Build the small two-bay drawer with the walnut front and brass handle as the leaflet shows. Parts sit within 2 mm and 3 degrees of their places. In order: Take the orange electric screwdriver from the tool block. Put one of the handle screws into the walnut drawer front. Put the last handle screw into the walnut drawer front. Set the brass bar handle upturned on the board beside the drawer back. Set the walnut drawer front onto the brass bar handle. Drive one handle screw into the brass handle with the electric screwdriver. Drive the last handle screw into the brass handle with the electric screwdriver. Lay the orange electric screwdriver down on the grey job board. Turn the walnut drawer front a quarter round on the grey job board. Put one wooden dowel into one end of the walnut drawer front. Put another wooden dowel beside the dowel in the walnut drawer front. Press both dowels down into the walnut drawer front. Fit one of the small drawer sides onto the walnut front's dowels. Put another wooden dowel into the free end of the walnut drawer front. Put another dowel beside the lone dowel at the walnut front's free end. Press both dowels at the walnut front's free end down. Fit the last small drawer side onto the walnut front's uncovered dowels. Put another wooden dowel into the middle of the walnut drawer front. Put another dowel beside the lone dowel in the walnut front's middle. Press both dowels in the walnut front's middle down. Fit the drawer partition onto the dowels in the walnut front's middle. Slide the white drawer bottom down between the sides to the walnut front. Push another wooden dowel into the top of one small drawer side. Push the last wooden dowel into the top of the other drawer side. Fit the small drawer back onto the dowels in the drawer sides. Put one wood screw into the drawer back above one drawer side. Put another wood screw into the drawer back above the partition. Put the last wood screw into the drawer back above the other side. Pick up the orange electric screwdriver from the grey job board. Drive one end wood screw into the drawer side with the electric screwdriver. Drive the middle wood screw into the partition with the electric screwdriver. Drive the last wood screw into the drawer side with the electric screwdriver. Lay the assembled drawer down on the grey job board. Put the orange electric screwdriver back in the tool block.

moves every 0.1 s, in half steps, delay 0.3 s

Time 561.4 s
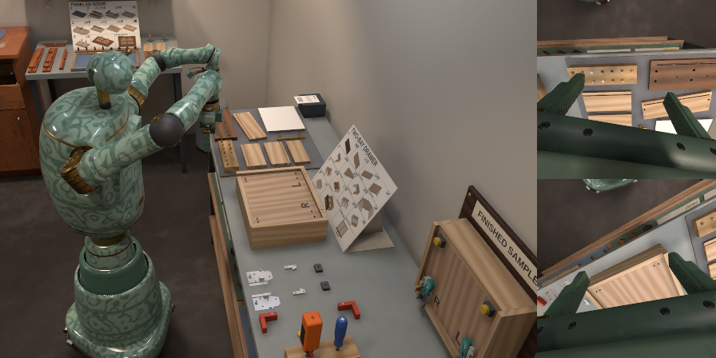C535 R459730631499600500505500600110e437679562 L453746730500600499506501600110e393714764

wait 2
L501500498501498498500
L507500497501494496500
R498498499 L513500495500488493500
L519500494498484492500
L526500491499480487500
L531498490498476482500
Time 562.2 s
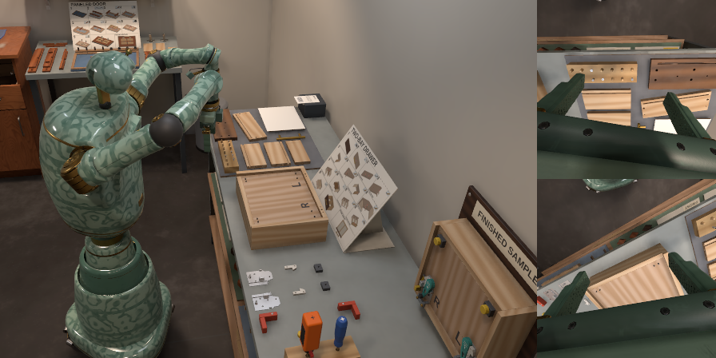C535 R459730631499600500505501600110e437679563 L454746730503600500501500600110e393714764

L539498488497474479500
L548496487495472475500
L556492485493472471500
L563486482492472466500
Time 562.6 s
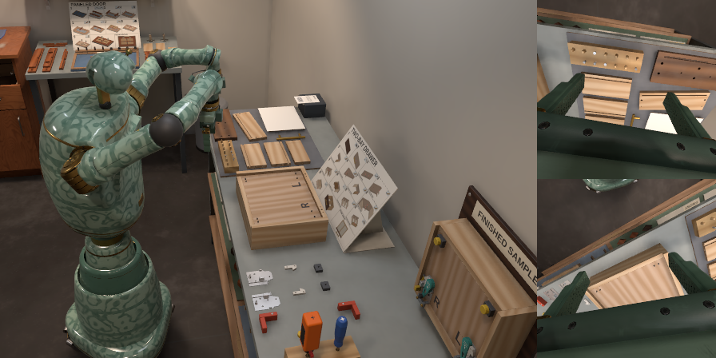C535 R459730631499600500505501600110e437679562 L461746728514599500484502599110e394713764

L571480481489472459500e505492496
L578472478487474455500e504490498
L581460473483478450500e504490498
L583450467481482446500e507492497
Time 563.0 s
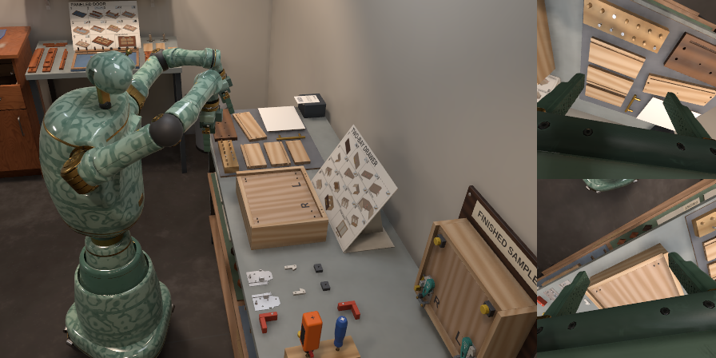C535 R459730631499600500505501600110e437679562 L475743724537593500465514593110e396712763

L583438460479490442500e507494497
L577428451477498441500e511494495
L569414441477508438500e508492496
L558400428481518436500e511490495
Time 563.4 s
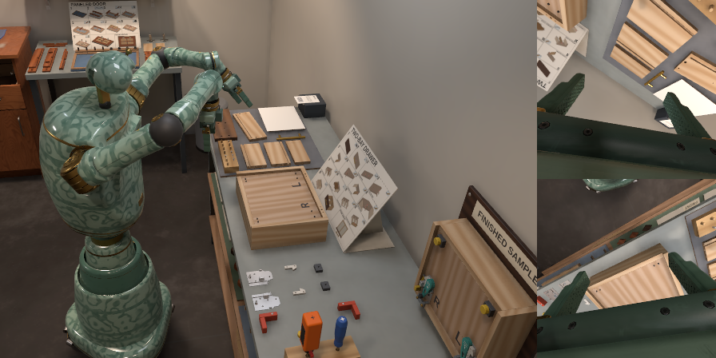C535 R459730631499600499505501600110e437679562 L492733718569572497463539584110e398709762

L547384423492530434500e511486495
L536370418507540430500e516482491
L525360418526546426500e521476487
R500500500 L509358416544548421500e523472484
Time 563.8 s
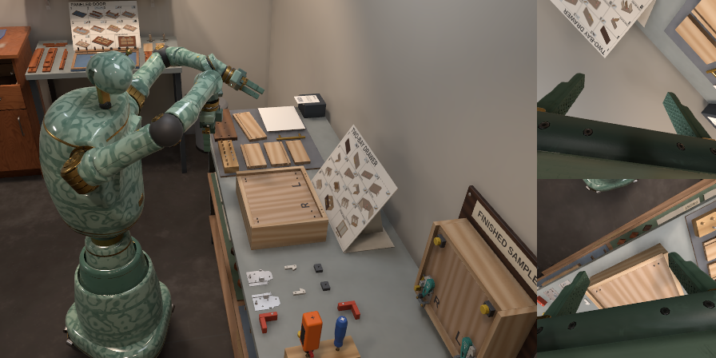C535 R459730631499600500505501600110e437679562 L506713704592534480495559580110e401706761

L492366412558550418500e521466483
L474390407567548420500e522468481
L459418407570546422500
L451450409575546425500
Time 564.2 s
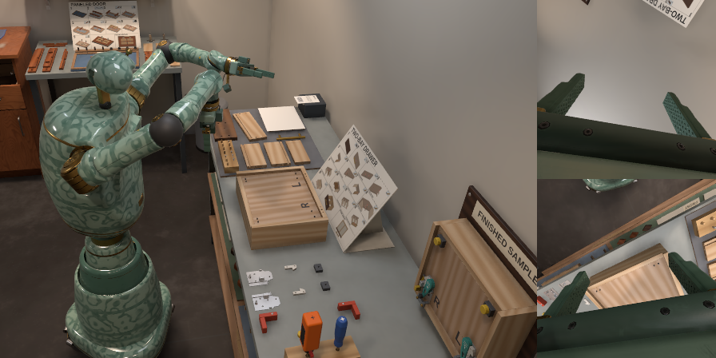C535 R459730631499600499505501600110e437679563 L509684686587493451549521585110e406699758

L447478418579546430500e524468475
L449506429582544437500e521470476
L457534446582540444500e519470476
L466550468583536450500e518468474
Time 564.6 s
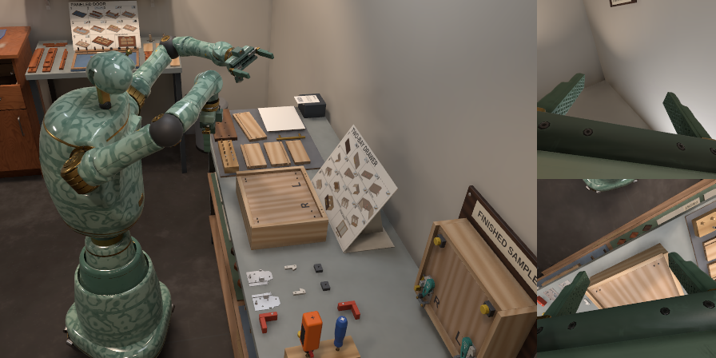C535 R459730631499600499505501600110e437679563 L500672667559489420565447555110e410692753

L475558488581534456500e517472475
L485562504580530465500e516472472
L494562523577526472500e515470471
L500556536573522477500e514472473
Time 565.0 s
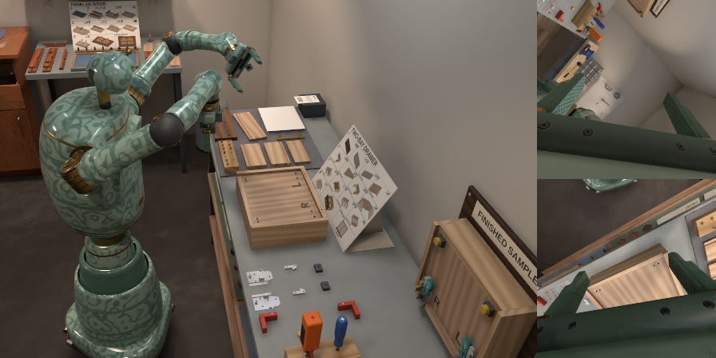C535 R459730631499600500505501600110e437679563 L492681659538524411543410494110e414686748

L505546547570518482500e512476475
L506538555565512486500e510476475
L508528559560508490500e507476476
L508518559554506496500e507478476
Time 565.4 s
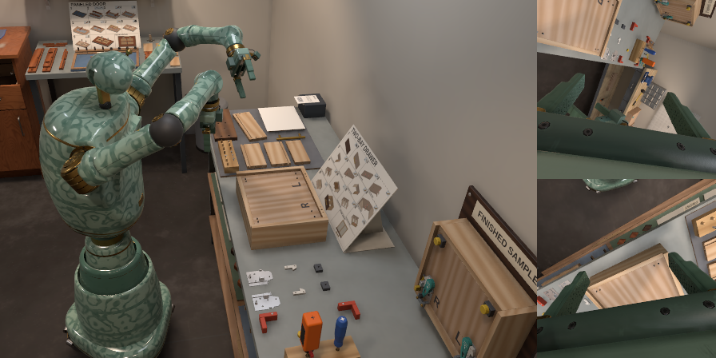C535 R459730631499600500505500600110e437679563 L492693665532563429522422441110e417681742

L508510556548504497500e509482477
L506504552543500498500e506484480
L502498547536498500500e505484482
L501494542530498501500e504486483
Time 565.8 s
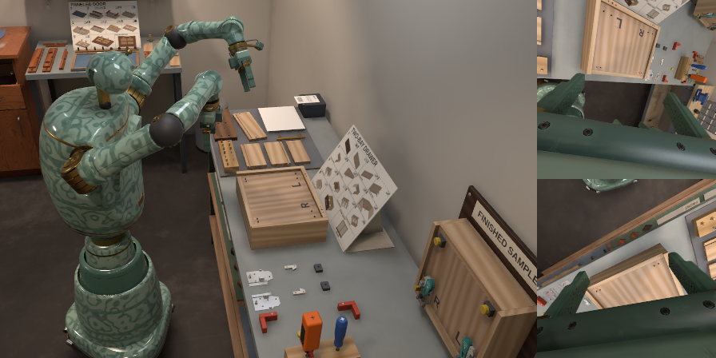C535 R459730631499600500505501600110e437679563 L494698677533584457515451414110e419677737

L500492536526496501500e505490486
L500492529521496502500e503492488
L498494521516498501500e502492489
L498494513512498501500e500494493
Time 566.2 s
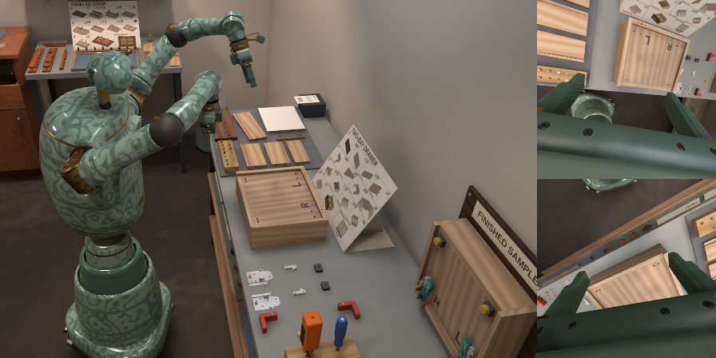C535 R459730631499600500505501600110e437679563 L495698687533592479517472405110e420674734

L497496508
hold
L499500502
hold
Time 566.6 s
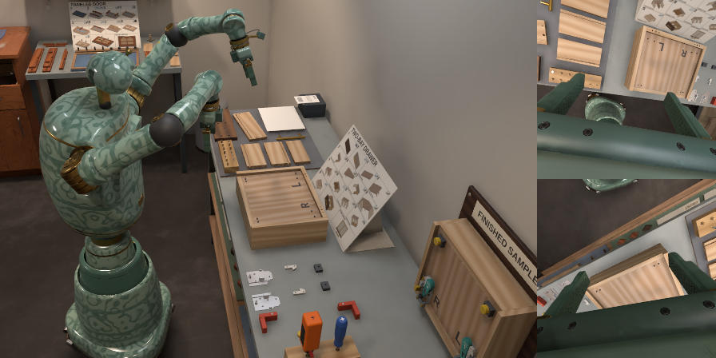C535 R459730631499600500505500600110e437679563 L495697690532594487518481404110e420673733

hold
hold
hold
L498498499
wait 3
R490502476500512500500 L477506499501494503500
R482506449500526500500 L454516500500486507500
R474508422500540500500 L429524498498478513500
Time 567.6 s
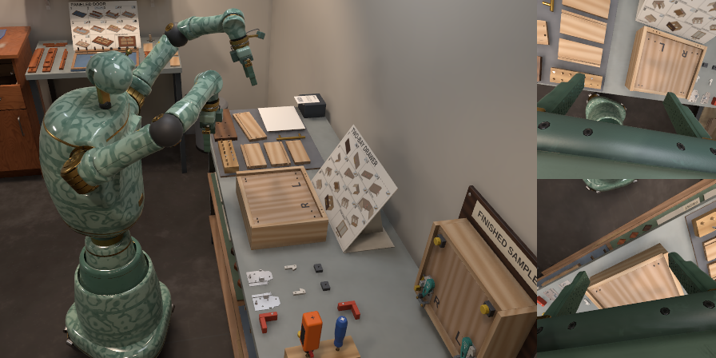C535 R459730631499600500505500600110e437679562 L495697690532594487518480404110e420673733

R469510404500548500500 L413530496499474516500e479518534
R467512395500554500500 L406536499499472519500e480524537
R467512395500556500460 L403536500499470519500e480524533
R465512394500554500460 L402536499501470520500e484526530
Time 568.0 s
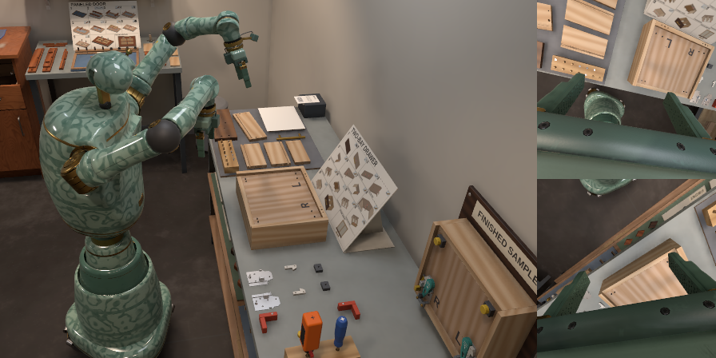C535 R456732619499600500527500596110e435680547 L484701690527596490531481407110e416675739

R465512392499554502460 L400536497502470518500e490530529
R465512392499556502460 L400536497502468518500
R467514393499556502460 L402536499502468518500
R465514394499556502480 L406534499505470518500
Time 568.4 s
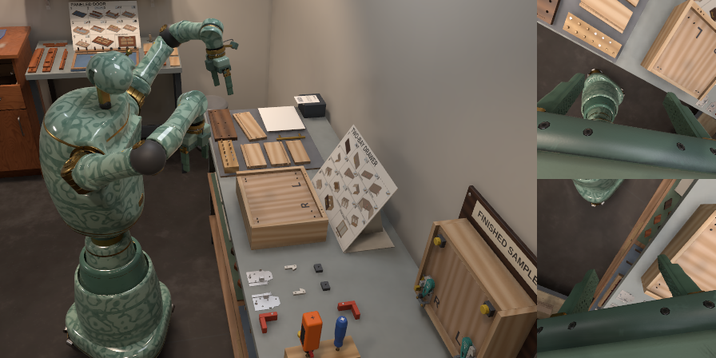C535 R449734597500600501562499578070e425684524 L464709689516599494552487416110e412681746

R465512394499554502500 L413530499506474516500
R467512395499552502500 L432522500504480512500
R470510402498550499500 L454516500502486508500
R475508423497540501500 L476508500501492506500
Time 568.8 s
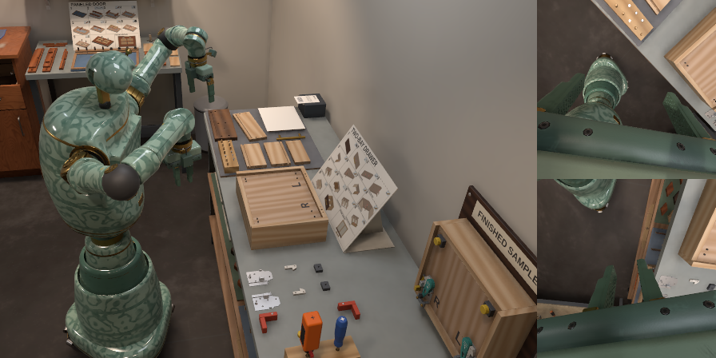C535 R442737574500600501588500547020e410691506 L444717689505600499571496429110e408685750

R483506447499528502500 L490502500
R492504473499516502500
hold
hold
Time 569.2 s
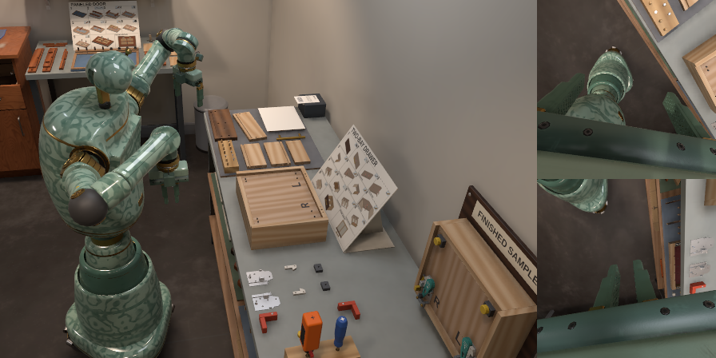C535 R436739556500600501599500516020e395699496 L435720689500600501577500436110e407686751

L500500500
hold
hold
B501499500
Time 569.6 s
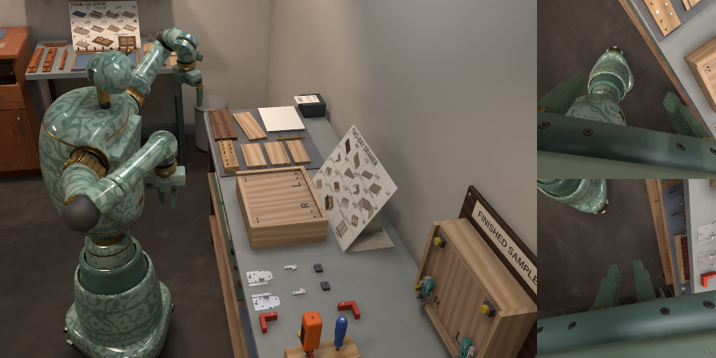C535 R436740554500600500599500512020e394699495 L435720689500600501577501436110e408686751

B502495500
B505489500
B508483500
B511477500
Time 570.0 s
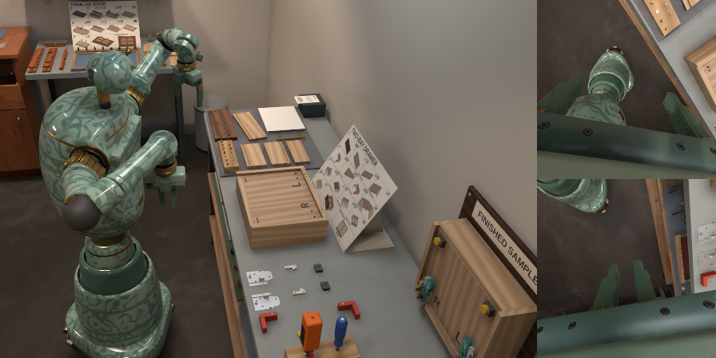C535 R436740553500600500599500512020e395699495 L435720688500600501577501436110e408686751

B514471500
B516466500
R499500497 B518461499
B520456499
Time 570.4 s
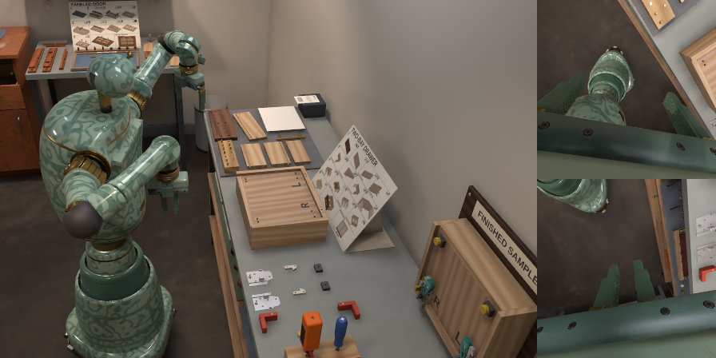C535 R440740544500600500599500512020e399699485 L439720679500600501577501436110e412686741

B523452500
B525448500
B526444500
B528441499
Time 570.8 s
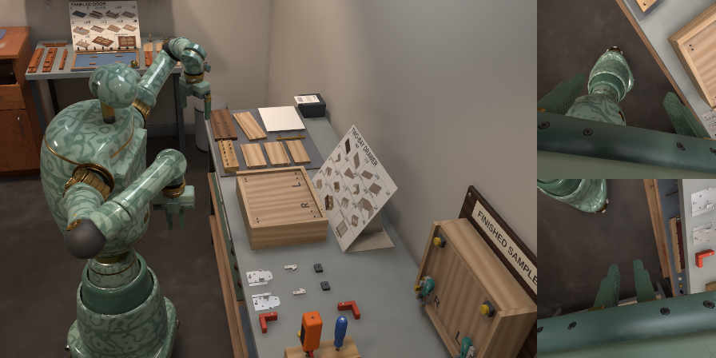C535 R447740525500600500599500512020e406699466 L447720660500600501576501436110e420686722

B529438499
B530436499
B531435500
B531434500
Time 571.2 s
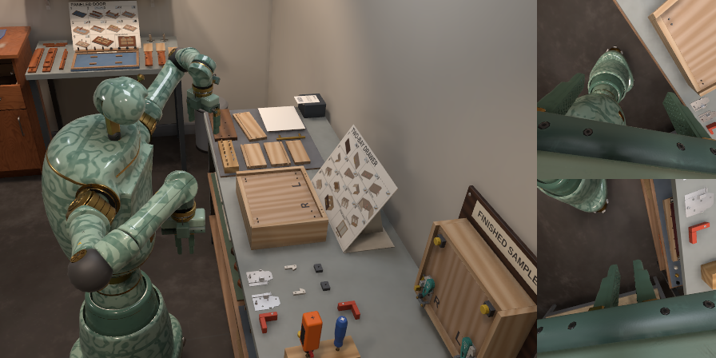C535 R457740499500600500599500512020e416699440 L457720634500600501576501435110e430686696

B531433500
B532432499
B532433499
B531434500
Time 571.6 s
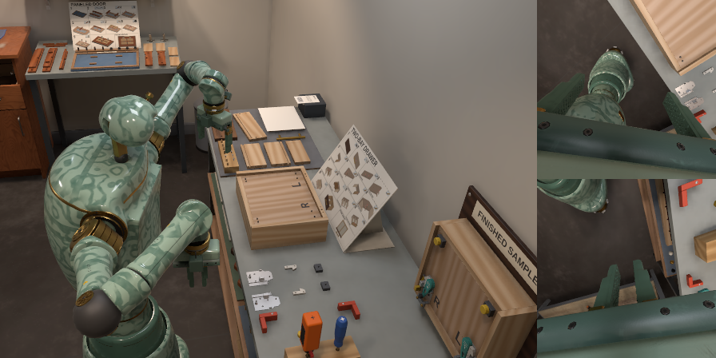C535 R469740470500600500599500511020e428699411 L469720605500600501576501435110e442686667

B530436500
B529438500
B528440499
B527443499
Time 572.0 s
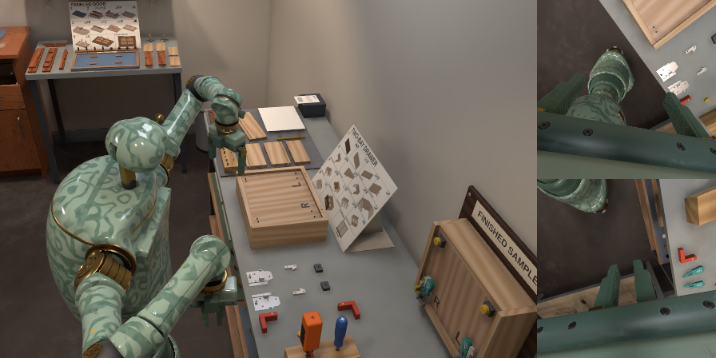C535 R481740440500600500599500511020e439699382 L481720575500600501576501435110e454686638

B525447499
B523451500
B521455500
B519460500
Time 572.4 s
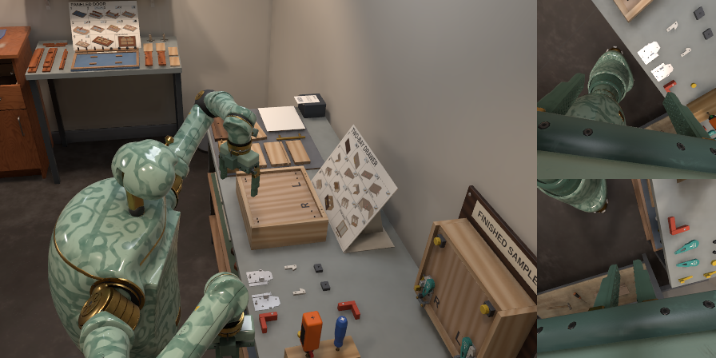C535 R491740415500600500599500511020e449699357 L491720550500600501576501435110e464686613

B517465500
B514470500
B511476500
B509481499
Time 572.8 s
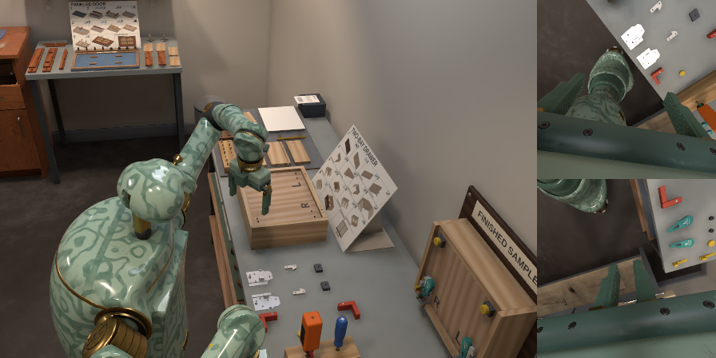C535 R498740397500600500599500511020e456699339 L498720532500600501576501435110e471686595

B506487499
B503493500
hold
hold
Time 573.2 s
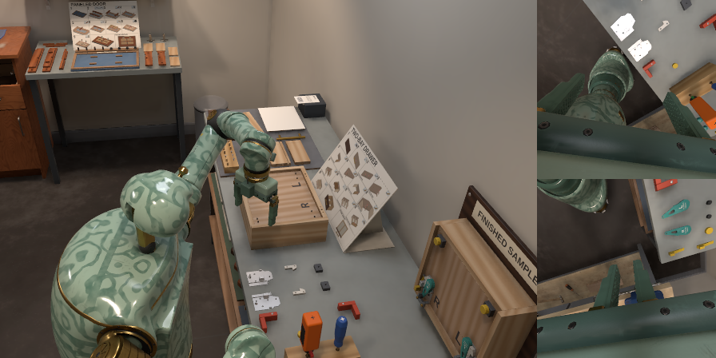C535 R501740388500600500599500511020e459699330 L502720523500600501576501435110e475686586

hold
hold
hold
L511506481500506500500
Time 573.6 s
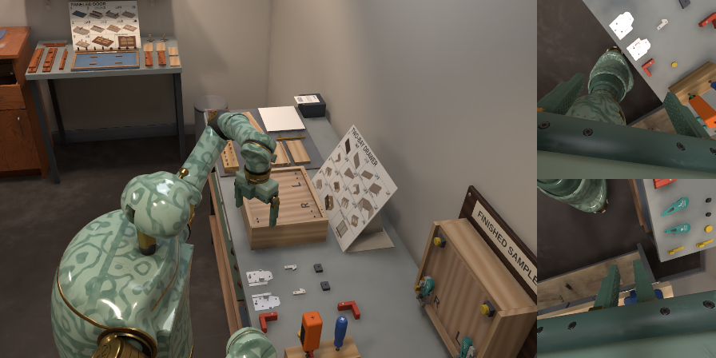C535 R501740388500600500599500511020e460699330 L502720523500600501576501435110e475686586

L523514460500512500500
L537520435500518500500
L544526421498522499500
L547528413498524499500
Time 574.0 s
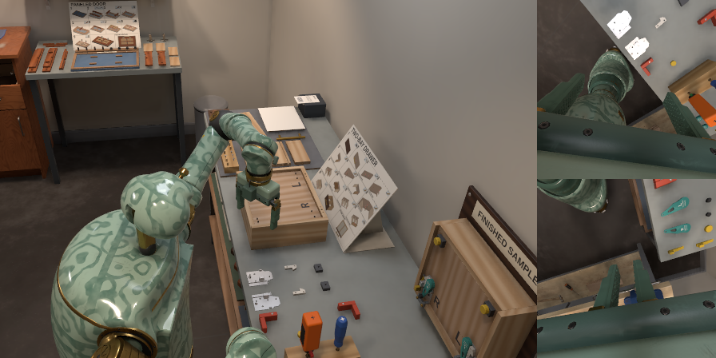C535 R501740388500600500599500511020e460699330 L504721519500600501573501432110e479685583

L548530412498524499465
L551530411498524499500
L552530410498524499500
L552528410498526499500e553498418
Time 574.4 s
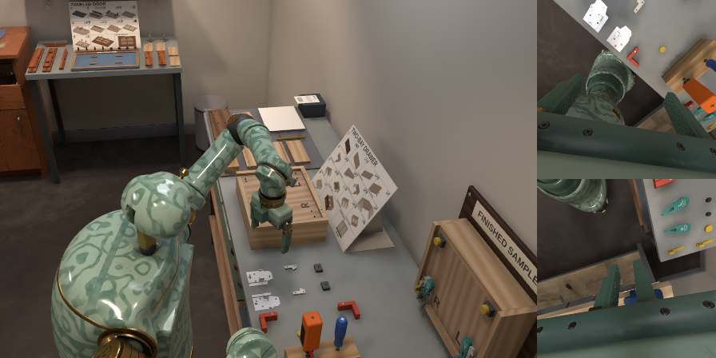C535 R501740388500600500599500511020e460699330 L514727501500600501561501421110e493681569

L549528410497526498500e547502416
L549530410497524498500e544508414
L551530411498524499500
L550528413498524499500
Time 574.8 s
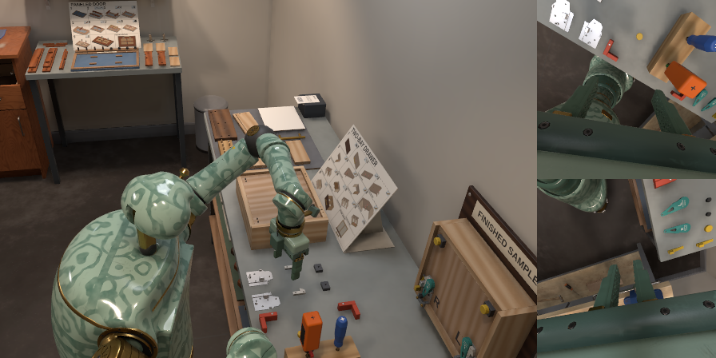C535 R501740387500600500599500511020e460699330 L525733482500600500545500411075e505681551

L545526419497522498500
L536520437497518498500
L526512458499512497500
L513506480499506497500
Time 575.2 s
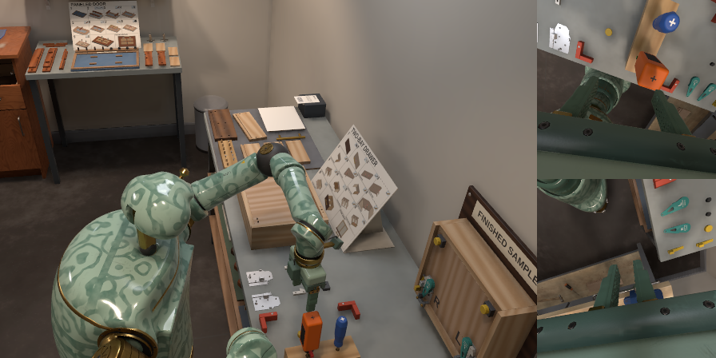C535 R501740387500600500599500511020e460699330 L535739463500600500530500405075e513684532

L504502493
L500498500
hold
hold
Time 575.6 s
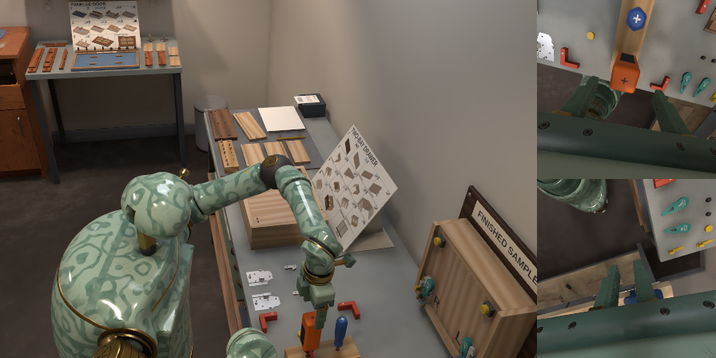C535 R501740387500600500599500511020e460699330 L539741457501600499524499403075e514685526

hold
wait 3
R500482507500512500500 L500516507500502500500
R502460518500528500500 L500536510499502502500
R505440528500542500500 L500548507
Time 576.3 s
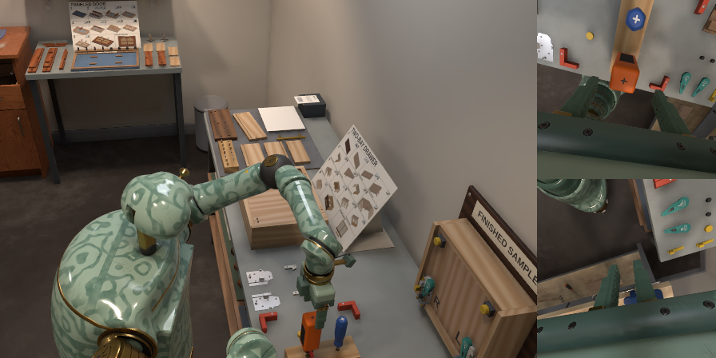C535 R501740387500600500599500511020e460699330 L539741457501600499524499403075e514685526

R506426533500552500500 L499552504
R505420535500558500500 L499548502
R506420538500560500500 L500538500500500500460
R507422543502560501500 L498520499500500500460
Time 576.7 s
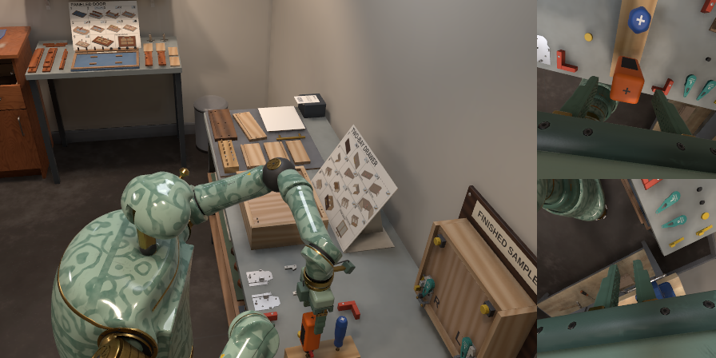C535 R502728393500600500598500483020e464692334 L539751459500600499524499403075e516690528

R508430549502560501500 L497506501500500500460
R510454560500560500500 L497500501500500500490
R511484566500560500500e540472544 L500500500500500500490
R512528557500558500500 L500500500500502500490
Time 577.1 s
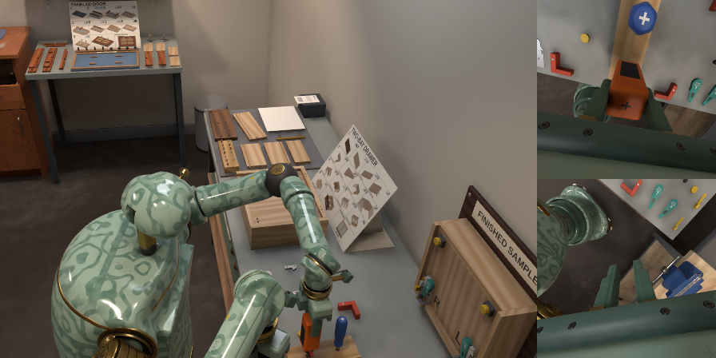C535 R504712402499600500581501442020e470682342 L539756459501600499524499403042e518693528

R508564542501560498500 L500498500
R505584528503560499500 L498478499500500500500
R504586519503560499500 L498454499
R502586516500560500500 L497430501
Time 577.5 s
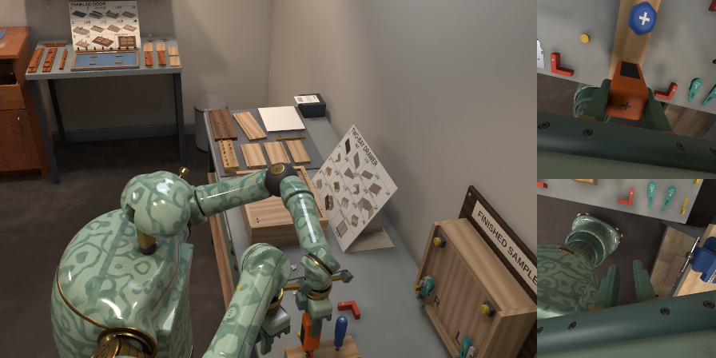C535 R506716413500600499549500413020e479681349 L539756459501600499523499403042e518693528

R499584512500558500500 L498422503
R499578509500554500500 L499428516500504500500
R500572507501550498500 L498438535500510500500
R500568507501546498500 L500456568502518501500
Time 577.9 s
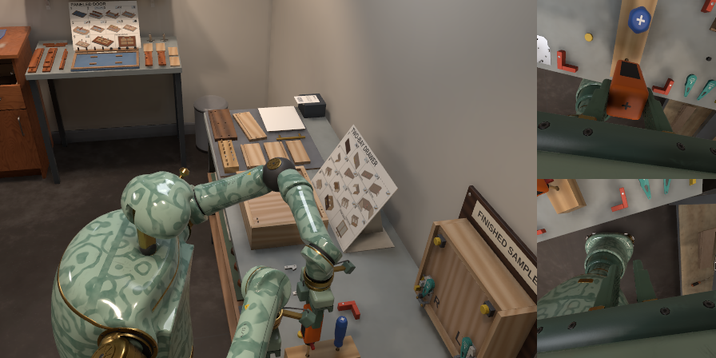C535 R507735417500600500507500400020e486691348 L539743459500600499523498403042e515687528

R500564507500544500500 L502472593502526501500
R499552504500538500500 L507478604502530501500
R501538503500528500500 L514474604502530501500
R499520502500514500500 L522468599502532501500
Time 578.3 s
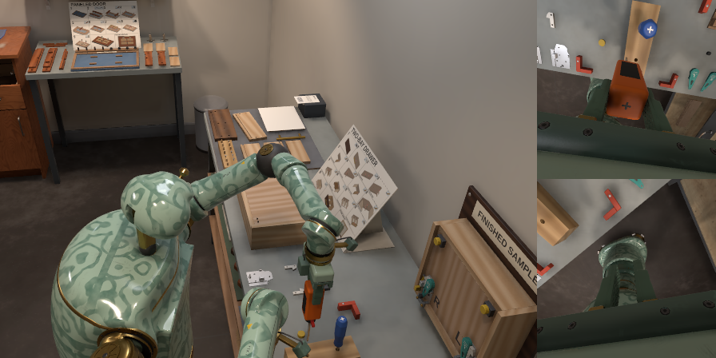C535 R507750418500600500472500404020e490699348 L539734472500600499511499401042e510681539

R497506501 L529466597502532501500
L535462594499530502500
L542460591499530502500
L544458585502530501500
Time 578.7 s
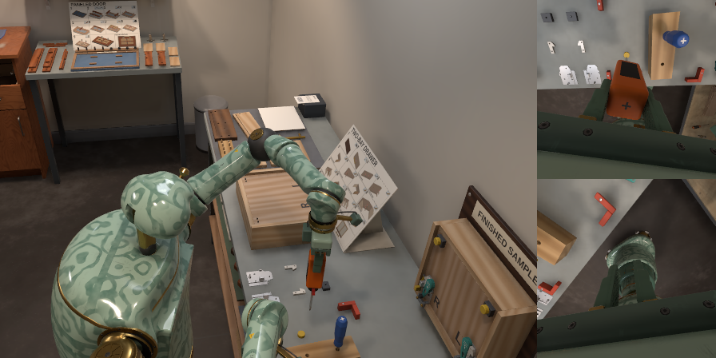C535 R507755419500600500460500408020e491703348 L544728493500600500487500401042e503680553

L542460577503528499500
L533468561501522498500
L521478543500514500500
L510490524500508500500
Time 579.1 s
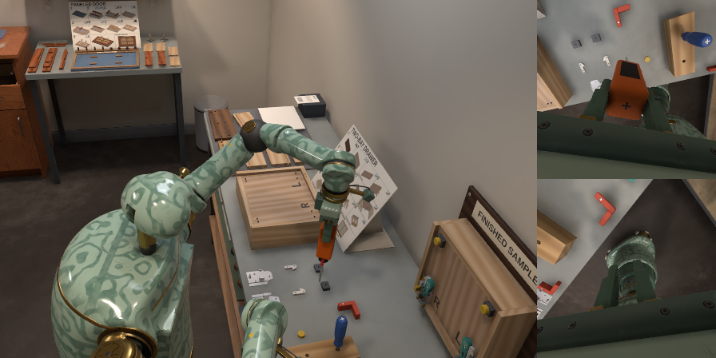C535 R507755419500600500460500408020e491703348 L553720512499600500466499406042e499677558

hold
hold
L498496499
hold
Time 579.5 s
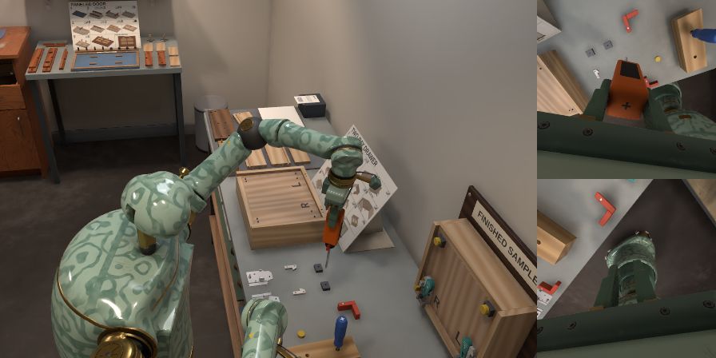C535 R507755419500600500461500408020e491703348 L556718518500600500460499409042e498677559

hold
B500501500
B499505502
B498511504
B497516506
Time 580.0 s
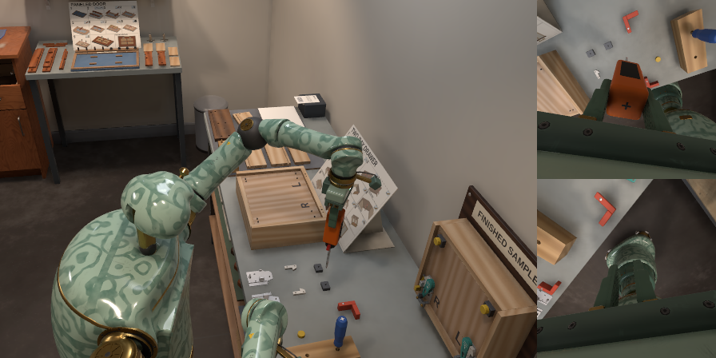C535 R507755419500600500461500408020e491703348 L556718518500600500460500409042e498676559

B497522508
B496527510
B495532512
B494536513
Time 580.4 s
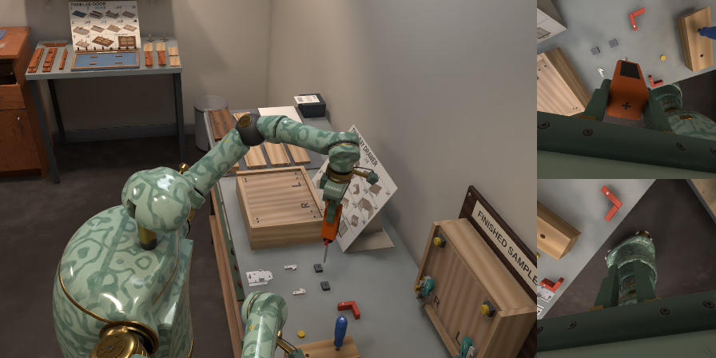C535 R507755427500600500462500407020e492703356 L554718526500600500461500408042e495676567

B493540515
B492544516
B492548518
B492551519
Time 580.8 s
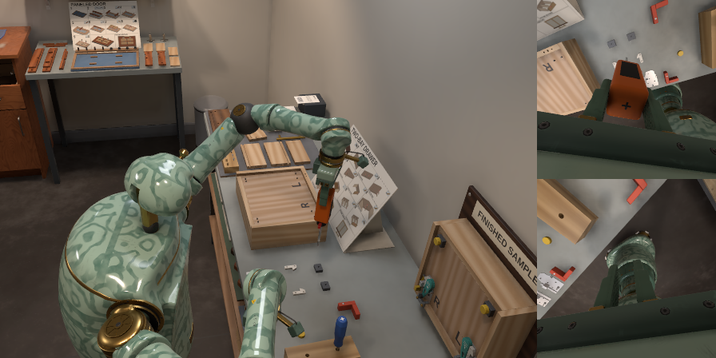C535 R507755445500600500466500406020e495703374 L550718547500600500465500406042e490676585

B491553520
B490555520
B490556520
B491557521
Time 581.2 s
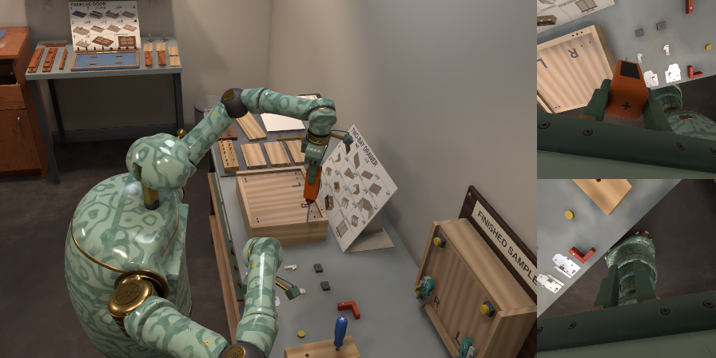C535 R505755472500600500471500404020e497703399 L543718575500600500470500405042e480676610

B491557521
R500500500 B490556521
B490555521
B491554520
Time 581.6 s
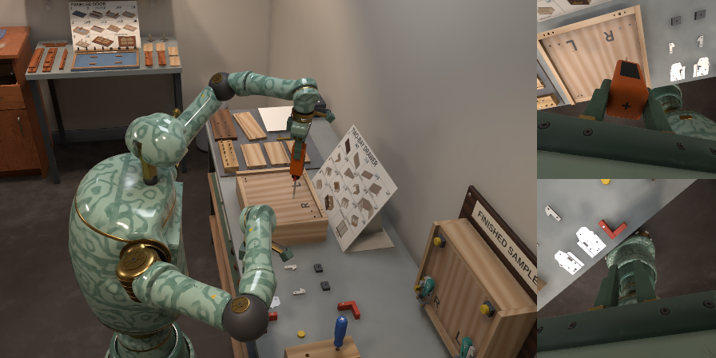C535 R502755501500600500477500403020e498703429 L533718607500600500476500403042e468676637

B491552519
B491550518
B492546517
B493543516
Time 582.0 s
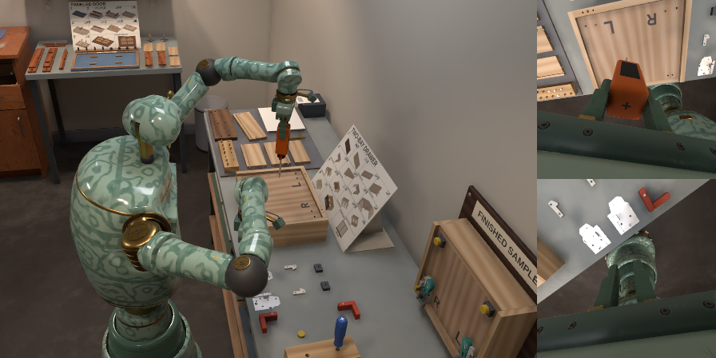C535 R497755529500600500483500401020e497703456 L521718637500600500482500402042e455676663

B494539515
B494534513
B495529511
B496525509
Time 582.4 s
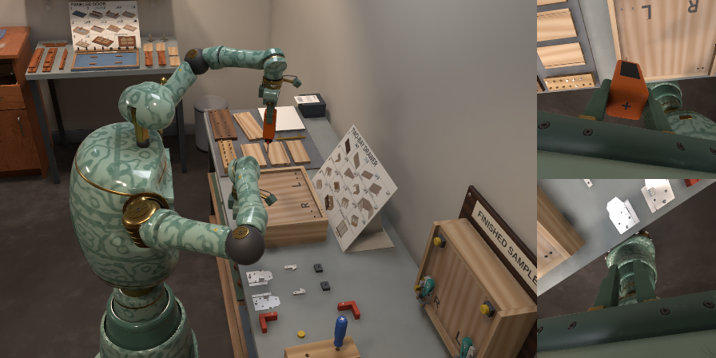C535 R491755551500600500488500401020e495703479 L510718660500600500487500401042e443676683

B497519507
B498514505
B499508503
B500504501
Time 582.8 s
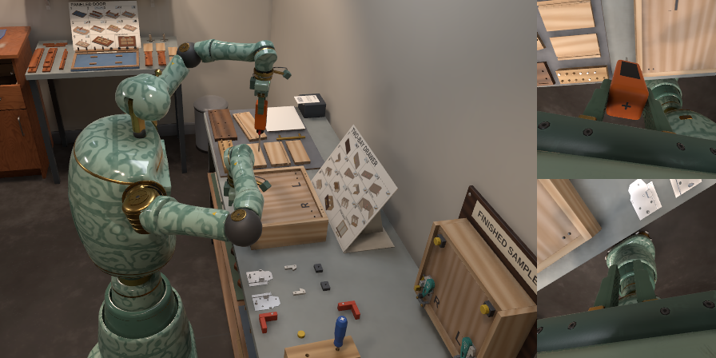C535 R487755564500600499490499400020e494703492 L503718674500600499489499401042e436676695

B501505502
B502511504
B503520507
B504528510
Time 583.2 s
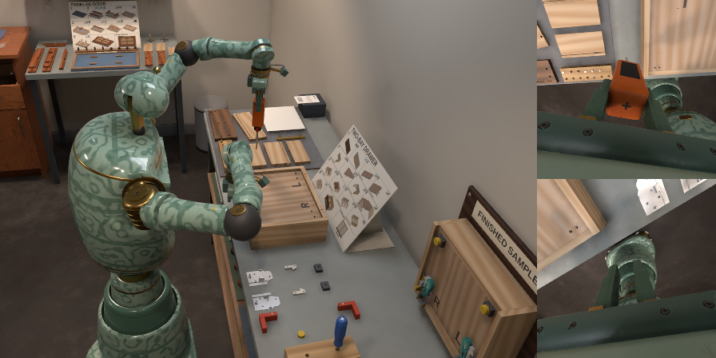C535 R487755567500600500491500400020e494703495 L502718676500600500490500400042e434676698

B505534513
B506540515
B507547517
B508552518
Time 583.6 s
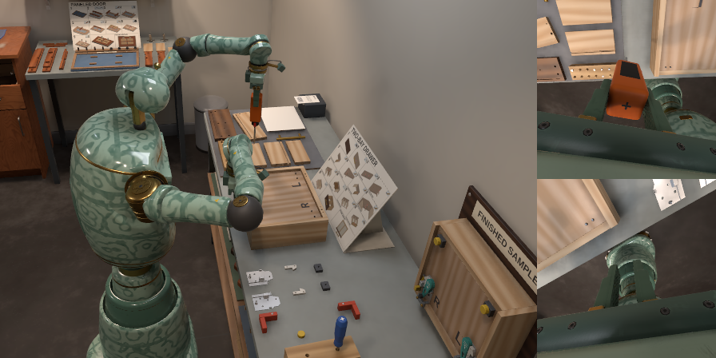C535 R486755581500600500494500400020e495703509 L498718691500600500493500400042e430676710

B509557520
B509561522
B509564523
B509565524
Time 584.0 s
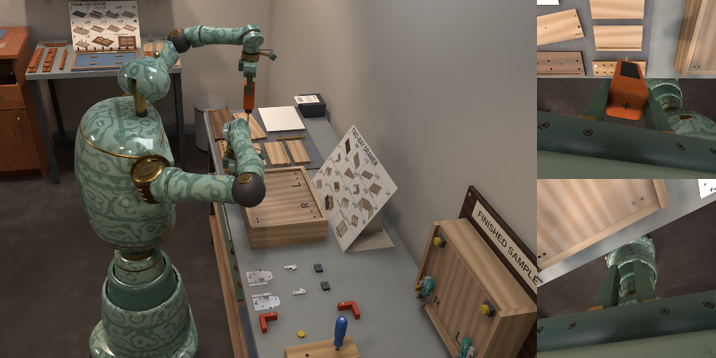C535 R483755608500600500499500400020e496703536 L490718718500600500498500400042e420676733

B510567525
B510567525
B510567524
B509566523
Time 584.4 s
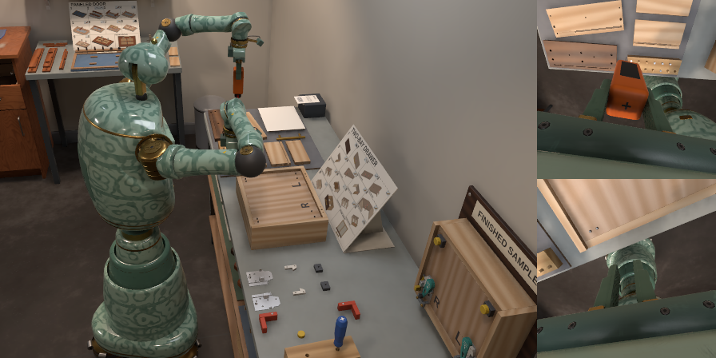C535 R478755642500600500507500400020e496703572 L476718753500600500506500400042e406676763

B509563523
L497496498 B509560522
B509556521
B508551518
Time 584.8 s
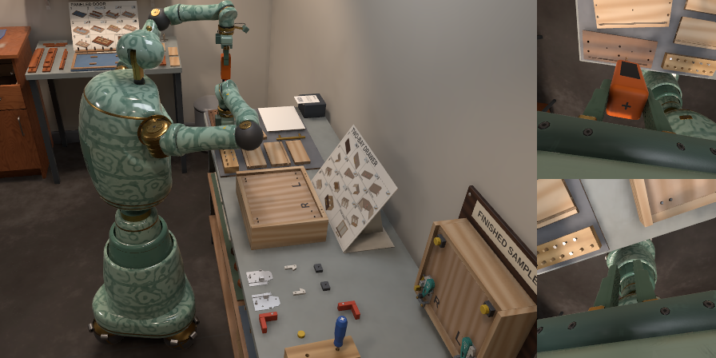C535 R470755677500600500514499401020e493703607 L460718787500600499513499401042e390676792

B507546517
B506540515
B505533512
B504526509
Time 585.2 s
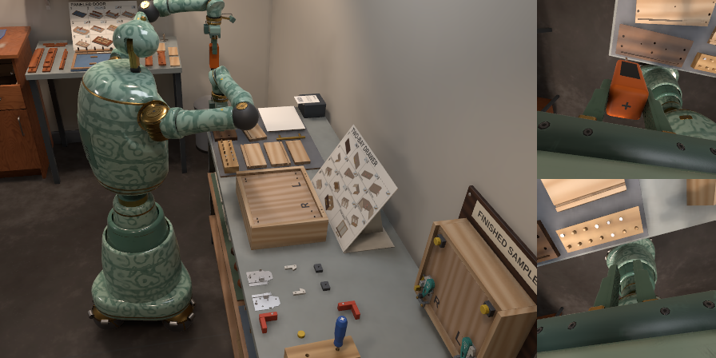C535 R462755703500600499519499402020e489703636 L446718813500600499518499402042e375677814

B503519507
B502511504
hold
hold
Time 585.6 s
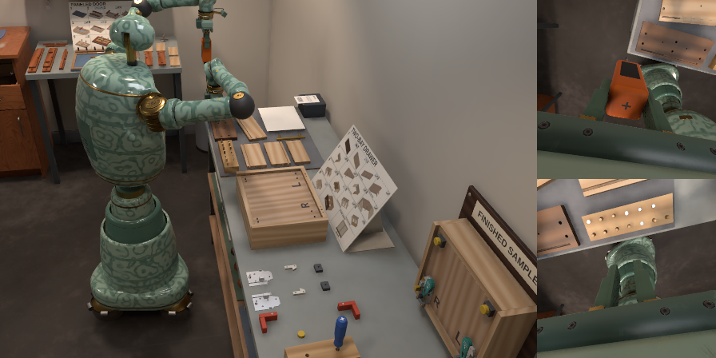C535 R457755717500600499522499402020e486703650 L438718826500600499521499402042e367676825

R510516490
R519534486
R530552481
R539566475500502500500
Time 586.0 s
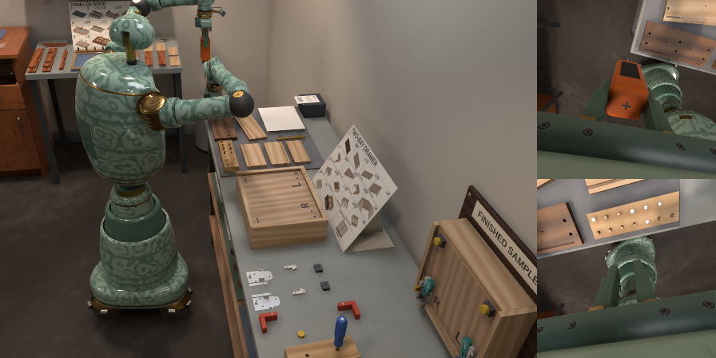C535 R458757717500600500522500403020e486704651 L438718826500600500521500402042e367676826

R544574472
R545576470
R542572473501502498500
R539566475
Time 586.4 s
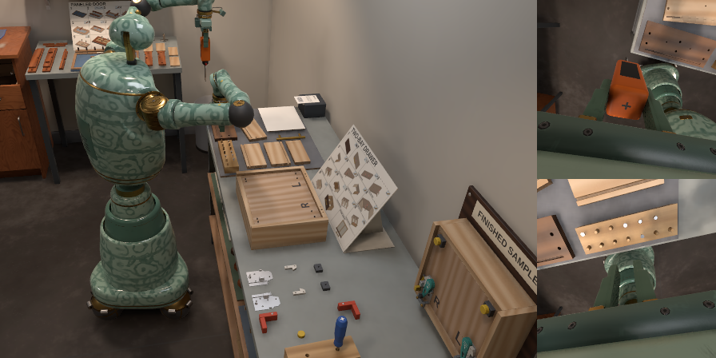C535 R465770713499600500522500402020e486711643 L438718827500600500521500402042e367676826

R530550481
R519532486
R509516494
R501504498
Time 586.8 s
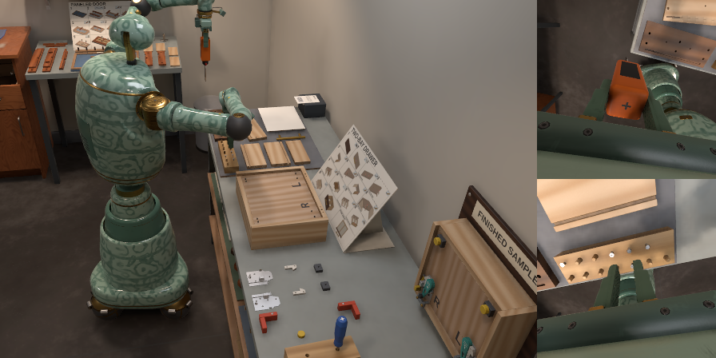C535 R474784708500600500521500402020e484718637 L438718827500600500521500402042e367676826

hold
hold
hold
hold
R497498501
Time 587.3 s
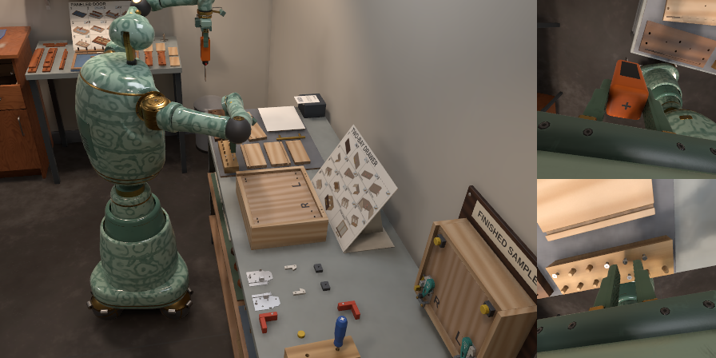C535 R475786707500600500521500402020e484719636 L438718827500600500521500402042e367676826

hold
R498498499
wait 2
R499512502
R501526503
R501530503
R500526500
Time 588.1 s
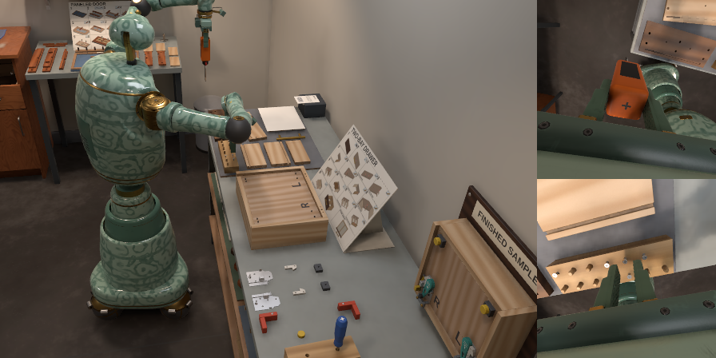C535 R475787708500600500521500402020e484720636 L438718827500600500521500402042e367676826

R498514499
R500504500
hold
R498498499500500500480
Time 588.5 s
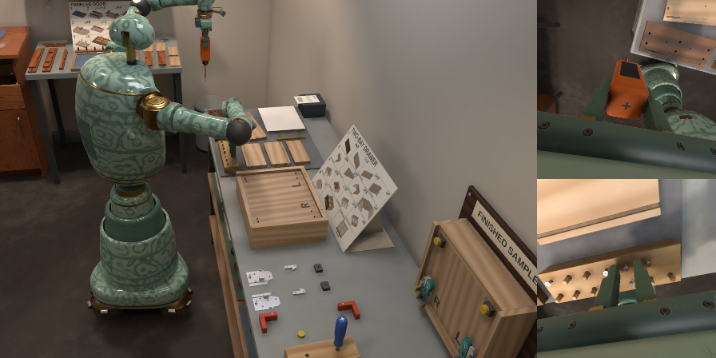C535 R475792708500600500521500402020e484722637 L438718827500600500521500402042e367676826

R498498499
hold
hold
R498486499
R498464499
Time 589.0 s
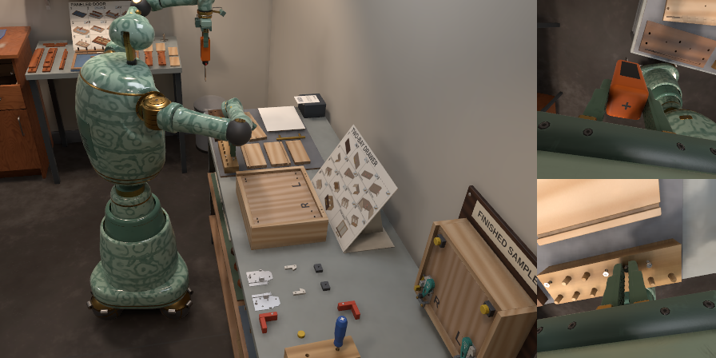C535 R475792708500600500521500402006e484722637 L438718827500600500521500402042e367676826

R496450517
R490446547e514470551
R485454575e520472581
R480468593
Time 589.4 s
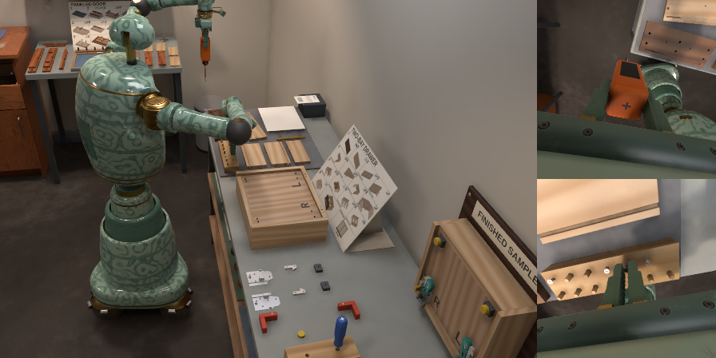C535 R475788708500600500521500402006e484720638 L438718827500600500521500402042e367676826

R479480602
R477488605
R477496605
R478502606
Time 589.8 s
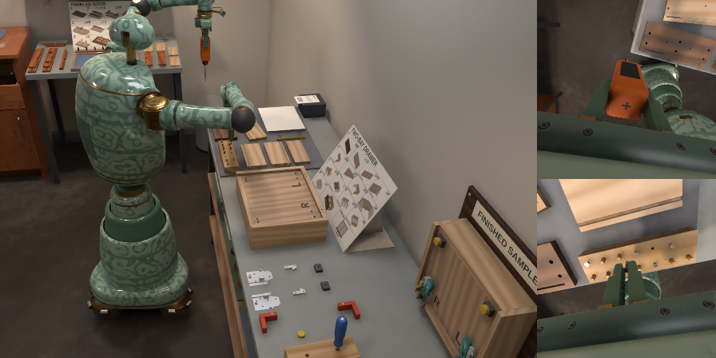C535 R472779725500600499521499402006e488715658 L438718827500600500521500402042e367677826

R480510605
R478518604
R479524599
R481530591
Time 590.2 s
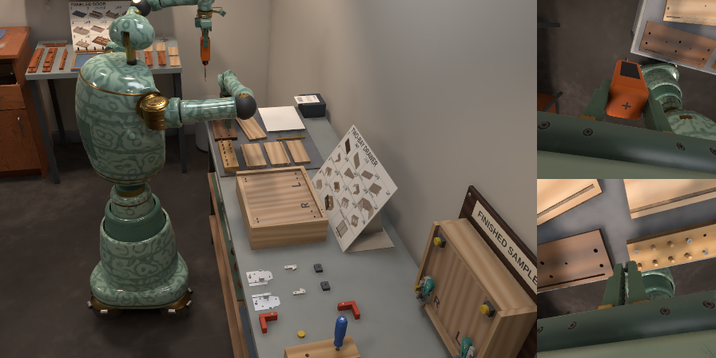C535 R467779748500600499521499402006e486716681 L438718827500600500521500402042e367676826

R487534573
R491532552
R495522528
R499510509
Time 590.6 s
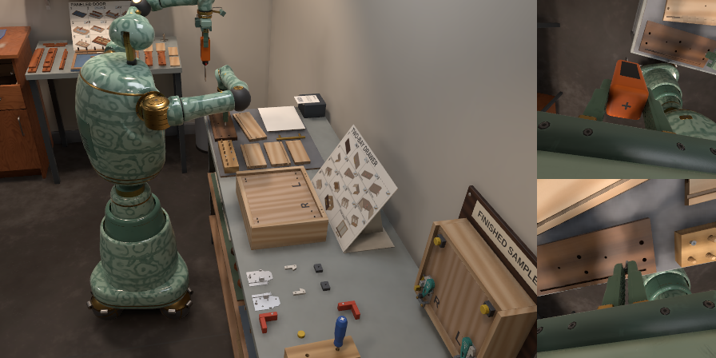C535 R462784768500600499521499402006e479721700 L438718827500600500521500402042e367676826

hold
hold
hold
R498502499
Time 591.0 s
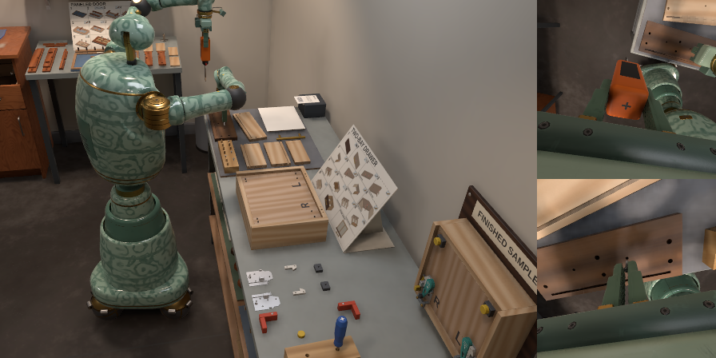C535 R461788773500600500521500402006e477723703 L438718827500600500521500402042e367677826

R498506499
R498508499
R498510499499500502500
R498510499
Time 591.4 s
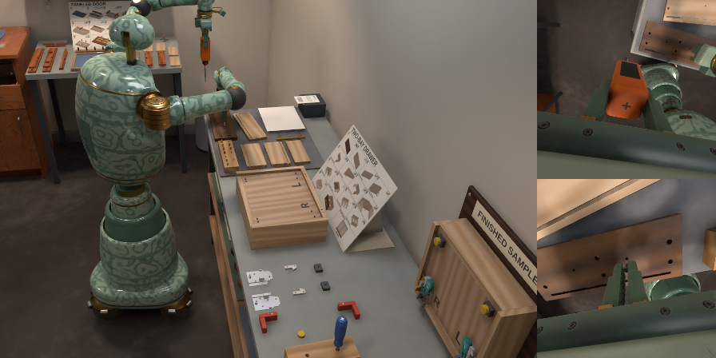C535 R461789773500600500521500402006e477723703 L438718827500600500521500402042e367677826

R498510499
R498510499
R498510499
R498510499
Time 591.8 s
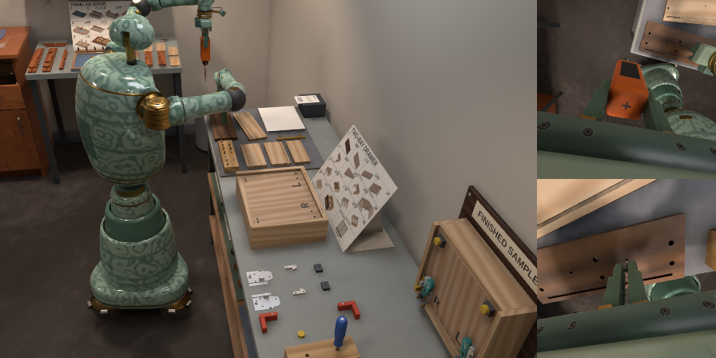C535 R461791773499600499521500402006e477725703 L438718827500600500521500402042e367677826

R498510499
R498510499
R498510499
R498510499
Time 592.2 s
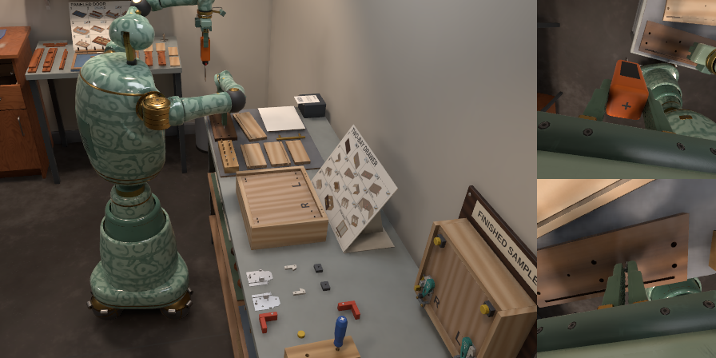C535 R461794773499600499521500402006e477726703 L438718827500600500521500402042e367677826

hold
hold
hold
R501500498501500498511
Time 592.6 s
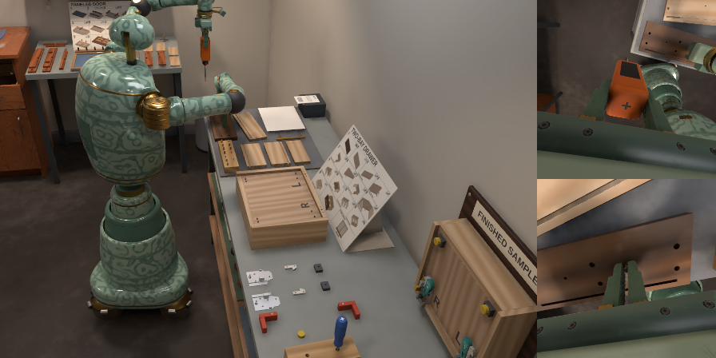C535 R461796773499600499521500402006e477727704 L438718827500600500521500402042e367677826

hold
hold
R499494497
R499476494
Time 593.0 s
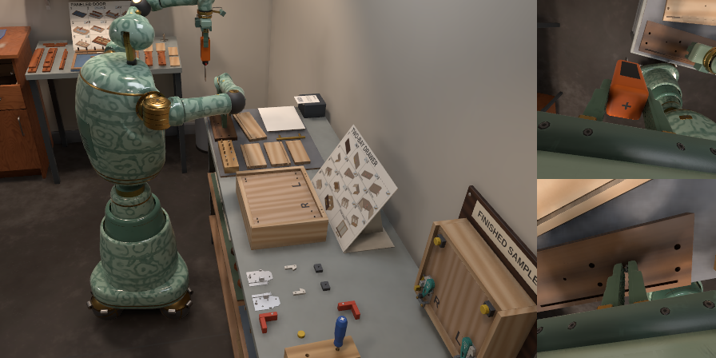C535 R461796773500600500521500402017e477727703 L438718827500600500521500402042e367677826

R500456486
R509446455
R514450422500500500503
R520458403
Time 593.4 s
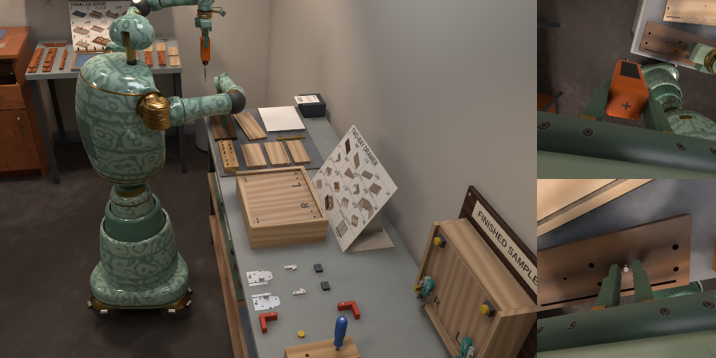C535 R461793773500600500521500402017e478725702 L438718827500600500521500402042e367677826

R522468394
R519476390
R520482388
R522488386
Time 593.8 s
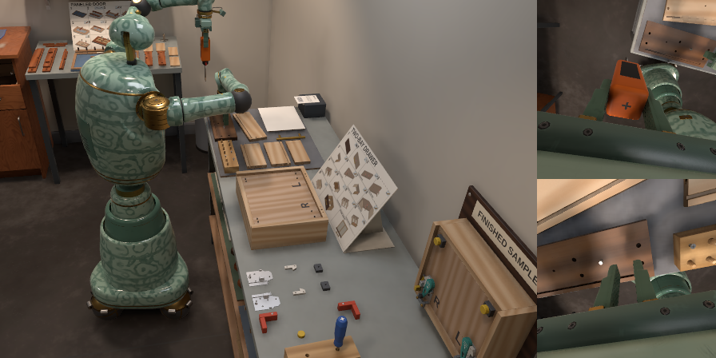C535 R465783756500600501521501402020e486718684 L438718827500600500521500402042e367677826

R522494386
R522500386
R522506386
R521516391
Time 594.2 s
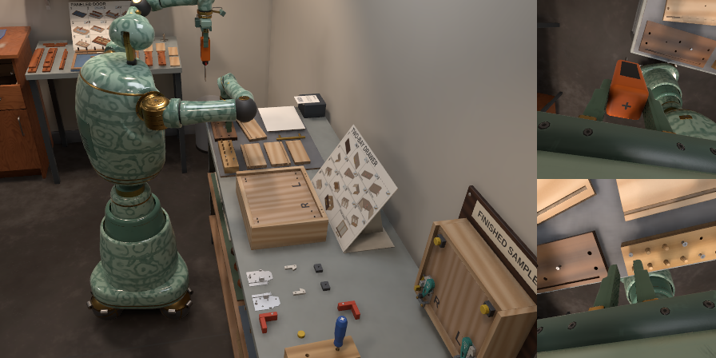C535 R470780733500600501521501402020e488716660 L438718827500600499521500402042e367677826

R520522400
R515526421
R509522448
R505514475
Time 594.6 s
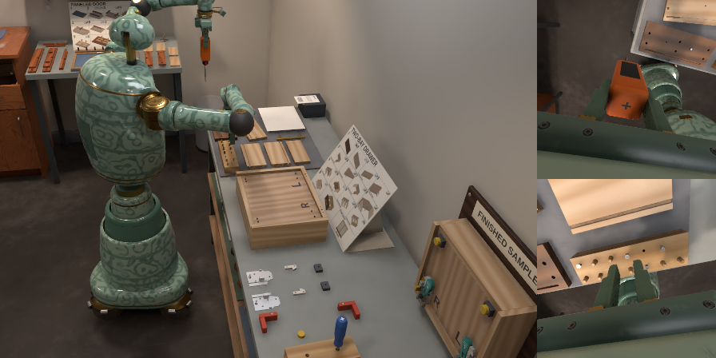C535 R475782710500600501521501402020e484718636 L438718827500600500521500402042e367677826

hold
R498500499
hold
R498500499
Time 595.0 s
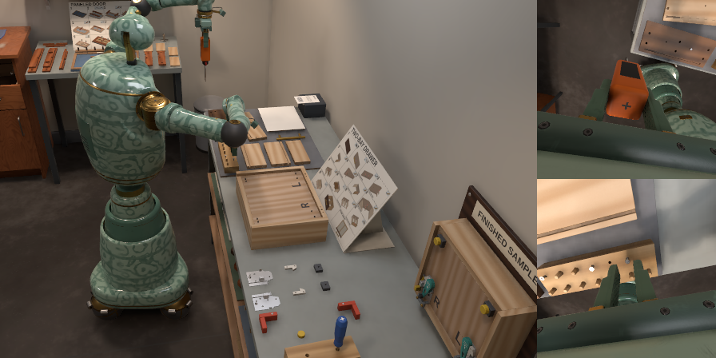C535 R477786701500600500521500402020e481719629 L438718827500600500521500402042e367677826

R500512500500502500500
R500526500
R498530499
R498524499
R498514499
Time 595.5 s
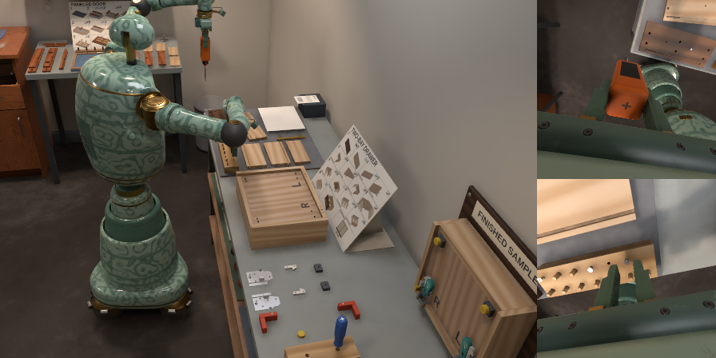C535 R477788701500600500520500402020e481720629 L438718827500600500521500402042e367677826

hold
hold
R500498500501500498480
hold
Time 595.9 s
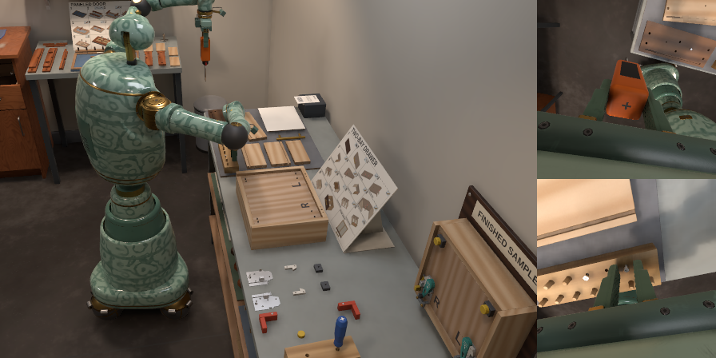C535 R476792701500600500520500402020e481722629 L438718827500600500521500402042e367677826

hold
hold
R498496499
R498476499
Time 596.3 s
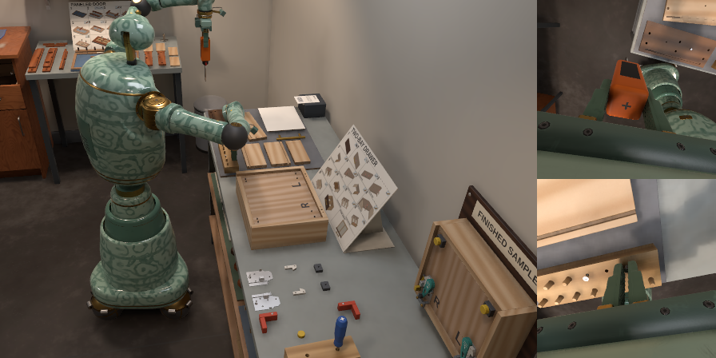C535 R477792701500600500520500402006e481722629 L438718827500600500521500402042e367677826

R497456505e501476506
R491450530
R486454560
R481466584
R480476597
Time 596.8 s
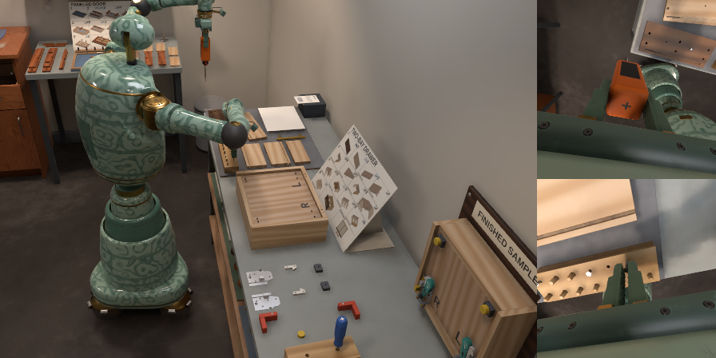C535 R476786702501600500520500402006e482718631 L438718827500600500521500402042e367676826

R477482601
R479486602
R479492602
R477496601
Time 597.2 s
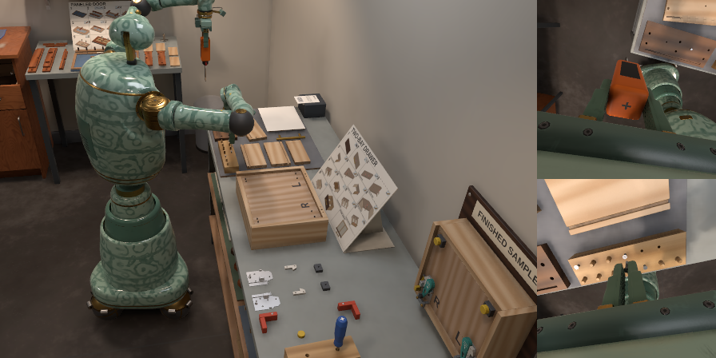C535 R472780720500600500520499402006e488716652 L438718827500600500521500402042e367676826

R476500602
R478502604
R479504602
R479506602
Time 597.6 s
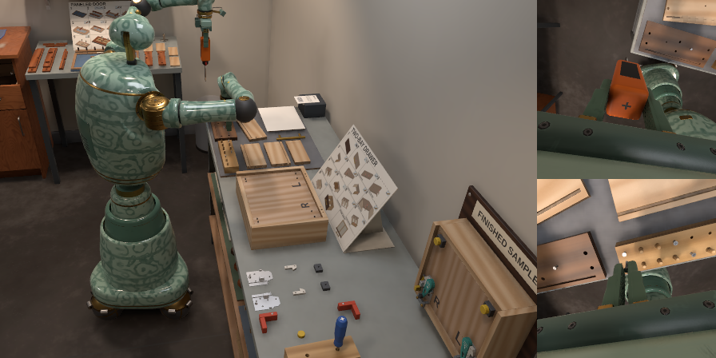C535 R468778742500600499520499402006e487716675 L438718827500600500521500402042e367676826

R479510602
R480512600500500500500
R480516600
R481520599
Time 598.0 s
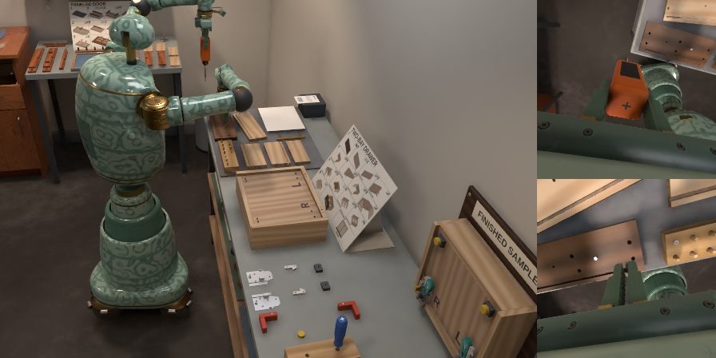C535 R463780764500600499520499402006e481717697 L438718827500600500521500402042e367676826

R483526590
R487528576
R491524556
R496520538
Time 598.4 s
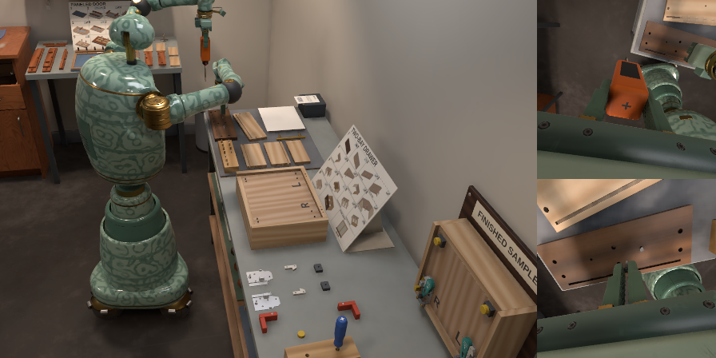C535 R458783785499600498520499402006e467721716 L438718827500600500521500402042e367676826

R499512519
R501504506
hold
hold
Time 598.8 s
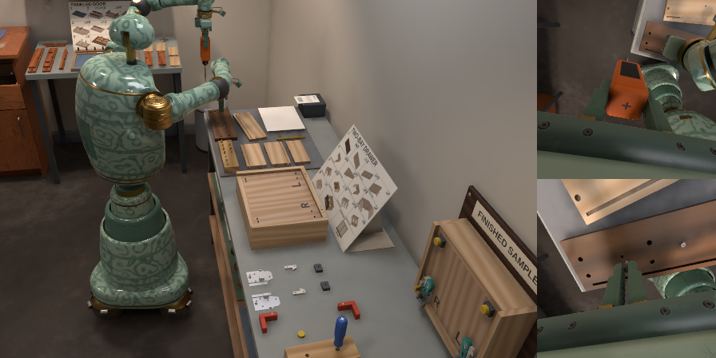C535 R456788796500600499520499402006e458724725 L438718827500600500521500402042e367676826

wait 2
R498502499
R498506499
R500508500
R500510500
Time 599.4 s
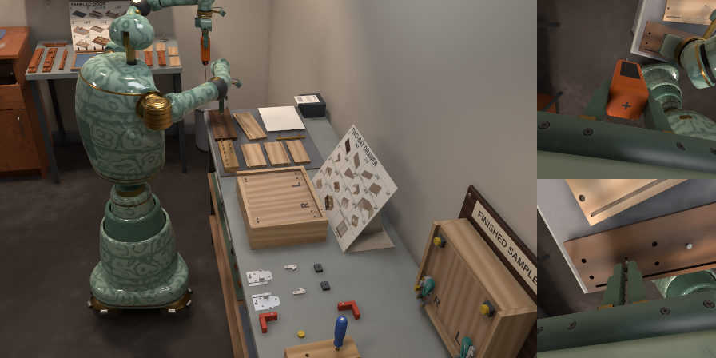C535 R456789797500600499520499402006e458724725 L438718827500600500521500402042e367676826

R498510499
R498510499
R500510500
R500510500
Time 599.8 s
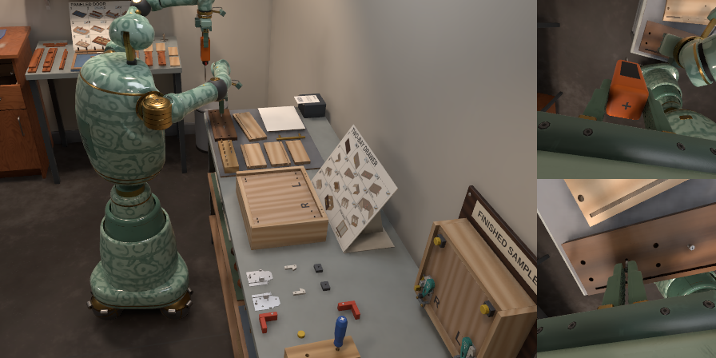C535 R456791797500600499520499402006e457726725 L438718827500600500521500402042e367676826

R500510500
R499510497
R499512497
R498512499
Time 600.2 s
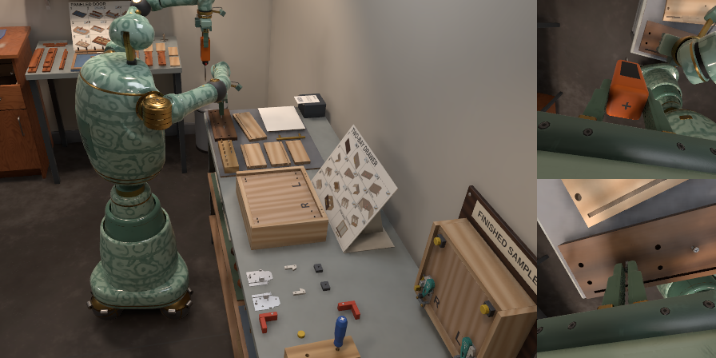C535 R456793797500600499520499402006e457727725 L438718827500600500521500402042e367676826

R500508500
hold
hold
hold
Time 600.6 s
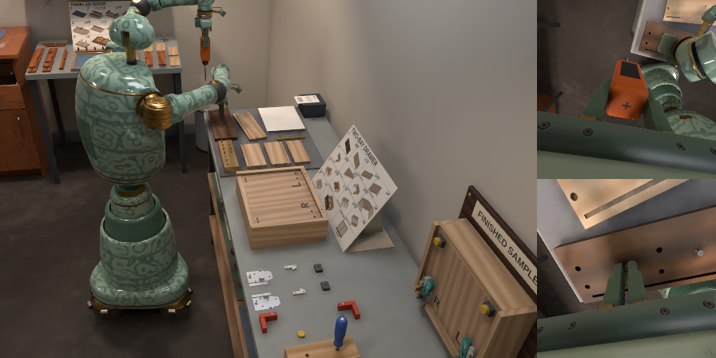C535 R456796797500600499520499402006e456729725 L438718827500600500521500402042e367676826

R498498499502500501511
hold
hold
R499496497
R498488499
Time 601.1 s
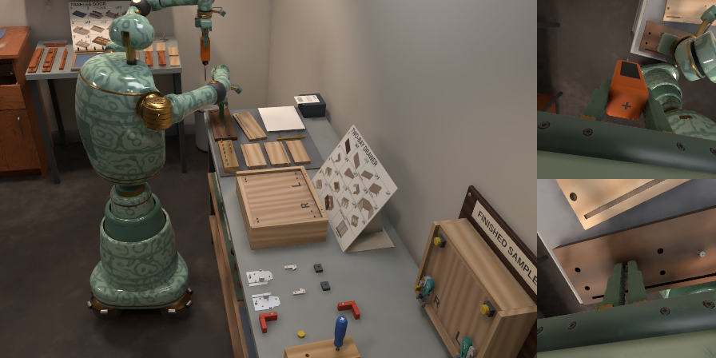C535 R456796797500600500520500402017e457729725 L438718827500600500521500402042e367676826

R498478499
R498474499
R499478497
R498486499
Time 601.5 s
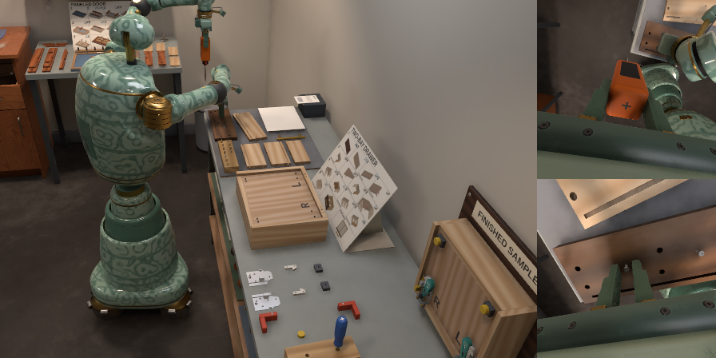C535 R456795797500600500520500402017e457727725 L438718827500600500521500402042e367676826

hold
hold
hold
hold
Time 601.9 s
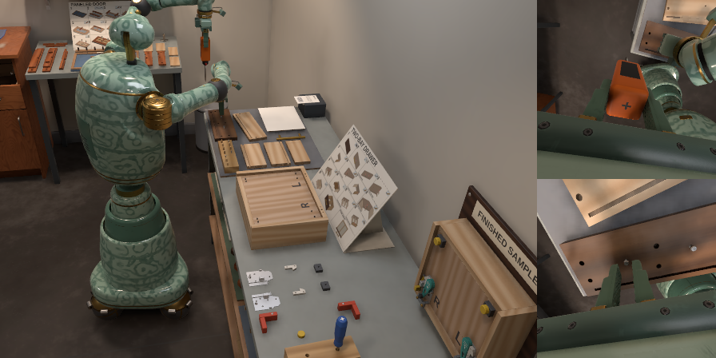C535 R456791797500600500520500402017e458726725 L438718827500600500521500402042e367676826

R498500496 L498496496 B501501500
R496500495 L496496495 B502502500
R496498492 L495498494 B503502500
R494498491 L492498490 B504502500
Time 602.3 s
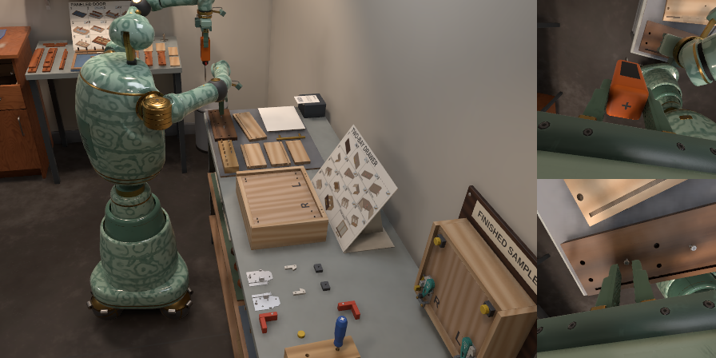C535 R456791797500600500520500402017e458726725 L438718827500600500521500402042e367676826

R492498487 L491496484 B506503500
R491498484 L491496484 B508504500
R488500485 L488498485 B509504499
R488500482500498500500 L488498482 B510505499
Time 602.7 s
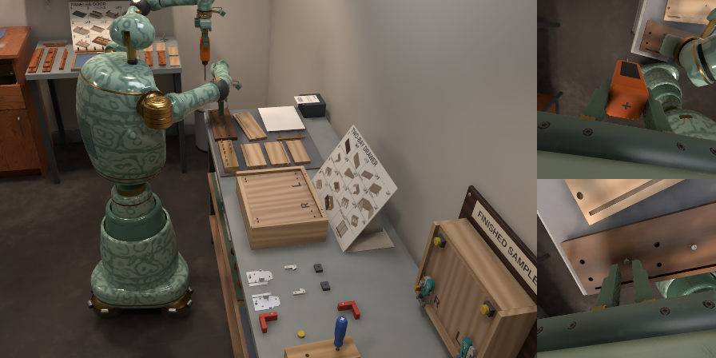C535 R456791797500600500520500402017e461725725 L437718827500600500521500402042e366676828

R486498478 L486496478 B511506499
R485498475 L482496476 B511506500
R482500476 L482498476 B512506500
R484500474 L482496473 B513507499
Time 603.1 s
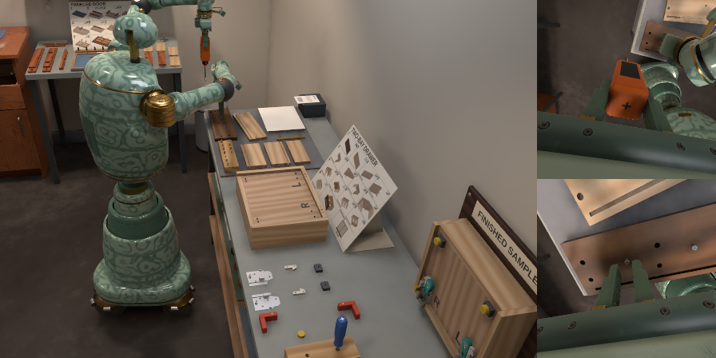C535 R456791797500600500520500402017e467725725 L438718827500600500521500402042e367676833

R482498473 L483496472 B514508499
R482498473 L482498473 B515508499
R480498472 L480498472500498500500 B515507499
R481500470 L481498470 B515507499
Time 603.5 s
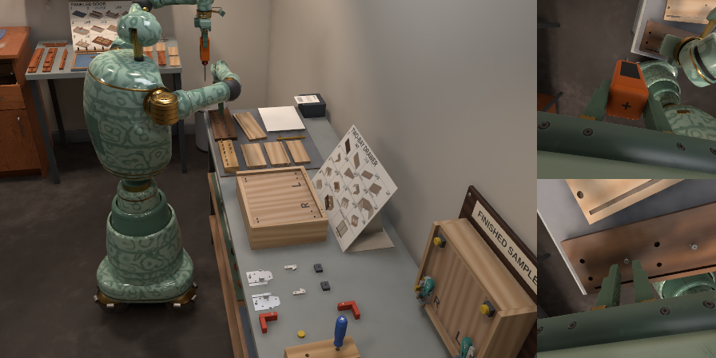C535 R456791797500600500520500402017e474725727 L437718827500600500521500402042e367676839

R481500470 L481496468 B515508499
R481498470 L480496469 B515508500
R480498472 L479498474 B514508500
R482500473 L482496473 B514508499
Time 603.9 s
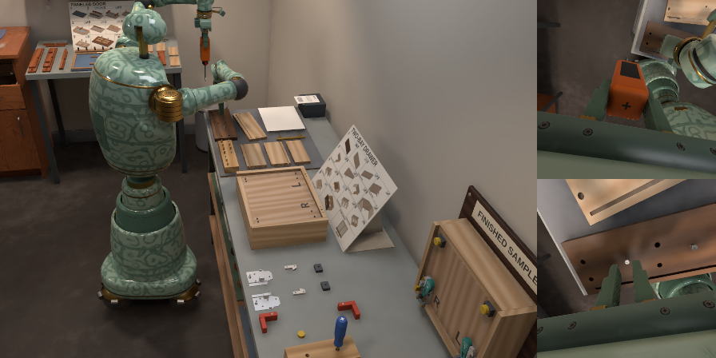C535 R456791797500600500520500402017e481725729 L438718827500600500522500402042e369676846

R482500473 L483496472 B514507499
R484500474 L482498473 B514507499
R484498474 L484498474 B513506499
R484498477500498500500 L484496477 B512506499
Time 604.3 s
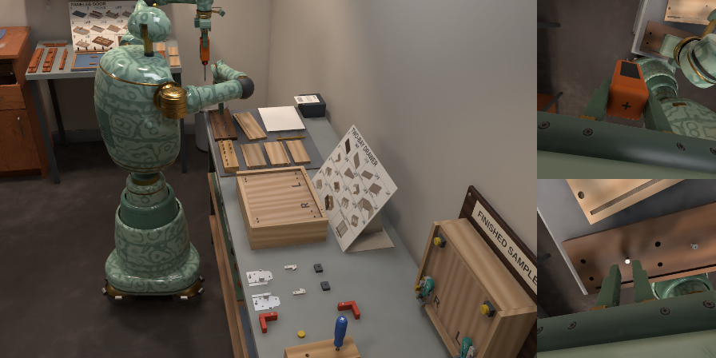C535 R455791797500600500520500402017e487725732 L437718827500600500521500402042e371676852

R486498478 L486496478 B511506500
R487500479 L487496479 B510505500
R488500485 L487498484 B508504500
R490498486 L488498485 B507504499
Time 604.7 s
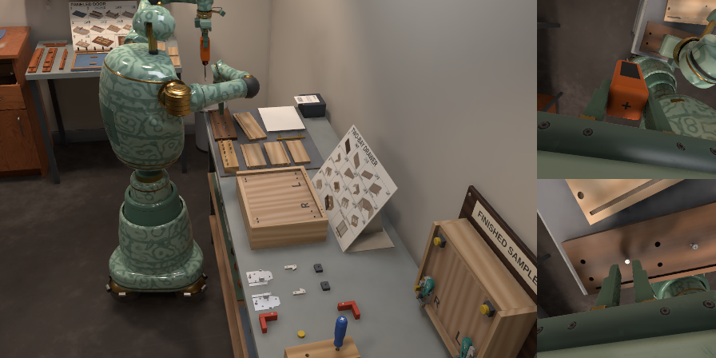C535 R456791797500600500520500402017e492725734 L437718827500600500521500402042e373676857

R492498487 L490496486 B506504499
R492498490 L494496491 B505503500
R496500492 L497496493 B504502500
L497498493
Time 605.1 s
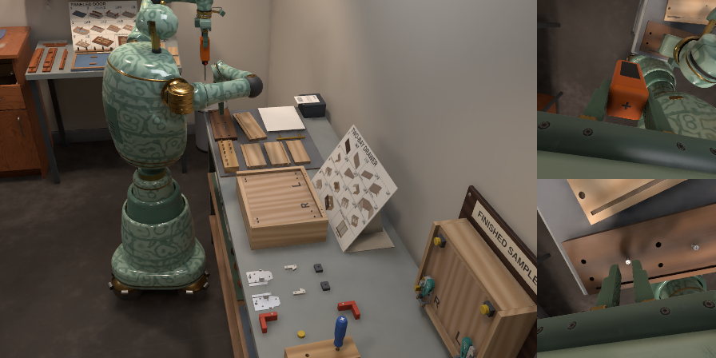C535 R456791797500600500520500402017e494725736 L437718827500600499521499402042e374676860

hold
hold
hold
hold
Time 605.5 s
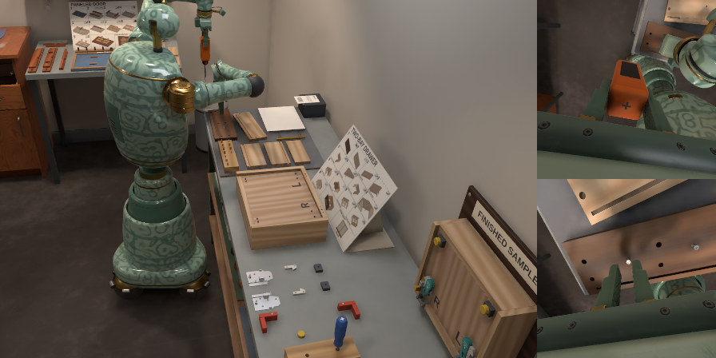C535 R456791797500600500520500402017e495725736 L438718827500600499521499402042e375676861

R508478496494512498500
R518454488488526497500
R535434478481538492500
R554428471477546491513
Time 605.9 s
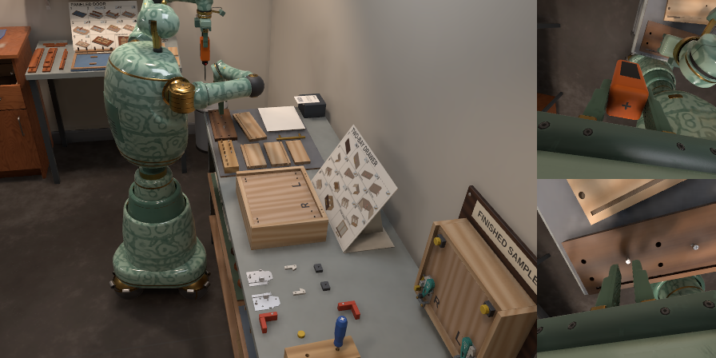C535 R456791797500600500519500402017e495724737 L437718827500600499521499402042e375676861

R571438463475552488500
R585458456474554485500
R595484453475552480500
R598502453476552479500
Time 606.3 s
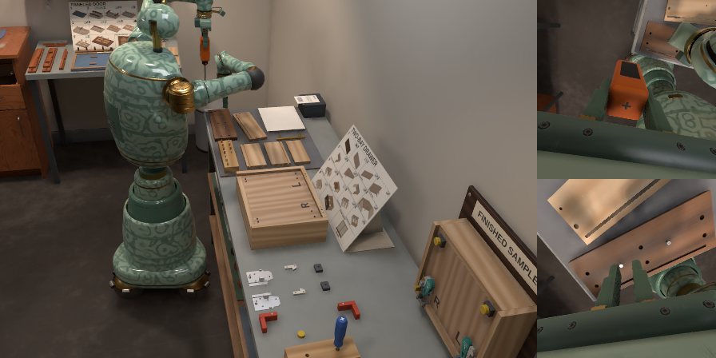C535 R465777792503599485489486402030e495712735 L437718827500600499521499402042e375676861

R596518454475550476500
R595530453475548473500
R592538454477548470500
R591540455476546467500
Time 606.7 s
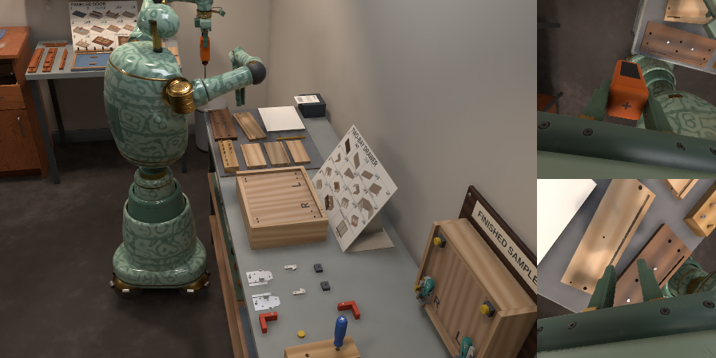C535 R485775783507594465450473417030e496708732 L437718827500600499521499402042e375676861

R590544457476544464500
R587546458478542461500
R584544458481540460500
R580540460481536463500
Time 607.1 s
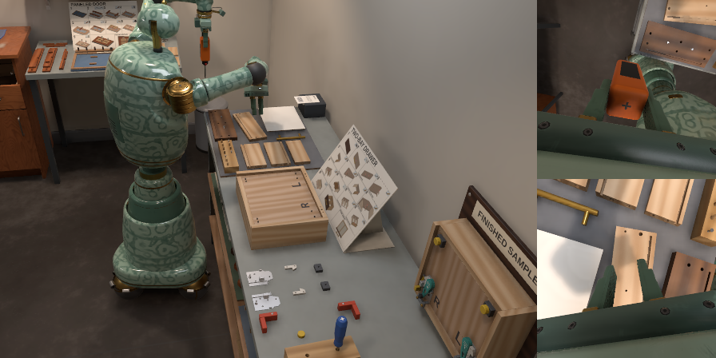C535 R505782774511584446420475445030e495713735 L437718827500600499521499402042e375676861

R565528469485526468500
R543516479490516476500
R522506489495508487500
hold
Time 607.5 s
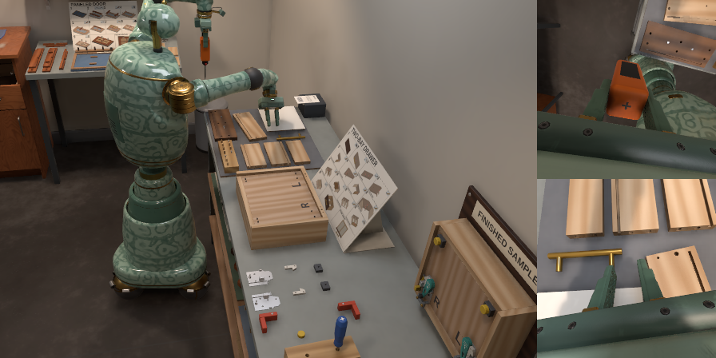C535 R522791765513572432404493474030e492722741 L437718827500600499521499402042e375676861

hold
hold
R500500500
R500502500
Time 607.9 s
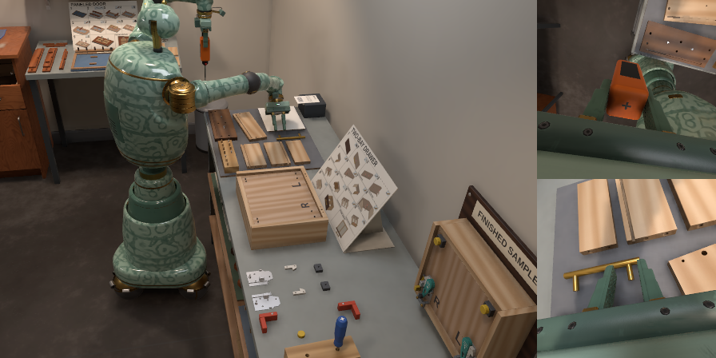C535 R526793763515568428402500480030e491725743 L437718827500600499521499402042e375676861

R501514496
R501524488
R501528488502500501500
R500526493
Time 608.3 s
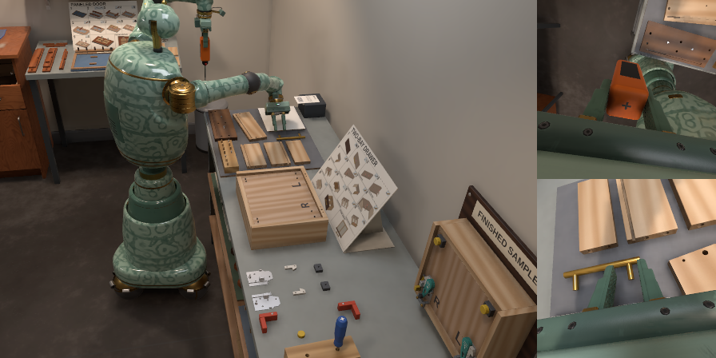C535 R526794763515568428402500479030e491726743 L437718827500600499521499402042e375676861

R501522496
R499516497500500500470
R498508499
hold
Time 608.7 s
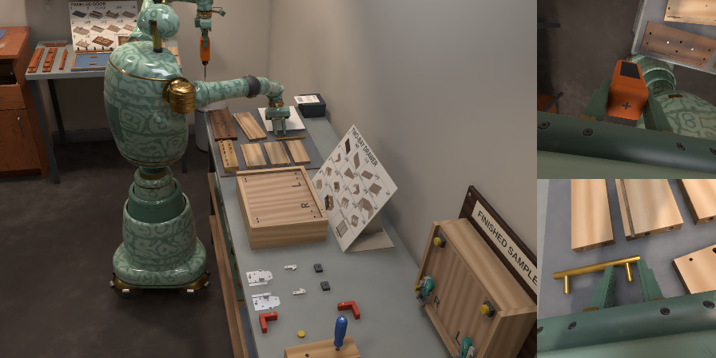C535 R527800762515569429402500479030e491730742 L437718827500600499521499402042e375676861

hold
hold
hold
hold
hold
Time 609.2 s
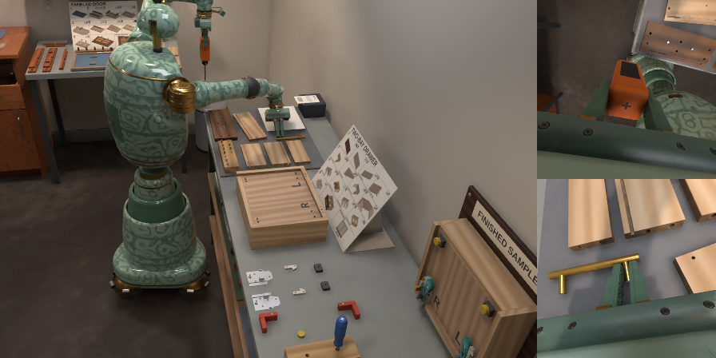C535 R527800762515568429402500479010e490730742 L437718827500600499521499402042e375676861

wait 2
R498500499
R498484499500498500500
R497464501499494504500
R496450502500480514500
R493448503500466524500
R492446504500458532500
R491444506500454536500
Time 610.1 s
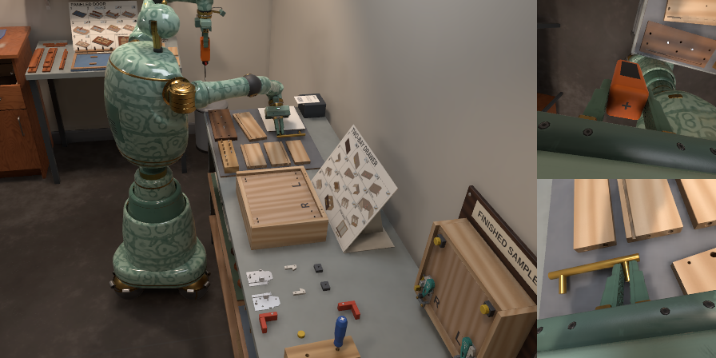C535 R526795762517569430404495472010e493724740 L437718827500600499521499402042e375676861

R490444508500450536500
R488444507498448535500
R487444505497448532500
R486446507496448531500
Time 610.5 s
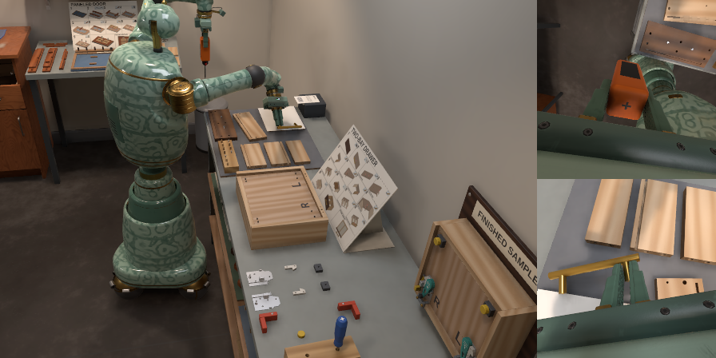C535 R525783763522574437423473442010e496711734 L437718827500600499521499402042e375676861

R483446510496446531500
R483446510494446530500
R482448509495446528500
R479448510494446527500e496462478
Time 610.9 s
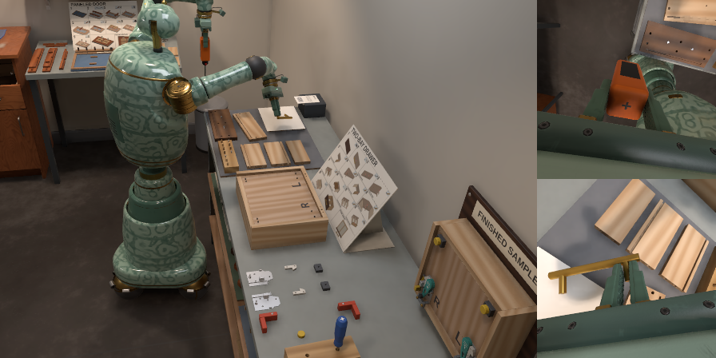C535 R522772765527579444460456419010e496700730 L437718827500600499521499402042e375676861

R478448511493444524500e495464479
R474450514493444524500e491462482
R471452514491444523500e485458487
R468454515490442522500
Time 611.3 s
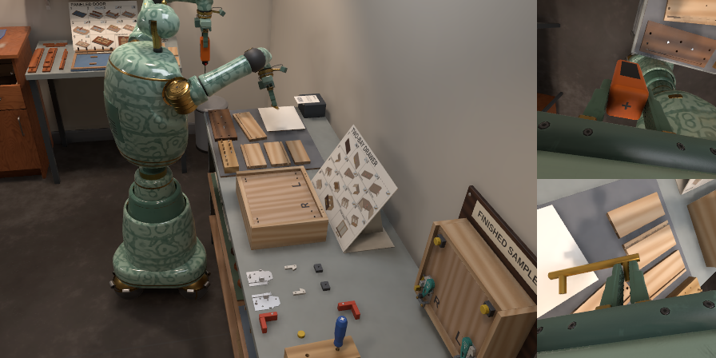C535 R518761767532582453505449414010e495691725 L437718827500600499521499402042e375676861

R465458515489442519500
R464460517489442519500
R460464519490442518500
R457470521489442517500
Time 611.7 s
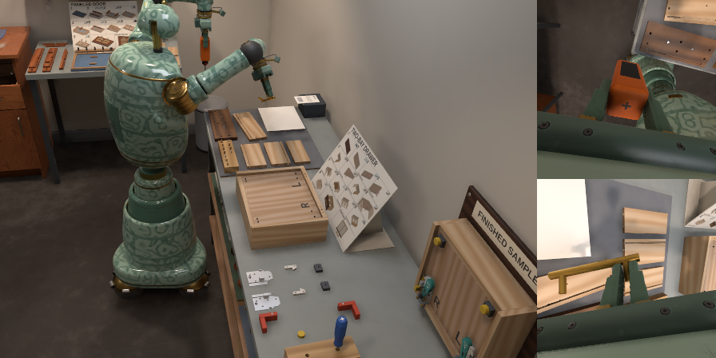C535 R511751771536585461548447430010e491682722 L437718827500600499521499402042e375676861

R452478521487442515500
R449486521487442513500
R449498521488440511500
R451508522488440511500
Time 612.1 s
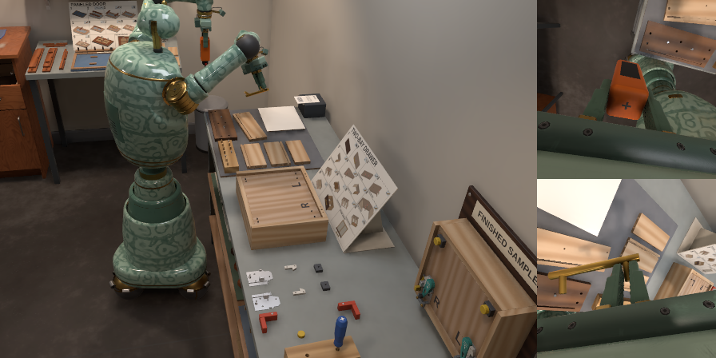C535 R502745775540587471579451463010e488677722 L437718827500600499521499402042e375676861

R454516522486442510500
R455524520484442509500
R458532520484440506500
R462538517482440505500
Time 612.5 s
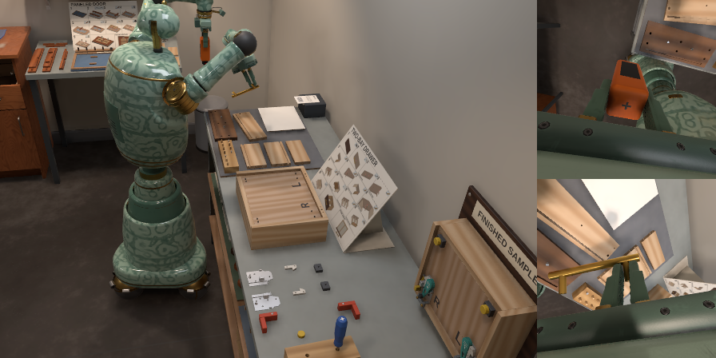C535 R492747780545587481589456505010e486675724 L437718827500600499521499402042e375676861

R467542516483440503500
R471544514483440503500
R472546513483442500500
R475548512482442498500
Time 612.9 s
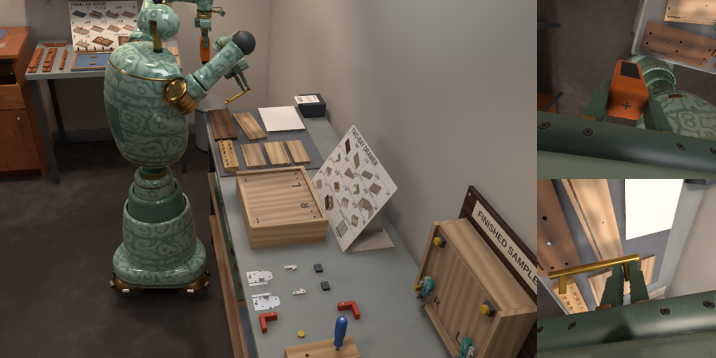C535 R484755784548587490578462549010e485677728 L437718827500600499521499402042e375676861

R478550511481440496500
R480550511481442496500
R482550509480442494500
R484550509480442494500
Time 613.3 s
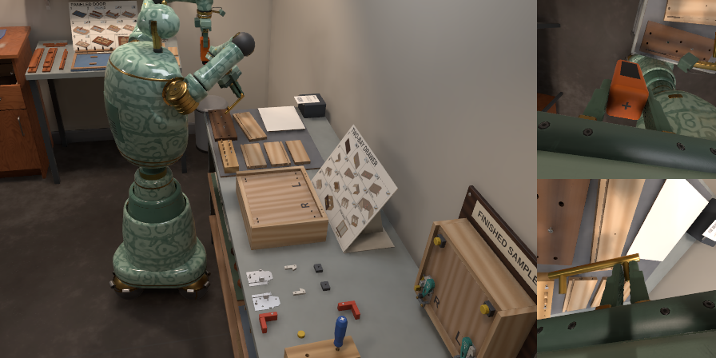C535 R479765787551586500548471583010e484680734 L437718827500600499521499402042e375676861

R486552507480442491500
R487552505479444488500
R488550507479446488500
R489546505481448489500
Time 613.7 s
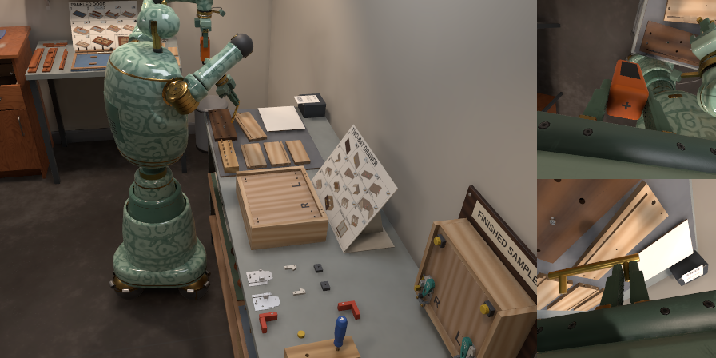C535 R476777789553584510507483598010e482684740 L437718827500600499521499402042e375676861

R491538503485460490500
R493526503490472493500
R496510502495486497500
hold
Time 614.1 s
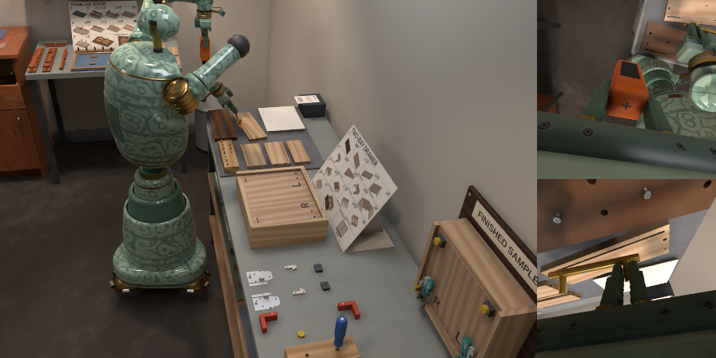C535 R474787790555581519470498595010e478688746 L437718827500600499521499402042e375676861

hold
hold
hold
R501498498
hold
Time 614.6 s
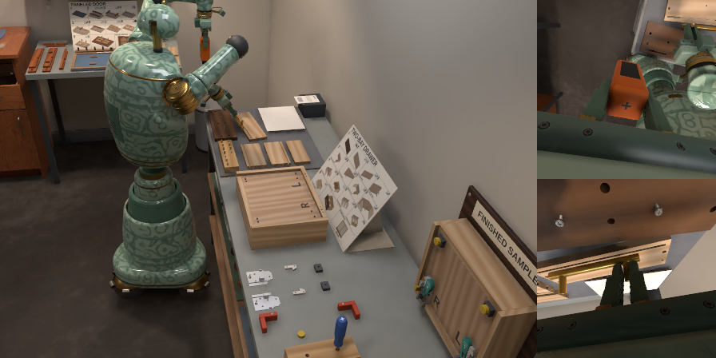C535 R473789790555581521464500593010e477688747 L437718827500600499521499402042e375676861

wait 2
R499516497499498502500
R501532496
R501536496501498503500
R502528497e512528503
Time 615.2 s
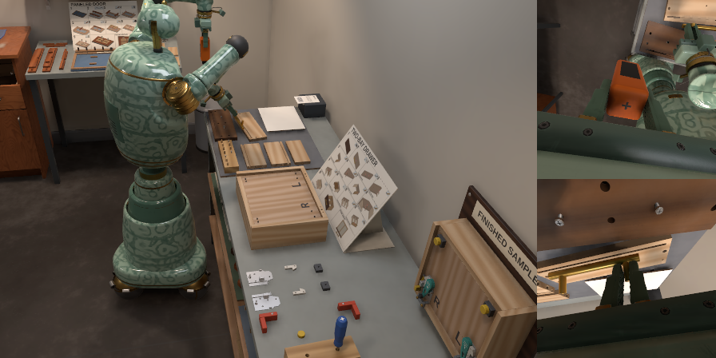C535 R474789790554581521464500593010e478689747 L437718827500600499521499402042e375676861

R504520498499500502500
R504514498499500502516
hold
R500502500
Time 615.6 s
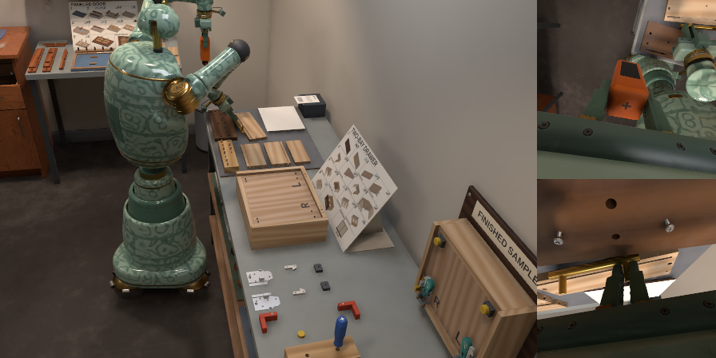C535 R474796790553582522463500593010e480695748 L437718827500600499521499402042e375676861

hold
hold
R498498499
hold
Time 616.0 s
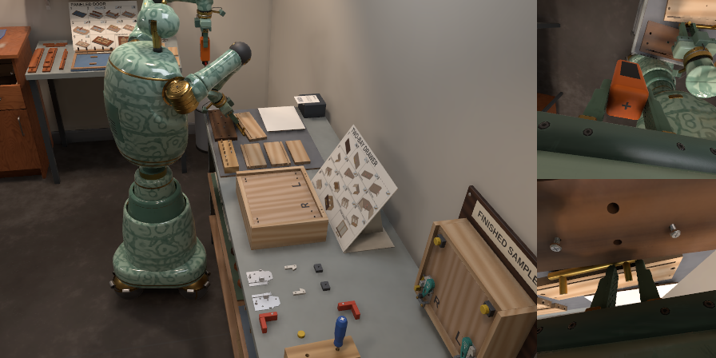C535 R475798790552583521463500593026e480695748 L437718827500600499521499402042e375676861

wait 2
R494480498
R488460497501500498500
R487454494
R487460494
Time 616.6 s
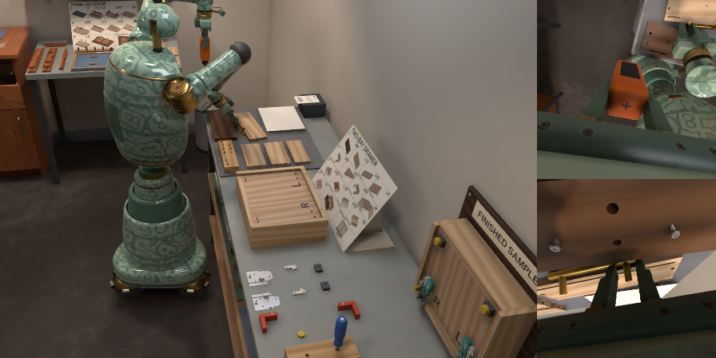C535 R474796790552583521463500593026e480694748 L437718827500600499521499402042e375676861

R492476497
hold
hold
hold
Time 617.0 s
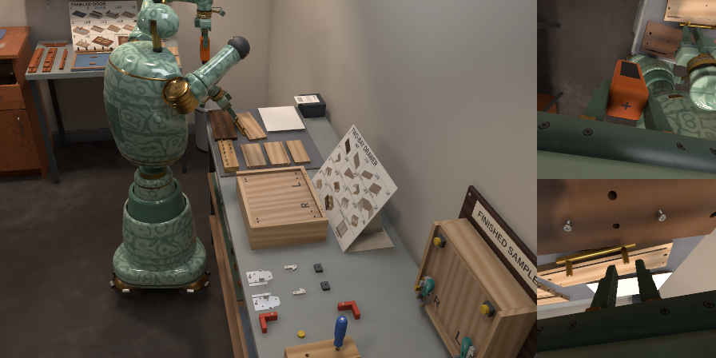C535 R472788789553582522463499593026e479688746 L437718827500600499521499402042e375676861

R500500500 L498496499 B500500499
R499500502 L497496501500498500500 B499501497
R498498506500498500500 L496498502 B499502494
R497498508500496500500 L493498503500496500500 B498503491
R498498511500496500500 L492496504500496500500 B498503489
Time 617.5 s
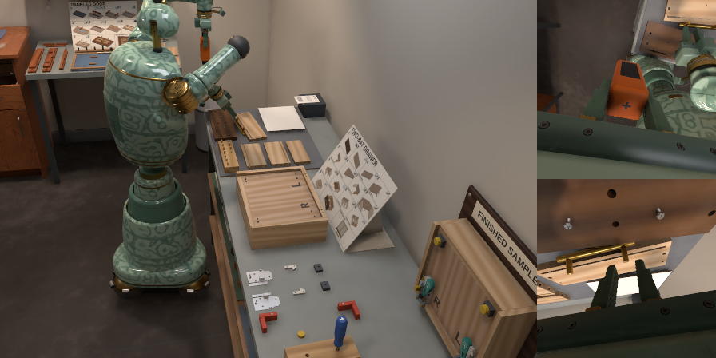C535 R472788789553582521463499593026e479688745 L437718827500600499521499402042e375676861

R499500512500494500500 L489496505500494500500 B497504487
R498500513500494500500 L489496505500494500500 B497504486
R499498516500494500500 L488498507500494500500 B496505484
R498498518500492500500 L487498508500492500500 B496506482
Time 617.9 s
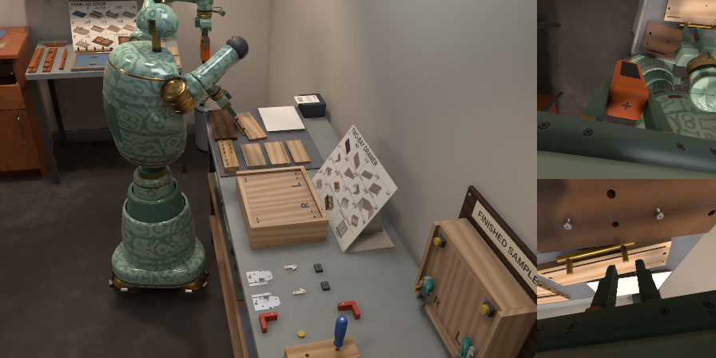C535 R472788789553582521463500593026e477688744 L437718827500600499521499402042e376676863

R498498518500492500500 L487496508501492498500 B496506480
R496500519501492498500 L486496510501492498500 B496506478
R498500521501490498500 L487498508500490500500 B496507477
R497498522500490500500 L486498510499490502500 B495507477
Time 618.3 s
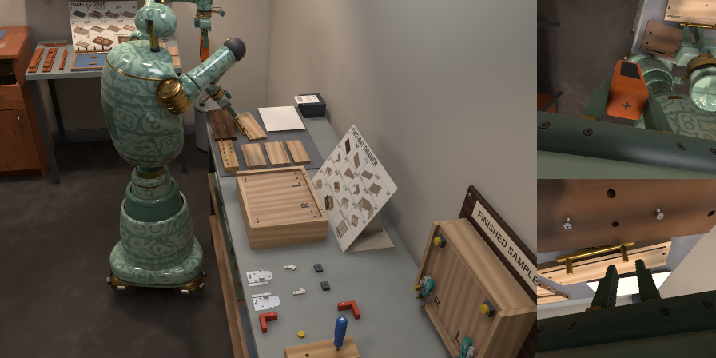C535 R472788789553582521463500593026e474689740 L437718827500600499521499402042e377677865

R498498525500490500500 L485496512500490500500 B495507477
R497498522500490500500 L483496510502490501500 B495508476
R498498521500490500500 L484496509502492501500 B495508476
R497498522500490500500 L486498510500492500500 B495507476
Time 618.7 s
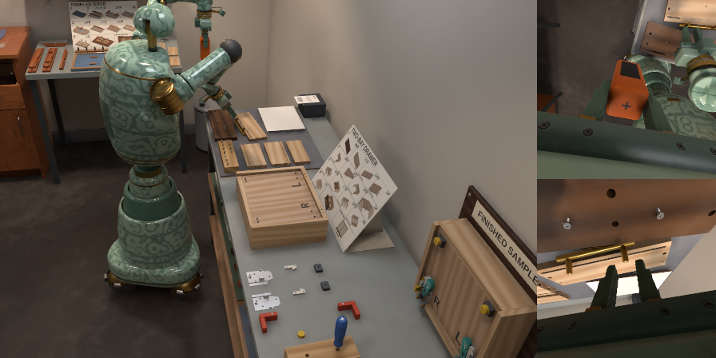C535 R472788789553582521463500593026e470689737 L437718827500600499522499402042e380678868

R497500522500490500500 L486498510500490500500 B495507477
R498500521502492501500 L486496510500490500500 B495507477
R498498521502492501500 L486496510500492500500 B495507478
R496498519500492500500 L487498508500492500500 B496506480
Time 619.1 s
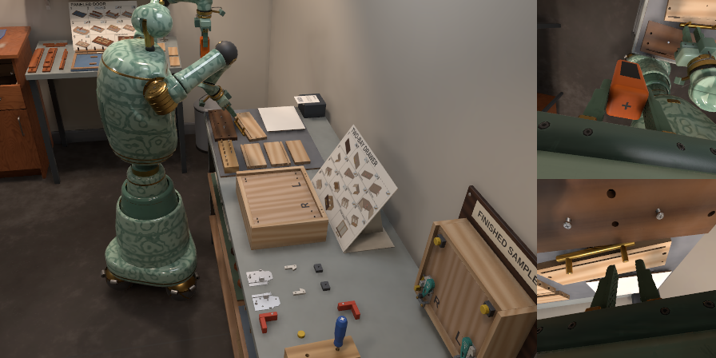C535 R472788789553582521463500593026e466690733 L437718827499600499521499402042e382680871

R498498518500492500500 L488498507500492500500 B496506481
R499500516500492500500 L488498507500494500500 B497505483
R498500513501494498500 L488496507500494500500 B497505484
R499498512501494498500 L491496506501494498500 B497504486
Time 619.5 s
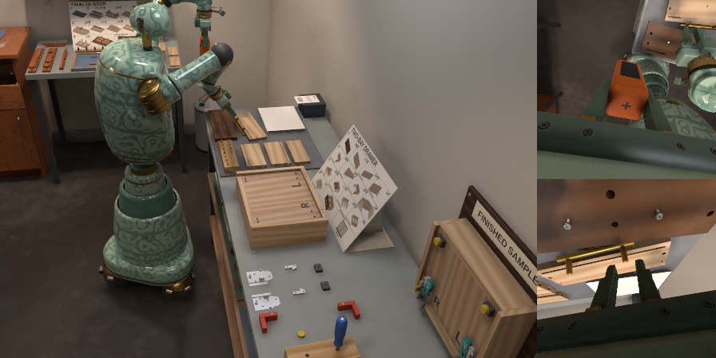C535 R472788790552582521463500593026e463691731 L437718827500600499522499402042e385681874

R499498512 L492498504501496498500 B497503488
R499498509500496500500 L493498503500496500500 B498503491
L496496502 B499502493
R501500503 B499501496
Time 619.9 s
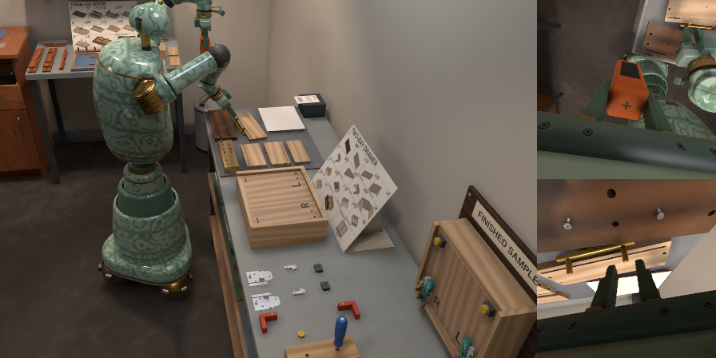C535 R472788789553582522463499593026e460691729 L437718827500600499521499402042e387682876

R499500502 L498498499
hold
hold
hold
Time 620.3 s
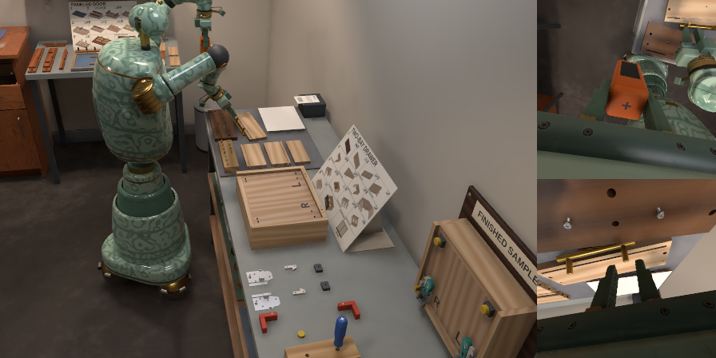C535 R472789789553582521463500593026e459692729 L437718827500600499521499402042e387682876

R499496487510508507540 L520500489
R496490473520518516540 L539504478
R496484459529526525540 L563508468
R495480453536534529540 L580510465
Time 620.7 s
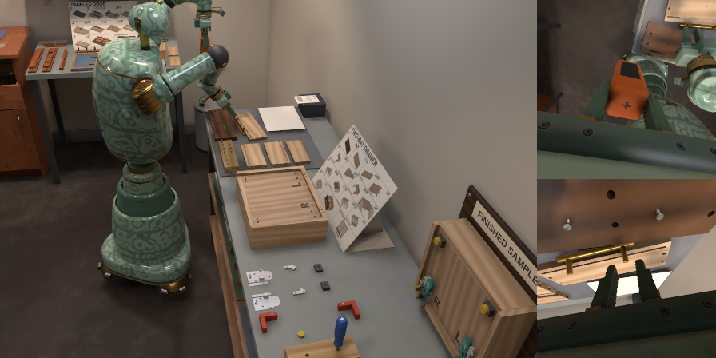C535 R471788789552582522465497594031e460692727 L438718827500600499521499402042e389682875

R495476451537538535540 L587510460
R496474449536538536511 L588510456501500498500
R494474448533538540500 L584510448
R494476448531538540500 L579510440
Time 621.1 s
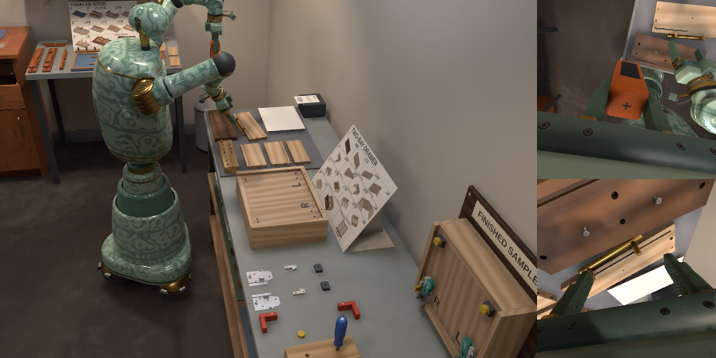C535 R471784779541586532492469595107e468694707 L454721820499600499521499402042e403679868

R494478448528538541500 L572508433
R494478448527538542500 L566506428501502498500
R493480447526538544500 L554504428
R490486447523538545500 L542502432
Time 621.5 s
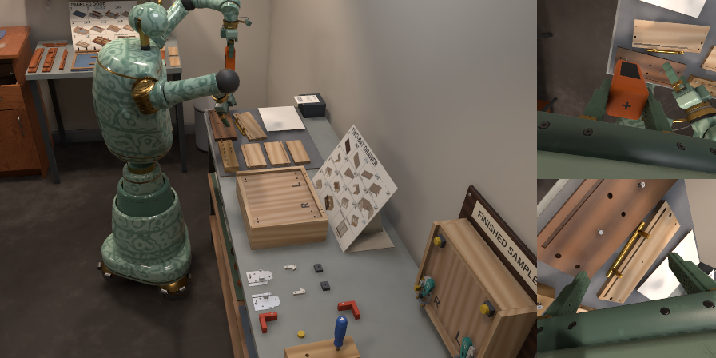C535 R470779768526587542530451582110e471700681 L471723807499600500521500402042e418678855

R486504457519538547500 L528500444499500497500
R483524469518538548500 L518498459
R481540492515536549500 L507498478
R480548511512536549500e502552494
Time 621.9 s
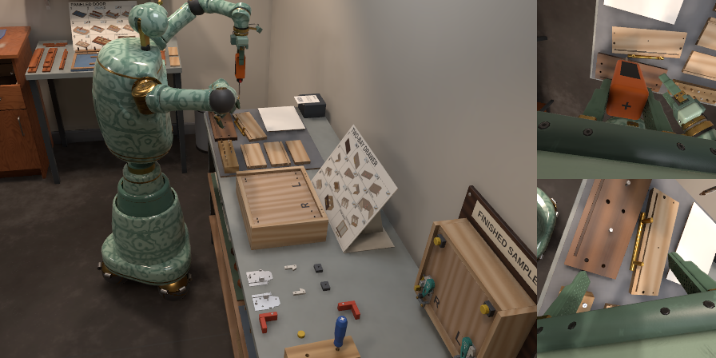C535 R468777758510585552567455560110e467708660 L481725793500600500520500402042e428678842

R483548525510534550500e507554512
R485544529509532547500e505554513
R487534523506524538500
R490524515504516527500 L498496499
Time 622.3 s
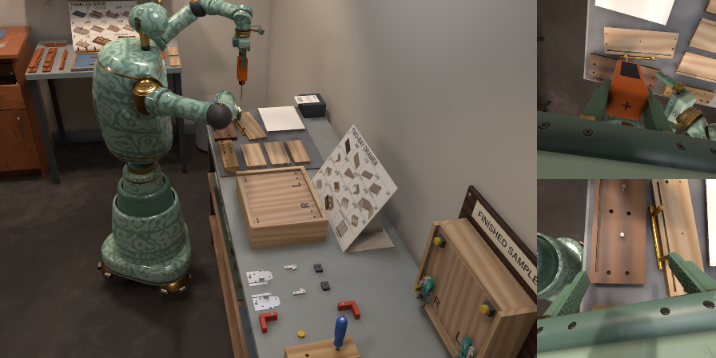C535 R464786759495581559592481535110e467720657 L482725791500600500520500402042e430678840

R494512508501508513500
R498502503
hold
R500498500501500498500
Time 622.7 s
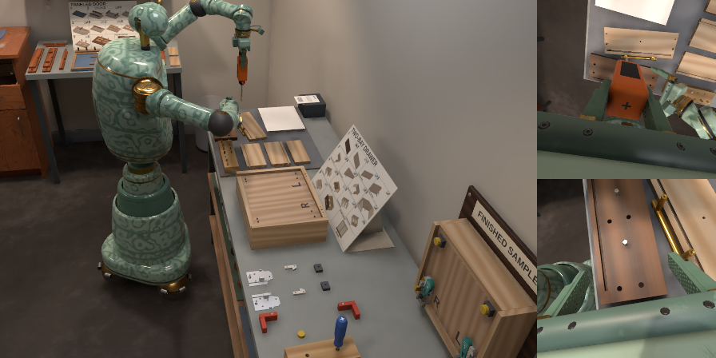C535 R462792763486577562598501521110e467727659 L482725791500600500520500402042e430678840

hold
hold
R497512501502500501500
R496526502
R497530501
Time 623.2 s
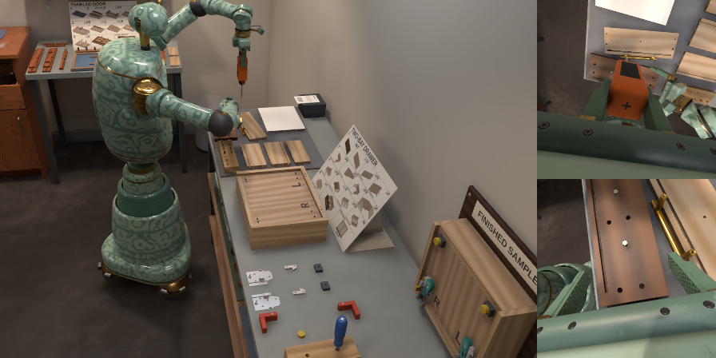C535 R463792763486577563598500521110e467727659 L482725791500600500520500402042e430678840

R497528501
R497524501
R498520499
hold
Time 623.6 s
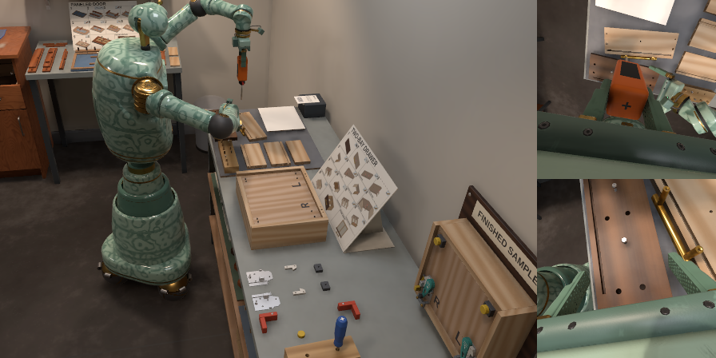C535 R462797763486576563598501521110e467731660 L482725791500600500520500402042e430678840

hold
R500500500500500500460
R500500500500500500460
R497498501500500500460
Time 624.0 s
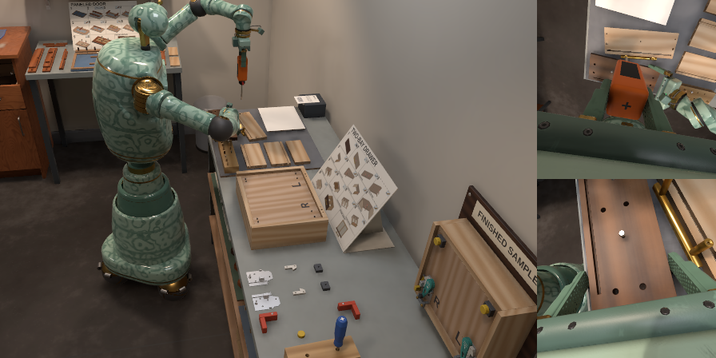C535 R462800763486576563598501521110e467733660 L482725791500600500520500402042e430678840

R497498501500500500490
R497496501500500500490
R498480499500500500490
R500460500
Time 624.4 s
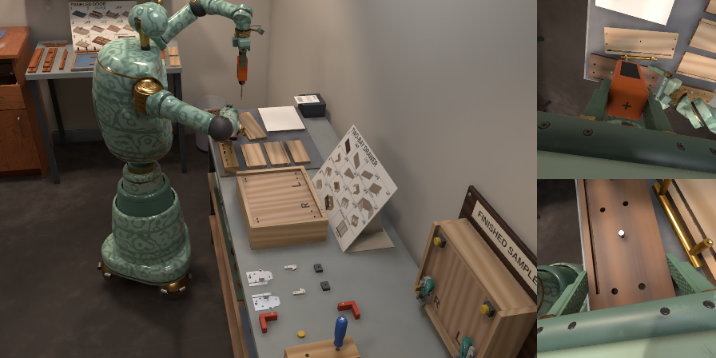C535 R462800763486576563598501521103e467733660 L482725791500600500520500402042e430678840

R499446502503500499500
R500446500
R518454495501498506500
R540468491498494511500
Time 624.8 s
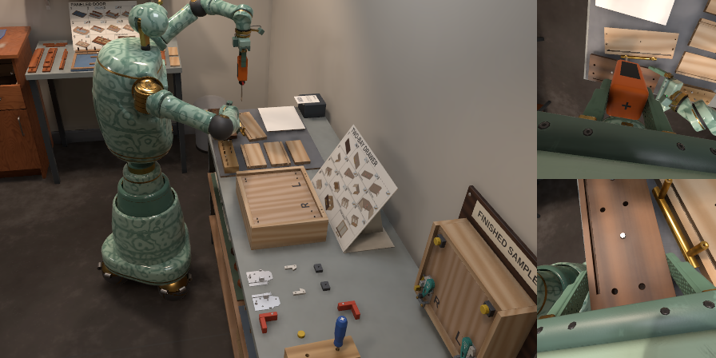C535 R462795763486577562598501521103e467729659 L482725791500600500520500402042e430678840

R568480488497490515500
R588486485495488518500
R593488484494490520500
R586488484495490518500
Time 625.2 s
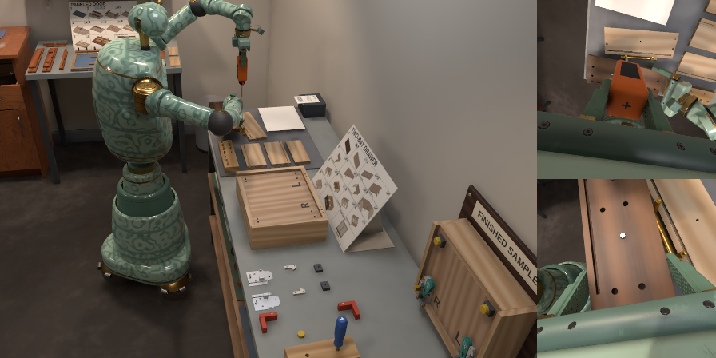C535 R468787762480577560597506525103e468726660 L482725791500600500520500402042e430678840

R568490486497492515500
R546492490498496511500
R522496496499498504500
hold
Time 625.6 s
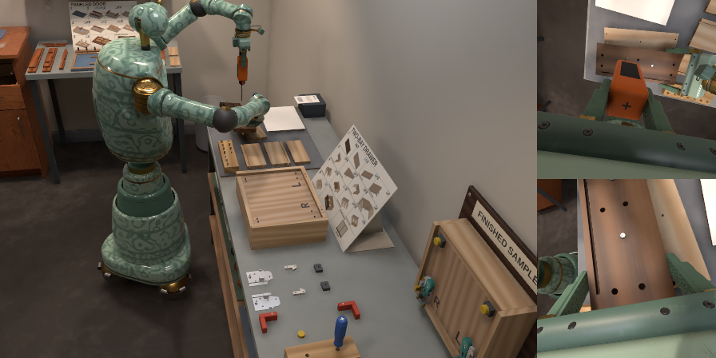C535 R487785758462576553592522533103e471726669 L482725791500600500520500402042e430678840

R498498499
hold
hold
hold
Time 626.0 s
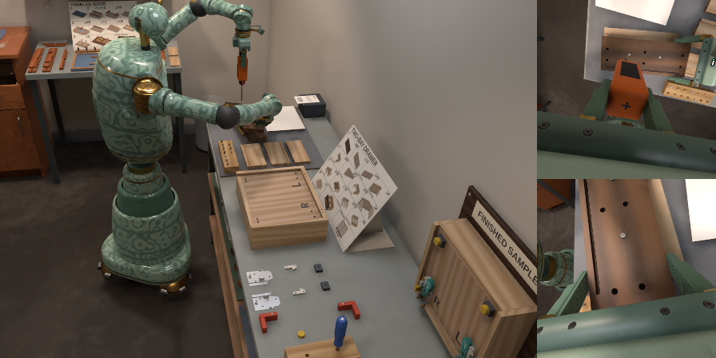C535 R491784758459575552590525534103e472726672 L482725791500600500520500402042e430678840

hold
R497496501503500502500
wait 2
R492506504504500501500
R487514508506498502500
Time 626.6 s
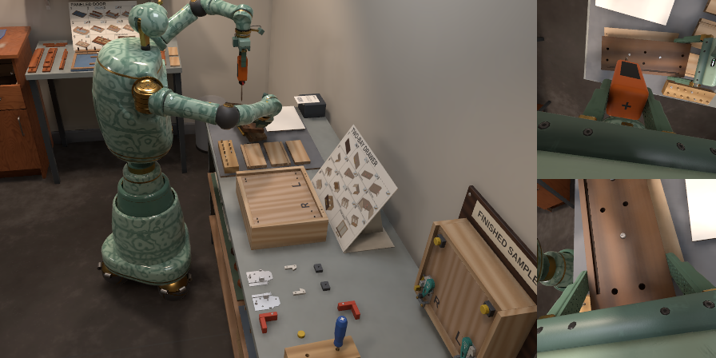C535 R491784757459575552590525535103e472726672 L482725791500600500520500402042e430678840

R484516509508498503500
R487510508
R492506504503500502500
hold
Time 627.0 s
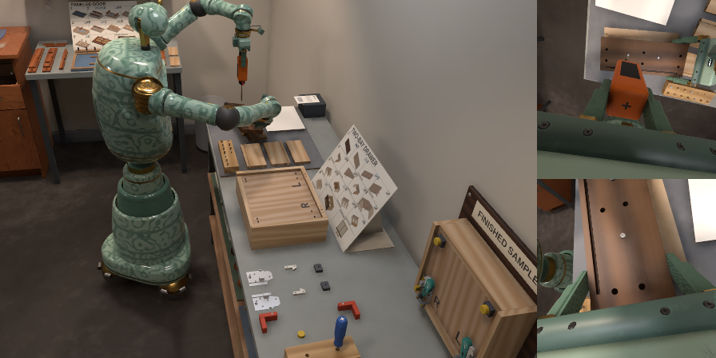C535 R490787759458574553590525536103e472729672 L482725791500600500520500402042e430678840

hold
hold
R497502498503500502500
R497508498
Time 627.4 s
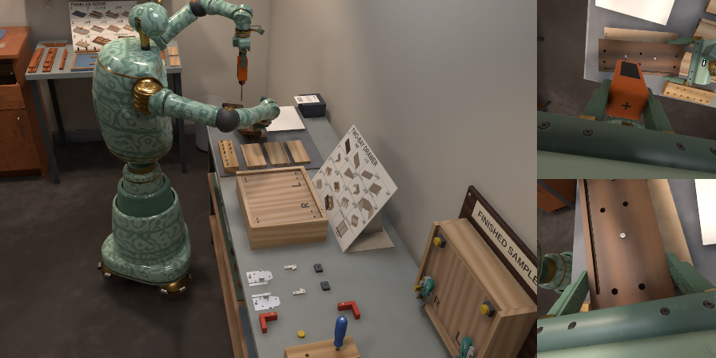C535 R489788759458573554590526536103e471730672 L482725791500600500520500402042e430678840

R497510498
R496510499502498501500
R496506499
hold
hold
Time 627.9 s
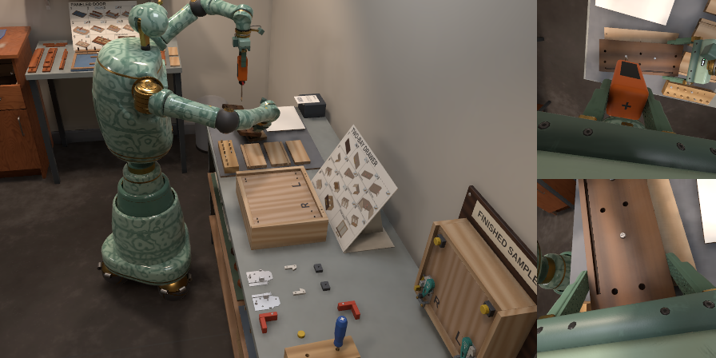C535 R488791759457572554589526536103e471731672 L482725791500600500520500402042e430678840

L510506485499500504500
L523516470496500509500
L537528453494500515500
L545534444492500519500
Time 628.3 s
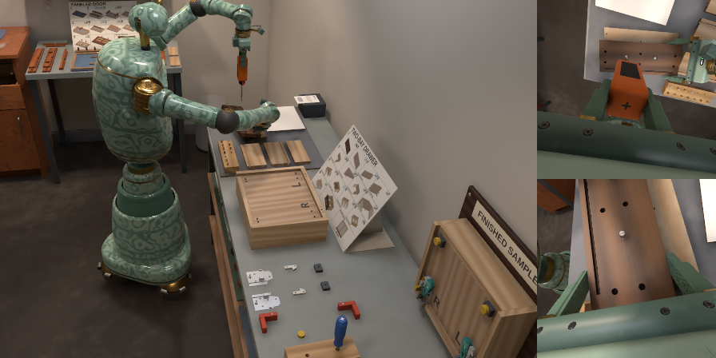C535 R488791759457572554589526537103e471732672 L483725791500600500520500402042e431678838

L548538441492500519500
L545534441492500519500
L534526453494500515500
L522516467496500509500
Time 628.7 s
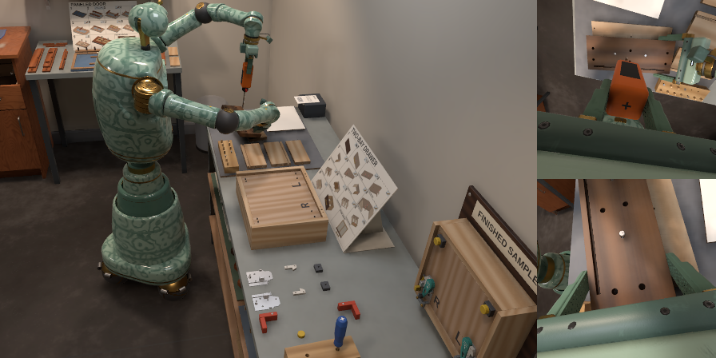C535 R488791759456572554589526537103e471732672 L491731780487599495520498402042e440686822

L510506485
hold
hold
hold
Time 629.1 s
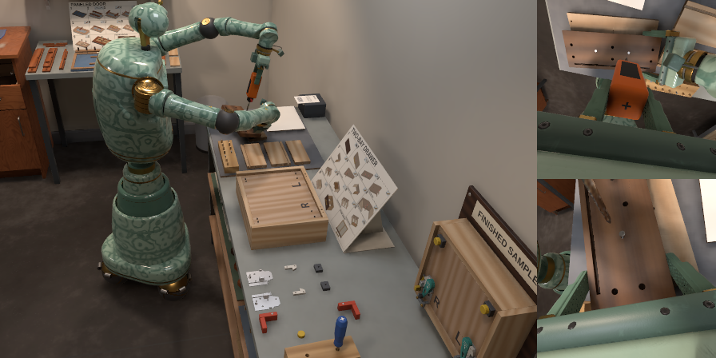C535 R488791759456572554589526537103e471732672 L498737772477597491521496402042e445693805

L498496499
hold
L498498499
L499506502
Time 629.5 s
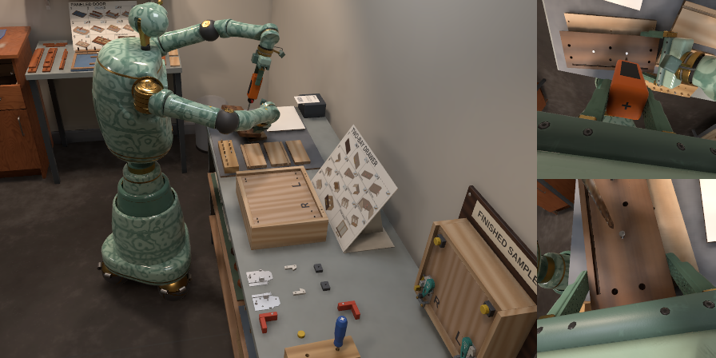C535 R488791759456572554589526537103e471732672 L498737772477597491521496402042e445693805

L502512504
L503514502
L500512500
L496510499
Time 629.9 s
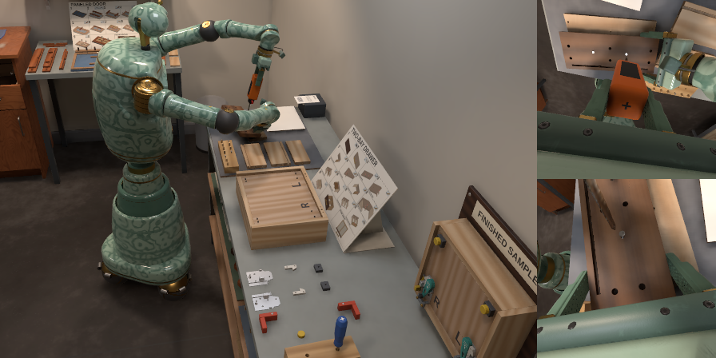C535 R488791759457572554589526537103e471732672 L499739772477597491520496402042e445694805

L496508499
L496504499
hold
hold
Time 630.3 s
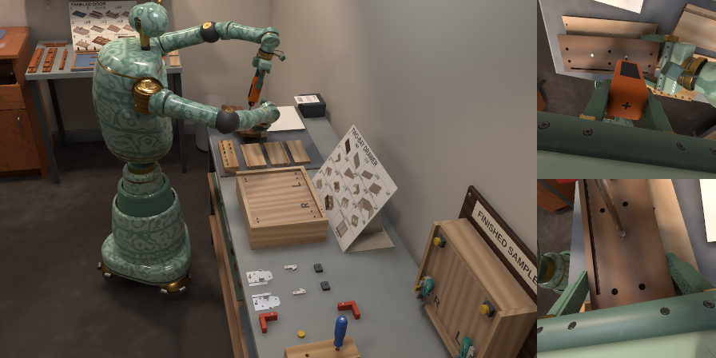C535 R488791759457572554589526537103e471732672 L499742772478597491521496402042e445695806

hold
hold
L497500501
L496504499
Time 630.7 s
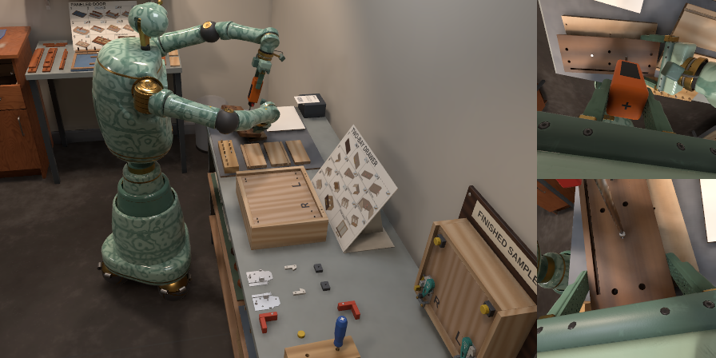C535 R488791759456572554589526537103e471732672 L499742772477597491521496402042e445696807

L496506499
L497508498
hold
hold
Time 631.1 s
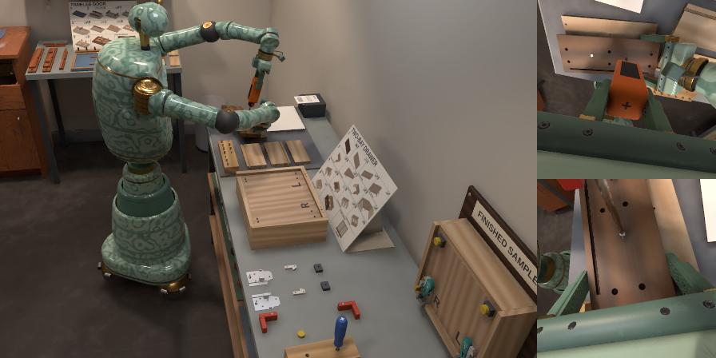C535 R488791759456572554589526537103e471732672 L498742772478597491521496402042e445695808

hold
hold
hold
hold
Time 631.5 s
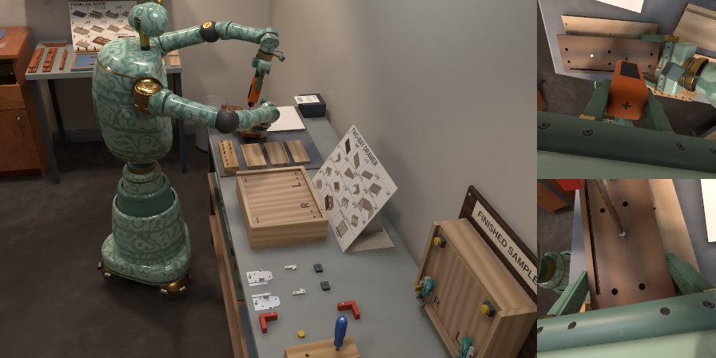C535 R488791759456572554589526537103e471732672 L499742772478597491521496402042e445695807

hold
hold
hold
L496510499
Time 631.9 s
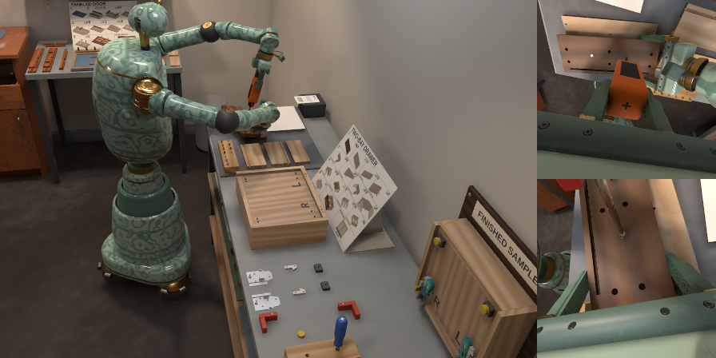C535 R488791759456572554589526537103e471732672 L499742772478597491521496402042e445695807

L496508499
hold
hold
hold
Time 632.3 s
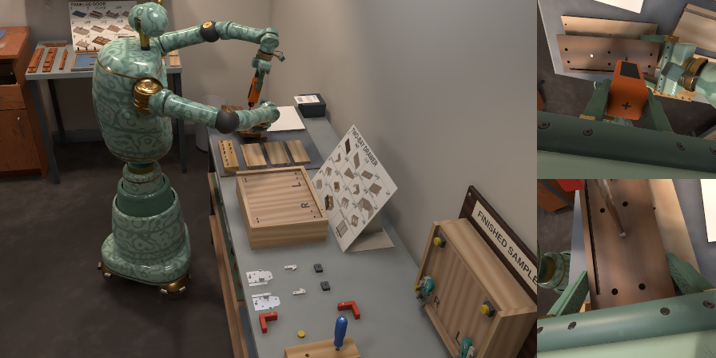C535 R488791759456572554589526537103e471732672 L498742772478597491521496402042e445695808

hold
hold
hold
hold
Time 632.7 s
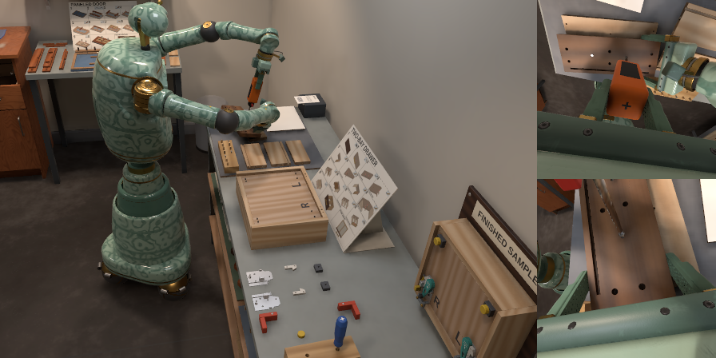C535 R488791759457572554589526537103e471732672 L498742772478597491521496402042e445695807

L498510499
hold
hold
L497508498
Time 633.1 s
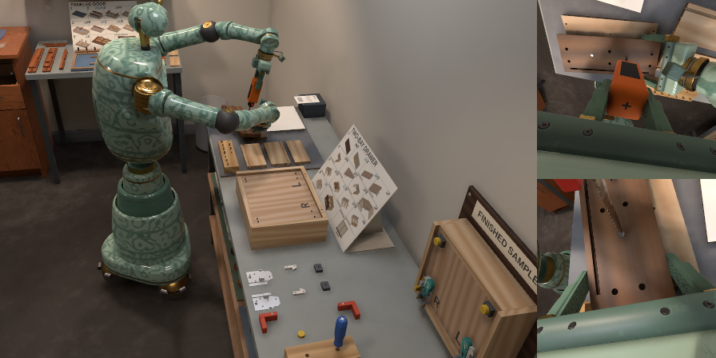C535 R488791759457572554589526537103e471732672 L498742772478597491521496402042e445695807

hold
hold
hold
hold
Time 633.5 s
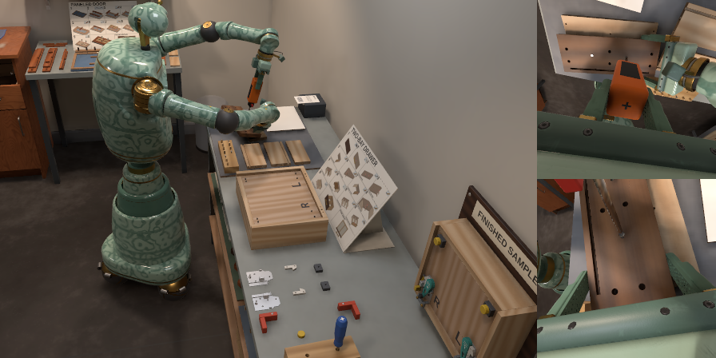C535 R488791759456572554589526537103e471732672 L498742772478597491521496402042e445695808

L498508499
hold
hold
hold
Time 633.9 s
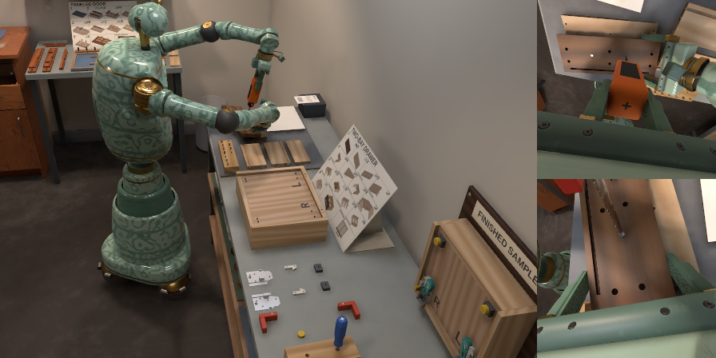C535 R488791759457572554589526537103e471732672 L498742772478597491521496402042e445696808

L497508498
hold
hold
L498508499
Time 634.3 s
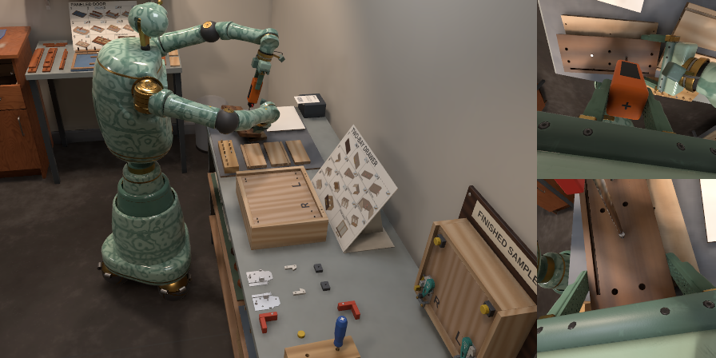C535 R488791759457572554589526537103e471732672 L498743772478597491521496402042e445696808

hold
L498508499
hold
L497510498
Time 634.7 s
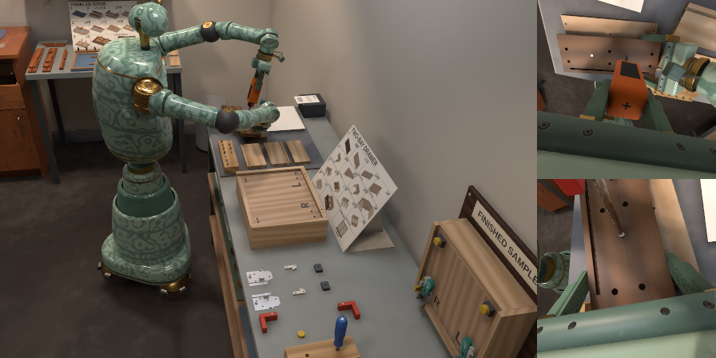C535 R488791759457572554589526537103e471732672 L498743772478597491521496402042e445696808

hold
L498508499
hold
hold
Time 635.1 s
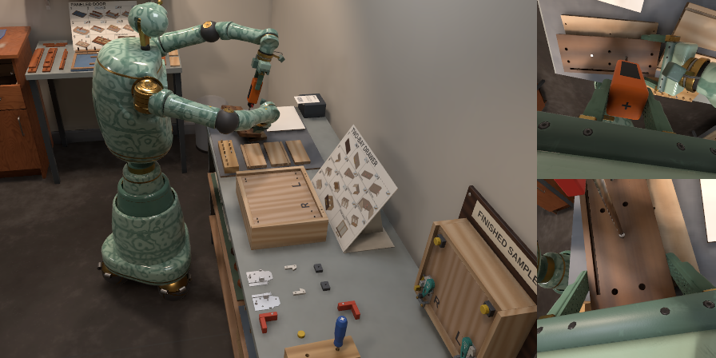C535 R488791759457572554589526537103e471732672 L498743772478597491521496402042e445696808

L497508498
hold
hold
hold
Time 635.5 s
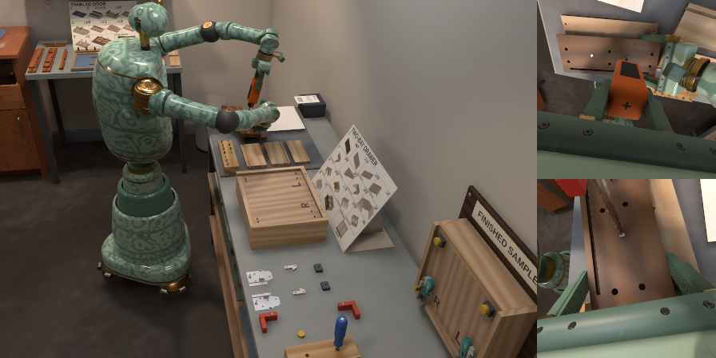C535 R488791759457572554589526537103e471732672 L498743772477597491521496402042e445696808

hold
L498508499
hold
L497510498
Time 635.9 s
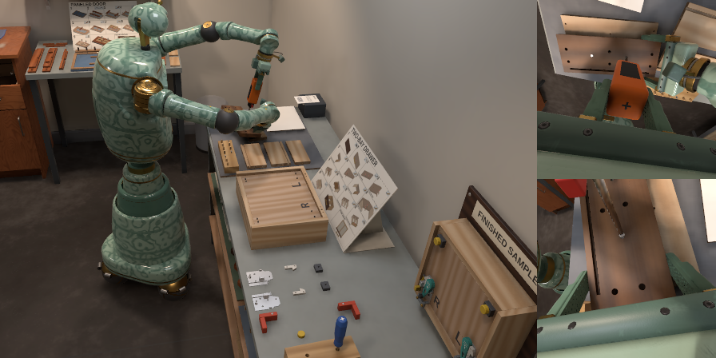C535 R488791759457572554589526537103e471732672 L498743772478597491521496402042e445696808

hold
L498508499
hold
hold
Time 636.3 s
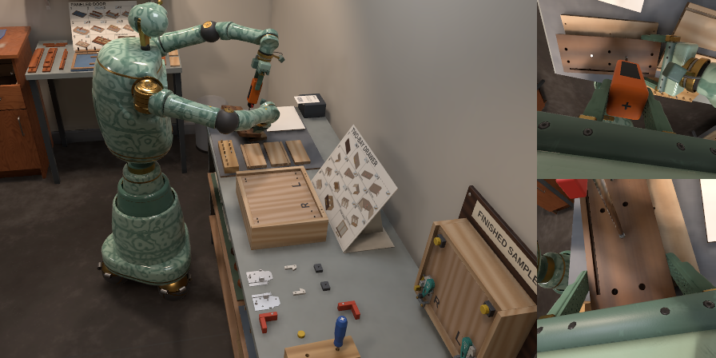C535 R488791759457572554589526537103e471732672 L498743772478597491521496402042e446696808

hold
hold
hold
L497508498
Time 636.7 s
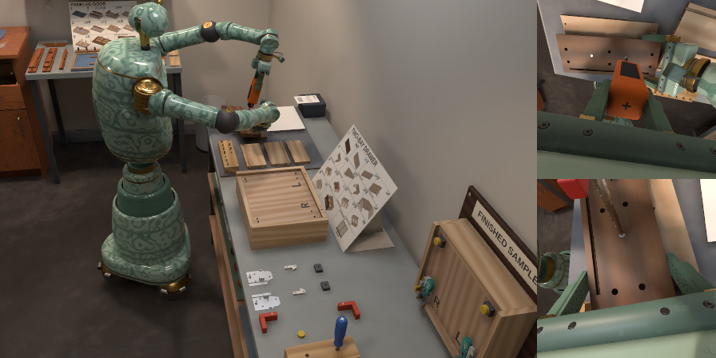C535 R488791759457572554589526537103e471732672 L498743772477597491521496402042e446696808

hold
hold
hold
hold
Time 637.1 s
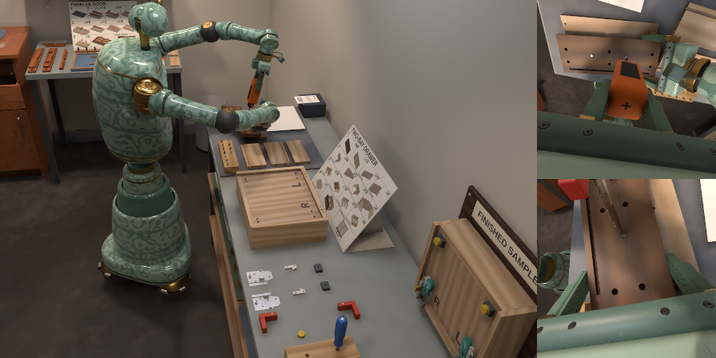C535 R488791759457572554589526537103e471732672 L498743772478597491521496402042e446696808

L497510498
hold
L497508498
hold
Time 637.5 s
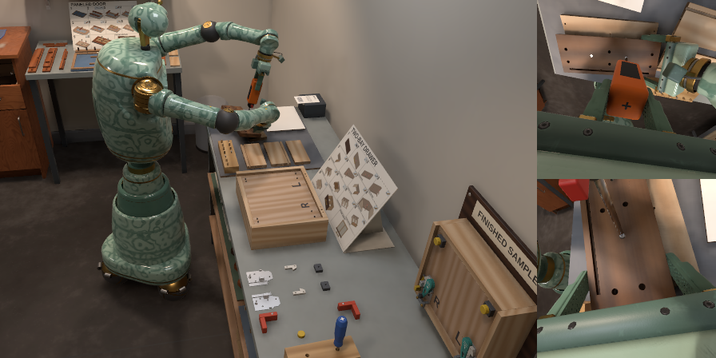C535 R488791759457572554589526537103e471732672 L498743772478597491521496402042e446696809

hold
hold
hold
hold
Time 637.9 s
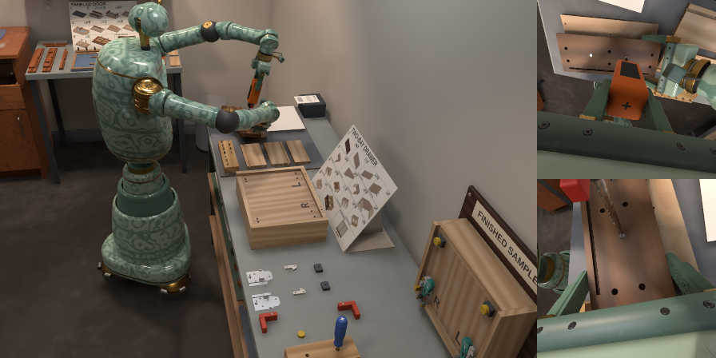C535 R488791759457573554589526536103e471731672 L498743772478597491522496402042e446696809

L501494498
L503482502
L494472520
L482470541498500499500
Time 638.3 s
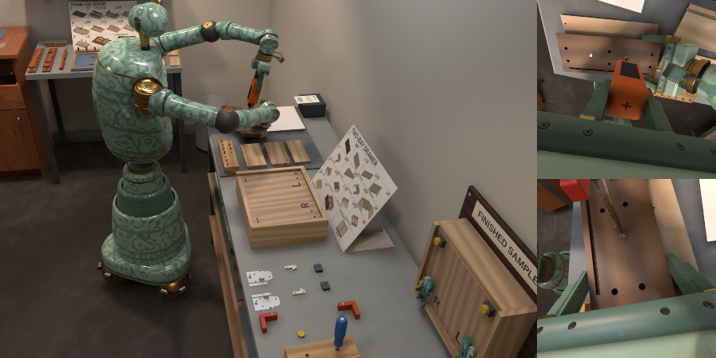C535 R488791759457572554589526537103e471731672 L498743772477597491521496402042e446696808

L471470560
L466470571
L463482572499502502500
L465500566
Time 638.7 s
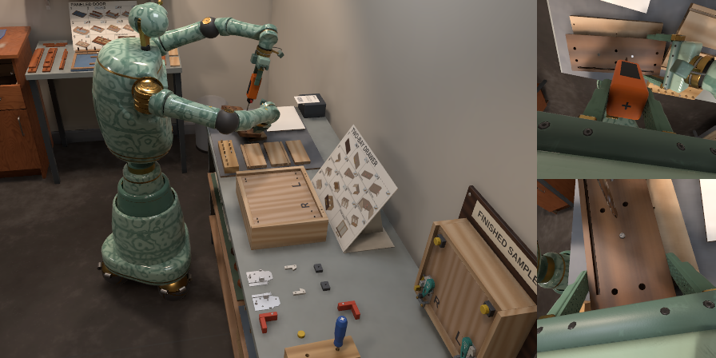C535 R488791759457572554589526537103e471731672 L496738780478597491521495402042e443691817

L476514546
L488520525
L494514508
hold
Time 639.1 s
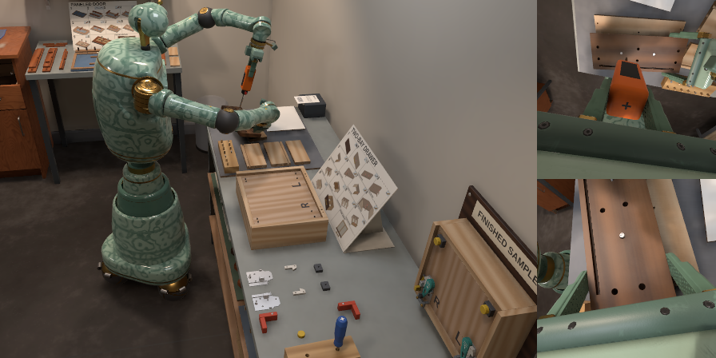C535 R488791759457572553589526537103e471731672 L489738793478597490520495402042e439688833

hold
hold
hold
hold
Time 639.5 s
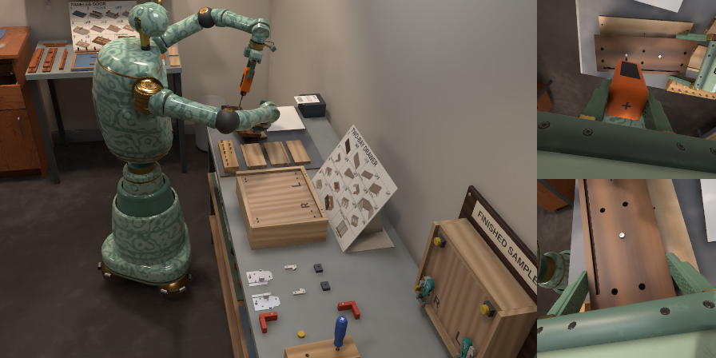C535 R488791759456572554589526537103e471732672 L489740794477597490520495402042e438689835

L496498499
hold
hold
L498496499
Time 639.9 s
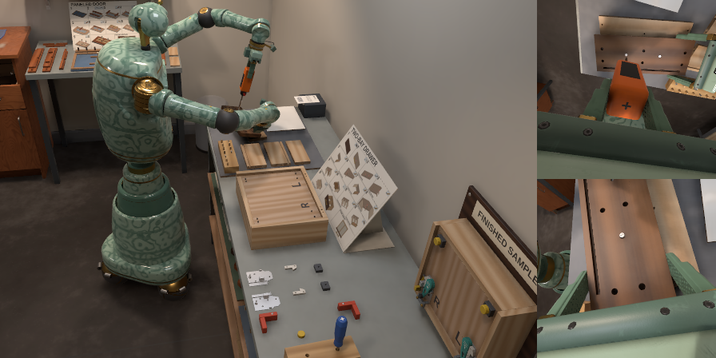C535 R488791759456572554589526537103e471731672 L489740794477597491520495402042e438689835

hold
hold
L502500504498500499500
L505504506
L504508505
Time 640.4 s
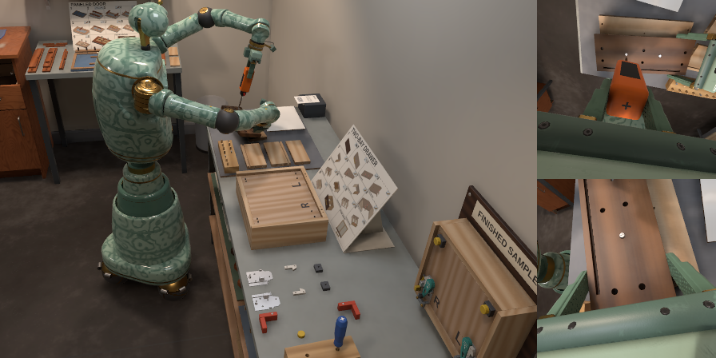C535 R488791759456572554589526537103e471732672 L489740794477597490520495402042e438689835

L499508502
hold
L497502498
hold
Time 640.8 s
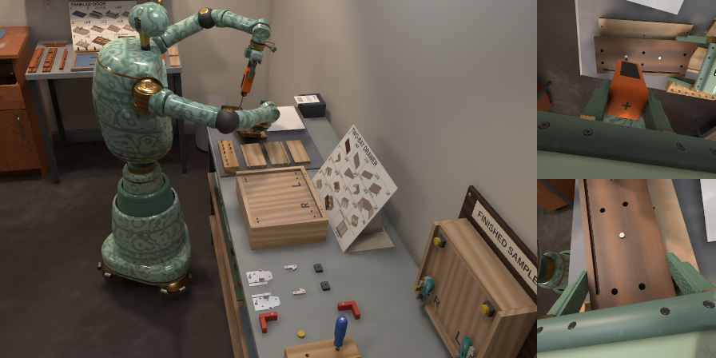C535 R488791759456572554589526537103e471732672 L490741795478597490520494402042e439690836

hold
hold
L496504499
L496506499
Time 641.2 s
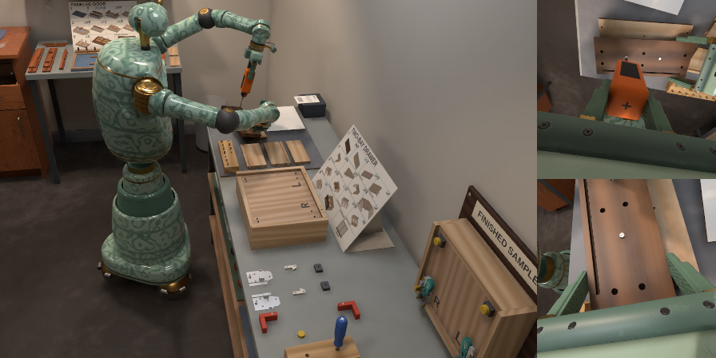C535 R488791759457572554589526537103e471732672 L490741795478597490520494402042e439690836

L496508499
hold
L496506499
hold
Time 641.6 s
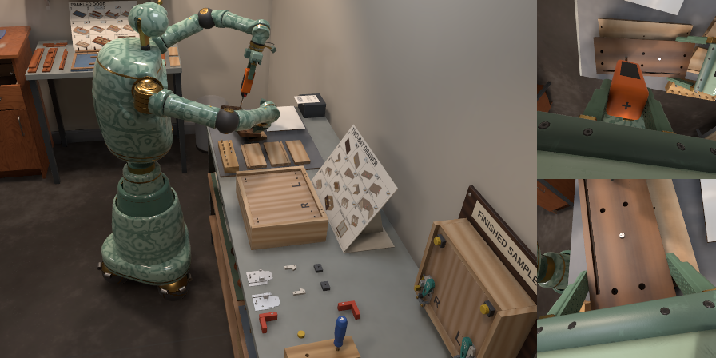C535 R488791759457572554589526537103e471732672 L490742795478597490520494402042e439691836

L497508498
hold
hold
hold
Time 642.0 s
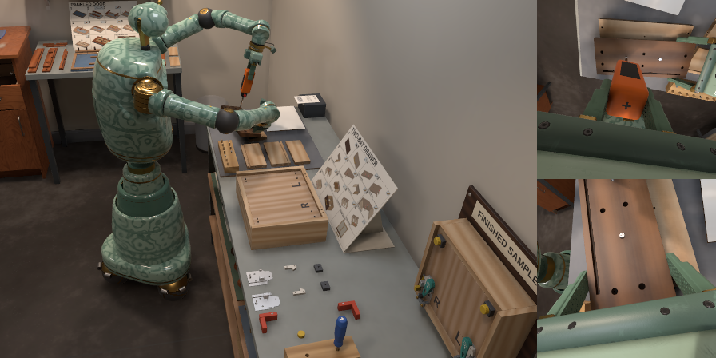C535 R488791759456572554589526537103e471732672 L490742795478597490520494402042e439691836

hold
hold
hold
L496508499
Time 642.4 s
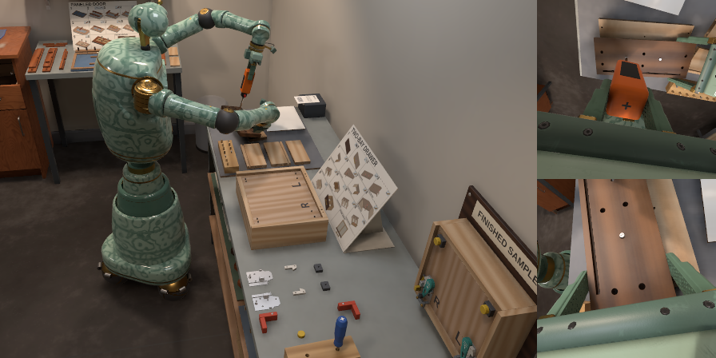C535 R488791759456572554589526537103e471732672 L490742795478597490520495402042e439691836

hold
hold
hold
L497508498
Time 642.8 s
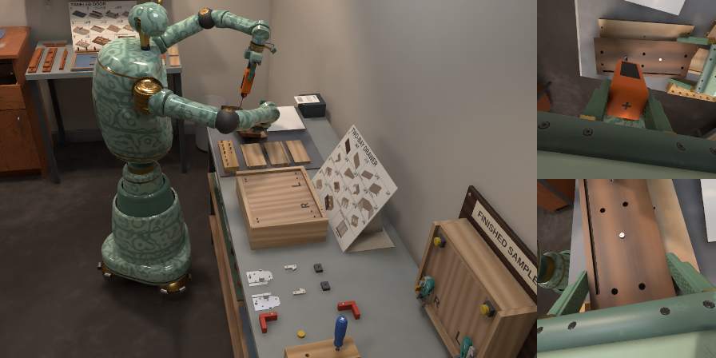C535 R488791759456572554589526537103e471732672 L490742795478597490520494402042e439691836

hold
hold
hold
hold
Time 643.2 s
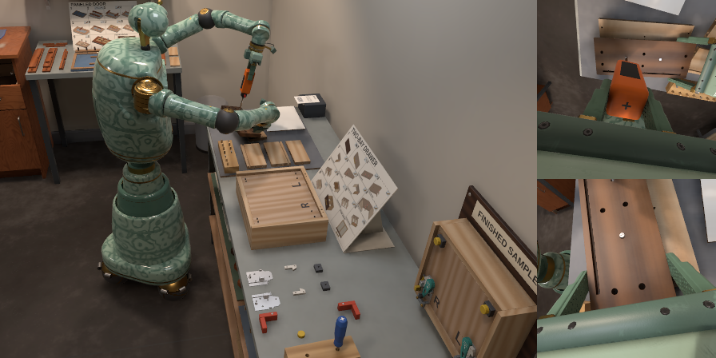C535 R488791759456572554589526537103e471732672 L490742795478597490520495402042e439691836

L497508498
hold
hold
L496508499
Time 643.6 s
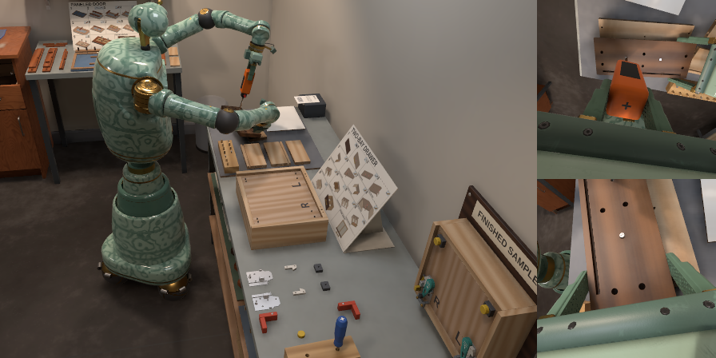C535 R488791759456572554589526537103e471732672 L489742795478597490520495402042e439691836

L496508499497500501500
hold
hold
hold
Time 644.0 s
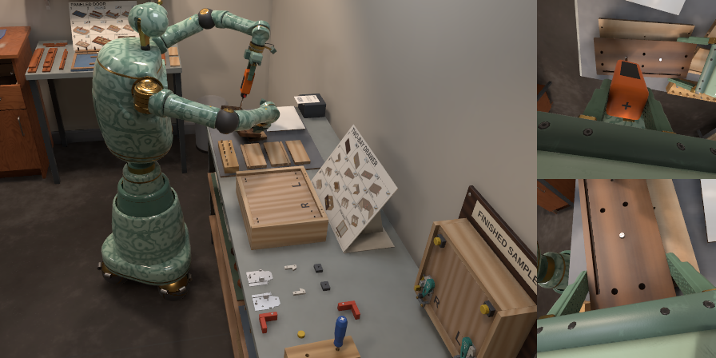C535 R488791759456572554589526537103e471732672 L489743795478597490520495402042e439691836

hold
hold
hold
L497508498
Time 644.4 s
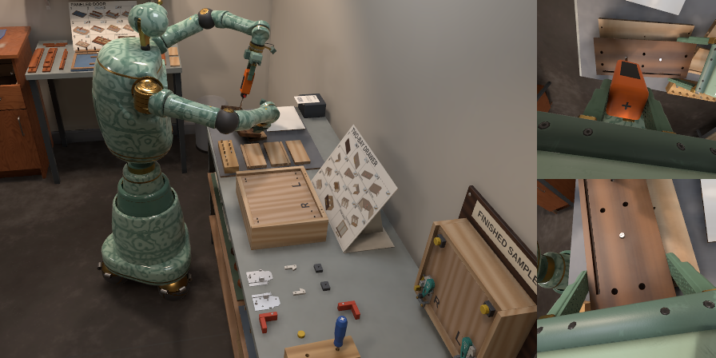C535 R488791759456572554589526537103e471732672 L489743795478597490520494402042e439691837

hold
hold
L497508498
hold
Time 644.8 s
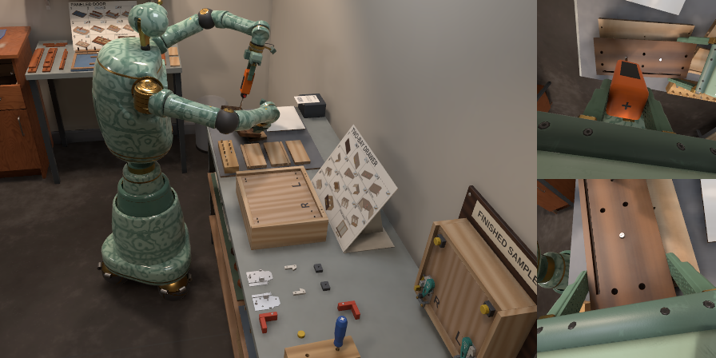C535 R488791759456572554589526537103e471732672 L489743795478597490520494402042e439691837

hold
L497508498
hold
hold
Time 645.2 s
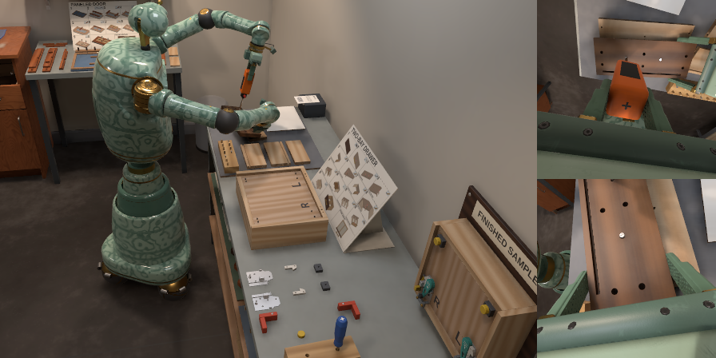C535 R488791759456572554589526537103e471732672 L489743795478597490520494402042e439691837

L497508498
hold
hold
L497508498
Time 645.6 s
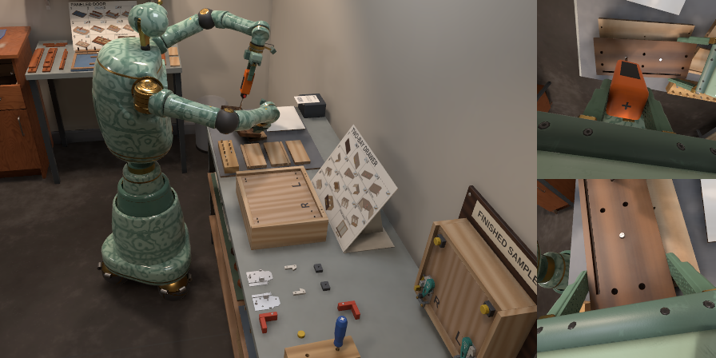C535 R488791759456572554589526537103e471732672 L489743795478597490520494402042e439691837

hold
hold
L497508498
hold
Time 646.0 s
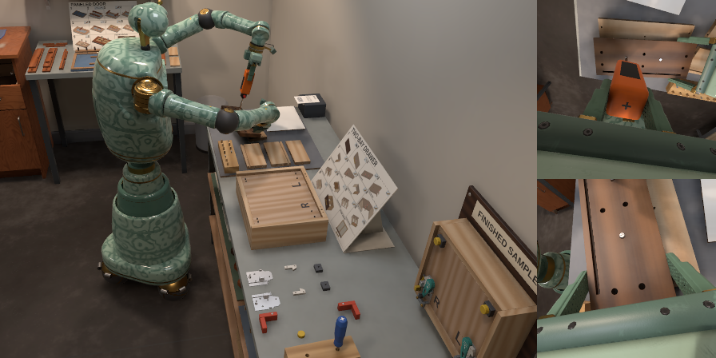C535 R488791759456572554589526537103e471732672 L489743795478597490520494402042e439691837

hold
L497508498
hold
hold
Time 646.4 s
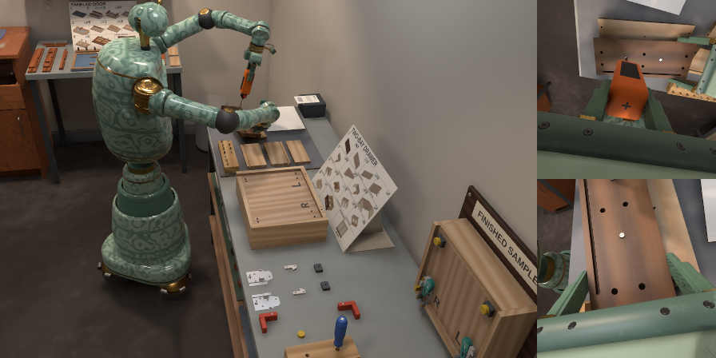C535 R488791759456572554589526537103e471732672 L489743795478597490520494402042e439691837

L497508498
hold
hold
hold
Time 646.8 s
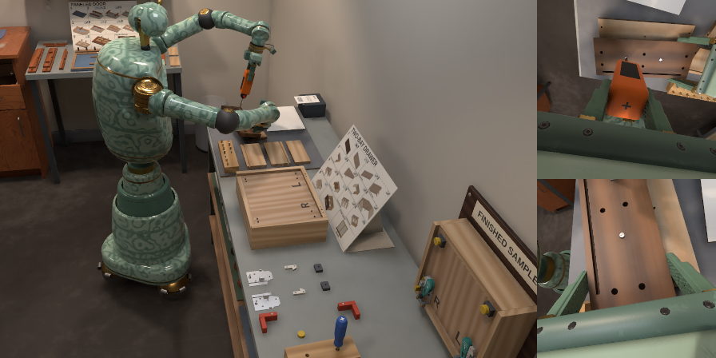C535 R488791759456572554589526537103e471732672 L489743795478597490520494402042e439691837

L497508498
hold
hold
L497508498
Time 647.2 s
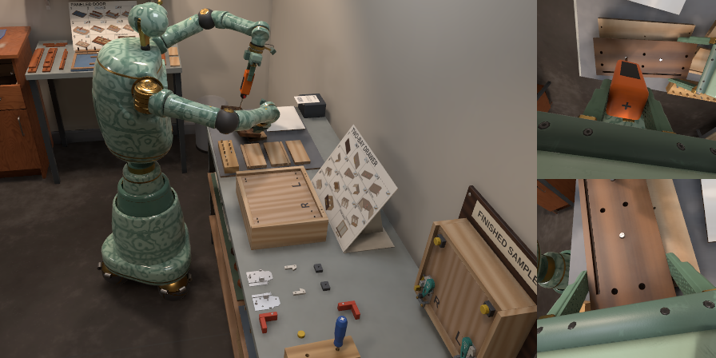C535 R488791759456572554589526537103e471732672 L489743795478597490520494402042e439691837

hold
hold
hold
L497510498
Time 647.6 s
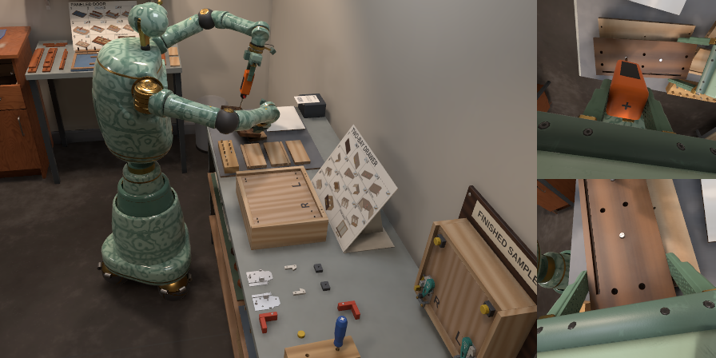C535 R488791759456572554589526537103e471732672 L489743795478597490521494402042e439691837

hold
hold
hold
L499500497
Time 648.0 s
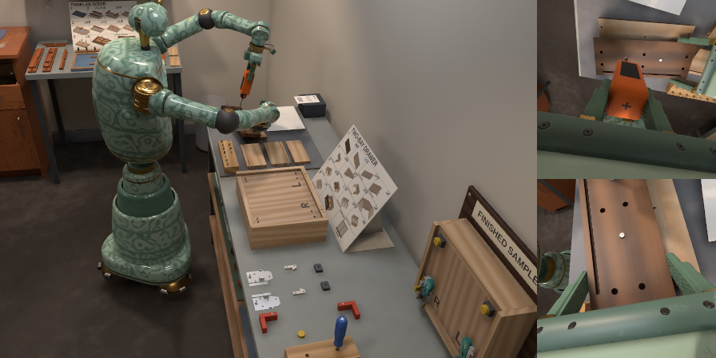C535 R488791759456572554589526537103e471732672 L489743795478597490521494402042e439691837

L501492498
L501486498
L500482500
L500484500
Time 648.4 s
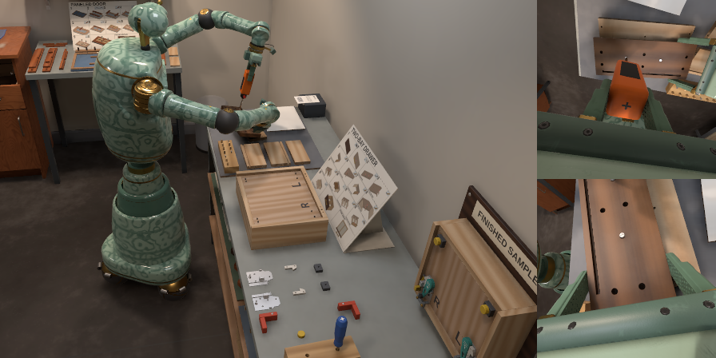C535 R488791759456572554589527537103e471732672 L489743795478597490520494402042e439691836

hold
hold
hold
L497500501
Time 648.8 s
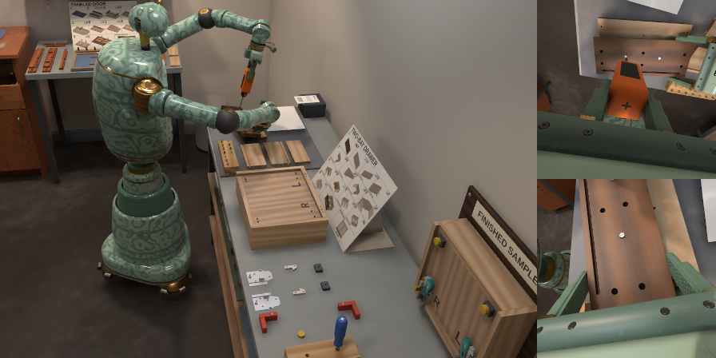C535 R488791759456572554589526537103e471732672 L490741795478597489520494402042e439690836

R498500499
Re497488505 Le499494497
Re494484508 Le501490496
Re492486512 L498498499e501488496
Re491490513 Le501488496
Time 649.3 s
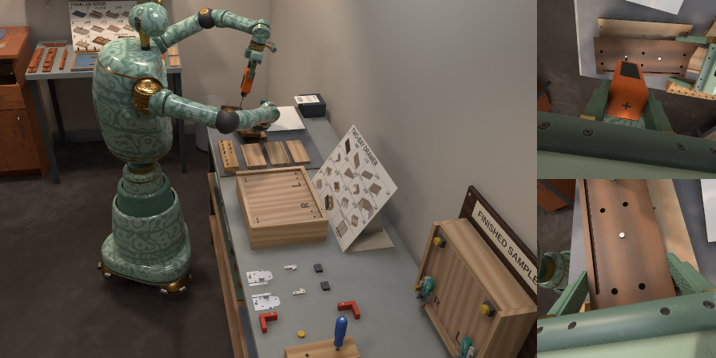C535 R488791759456572554589526537103e471731673 L490741795478597489520494402042e438690836

Re490486515 Le499484494
Re489484517 Le499484494
Re488484518 Le499482494
Re487484520 Le499482494
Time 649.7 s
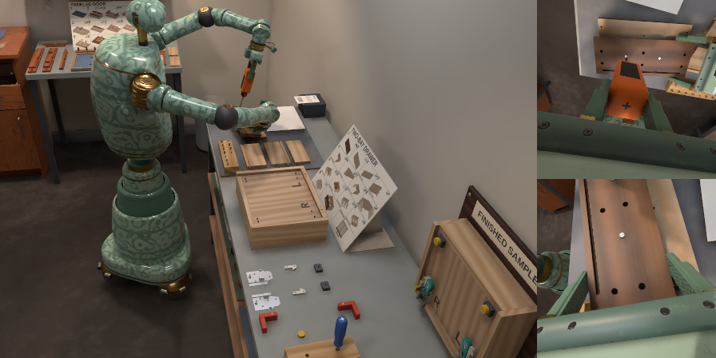C535 R488791759456572554589526537103e469727676 L490741795478597489520494402042e438687835

Re487484520 Le499482494
Re487484520 L498496499e499482494
Re487486520 Le499482494
Re487486520 Le499484494
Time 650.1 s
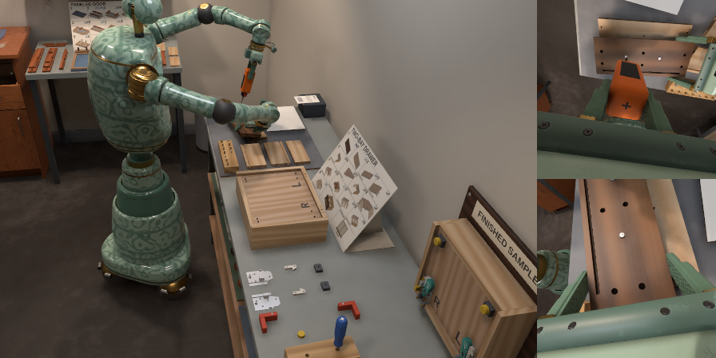C535 R488791759456572554589526537103e467723680 L490741795478597489520494402042e438683834

Re488488518 L497496501e498486496
R498498499e490490515 Le498488496
R498498499500500500500e492492512 Le499490497
Re494496508 L498496499
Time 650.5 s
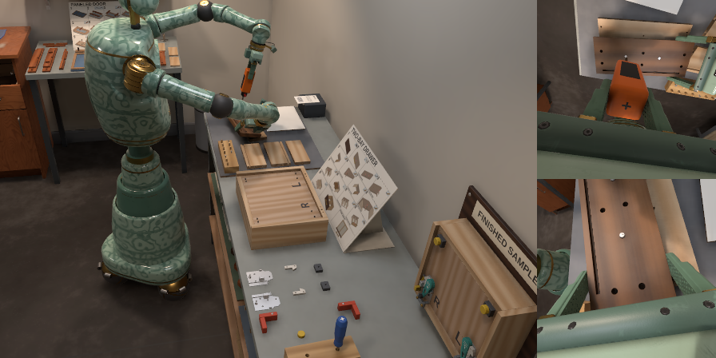C535 R488791759457572554589526537103e464720684 L490741795478597489520494402042e438680833

hold
hold
hold
L491478513495514497507
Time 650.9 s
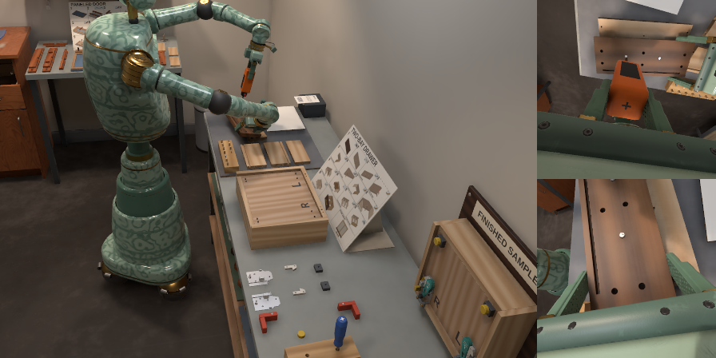C535 R488791759457572554589526537103e463719686 L490741795478597489520494402042e438679833

L479460527488528492500
L462446537485540487500
L447440539481550485500
L426448527481554482500
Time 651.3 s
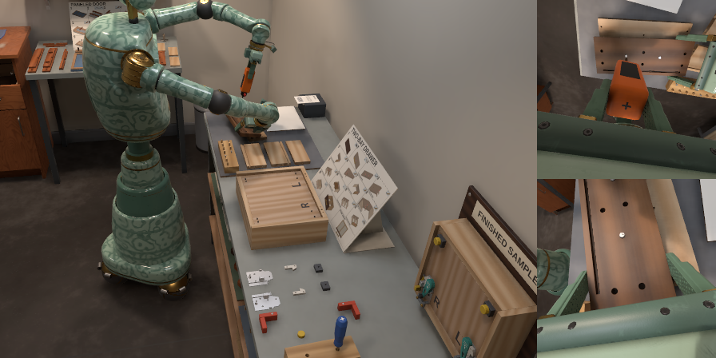C535 R488791759456572554589526537103e463719686 L489739797479597489513491401042e435676838

L412464508481556482500
L406488489484558482500
L405508472485558480500
L412526459486556478500
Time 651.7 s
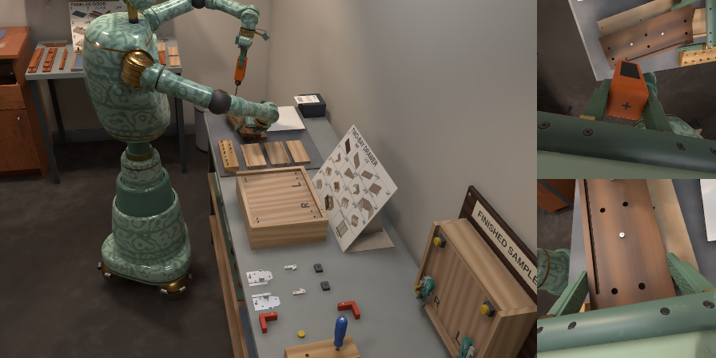C535 R488791759456572554589526537103e463719686 L476728803487598482476480405042e422671856

L420536450486556478500
L428550446487558477500
L439560444488558475500
L458568447490554476500
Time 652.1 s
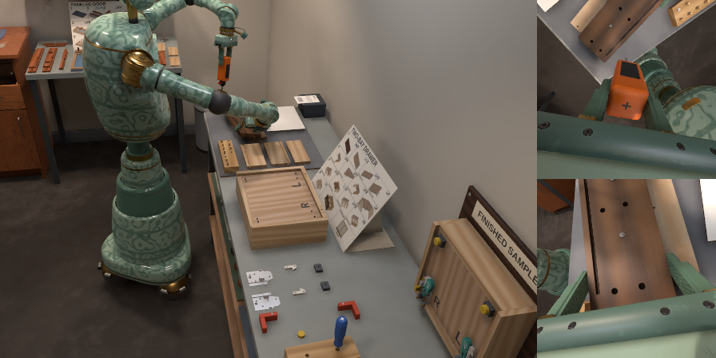C535 R488791759457572554589526537103e463719686 L458731797496597476436479426042e414675866

L478572454490552476500
L503564468493544478500
L517552482495534482500
L519538494498520489500
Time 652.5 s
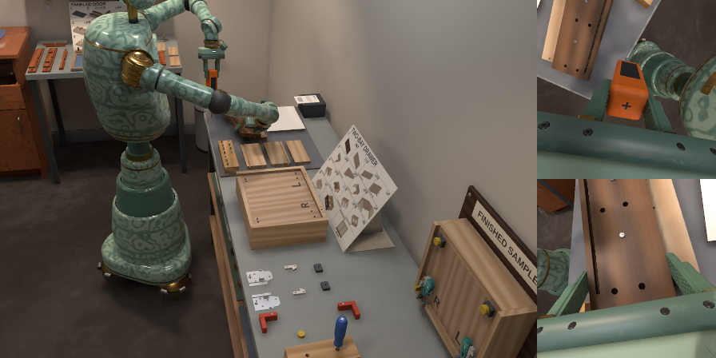C535 R488791759457572554589526537103e463719686 L447745786503595470409490459042e416684867

L509530501499510494500
L498524513
L494522527
L490526544
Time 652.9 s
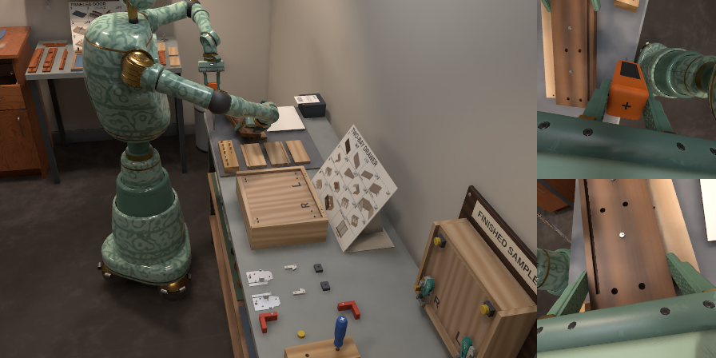C535 R488791759457572554589526537103e463719686 L450756783507594467402500479042e418689866

L486536556502500501500e463506530
L487544559
L486548556
L486552553
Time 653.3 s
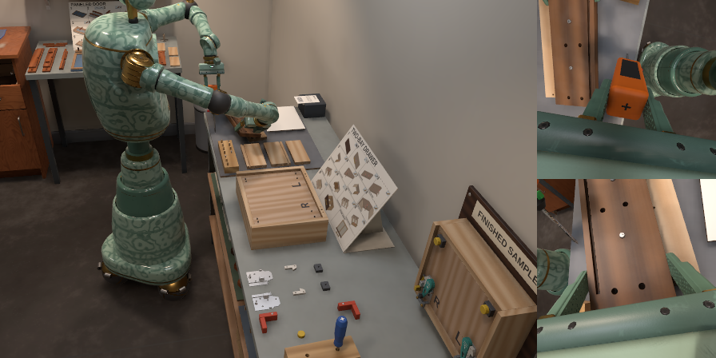C535 R488791759457572554589526537103e463719686 L449761790508593465402501480042e410692872

L488554550
L488556545503500502500
L489558541
L491562535
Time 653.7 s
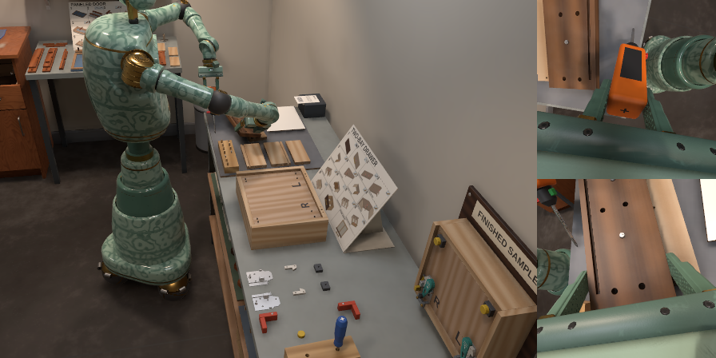C535 R488791759457572554589526537103e463719686 L447771802508593465402501480042e402696877

L491560530
L493556524
L496550519
L497544515
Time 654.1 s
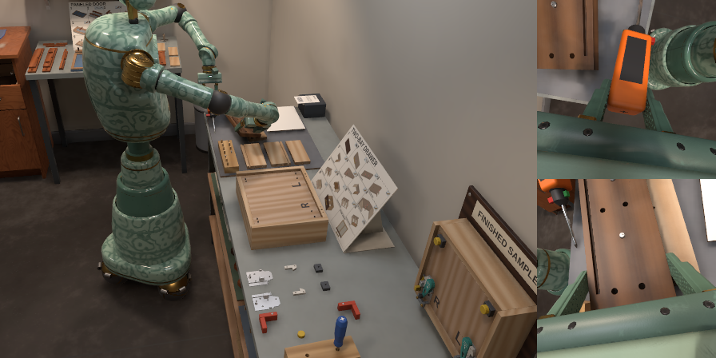C535 R488791759457572554589526537103e463719686 L445784810507593465402500480042e398701879

L497538512
L497534508
L498530506503500499514
L499520502
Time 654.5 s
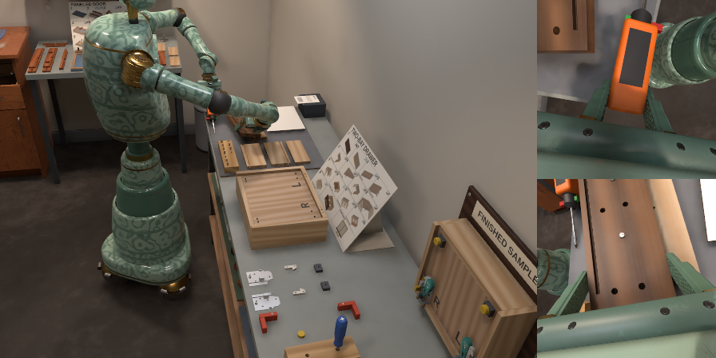C535 R488791759457572554589526537103e463719686 L444795814507593465402500480042e398706878

hold
hold
hold
R498498499
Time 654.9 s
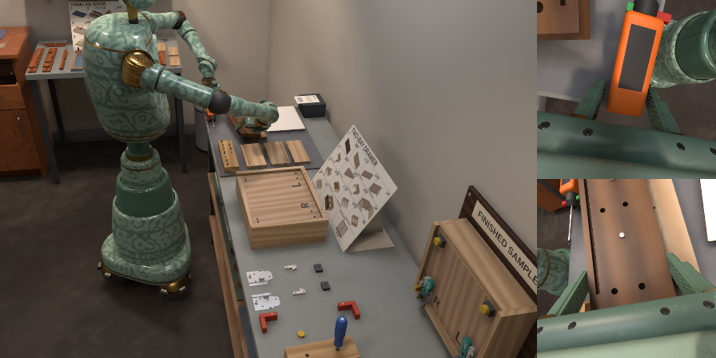C535 R488791759457572554589526537103e463719686 L444800815508593465402501480056e398708877

hold
hold
hold
hold
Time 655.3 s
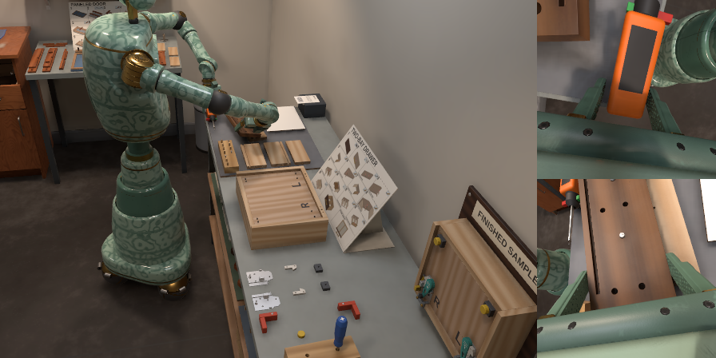C535 R488791759457572554589526537103e463719686 L444800815507594466402500480056e398708877

L500474500
L500450500502498501500e494468508
L503434499501490506500
L508432496500480510500
L516446491500464517500
L521466487501452523540
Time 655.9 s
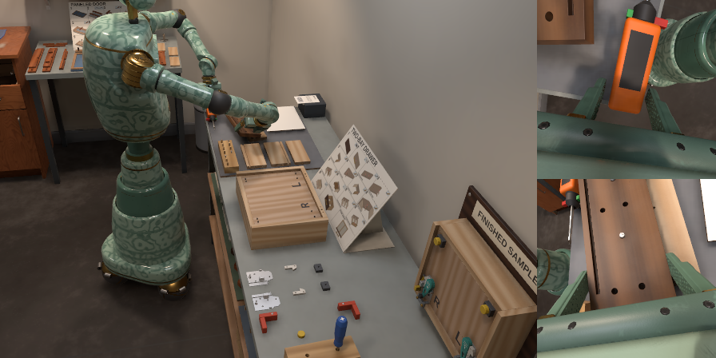C535 R488791759457572554589526537103e463719686 L444793815507594467402500479056e397703879

L523474487503446524540
L522474489504444522540
L522474489504442522521
L521474487504442522500
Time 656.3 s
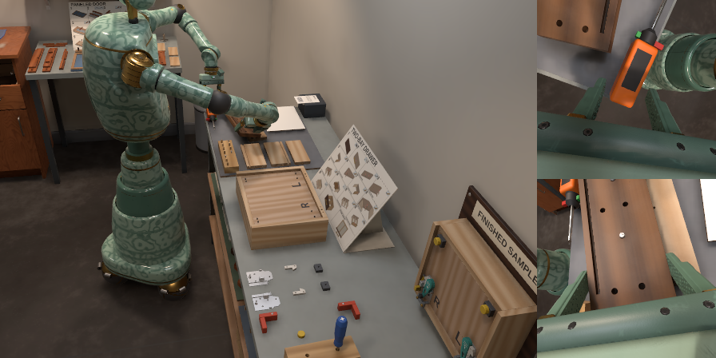C535 R488791759457572554589526537103e463719686 L448783813504595468413487452074e401700877

L521474487506442523500e527488485
L521474487506444523500e528486483
L522474489505444521500e526490484
L522476489506442519500e527488482
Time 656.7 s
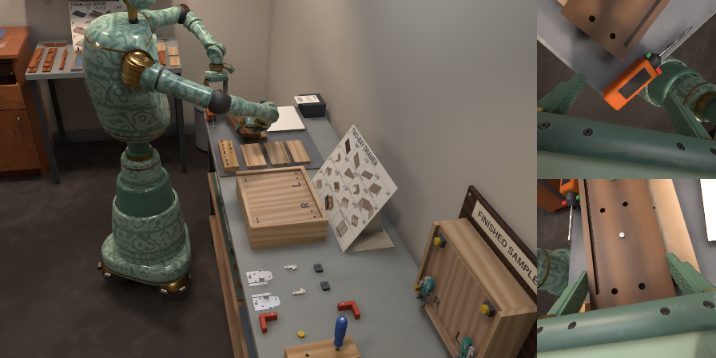C535 R488791759457572554589526537103e463719686 L452777810500596471444476420110e406699874

L522476489508442520500e528490480
L523476487508442520500
L523478487509442518500
L525478485509442518500
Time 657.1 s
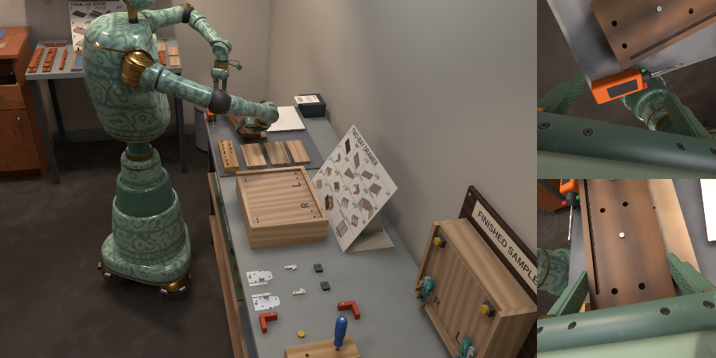C535 R488791759457572554589526537103e463719686 L457772808496597474487474404110e412696870

L526482484509442518500
L527484485510442517500
L529490486510442517500
L530496484512442515500
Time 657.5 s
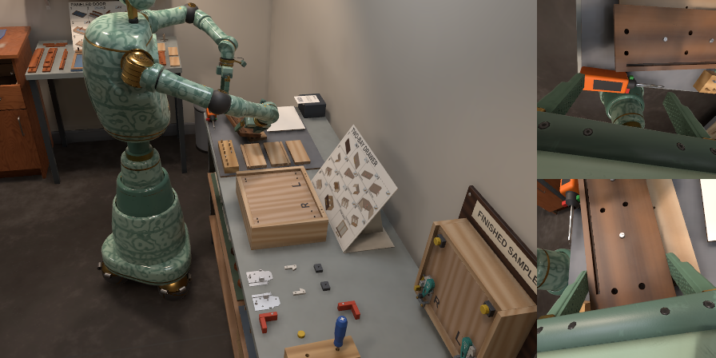C535 R488791759457572554589526537103e463719686 L463767805492597477532481407110e418695865

L528506483512444515500
L526514484513444516500
L521522487514442515500
L517526490514442515500
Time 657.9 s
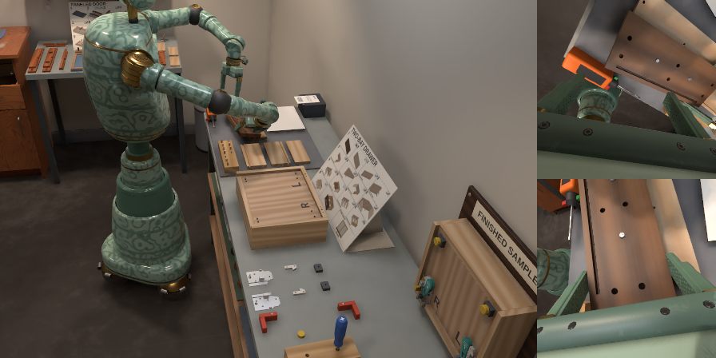C535 R488791759457572554589526537103e463719686 L469766802489597480570494428110e424696859

L514530493514442512500
L512532493514442512500
L509532494515442513500
L508534496517442511500
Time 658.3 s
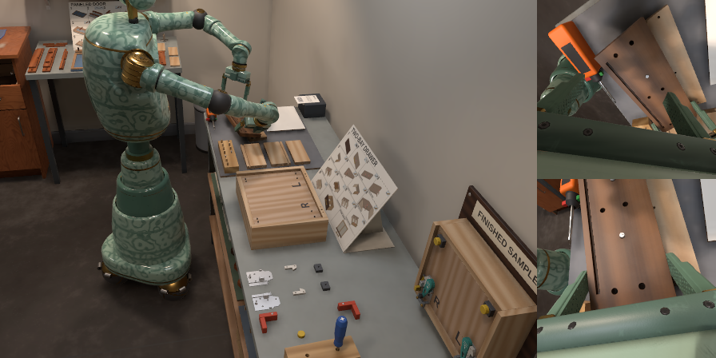C535 R488791759457572554589526537103e463719686 L474771799484597484593509464110e429699852

L505534496517444511500
L502532497515448510500
L502524497512460508500
L501516498509472504500
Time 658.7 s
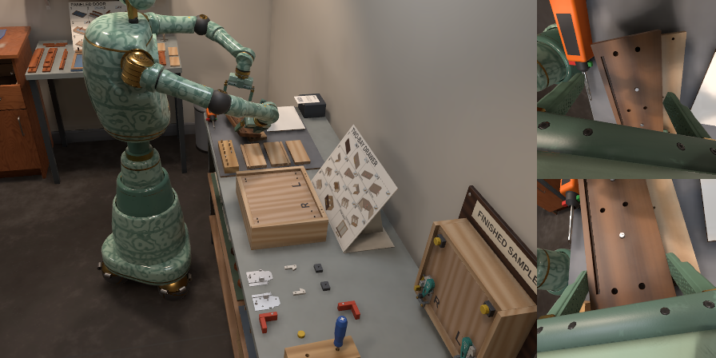C535 R488791759457572554589526537103e463719686 L476778798481597487598520508110e432704847

L502506501506486502500
L500502500
hold
hold
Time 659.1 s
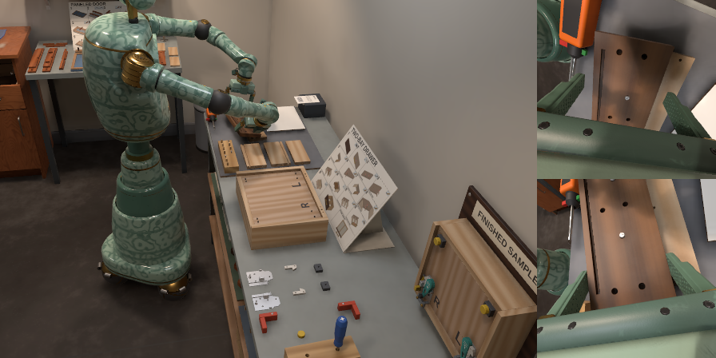C535 R488791759457572554589526537103e463719686 L476783798478597489590524535110e433707844

L493510503499500502500
L489524505
L489530502499498502500
L491526499
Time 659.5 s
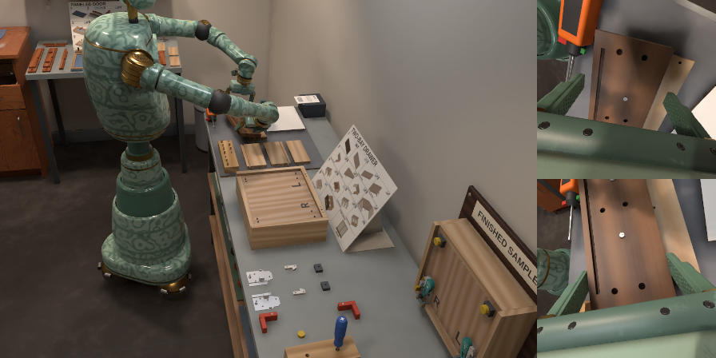C535 R488791759457572554589526537103e463719686 L476784798478597489590524536110e433707844

L492522497
L493518496
L497510498
hold
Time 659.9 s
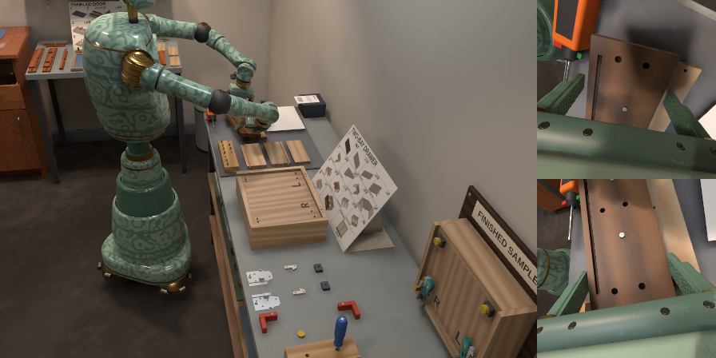C535 R488791759457572554589526537103e463719686 L474790798477597489589526537110e432711843

hold
L498498499500500500460
L498498499500502500460
L498498499500502500460
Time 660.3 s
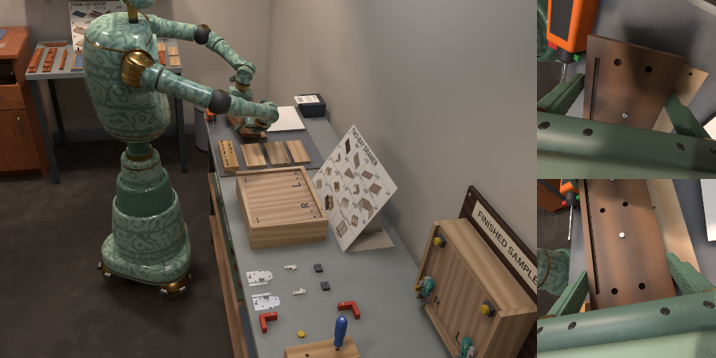C535 R488791759457572554589526537103e463719686 L474792798477597489590526537110e432712843

L498498499500500500490
L498498499500500500490
L500498500500502500490
hold
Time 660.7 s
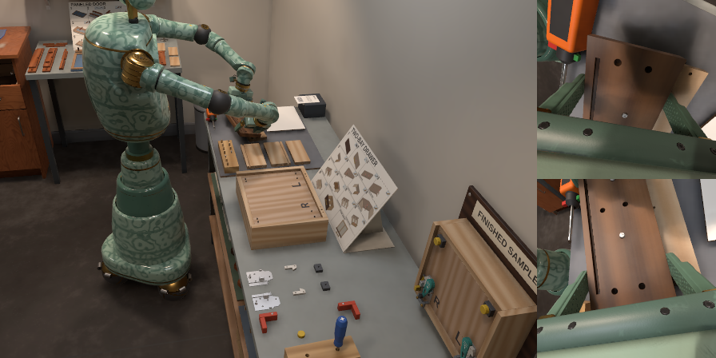C535 R488791759457572554589526537103e463719686 L474792798477597489590526536103e432712843

hold
hold
hold
hold
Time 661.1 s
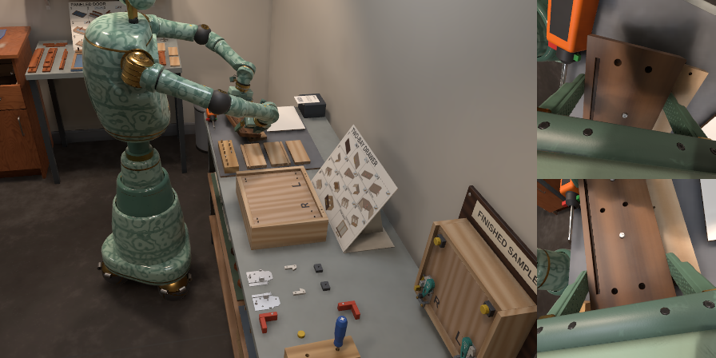C535 R488791759457572554589526537103e463719686 L474792798477597489590526536103e432712843

hold
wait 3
R499500502498500499510
hold
R497500501
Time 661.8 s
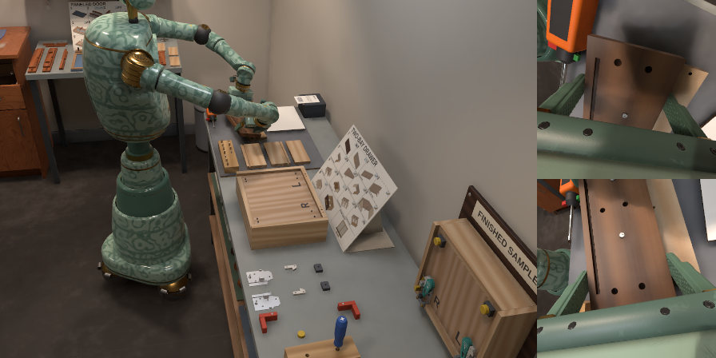C535 R488791759457572554589526537103e463719686 L474792798477597489590526536103e432712843

hold
hold
hold
hold
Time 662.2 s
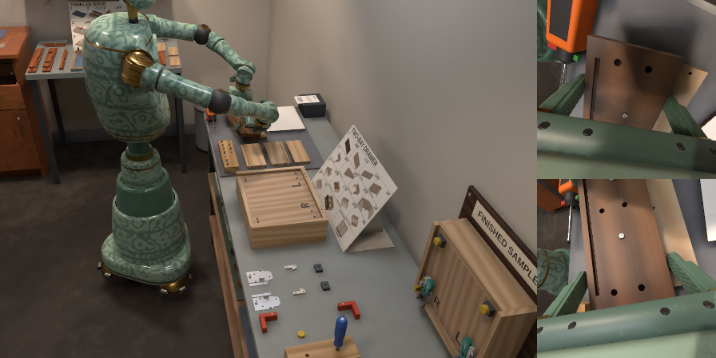C535 R488791759457573554589526536110e463719686 L474792798477597489590526536103e432712843

hold
R503486495
R509464487
R513440477494504501500 L498488499
R511418469485514504500 L498472499500502500500
R504408462474526509500 L502456497498514496500
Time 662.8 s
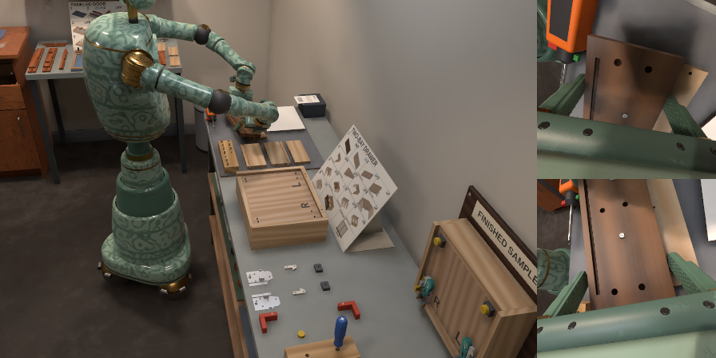C535 R489789758457573554589526536110e464717684 L474792798477597489590526536103e432712843

R494412452466538511500 L503442492493530493500
R488426439461544512500 L503436488490542490500
R484440424459548511500 L506434485489550488500
R481460410460548509500 L509434477492554487500
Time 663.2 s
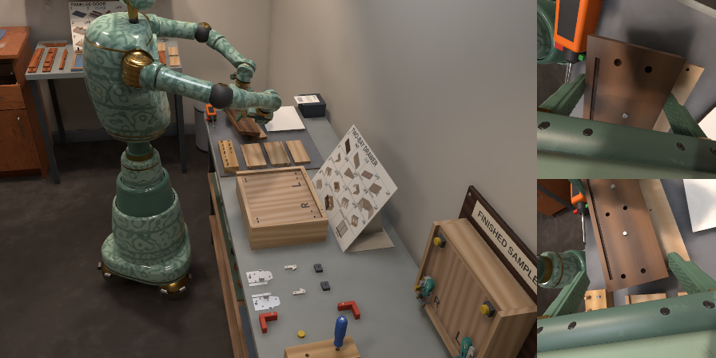C535 R491773751461578549592534520110e465702672 L474786797477597491592524529103e433707844

R481478400462550506500 L511436469492556487500
R480494397463552504460 L515448457491556489500
R479508396464552502460 L517466444492556490500
R475522398466554501460 L520486439495556489500
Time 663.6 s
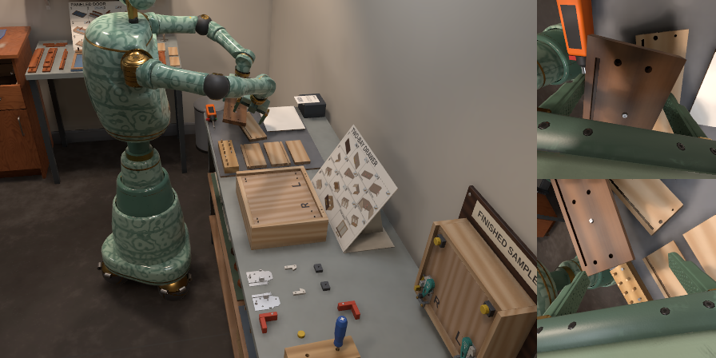C535 R488762735471589536589539476110e461689657 L476772793483598493598517490103e434698843

R471534403468554497460 L521508437495556489500
R462544424471554497460 L519524440494556491500
R449552453473556494482 L517534444494556491500
R447546496474554492500e502520501 L515540450494558491500
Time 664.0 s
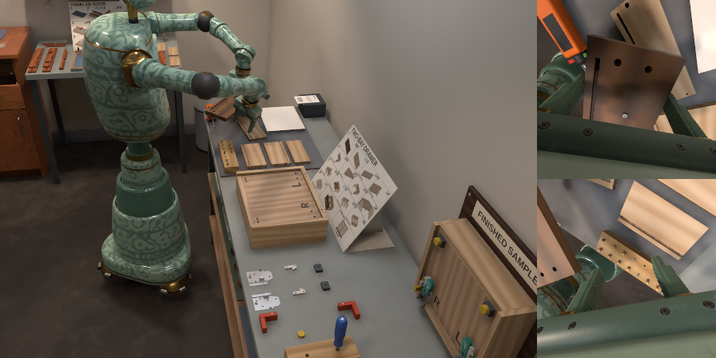C535 R483764713482596522571528435053e453684644 L480767782489599496586508449103e439695833

R456530536478550490500e527514535 L514546451496558492500
R468514554482542490500 L513548456497554493500
R479506549486534493500 L510548463499550494500
R487500533492522494500 L509540472501542496500
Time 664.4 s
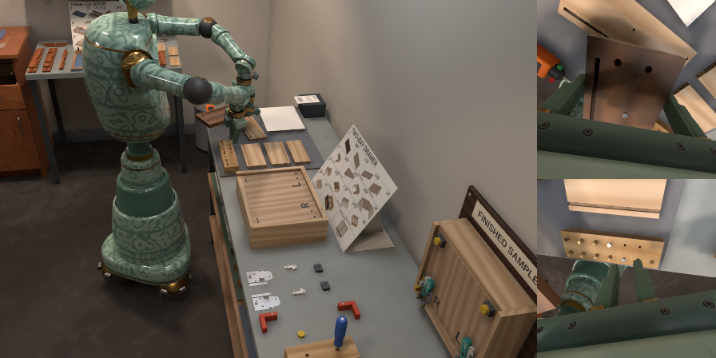C535 R474774706493599508541510409020e452687644 L484775770495600498557501418103e441700821

R493498514497510498500 L504530481499530497500
L499524487498516499500
L499518494499506502500
L498518499
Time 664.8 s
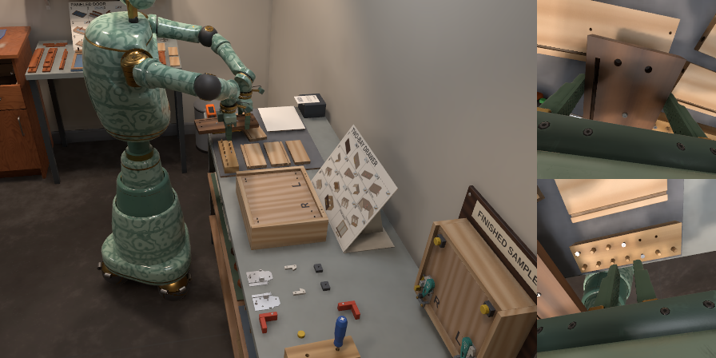C535 R470775715500600500521500402020e458687652 L486786763500600500525500403103e441705813

L499514502
L497510501
hold
hold
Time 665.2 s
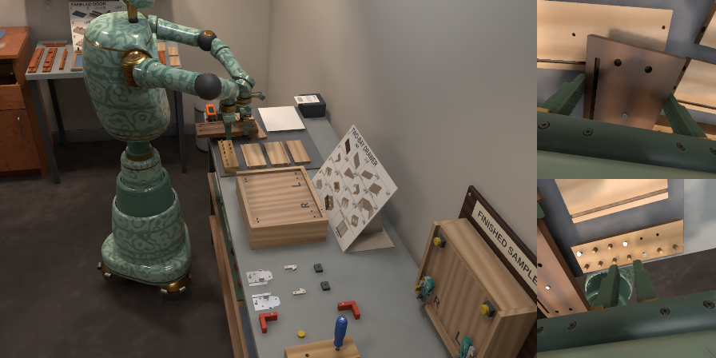C535 R470775715499600500520500402020e458687652 L486791762500600500521500402103e441708811

hold
R493508514
R486516531
R480524551
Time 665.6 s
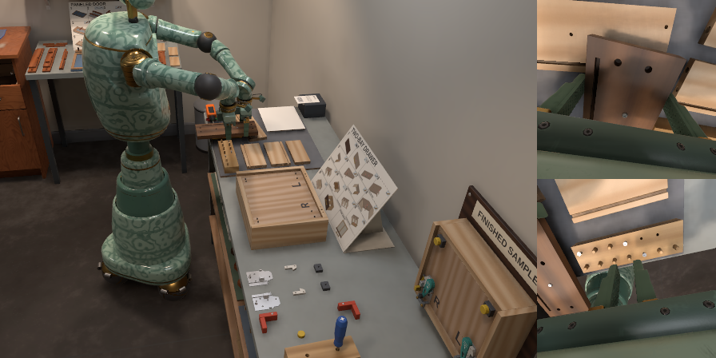C535 R470775715499600500520500402020e458687652 L486792762500600500521500402103e441709810

R474530562
R472532566
R473528561
R480522547
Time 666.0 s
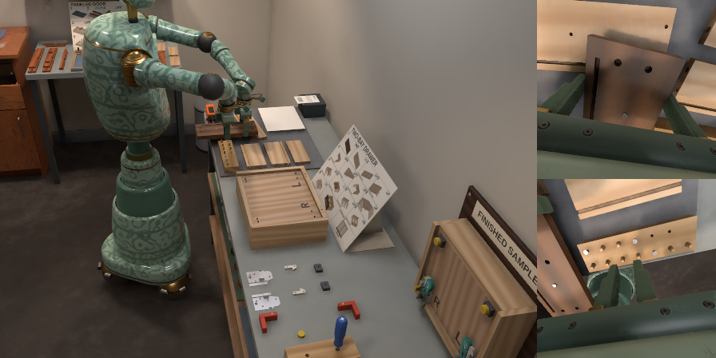C535 R466779723499600499520500402020e462691661 L486792762499600500521500402103e441709810

R487514533503500499500
R492508516
R497502505
hold
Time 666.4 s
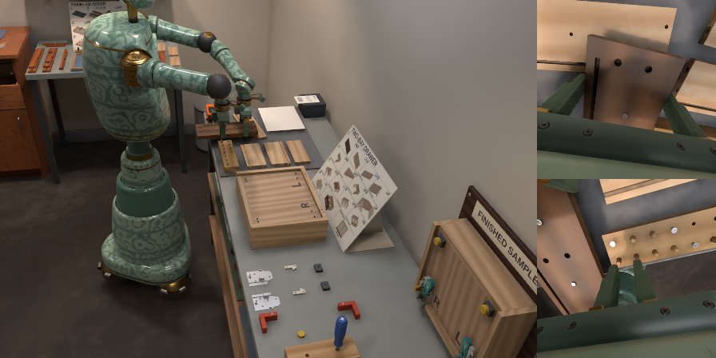C535 R462785734499600499521500402020e465696671 L486792762500600500521500402103e441709810

hold
R500514500
R500530500498500499500
R498532499
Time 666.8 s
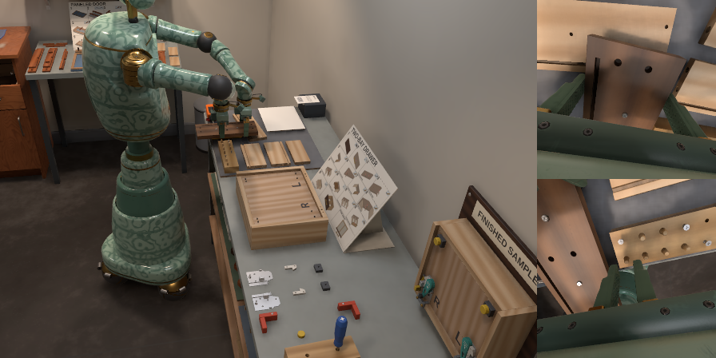C535 R461786736499600500520500402020e465697671 L486792762500600500521500402103e441709810

R500526500
R500514500
R497504501
hold
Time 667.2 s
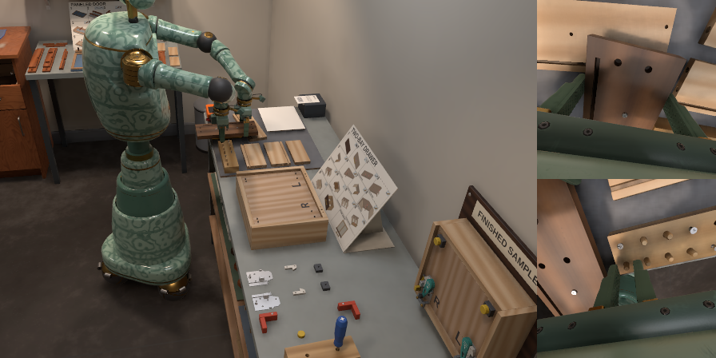C535 R461792736500600500520500402020e465701673 L486792762500600500521500402103e441709810

R498500499501500498480
R500498500
hold
hold
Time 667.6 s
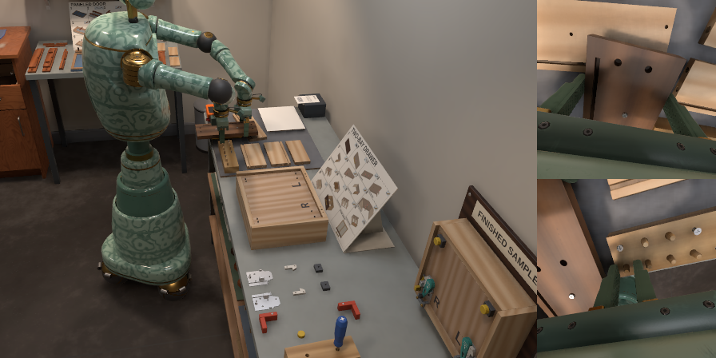C535 R461793736500600500520500402020e465701673 L486792762500600500521500402103e441709810

hold
hold
hold
hold
R498488499e503486502
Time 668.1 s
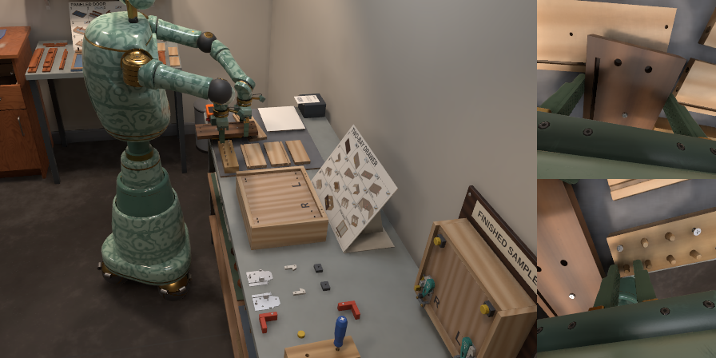C535 R461793736501600500520500402006e465701673 L486792762500600500521500402103e441709810

R498466499
R490442500
R473428501
R456420497
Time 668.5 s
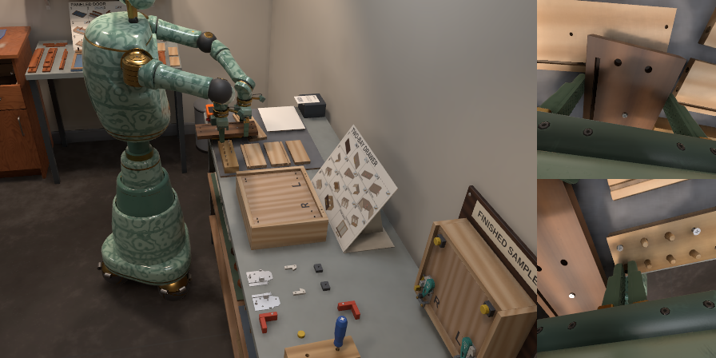C535 R461791736501600500521500402006e466699672 L486792762499600500521500402103e441709811

R449412497
R442426511499500502500
R434454537
R437488557
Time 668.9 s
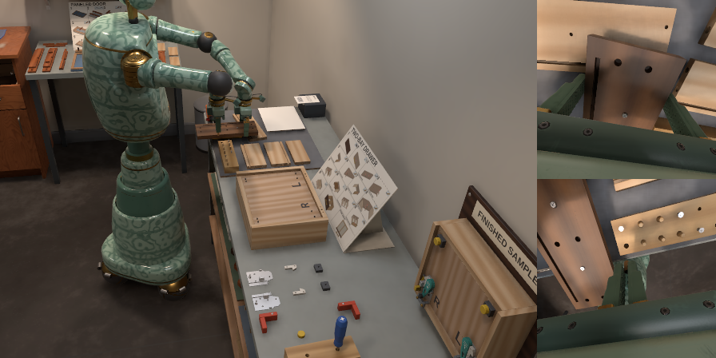C535 R455775735501600500520500402006e465689669 L486792762500600500521500402103e441709811

R449524567
R464542563e508536585
R477544552
R485536540
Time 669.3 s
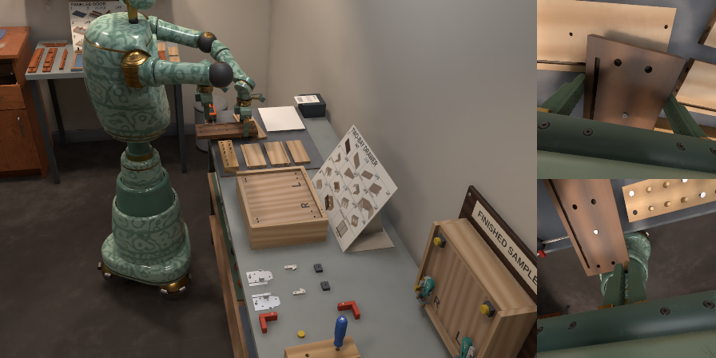C535 R442768744501600499521499402006e467689683 L486792762500600500521500402103e441709811

R487530533
R493522522
R496510509
hold
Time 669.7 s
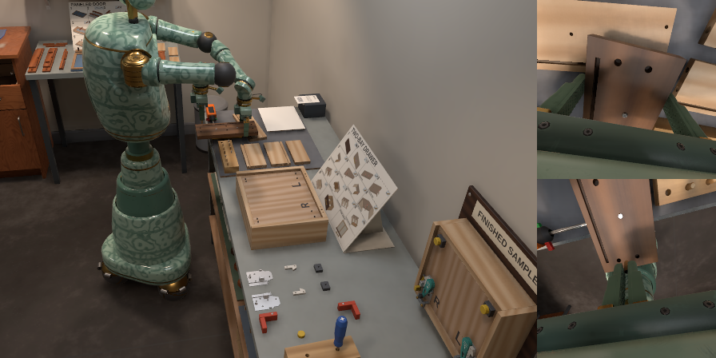C535 R438777754500600500520499402006e468696695 L486792762500600500521500402103e441709811

hold
hold
hold
R496510499
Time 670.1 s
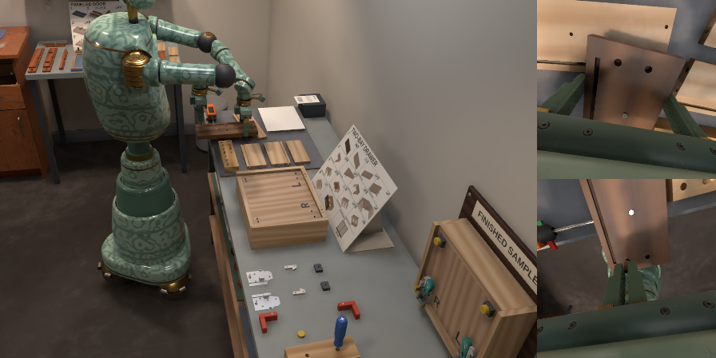C535 R437779756500600500521500402006e468697696 L486792762500600500521500402103e441709811

R491518499501500503500
R488522499
R493520500502500501500
R496518499
R498514499500500500511
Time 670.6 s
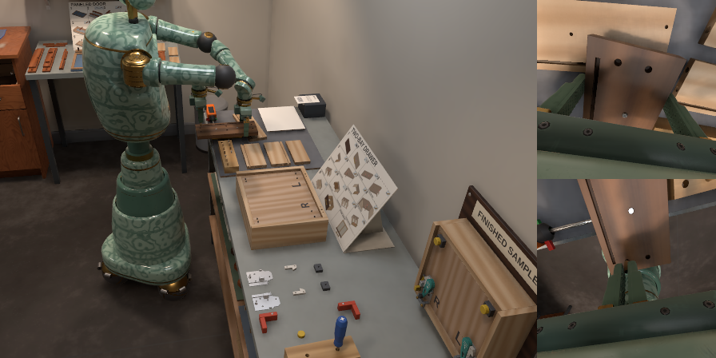C535 R436781756499600500520500402006e467699696 L486792762500600500521500402103e441709811

R498510499
hold
hold
hold
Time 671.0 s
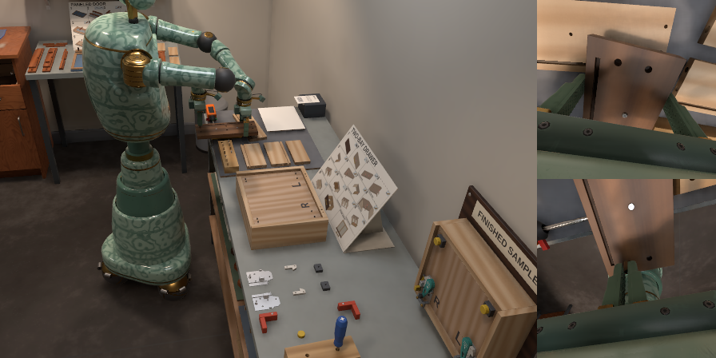C535 R435785756499600500521501402017e467702696 L486792762500600499521500402103e441709811

hold
R497478501
R499458497
R511448481
R521450461500500500503
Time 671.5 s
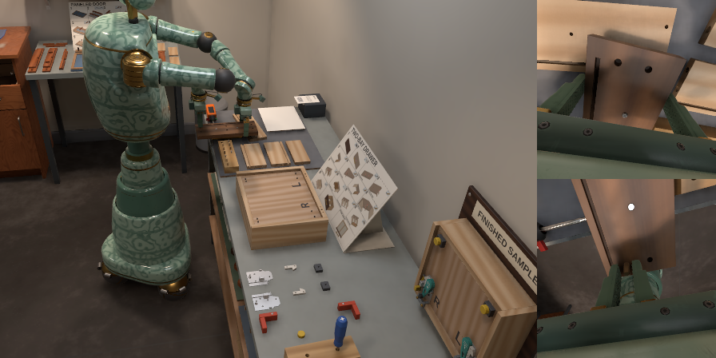C535 R435785756499600500521501402017e467701696 L486792762499600500521500402103e441709811

R533464438
R541482422
R551504421e489480410
R562520431498500499500
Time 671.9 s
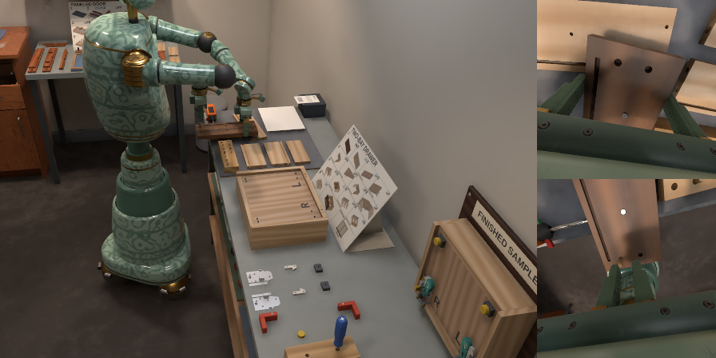C535 R439775751499600501521501402020e468693686 L486792762500600500521500402103e441709811

R573530446
R579536459
R576536474
R568532486
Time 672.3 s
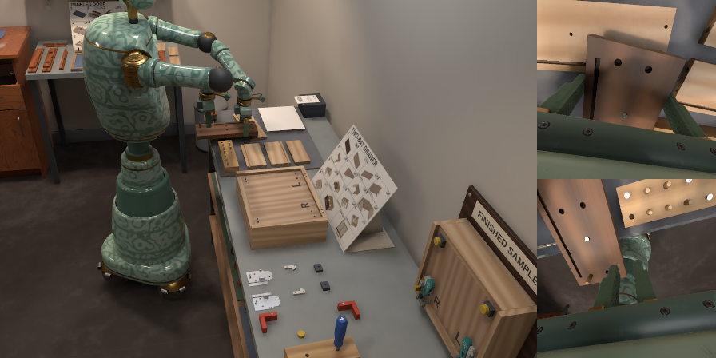C535 R451776735499600500520501402020e465691669 L486792762500600500521500402103e441709811

R554524496499500497500
R537516499
R519508501
hold
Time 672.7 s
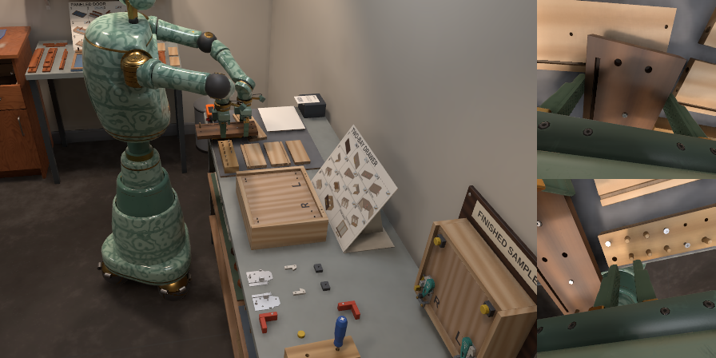C535 R466784730499600500520500402020e464694666 L486792762499600500521500402103e441709811

R500498500
hold
hold
hold
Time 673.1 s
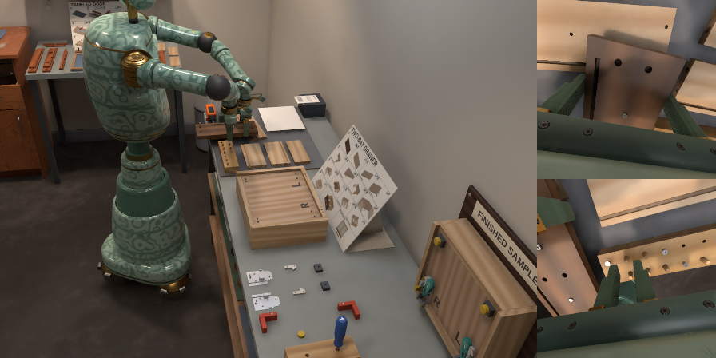C535 R470785730500600500520500402020e464695667 L486792762500600500521500402103e441709811

R500516500
R502532501
R499536502
R498528499
R498516499
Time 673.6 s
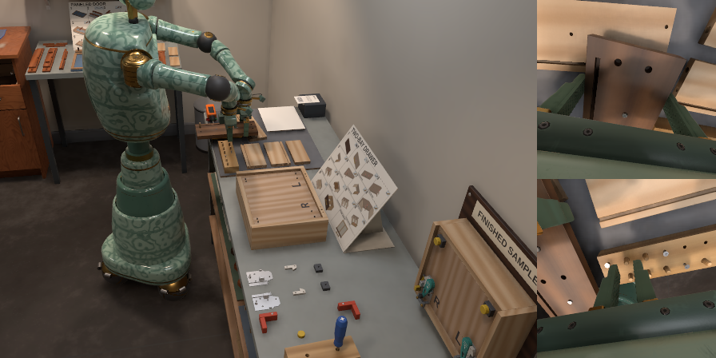C535 R470789730500600500520500402020e464697667 L486792762500600500521500402103e441709811

hold
R499500502
R497500501500500500480
hold
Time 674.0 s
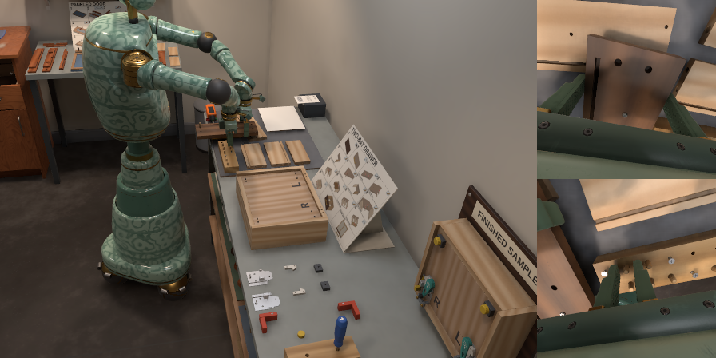C535 R470793730500600500520500402020e464700668 L486792762500600500521500402103e441709811

hold
R500498500
R500494500
R500478500
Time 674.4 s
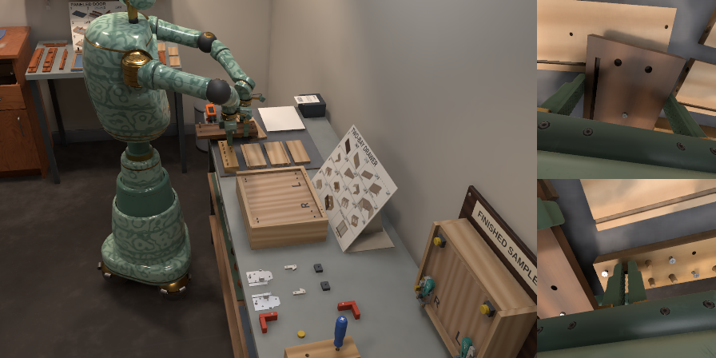C535 R470793730500600500520500402006e464700668 L486792762500600500521500402103e441709811

R496458502
R478444507e501460496
R456440511
R434446518
R418456521
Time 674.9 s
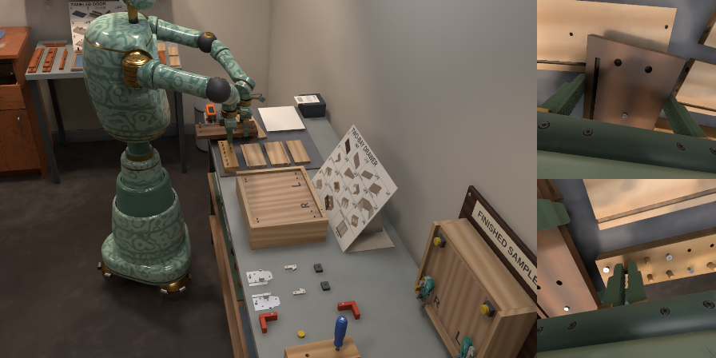C535 R470787731500600500520500402006e464695667 L486792762500600500521500402103e441709811

R408468525
R404476527
R404486531501500503500
R410496536
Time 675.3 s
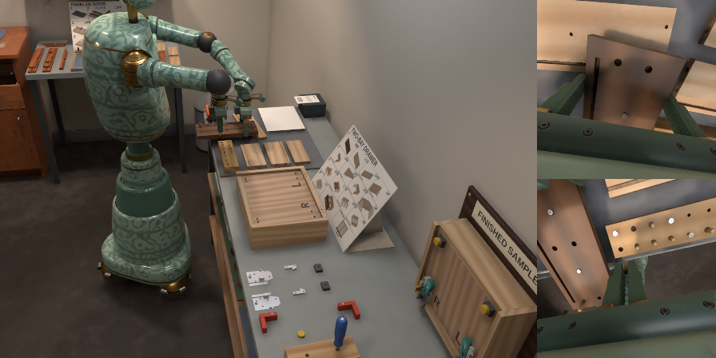C535 R455776734501600500520500402006e465690670 L486792762500600500521500402103e441709811

R440514542e509524564
R474526545e506524559
R502528536502500501500e502522533
R518522520e499514512
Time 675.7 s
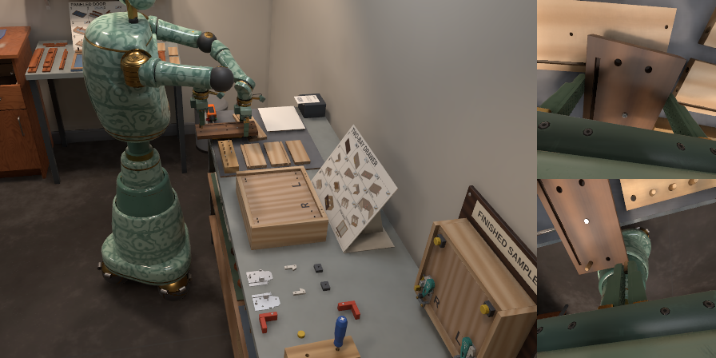C535 R436774741500600500520500402006e468693683 L486792762500600500521500402103e441709811

R516512508
hold
hold
hold
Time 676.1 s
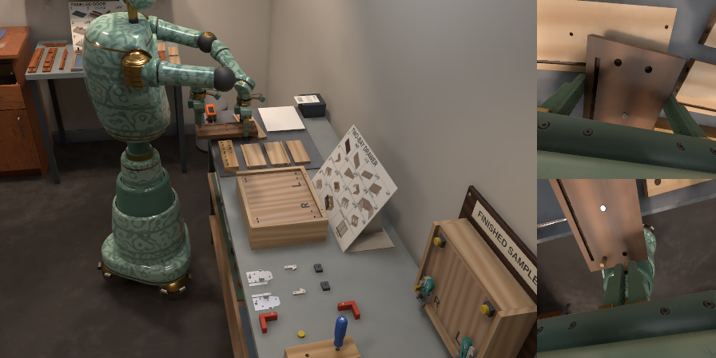C535 R437780747499600500520501402006e468697687 L486792762500600500521500402103e441709811

R498508499
R500516500
R500518500
R498516499
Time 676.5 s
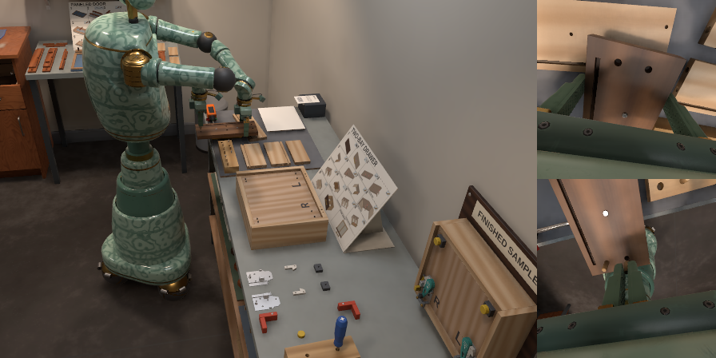C535 R437781748499600501520501402006e468697687 L486792762500600500521500402103e441709811

R498514499
R499512502500500500511
hold
hold
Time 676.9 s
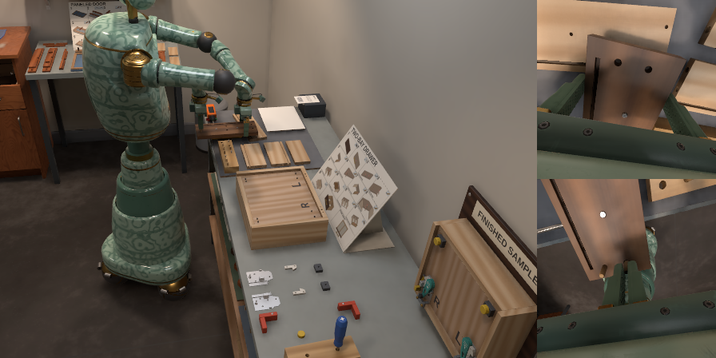C535 R437784748499600501520501402006e467700688 L486792762500600500521500402103e441709811

hold
R498496499500500500507
R498482503
R497470508
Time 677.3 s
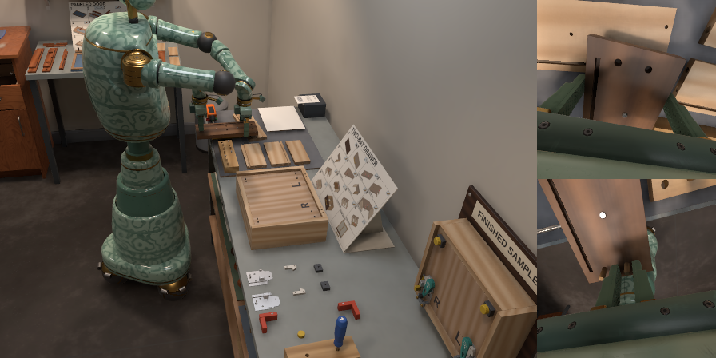C535 R437785748499600501520501402017e467700688 L486792762500600500521500402103e441709811

R495482518
R494502523
R496520517497500498500
R498528506494500498500
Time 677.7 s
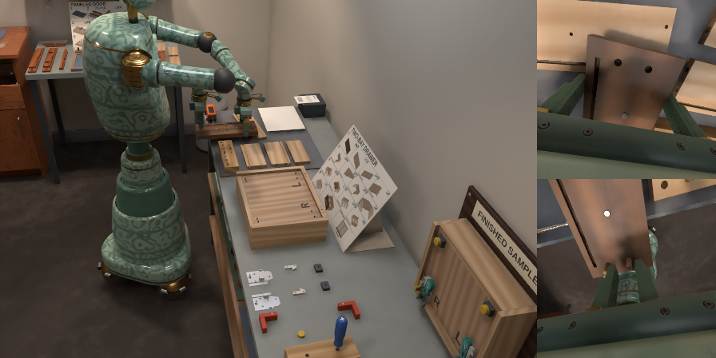C535 R437781750499600501520501402024e468698689 L486792762500600500521500402103e441709811

R499534502
R500538500496500499500
R503534499
hold
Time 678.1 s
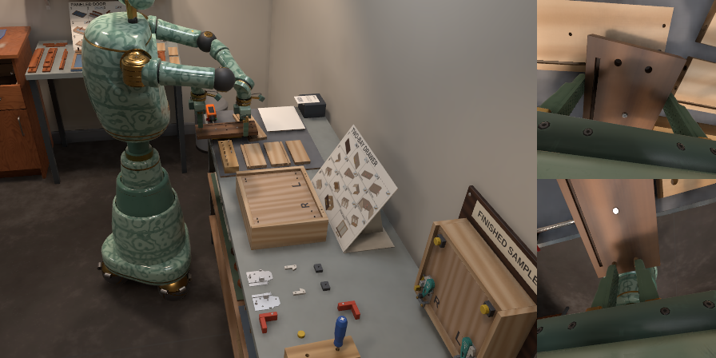C535 R436784752500600498520498402024e467700694 L486791761501600499519498402103e441709812

hold
R504504498503500502500
R507482493506502502500
R531472473511518502500
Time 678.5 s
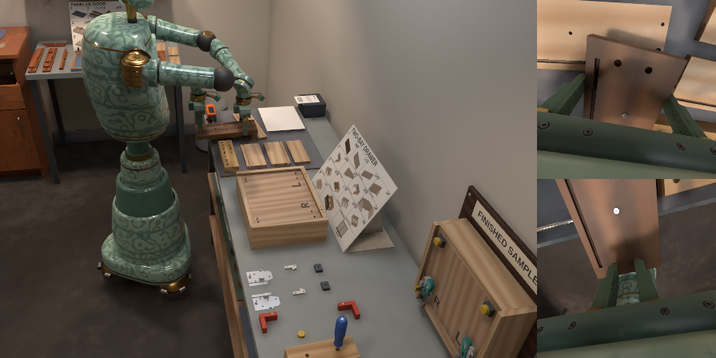C535 R436785752501600497520497402024e467700695 L486790761501600498519498402103e441708812

R552470448511536502540
R566476428512546503540
R573480421511550505540e472488370 L500500500501502498500
R576480421510552507540e463486380
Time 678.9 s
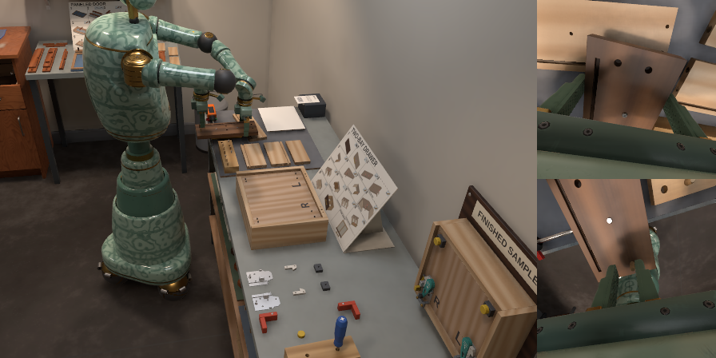C535 R442780747499600503507503400029e467698682 L486791762498600499521499402103e441709811

R574480422510552507536
R574482422509552508500
R576486421509552508500
R577490422508552510500
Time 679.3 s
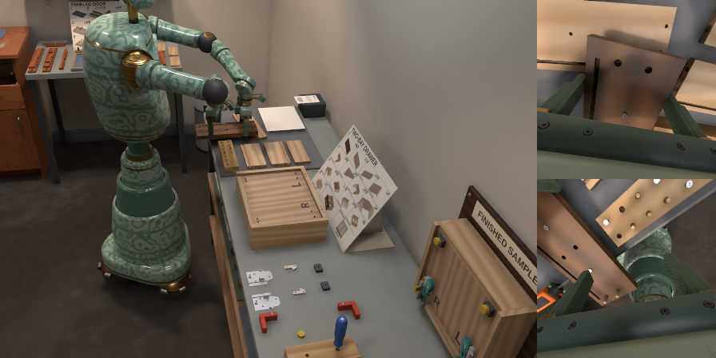C535 R458776730497599512470510405105e460696655 L486792762498600499521500402103e441709811

R579492426508550510500
R581500427508550513500
R583510431508550513500
R585528446507550514500
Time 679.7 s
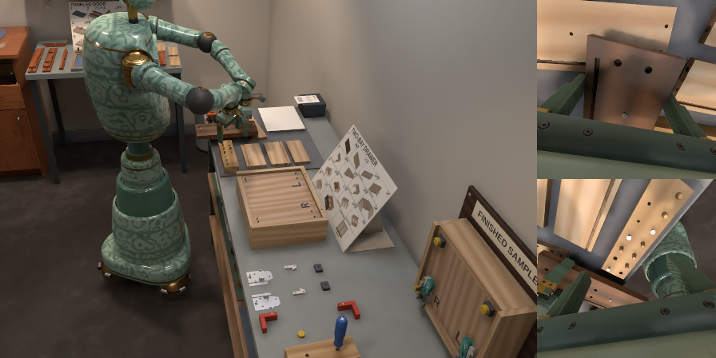C535 R475773714495598520436512424105e449696640 L486791762498600499520500402103e441709811

R581548463507550514500
R563564489507546514500e524532533
R541570511505540513500
R523560523503532509500
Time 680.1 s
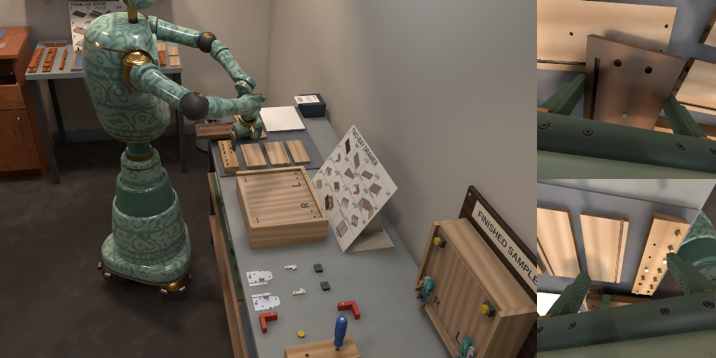C535 R493779702493596528411507454105e448701639 L486791762498600499520500402103e441709811

R510544524503524507500
R503524517
R498508506500504500500
R498500503
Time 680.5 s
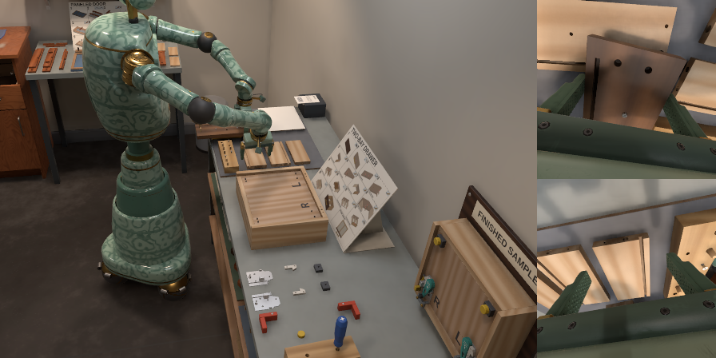C535 R499792705492594533403500478105e452708646 L486792762498600499520500402103e441709811

hold
R499500502500498500497
R498510503500498500496
R498522506
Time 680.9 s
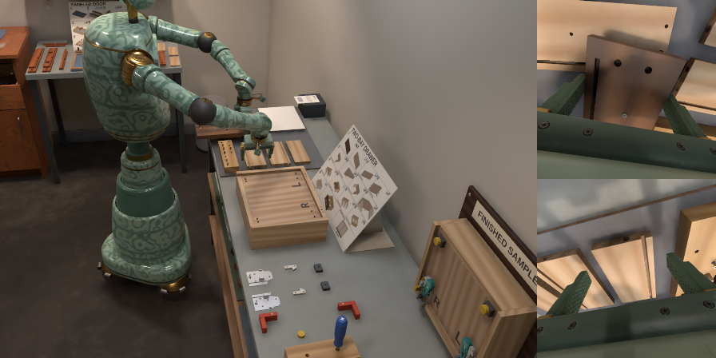C535 R499793706493594533402500480105e453708646 L486791762498600499520500402103e441709811

R498526506501500498497
R498524503
R497522501500500500497
R498518499
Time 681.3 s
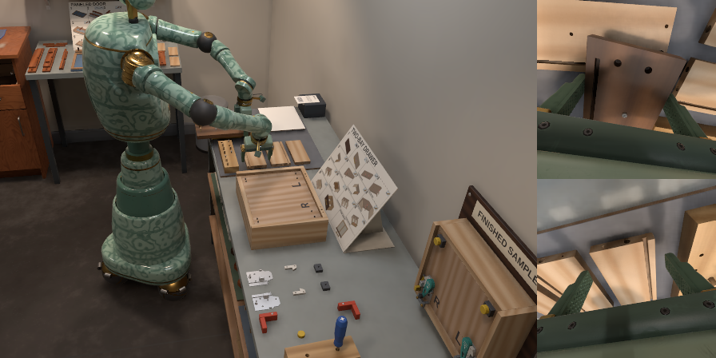C535 R499797707493594533402500479098e453711648 L486792762498600499520500402103e441709811

R500510500
R500502500
hold
R497498501500500500497
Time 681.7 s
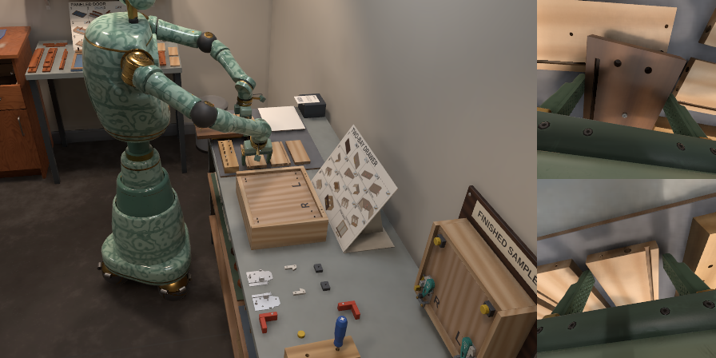C535 R499801707493594534402500479095e453713649 L486792762498600499520500402103e441709811

hold
R498498499500500500497
hold
R500498500500500500497
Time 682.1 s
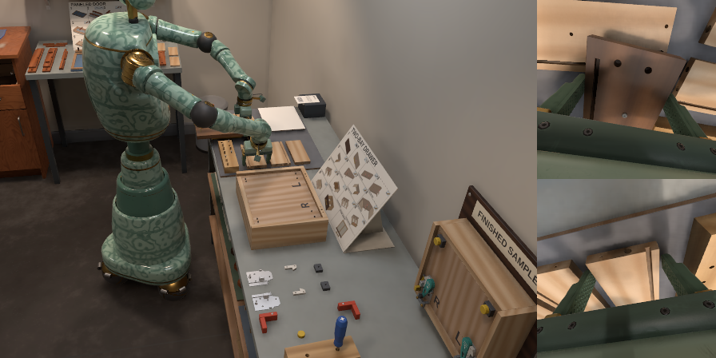C535 R499801707493594534402500479092e453713649 L486792762498600499520500402103e441709811

hold
R499500502500500500497
hold
hold
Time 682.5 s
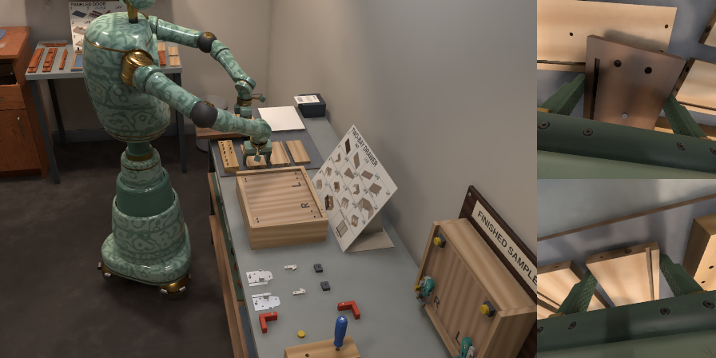C535 R499800707493594534402500479086e453713649 L486792762498600499520500402103e441709811

hold
R497496501
R498478503
R498456506
R498440511
R497434512
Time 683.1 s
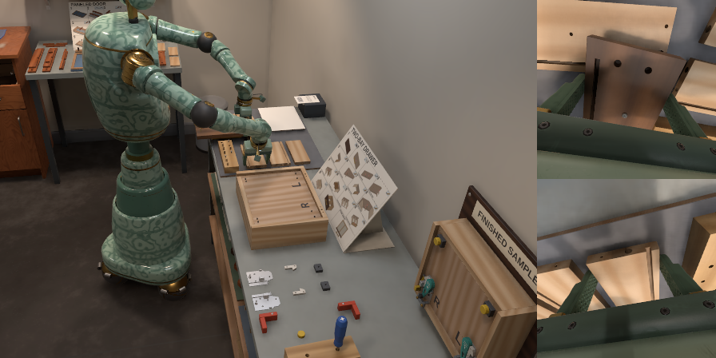C535 R499799707492594533402500479085e453712649 L486792762498600499520500402103e441709811

R498432511
R497432512
R495432511
R496434509
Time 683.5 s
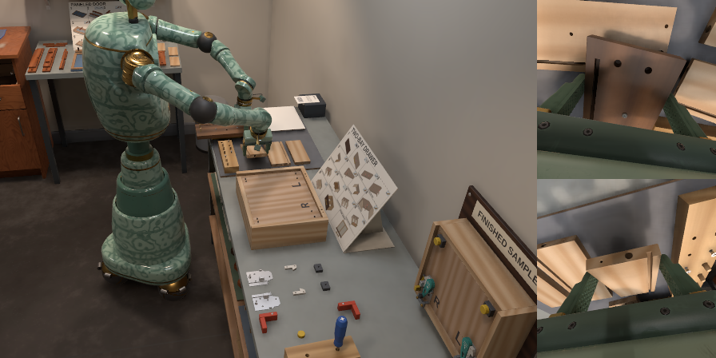C535 R499786709493594533402500479085e453705646 L486792762498600499520500402103e441709811

R499442509
R499456509
R497476505
R497490501
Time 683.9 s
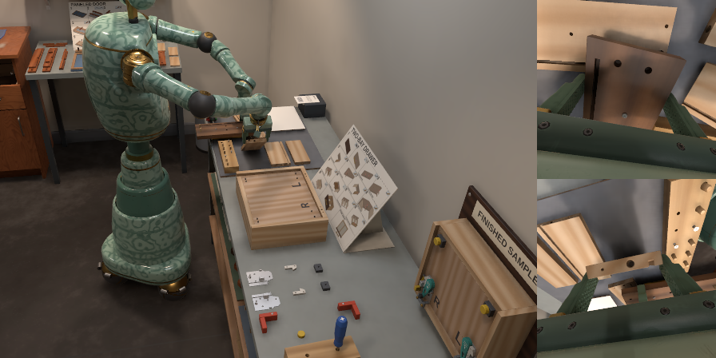C535 R498773711493594533402500479085e453699644 L486792762498600499520500402103e441709811

hold
hold
R499498502501500498490
R499496502498500499490
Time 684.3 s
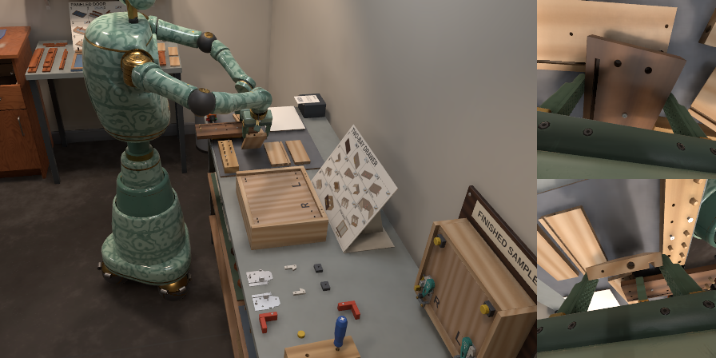C535 R498769712493594533402500479085e453698644 L486792762498600499520500402103e441709811

R498484499489500498490
R499472502479500495500
R494472520462500491500
R490482539447500488500e549446584
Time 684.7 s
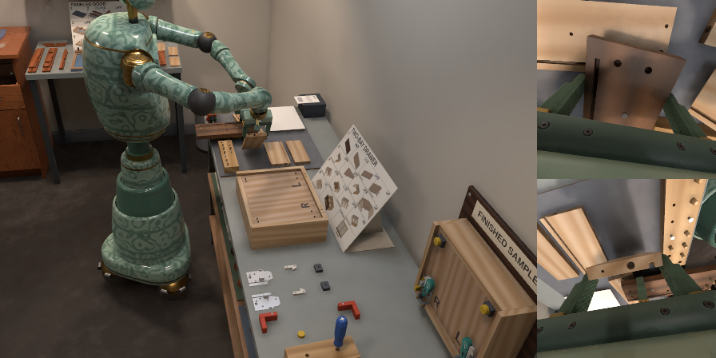C535 R498768712494595530402500479085e453697644 L486792762498600499520500402103e441709811

R491490549440500486500
R491492549440500486500
R491492542449500490500
R492494533461500490500
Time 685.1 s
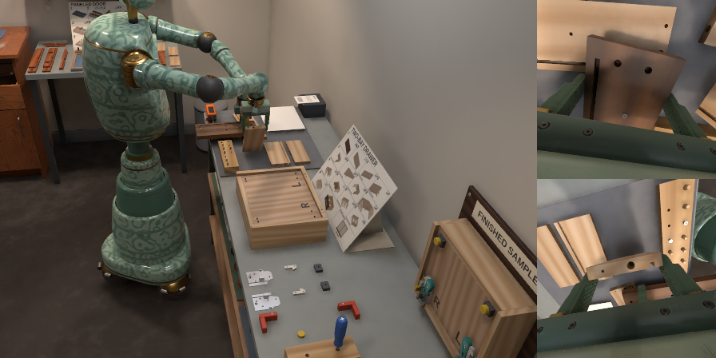C535 R497765718502600496402501478085e462687660 L486792762498600499520500402103e441709811

R494504520476500493500
R496514509488500497512
hold
hold
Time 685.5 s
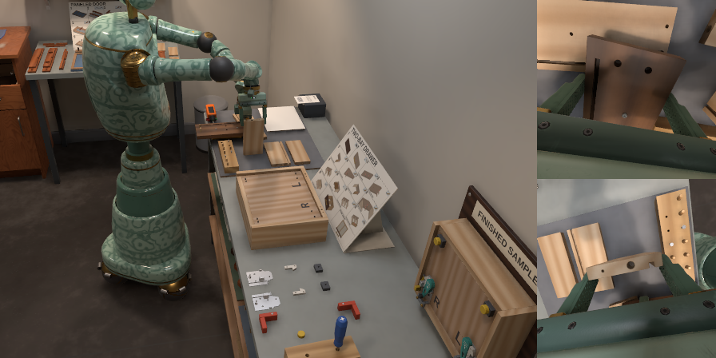C535 R496764725509594466402501478085e467683681 L486792762498600499520500402103e441709811

hold
hold
R500500500
hold
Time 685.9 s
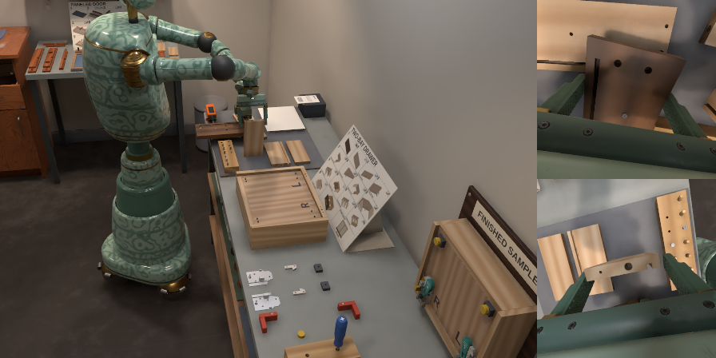C535 R495766725509593464402501478097e467683683 L486792762498600499520500402103e441709811

hold
hold
hold
hold
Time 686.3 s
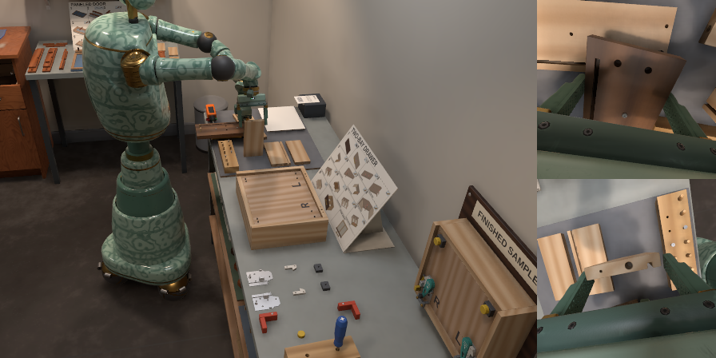C535 R496766725509593465402501478097e467684683 L486792762498600499520500402103e441709811

R498502499
R498510499509500501500
R499522497518500505500
R499530494525500505500
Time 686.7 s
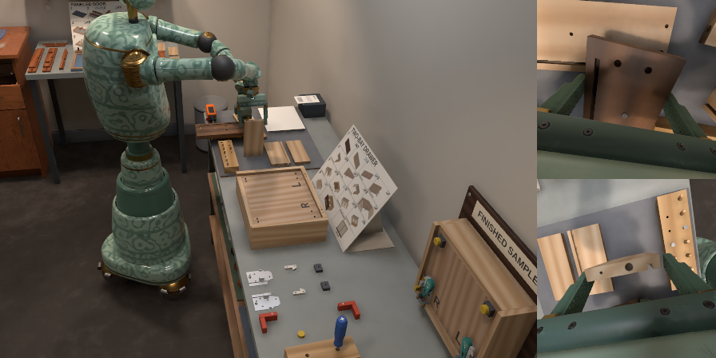C535 R496766725509593465402501478097e467684683 L486792762498600499520500402103e441709811

R499534494530500506500
R501534496530498506500
R501532496529498507500
R499528497524500507500
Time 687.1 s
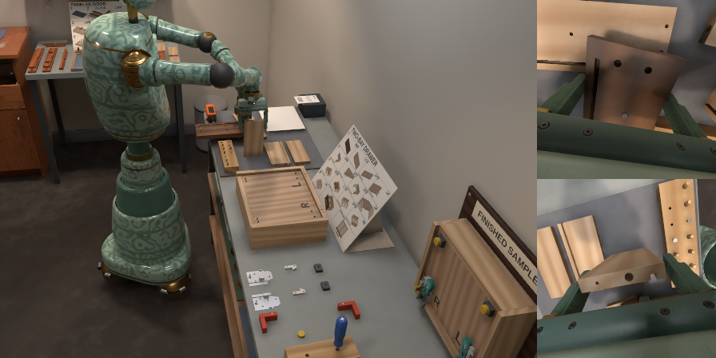C535 R496772724505598481402501478097e466690673 L486792762498600499520500402103e441709811

R499522497519500504460
R498512499511500502460
R498502499504500501460
R497502501500500500490
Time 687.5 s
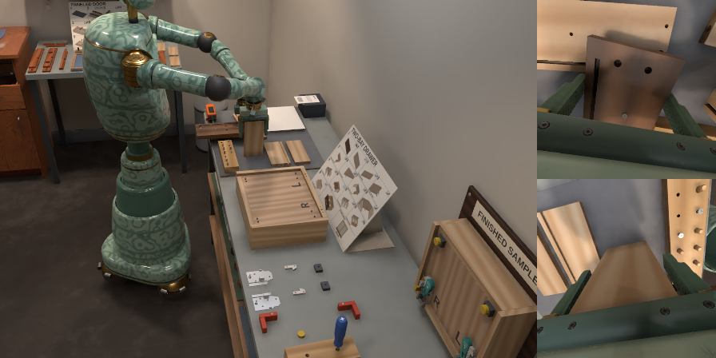C535 R496778724501600499402500478085e464696665 L486792762498600500520500402103e441709811

R497502501500500500490
R497502501500500500490
hold
hold
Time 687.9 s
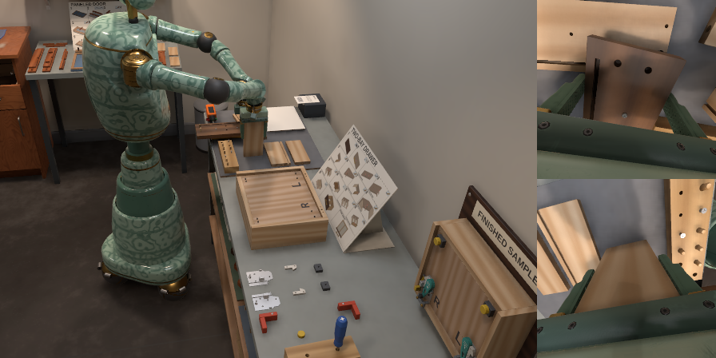C535 R496778723500600500403500478085e463697664 L486792762498600499520500402103e441709811

R497498501
R497480498500496500500
R497456493500490500500
R497444479500470500500
R498442464500452500500
R498440457500442500500
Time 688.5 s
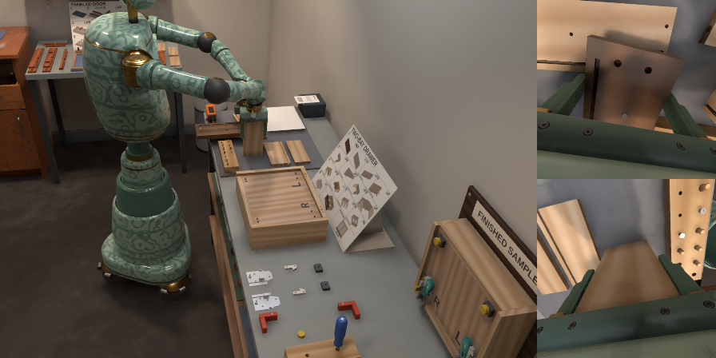C535 R496776723500600500403500476085e463694662 L486792762498600499520500402103e441709811

R498438457500438500500
R493436461500436500500
R490436464497436501500
R489434470498438499500
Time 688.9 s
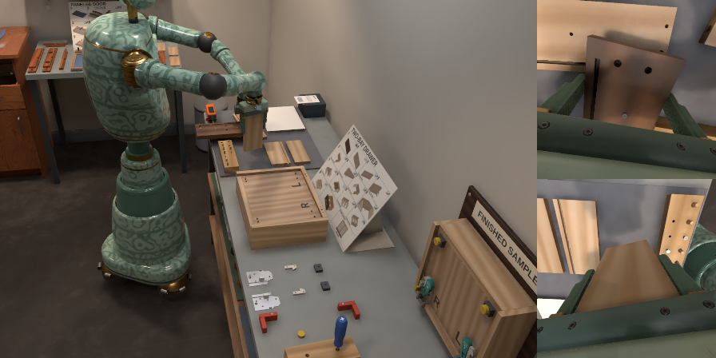C535 R496764716500600501418501443085e459686654 L486792762498600500520500402103e441709811

R486432474500438500500
R481430478499436502500
R480430484499436502500e479458485
R477430491500438500500e479460488
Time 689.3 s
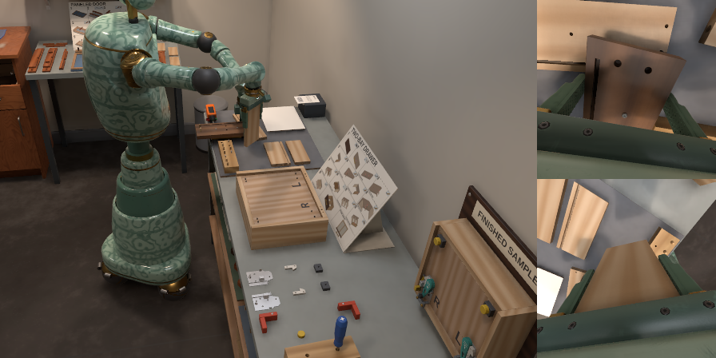C535 R494750708500600501452501412085e454678648 L486792762498600499520500402103e441709811

R472430498500438500500e480460491
R468432505500436500500
R466434511500436500500
R464438517500438500500
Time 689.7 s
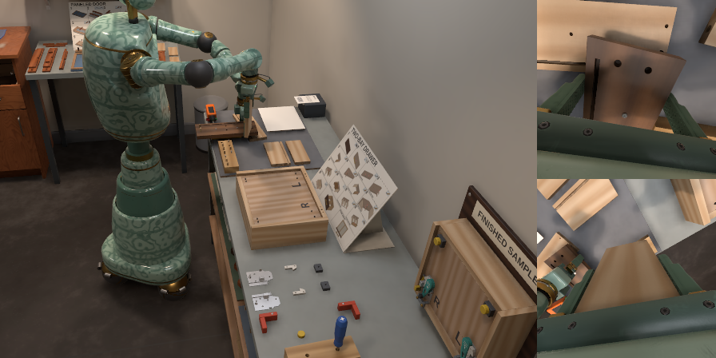C535 R490735705499600501497501400085e449670644 L486792762498600499520500402103e441709811

R461440525500438500500
R458446530500436500500
R455450535500436500500
R453456541500438500500
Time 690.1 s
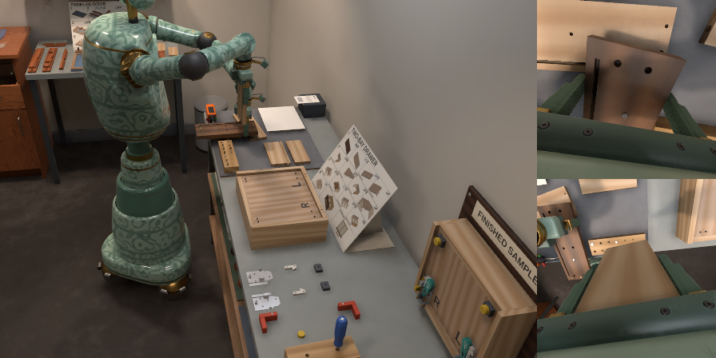C535 R483722708499600501542501409085e446663645 L486792762498600500520500402103e441709811

R452464545500438500500
R452472549500436500500
R451480551500436500500
R451488554500438500500
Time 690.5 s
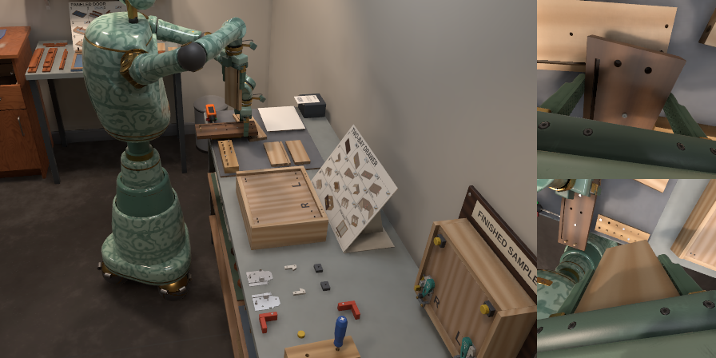C535 R473712716499600500579501439085e446657649 L486792762499600500520500402103e441709810

R451498554500438500500e512482539
R453508555502438501500e513488541
R454516553502438501500
R455524552500438500500
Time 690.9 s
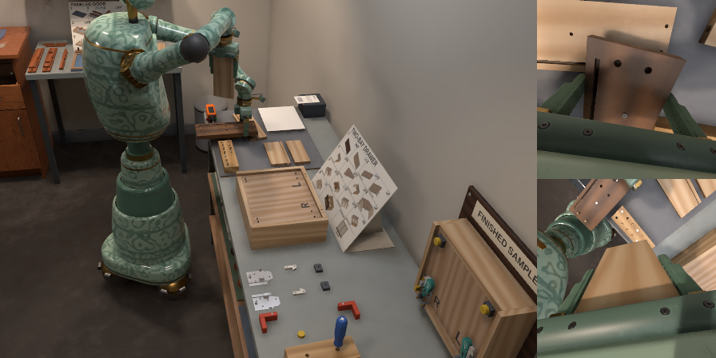C535 R463708727499600499598501481085e448653657 L486792762499600500520500402103e441709810

R459532550501438498500
R461542546502438501500
R465548541502438501500
R470552537502438501500
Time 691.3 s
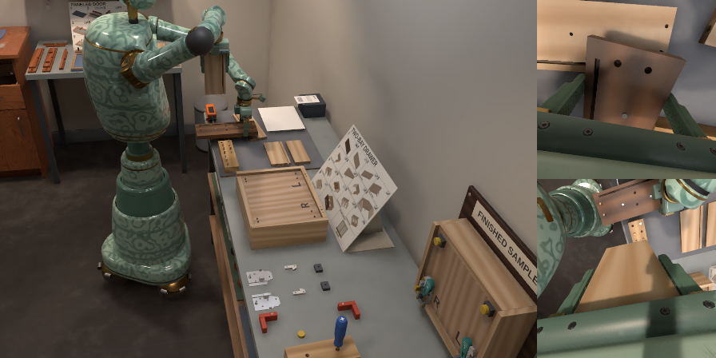C535 R453713738500600499596501528085e453652667 L486792762499600500520500402103e441709811

R472556534501438498500
R474562528501438498500
R476564525500438500500
R481564521500438500500
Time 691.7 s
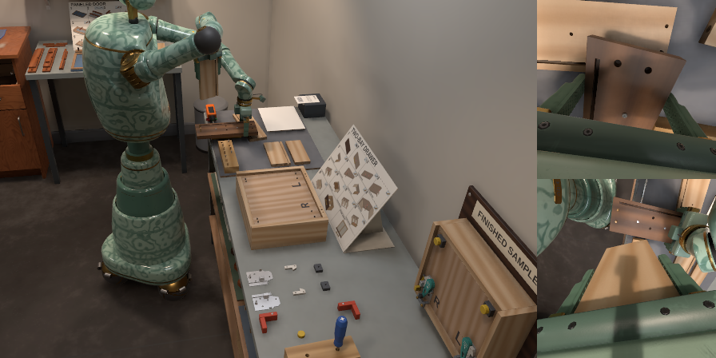C535 R446724746499600500573501568085e458656677 L486792762499600500520500402103e441709811

R483562518500442500500
R487558513500446500500
R489556509500448500500
R490556508503450499500
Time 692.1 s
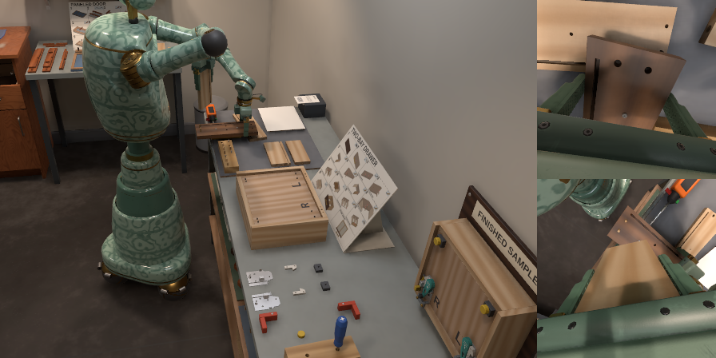C535 R442738751500600500535501594085e462663686 L486792762499600499520500402103e441709811

R490554508503452499500
R492544504500460500500
R493530503498472499500
R496514502500486500500
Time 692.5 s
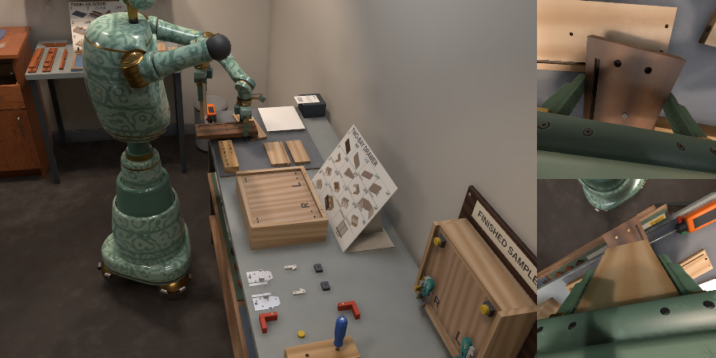C535 R439750753500600500497500600085e464669691 L486792762499600499520500402103e441709811

R497504501500494500500
hold
hold
R508496503500502500500 L507498500
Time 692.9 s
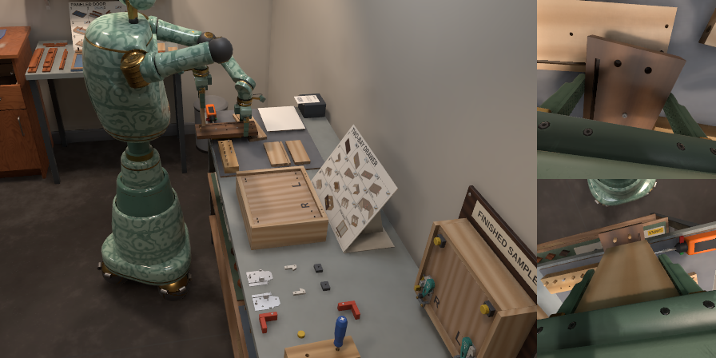C535 R438756754499600500479500598085e465671693 L486792762499600499520500402103e441709811

R514496505500504500500 L513498502
R511496502 L515498503
L513498502
L509498501
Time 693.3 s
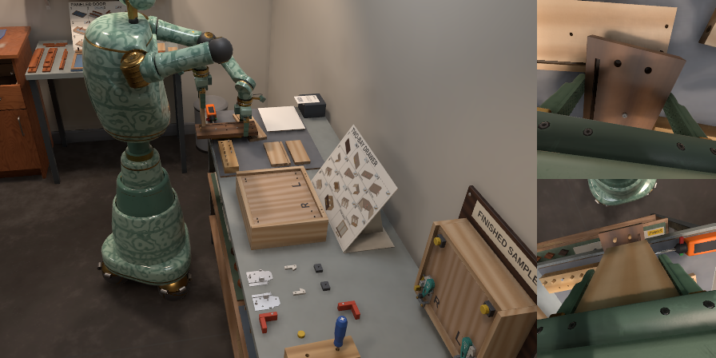C535 R440756755499600500479500598085e465671693 L487792762499600500520500402103e441709810

hold
hold
hold
R493508500
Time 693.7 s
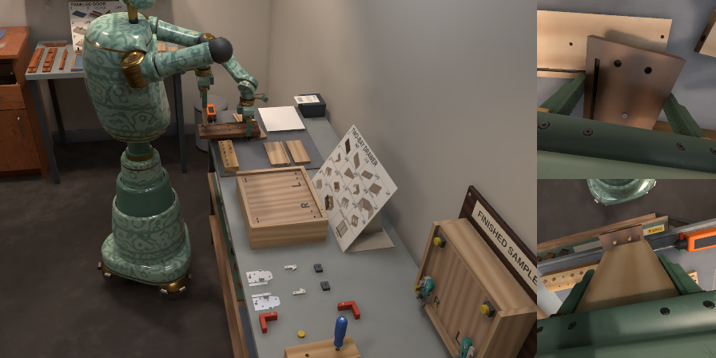C535 R440756755499600500480500598085e465671693 L489792762499600500520500402103e441710808

R487518498
R487522498
R492520497
R497518498499500502500
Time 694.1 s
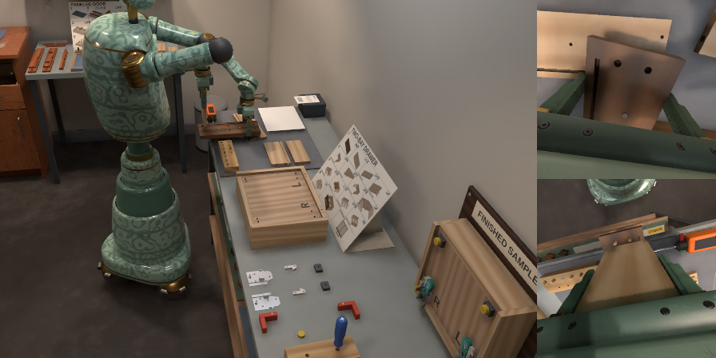C535 R439758755499600500480500598085e465672694 L489792762499600500520500402103e441710808

R498516499
R500516500
R503520499
R503518499
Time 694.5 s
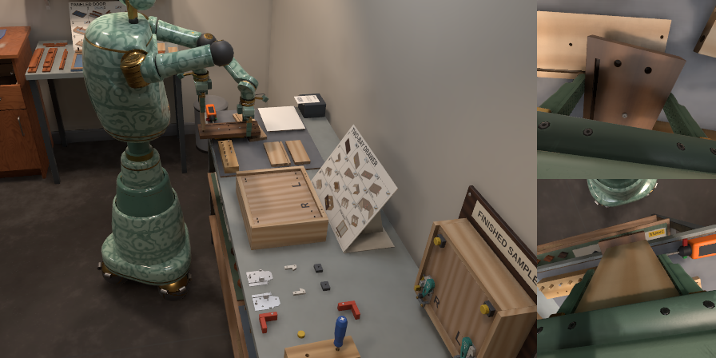C535 R438761754499600499480500598085e466675695 L489791762499600500520500402103e441710809

hold
hold
L502498501499500502500
hold
hold
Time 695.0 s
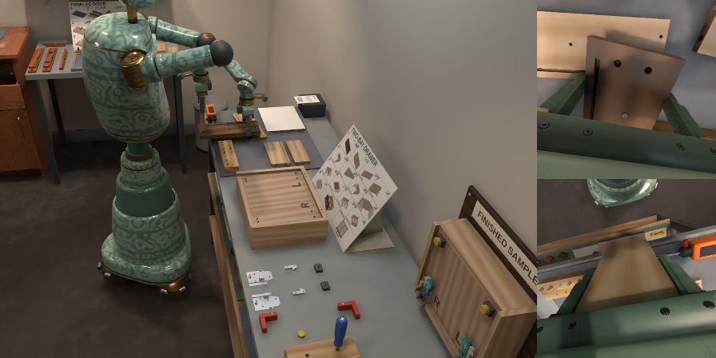C535 R438762754499600499480500598085e466675695 L489791762500600499520499402103e441710809

hold
L502498501499500502500
hold
hold
hold
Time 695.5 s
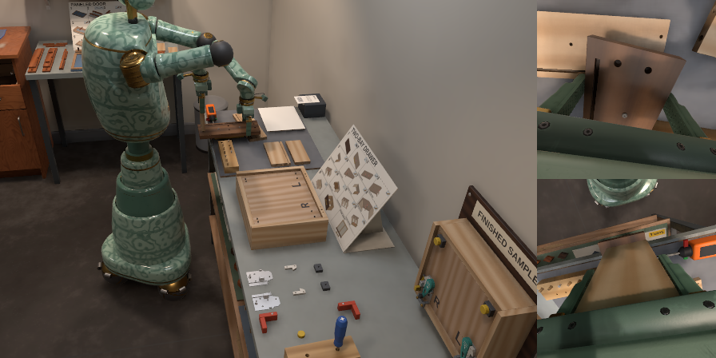C535 R438762754499600499480500598085e466675695 L489791762500600499520499402103e441709810

L503500499500500500510
hold
hold
hold
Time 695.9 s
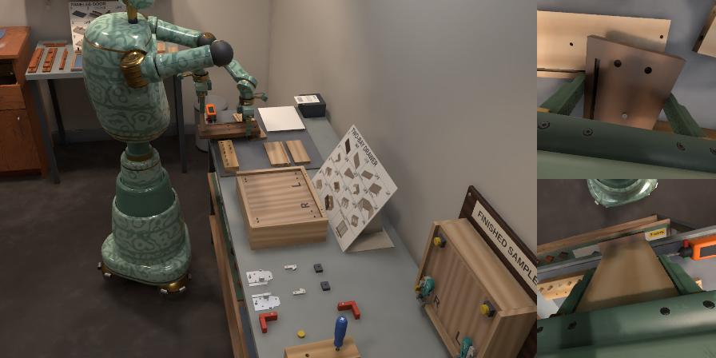C535 R438762754499600499480500598085e466675695 L489791762501600499520499402110e441709810

R504514498500500500500
L500502500
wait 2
L502494501502500501500
L502474501
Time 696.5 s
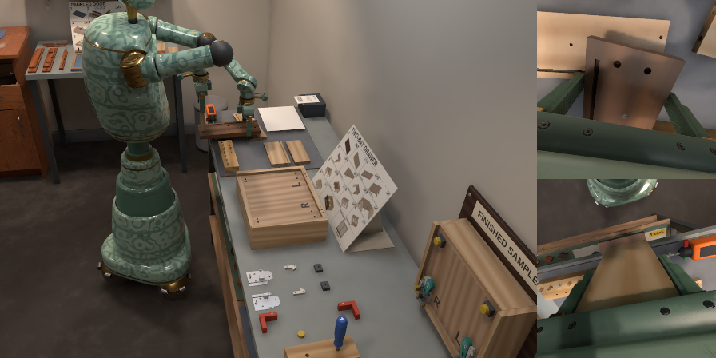C535 R438763754499600499480500598085e466675695 L489791762500600499520499402110e441710810

L500452500500498500500
L494430501494486501500
L489418502486474500500
L478416507476460500500
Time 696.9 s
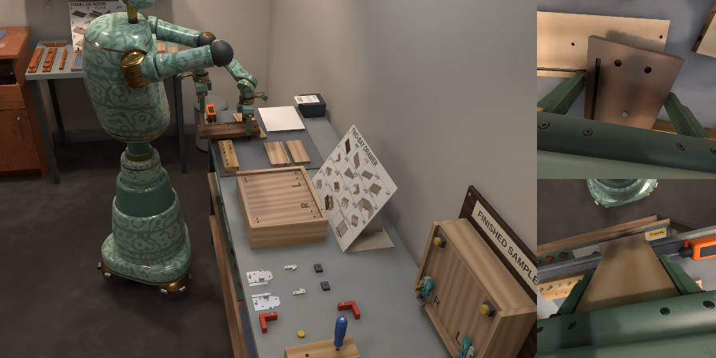C535 R438763754499600500480500598085e466675695 L489788762500600499520499402110e442706811

L465420512470452501500
L450430520468448505500
L439444526466446508500
L430464532465448512500
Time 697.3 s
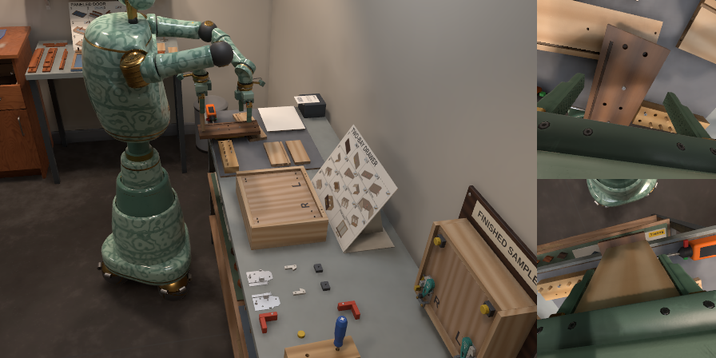C535 R438763754499600500480500598085e466675695 L486770763502599487541487410110e440698828

L423482535464450514460
L420498535464450517460
L419510534462450520460
L419520530461454525465
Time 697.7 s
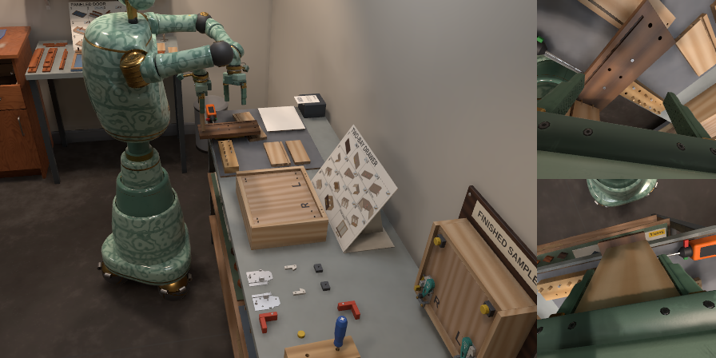C535 R438763754499600500480500598085e466675695 L472759769507593464572471437110e429701852

L418528524460456526500
L419532515462458527500
L423534503463460530500
L429534483461462532500
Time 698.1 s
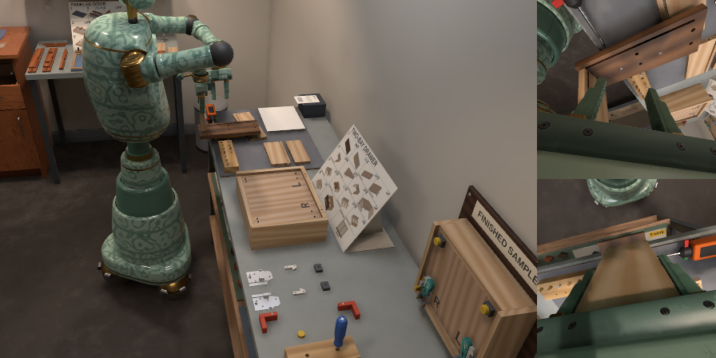C535 R438763754499600499480500598085e466675695 L455762776511582443592471475045e408714870

L439528468465468530500
L461516461471476524500e471532497
L482506466482484516500
L493502478492492509500
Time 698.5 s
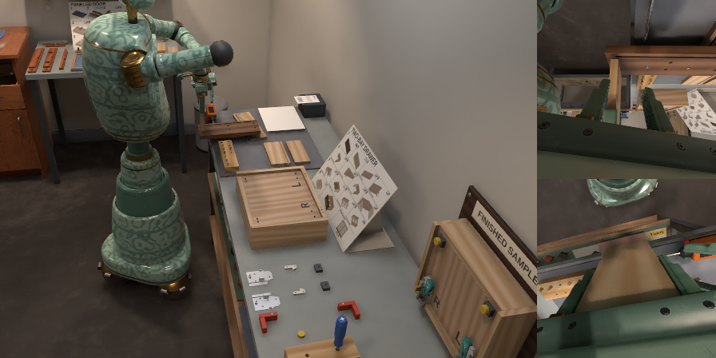C535 R438763754499600499480501598085e466675695 L439769776514566426599489510045e390724875

L500500493498498503500
hold
hold
hold
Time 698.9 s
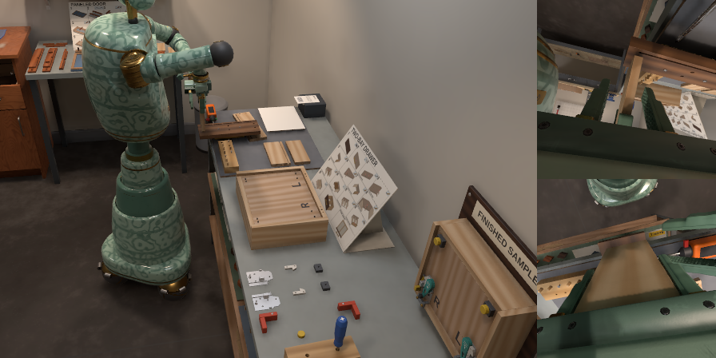C535 R438763754499600500480500598085e466675695 L435771770516559420598501520045e389727874

hold
L503502499
hold
L503502499
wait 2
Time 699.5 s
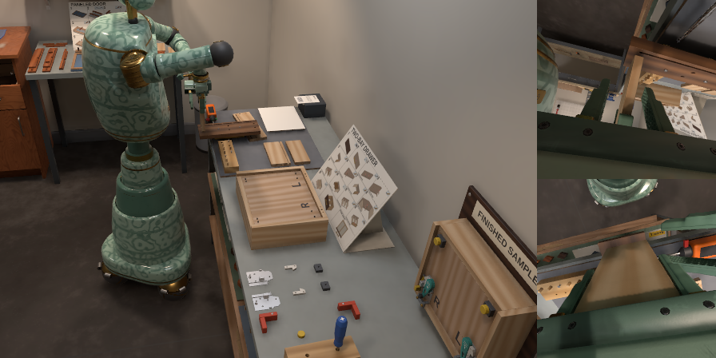C535 R438763754499600499480500598085e466675695 L435771770516559420598501520045e389727874

L504502498
L514508490501500496500
L523516480501500491500
L521522469502498494500
L515526464
L510524468501500498500
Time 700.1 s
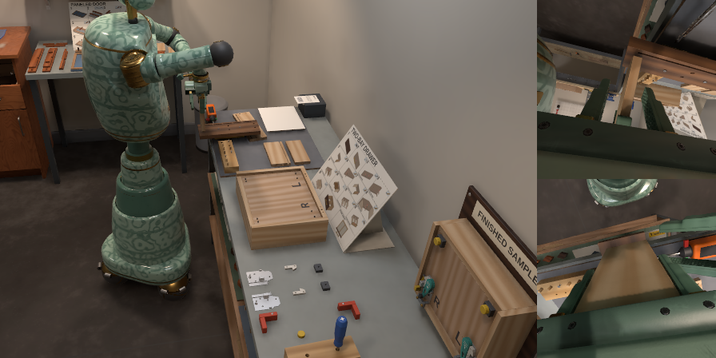C535 R438763754499600499480500598085e466675695 L437772769517558421598499520045e391729872

L508520474
L506512485
hold
hold
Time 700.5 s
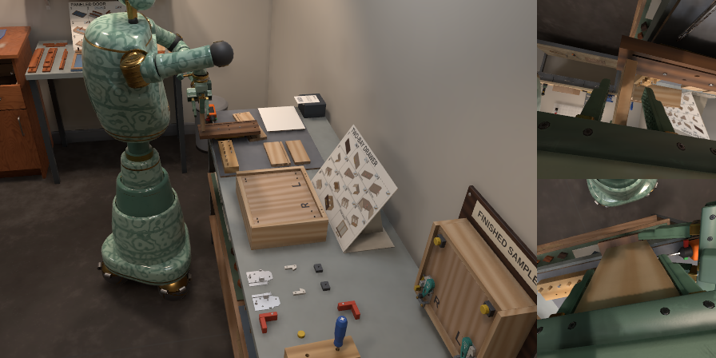C535 R438763754499600500480500598085e466675695 L440778762518559421598497520045e395735867

L500498500500500500460
L500500500500500500460
L503500499500500500460
L504500501500500500486
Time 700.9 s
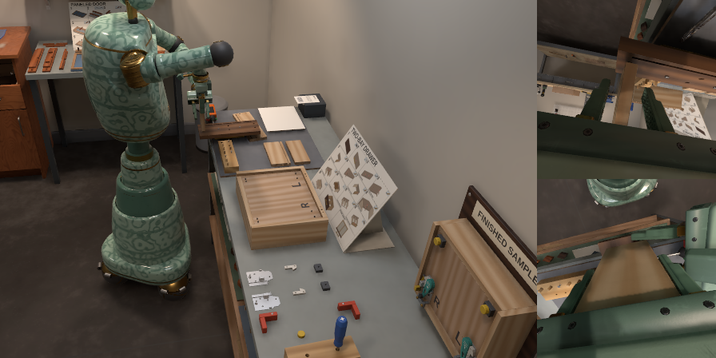C535 R438763754499600499480500598085e466675695 L440779760518559421598496520045e395736866

hold
hold
R506518499 L504508501
R506524499 L504514501
R506530499 L507520500
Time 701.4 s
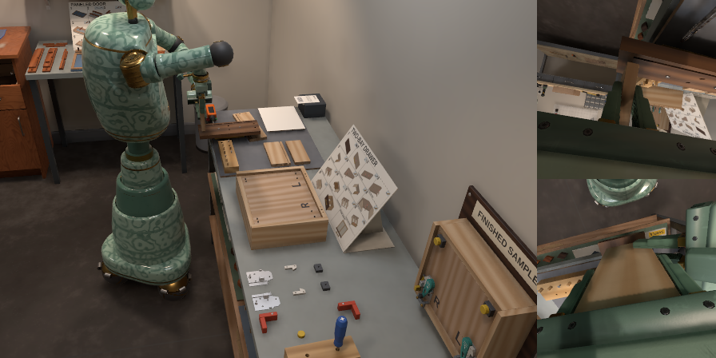C535 R438763754499600499480500598085e466675695 L440778760518559421598497520015e395736866

R508532498 L507524500
R511536498 L510526500
R514538497 L510530500e506504495
R514538497 L513530499
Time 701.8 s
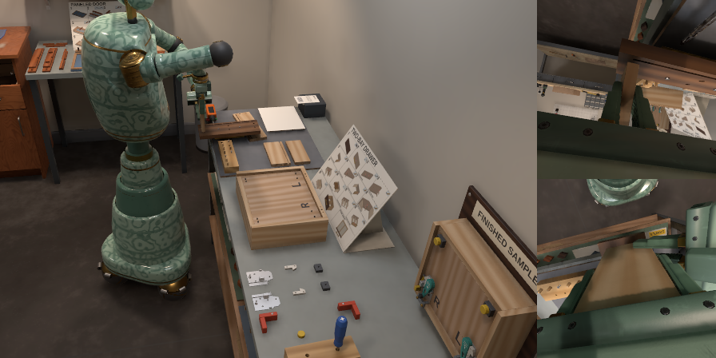C535 R438764755500600499480501598085e466676697 L440780760519558421598496520015e395736866

R517540497 L513532499
L514532500
hold
hold
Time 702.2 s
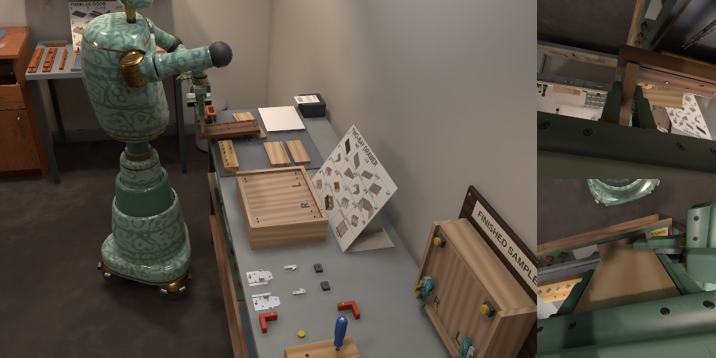C535 R437767755500600498480502598085e466678698 L439782761519557420598494520015e395737865

R516530498
R517532497
hold
R517532497 L510526500
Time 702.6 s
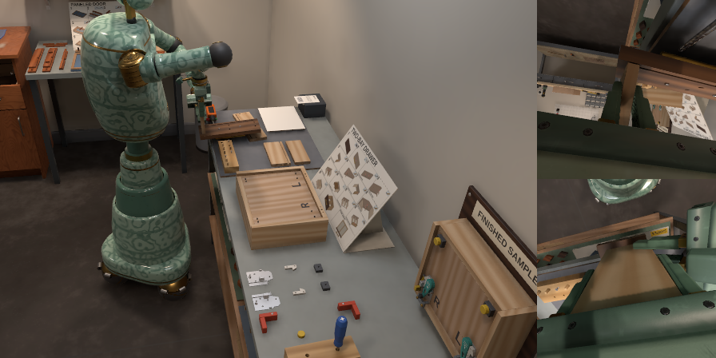C535 R437767755502600498480503598085e466678698 L440782760520557420598493520015e395737865

hold
hold
R514520497 L512516501502498511500
R511510495 L514508500502500516500
R506502495 L514502500502500516500
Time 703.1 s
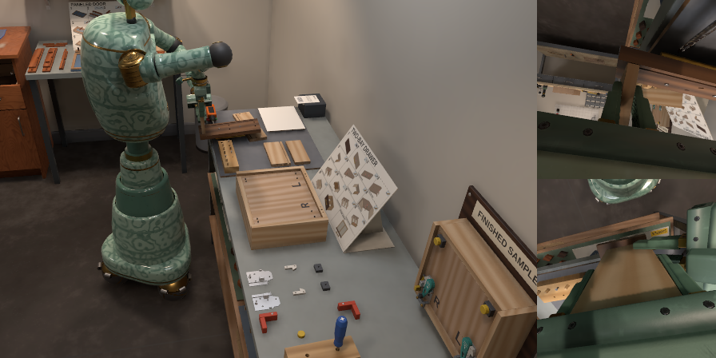C535 R437767755502600498480503598085e466678698 L440783761520557420598493520015e395737865

R499498494503498502520 L513498499500498514500
R495498497 L512498501
hold
hold
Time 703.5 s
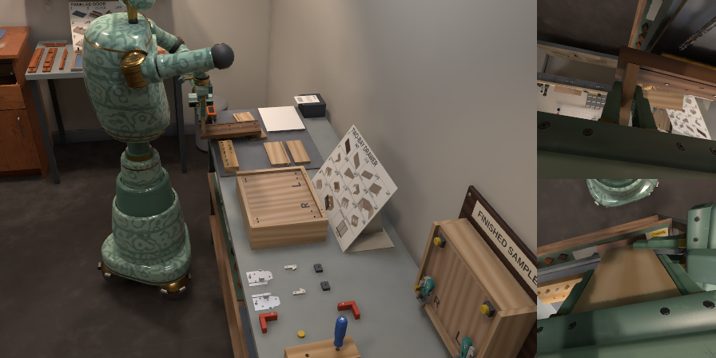C535 R439766754498600499481501598096e466678696 L441782760517558420598498519015e396736865

R498502499501500498500
hold
hold
hold
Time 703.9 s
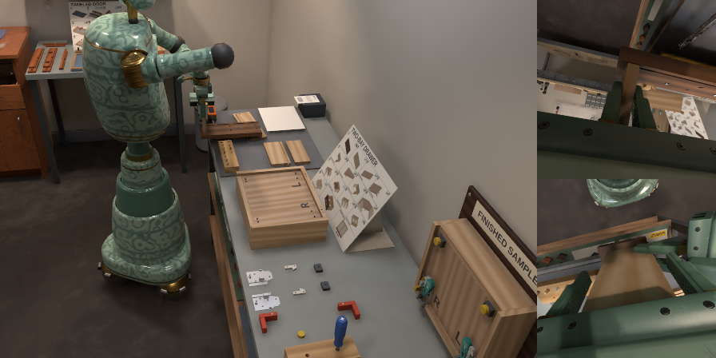C535 R438766754499600499480500598105e466678696 L442781760516558420598500519015e397736865

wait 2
R503478499
R503450499
R502422501
R500406500500502500500
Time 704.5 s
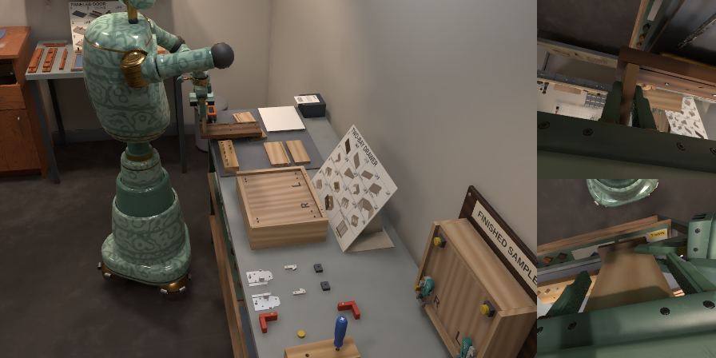C535 R438764754499600499480500598105e466676696 L442781760516558420598500520015e397736865

R501398498500514500500
R503398495500528500500
R504404493500544500500
R507410490499556502500
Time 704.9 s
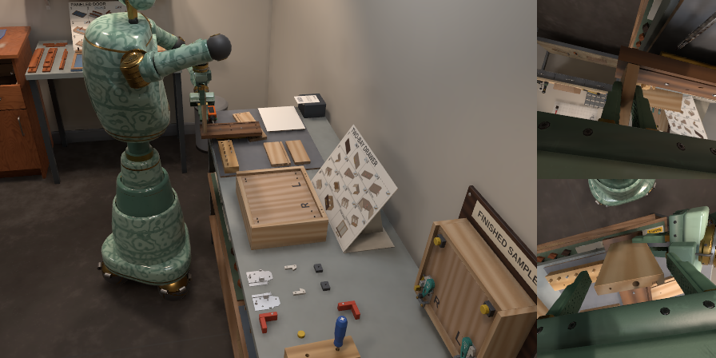C535 R438746754500600500484500599105e463665690 L442781760516558420598500520015e397736865

R509414487499562502500
R512414482500562500500
R517418475500562500500
R521426466500562500500
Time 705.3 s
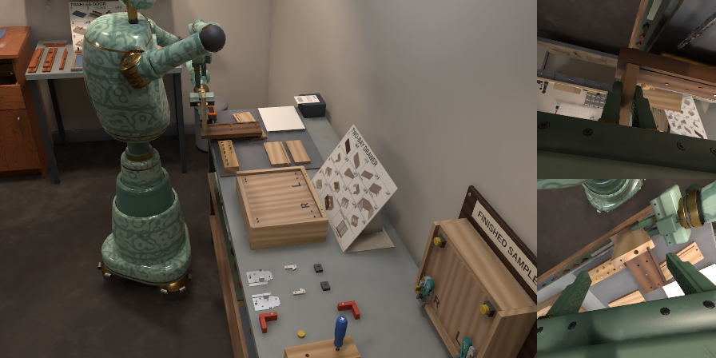C535 R440726752500600500522500598105e458655683 L442781760516557420598500520015e397736865

R527444453499562502500
R535468442499560502460
R538504437500560500460
R537534438498560499460
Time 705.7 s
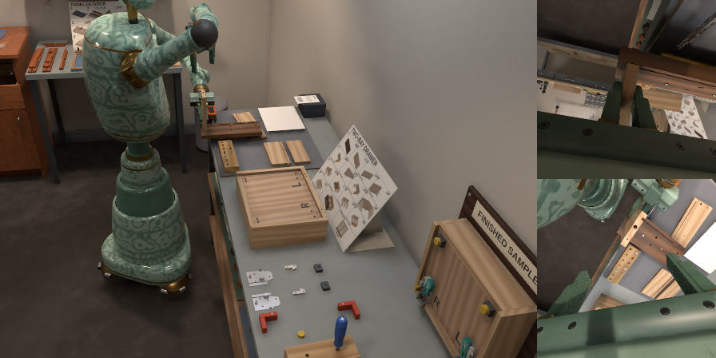C535 R444710745500600500563500578105e452649673 L442781760516557420598500520015e397736865

R534556446498562499460
R531568454500562500467e501534460
R527576460500560500500
R522578467500560500500
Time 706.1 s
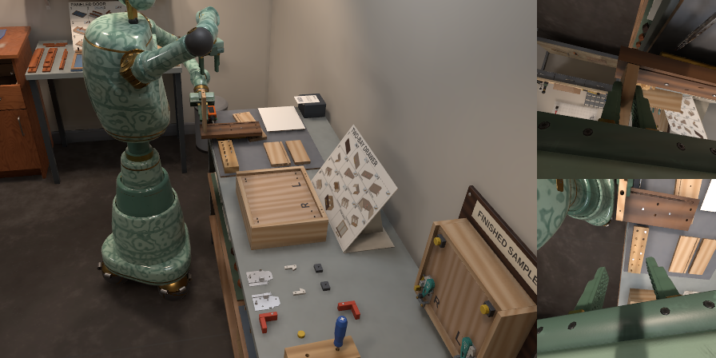C535 R452715732500600500591500542025e451654660 L442781760516558420598500520015e397736865

R521580473500562500500
R520582477498562499500
R520584482498562499500
R517584485500562500500
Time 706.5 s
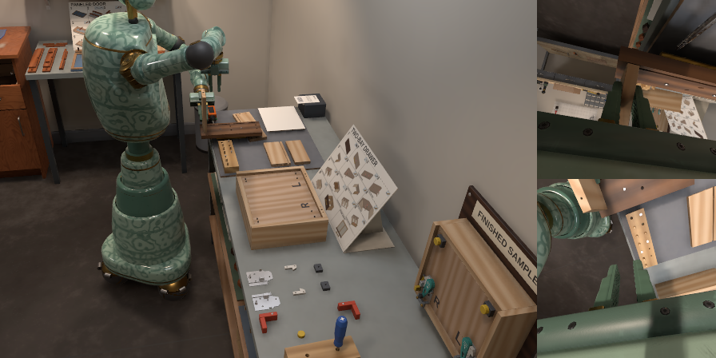C535 R457732725499600500600501498020e452663653 L442781760516558420598500520015e397736865

R514584490500562500500
R513586495501560498500
R512586501501560498500
R510586507501562498500
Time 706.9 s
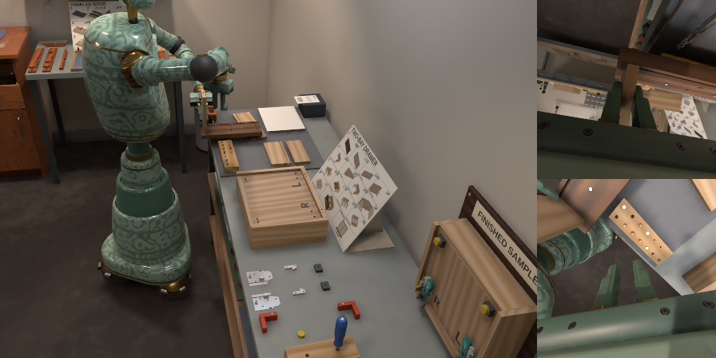C535 R461750721499600499589501454020e456674652 L442781761516558420598500520015e397736865

R508584513500562500500
R505582518500560500500e518556527 L500502500
R501576523501556498500e516552530
R500566524501550498500
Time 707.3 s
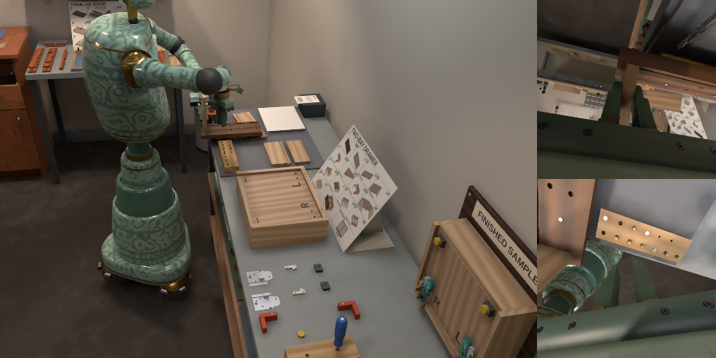C535 R463769723499600500560500420020e460687655 L442781761516558420598500520015e397736865

R501550520501540498500
R502536516500528500500
R500518510500514500500
hold
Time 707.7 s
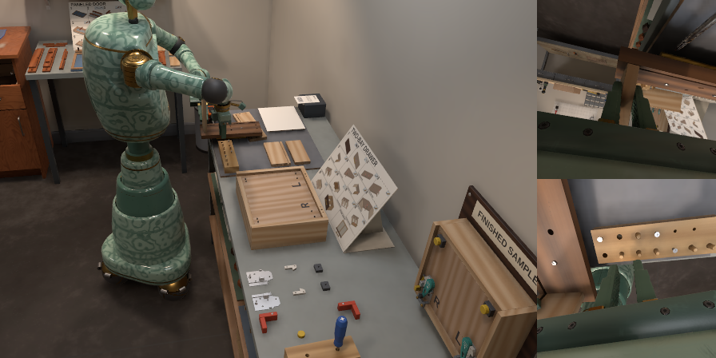C535 R463783727500600500527500404020e462698661 L442781760516558420598500520015e397736865

hold
hold
hold
hold
hold
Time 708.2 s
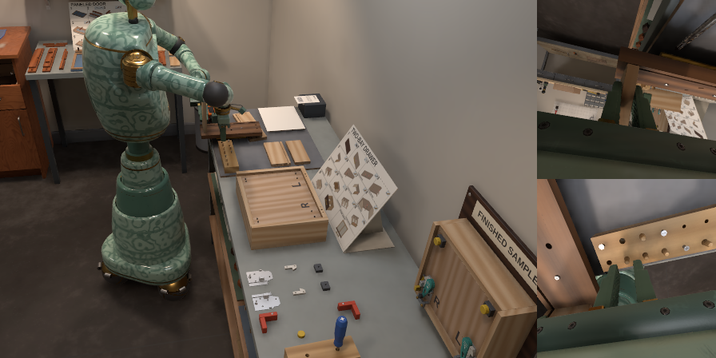C535 R463786729500600500521500402020e463700663 L442781760516558420598500520015e397736865

R503500499
hold
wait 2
R497516501500502500500
R496530499
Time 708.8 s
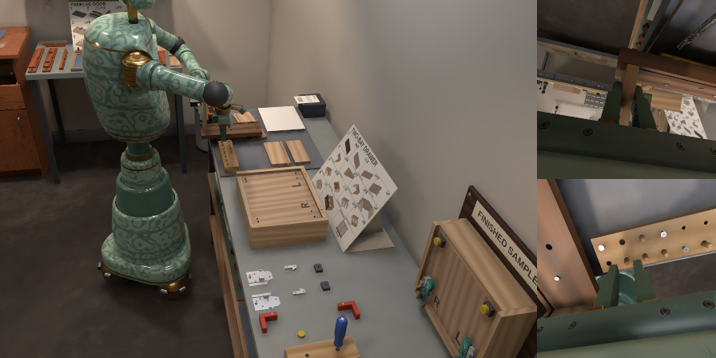C535 R463786729500600500521500402020e463700663 L442782761516558420598500520015e397736865

R497534498
R498528499501500498500
R500516500
hold
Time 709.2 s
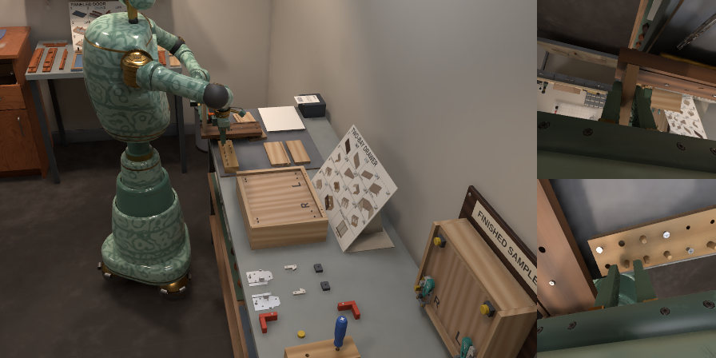C535 R463791728500600500520500402020e463703664 L442782761516558420598500520015e397736865

hold
R500500500500500500480
hold
hold
hold
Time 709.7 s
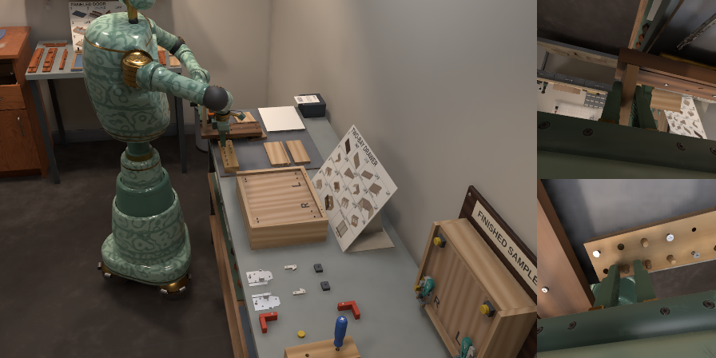C535 R463793729500600500520500402020e462704664 L442782761516558420598500520015e397736865

R497496501
R499476502
R505454503
R520442521
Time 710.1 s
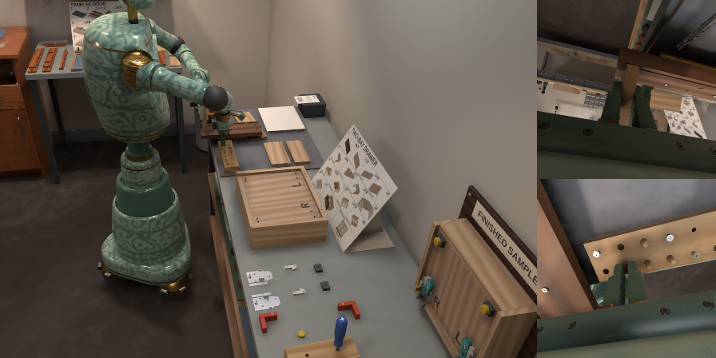C535 R463793729500600500520500402006e463704664 L442782761516558420598500520015e397736865

R537440542
R553446560
R565458571
R571470577
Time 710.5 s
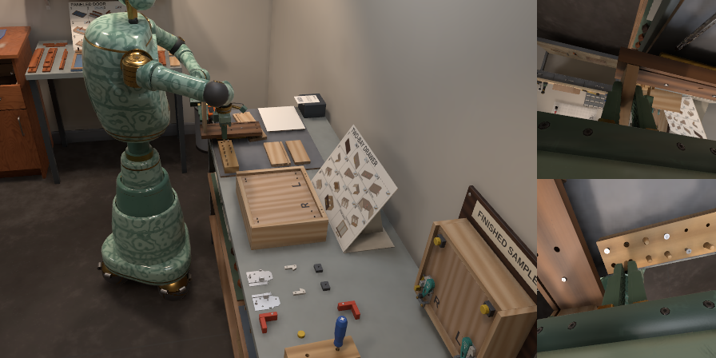C535 R467782733500600500520500402006e464698666 L442782760516558420598500520015e397736865

R571480580
R571490580
R572498578
R570510574
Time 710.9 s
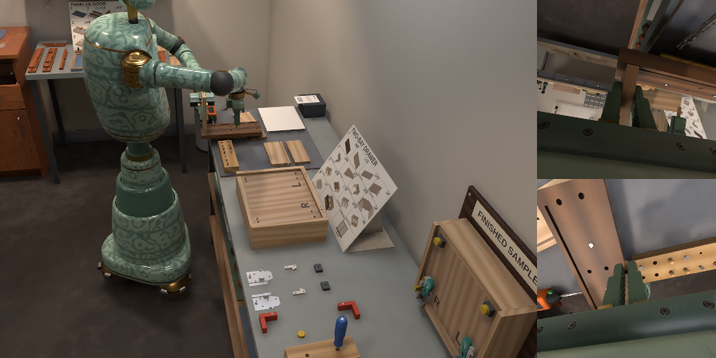C535 R481775749500600500520500402006e467695682 L442782761516558420598500520015e397736865

R565522568
R547528551
R531526533
R515516513
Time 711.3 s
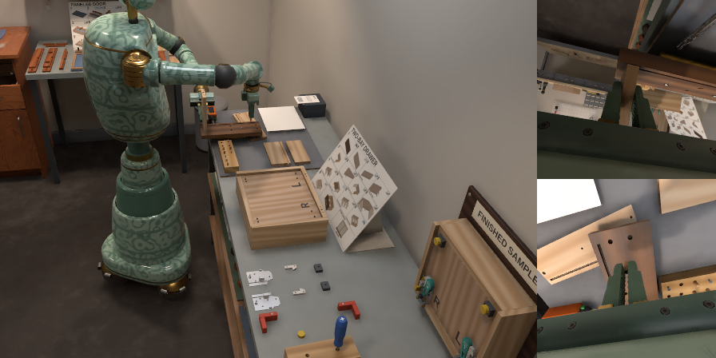C535 R495776765499600500520500402006e467699702 L442782761516558420598500520015e397736865

hold
R501502498
hold
hold
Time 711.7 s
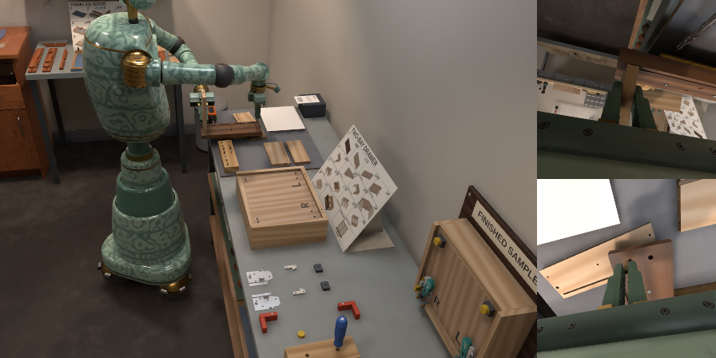C535 R500780770500600500520500402006e465703709 L442782761516558420598500520015e397736865

R495508497
R490516493497500501500
R491520492
R493518496
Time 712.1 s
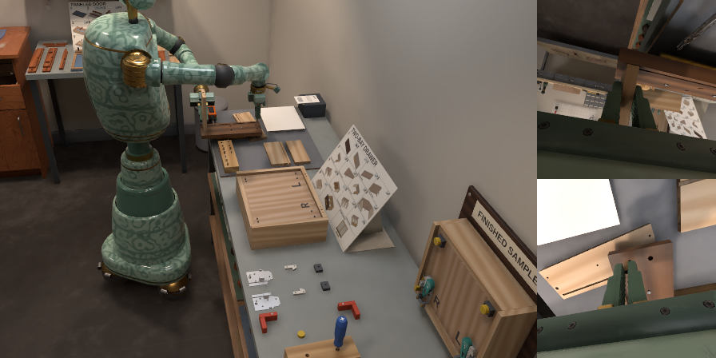C535 R499781770500600500520500402006e465703709 L442782761516558420598500520015e397736865

R497516498
R498514499500500500511
R498510499
R498508499
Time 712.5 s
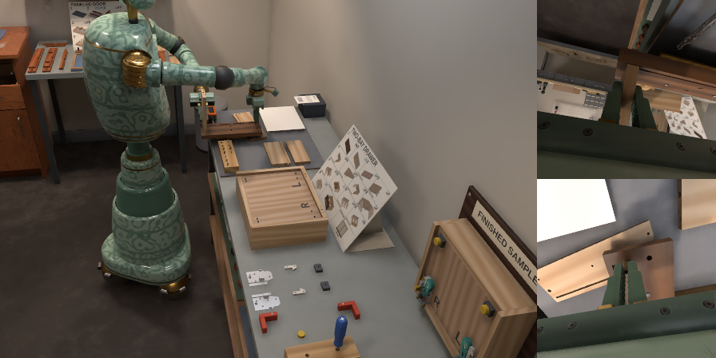C535 R498784768500600499520499402006e465705709 L442782761516558420598500520015e397736865

hold
hold
hold
R500478500
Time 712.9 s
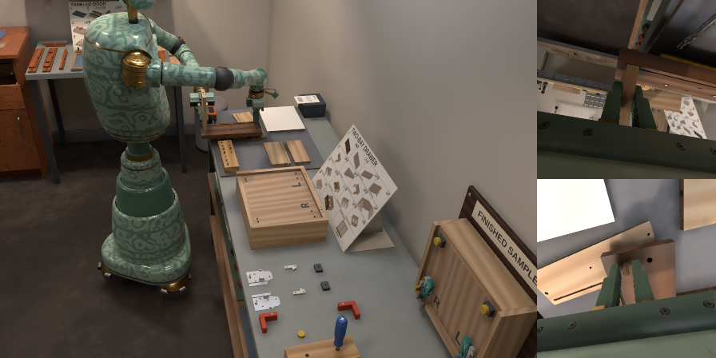C535 R498786768500600499520499402017e464706709 L442782761516558420598500520015e397736865

R498458496
R487452477
R471460454502500501503
R461478430
R453496417
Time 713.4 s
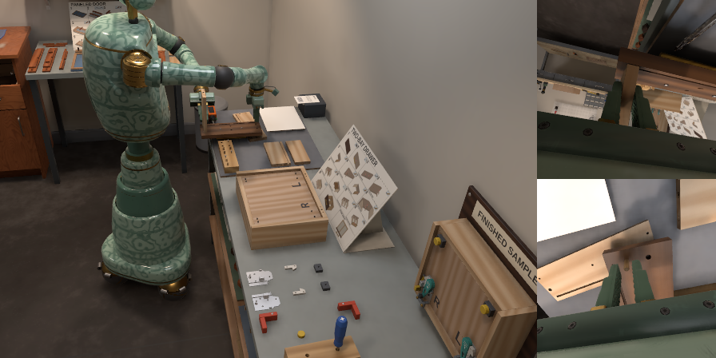C535 R497780768500600499520499402017e466701705 L442782761516558420598500520015e397736865

R449510412
R449518412
R449524412
R448528414
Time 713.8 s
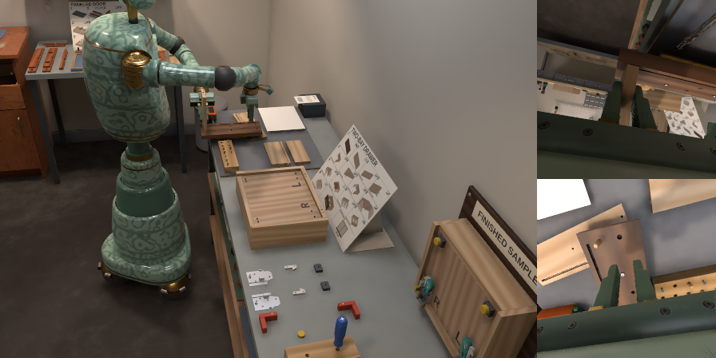C535 R489777753501600500520500402020e468697685 L442782761516558420598500520015e397736865

R450528417
R457526425
R467520441
R477512460
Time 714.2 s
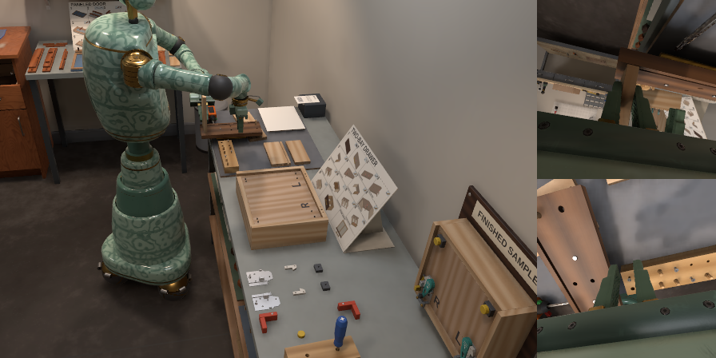C535 R478782734500600500520500402020e464698666 L442782761516558420598500520015e397736865

R486506481
hold
R500500500
hold
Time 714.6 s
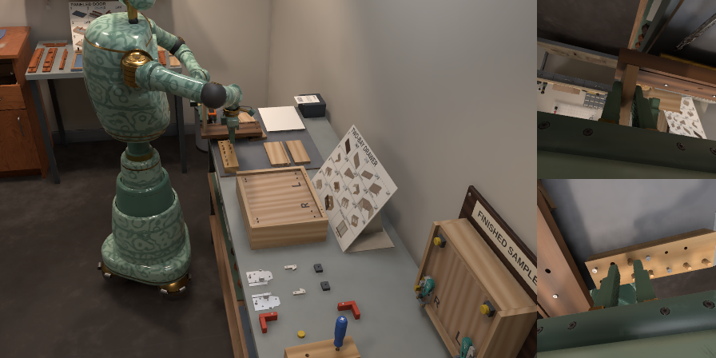C535 R472785723500600500520500402020e461699658 L442782761516558420598500520015e397736865

R500502500
R500516500500498500500e503502507
R499532502
R500536500
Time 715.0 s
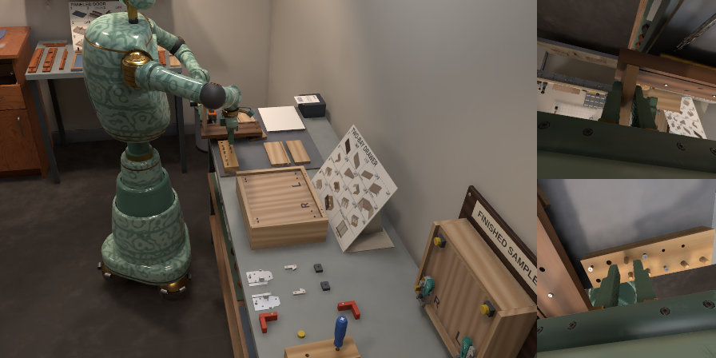C535 R472785723500600500520500402020e461699658 L442782761516558420598500520015e397736865

R498530499
R498516499
hold
hold
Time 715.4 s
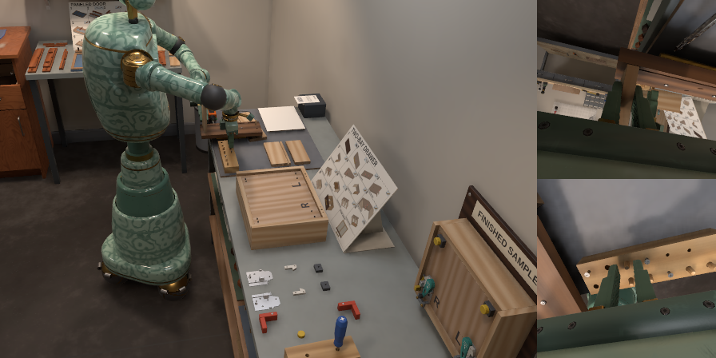C535 R472792723500600500521500402020e461702660 L442782761516558420598500520015e397736865

R500500500500500500480
hold
hold
hold
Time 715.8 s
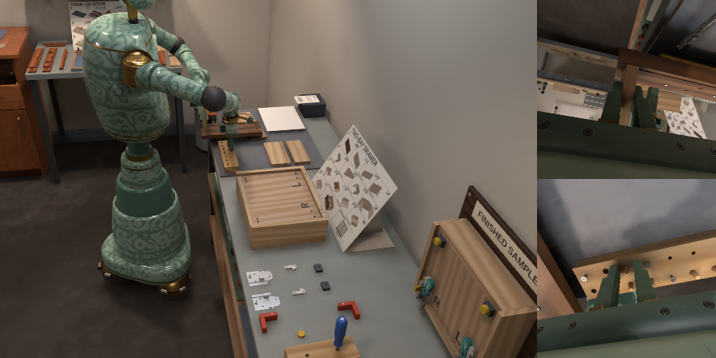C535 R472793723500600500521500402019e461703660 L442782761516558420598500520015e397736865

R500496500
R500476500
R504454505
R521452529
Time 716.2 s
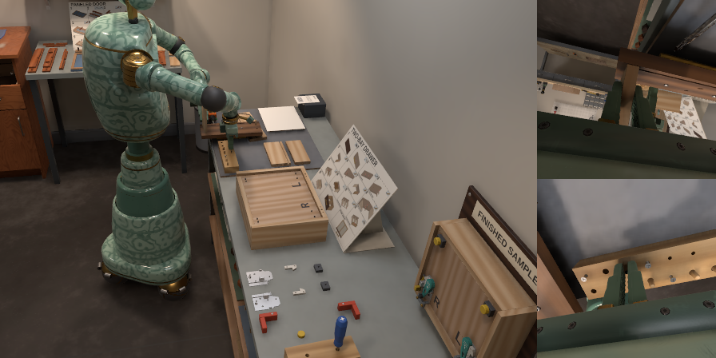C535 R472793723500600500521500402006e461703660 L442782761516558420598500520015e397736865

R541460557
R556464574
R563464582
R562468583
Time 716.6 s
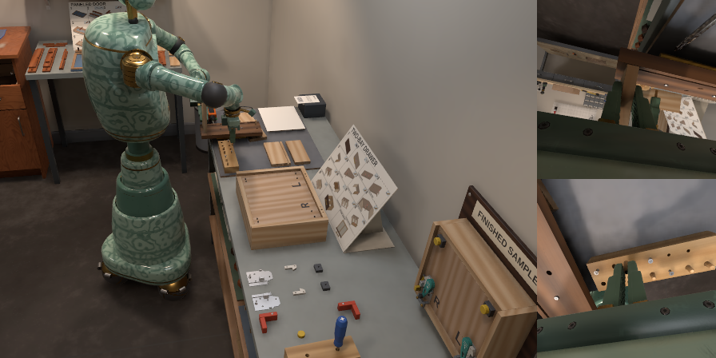C535 R476784729499600500521500402006e463698664 L442782760517558420598500520015e397736865

R562474583499500497500
R562486583
R559498577
R546512558
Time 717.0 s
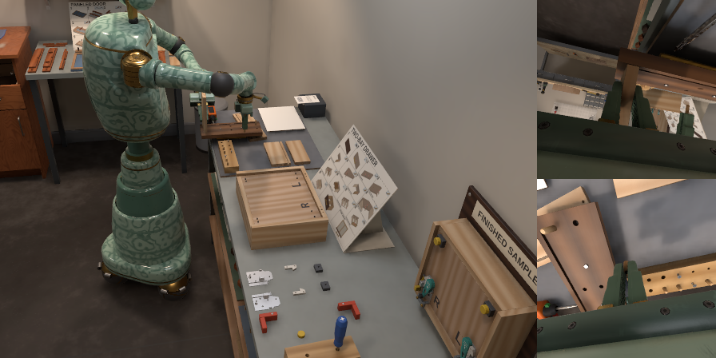C535 R489777746499600499521499402006e467697682 L442782761516558420598500520015e397736865

R529520536
R513516516
hold
R501500498
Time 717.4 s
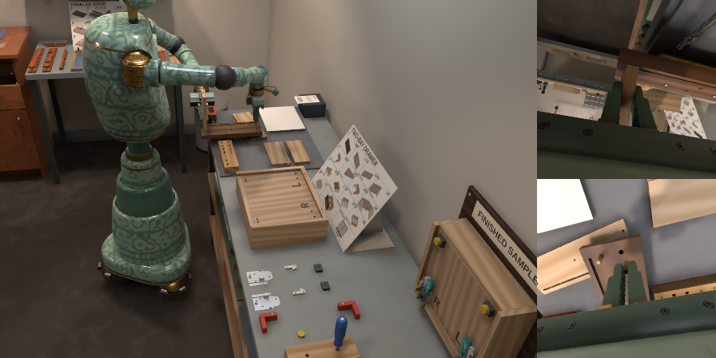C535 R499779760500600499521499402006e467700699 L442782761516558420598500520015e397736865

hold
hold
R501508498
R501518498
R498520499
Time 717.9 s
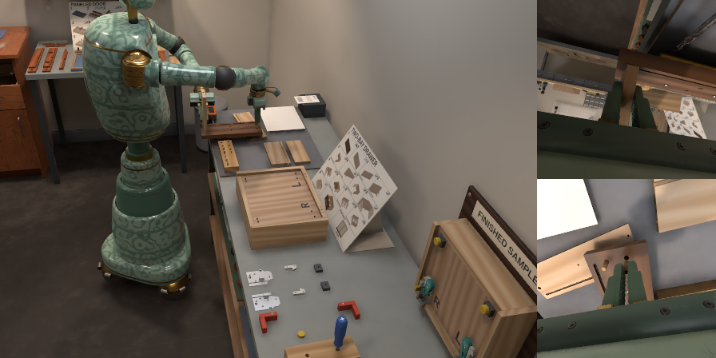C535 R499780760500600499521499402006e467701700 L442782761516558420598500520015e397736865

R498518499
R500516500
R500512500500500500511
R499508497
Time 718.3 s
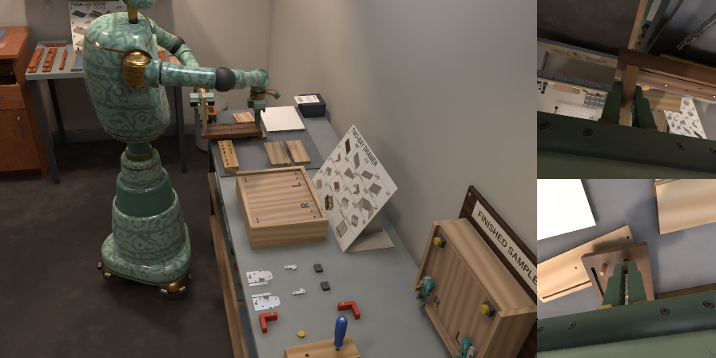C535 R499784760500600499521499402006e466703700 L442782761516558420598500520015e397736865

hold
hold
R499496502
R499484502
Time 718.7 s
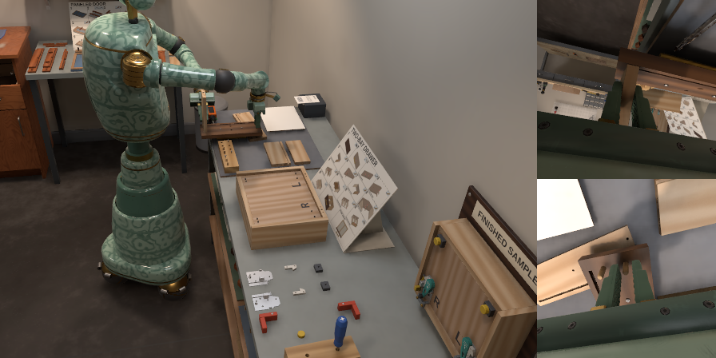C535 R500786760500600499521499402017e466704701 L442782761516558420598500520015e397736865

R499472504
R497476515
R495492525500500500507
R495508521
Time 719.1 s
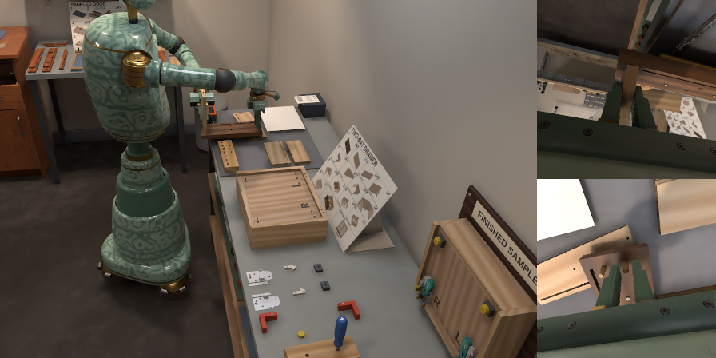C535 R499783760500600499521499402017e467703700 L442782761516558420598500520015e397736865

R498520511
R499524502498500499500
R498530499496500499500
R498536499493500500500
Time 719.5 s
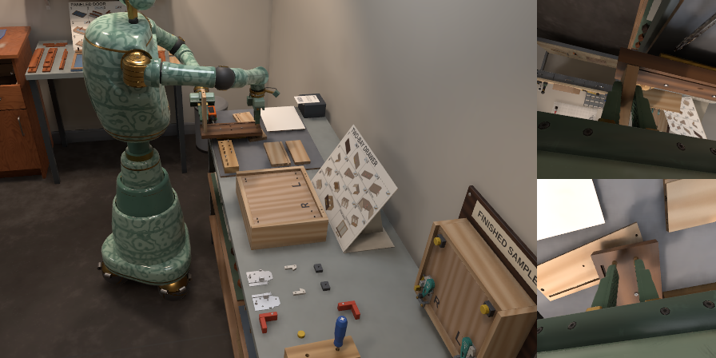C535 R499783764500600499521499402024e466703704 L442781761516557420598500520015e397736865

R497540498
hold
R497534493497500501500
hold
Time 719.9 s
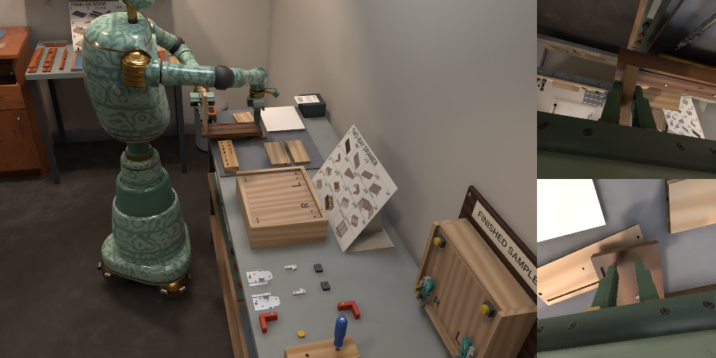C535 R499784765502600497521496402024e465704707 L443781761517556419598501521015e396736865

hold
hold
hold
hold
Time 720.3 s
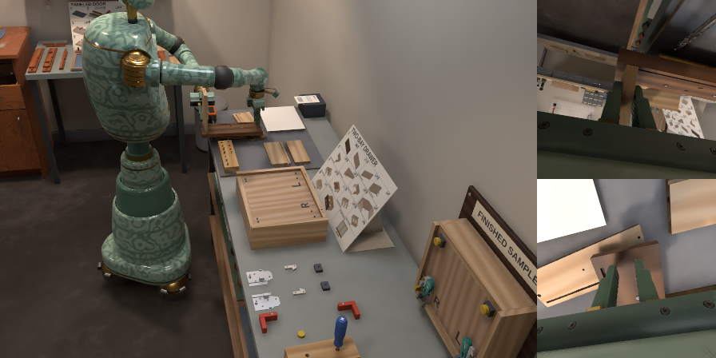C535 R499784765502600496521496402024e465704708 L443781761517557419598501521015e396736865

R498532492
R498530492
R497512493502500504500
R498488489505498503500
R508462474506482502500
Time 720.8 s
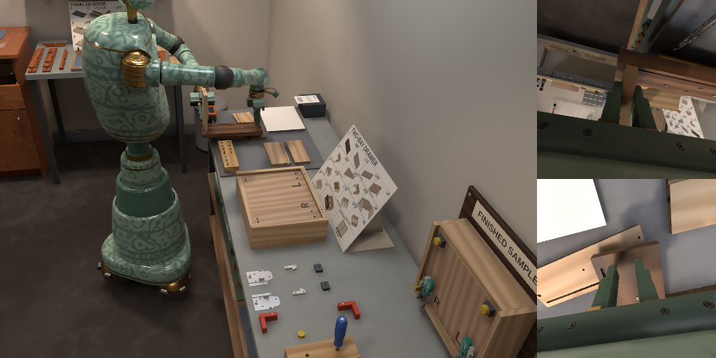C535 R499784765502600496521496402024e465704708 L443781761517557420598501521015e397736865

R522440454504464501540
R532440435502450501540
R538448422499442502540
R542460413499440502540
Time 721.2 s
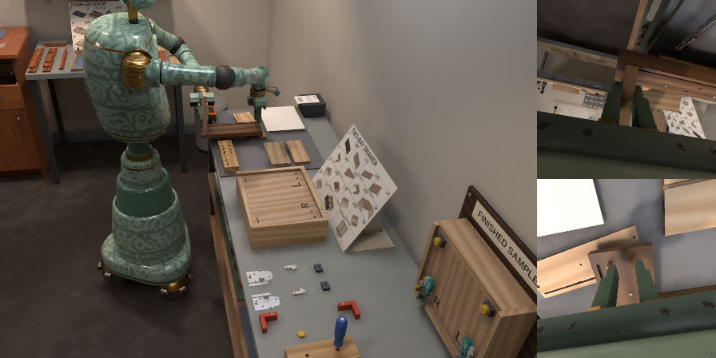C535 R501777760501600500533500406042e467699699 L442782761517558420598500521015e397736865

R545470409499438502540
R546484408500438500540
R546500408500438500539
R544522411500438500500
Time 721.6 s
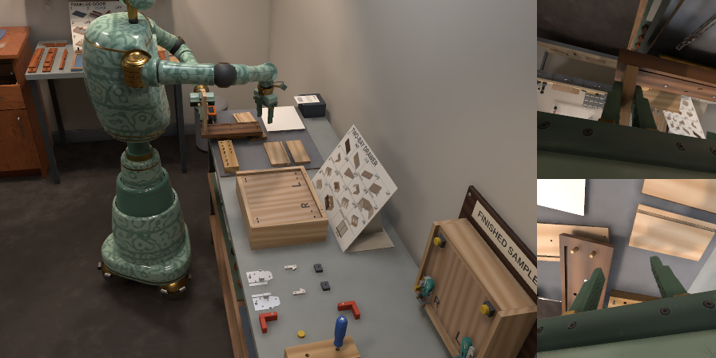C535 R510768742500600500570500429066e468692687 L442782761517558420598500521015e397736865

R542540417497438501500
R535560427497438501500
R529576440498438499500
R520580456500444500500
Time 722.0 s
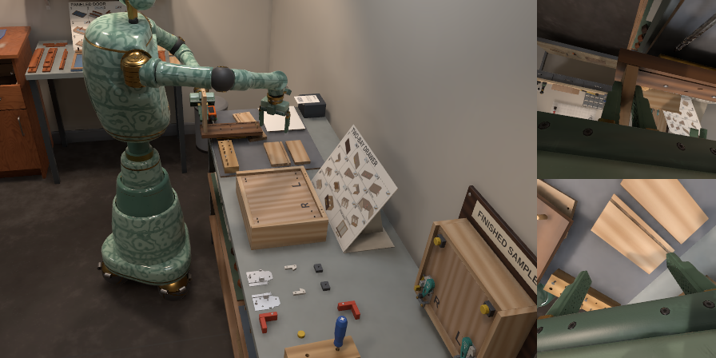C535 R520772723500600500594500467105e467694679 L442782761517558420598500521015e397736865

R515572471500452500500
R510560482500462500500
R506546487499472497500
R502526494499484497500
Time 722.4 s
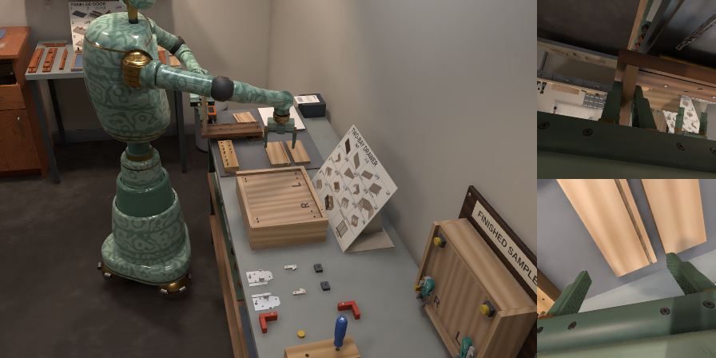C535 R525788713499600500600501508105e466705681 L442782761517558420598500521015e397736865

R501508498
hold
R499500502500500500500
R499500502500500500497
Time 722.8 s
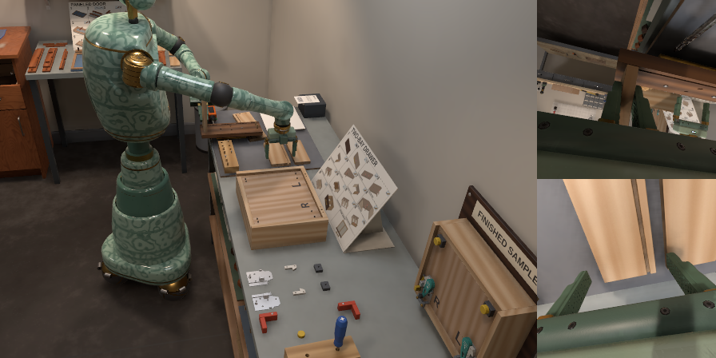C535 R526795712500600500598500521105e466710683 L442782761517558420598500521015e397736865

R497510501
R496520499
R496524499500500500497
R498520499
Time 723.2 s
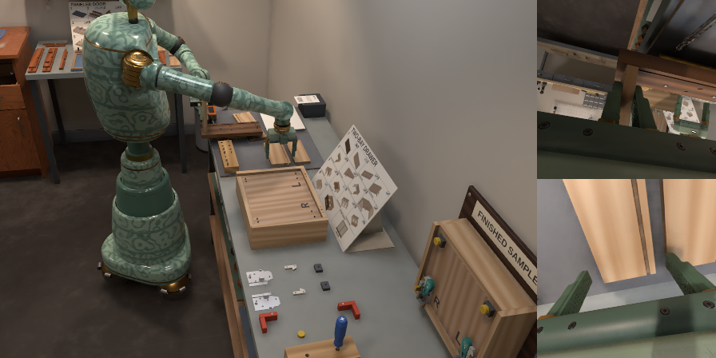C535 R525795712500600500598500521102e466710683 L442782761517558420598500521015e397736865

R498518499500500500497
R500516500
R500510500
hold
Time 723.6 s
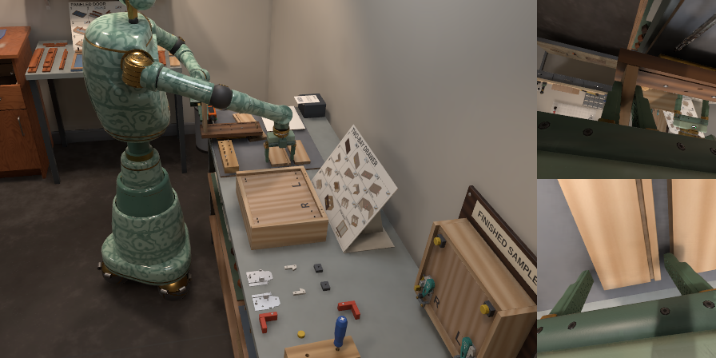C535 R525800712500600500598500521096e465713685 L442782761517558420598500521015e397736865

hold
R500500500500500500497
hold
R498500499500500500497
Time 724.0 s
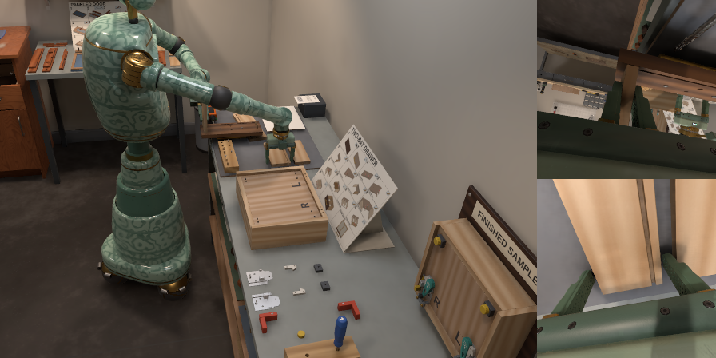C535 R525801712500600500598500521096e465715686 L442782761517558420598500521015e397736865

hold
R500498500500500500497
hold
R500500500500500500497
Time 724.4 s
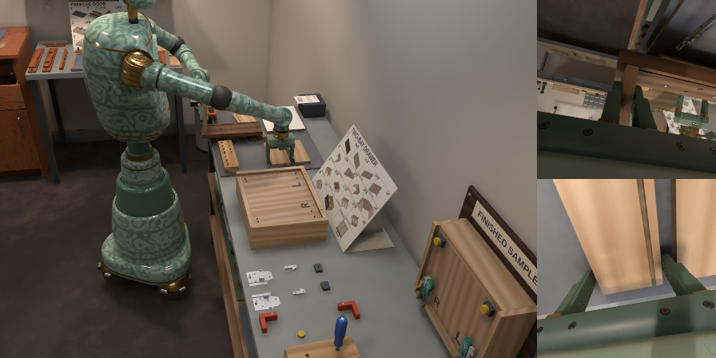C535 R525802712500600500598500521090e465715686 L442782761516558420598500520015e397736865

hold
hold
hold
hold
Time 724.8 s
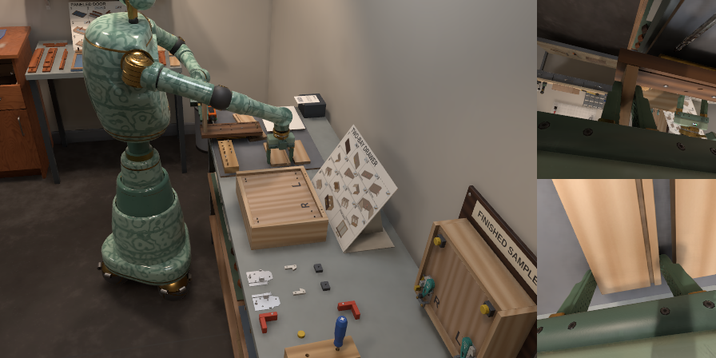C535 R525801712500600500598500521085e465715686 L442782761517558420598500521015e397736865

hold
R500490500
R498470503
R497450508
R498438511
R498434511
R498432511
R497432512
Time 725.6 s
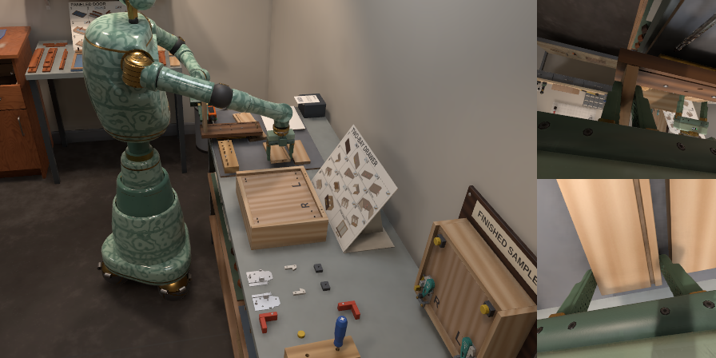C535 R525794713500600500598500521085e466708682 L442782761517558420598500521015e397736865

R498432511
R498438511
R497448508
R498464506
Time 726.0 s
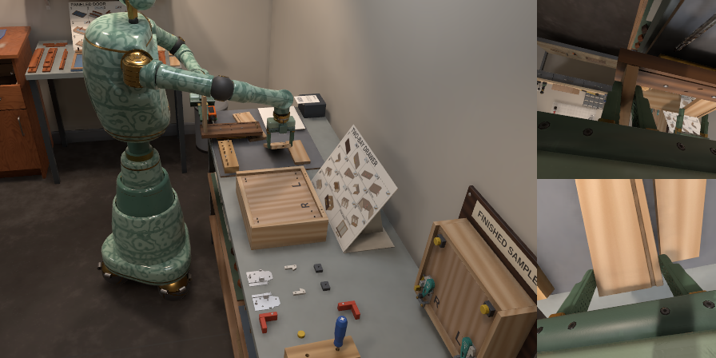C535 R524780715500600500598500521085e467698678 L442782761517558420598500521015e397736865

R499482502
hold
hold
hold
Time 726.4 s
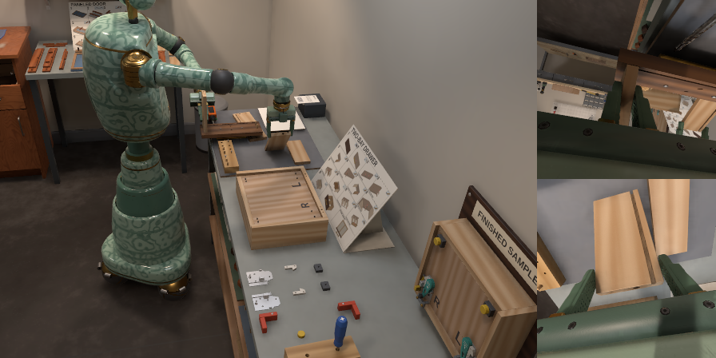C535 R524771717500600500598500521085e467693677 L442782761517558420598500521015e397736865

R500500500500500500490
R499496502500500500490
R499478502491500499490
R498458506481502496500
R496442524464500492500
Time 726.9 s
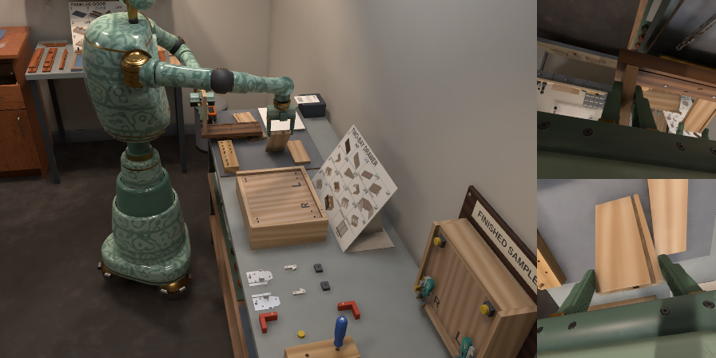C535 R524770717500600500598500521085e467693677 L442782761517558420598500521015e397736865

R492442540452500489500
R490466554445500489500
R491496556447500488500
R492518543458500491500e483544614
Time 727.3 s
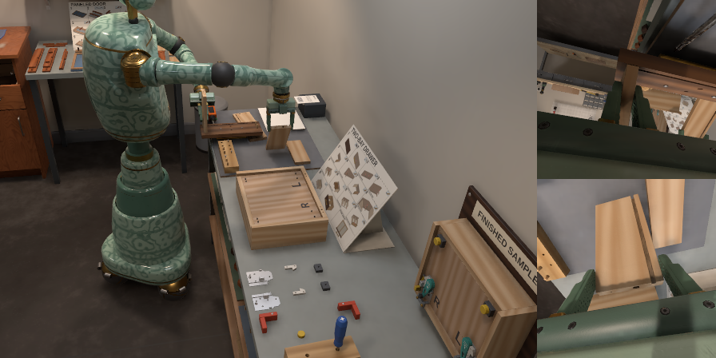C535 R523762720504598481598500521085e468685689 L442782761517558420598500521015e397736865

R494526523471500493500e485552572
R497528505483500496500e490544537
R497522501494500498512e495528514
R500512500
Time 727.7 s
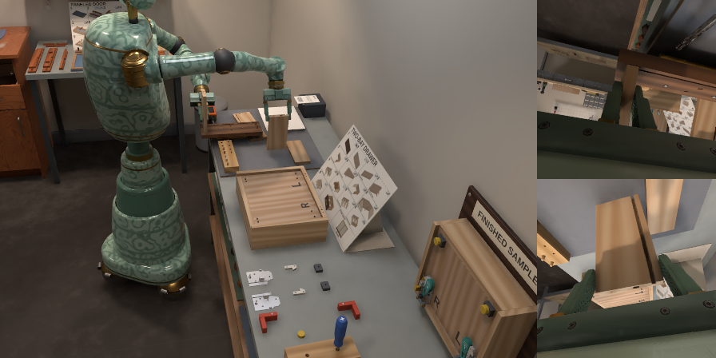C535 R522761729510585449598500521085e465692712 L442782761516558420598500520015e397736865

hold
hold
hold
hold
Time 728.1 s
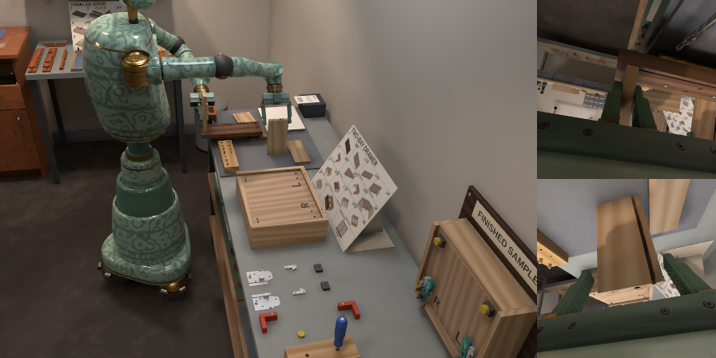C535 R522765730511583445598500521097e464696714 L442782761516558420598500520015e397736865

hold
hold
R498500499502500501500
R498508499511500502500
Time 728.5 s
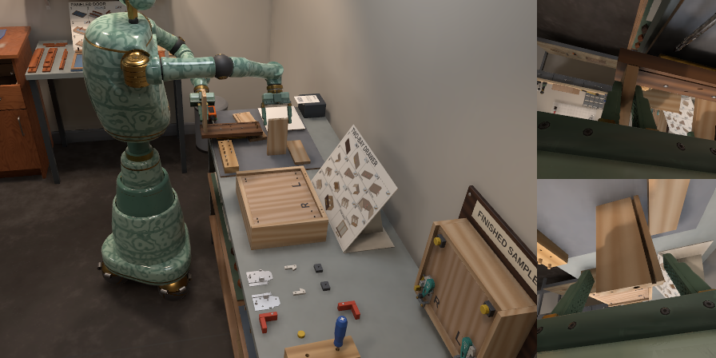C535 R522765730512583445598500521097e464696714 L442782761517558420598500520015e397736865

R499518497524500504500
R501526496532500507500
R499528497536500508500
R498528499536500508500
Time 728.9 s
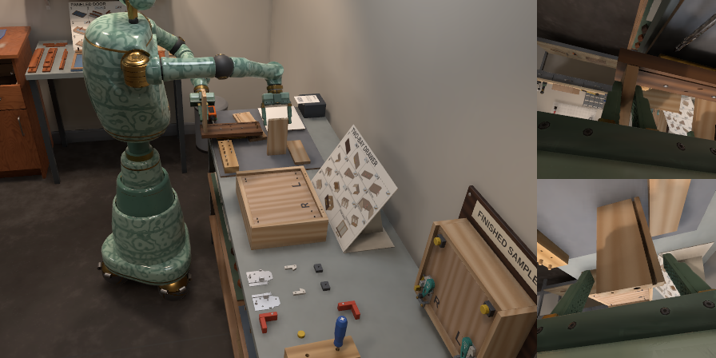C535 R521767730510586449598500521097e465695710 L442782761516558420598500520015e397736865

R500528500536498508500
R498528499536500508500
R499524497536500508500
R499520497530500506500
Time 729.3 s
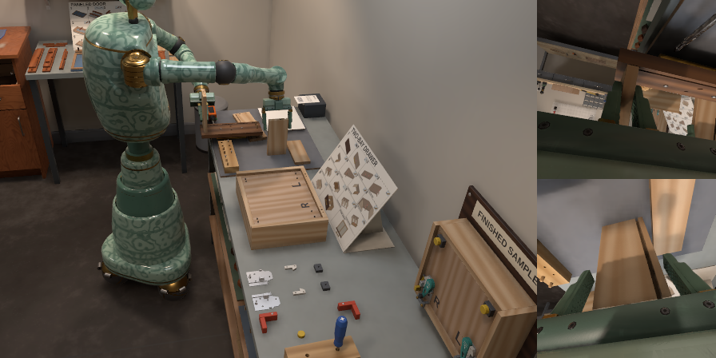C535 R521773729505596473598501521097e468697697 L442782761517558420598500521015e397736865

R501516498524500504460
R500510500515500503460
R498504499506500502460
R499504502500500500490
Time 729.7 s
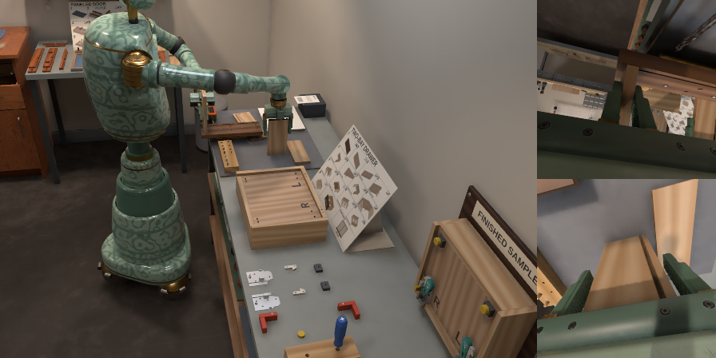C535 R521778729500600496598500521091e467701687 L442782761517558420598500521015e397736865

R499504502500500500490
R499504502500500500490
hold
hold
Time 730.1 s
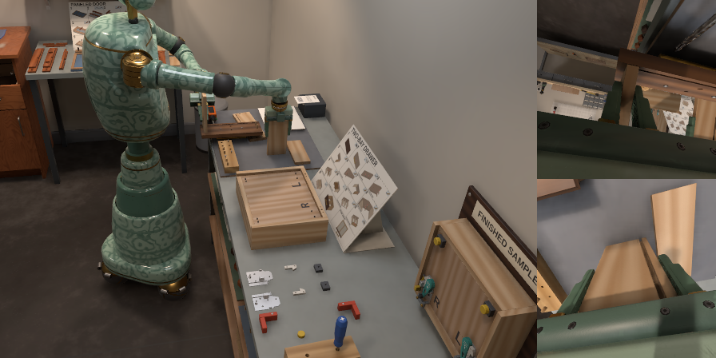C535 R522778729500600500598500521085e467701686 L442782761517558420598500521015e397736865

R499502502
R498484503500498500500
R494464508500492500500
R485446521500476500500
R477438538500458500500
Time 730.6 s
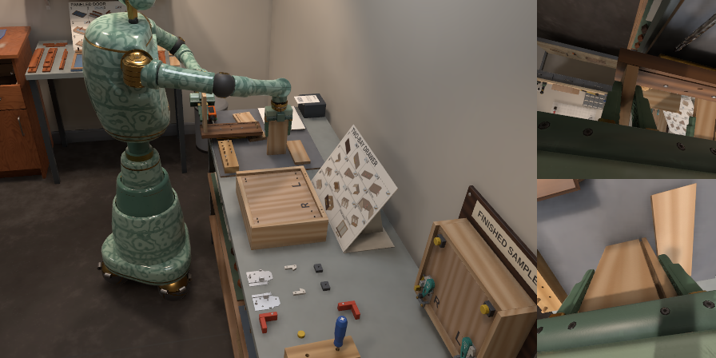C535 R522777729500600500598501522085e467701686 L442782761517558420598500521015e397736865

R473434547500446500500
R473432550500442500500
R472430549499442502500
R471430550499440502500
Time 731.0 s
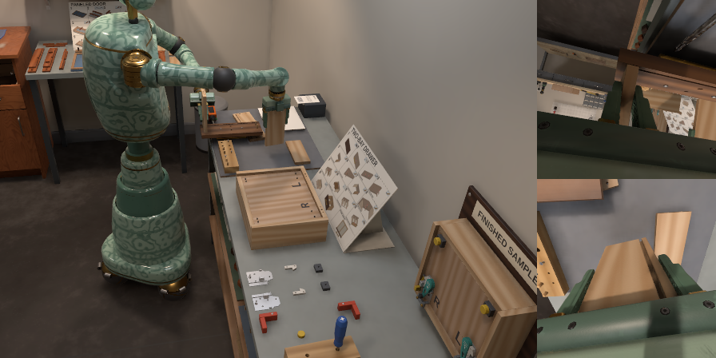C535 R518765736500600500588500547085e468693686 L442782761517558420598500521015e397736865

R471434553500440500500
R469438556500442500500
R467448560500442500500
R463462565500442500500
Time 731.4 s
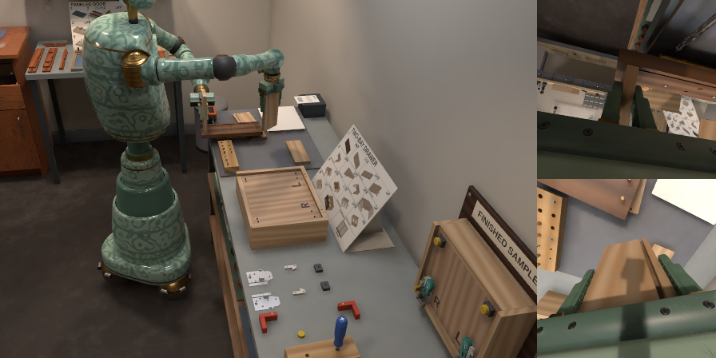C535 R512751747500600500559500581085e467683690 L442782761517558420598500521015e397736865

R464496563500442500500
R469526556500444500500
R477548540500450500500
R486552524500458500500
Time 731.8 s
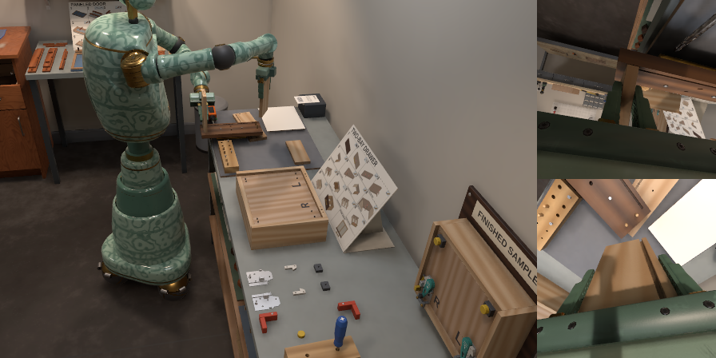C535 R504744760500600499520500598085e466679699 L442782761516558420598500520015e397736865

R492544512500468500500
R496534507500476500500
R498518503500486500500
hold
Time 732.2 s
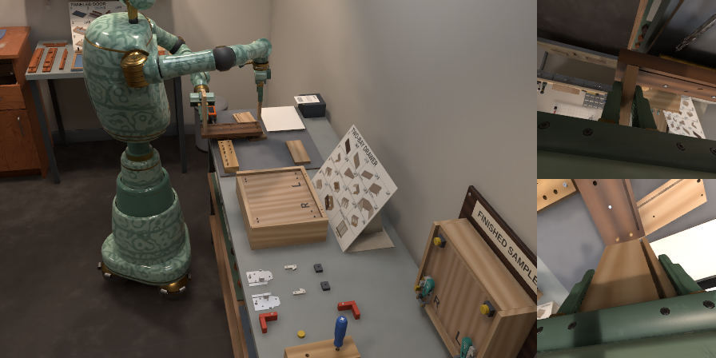C535 R501754766500600499488501599085e466684704 L442782761516558420598500520015e397736865

hold
hold
hold
R493506500499498497500
R487514501498498496500
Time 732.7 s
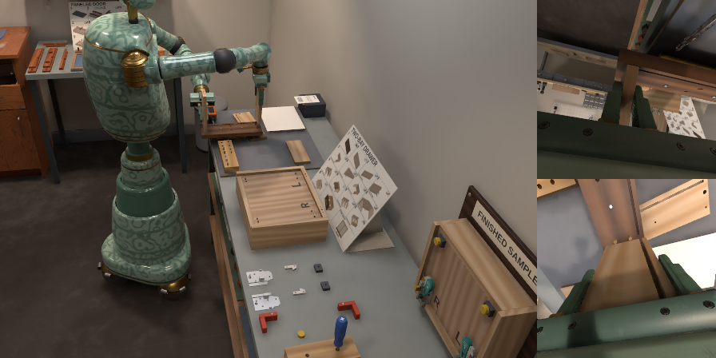C535 R500756767500600499482501598085e466686705 L442782761516558420598500520015e397736865

R487520501498498496500
R493518500
R496518499
R497516498
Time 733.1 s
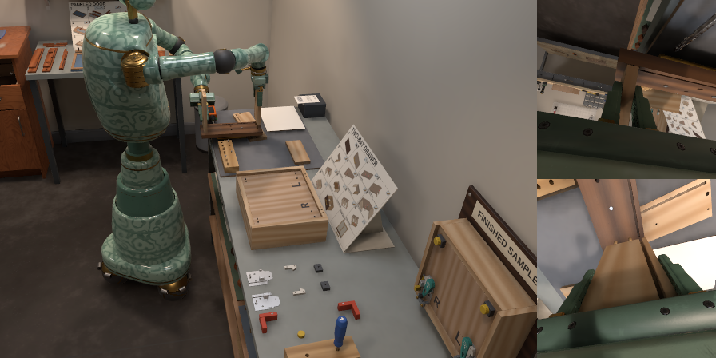C535 R499759767502600498480502598085e466687705 L442782761516558420598500520015e397736865

R497518498
R497522498
R497520498
hold
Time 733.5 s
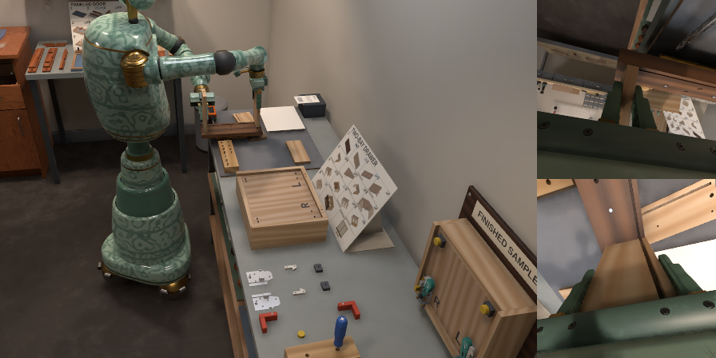C535 R498761767503600498480503598085e466688705 L442782761516558420598500520015e397736865

hold
L498500499498500503530
hold
hold
hold
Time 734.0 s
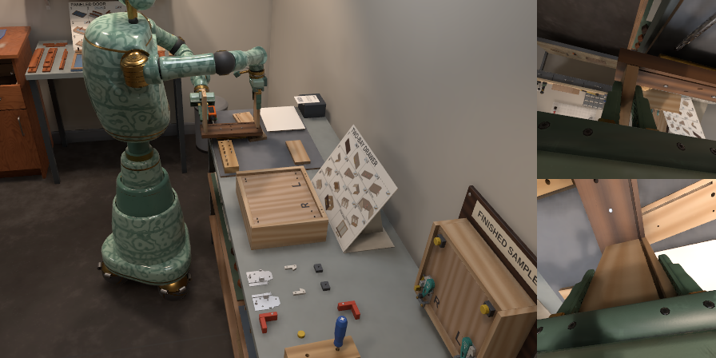C535 R498762767503600497480503598085e466688705 L442782761516558420598501521016e397736865

R497518498 L499492509
L495480525
L501472542
L516468552
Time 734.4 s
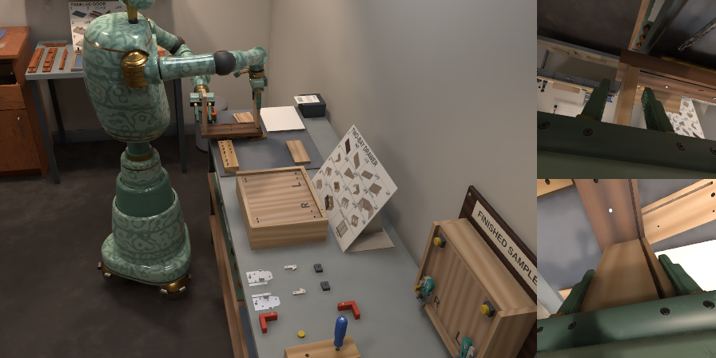C535 R498762767503600498480503598085e466688705 L442782761516558420598502520045e396735866

L539474556
L565484557
L584490555
L589492554498502499500
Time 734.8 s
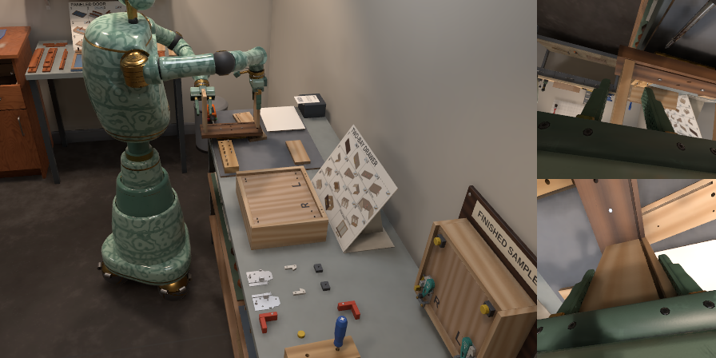C535 R498762767503600498480503598085e466688705 L444776770516558420598502521045e393729871

L590494552
L593494549
L596492536500500500500
L600492524498500499500
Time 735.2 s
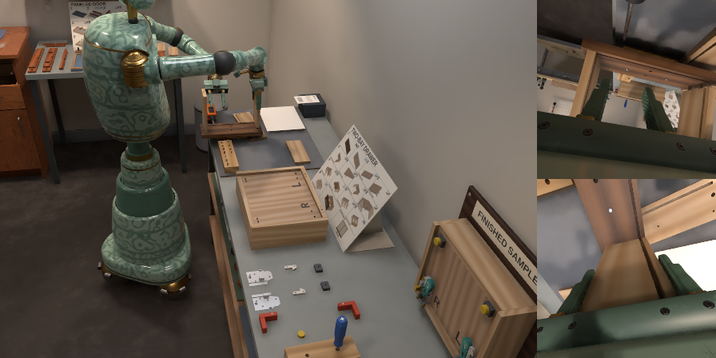C535 R498762767503600498480503598085e466688705 L461773782515557419598502520045e398727870

L597494503
L588496480
L569496467
L546498464500500500500
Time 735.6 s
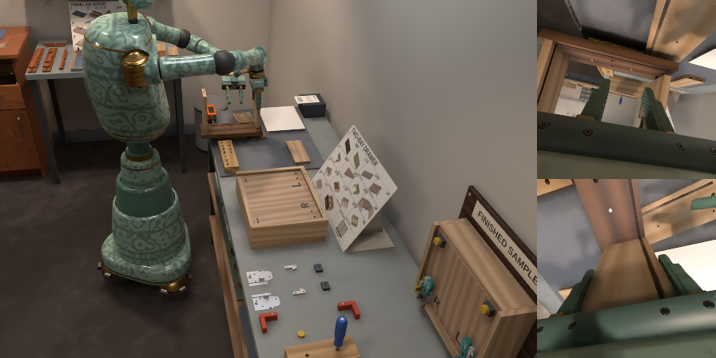C535 R498762767503600498480503598085e466688705 L481772790515555418598502519045e410727862

L525500474
L511500488
hold
hold
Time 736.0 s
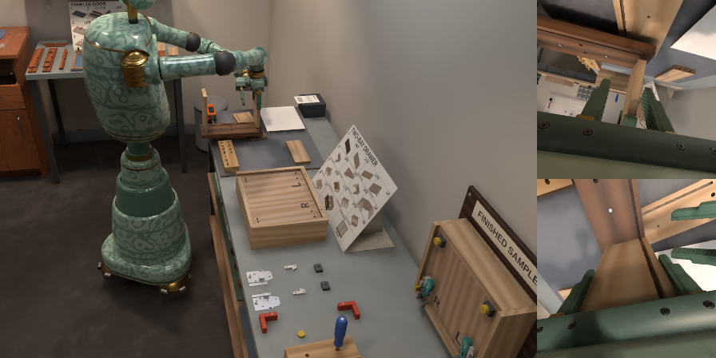C535 R498762767503600498480503598085e466688705 L494771783514555418598502519045e420727852

hold
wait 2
L498500499
hold
hold
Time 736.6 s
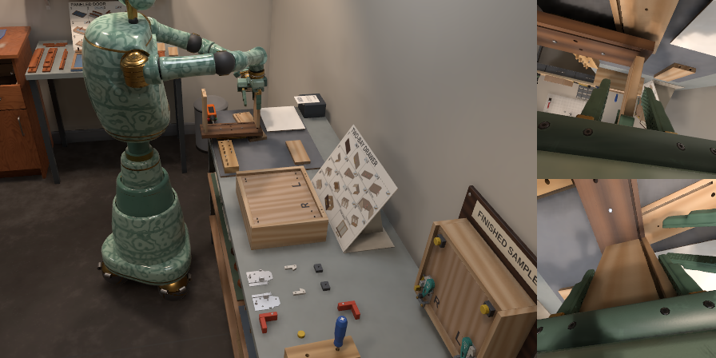C535 R498762767503600498480503598085e466688705 L495771783515555418598502519045e420726852

hold
L516508491501498498500
L528514480502496497500
L527520468502496497500
L519526462
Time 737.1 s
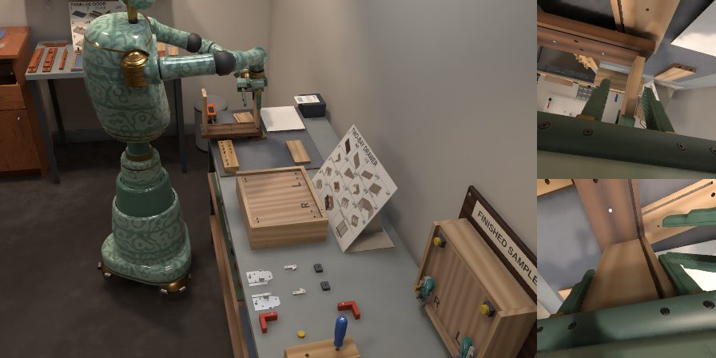C535 R498762767503600498480503598085e466688705 L495771782515555418598502519045e420727851

L511526462
L509520470
L504512483
hold
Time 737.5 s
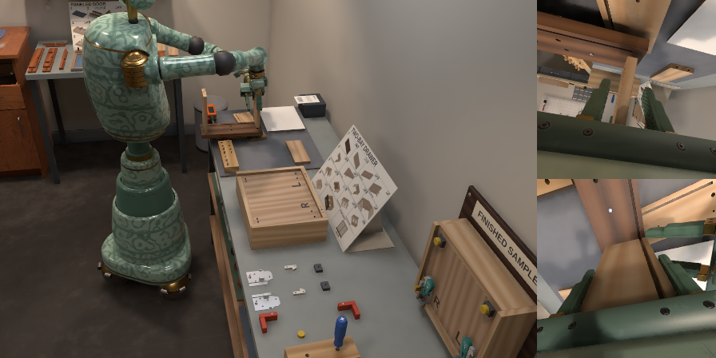C535 R498762767503600498480503598085e466688705 L499776775518556419598500521045e424729844

hold
L502500501500500500460
L501500498500500500460
L501498498500500500470
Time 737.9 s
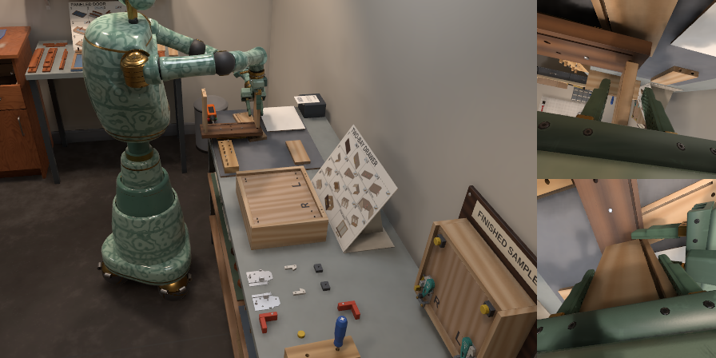C535 R498762767503600498480503598085e466688705 L500778772518556419598500521045e425730842

L503498499
hold
hold
R494522498 L503506499
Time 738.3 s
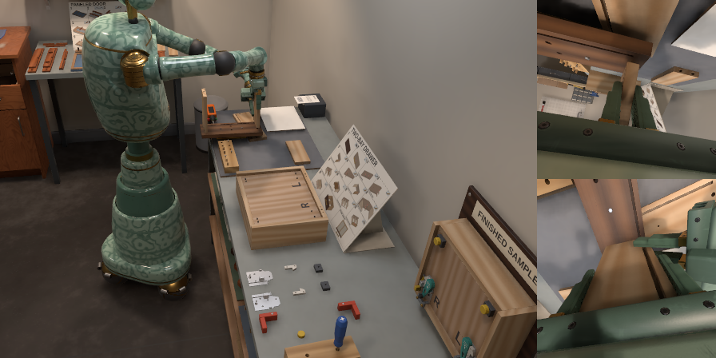C535 R498762767503600498481503598085e466688705 L500778772518556419598500521015e425730842

R492530497 L501514498
R492534497 L499520497
R492538497 L499524497
R492542494 L499528497
R492544494 L499530497
R490546493 L498532496
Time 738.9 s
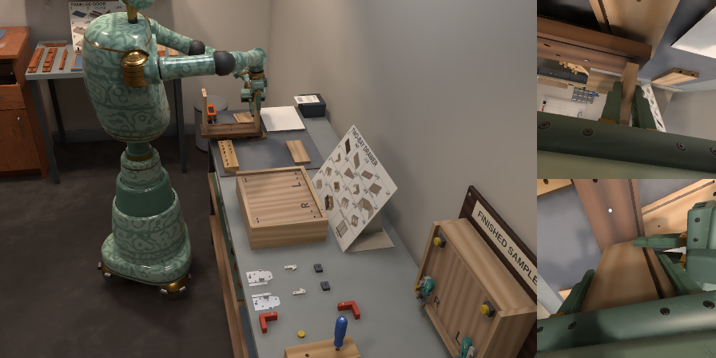C535 R498763767504600497481504598085e466689705 L500779772518555419598500521015e425731841

R490550493 L498536496
R488552492 L498534496
R488550492
hold
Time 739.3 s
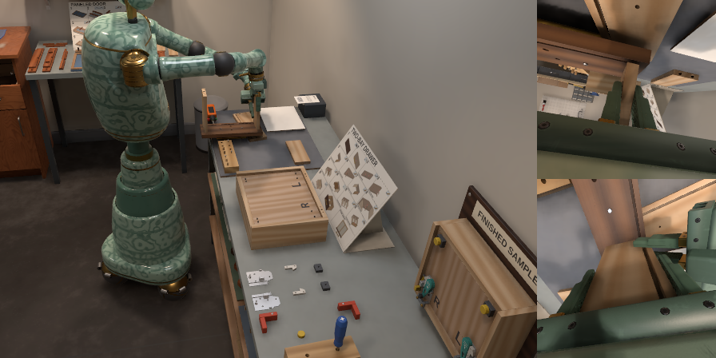C535 R498766767504600497481504598085e466690706 L500781773518554418598500521015e425732840

hold
hold
R493532493 L499520494507500500500
R497518493 L500512493509500501500
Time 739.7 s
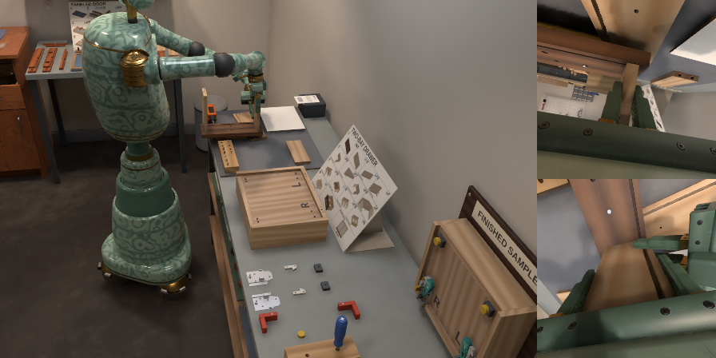C535 R498767767505600496480504598085e466691706 L500782773518554418598500522015e425732839

R501508496 L502504494510500500500
R501500498502498504520 L502500494
R500498500 L502498494507500497500
R500500500499500502500
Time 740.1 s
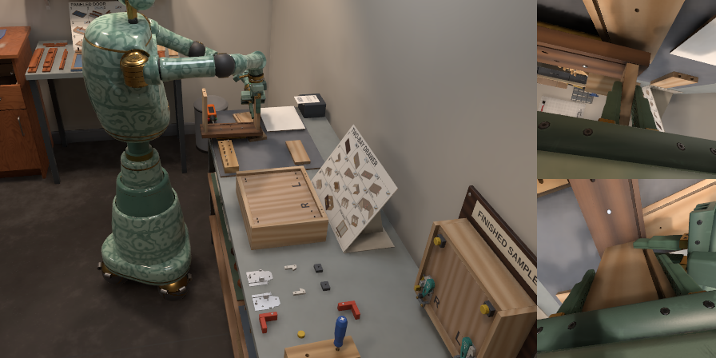C535 R498767767503600498480502598085e466691704 L500781772518556419598501522015e425731840

hold
hold
hold
hold
hold
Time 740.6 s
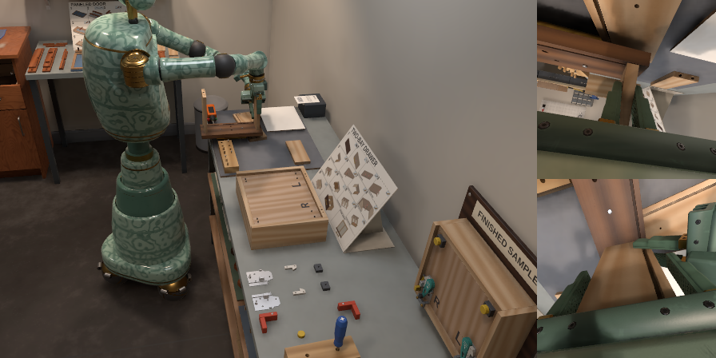C535 R498766766502600499479502598104e467691704 L500781772517557420598499521015e425731840

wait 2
R501478503
R499452504
R498424506498502499500
R497402508500504500500
R497396505501516498500
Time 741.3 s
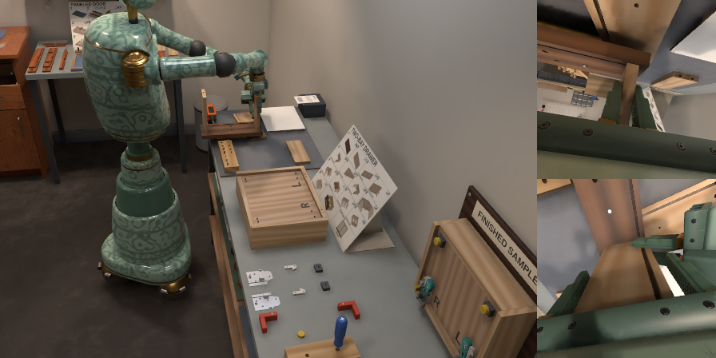C535 R498762766502600498480503598104e466688704 L500781772518558421598499521015e425730840

R495404497501530498500e493454488
R491418492503544499500e494460484
R487430487503556499500e494462481
R483438479504560498500
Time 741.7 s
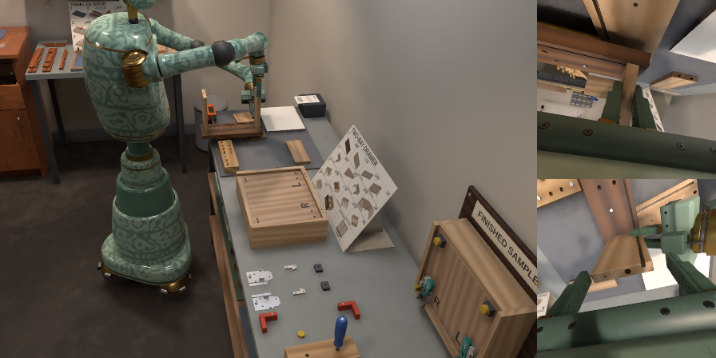C535 R498741767503600498491503600105e465676703 L500781772518558421598499521015e425730840

R480446472504560498500
R473464462504560498500
R465484455503560499500
R463510451503560499500
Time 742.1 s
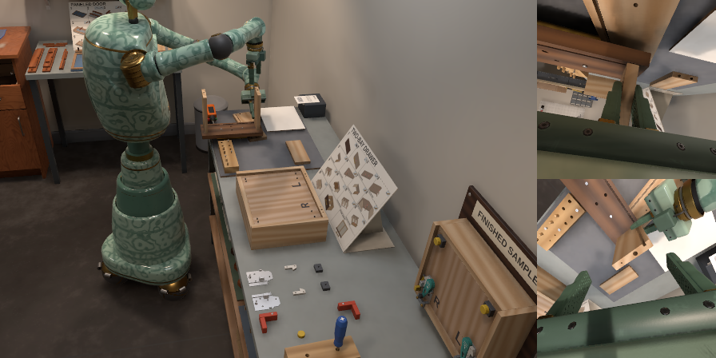C535 R495728763504600499533500594105e464668697 L500781772518558421598499521015e425730840

R467528453504560498460
R468542459504562498460
R470548463506562499460
R471552464504560501460
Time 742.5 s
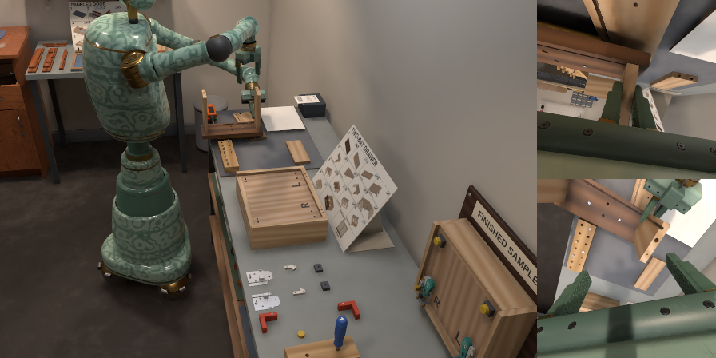C535 R488728753505600499571497571096e464668684 L500781772518558421598499521015e425730840

R473554465504560501460
R476556467506562499500
R478556468506562499500
R475556469506560499500
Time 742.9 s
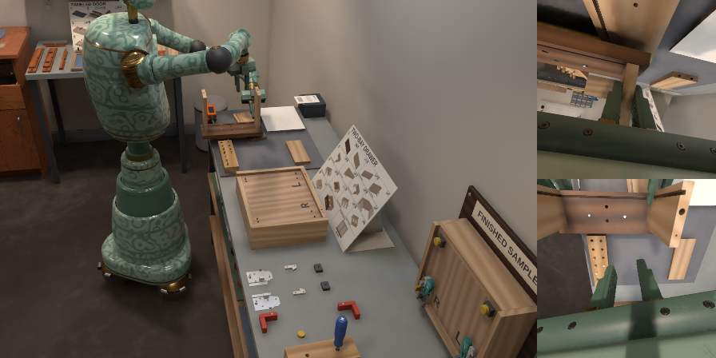C535 R482739746506600500594494533020e464675675 L500781772518558421598499521015e425730840

R477558470506560499500
R477558470506562499500
R479558471506562499500
R479558471506560499500
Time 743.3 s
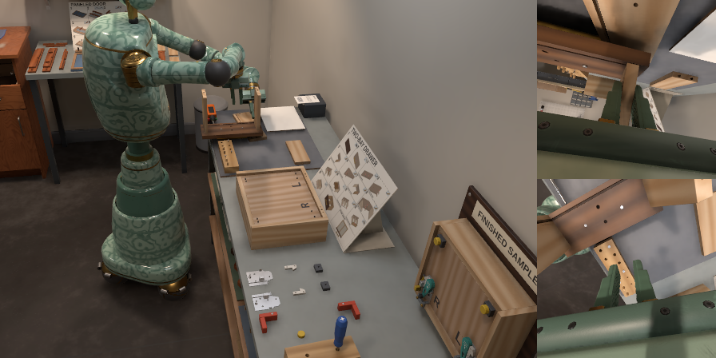C535 R477752739507600501599493488020e464684667 L500781772518558421598499521015e425730840

R479560471507560500500
R479560471507560500500
R480558472506560499500
R479558474507560497500
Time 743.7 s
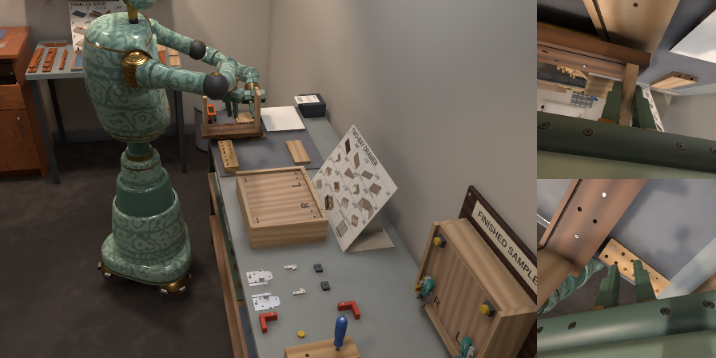C535 R472764733509600502584494446020e462694661 L500781772518558421598499521015e425730840

R478558473508560498500
R479554471507560500500
R480550472507554500500
R482538476506542499500
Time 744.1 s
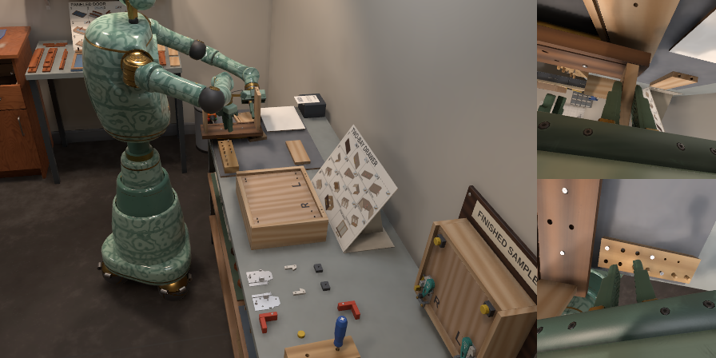C535 R468777727510599503552497415020e459705655 L500781772518558421598499521015e425730840

R487526484503530499500
R494512491503516499500
hold
hold
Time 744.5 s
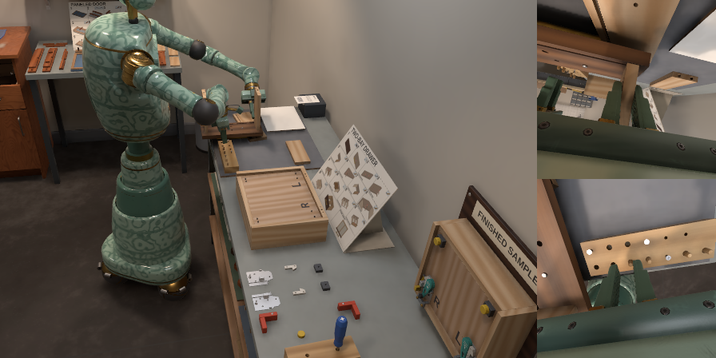C535 R465786722511599503522500402020e454712650 L500781772518558421598499521015e425730840

hold
R498514499498498499500
R498528499
R498532499497498501500
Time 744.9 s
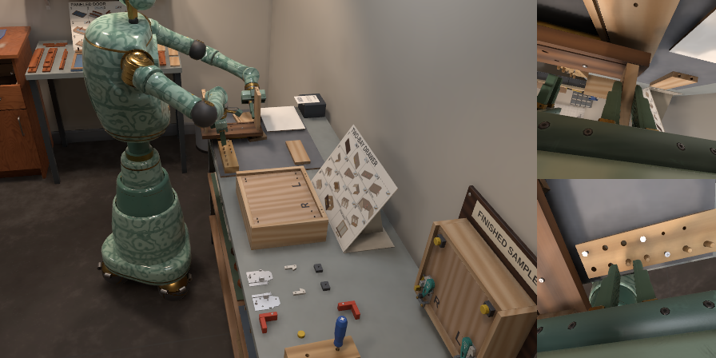C535 R464786722512599503520501402020e454713650 L500781772518558421598499521015e425730840

R498528499
hold
R498504499
hold
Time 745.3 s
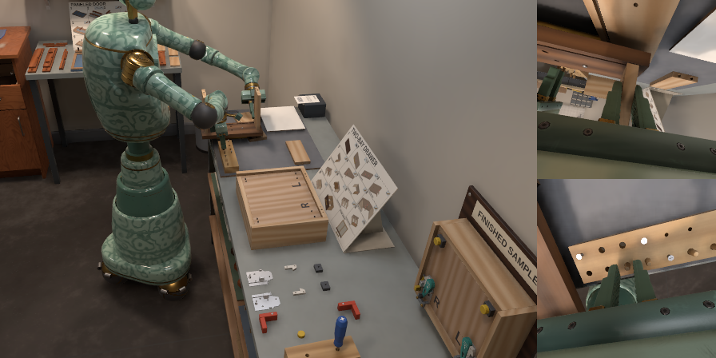C535 R464792722512599502521499402020e454716651 L500781772518558421598499521015e425730840

R500500500500500500480
hold
hold
hold
R498486499
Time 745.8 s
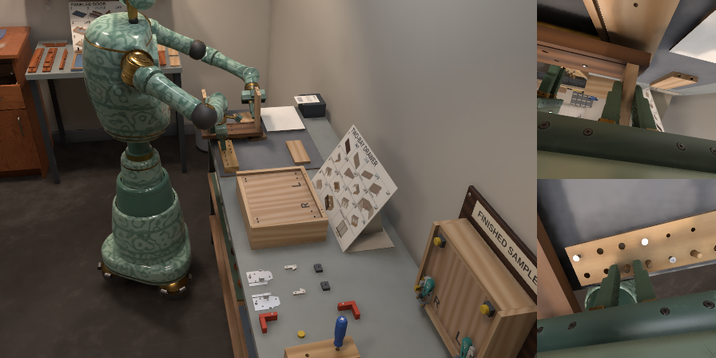C535 R464793722512599502521499402007e454716651 L500781772518558421598499521015e425730840

R498462499
R505440511
R515426527
R520416545500500500500
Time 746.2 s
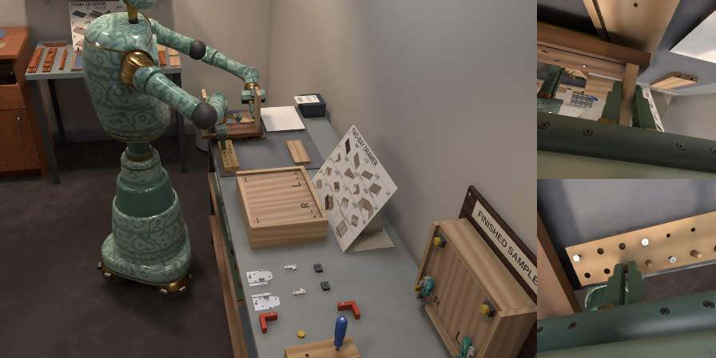C535 R464791722512599502521499402006e454714651 L500781772518558421598499521015e425730840

R523412555
R522430571
R516464591
R507500599
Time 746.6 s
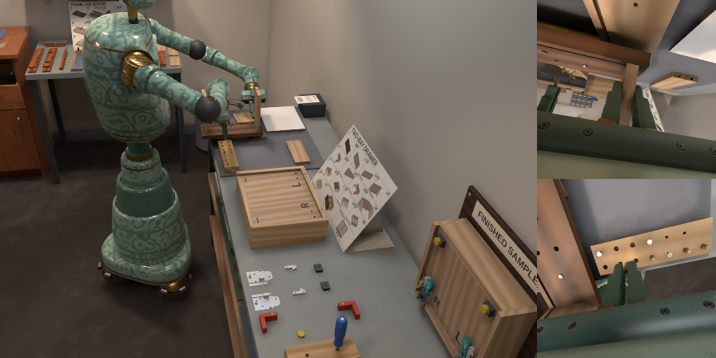C535 R467774728512599502521500402006e459706657 L500781772518558421598499521015e425730840

R501528595
R495544579
R493546560
R496540545
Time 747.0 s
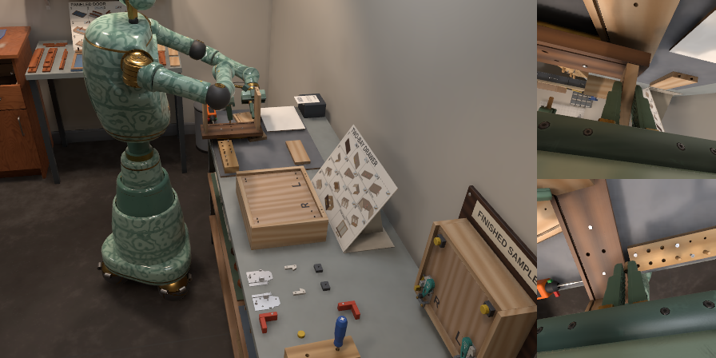C535 R470769747512599501521499402006e465707676 L500781772518558421598499521015e425730840

R495534535
R496522524
R498510511
R499502502
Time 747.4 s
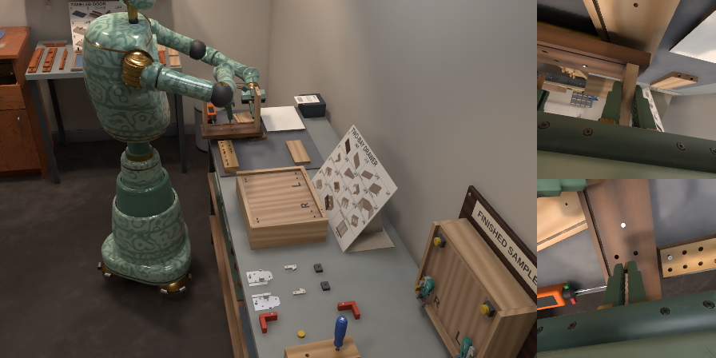C535 R469778760512599502521499402006e465713688 L500781772518558421598499521015e425730840

hold
hold
R502508501502500501500
R504516501
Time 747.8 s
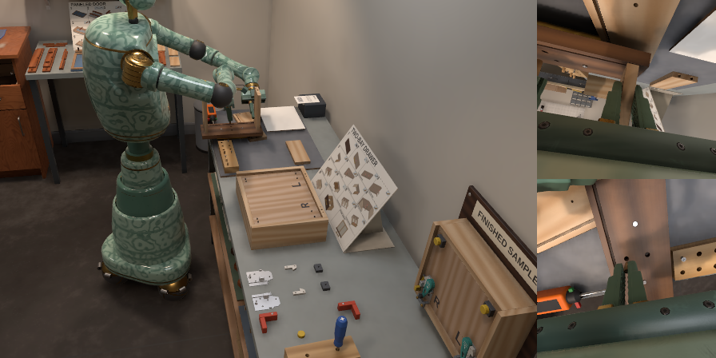C535 R469780762512599502521499402006e465714689 L500781772518558421598499521015e425730840

R504518501502500501500
R502514501
R500512500
R500512500500500500511
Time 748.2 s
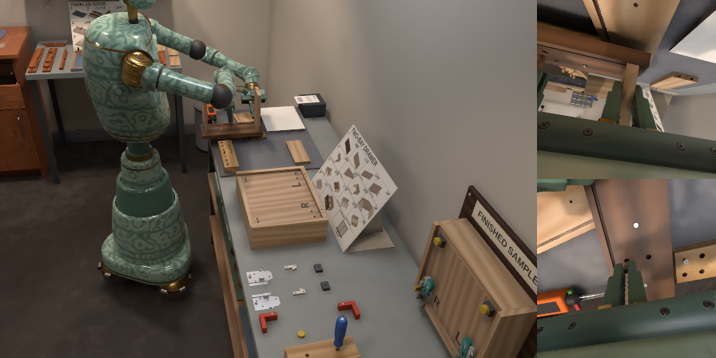C535 R469783762511599503521501402006e465715689 L500781772518558421598499521015e425730840

hold
hold
hold
hold
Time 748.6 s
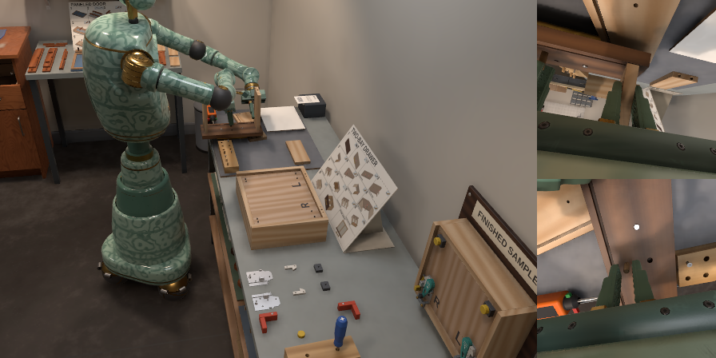C535 R470785763511599503521501402017e464717689 L500781772518558421598499521015e425730840

hold
R499478497
R500456493
R496442471
R493442442499500502503
R493450418
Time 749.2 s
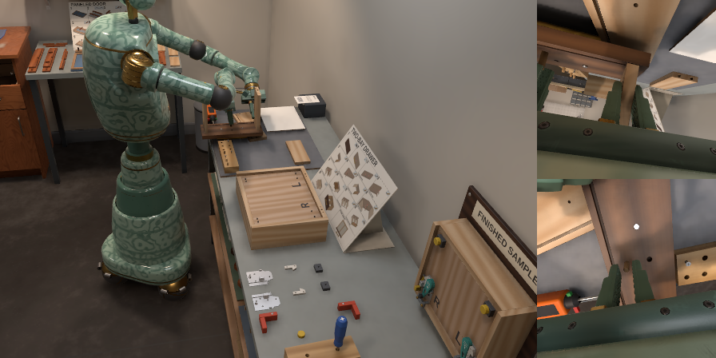C535 R470781762511599503521501402017e465714688 L500781772518558421598499521015e425730840

R491462402500500500500
R492478395
R491494392
R490514394
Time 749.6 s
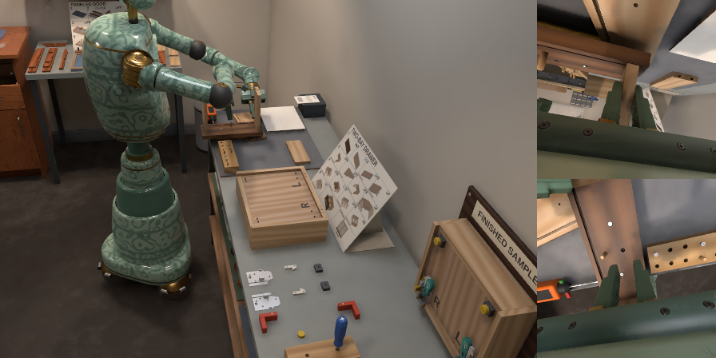C535 R468770746511599503521501402020e465707672 L500781772518558421598499521015e425730840

R490534401
R491552417498500499500
R493564435
R496558456
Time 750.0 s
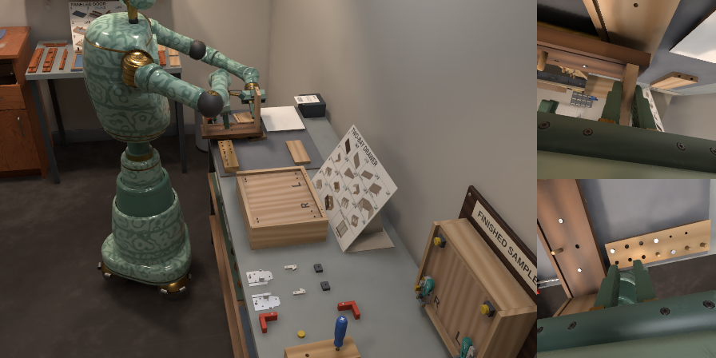C535 R467773725511599504521501402020e456706651 L500781772518558421598499521015e425730840

R498544474
R498524489
hold
hold
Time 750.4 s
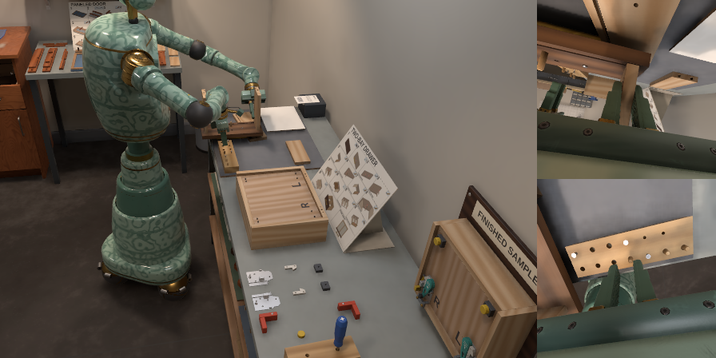C535 R466785714512599503521501402020e450711643 L500781772518558421598499521015e425730840

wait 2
R499516502498502499500
R501532503
R500534500
R500528500
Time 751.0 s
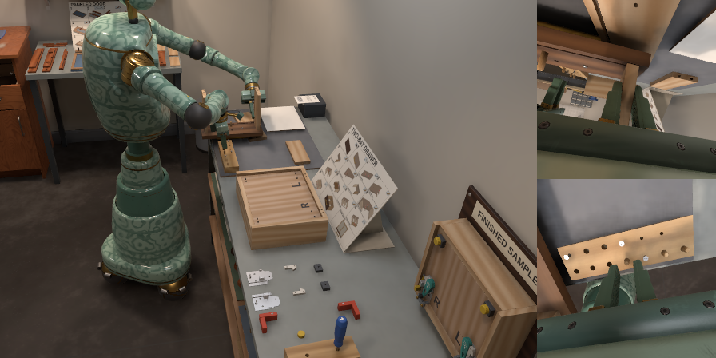C535 R466786714512599503521500402020e450712643 L500781772518558421598499521015e425730840

R500516500500500500500
hold
hold
R498500499500500500480
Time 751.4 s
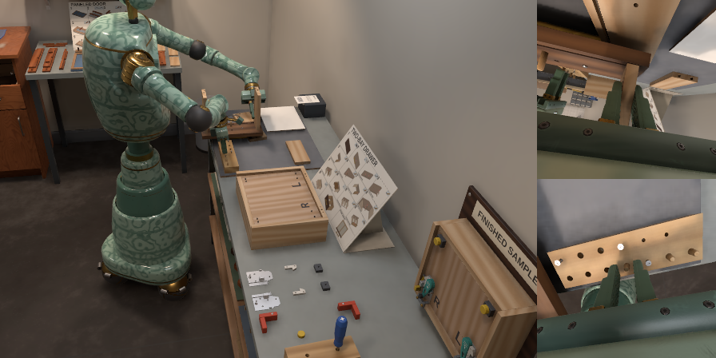C535 R466793714512599502520500402020e450715645 L500781772518558421598499521015e425730840

hold
hold
hold
R498496499
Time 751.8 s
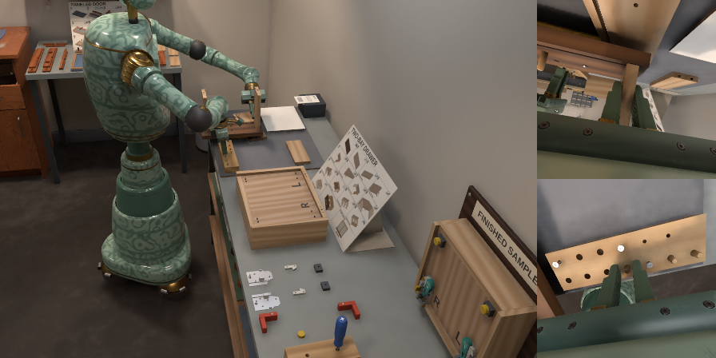C535 R466793714512599502520500402006e450715645 L500781772518558421598499521015e425730840

R500478500
R501460506
R504454529
R506458555
R510462577
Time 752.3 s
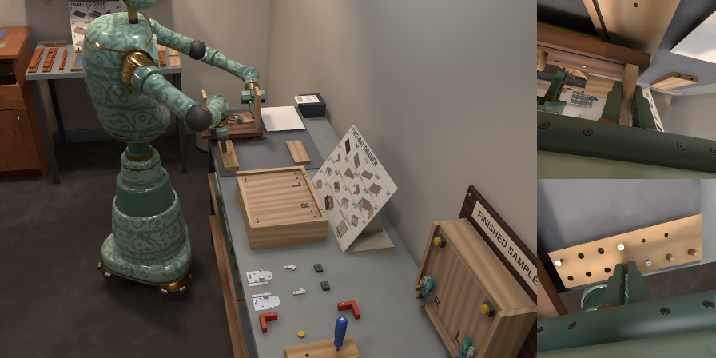C535 R466789715512599502520500402006e450713644 L500781772518558421598499521015e425730840

R514464589
R514468594502500501500
R512472596502500501500
R512484593
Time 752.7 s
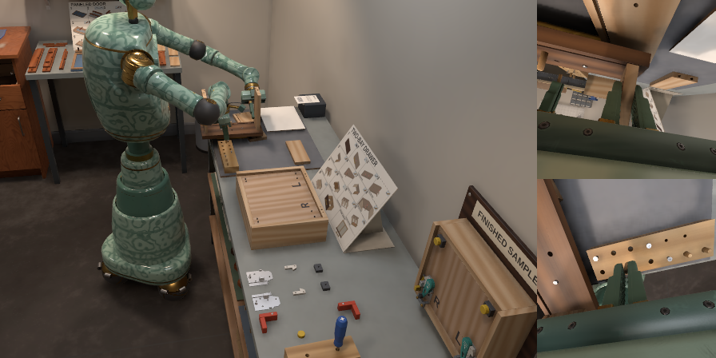C535 R468780729512599502520499402006e458712657 L500781772518558421598499521015e425730840

R510498584
R509510562
R506518538
R502514516
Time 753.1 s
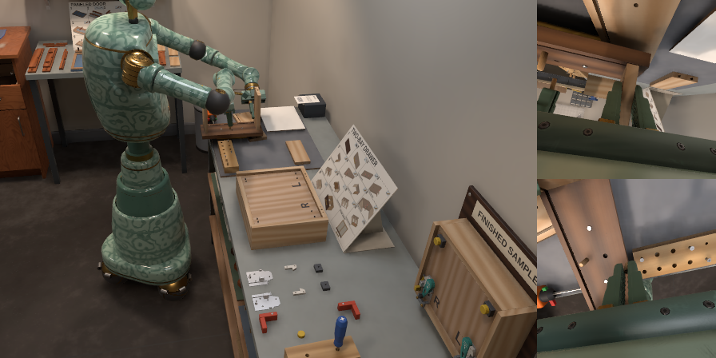C535 R471777749511599502520499402006e464712676 L500781772518558421598499521015e425730840

hold
hold
R500500500
R500500500
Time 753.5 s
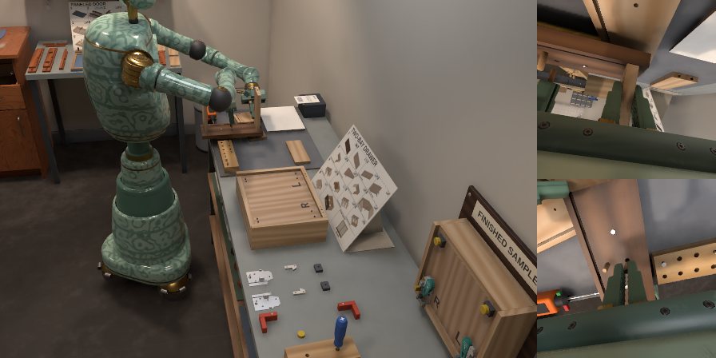C535 R471780754511599502520500402006e464714681 L500781772518558421598499521015e425730840

hold
R498508499502500501500
R500518500
R500520500
R500518500
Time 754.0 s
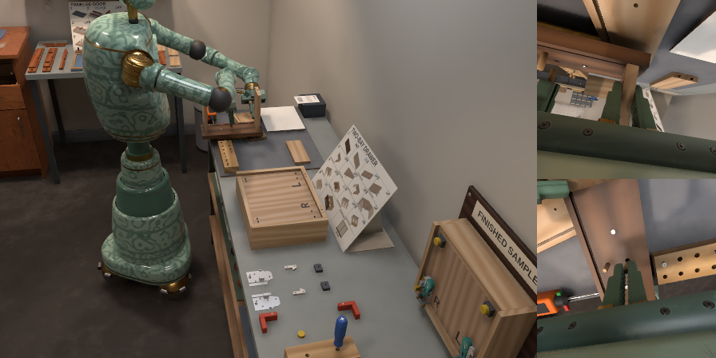C535 R471780754511599503520500402006e464714681 L500781772518558421598499521015e425730840

R498516499
R498512499500500500511
R497510501
hold
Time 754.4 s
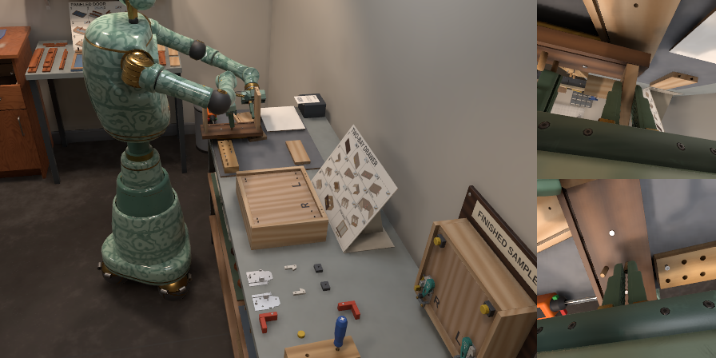C535 R472784754511599503520501402006e464717681 L500781772518558421598499521015e425730840

hold
R500496500500500500507
R499482502
R498470506
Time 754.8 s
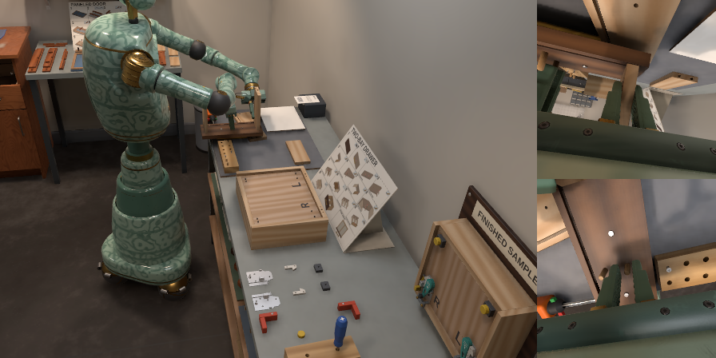C535 R471786754511599503520501402017e463718681 L500781772518558421598499521015e425730840

R496480517
R494500523
R496516517
R497526508496500499500
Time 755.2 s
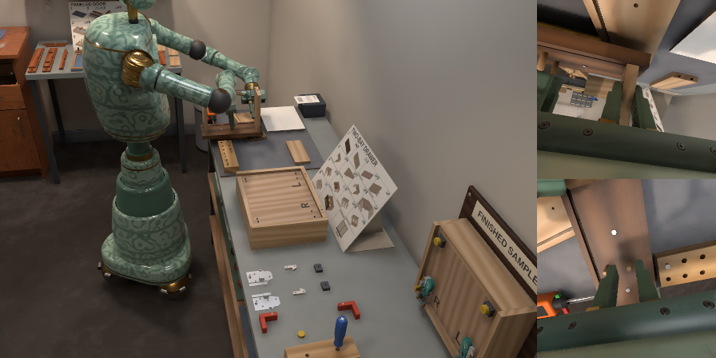C535 R471782756511599503520501402024e464715682 L500781772518558421598499521015e425730840

R499536502
R497538501496500499500
R497538501496500499500
hold
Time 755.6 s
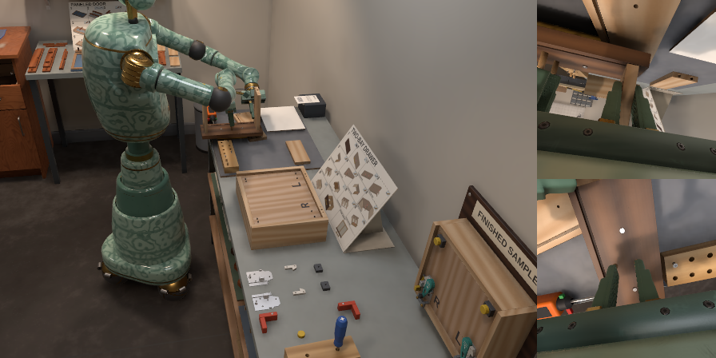C535 R471783758511599501520499402024e464716686 L500781772518558420598499521015e425731840

hold
hold
R499510497505500503500
R501484496507496504500
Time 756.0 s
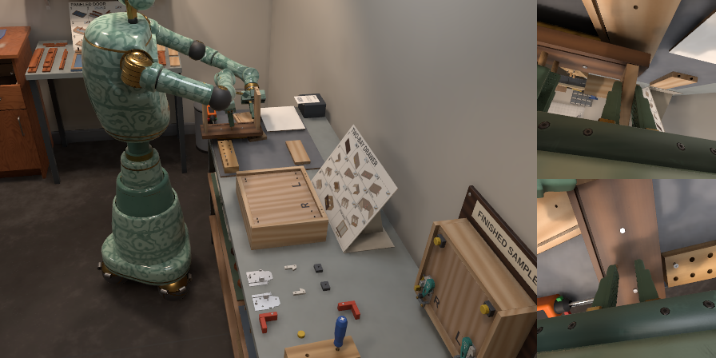C535 R471784758513599499520496402024e464716687 L500781772518558420598499521015e425731840

R507450490509480504500
R515420481508462503540
R528416463508450503540
R537426445506444502540
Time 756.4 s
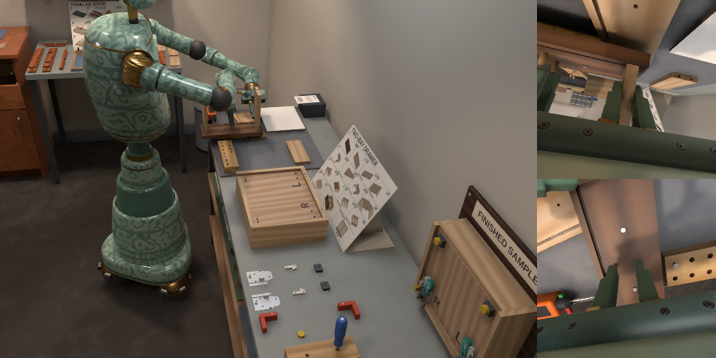C535 R471779758510599504526501403024e465714683 L500781772518558421598499521015e425731840

R547450431507440500530
R553474422507440500500
R558496418508440498500
R559512417509440497500
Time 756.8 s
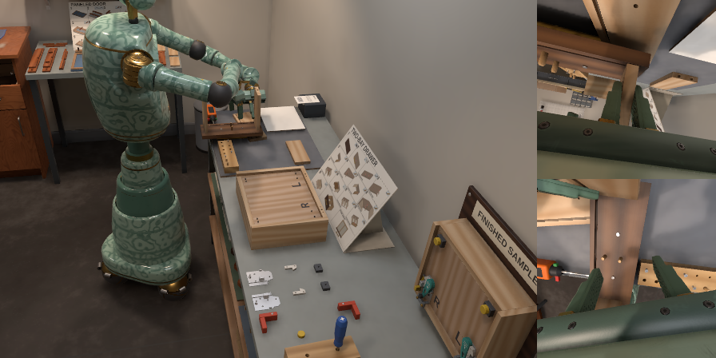C535 R479765747506599512562506422090e464703668 L500781772518558421598499521015e425730840

R558528418509440494500
R557538423509440494500
R558546428510440492500
R557554435511440491500
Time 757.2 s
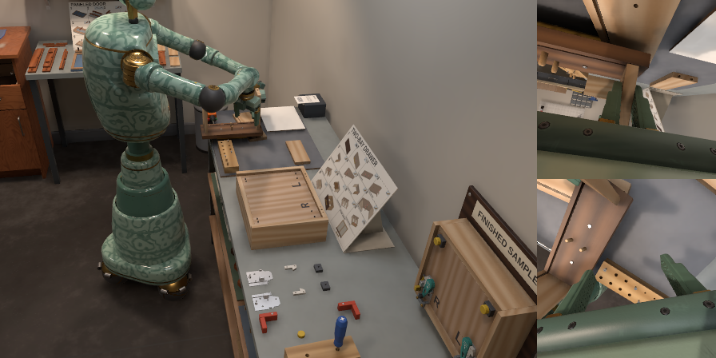C535 R491767730501598521589509456090e459702654 L500781772518558421598499521015e425730840

R556560449512442489500
R554560467512448489500
R538544497510460492500
R521524519507472493500
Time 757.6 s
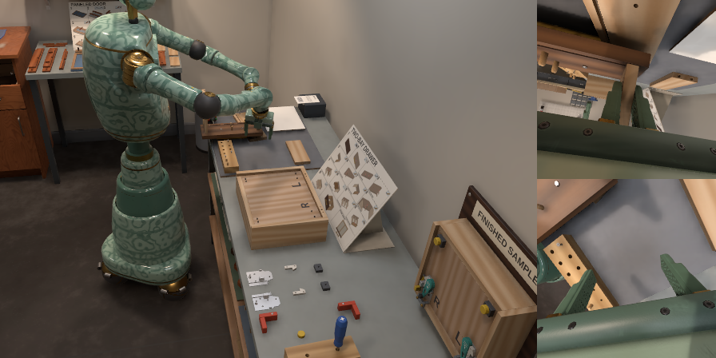C535 R504778716495596529600505498090e456706651 L500781772518559421598499521015e425730840

R508508520503484495500
R502502508
hold
hold
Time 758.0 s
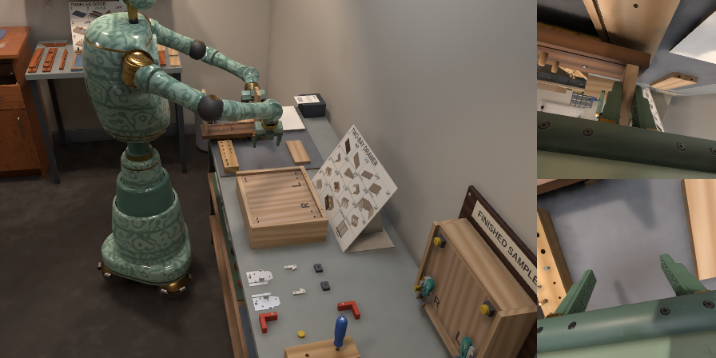C535 R510784718493594533598500521090e459710657 L500781772518558421598499521015e425730840

hold
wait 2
R498498499e501502496 Le500504507
Re503504492 Le501508513
R500498500e504510491 Le500514517
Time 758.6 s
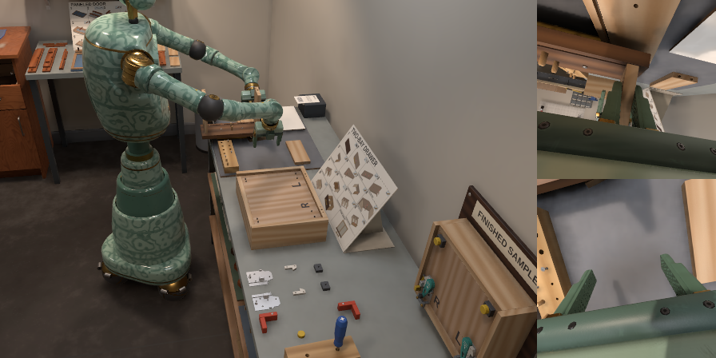C535 R510784718493594533598500521090e459710657 L500781772518558421598499521015e425730840

Re502512489 L498498499e502516518
Re503514488 Le501518520
R500496500e503516488 Le503520521
Re505520486 Le504524522
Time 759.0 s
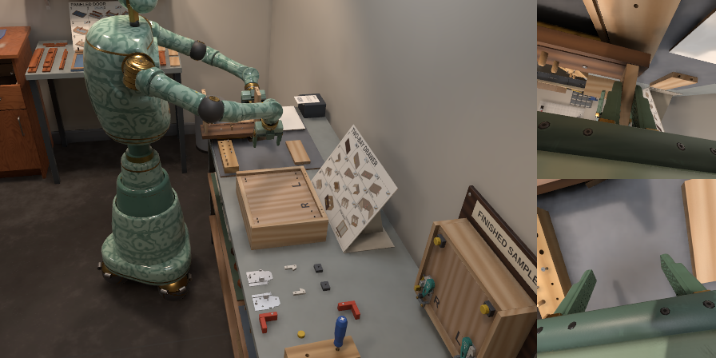C535 R510784718493594533598500521090e459712656 L500781772518558421598499521015e426733843

Re505522486 Le506524523
R497498501e505522486 L498500499e506524523
Re505522486 Le507524522
Re505524489 Le508526520
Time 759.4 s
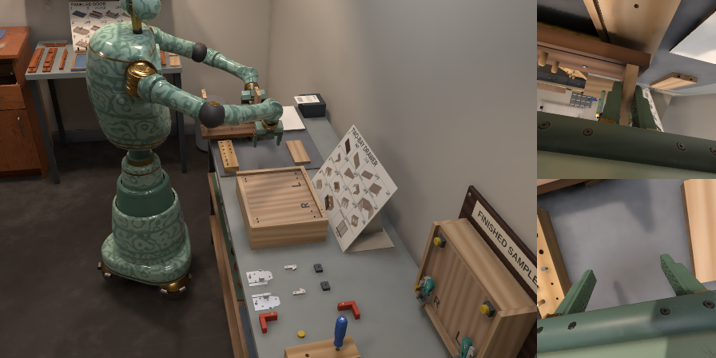C535 R510784718493594533598500521090e460716653 L500781772518558421598499522015e427737848

Re505524489 L498500499e508526520
Re505524489 Le508524517
R499500502e506522492 L500502500e509522516
Re504520493 Le508520513
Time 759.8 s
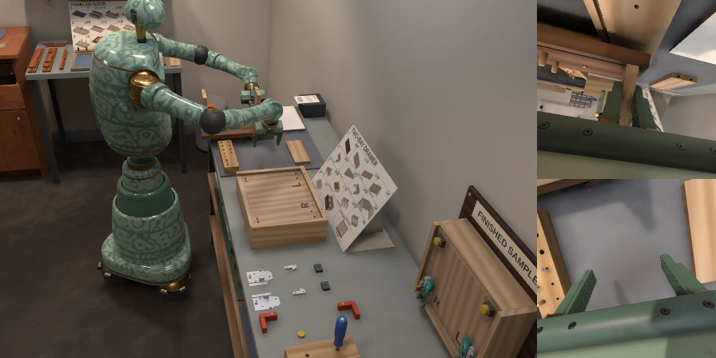C535 R510784718493594533598500521090e461721650 L500781772518558421598499522015e429743852

Re504518493 Le507518512
R500500500e503514495 L498504499e506514509
Re502512497 Le505512506
R500502500
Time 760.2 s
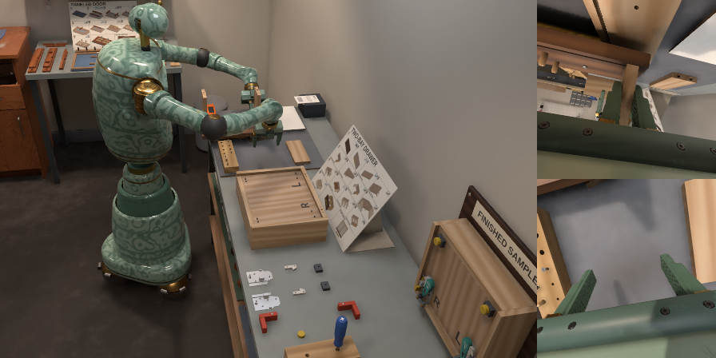C535 R510784718493594533598500521090e462726648 L500781772518558420598499522015e430747856

hold
R498500499
hold
hold
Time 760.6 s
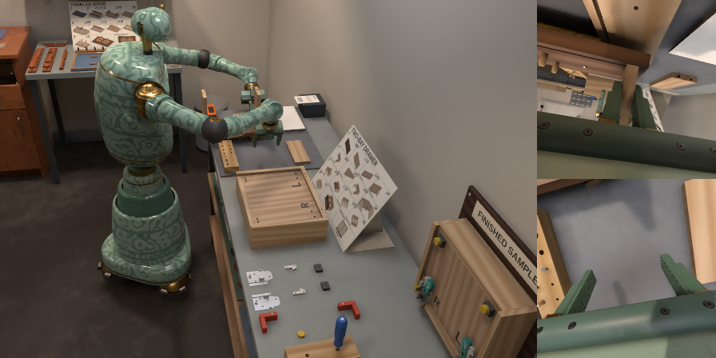C535 R510784718493594533598500521090e463727648 L500781772518558420598499521015e431748857

hold
R497500501 L497504498 B501500500
R493500500 L491504499 B503499500
R486500500 L486504500 B506499500
R480500501 L478504500 B509498500
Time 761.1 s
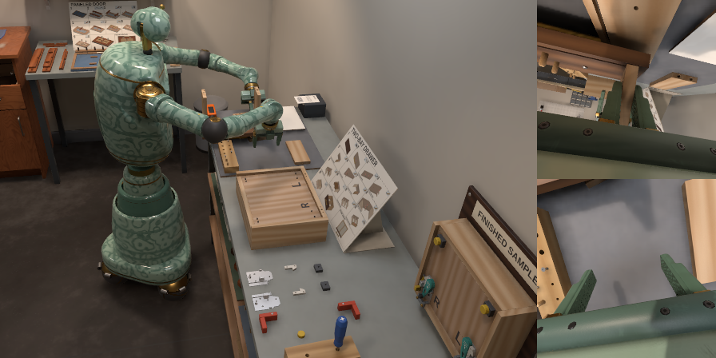C535 R510784718493594533598500521090e463727648 L500781772518558420598499521015e431748857

R476500503 L473504501 B511497499
R473500504 L470504501503500499500 B513497499
R471500500 L468504500503500499500 B514497499
R470500501 L468504500 B514497499
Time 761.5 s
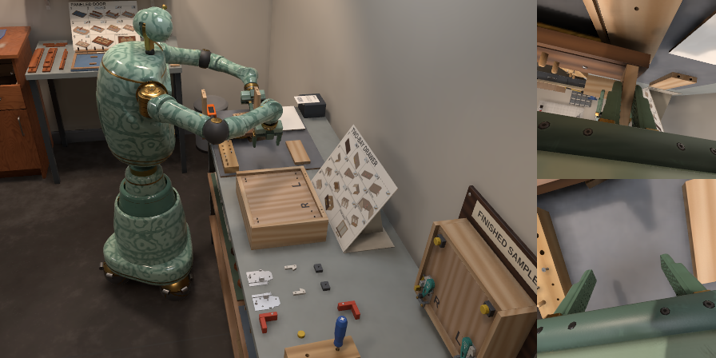C535 R510784718493594533598500521090e465728646 L500781772519557420598499522015e432749859

R472500503 L470504501 B513497500
R476498500 L473504501 B512497500
R480498501 L477504501 B510498500
R484500502 L483502500 B508498499
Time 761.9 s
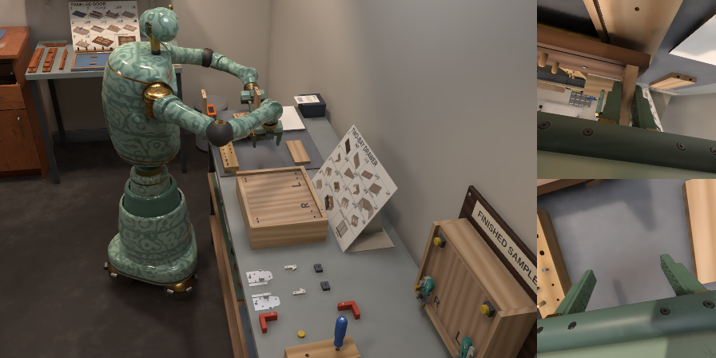C535 R510784718493594533598500521090e468728643 L500781772519558421598499522015e435749862

R489500502 L488502499 B505499499
hold
hold
R521498495 L497498501500500500500
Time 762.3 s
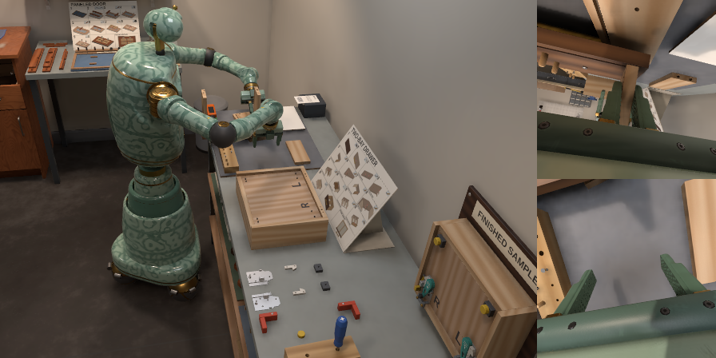C535 R510784718493594533598500520090e471728641 L500781772518558421598499522015e437748864

R546500490
R571502485
R587508486
R595516492
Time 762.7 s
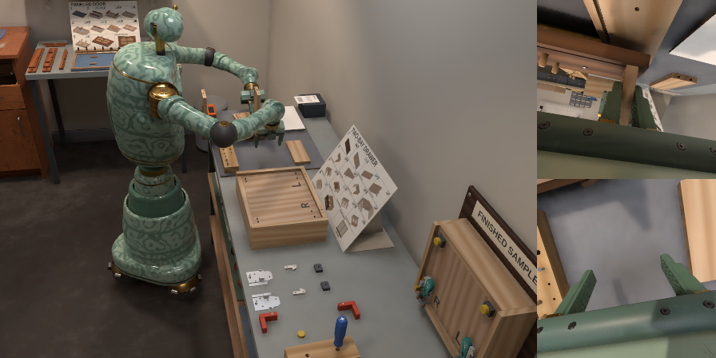C535 R515784717493594533598501520090e472728643 L500781772518558421598499522015e437748864

R595526499
R589530505
R578530507
R560524507499500497500
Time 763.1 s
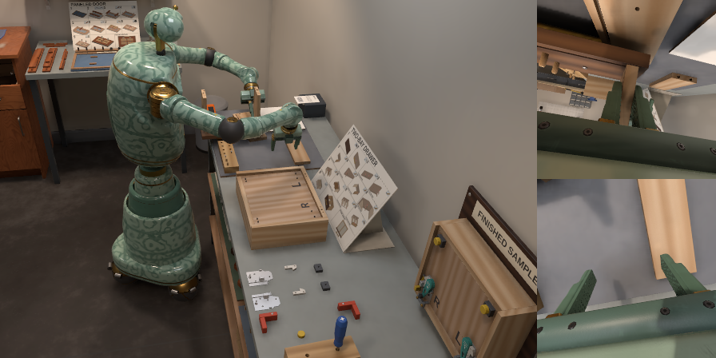C535 R534788715492594533598501521090e480729654 L500781772518558421598499522015e437748864

R540518505
R521510502
hold
hold
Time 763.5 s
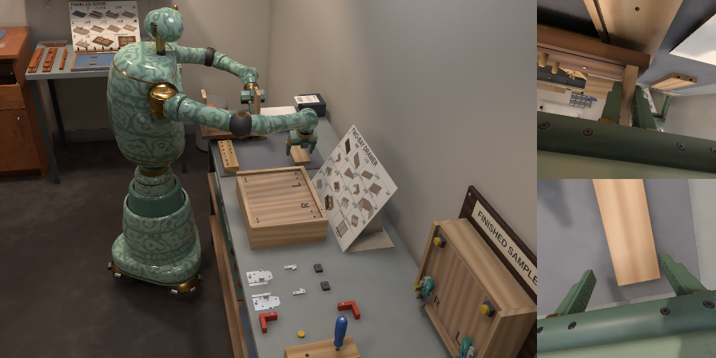C535 R547793717492594534598501521090e485732669 L500781772518558421598499522015e437748864

R499498502
R499500502500500500497
R502510501500500500496
R500520500
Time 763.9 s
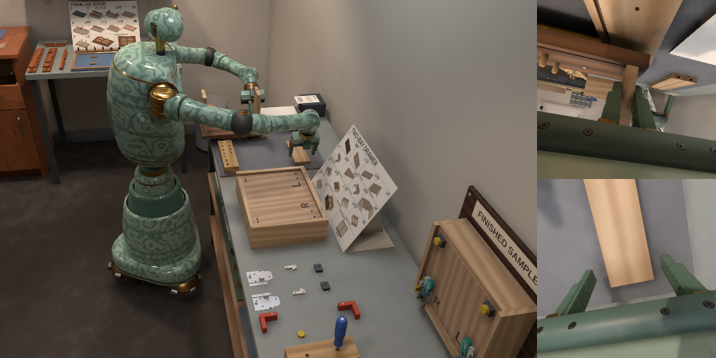C535 R548794717493594533598500521090e486732670 L500781772518558421598499522015e437748864

R500524500500498500497
R500522500
R500520500
R497516501
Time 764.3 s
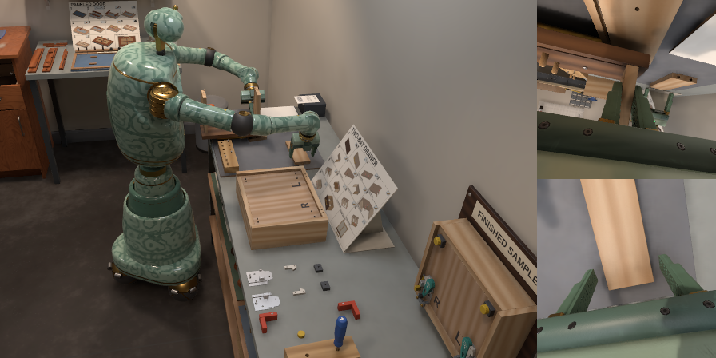C535 R549797717493594533598500521083e486734672 L500781772518558421598499522015e437748864

hold
hold
hold
R500498500500500500497
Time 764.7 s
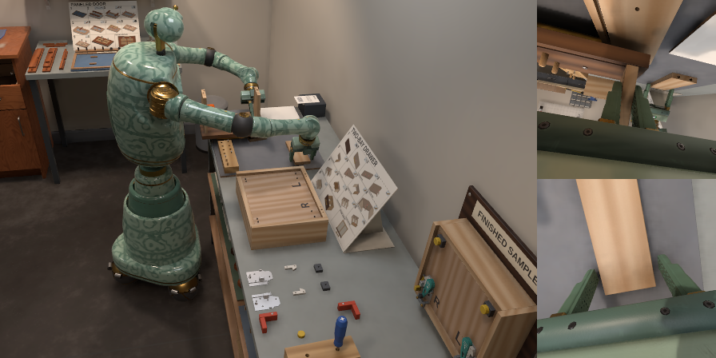C535 R549801717492594533598500522083e486736673 L500781772518558421598499522015e437748864

R500500500500500500496
hold
R498498499501502498497
hold
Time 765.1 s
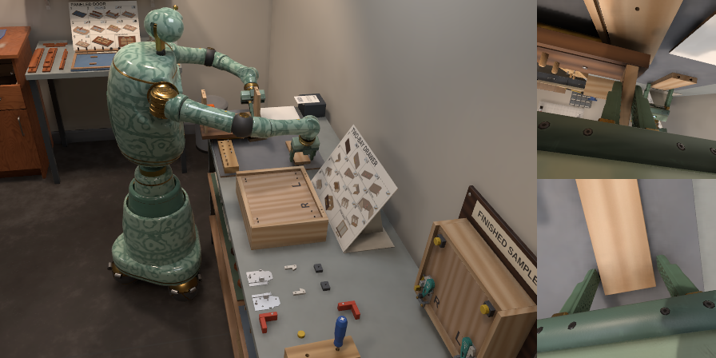C535 R549801717492594533598500522079e486736673 L500781772518558421598499522015e437748864

R498498499500500500497
hold
R497498501500500500497
hold
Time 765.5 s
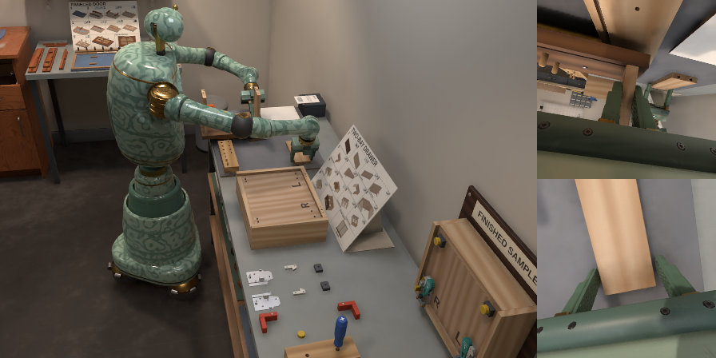C535 R549801717493594534598500521073e486736672 L500781772518558421598499522015e437748864

R498500499500500500497
R500500500
hold
R500500500500500500496
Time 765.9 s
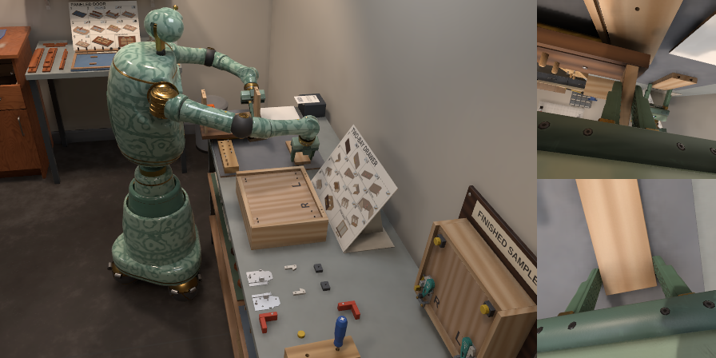C535 R549801717493594534598500521069e486736672 L500781772518558421598499522015e437748864

R498500499500500500509
R499488502
R497468505
R497448508
R496436509
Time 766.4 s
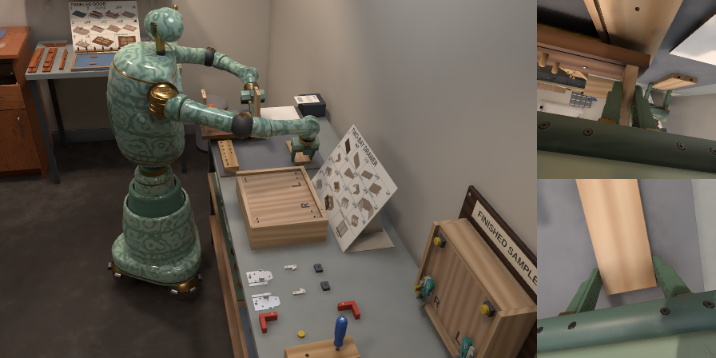C535 R549800717493594534598500521069e486735673 L500781772518558421598499522015e437748864

R496432509
R498430511
R497430512
R497430512
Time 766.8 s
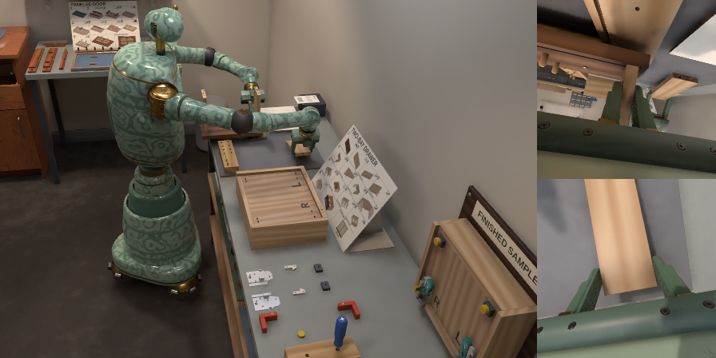C535 R548788719493594533598500521069e486729671 L500781772518558421598499522015e437748864

R496438509
R497450508
R497466505
hold
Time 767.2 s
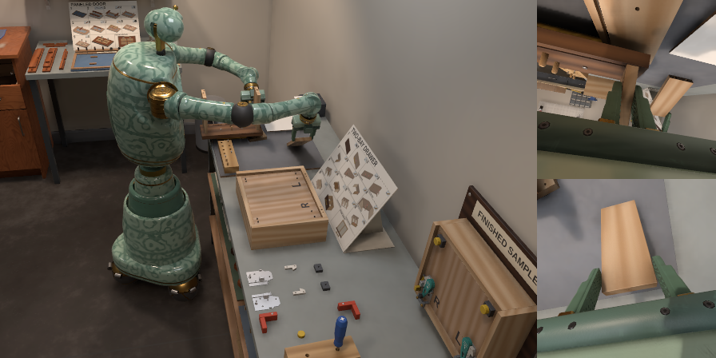C535 R548774721493594533598500521069e486722671 L500781772518558421598499522015e437748864

hold
R498498499
hold
hold
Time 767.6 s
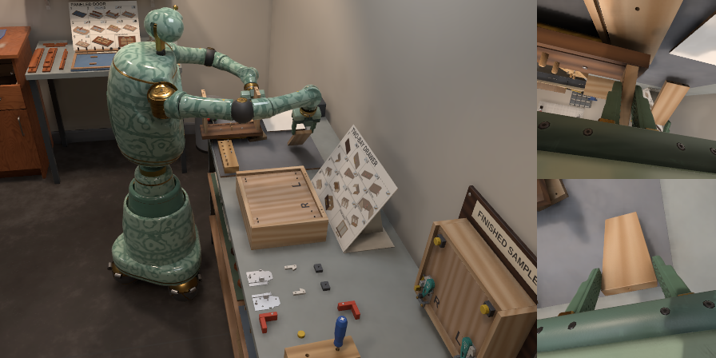C535 R548770722493594533598500521069e486720672 L500781772518558421598499522015e437748864

R500498500500500500490
R499496502498500499500
R497484508491500496500
R494472515479500495500
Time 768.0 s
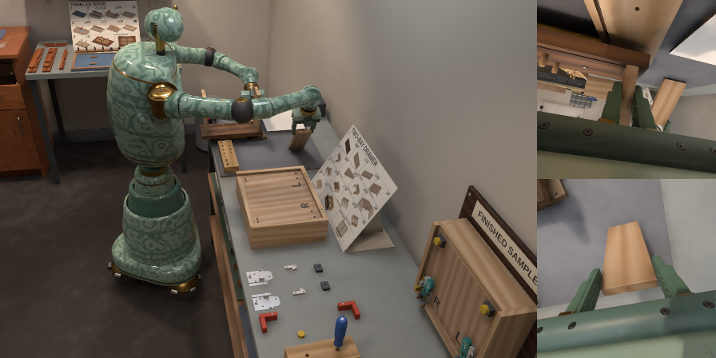C535 R548770722493594533598500521069e486720672 L500781772518558421598499522015e437748864

R491462530460500492500
R489460541445500489500
R489464548439500487500
R489476548440500488500
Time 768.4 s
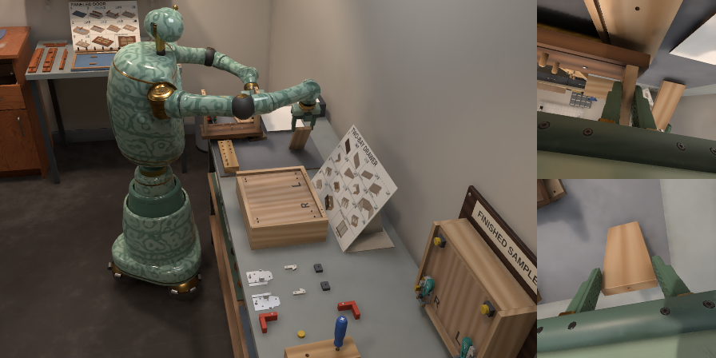C535 R547765725496598517598500521069e487714678 L500781771518558421598499522015e437748864

R491498538450500488500
R493516524462500491500
R496522509479500495500
R498520503491500499513
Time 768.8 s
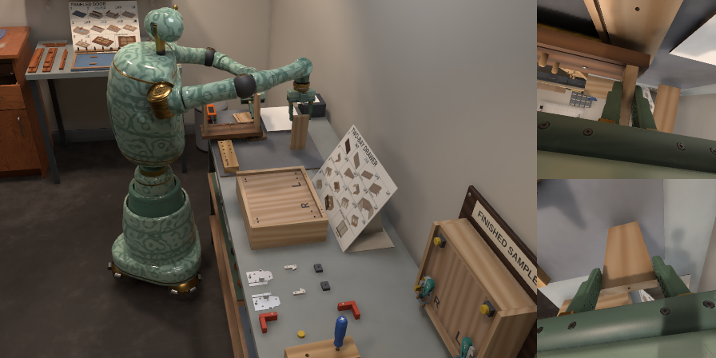C535 R545761735505597476598500521069e486706701 L500781772518558421598499522015e437748864

R498512499
R498504499
hold
hold
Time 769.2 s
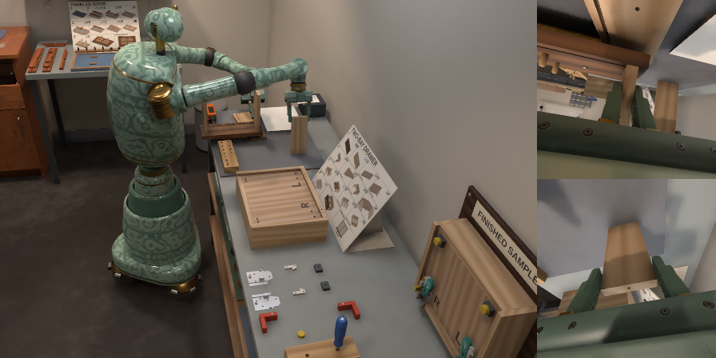C535 R545765736507594466598501521069e486709707 L500781772518558421598499522015e437748864

hold
hold
hold
hold
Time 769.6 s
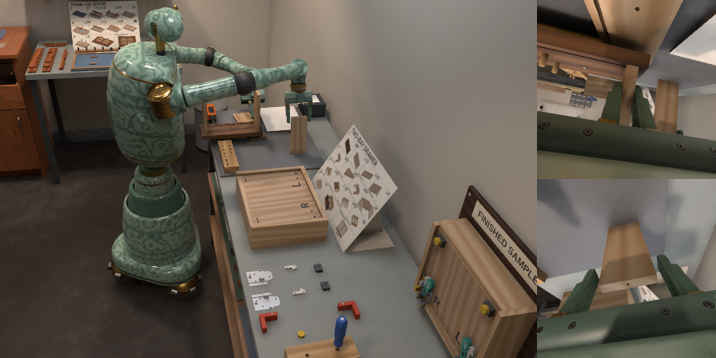C535 R545765736507594466598500521082e486709707 L500781772518558421598499522015e437748864

hold
R498502499501500498500
R499516497512500501500
R499532494525498505500
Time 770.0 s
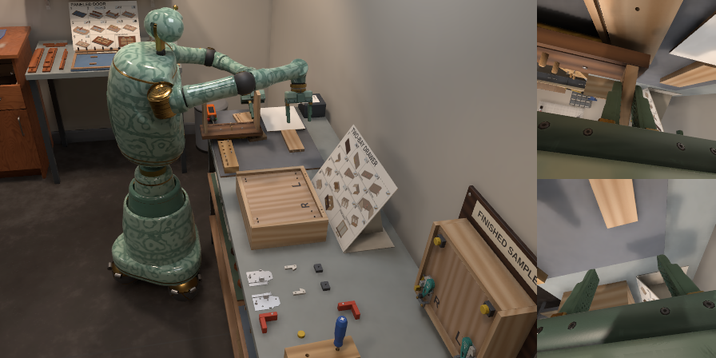C535 R545765736507594466598500521082e486709707 L500781772518558421598499522015e437748864

R501544491534498506500
R501548491536500508500
R500542493533500508500
R499532494527500506460
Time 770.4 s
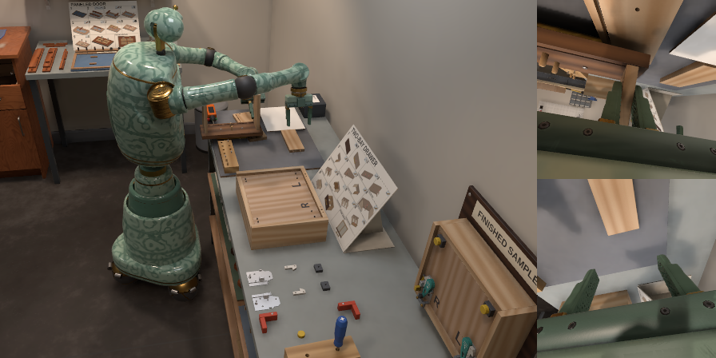C535 R545771735505598481598500522082e488712698 L500781772518558421598499522015e437748864

R498516496516500501460
R498506499506500499460
R500498500500500500460
R499498502500500500467
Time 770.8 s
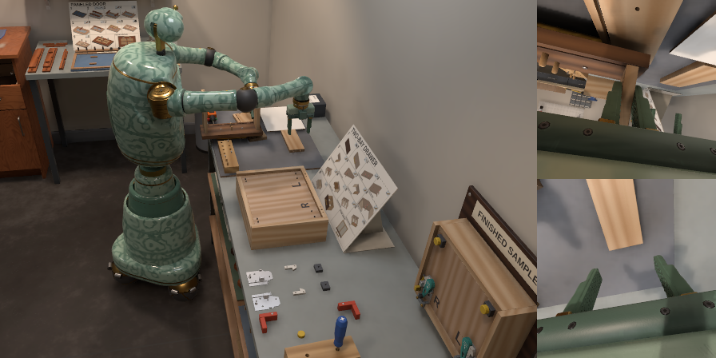C535 R545779734500600500598500522043e489718688 L500781772518558421598499522015e437748864

hold
hold
hold
hold
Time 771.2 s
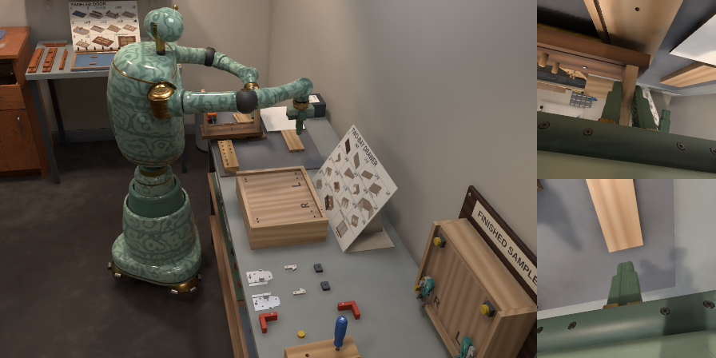C535 R545779734501600500598499521000e489718687 L500781772518558421598499522015e437748864

hold
R498496499
R493478500500502500500
R483460500500508500500
R453454502500526500500
R423456503502544501500
R405458505502554501500
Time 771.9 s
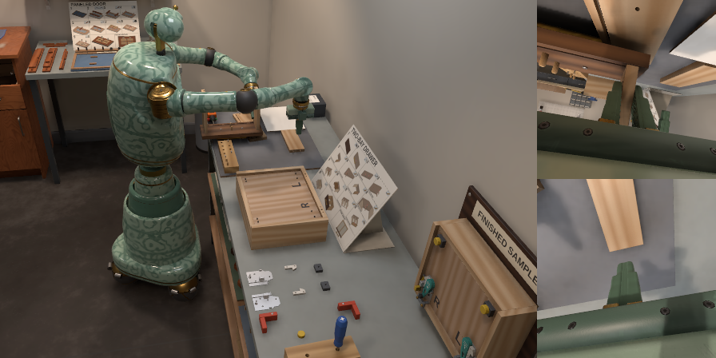C535 R544776734501600500598499520000e488715686 L500781772518558421598499522015e437748864

R400458512501558503500
R397460520501560503500
R398462525501560503500
R398464530501560503500
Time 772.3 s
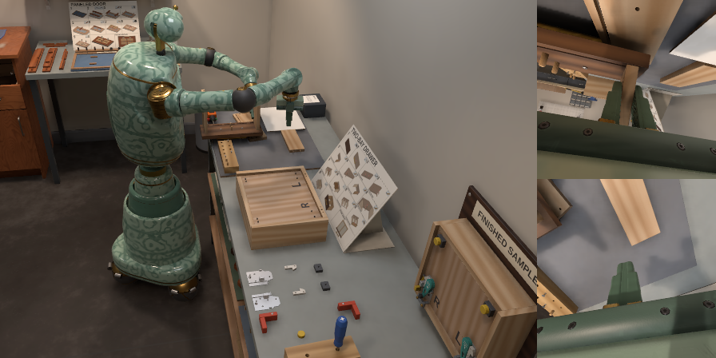C535 R528767735501600500599499488000e485710674 L500781772518558421598499522015e437748864

R400466533501560503500e500500500
R399470538501558503500
R400474543501558503500
R401478546501560503500
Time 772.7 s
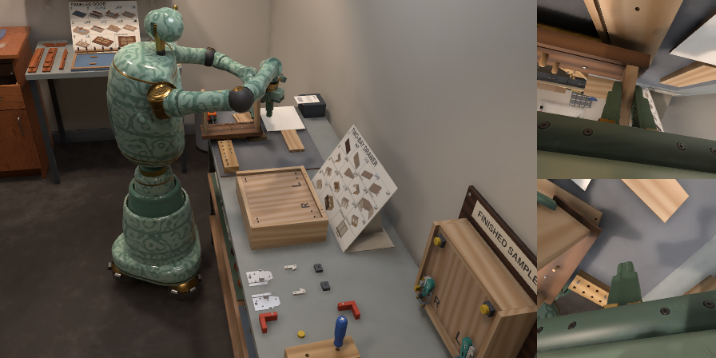C535 R507759740501600500585500447000e484708671 L500781772518558421598499522015e437748864

R401486549501560503500
R405496547501556503500
R412506544501552503500
R431512533501540503500
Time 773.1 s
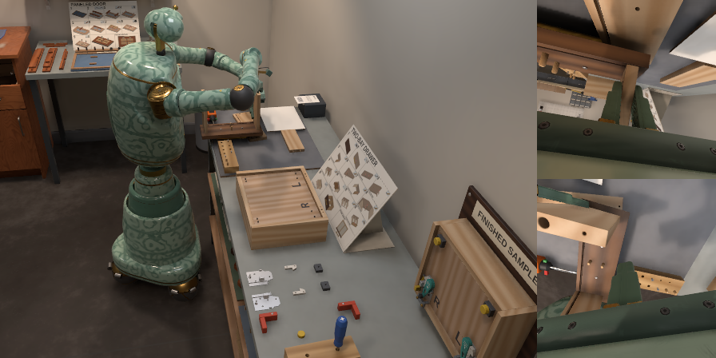C535 R486754749500600500555500416000e486708678 L500781772518558421598499522015e437748864

R453514519501528503500
R476510508502514501500
R491504503
R497500501500500500500
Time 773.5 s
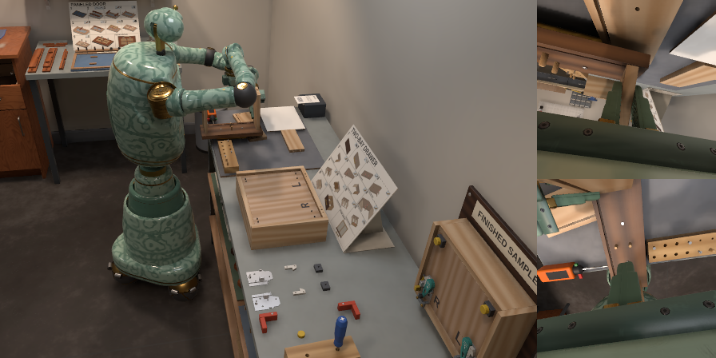C535 R470755757500600500524500403000e488712687 L500781772518558421598499522015e437748864

hold
R501500496500502500500
R510502478502510501500
R522506457506522502500
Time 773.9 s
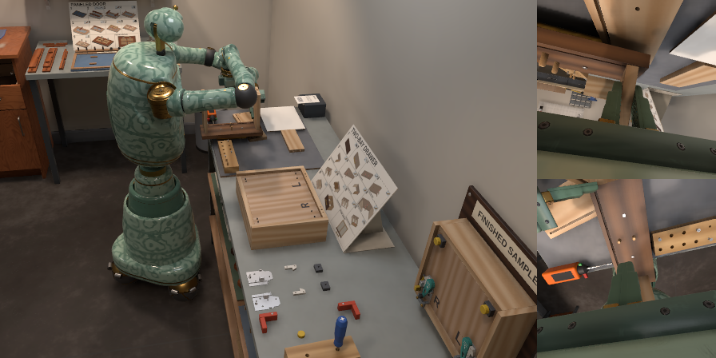C535 R468756757500600501520501402000e488713688 L500781772518558421598499522015e437748864

R539514435508534503500
R555520423508542503540
R568528425508546506540
R577534436508548506540
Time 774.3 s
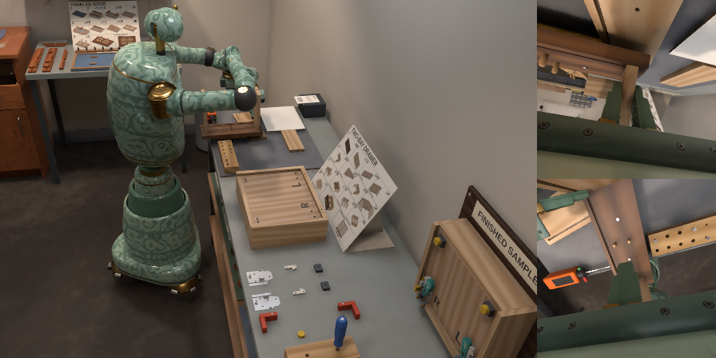C535 R472757751499600504509504400000e487716677 L500781772518558421598499522015e437748864

R586540455508548506540
R593544474508548506538
R597548496507548507500
R598550513509548508500
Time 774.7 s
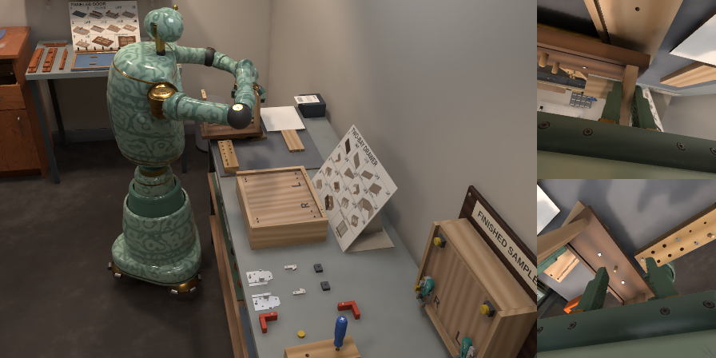C535 R487764737497599511474510404067e482724659 L500781772518558421598499522015e437748864

R593550530509548508500
R589548544508546510500
R582546558508546510500
R578546567508548510500
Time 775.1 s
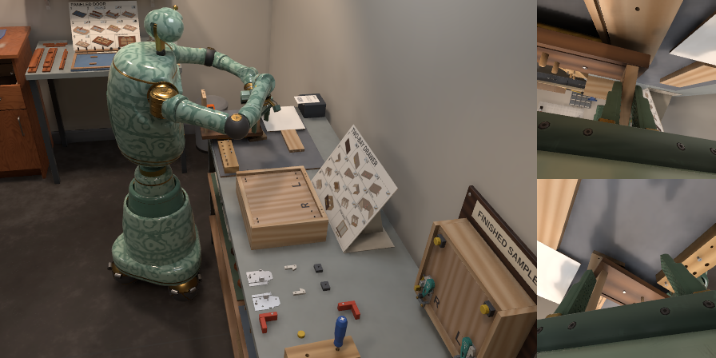C535 R508775737495598518442512420090e483733662 L500781772518558421598499522015e437748864

R571544577509548511500
R564538584509546511500
R551534588508542513500
R541528586507538512500
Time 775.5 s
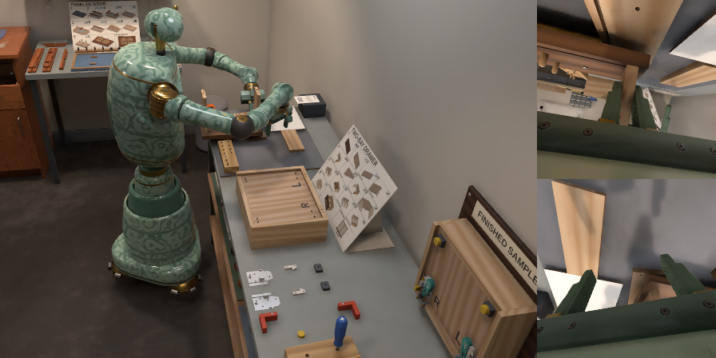C535 R525785749494597525417509445090e487739679 L500781772518558421598499522015e437748864

R528520572506530509500
R516510555504522505500
R505502532502512501500
R500498514
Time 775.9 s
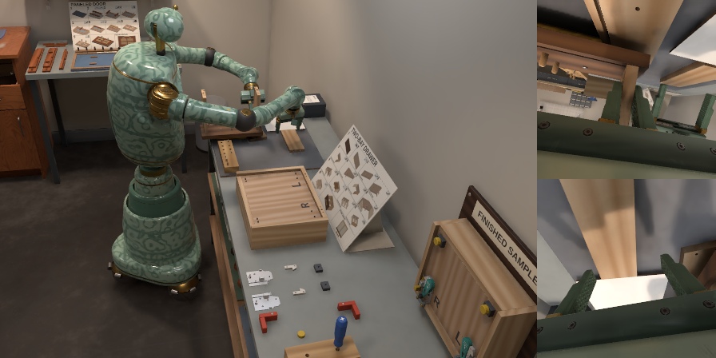C535 R536792766492595532404501473090e487741700 L500781772518558421598499522015e437748864

R499498504
hold
hold
hold
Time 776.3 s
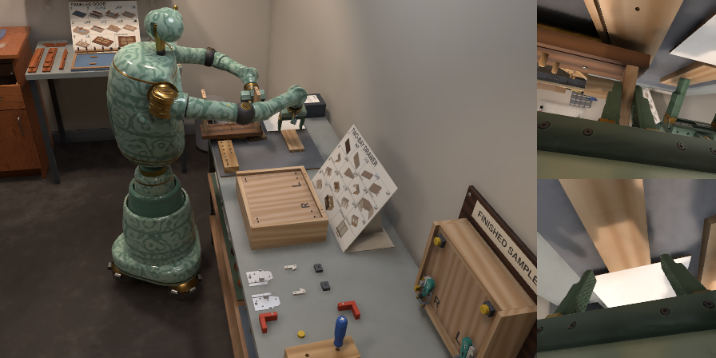C535 R537793771493594533402500480090e486741705 L500781772518558421598499522015e437748864

hold
R497510498502500501497
R494522498502498501496
R496526499
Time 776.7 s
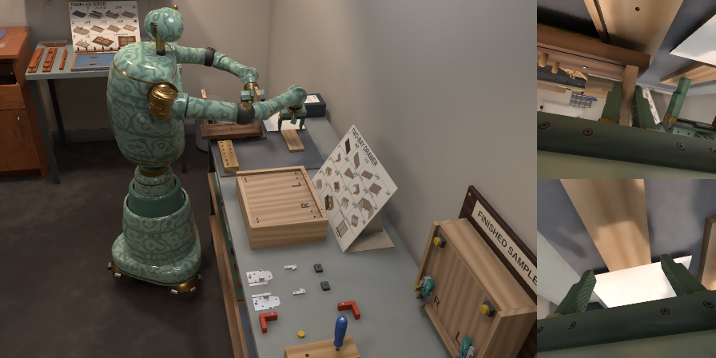C535 R537793771493594533402500480090e486741705 L500781772518558421598499522015e437748864

R498522499500500500497
R498520499
R497516501500500500497
R499508502
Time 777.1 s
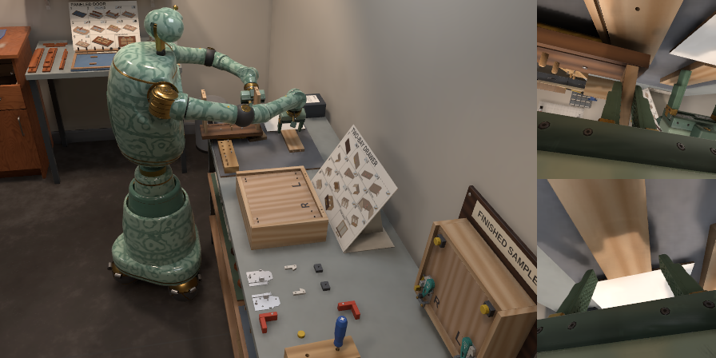C535 R537798771492594534402500479083e485743706 L500781772518558421598499522015e437748864

R500502500
hold
R498498499498500499497
R498498499500500500496
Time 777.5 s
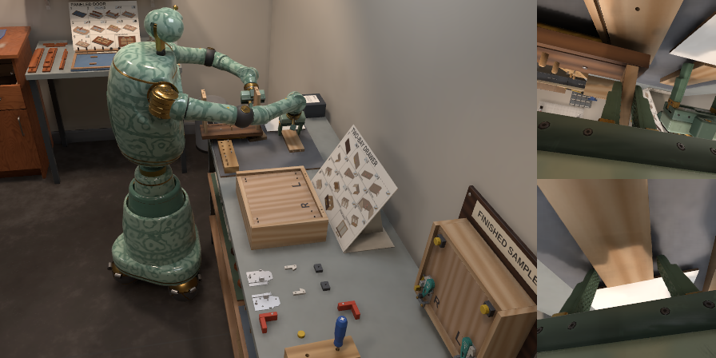C535 R537801771492594534402499479080e485744706 L500781772518558421598499522015e437748864

R498498499500500500500
R500500500500500500497
hold
R497498501500500500497
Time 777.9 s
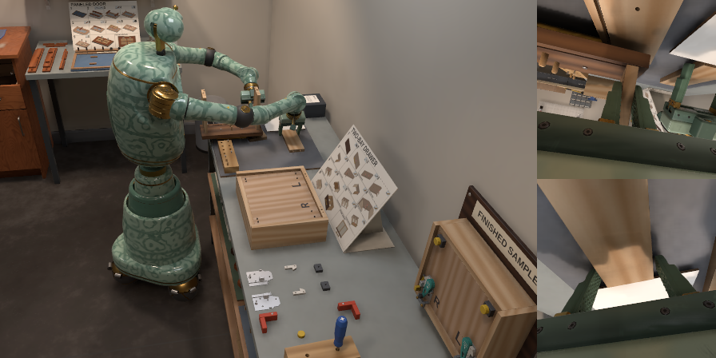C535 R537801771492594534402499479076e485744706 L500781772518558421598499522015e437748864

hold
R498498499500500500497
hold
hold
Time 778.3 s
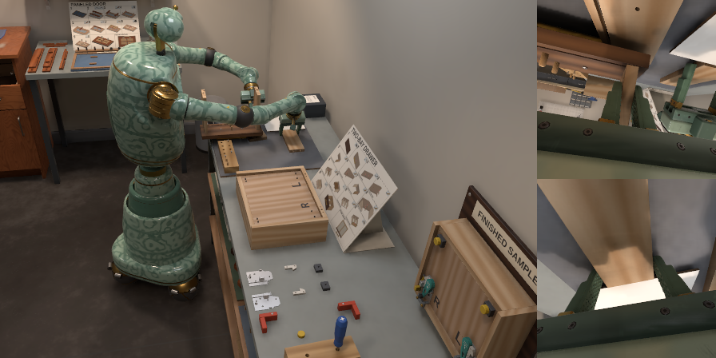C535 R537801771492594534402499479070e485744706 L500781772518558421598499522015e437748864

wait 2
R499496497500500500496
R501478491497500498509
R503456485494500498500
R503440478491500499500
R502434475489500498500
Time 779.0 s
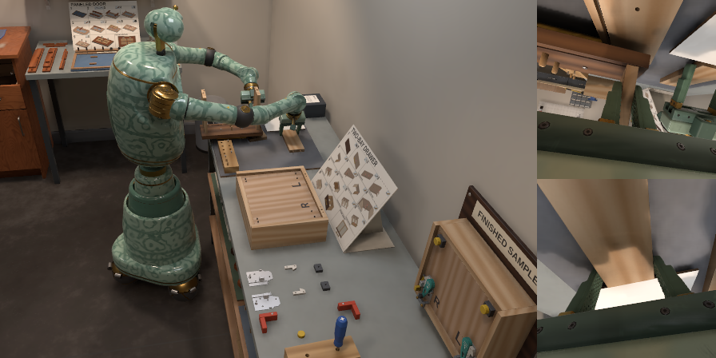C535 R537799770493594533402500479069e485744705 L500781772518558421598499521015e437748864

R502432475489500498500
R504432473489500498500
R505432475489498498500
R504434476489498498500
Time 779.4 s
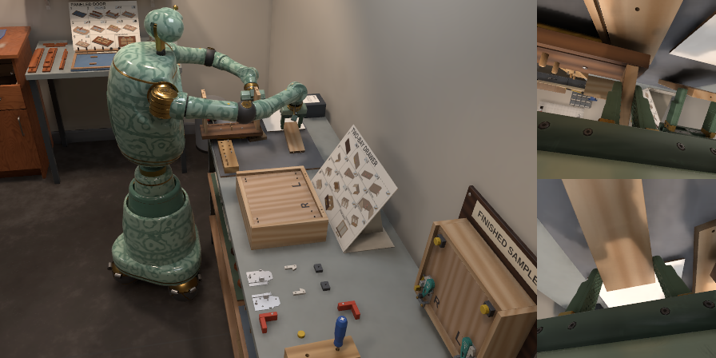C535 R538786765494596526402500480069e487736702 L500781772518558421598499521015e437748864

R503442478491500499500
R501456484493500500500
R500476490
R499490497498500499500
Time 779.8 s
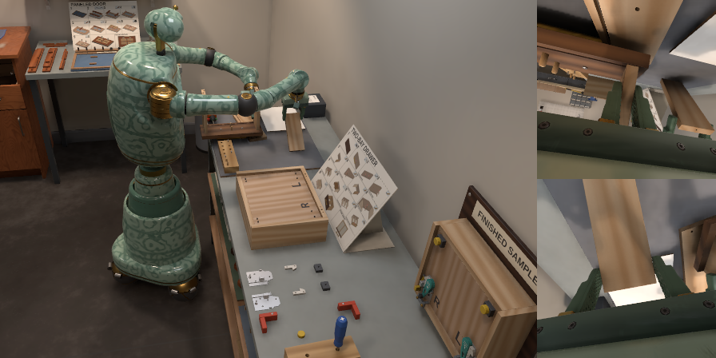C535 R539773760496598519402500479069e488726700 L500781772518558421598499521015e437748864

hold
hold
R497498501500500500490
R498494499502500501500
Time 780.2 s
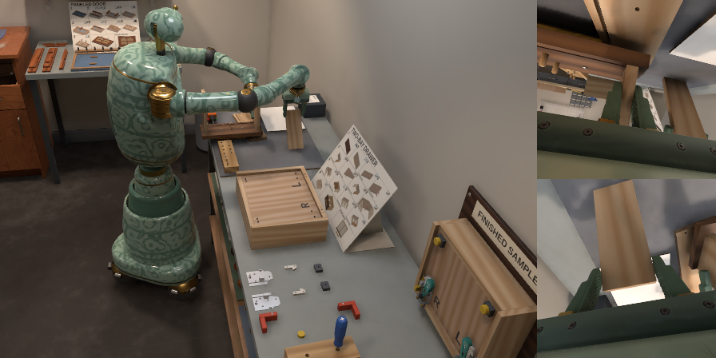C535 R539770759496598517402500479069e488724701 L500781772518558421598499521015e437748864

R499476494509500501500
R502454487521500505500e502500465
R501432477539500507500
R504426469553500512500
R505462467554500513500
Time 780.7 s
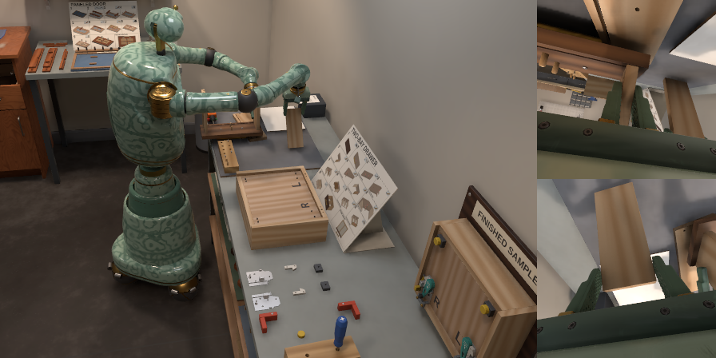C535 R540765758495597525402500479069e489724697 L500781772518558421598499521015e437748864

R505512472549500509500
R502536482539500507500
R500534493527500506500
R497518501515500503500
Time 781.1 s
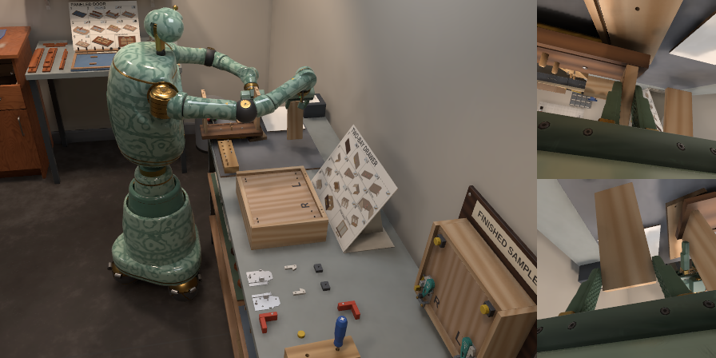C535 R541758752487580558402500479069e488731682 L500781772518558421598499521015e437748864

R497506501
hold
hold
hold
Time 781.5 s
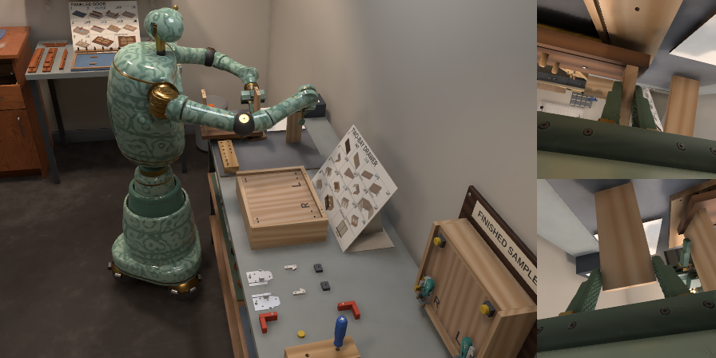C535 R541762751486571569402500479069e487738679 L500781772518558421598499521015e437748864

hold
R497498501
R496498502
hold
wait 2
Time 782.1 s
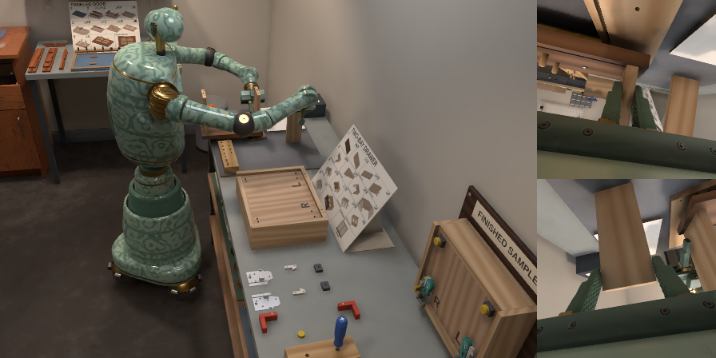C535 R541763751486572568402500479069e487738679 L500781772518558421598499521015e437748864

R499502497497500501500
R501504496496500499500
R499506497
R498506499498500499513
R498504499
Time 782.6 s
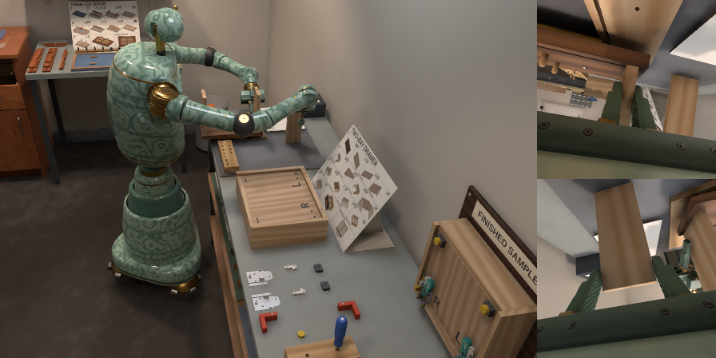C535 R541763751485573567402500479069e487738679 L500781772518558421598499521015e437748864

hold
hold
hold
hold
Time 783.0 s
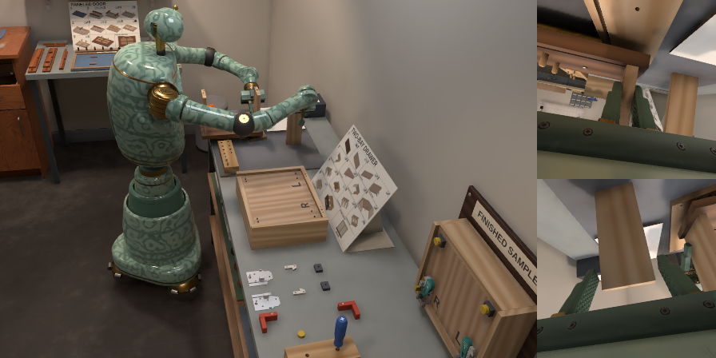C535 R541764751486573566402500479082e487738679 L500781772518558421598499521015e437748864

R499508502488500499500
R499516502476500496500
R498520503468500493500
R498524503464500492500
R498524503462498491500
R499524502464500492500
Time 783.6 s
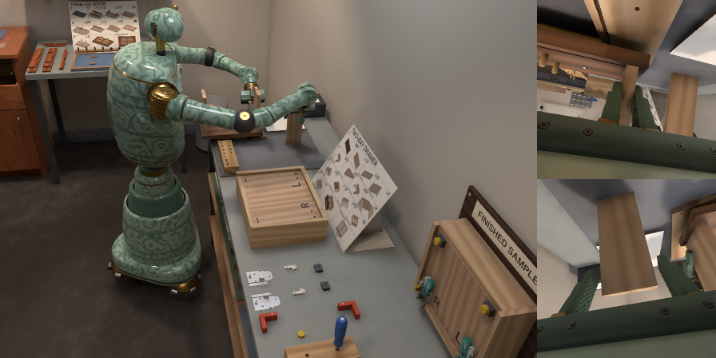C535 R541768751488582555402499479082e488736682 L500781772518558421598499521015e437748864

R500522500464500492500
R500520500464500492500
R499520502464500492500
R497520501464500492500
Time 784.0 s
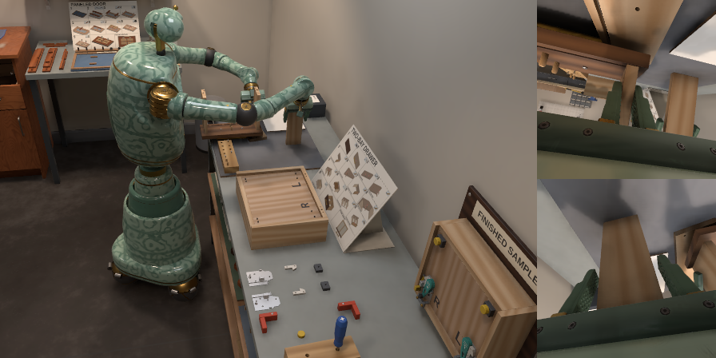C535 R541773752492595531402499479082e489730690 L500781772518558421598499521015e437748864

R500516500470498491500
R500512500476498493500
R498506499485500497500
hold
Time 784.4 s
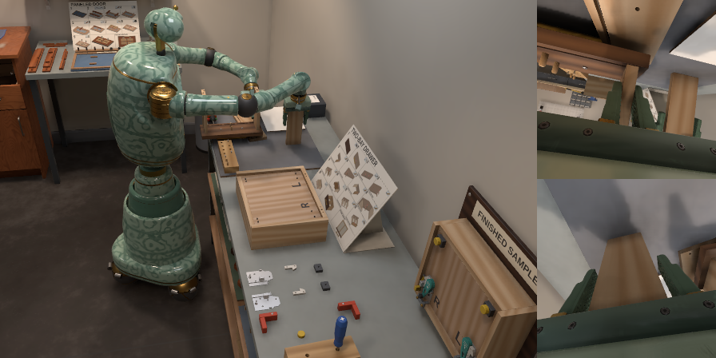C535 R541778752498600507402499478082e489727699 L500781772518558421598499522015e437748864

hold
R500498500501500498460
R500498500501500498460
R497498501500500500460
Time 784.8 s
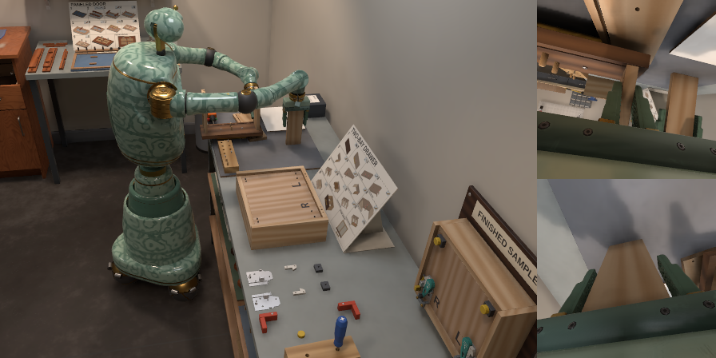C535 R541779752499600500402499478082e488726702 L500781772518558421598499522015e437748864

R497500501500500500490
R498498499500500500490
R498488499500500500490
R500478500
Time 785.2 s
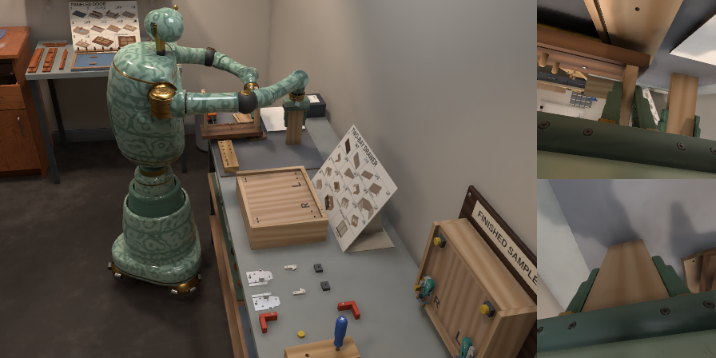C535 R541778752500600500402500478069e488726702 L500781772518558421598499522015e437748864

R499474502
R497476501
R498484499
hold
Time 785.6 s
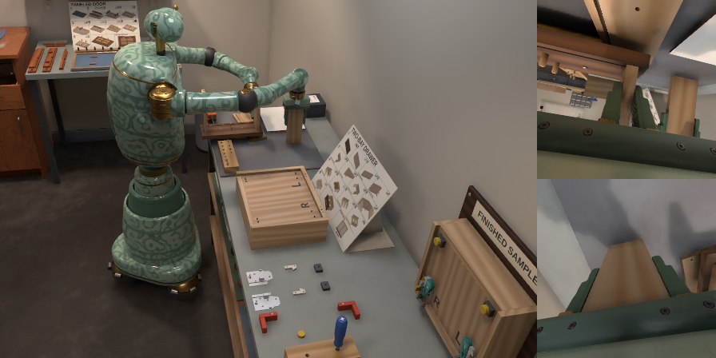C535 R541775752500600500402500478069e488724702 L500781772518558421598499521015e437748864

hold
hold
R487492479500488500500
R476482457500476500500
R456466441502464501500
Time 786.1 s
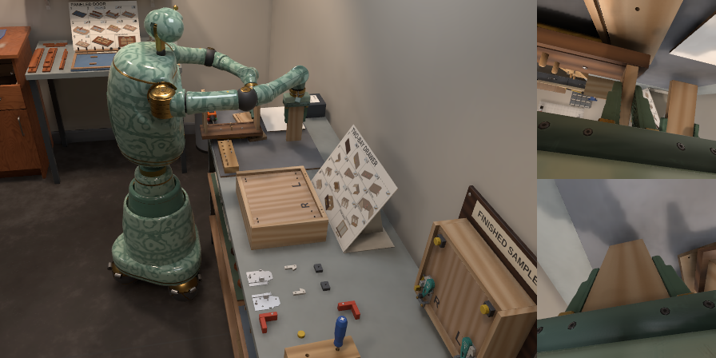C535 R541774752500600500402500478069e488723702 L500781772518558421598499521015e437748864

R438454438502456501500
R422444447499452502500e488476404
R413438460499450502500
R409438474499450502500
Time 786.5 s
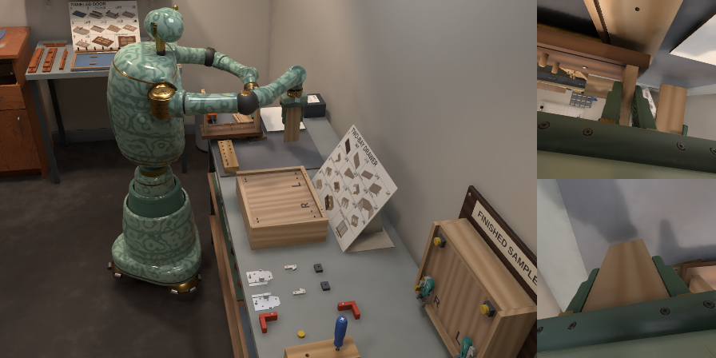C535 R535769743500600501409500459069e488720684 L500781772518558421598499521015e437748864

R405440484501450503500
R402444494501448503500
R400448505499448502500
R397456517499450502500
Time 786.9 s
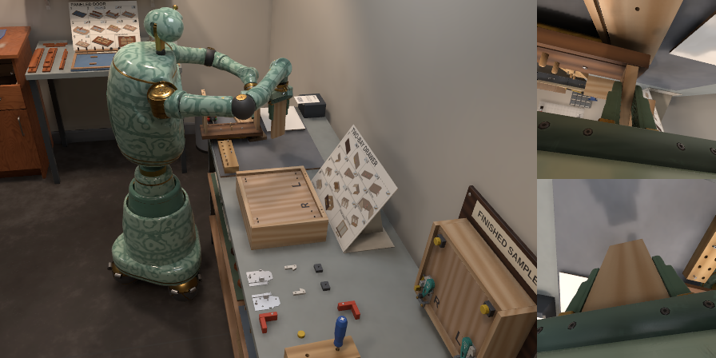C535 R517757735500600500429500430069e485714670 L500781772518558421598499521015e437748864

R397464527502450501500
R398480537502450501500
R401496549500450500500
R412516559499450502500
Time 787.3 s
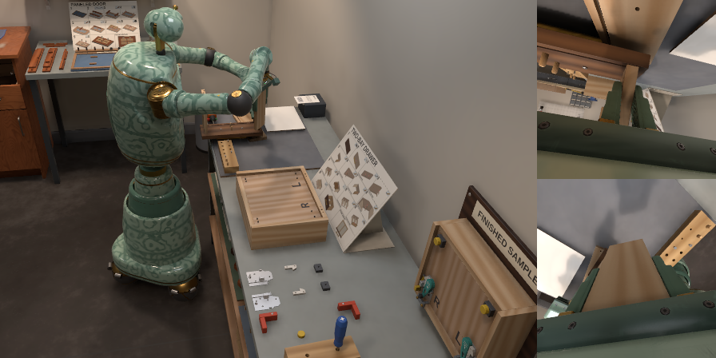C535 R496747737500600500459500409069e483708668 L500781772518558421598499521015e437748864

R425528560501452503500
R442534553502460501500
R459534542502468501500
R472530534502476501500
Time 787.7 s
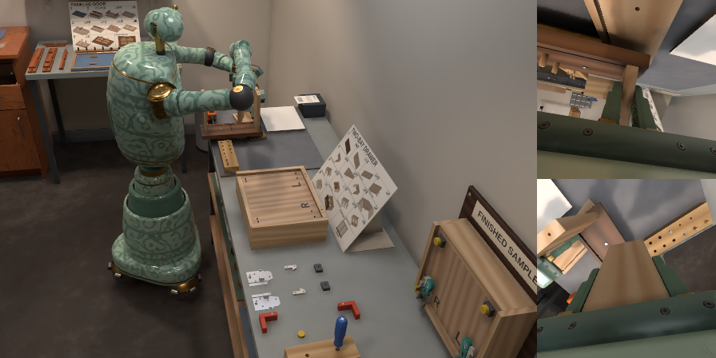C535 R477748747500600500495500400069e486709678 L500781772518558421598499522015e437748864

R478524529502480501500
R486514517
hold
hold
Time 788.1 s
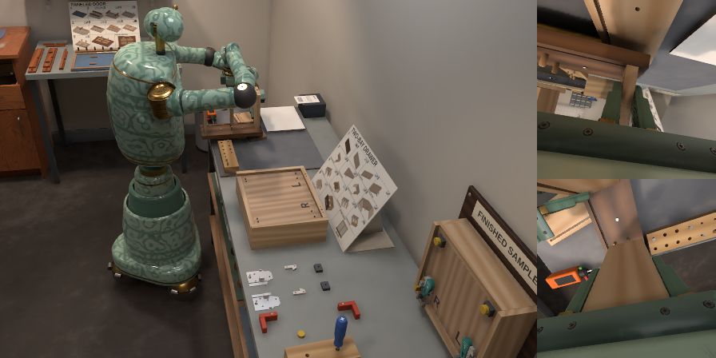C535 R469755756499600500517501401069e488712687 L500781772518558421598499522015e437748864

hold
hold
R506506499498500499500
R510516500
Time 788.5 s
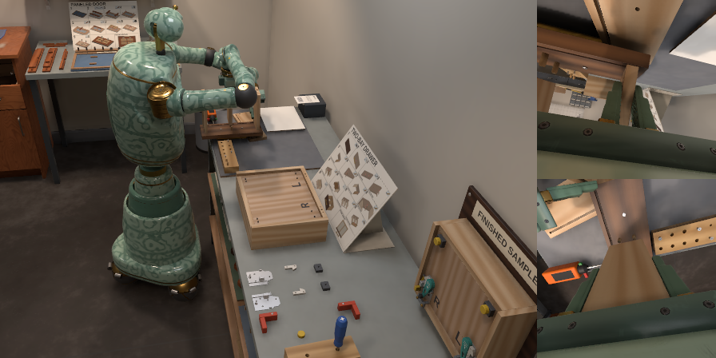C535 R468756757499600501519501402069e488713688 L500781772518558421598499522015e437748864

R508520498
R506518499
R503516499
R500514500
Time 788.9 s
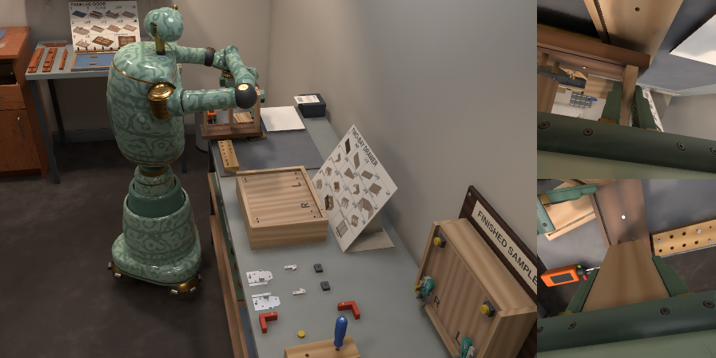C535 R470759757499600500519500402069e488714687 L500781772518558421598499522015e437748864

R498516499
R500518500
R500516500
R501516498
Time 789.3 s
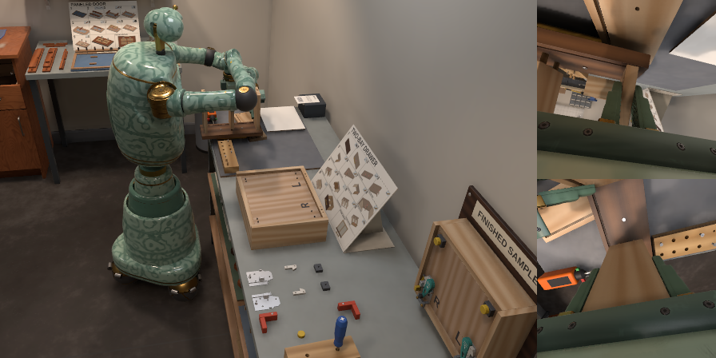C535 R470761757499600500520500402069e488716687 L500781771518559421598499522015e437748864

hold
hold
L500500500500500500500
hold
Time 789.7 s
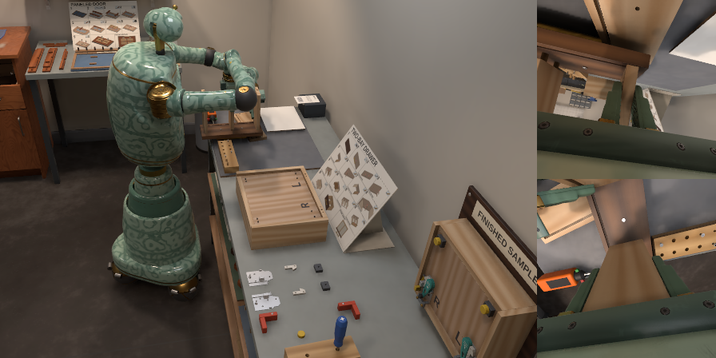C535 R470762757499600500520500402069e488716687 L500781771518559421598499522015e437748864

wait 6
L500500500500500500531
hold
hold
hold
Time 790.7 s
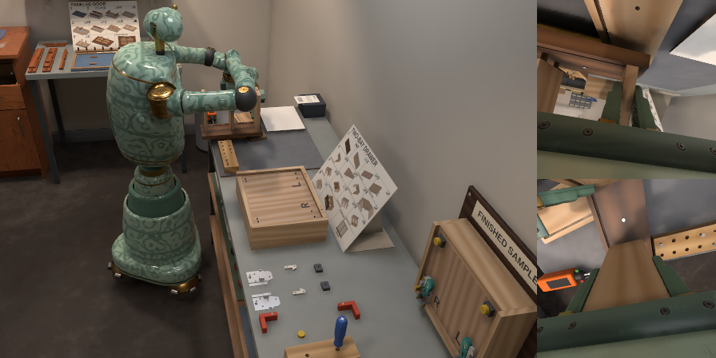C535 R470762757499600500520500402069e488716687 L500781771518559421598499522017e437748864

L502496504
L498486518498500499500
L491474535
L484462552
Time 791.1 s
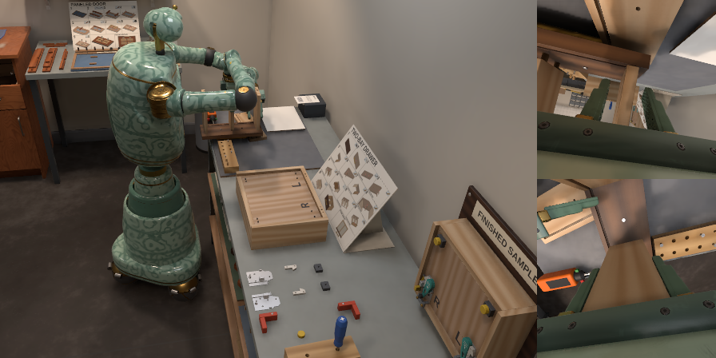C535 R470762757499600500520500402069e488716687 L500781772518559421598499522046e437748864

L476454556
L457452548501502503500
L435458531
L423474496
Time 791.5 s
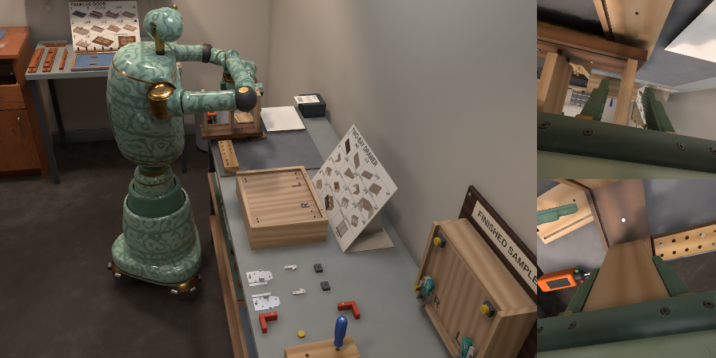C535 R470762757499600500520500402069e488716687 L496773781519558421598498522046e431744871

L420494465499502502500
L427508448
L437512447
L450510459499502502500
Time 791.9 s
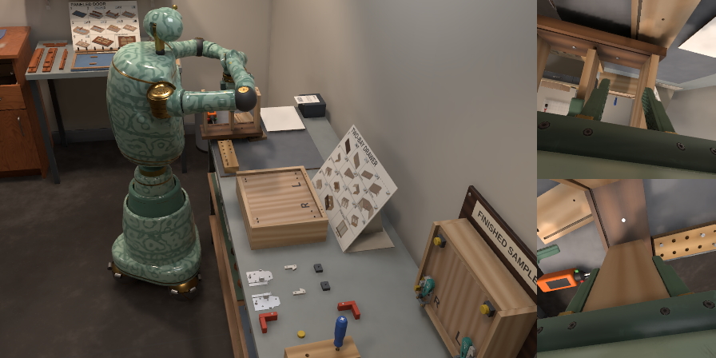C535 R470762757500600500520500402069e488716687 L481767782517558421598499521046e422741877

L468506473
L485502487
hold
hold
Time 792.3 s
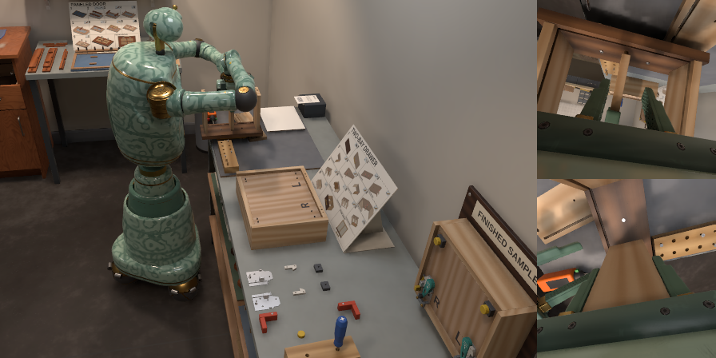C535 R470762757499600500520500402069e488716687 L470770773516558420598500520046e422743877

hold
hold
L505510486500498500500
L509520470501498498500
L510526461
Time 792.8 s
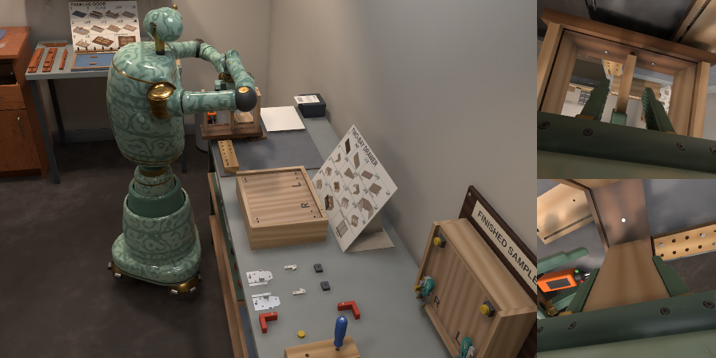C535 R470762757499600500520500402069e488716687 L470770772516558420598500520046e422743877

L510528461e532512474
L508524467e529510476
L506520473
R500512500 L504512483
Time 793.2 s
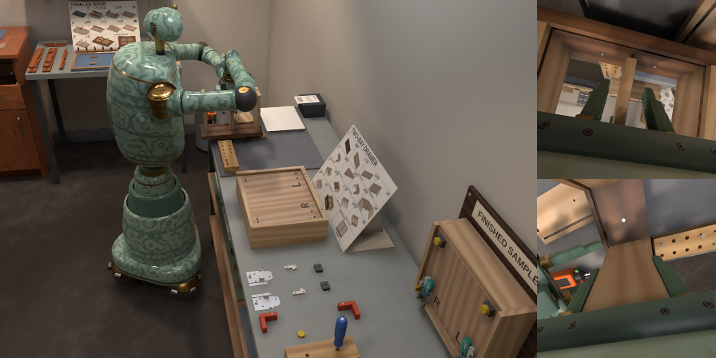C535 R470762757499600500520500402069e488716687 L472775765517558421598500521046e428746872

hold
hold
L502500501501500498460
L502500501500500500460
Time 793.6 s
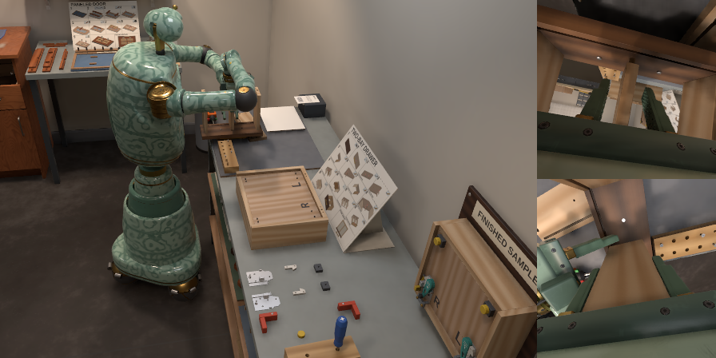C535 R470762757499600500520500402069e488716687 L472777761517558421598500521046e431748869

L500500500500500500460
L502500501500498500486
hold
hold
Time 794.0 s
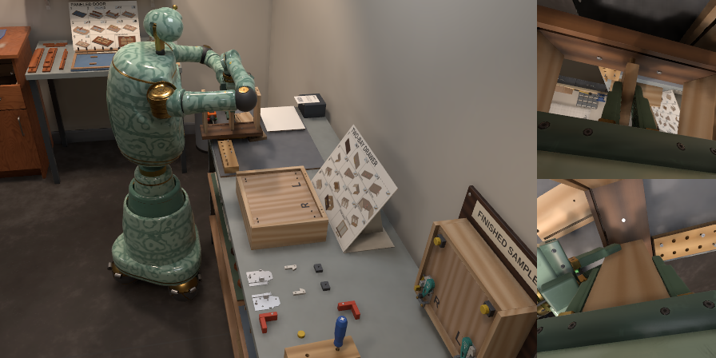C535 R470762757500600500520500402069e488716687 L472777761517559421598499521015e431748869

R500518500 L502508501
R500526500 L502514501
R500530500 L502520501
R501534498 L502524501
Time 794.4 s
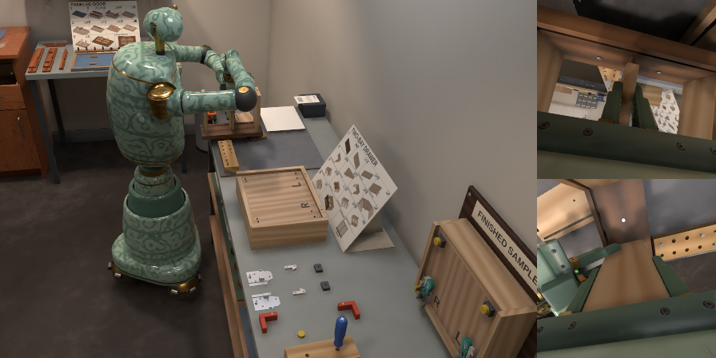C535 R470762757500600500520500402069e488716687 L472778761518558421598499521015e431748869

R501536498 L503528499
R501538498 L503530499
R501540498 L503534499
R502542497 L503536499
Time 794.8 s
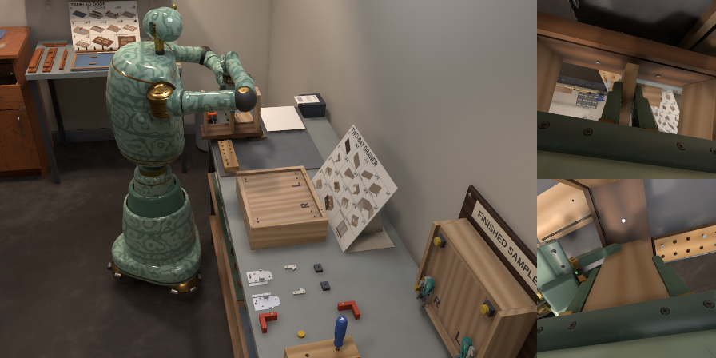C535 R470764758500600499520499402069e488717688 L472780761518558420598499521015e430749869

hold
L501532498
hold
hold
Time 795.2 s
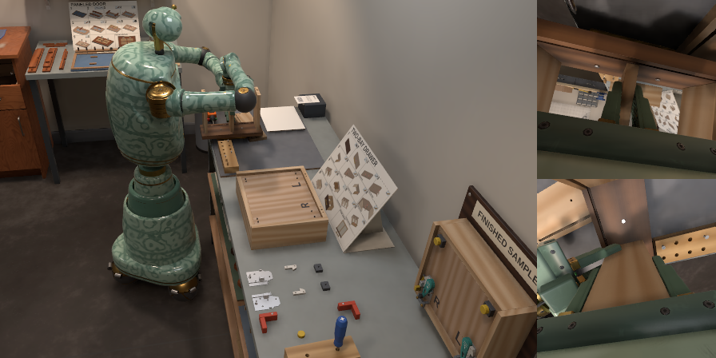C535 R470766758501600499520499402069e488718688 L472781761518557420598498521015e430750869

R502522497 L503522499
R502512497 L503516499
R502506497 L503508499503500502500
R501500498501500503521 L504504501
R501498498
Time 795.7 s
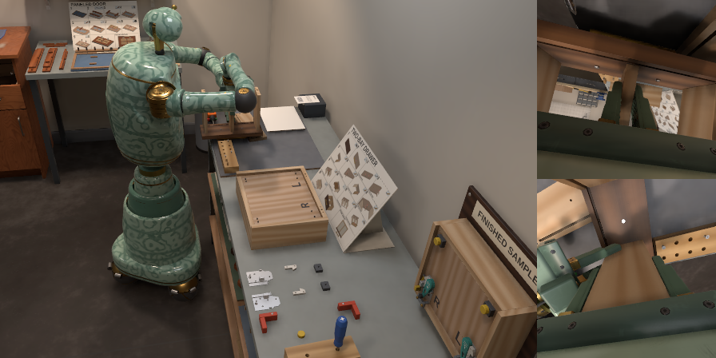C535 R470766758500600499520499402069e489718688 L472781761518557420598498521015e430750869

R501498498502500501500
L503504499
hold
hold
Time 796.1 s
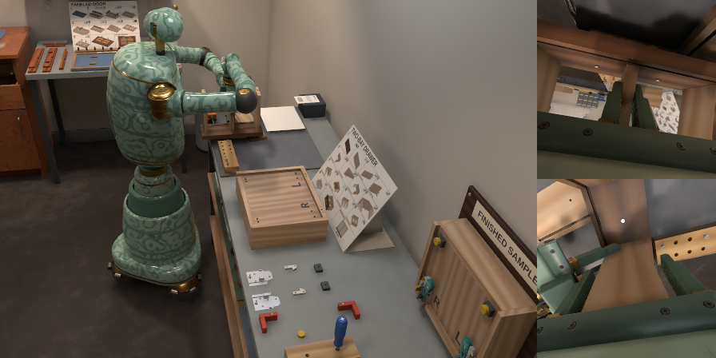C535 R470766757499600500520500402090e488718687 L472781761517557420598499520015e430750869

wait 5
R500502500
R501504498
hold
hold
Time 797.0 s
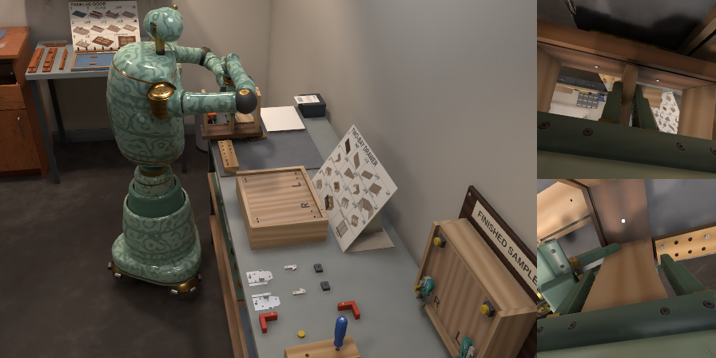C535 R470766757499600500520500402090e488718687 L472781761518558420598499521015e430750869

hold
R500476500
R500450500
R502422501
R500406500502498501500
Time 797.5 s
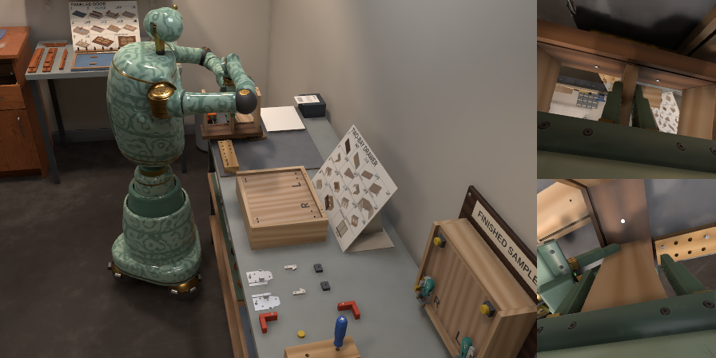C535 R470766757499600500520500402090e488717687 L473781761517558420598499521015e430750869

R502404489508490503500
R506412473515480503500
R512430450523466501500
R514448432530456499500
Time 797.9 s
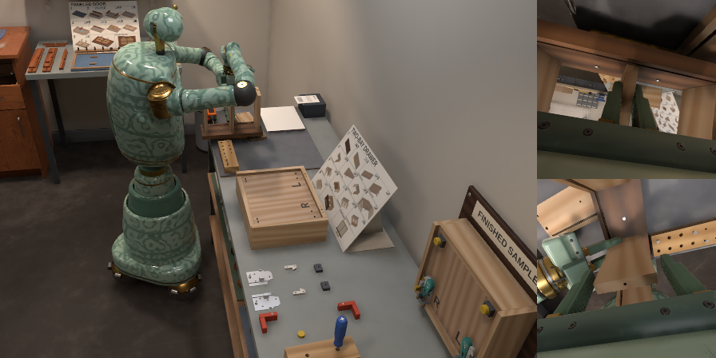C535 R470748757499600501521502402090e486706685 L473781761518558420598499521015e430750869

R516460424534452496500
R518466420535450495460
R519472419536452493460
R517480418536452490475
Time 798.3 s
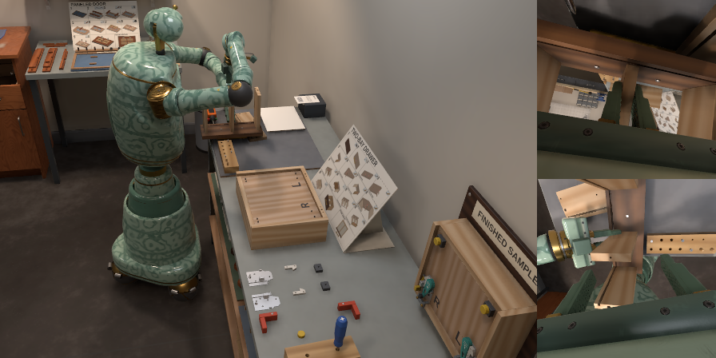C535 R473734746496598520546519413090e482707664 L473781761517558420598499521015e430750869

R516498419536454486500
R514518430536456483500
R508548467538458480500
R501572506537458477500
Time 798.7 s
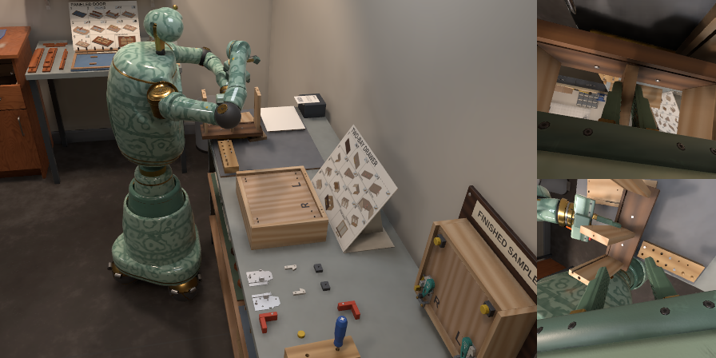C535 R477729729490590543574536443045e469716639 L473781761517558420598499521015e430750869

R495580535539460475500
R490574551538464473500
R489566555538468473500
R489558555535472473500
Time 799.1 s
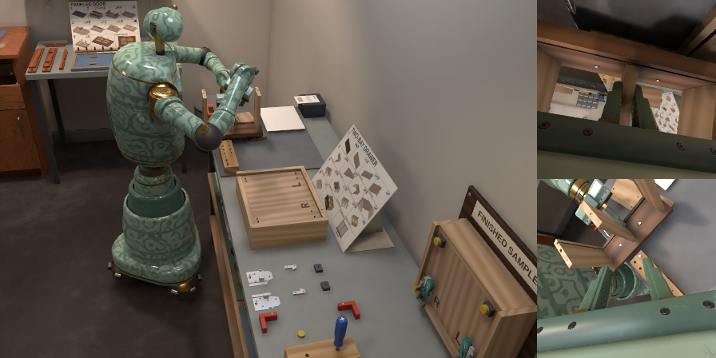C535 R478740724486576564592534480045e456728628 L473781761517558420598499521015e430750869

R490552554532476474500
R490546551531480475500
R492538540526484479500
R494528530518488484500
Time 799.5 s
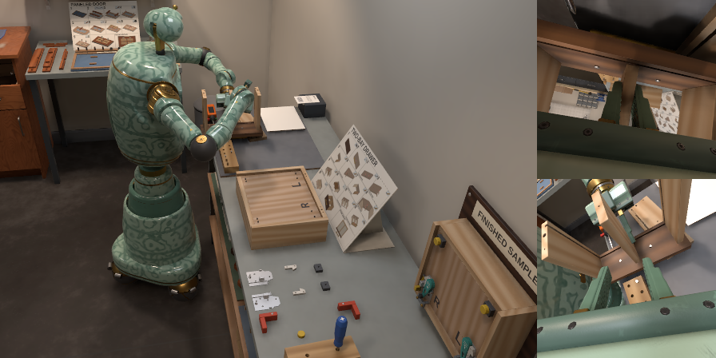C535 R476754735483559579598517508045e455737628 L473781761517558420598499521015e430750869

R496516517510494492500
R498506506504498498500
hold
hold
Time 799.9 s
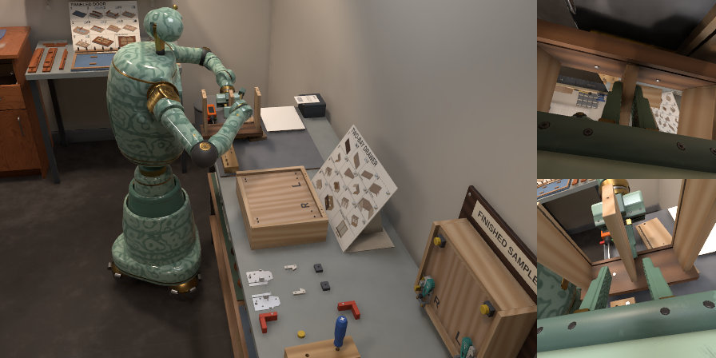C535 R474761743482547586598500521045e455744630 L473781761517558420598499521015e430750869

hold
hold
R500498500
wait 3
R497506515
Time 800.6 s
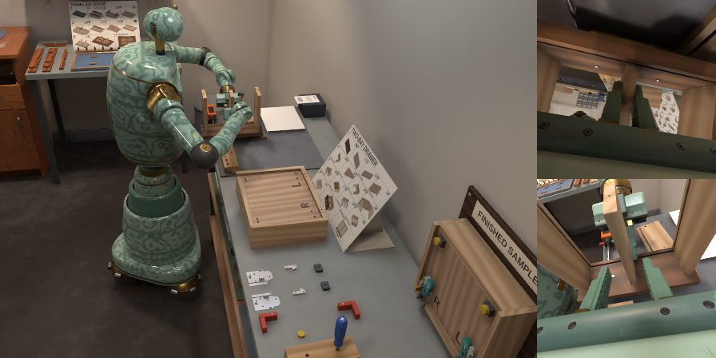C535 R474761744482547586598500521045e455744630 L473781761517558420598499521015e430750869

R493512529502502501500
R491518538
R492520540
R494522542
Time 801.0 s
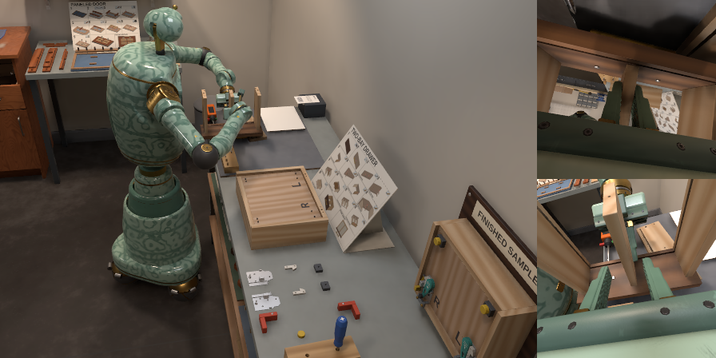C535 R473763747482546587598500521045e457745632 L473781761517558420598499521015e430750869

R492522540
R492518536
R494514527
R497508515
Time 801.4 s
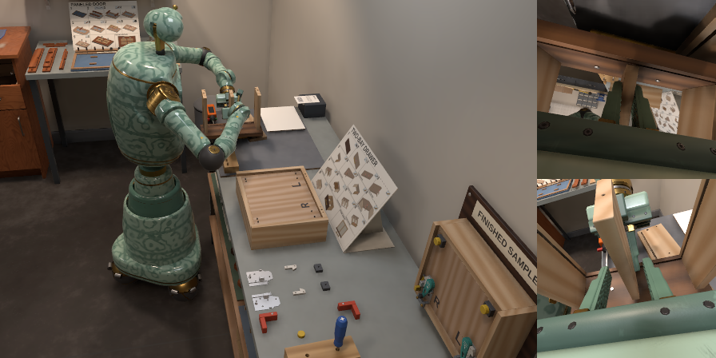C535 R471767755482546587598501520045e462751638 L473781761518558420598499521015e430750869

hold
hold
R500500500499500502460
R500500500499500502460
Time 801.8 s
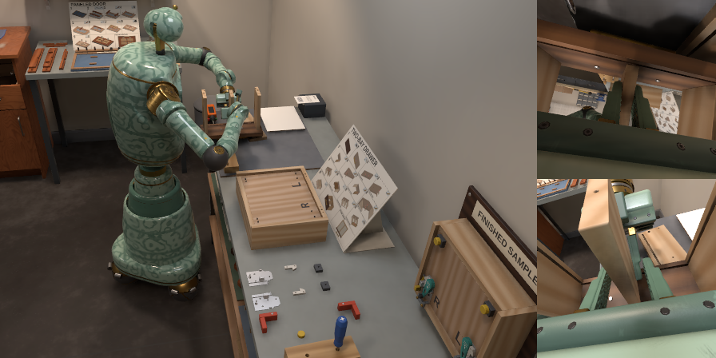C535 R470769759482546587598500520045e464753641 L473781761517558420598499521015e430750869

R500500500500500500470
hold
hold
hold
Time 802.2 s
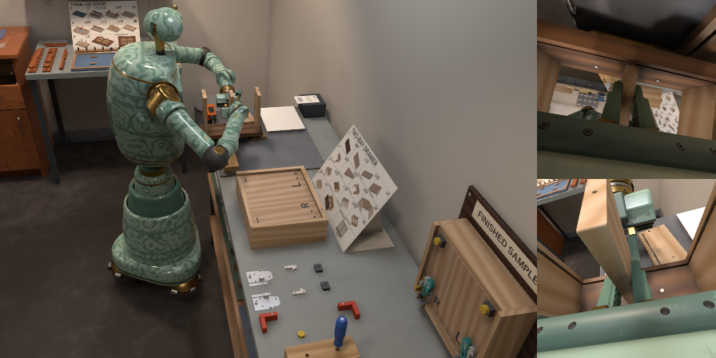C535 R470769759482546587598501520015e464753641 L473781761518558420598499521015e430750869

L500500500500500500500
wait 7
L500500500500500500531
hold
hold
hold
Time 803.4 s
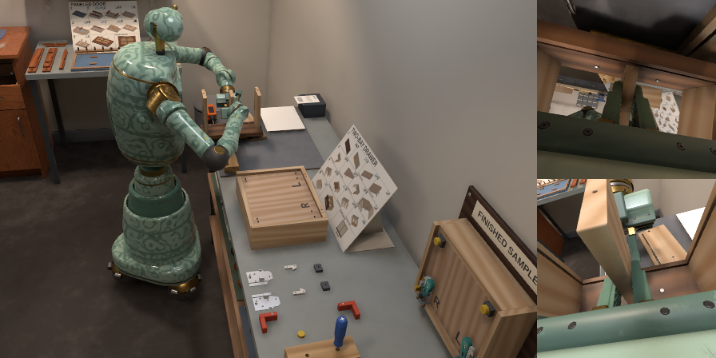C535 R470769759482546587598501520015e464753641 L473781761518558420598499521020e430750869

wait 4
L498496503
L495486521
L496474541503500499500
L500466560510506492500
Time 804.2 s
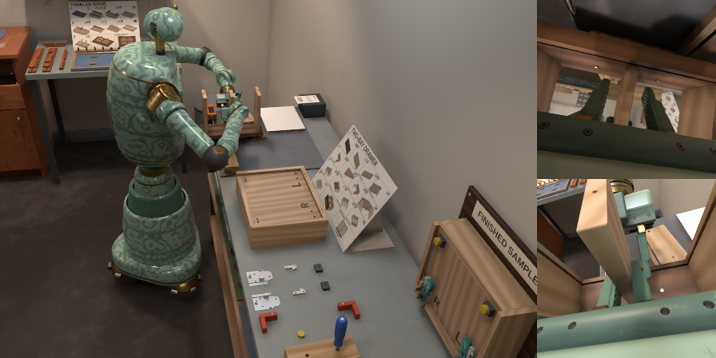C535 R470769759482546587598501520015e464753641 L473781761517558420598499521046e430750869

L510462574518512481540
L527462581527520470540
L543466582534526465540
L560470579538530465522
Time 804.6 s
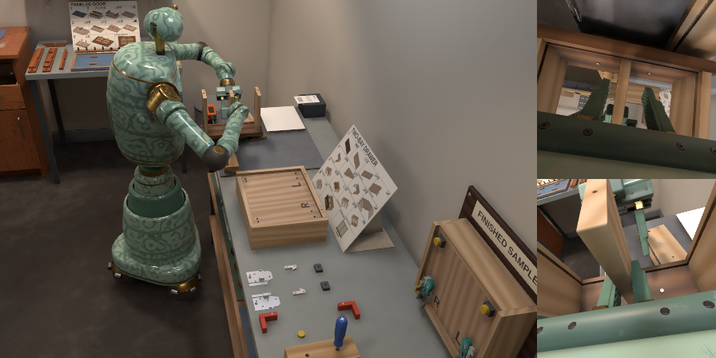C535 R470769759482546587598501520015e464753641 L473774773519562424598491517057e424743876

L568472575540532467500
L573476571540534467500
L579482568540536469500
L584488565541536472500
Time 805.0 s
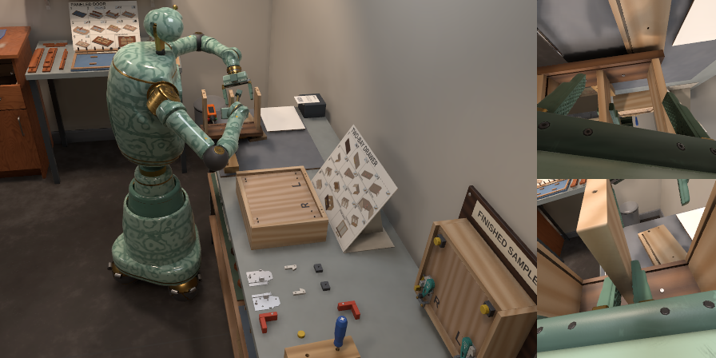C535 R470769759482546587598501520015e464753641 L484767790522575438593465490108e424732878

L587498561540536474500
L588510560540538477500
L587524557542540478500e548470462
L583540552542540480500
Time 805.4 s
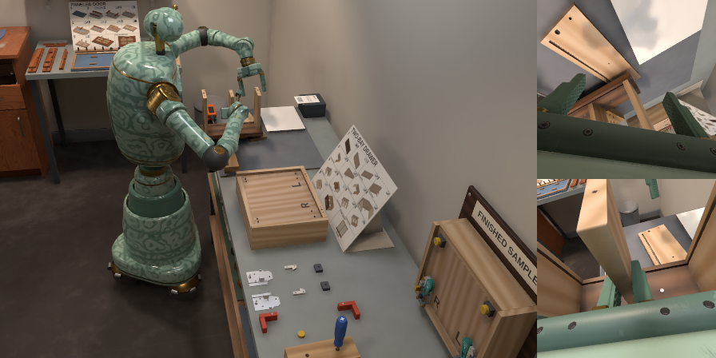C535 R470769759482546587598501520015e464753641 L501765804524586455577455456108e431724874

L576552549543540483500
L564566544542542488500
L555576537541542489500
L540576530537538491500
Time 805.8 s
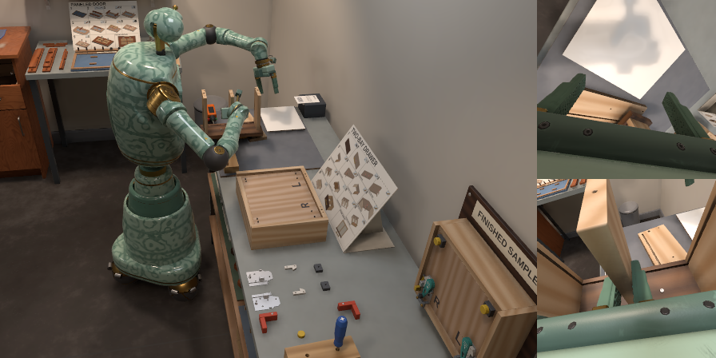C535 R470769759482546587598501520015e464753641 L518772815526593474554464424108e441720865

L528568524531532494500
L518556517525526495500
L512542511519518496500
L507520504511510498500
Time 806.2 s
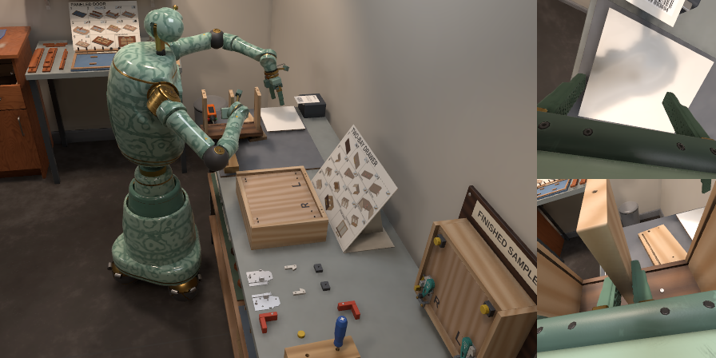C535 R470769759482546587598501520015e464753641 L527788822526596492528485405108e448724857

L502506501
L498500499500500500500
hold
hold
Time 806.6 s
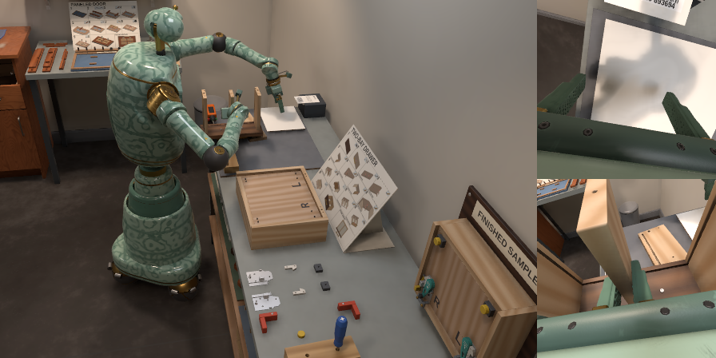C535 R470769759482546587598501520015e464753641 L529793824527596499519493402108e450725855

L500502500
L501514496
L501524488
L502520479499500497500
L505508475
L505502467
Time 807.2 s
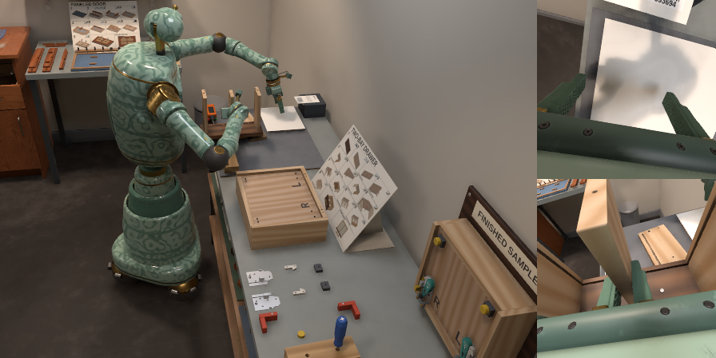C535 R470769759482546587598501520015e464753641 L529796823527596498519493402108e451727854

L506500463
L506498463
L507496468
L505498482
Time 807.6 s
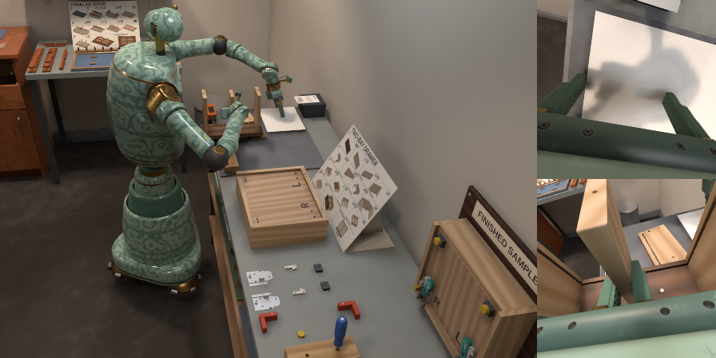C535 R470769759482546587598501520015e464753641 L530798817528596498520492402108e453728851

hold
hold
hold
hold
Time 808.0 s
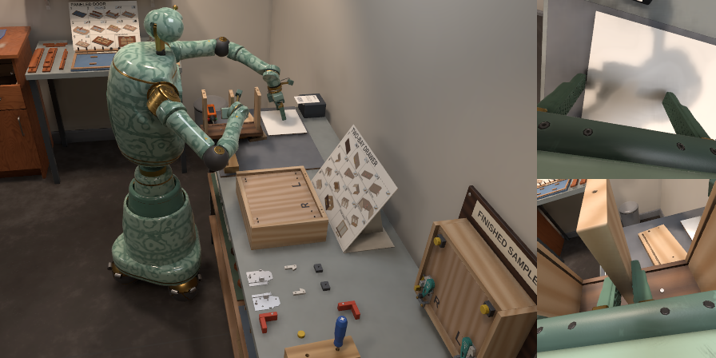C535 R470769759482546587598501520015e464753641 L531797812528596498520493402108e455728847

hold
L497498501
hold
L499498502
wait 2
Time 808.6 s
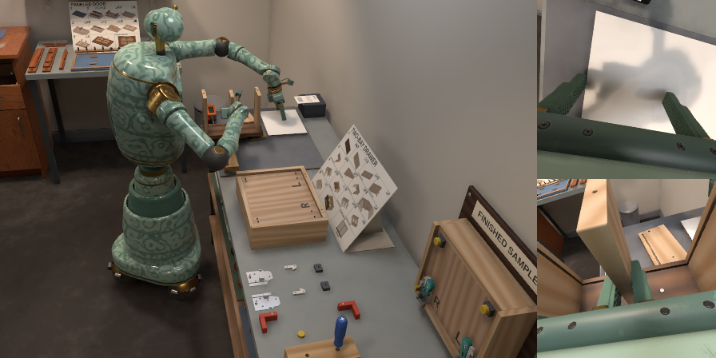C535 R470769759482546587598501520015e464753641 L531797812528596498519492402108e454728848

hold
L501498496
L501498491500502500500
L502498487
L502498487
L502498487
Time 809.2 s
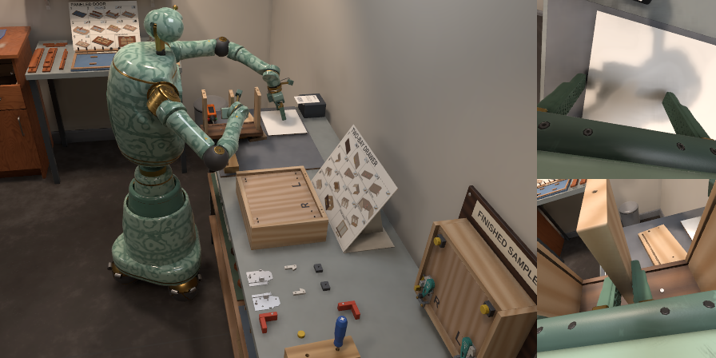C535 R470769759482546587598501520015e464753641 L531797811528596498519492402108e455728847

L501500488500502500500
L501500488
L501500488
L502498487
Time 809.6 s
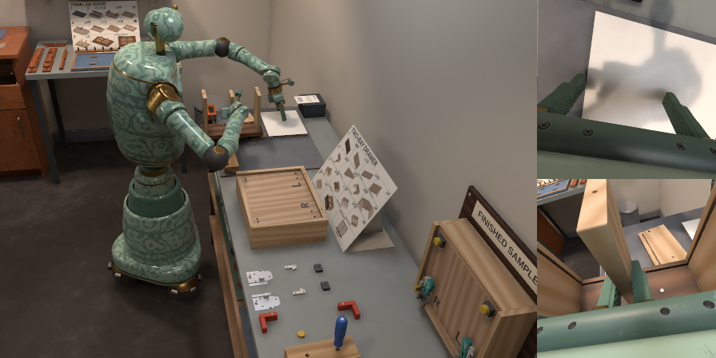C535 R470769759482546587598501520015e464753641 L532797809528596498518492402108e456728846

L502498487
L502498487
L502498489
L502500489
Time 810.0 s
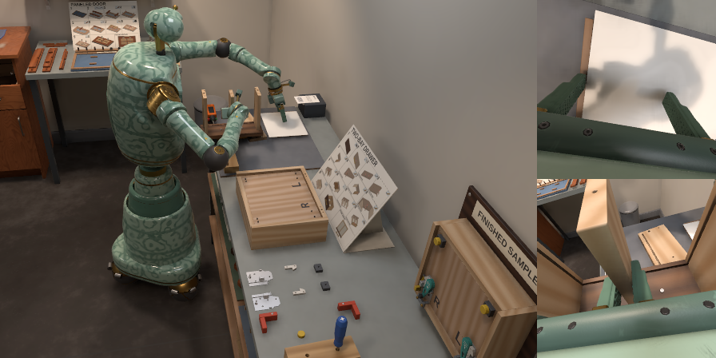C535 R470769759482546587598501520015e464753641 L532797806528596498518493402108e456728844

L501500488
L501498488
L502498487
L502498489
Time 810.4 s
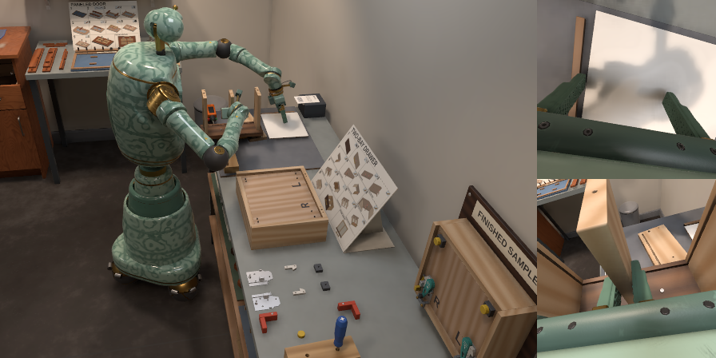C535 R470769759482546587598501520015e464753641 L533797804528596498518492402108e457728842

L500500493
hold
hold
hold
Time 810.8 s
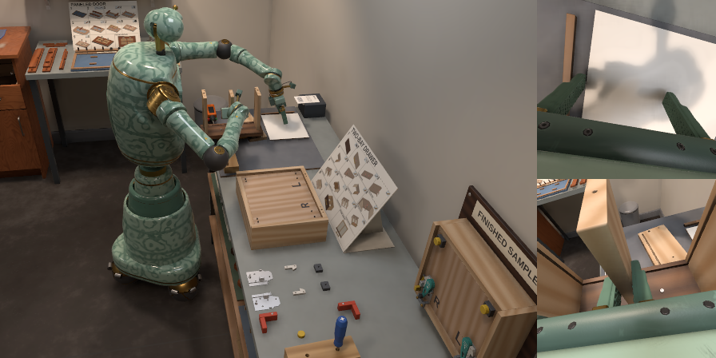C535 R470769759482546587598501520015e464753641 L533797802528596498518493402108e458728841

L498484513
L493466524494500501500
L480446523479500503500
L468432512462504503500
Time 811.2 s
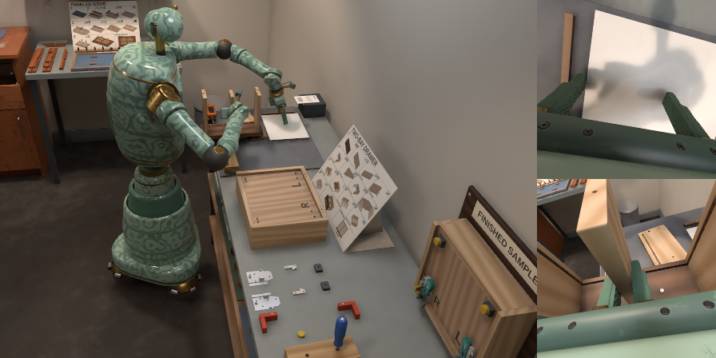C535 R470769759482546587598501520015e464753641 L533796802528596498518493402108e458728841

L458422512449506504500
L450428520443508505460
L446466529442508507460
L448510534441508508460
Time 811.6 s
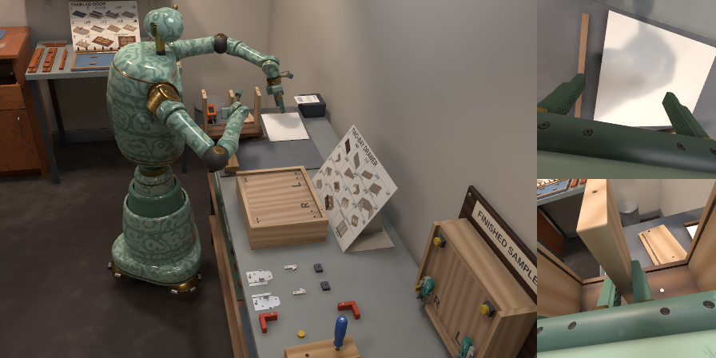C535 R470769759482546587598501520015e464753641 L527782806526593474516469406108e450725855

L459546525442510507460
L474562514448508506462
L485556504459506506500
L490538500472504505500
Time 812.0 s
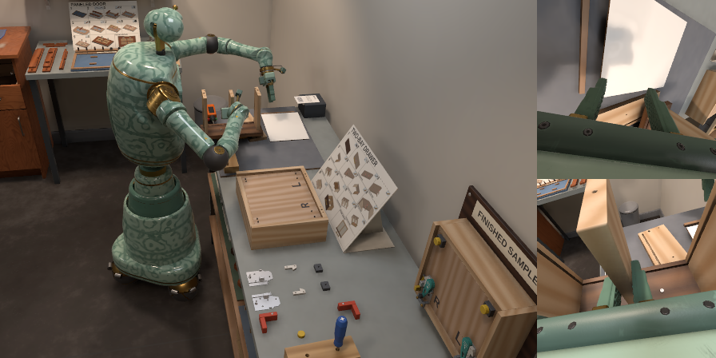C535 R470769759482546587598501520015e464753641 L517782813520575437512435425027e437737868

L494520498486502503500
hold
hold
hold
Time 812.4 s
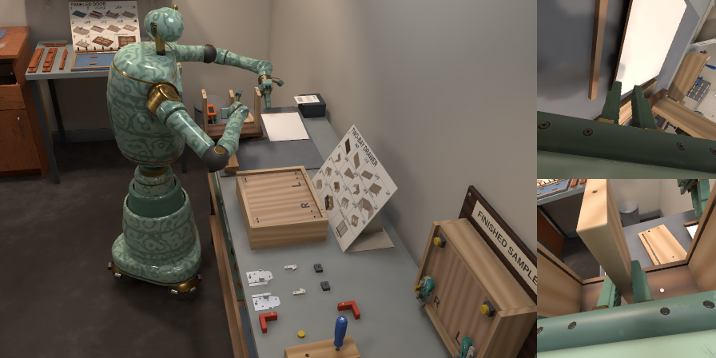C535 R470769759482546587598501520015e464753641 L515791814516561422512420441016e435746867

L504512498
L506522495
L505524489
L503516485
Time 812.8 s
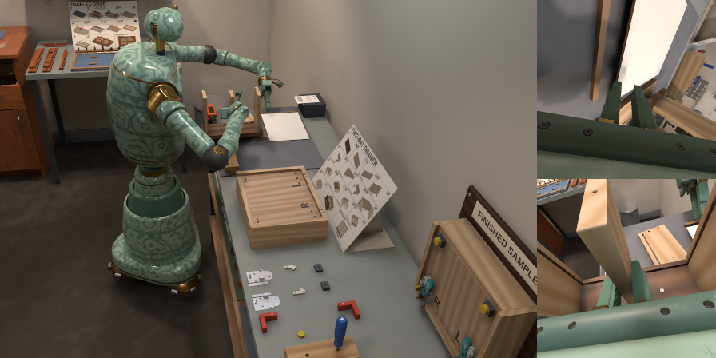C535 R470769759482546587598501520015e464753641 L515792813516561422513420441016e436747866

L503512485
L502510487
L501506491
L501498496498500499500
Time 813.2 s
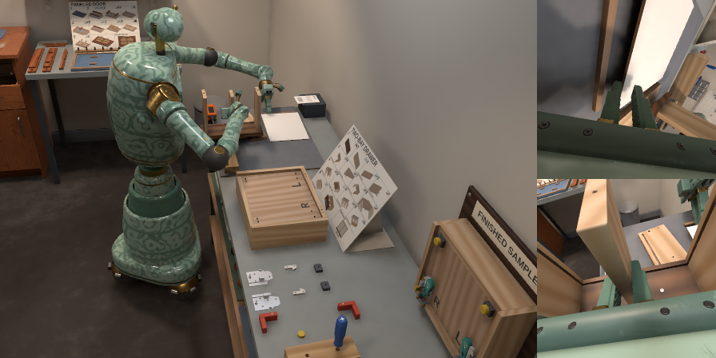C535 R470769759482546587598501520015e464753641 L516796811516561422513420441016e437749864

L499480497492500497500
L501462496486500495500
L502454494483500496500
L501450491481500496500
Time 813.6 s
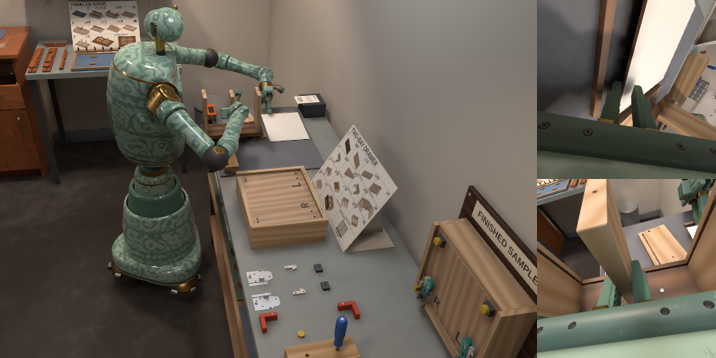C535 R470769759482546587598501520015e464753641 L516796809516559421512419443016e437750864

L500450490481500496500
L501450488481500496500
L502454487482500498500
L501464488485500497500
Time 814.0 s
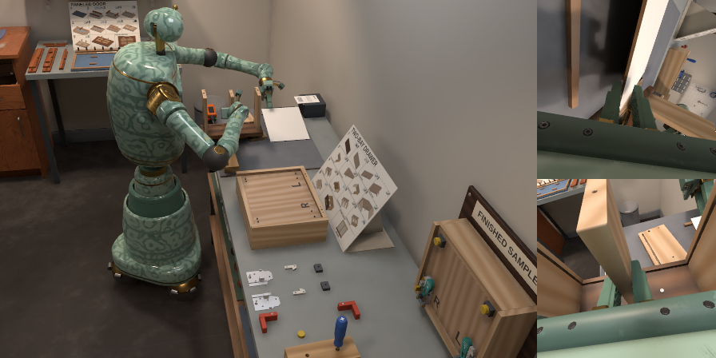C535 R470769759482546587598501520015e464753641 L517786808518547414509412454016e436750865

L500478493
hold
hold
L500500500500500500484
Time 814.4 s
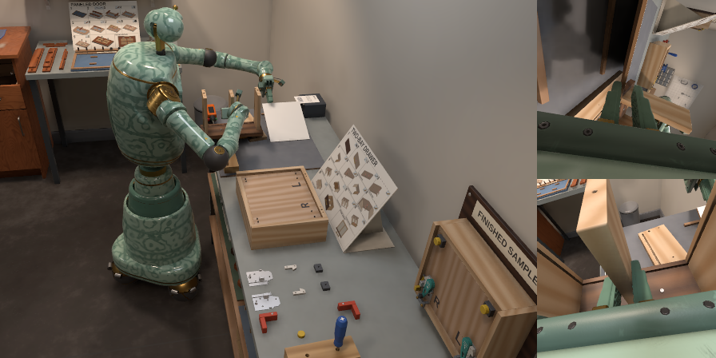C535 R470769759482546587598501520015e464753641 L517778806519538410508408463016e435750865

hold
hold
hold
hold
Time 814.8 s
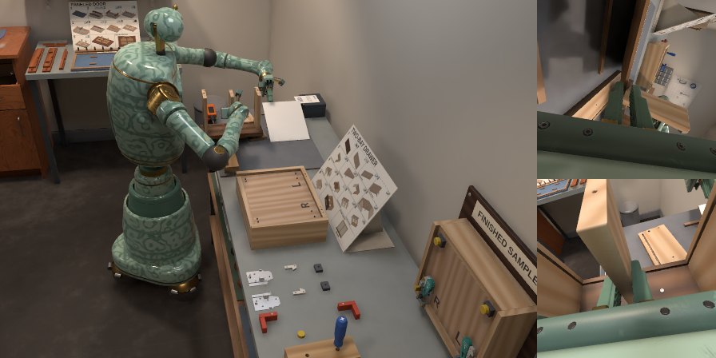C535 R470769759482546587598501520015e464753641 L517778806519538409508408463004e435750865

hold
L497482505494498513500
L494466513488494528500
L493454522484492538500
L491448523482490544500
L493446524480488547500
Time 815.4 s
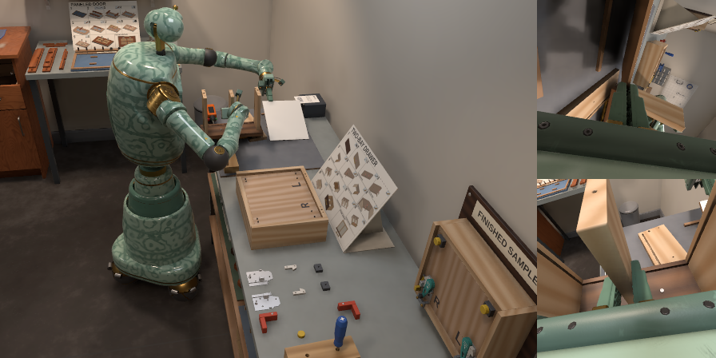C535 R470769759482546587598501520015e464753641 L516775807517536408518407467003e436748865

L493452524480488547500
L493460524480490547500
L493466524480490547500
L493472524480490547500
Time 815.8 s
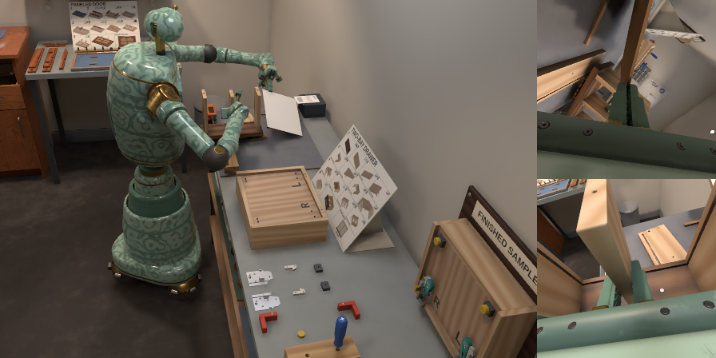C535 R470769759482546587598501520015e464753641 L515765812513528405550415482003e435745867

L493478524480490547500
L493482524478488546500
L493488524481488545500
L493492524481490545500
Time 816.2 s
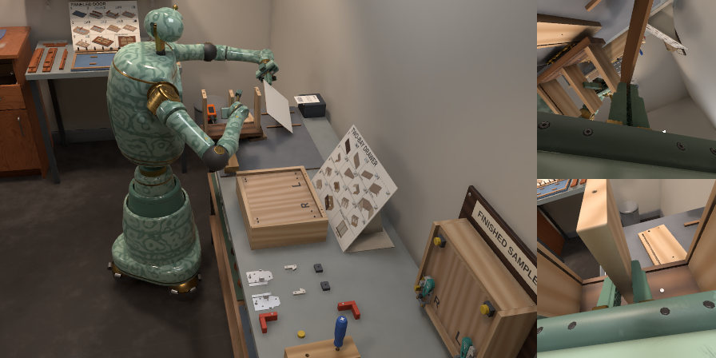C535 R470769759482546587598501520015e464753641 L513759818512518402578437498003e435743868

L494496523480490547500
L496502524480490547500
L495506525481490545500
L495510521483492539500
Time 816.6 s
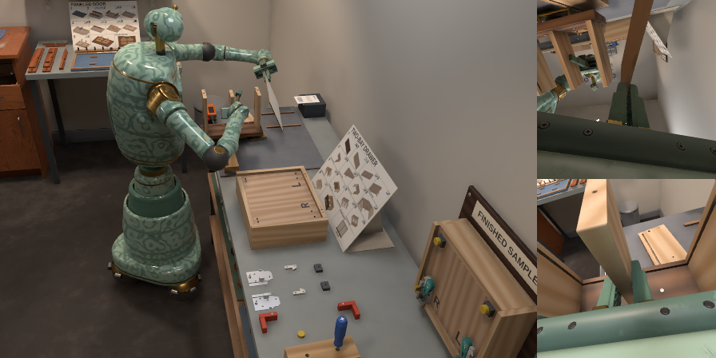C535 R470769759482546587598501520015e464753641 L512757823515508401594468512003e432744870

L497512515487494530500e493502503
L497516508490496518500
L498516503496498507511
L500512500
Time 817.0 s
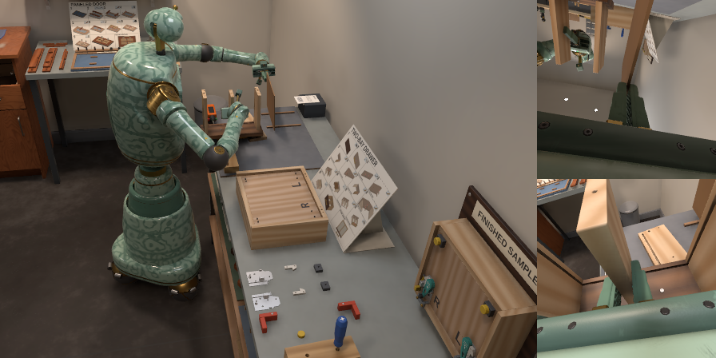C535 R470769759482546587598501520015e464753641 L511759828520501402598498520003e430746871

hold
L498500499
hold
hold
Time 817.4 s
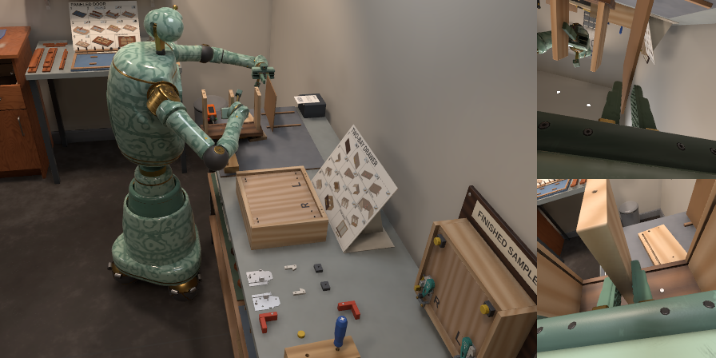C535 R470769759482546587598501520015e464753641 L511762828521500402598502521014e430747870

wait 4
L500498500503500499500
L501498496515500503500
L501498491528500505500
L499500487540500508500
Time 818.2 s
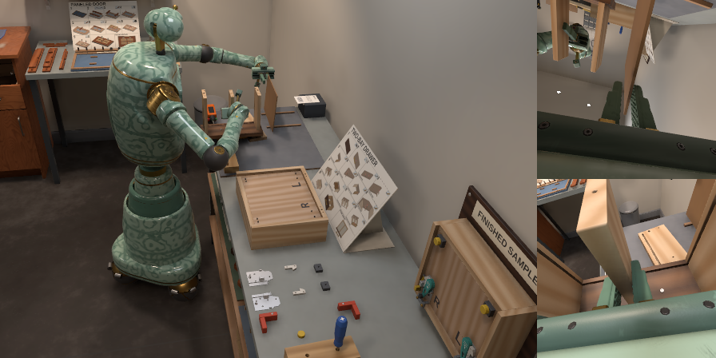C535 R470769759482546587598501520015e464753641 L511762828521500402598501521014e430747870

L501498488548500508500
L500498490552500509500
L500498490553500507500
L501500488552500509500
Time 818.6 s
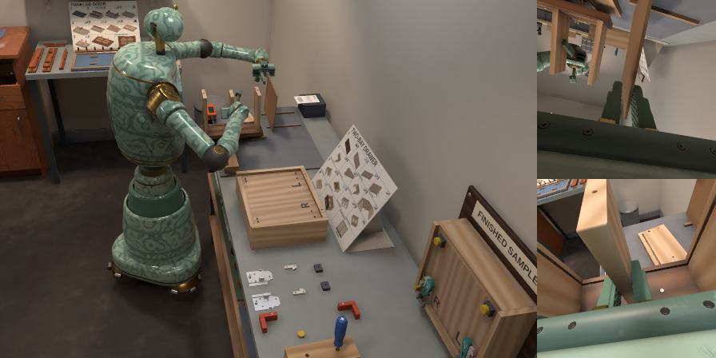C535 R470769759482546587598501520015e464753641 L512762826520527406598501521014e429738874

L502500489552500509500
L502500489554500510500
L501500491554502510500
L501502491551500510500
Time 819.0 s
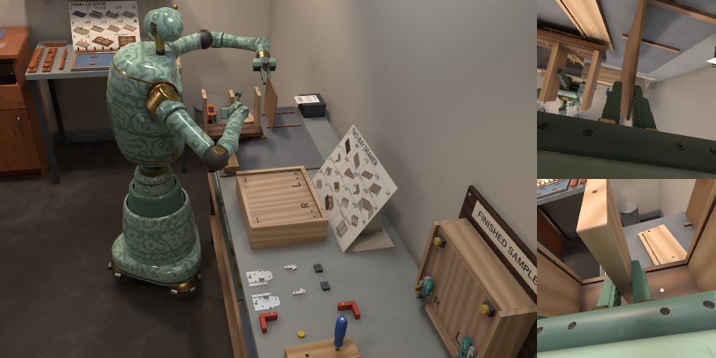C535 R470769759482546587598501520015e464753641 L512761823517561423598500521014e431727874

L501502491551500510500
L500502493551500510500
L502502494552500509500
L503504492552500509500
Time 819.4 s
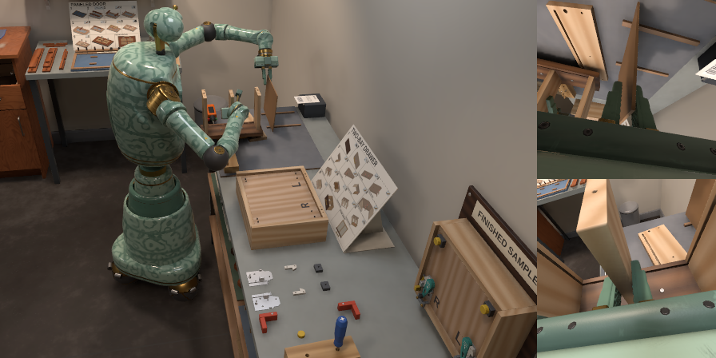C535 R470769759482546587598501520015e464753641 L512762821510587451598500521014e437715868

L503504492549500509500
L502502494540500508500
L499500497530500506486
L498500499517500504500
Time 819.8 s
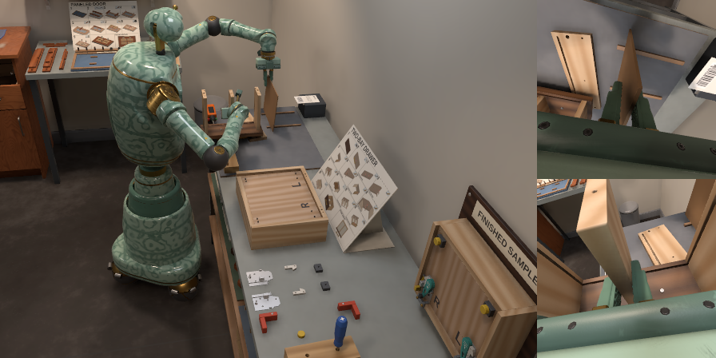C535 R470769759482546587598501520015e464753641 L513763819504599486598499521014e446705857

hold
hold
hold
hold
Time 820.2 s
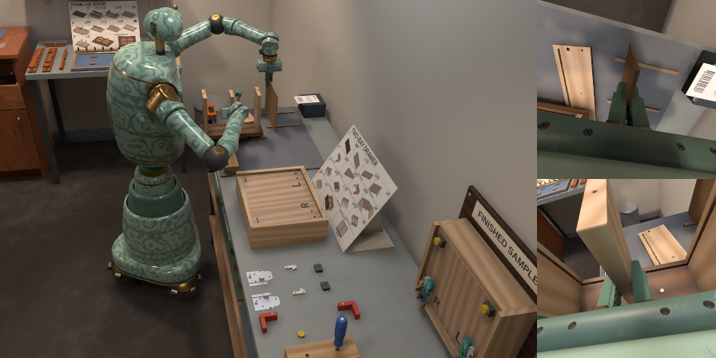C535 R470769759482546587598501520015e464753641 L513763818500600499598500521004e449702851

hold
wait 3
L499480502
L496458509504504501500
L483444532503520499500
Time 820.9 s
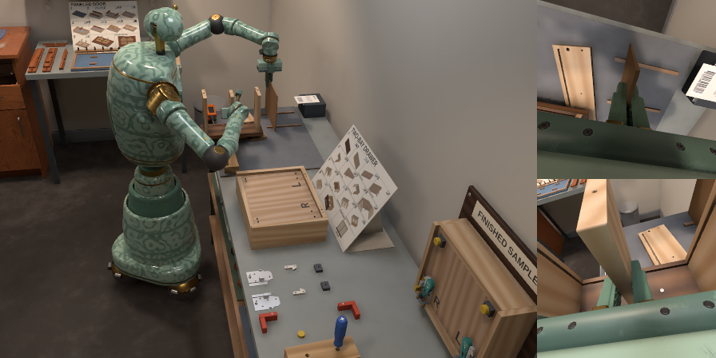C535 R470769759482546587598501520015e464753641 L513763818500600499598500521004e449702851

L469442556500534500500
L458434554499542502500
L455422530499546502500
L458412494500548500500
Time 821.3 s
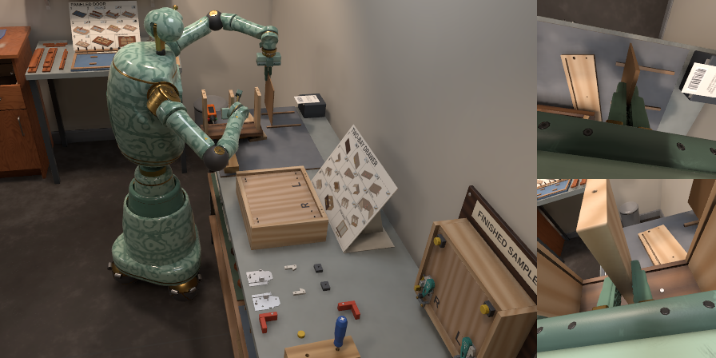C535 R470769759482546587598501520015e464753641 L510753825501600502600499507004e444696854

L464412464500546500500
L469418445500546500500
L473422433499546502500
L476426428499546502500
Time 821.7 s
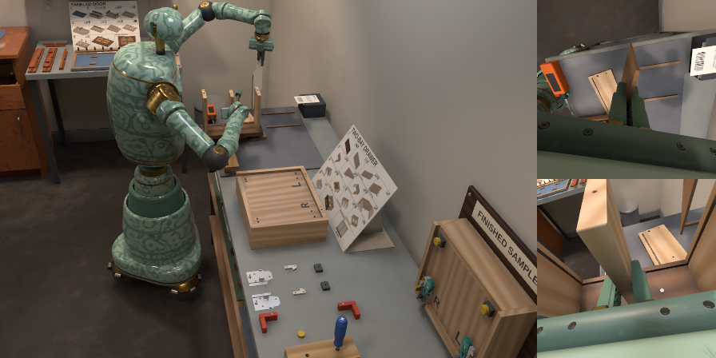C535 R470769759482546587598501520015e464753641 L501736825501600502596499473004e436686856

L480430423500546500500
L481436422500546500500
L481440417500546500500
L482442416500546500500
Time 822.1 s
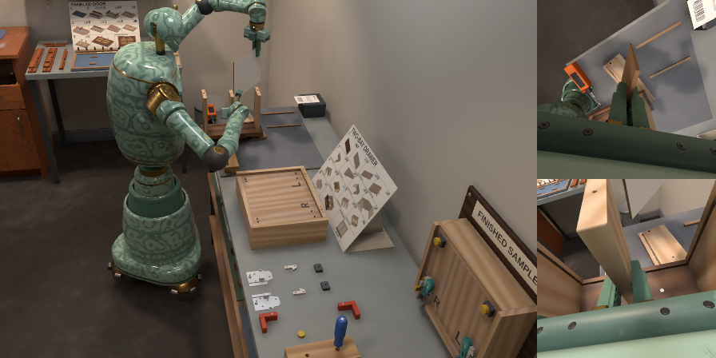C535 R470769759482546587598501520015e464753641 L496720810502600502581500442004e435677848

L484446414500546500500
L484452409499546502500
L483460408499544502500
L484474414500540500500
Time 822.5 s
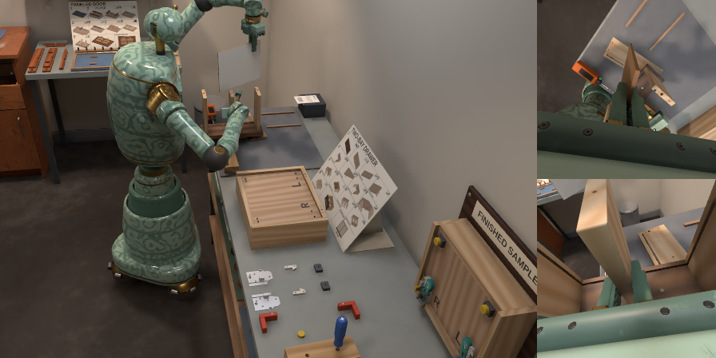C535 R470769759482546587598501520015e464753641 L492708792503600502556500417004e436670835

L485488427500536500500
L488502446500528500500
L491510467500518500500
L494508484499510502500
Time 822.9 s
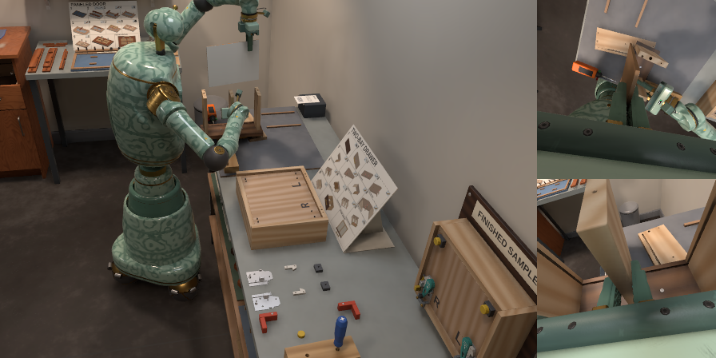C535 R470769759482546587598501520015e464753641 L489702774503600502529501404004e438667822

hold
hold
hold
L501508506497500498500
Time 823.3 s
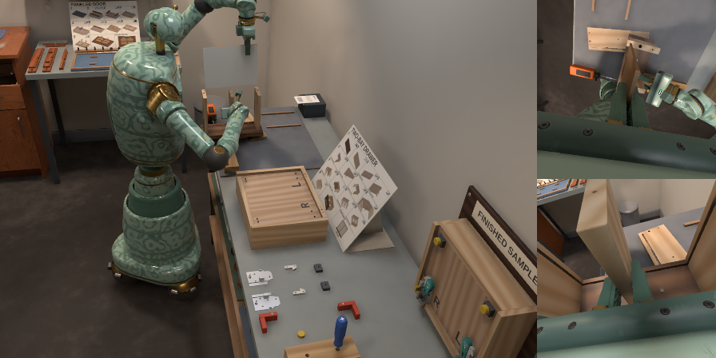C535 R470769759482546587598501520015e464753641 L488704769503600501520501402004e439667820

L499516509495502497500
L496516507
L492510502
L492504497500498500500
L492500497
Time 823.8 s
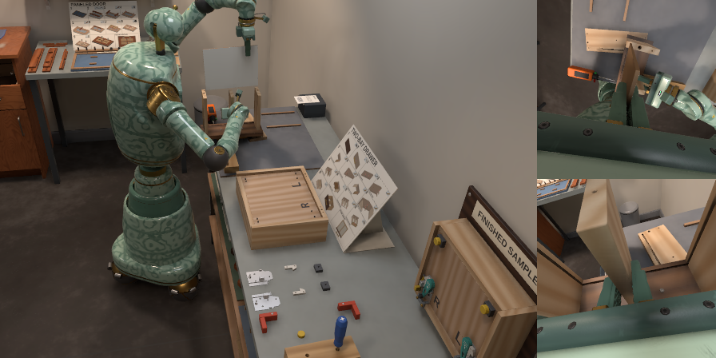C535 R470769759482546587598501520015e464753641 L488706770505600499519498402004e439669824

hold
L496498499500498500500
L497500498500496500500
L497500498
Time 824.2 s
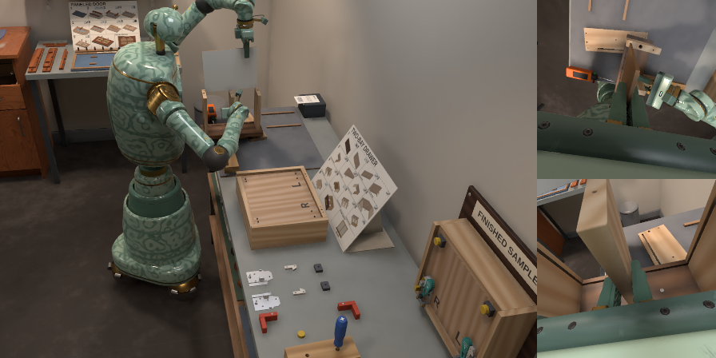C535 R470769759482546587598501520015e464753641 L487707770505600499520498402004e439669825

L497498498499496502500
hold
L496498499497496501500
L496500499
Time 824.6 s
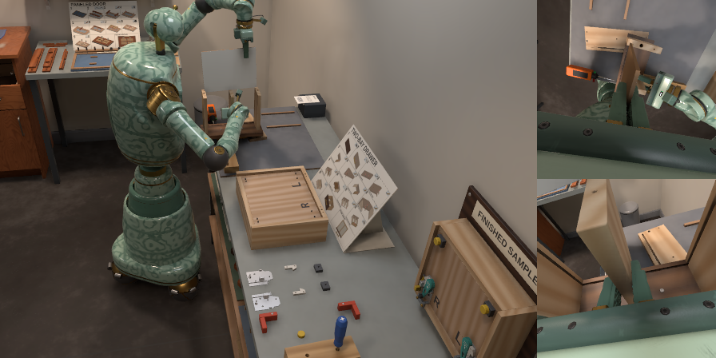C535 R470769759482546587598501520015e464753641 L486707770505600500521499402004e439669824

L494502501499500502500
L493504503498502503500
L496506502
L497508501498502506500
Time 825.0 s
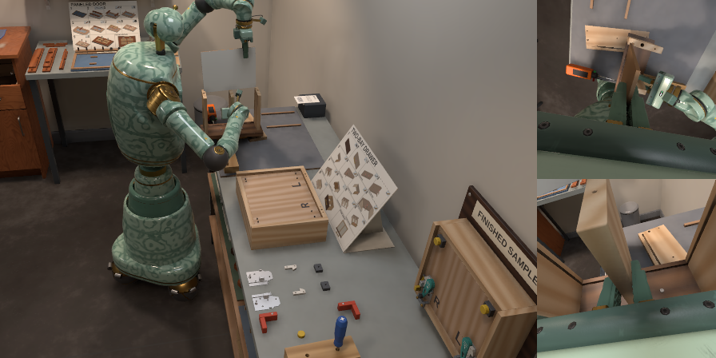C535 R470769759482546587598501520015e464753641 L486707770505600500522499402004e439669825

L499508497
L499508494498502506500
L499508494498504506500
L500510493
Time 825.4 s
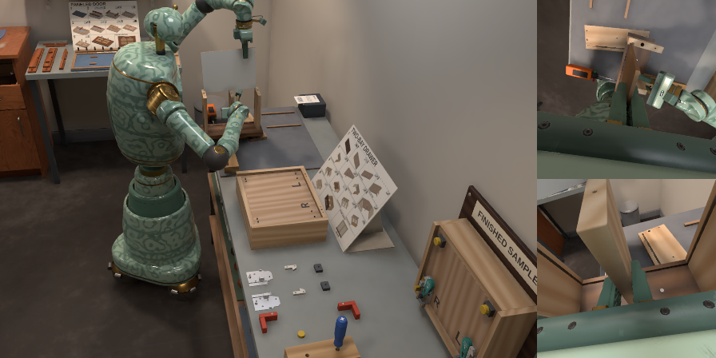C535 R470769759482547586598501520015e464753642 L486708771505600499521498402004e439669825

L500510493497504505500
L500510493497506505500
L501510491
L500512490495506504500
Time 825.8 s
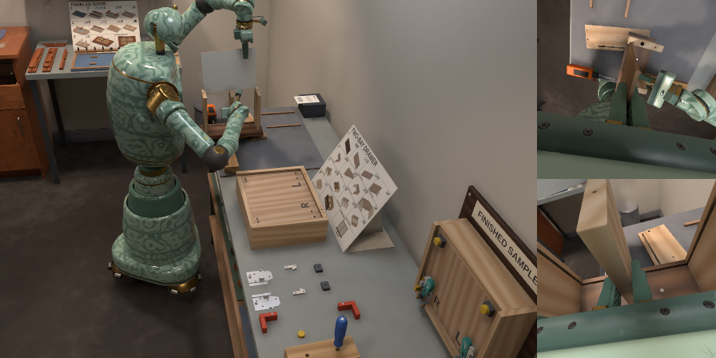C535 R470769759482546587598501520015e464753641 L486708770504600500520499402004e439669824

L500512490495506504500
L501512491495506504500
L503512495
L506514499495502504500
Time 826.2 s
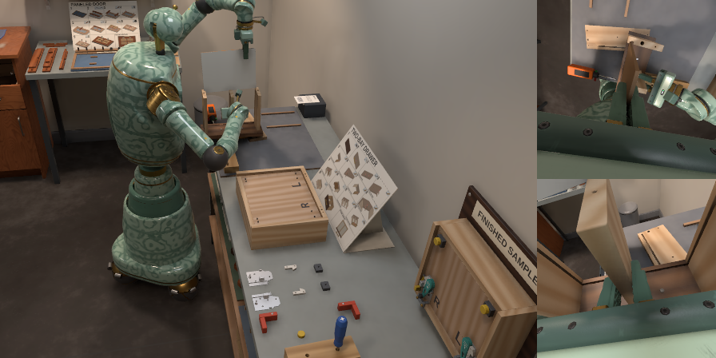C535 R470769759483546587598501519015e463753641 L486708769504600501518500402004e440669823

L505516503494500505500
L508520506494498505500
L509526504496498507500
R497500498 L509532501
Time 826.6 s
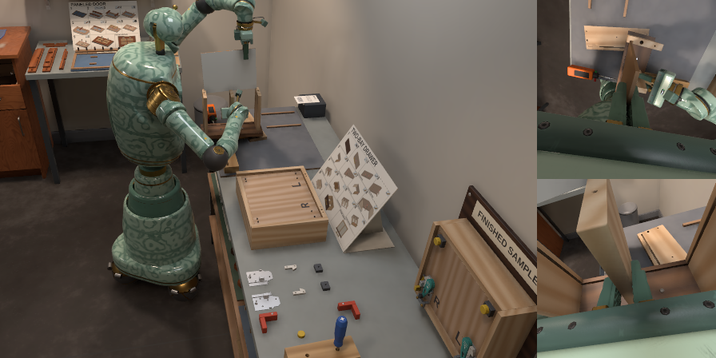C535 R471769759483546587598501519015e464753641 L486708769503600501518500402004e440669823

hold
L507530497
hold
hold
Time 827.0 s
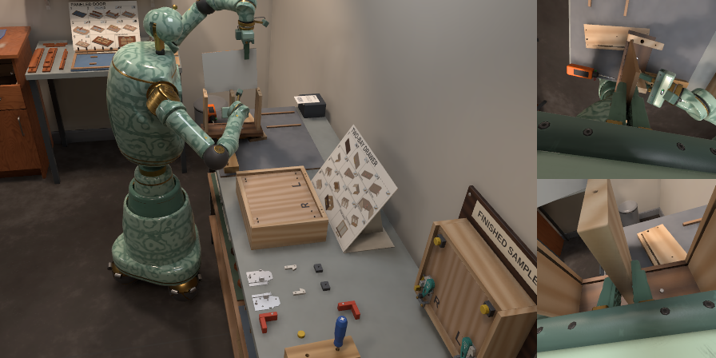C535 R471769760482547586598502519015e464753642 L487709770502600499519499402004e441670824

L506520499498500503500
L503512499
L501506498498500503500
L498502499
L497498498499500502500
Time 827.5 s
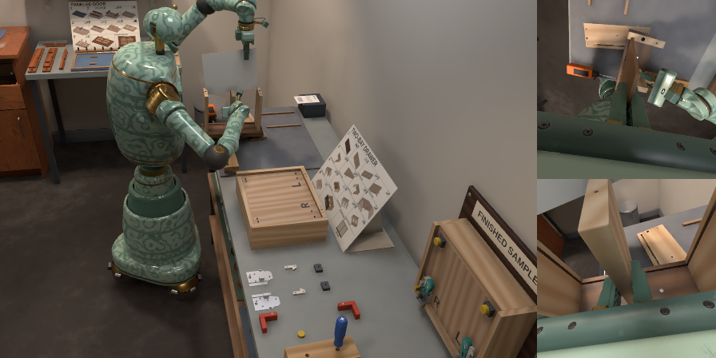C535 R471769760482547587598502519015e464753642 L487709770501600499519499402004e441670824

L496494499
hold
hold
hold
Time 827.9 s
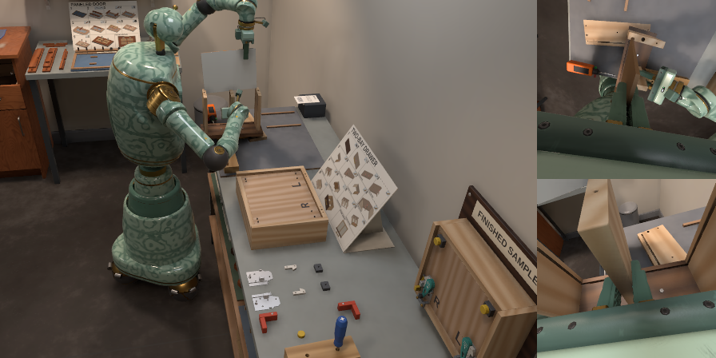C535 R470769759482546587598500520015e464753641 L486708770499600498519498402004e440670824

hold
L499500497499500502500
L498500496
L498502496501502503500
L500504500499500504500
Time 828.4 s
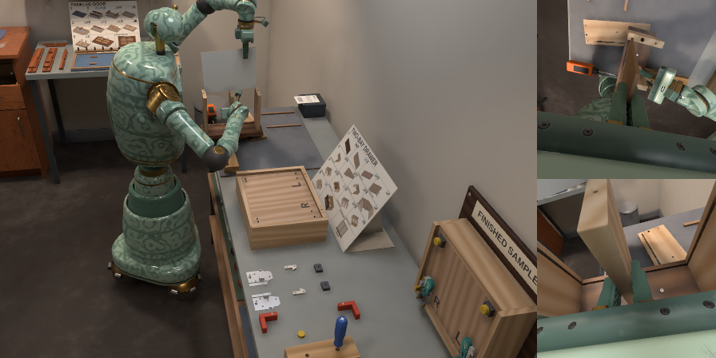C535 R470769759482546587598501520015e464753641 L486708770499600498519498402004e440670824

L502504501
L498498499500500500500
L497498498500500500500
hold
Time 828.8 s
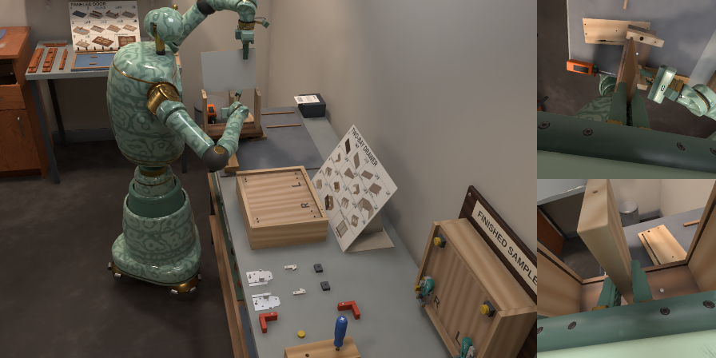C535 R470769759482546587598501520015e464753641 L486708769498600498518498402004e441670823

hold
hold
hold
L497500501499500502500
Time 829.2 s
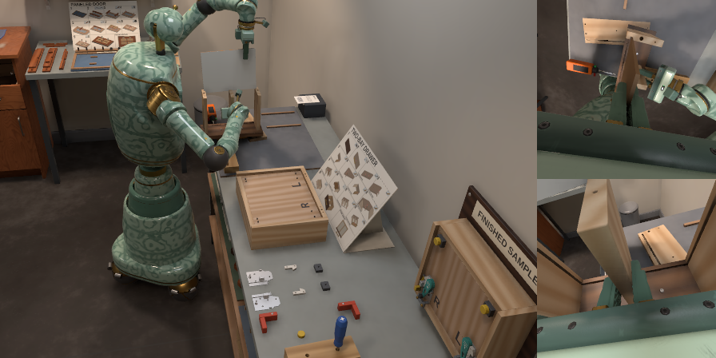C535 R470769759482546587598501520015e464753641 L486708769498600498518498402004e441670823

L499500502498500503500
L498500503
hold
L497502501
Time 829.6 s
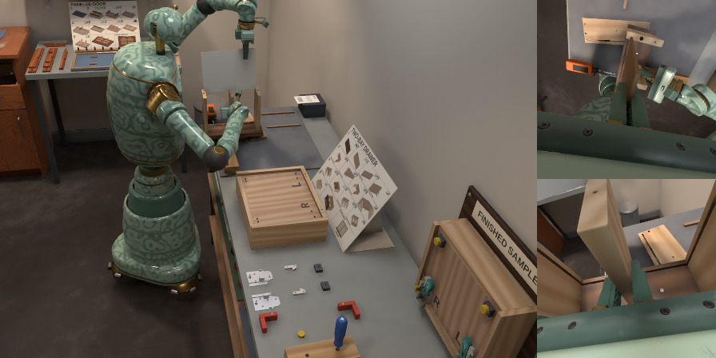C535 R470769759482546587598501520015e464753641 L486708769498600497518497402004e441670824

L497502501501498503500
L498502503
hold
L498504503501498503500
L498504499
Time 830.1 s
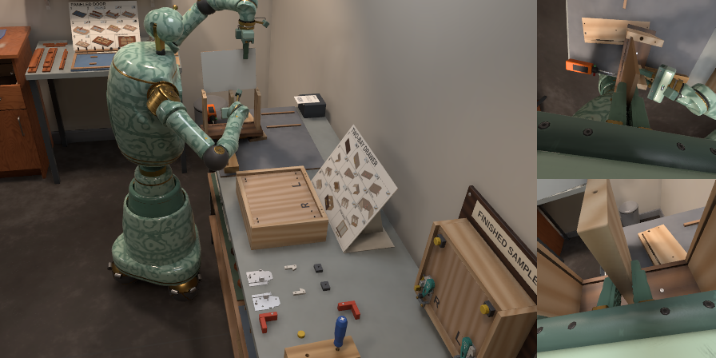C535 R470769759482547587598501520015e464753641 L486708770498600497518497402004e441670824

L499506497
L499508497499500504500
R500500500500500500500 L498498499499500502500
L497500501499500504500
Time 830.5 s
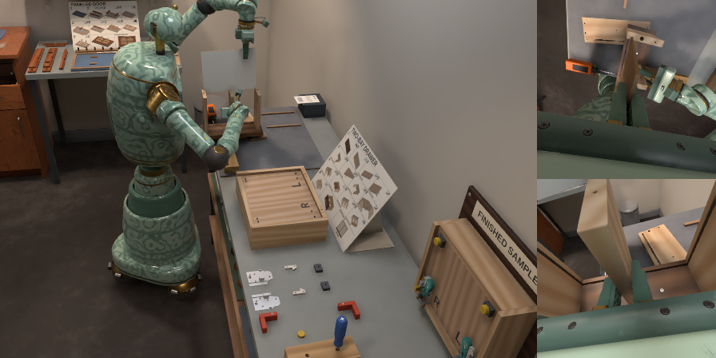C535 R470769759482547586598501520015e464753642 L486709770498600497519497402004e441670824

hold
hold
hold
hold
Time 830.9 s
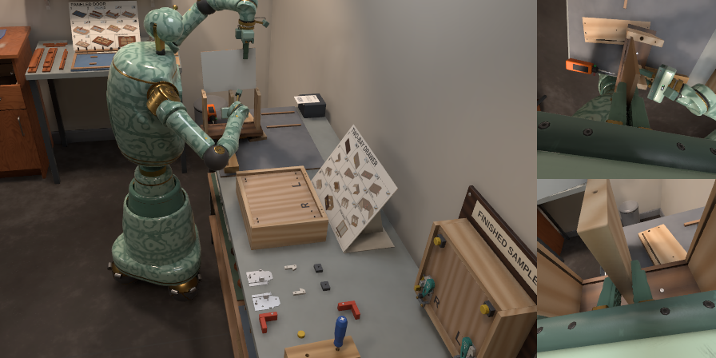C535 R470769759482547587598501520015e464753642 L486708770497600497519497402004e441670824

L495498497
L492498497501500503500
L494496498
hold
hold
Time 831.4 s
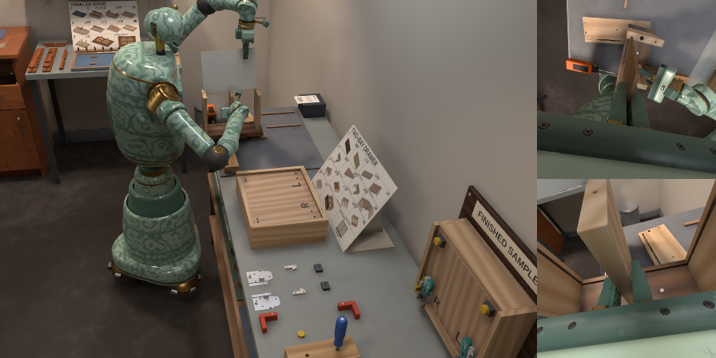C535 R470769759481547587598501520015e464753641 L485708769498600497519498402004e441670824

hold
hold
L496500502
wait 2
L497500501
L498504499
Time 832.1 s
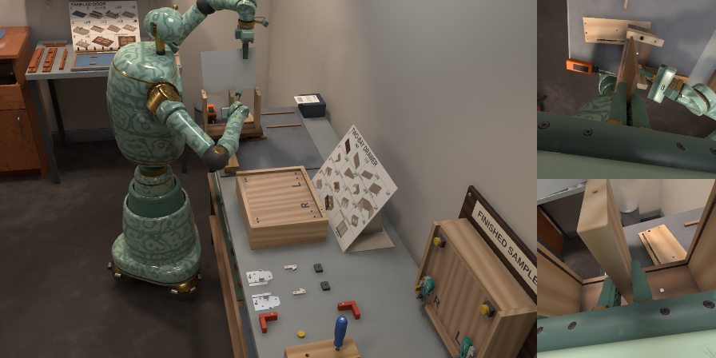C535 R470769759481547586598501521015e464753642 L485708770498600497519498402004e440670824

L500506500499500504500
L500506500
L500506500499500504500
L500508500499500504500
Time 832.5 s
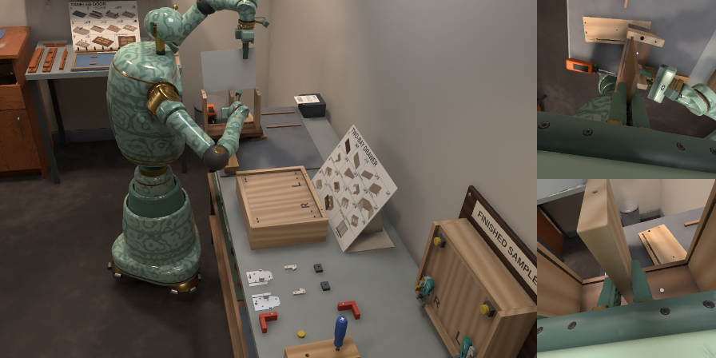C535 R470769759481547586598501521015e464753642 L486709770497600497519498402004e441671824

L500508500499500504500
L500506500499500504500
L498504499
hold
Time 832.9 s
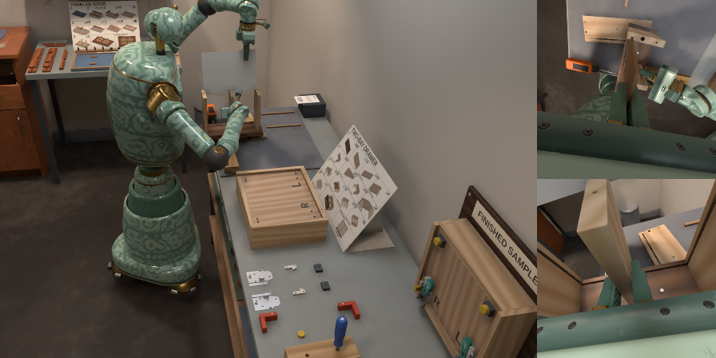C535 R470769759481547586598501521015e464753642 L486711770495600497519498402004e442671824

hold
hold
L500510500498500503500
L503524499
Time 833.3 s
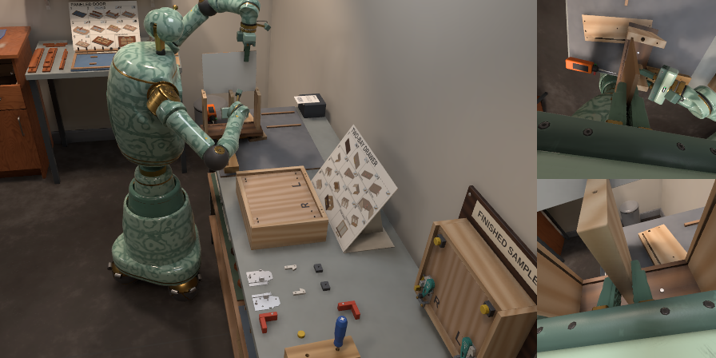C535 R470769759481547586598501521015e464753642 L487711770495600497519498402004e442672824

L503536499499502504500
L500544500
L500552500
L498558499
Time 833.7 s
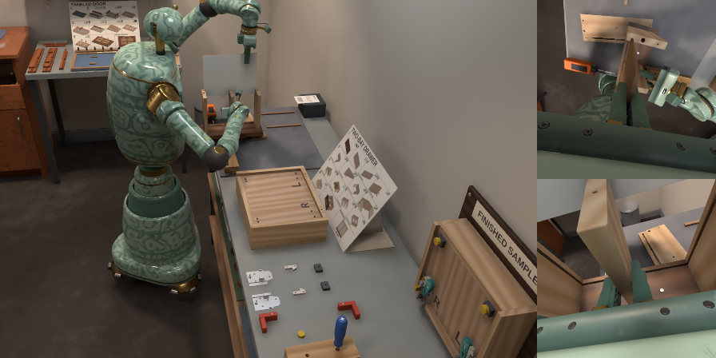C535 R470769759481547587598501521015e464753642 L487716770493600497519498402004e444674825

L498560499
L499560497
L499560497
L498560499
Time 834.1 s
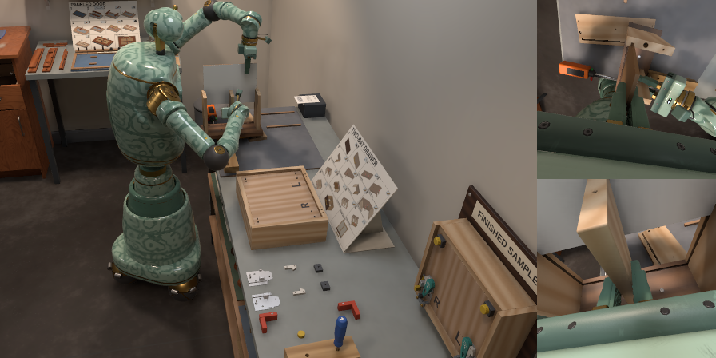C535 R470769759481547587598501520015e464753641 L487728770493600497519498402004e448680829

L498560499
L499558497498502503500
L498550496
L498542496
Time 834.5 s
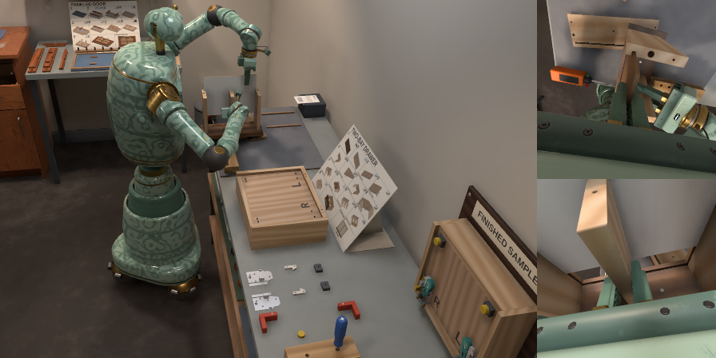C535 R470769759482546587598501520015e464753641 L488742769493600497519498402004e451687831

L497530498
L497520498
L498514496
L498514496499502502515
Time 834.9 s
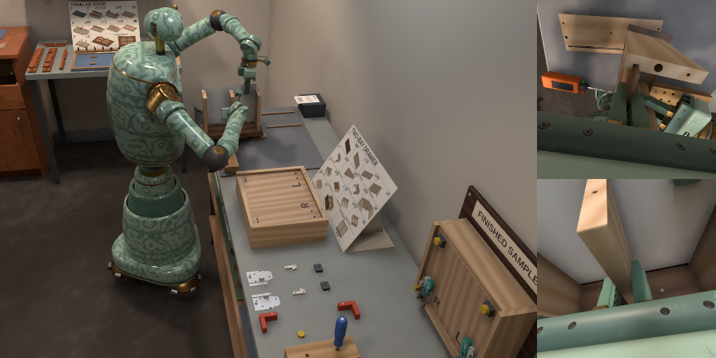C535 R470769759482546587598501520015e464753641 L488751769493600497519498402004e453692832

hold
hold
hold
hold
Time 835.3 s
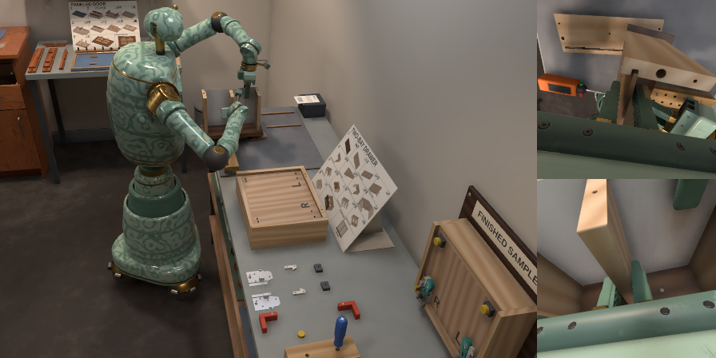C535 R470769759482547587598501520015e464753641 L488754769493600497518498402019e454693832

hold
L499474502498498499500
L501446503
L502420504497492498500
L502406504492482497500
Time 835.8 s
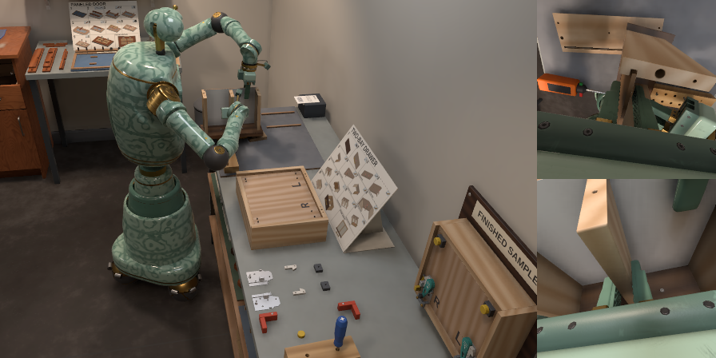C535 R470769759482547587598501520015e464753641 L488752769492600496518497402019e454692832

L503412514484466499500
L505426525474452499526
L507442539470446501500
L507456551469446506500
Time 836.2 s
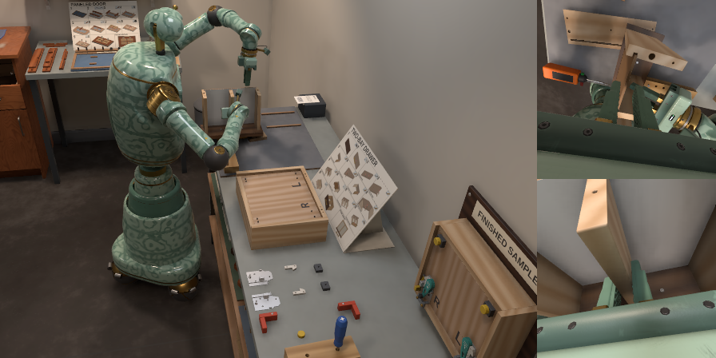C535 R470769759482547587598501520015e464753642 L488734770495599488531491406019e449685835

L507476558467446509500
L510494560466448511500
L512518554467448514500
L513540541466450518500
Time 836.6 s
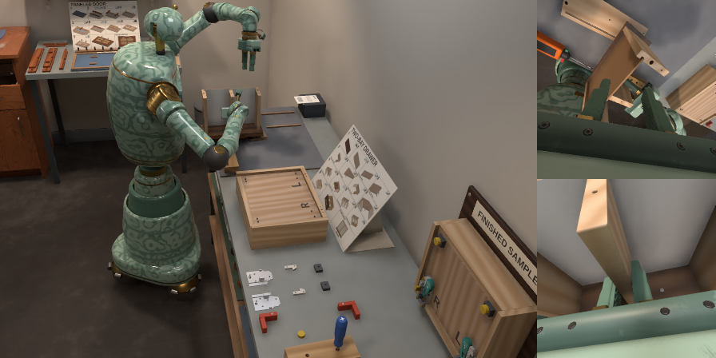C535 R470769759482547587598501520015e464753641 L490724781501594465566473430045e442689852

L514556519465452520500
L514566497465454522500
L513566480463456526500e492566526
L514564469462458527500
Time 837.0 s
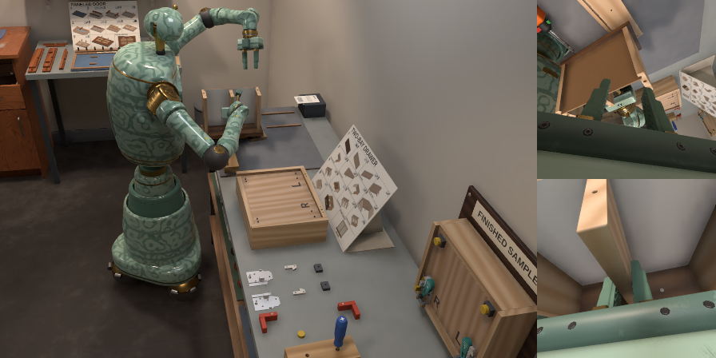C535 R470769759482547586598501520015e464753642 L493731790507582443589469467045e435703867

L513558463464462529500
L511552462465466530500
L508540467471474524500
L505528475480482515500
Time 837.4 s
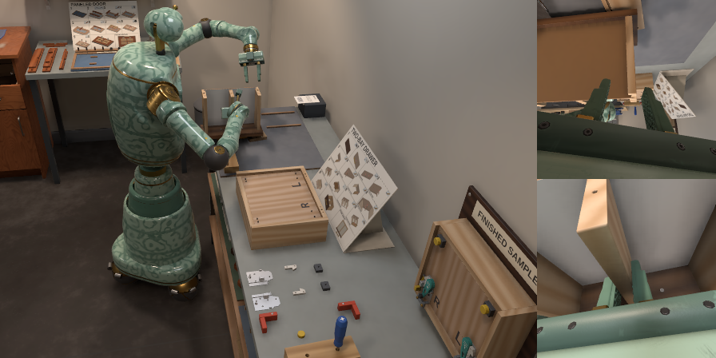C535 R470769759482547586598501520015e464753642 L496745785513566426599485503045e434717871

L502514487490490508500
hold
hold
L506506487501502498500
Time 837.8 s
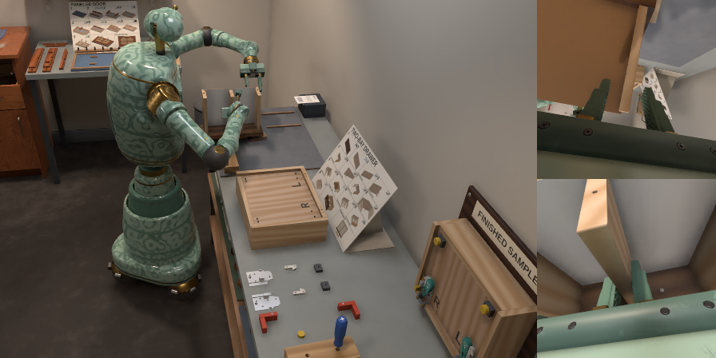C535 R470769759482547586598501520015e464753642 L498752780516556419598500519045e434725871

L514514473499504497500
L514518469499504497500
L508516474
L503510485
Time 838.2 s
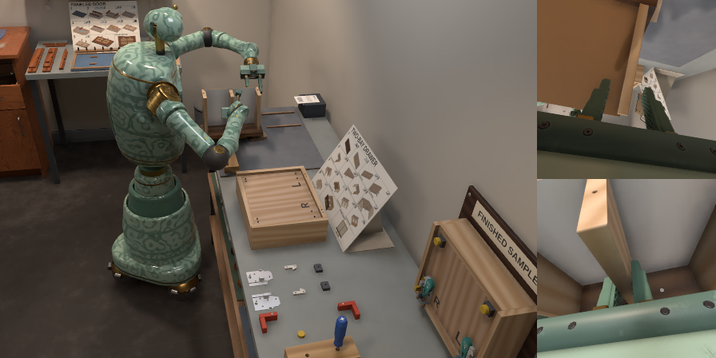C535 R470769759482547586598501520015e464753642 L499753777515556418598499518045e437726869

hold
L499500494500500500460
L501498496500500500460
L501498496500498500460
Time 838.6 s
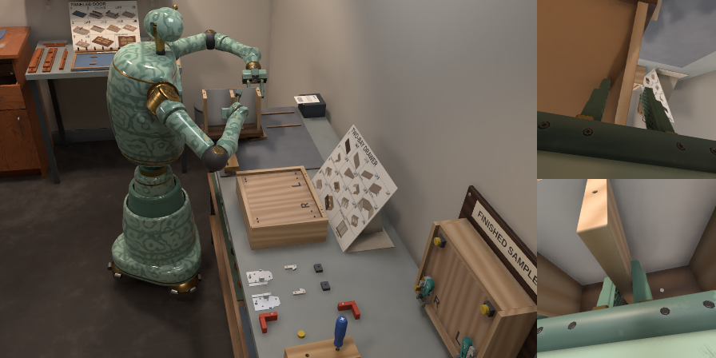C535 R471769759483545587598501519015e463753641 L500756774515556418599498517045e439727867

hold
hold
L499498494500500500482
hold
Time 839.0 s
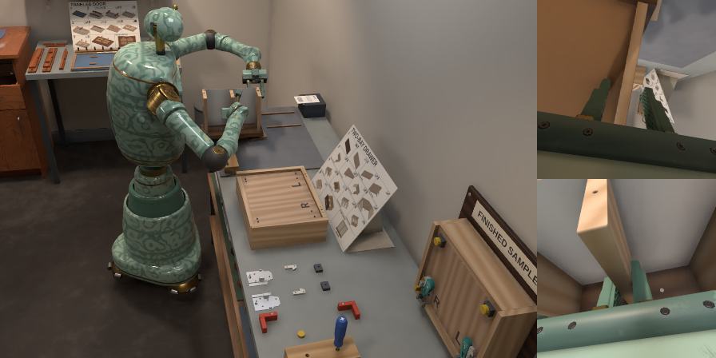C535 R471769759483546587598501519015e463753641 L500756774515556419599499517018e439727867

hold
hold
hold
R496500502497496501530
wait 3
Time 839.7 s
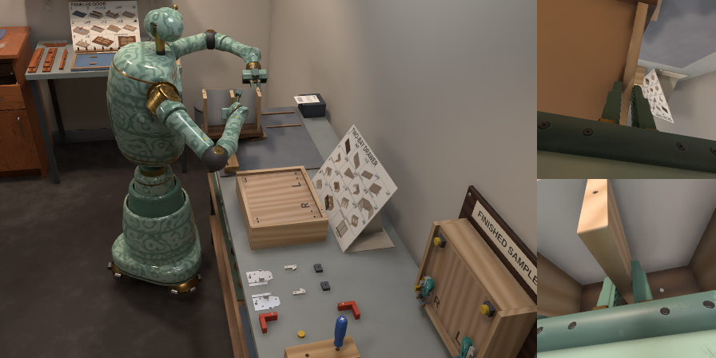C535 R471769759483546587598501518015e463753641 L500756774515556419599499517014e439727867

hold
L498500499498500499500
hold
hold
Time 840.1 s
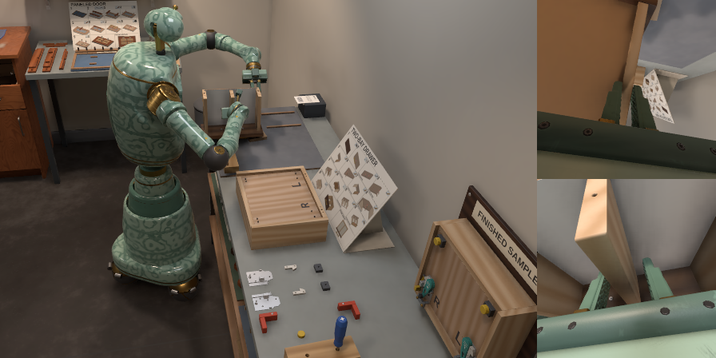C535 R470769759482547587598501520045e464753641 L501756773515557419599499517014e439727867

L501498496500500500500
L501498491504500501500
R501494491 L501496491
R504486473
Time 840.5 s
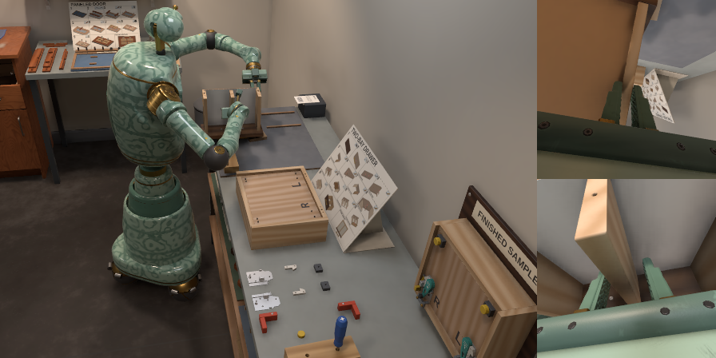C535 R470769759482547586598501520045e464753641 L501756773515557419599499517014e439727867

R506476458 L499498497
R507470447
R509472448
R508478457
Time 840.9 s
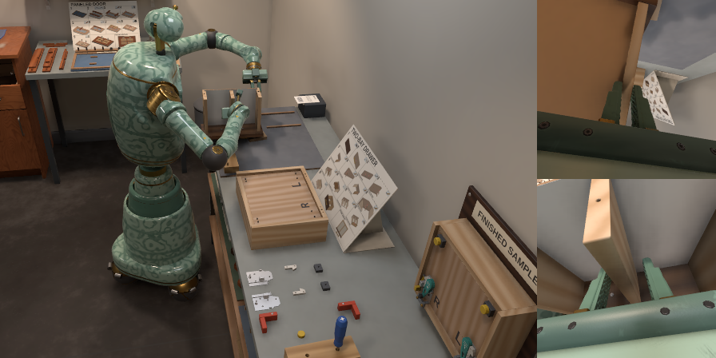C535 R471767754482547587598501520045e461750637 L501755772514558420599499517014e441725866

R504486473
hold
hold
R500498500
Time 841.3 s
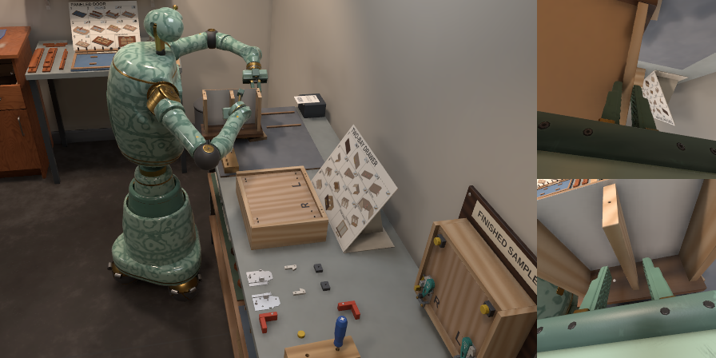C535 R473762745482547587598501520045e456745631 L501755772514558420599499517014e441725866

hold
R502500501 L499498502500498500500 B500500499
R504500505500498500500 L503498507 B498500497
R507500512500496500500 L505498513498496499500 B496501493
R509498516500496500500 L505498521498494499500 B494501489
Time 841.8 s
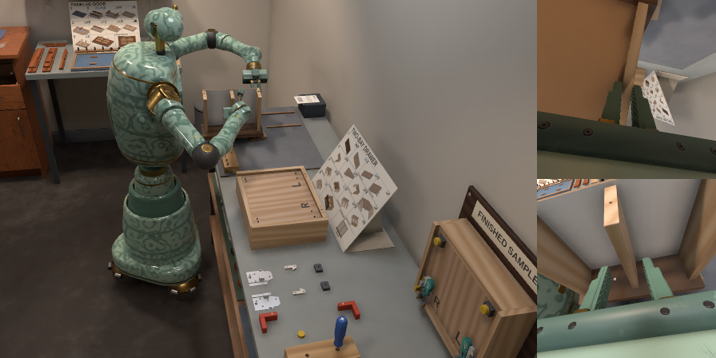C535 R473762745482547587598501520045e456745631 L501755772514558420599499517014e441725866

R513498521500494500500 L508498527500492500500 B493501485
R515500525501492498500 L510498531500492500500 B492501482
R518500527501492498500 L511498534500492500500 B491501480
R519500530500492500500 L511498537498492499500 B490501479
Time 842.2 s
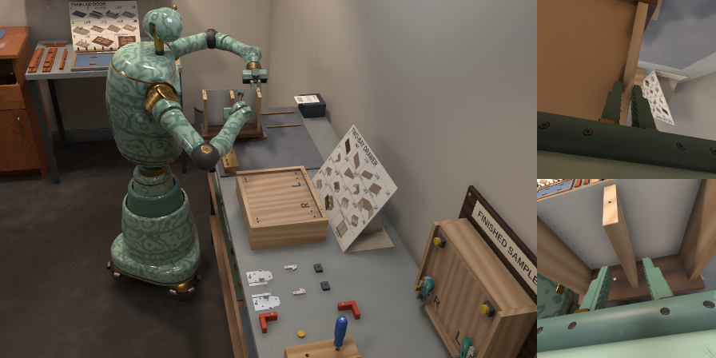C535 R473762745481547586598501520045e454747632 L501755772515558420599499517014e440726866

R520498531500492500500 L513498538498490499500 B489502479
R521498529498492499500 L513498538500490500500 B489502479
R520500528498492499500 L511498537500490500500 B490501479
R516500526500494500500 L509498533500492500500 B491501480
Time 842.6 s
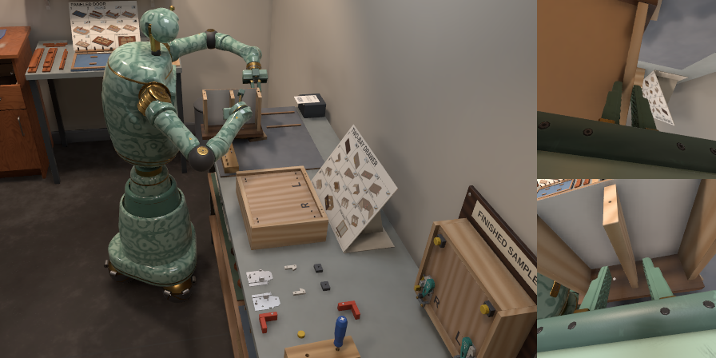C535 R473762745481546587598501521045e450749635 L501755772515558420599499517014e439726865

R514498522500494500500 L508498527500494500500 B491501483
R514498519500496500500 L509498523498494499500 B493501486
R509498516500496500500 L505500518 B495501489
R506500509 L503500509498498499500 B497501493
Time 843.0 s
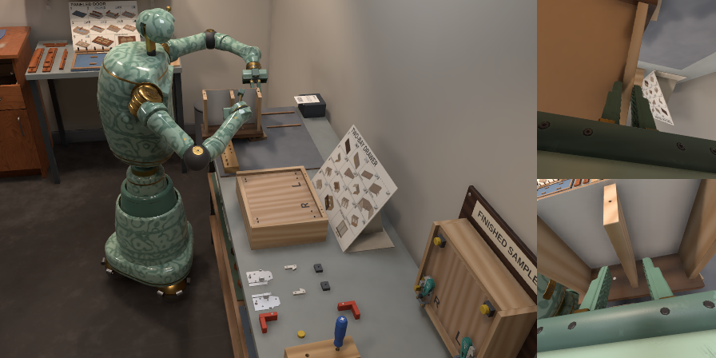C535 R473762745481547586598501520045e446750637 L501755772515559421598499517014e439725864

R502500504
hold
L498498499
hold
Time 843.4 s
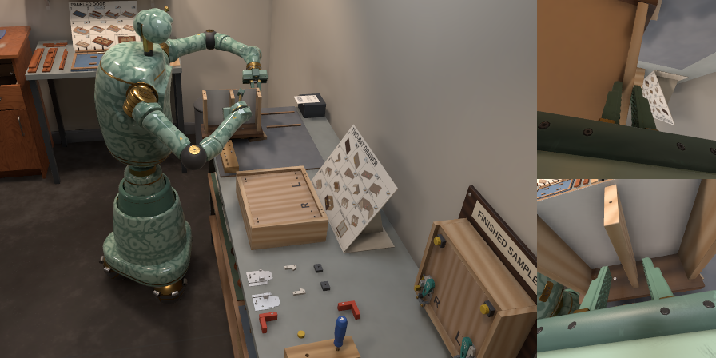C535 R473762745482547586598501520045e444751638 L501755772515558420599498517014e439726864

hold
R497502486490506508500 L498498499500500500500
R496508471479514517500
R493508454469522525500
R491508443461530529500
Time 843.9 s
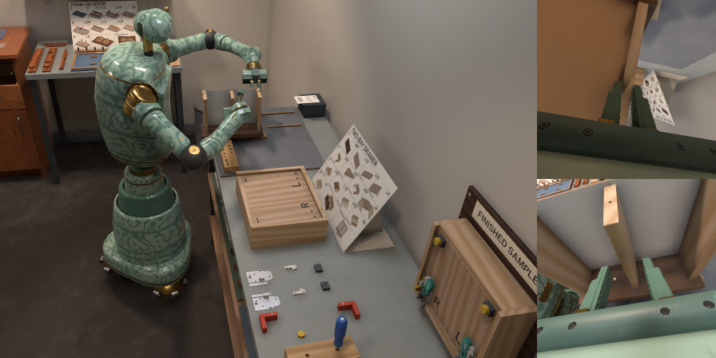C535 R473762745482547586598502520045e444750638 L501755772515558420599498517014e439726864

R491508438458536530500
R489508437456538528475
R491508436458540527500
R491512436459542525500
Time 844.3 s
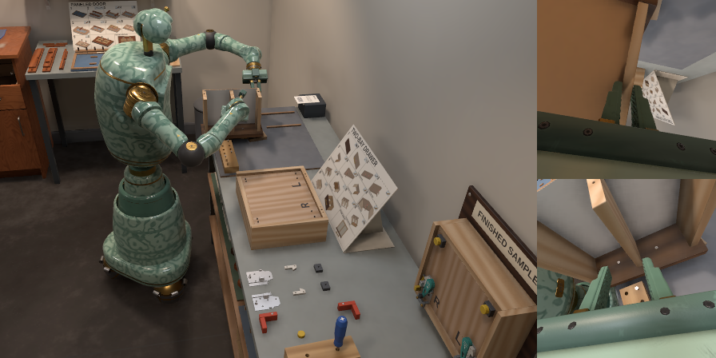C535 R472764735486564575597523499045e442741632 L501755772515558420599498517014e439726864

R491516436460544523500
R492520437460546519500
R494526441461548515500
R492532444461550512500
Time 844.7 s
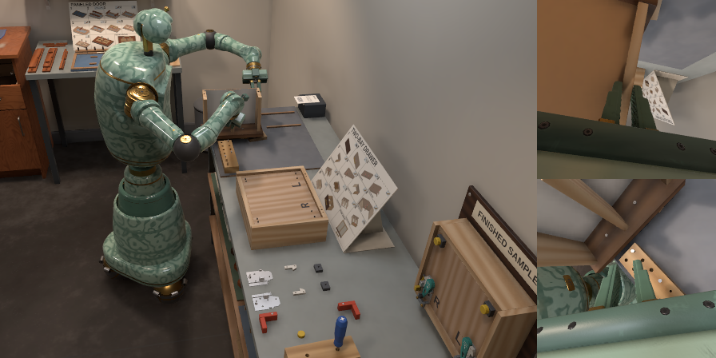C535 R470767721492583556585535461020e439733628 L501755772515558420599498517014e439726864

R494538448462550510500
R497544454464552507500
R497548462464552502500
R499546470467548499500
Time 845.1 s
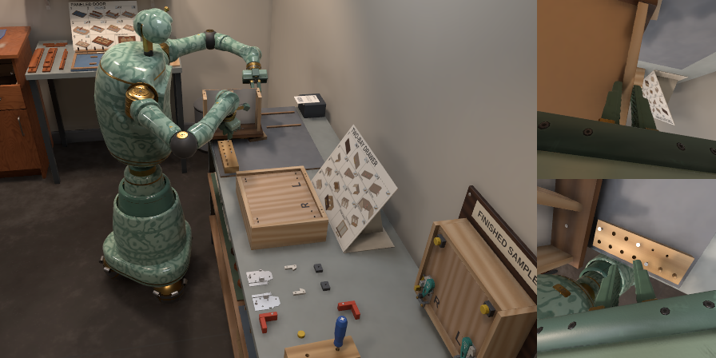C535 R469773709498595532561526425020e438730626 L501755772515558420599498517014e439726864

R500536478475538498500
R500526486482526498500
R498514492491514499500
hold
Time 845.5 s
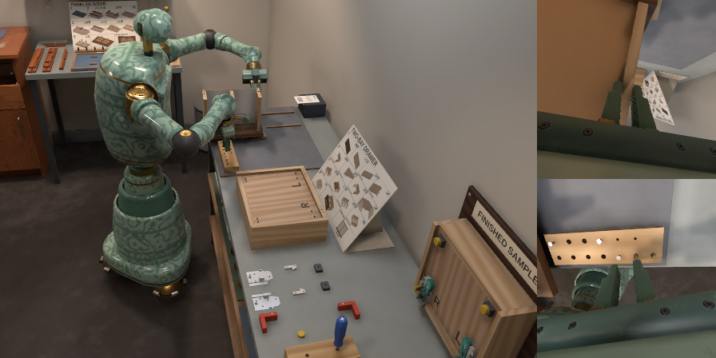C535 R469783701504600507529506404020e441730629 L501755772515558420599498517014e439726864

hold
hold
hold
hold
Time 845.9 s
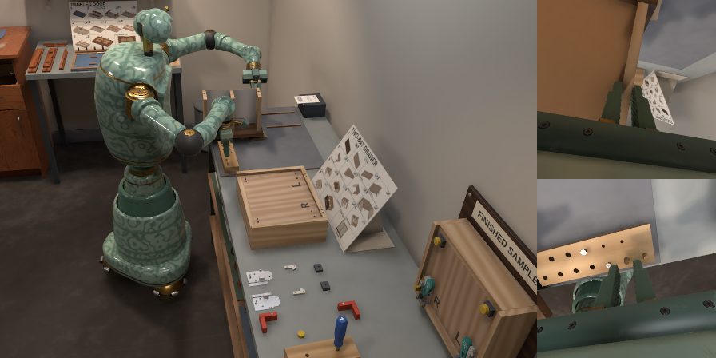C535 R469786699505600501520500402020e442731630 L501755772515558420599498517014e439726864

R497498501
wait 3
R498516499
R500532500
R500536500
R498528499
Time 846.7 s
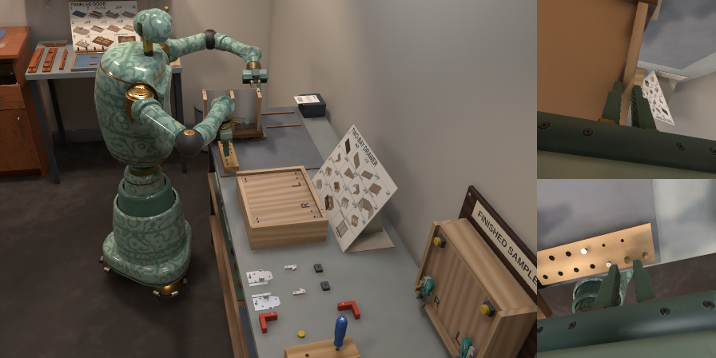C535 R469787699505600501520500402020e442731630 L501755772515558420599498517014e439726864

R498514499
hold
R500500500
R500500500500500500480
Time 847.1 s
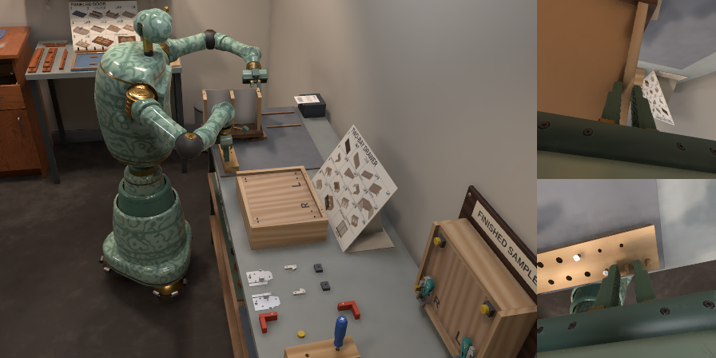C535 R469793699505600501520500402020e442734630 L501755772515558420599498517014e439726864

hold
hold
hold
R497494501
R497476501
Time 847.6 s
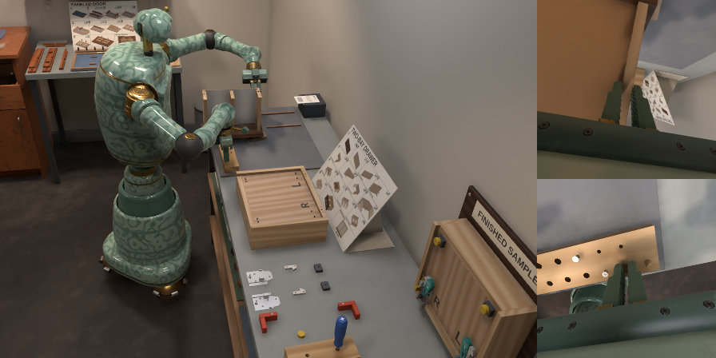C535 R469793699505600501520500402006e442734630 L501755772515558420599498517014e439726864

R499456502
R493436510
R485422521
R479414534501500498500
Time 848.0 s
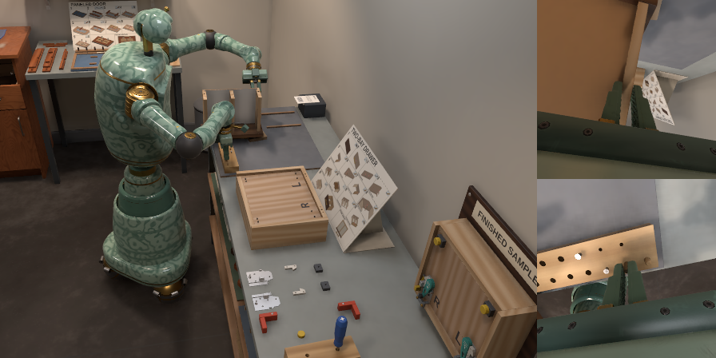C535 R469788700505600501520500402006e442732630 L501755772515558420599498517014e439726864

R475412544
R472412549
R470416552
R468420558
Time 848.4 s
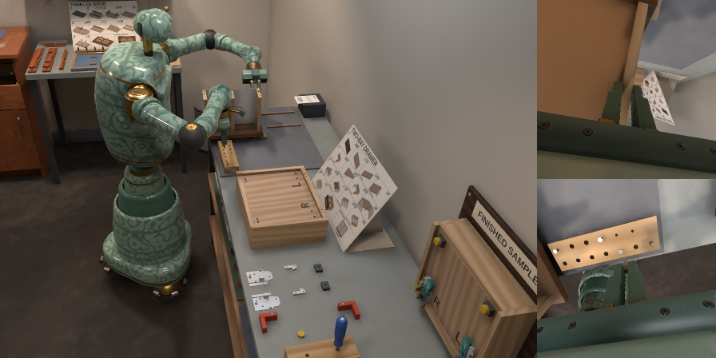C535 R465771706506600501520500402006e447724635 L501755772515558420599498517014e439726864

R467424562502500501500
R465426566
R464430567
R463434572
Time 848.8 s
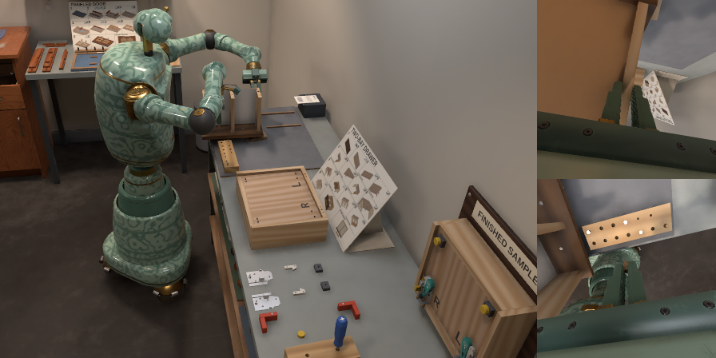C535 R459753718506600501520500402006e454714646 L501755772515558420599498517014e439726864

R464440575
R460448580503500499500
R459456581
R459472581
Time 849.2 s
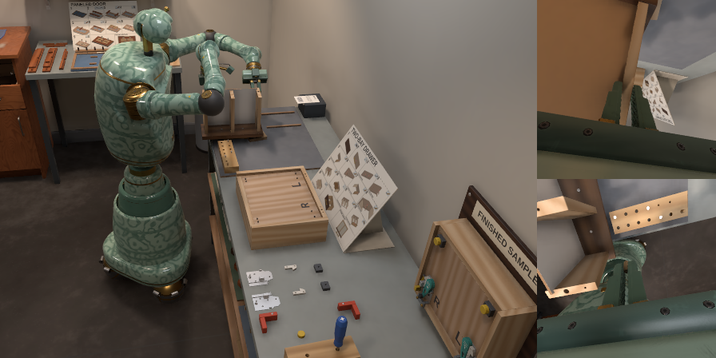C535 R451739733506600501520500402006e460704664 L501755772515558420599498517014e439726864

R465492576
R475510558
R485518536
R494514515
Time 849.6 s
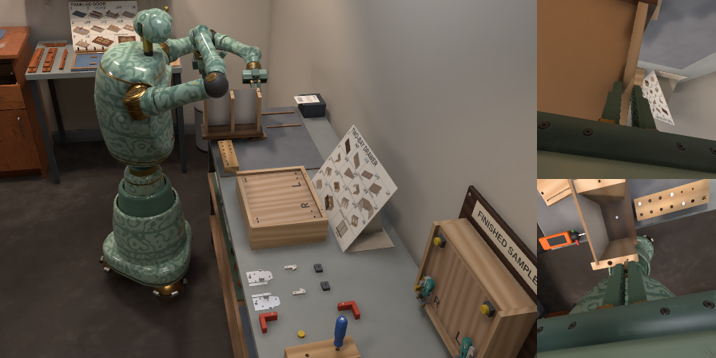C535 R443733750506600502520500402006e462698683 L501755772515558420599498517014e439726864

hold
R498500499
hold
R498500499
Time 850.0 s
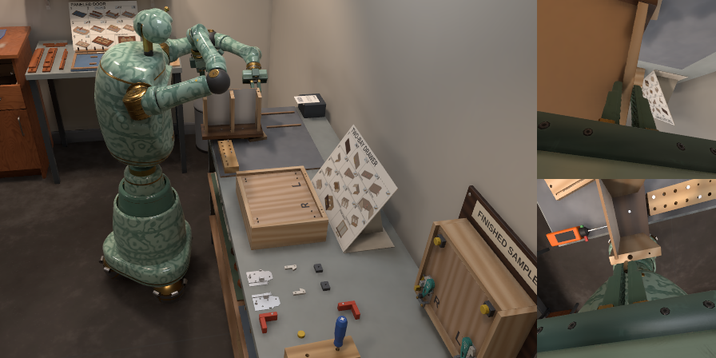C535 R441736755506600502520501402006e463699688 L501755772515558420599498517014e439726864

R501508496502500501500
R501516491505500503500
R501520491505500503500
R502518494503500502500
R501516498
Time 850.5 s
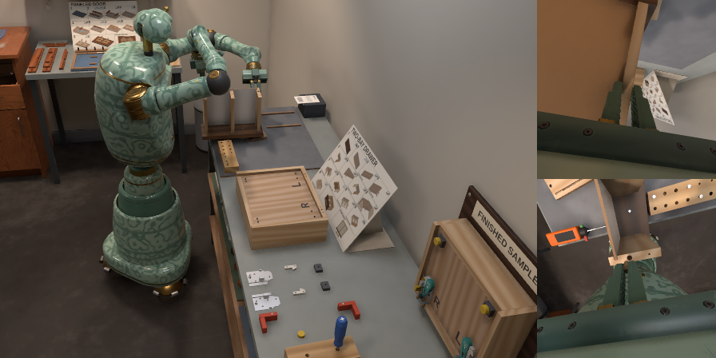C535 R441738754505600504520503402006e463702686 L501755772515558420599498517014e439726864

R500516500500500500511
R501516498
L500500500
hold
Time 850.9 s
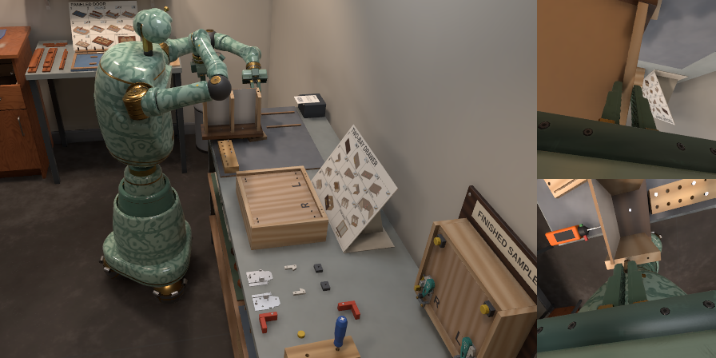C535 R441740754504600506520505402017e464705685 L500755772515558420598498517014e439726864

R496494499
R498482499
R502472494
R503482485
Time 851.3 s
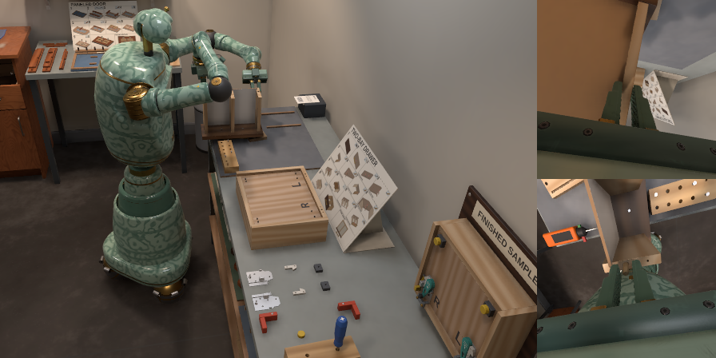C535 R442741753504600505520505402017e464705685 L501755772515558420599498517014e439726864

R502504479
R502520487
R502528494
R503534499
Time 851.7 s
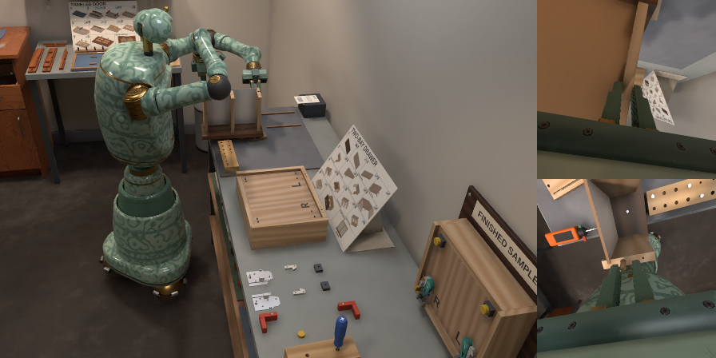C535 R442738751504600506520505402017e464703682 L501755772515558420598498517014e439726864

R504540501
R506542499
R507544497
R507540497
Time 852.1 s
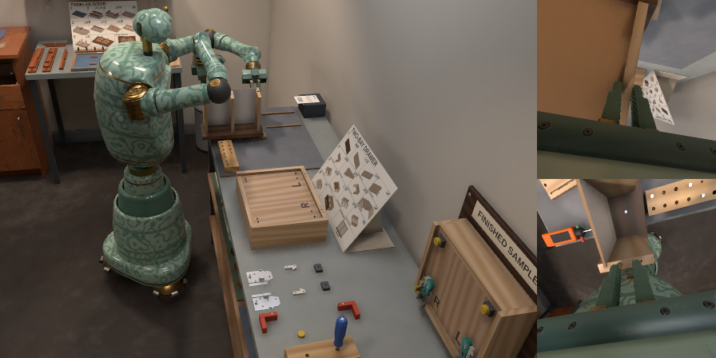C535 R442742751504600507521506402017e464706681 L500755772515558420598498517014e439726864

hold
hold
hold
R504510498
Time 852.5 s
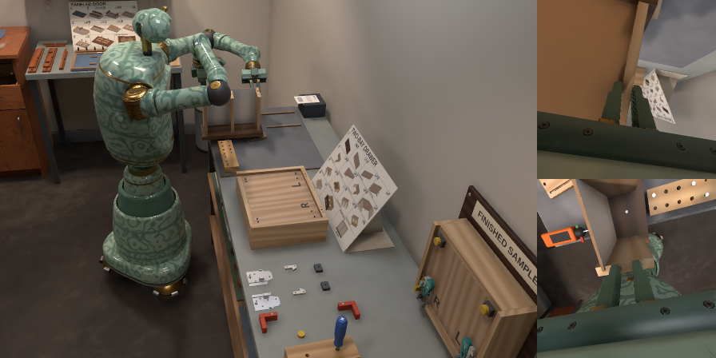C535 R442743751504600508521507402018e465708680 L500755772515558420599497517014e439726864

R504486493
R513468470
R521458444497500498503
R531490422
R540530413e484530407
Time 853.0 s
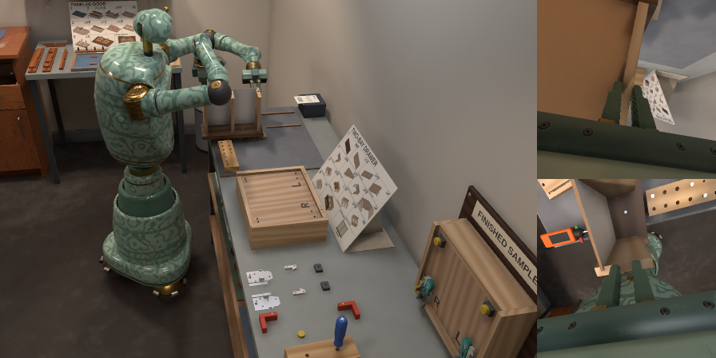C535 R444741750503600506520505402017e464705678 L501755772514558420599499517014e439726864

R540556413497500501500
R538566419496500499500
R535572424
R533574426497500498500
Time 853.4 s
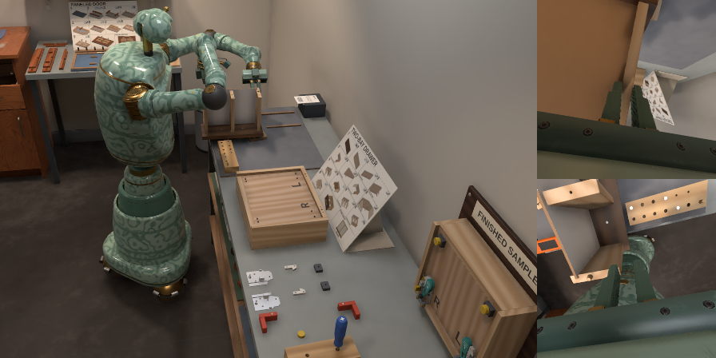C535 R451742733504600505520505402020e460709659 L501755772515559420599499517014e439725864

R533576426
R532578428
R533578430497500498500
R533578430
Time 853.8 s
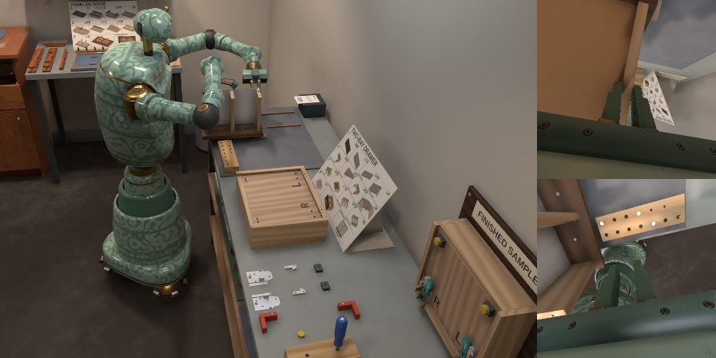C535 R459758717504600504521503402020e452718642 L501755772515558420599499517014e439725864

R532576432
R529570435498500499500
R523554448
R516536462498500499500
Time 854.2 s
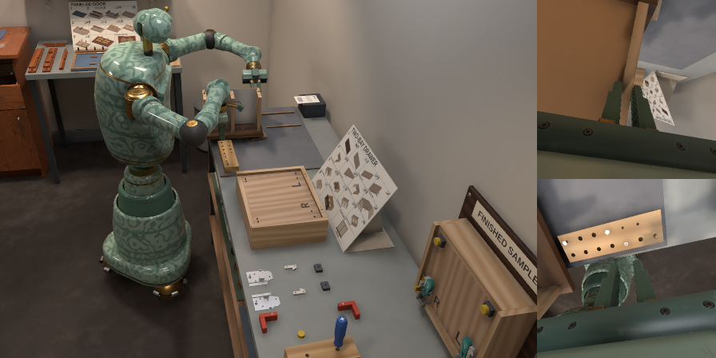C535 R466775702505600502521501402020e442726630 L501755772515558420599499517014e439725864

R508516481
hold
hold
hold
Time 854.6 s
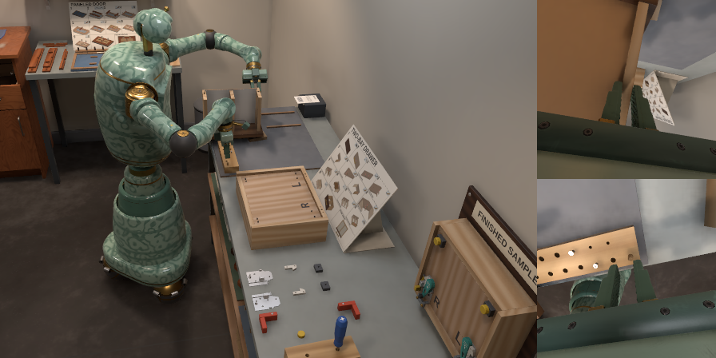C535 R471785692505600502521501402020e437730625 L501755772515559420599499517014e439725864

R500516500498502499500
R500532500
R498536499
R498528499
R498516499
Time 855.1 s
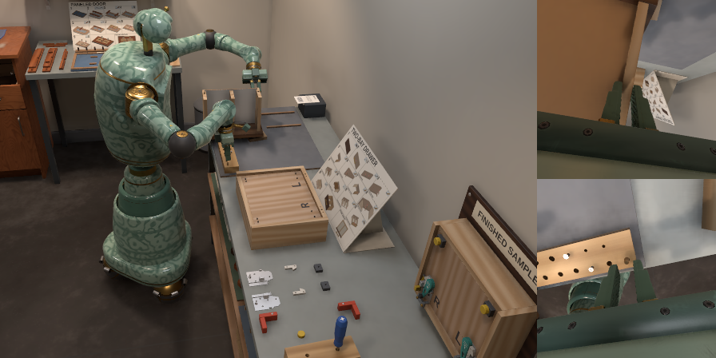C535 R471788692505600501520500402020e437731626 L501755772515558420599499517014e439726864

hold
hold
R500498500500500500480
hold
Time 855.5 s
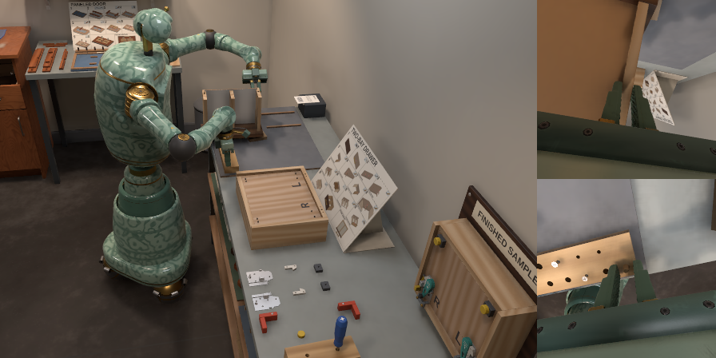C535 R471793692505600501520500402020e437733626 L501755772515558420599499517014e439726864

hold
hold
R499494502
R499476502
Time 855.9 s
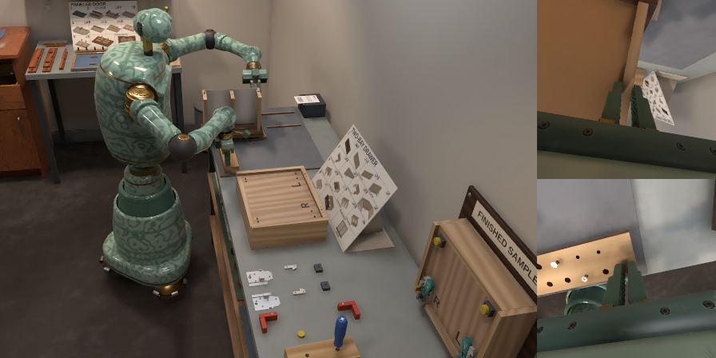C535 R471793692505600501520500402006e437733626 L501755772515558420599499517014e439726864

R501454506
R511438527
R520432552
R528430570502500501500
R529428575
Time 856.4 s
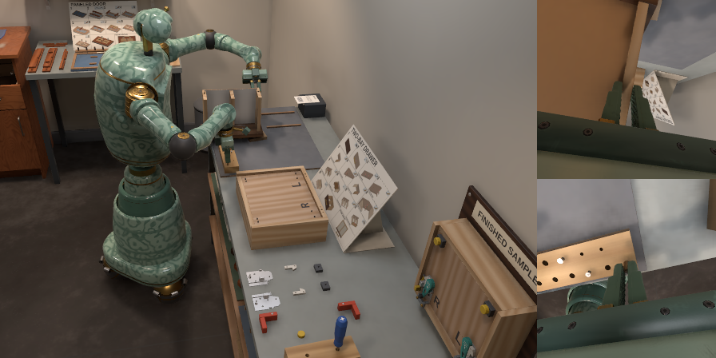C535 R471786693506600501520500402006e439729627 L501755772515558420599499517014e439726864

R529426575
R530426576503500499500
R530426576
R530428576
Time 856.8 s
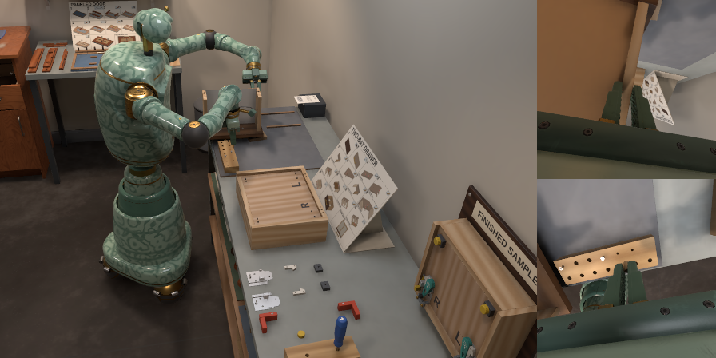C535 R477771708505600501520500402006e451722641 L501755772515558420599499517014e439726864

R529428578502500501500
R531430579
R533432580503500499500
R533436583
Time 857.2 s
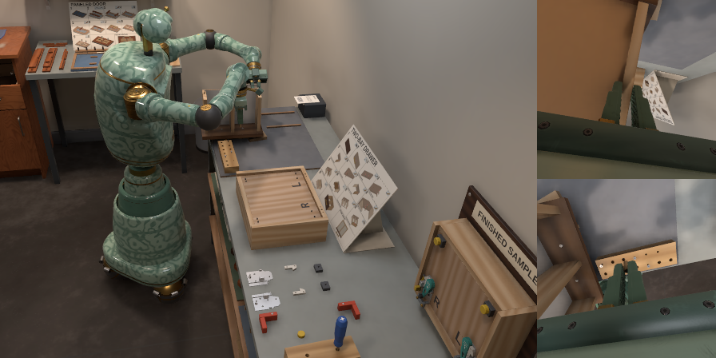C535 R484756724505600502520501402006e460712657 L501755772515558420599499517014e439726864

R534440586
R535448587503498499500
R536462585
R534480581
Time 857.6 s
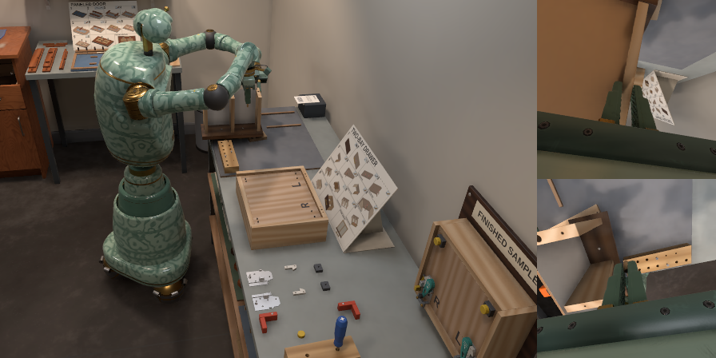C535 R491741742503600503520502402006e463702677 L501755772515558420598499517014e439726864

R527500564
R518512541502500497500
R509512518
hold
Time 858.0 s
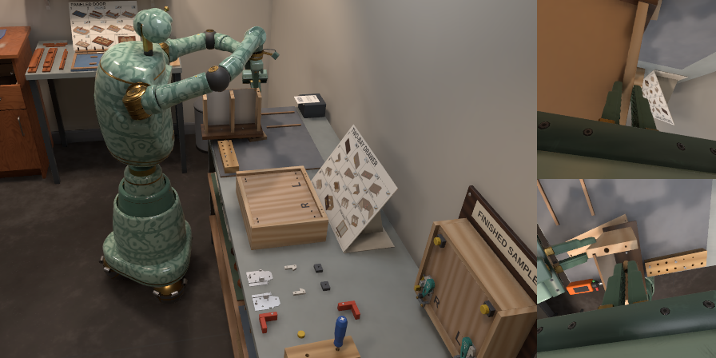C535 R498735760503600504521503402006e461698698 L501755772515558420598499517014e439726864

R501500498
hold
hold
R498508499502500501500
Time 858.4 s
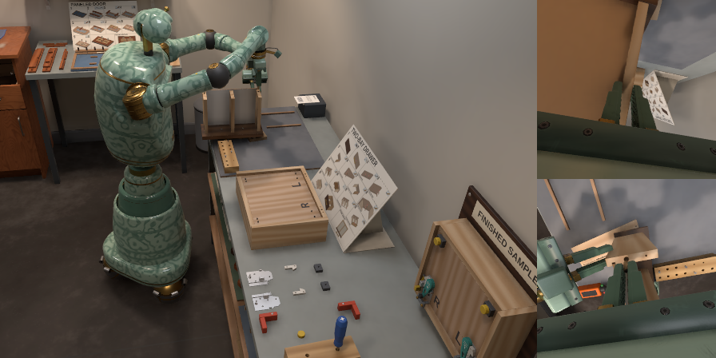C535 R500737764504600505521504402006e461699700 L501755772515558420598499517014e439726864

R496514499504502501500
R496516499
R498514499
R500514500
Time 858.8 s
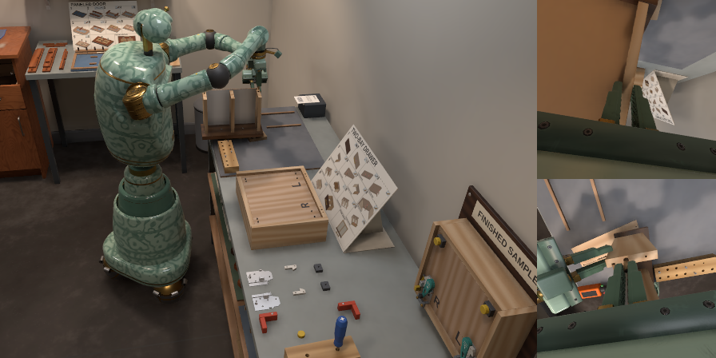C535 R500738764504600506520505402006e462700699 L501755772515558420599498517014e439726864

R499512502500500500511
hold
hold
R498498499
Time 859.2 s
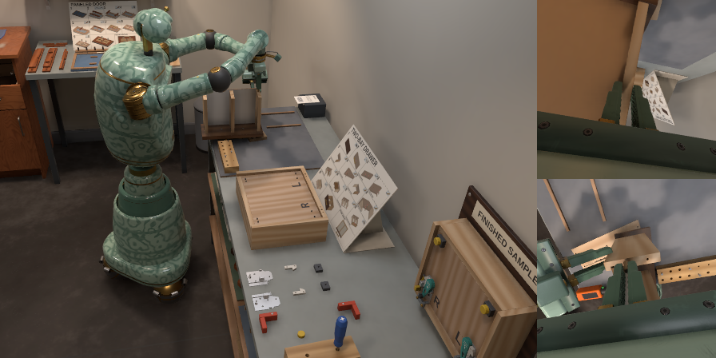C535 R500741764504600507520506402009e463702698 L501755772515558420599499517014e439726864

R498496499
R498482496
R500470493
R502482487
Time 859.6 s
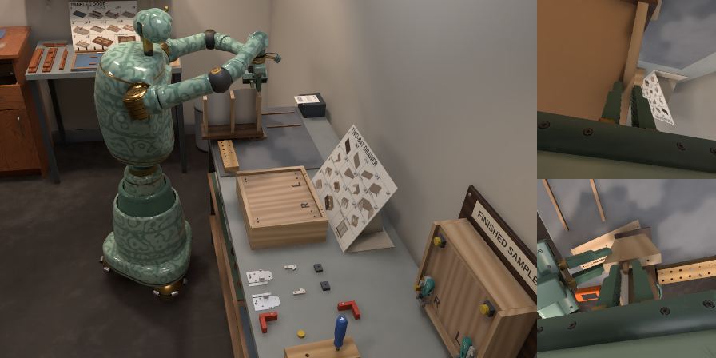C535 R500742764504600507520506402017e463703698 L501755772515558420599499517014e439726864

R502506482
R502522487
R499528494
R497536498
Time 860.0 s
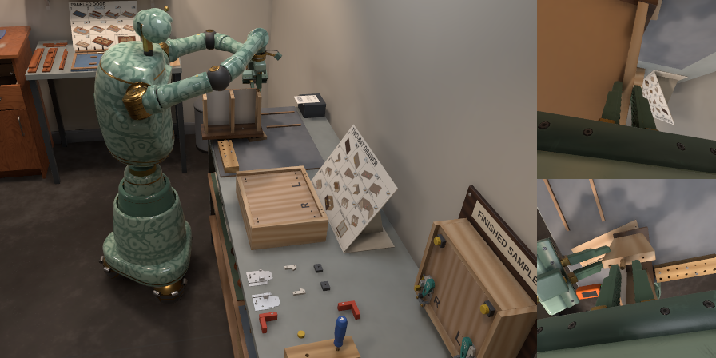C535 R500739761504600507520506402017e463701696 L501755772515558420599499517014e439726864

R497542498
R495548497e510536492
R496550499
R496546499
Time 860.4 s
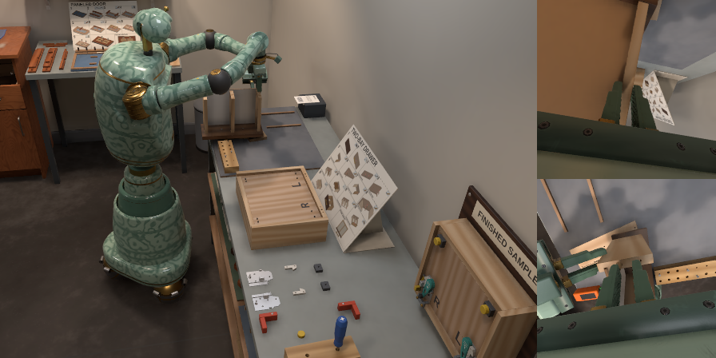C535 R500742761505600509520508402018e463703694 L501755772515558420598498517014e439726864

hold
hold
hold
hold
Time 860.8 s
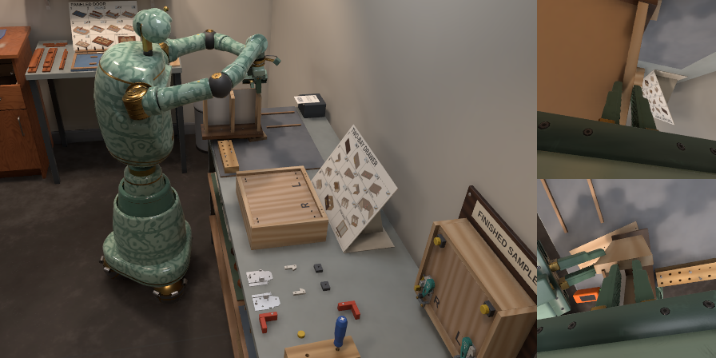C535 R500743761506599510519508402017e464705693 L501756772515558420598498518014e439726864

R500516500
R501492498495496504500
R499466494503484502500
R490442486516470501528
R476450471526458498500
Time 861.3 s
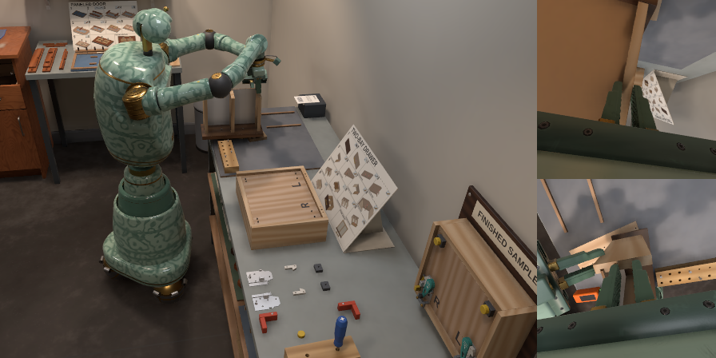C535 R500743761504600509520508402017e464705693 L501755772515558420598499518014e439726864

R469472457532452495500
R466498450536450493500
R464516449536450490500
R465530452535450488500
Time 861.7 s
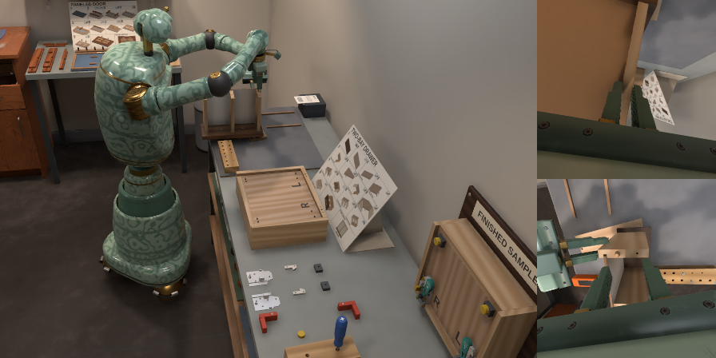C535 R497734757501597523543520412045e464705680 L501755772515558420599498517014e439726864

R464536456536452486500
R467542460538454483500
R466544465539456478500
R467548470539458475500e456594434
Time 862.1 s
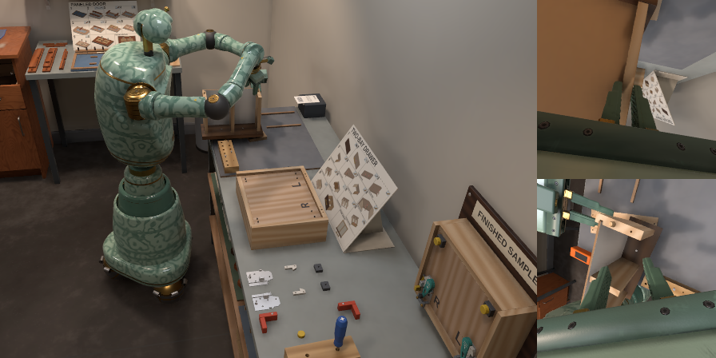C535 R490737746496588547572535441045e461720658 L501755772515559420599498517014e439726864

R465552476540460474500
R467554485541464472500
R466554494539466471500
R467552506539468468500
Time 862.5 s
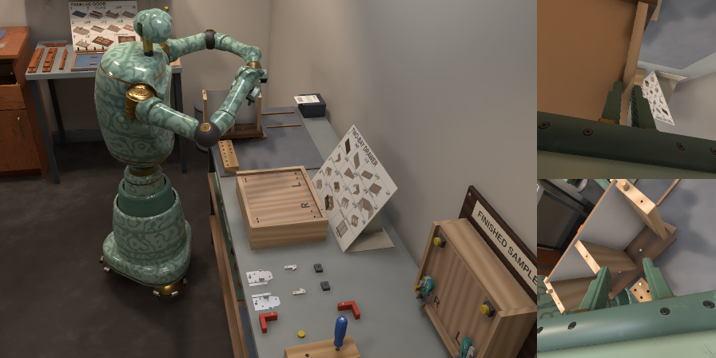C535 R483747739491572569592533477045e452740643 L501755772515559420599498517014e439726864

R470548519536472469500
R477536523530480474500
R484522520521488483500
R490510510511494491500
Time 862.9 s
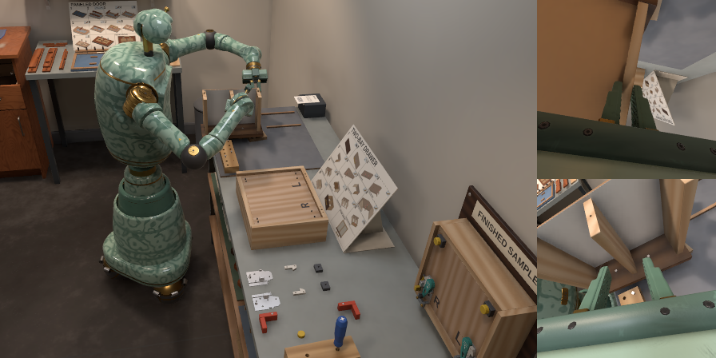C535 R476758739486552584599513508045e441755638 L501755772515559420599498517014e439726864

hold
hold
hold
R497504515502498501500
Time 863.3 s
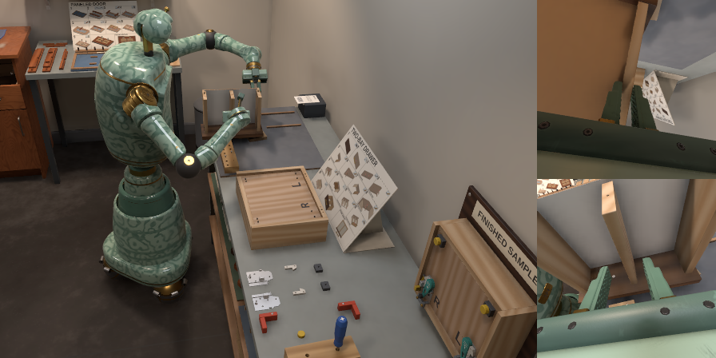C535 R474762742485542590599500517045e438761638 L501755772515559420599498517014e439726864

R493510532
R492516540
R492516540
R491518542
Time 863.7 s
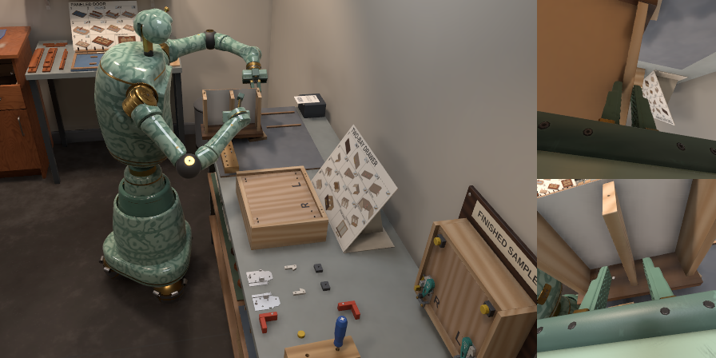C535 R473764745484541590598501518045e440762641 L501755772515559420599498517014e439726864

R491518542
R492516536
R495512528
R497506515
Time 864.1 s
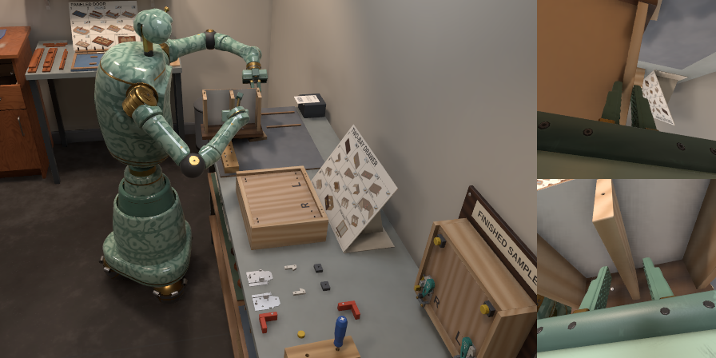C535 R471767754484541590598501518045e442765646 L501755772515558420599498517014e439726864

hold
hold
R498498499500500500460
R497498501500500500460
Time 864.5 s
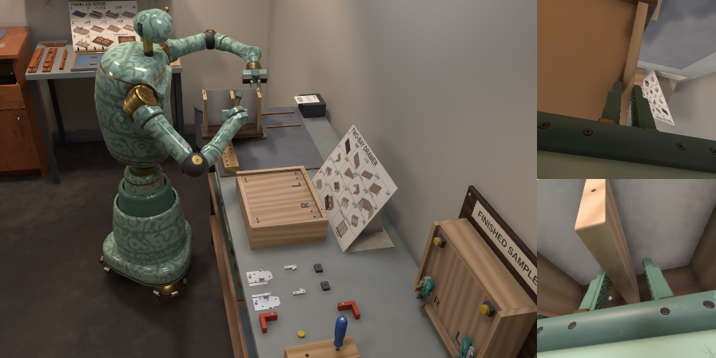C535 R471769758484541590598501518045e443766649 L501755772515558420599498517014e439726864

R497500501500500500463
R498500499
hold
hold
L498498499500500500531
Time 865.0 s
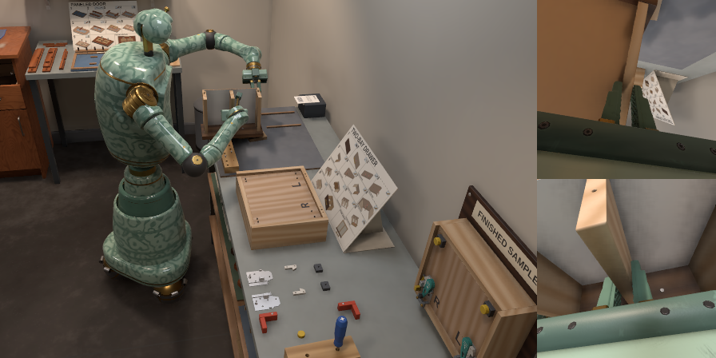C535 R471769758484541590598501517014e443766649 L501755772515558420599498517014e439726864

hold
hold
L499500502
hold
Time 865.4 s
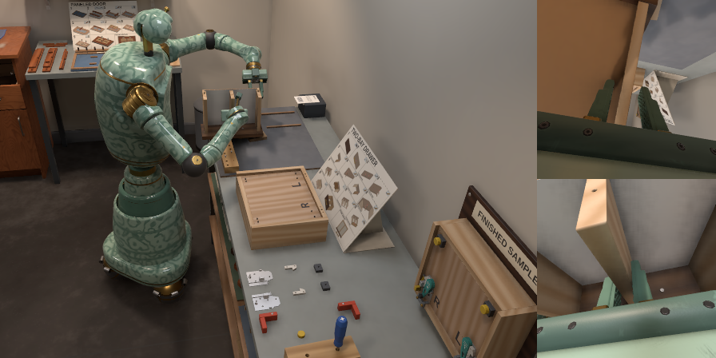C535 R471769758484541590598501517014e443766649 L501755772515559420599498517045e439726864

hold
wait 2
R498500503497500501500
R498500506494500501500
R497500508493500500500 L498490511
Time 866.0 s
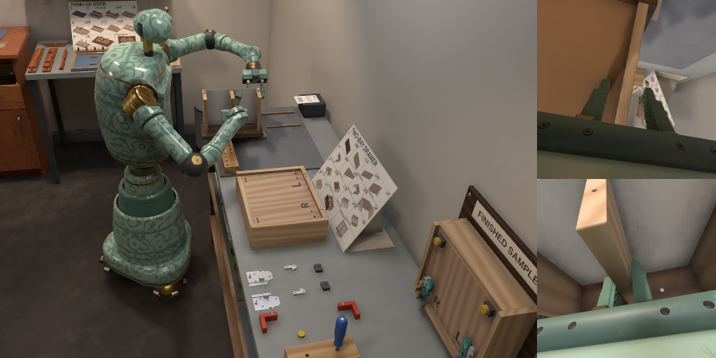C535 R471769758484541590598501517014e443766649 L501755772515558420599499517045e439726864

R496500509491498499500 L494476527
R497500508 L486486546506498502500
L478516557515496506500
L471552560526494508540
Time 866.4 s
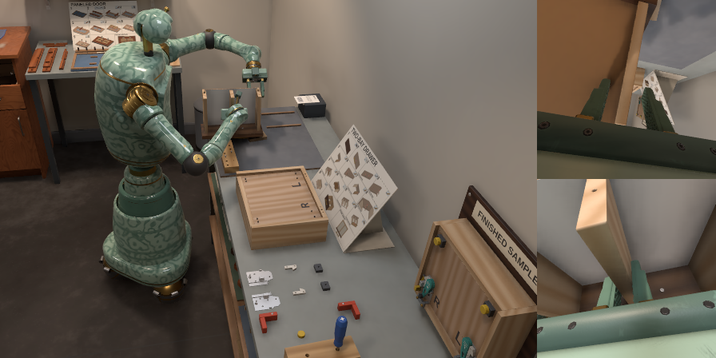C535 R471769760485545588599501517014e445765650 L500753775515558420599498517045e437725866

L466580561534490511540
L464594560538488511540
L464598560538488511524
L464596560538488511500
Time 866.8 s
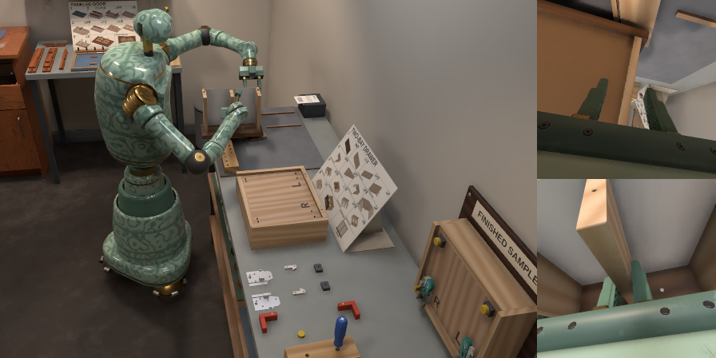C535 R471769760484546587599501517014e446764651 L494763788515572432598501522081e431723871

L464592560539488510500
L468578551533490508500e496496502
L477556538525492505500
L487532523515494503500
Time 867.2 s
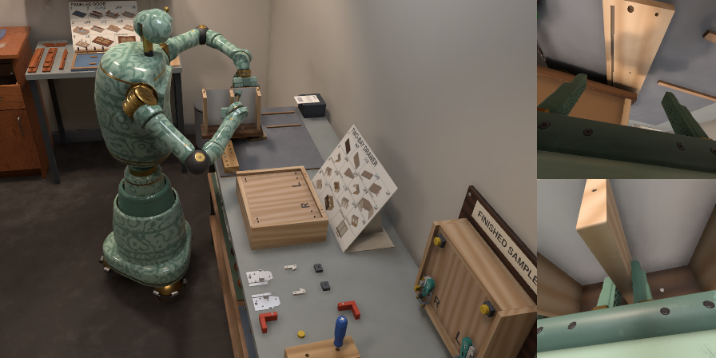C535 R471769760484546587598501517014e446764651 L487784800513589456595501531105e427724873

L493514510
L497504501502500501500
L498500499
hold
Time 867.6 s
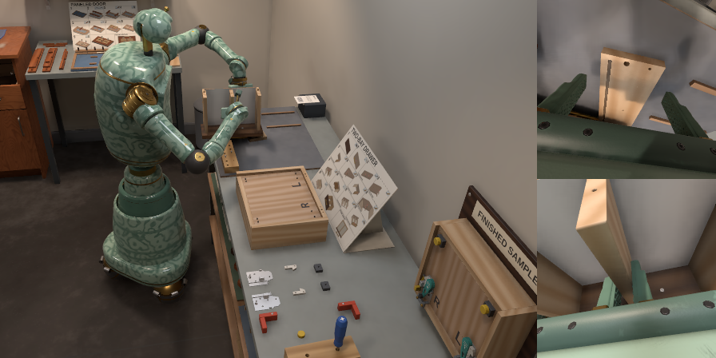C535 R471769760484546587598501517014e445764651 L484792806512594467593500536105e427724874

L499504504500500500497
L499514509500498500500
L498522511500498500497
L497522508
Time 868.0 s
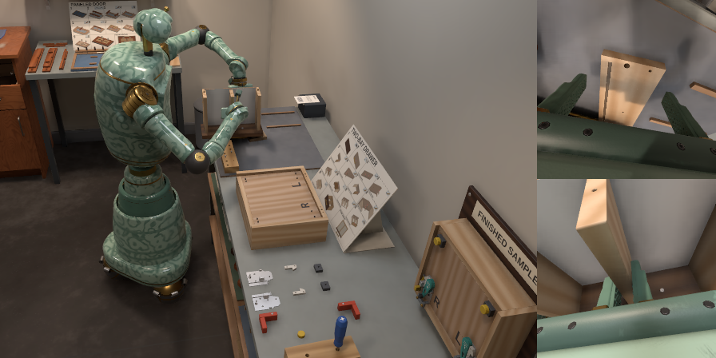C535 R471769760484546587598501517014e445764651 L483793806512594468594500535102e427724873

L498520503
L499518502
L500514500
hold
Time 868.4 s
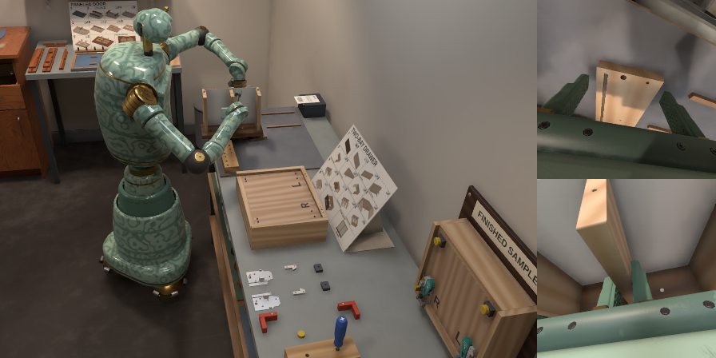C535 R471769760484546587598501517014e445764651 L483798808512594468593500536099e427726874

L500500500501500498497
hold
hold
L498500499500500500497
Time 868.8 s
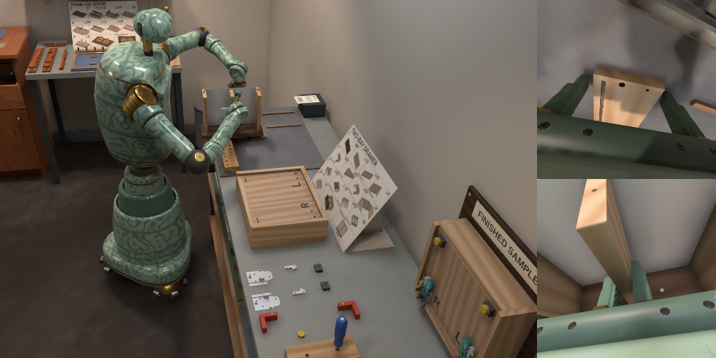C535 R471769760484546587598501517014e445764651 L483799808513594468593500536098e427727874

hold
L498498499500500500497
L500498500
L500498500500500500497
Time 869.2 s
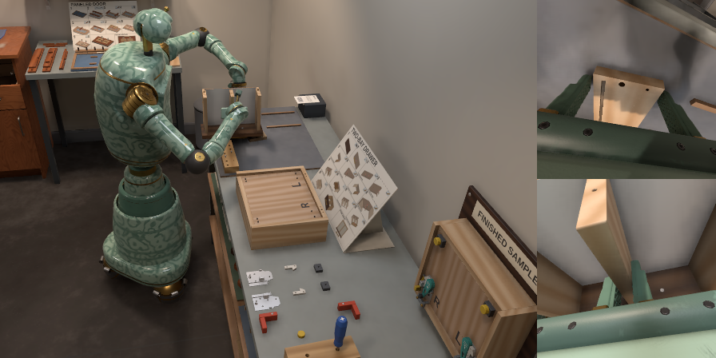C535 R471769760484546587598501517014e445764651 L483800808513594468593500536093e427727874

hold
L500500500500500500497
hold
L499500502500500500497
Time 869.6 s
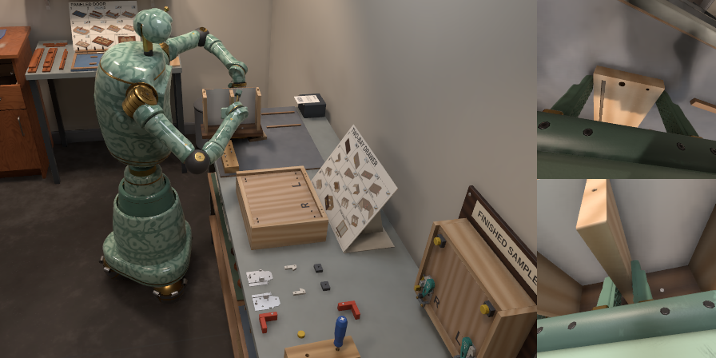C535 R471769760484546587598501517014e445764651 L483799808513594468593500536087e427726874

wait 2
L498500499
L499498502
L493486514
L487470530
L484458542500500500508
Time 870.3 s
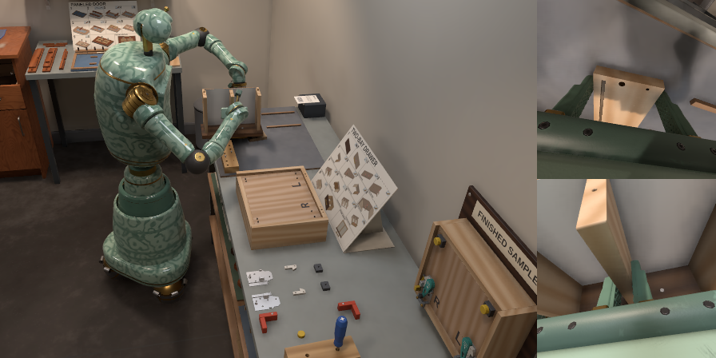C535 R471769760484546587598501517014e445764651 L483799808513594468593500536085e427726874

L481452550
L479448549
L482444544
L488436528
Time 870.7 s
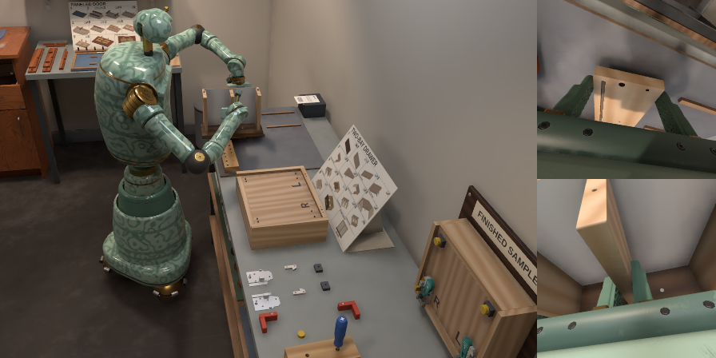C535 R471769760484546587598501518014e445764651 L480792816513594468593499536085e419724878

L495428514
L499426504
L500426500
L500426500e501472498
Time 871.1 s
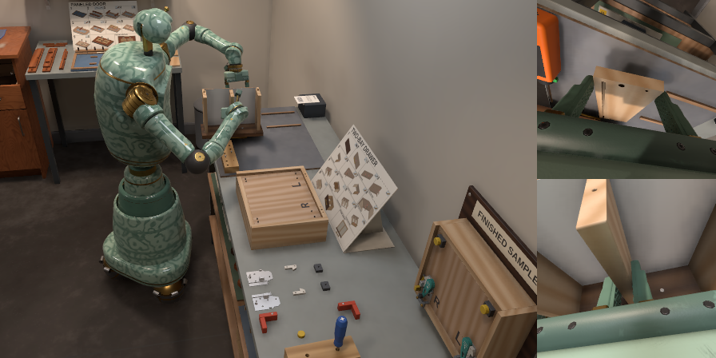C535 R471769760484546587598501518014e445764651 L477778823513594468593500536085e411721881

L500428500500498500500
L500440500
L500456500
L500476500
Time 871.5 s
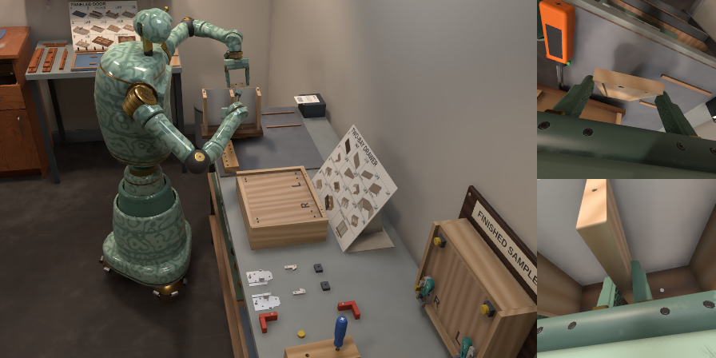C535 R471769760484546587598501518014e445764651 L477763823513594468593500536085e411716881

hold
hold
L500498500
L501494498500502500507
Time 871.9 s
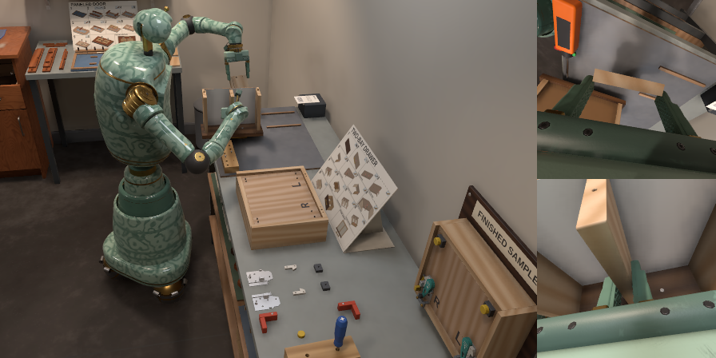C535 R471769760484546587598501518014e445764651 L477757823513594468593500536085e411714881

L502480497503506495500
L507464493506514487500
L513458487514528476500
L520458482520540467500
L522462474525546464500
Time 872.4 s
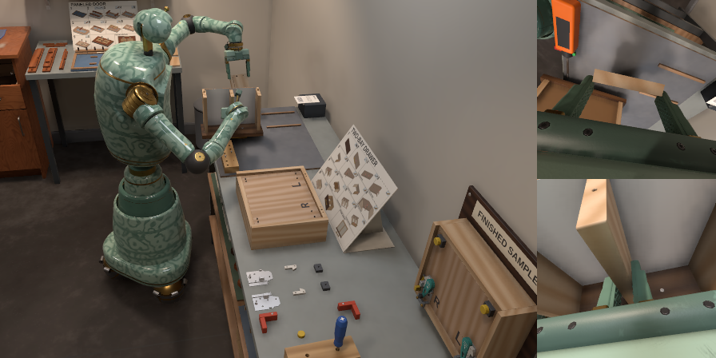C535 R471769760484546587598501518014e445764651 L478753822515594470595495531085e412713880

L524464468526546465500
L525468466528546466500
L528472466530544467500e523468480
L529478464533544469500
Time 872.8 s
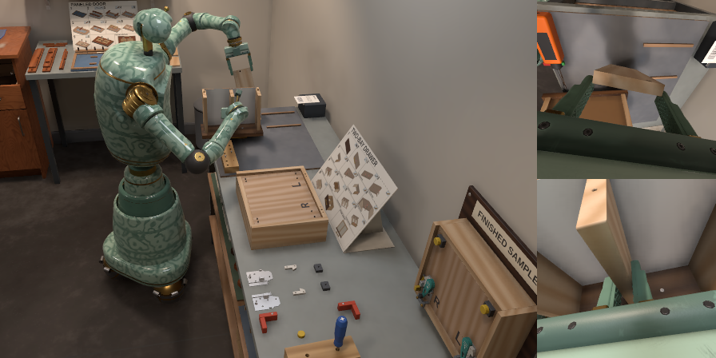C535 R471769760484546587598501518014e445764651 L483745817530593480595469497085e416708878

L532482464536544471500
L536488464538542473500
L539492468540540474500
L541498472543540476500
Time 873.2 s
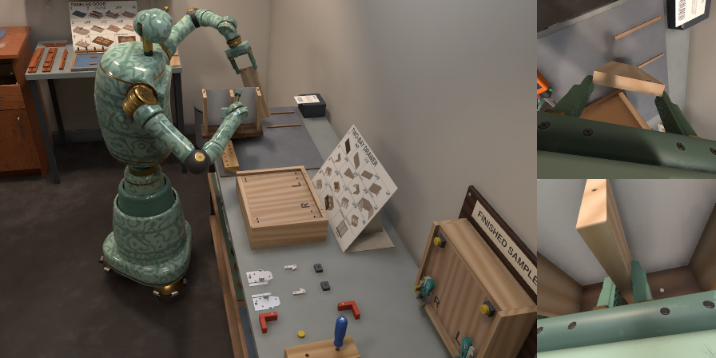C535 R471769760484546587598501518014e445764651 L489741810546588490579454458085e422702873

L544504474545540477500
L545510480546538478500
L545512487547536481500
L546514493548534482500e526476462
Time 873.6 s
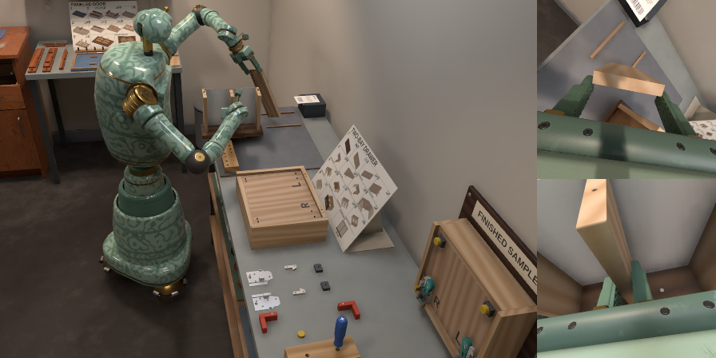C535 R471769760484546587598501518014e445764651 L499741803560580502553462424085e430696865

L544516496547530484500e526480462
L533516498538522487500
L519522501526514494500
L503530502513508499500
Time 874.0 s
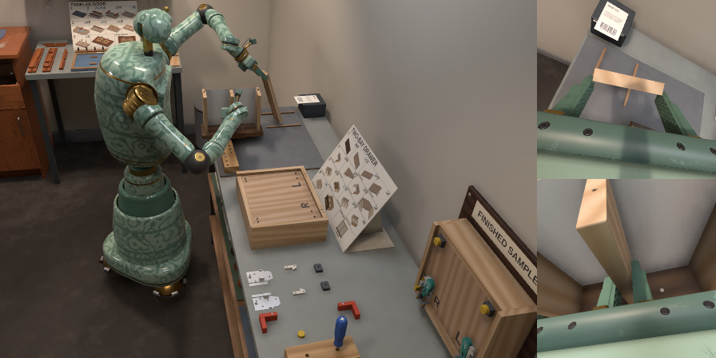C535 R471769760484546587598501518014e445764651 L509744801572569512527488405085e436692857

L487536498503502507500
L461536493498500513497
L461524493
L479510498499500504497
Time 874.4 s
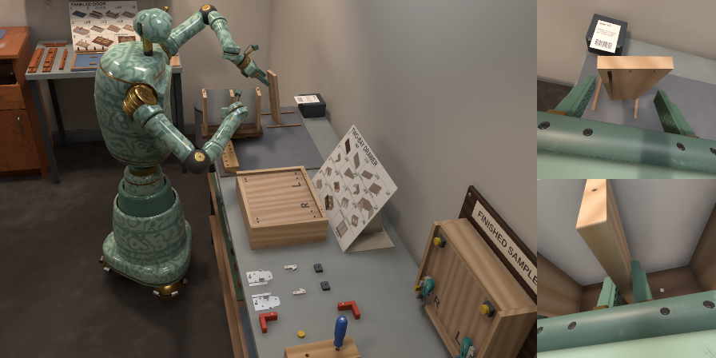C535 R471769760484546587598501518014e445764651 L510749801574566515520499402082e439693855

L497502501
L500500500499498502497
hold
R498500499500500500500 L498498499500500500497
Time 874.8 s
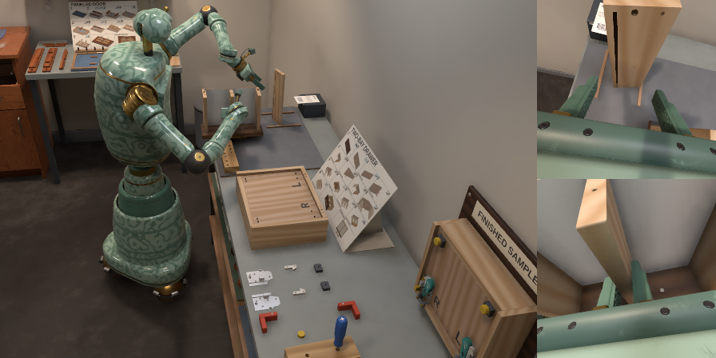C535 R471769760484546587598501518014e445764651 L505753800571569514520500402076e439693855

hold
L500500500500500500497
hold
L500498500500500500497
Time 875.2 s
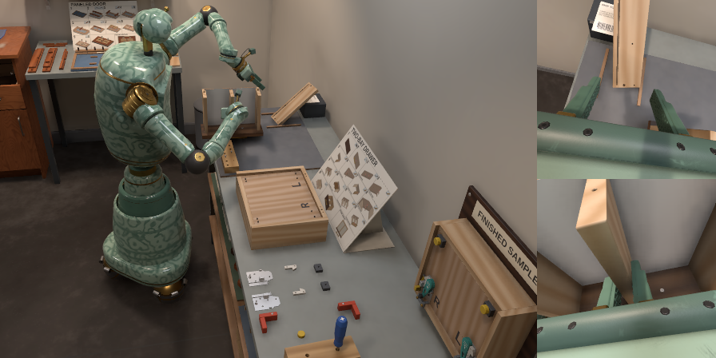C535 R471769760484546587598501518014e445764651 L505753800570570515521500402070e439693855

hold
L497498501500500500497
hold
L498500499500500500497
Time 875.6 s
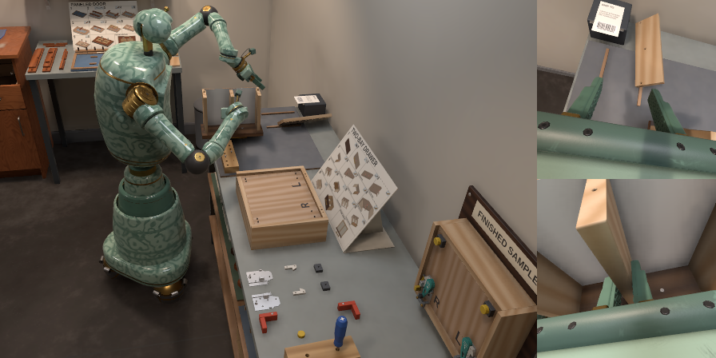C535 R471769760484546587598501518014e445764651 L505753800570570515521500402064e439693855

hold
L500498500500500500497
hold
L500498500500500500497
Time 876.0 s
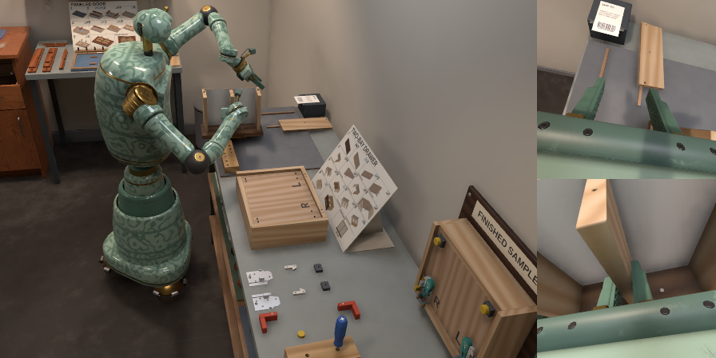C535 R471769760484546587598501518014e445764651 L505753800570570515521500402058e439693855

hold
L498500499501500498497
hold
L498498499500500500497
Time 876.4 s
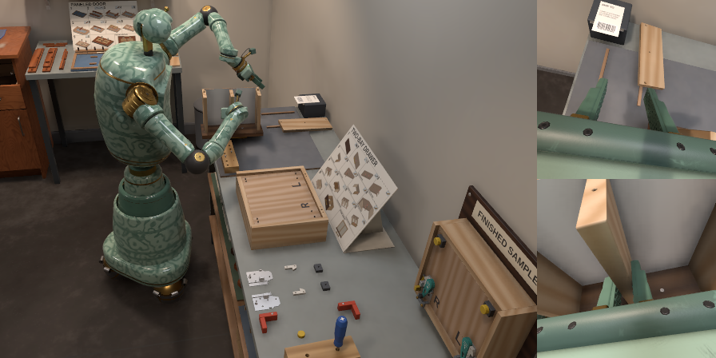C535 R471769760484546587598501517014e445764651 L505753800570570515521500402052e439693855

hold
L499498502500500500497
L499500502
L498500499500500500497
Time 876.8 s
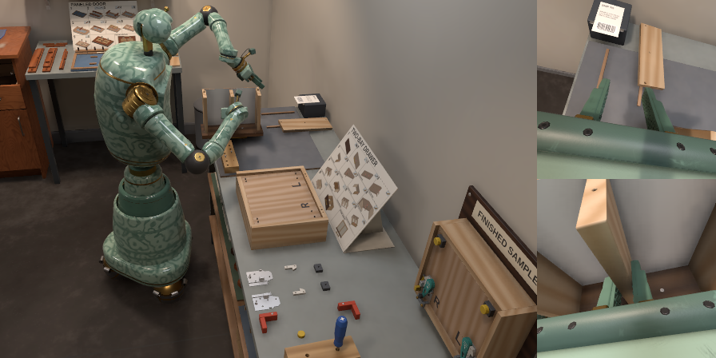C535 R471769760484546587598501518014e445764651 L505753800570569515521500402046e439693855

hold
L498498499500500500497
hold
L500498500500500500497
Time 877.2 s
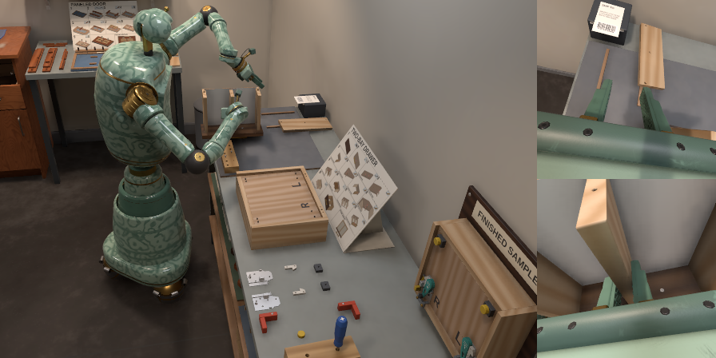C535 R471769760484546587598501518014e445764651 L505753800570569515521500402040e439693855

hold
L500500500500500500497
hold
L497500501500500500497
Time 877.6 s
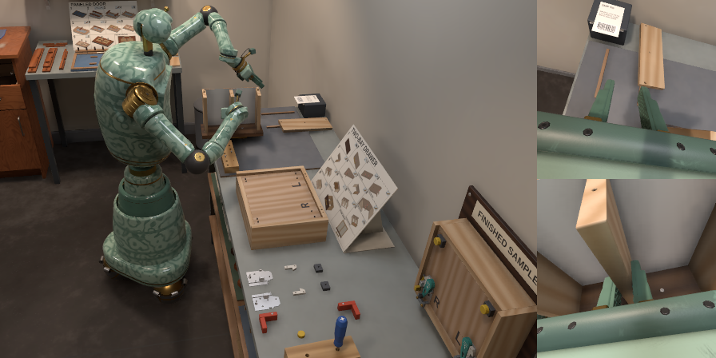C535 R471769760484546587598501518014e445764651 L505753800570570515521500402034e439693855

hold
L498498499500500500497
hold
L500498500500500500497
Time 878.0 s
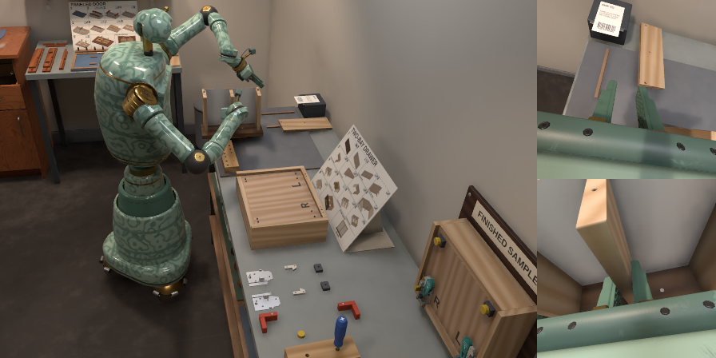C535 R471769760484546587598501518014e445764651 L505753800570570515521500402028e439693855

hold
L500498500500500500497
hold
L498500499500500500497
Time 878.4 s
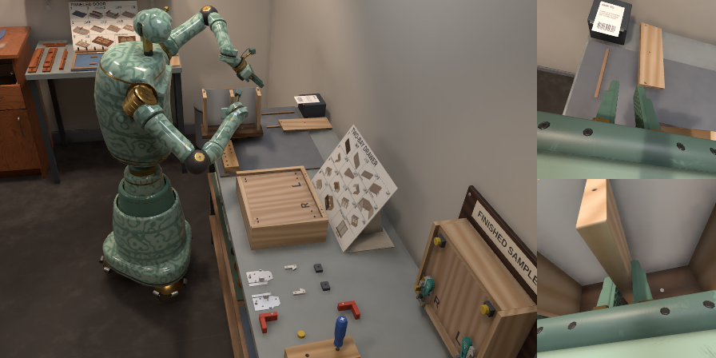C535 R471769760484546587598501518014e445764651 L505753800570570515521500402022e439693855

hold
L497500501500500500497
hold
L500498500500500500497
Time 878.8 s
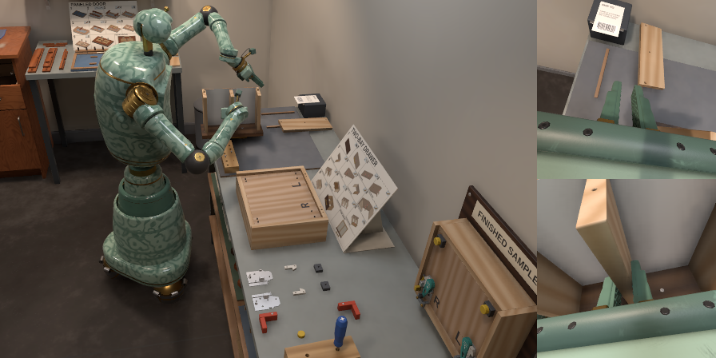C535 R471769760484546587598501518014e445764651 L505753800570570515521500402016e439693855

hold
L498498499500500500497
hold
L498498499501500498497
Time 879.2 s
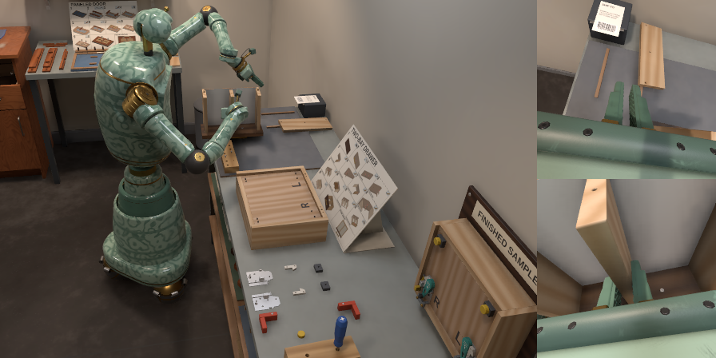C535 R471769760484546587598501518014e445764651 L505753800570570515521500402010e439694855

hold
R500498500
R499496502e507506500 L499496502e498504503
Re513512499 Le497510505
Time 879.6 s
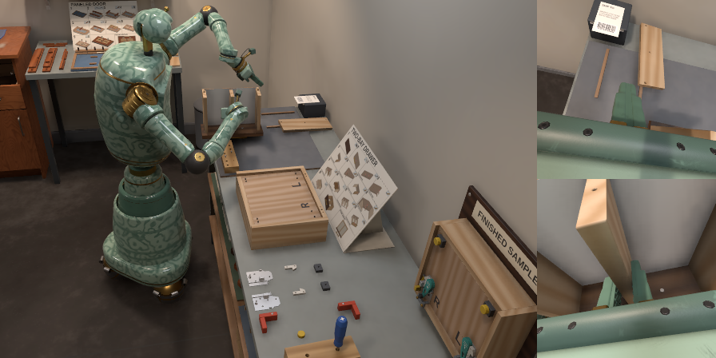C535 R471769760484546587598501518014e445764651 L505753800571569515521500402000e439693855

R498496499e516518498 Le497516505
Re516524498 Le497518505
Re520526499 L498498499e497520505
Re522524500 Le497520505
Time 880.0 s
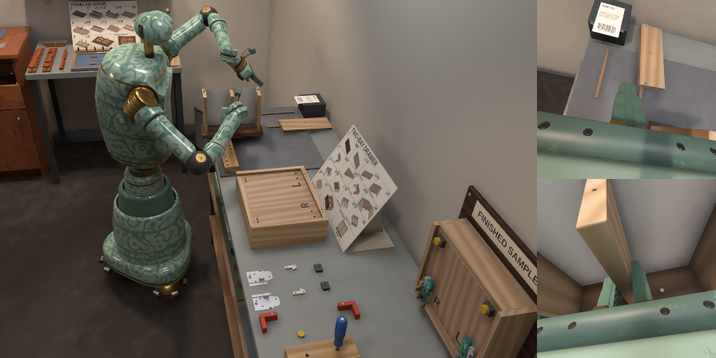C535 R471769760484546587598501517014e448766651 L505752800570569515521500402000e439695855

Re521522502 L500500500e498520503
R499498502e518520502 Le499518504
Re513516502 L498500499e501514503
hold
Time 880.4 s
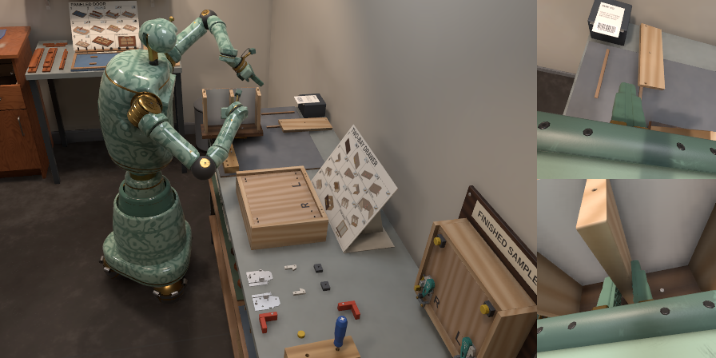C535 R471769760484546587598501517014e452771650 L505752800570569515521500402000e438700856

hold
hold
hold
hold
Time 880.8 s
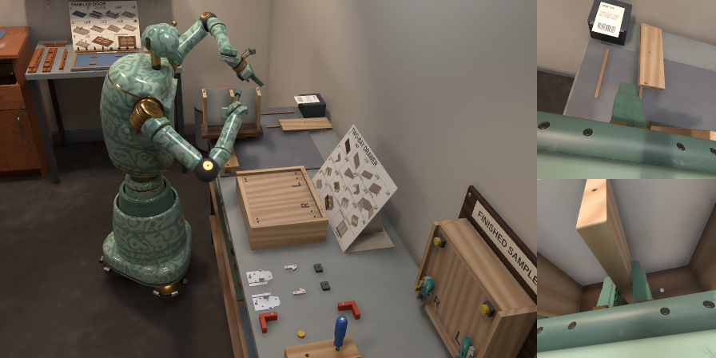C535 R471769760484547587598501518014e454773651 L505752800571569515521500402000e438701857

hold
L502510518497498508540
L508522534497498515540
L527544535499496523540
L545560519499496530540
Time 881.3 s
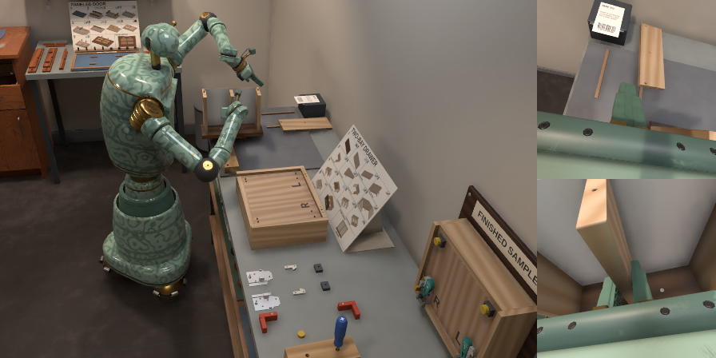C535 R471769760484547587598501518014e454773651 L506753801569571515521500402000e438702858

L556566492496496534540
L557564469497496532539
L556560456497494532500
L556558449497494532500
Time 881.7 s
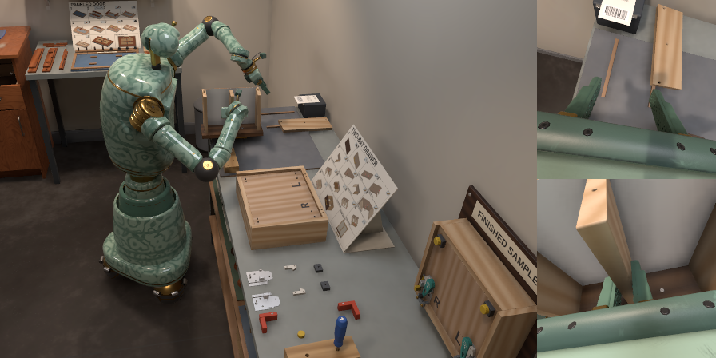C535 R471769760484547587598501518014e454773651 L514765805552584515523502403080e444708855

L557556445497494532500
L555552443497496532500
L550546447497496529500
R498498499 L545542451498496525500
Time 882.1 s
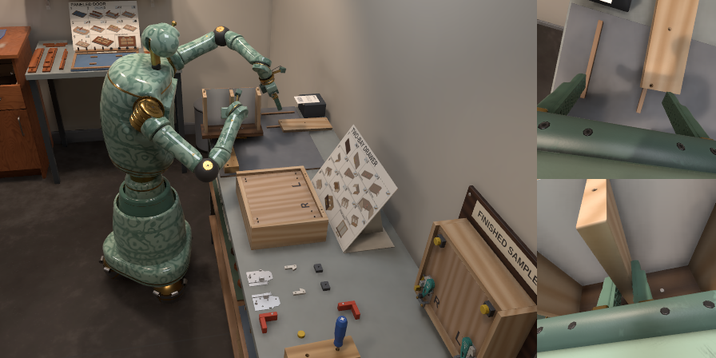C535 R471769760484547587598501517014e454773651 L527778795530594515526507404107e459715836

L537534460498496521500
L529524469499498516500
L515512481
hold
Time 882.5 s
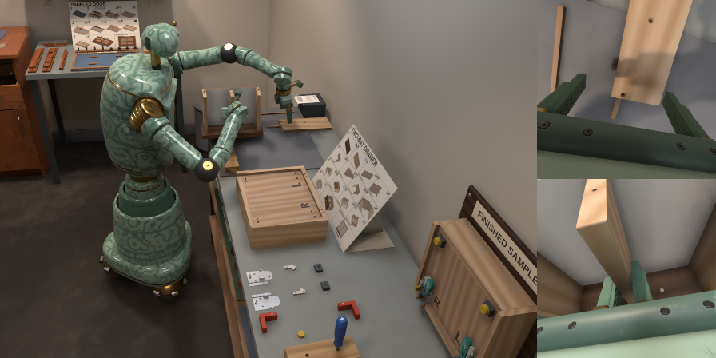C535 R471769760484546587598501517014e454773651 L537788786509599513528510404107e467727811

hold
hold
hold
L497512501498498499500
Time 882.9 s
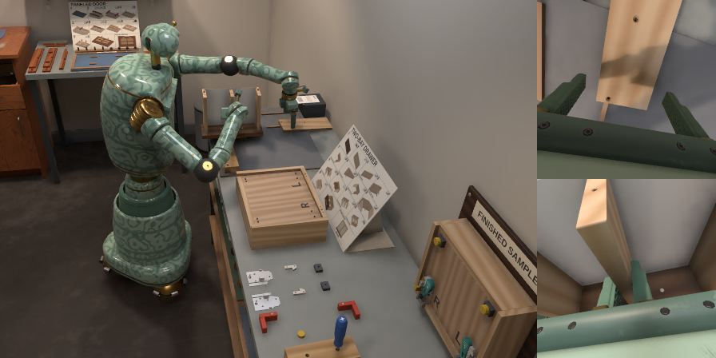C535 R471769760484547587598501518014e454773651 L538789783506599513527511404107e467731801

L496526502497498501500
L496530502497500501500
L497526501
L497524501
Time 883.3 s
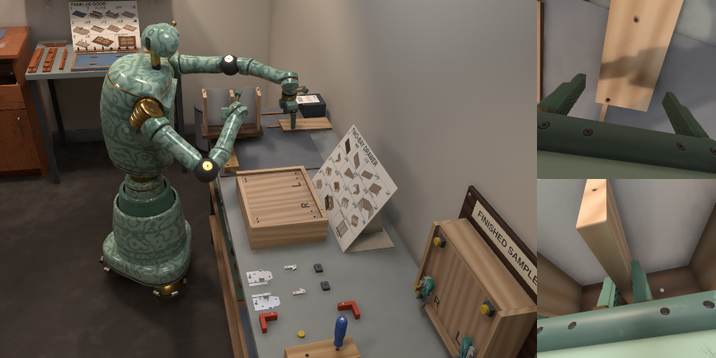C535 R471769760484546587598501518014e454773651 L538792784506599512528510405107e467732802

L498520499
L498510499
hold
hold
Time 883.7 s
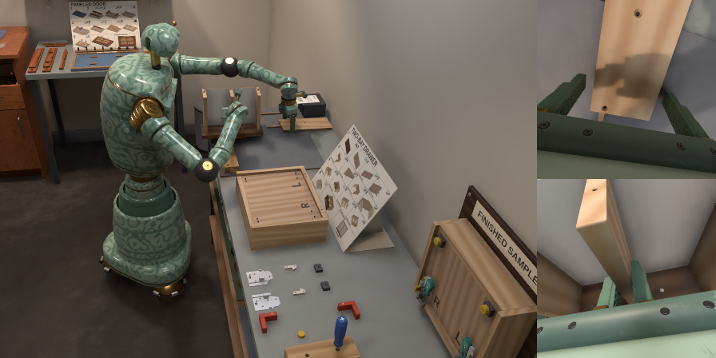C535 R471769760484546587598501518014e454773651 L538798784506599512528510404107e468735803

L500498500500500500460
L500498500500500500460
L498498499500500500460
L497498501500500500490
L497498501498500499490
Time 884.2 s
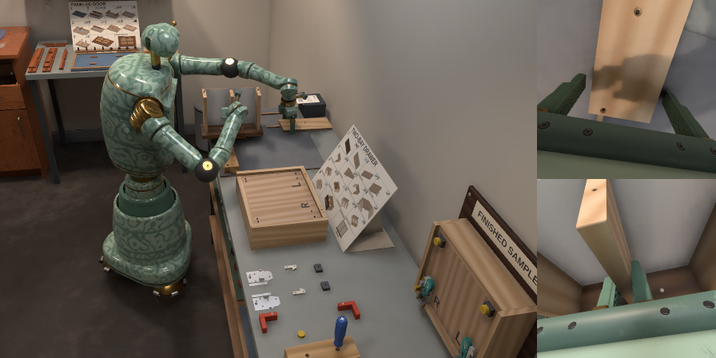C535 R471769760484546587598501518014e454773651 L538798784506599512528510404085e468735803

L499498502498500499490
hold
hold
hold
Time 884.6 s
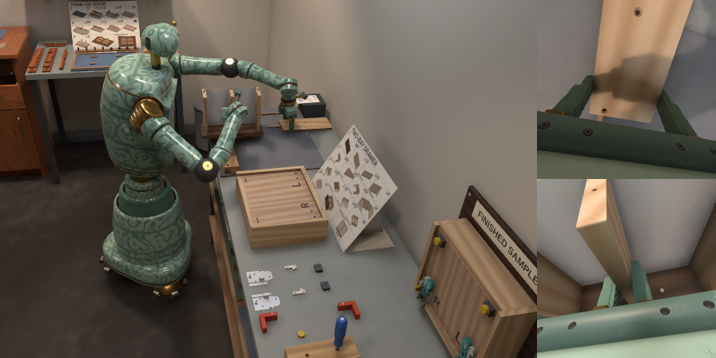C535 R471769760484546587598501518014e453773651 L538798784506599511528509404085e468735804

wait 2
L488490499499500497500
L477482499498504496500
L463474504492510490500
L455468506487512487500
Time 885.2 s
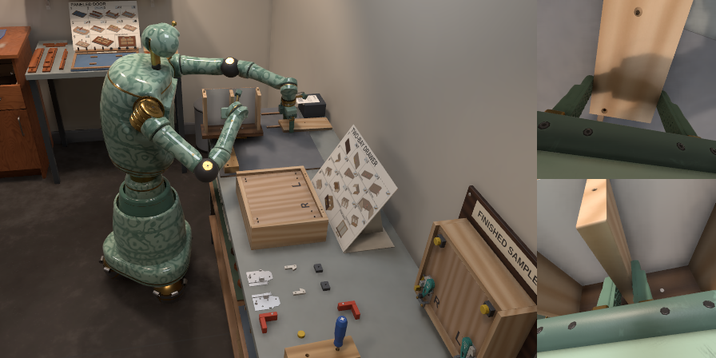C535 R471769760484546587598501518014e454773651 L538798784506599511528509404085e468734806

L453450512491508489500
L457436517496504495500
L453432526
L448438534
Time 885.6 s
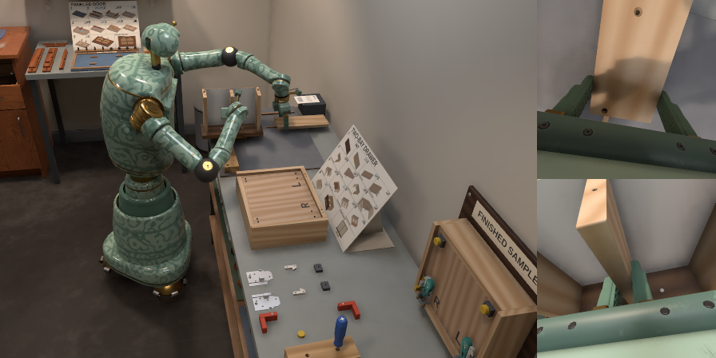C535 R471769760484546587598501518014e454773651 L530792784514599505522502402085e464725826

L442446543
L438454545
L434464547
L430474547
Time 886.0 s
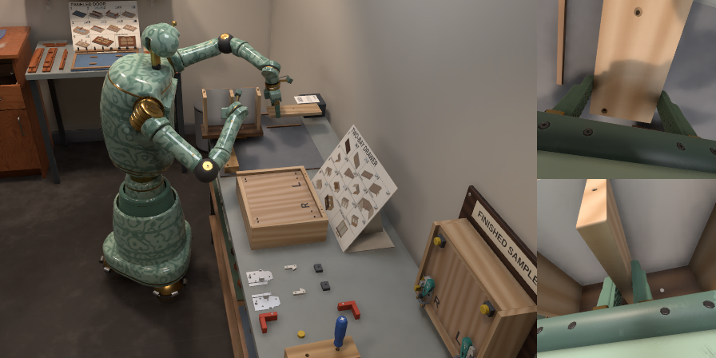C535 R471769760484546587598501518014e454773651 L520779790516599504521500402085e458715839

L425484546
L423496542
L423512532
L425530521
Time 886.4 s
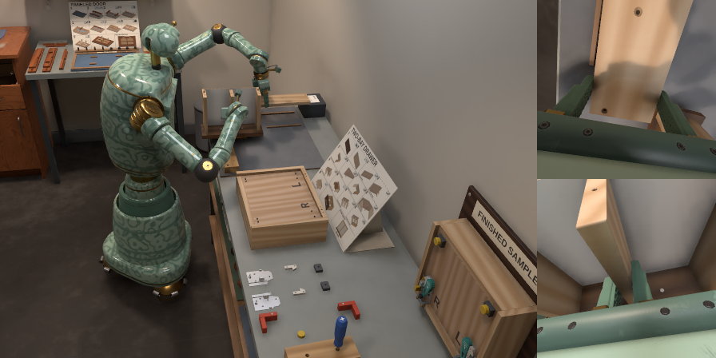C535 R471769760484546587598501518014e454773651 L506773800516599504520500402085e448711853

L435546504
L449558487
L466560475
L477556470e522520489
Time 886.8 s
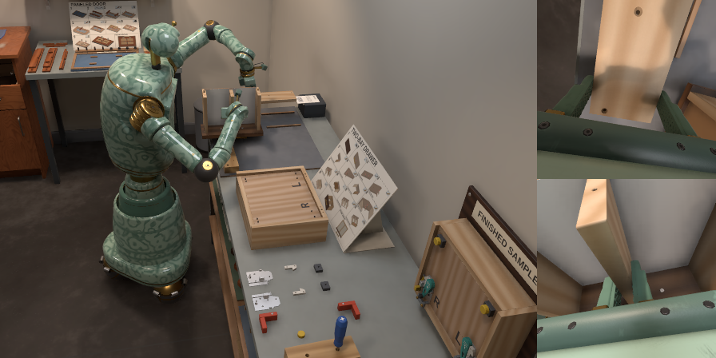C535 R471769760484546587598501518014e454773651 L490777806516599504521501402085e440715863

L485548468498500499500e523518484
L493542471e523514480
L495538479e519520486
L496536488e515518488
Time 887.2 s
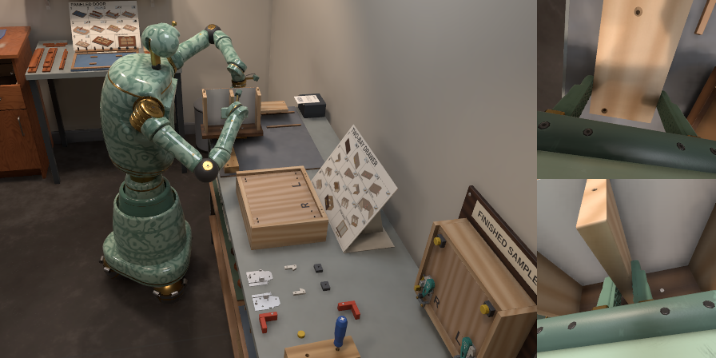C535 R471769760484546587598501518014e454774651 L483790800515599504521501402085e445720860

L498532496
L500522500501500498515
L498510499
L497506501
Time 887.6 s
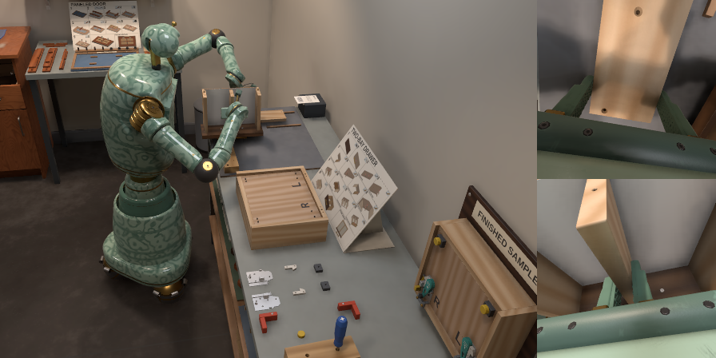C535 R471769760484546587598501518014e454773651 L483799796515599504521501402085e448723858

L500504500500500500500
hold
hold
L500504500502500501500
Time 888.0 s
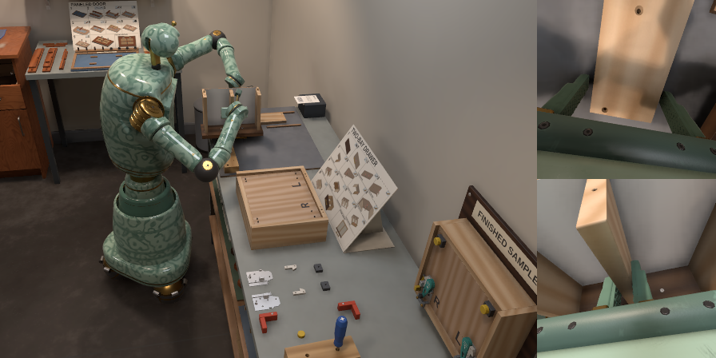C535 R471769760484546587598501518014e454773651 L483801796516599503521500402099e448724858

L500492500
L499472502503504502500
L498452513503514502500
L496446531505534503500
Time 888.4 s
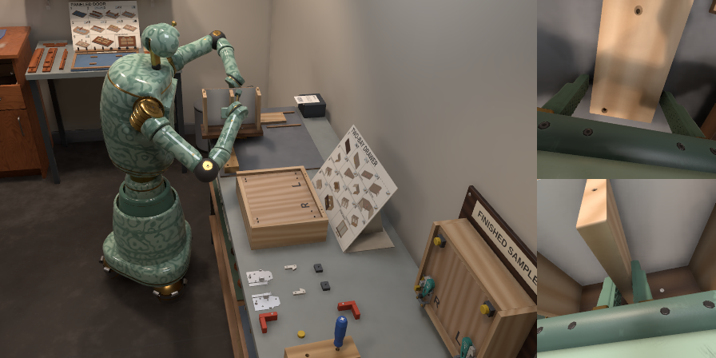C535 R471769760484546587598501518014e454773651 L483800796515599503521500402100e448724858

L494448544507550504500
L492448550508560506500
L494448552508562506500
L496450553508562506500
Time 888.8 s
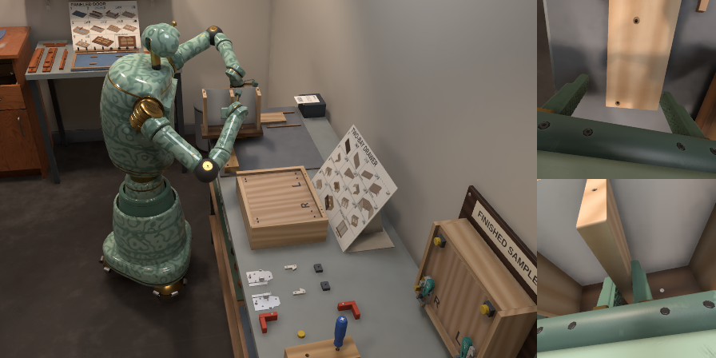C535 R471769760484546587598501518014e454773651 L482790802514599503498503400100e442718862

L497450554508562506500
L497448554508564506500
L501448552507564507500
L504450551507562507500
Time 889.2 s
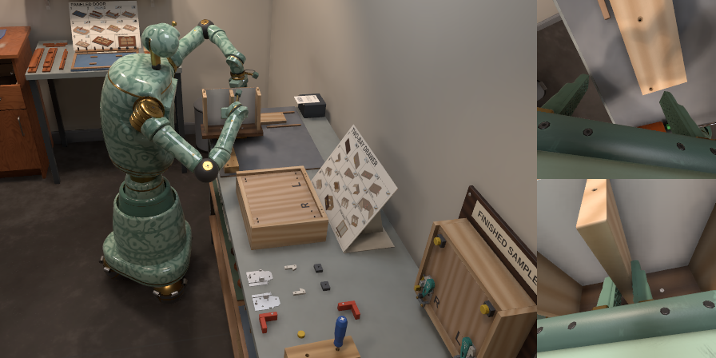C535 R471769760484546587598501518014e454773651 L481779813512599503454508412100e431713869

L508450552507562504500
L512448549507564504500e479498510
L523454545505564506500e495504504
L539466531505564506500e517498490
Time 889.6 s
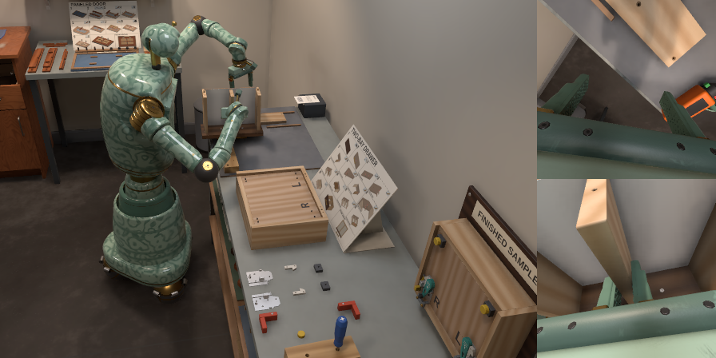C535 R471769760484546587598501518014e454773651 L482768825510599502419510442100e424711873

L550484512504564505500e532490478
L554510488504564505500e546490468
L550530469504564505500e554496464
L544540460503564502500e550502466
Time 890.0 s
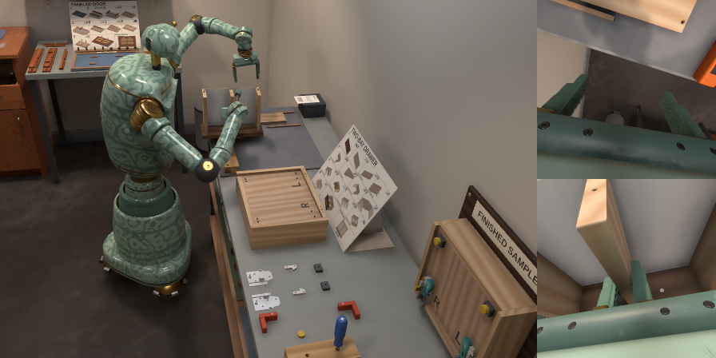C535 R471769760484546587598501518014e454774651 L490761832508600501401508486100e426710871

L538544455502564501500
L531548454502564504500
L529550454502562504500
L527548453501562503500
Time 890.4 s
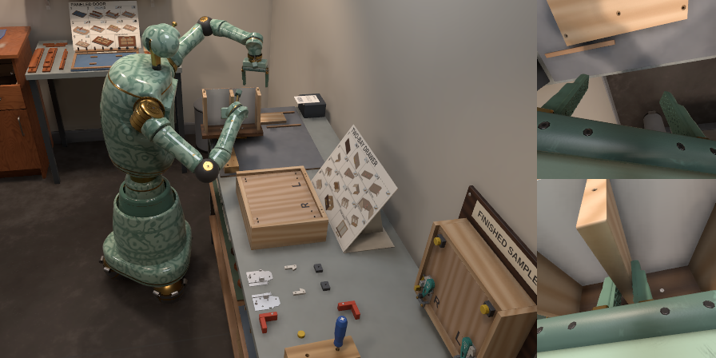C535 R471769760484546587598501518014e454774651 L500769824506600501406505533100e436710864

L524548454499564504500
L523550453499564504500
L520552453499562502500
L518550456499560502500
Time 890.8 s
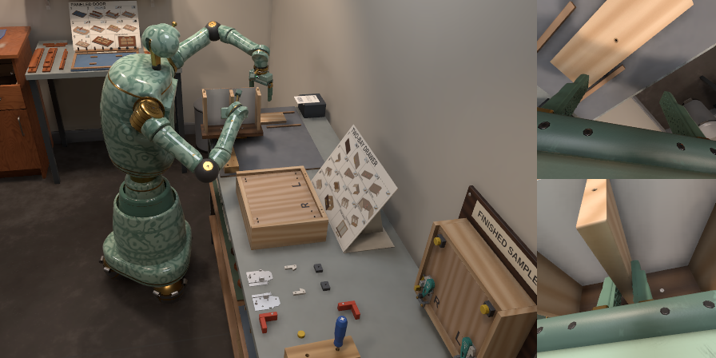C535 R471769760484546587598501518014e454774651 L506780814503600500431502572100e446714856

L513544463499552502500
L510532471499540502500
L505520482499526502500
hold
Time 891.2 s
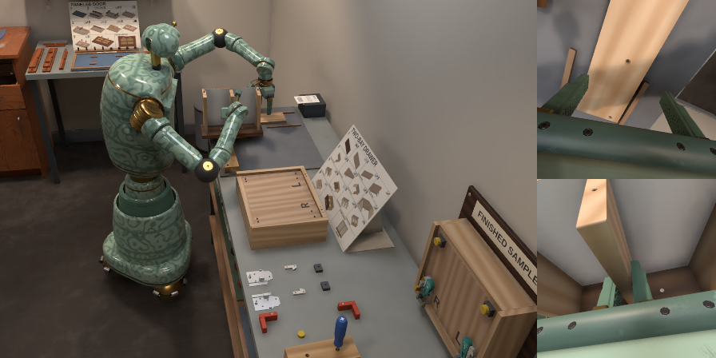C535 R471769760484546587598501518014e454774651 L510791805501600500467501594100e454719848

hold
hold
L498498499
hold
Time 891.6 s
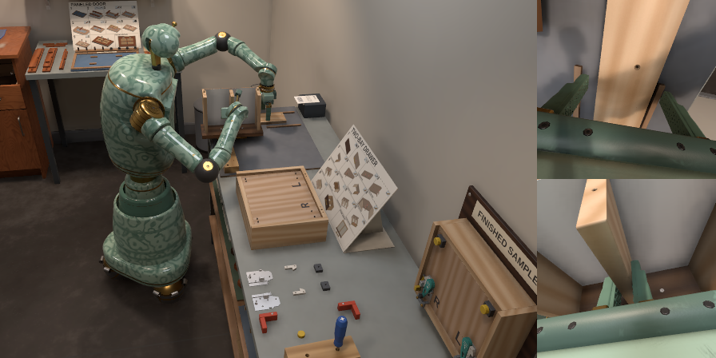C535 R471769760484546587598501518014e454774651 L511793803500600499478501598100e456721846

hold
L498498499
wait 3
L497514501
L496528499503500499500
L496532499
L497526501500500500460
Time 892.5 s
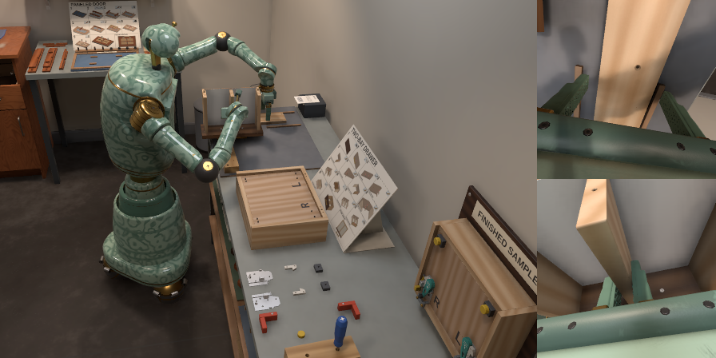C535 R471769760484546587598501518014e454774651 L511793802500600499478501598100e456721846

L499516502500500500460
L499504502500500500460
L499504497500500500490
L498504499500500500490
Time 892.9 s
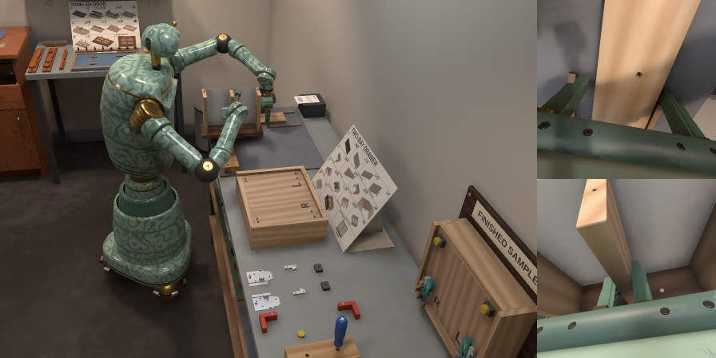C535 R471769760484546587598501518014e454773651 L510799803500600500478500597085e456724846

L498504499500500500490
hold
hold
L498500499
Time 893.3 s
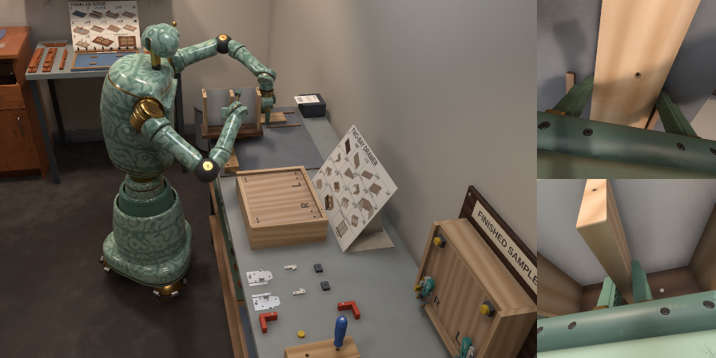C535 R471769760484546587598501518014e454774651 L510799802500600501478499598085e457724846

L499478502500498500500
L496454509500492500500
L487444537500472500500
L475450565500450500500
L470452576500440500500
L468448575500436500500
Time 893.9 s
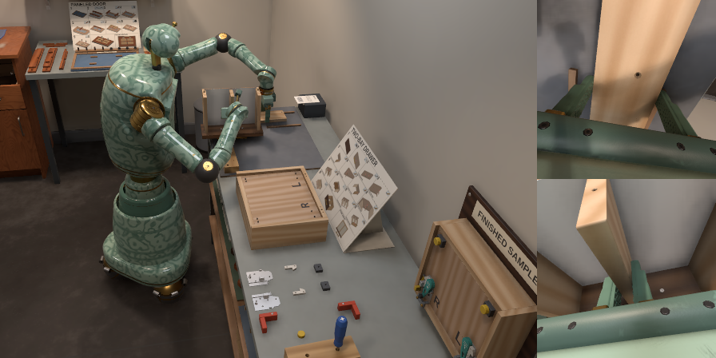C535 R471769760484546587598501518014e454774651 L510794804500600500473500596085e454720849

L468440568500436500500
L468434561502436501500
L468428554502436501500
L470422547503434499500
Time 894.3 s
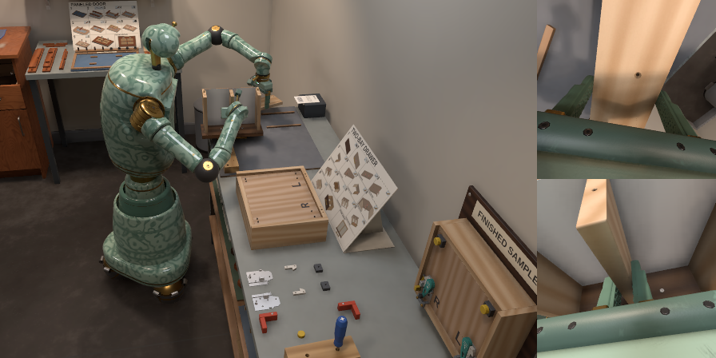C535 R471769760484546587598501518014e454774651 L504783820500600500434500575085e443716861

L469416539503434499500
L469412532500436500500
L470410523500436500500e462462506
L473408515503434499500e471466500
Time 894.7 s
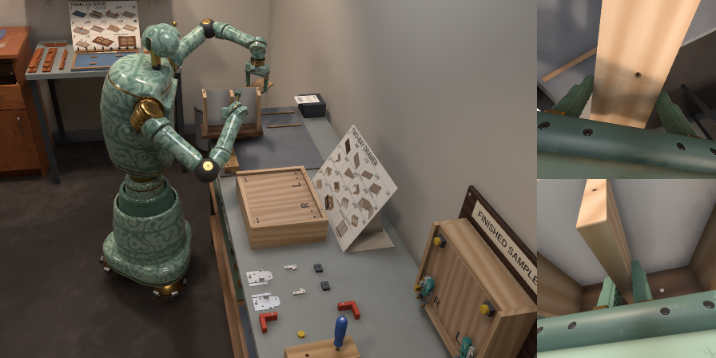C535 R471769760484546587598501518014e454774651 L497768831500600501407500536085e433710866

L473406504503434499500e481474496
L475406495501436498500
L475406483501436498500
L474410470501436498500
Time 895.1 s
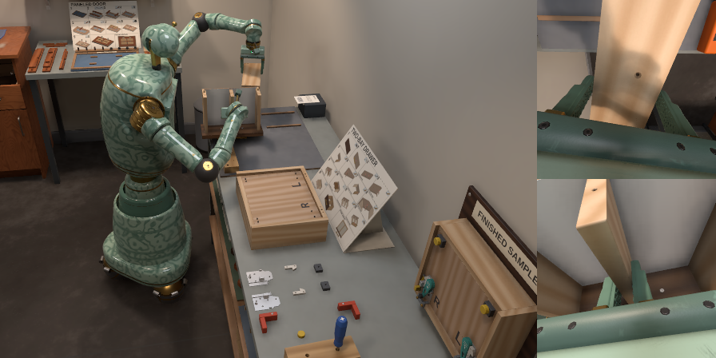C535 R471769760484546587598501518014e454774651 L491749836500600501401500489085e427704867

L477422453501436498500
L481436436500436500500
L487458423500436500500
L492478412501436498500
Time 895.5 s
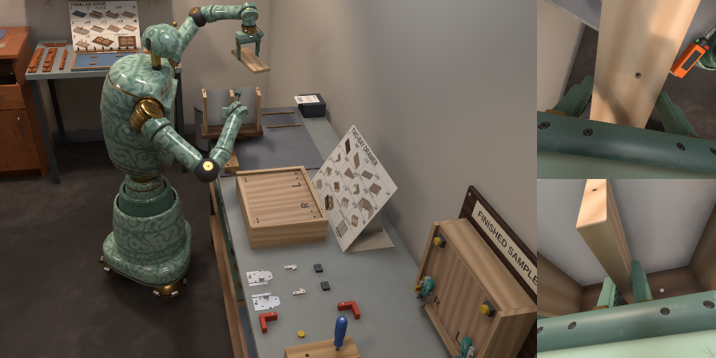C535 R471769760484546587598501518014e454774651 L486731831500600501417501444085e425696863

L496502410501436498500
L500518411499438497500
L502526419499442497500
L504530430499448497500
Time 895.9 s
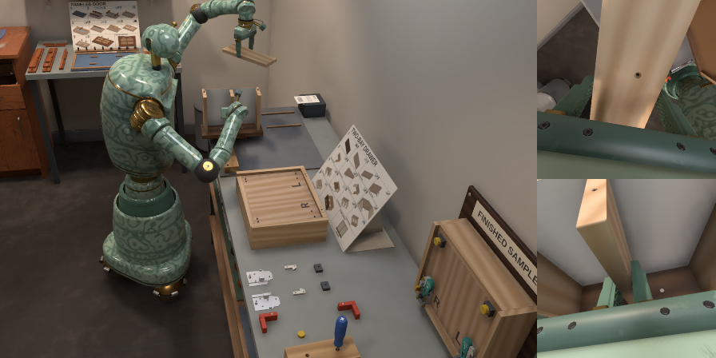C535 R471769760484546587598501518014e454774651 L484723814500600501452501412085e431692855

L504532440499454497500
L505532446499456497500
L503528453498462499500
L502522465498472499500
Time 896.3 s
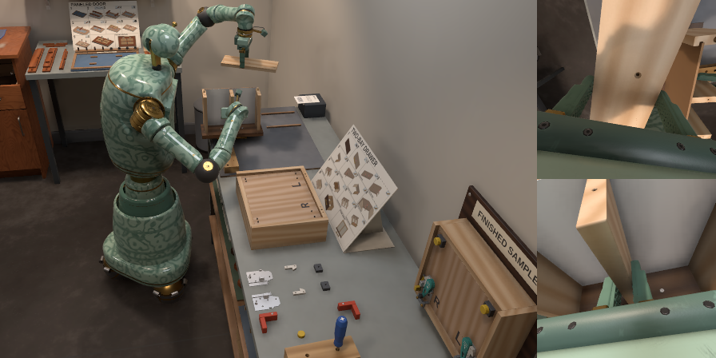C535 R471769760484546587598501518014e454774651 L484729798500600501492501400085e440695849

L501512481500484500500
hold
hold
hold
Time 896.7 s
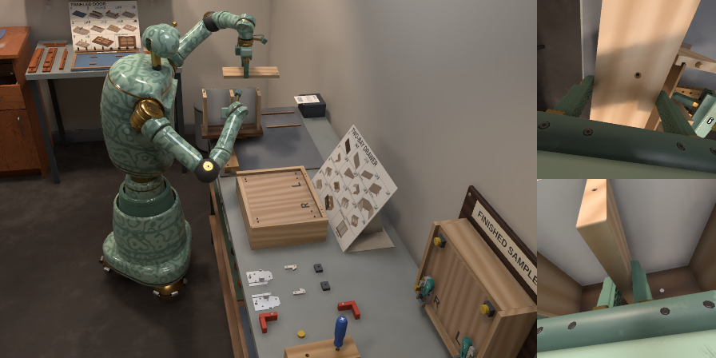C535 R471769760484546587598501518014e454774651 L485735789499600500517501402085e445698845

hold
hold
L499496502499500497500
hold
hold
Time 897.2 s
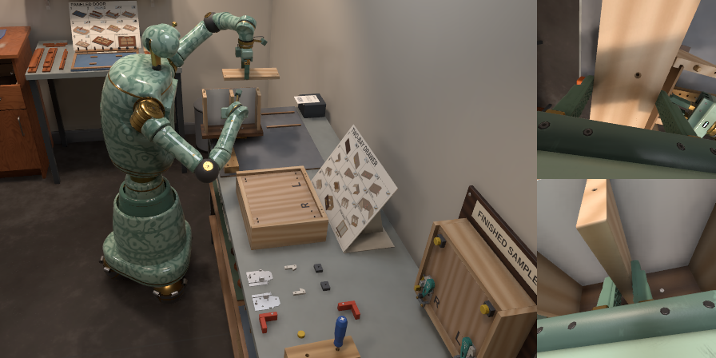C535 R471769760484546587598501518014e454774651 L485735789499600500518501402085e445698845

hold
L495498504497502498500
L493498507492504497500
hold
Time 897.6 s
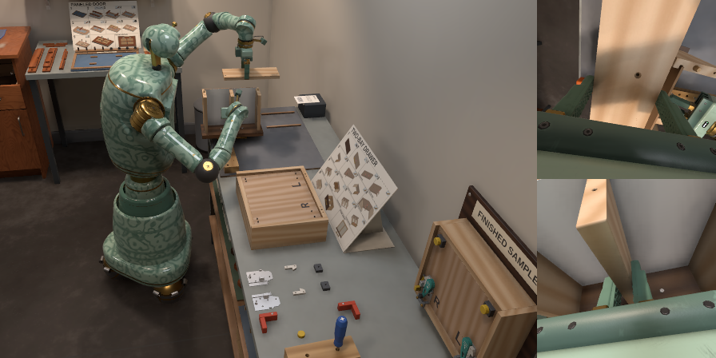C535 R471769760484546587598501518014e454774651 L485735789500600500518500402085e444698846

L496498502
hold
hold
hold
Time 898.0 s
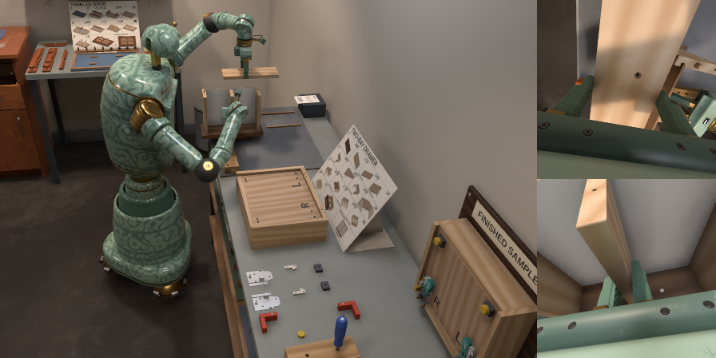C535 R471769760484546587598501518014e454774651 L485735790501600497516496401085e443699849

hold
hold
L486498478
L473500458
L462500443
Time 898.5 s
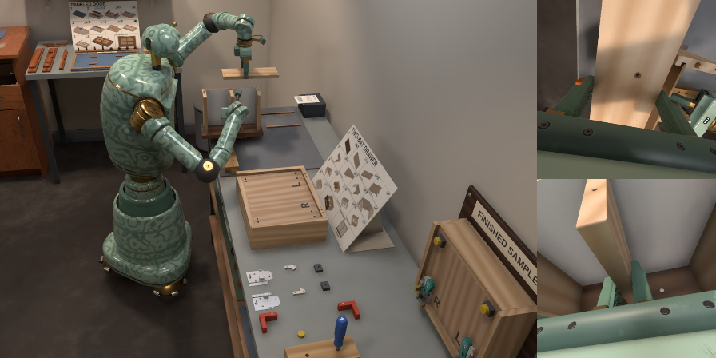C535 R471769760484546587598501518014e454774651 L485735790501600497516497401085e443699849

L459500436498500499500
L457502432
L454502432
L456502434
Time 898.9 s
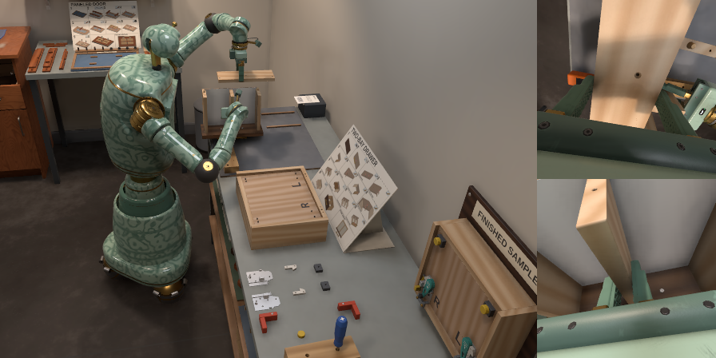C535 R471769760484546587598501518014e454774651 L478736779501600497516496401085e446699844

L457502435
L465504445498500499500
L474506460
L485512480
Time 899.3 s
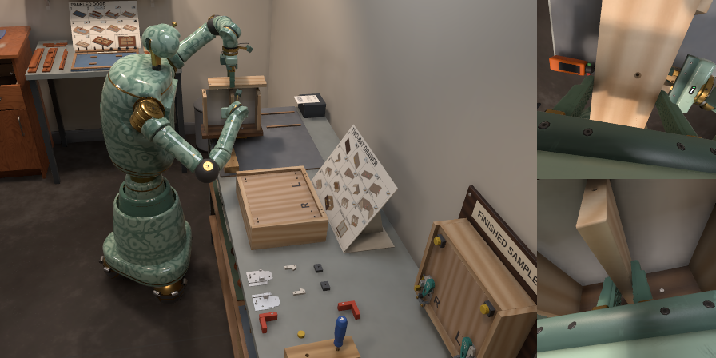C535 R471769760484546587598501518014e454774651 L468736764501600496516496401085e451698834

L495518494
L498518499
L500516500
L497514501
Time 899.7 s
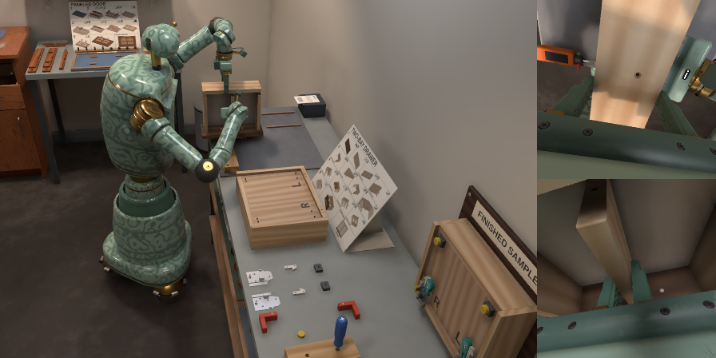C535 R471769760484546587598501518014e454774651 L465739759501600496516496401085e453699831

L497518501
L499518502
hold
hold
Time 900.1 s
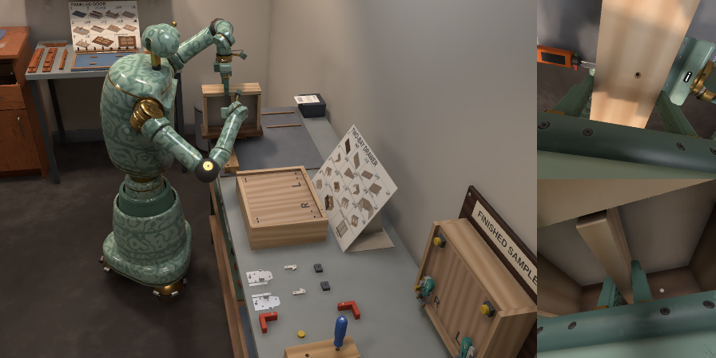C535 R470769760484547587598501518014e454774651 L465741759502600495517495402085e454700831

L498506499500500500500
L498500499500500500513
L498498499
hold
hold
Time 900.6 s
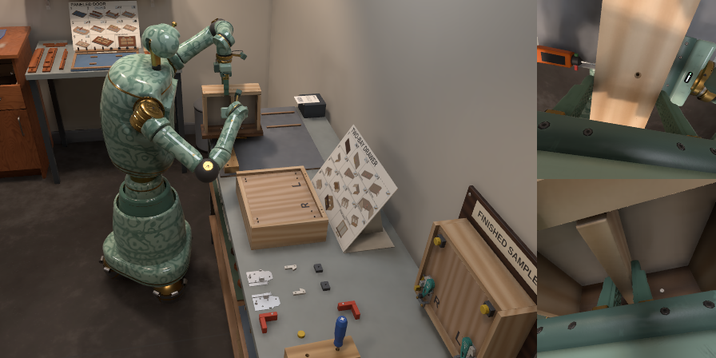C535 R471769760484546587598501518014e454774651 L465741759502600495517495401090e454700831

L499496502
L499484502
L497474501502500501500
L497480501
hold
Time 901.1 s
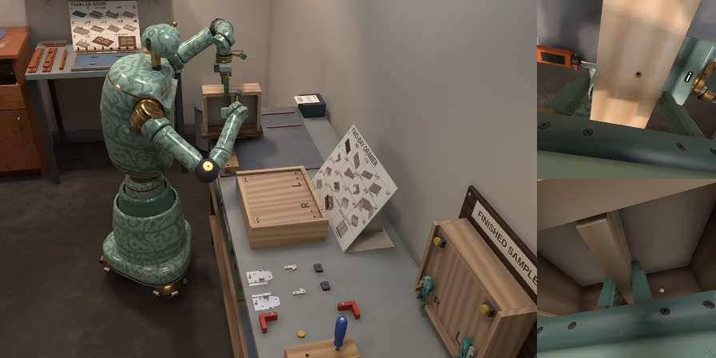C535 R471769760484546587598501518014e454774651 L465741759502600495517495401098e453700831

hold
L497500501500500500460
L498500499500500500460
L498498499500500500460
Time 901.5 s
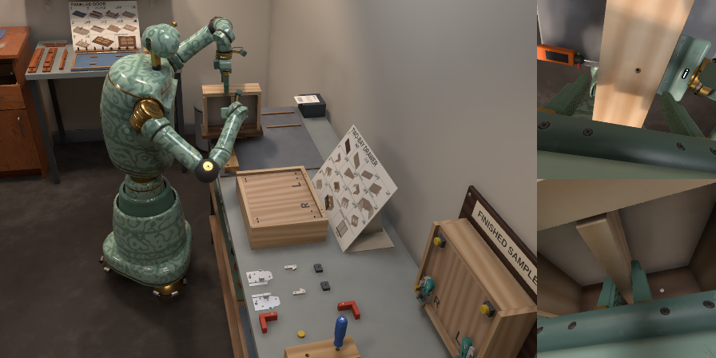C535 R471769760484546587598501518014e454774651 L465738759501600496516496401098e452698831

L500498500500500500488
L502500501
L515500503
L528500505
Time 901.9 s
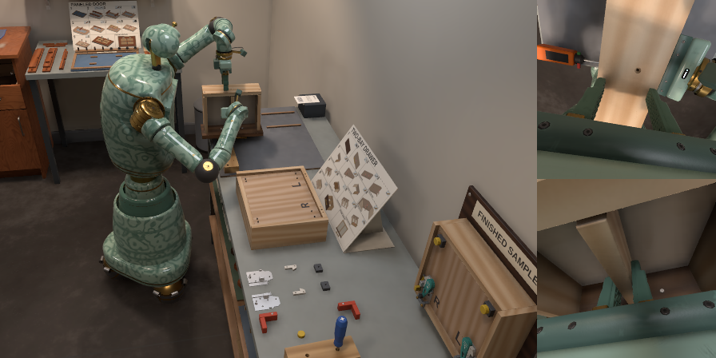C535 R471769760484546587598501518014e454774651 L465737759501600496516496401056e452698830

L529504503
L523510501
L513518499
L504522498
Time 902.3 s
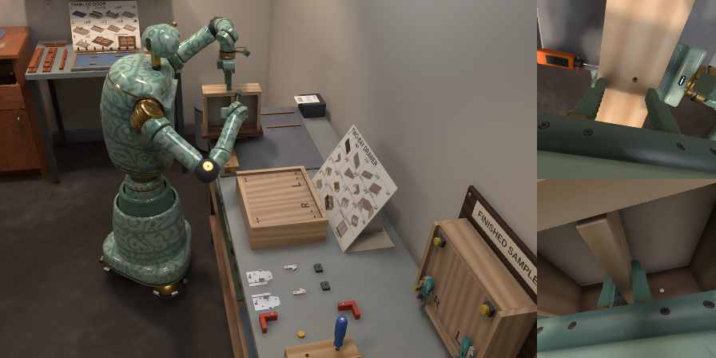C535 R471769760484546587598501518014e454774651 L470738760501600496517496401056e453698830

L502526497
L503532495
L502532497
L502530497
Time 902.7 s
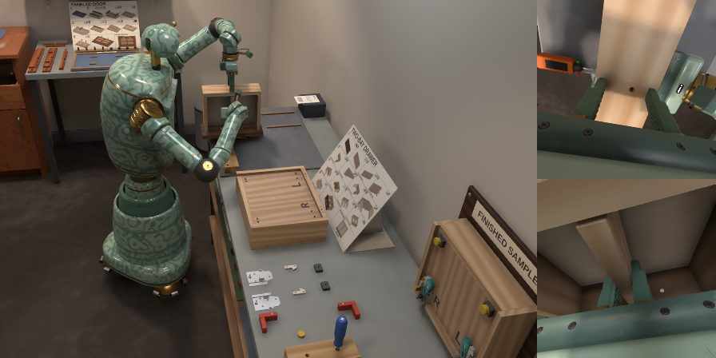C535 R470769760484546587598501518014e454774651 L471740760501600497517496401056e453699830

R500498500
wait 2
L502508497
L502486497
L501466498
L497456501
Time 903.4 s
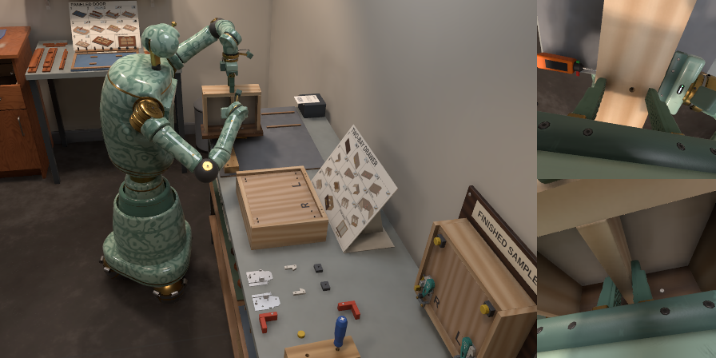C535 R470769760484546587598501518014e454774651 L471740760501600497517497401056e453699829

L497472501
hold
hold
hold
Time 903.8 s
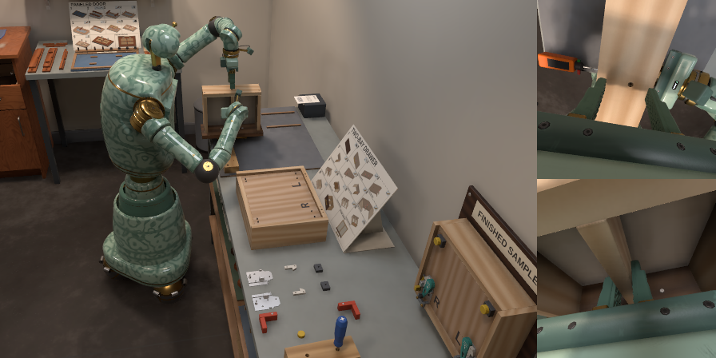C535 R471769760484546587598501518014e454774651 L472734759501600496516496401056e451696829

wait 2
R500500500
Re494496498 Le498494503
Re489492498 Le498492503
Re487490498 Le499492504
Re487490498 L500502500e501492503
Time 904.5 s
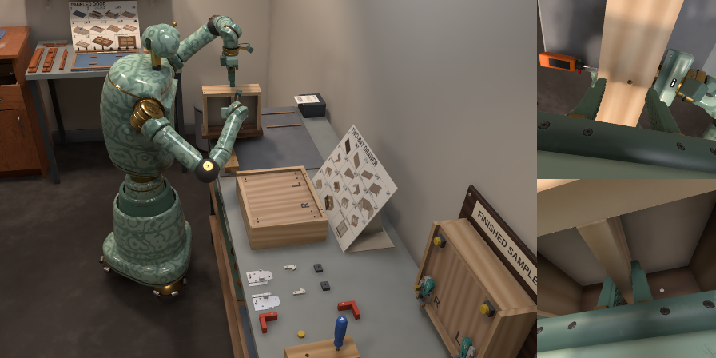C535 R471769760484546587598501518014e454773651 L472733759501600496516496401056e451695829

R500502500e484486499 Le499490504
Re482484498 Le499488504
Re481480499 Le499486504
Re478478500 Le499484504
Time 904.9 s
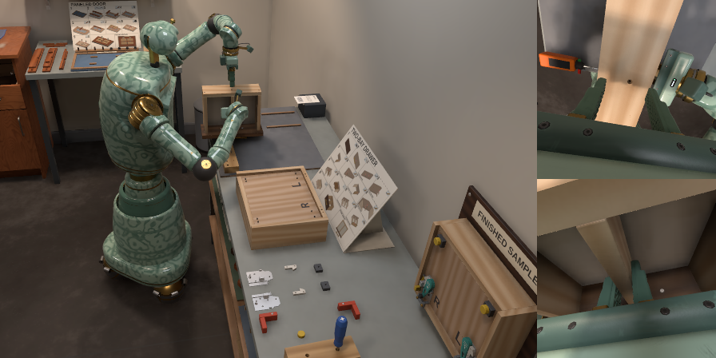C535 R471769760484546587598501518014e451771651 L472733759501600496516496401056e451693829

Re477476501 Le498482503
Re477474501 Le498482503
Re477472501 L499502502e498482503
Re477472501 Le497480505
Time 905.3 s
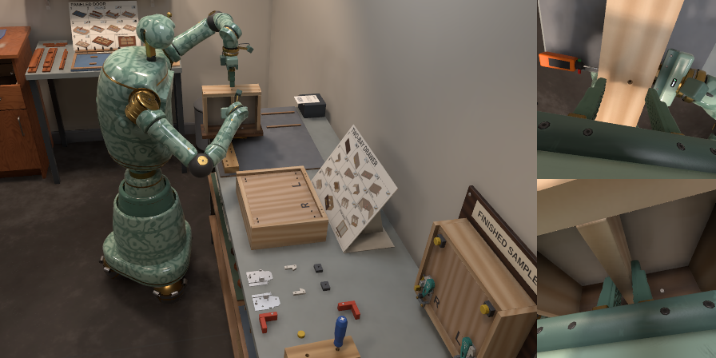C535 R471769760484546587598501518014e447766651 L472733759501600496517496401056e451690830

Re479472503 Le498480503
Re481472504 Le498482503
R498502499e481472504 L500498500e498482503
Re482472505 Le498482503
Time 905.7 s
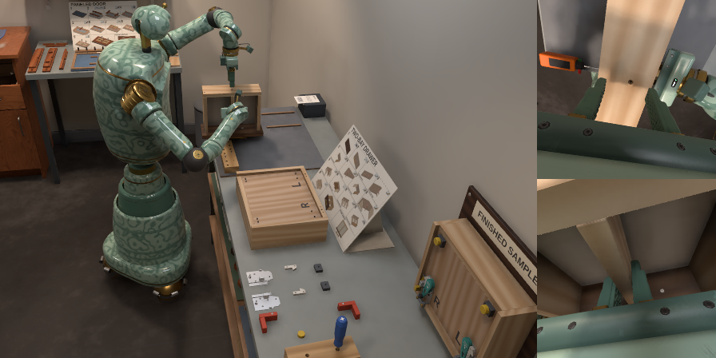C535 R471769760484546588598501518014e442760651 L472734759501600496517496401056e450685830

Re484472506 L498498499e499482502
Re484472506 Le497482501
Re484472509 Le496480502
Re484470509 Le496480502
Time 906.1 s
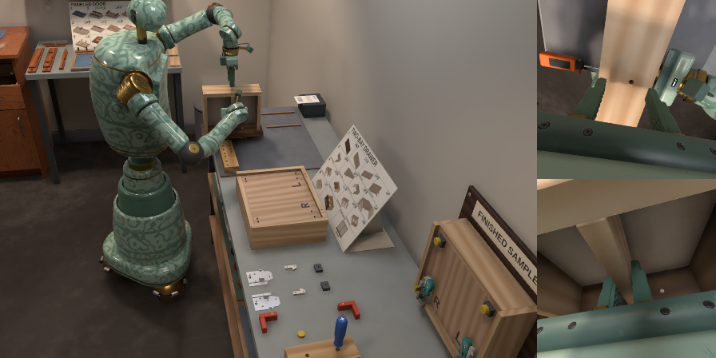C535 R471769760484545588598501518014e438754653 L472734759501600496517496402056e450681830

Re484468509 Le499480502
Re486468510 L497498501e497480501
Re489472509 Le497482501
R499500497e491478506 Le499488502
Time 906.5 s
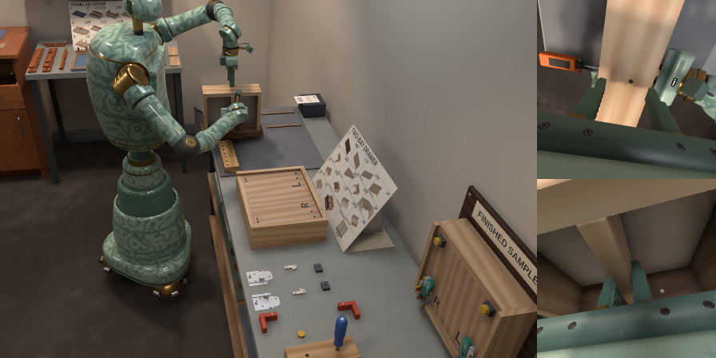C535 R471769760484545588598500518014e435747654 L472734759502600496517496402056e449677830

Re492484504 Le499490502
Re495486504 L500498500e499490502
Le499494502
hold
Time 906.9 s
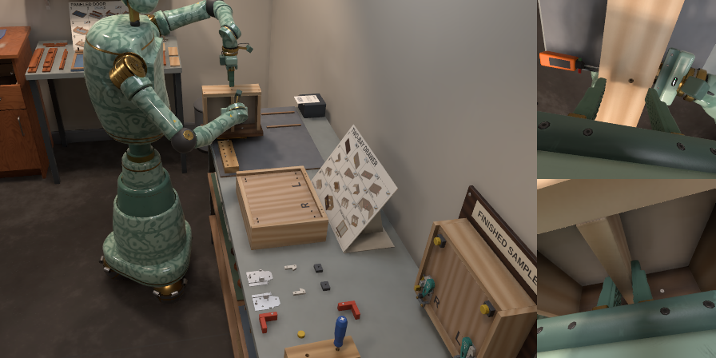C535 R471769760484545588598501518014e432743656 L471734760502600496517496402056e449674830

hold
hold
hold
L498496499
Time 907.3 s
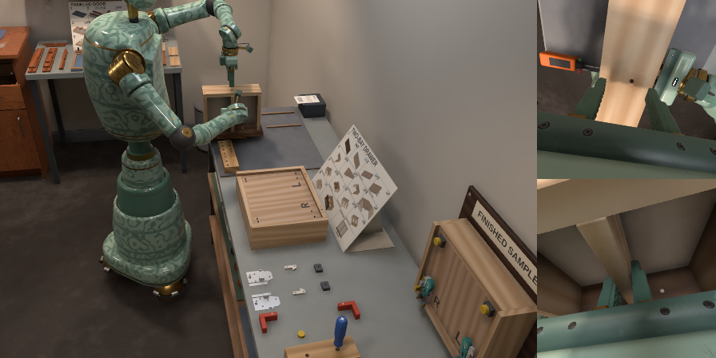C535 R471769760484545588598501518014e432742657 L472734760502600496517496402056e449674830

R498500499 L498496499500502500500 B501499501
R496500499497502501500 L496498499 B501497504
R496500499 L496500499499504502500 B502495507
R494500498500504500500 L494500498 B503493509
R491500499500504500500 L493498500500504500500 B505492510
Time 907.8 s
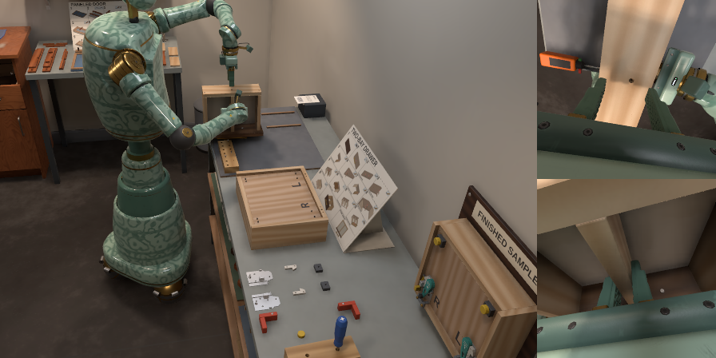C535 R471769760484546588598501517014e433742656 L471733760502600496517496401056e449673830

R491500499499504502500 L493498500500506500500 B505490512
R491500499497506501500 L492498502500506500500 B506489514
R489500498498506499500 L490500500500506500500 B506488516
R488500499498506499500 L488500499500506500500 B507487517
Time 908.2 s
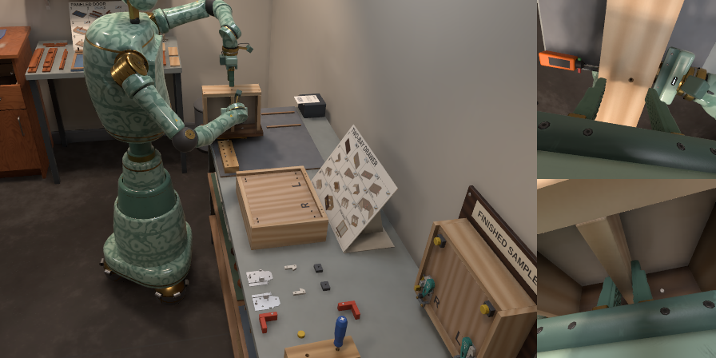C535 R471769760484545588599501517014e436742653 L472733759501600496516496401056e448673830

R488500499500506500500 L487500501500508500500 B507486518
R488500499500506500500 L487498501500508500500 B507486519
R488500499498506499500 L487498501500508500500 B508486519
R487500501497506501500 L487498501500508500500 B508486519
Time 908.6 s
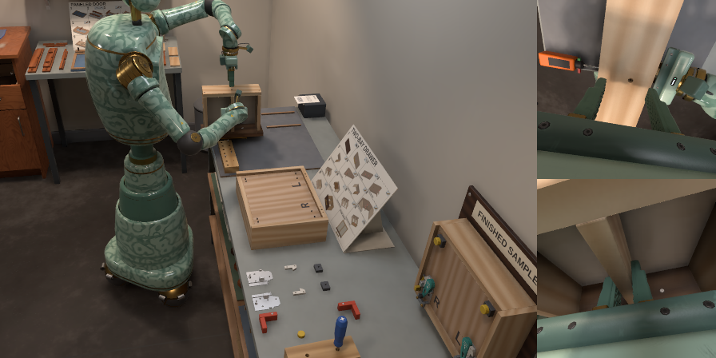C535 R471769760485545588599501517014e441743649 L472733759501600496516495401056e446673829

R488500499500506500500 L490500500500508500500 B507486518
R489498498500506500500 L490500500500506500500 B507486518
R490498500500506500500 L489500502500506500500 B507487517
R490500500498506499500 L492500502500506500500 B506488516
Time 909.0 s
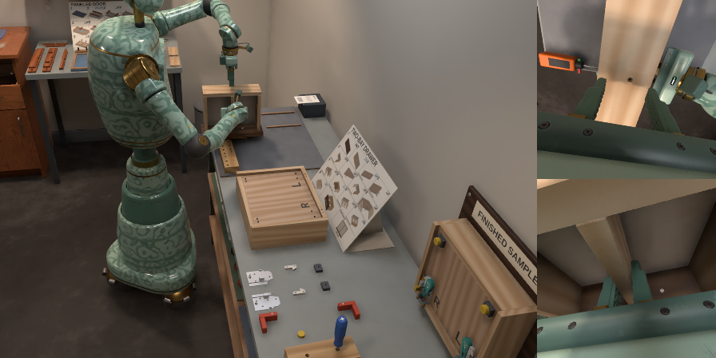C535 R470769760485546588599501517014e448744646 L472733759502600496516495401056e444673829

R493498500498504499500 L492500502500506500500 B505489514
R493498500500504500500 L490498500500506500500 B505490512
R494498498 L493498500 B504492510
R497498498500502500500 L496500499502502501500 B503494508
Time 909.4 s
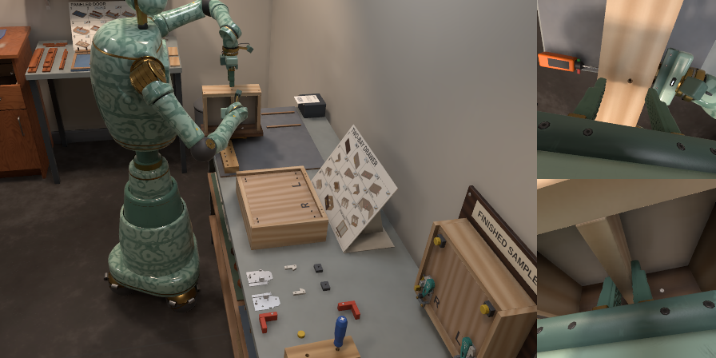C535 R471769760485546588599501516014e454745643 L472733759502600496516495401056e443673828

R497498501 L494500501500502500500 B503496506
L496498499500502500500 B502497504
hold
R503498499500500500500 L500500500
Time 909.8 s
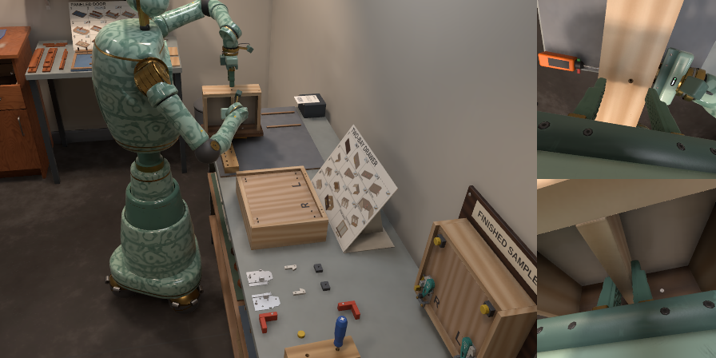C535 R471769760484546588599501517014e457746642 L472733759502600496516496401056e442673827

hold
hold
hold
hold
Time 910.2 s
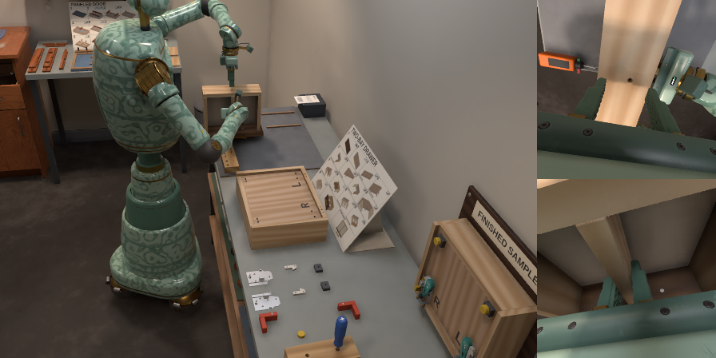C535 R471769760484546587598501518014e458746642 L472733759502600496516496401056e442673827

R500500500500500500500 L499502516493488500500
L497502537484474502500
L495504557474462502500
L494506569469454503500
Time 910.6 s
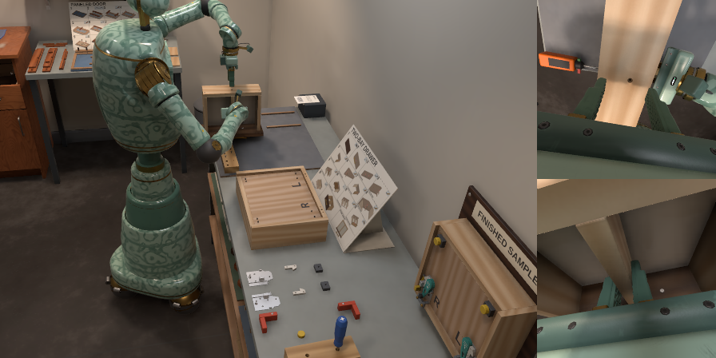C535 R471769760484546587598501518014e457746642 L472733760502600494519494402056e441673829

L498510574468450505500
L503512574467448509500
L508514573465450512500
L514518572465450515489
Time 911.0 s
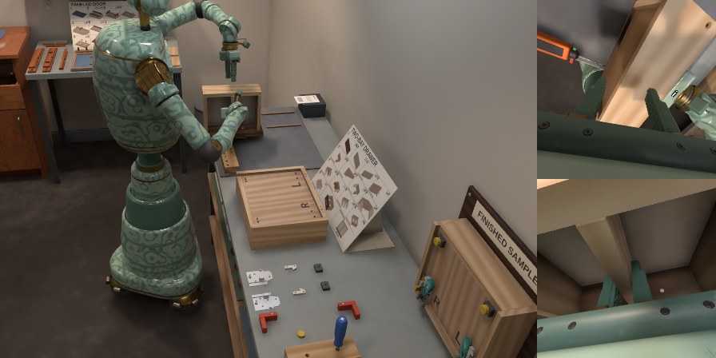C535 R470769760484546587598501518014e458746642 L471735774505597474549475417056e427683847

L524524567465452520500
L537530556464454521500
L551536535464456524500
L561540513465456527500
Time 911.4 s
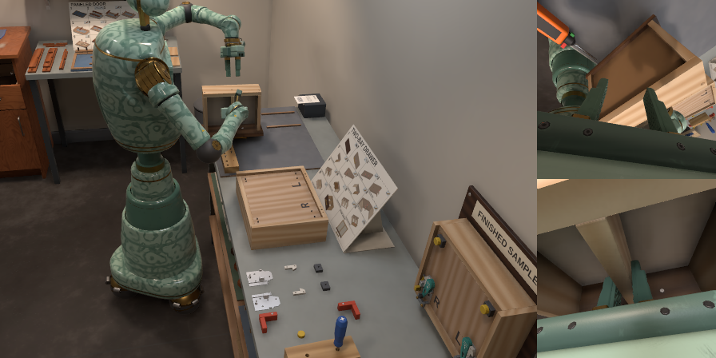C535 R470769760484546587598501518014e458746642 L474739790508588452578465449045e411693857

L566538485464458529500
L565534462464462531500
L558526443464464531500
L549518434467468531500
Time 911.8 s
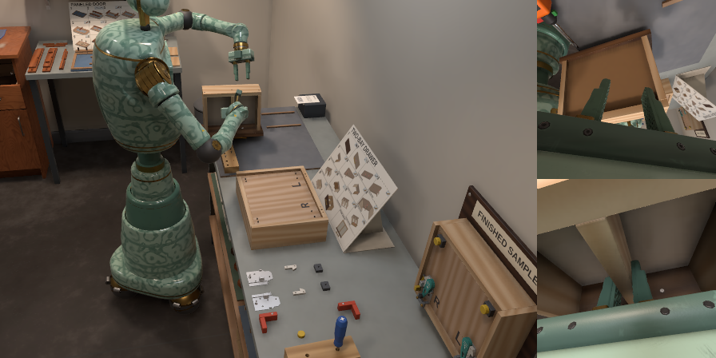C535 R470769760484546587598501518014e458746642 L486747795511573433595473486045e413702855

L534510443473476525500
L520504456480484518500
L510500475
L502500489498498503500
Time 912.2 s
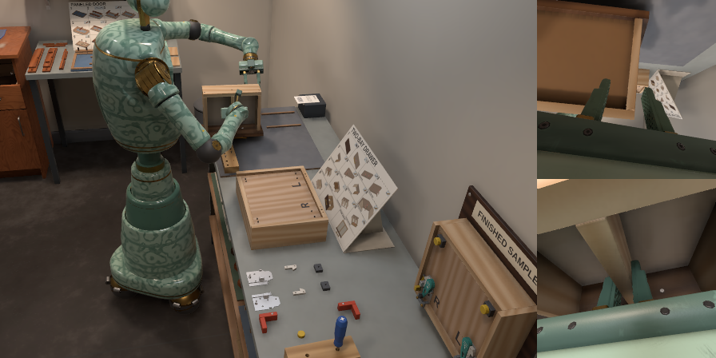C535 R471769760484546587598501518014e458746642 L497752783513558419599495512045e421711848

L499498497
hold
L501500498
L504512493499498497500
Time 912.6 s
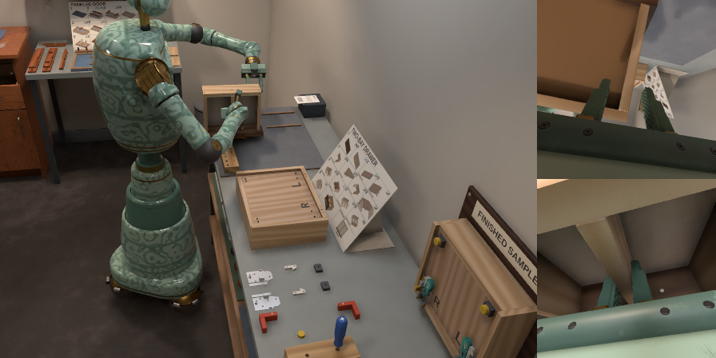C535 R471769760484546587598501518014e458746642 L498752780513555417599500516045e423712847

L505522489499494494500
L506522485
L504516483
L503508488
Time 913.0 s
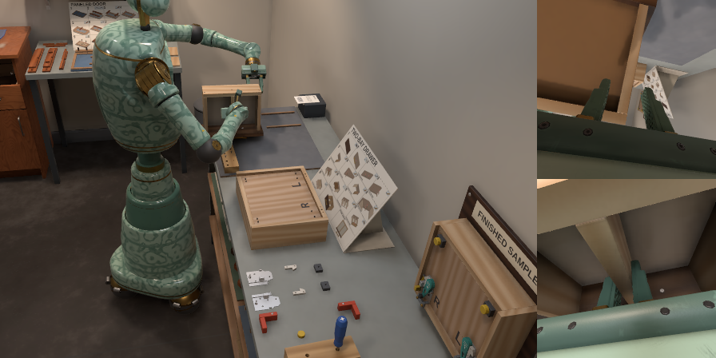C535 R471769760484546587598501518014e458746642 L499754779516554418598498518045e422714846

hold
hold
L500498500500500500460
L500500500500500500460
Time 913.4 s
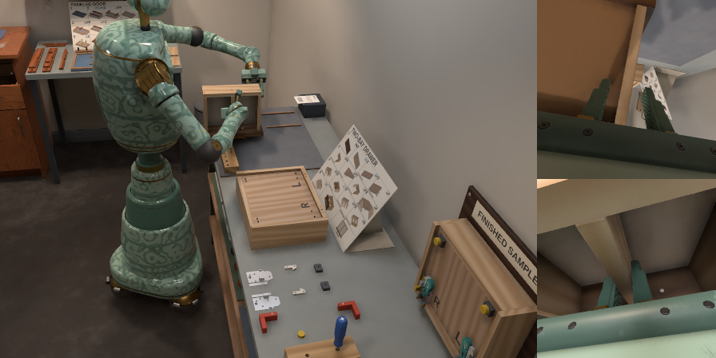C535 R471769760484546587598501518014e458746642 L500757777517554418598498519045e423716845

L498500499500500500467
L498500499
hold
hold
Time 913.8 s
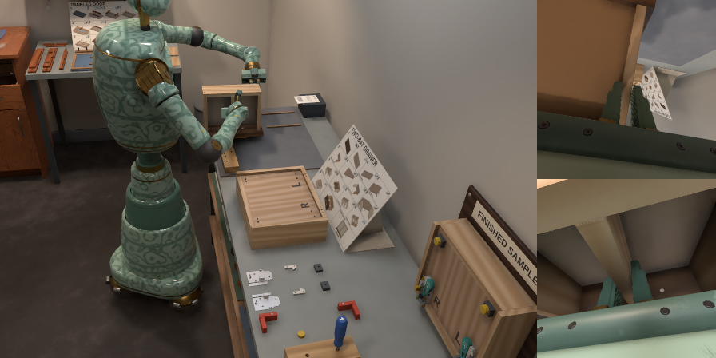C535 R470769760484546587598501518014e458746642 L500756777517554418598498519014e423716845

R501500498500500500530
hold
R500498500
hold
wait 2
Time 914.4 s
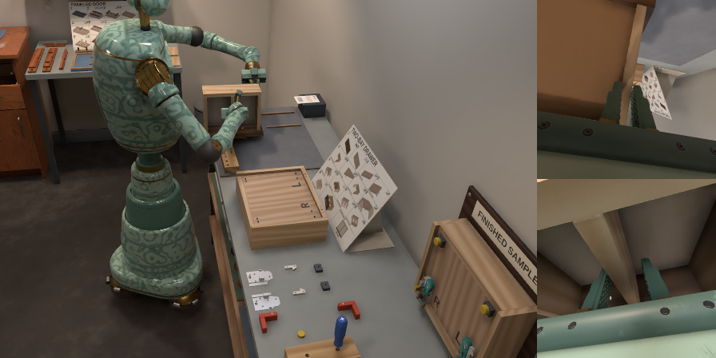C535 R471770760484546587598501518044e458746642 L500756777517554418598498519014e423716845

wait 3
L501498496504500501500
R499498497 L501498491506500502500
R502488479 L501498488507500500500
R505478460 L501498491506500499500
R509470441 L500498493
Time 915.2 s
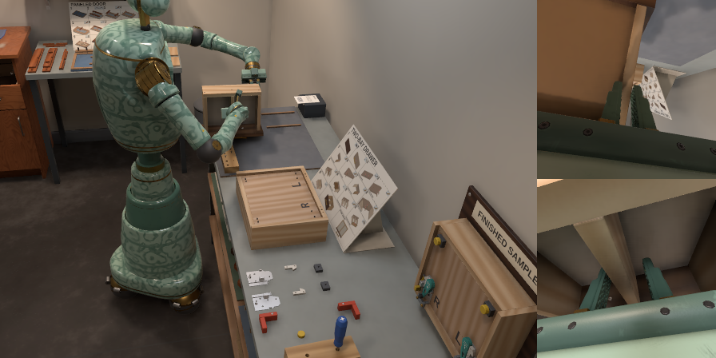C535 R471769760484546587598501518044e458746642 L500756776517555418598498519014e424715845

R512466429499502504500
R513474427489512519500 L499500497500500500500
R511488430481522535500 L500500500
R512498433478528543500
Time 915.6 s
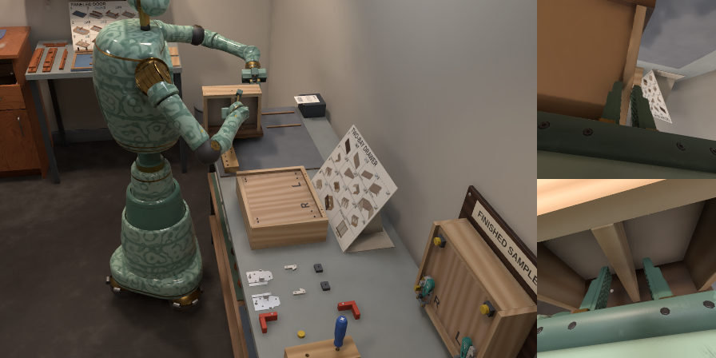C535 R472765750484546587599501517044e456740632 L500756775517558420598498519014e424714845

R511500435477530545500
R509498436474532545500
R511496435475534544500
R509492436476536542500
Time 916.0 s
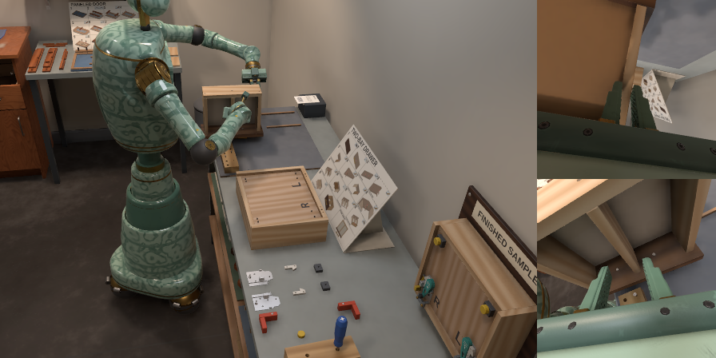C535 R475762735486554583596527499044e454733622 L500756775517558420598498519014e424714845

R509490436476538542500
R508486438476538539500
R508484438476538539476
R507480440477540538500
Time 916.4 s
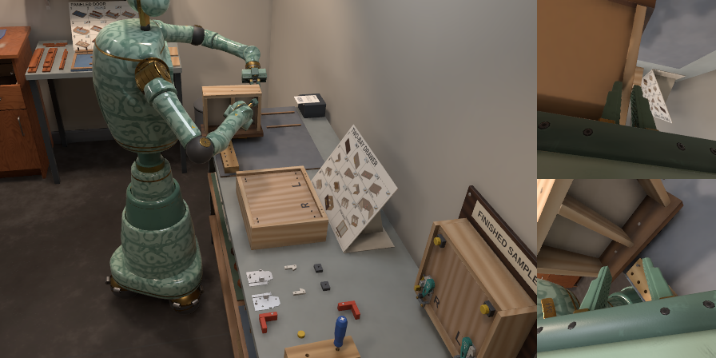C535 R477761721487564575579553468044e452726614 L500756775517558420598498519014e424714845

R505476443475542536500
R498478457476544535500
R489484478478546533500
R486500507478546533500
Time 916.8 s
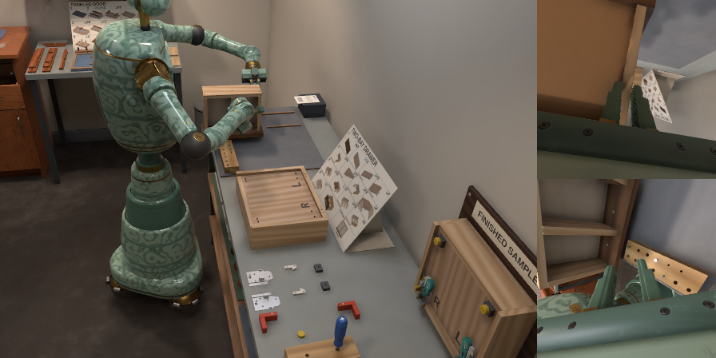C535 R479757708488573567548563439020e450717608 L500756775517558420598498519014e424714845

R484522535477546530500
R485534548478548529500
R485538548479550527500
R487538544478552526500
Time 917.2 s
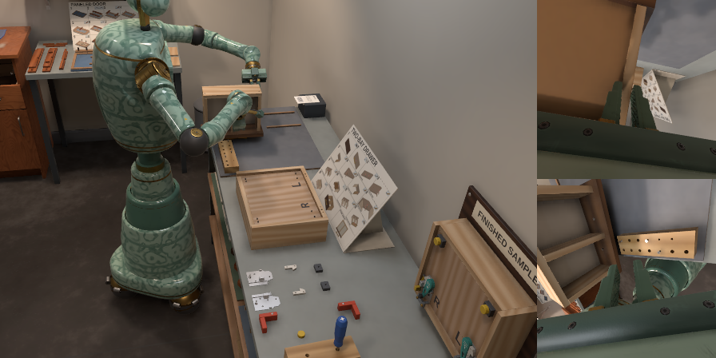C535 R477756706490582557508558419020e453718610 L500756775517558420598498519014e425714845

R488540543479552524500
R490540544480552523500
R490542544479554520500
R488542543479554520500
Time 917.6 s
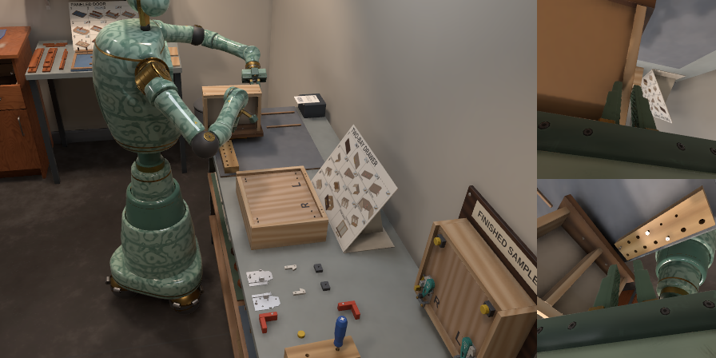C535 R474764716492588546467541415020e460728623 L500756775517558420598498519014e425714845

R488542543480556518500
R489542541480556515500e515526566
R489542541481556514500e523508562
R490542539482554512500e527498560
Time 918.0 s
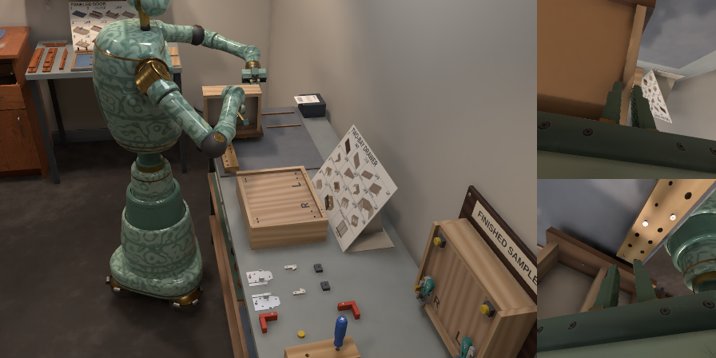C535 R472774725494594535431521431020e464736637 L500756775517558420598498519014e424714845

R491538535483552510500e524496557
R493530529487542508500e519494547
R495520521492528504500e514492533
R496510509496514502500e508494517
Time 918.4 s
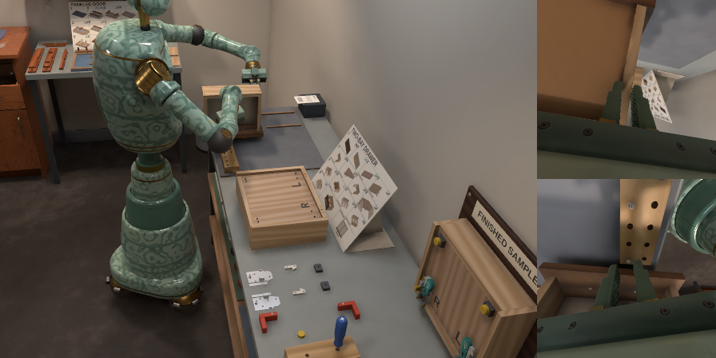C535 R469783734496597523408505462020e469737650 L500756775517558420598498519014e424714845

hold
hold
R500500500500500500500
hold
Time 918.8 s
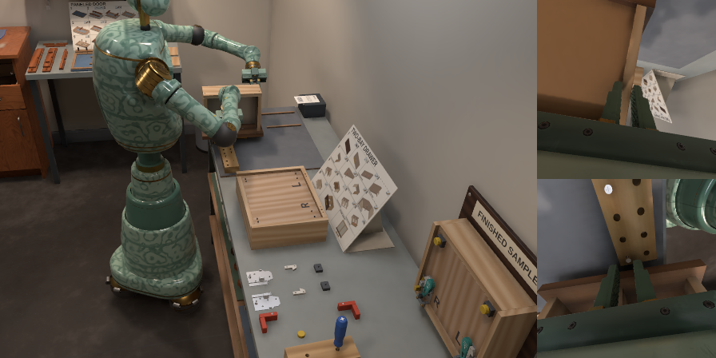C535 R468787737496598517402500480020e471736655 L500756775517558420598498519014e424714845

R499512502
R497526501
R497530501
R498526499500500500479
R498514499
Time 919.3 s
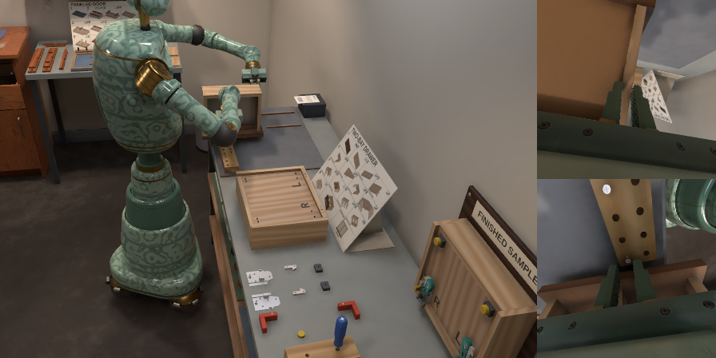C535 R469789738496598517402500480020e470737655 L500756775517558420598498519014e424714845

R498504499
hold
hold
hold
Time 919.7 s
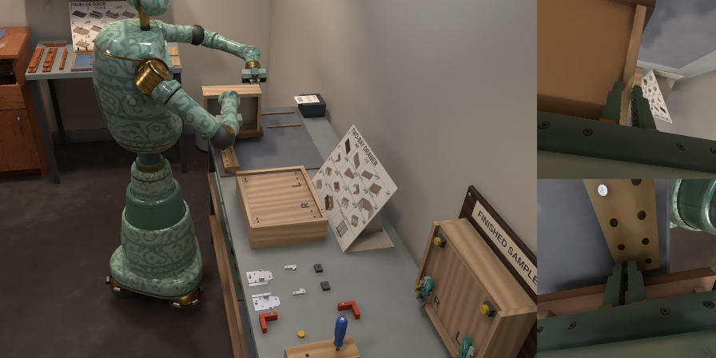C535 R468793738496598518402500480006e469738655 L500756775517558420598498519014e424714845

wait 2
R498502499
R498482499
R499458497
R501436488498488499500
R499422477498474499500
R498412467497458498500
R496404459495446497500
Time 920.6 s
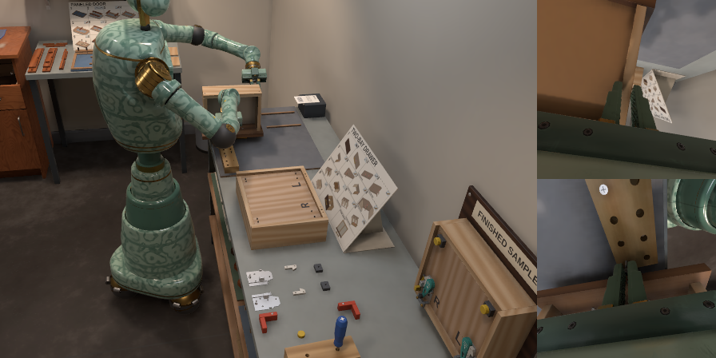C535 R468787737496598517402500479006e472735654 L500756775517558420598498519014e424714845

R491398463495440497500
R485394473496438499500
R480392487496436499500
R476394500496436499500
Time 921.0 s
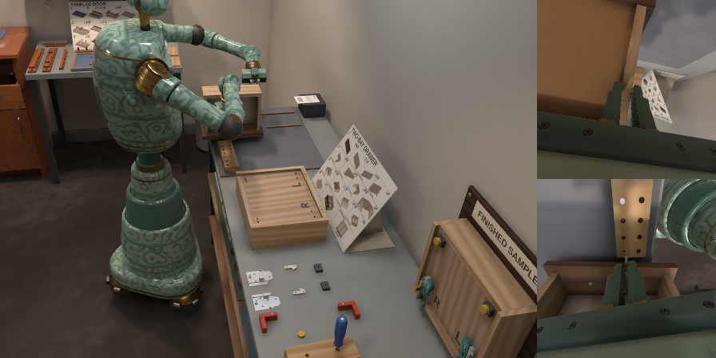C535 R468768730494599514414502448006e478720650 L500756775517558420598498519014e424714845

R467398516497436501500
R460404531499438502500
R451414547501438503500
R446428558499438504500
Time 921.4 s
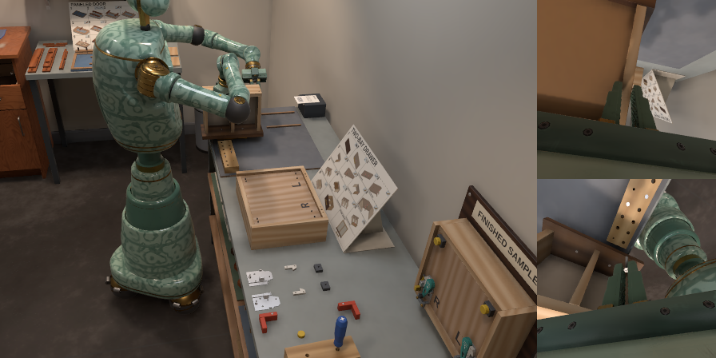C535 R463746728490599507447501415006e484702655 L500756775517558420598498519014e424714845

R440454563499440504500
R437478564502444504500
R447504549502456504500
R465520527502470504500
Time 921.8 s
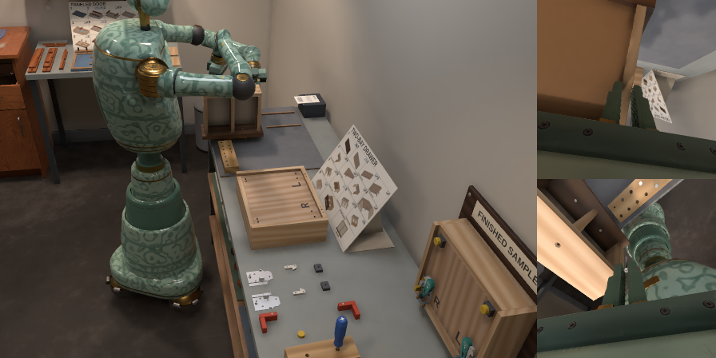C535 R453729738486599501490500401006e486690674 L500756775517558420598498519014e424714845

R482518509503484502500
R494506501502494501500 L499500497
hold
hold
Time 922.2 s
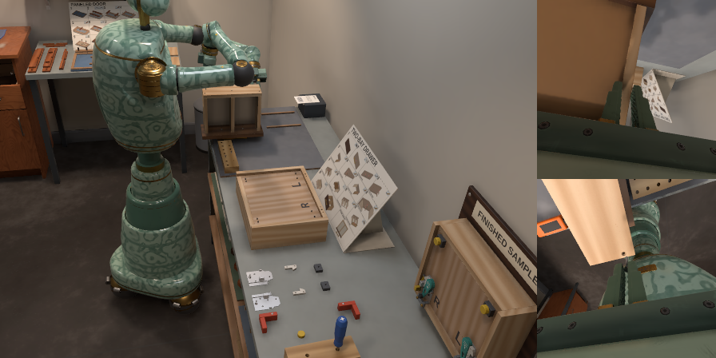C535 R443730747484599498519501402006e485690684 L500756775517558420598498519014e424714845

hold
hold
hold
R501502498
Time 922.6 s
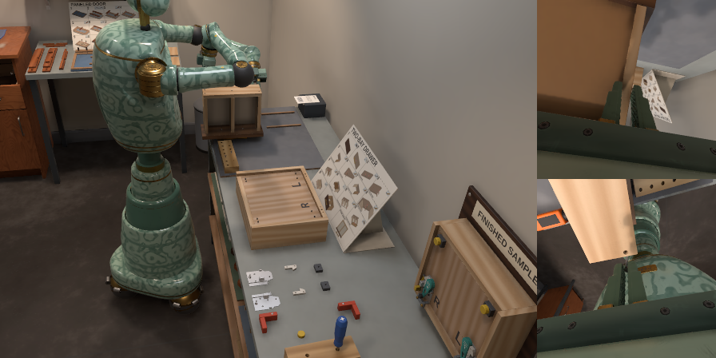C535 R443730747484599498520501402006e485690684 L500756775517558420598498519014e424714845

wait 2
R498498499
hold
R498504499
R498514499501500503500
R498522499
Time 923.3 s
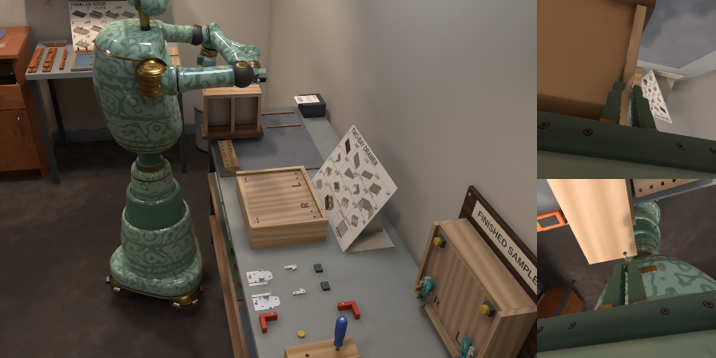C535 R443730747484599498520501402006e485690684 L500756775517558420598498519014e424714845

R498522499501500503500
R497518501
R500522500
R500524500500500500511
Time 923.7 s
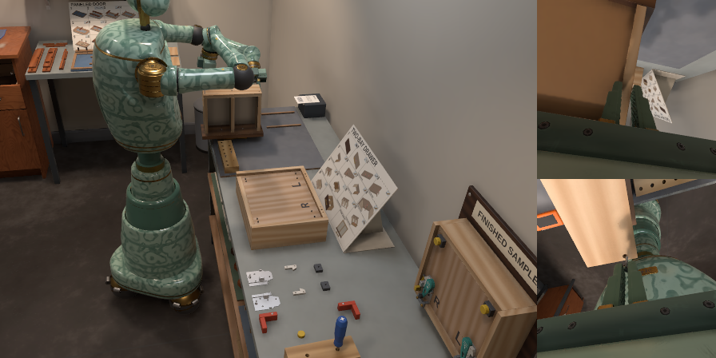C535 R443734747482598498520502402006e485693684 L500756775517558420598498519014e424714845

hold
hold
R500500500
hold
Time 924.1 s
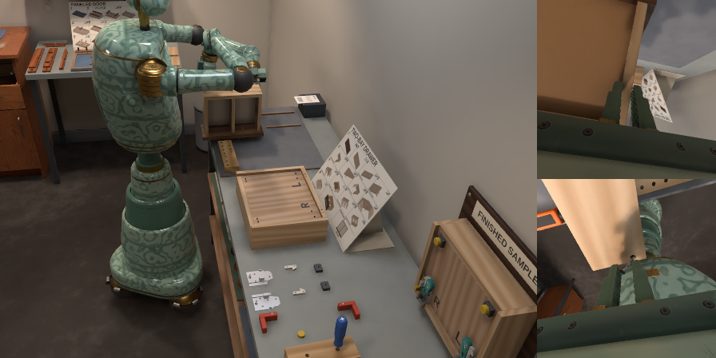C535 R443737747481598498520502402017e485695683 L500755775517557420598498519014e424714845

hold
R501498496
R502496494
R503496492
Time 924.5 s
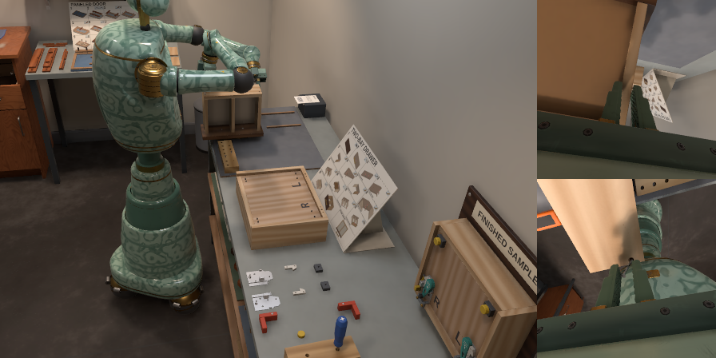C535 R443737747481598498520502402017e485695683 L500756775516557420598498519014e424714845

R501496491500500500497
R500496493
R502498494500500500497
hold
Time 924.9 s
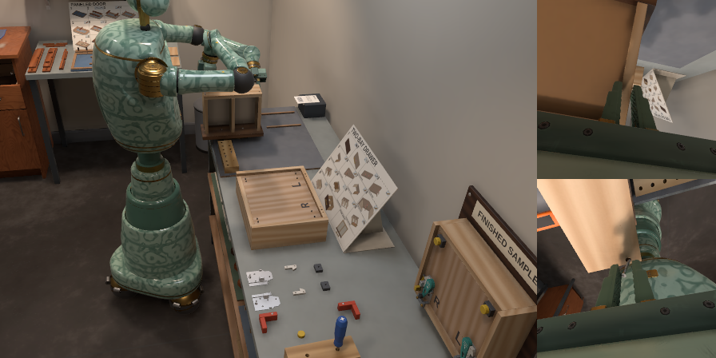C535 R443736745481598498520502402014e485694682 L500756775516557420598498519014e424714845

R501500498500500500497
hold
hold
hold
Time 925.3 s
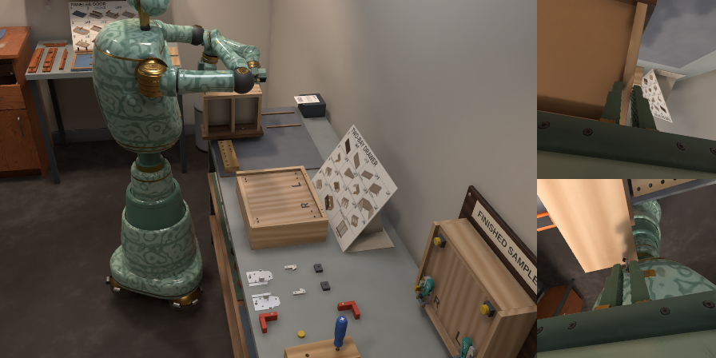C535 R443736745481598499520502402007e485694681 L500756775516557420598498519014e424714845

hold
hold
R500498500503500499500
R500496500504500501500
R499498502506500502500
R499500502509500501500
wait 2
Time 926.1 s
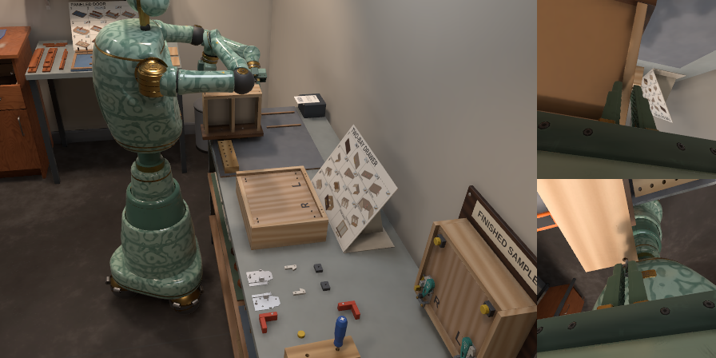C535 R443736745481598501520504402007e485695680 L500756775517557420598498519014e424714845

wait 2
R500502500
R500504500
R500504500
R500504500
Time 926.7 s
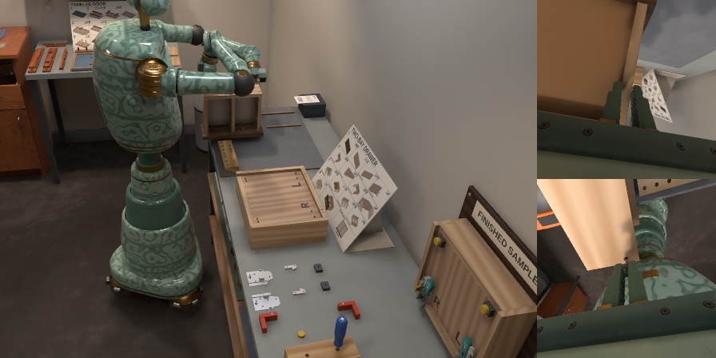C535 R443736745481598504520508402007e485696679 L500756775517557420598498519014e424714845

R500506500
R500508500
R500506500
R500506500
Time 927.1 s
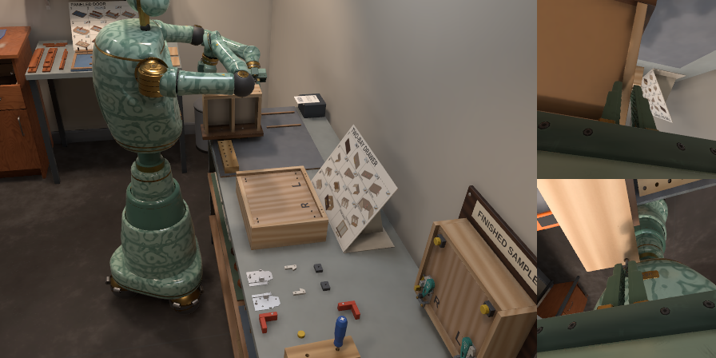C535 R443737745481598504520508402007e485697679 L500756775517557420598498519014e424714845

R500506500
R500506500
hold
hold
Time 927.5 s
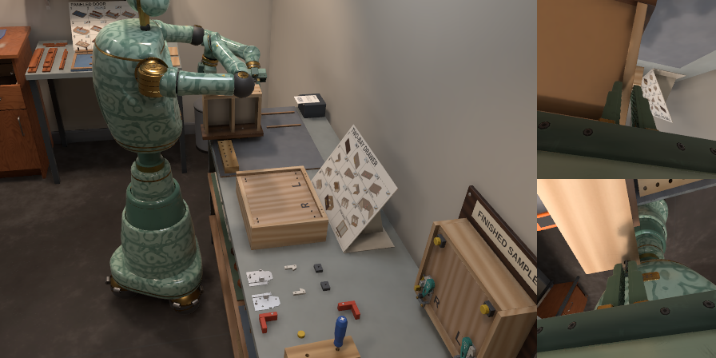C535 R443738745481598504520508402007e485698679 L500756775517557420598498519014e424714845

hold
R501500498500500500510
hold
hold
hold
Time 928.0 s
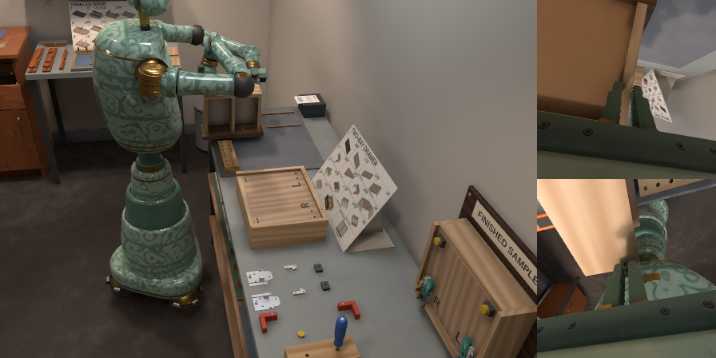C535 R443739745481598504520508402007e485698679 L500756775517557420598498519014e424714845

hold
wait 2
R500478500
R502456497
R518452484501500498500
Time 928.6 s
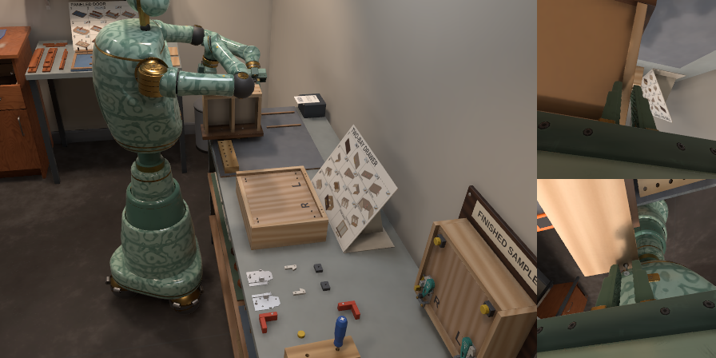C535 R443739745481598504520508402017e485698679 L500756775517557420598498519014e424714845

R539464468499500497503e504478462
R553498451499500494500
R558536443497500493500
R555564443498500492500
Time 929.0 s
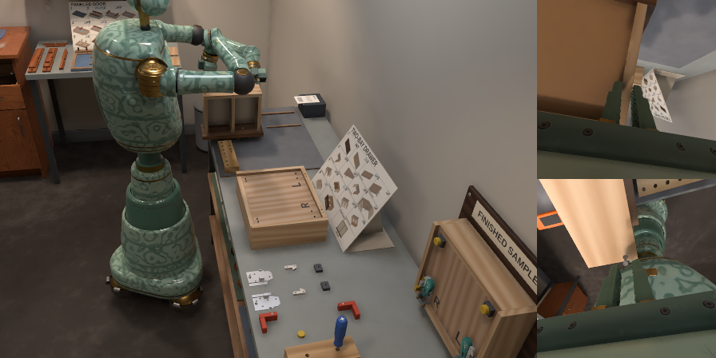C535 R446731743482598504520508402019e486692675 L500756775517557420598498519014e424714845

R549576449498500492500
R541584453497500491500
R539586457497500491500
R534590460498500492500
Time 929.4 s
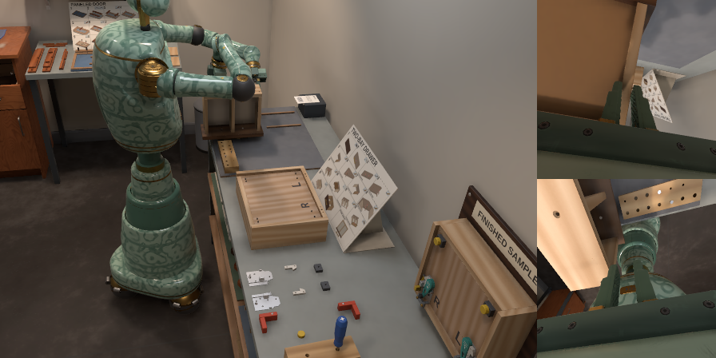C535 R458740732487599504520506402020e486697659 L500756775517558420598498519014e424714845

R532592464498500492500
R530594467498500492500
R527594470498500492500
R522588474498500492500
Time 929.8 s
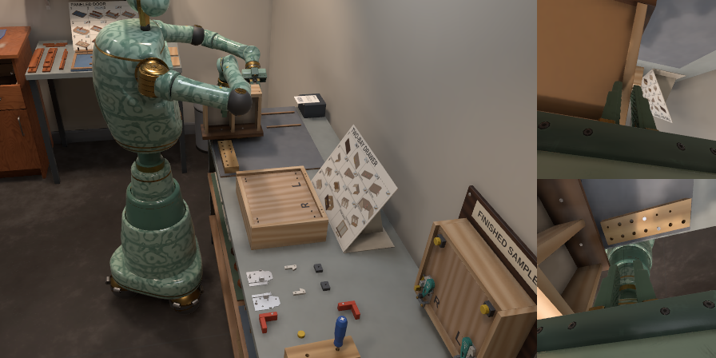C535 R466759723492600502521503402020e483704649 L500756775517558420598498519014e424714845

R516576480497500493500
R512560486499500494500
R508544491
R503522495
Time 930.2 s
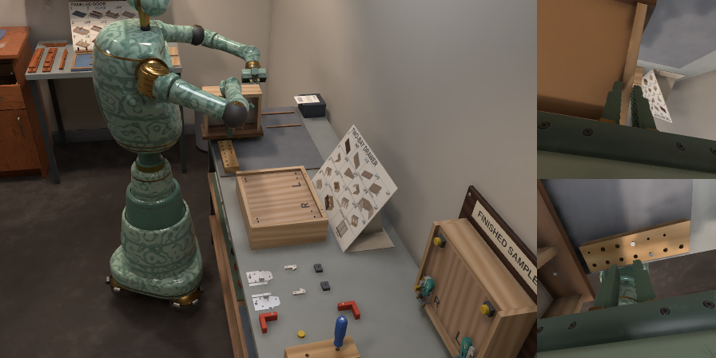C535 R471779717497600501521501402020e480713645 L500756775517558420598498519014e424714845

R501506498
hold
hold
hold
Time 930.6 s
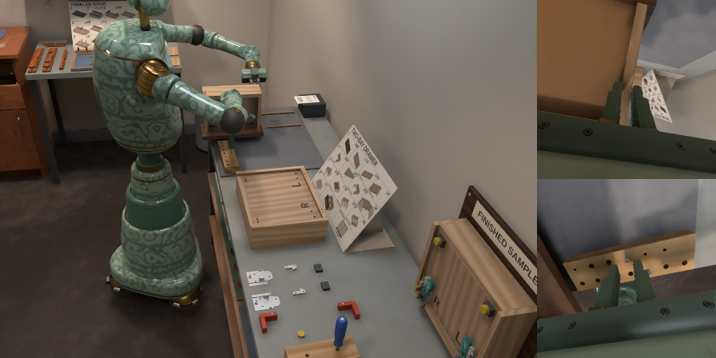C535 R473786716499600500521501402020e478716644 L500756775517558420598498519014e424714845

R502514501498502499500
R502530501
R500534500
R498528499
R500514500501500498500
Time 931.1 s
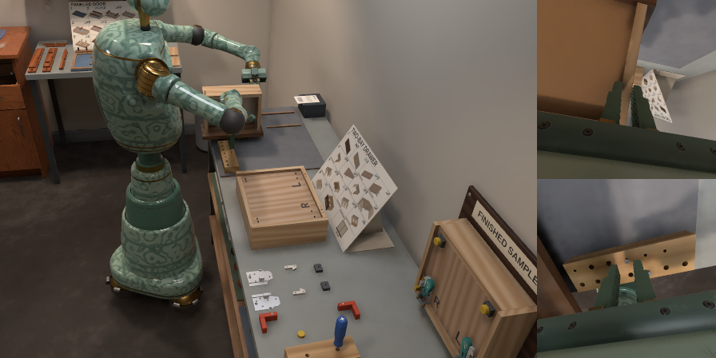C535 R473788716500600500520500402020e478717645 L500756775517558420598498519014e424714845

hold
R500500500
R500500500500500500480
hold
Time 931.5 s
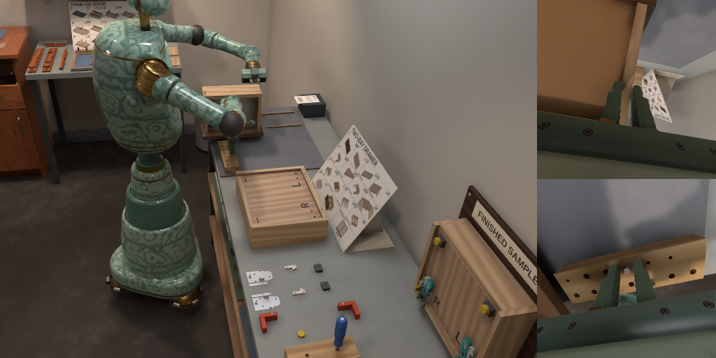C535 R473793716500600500520500402020e477719646 L500756775516558420598498519014e424714845

hold
hold
R500496500
R500476500
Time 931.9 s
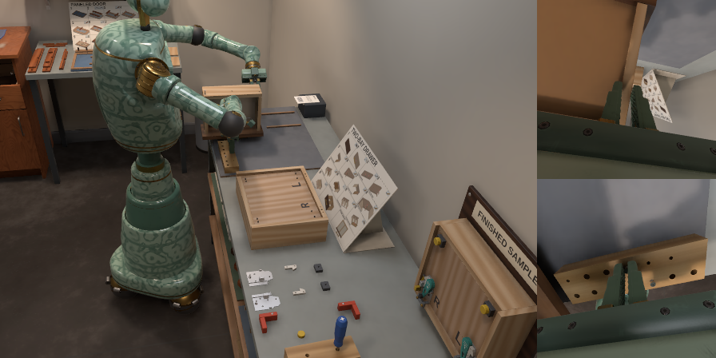C535 R473793716500600500520500402006e477719646 L500756775517558420598498519014e424714845

R500452500
R498432503
R498418506
R500406514502500501500
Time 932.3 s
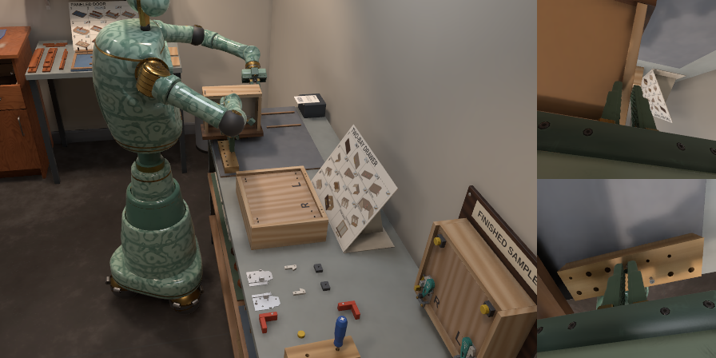C535 R473788716501600500520500402006e478717645 L500756775517558420598498519014e424714845

R499398519
R499394526502500501500
R499396530
R500398536502500501500
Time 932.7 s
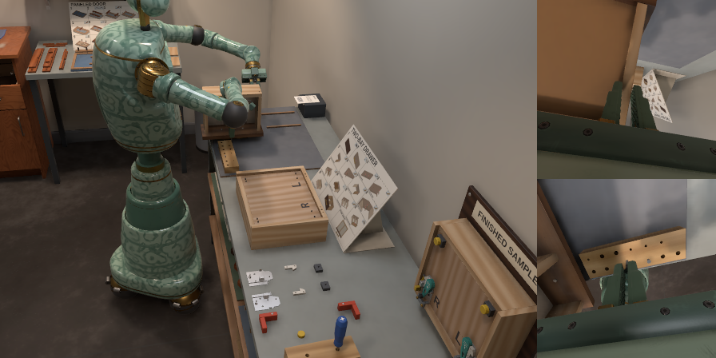C535 R473769718501600501520501402006e481707646 L500756775517558420598498519014e424714845

R499400540
R498402549502500501500
R498408557503500502500
R498416567
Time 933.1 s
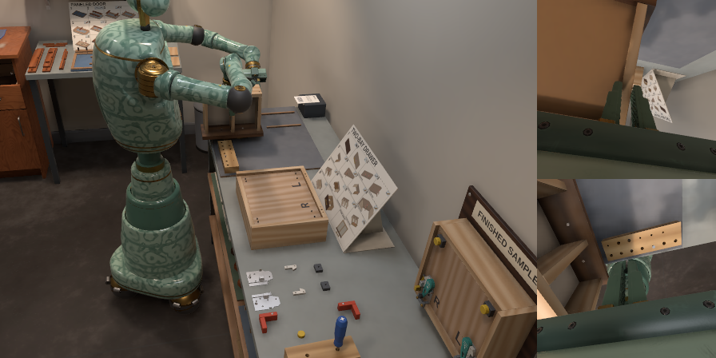C535 R473747726500600502520502402006e485695653 L500756775517558420598498519014e424714845

R499428577
R498454585503500499500
R496484587
R498510567
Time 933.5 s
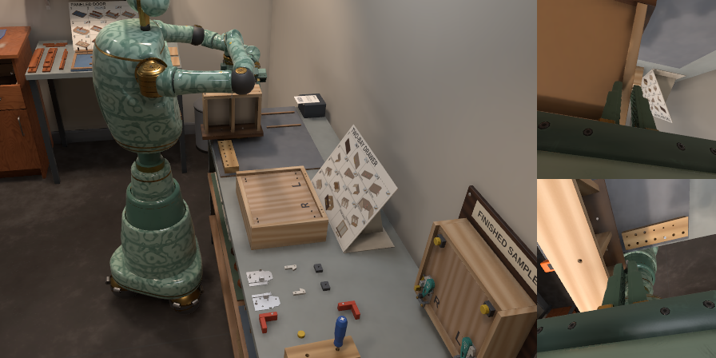C535 R472729740499600503520503402006e486684667 L500756775517558420598498519014e424714845

R500524539503500499500
R502520516
hold
R500502500
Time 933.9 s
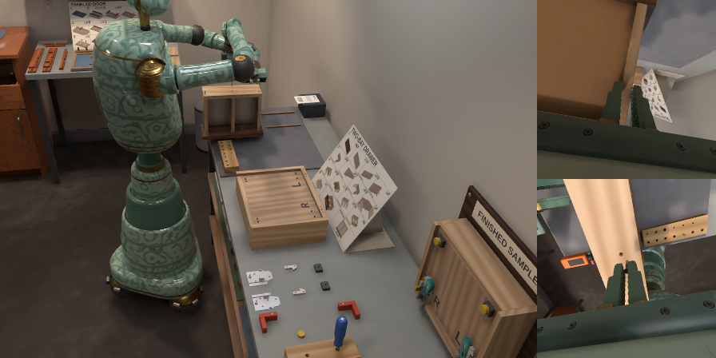C535 R472729754499600504520504402006e485683680 L500756775517557420598498519014e424714845

hold
hold
hold
R498502499
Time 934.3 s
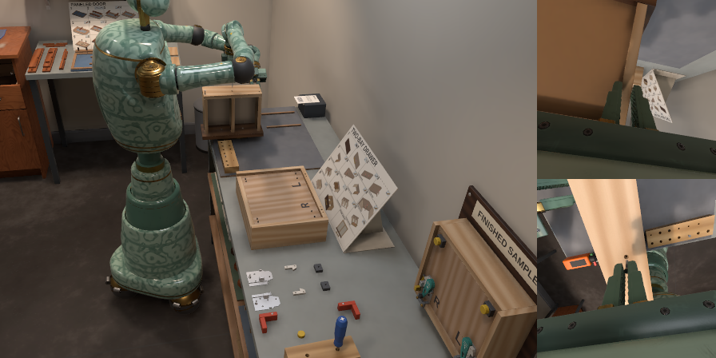C535 R472730755499600505520505402006e485684681 L500756775517557420598498519014e424714845

R498506499502500501500
R500510500503500502500
R500512500
R499512502502500501500
R499510502
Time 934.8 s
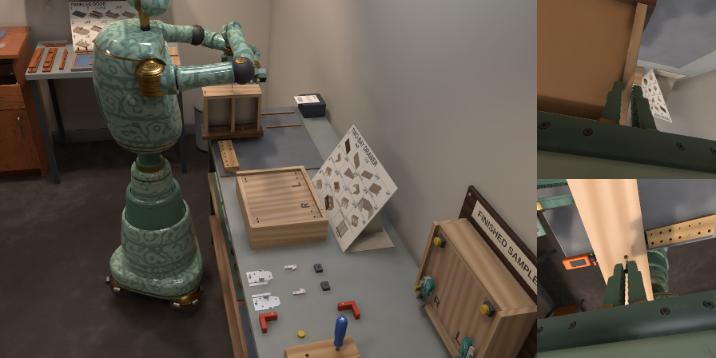C535 R472731755498600506520506402006e485685680 L500756775517558420598498519014e424714845

R500510500
R500512500
R500512500
R500510500
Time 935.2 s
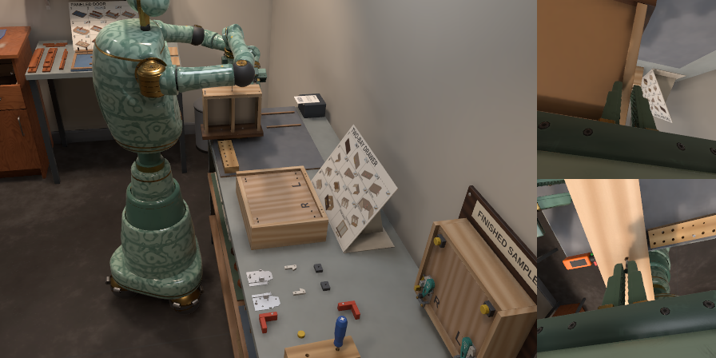C535 R472734755498600507520507402006e485687680 L500756775517558420598498519014e424714845

R498510499
R498510499
R500508500
hold
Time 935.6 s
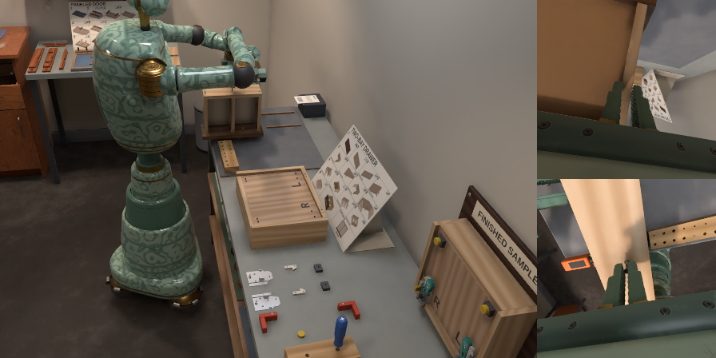C535 R472736755498600507520507402006e485689680 L500756775517558420598498519014e424714845

hold
hold
R498498499502500501511
hold
hold
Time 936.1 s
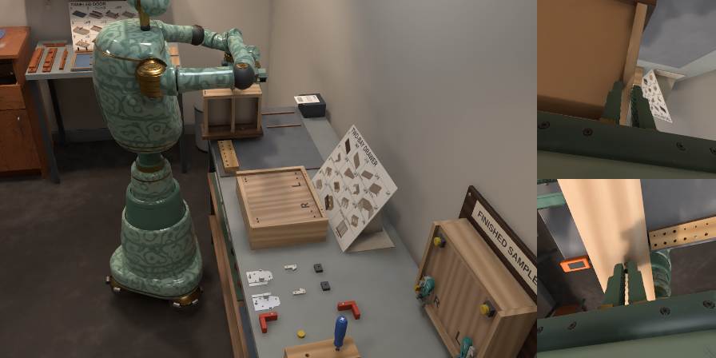C535 R472737755498600507520507402006e485689680 L500756775517558420598498519014e424714845

hold
hold
R501478498
R502458494499500497500
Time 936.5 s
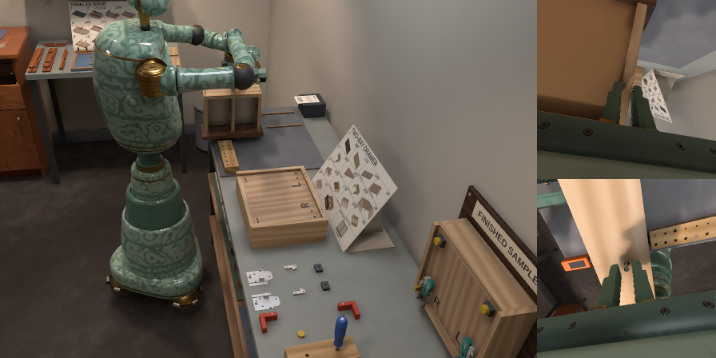C535 R471737755497600507520508402017e485690680 L500756775517558420598498519014e424714845

R499458470
R493476442498500499503
R493514425497500501500
R492550419
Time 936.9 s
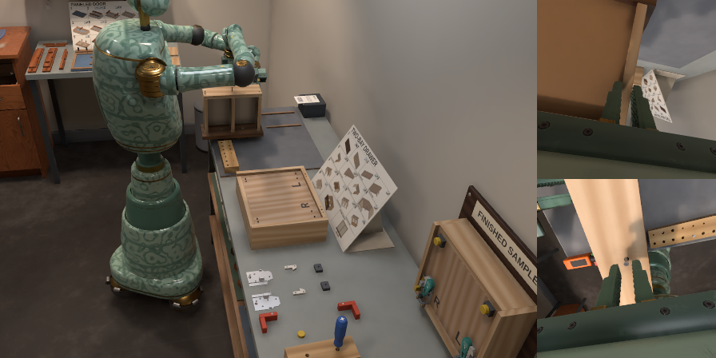C535 R472731753499600507520507402017e486685677 L500756775517557420598498519014e424714845

R492572422496500499500
R493580428
R493582435496498499500e491554438
R492584437
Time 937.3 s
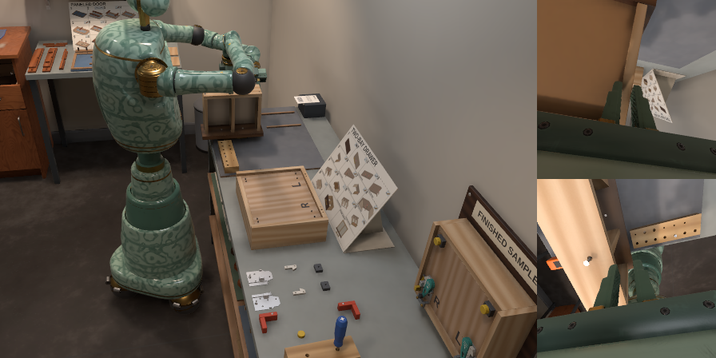C535 R470739736499600505520505402020e486690662 L500756775517558420598498519014e424714845

R493586439496500499500
R495588443
R497590444
R496590446497500498500
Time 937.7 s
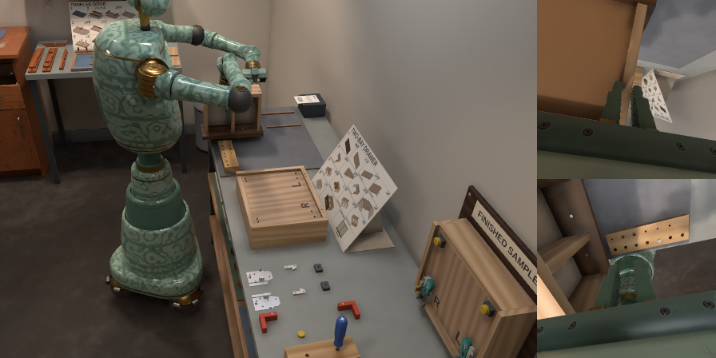C535 R469757723499600503521503402020e483701650 L500756775517558420598498519014e424714845

R495586451
R495580458
R495562468497500501500
R497544479
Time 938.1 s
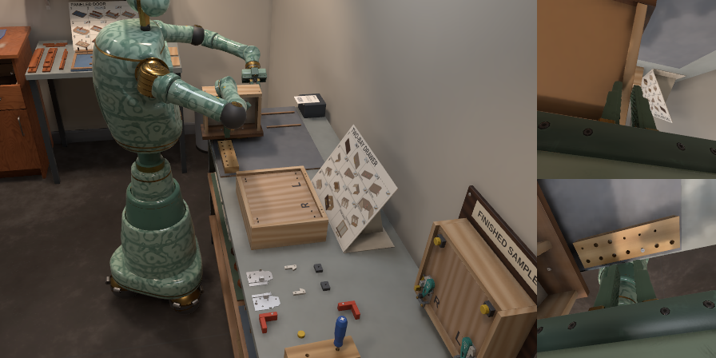C535 R468776712500600501521501402020e478711640 L500756775517558420598498519014e424714845

R500522490
hold
hold
R500500500
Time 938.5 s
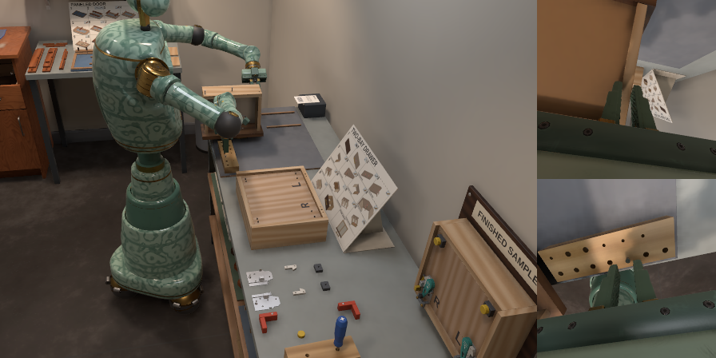C535 R467787707500600500521500402020e475715636 L500756775516558420598498519014e424714845

hold
R500508500
R500520500
R498528499
R498528499
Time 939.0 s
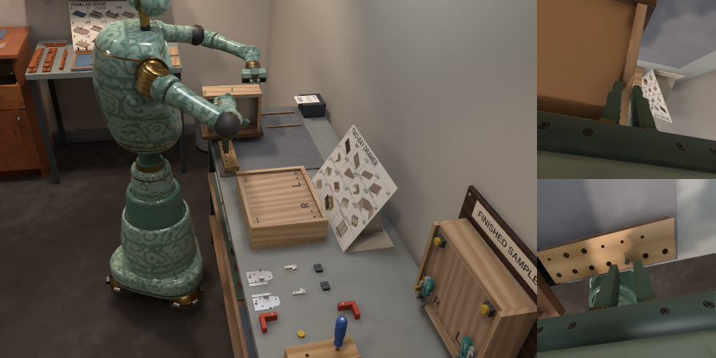C535 R467787707500600500521500402020e475716636 L500756775517558420598498519014e424714845

R500520500
R501510498
hold
hold
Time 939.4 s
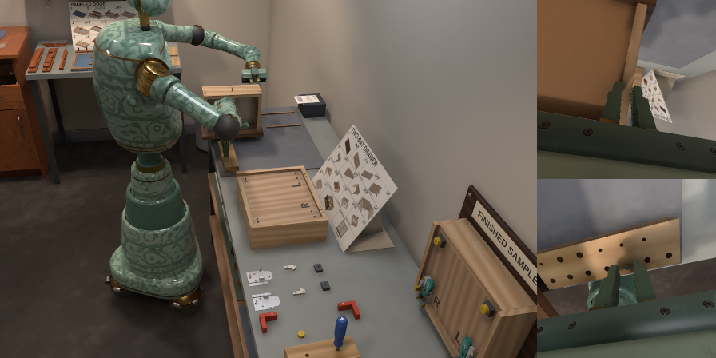C535 R467793707500600500521500402020e474719637 L500756775517558420598498519014e424714845

R500498500500500500480
hold
hold
hold
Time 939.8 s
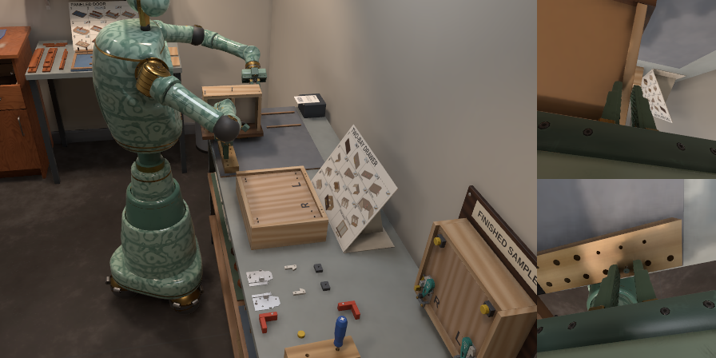C535 R467793707500600500521500402019e474719637 L500756775517558420598498519014e424714845

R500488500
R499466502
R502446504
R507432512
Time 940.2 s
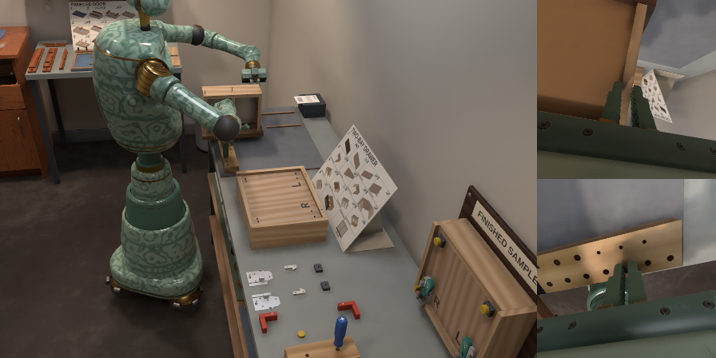C535 R467793707500600500521500402006e474718637 L500756775517558420598498519014e424714845

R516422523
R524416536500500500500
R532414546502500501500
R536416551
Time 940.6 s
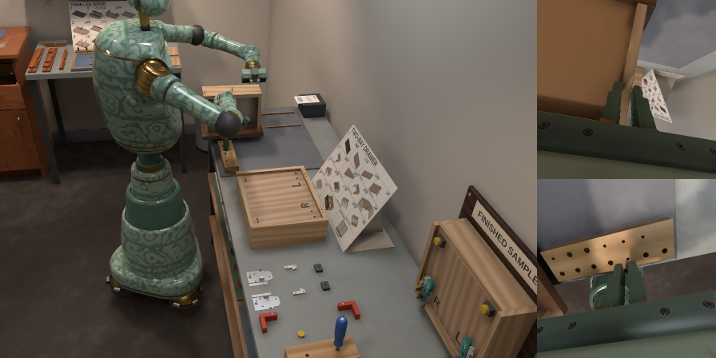C535 R468781708500600500521500402007e477711638 L500756775517558420598498519014e424714845

R536418551502500501500
R536418554503500499500
R539420556
R541422557
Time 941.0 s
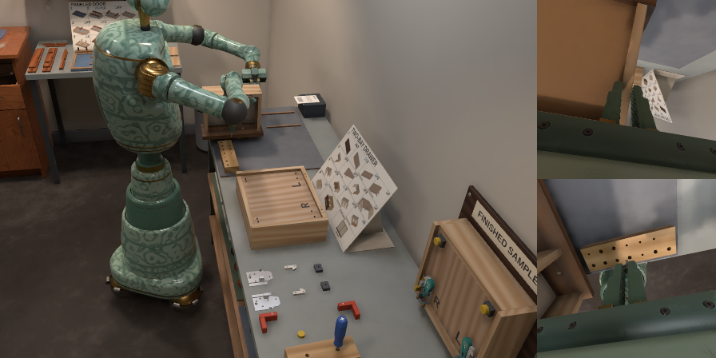C535 R475763718500600501521501402006e482702646 L500756775517558420598498519014e424714845

R540426559502500501500
R540428561
R544432564503500499500
R547436566
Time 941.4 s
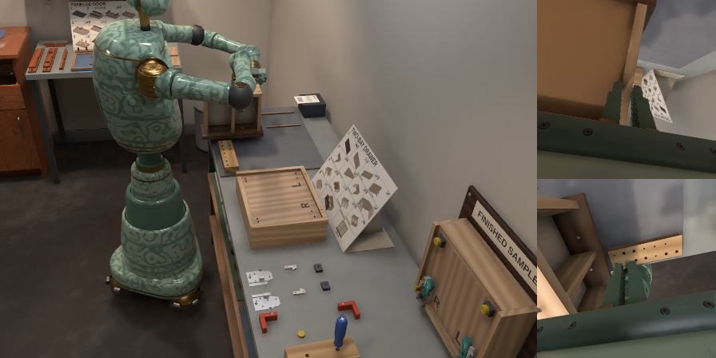C535 R484746730500600502521502402006e486692658 L500756775517558420598498519014e424714845

R548448569503500499500
R548464571
R542486563
R530506545
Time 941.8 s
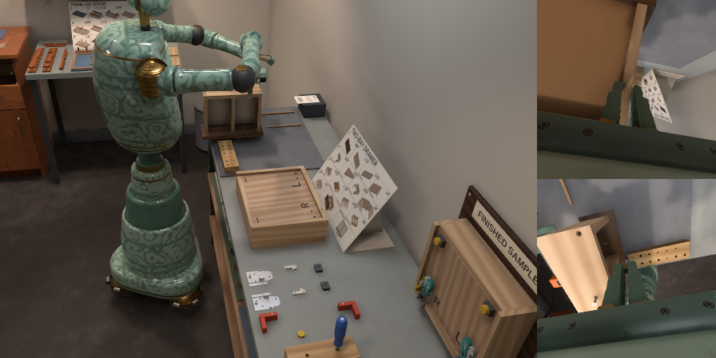C535 R493732744499600503521503402006e486683672 L500756775517558420598498519014e424714845

R518514524504500498500
R507510507
hold
hold
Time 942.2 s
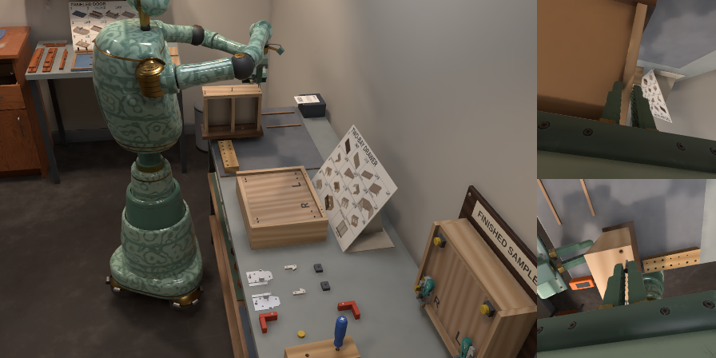C535 R501730756499600504521504402006e484682683 L500756775517557420598498519014e424714845

hold
hold
hold
R500504500499500502500
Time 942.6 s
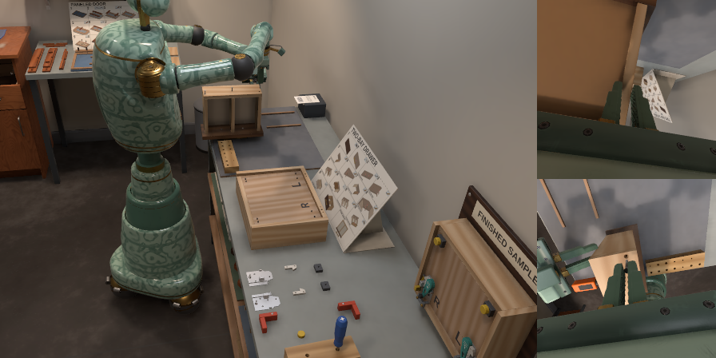C535 R501730756499600505521505402006e484682683 L500756775517558420598498519014e424714845

R499510502
R499512502
R500510500499500502500
R500510500
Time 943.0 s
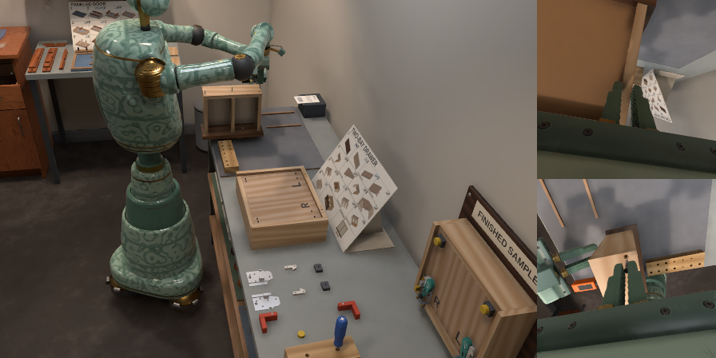C535 R501731757499600505521505402006e484683684 L500756775517558420598498519014e424714845

R500512500
R500512500
R500512500
R498510499
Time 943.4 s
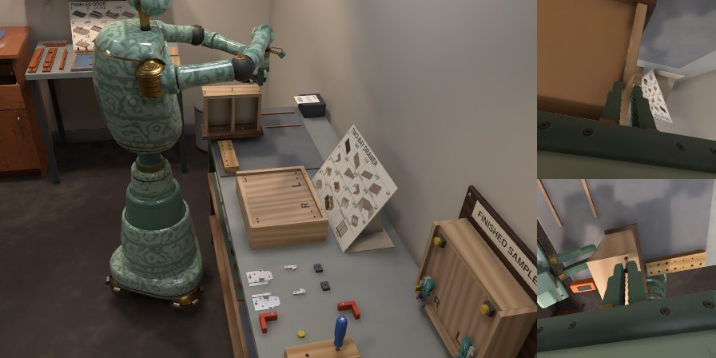C535 R501734757498600504521504402006e484684684 L500756775517558420598498519014e424714845

R498510499
R500510500
R500510500
hold
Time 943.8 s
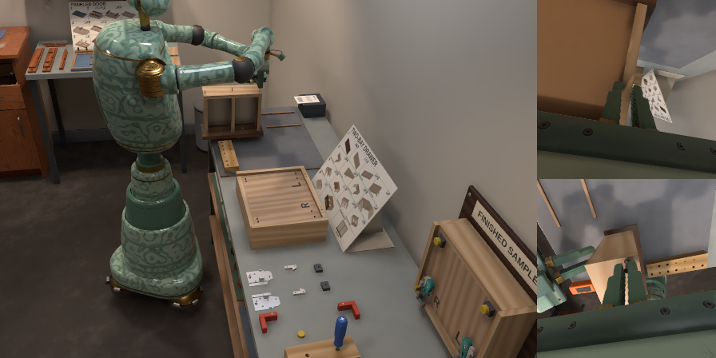C535 R501736757498600504521504402006e485686684 L500756775517558420598498519014e424714845

hold
hold
R500498500502500501511
hold
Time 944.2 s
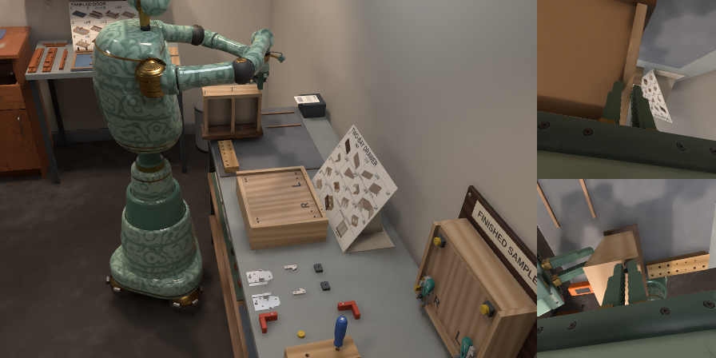C535 R501738757498600504521504402006e485686684 L500756775517558420598498519014e424714845

R501498498
hold
hold
hold
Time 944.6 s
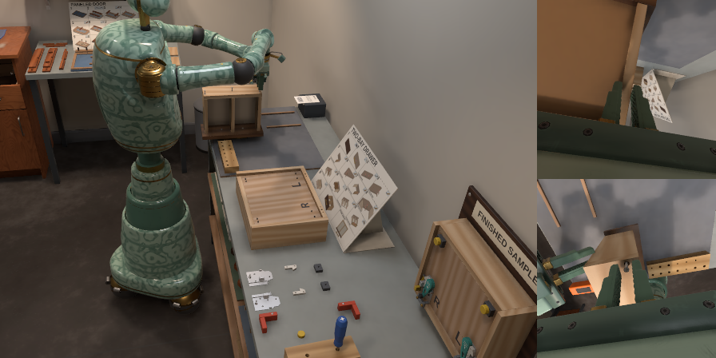C535 R501738757497600505521505402017e485687684 L500756775517558420598498519014e424714845

R497476501503500499500
R495454497506496499500
R488442485514480500500
R479444471524464500528
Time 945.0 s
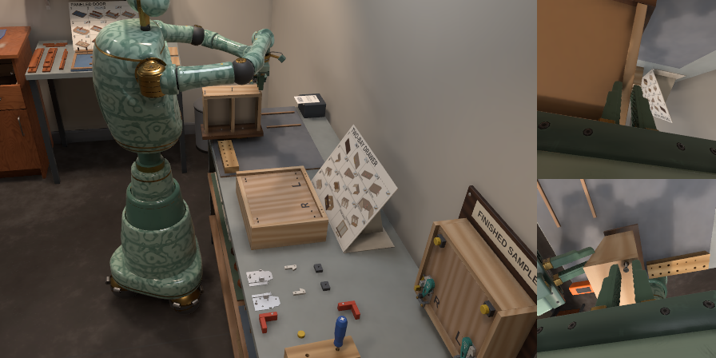C535 R501736757497600505521506402017e485686684 L500756775517558420598498519014e424714845

R472460452533456498500
R467478439537452496500
R463498434537452491500
R462516435538452490500
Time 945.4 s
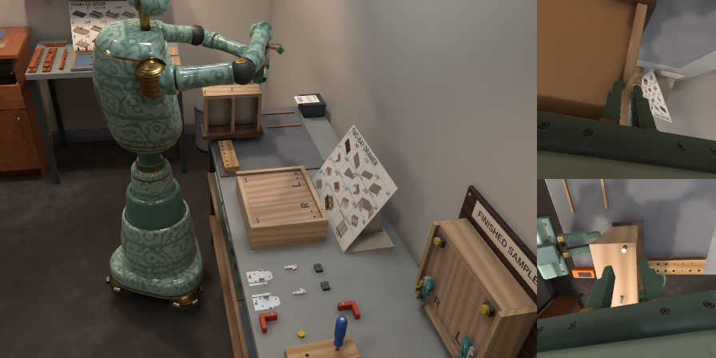C535 R497725751496598521542521411045e486684669 L500756775517557420598498519014e424714845

R460532441538452487500
R459546450538454483500
R459556465540456481500
R461564479541458479500
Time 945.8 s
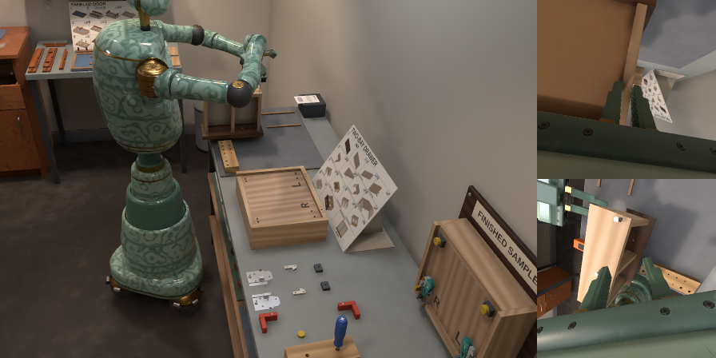C535 R490727738491589545571537440045e482696644 L500756775516558420598498519014e424714845

R466568494540460477500
R468572505541462472500
R470572516540464469500
R473570525541468468500
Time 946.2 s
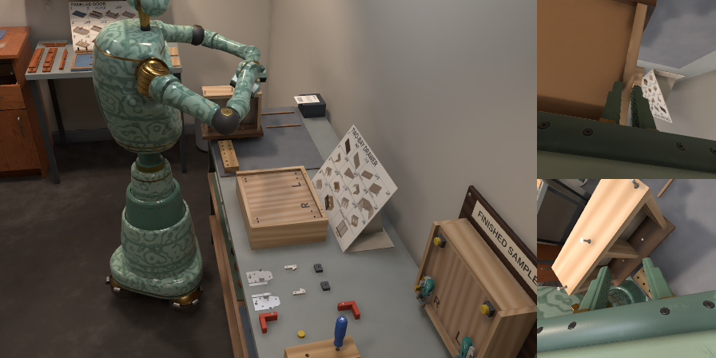C535 R482740733487573567590537477045e471711627 L500756775516558420598498519014e424714845

R479564531539474468500
R482556534536478469500
R485542529530482474500
R489530519520488482500
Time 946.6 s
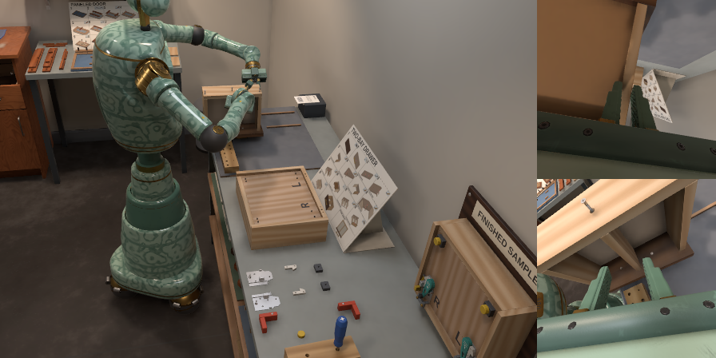C535 R476755738484554583598517508045e462725623 L500756775516558420598498519014e424714845

R495516511510494490500
hold
hold
hold
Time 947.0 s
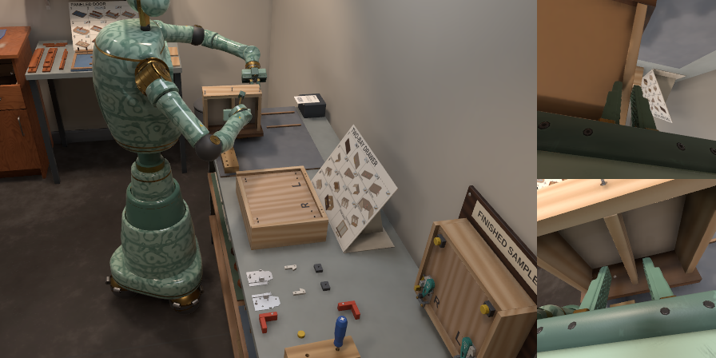C535 R474762743483543589598501519045e459732625 L500756775517558420598498519014e424714845

R497506512502500501500
R494512527
R493516539
R494518542
R491518542
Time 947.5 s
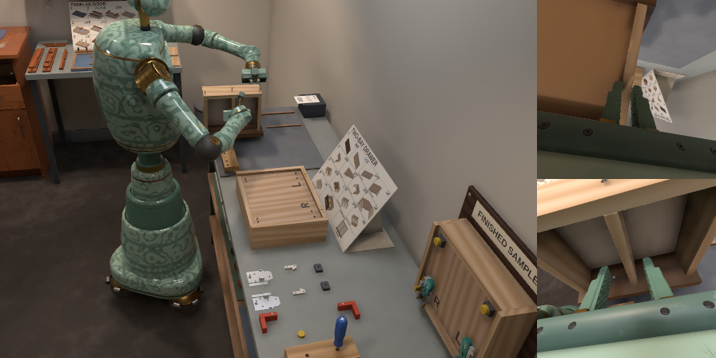C535 R473763744483542589598501519045e459734628 L500756775517558420598498519014e424714845

R492518540
R494516534
R495514528500500500500
hold
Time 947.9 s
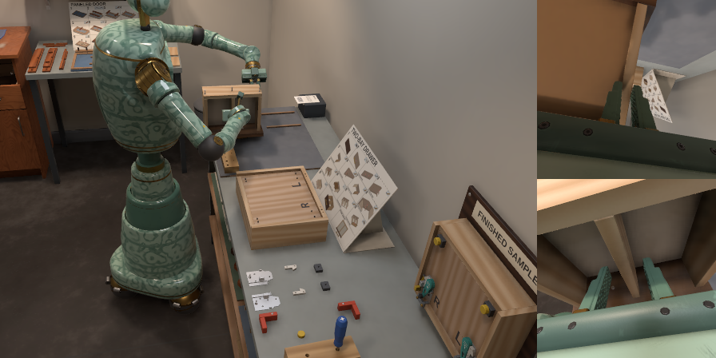C535 R471767753482542589598501519045e461738636 L500756775517558420598498519014e424714845

R498502503
hold
R500500500500500500460
R500498500500500500460
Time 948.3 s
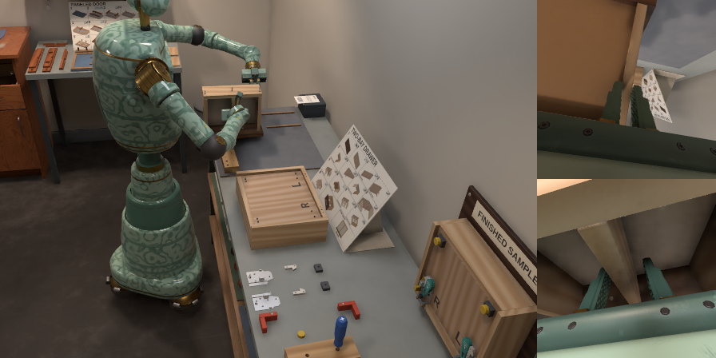C535 R471769758482542589598501519045e462740639 L500756775517558420598498519014e424714845

R500498500500500500460
hold
hold
hold
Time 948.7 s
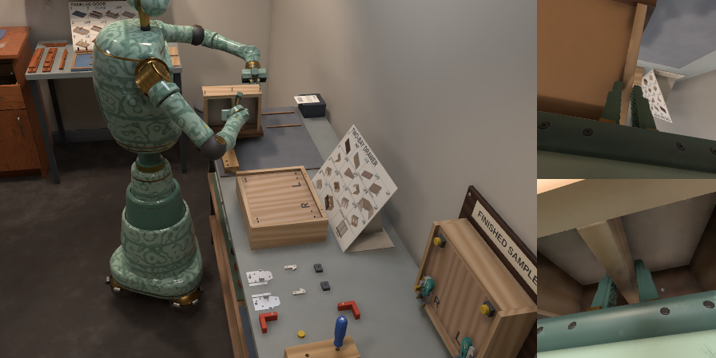C535 R471769758482542589598501519014e462740639 L500756775516558420598498519014e424714845

L500502500503500499531
hold
L501498498500500500500
hold
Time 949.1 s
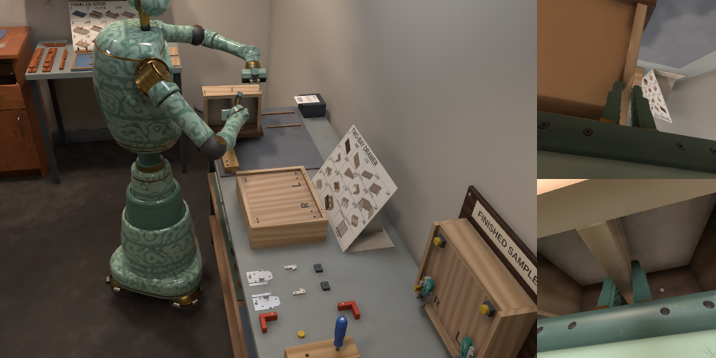C535 R471769758483542589598501519014e462740639 L500756775516558420598498519015e424714845

hold
hold
hold
hold
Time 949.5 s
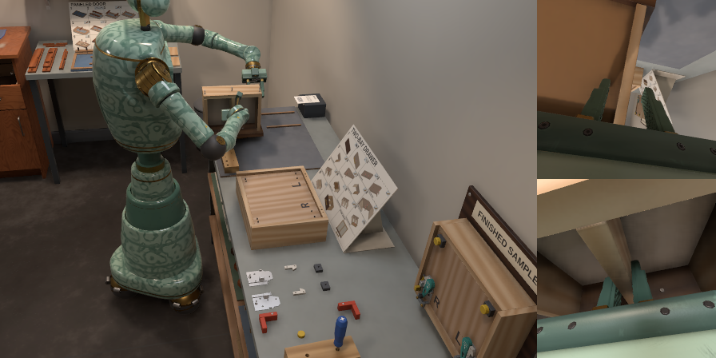C535 R471769758483542589598501519014e462740639 L500756775516558420598498519045e425714845

R499498502498498499500
R497500508494498498500
R497500508493500500500 L496492509
L493480529
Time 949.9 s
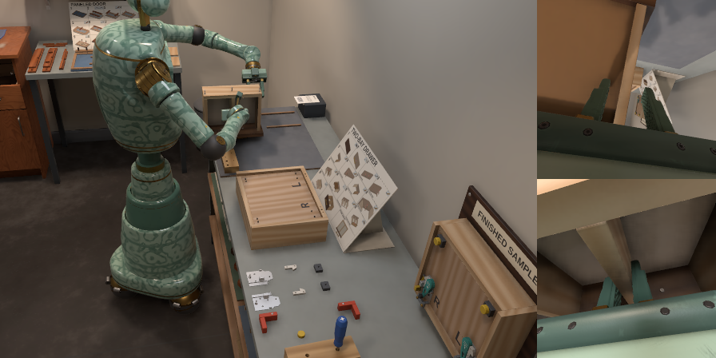C535 R471769759483542589598501519014e462740639 L500756775516558420598498519045e425714845

L485468543500506493500
R498498499500498500500 L474462552502514482500
L463466557504522469517
L456472557505530457500
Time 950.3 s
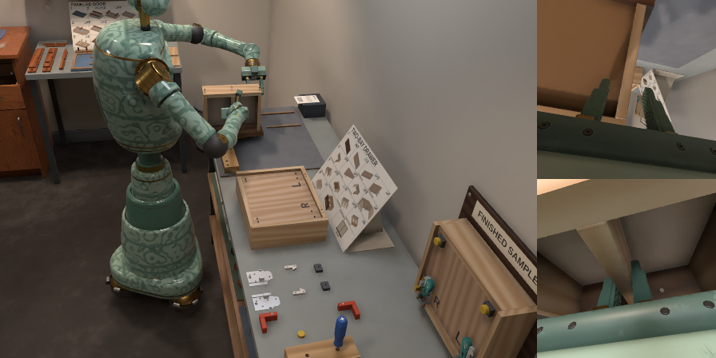C535 R471769760483545587598501519014e463739641 L499752780516558420598496517045e422712848

R498498499500500500500 L453478555505534453500
L453482555507534451500
L453484558507534451500
L453486558507536451500
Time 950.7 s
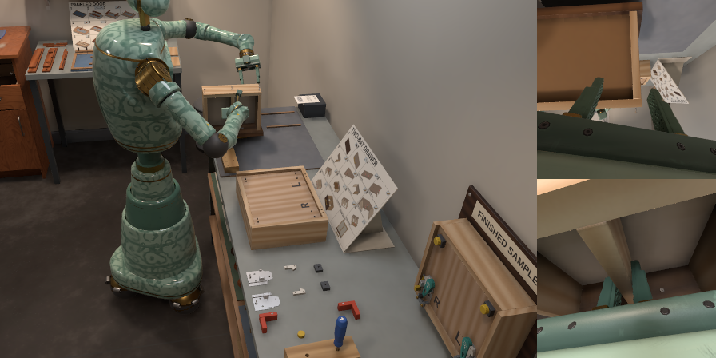C535 R470769760483546587598501519014e464739641 L490746792517557420595468497062e411709855

L452490557505536450500
L452492557505534450500
L452494557508534450500
L452496557506534448500
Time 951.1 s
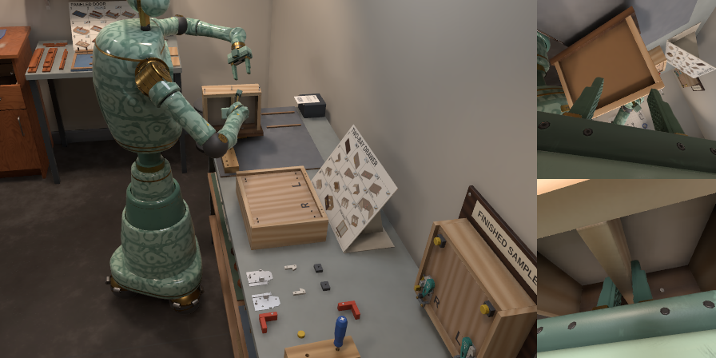C535 R470769760483546587598501519014e464739641 L480743805517555418573437473062e399707860

L450500556505534450500
L448504554506532448500
L448508552506532448500
L445516549508532450500
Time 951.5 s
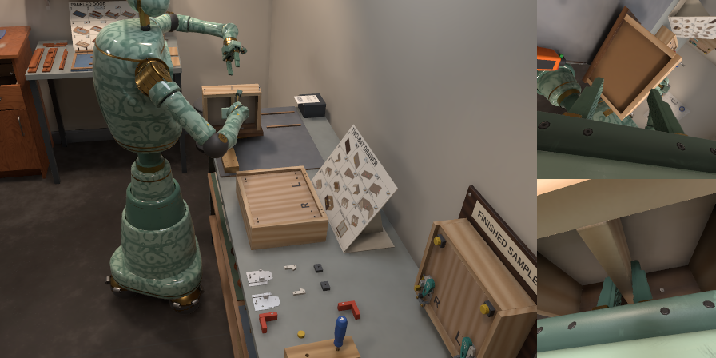C535 R470769760483546587598501519014e464739641 L469743817518553417537418455062e388704862

L446524543508532450500
L446532536506532448500
L450542524506532448500
L453552512507532447500
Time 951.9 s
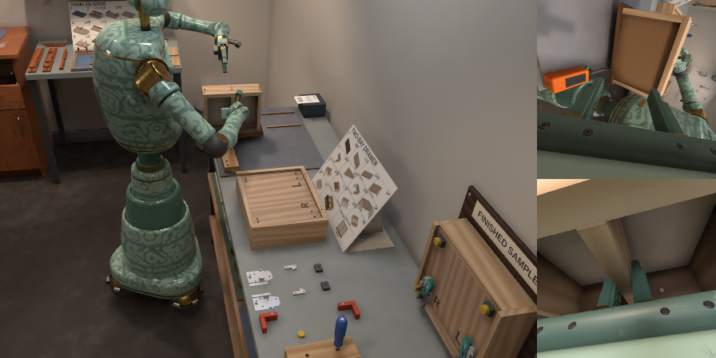C535 R470769760483546587598501519014e464739641 L458746828519552417493416446062e378702864

L462560496507532447500
L468564483507530447500
L476564471507530447500
L483562464507530447500
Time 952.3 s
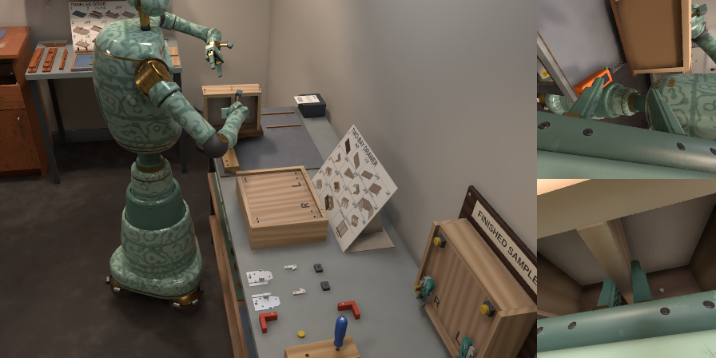C535 R470769760483546587598501519014e464739641 L448757831518550415450430448062e373702863

L489560459506530448500e512522496
L493558457508528450500e515524496
L496554459508526450500e513526495
L496552456507526451500
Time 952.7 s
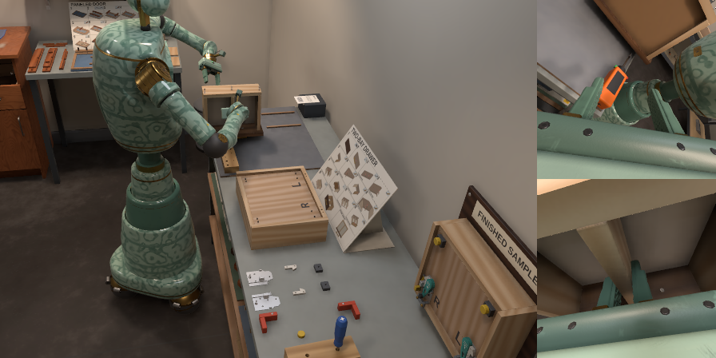C535 R470769760483546587598501519014e464739641 L445771824518548414418459460062e374706863

L499542463506522458500
L500532471506516470500
L500520483504510481500
hold
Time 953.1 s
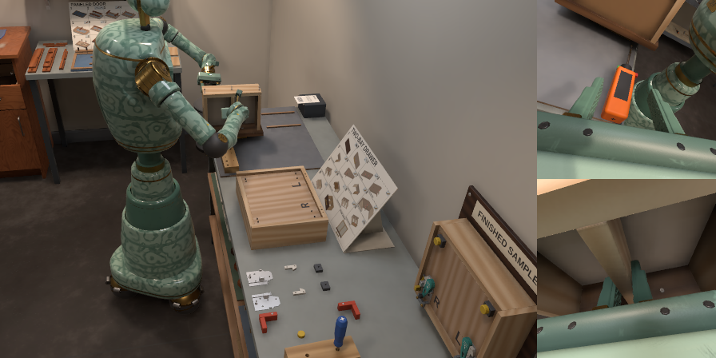C535 R470769760483546587598501519014e464739641 L444782816518546413403492475062e377712861

L498500499
hold
hold
L499516494
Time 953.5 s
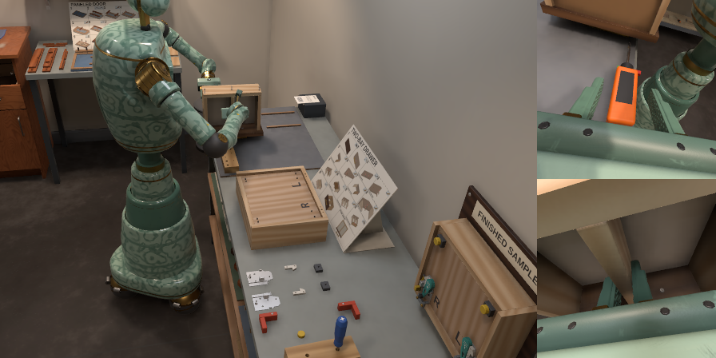C535 R470769760483546587598501519014e464739641 L444785813518546413402501480062e378714861

L500536490502498501500
L500548490
L499548494
L498544499
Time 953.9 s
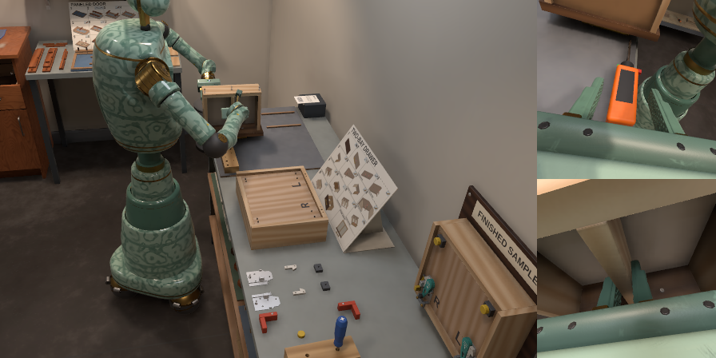C535 R470769760483546587598501519014e464739641 L444788813518547414402500479062e379716860

L498536499
L498522499
hold
hold
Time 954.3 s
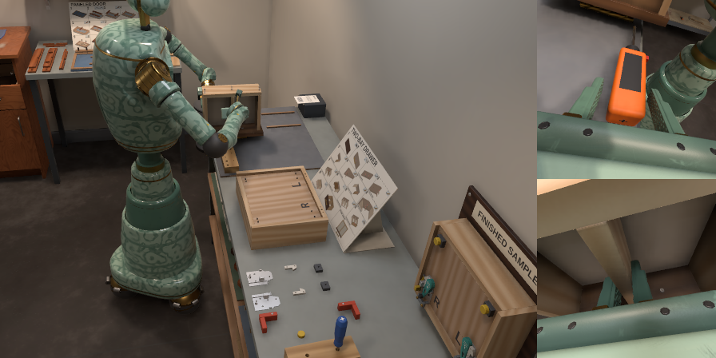C535 R470769760483546587598501519014e464739641 L444798812519547414402500479062e382723858

L500498500500500500497
L500498500500500500496
hold
L498500499500500500497
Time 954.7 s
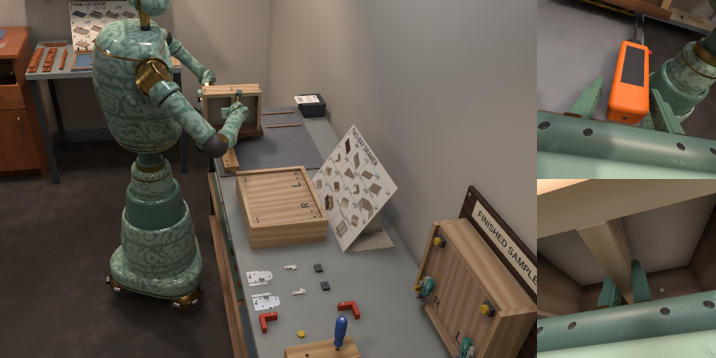C535 R470769760483546587598501519014e464739641 L444799812519547414402500479059e382723857

hold
L498500499500500500497
hold
L500498500500500500497
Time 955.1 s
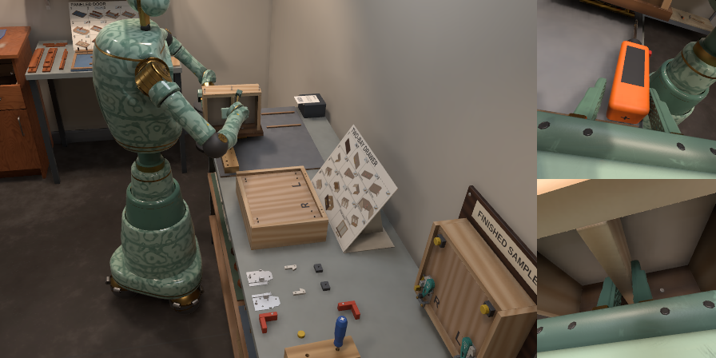C535 R470769760483546587598501519014e464739641 L444799812519547414402500479055e382723857

hold
L500498500500500500497
hold
L498500499500500500497
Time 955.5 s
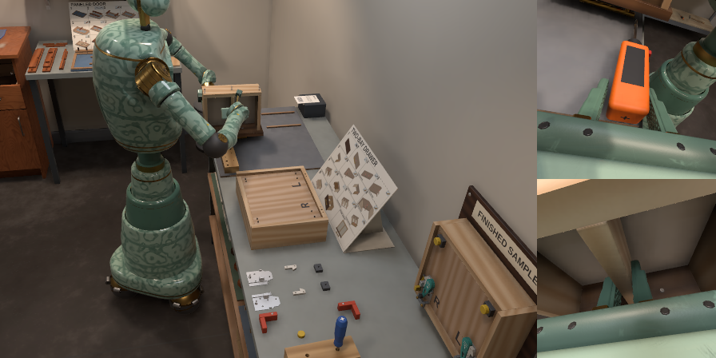C535 R470769760483546587598501519014e464739641 L444799812519547414402500479049e382723857

hold
L498500499500500500497
hold
hold
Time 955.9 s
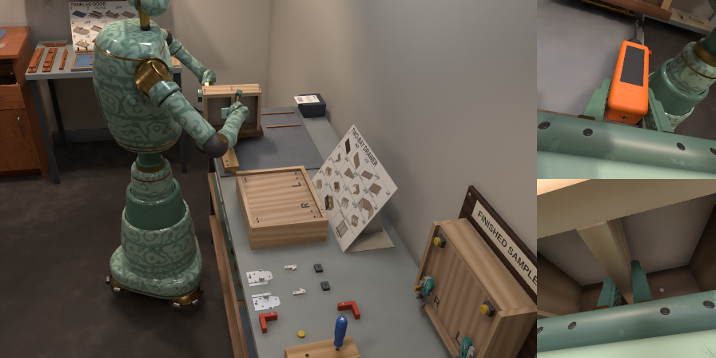C535 R470769760483546587598501519014e464739641 L444799812518547414402500479042e382723857

L498498499500500500496
L498498499500500500509
L499496497
L499480497
L502464494
L501452491
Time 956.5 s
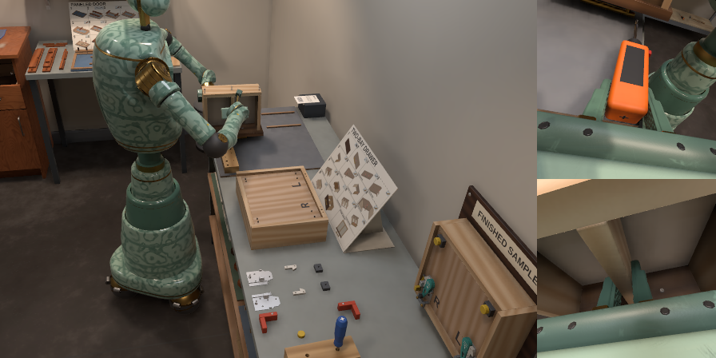C535 R470769760483546587598501519014e464739641 L444799812519547414402500479043e382723857

L501448488
L503446485
L504448483
L502456482
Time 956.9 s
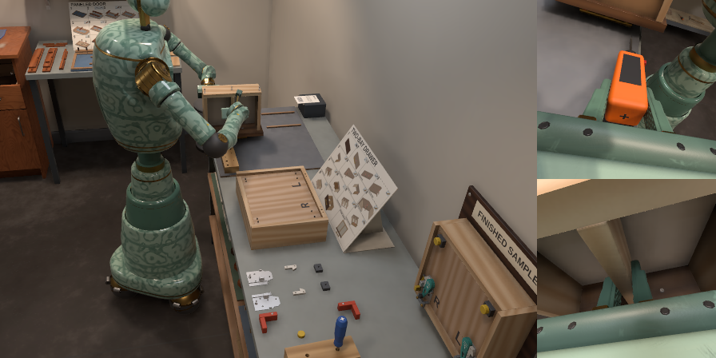C535 R470769760483546587598501519014e464739641 L445790810519547414402500479042e379718860

L500464486
L501480491
L501490498
L500496500
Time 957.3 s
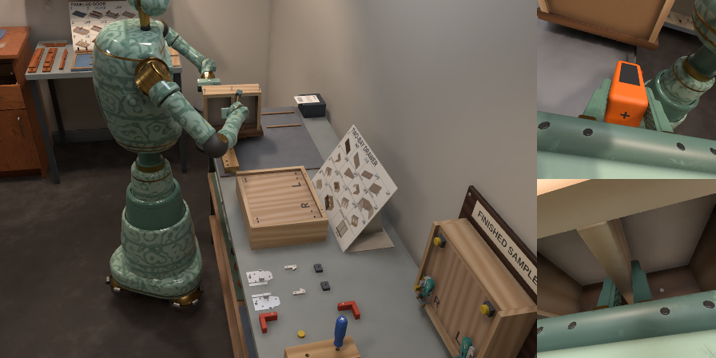C535 R470769760483546587598501519014e464739641 L445781807519547414402500479042e377713861

hold
hold
hold
hold
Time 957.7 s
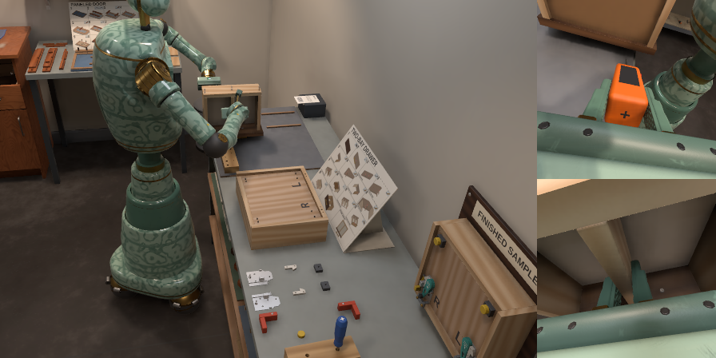C535 R470769760483546587598501519014e464739641 L446780807519547414402500479042e377713861

L499500497
hold
hold
hold
L500498500500500500490
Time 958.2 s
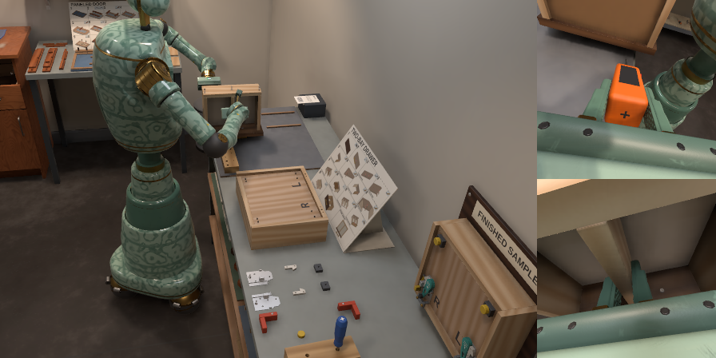C535 R470769760483546587598501519014e464739641 L446780806519547413402500479042e377713861

L499494502
L497476508502500501500
L494454515502498504500
L491432523505494513500
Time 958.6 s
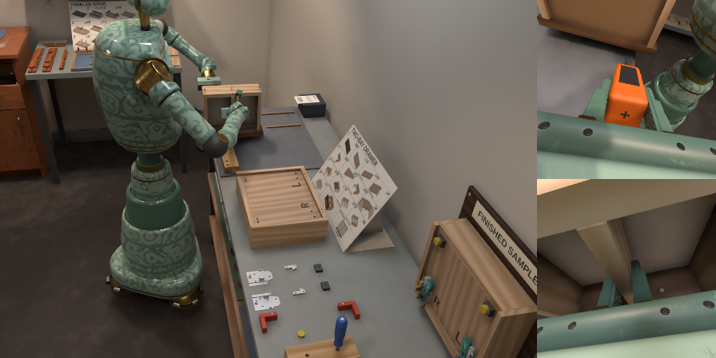C535 R470769760483546587598501519014e464739641 L446780806518547413402500479042e377713861

L489416527510490521500
L490404525514484529500
L489396519518482534500
L490394510518480534500
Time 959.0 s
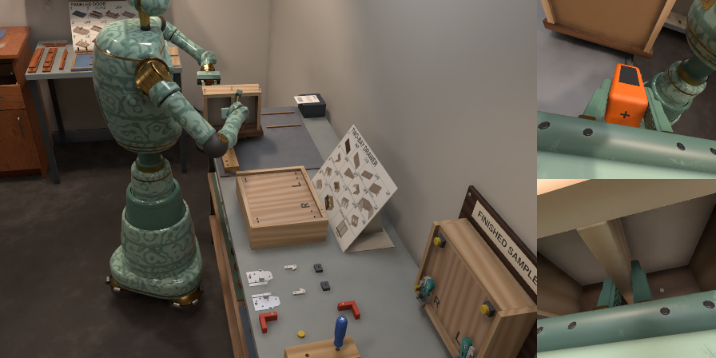C535 R470769760483546587598501519014e464739641 L444770810518551416403494476042e372703863

L492392502519478532500
L491392492519476532500
L493394486520474531500
L495396475520472528500
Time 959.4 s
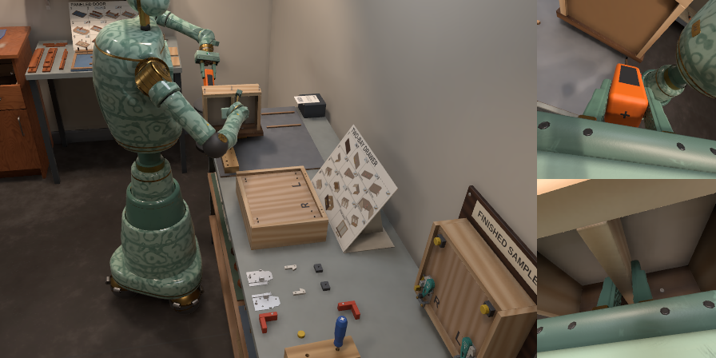C535 R470769760483546587598501519014e464739641 L442748814515566426411476461042e364692863

L498396467520472528500
L498398460521470526500
L500402454519470525500e595514506
L501406445520468523500e622498498
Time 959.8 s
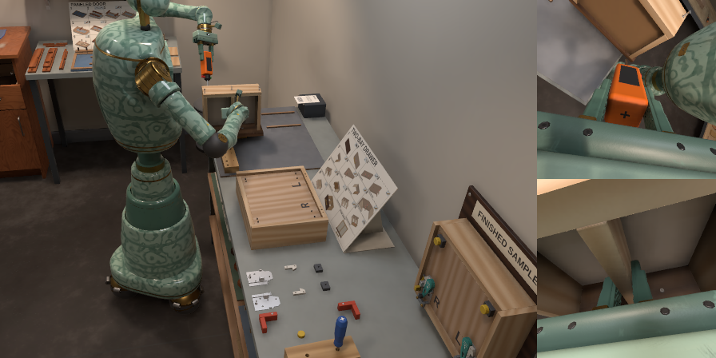C535 R470769760483546587598501519014e464739641 L441725810512579440428465440042e367691863

L502410436521468522500
L502416429521468519500
R498498499 L504422423521466519500
L504432416522464517500
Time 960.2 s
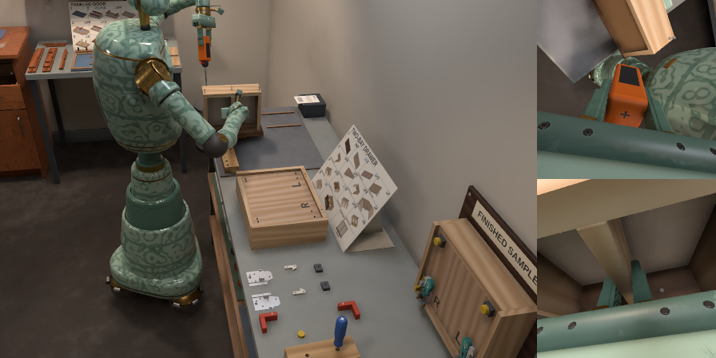C535 R470769760483546587598501519014e464739641 L440705799508589455451464421042e391691863

L506442410523466516500
L508454404523466513500
L507466401522464510500
L509482402520466509500
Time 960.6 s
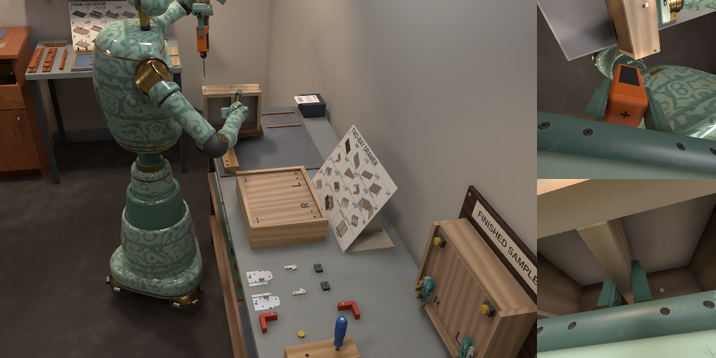C535 R470769760483546587598501519014e464739641 L441690782504596472477473406042e420676850

L509496409519468508500
L507508425515474506500
L506514441514480505500
L506514456511484502500
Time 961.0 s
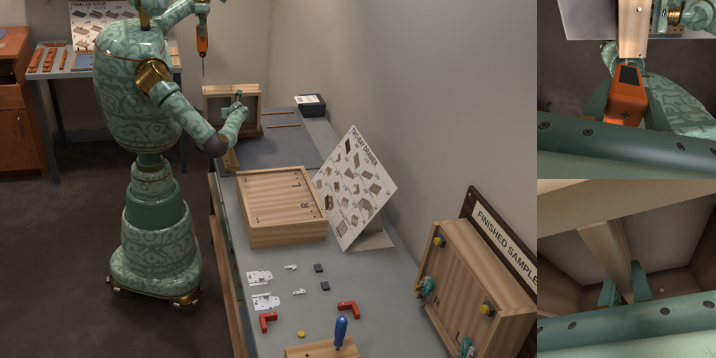C535 R470769760483546587598501519014e464739641 L443684761500599489503489401042e438662828

L505512465509486501500
L502508479
hold
hold
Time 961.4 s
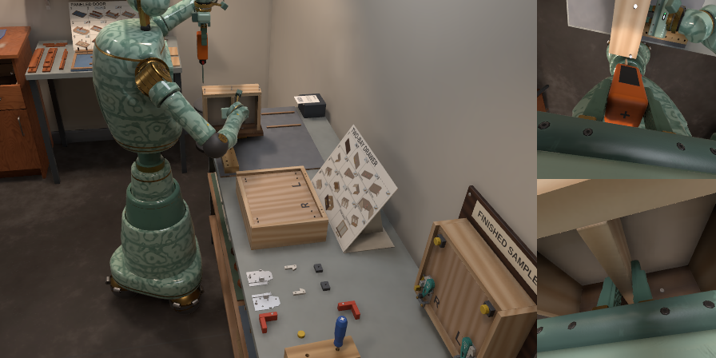C535 R470769760483546587598501519014e464739641 L445687749498600499518500402042e444660815

hold
L498496499
hold
L500500500
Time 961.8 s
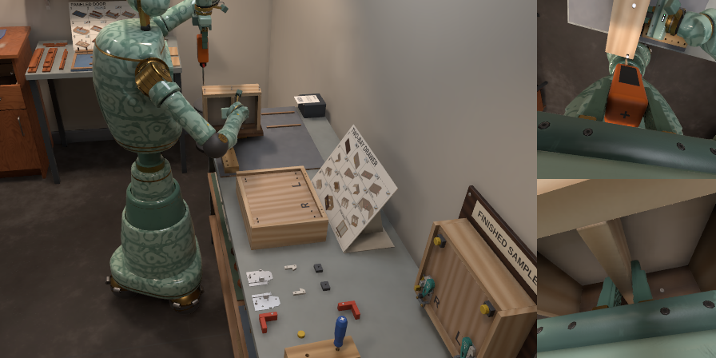C535 R470769760483546587598501519014e464739641 L445688748497600500520501402042e444660814

L503508502498500499500
L503512502
L502510501
L500508500
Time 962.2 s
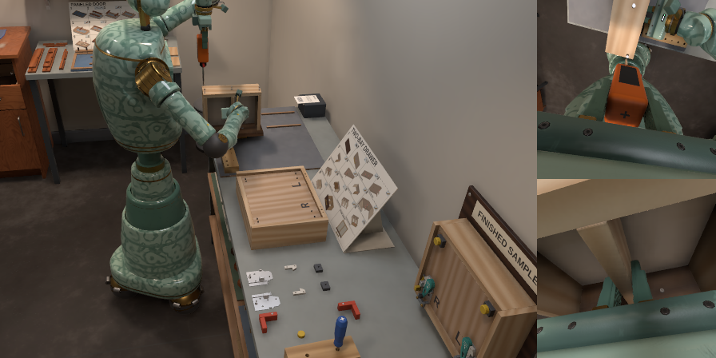C535 R470769760483546587598501519014e464739641 L445688748497600500520501402042e444661814

L498508499
L498504499
L498500499
hold
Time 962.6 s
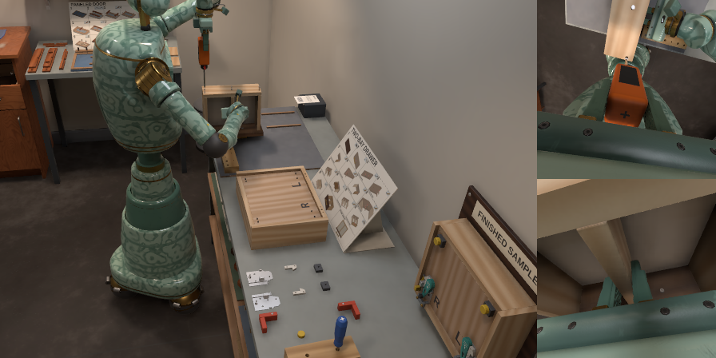C535 R470769760483546587598501519014e464739641 L446691748498600500520500402042e445663815

hold
hold
hold
L497504501
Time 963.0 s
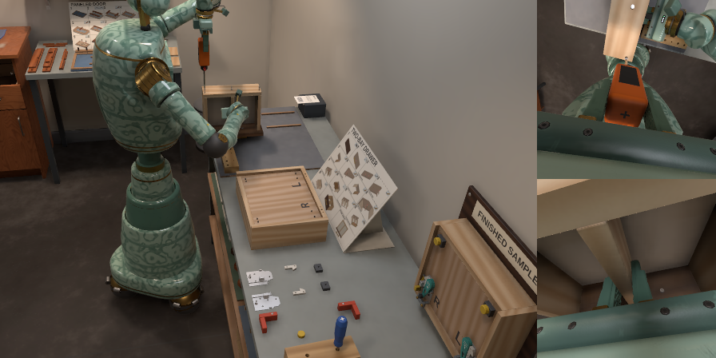C535 R470769760483546587598501519014e464739641 L446691748498600499520500402042e445663815

L497510501
L500512500
L500514500500500500500
L502514501
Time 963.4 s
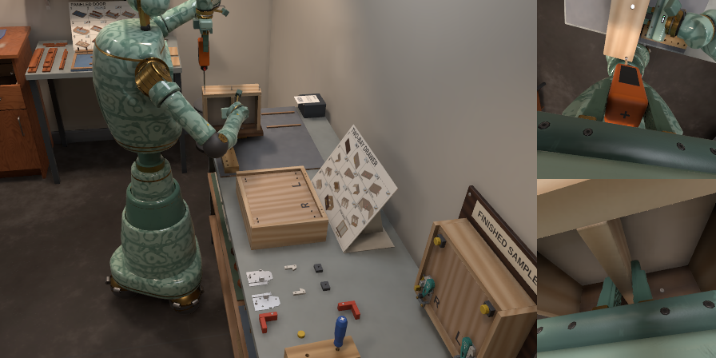C535 R470769760483546587598501519014e464739641 L446692748498600499520500402042e445663815

L502514501
L499514502500500500500
hold
L502514501
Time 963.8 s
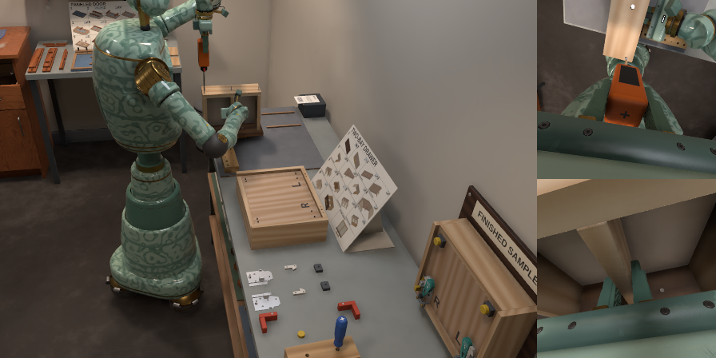C535 R470769760483546587598500519014e463739641 L446692748498600499521500402042e445664815

R502500501
L502516501
hold
hold
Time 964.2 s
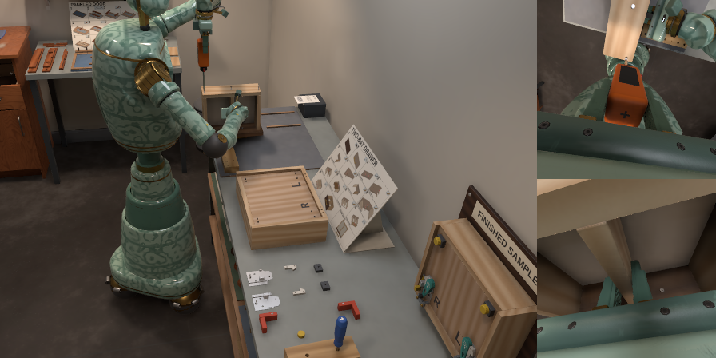C535 R470769759483546587598500519014e463739641 L446693748497600499521499402042e445664815

hold
L502516501
hold
hold
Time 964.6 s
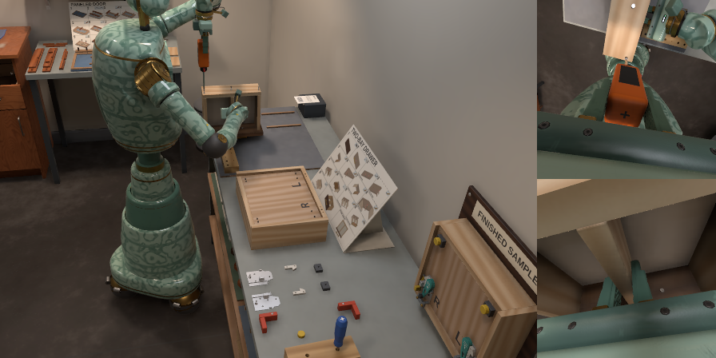C535 R470769759483546587598500519014e463739641 L446693748497600499521499402042e445664815

L502516501
hold
hold
L502516501
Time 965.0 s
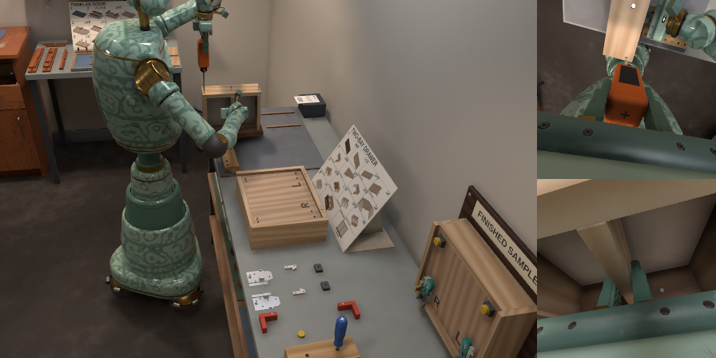C535 R470769759483546587598500519014e463739641 L446693748497600499521499402042e446665815

hold
hold
L502516501
hold
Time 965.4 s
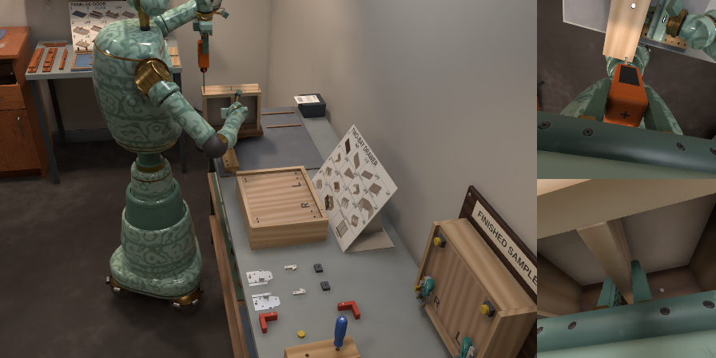C535 R470769759483546587598500519014e463739641 L446694747497600499521500402042e446665815

hold
hold
L502516501
hold
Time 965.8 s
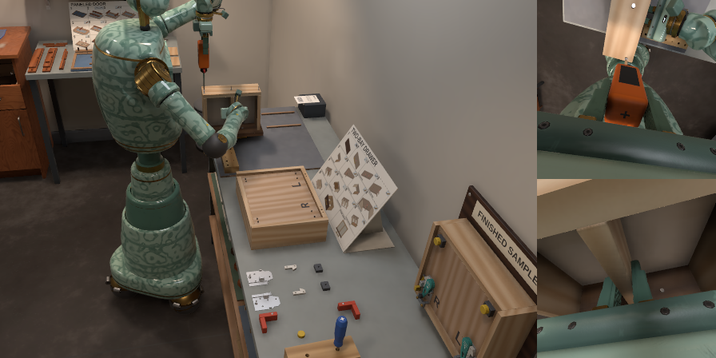C535 R470769759483546587598500519014e463739641 L446694747497600499521500402042e446665815

hold
L502516501
hold
hold
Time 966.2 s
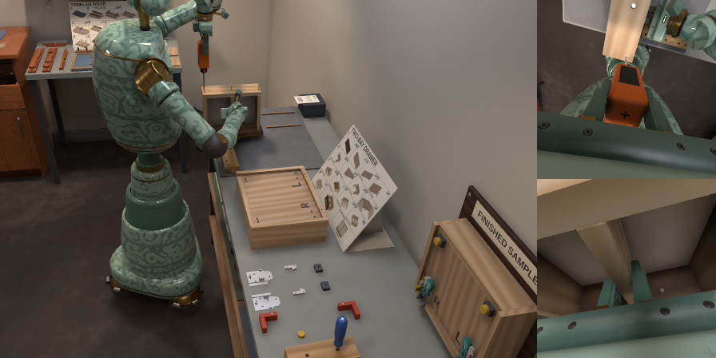C535 R470769759483546587598500519014e463739641 L445694747497600499522500402042e446665815

L502516501
hold
L502516501
hold
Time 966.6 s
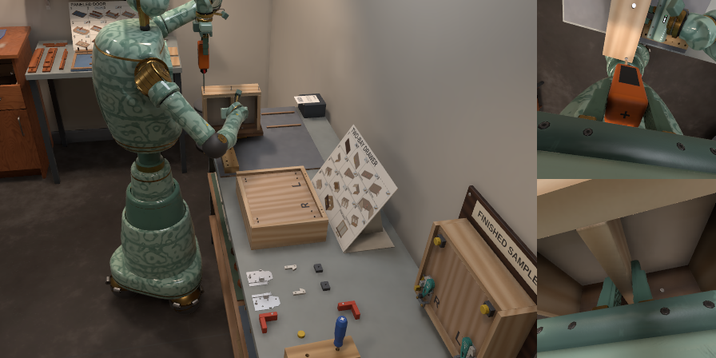C535 R470769759483546587598500519014e463739641 L446695747497600499522500402042e446665815

L502516501
L502516501
L502516501
L502516501
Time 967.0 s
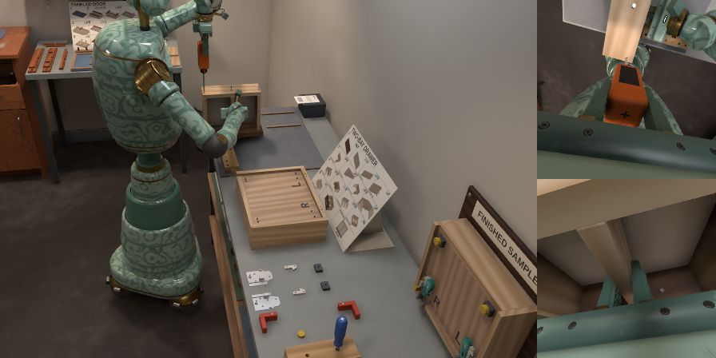C535 R470769759483546587598500519014e463739641 L445695747497600499522500402042e446666815

L502516501
L502518501
hold
L502516501
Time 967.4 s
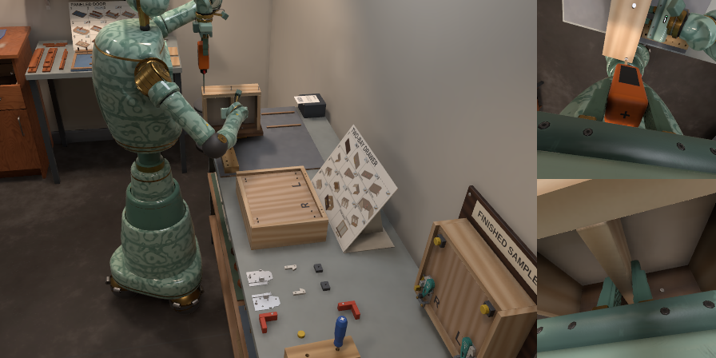C535 R470769759483546587598500518014e463739641 L445695747497600499522500402042e446666815

hold
L502516501
L502516501
L502516501
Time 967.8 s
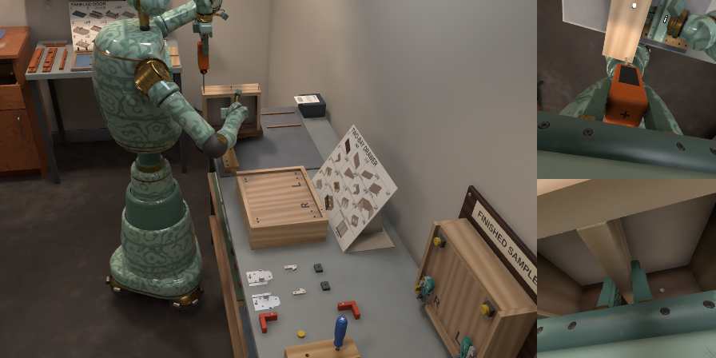C535 R470769759484546587598500518014e463739641 L445695748497600499522500402042e446666816

hold
L502518501
hold
L502516501
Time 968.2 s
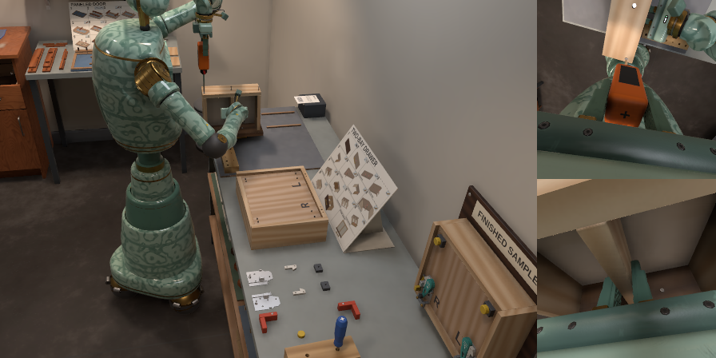C535 R470769759484546587598500518014e463739641 L445696748497600499522500402042e446666816

hold
L502516501
hold
L502516501
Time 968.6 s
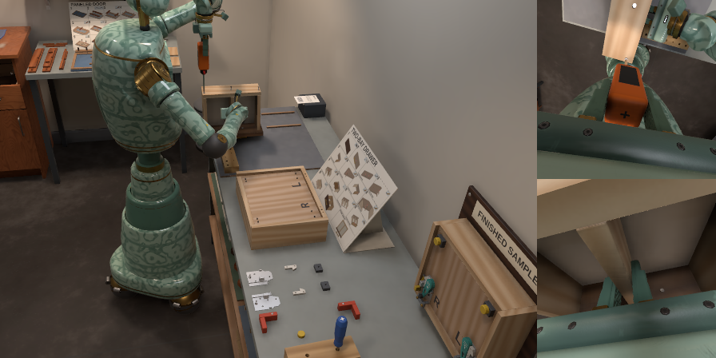C535 R470769759484546587598500518014e463739641 L445696748497600499522500402042e446666816

hold
L502518501
hold
L502516501
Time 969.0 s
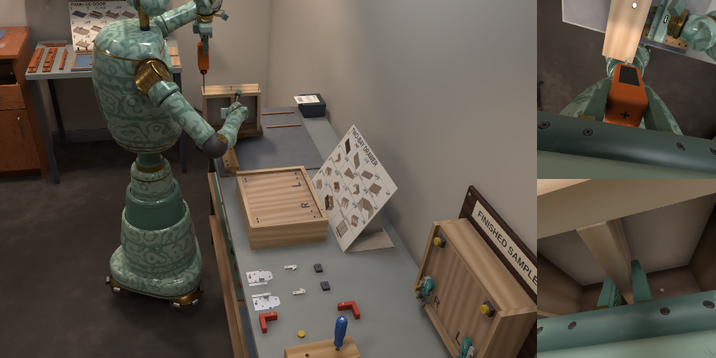C535 R470769759484546587598500518014e463739641 L445696748497600499522500402042e446666816

hold
hold
hold
hold
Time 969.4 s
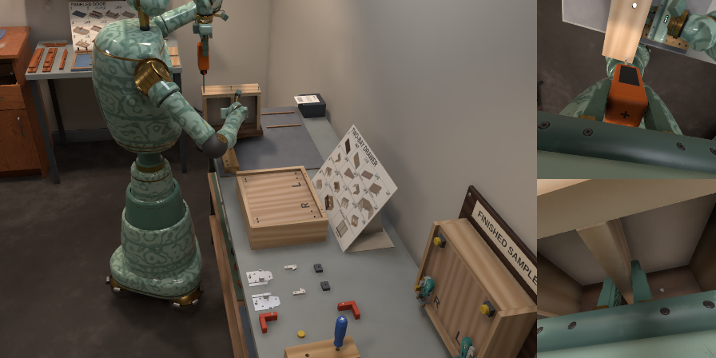C535 R470769759484546587598500518014e463739641 L445696748497600499522500402042e446666816

L502516501
hold
L502518501
hold
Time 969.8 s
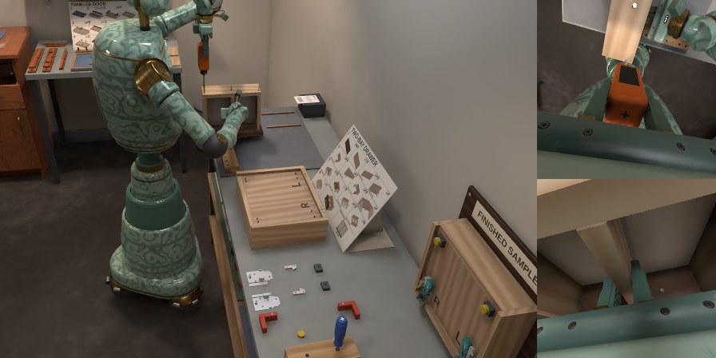C535 R470769759484546587598500518014e463739641 L446696748497600499522500402042e446667816

L502516501
hold
L502516501
hold
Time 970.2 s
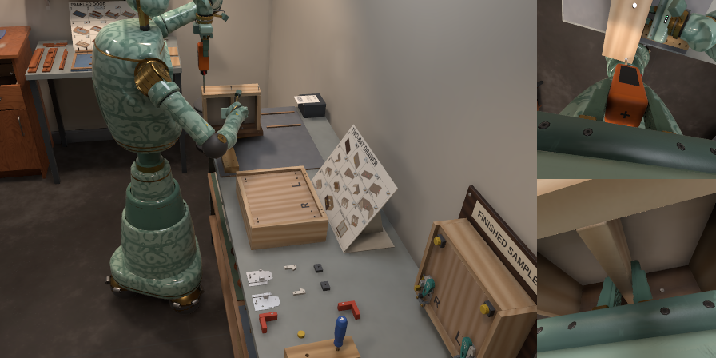C535 R470769759484546587598500518014e463739641 L445696748497600499522500403042e446667816

hold
L502516501
hold
hold
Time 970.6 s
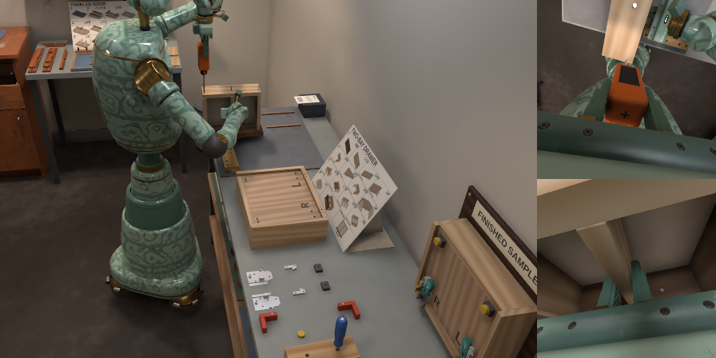C535 R470769759484546587598500518014e463739641 L445697748497600499522500403042e446667816

hold
hold
L502516501
hold
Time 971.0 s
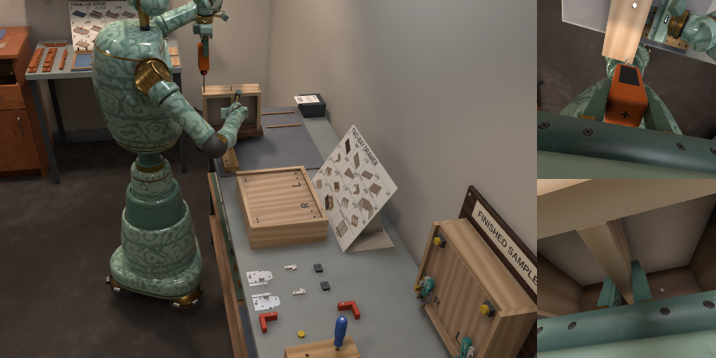C535 R470769759484546587598500518014e463739641 L446697748497600499522500403042e446667816

L502518501
hold
L502516501
hold
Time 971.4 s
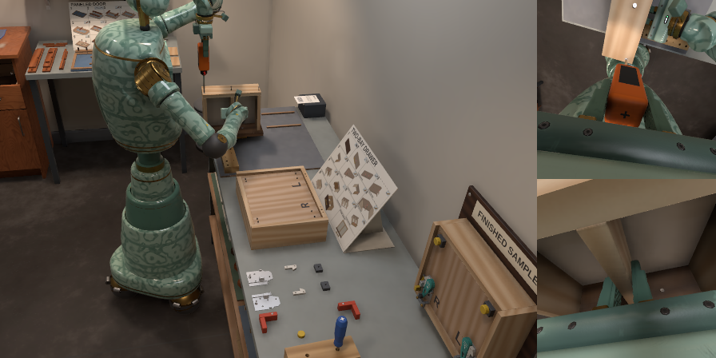C535 R470769759484546587598500518014e463739641 L446697748497600499523500403042e446667816

hold
hold
L500518500
hold
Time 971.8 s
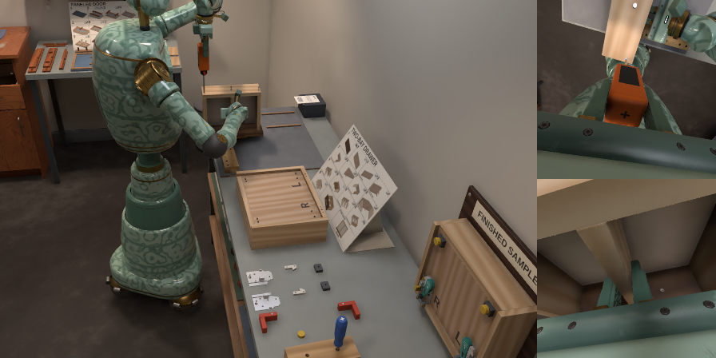C535 R470769759484546587598500518014e463739640 L446697748497600499523500403042e446667816

hold
hold
hold
L503502502
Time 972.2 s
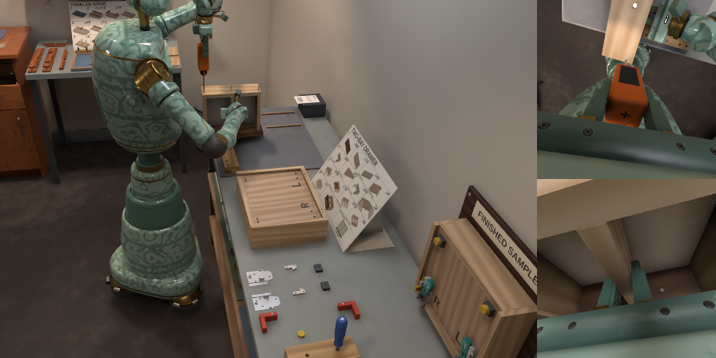C535 R470769759484546588598500518014e463739640 L445697747497600499523500403042e446667816

L507486504
L519468508
L535454512
L560462519498502499500
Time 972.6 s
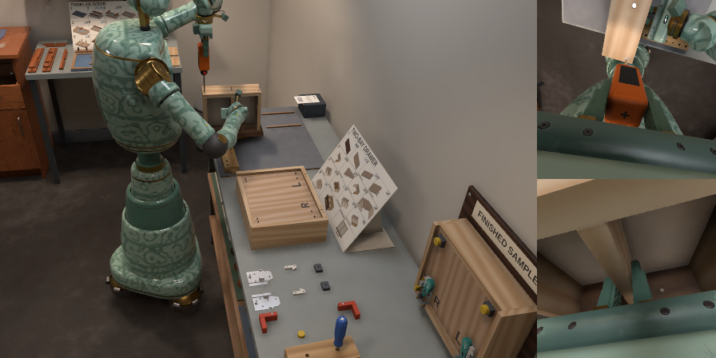C535 R471769760483546587598501518014e464739641 L446696748497600499521500402042e446666816

L579480527
L585496531498502499500
L582504529499502497500
L563506521
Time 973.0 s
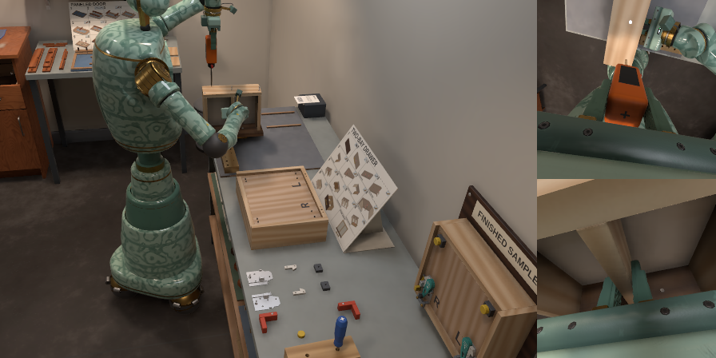C535 R471769760483546587598501518014e464739641 L458689752497600498519499402042e442659818

L541504514
L520500506
L505498503
hold
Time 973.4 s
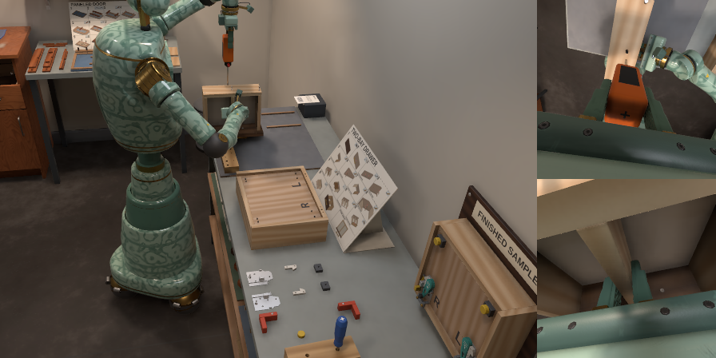C535 R471769760483546587598501518014e464739641 L472690757498600498519498402042e441659819

hold
L506498499
L510500500
L507504500498500499500
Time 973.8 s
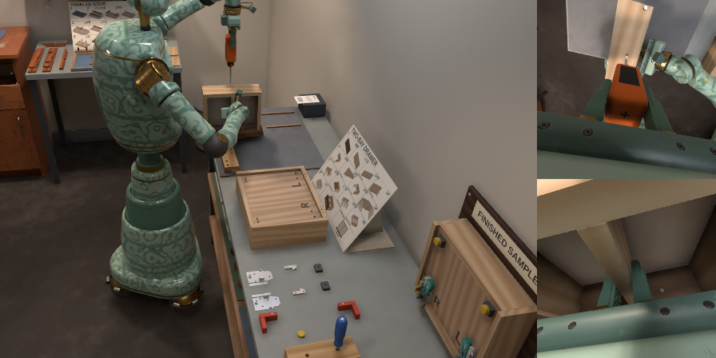C535 R471769760483546587598501519014e464739641 L473690757499600498519498402042e441659819

L502508501
hold
hold
L498500499
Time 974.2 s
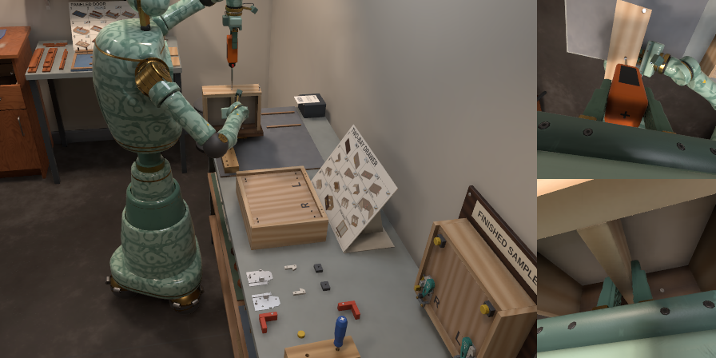C535 R471769760483546587598501519014e464739641 L474692757499600497519498402042e442660819

hold
hold
L498506499
L498512499
L499514502
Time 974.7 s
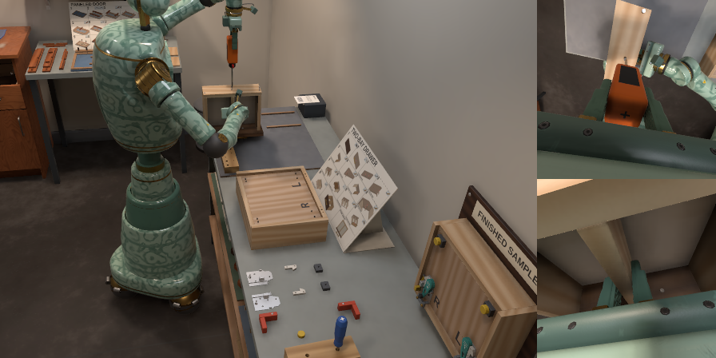C535 R471769760483546587598501519014e464739641 L474692757499600497519497402042e442660819

L499516502
L502518501
L502518501
hold
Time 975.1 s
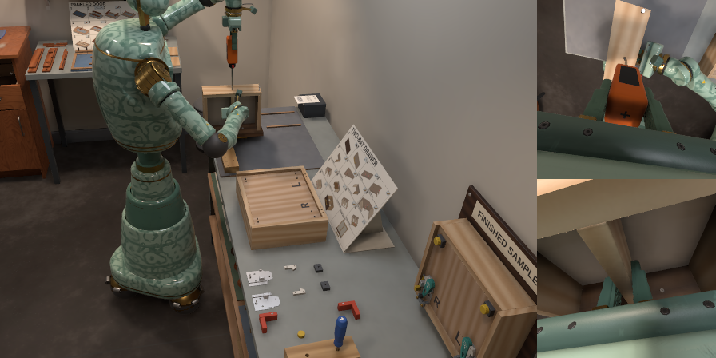C535 R470769760483546587598501519014e464739641 L474692757499600497519497402042e442660819

hold
hold
hold
hold
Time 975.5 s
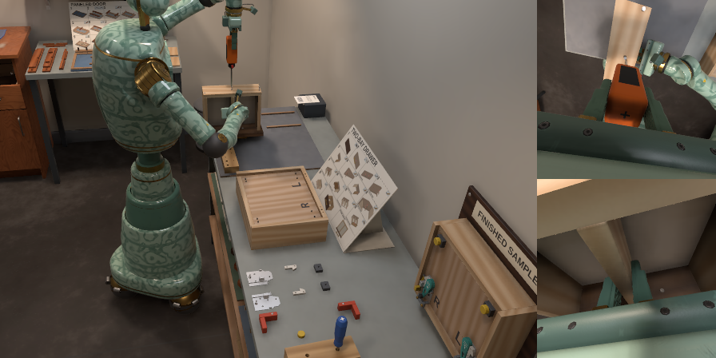C535 R471769760483546587598501519014e464739641 L474692757498600497519497402042e442660819

L502504501
L497506501
L497508501
L497510501
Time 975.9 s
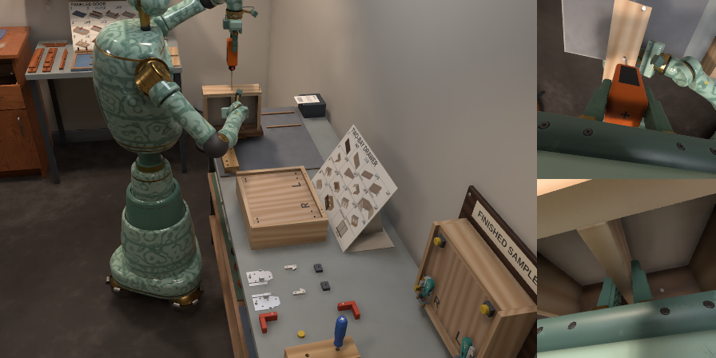C535 R471769760483547587598501519014e464739641 L474695757499600496519497402042e442662820

L497512501
L498516499
L500518500
hold
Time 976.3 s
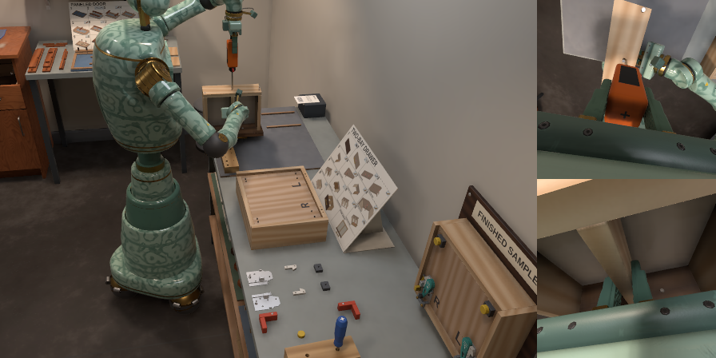C535 R470769760483546587598501519014e464739641 L474696757500600496519496402042e443663820

hold
hold
L501520503
hold
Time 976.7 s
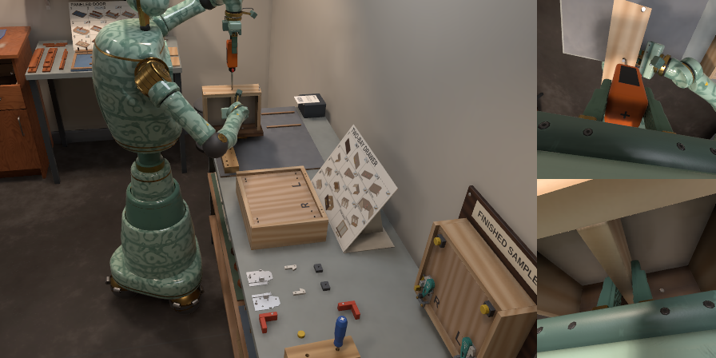C535 R470769760483546587598501519014e464739641 L474696757500600496519496402042e443663820

hold
L502518501
hold
hold
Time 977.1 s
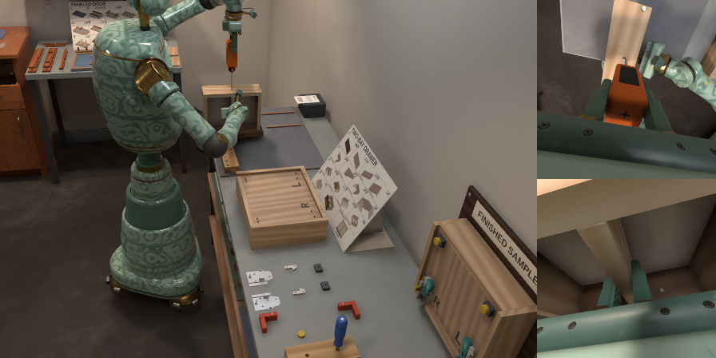C535 R470769760483546587598501519014e464739641 L474696757499600496519496402042e443663820

hold
L502520501
hold
hold
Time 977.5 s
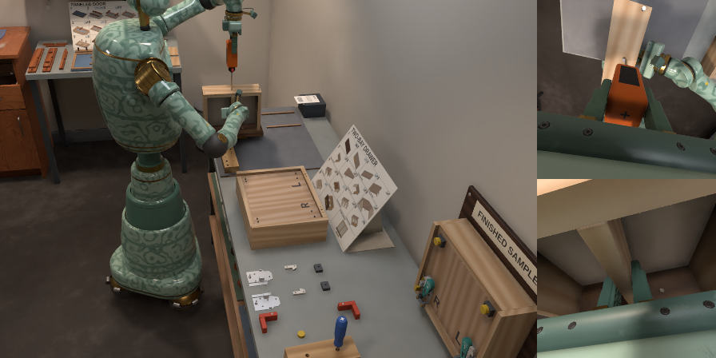C535 R470769760483546587598501519014e464739641 L474696757499600496519496402042e443663820

L501518503
hold
hold
hold
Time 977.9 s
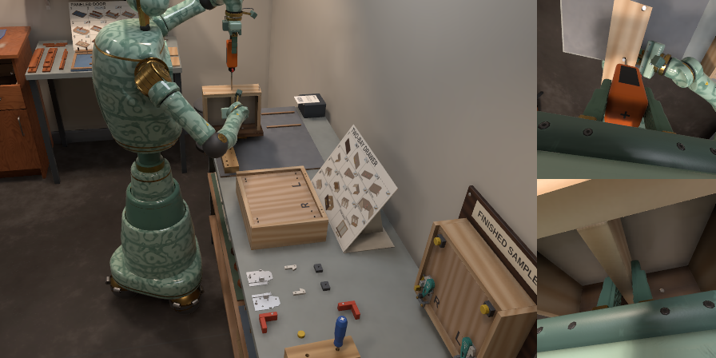C535 R470769760483546587598501519014e464739641 L474696757499600496519497402042e443663820

hold
hold
L502520501
L502520501503502499500
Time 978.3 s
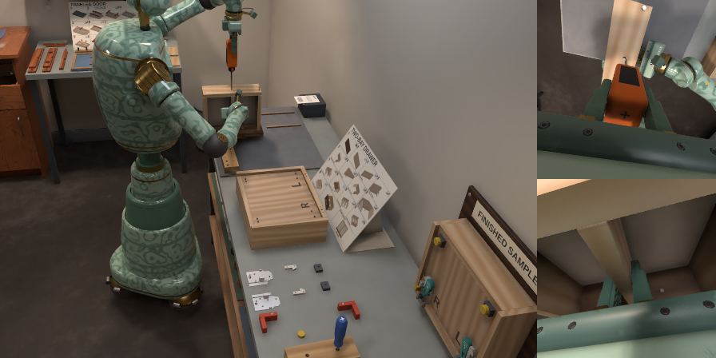C535 R470769760483546587598501519014e464739641 L474696757499600496519496402042e443663820

hold
L502518501
hold
hold
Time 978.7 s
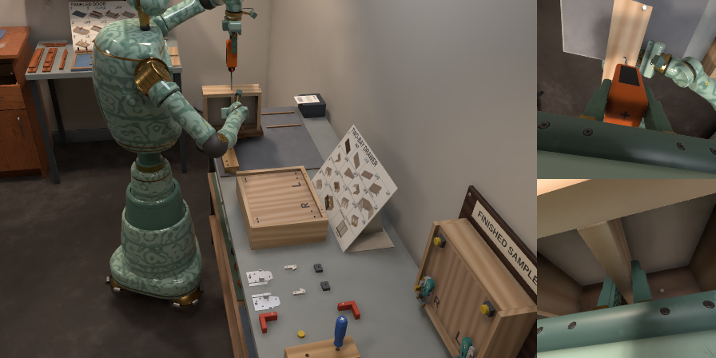C535 R470769760483546587598501519014e464739641 L474696757499600496519496402042e443663820

hold
hold
hold
L503520502
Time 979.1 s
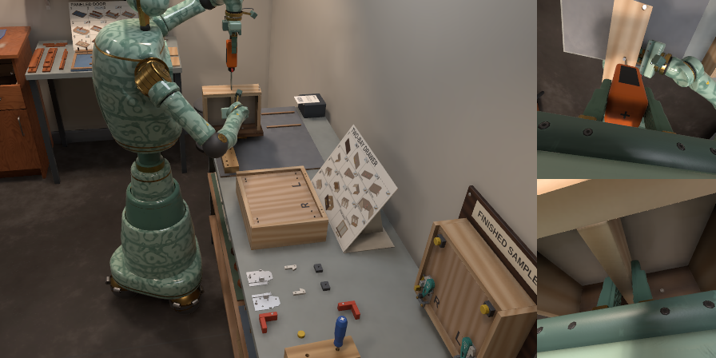C535 R470769760483546587598501519014e464739641 L474696757498600496519497402042e443663820

hold
hold
hold
L502518501
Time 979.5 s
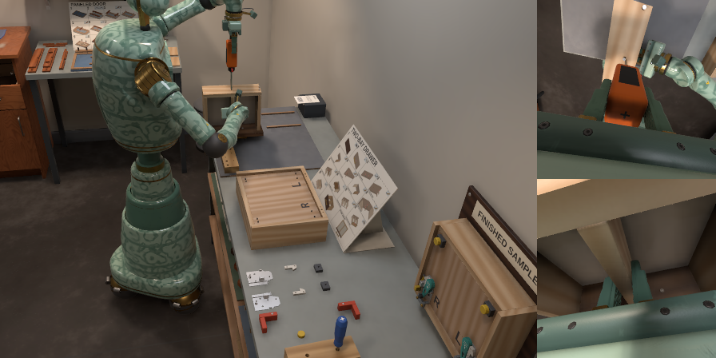C535 R470769760483546587598501519014e464739641 L474696757498600496519496402042e443663820

L502520501
hold
hold
hold
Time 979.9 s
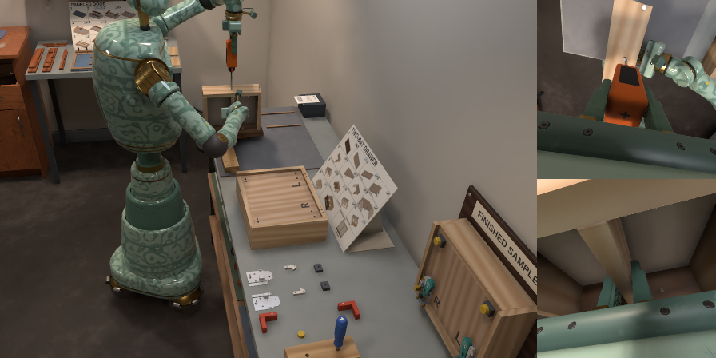C535 R470769760483546587598501519014e464739641 L474696757498600496519497402042e443663820

hold
L502518501
hold
L502520501
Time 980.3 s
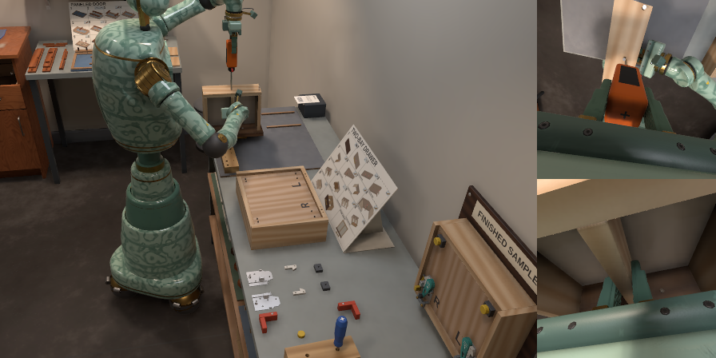C535 R470769760483546587598501519014e464739641 L474696757498600496519497402042e443663820

hold
hold
L504520501
hold
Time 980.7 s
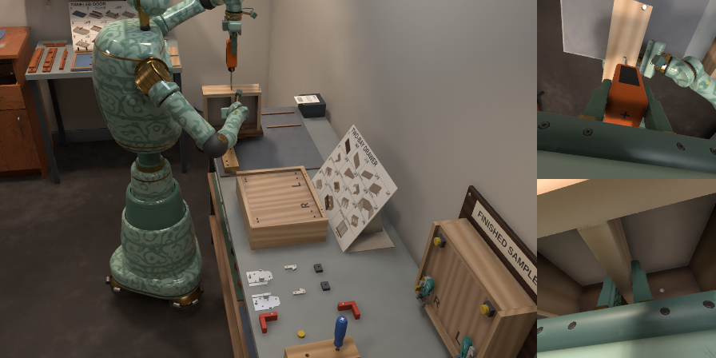C535 R470769760483546587598501519014e464739641 L474696757498600496519497402042e443663820

L503510502
L502500501
L502486501
L500474500
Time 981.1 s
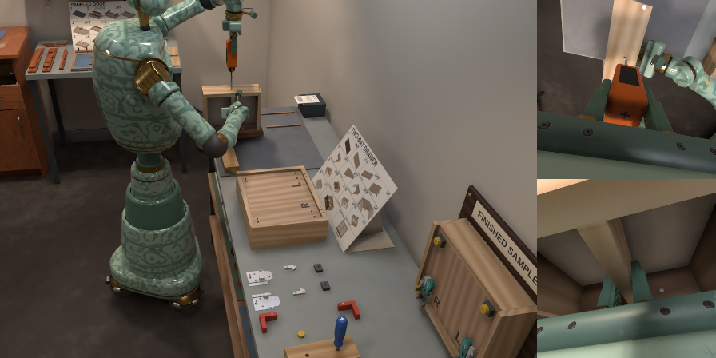C535 R470769760483546587598501519014e464739641 L474696757498600496519497402042e443663820

L494470501504498498500
L487476501506496499500
L487486501
hold
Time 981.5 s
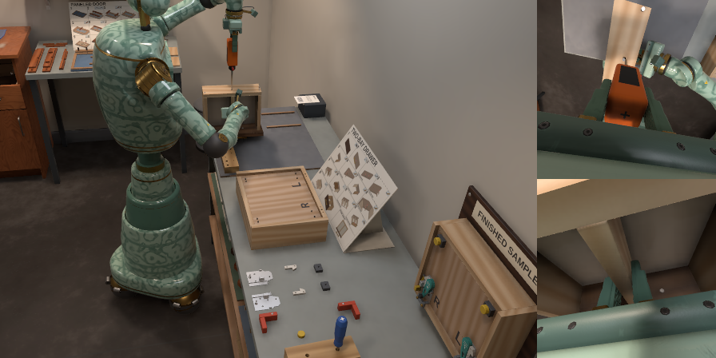C535 R470769760483546587598501519014e464739641 L474693757499600497518497402042e442660819

hold
L500498500
hold
L504498501
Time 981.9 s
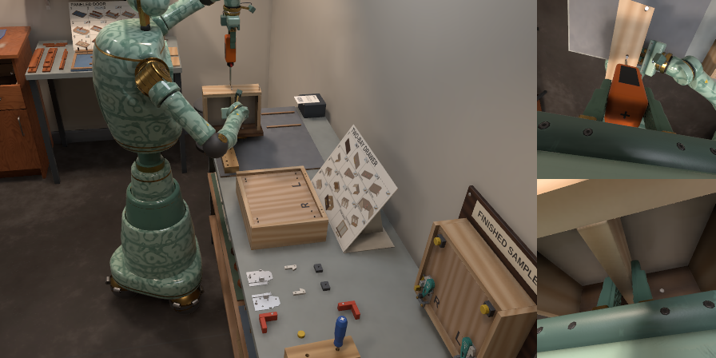C535 R471769760483546587598501519014e464739641 L472691758499600499520499402042e441658819

L512498501499500502500
L509500501
L503506499
L498506499
hold
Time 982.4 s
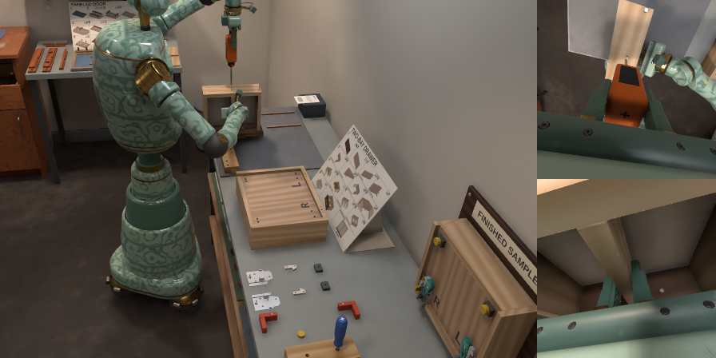C535 R471769760483546587598501519014e464739641 L474691758499600499520499402042e441658818

hold
hold
L500504500
L500510500
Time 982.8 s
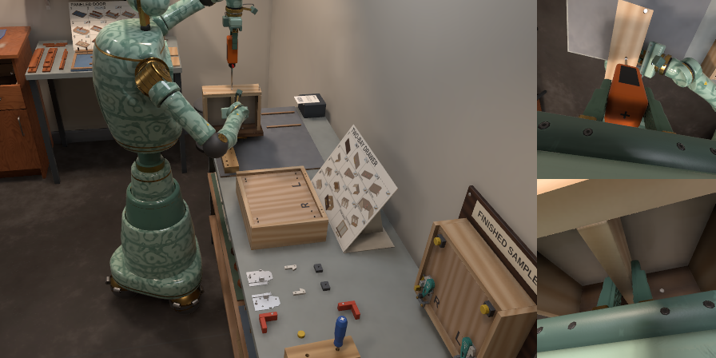C535 R471769760483546587598501519014e464739641 L474692758499600499520499402042e442659818

L500514500
L500516500
L500514500
L500516500
hold
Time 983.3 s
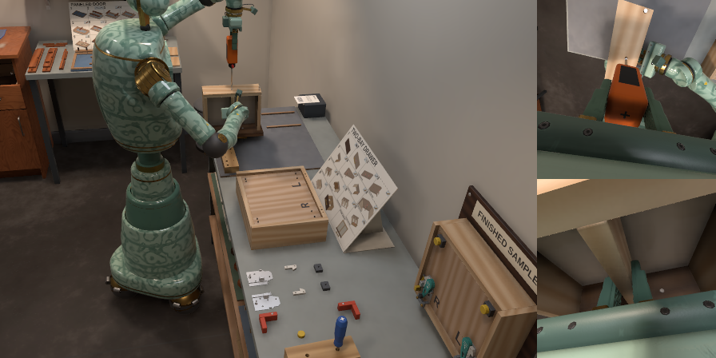C535 R470769760483546587598501519014e464739641 L474692758499600498520499402042e442659819

L500518500
hold
hold
hold
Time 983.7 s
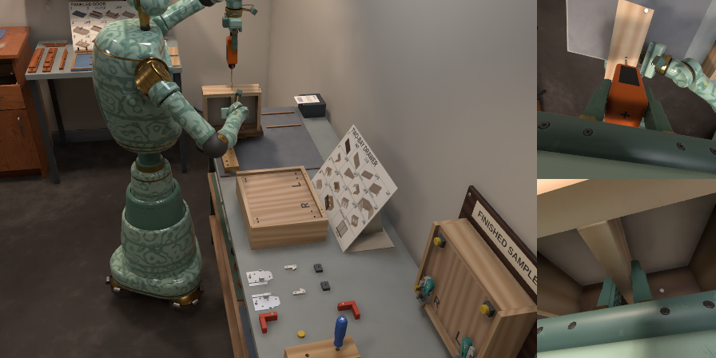C535 R470769760483546587598501519014e464739641 L474693758499600499521499402042e442659819

L502516501
L502516501
L500518500
hold
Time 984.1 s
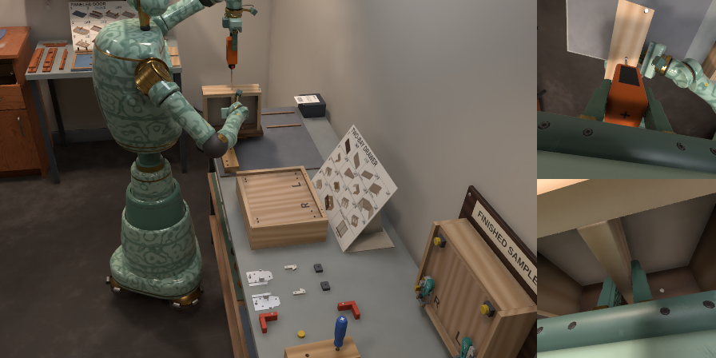C535 R470769760483546587598501519014e464739641 L474693758499600499521499402042e442660819

hold
hold
L502516501
L500516500
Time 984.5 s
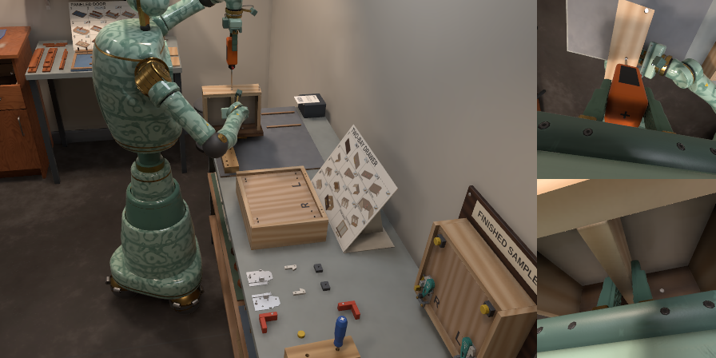C535 R470769760483546587598501519014e464739641 L474693758499600499521499402042e442660819

L500518500
hold
hold
hold
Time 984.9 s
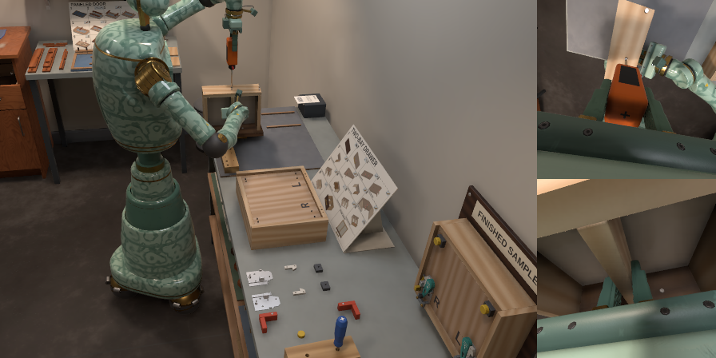C535 R470769760483546587598501519014e464739641 L474694758499600499521499402042e442660819

L500516500
L500516500
L500518500
hold
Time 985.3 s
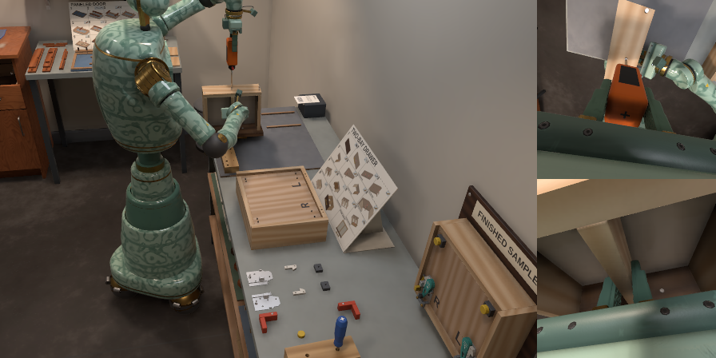C535 R470769760483546587598501519014e464739641 L474694758499600499521499402042e442660819

hold
hold
L502518501
hold
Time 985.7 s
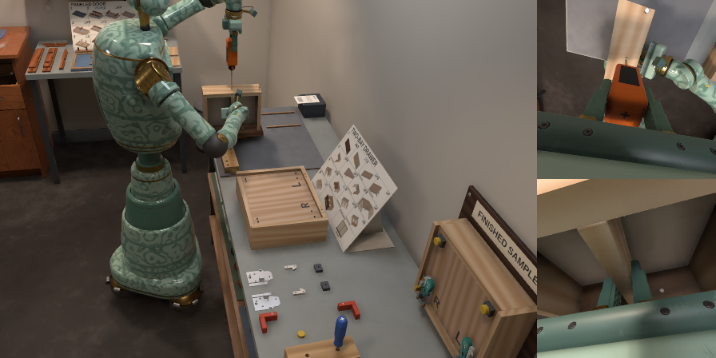C535 R470769760483546587598501519014e464739641 L474694758499600499521499402042e442661819

hold
L500518500
hold
hold
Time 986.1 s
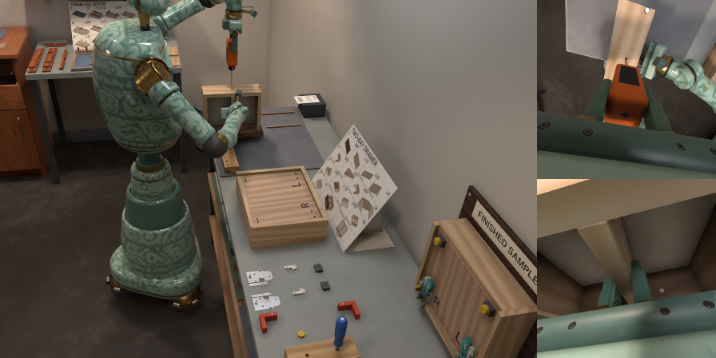C535 R470769760483546587598501519014e464739641 L474695758499600499521499402042e442661819

hold
L500518500
hold
L501518498
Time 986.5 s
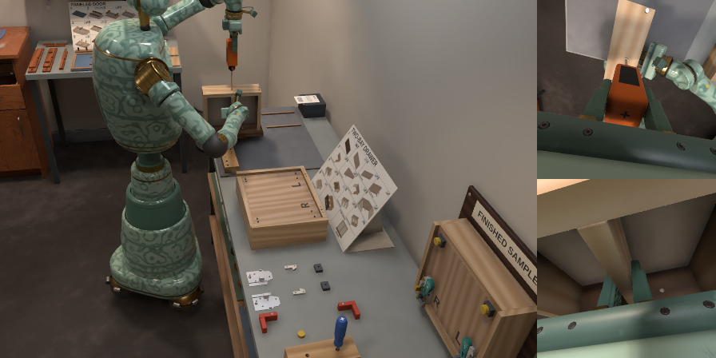C535 R470769760483546587598501519014e464739641 L474695758499600499521499402042e442661819

hold
hold
L500518500
hold
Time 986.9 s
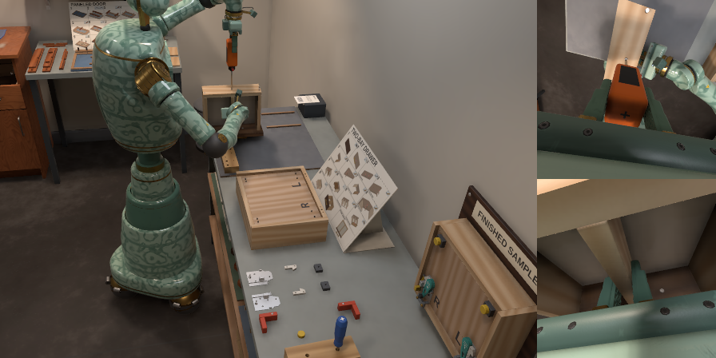C535 R470769760483546587598501519014e464739641 L474695758499600499521499402042e442661819

hold
hold
L502518501
hold
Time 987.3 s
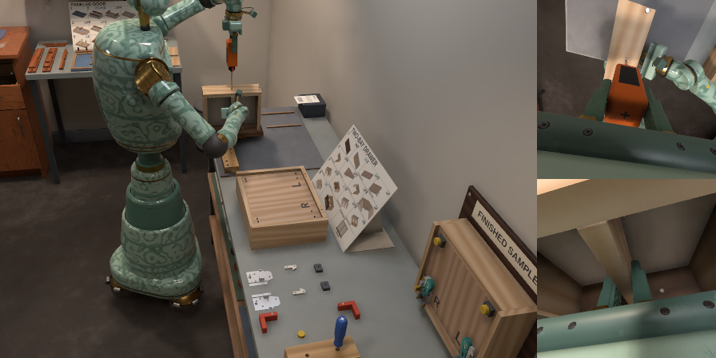C535 R470769760483546587598501519014e464739641 L474695758499600499521499402042e442661819

hold
hold
L500518500
hold
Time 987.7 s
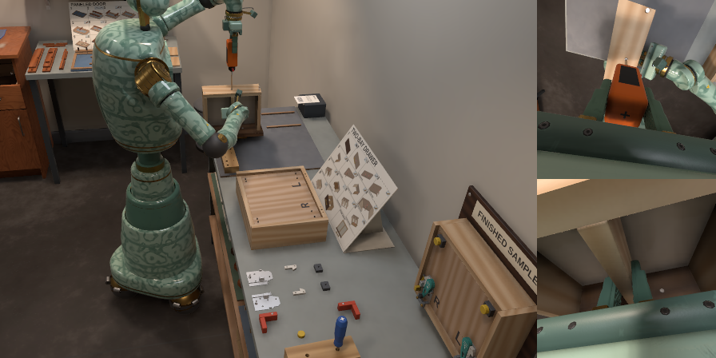C535 R470769760483546587598501519014e464739641 L474696758499600499521499402042e442662819

hold
hold
L501518498
hold
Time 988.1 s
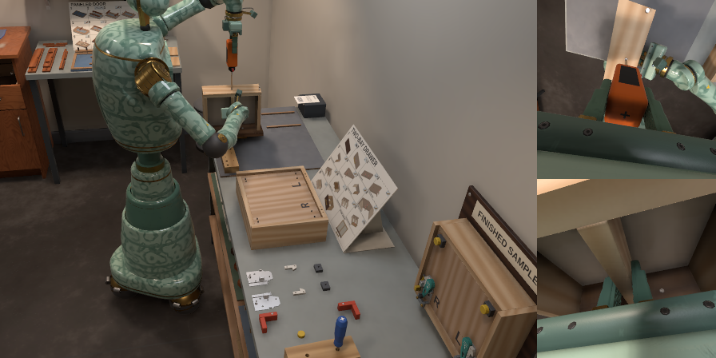C535 R470769760483546587598501519014e464739641 L474696758499600499522499402042e442662819

L500518500
hold
hold
hold
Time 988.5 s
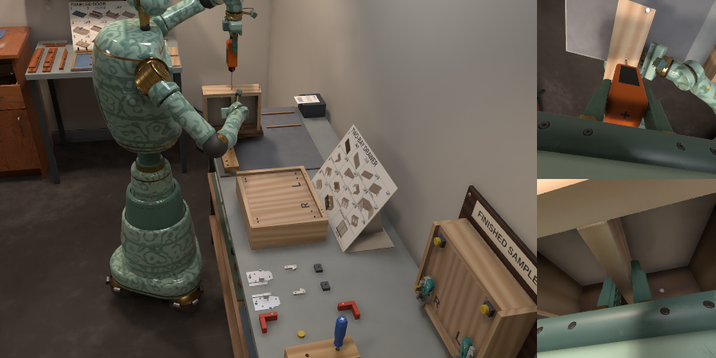C535 R470769760483546587598501519014e464739641 L474696758499600499522499402042e443662819

L501518498
hold
L500518500
hold
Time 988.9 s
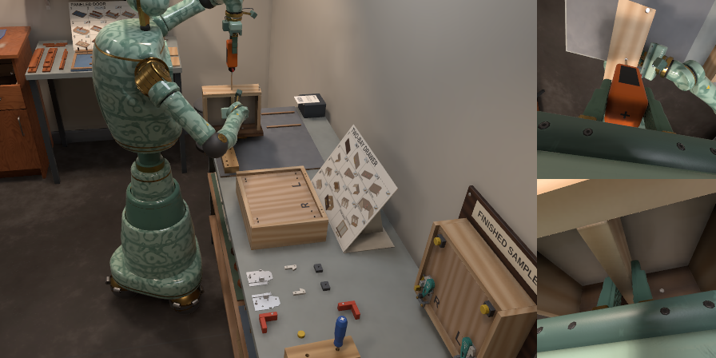C535 R470769760483546587598501519014e464739641 L474696758499600499522499402042e443662819

hold
hold
hold
hold
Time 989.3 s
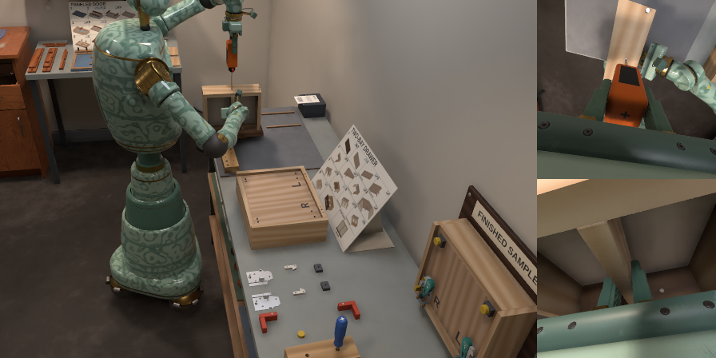C535 R470769760483546587598501518014e464739641 L474696758499600499522499402042e443662819

hold
L500518500
hold
hold
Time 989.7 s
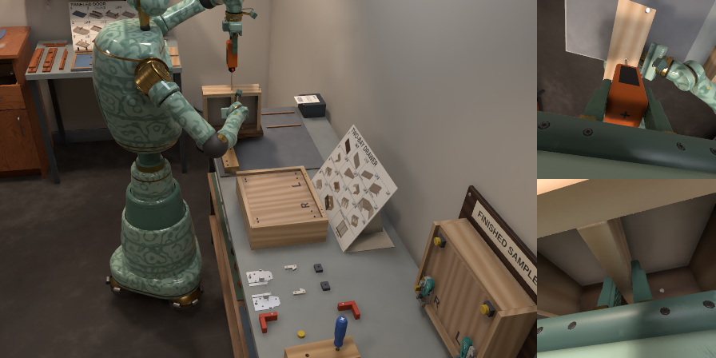C535 R470769760483546587598501518014e464739641 L474696758499600499522499402042e443662819

hold
hold
L500518500
hold
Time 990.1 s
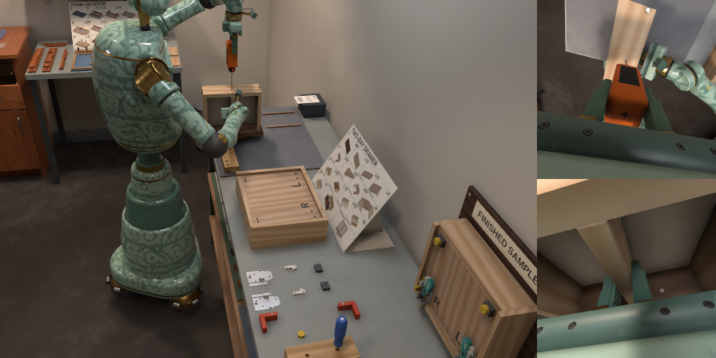C535 R470769760483546587598501518014e464739641 L474696758499600499522499402042e443662819

hold
hold
hold
hold
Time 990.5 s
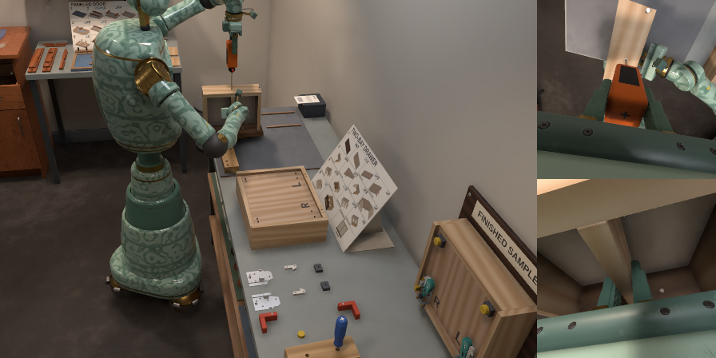C535 R470769760483546587598501518014e464739641 L474697758499600499522499402042e443662820

hold
hold
hold
L500504500
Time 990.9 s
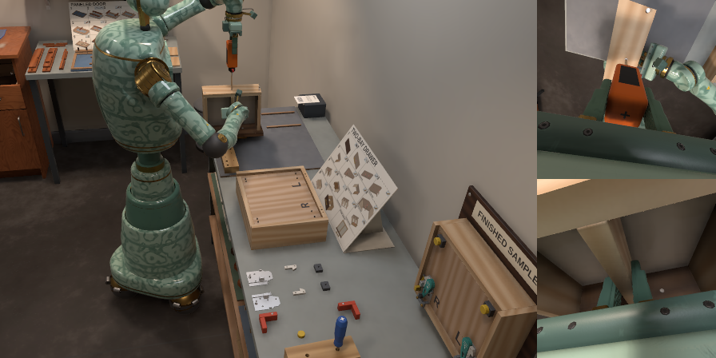C535 R470769760483546587598501518014e464739641 L474697758499600499522499402042e443662820

L504488501
L519468501
L536454500
L560462500
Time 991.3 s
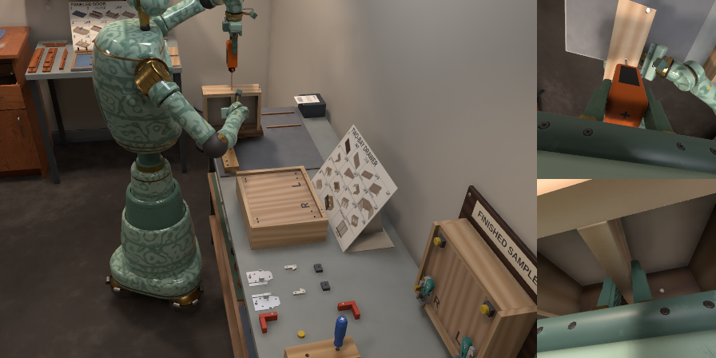C535 R470769760483546587598501518014e464739641 L474696758498600499521499402042e442662819

L582478500498502499500
L591496501
L584504501
L564506502
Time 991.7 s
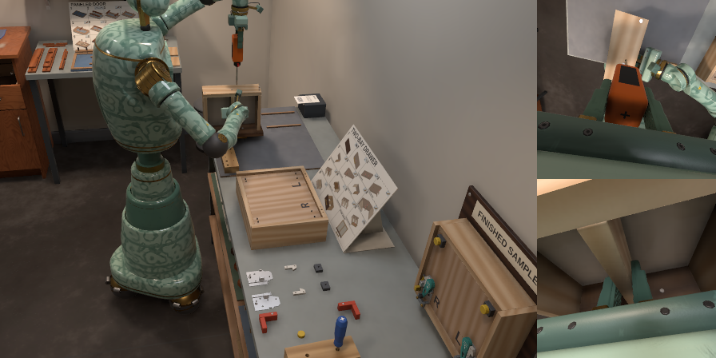C535 R470769760483546587598501518014e464739641 L484689758498600498520499402042e443656812

L543502500
L522500500
hold
hold
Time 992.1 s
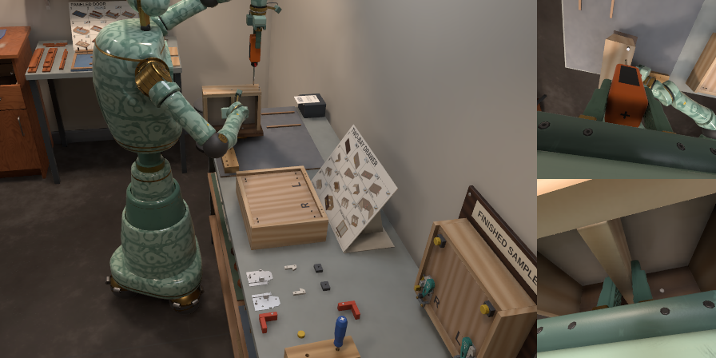C535 R470769760483546587598501519014e464739641 L500690759498600498519498402042e446656801

hold
L505500503
L510502507
L508506506
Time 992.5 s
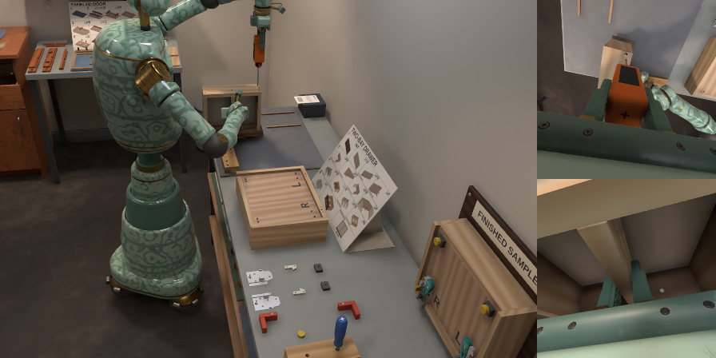C535 R470769760483546587598501519014e464739641 L502690759499600498519498402042e446656801

L503508502501500498500
L500506500
hold
hold
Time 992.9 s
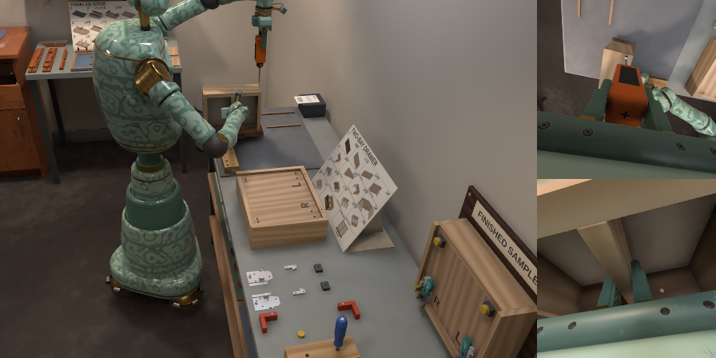C535 R470769760483546587598501519014e464739641 L503692760499600498519498402042e447657801

hold
L497506501
L497512501
L500516500
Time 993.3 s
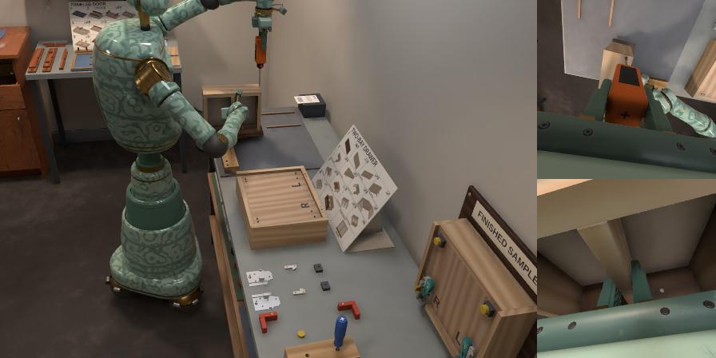C535 R470769760483546587598501519014e464739641 L503692760500600498519498402042e447657801

L500518500
L500516500
hold
L502518501
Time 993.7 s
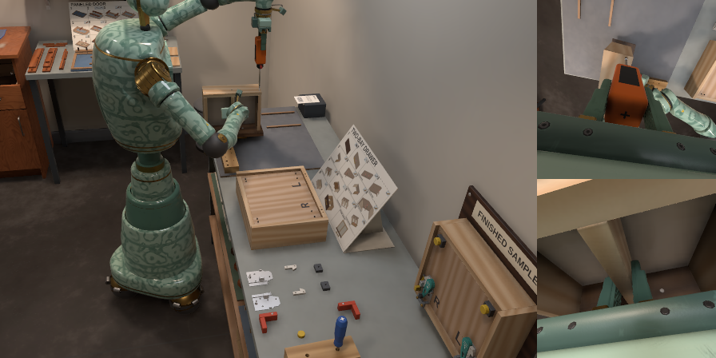C535 R471769760483546587598501519014e464739641 L503693760500600498519498402042e447657801

L502518501
L500518500
L500518500
hold
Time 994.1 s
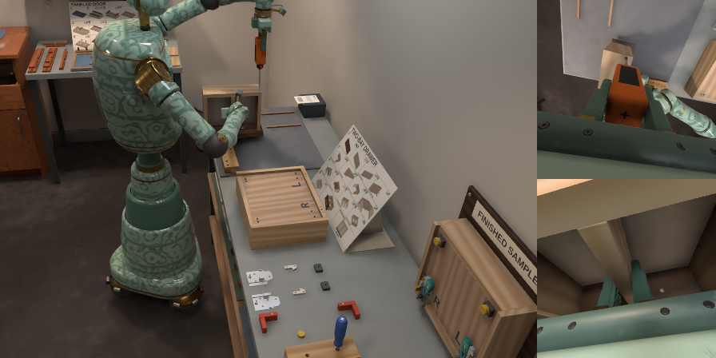C535 R471769760483546587598501519014e464739641 L503693760500600498519498402042e447658801

L501520503
hold
hold
L500518500
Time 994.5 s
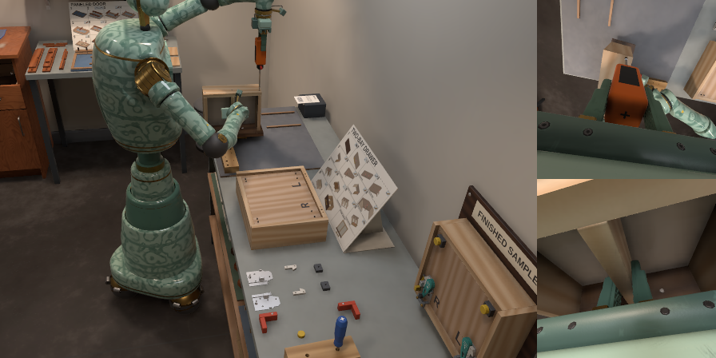C535 R471769760483546587598501518014e464739641 L503693759500600498520498402042e447658802

L500518500
L500518500
hold
L502518501
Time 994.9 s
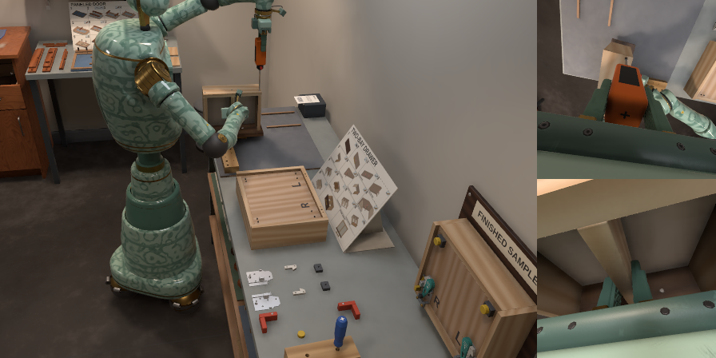C535 R471769760483546587598501518014e464739641 L503694759500600498520498402042e447658802

L502518501
L500518500
L499518502
hold
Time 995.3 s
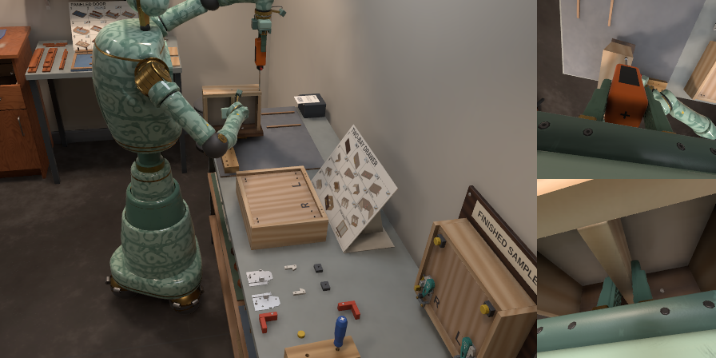C535 R471769760483546587598501518014e464739641 L503694759500600498520498402042e447658802

L502518501
L500518500
L500518500
hold
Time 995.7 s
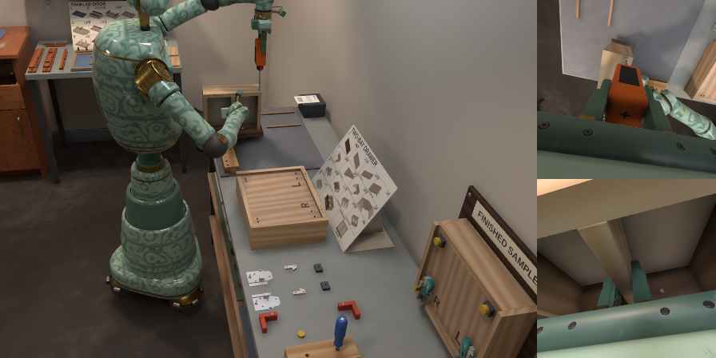C535 R471769760483546587598501518014e464739641 L503694760500600498520498402042e447659802

L501520503
hold
hold
hold
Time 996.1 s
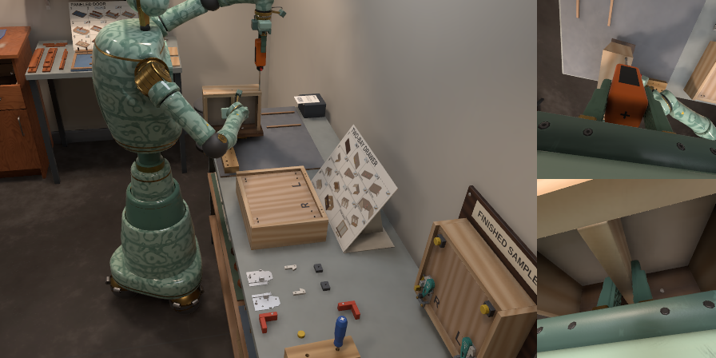C535 R471769760483546587598501518014e464739641 L503695759500600498520498402042e447659802

hold
L500520500
hold
hold
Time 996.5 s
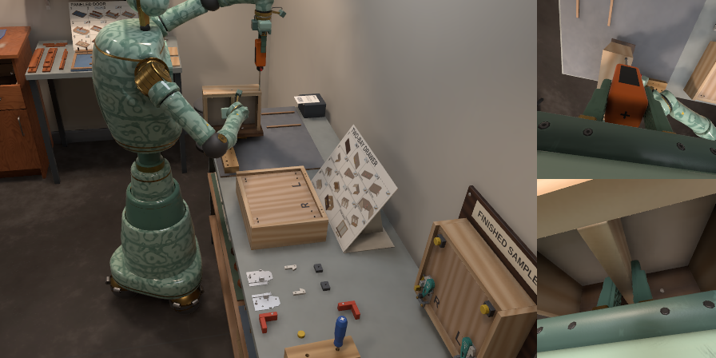C535 R471769760483546587598501518014e464739641 L503695760500600498520498402042e447659803

hold
hold
L502520501
hold
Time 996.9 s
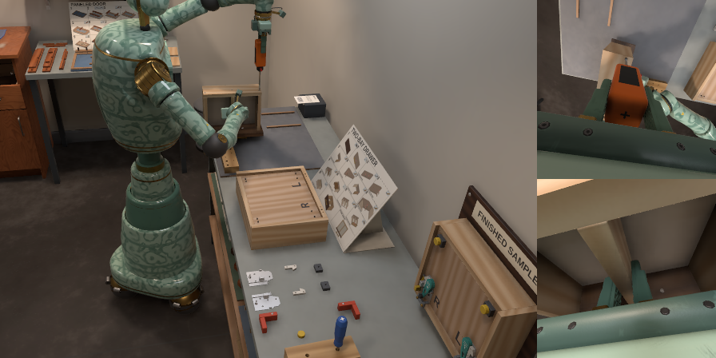C535 R471769760484546587598501518014e463739641 L503695759500600498520498402042e448659803

hold
hold
L499520502
hold
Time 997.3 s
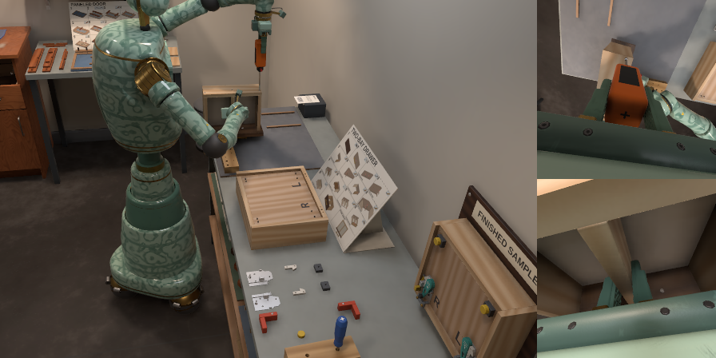C535 R471769760484546587598501518014e463739641 L503695759500600498520498402042e448659803

hold
L502520501501504503500
hold
L500520500
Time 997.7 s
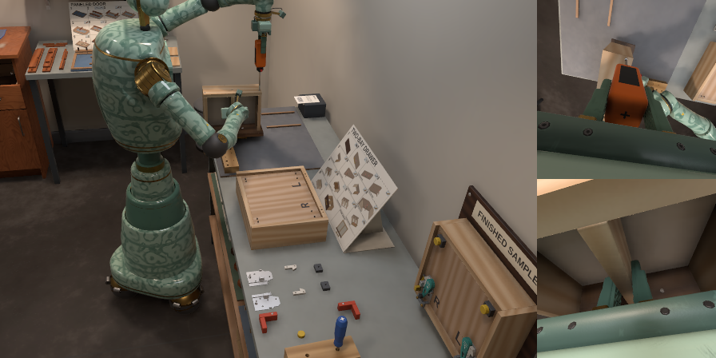C535 R471769760484546587598501518014e463739641 L503696759501600498520497402042e448659803

hold
hold
hold
L500520500
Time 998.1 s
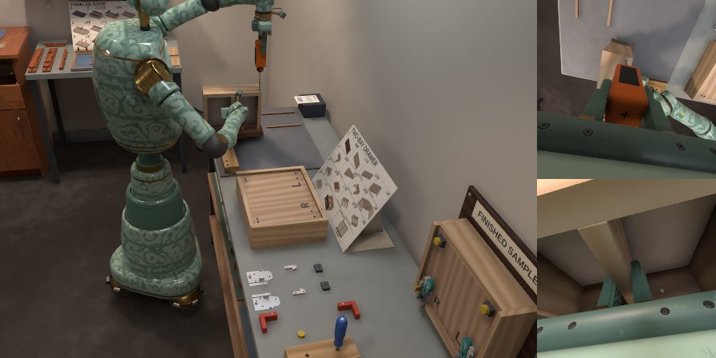C535 R471769760484545588598501518014e463739641 L503696759500600497520497402042e448660803

hold
L499520502
hold
hold
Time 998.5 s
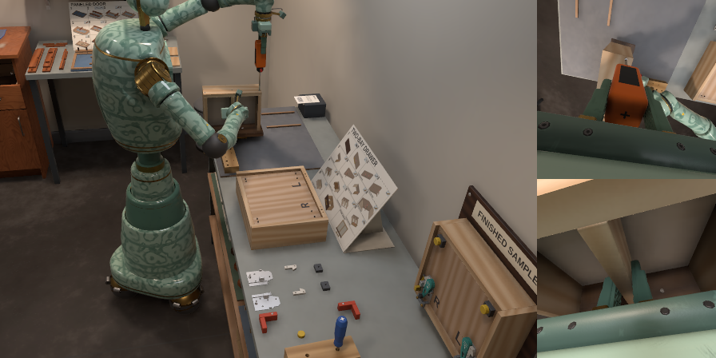C535 R471769760484545588598501518014e463739641 L503696759500600497520497402042e448660803

L500520500
hold
L500522500
hold
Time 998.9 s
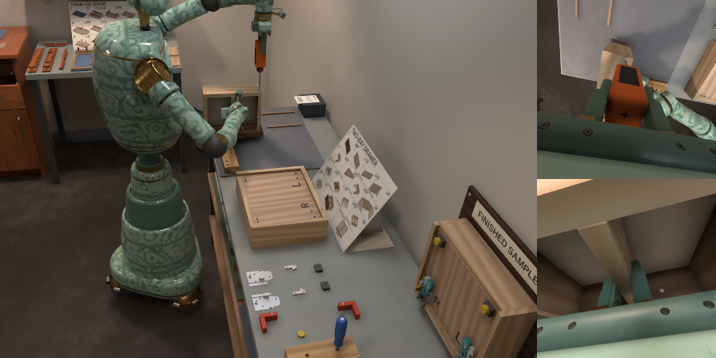C535 R471769760484546588598501518014e463739641 L503696760500600497520497402042e448660803

hold
hold
hold
hold
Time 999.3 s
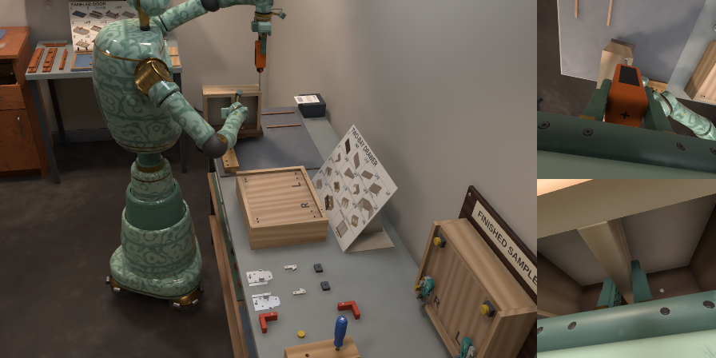C535 R471769760484545588598501518014e463739641 L503696759500600497520497402042e448660803

hold
hold
hold
L500520500
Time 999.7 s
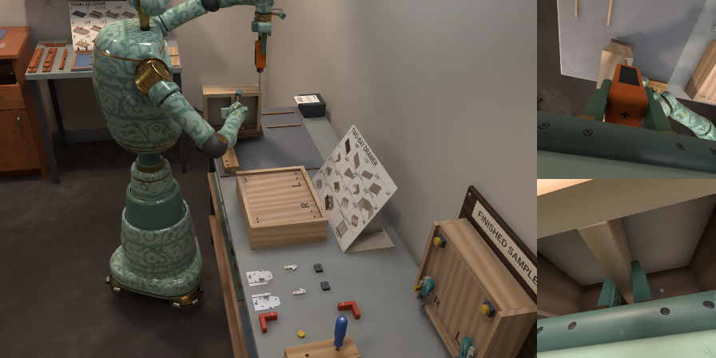C535 R471769760484545588598501518014e463739641 L503697759500600497520497402042e448660803

L500520500502504501500
hold
hold
hold
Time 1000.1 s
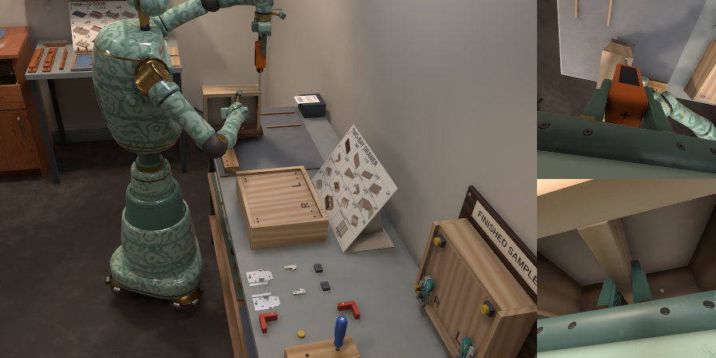C535 R471769760484545588598501518014e463739641 L503697759500600497520497402042e448660803

L500520500
hold
hold
L499504504
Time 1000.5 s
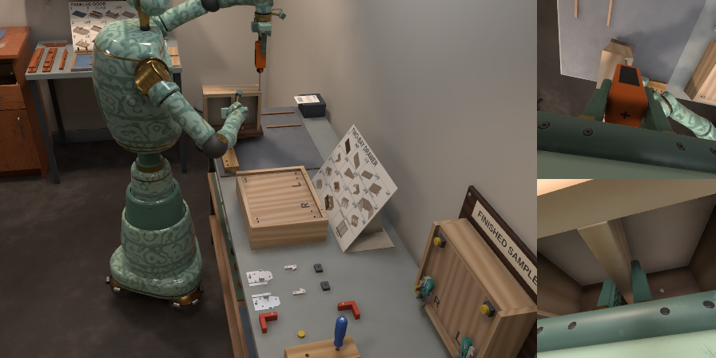C535 R471769760484545588598501517014e463739641 L503697759501600497521497402042e448660803

L495486511
L482474536
L464470563
L453486584
L449508593
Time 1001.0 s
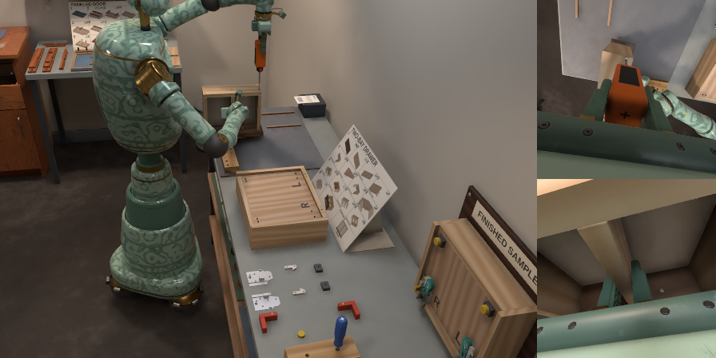C535 R470769760483546587598501519014e464739641 L502695763500600498518498402042e446658806

L448524598501500503500
R499498502 L448534595
R501490506493500500500 L450542592
R502482511482500498500 L451548590
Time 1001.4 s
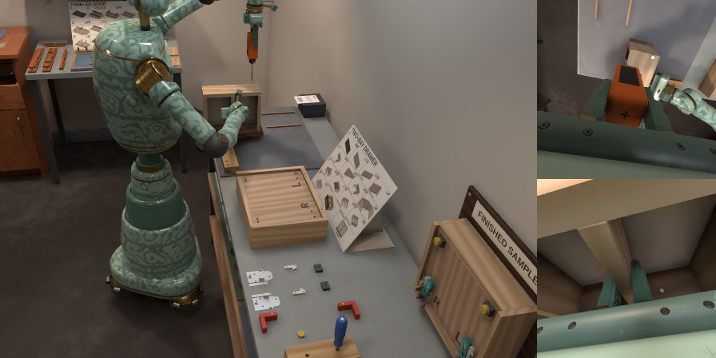C535 R470769760483546587598501519014e464739641 L492696782500600498518498402042e437659826

R505482518473500496500 L451550590
R505486521471500493500 L450552587
R506488519468500493500 L450552584502500501500
R506494519468498493500 L451554583
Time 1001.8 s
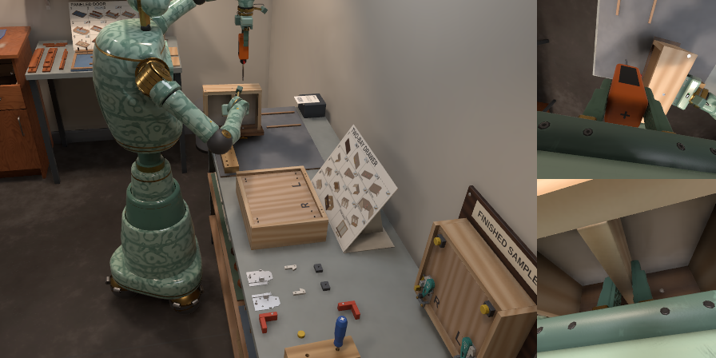C535 R471768762484559579598502519014e469734646 L482706801500600499518499402042e425666843

R507504522468498493500 L454556582
R507510522467500492500 L453558584
R505508521466500494500 L453556584
R505508521466500494500 L454556582
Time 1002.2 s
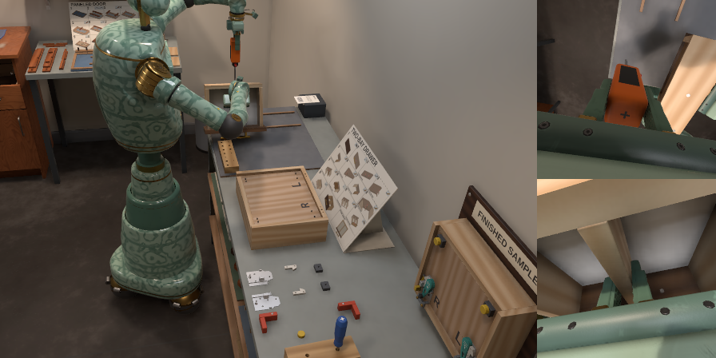C535 R473769766487578561598502519014e478726660 L472718820500600500519500402042e410674855

R505508521467500492500 L454554578
R507506522467500492500 L457550574502500501500
R505508521466500494500 L465536558
R505510521468500493500 L475524541
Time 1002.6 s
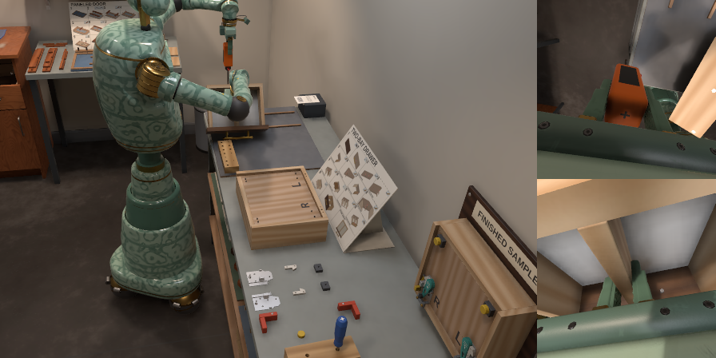C535 R475773771492593536598501519014e481717678 L463731838500600500519500402042e395682862

R501516520479500495500 L487510520
R500520522489500498500
R496522524
R494518530
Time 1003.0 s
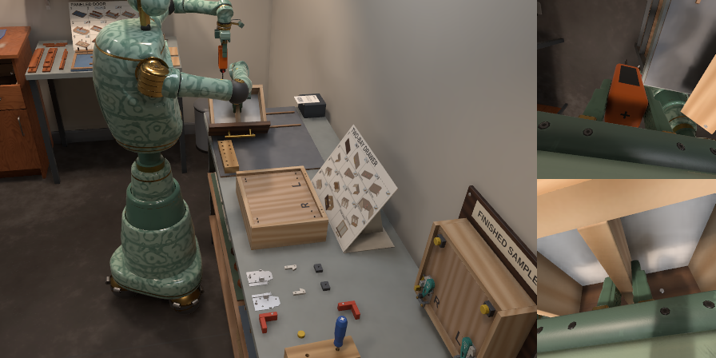C535 R476777776496599514598501518014e479711696 L457738848499600500519501402042e387685863

R491526535
R491532535
R493534529
R493532522
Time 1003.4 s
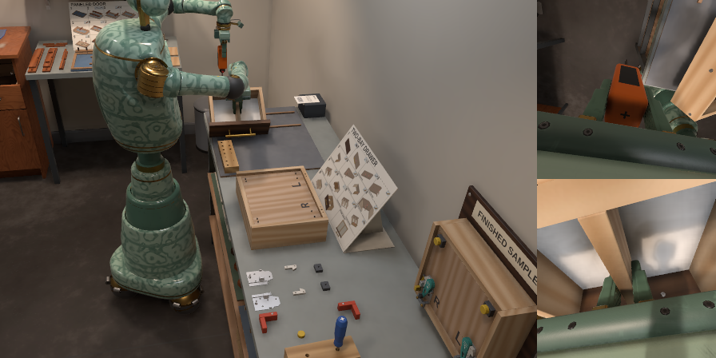C535 R475782782498599510598501518015e474712705 L457738848499600501519501402042e387685863

R494528515
R497534512503500502525
R498526503503500502500
hold
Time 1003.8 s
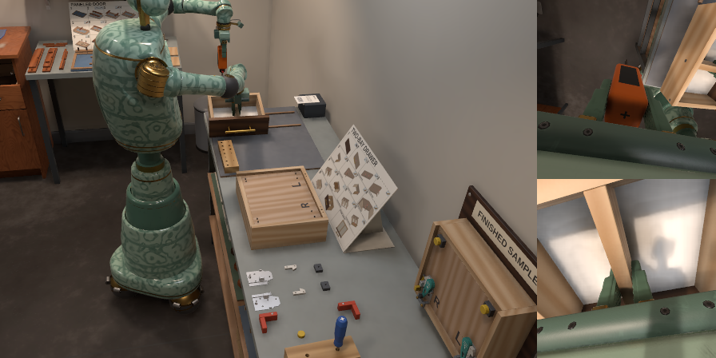C535 R474788788497599511598501519015e469716712 L457738848499600501519501402042e387685863

hold
hold
hold
hold
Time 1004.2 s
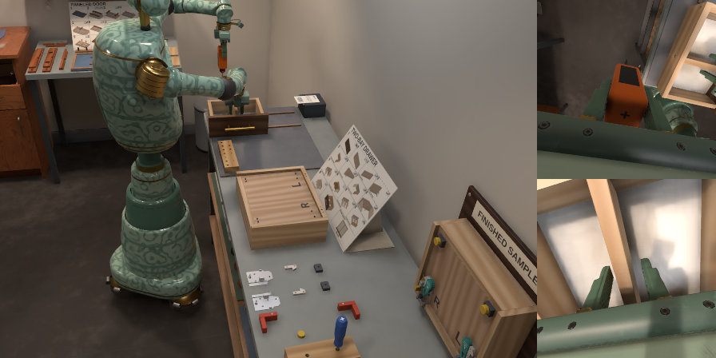C535 R474791789496599512598501519040e467718712 L457738847499600501519501402042e387685863

hold
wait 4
R499474497501500498500 L492488480500494500500
R500448493 L483476462500486500500
R501422484501504498500 L474464442500480500500
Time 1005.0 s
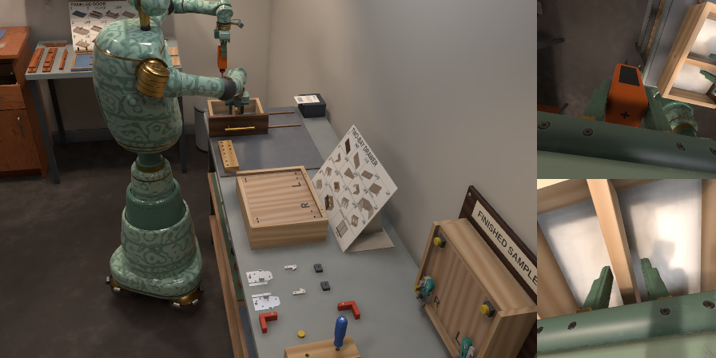C535 R474791789496599512598501519040e467718712 L457738848499600501519501402042e387685863

R500412471500510500500 L467458427500474500500
R493428442499524502500 L465452420500472500500
R488452412497538505500e545484417 L464452418500470500500
R486464396494546505500e539494408 L464452415500470500500
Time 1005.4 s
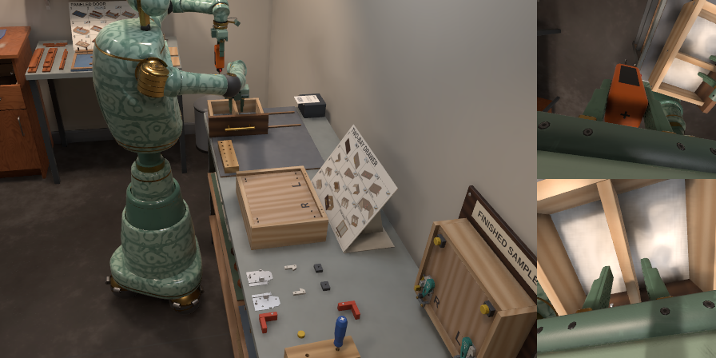C535 R474777785498599513599500515040e474709707 L453732836500600501532501405042e386684863

R487466394494548505500 L465452416500470500500
R485466393494548505500 L466454421500472500500
R485466393494548505500 L466458429500474500500
R485466393494548505500 L473468443499480502500
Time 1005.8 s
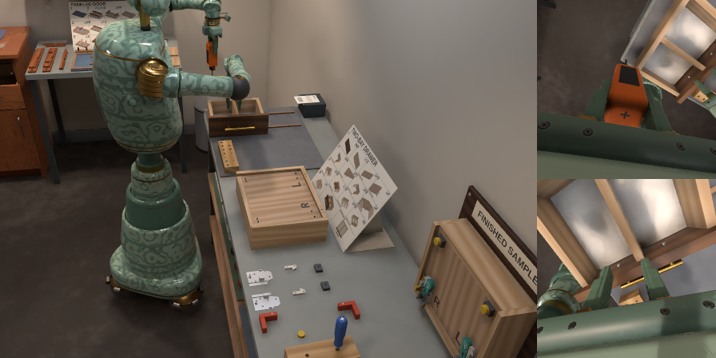C535 R472768766499599511599503484040e482706688 L445722819500600500552500415042e390681863

R485468393495548504500 L484478460499486502500
R484468395493550503500 L492488480
R484466395493550503500 L497494493
R486466396493548503500
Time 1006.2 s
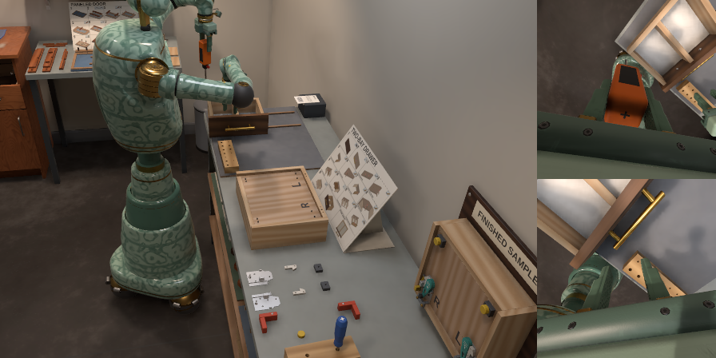C535 R469761743499600508587504451040e485704668 L440715806499600500564500423042e396677861

R487466394495548504500
R485468393495548504500
R485468393493548503500
R485468398494548501500
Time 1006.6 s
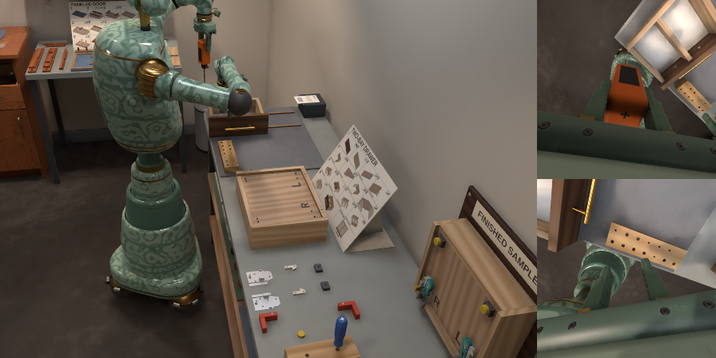C535 R466753721500600505565503424040e483701648 L440715806499600500565500424042e397677861

R486470406494544501500
R490476426494534501500
R496484449496524502500
R499492473
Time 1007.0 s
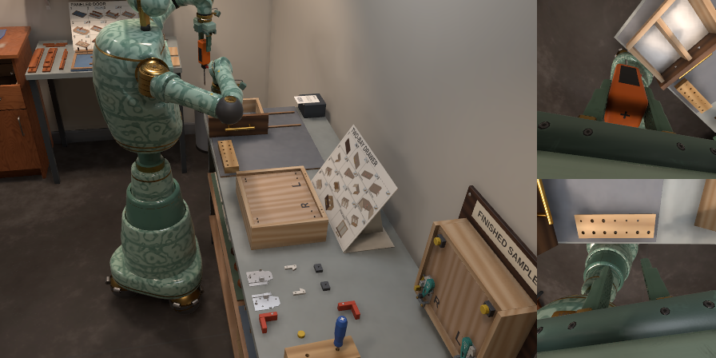C535 R464747700500600502535501407040e474698627 L440715806499600500565500424042e397677861

R501496491499504502500
R500498500
hold
hold
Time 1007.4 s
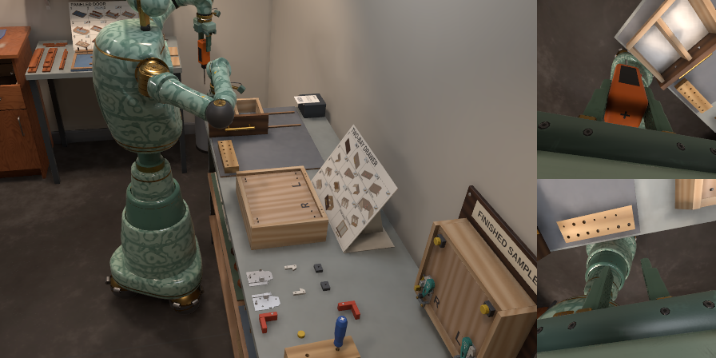C535 R463744693500600500525500403040e470696621 L440715806499600500565500424042e397677861

B500497500
B500492499
B500486498
L499496494 B500480496
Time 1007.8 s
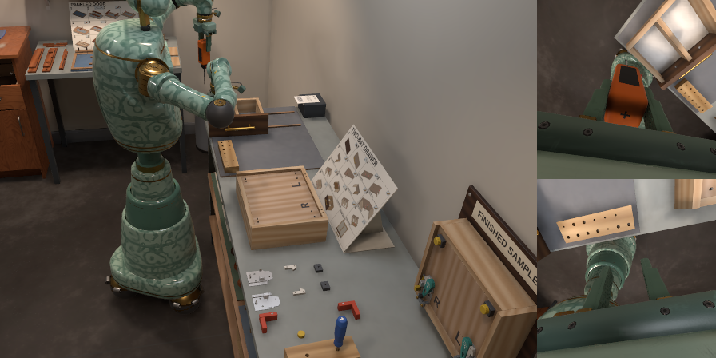C535 R463744693500600500525500403040e470696621 L440715805499600500565500424042e397677860

B499475495
B499470495
B499465495
R499500497 B500460494
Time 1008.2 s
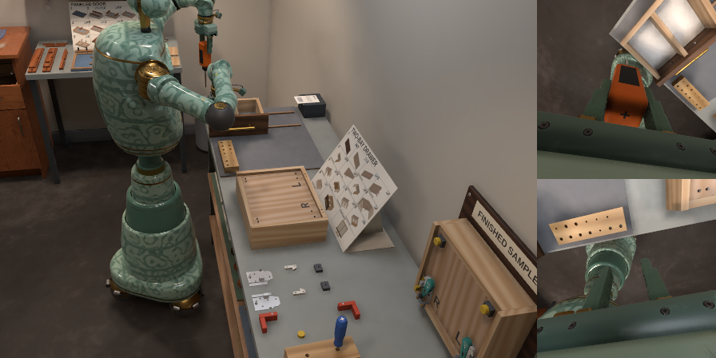C535 R465744684499600500524500403040e471696612 L442715797499600500564500423042e400677852

B499456493
B499453492
B499450491
B499447491
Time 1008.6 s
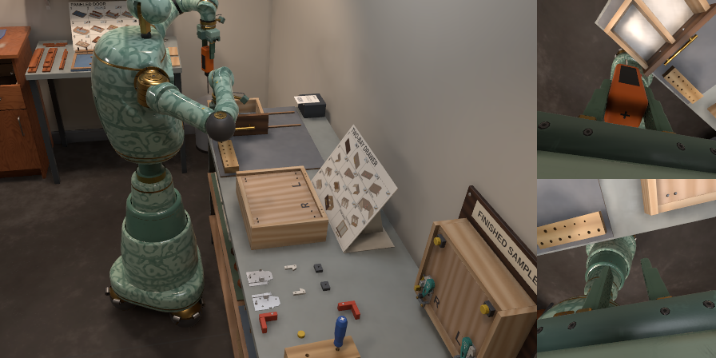C535 R468744667499600500522500402040e472696594 L447715780499600500563500422042e406677836

B499444491
B499443491
B498442490
B498442490
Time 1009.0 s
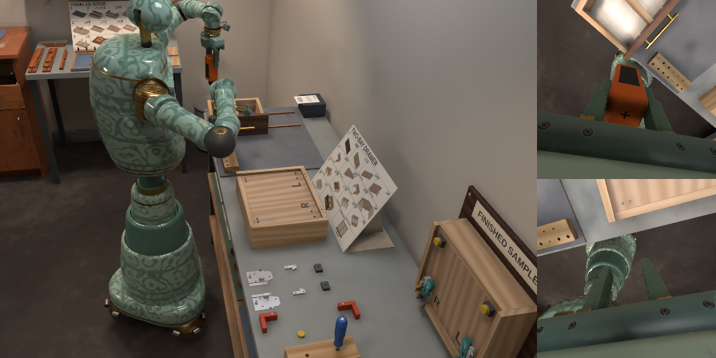C535 R471744643499600500520500402040e474696570 L454715756499600500561500420042e414677813

B499442490
B499443491
B499444491
B499446491
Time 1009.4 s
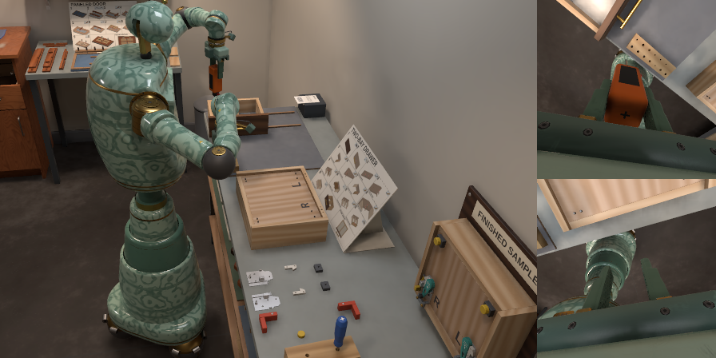C535 R474744616500600500517500401040e475696543 L460715730499600500558500419042e422677788

B499449491
B499452492
B499455493
B499459493
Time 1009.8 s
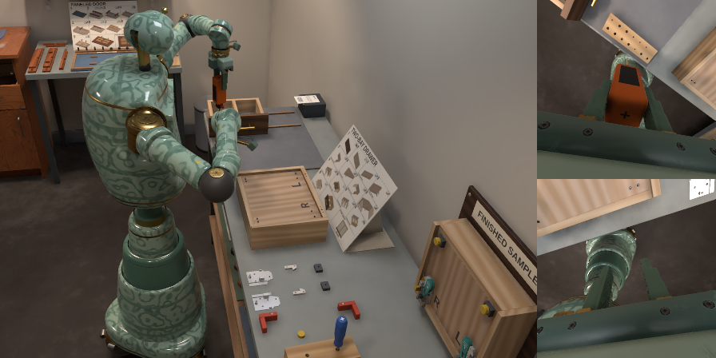C535 R477745590499600500514500401040e475696518 L465715705499600500556500417042e429677764

B499464494
B499469495
B500474496
B500479496
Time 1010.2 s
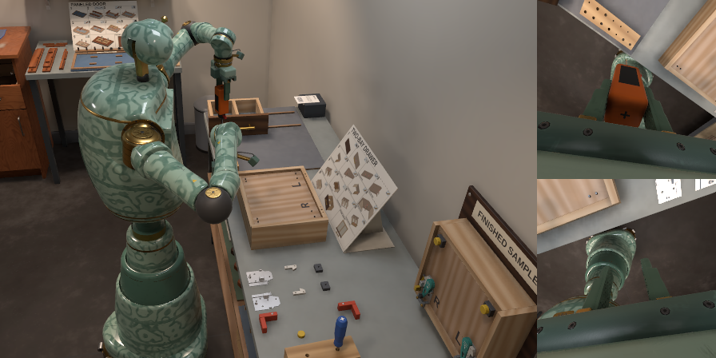C535 R478745571499600500512500401040e475696499 L469715686499600500554500416042e433677746

B500484497
B500490498
hold
B500496499
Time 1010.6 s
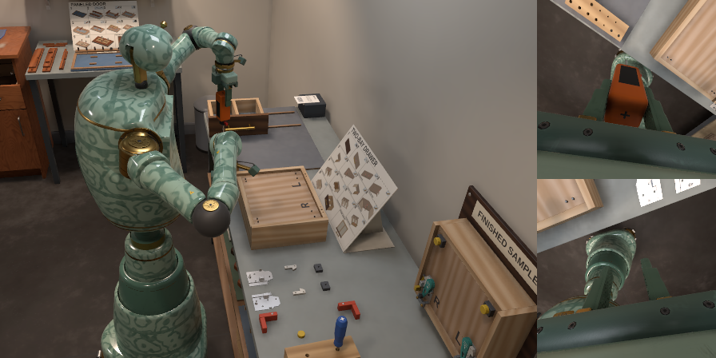C535 R478745561499600500511500401040e474696489 L471715676499600500553500415042e436677736

B501491499
B502484498
B503478496
R501502496500500500500 B504471495
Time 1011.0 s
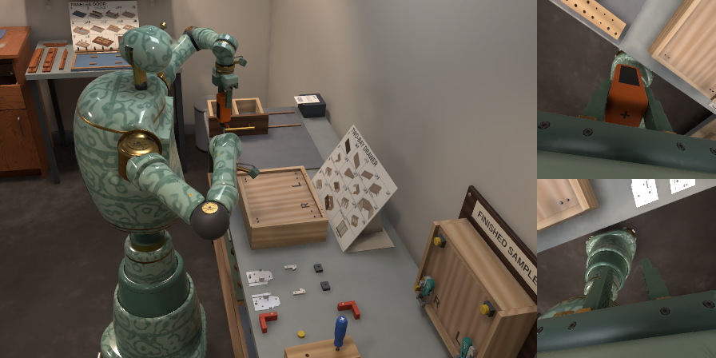C535 R478744559500600500511500401040e474696486 L471715674499600499553500415042e437677734

R498500499 B505465494
L500498500500498500500 B505459493
L499496497 B506454492
L499496494 B507450492
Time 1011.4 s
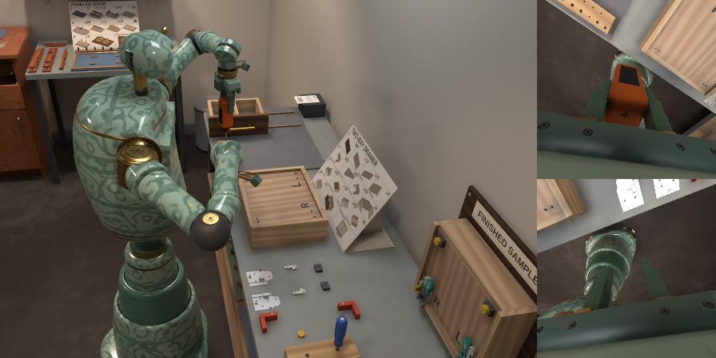C535 R481745546500600500509500400040e476696474 L475715661499600500552500415042e441677722

B507446491
B507443490
B508440490
B508438490
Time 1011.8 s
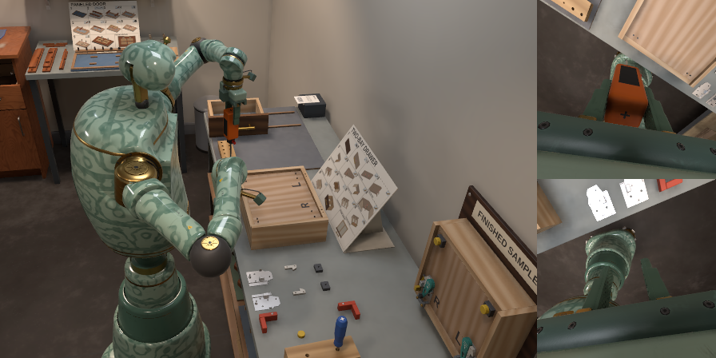C535 R484745523500600500507500400040e478696451 L481715638499600500550500414042e449677700

B508437489
B508437489
B508438489
B508439490
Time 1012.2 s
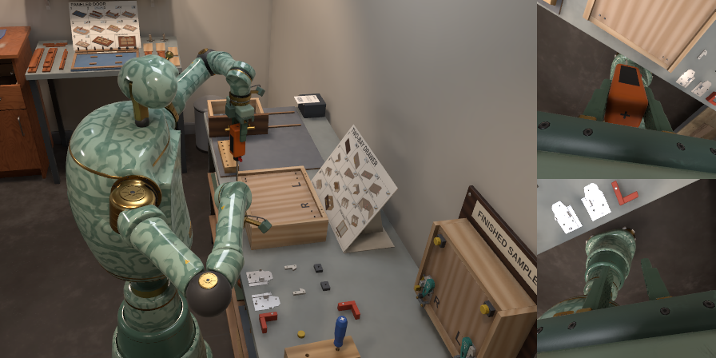C535 R487745495499600500504500400040e479696423 L488715610499600500548500412042e458677673

B508440490
B508442491
B507446491
B506450491
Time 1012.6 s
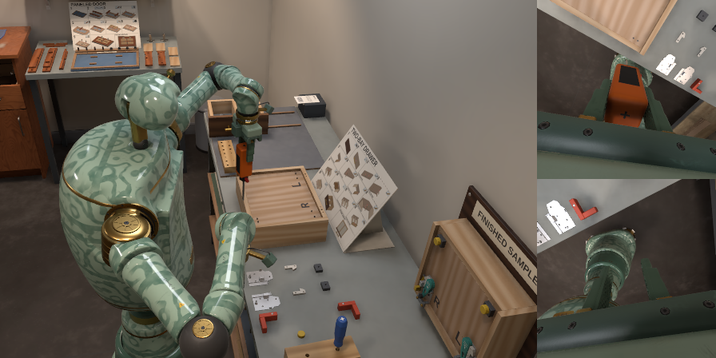C535 R490745467499600500501500400040e479696395 L495715581499600500545500411042e466677645

B506454492
B506459493
B505465494
B504471495
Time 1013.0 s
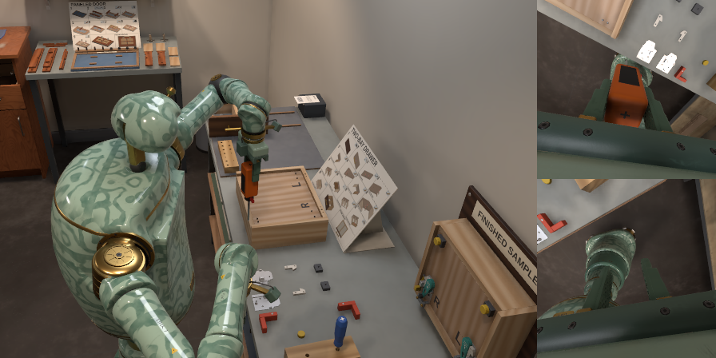C535 R491745443499600500498500400040e479696372 L499715557499600500543500410042e472677622

B503477496
B502483497
B501490499
hold
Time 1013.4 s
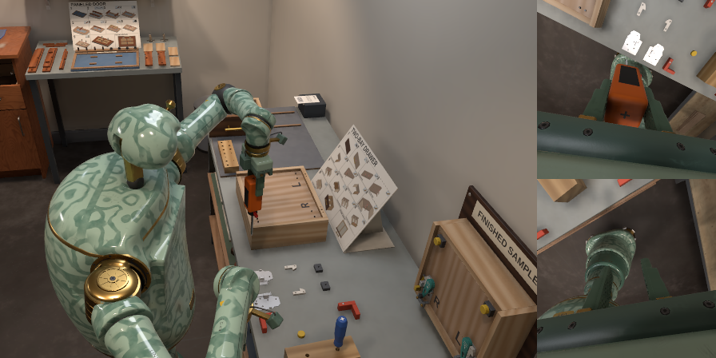C535 R492745428499600500496500400040e478696358 L502715543499600500541500409042e476677608

hold
L508504481500502500500
L518510452
L530516424500504500500
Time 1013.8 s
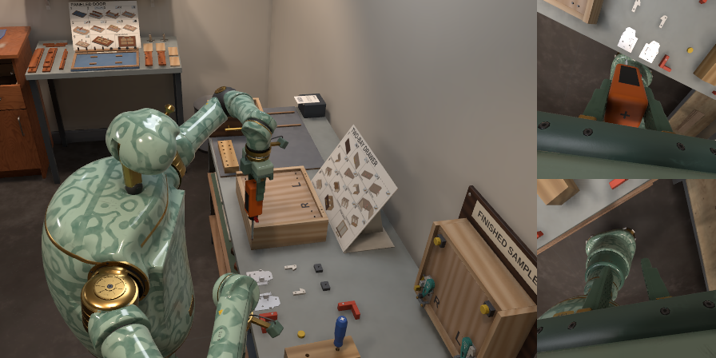C535 R492745426499600500496500400040e478696355 L502715540499600500541500409042e476677606

L536520408498506499500
L536522404498508499500
L538524402498508499500
L539524401498508499500
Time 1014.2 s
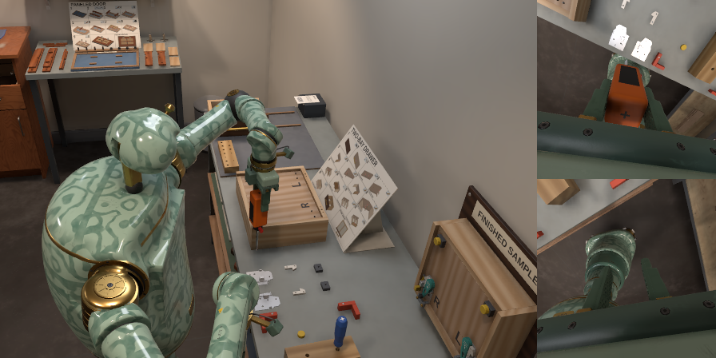C535 R492745426499600500496500400040e478696355 L508718526499600500539501408042e490677595

L540524399498506499500
L540524399499506497500
L540524399499506497500
L540522399497508498500
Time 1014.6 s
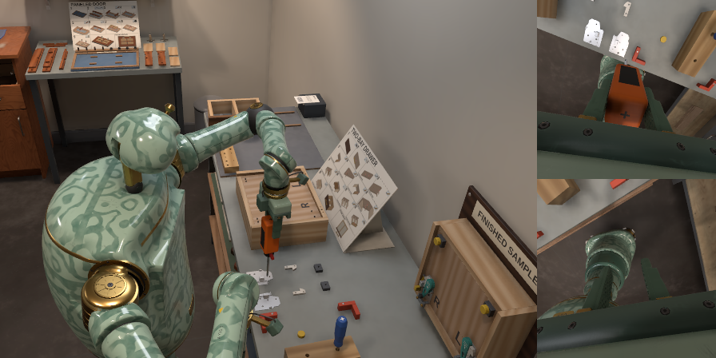C535 R492745426500600500496500400040e478696355 L516724505499600500534500406042e505678576

L540524402498508499500
L540524402498506499500
L539522401498506499500
L538522405498506499500
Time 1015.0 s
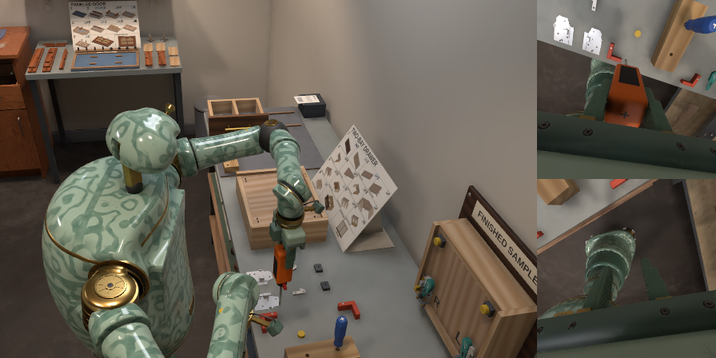C535 R492745426500600500496500400040e478696355 L525730484499600500529500404042e513680555

L534518414498506496500
L525514435498506496500
L518508456
L510502478
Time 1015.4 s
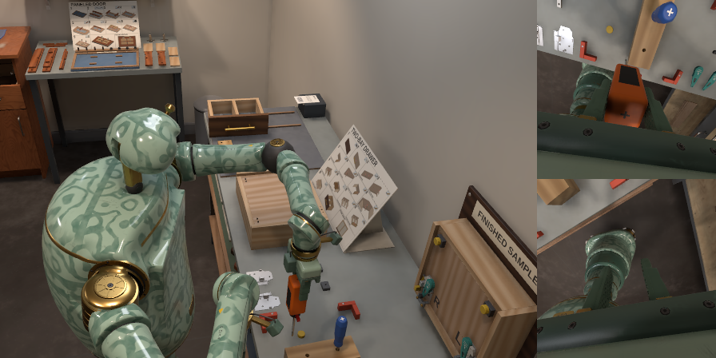C535 R492745426499600500496500400040e478696355 L532735464499600499525499403042e515682535

hold
hold
hold
hold
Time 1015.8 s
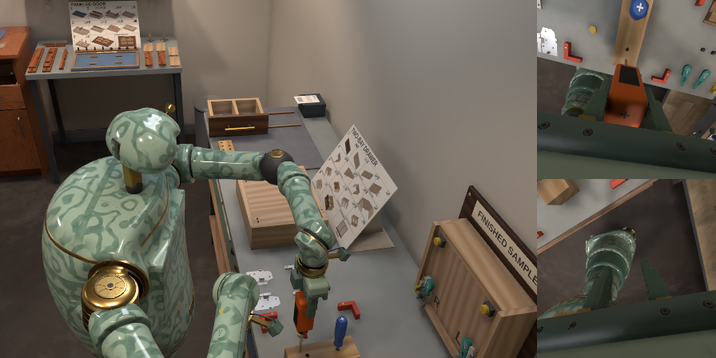C535 R492745426499600500496500400040e478696355 L535737458500600499523499403042e514683528

L511504505
L523512509
L525516510
L522516507
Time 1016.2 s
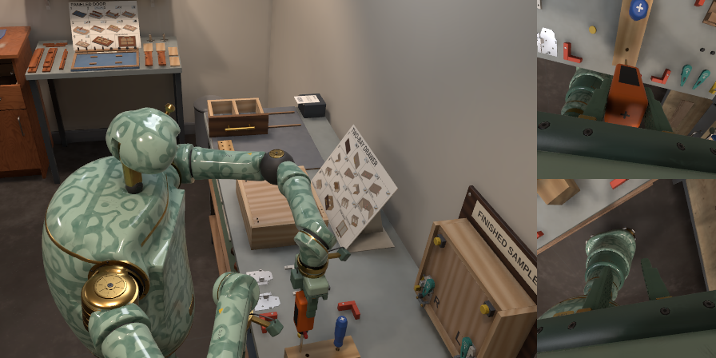C535 R492745426499600500496500400040e478696355 L536737458500600498523498403042e514683528

L511518505
L502520501
L497524501
L498528499
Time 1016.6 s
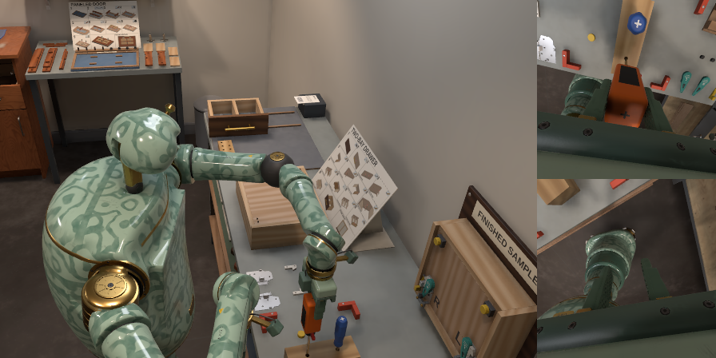C535 R492745426499600500496500400040e478696355 L540742460500600498523498403042e515686528

L500536500
L497544501
L497544501
L497538501500500500533
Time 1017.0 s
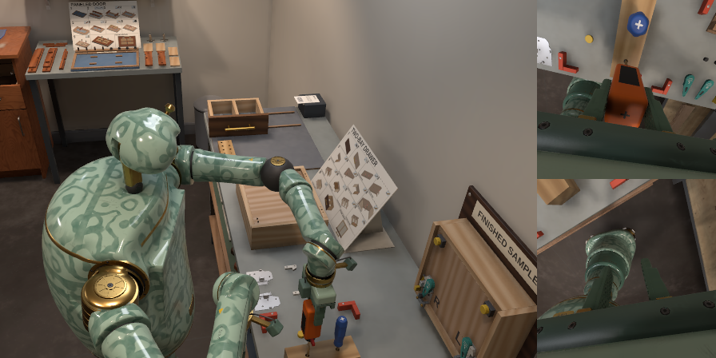C535 R492745426499600500496500400040e478696355 L540748460500600499524499403042e515690528

L500520500
hold
hold
hold
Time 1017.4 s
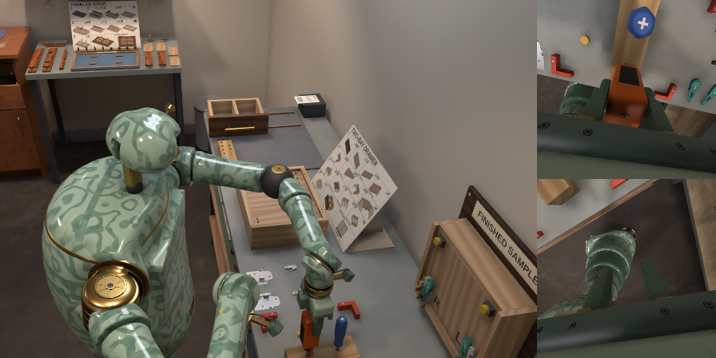C535 R492745426499600500496500400040e478696355 L540756460500600499524499403074e515695528

hold
L497480501
L497460501
L499444502
L499438502
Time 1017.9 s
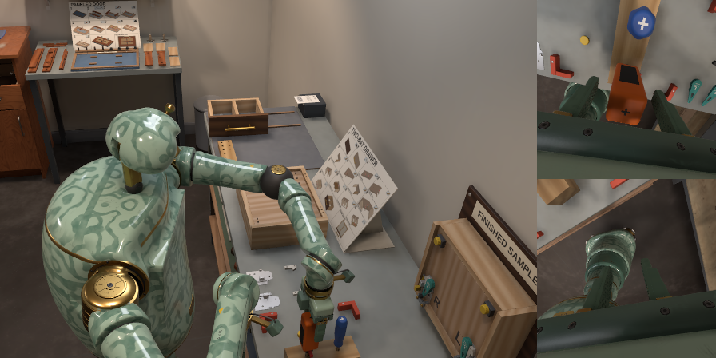C535 R492745426499600500496500400040e478696355 L540756460500600499524499403075e515694528

L499446502
L499460502
L499478502
hold
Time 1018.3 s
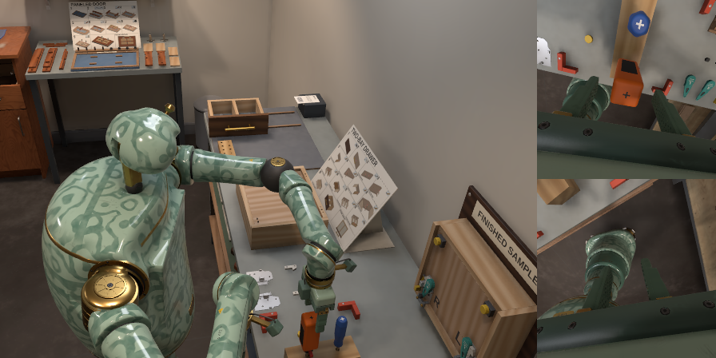C535 R492745426499600500496500400040e478696355 L540744460500600498524498403075e515687529

hold
hold
hold
hold
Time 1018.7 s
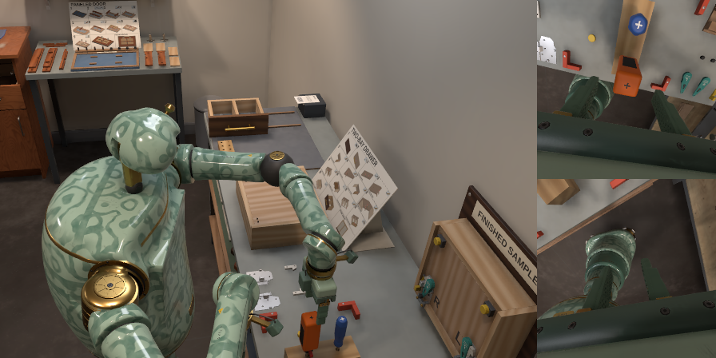C535 R492745426499600500496500400040e478696355 L540740460500600498523498403075e515685529

hold
hold
hold
hold
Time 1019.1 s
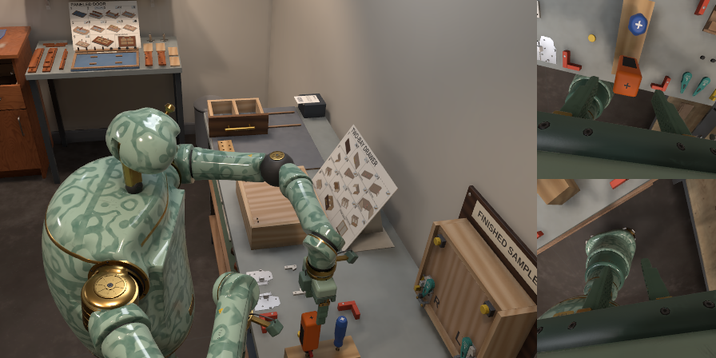C535 R492745426499600500496500400040e478696355 L540741460500600499523499403075e515685529

hold
hold
hold
hold
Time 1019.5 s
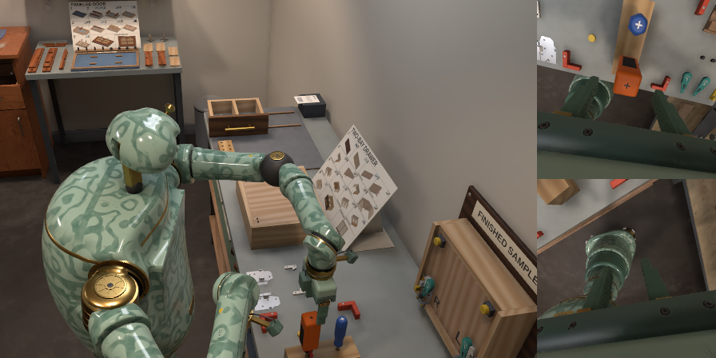C535 R492745426499600500496500400040e478696355 L540741460500600499523499403075e515685529

done
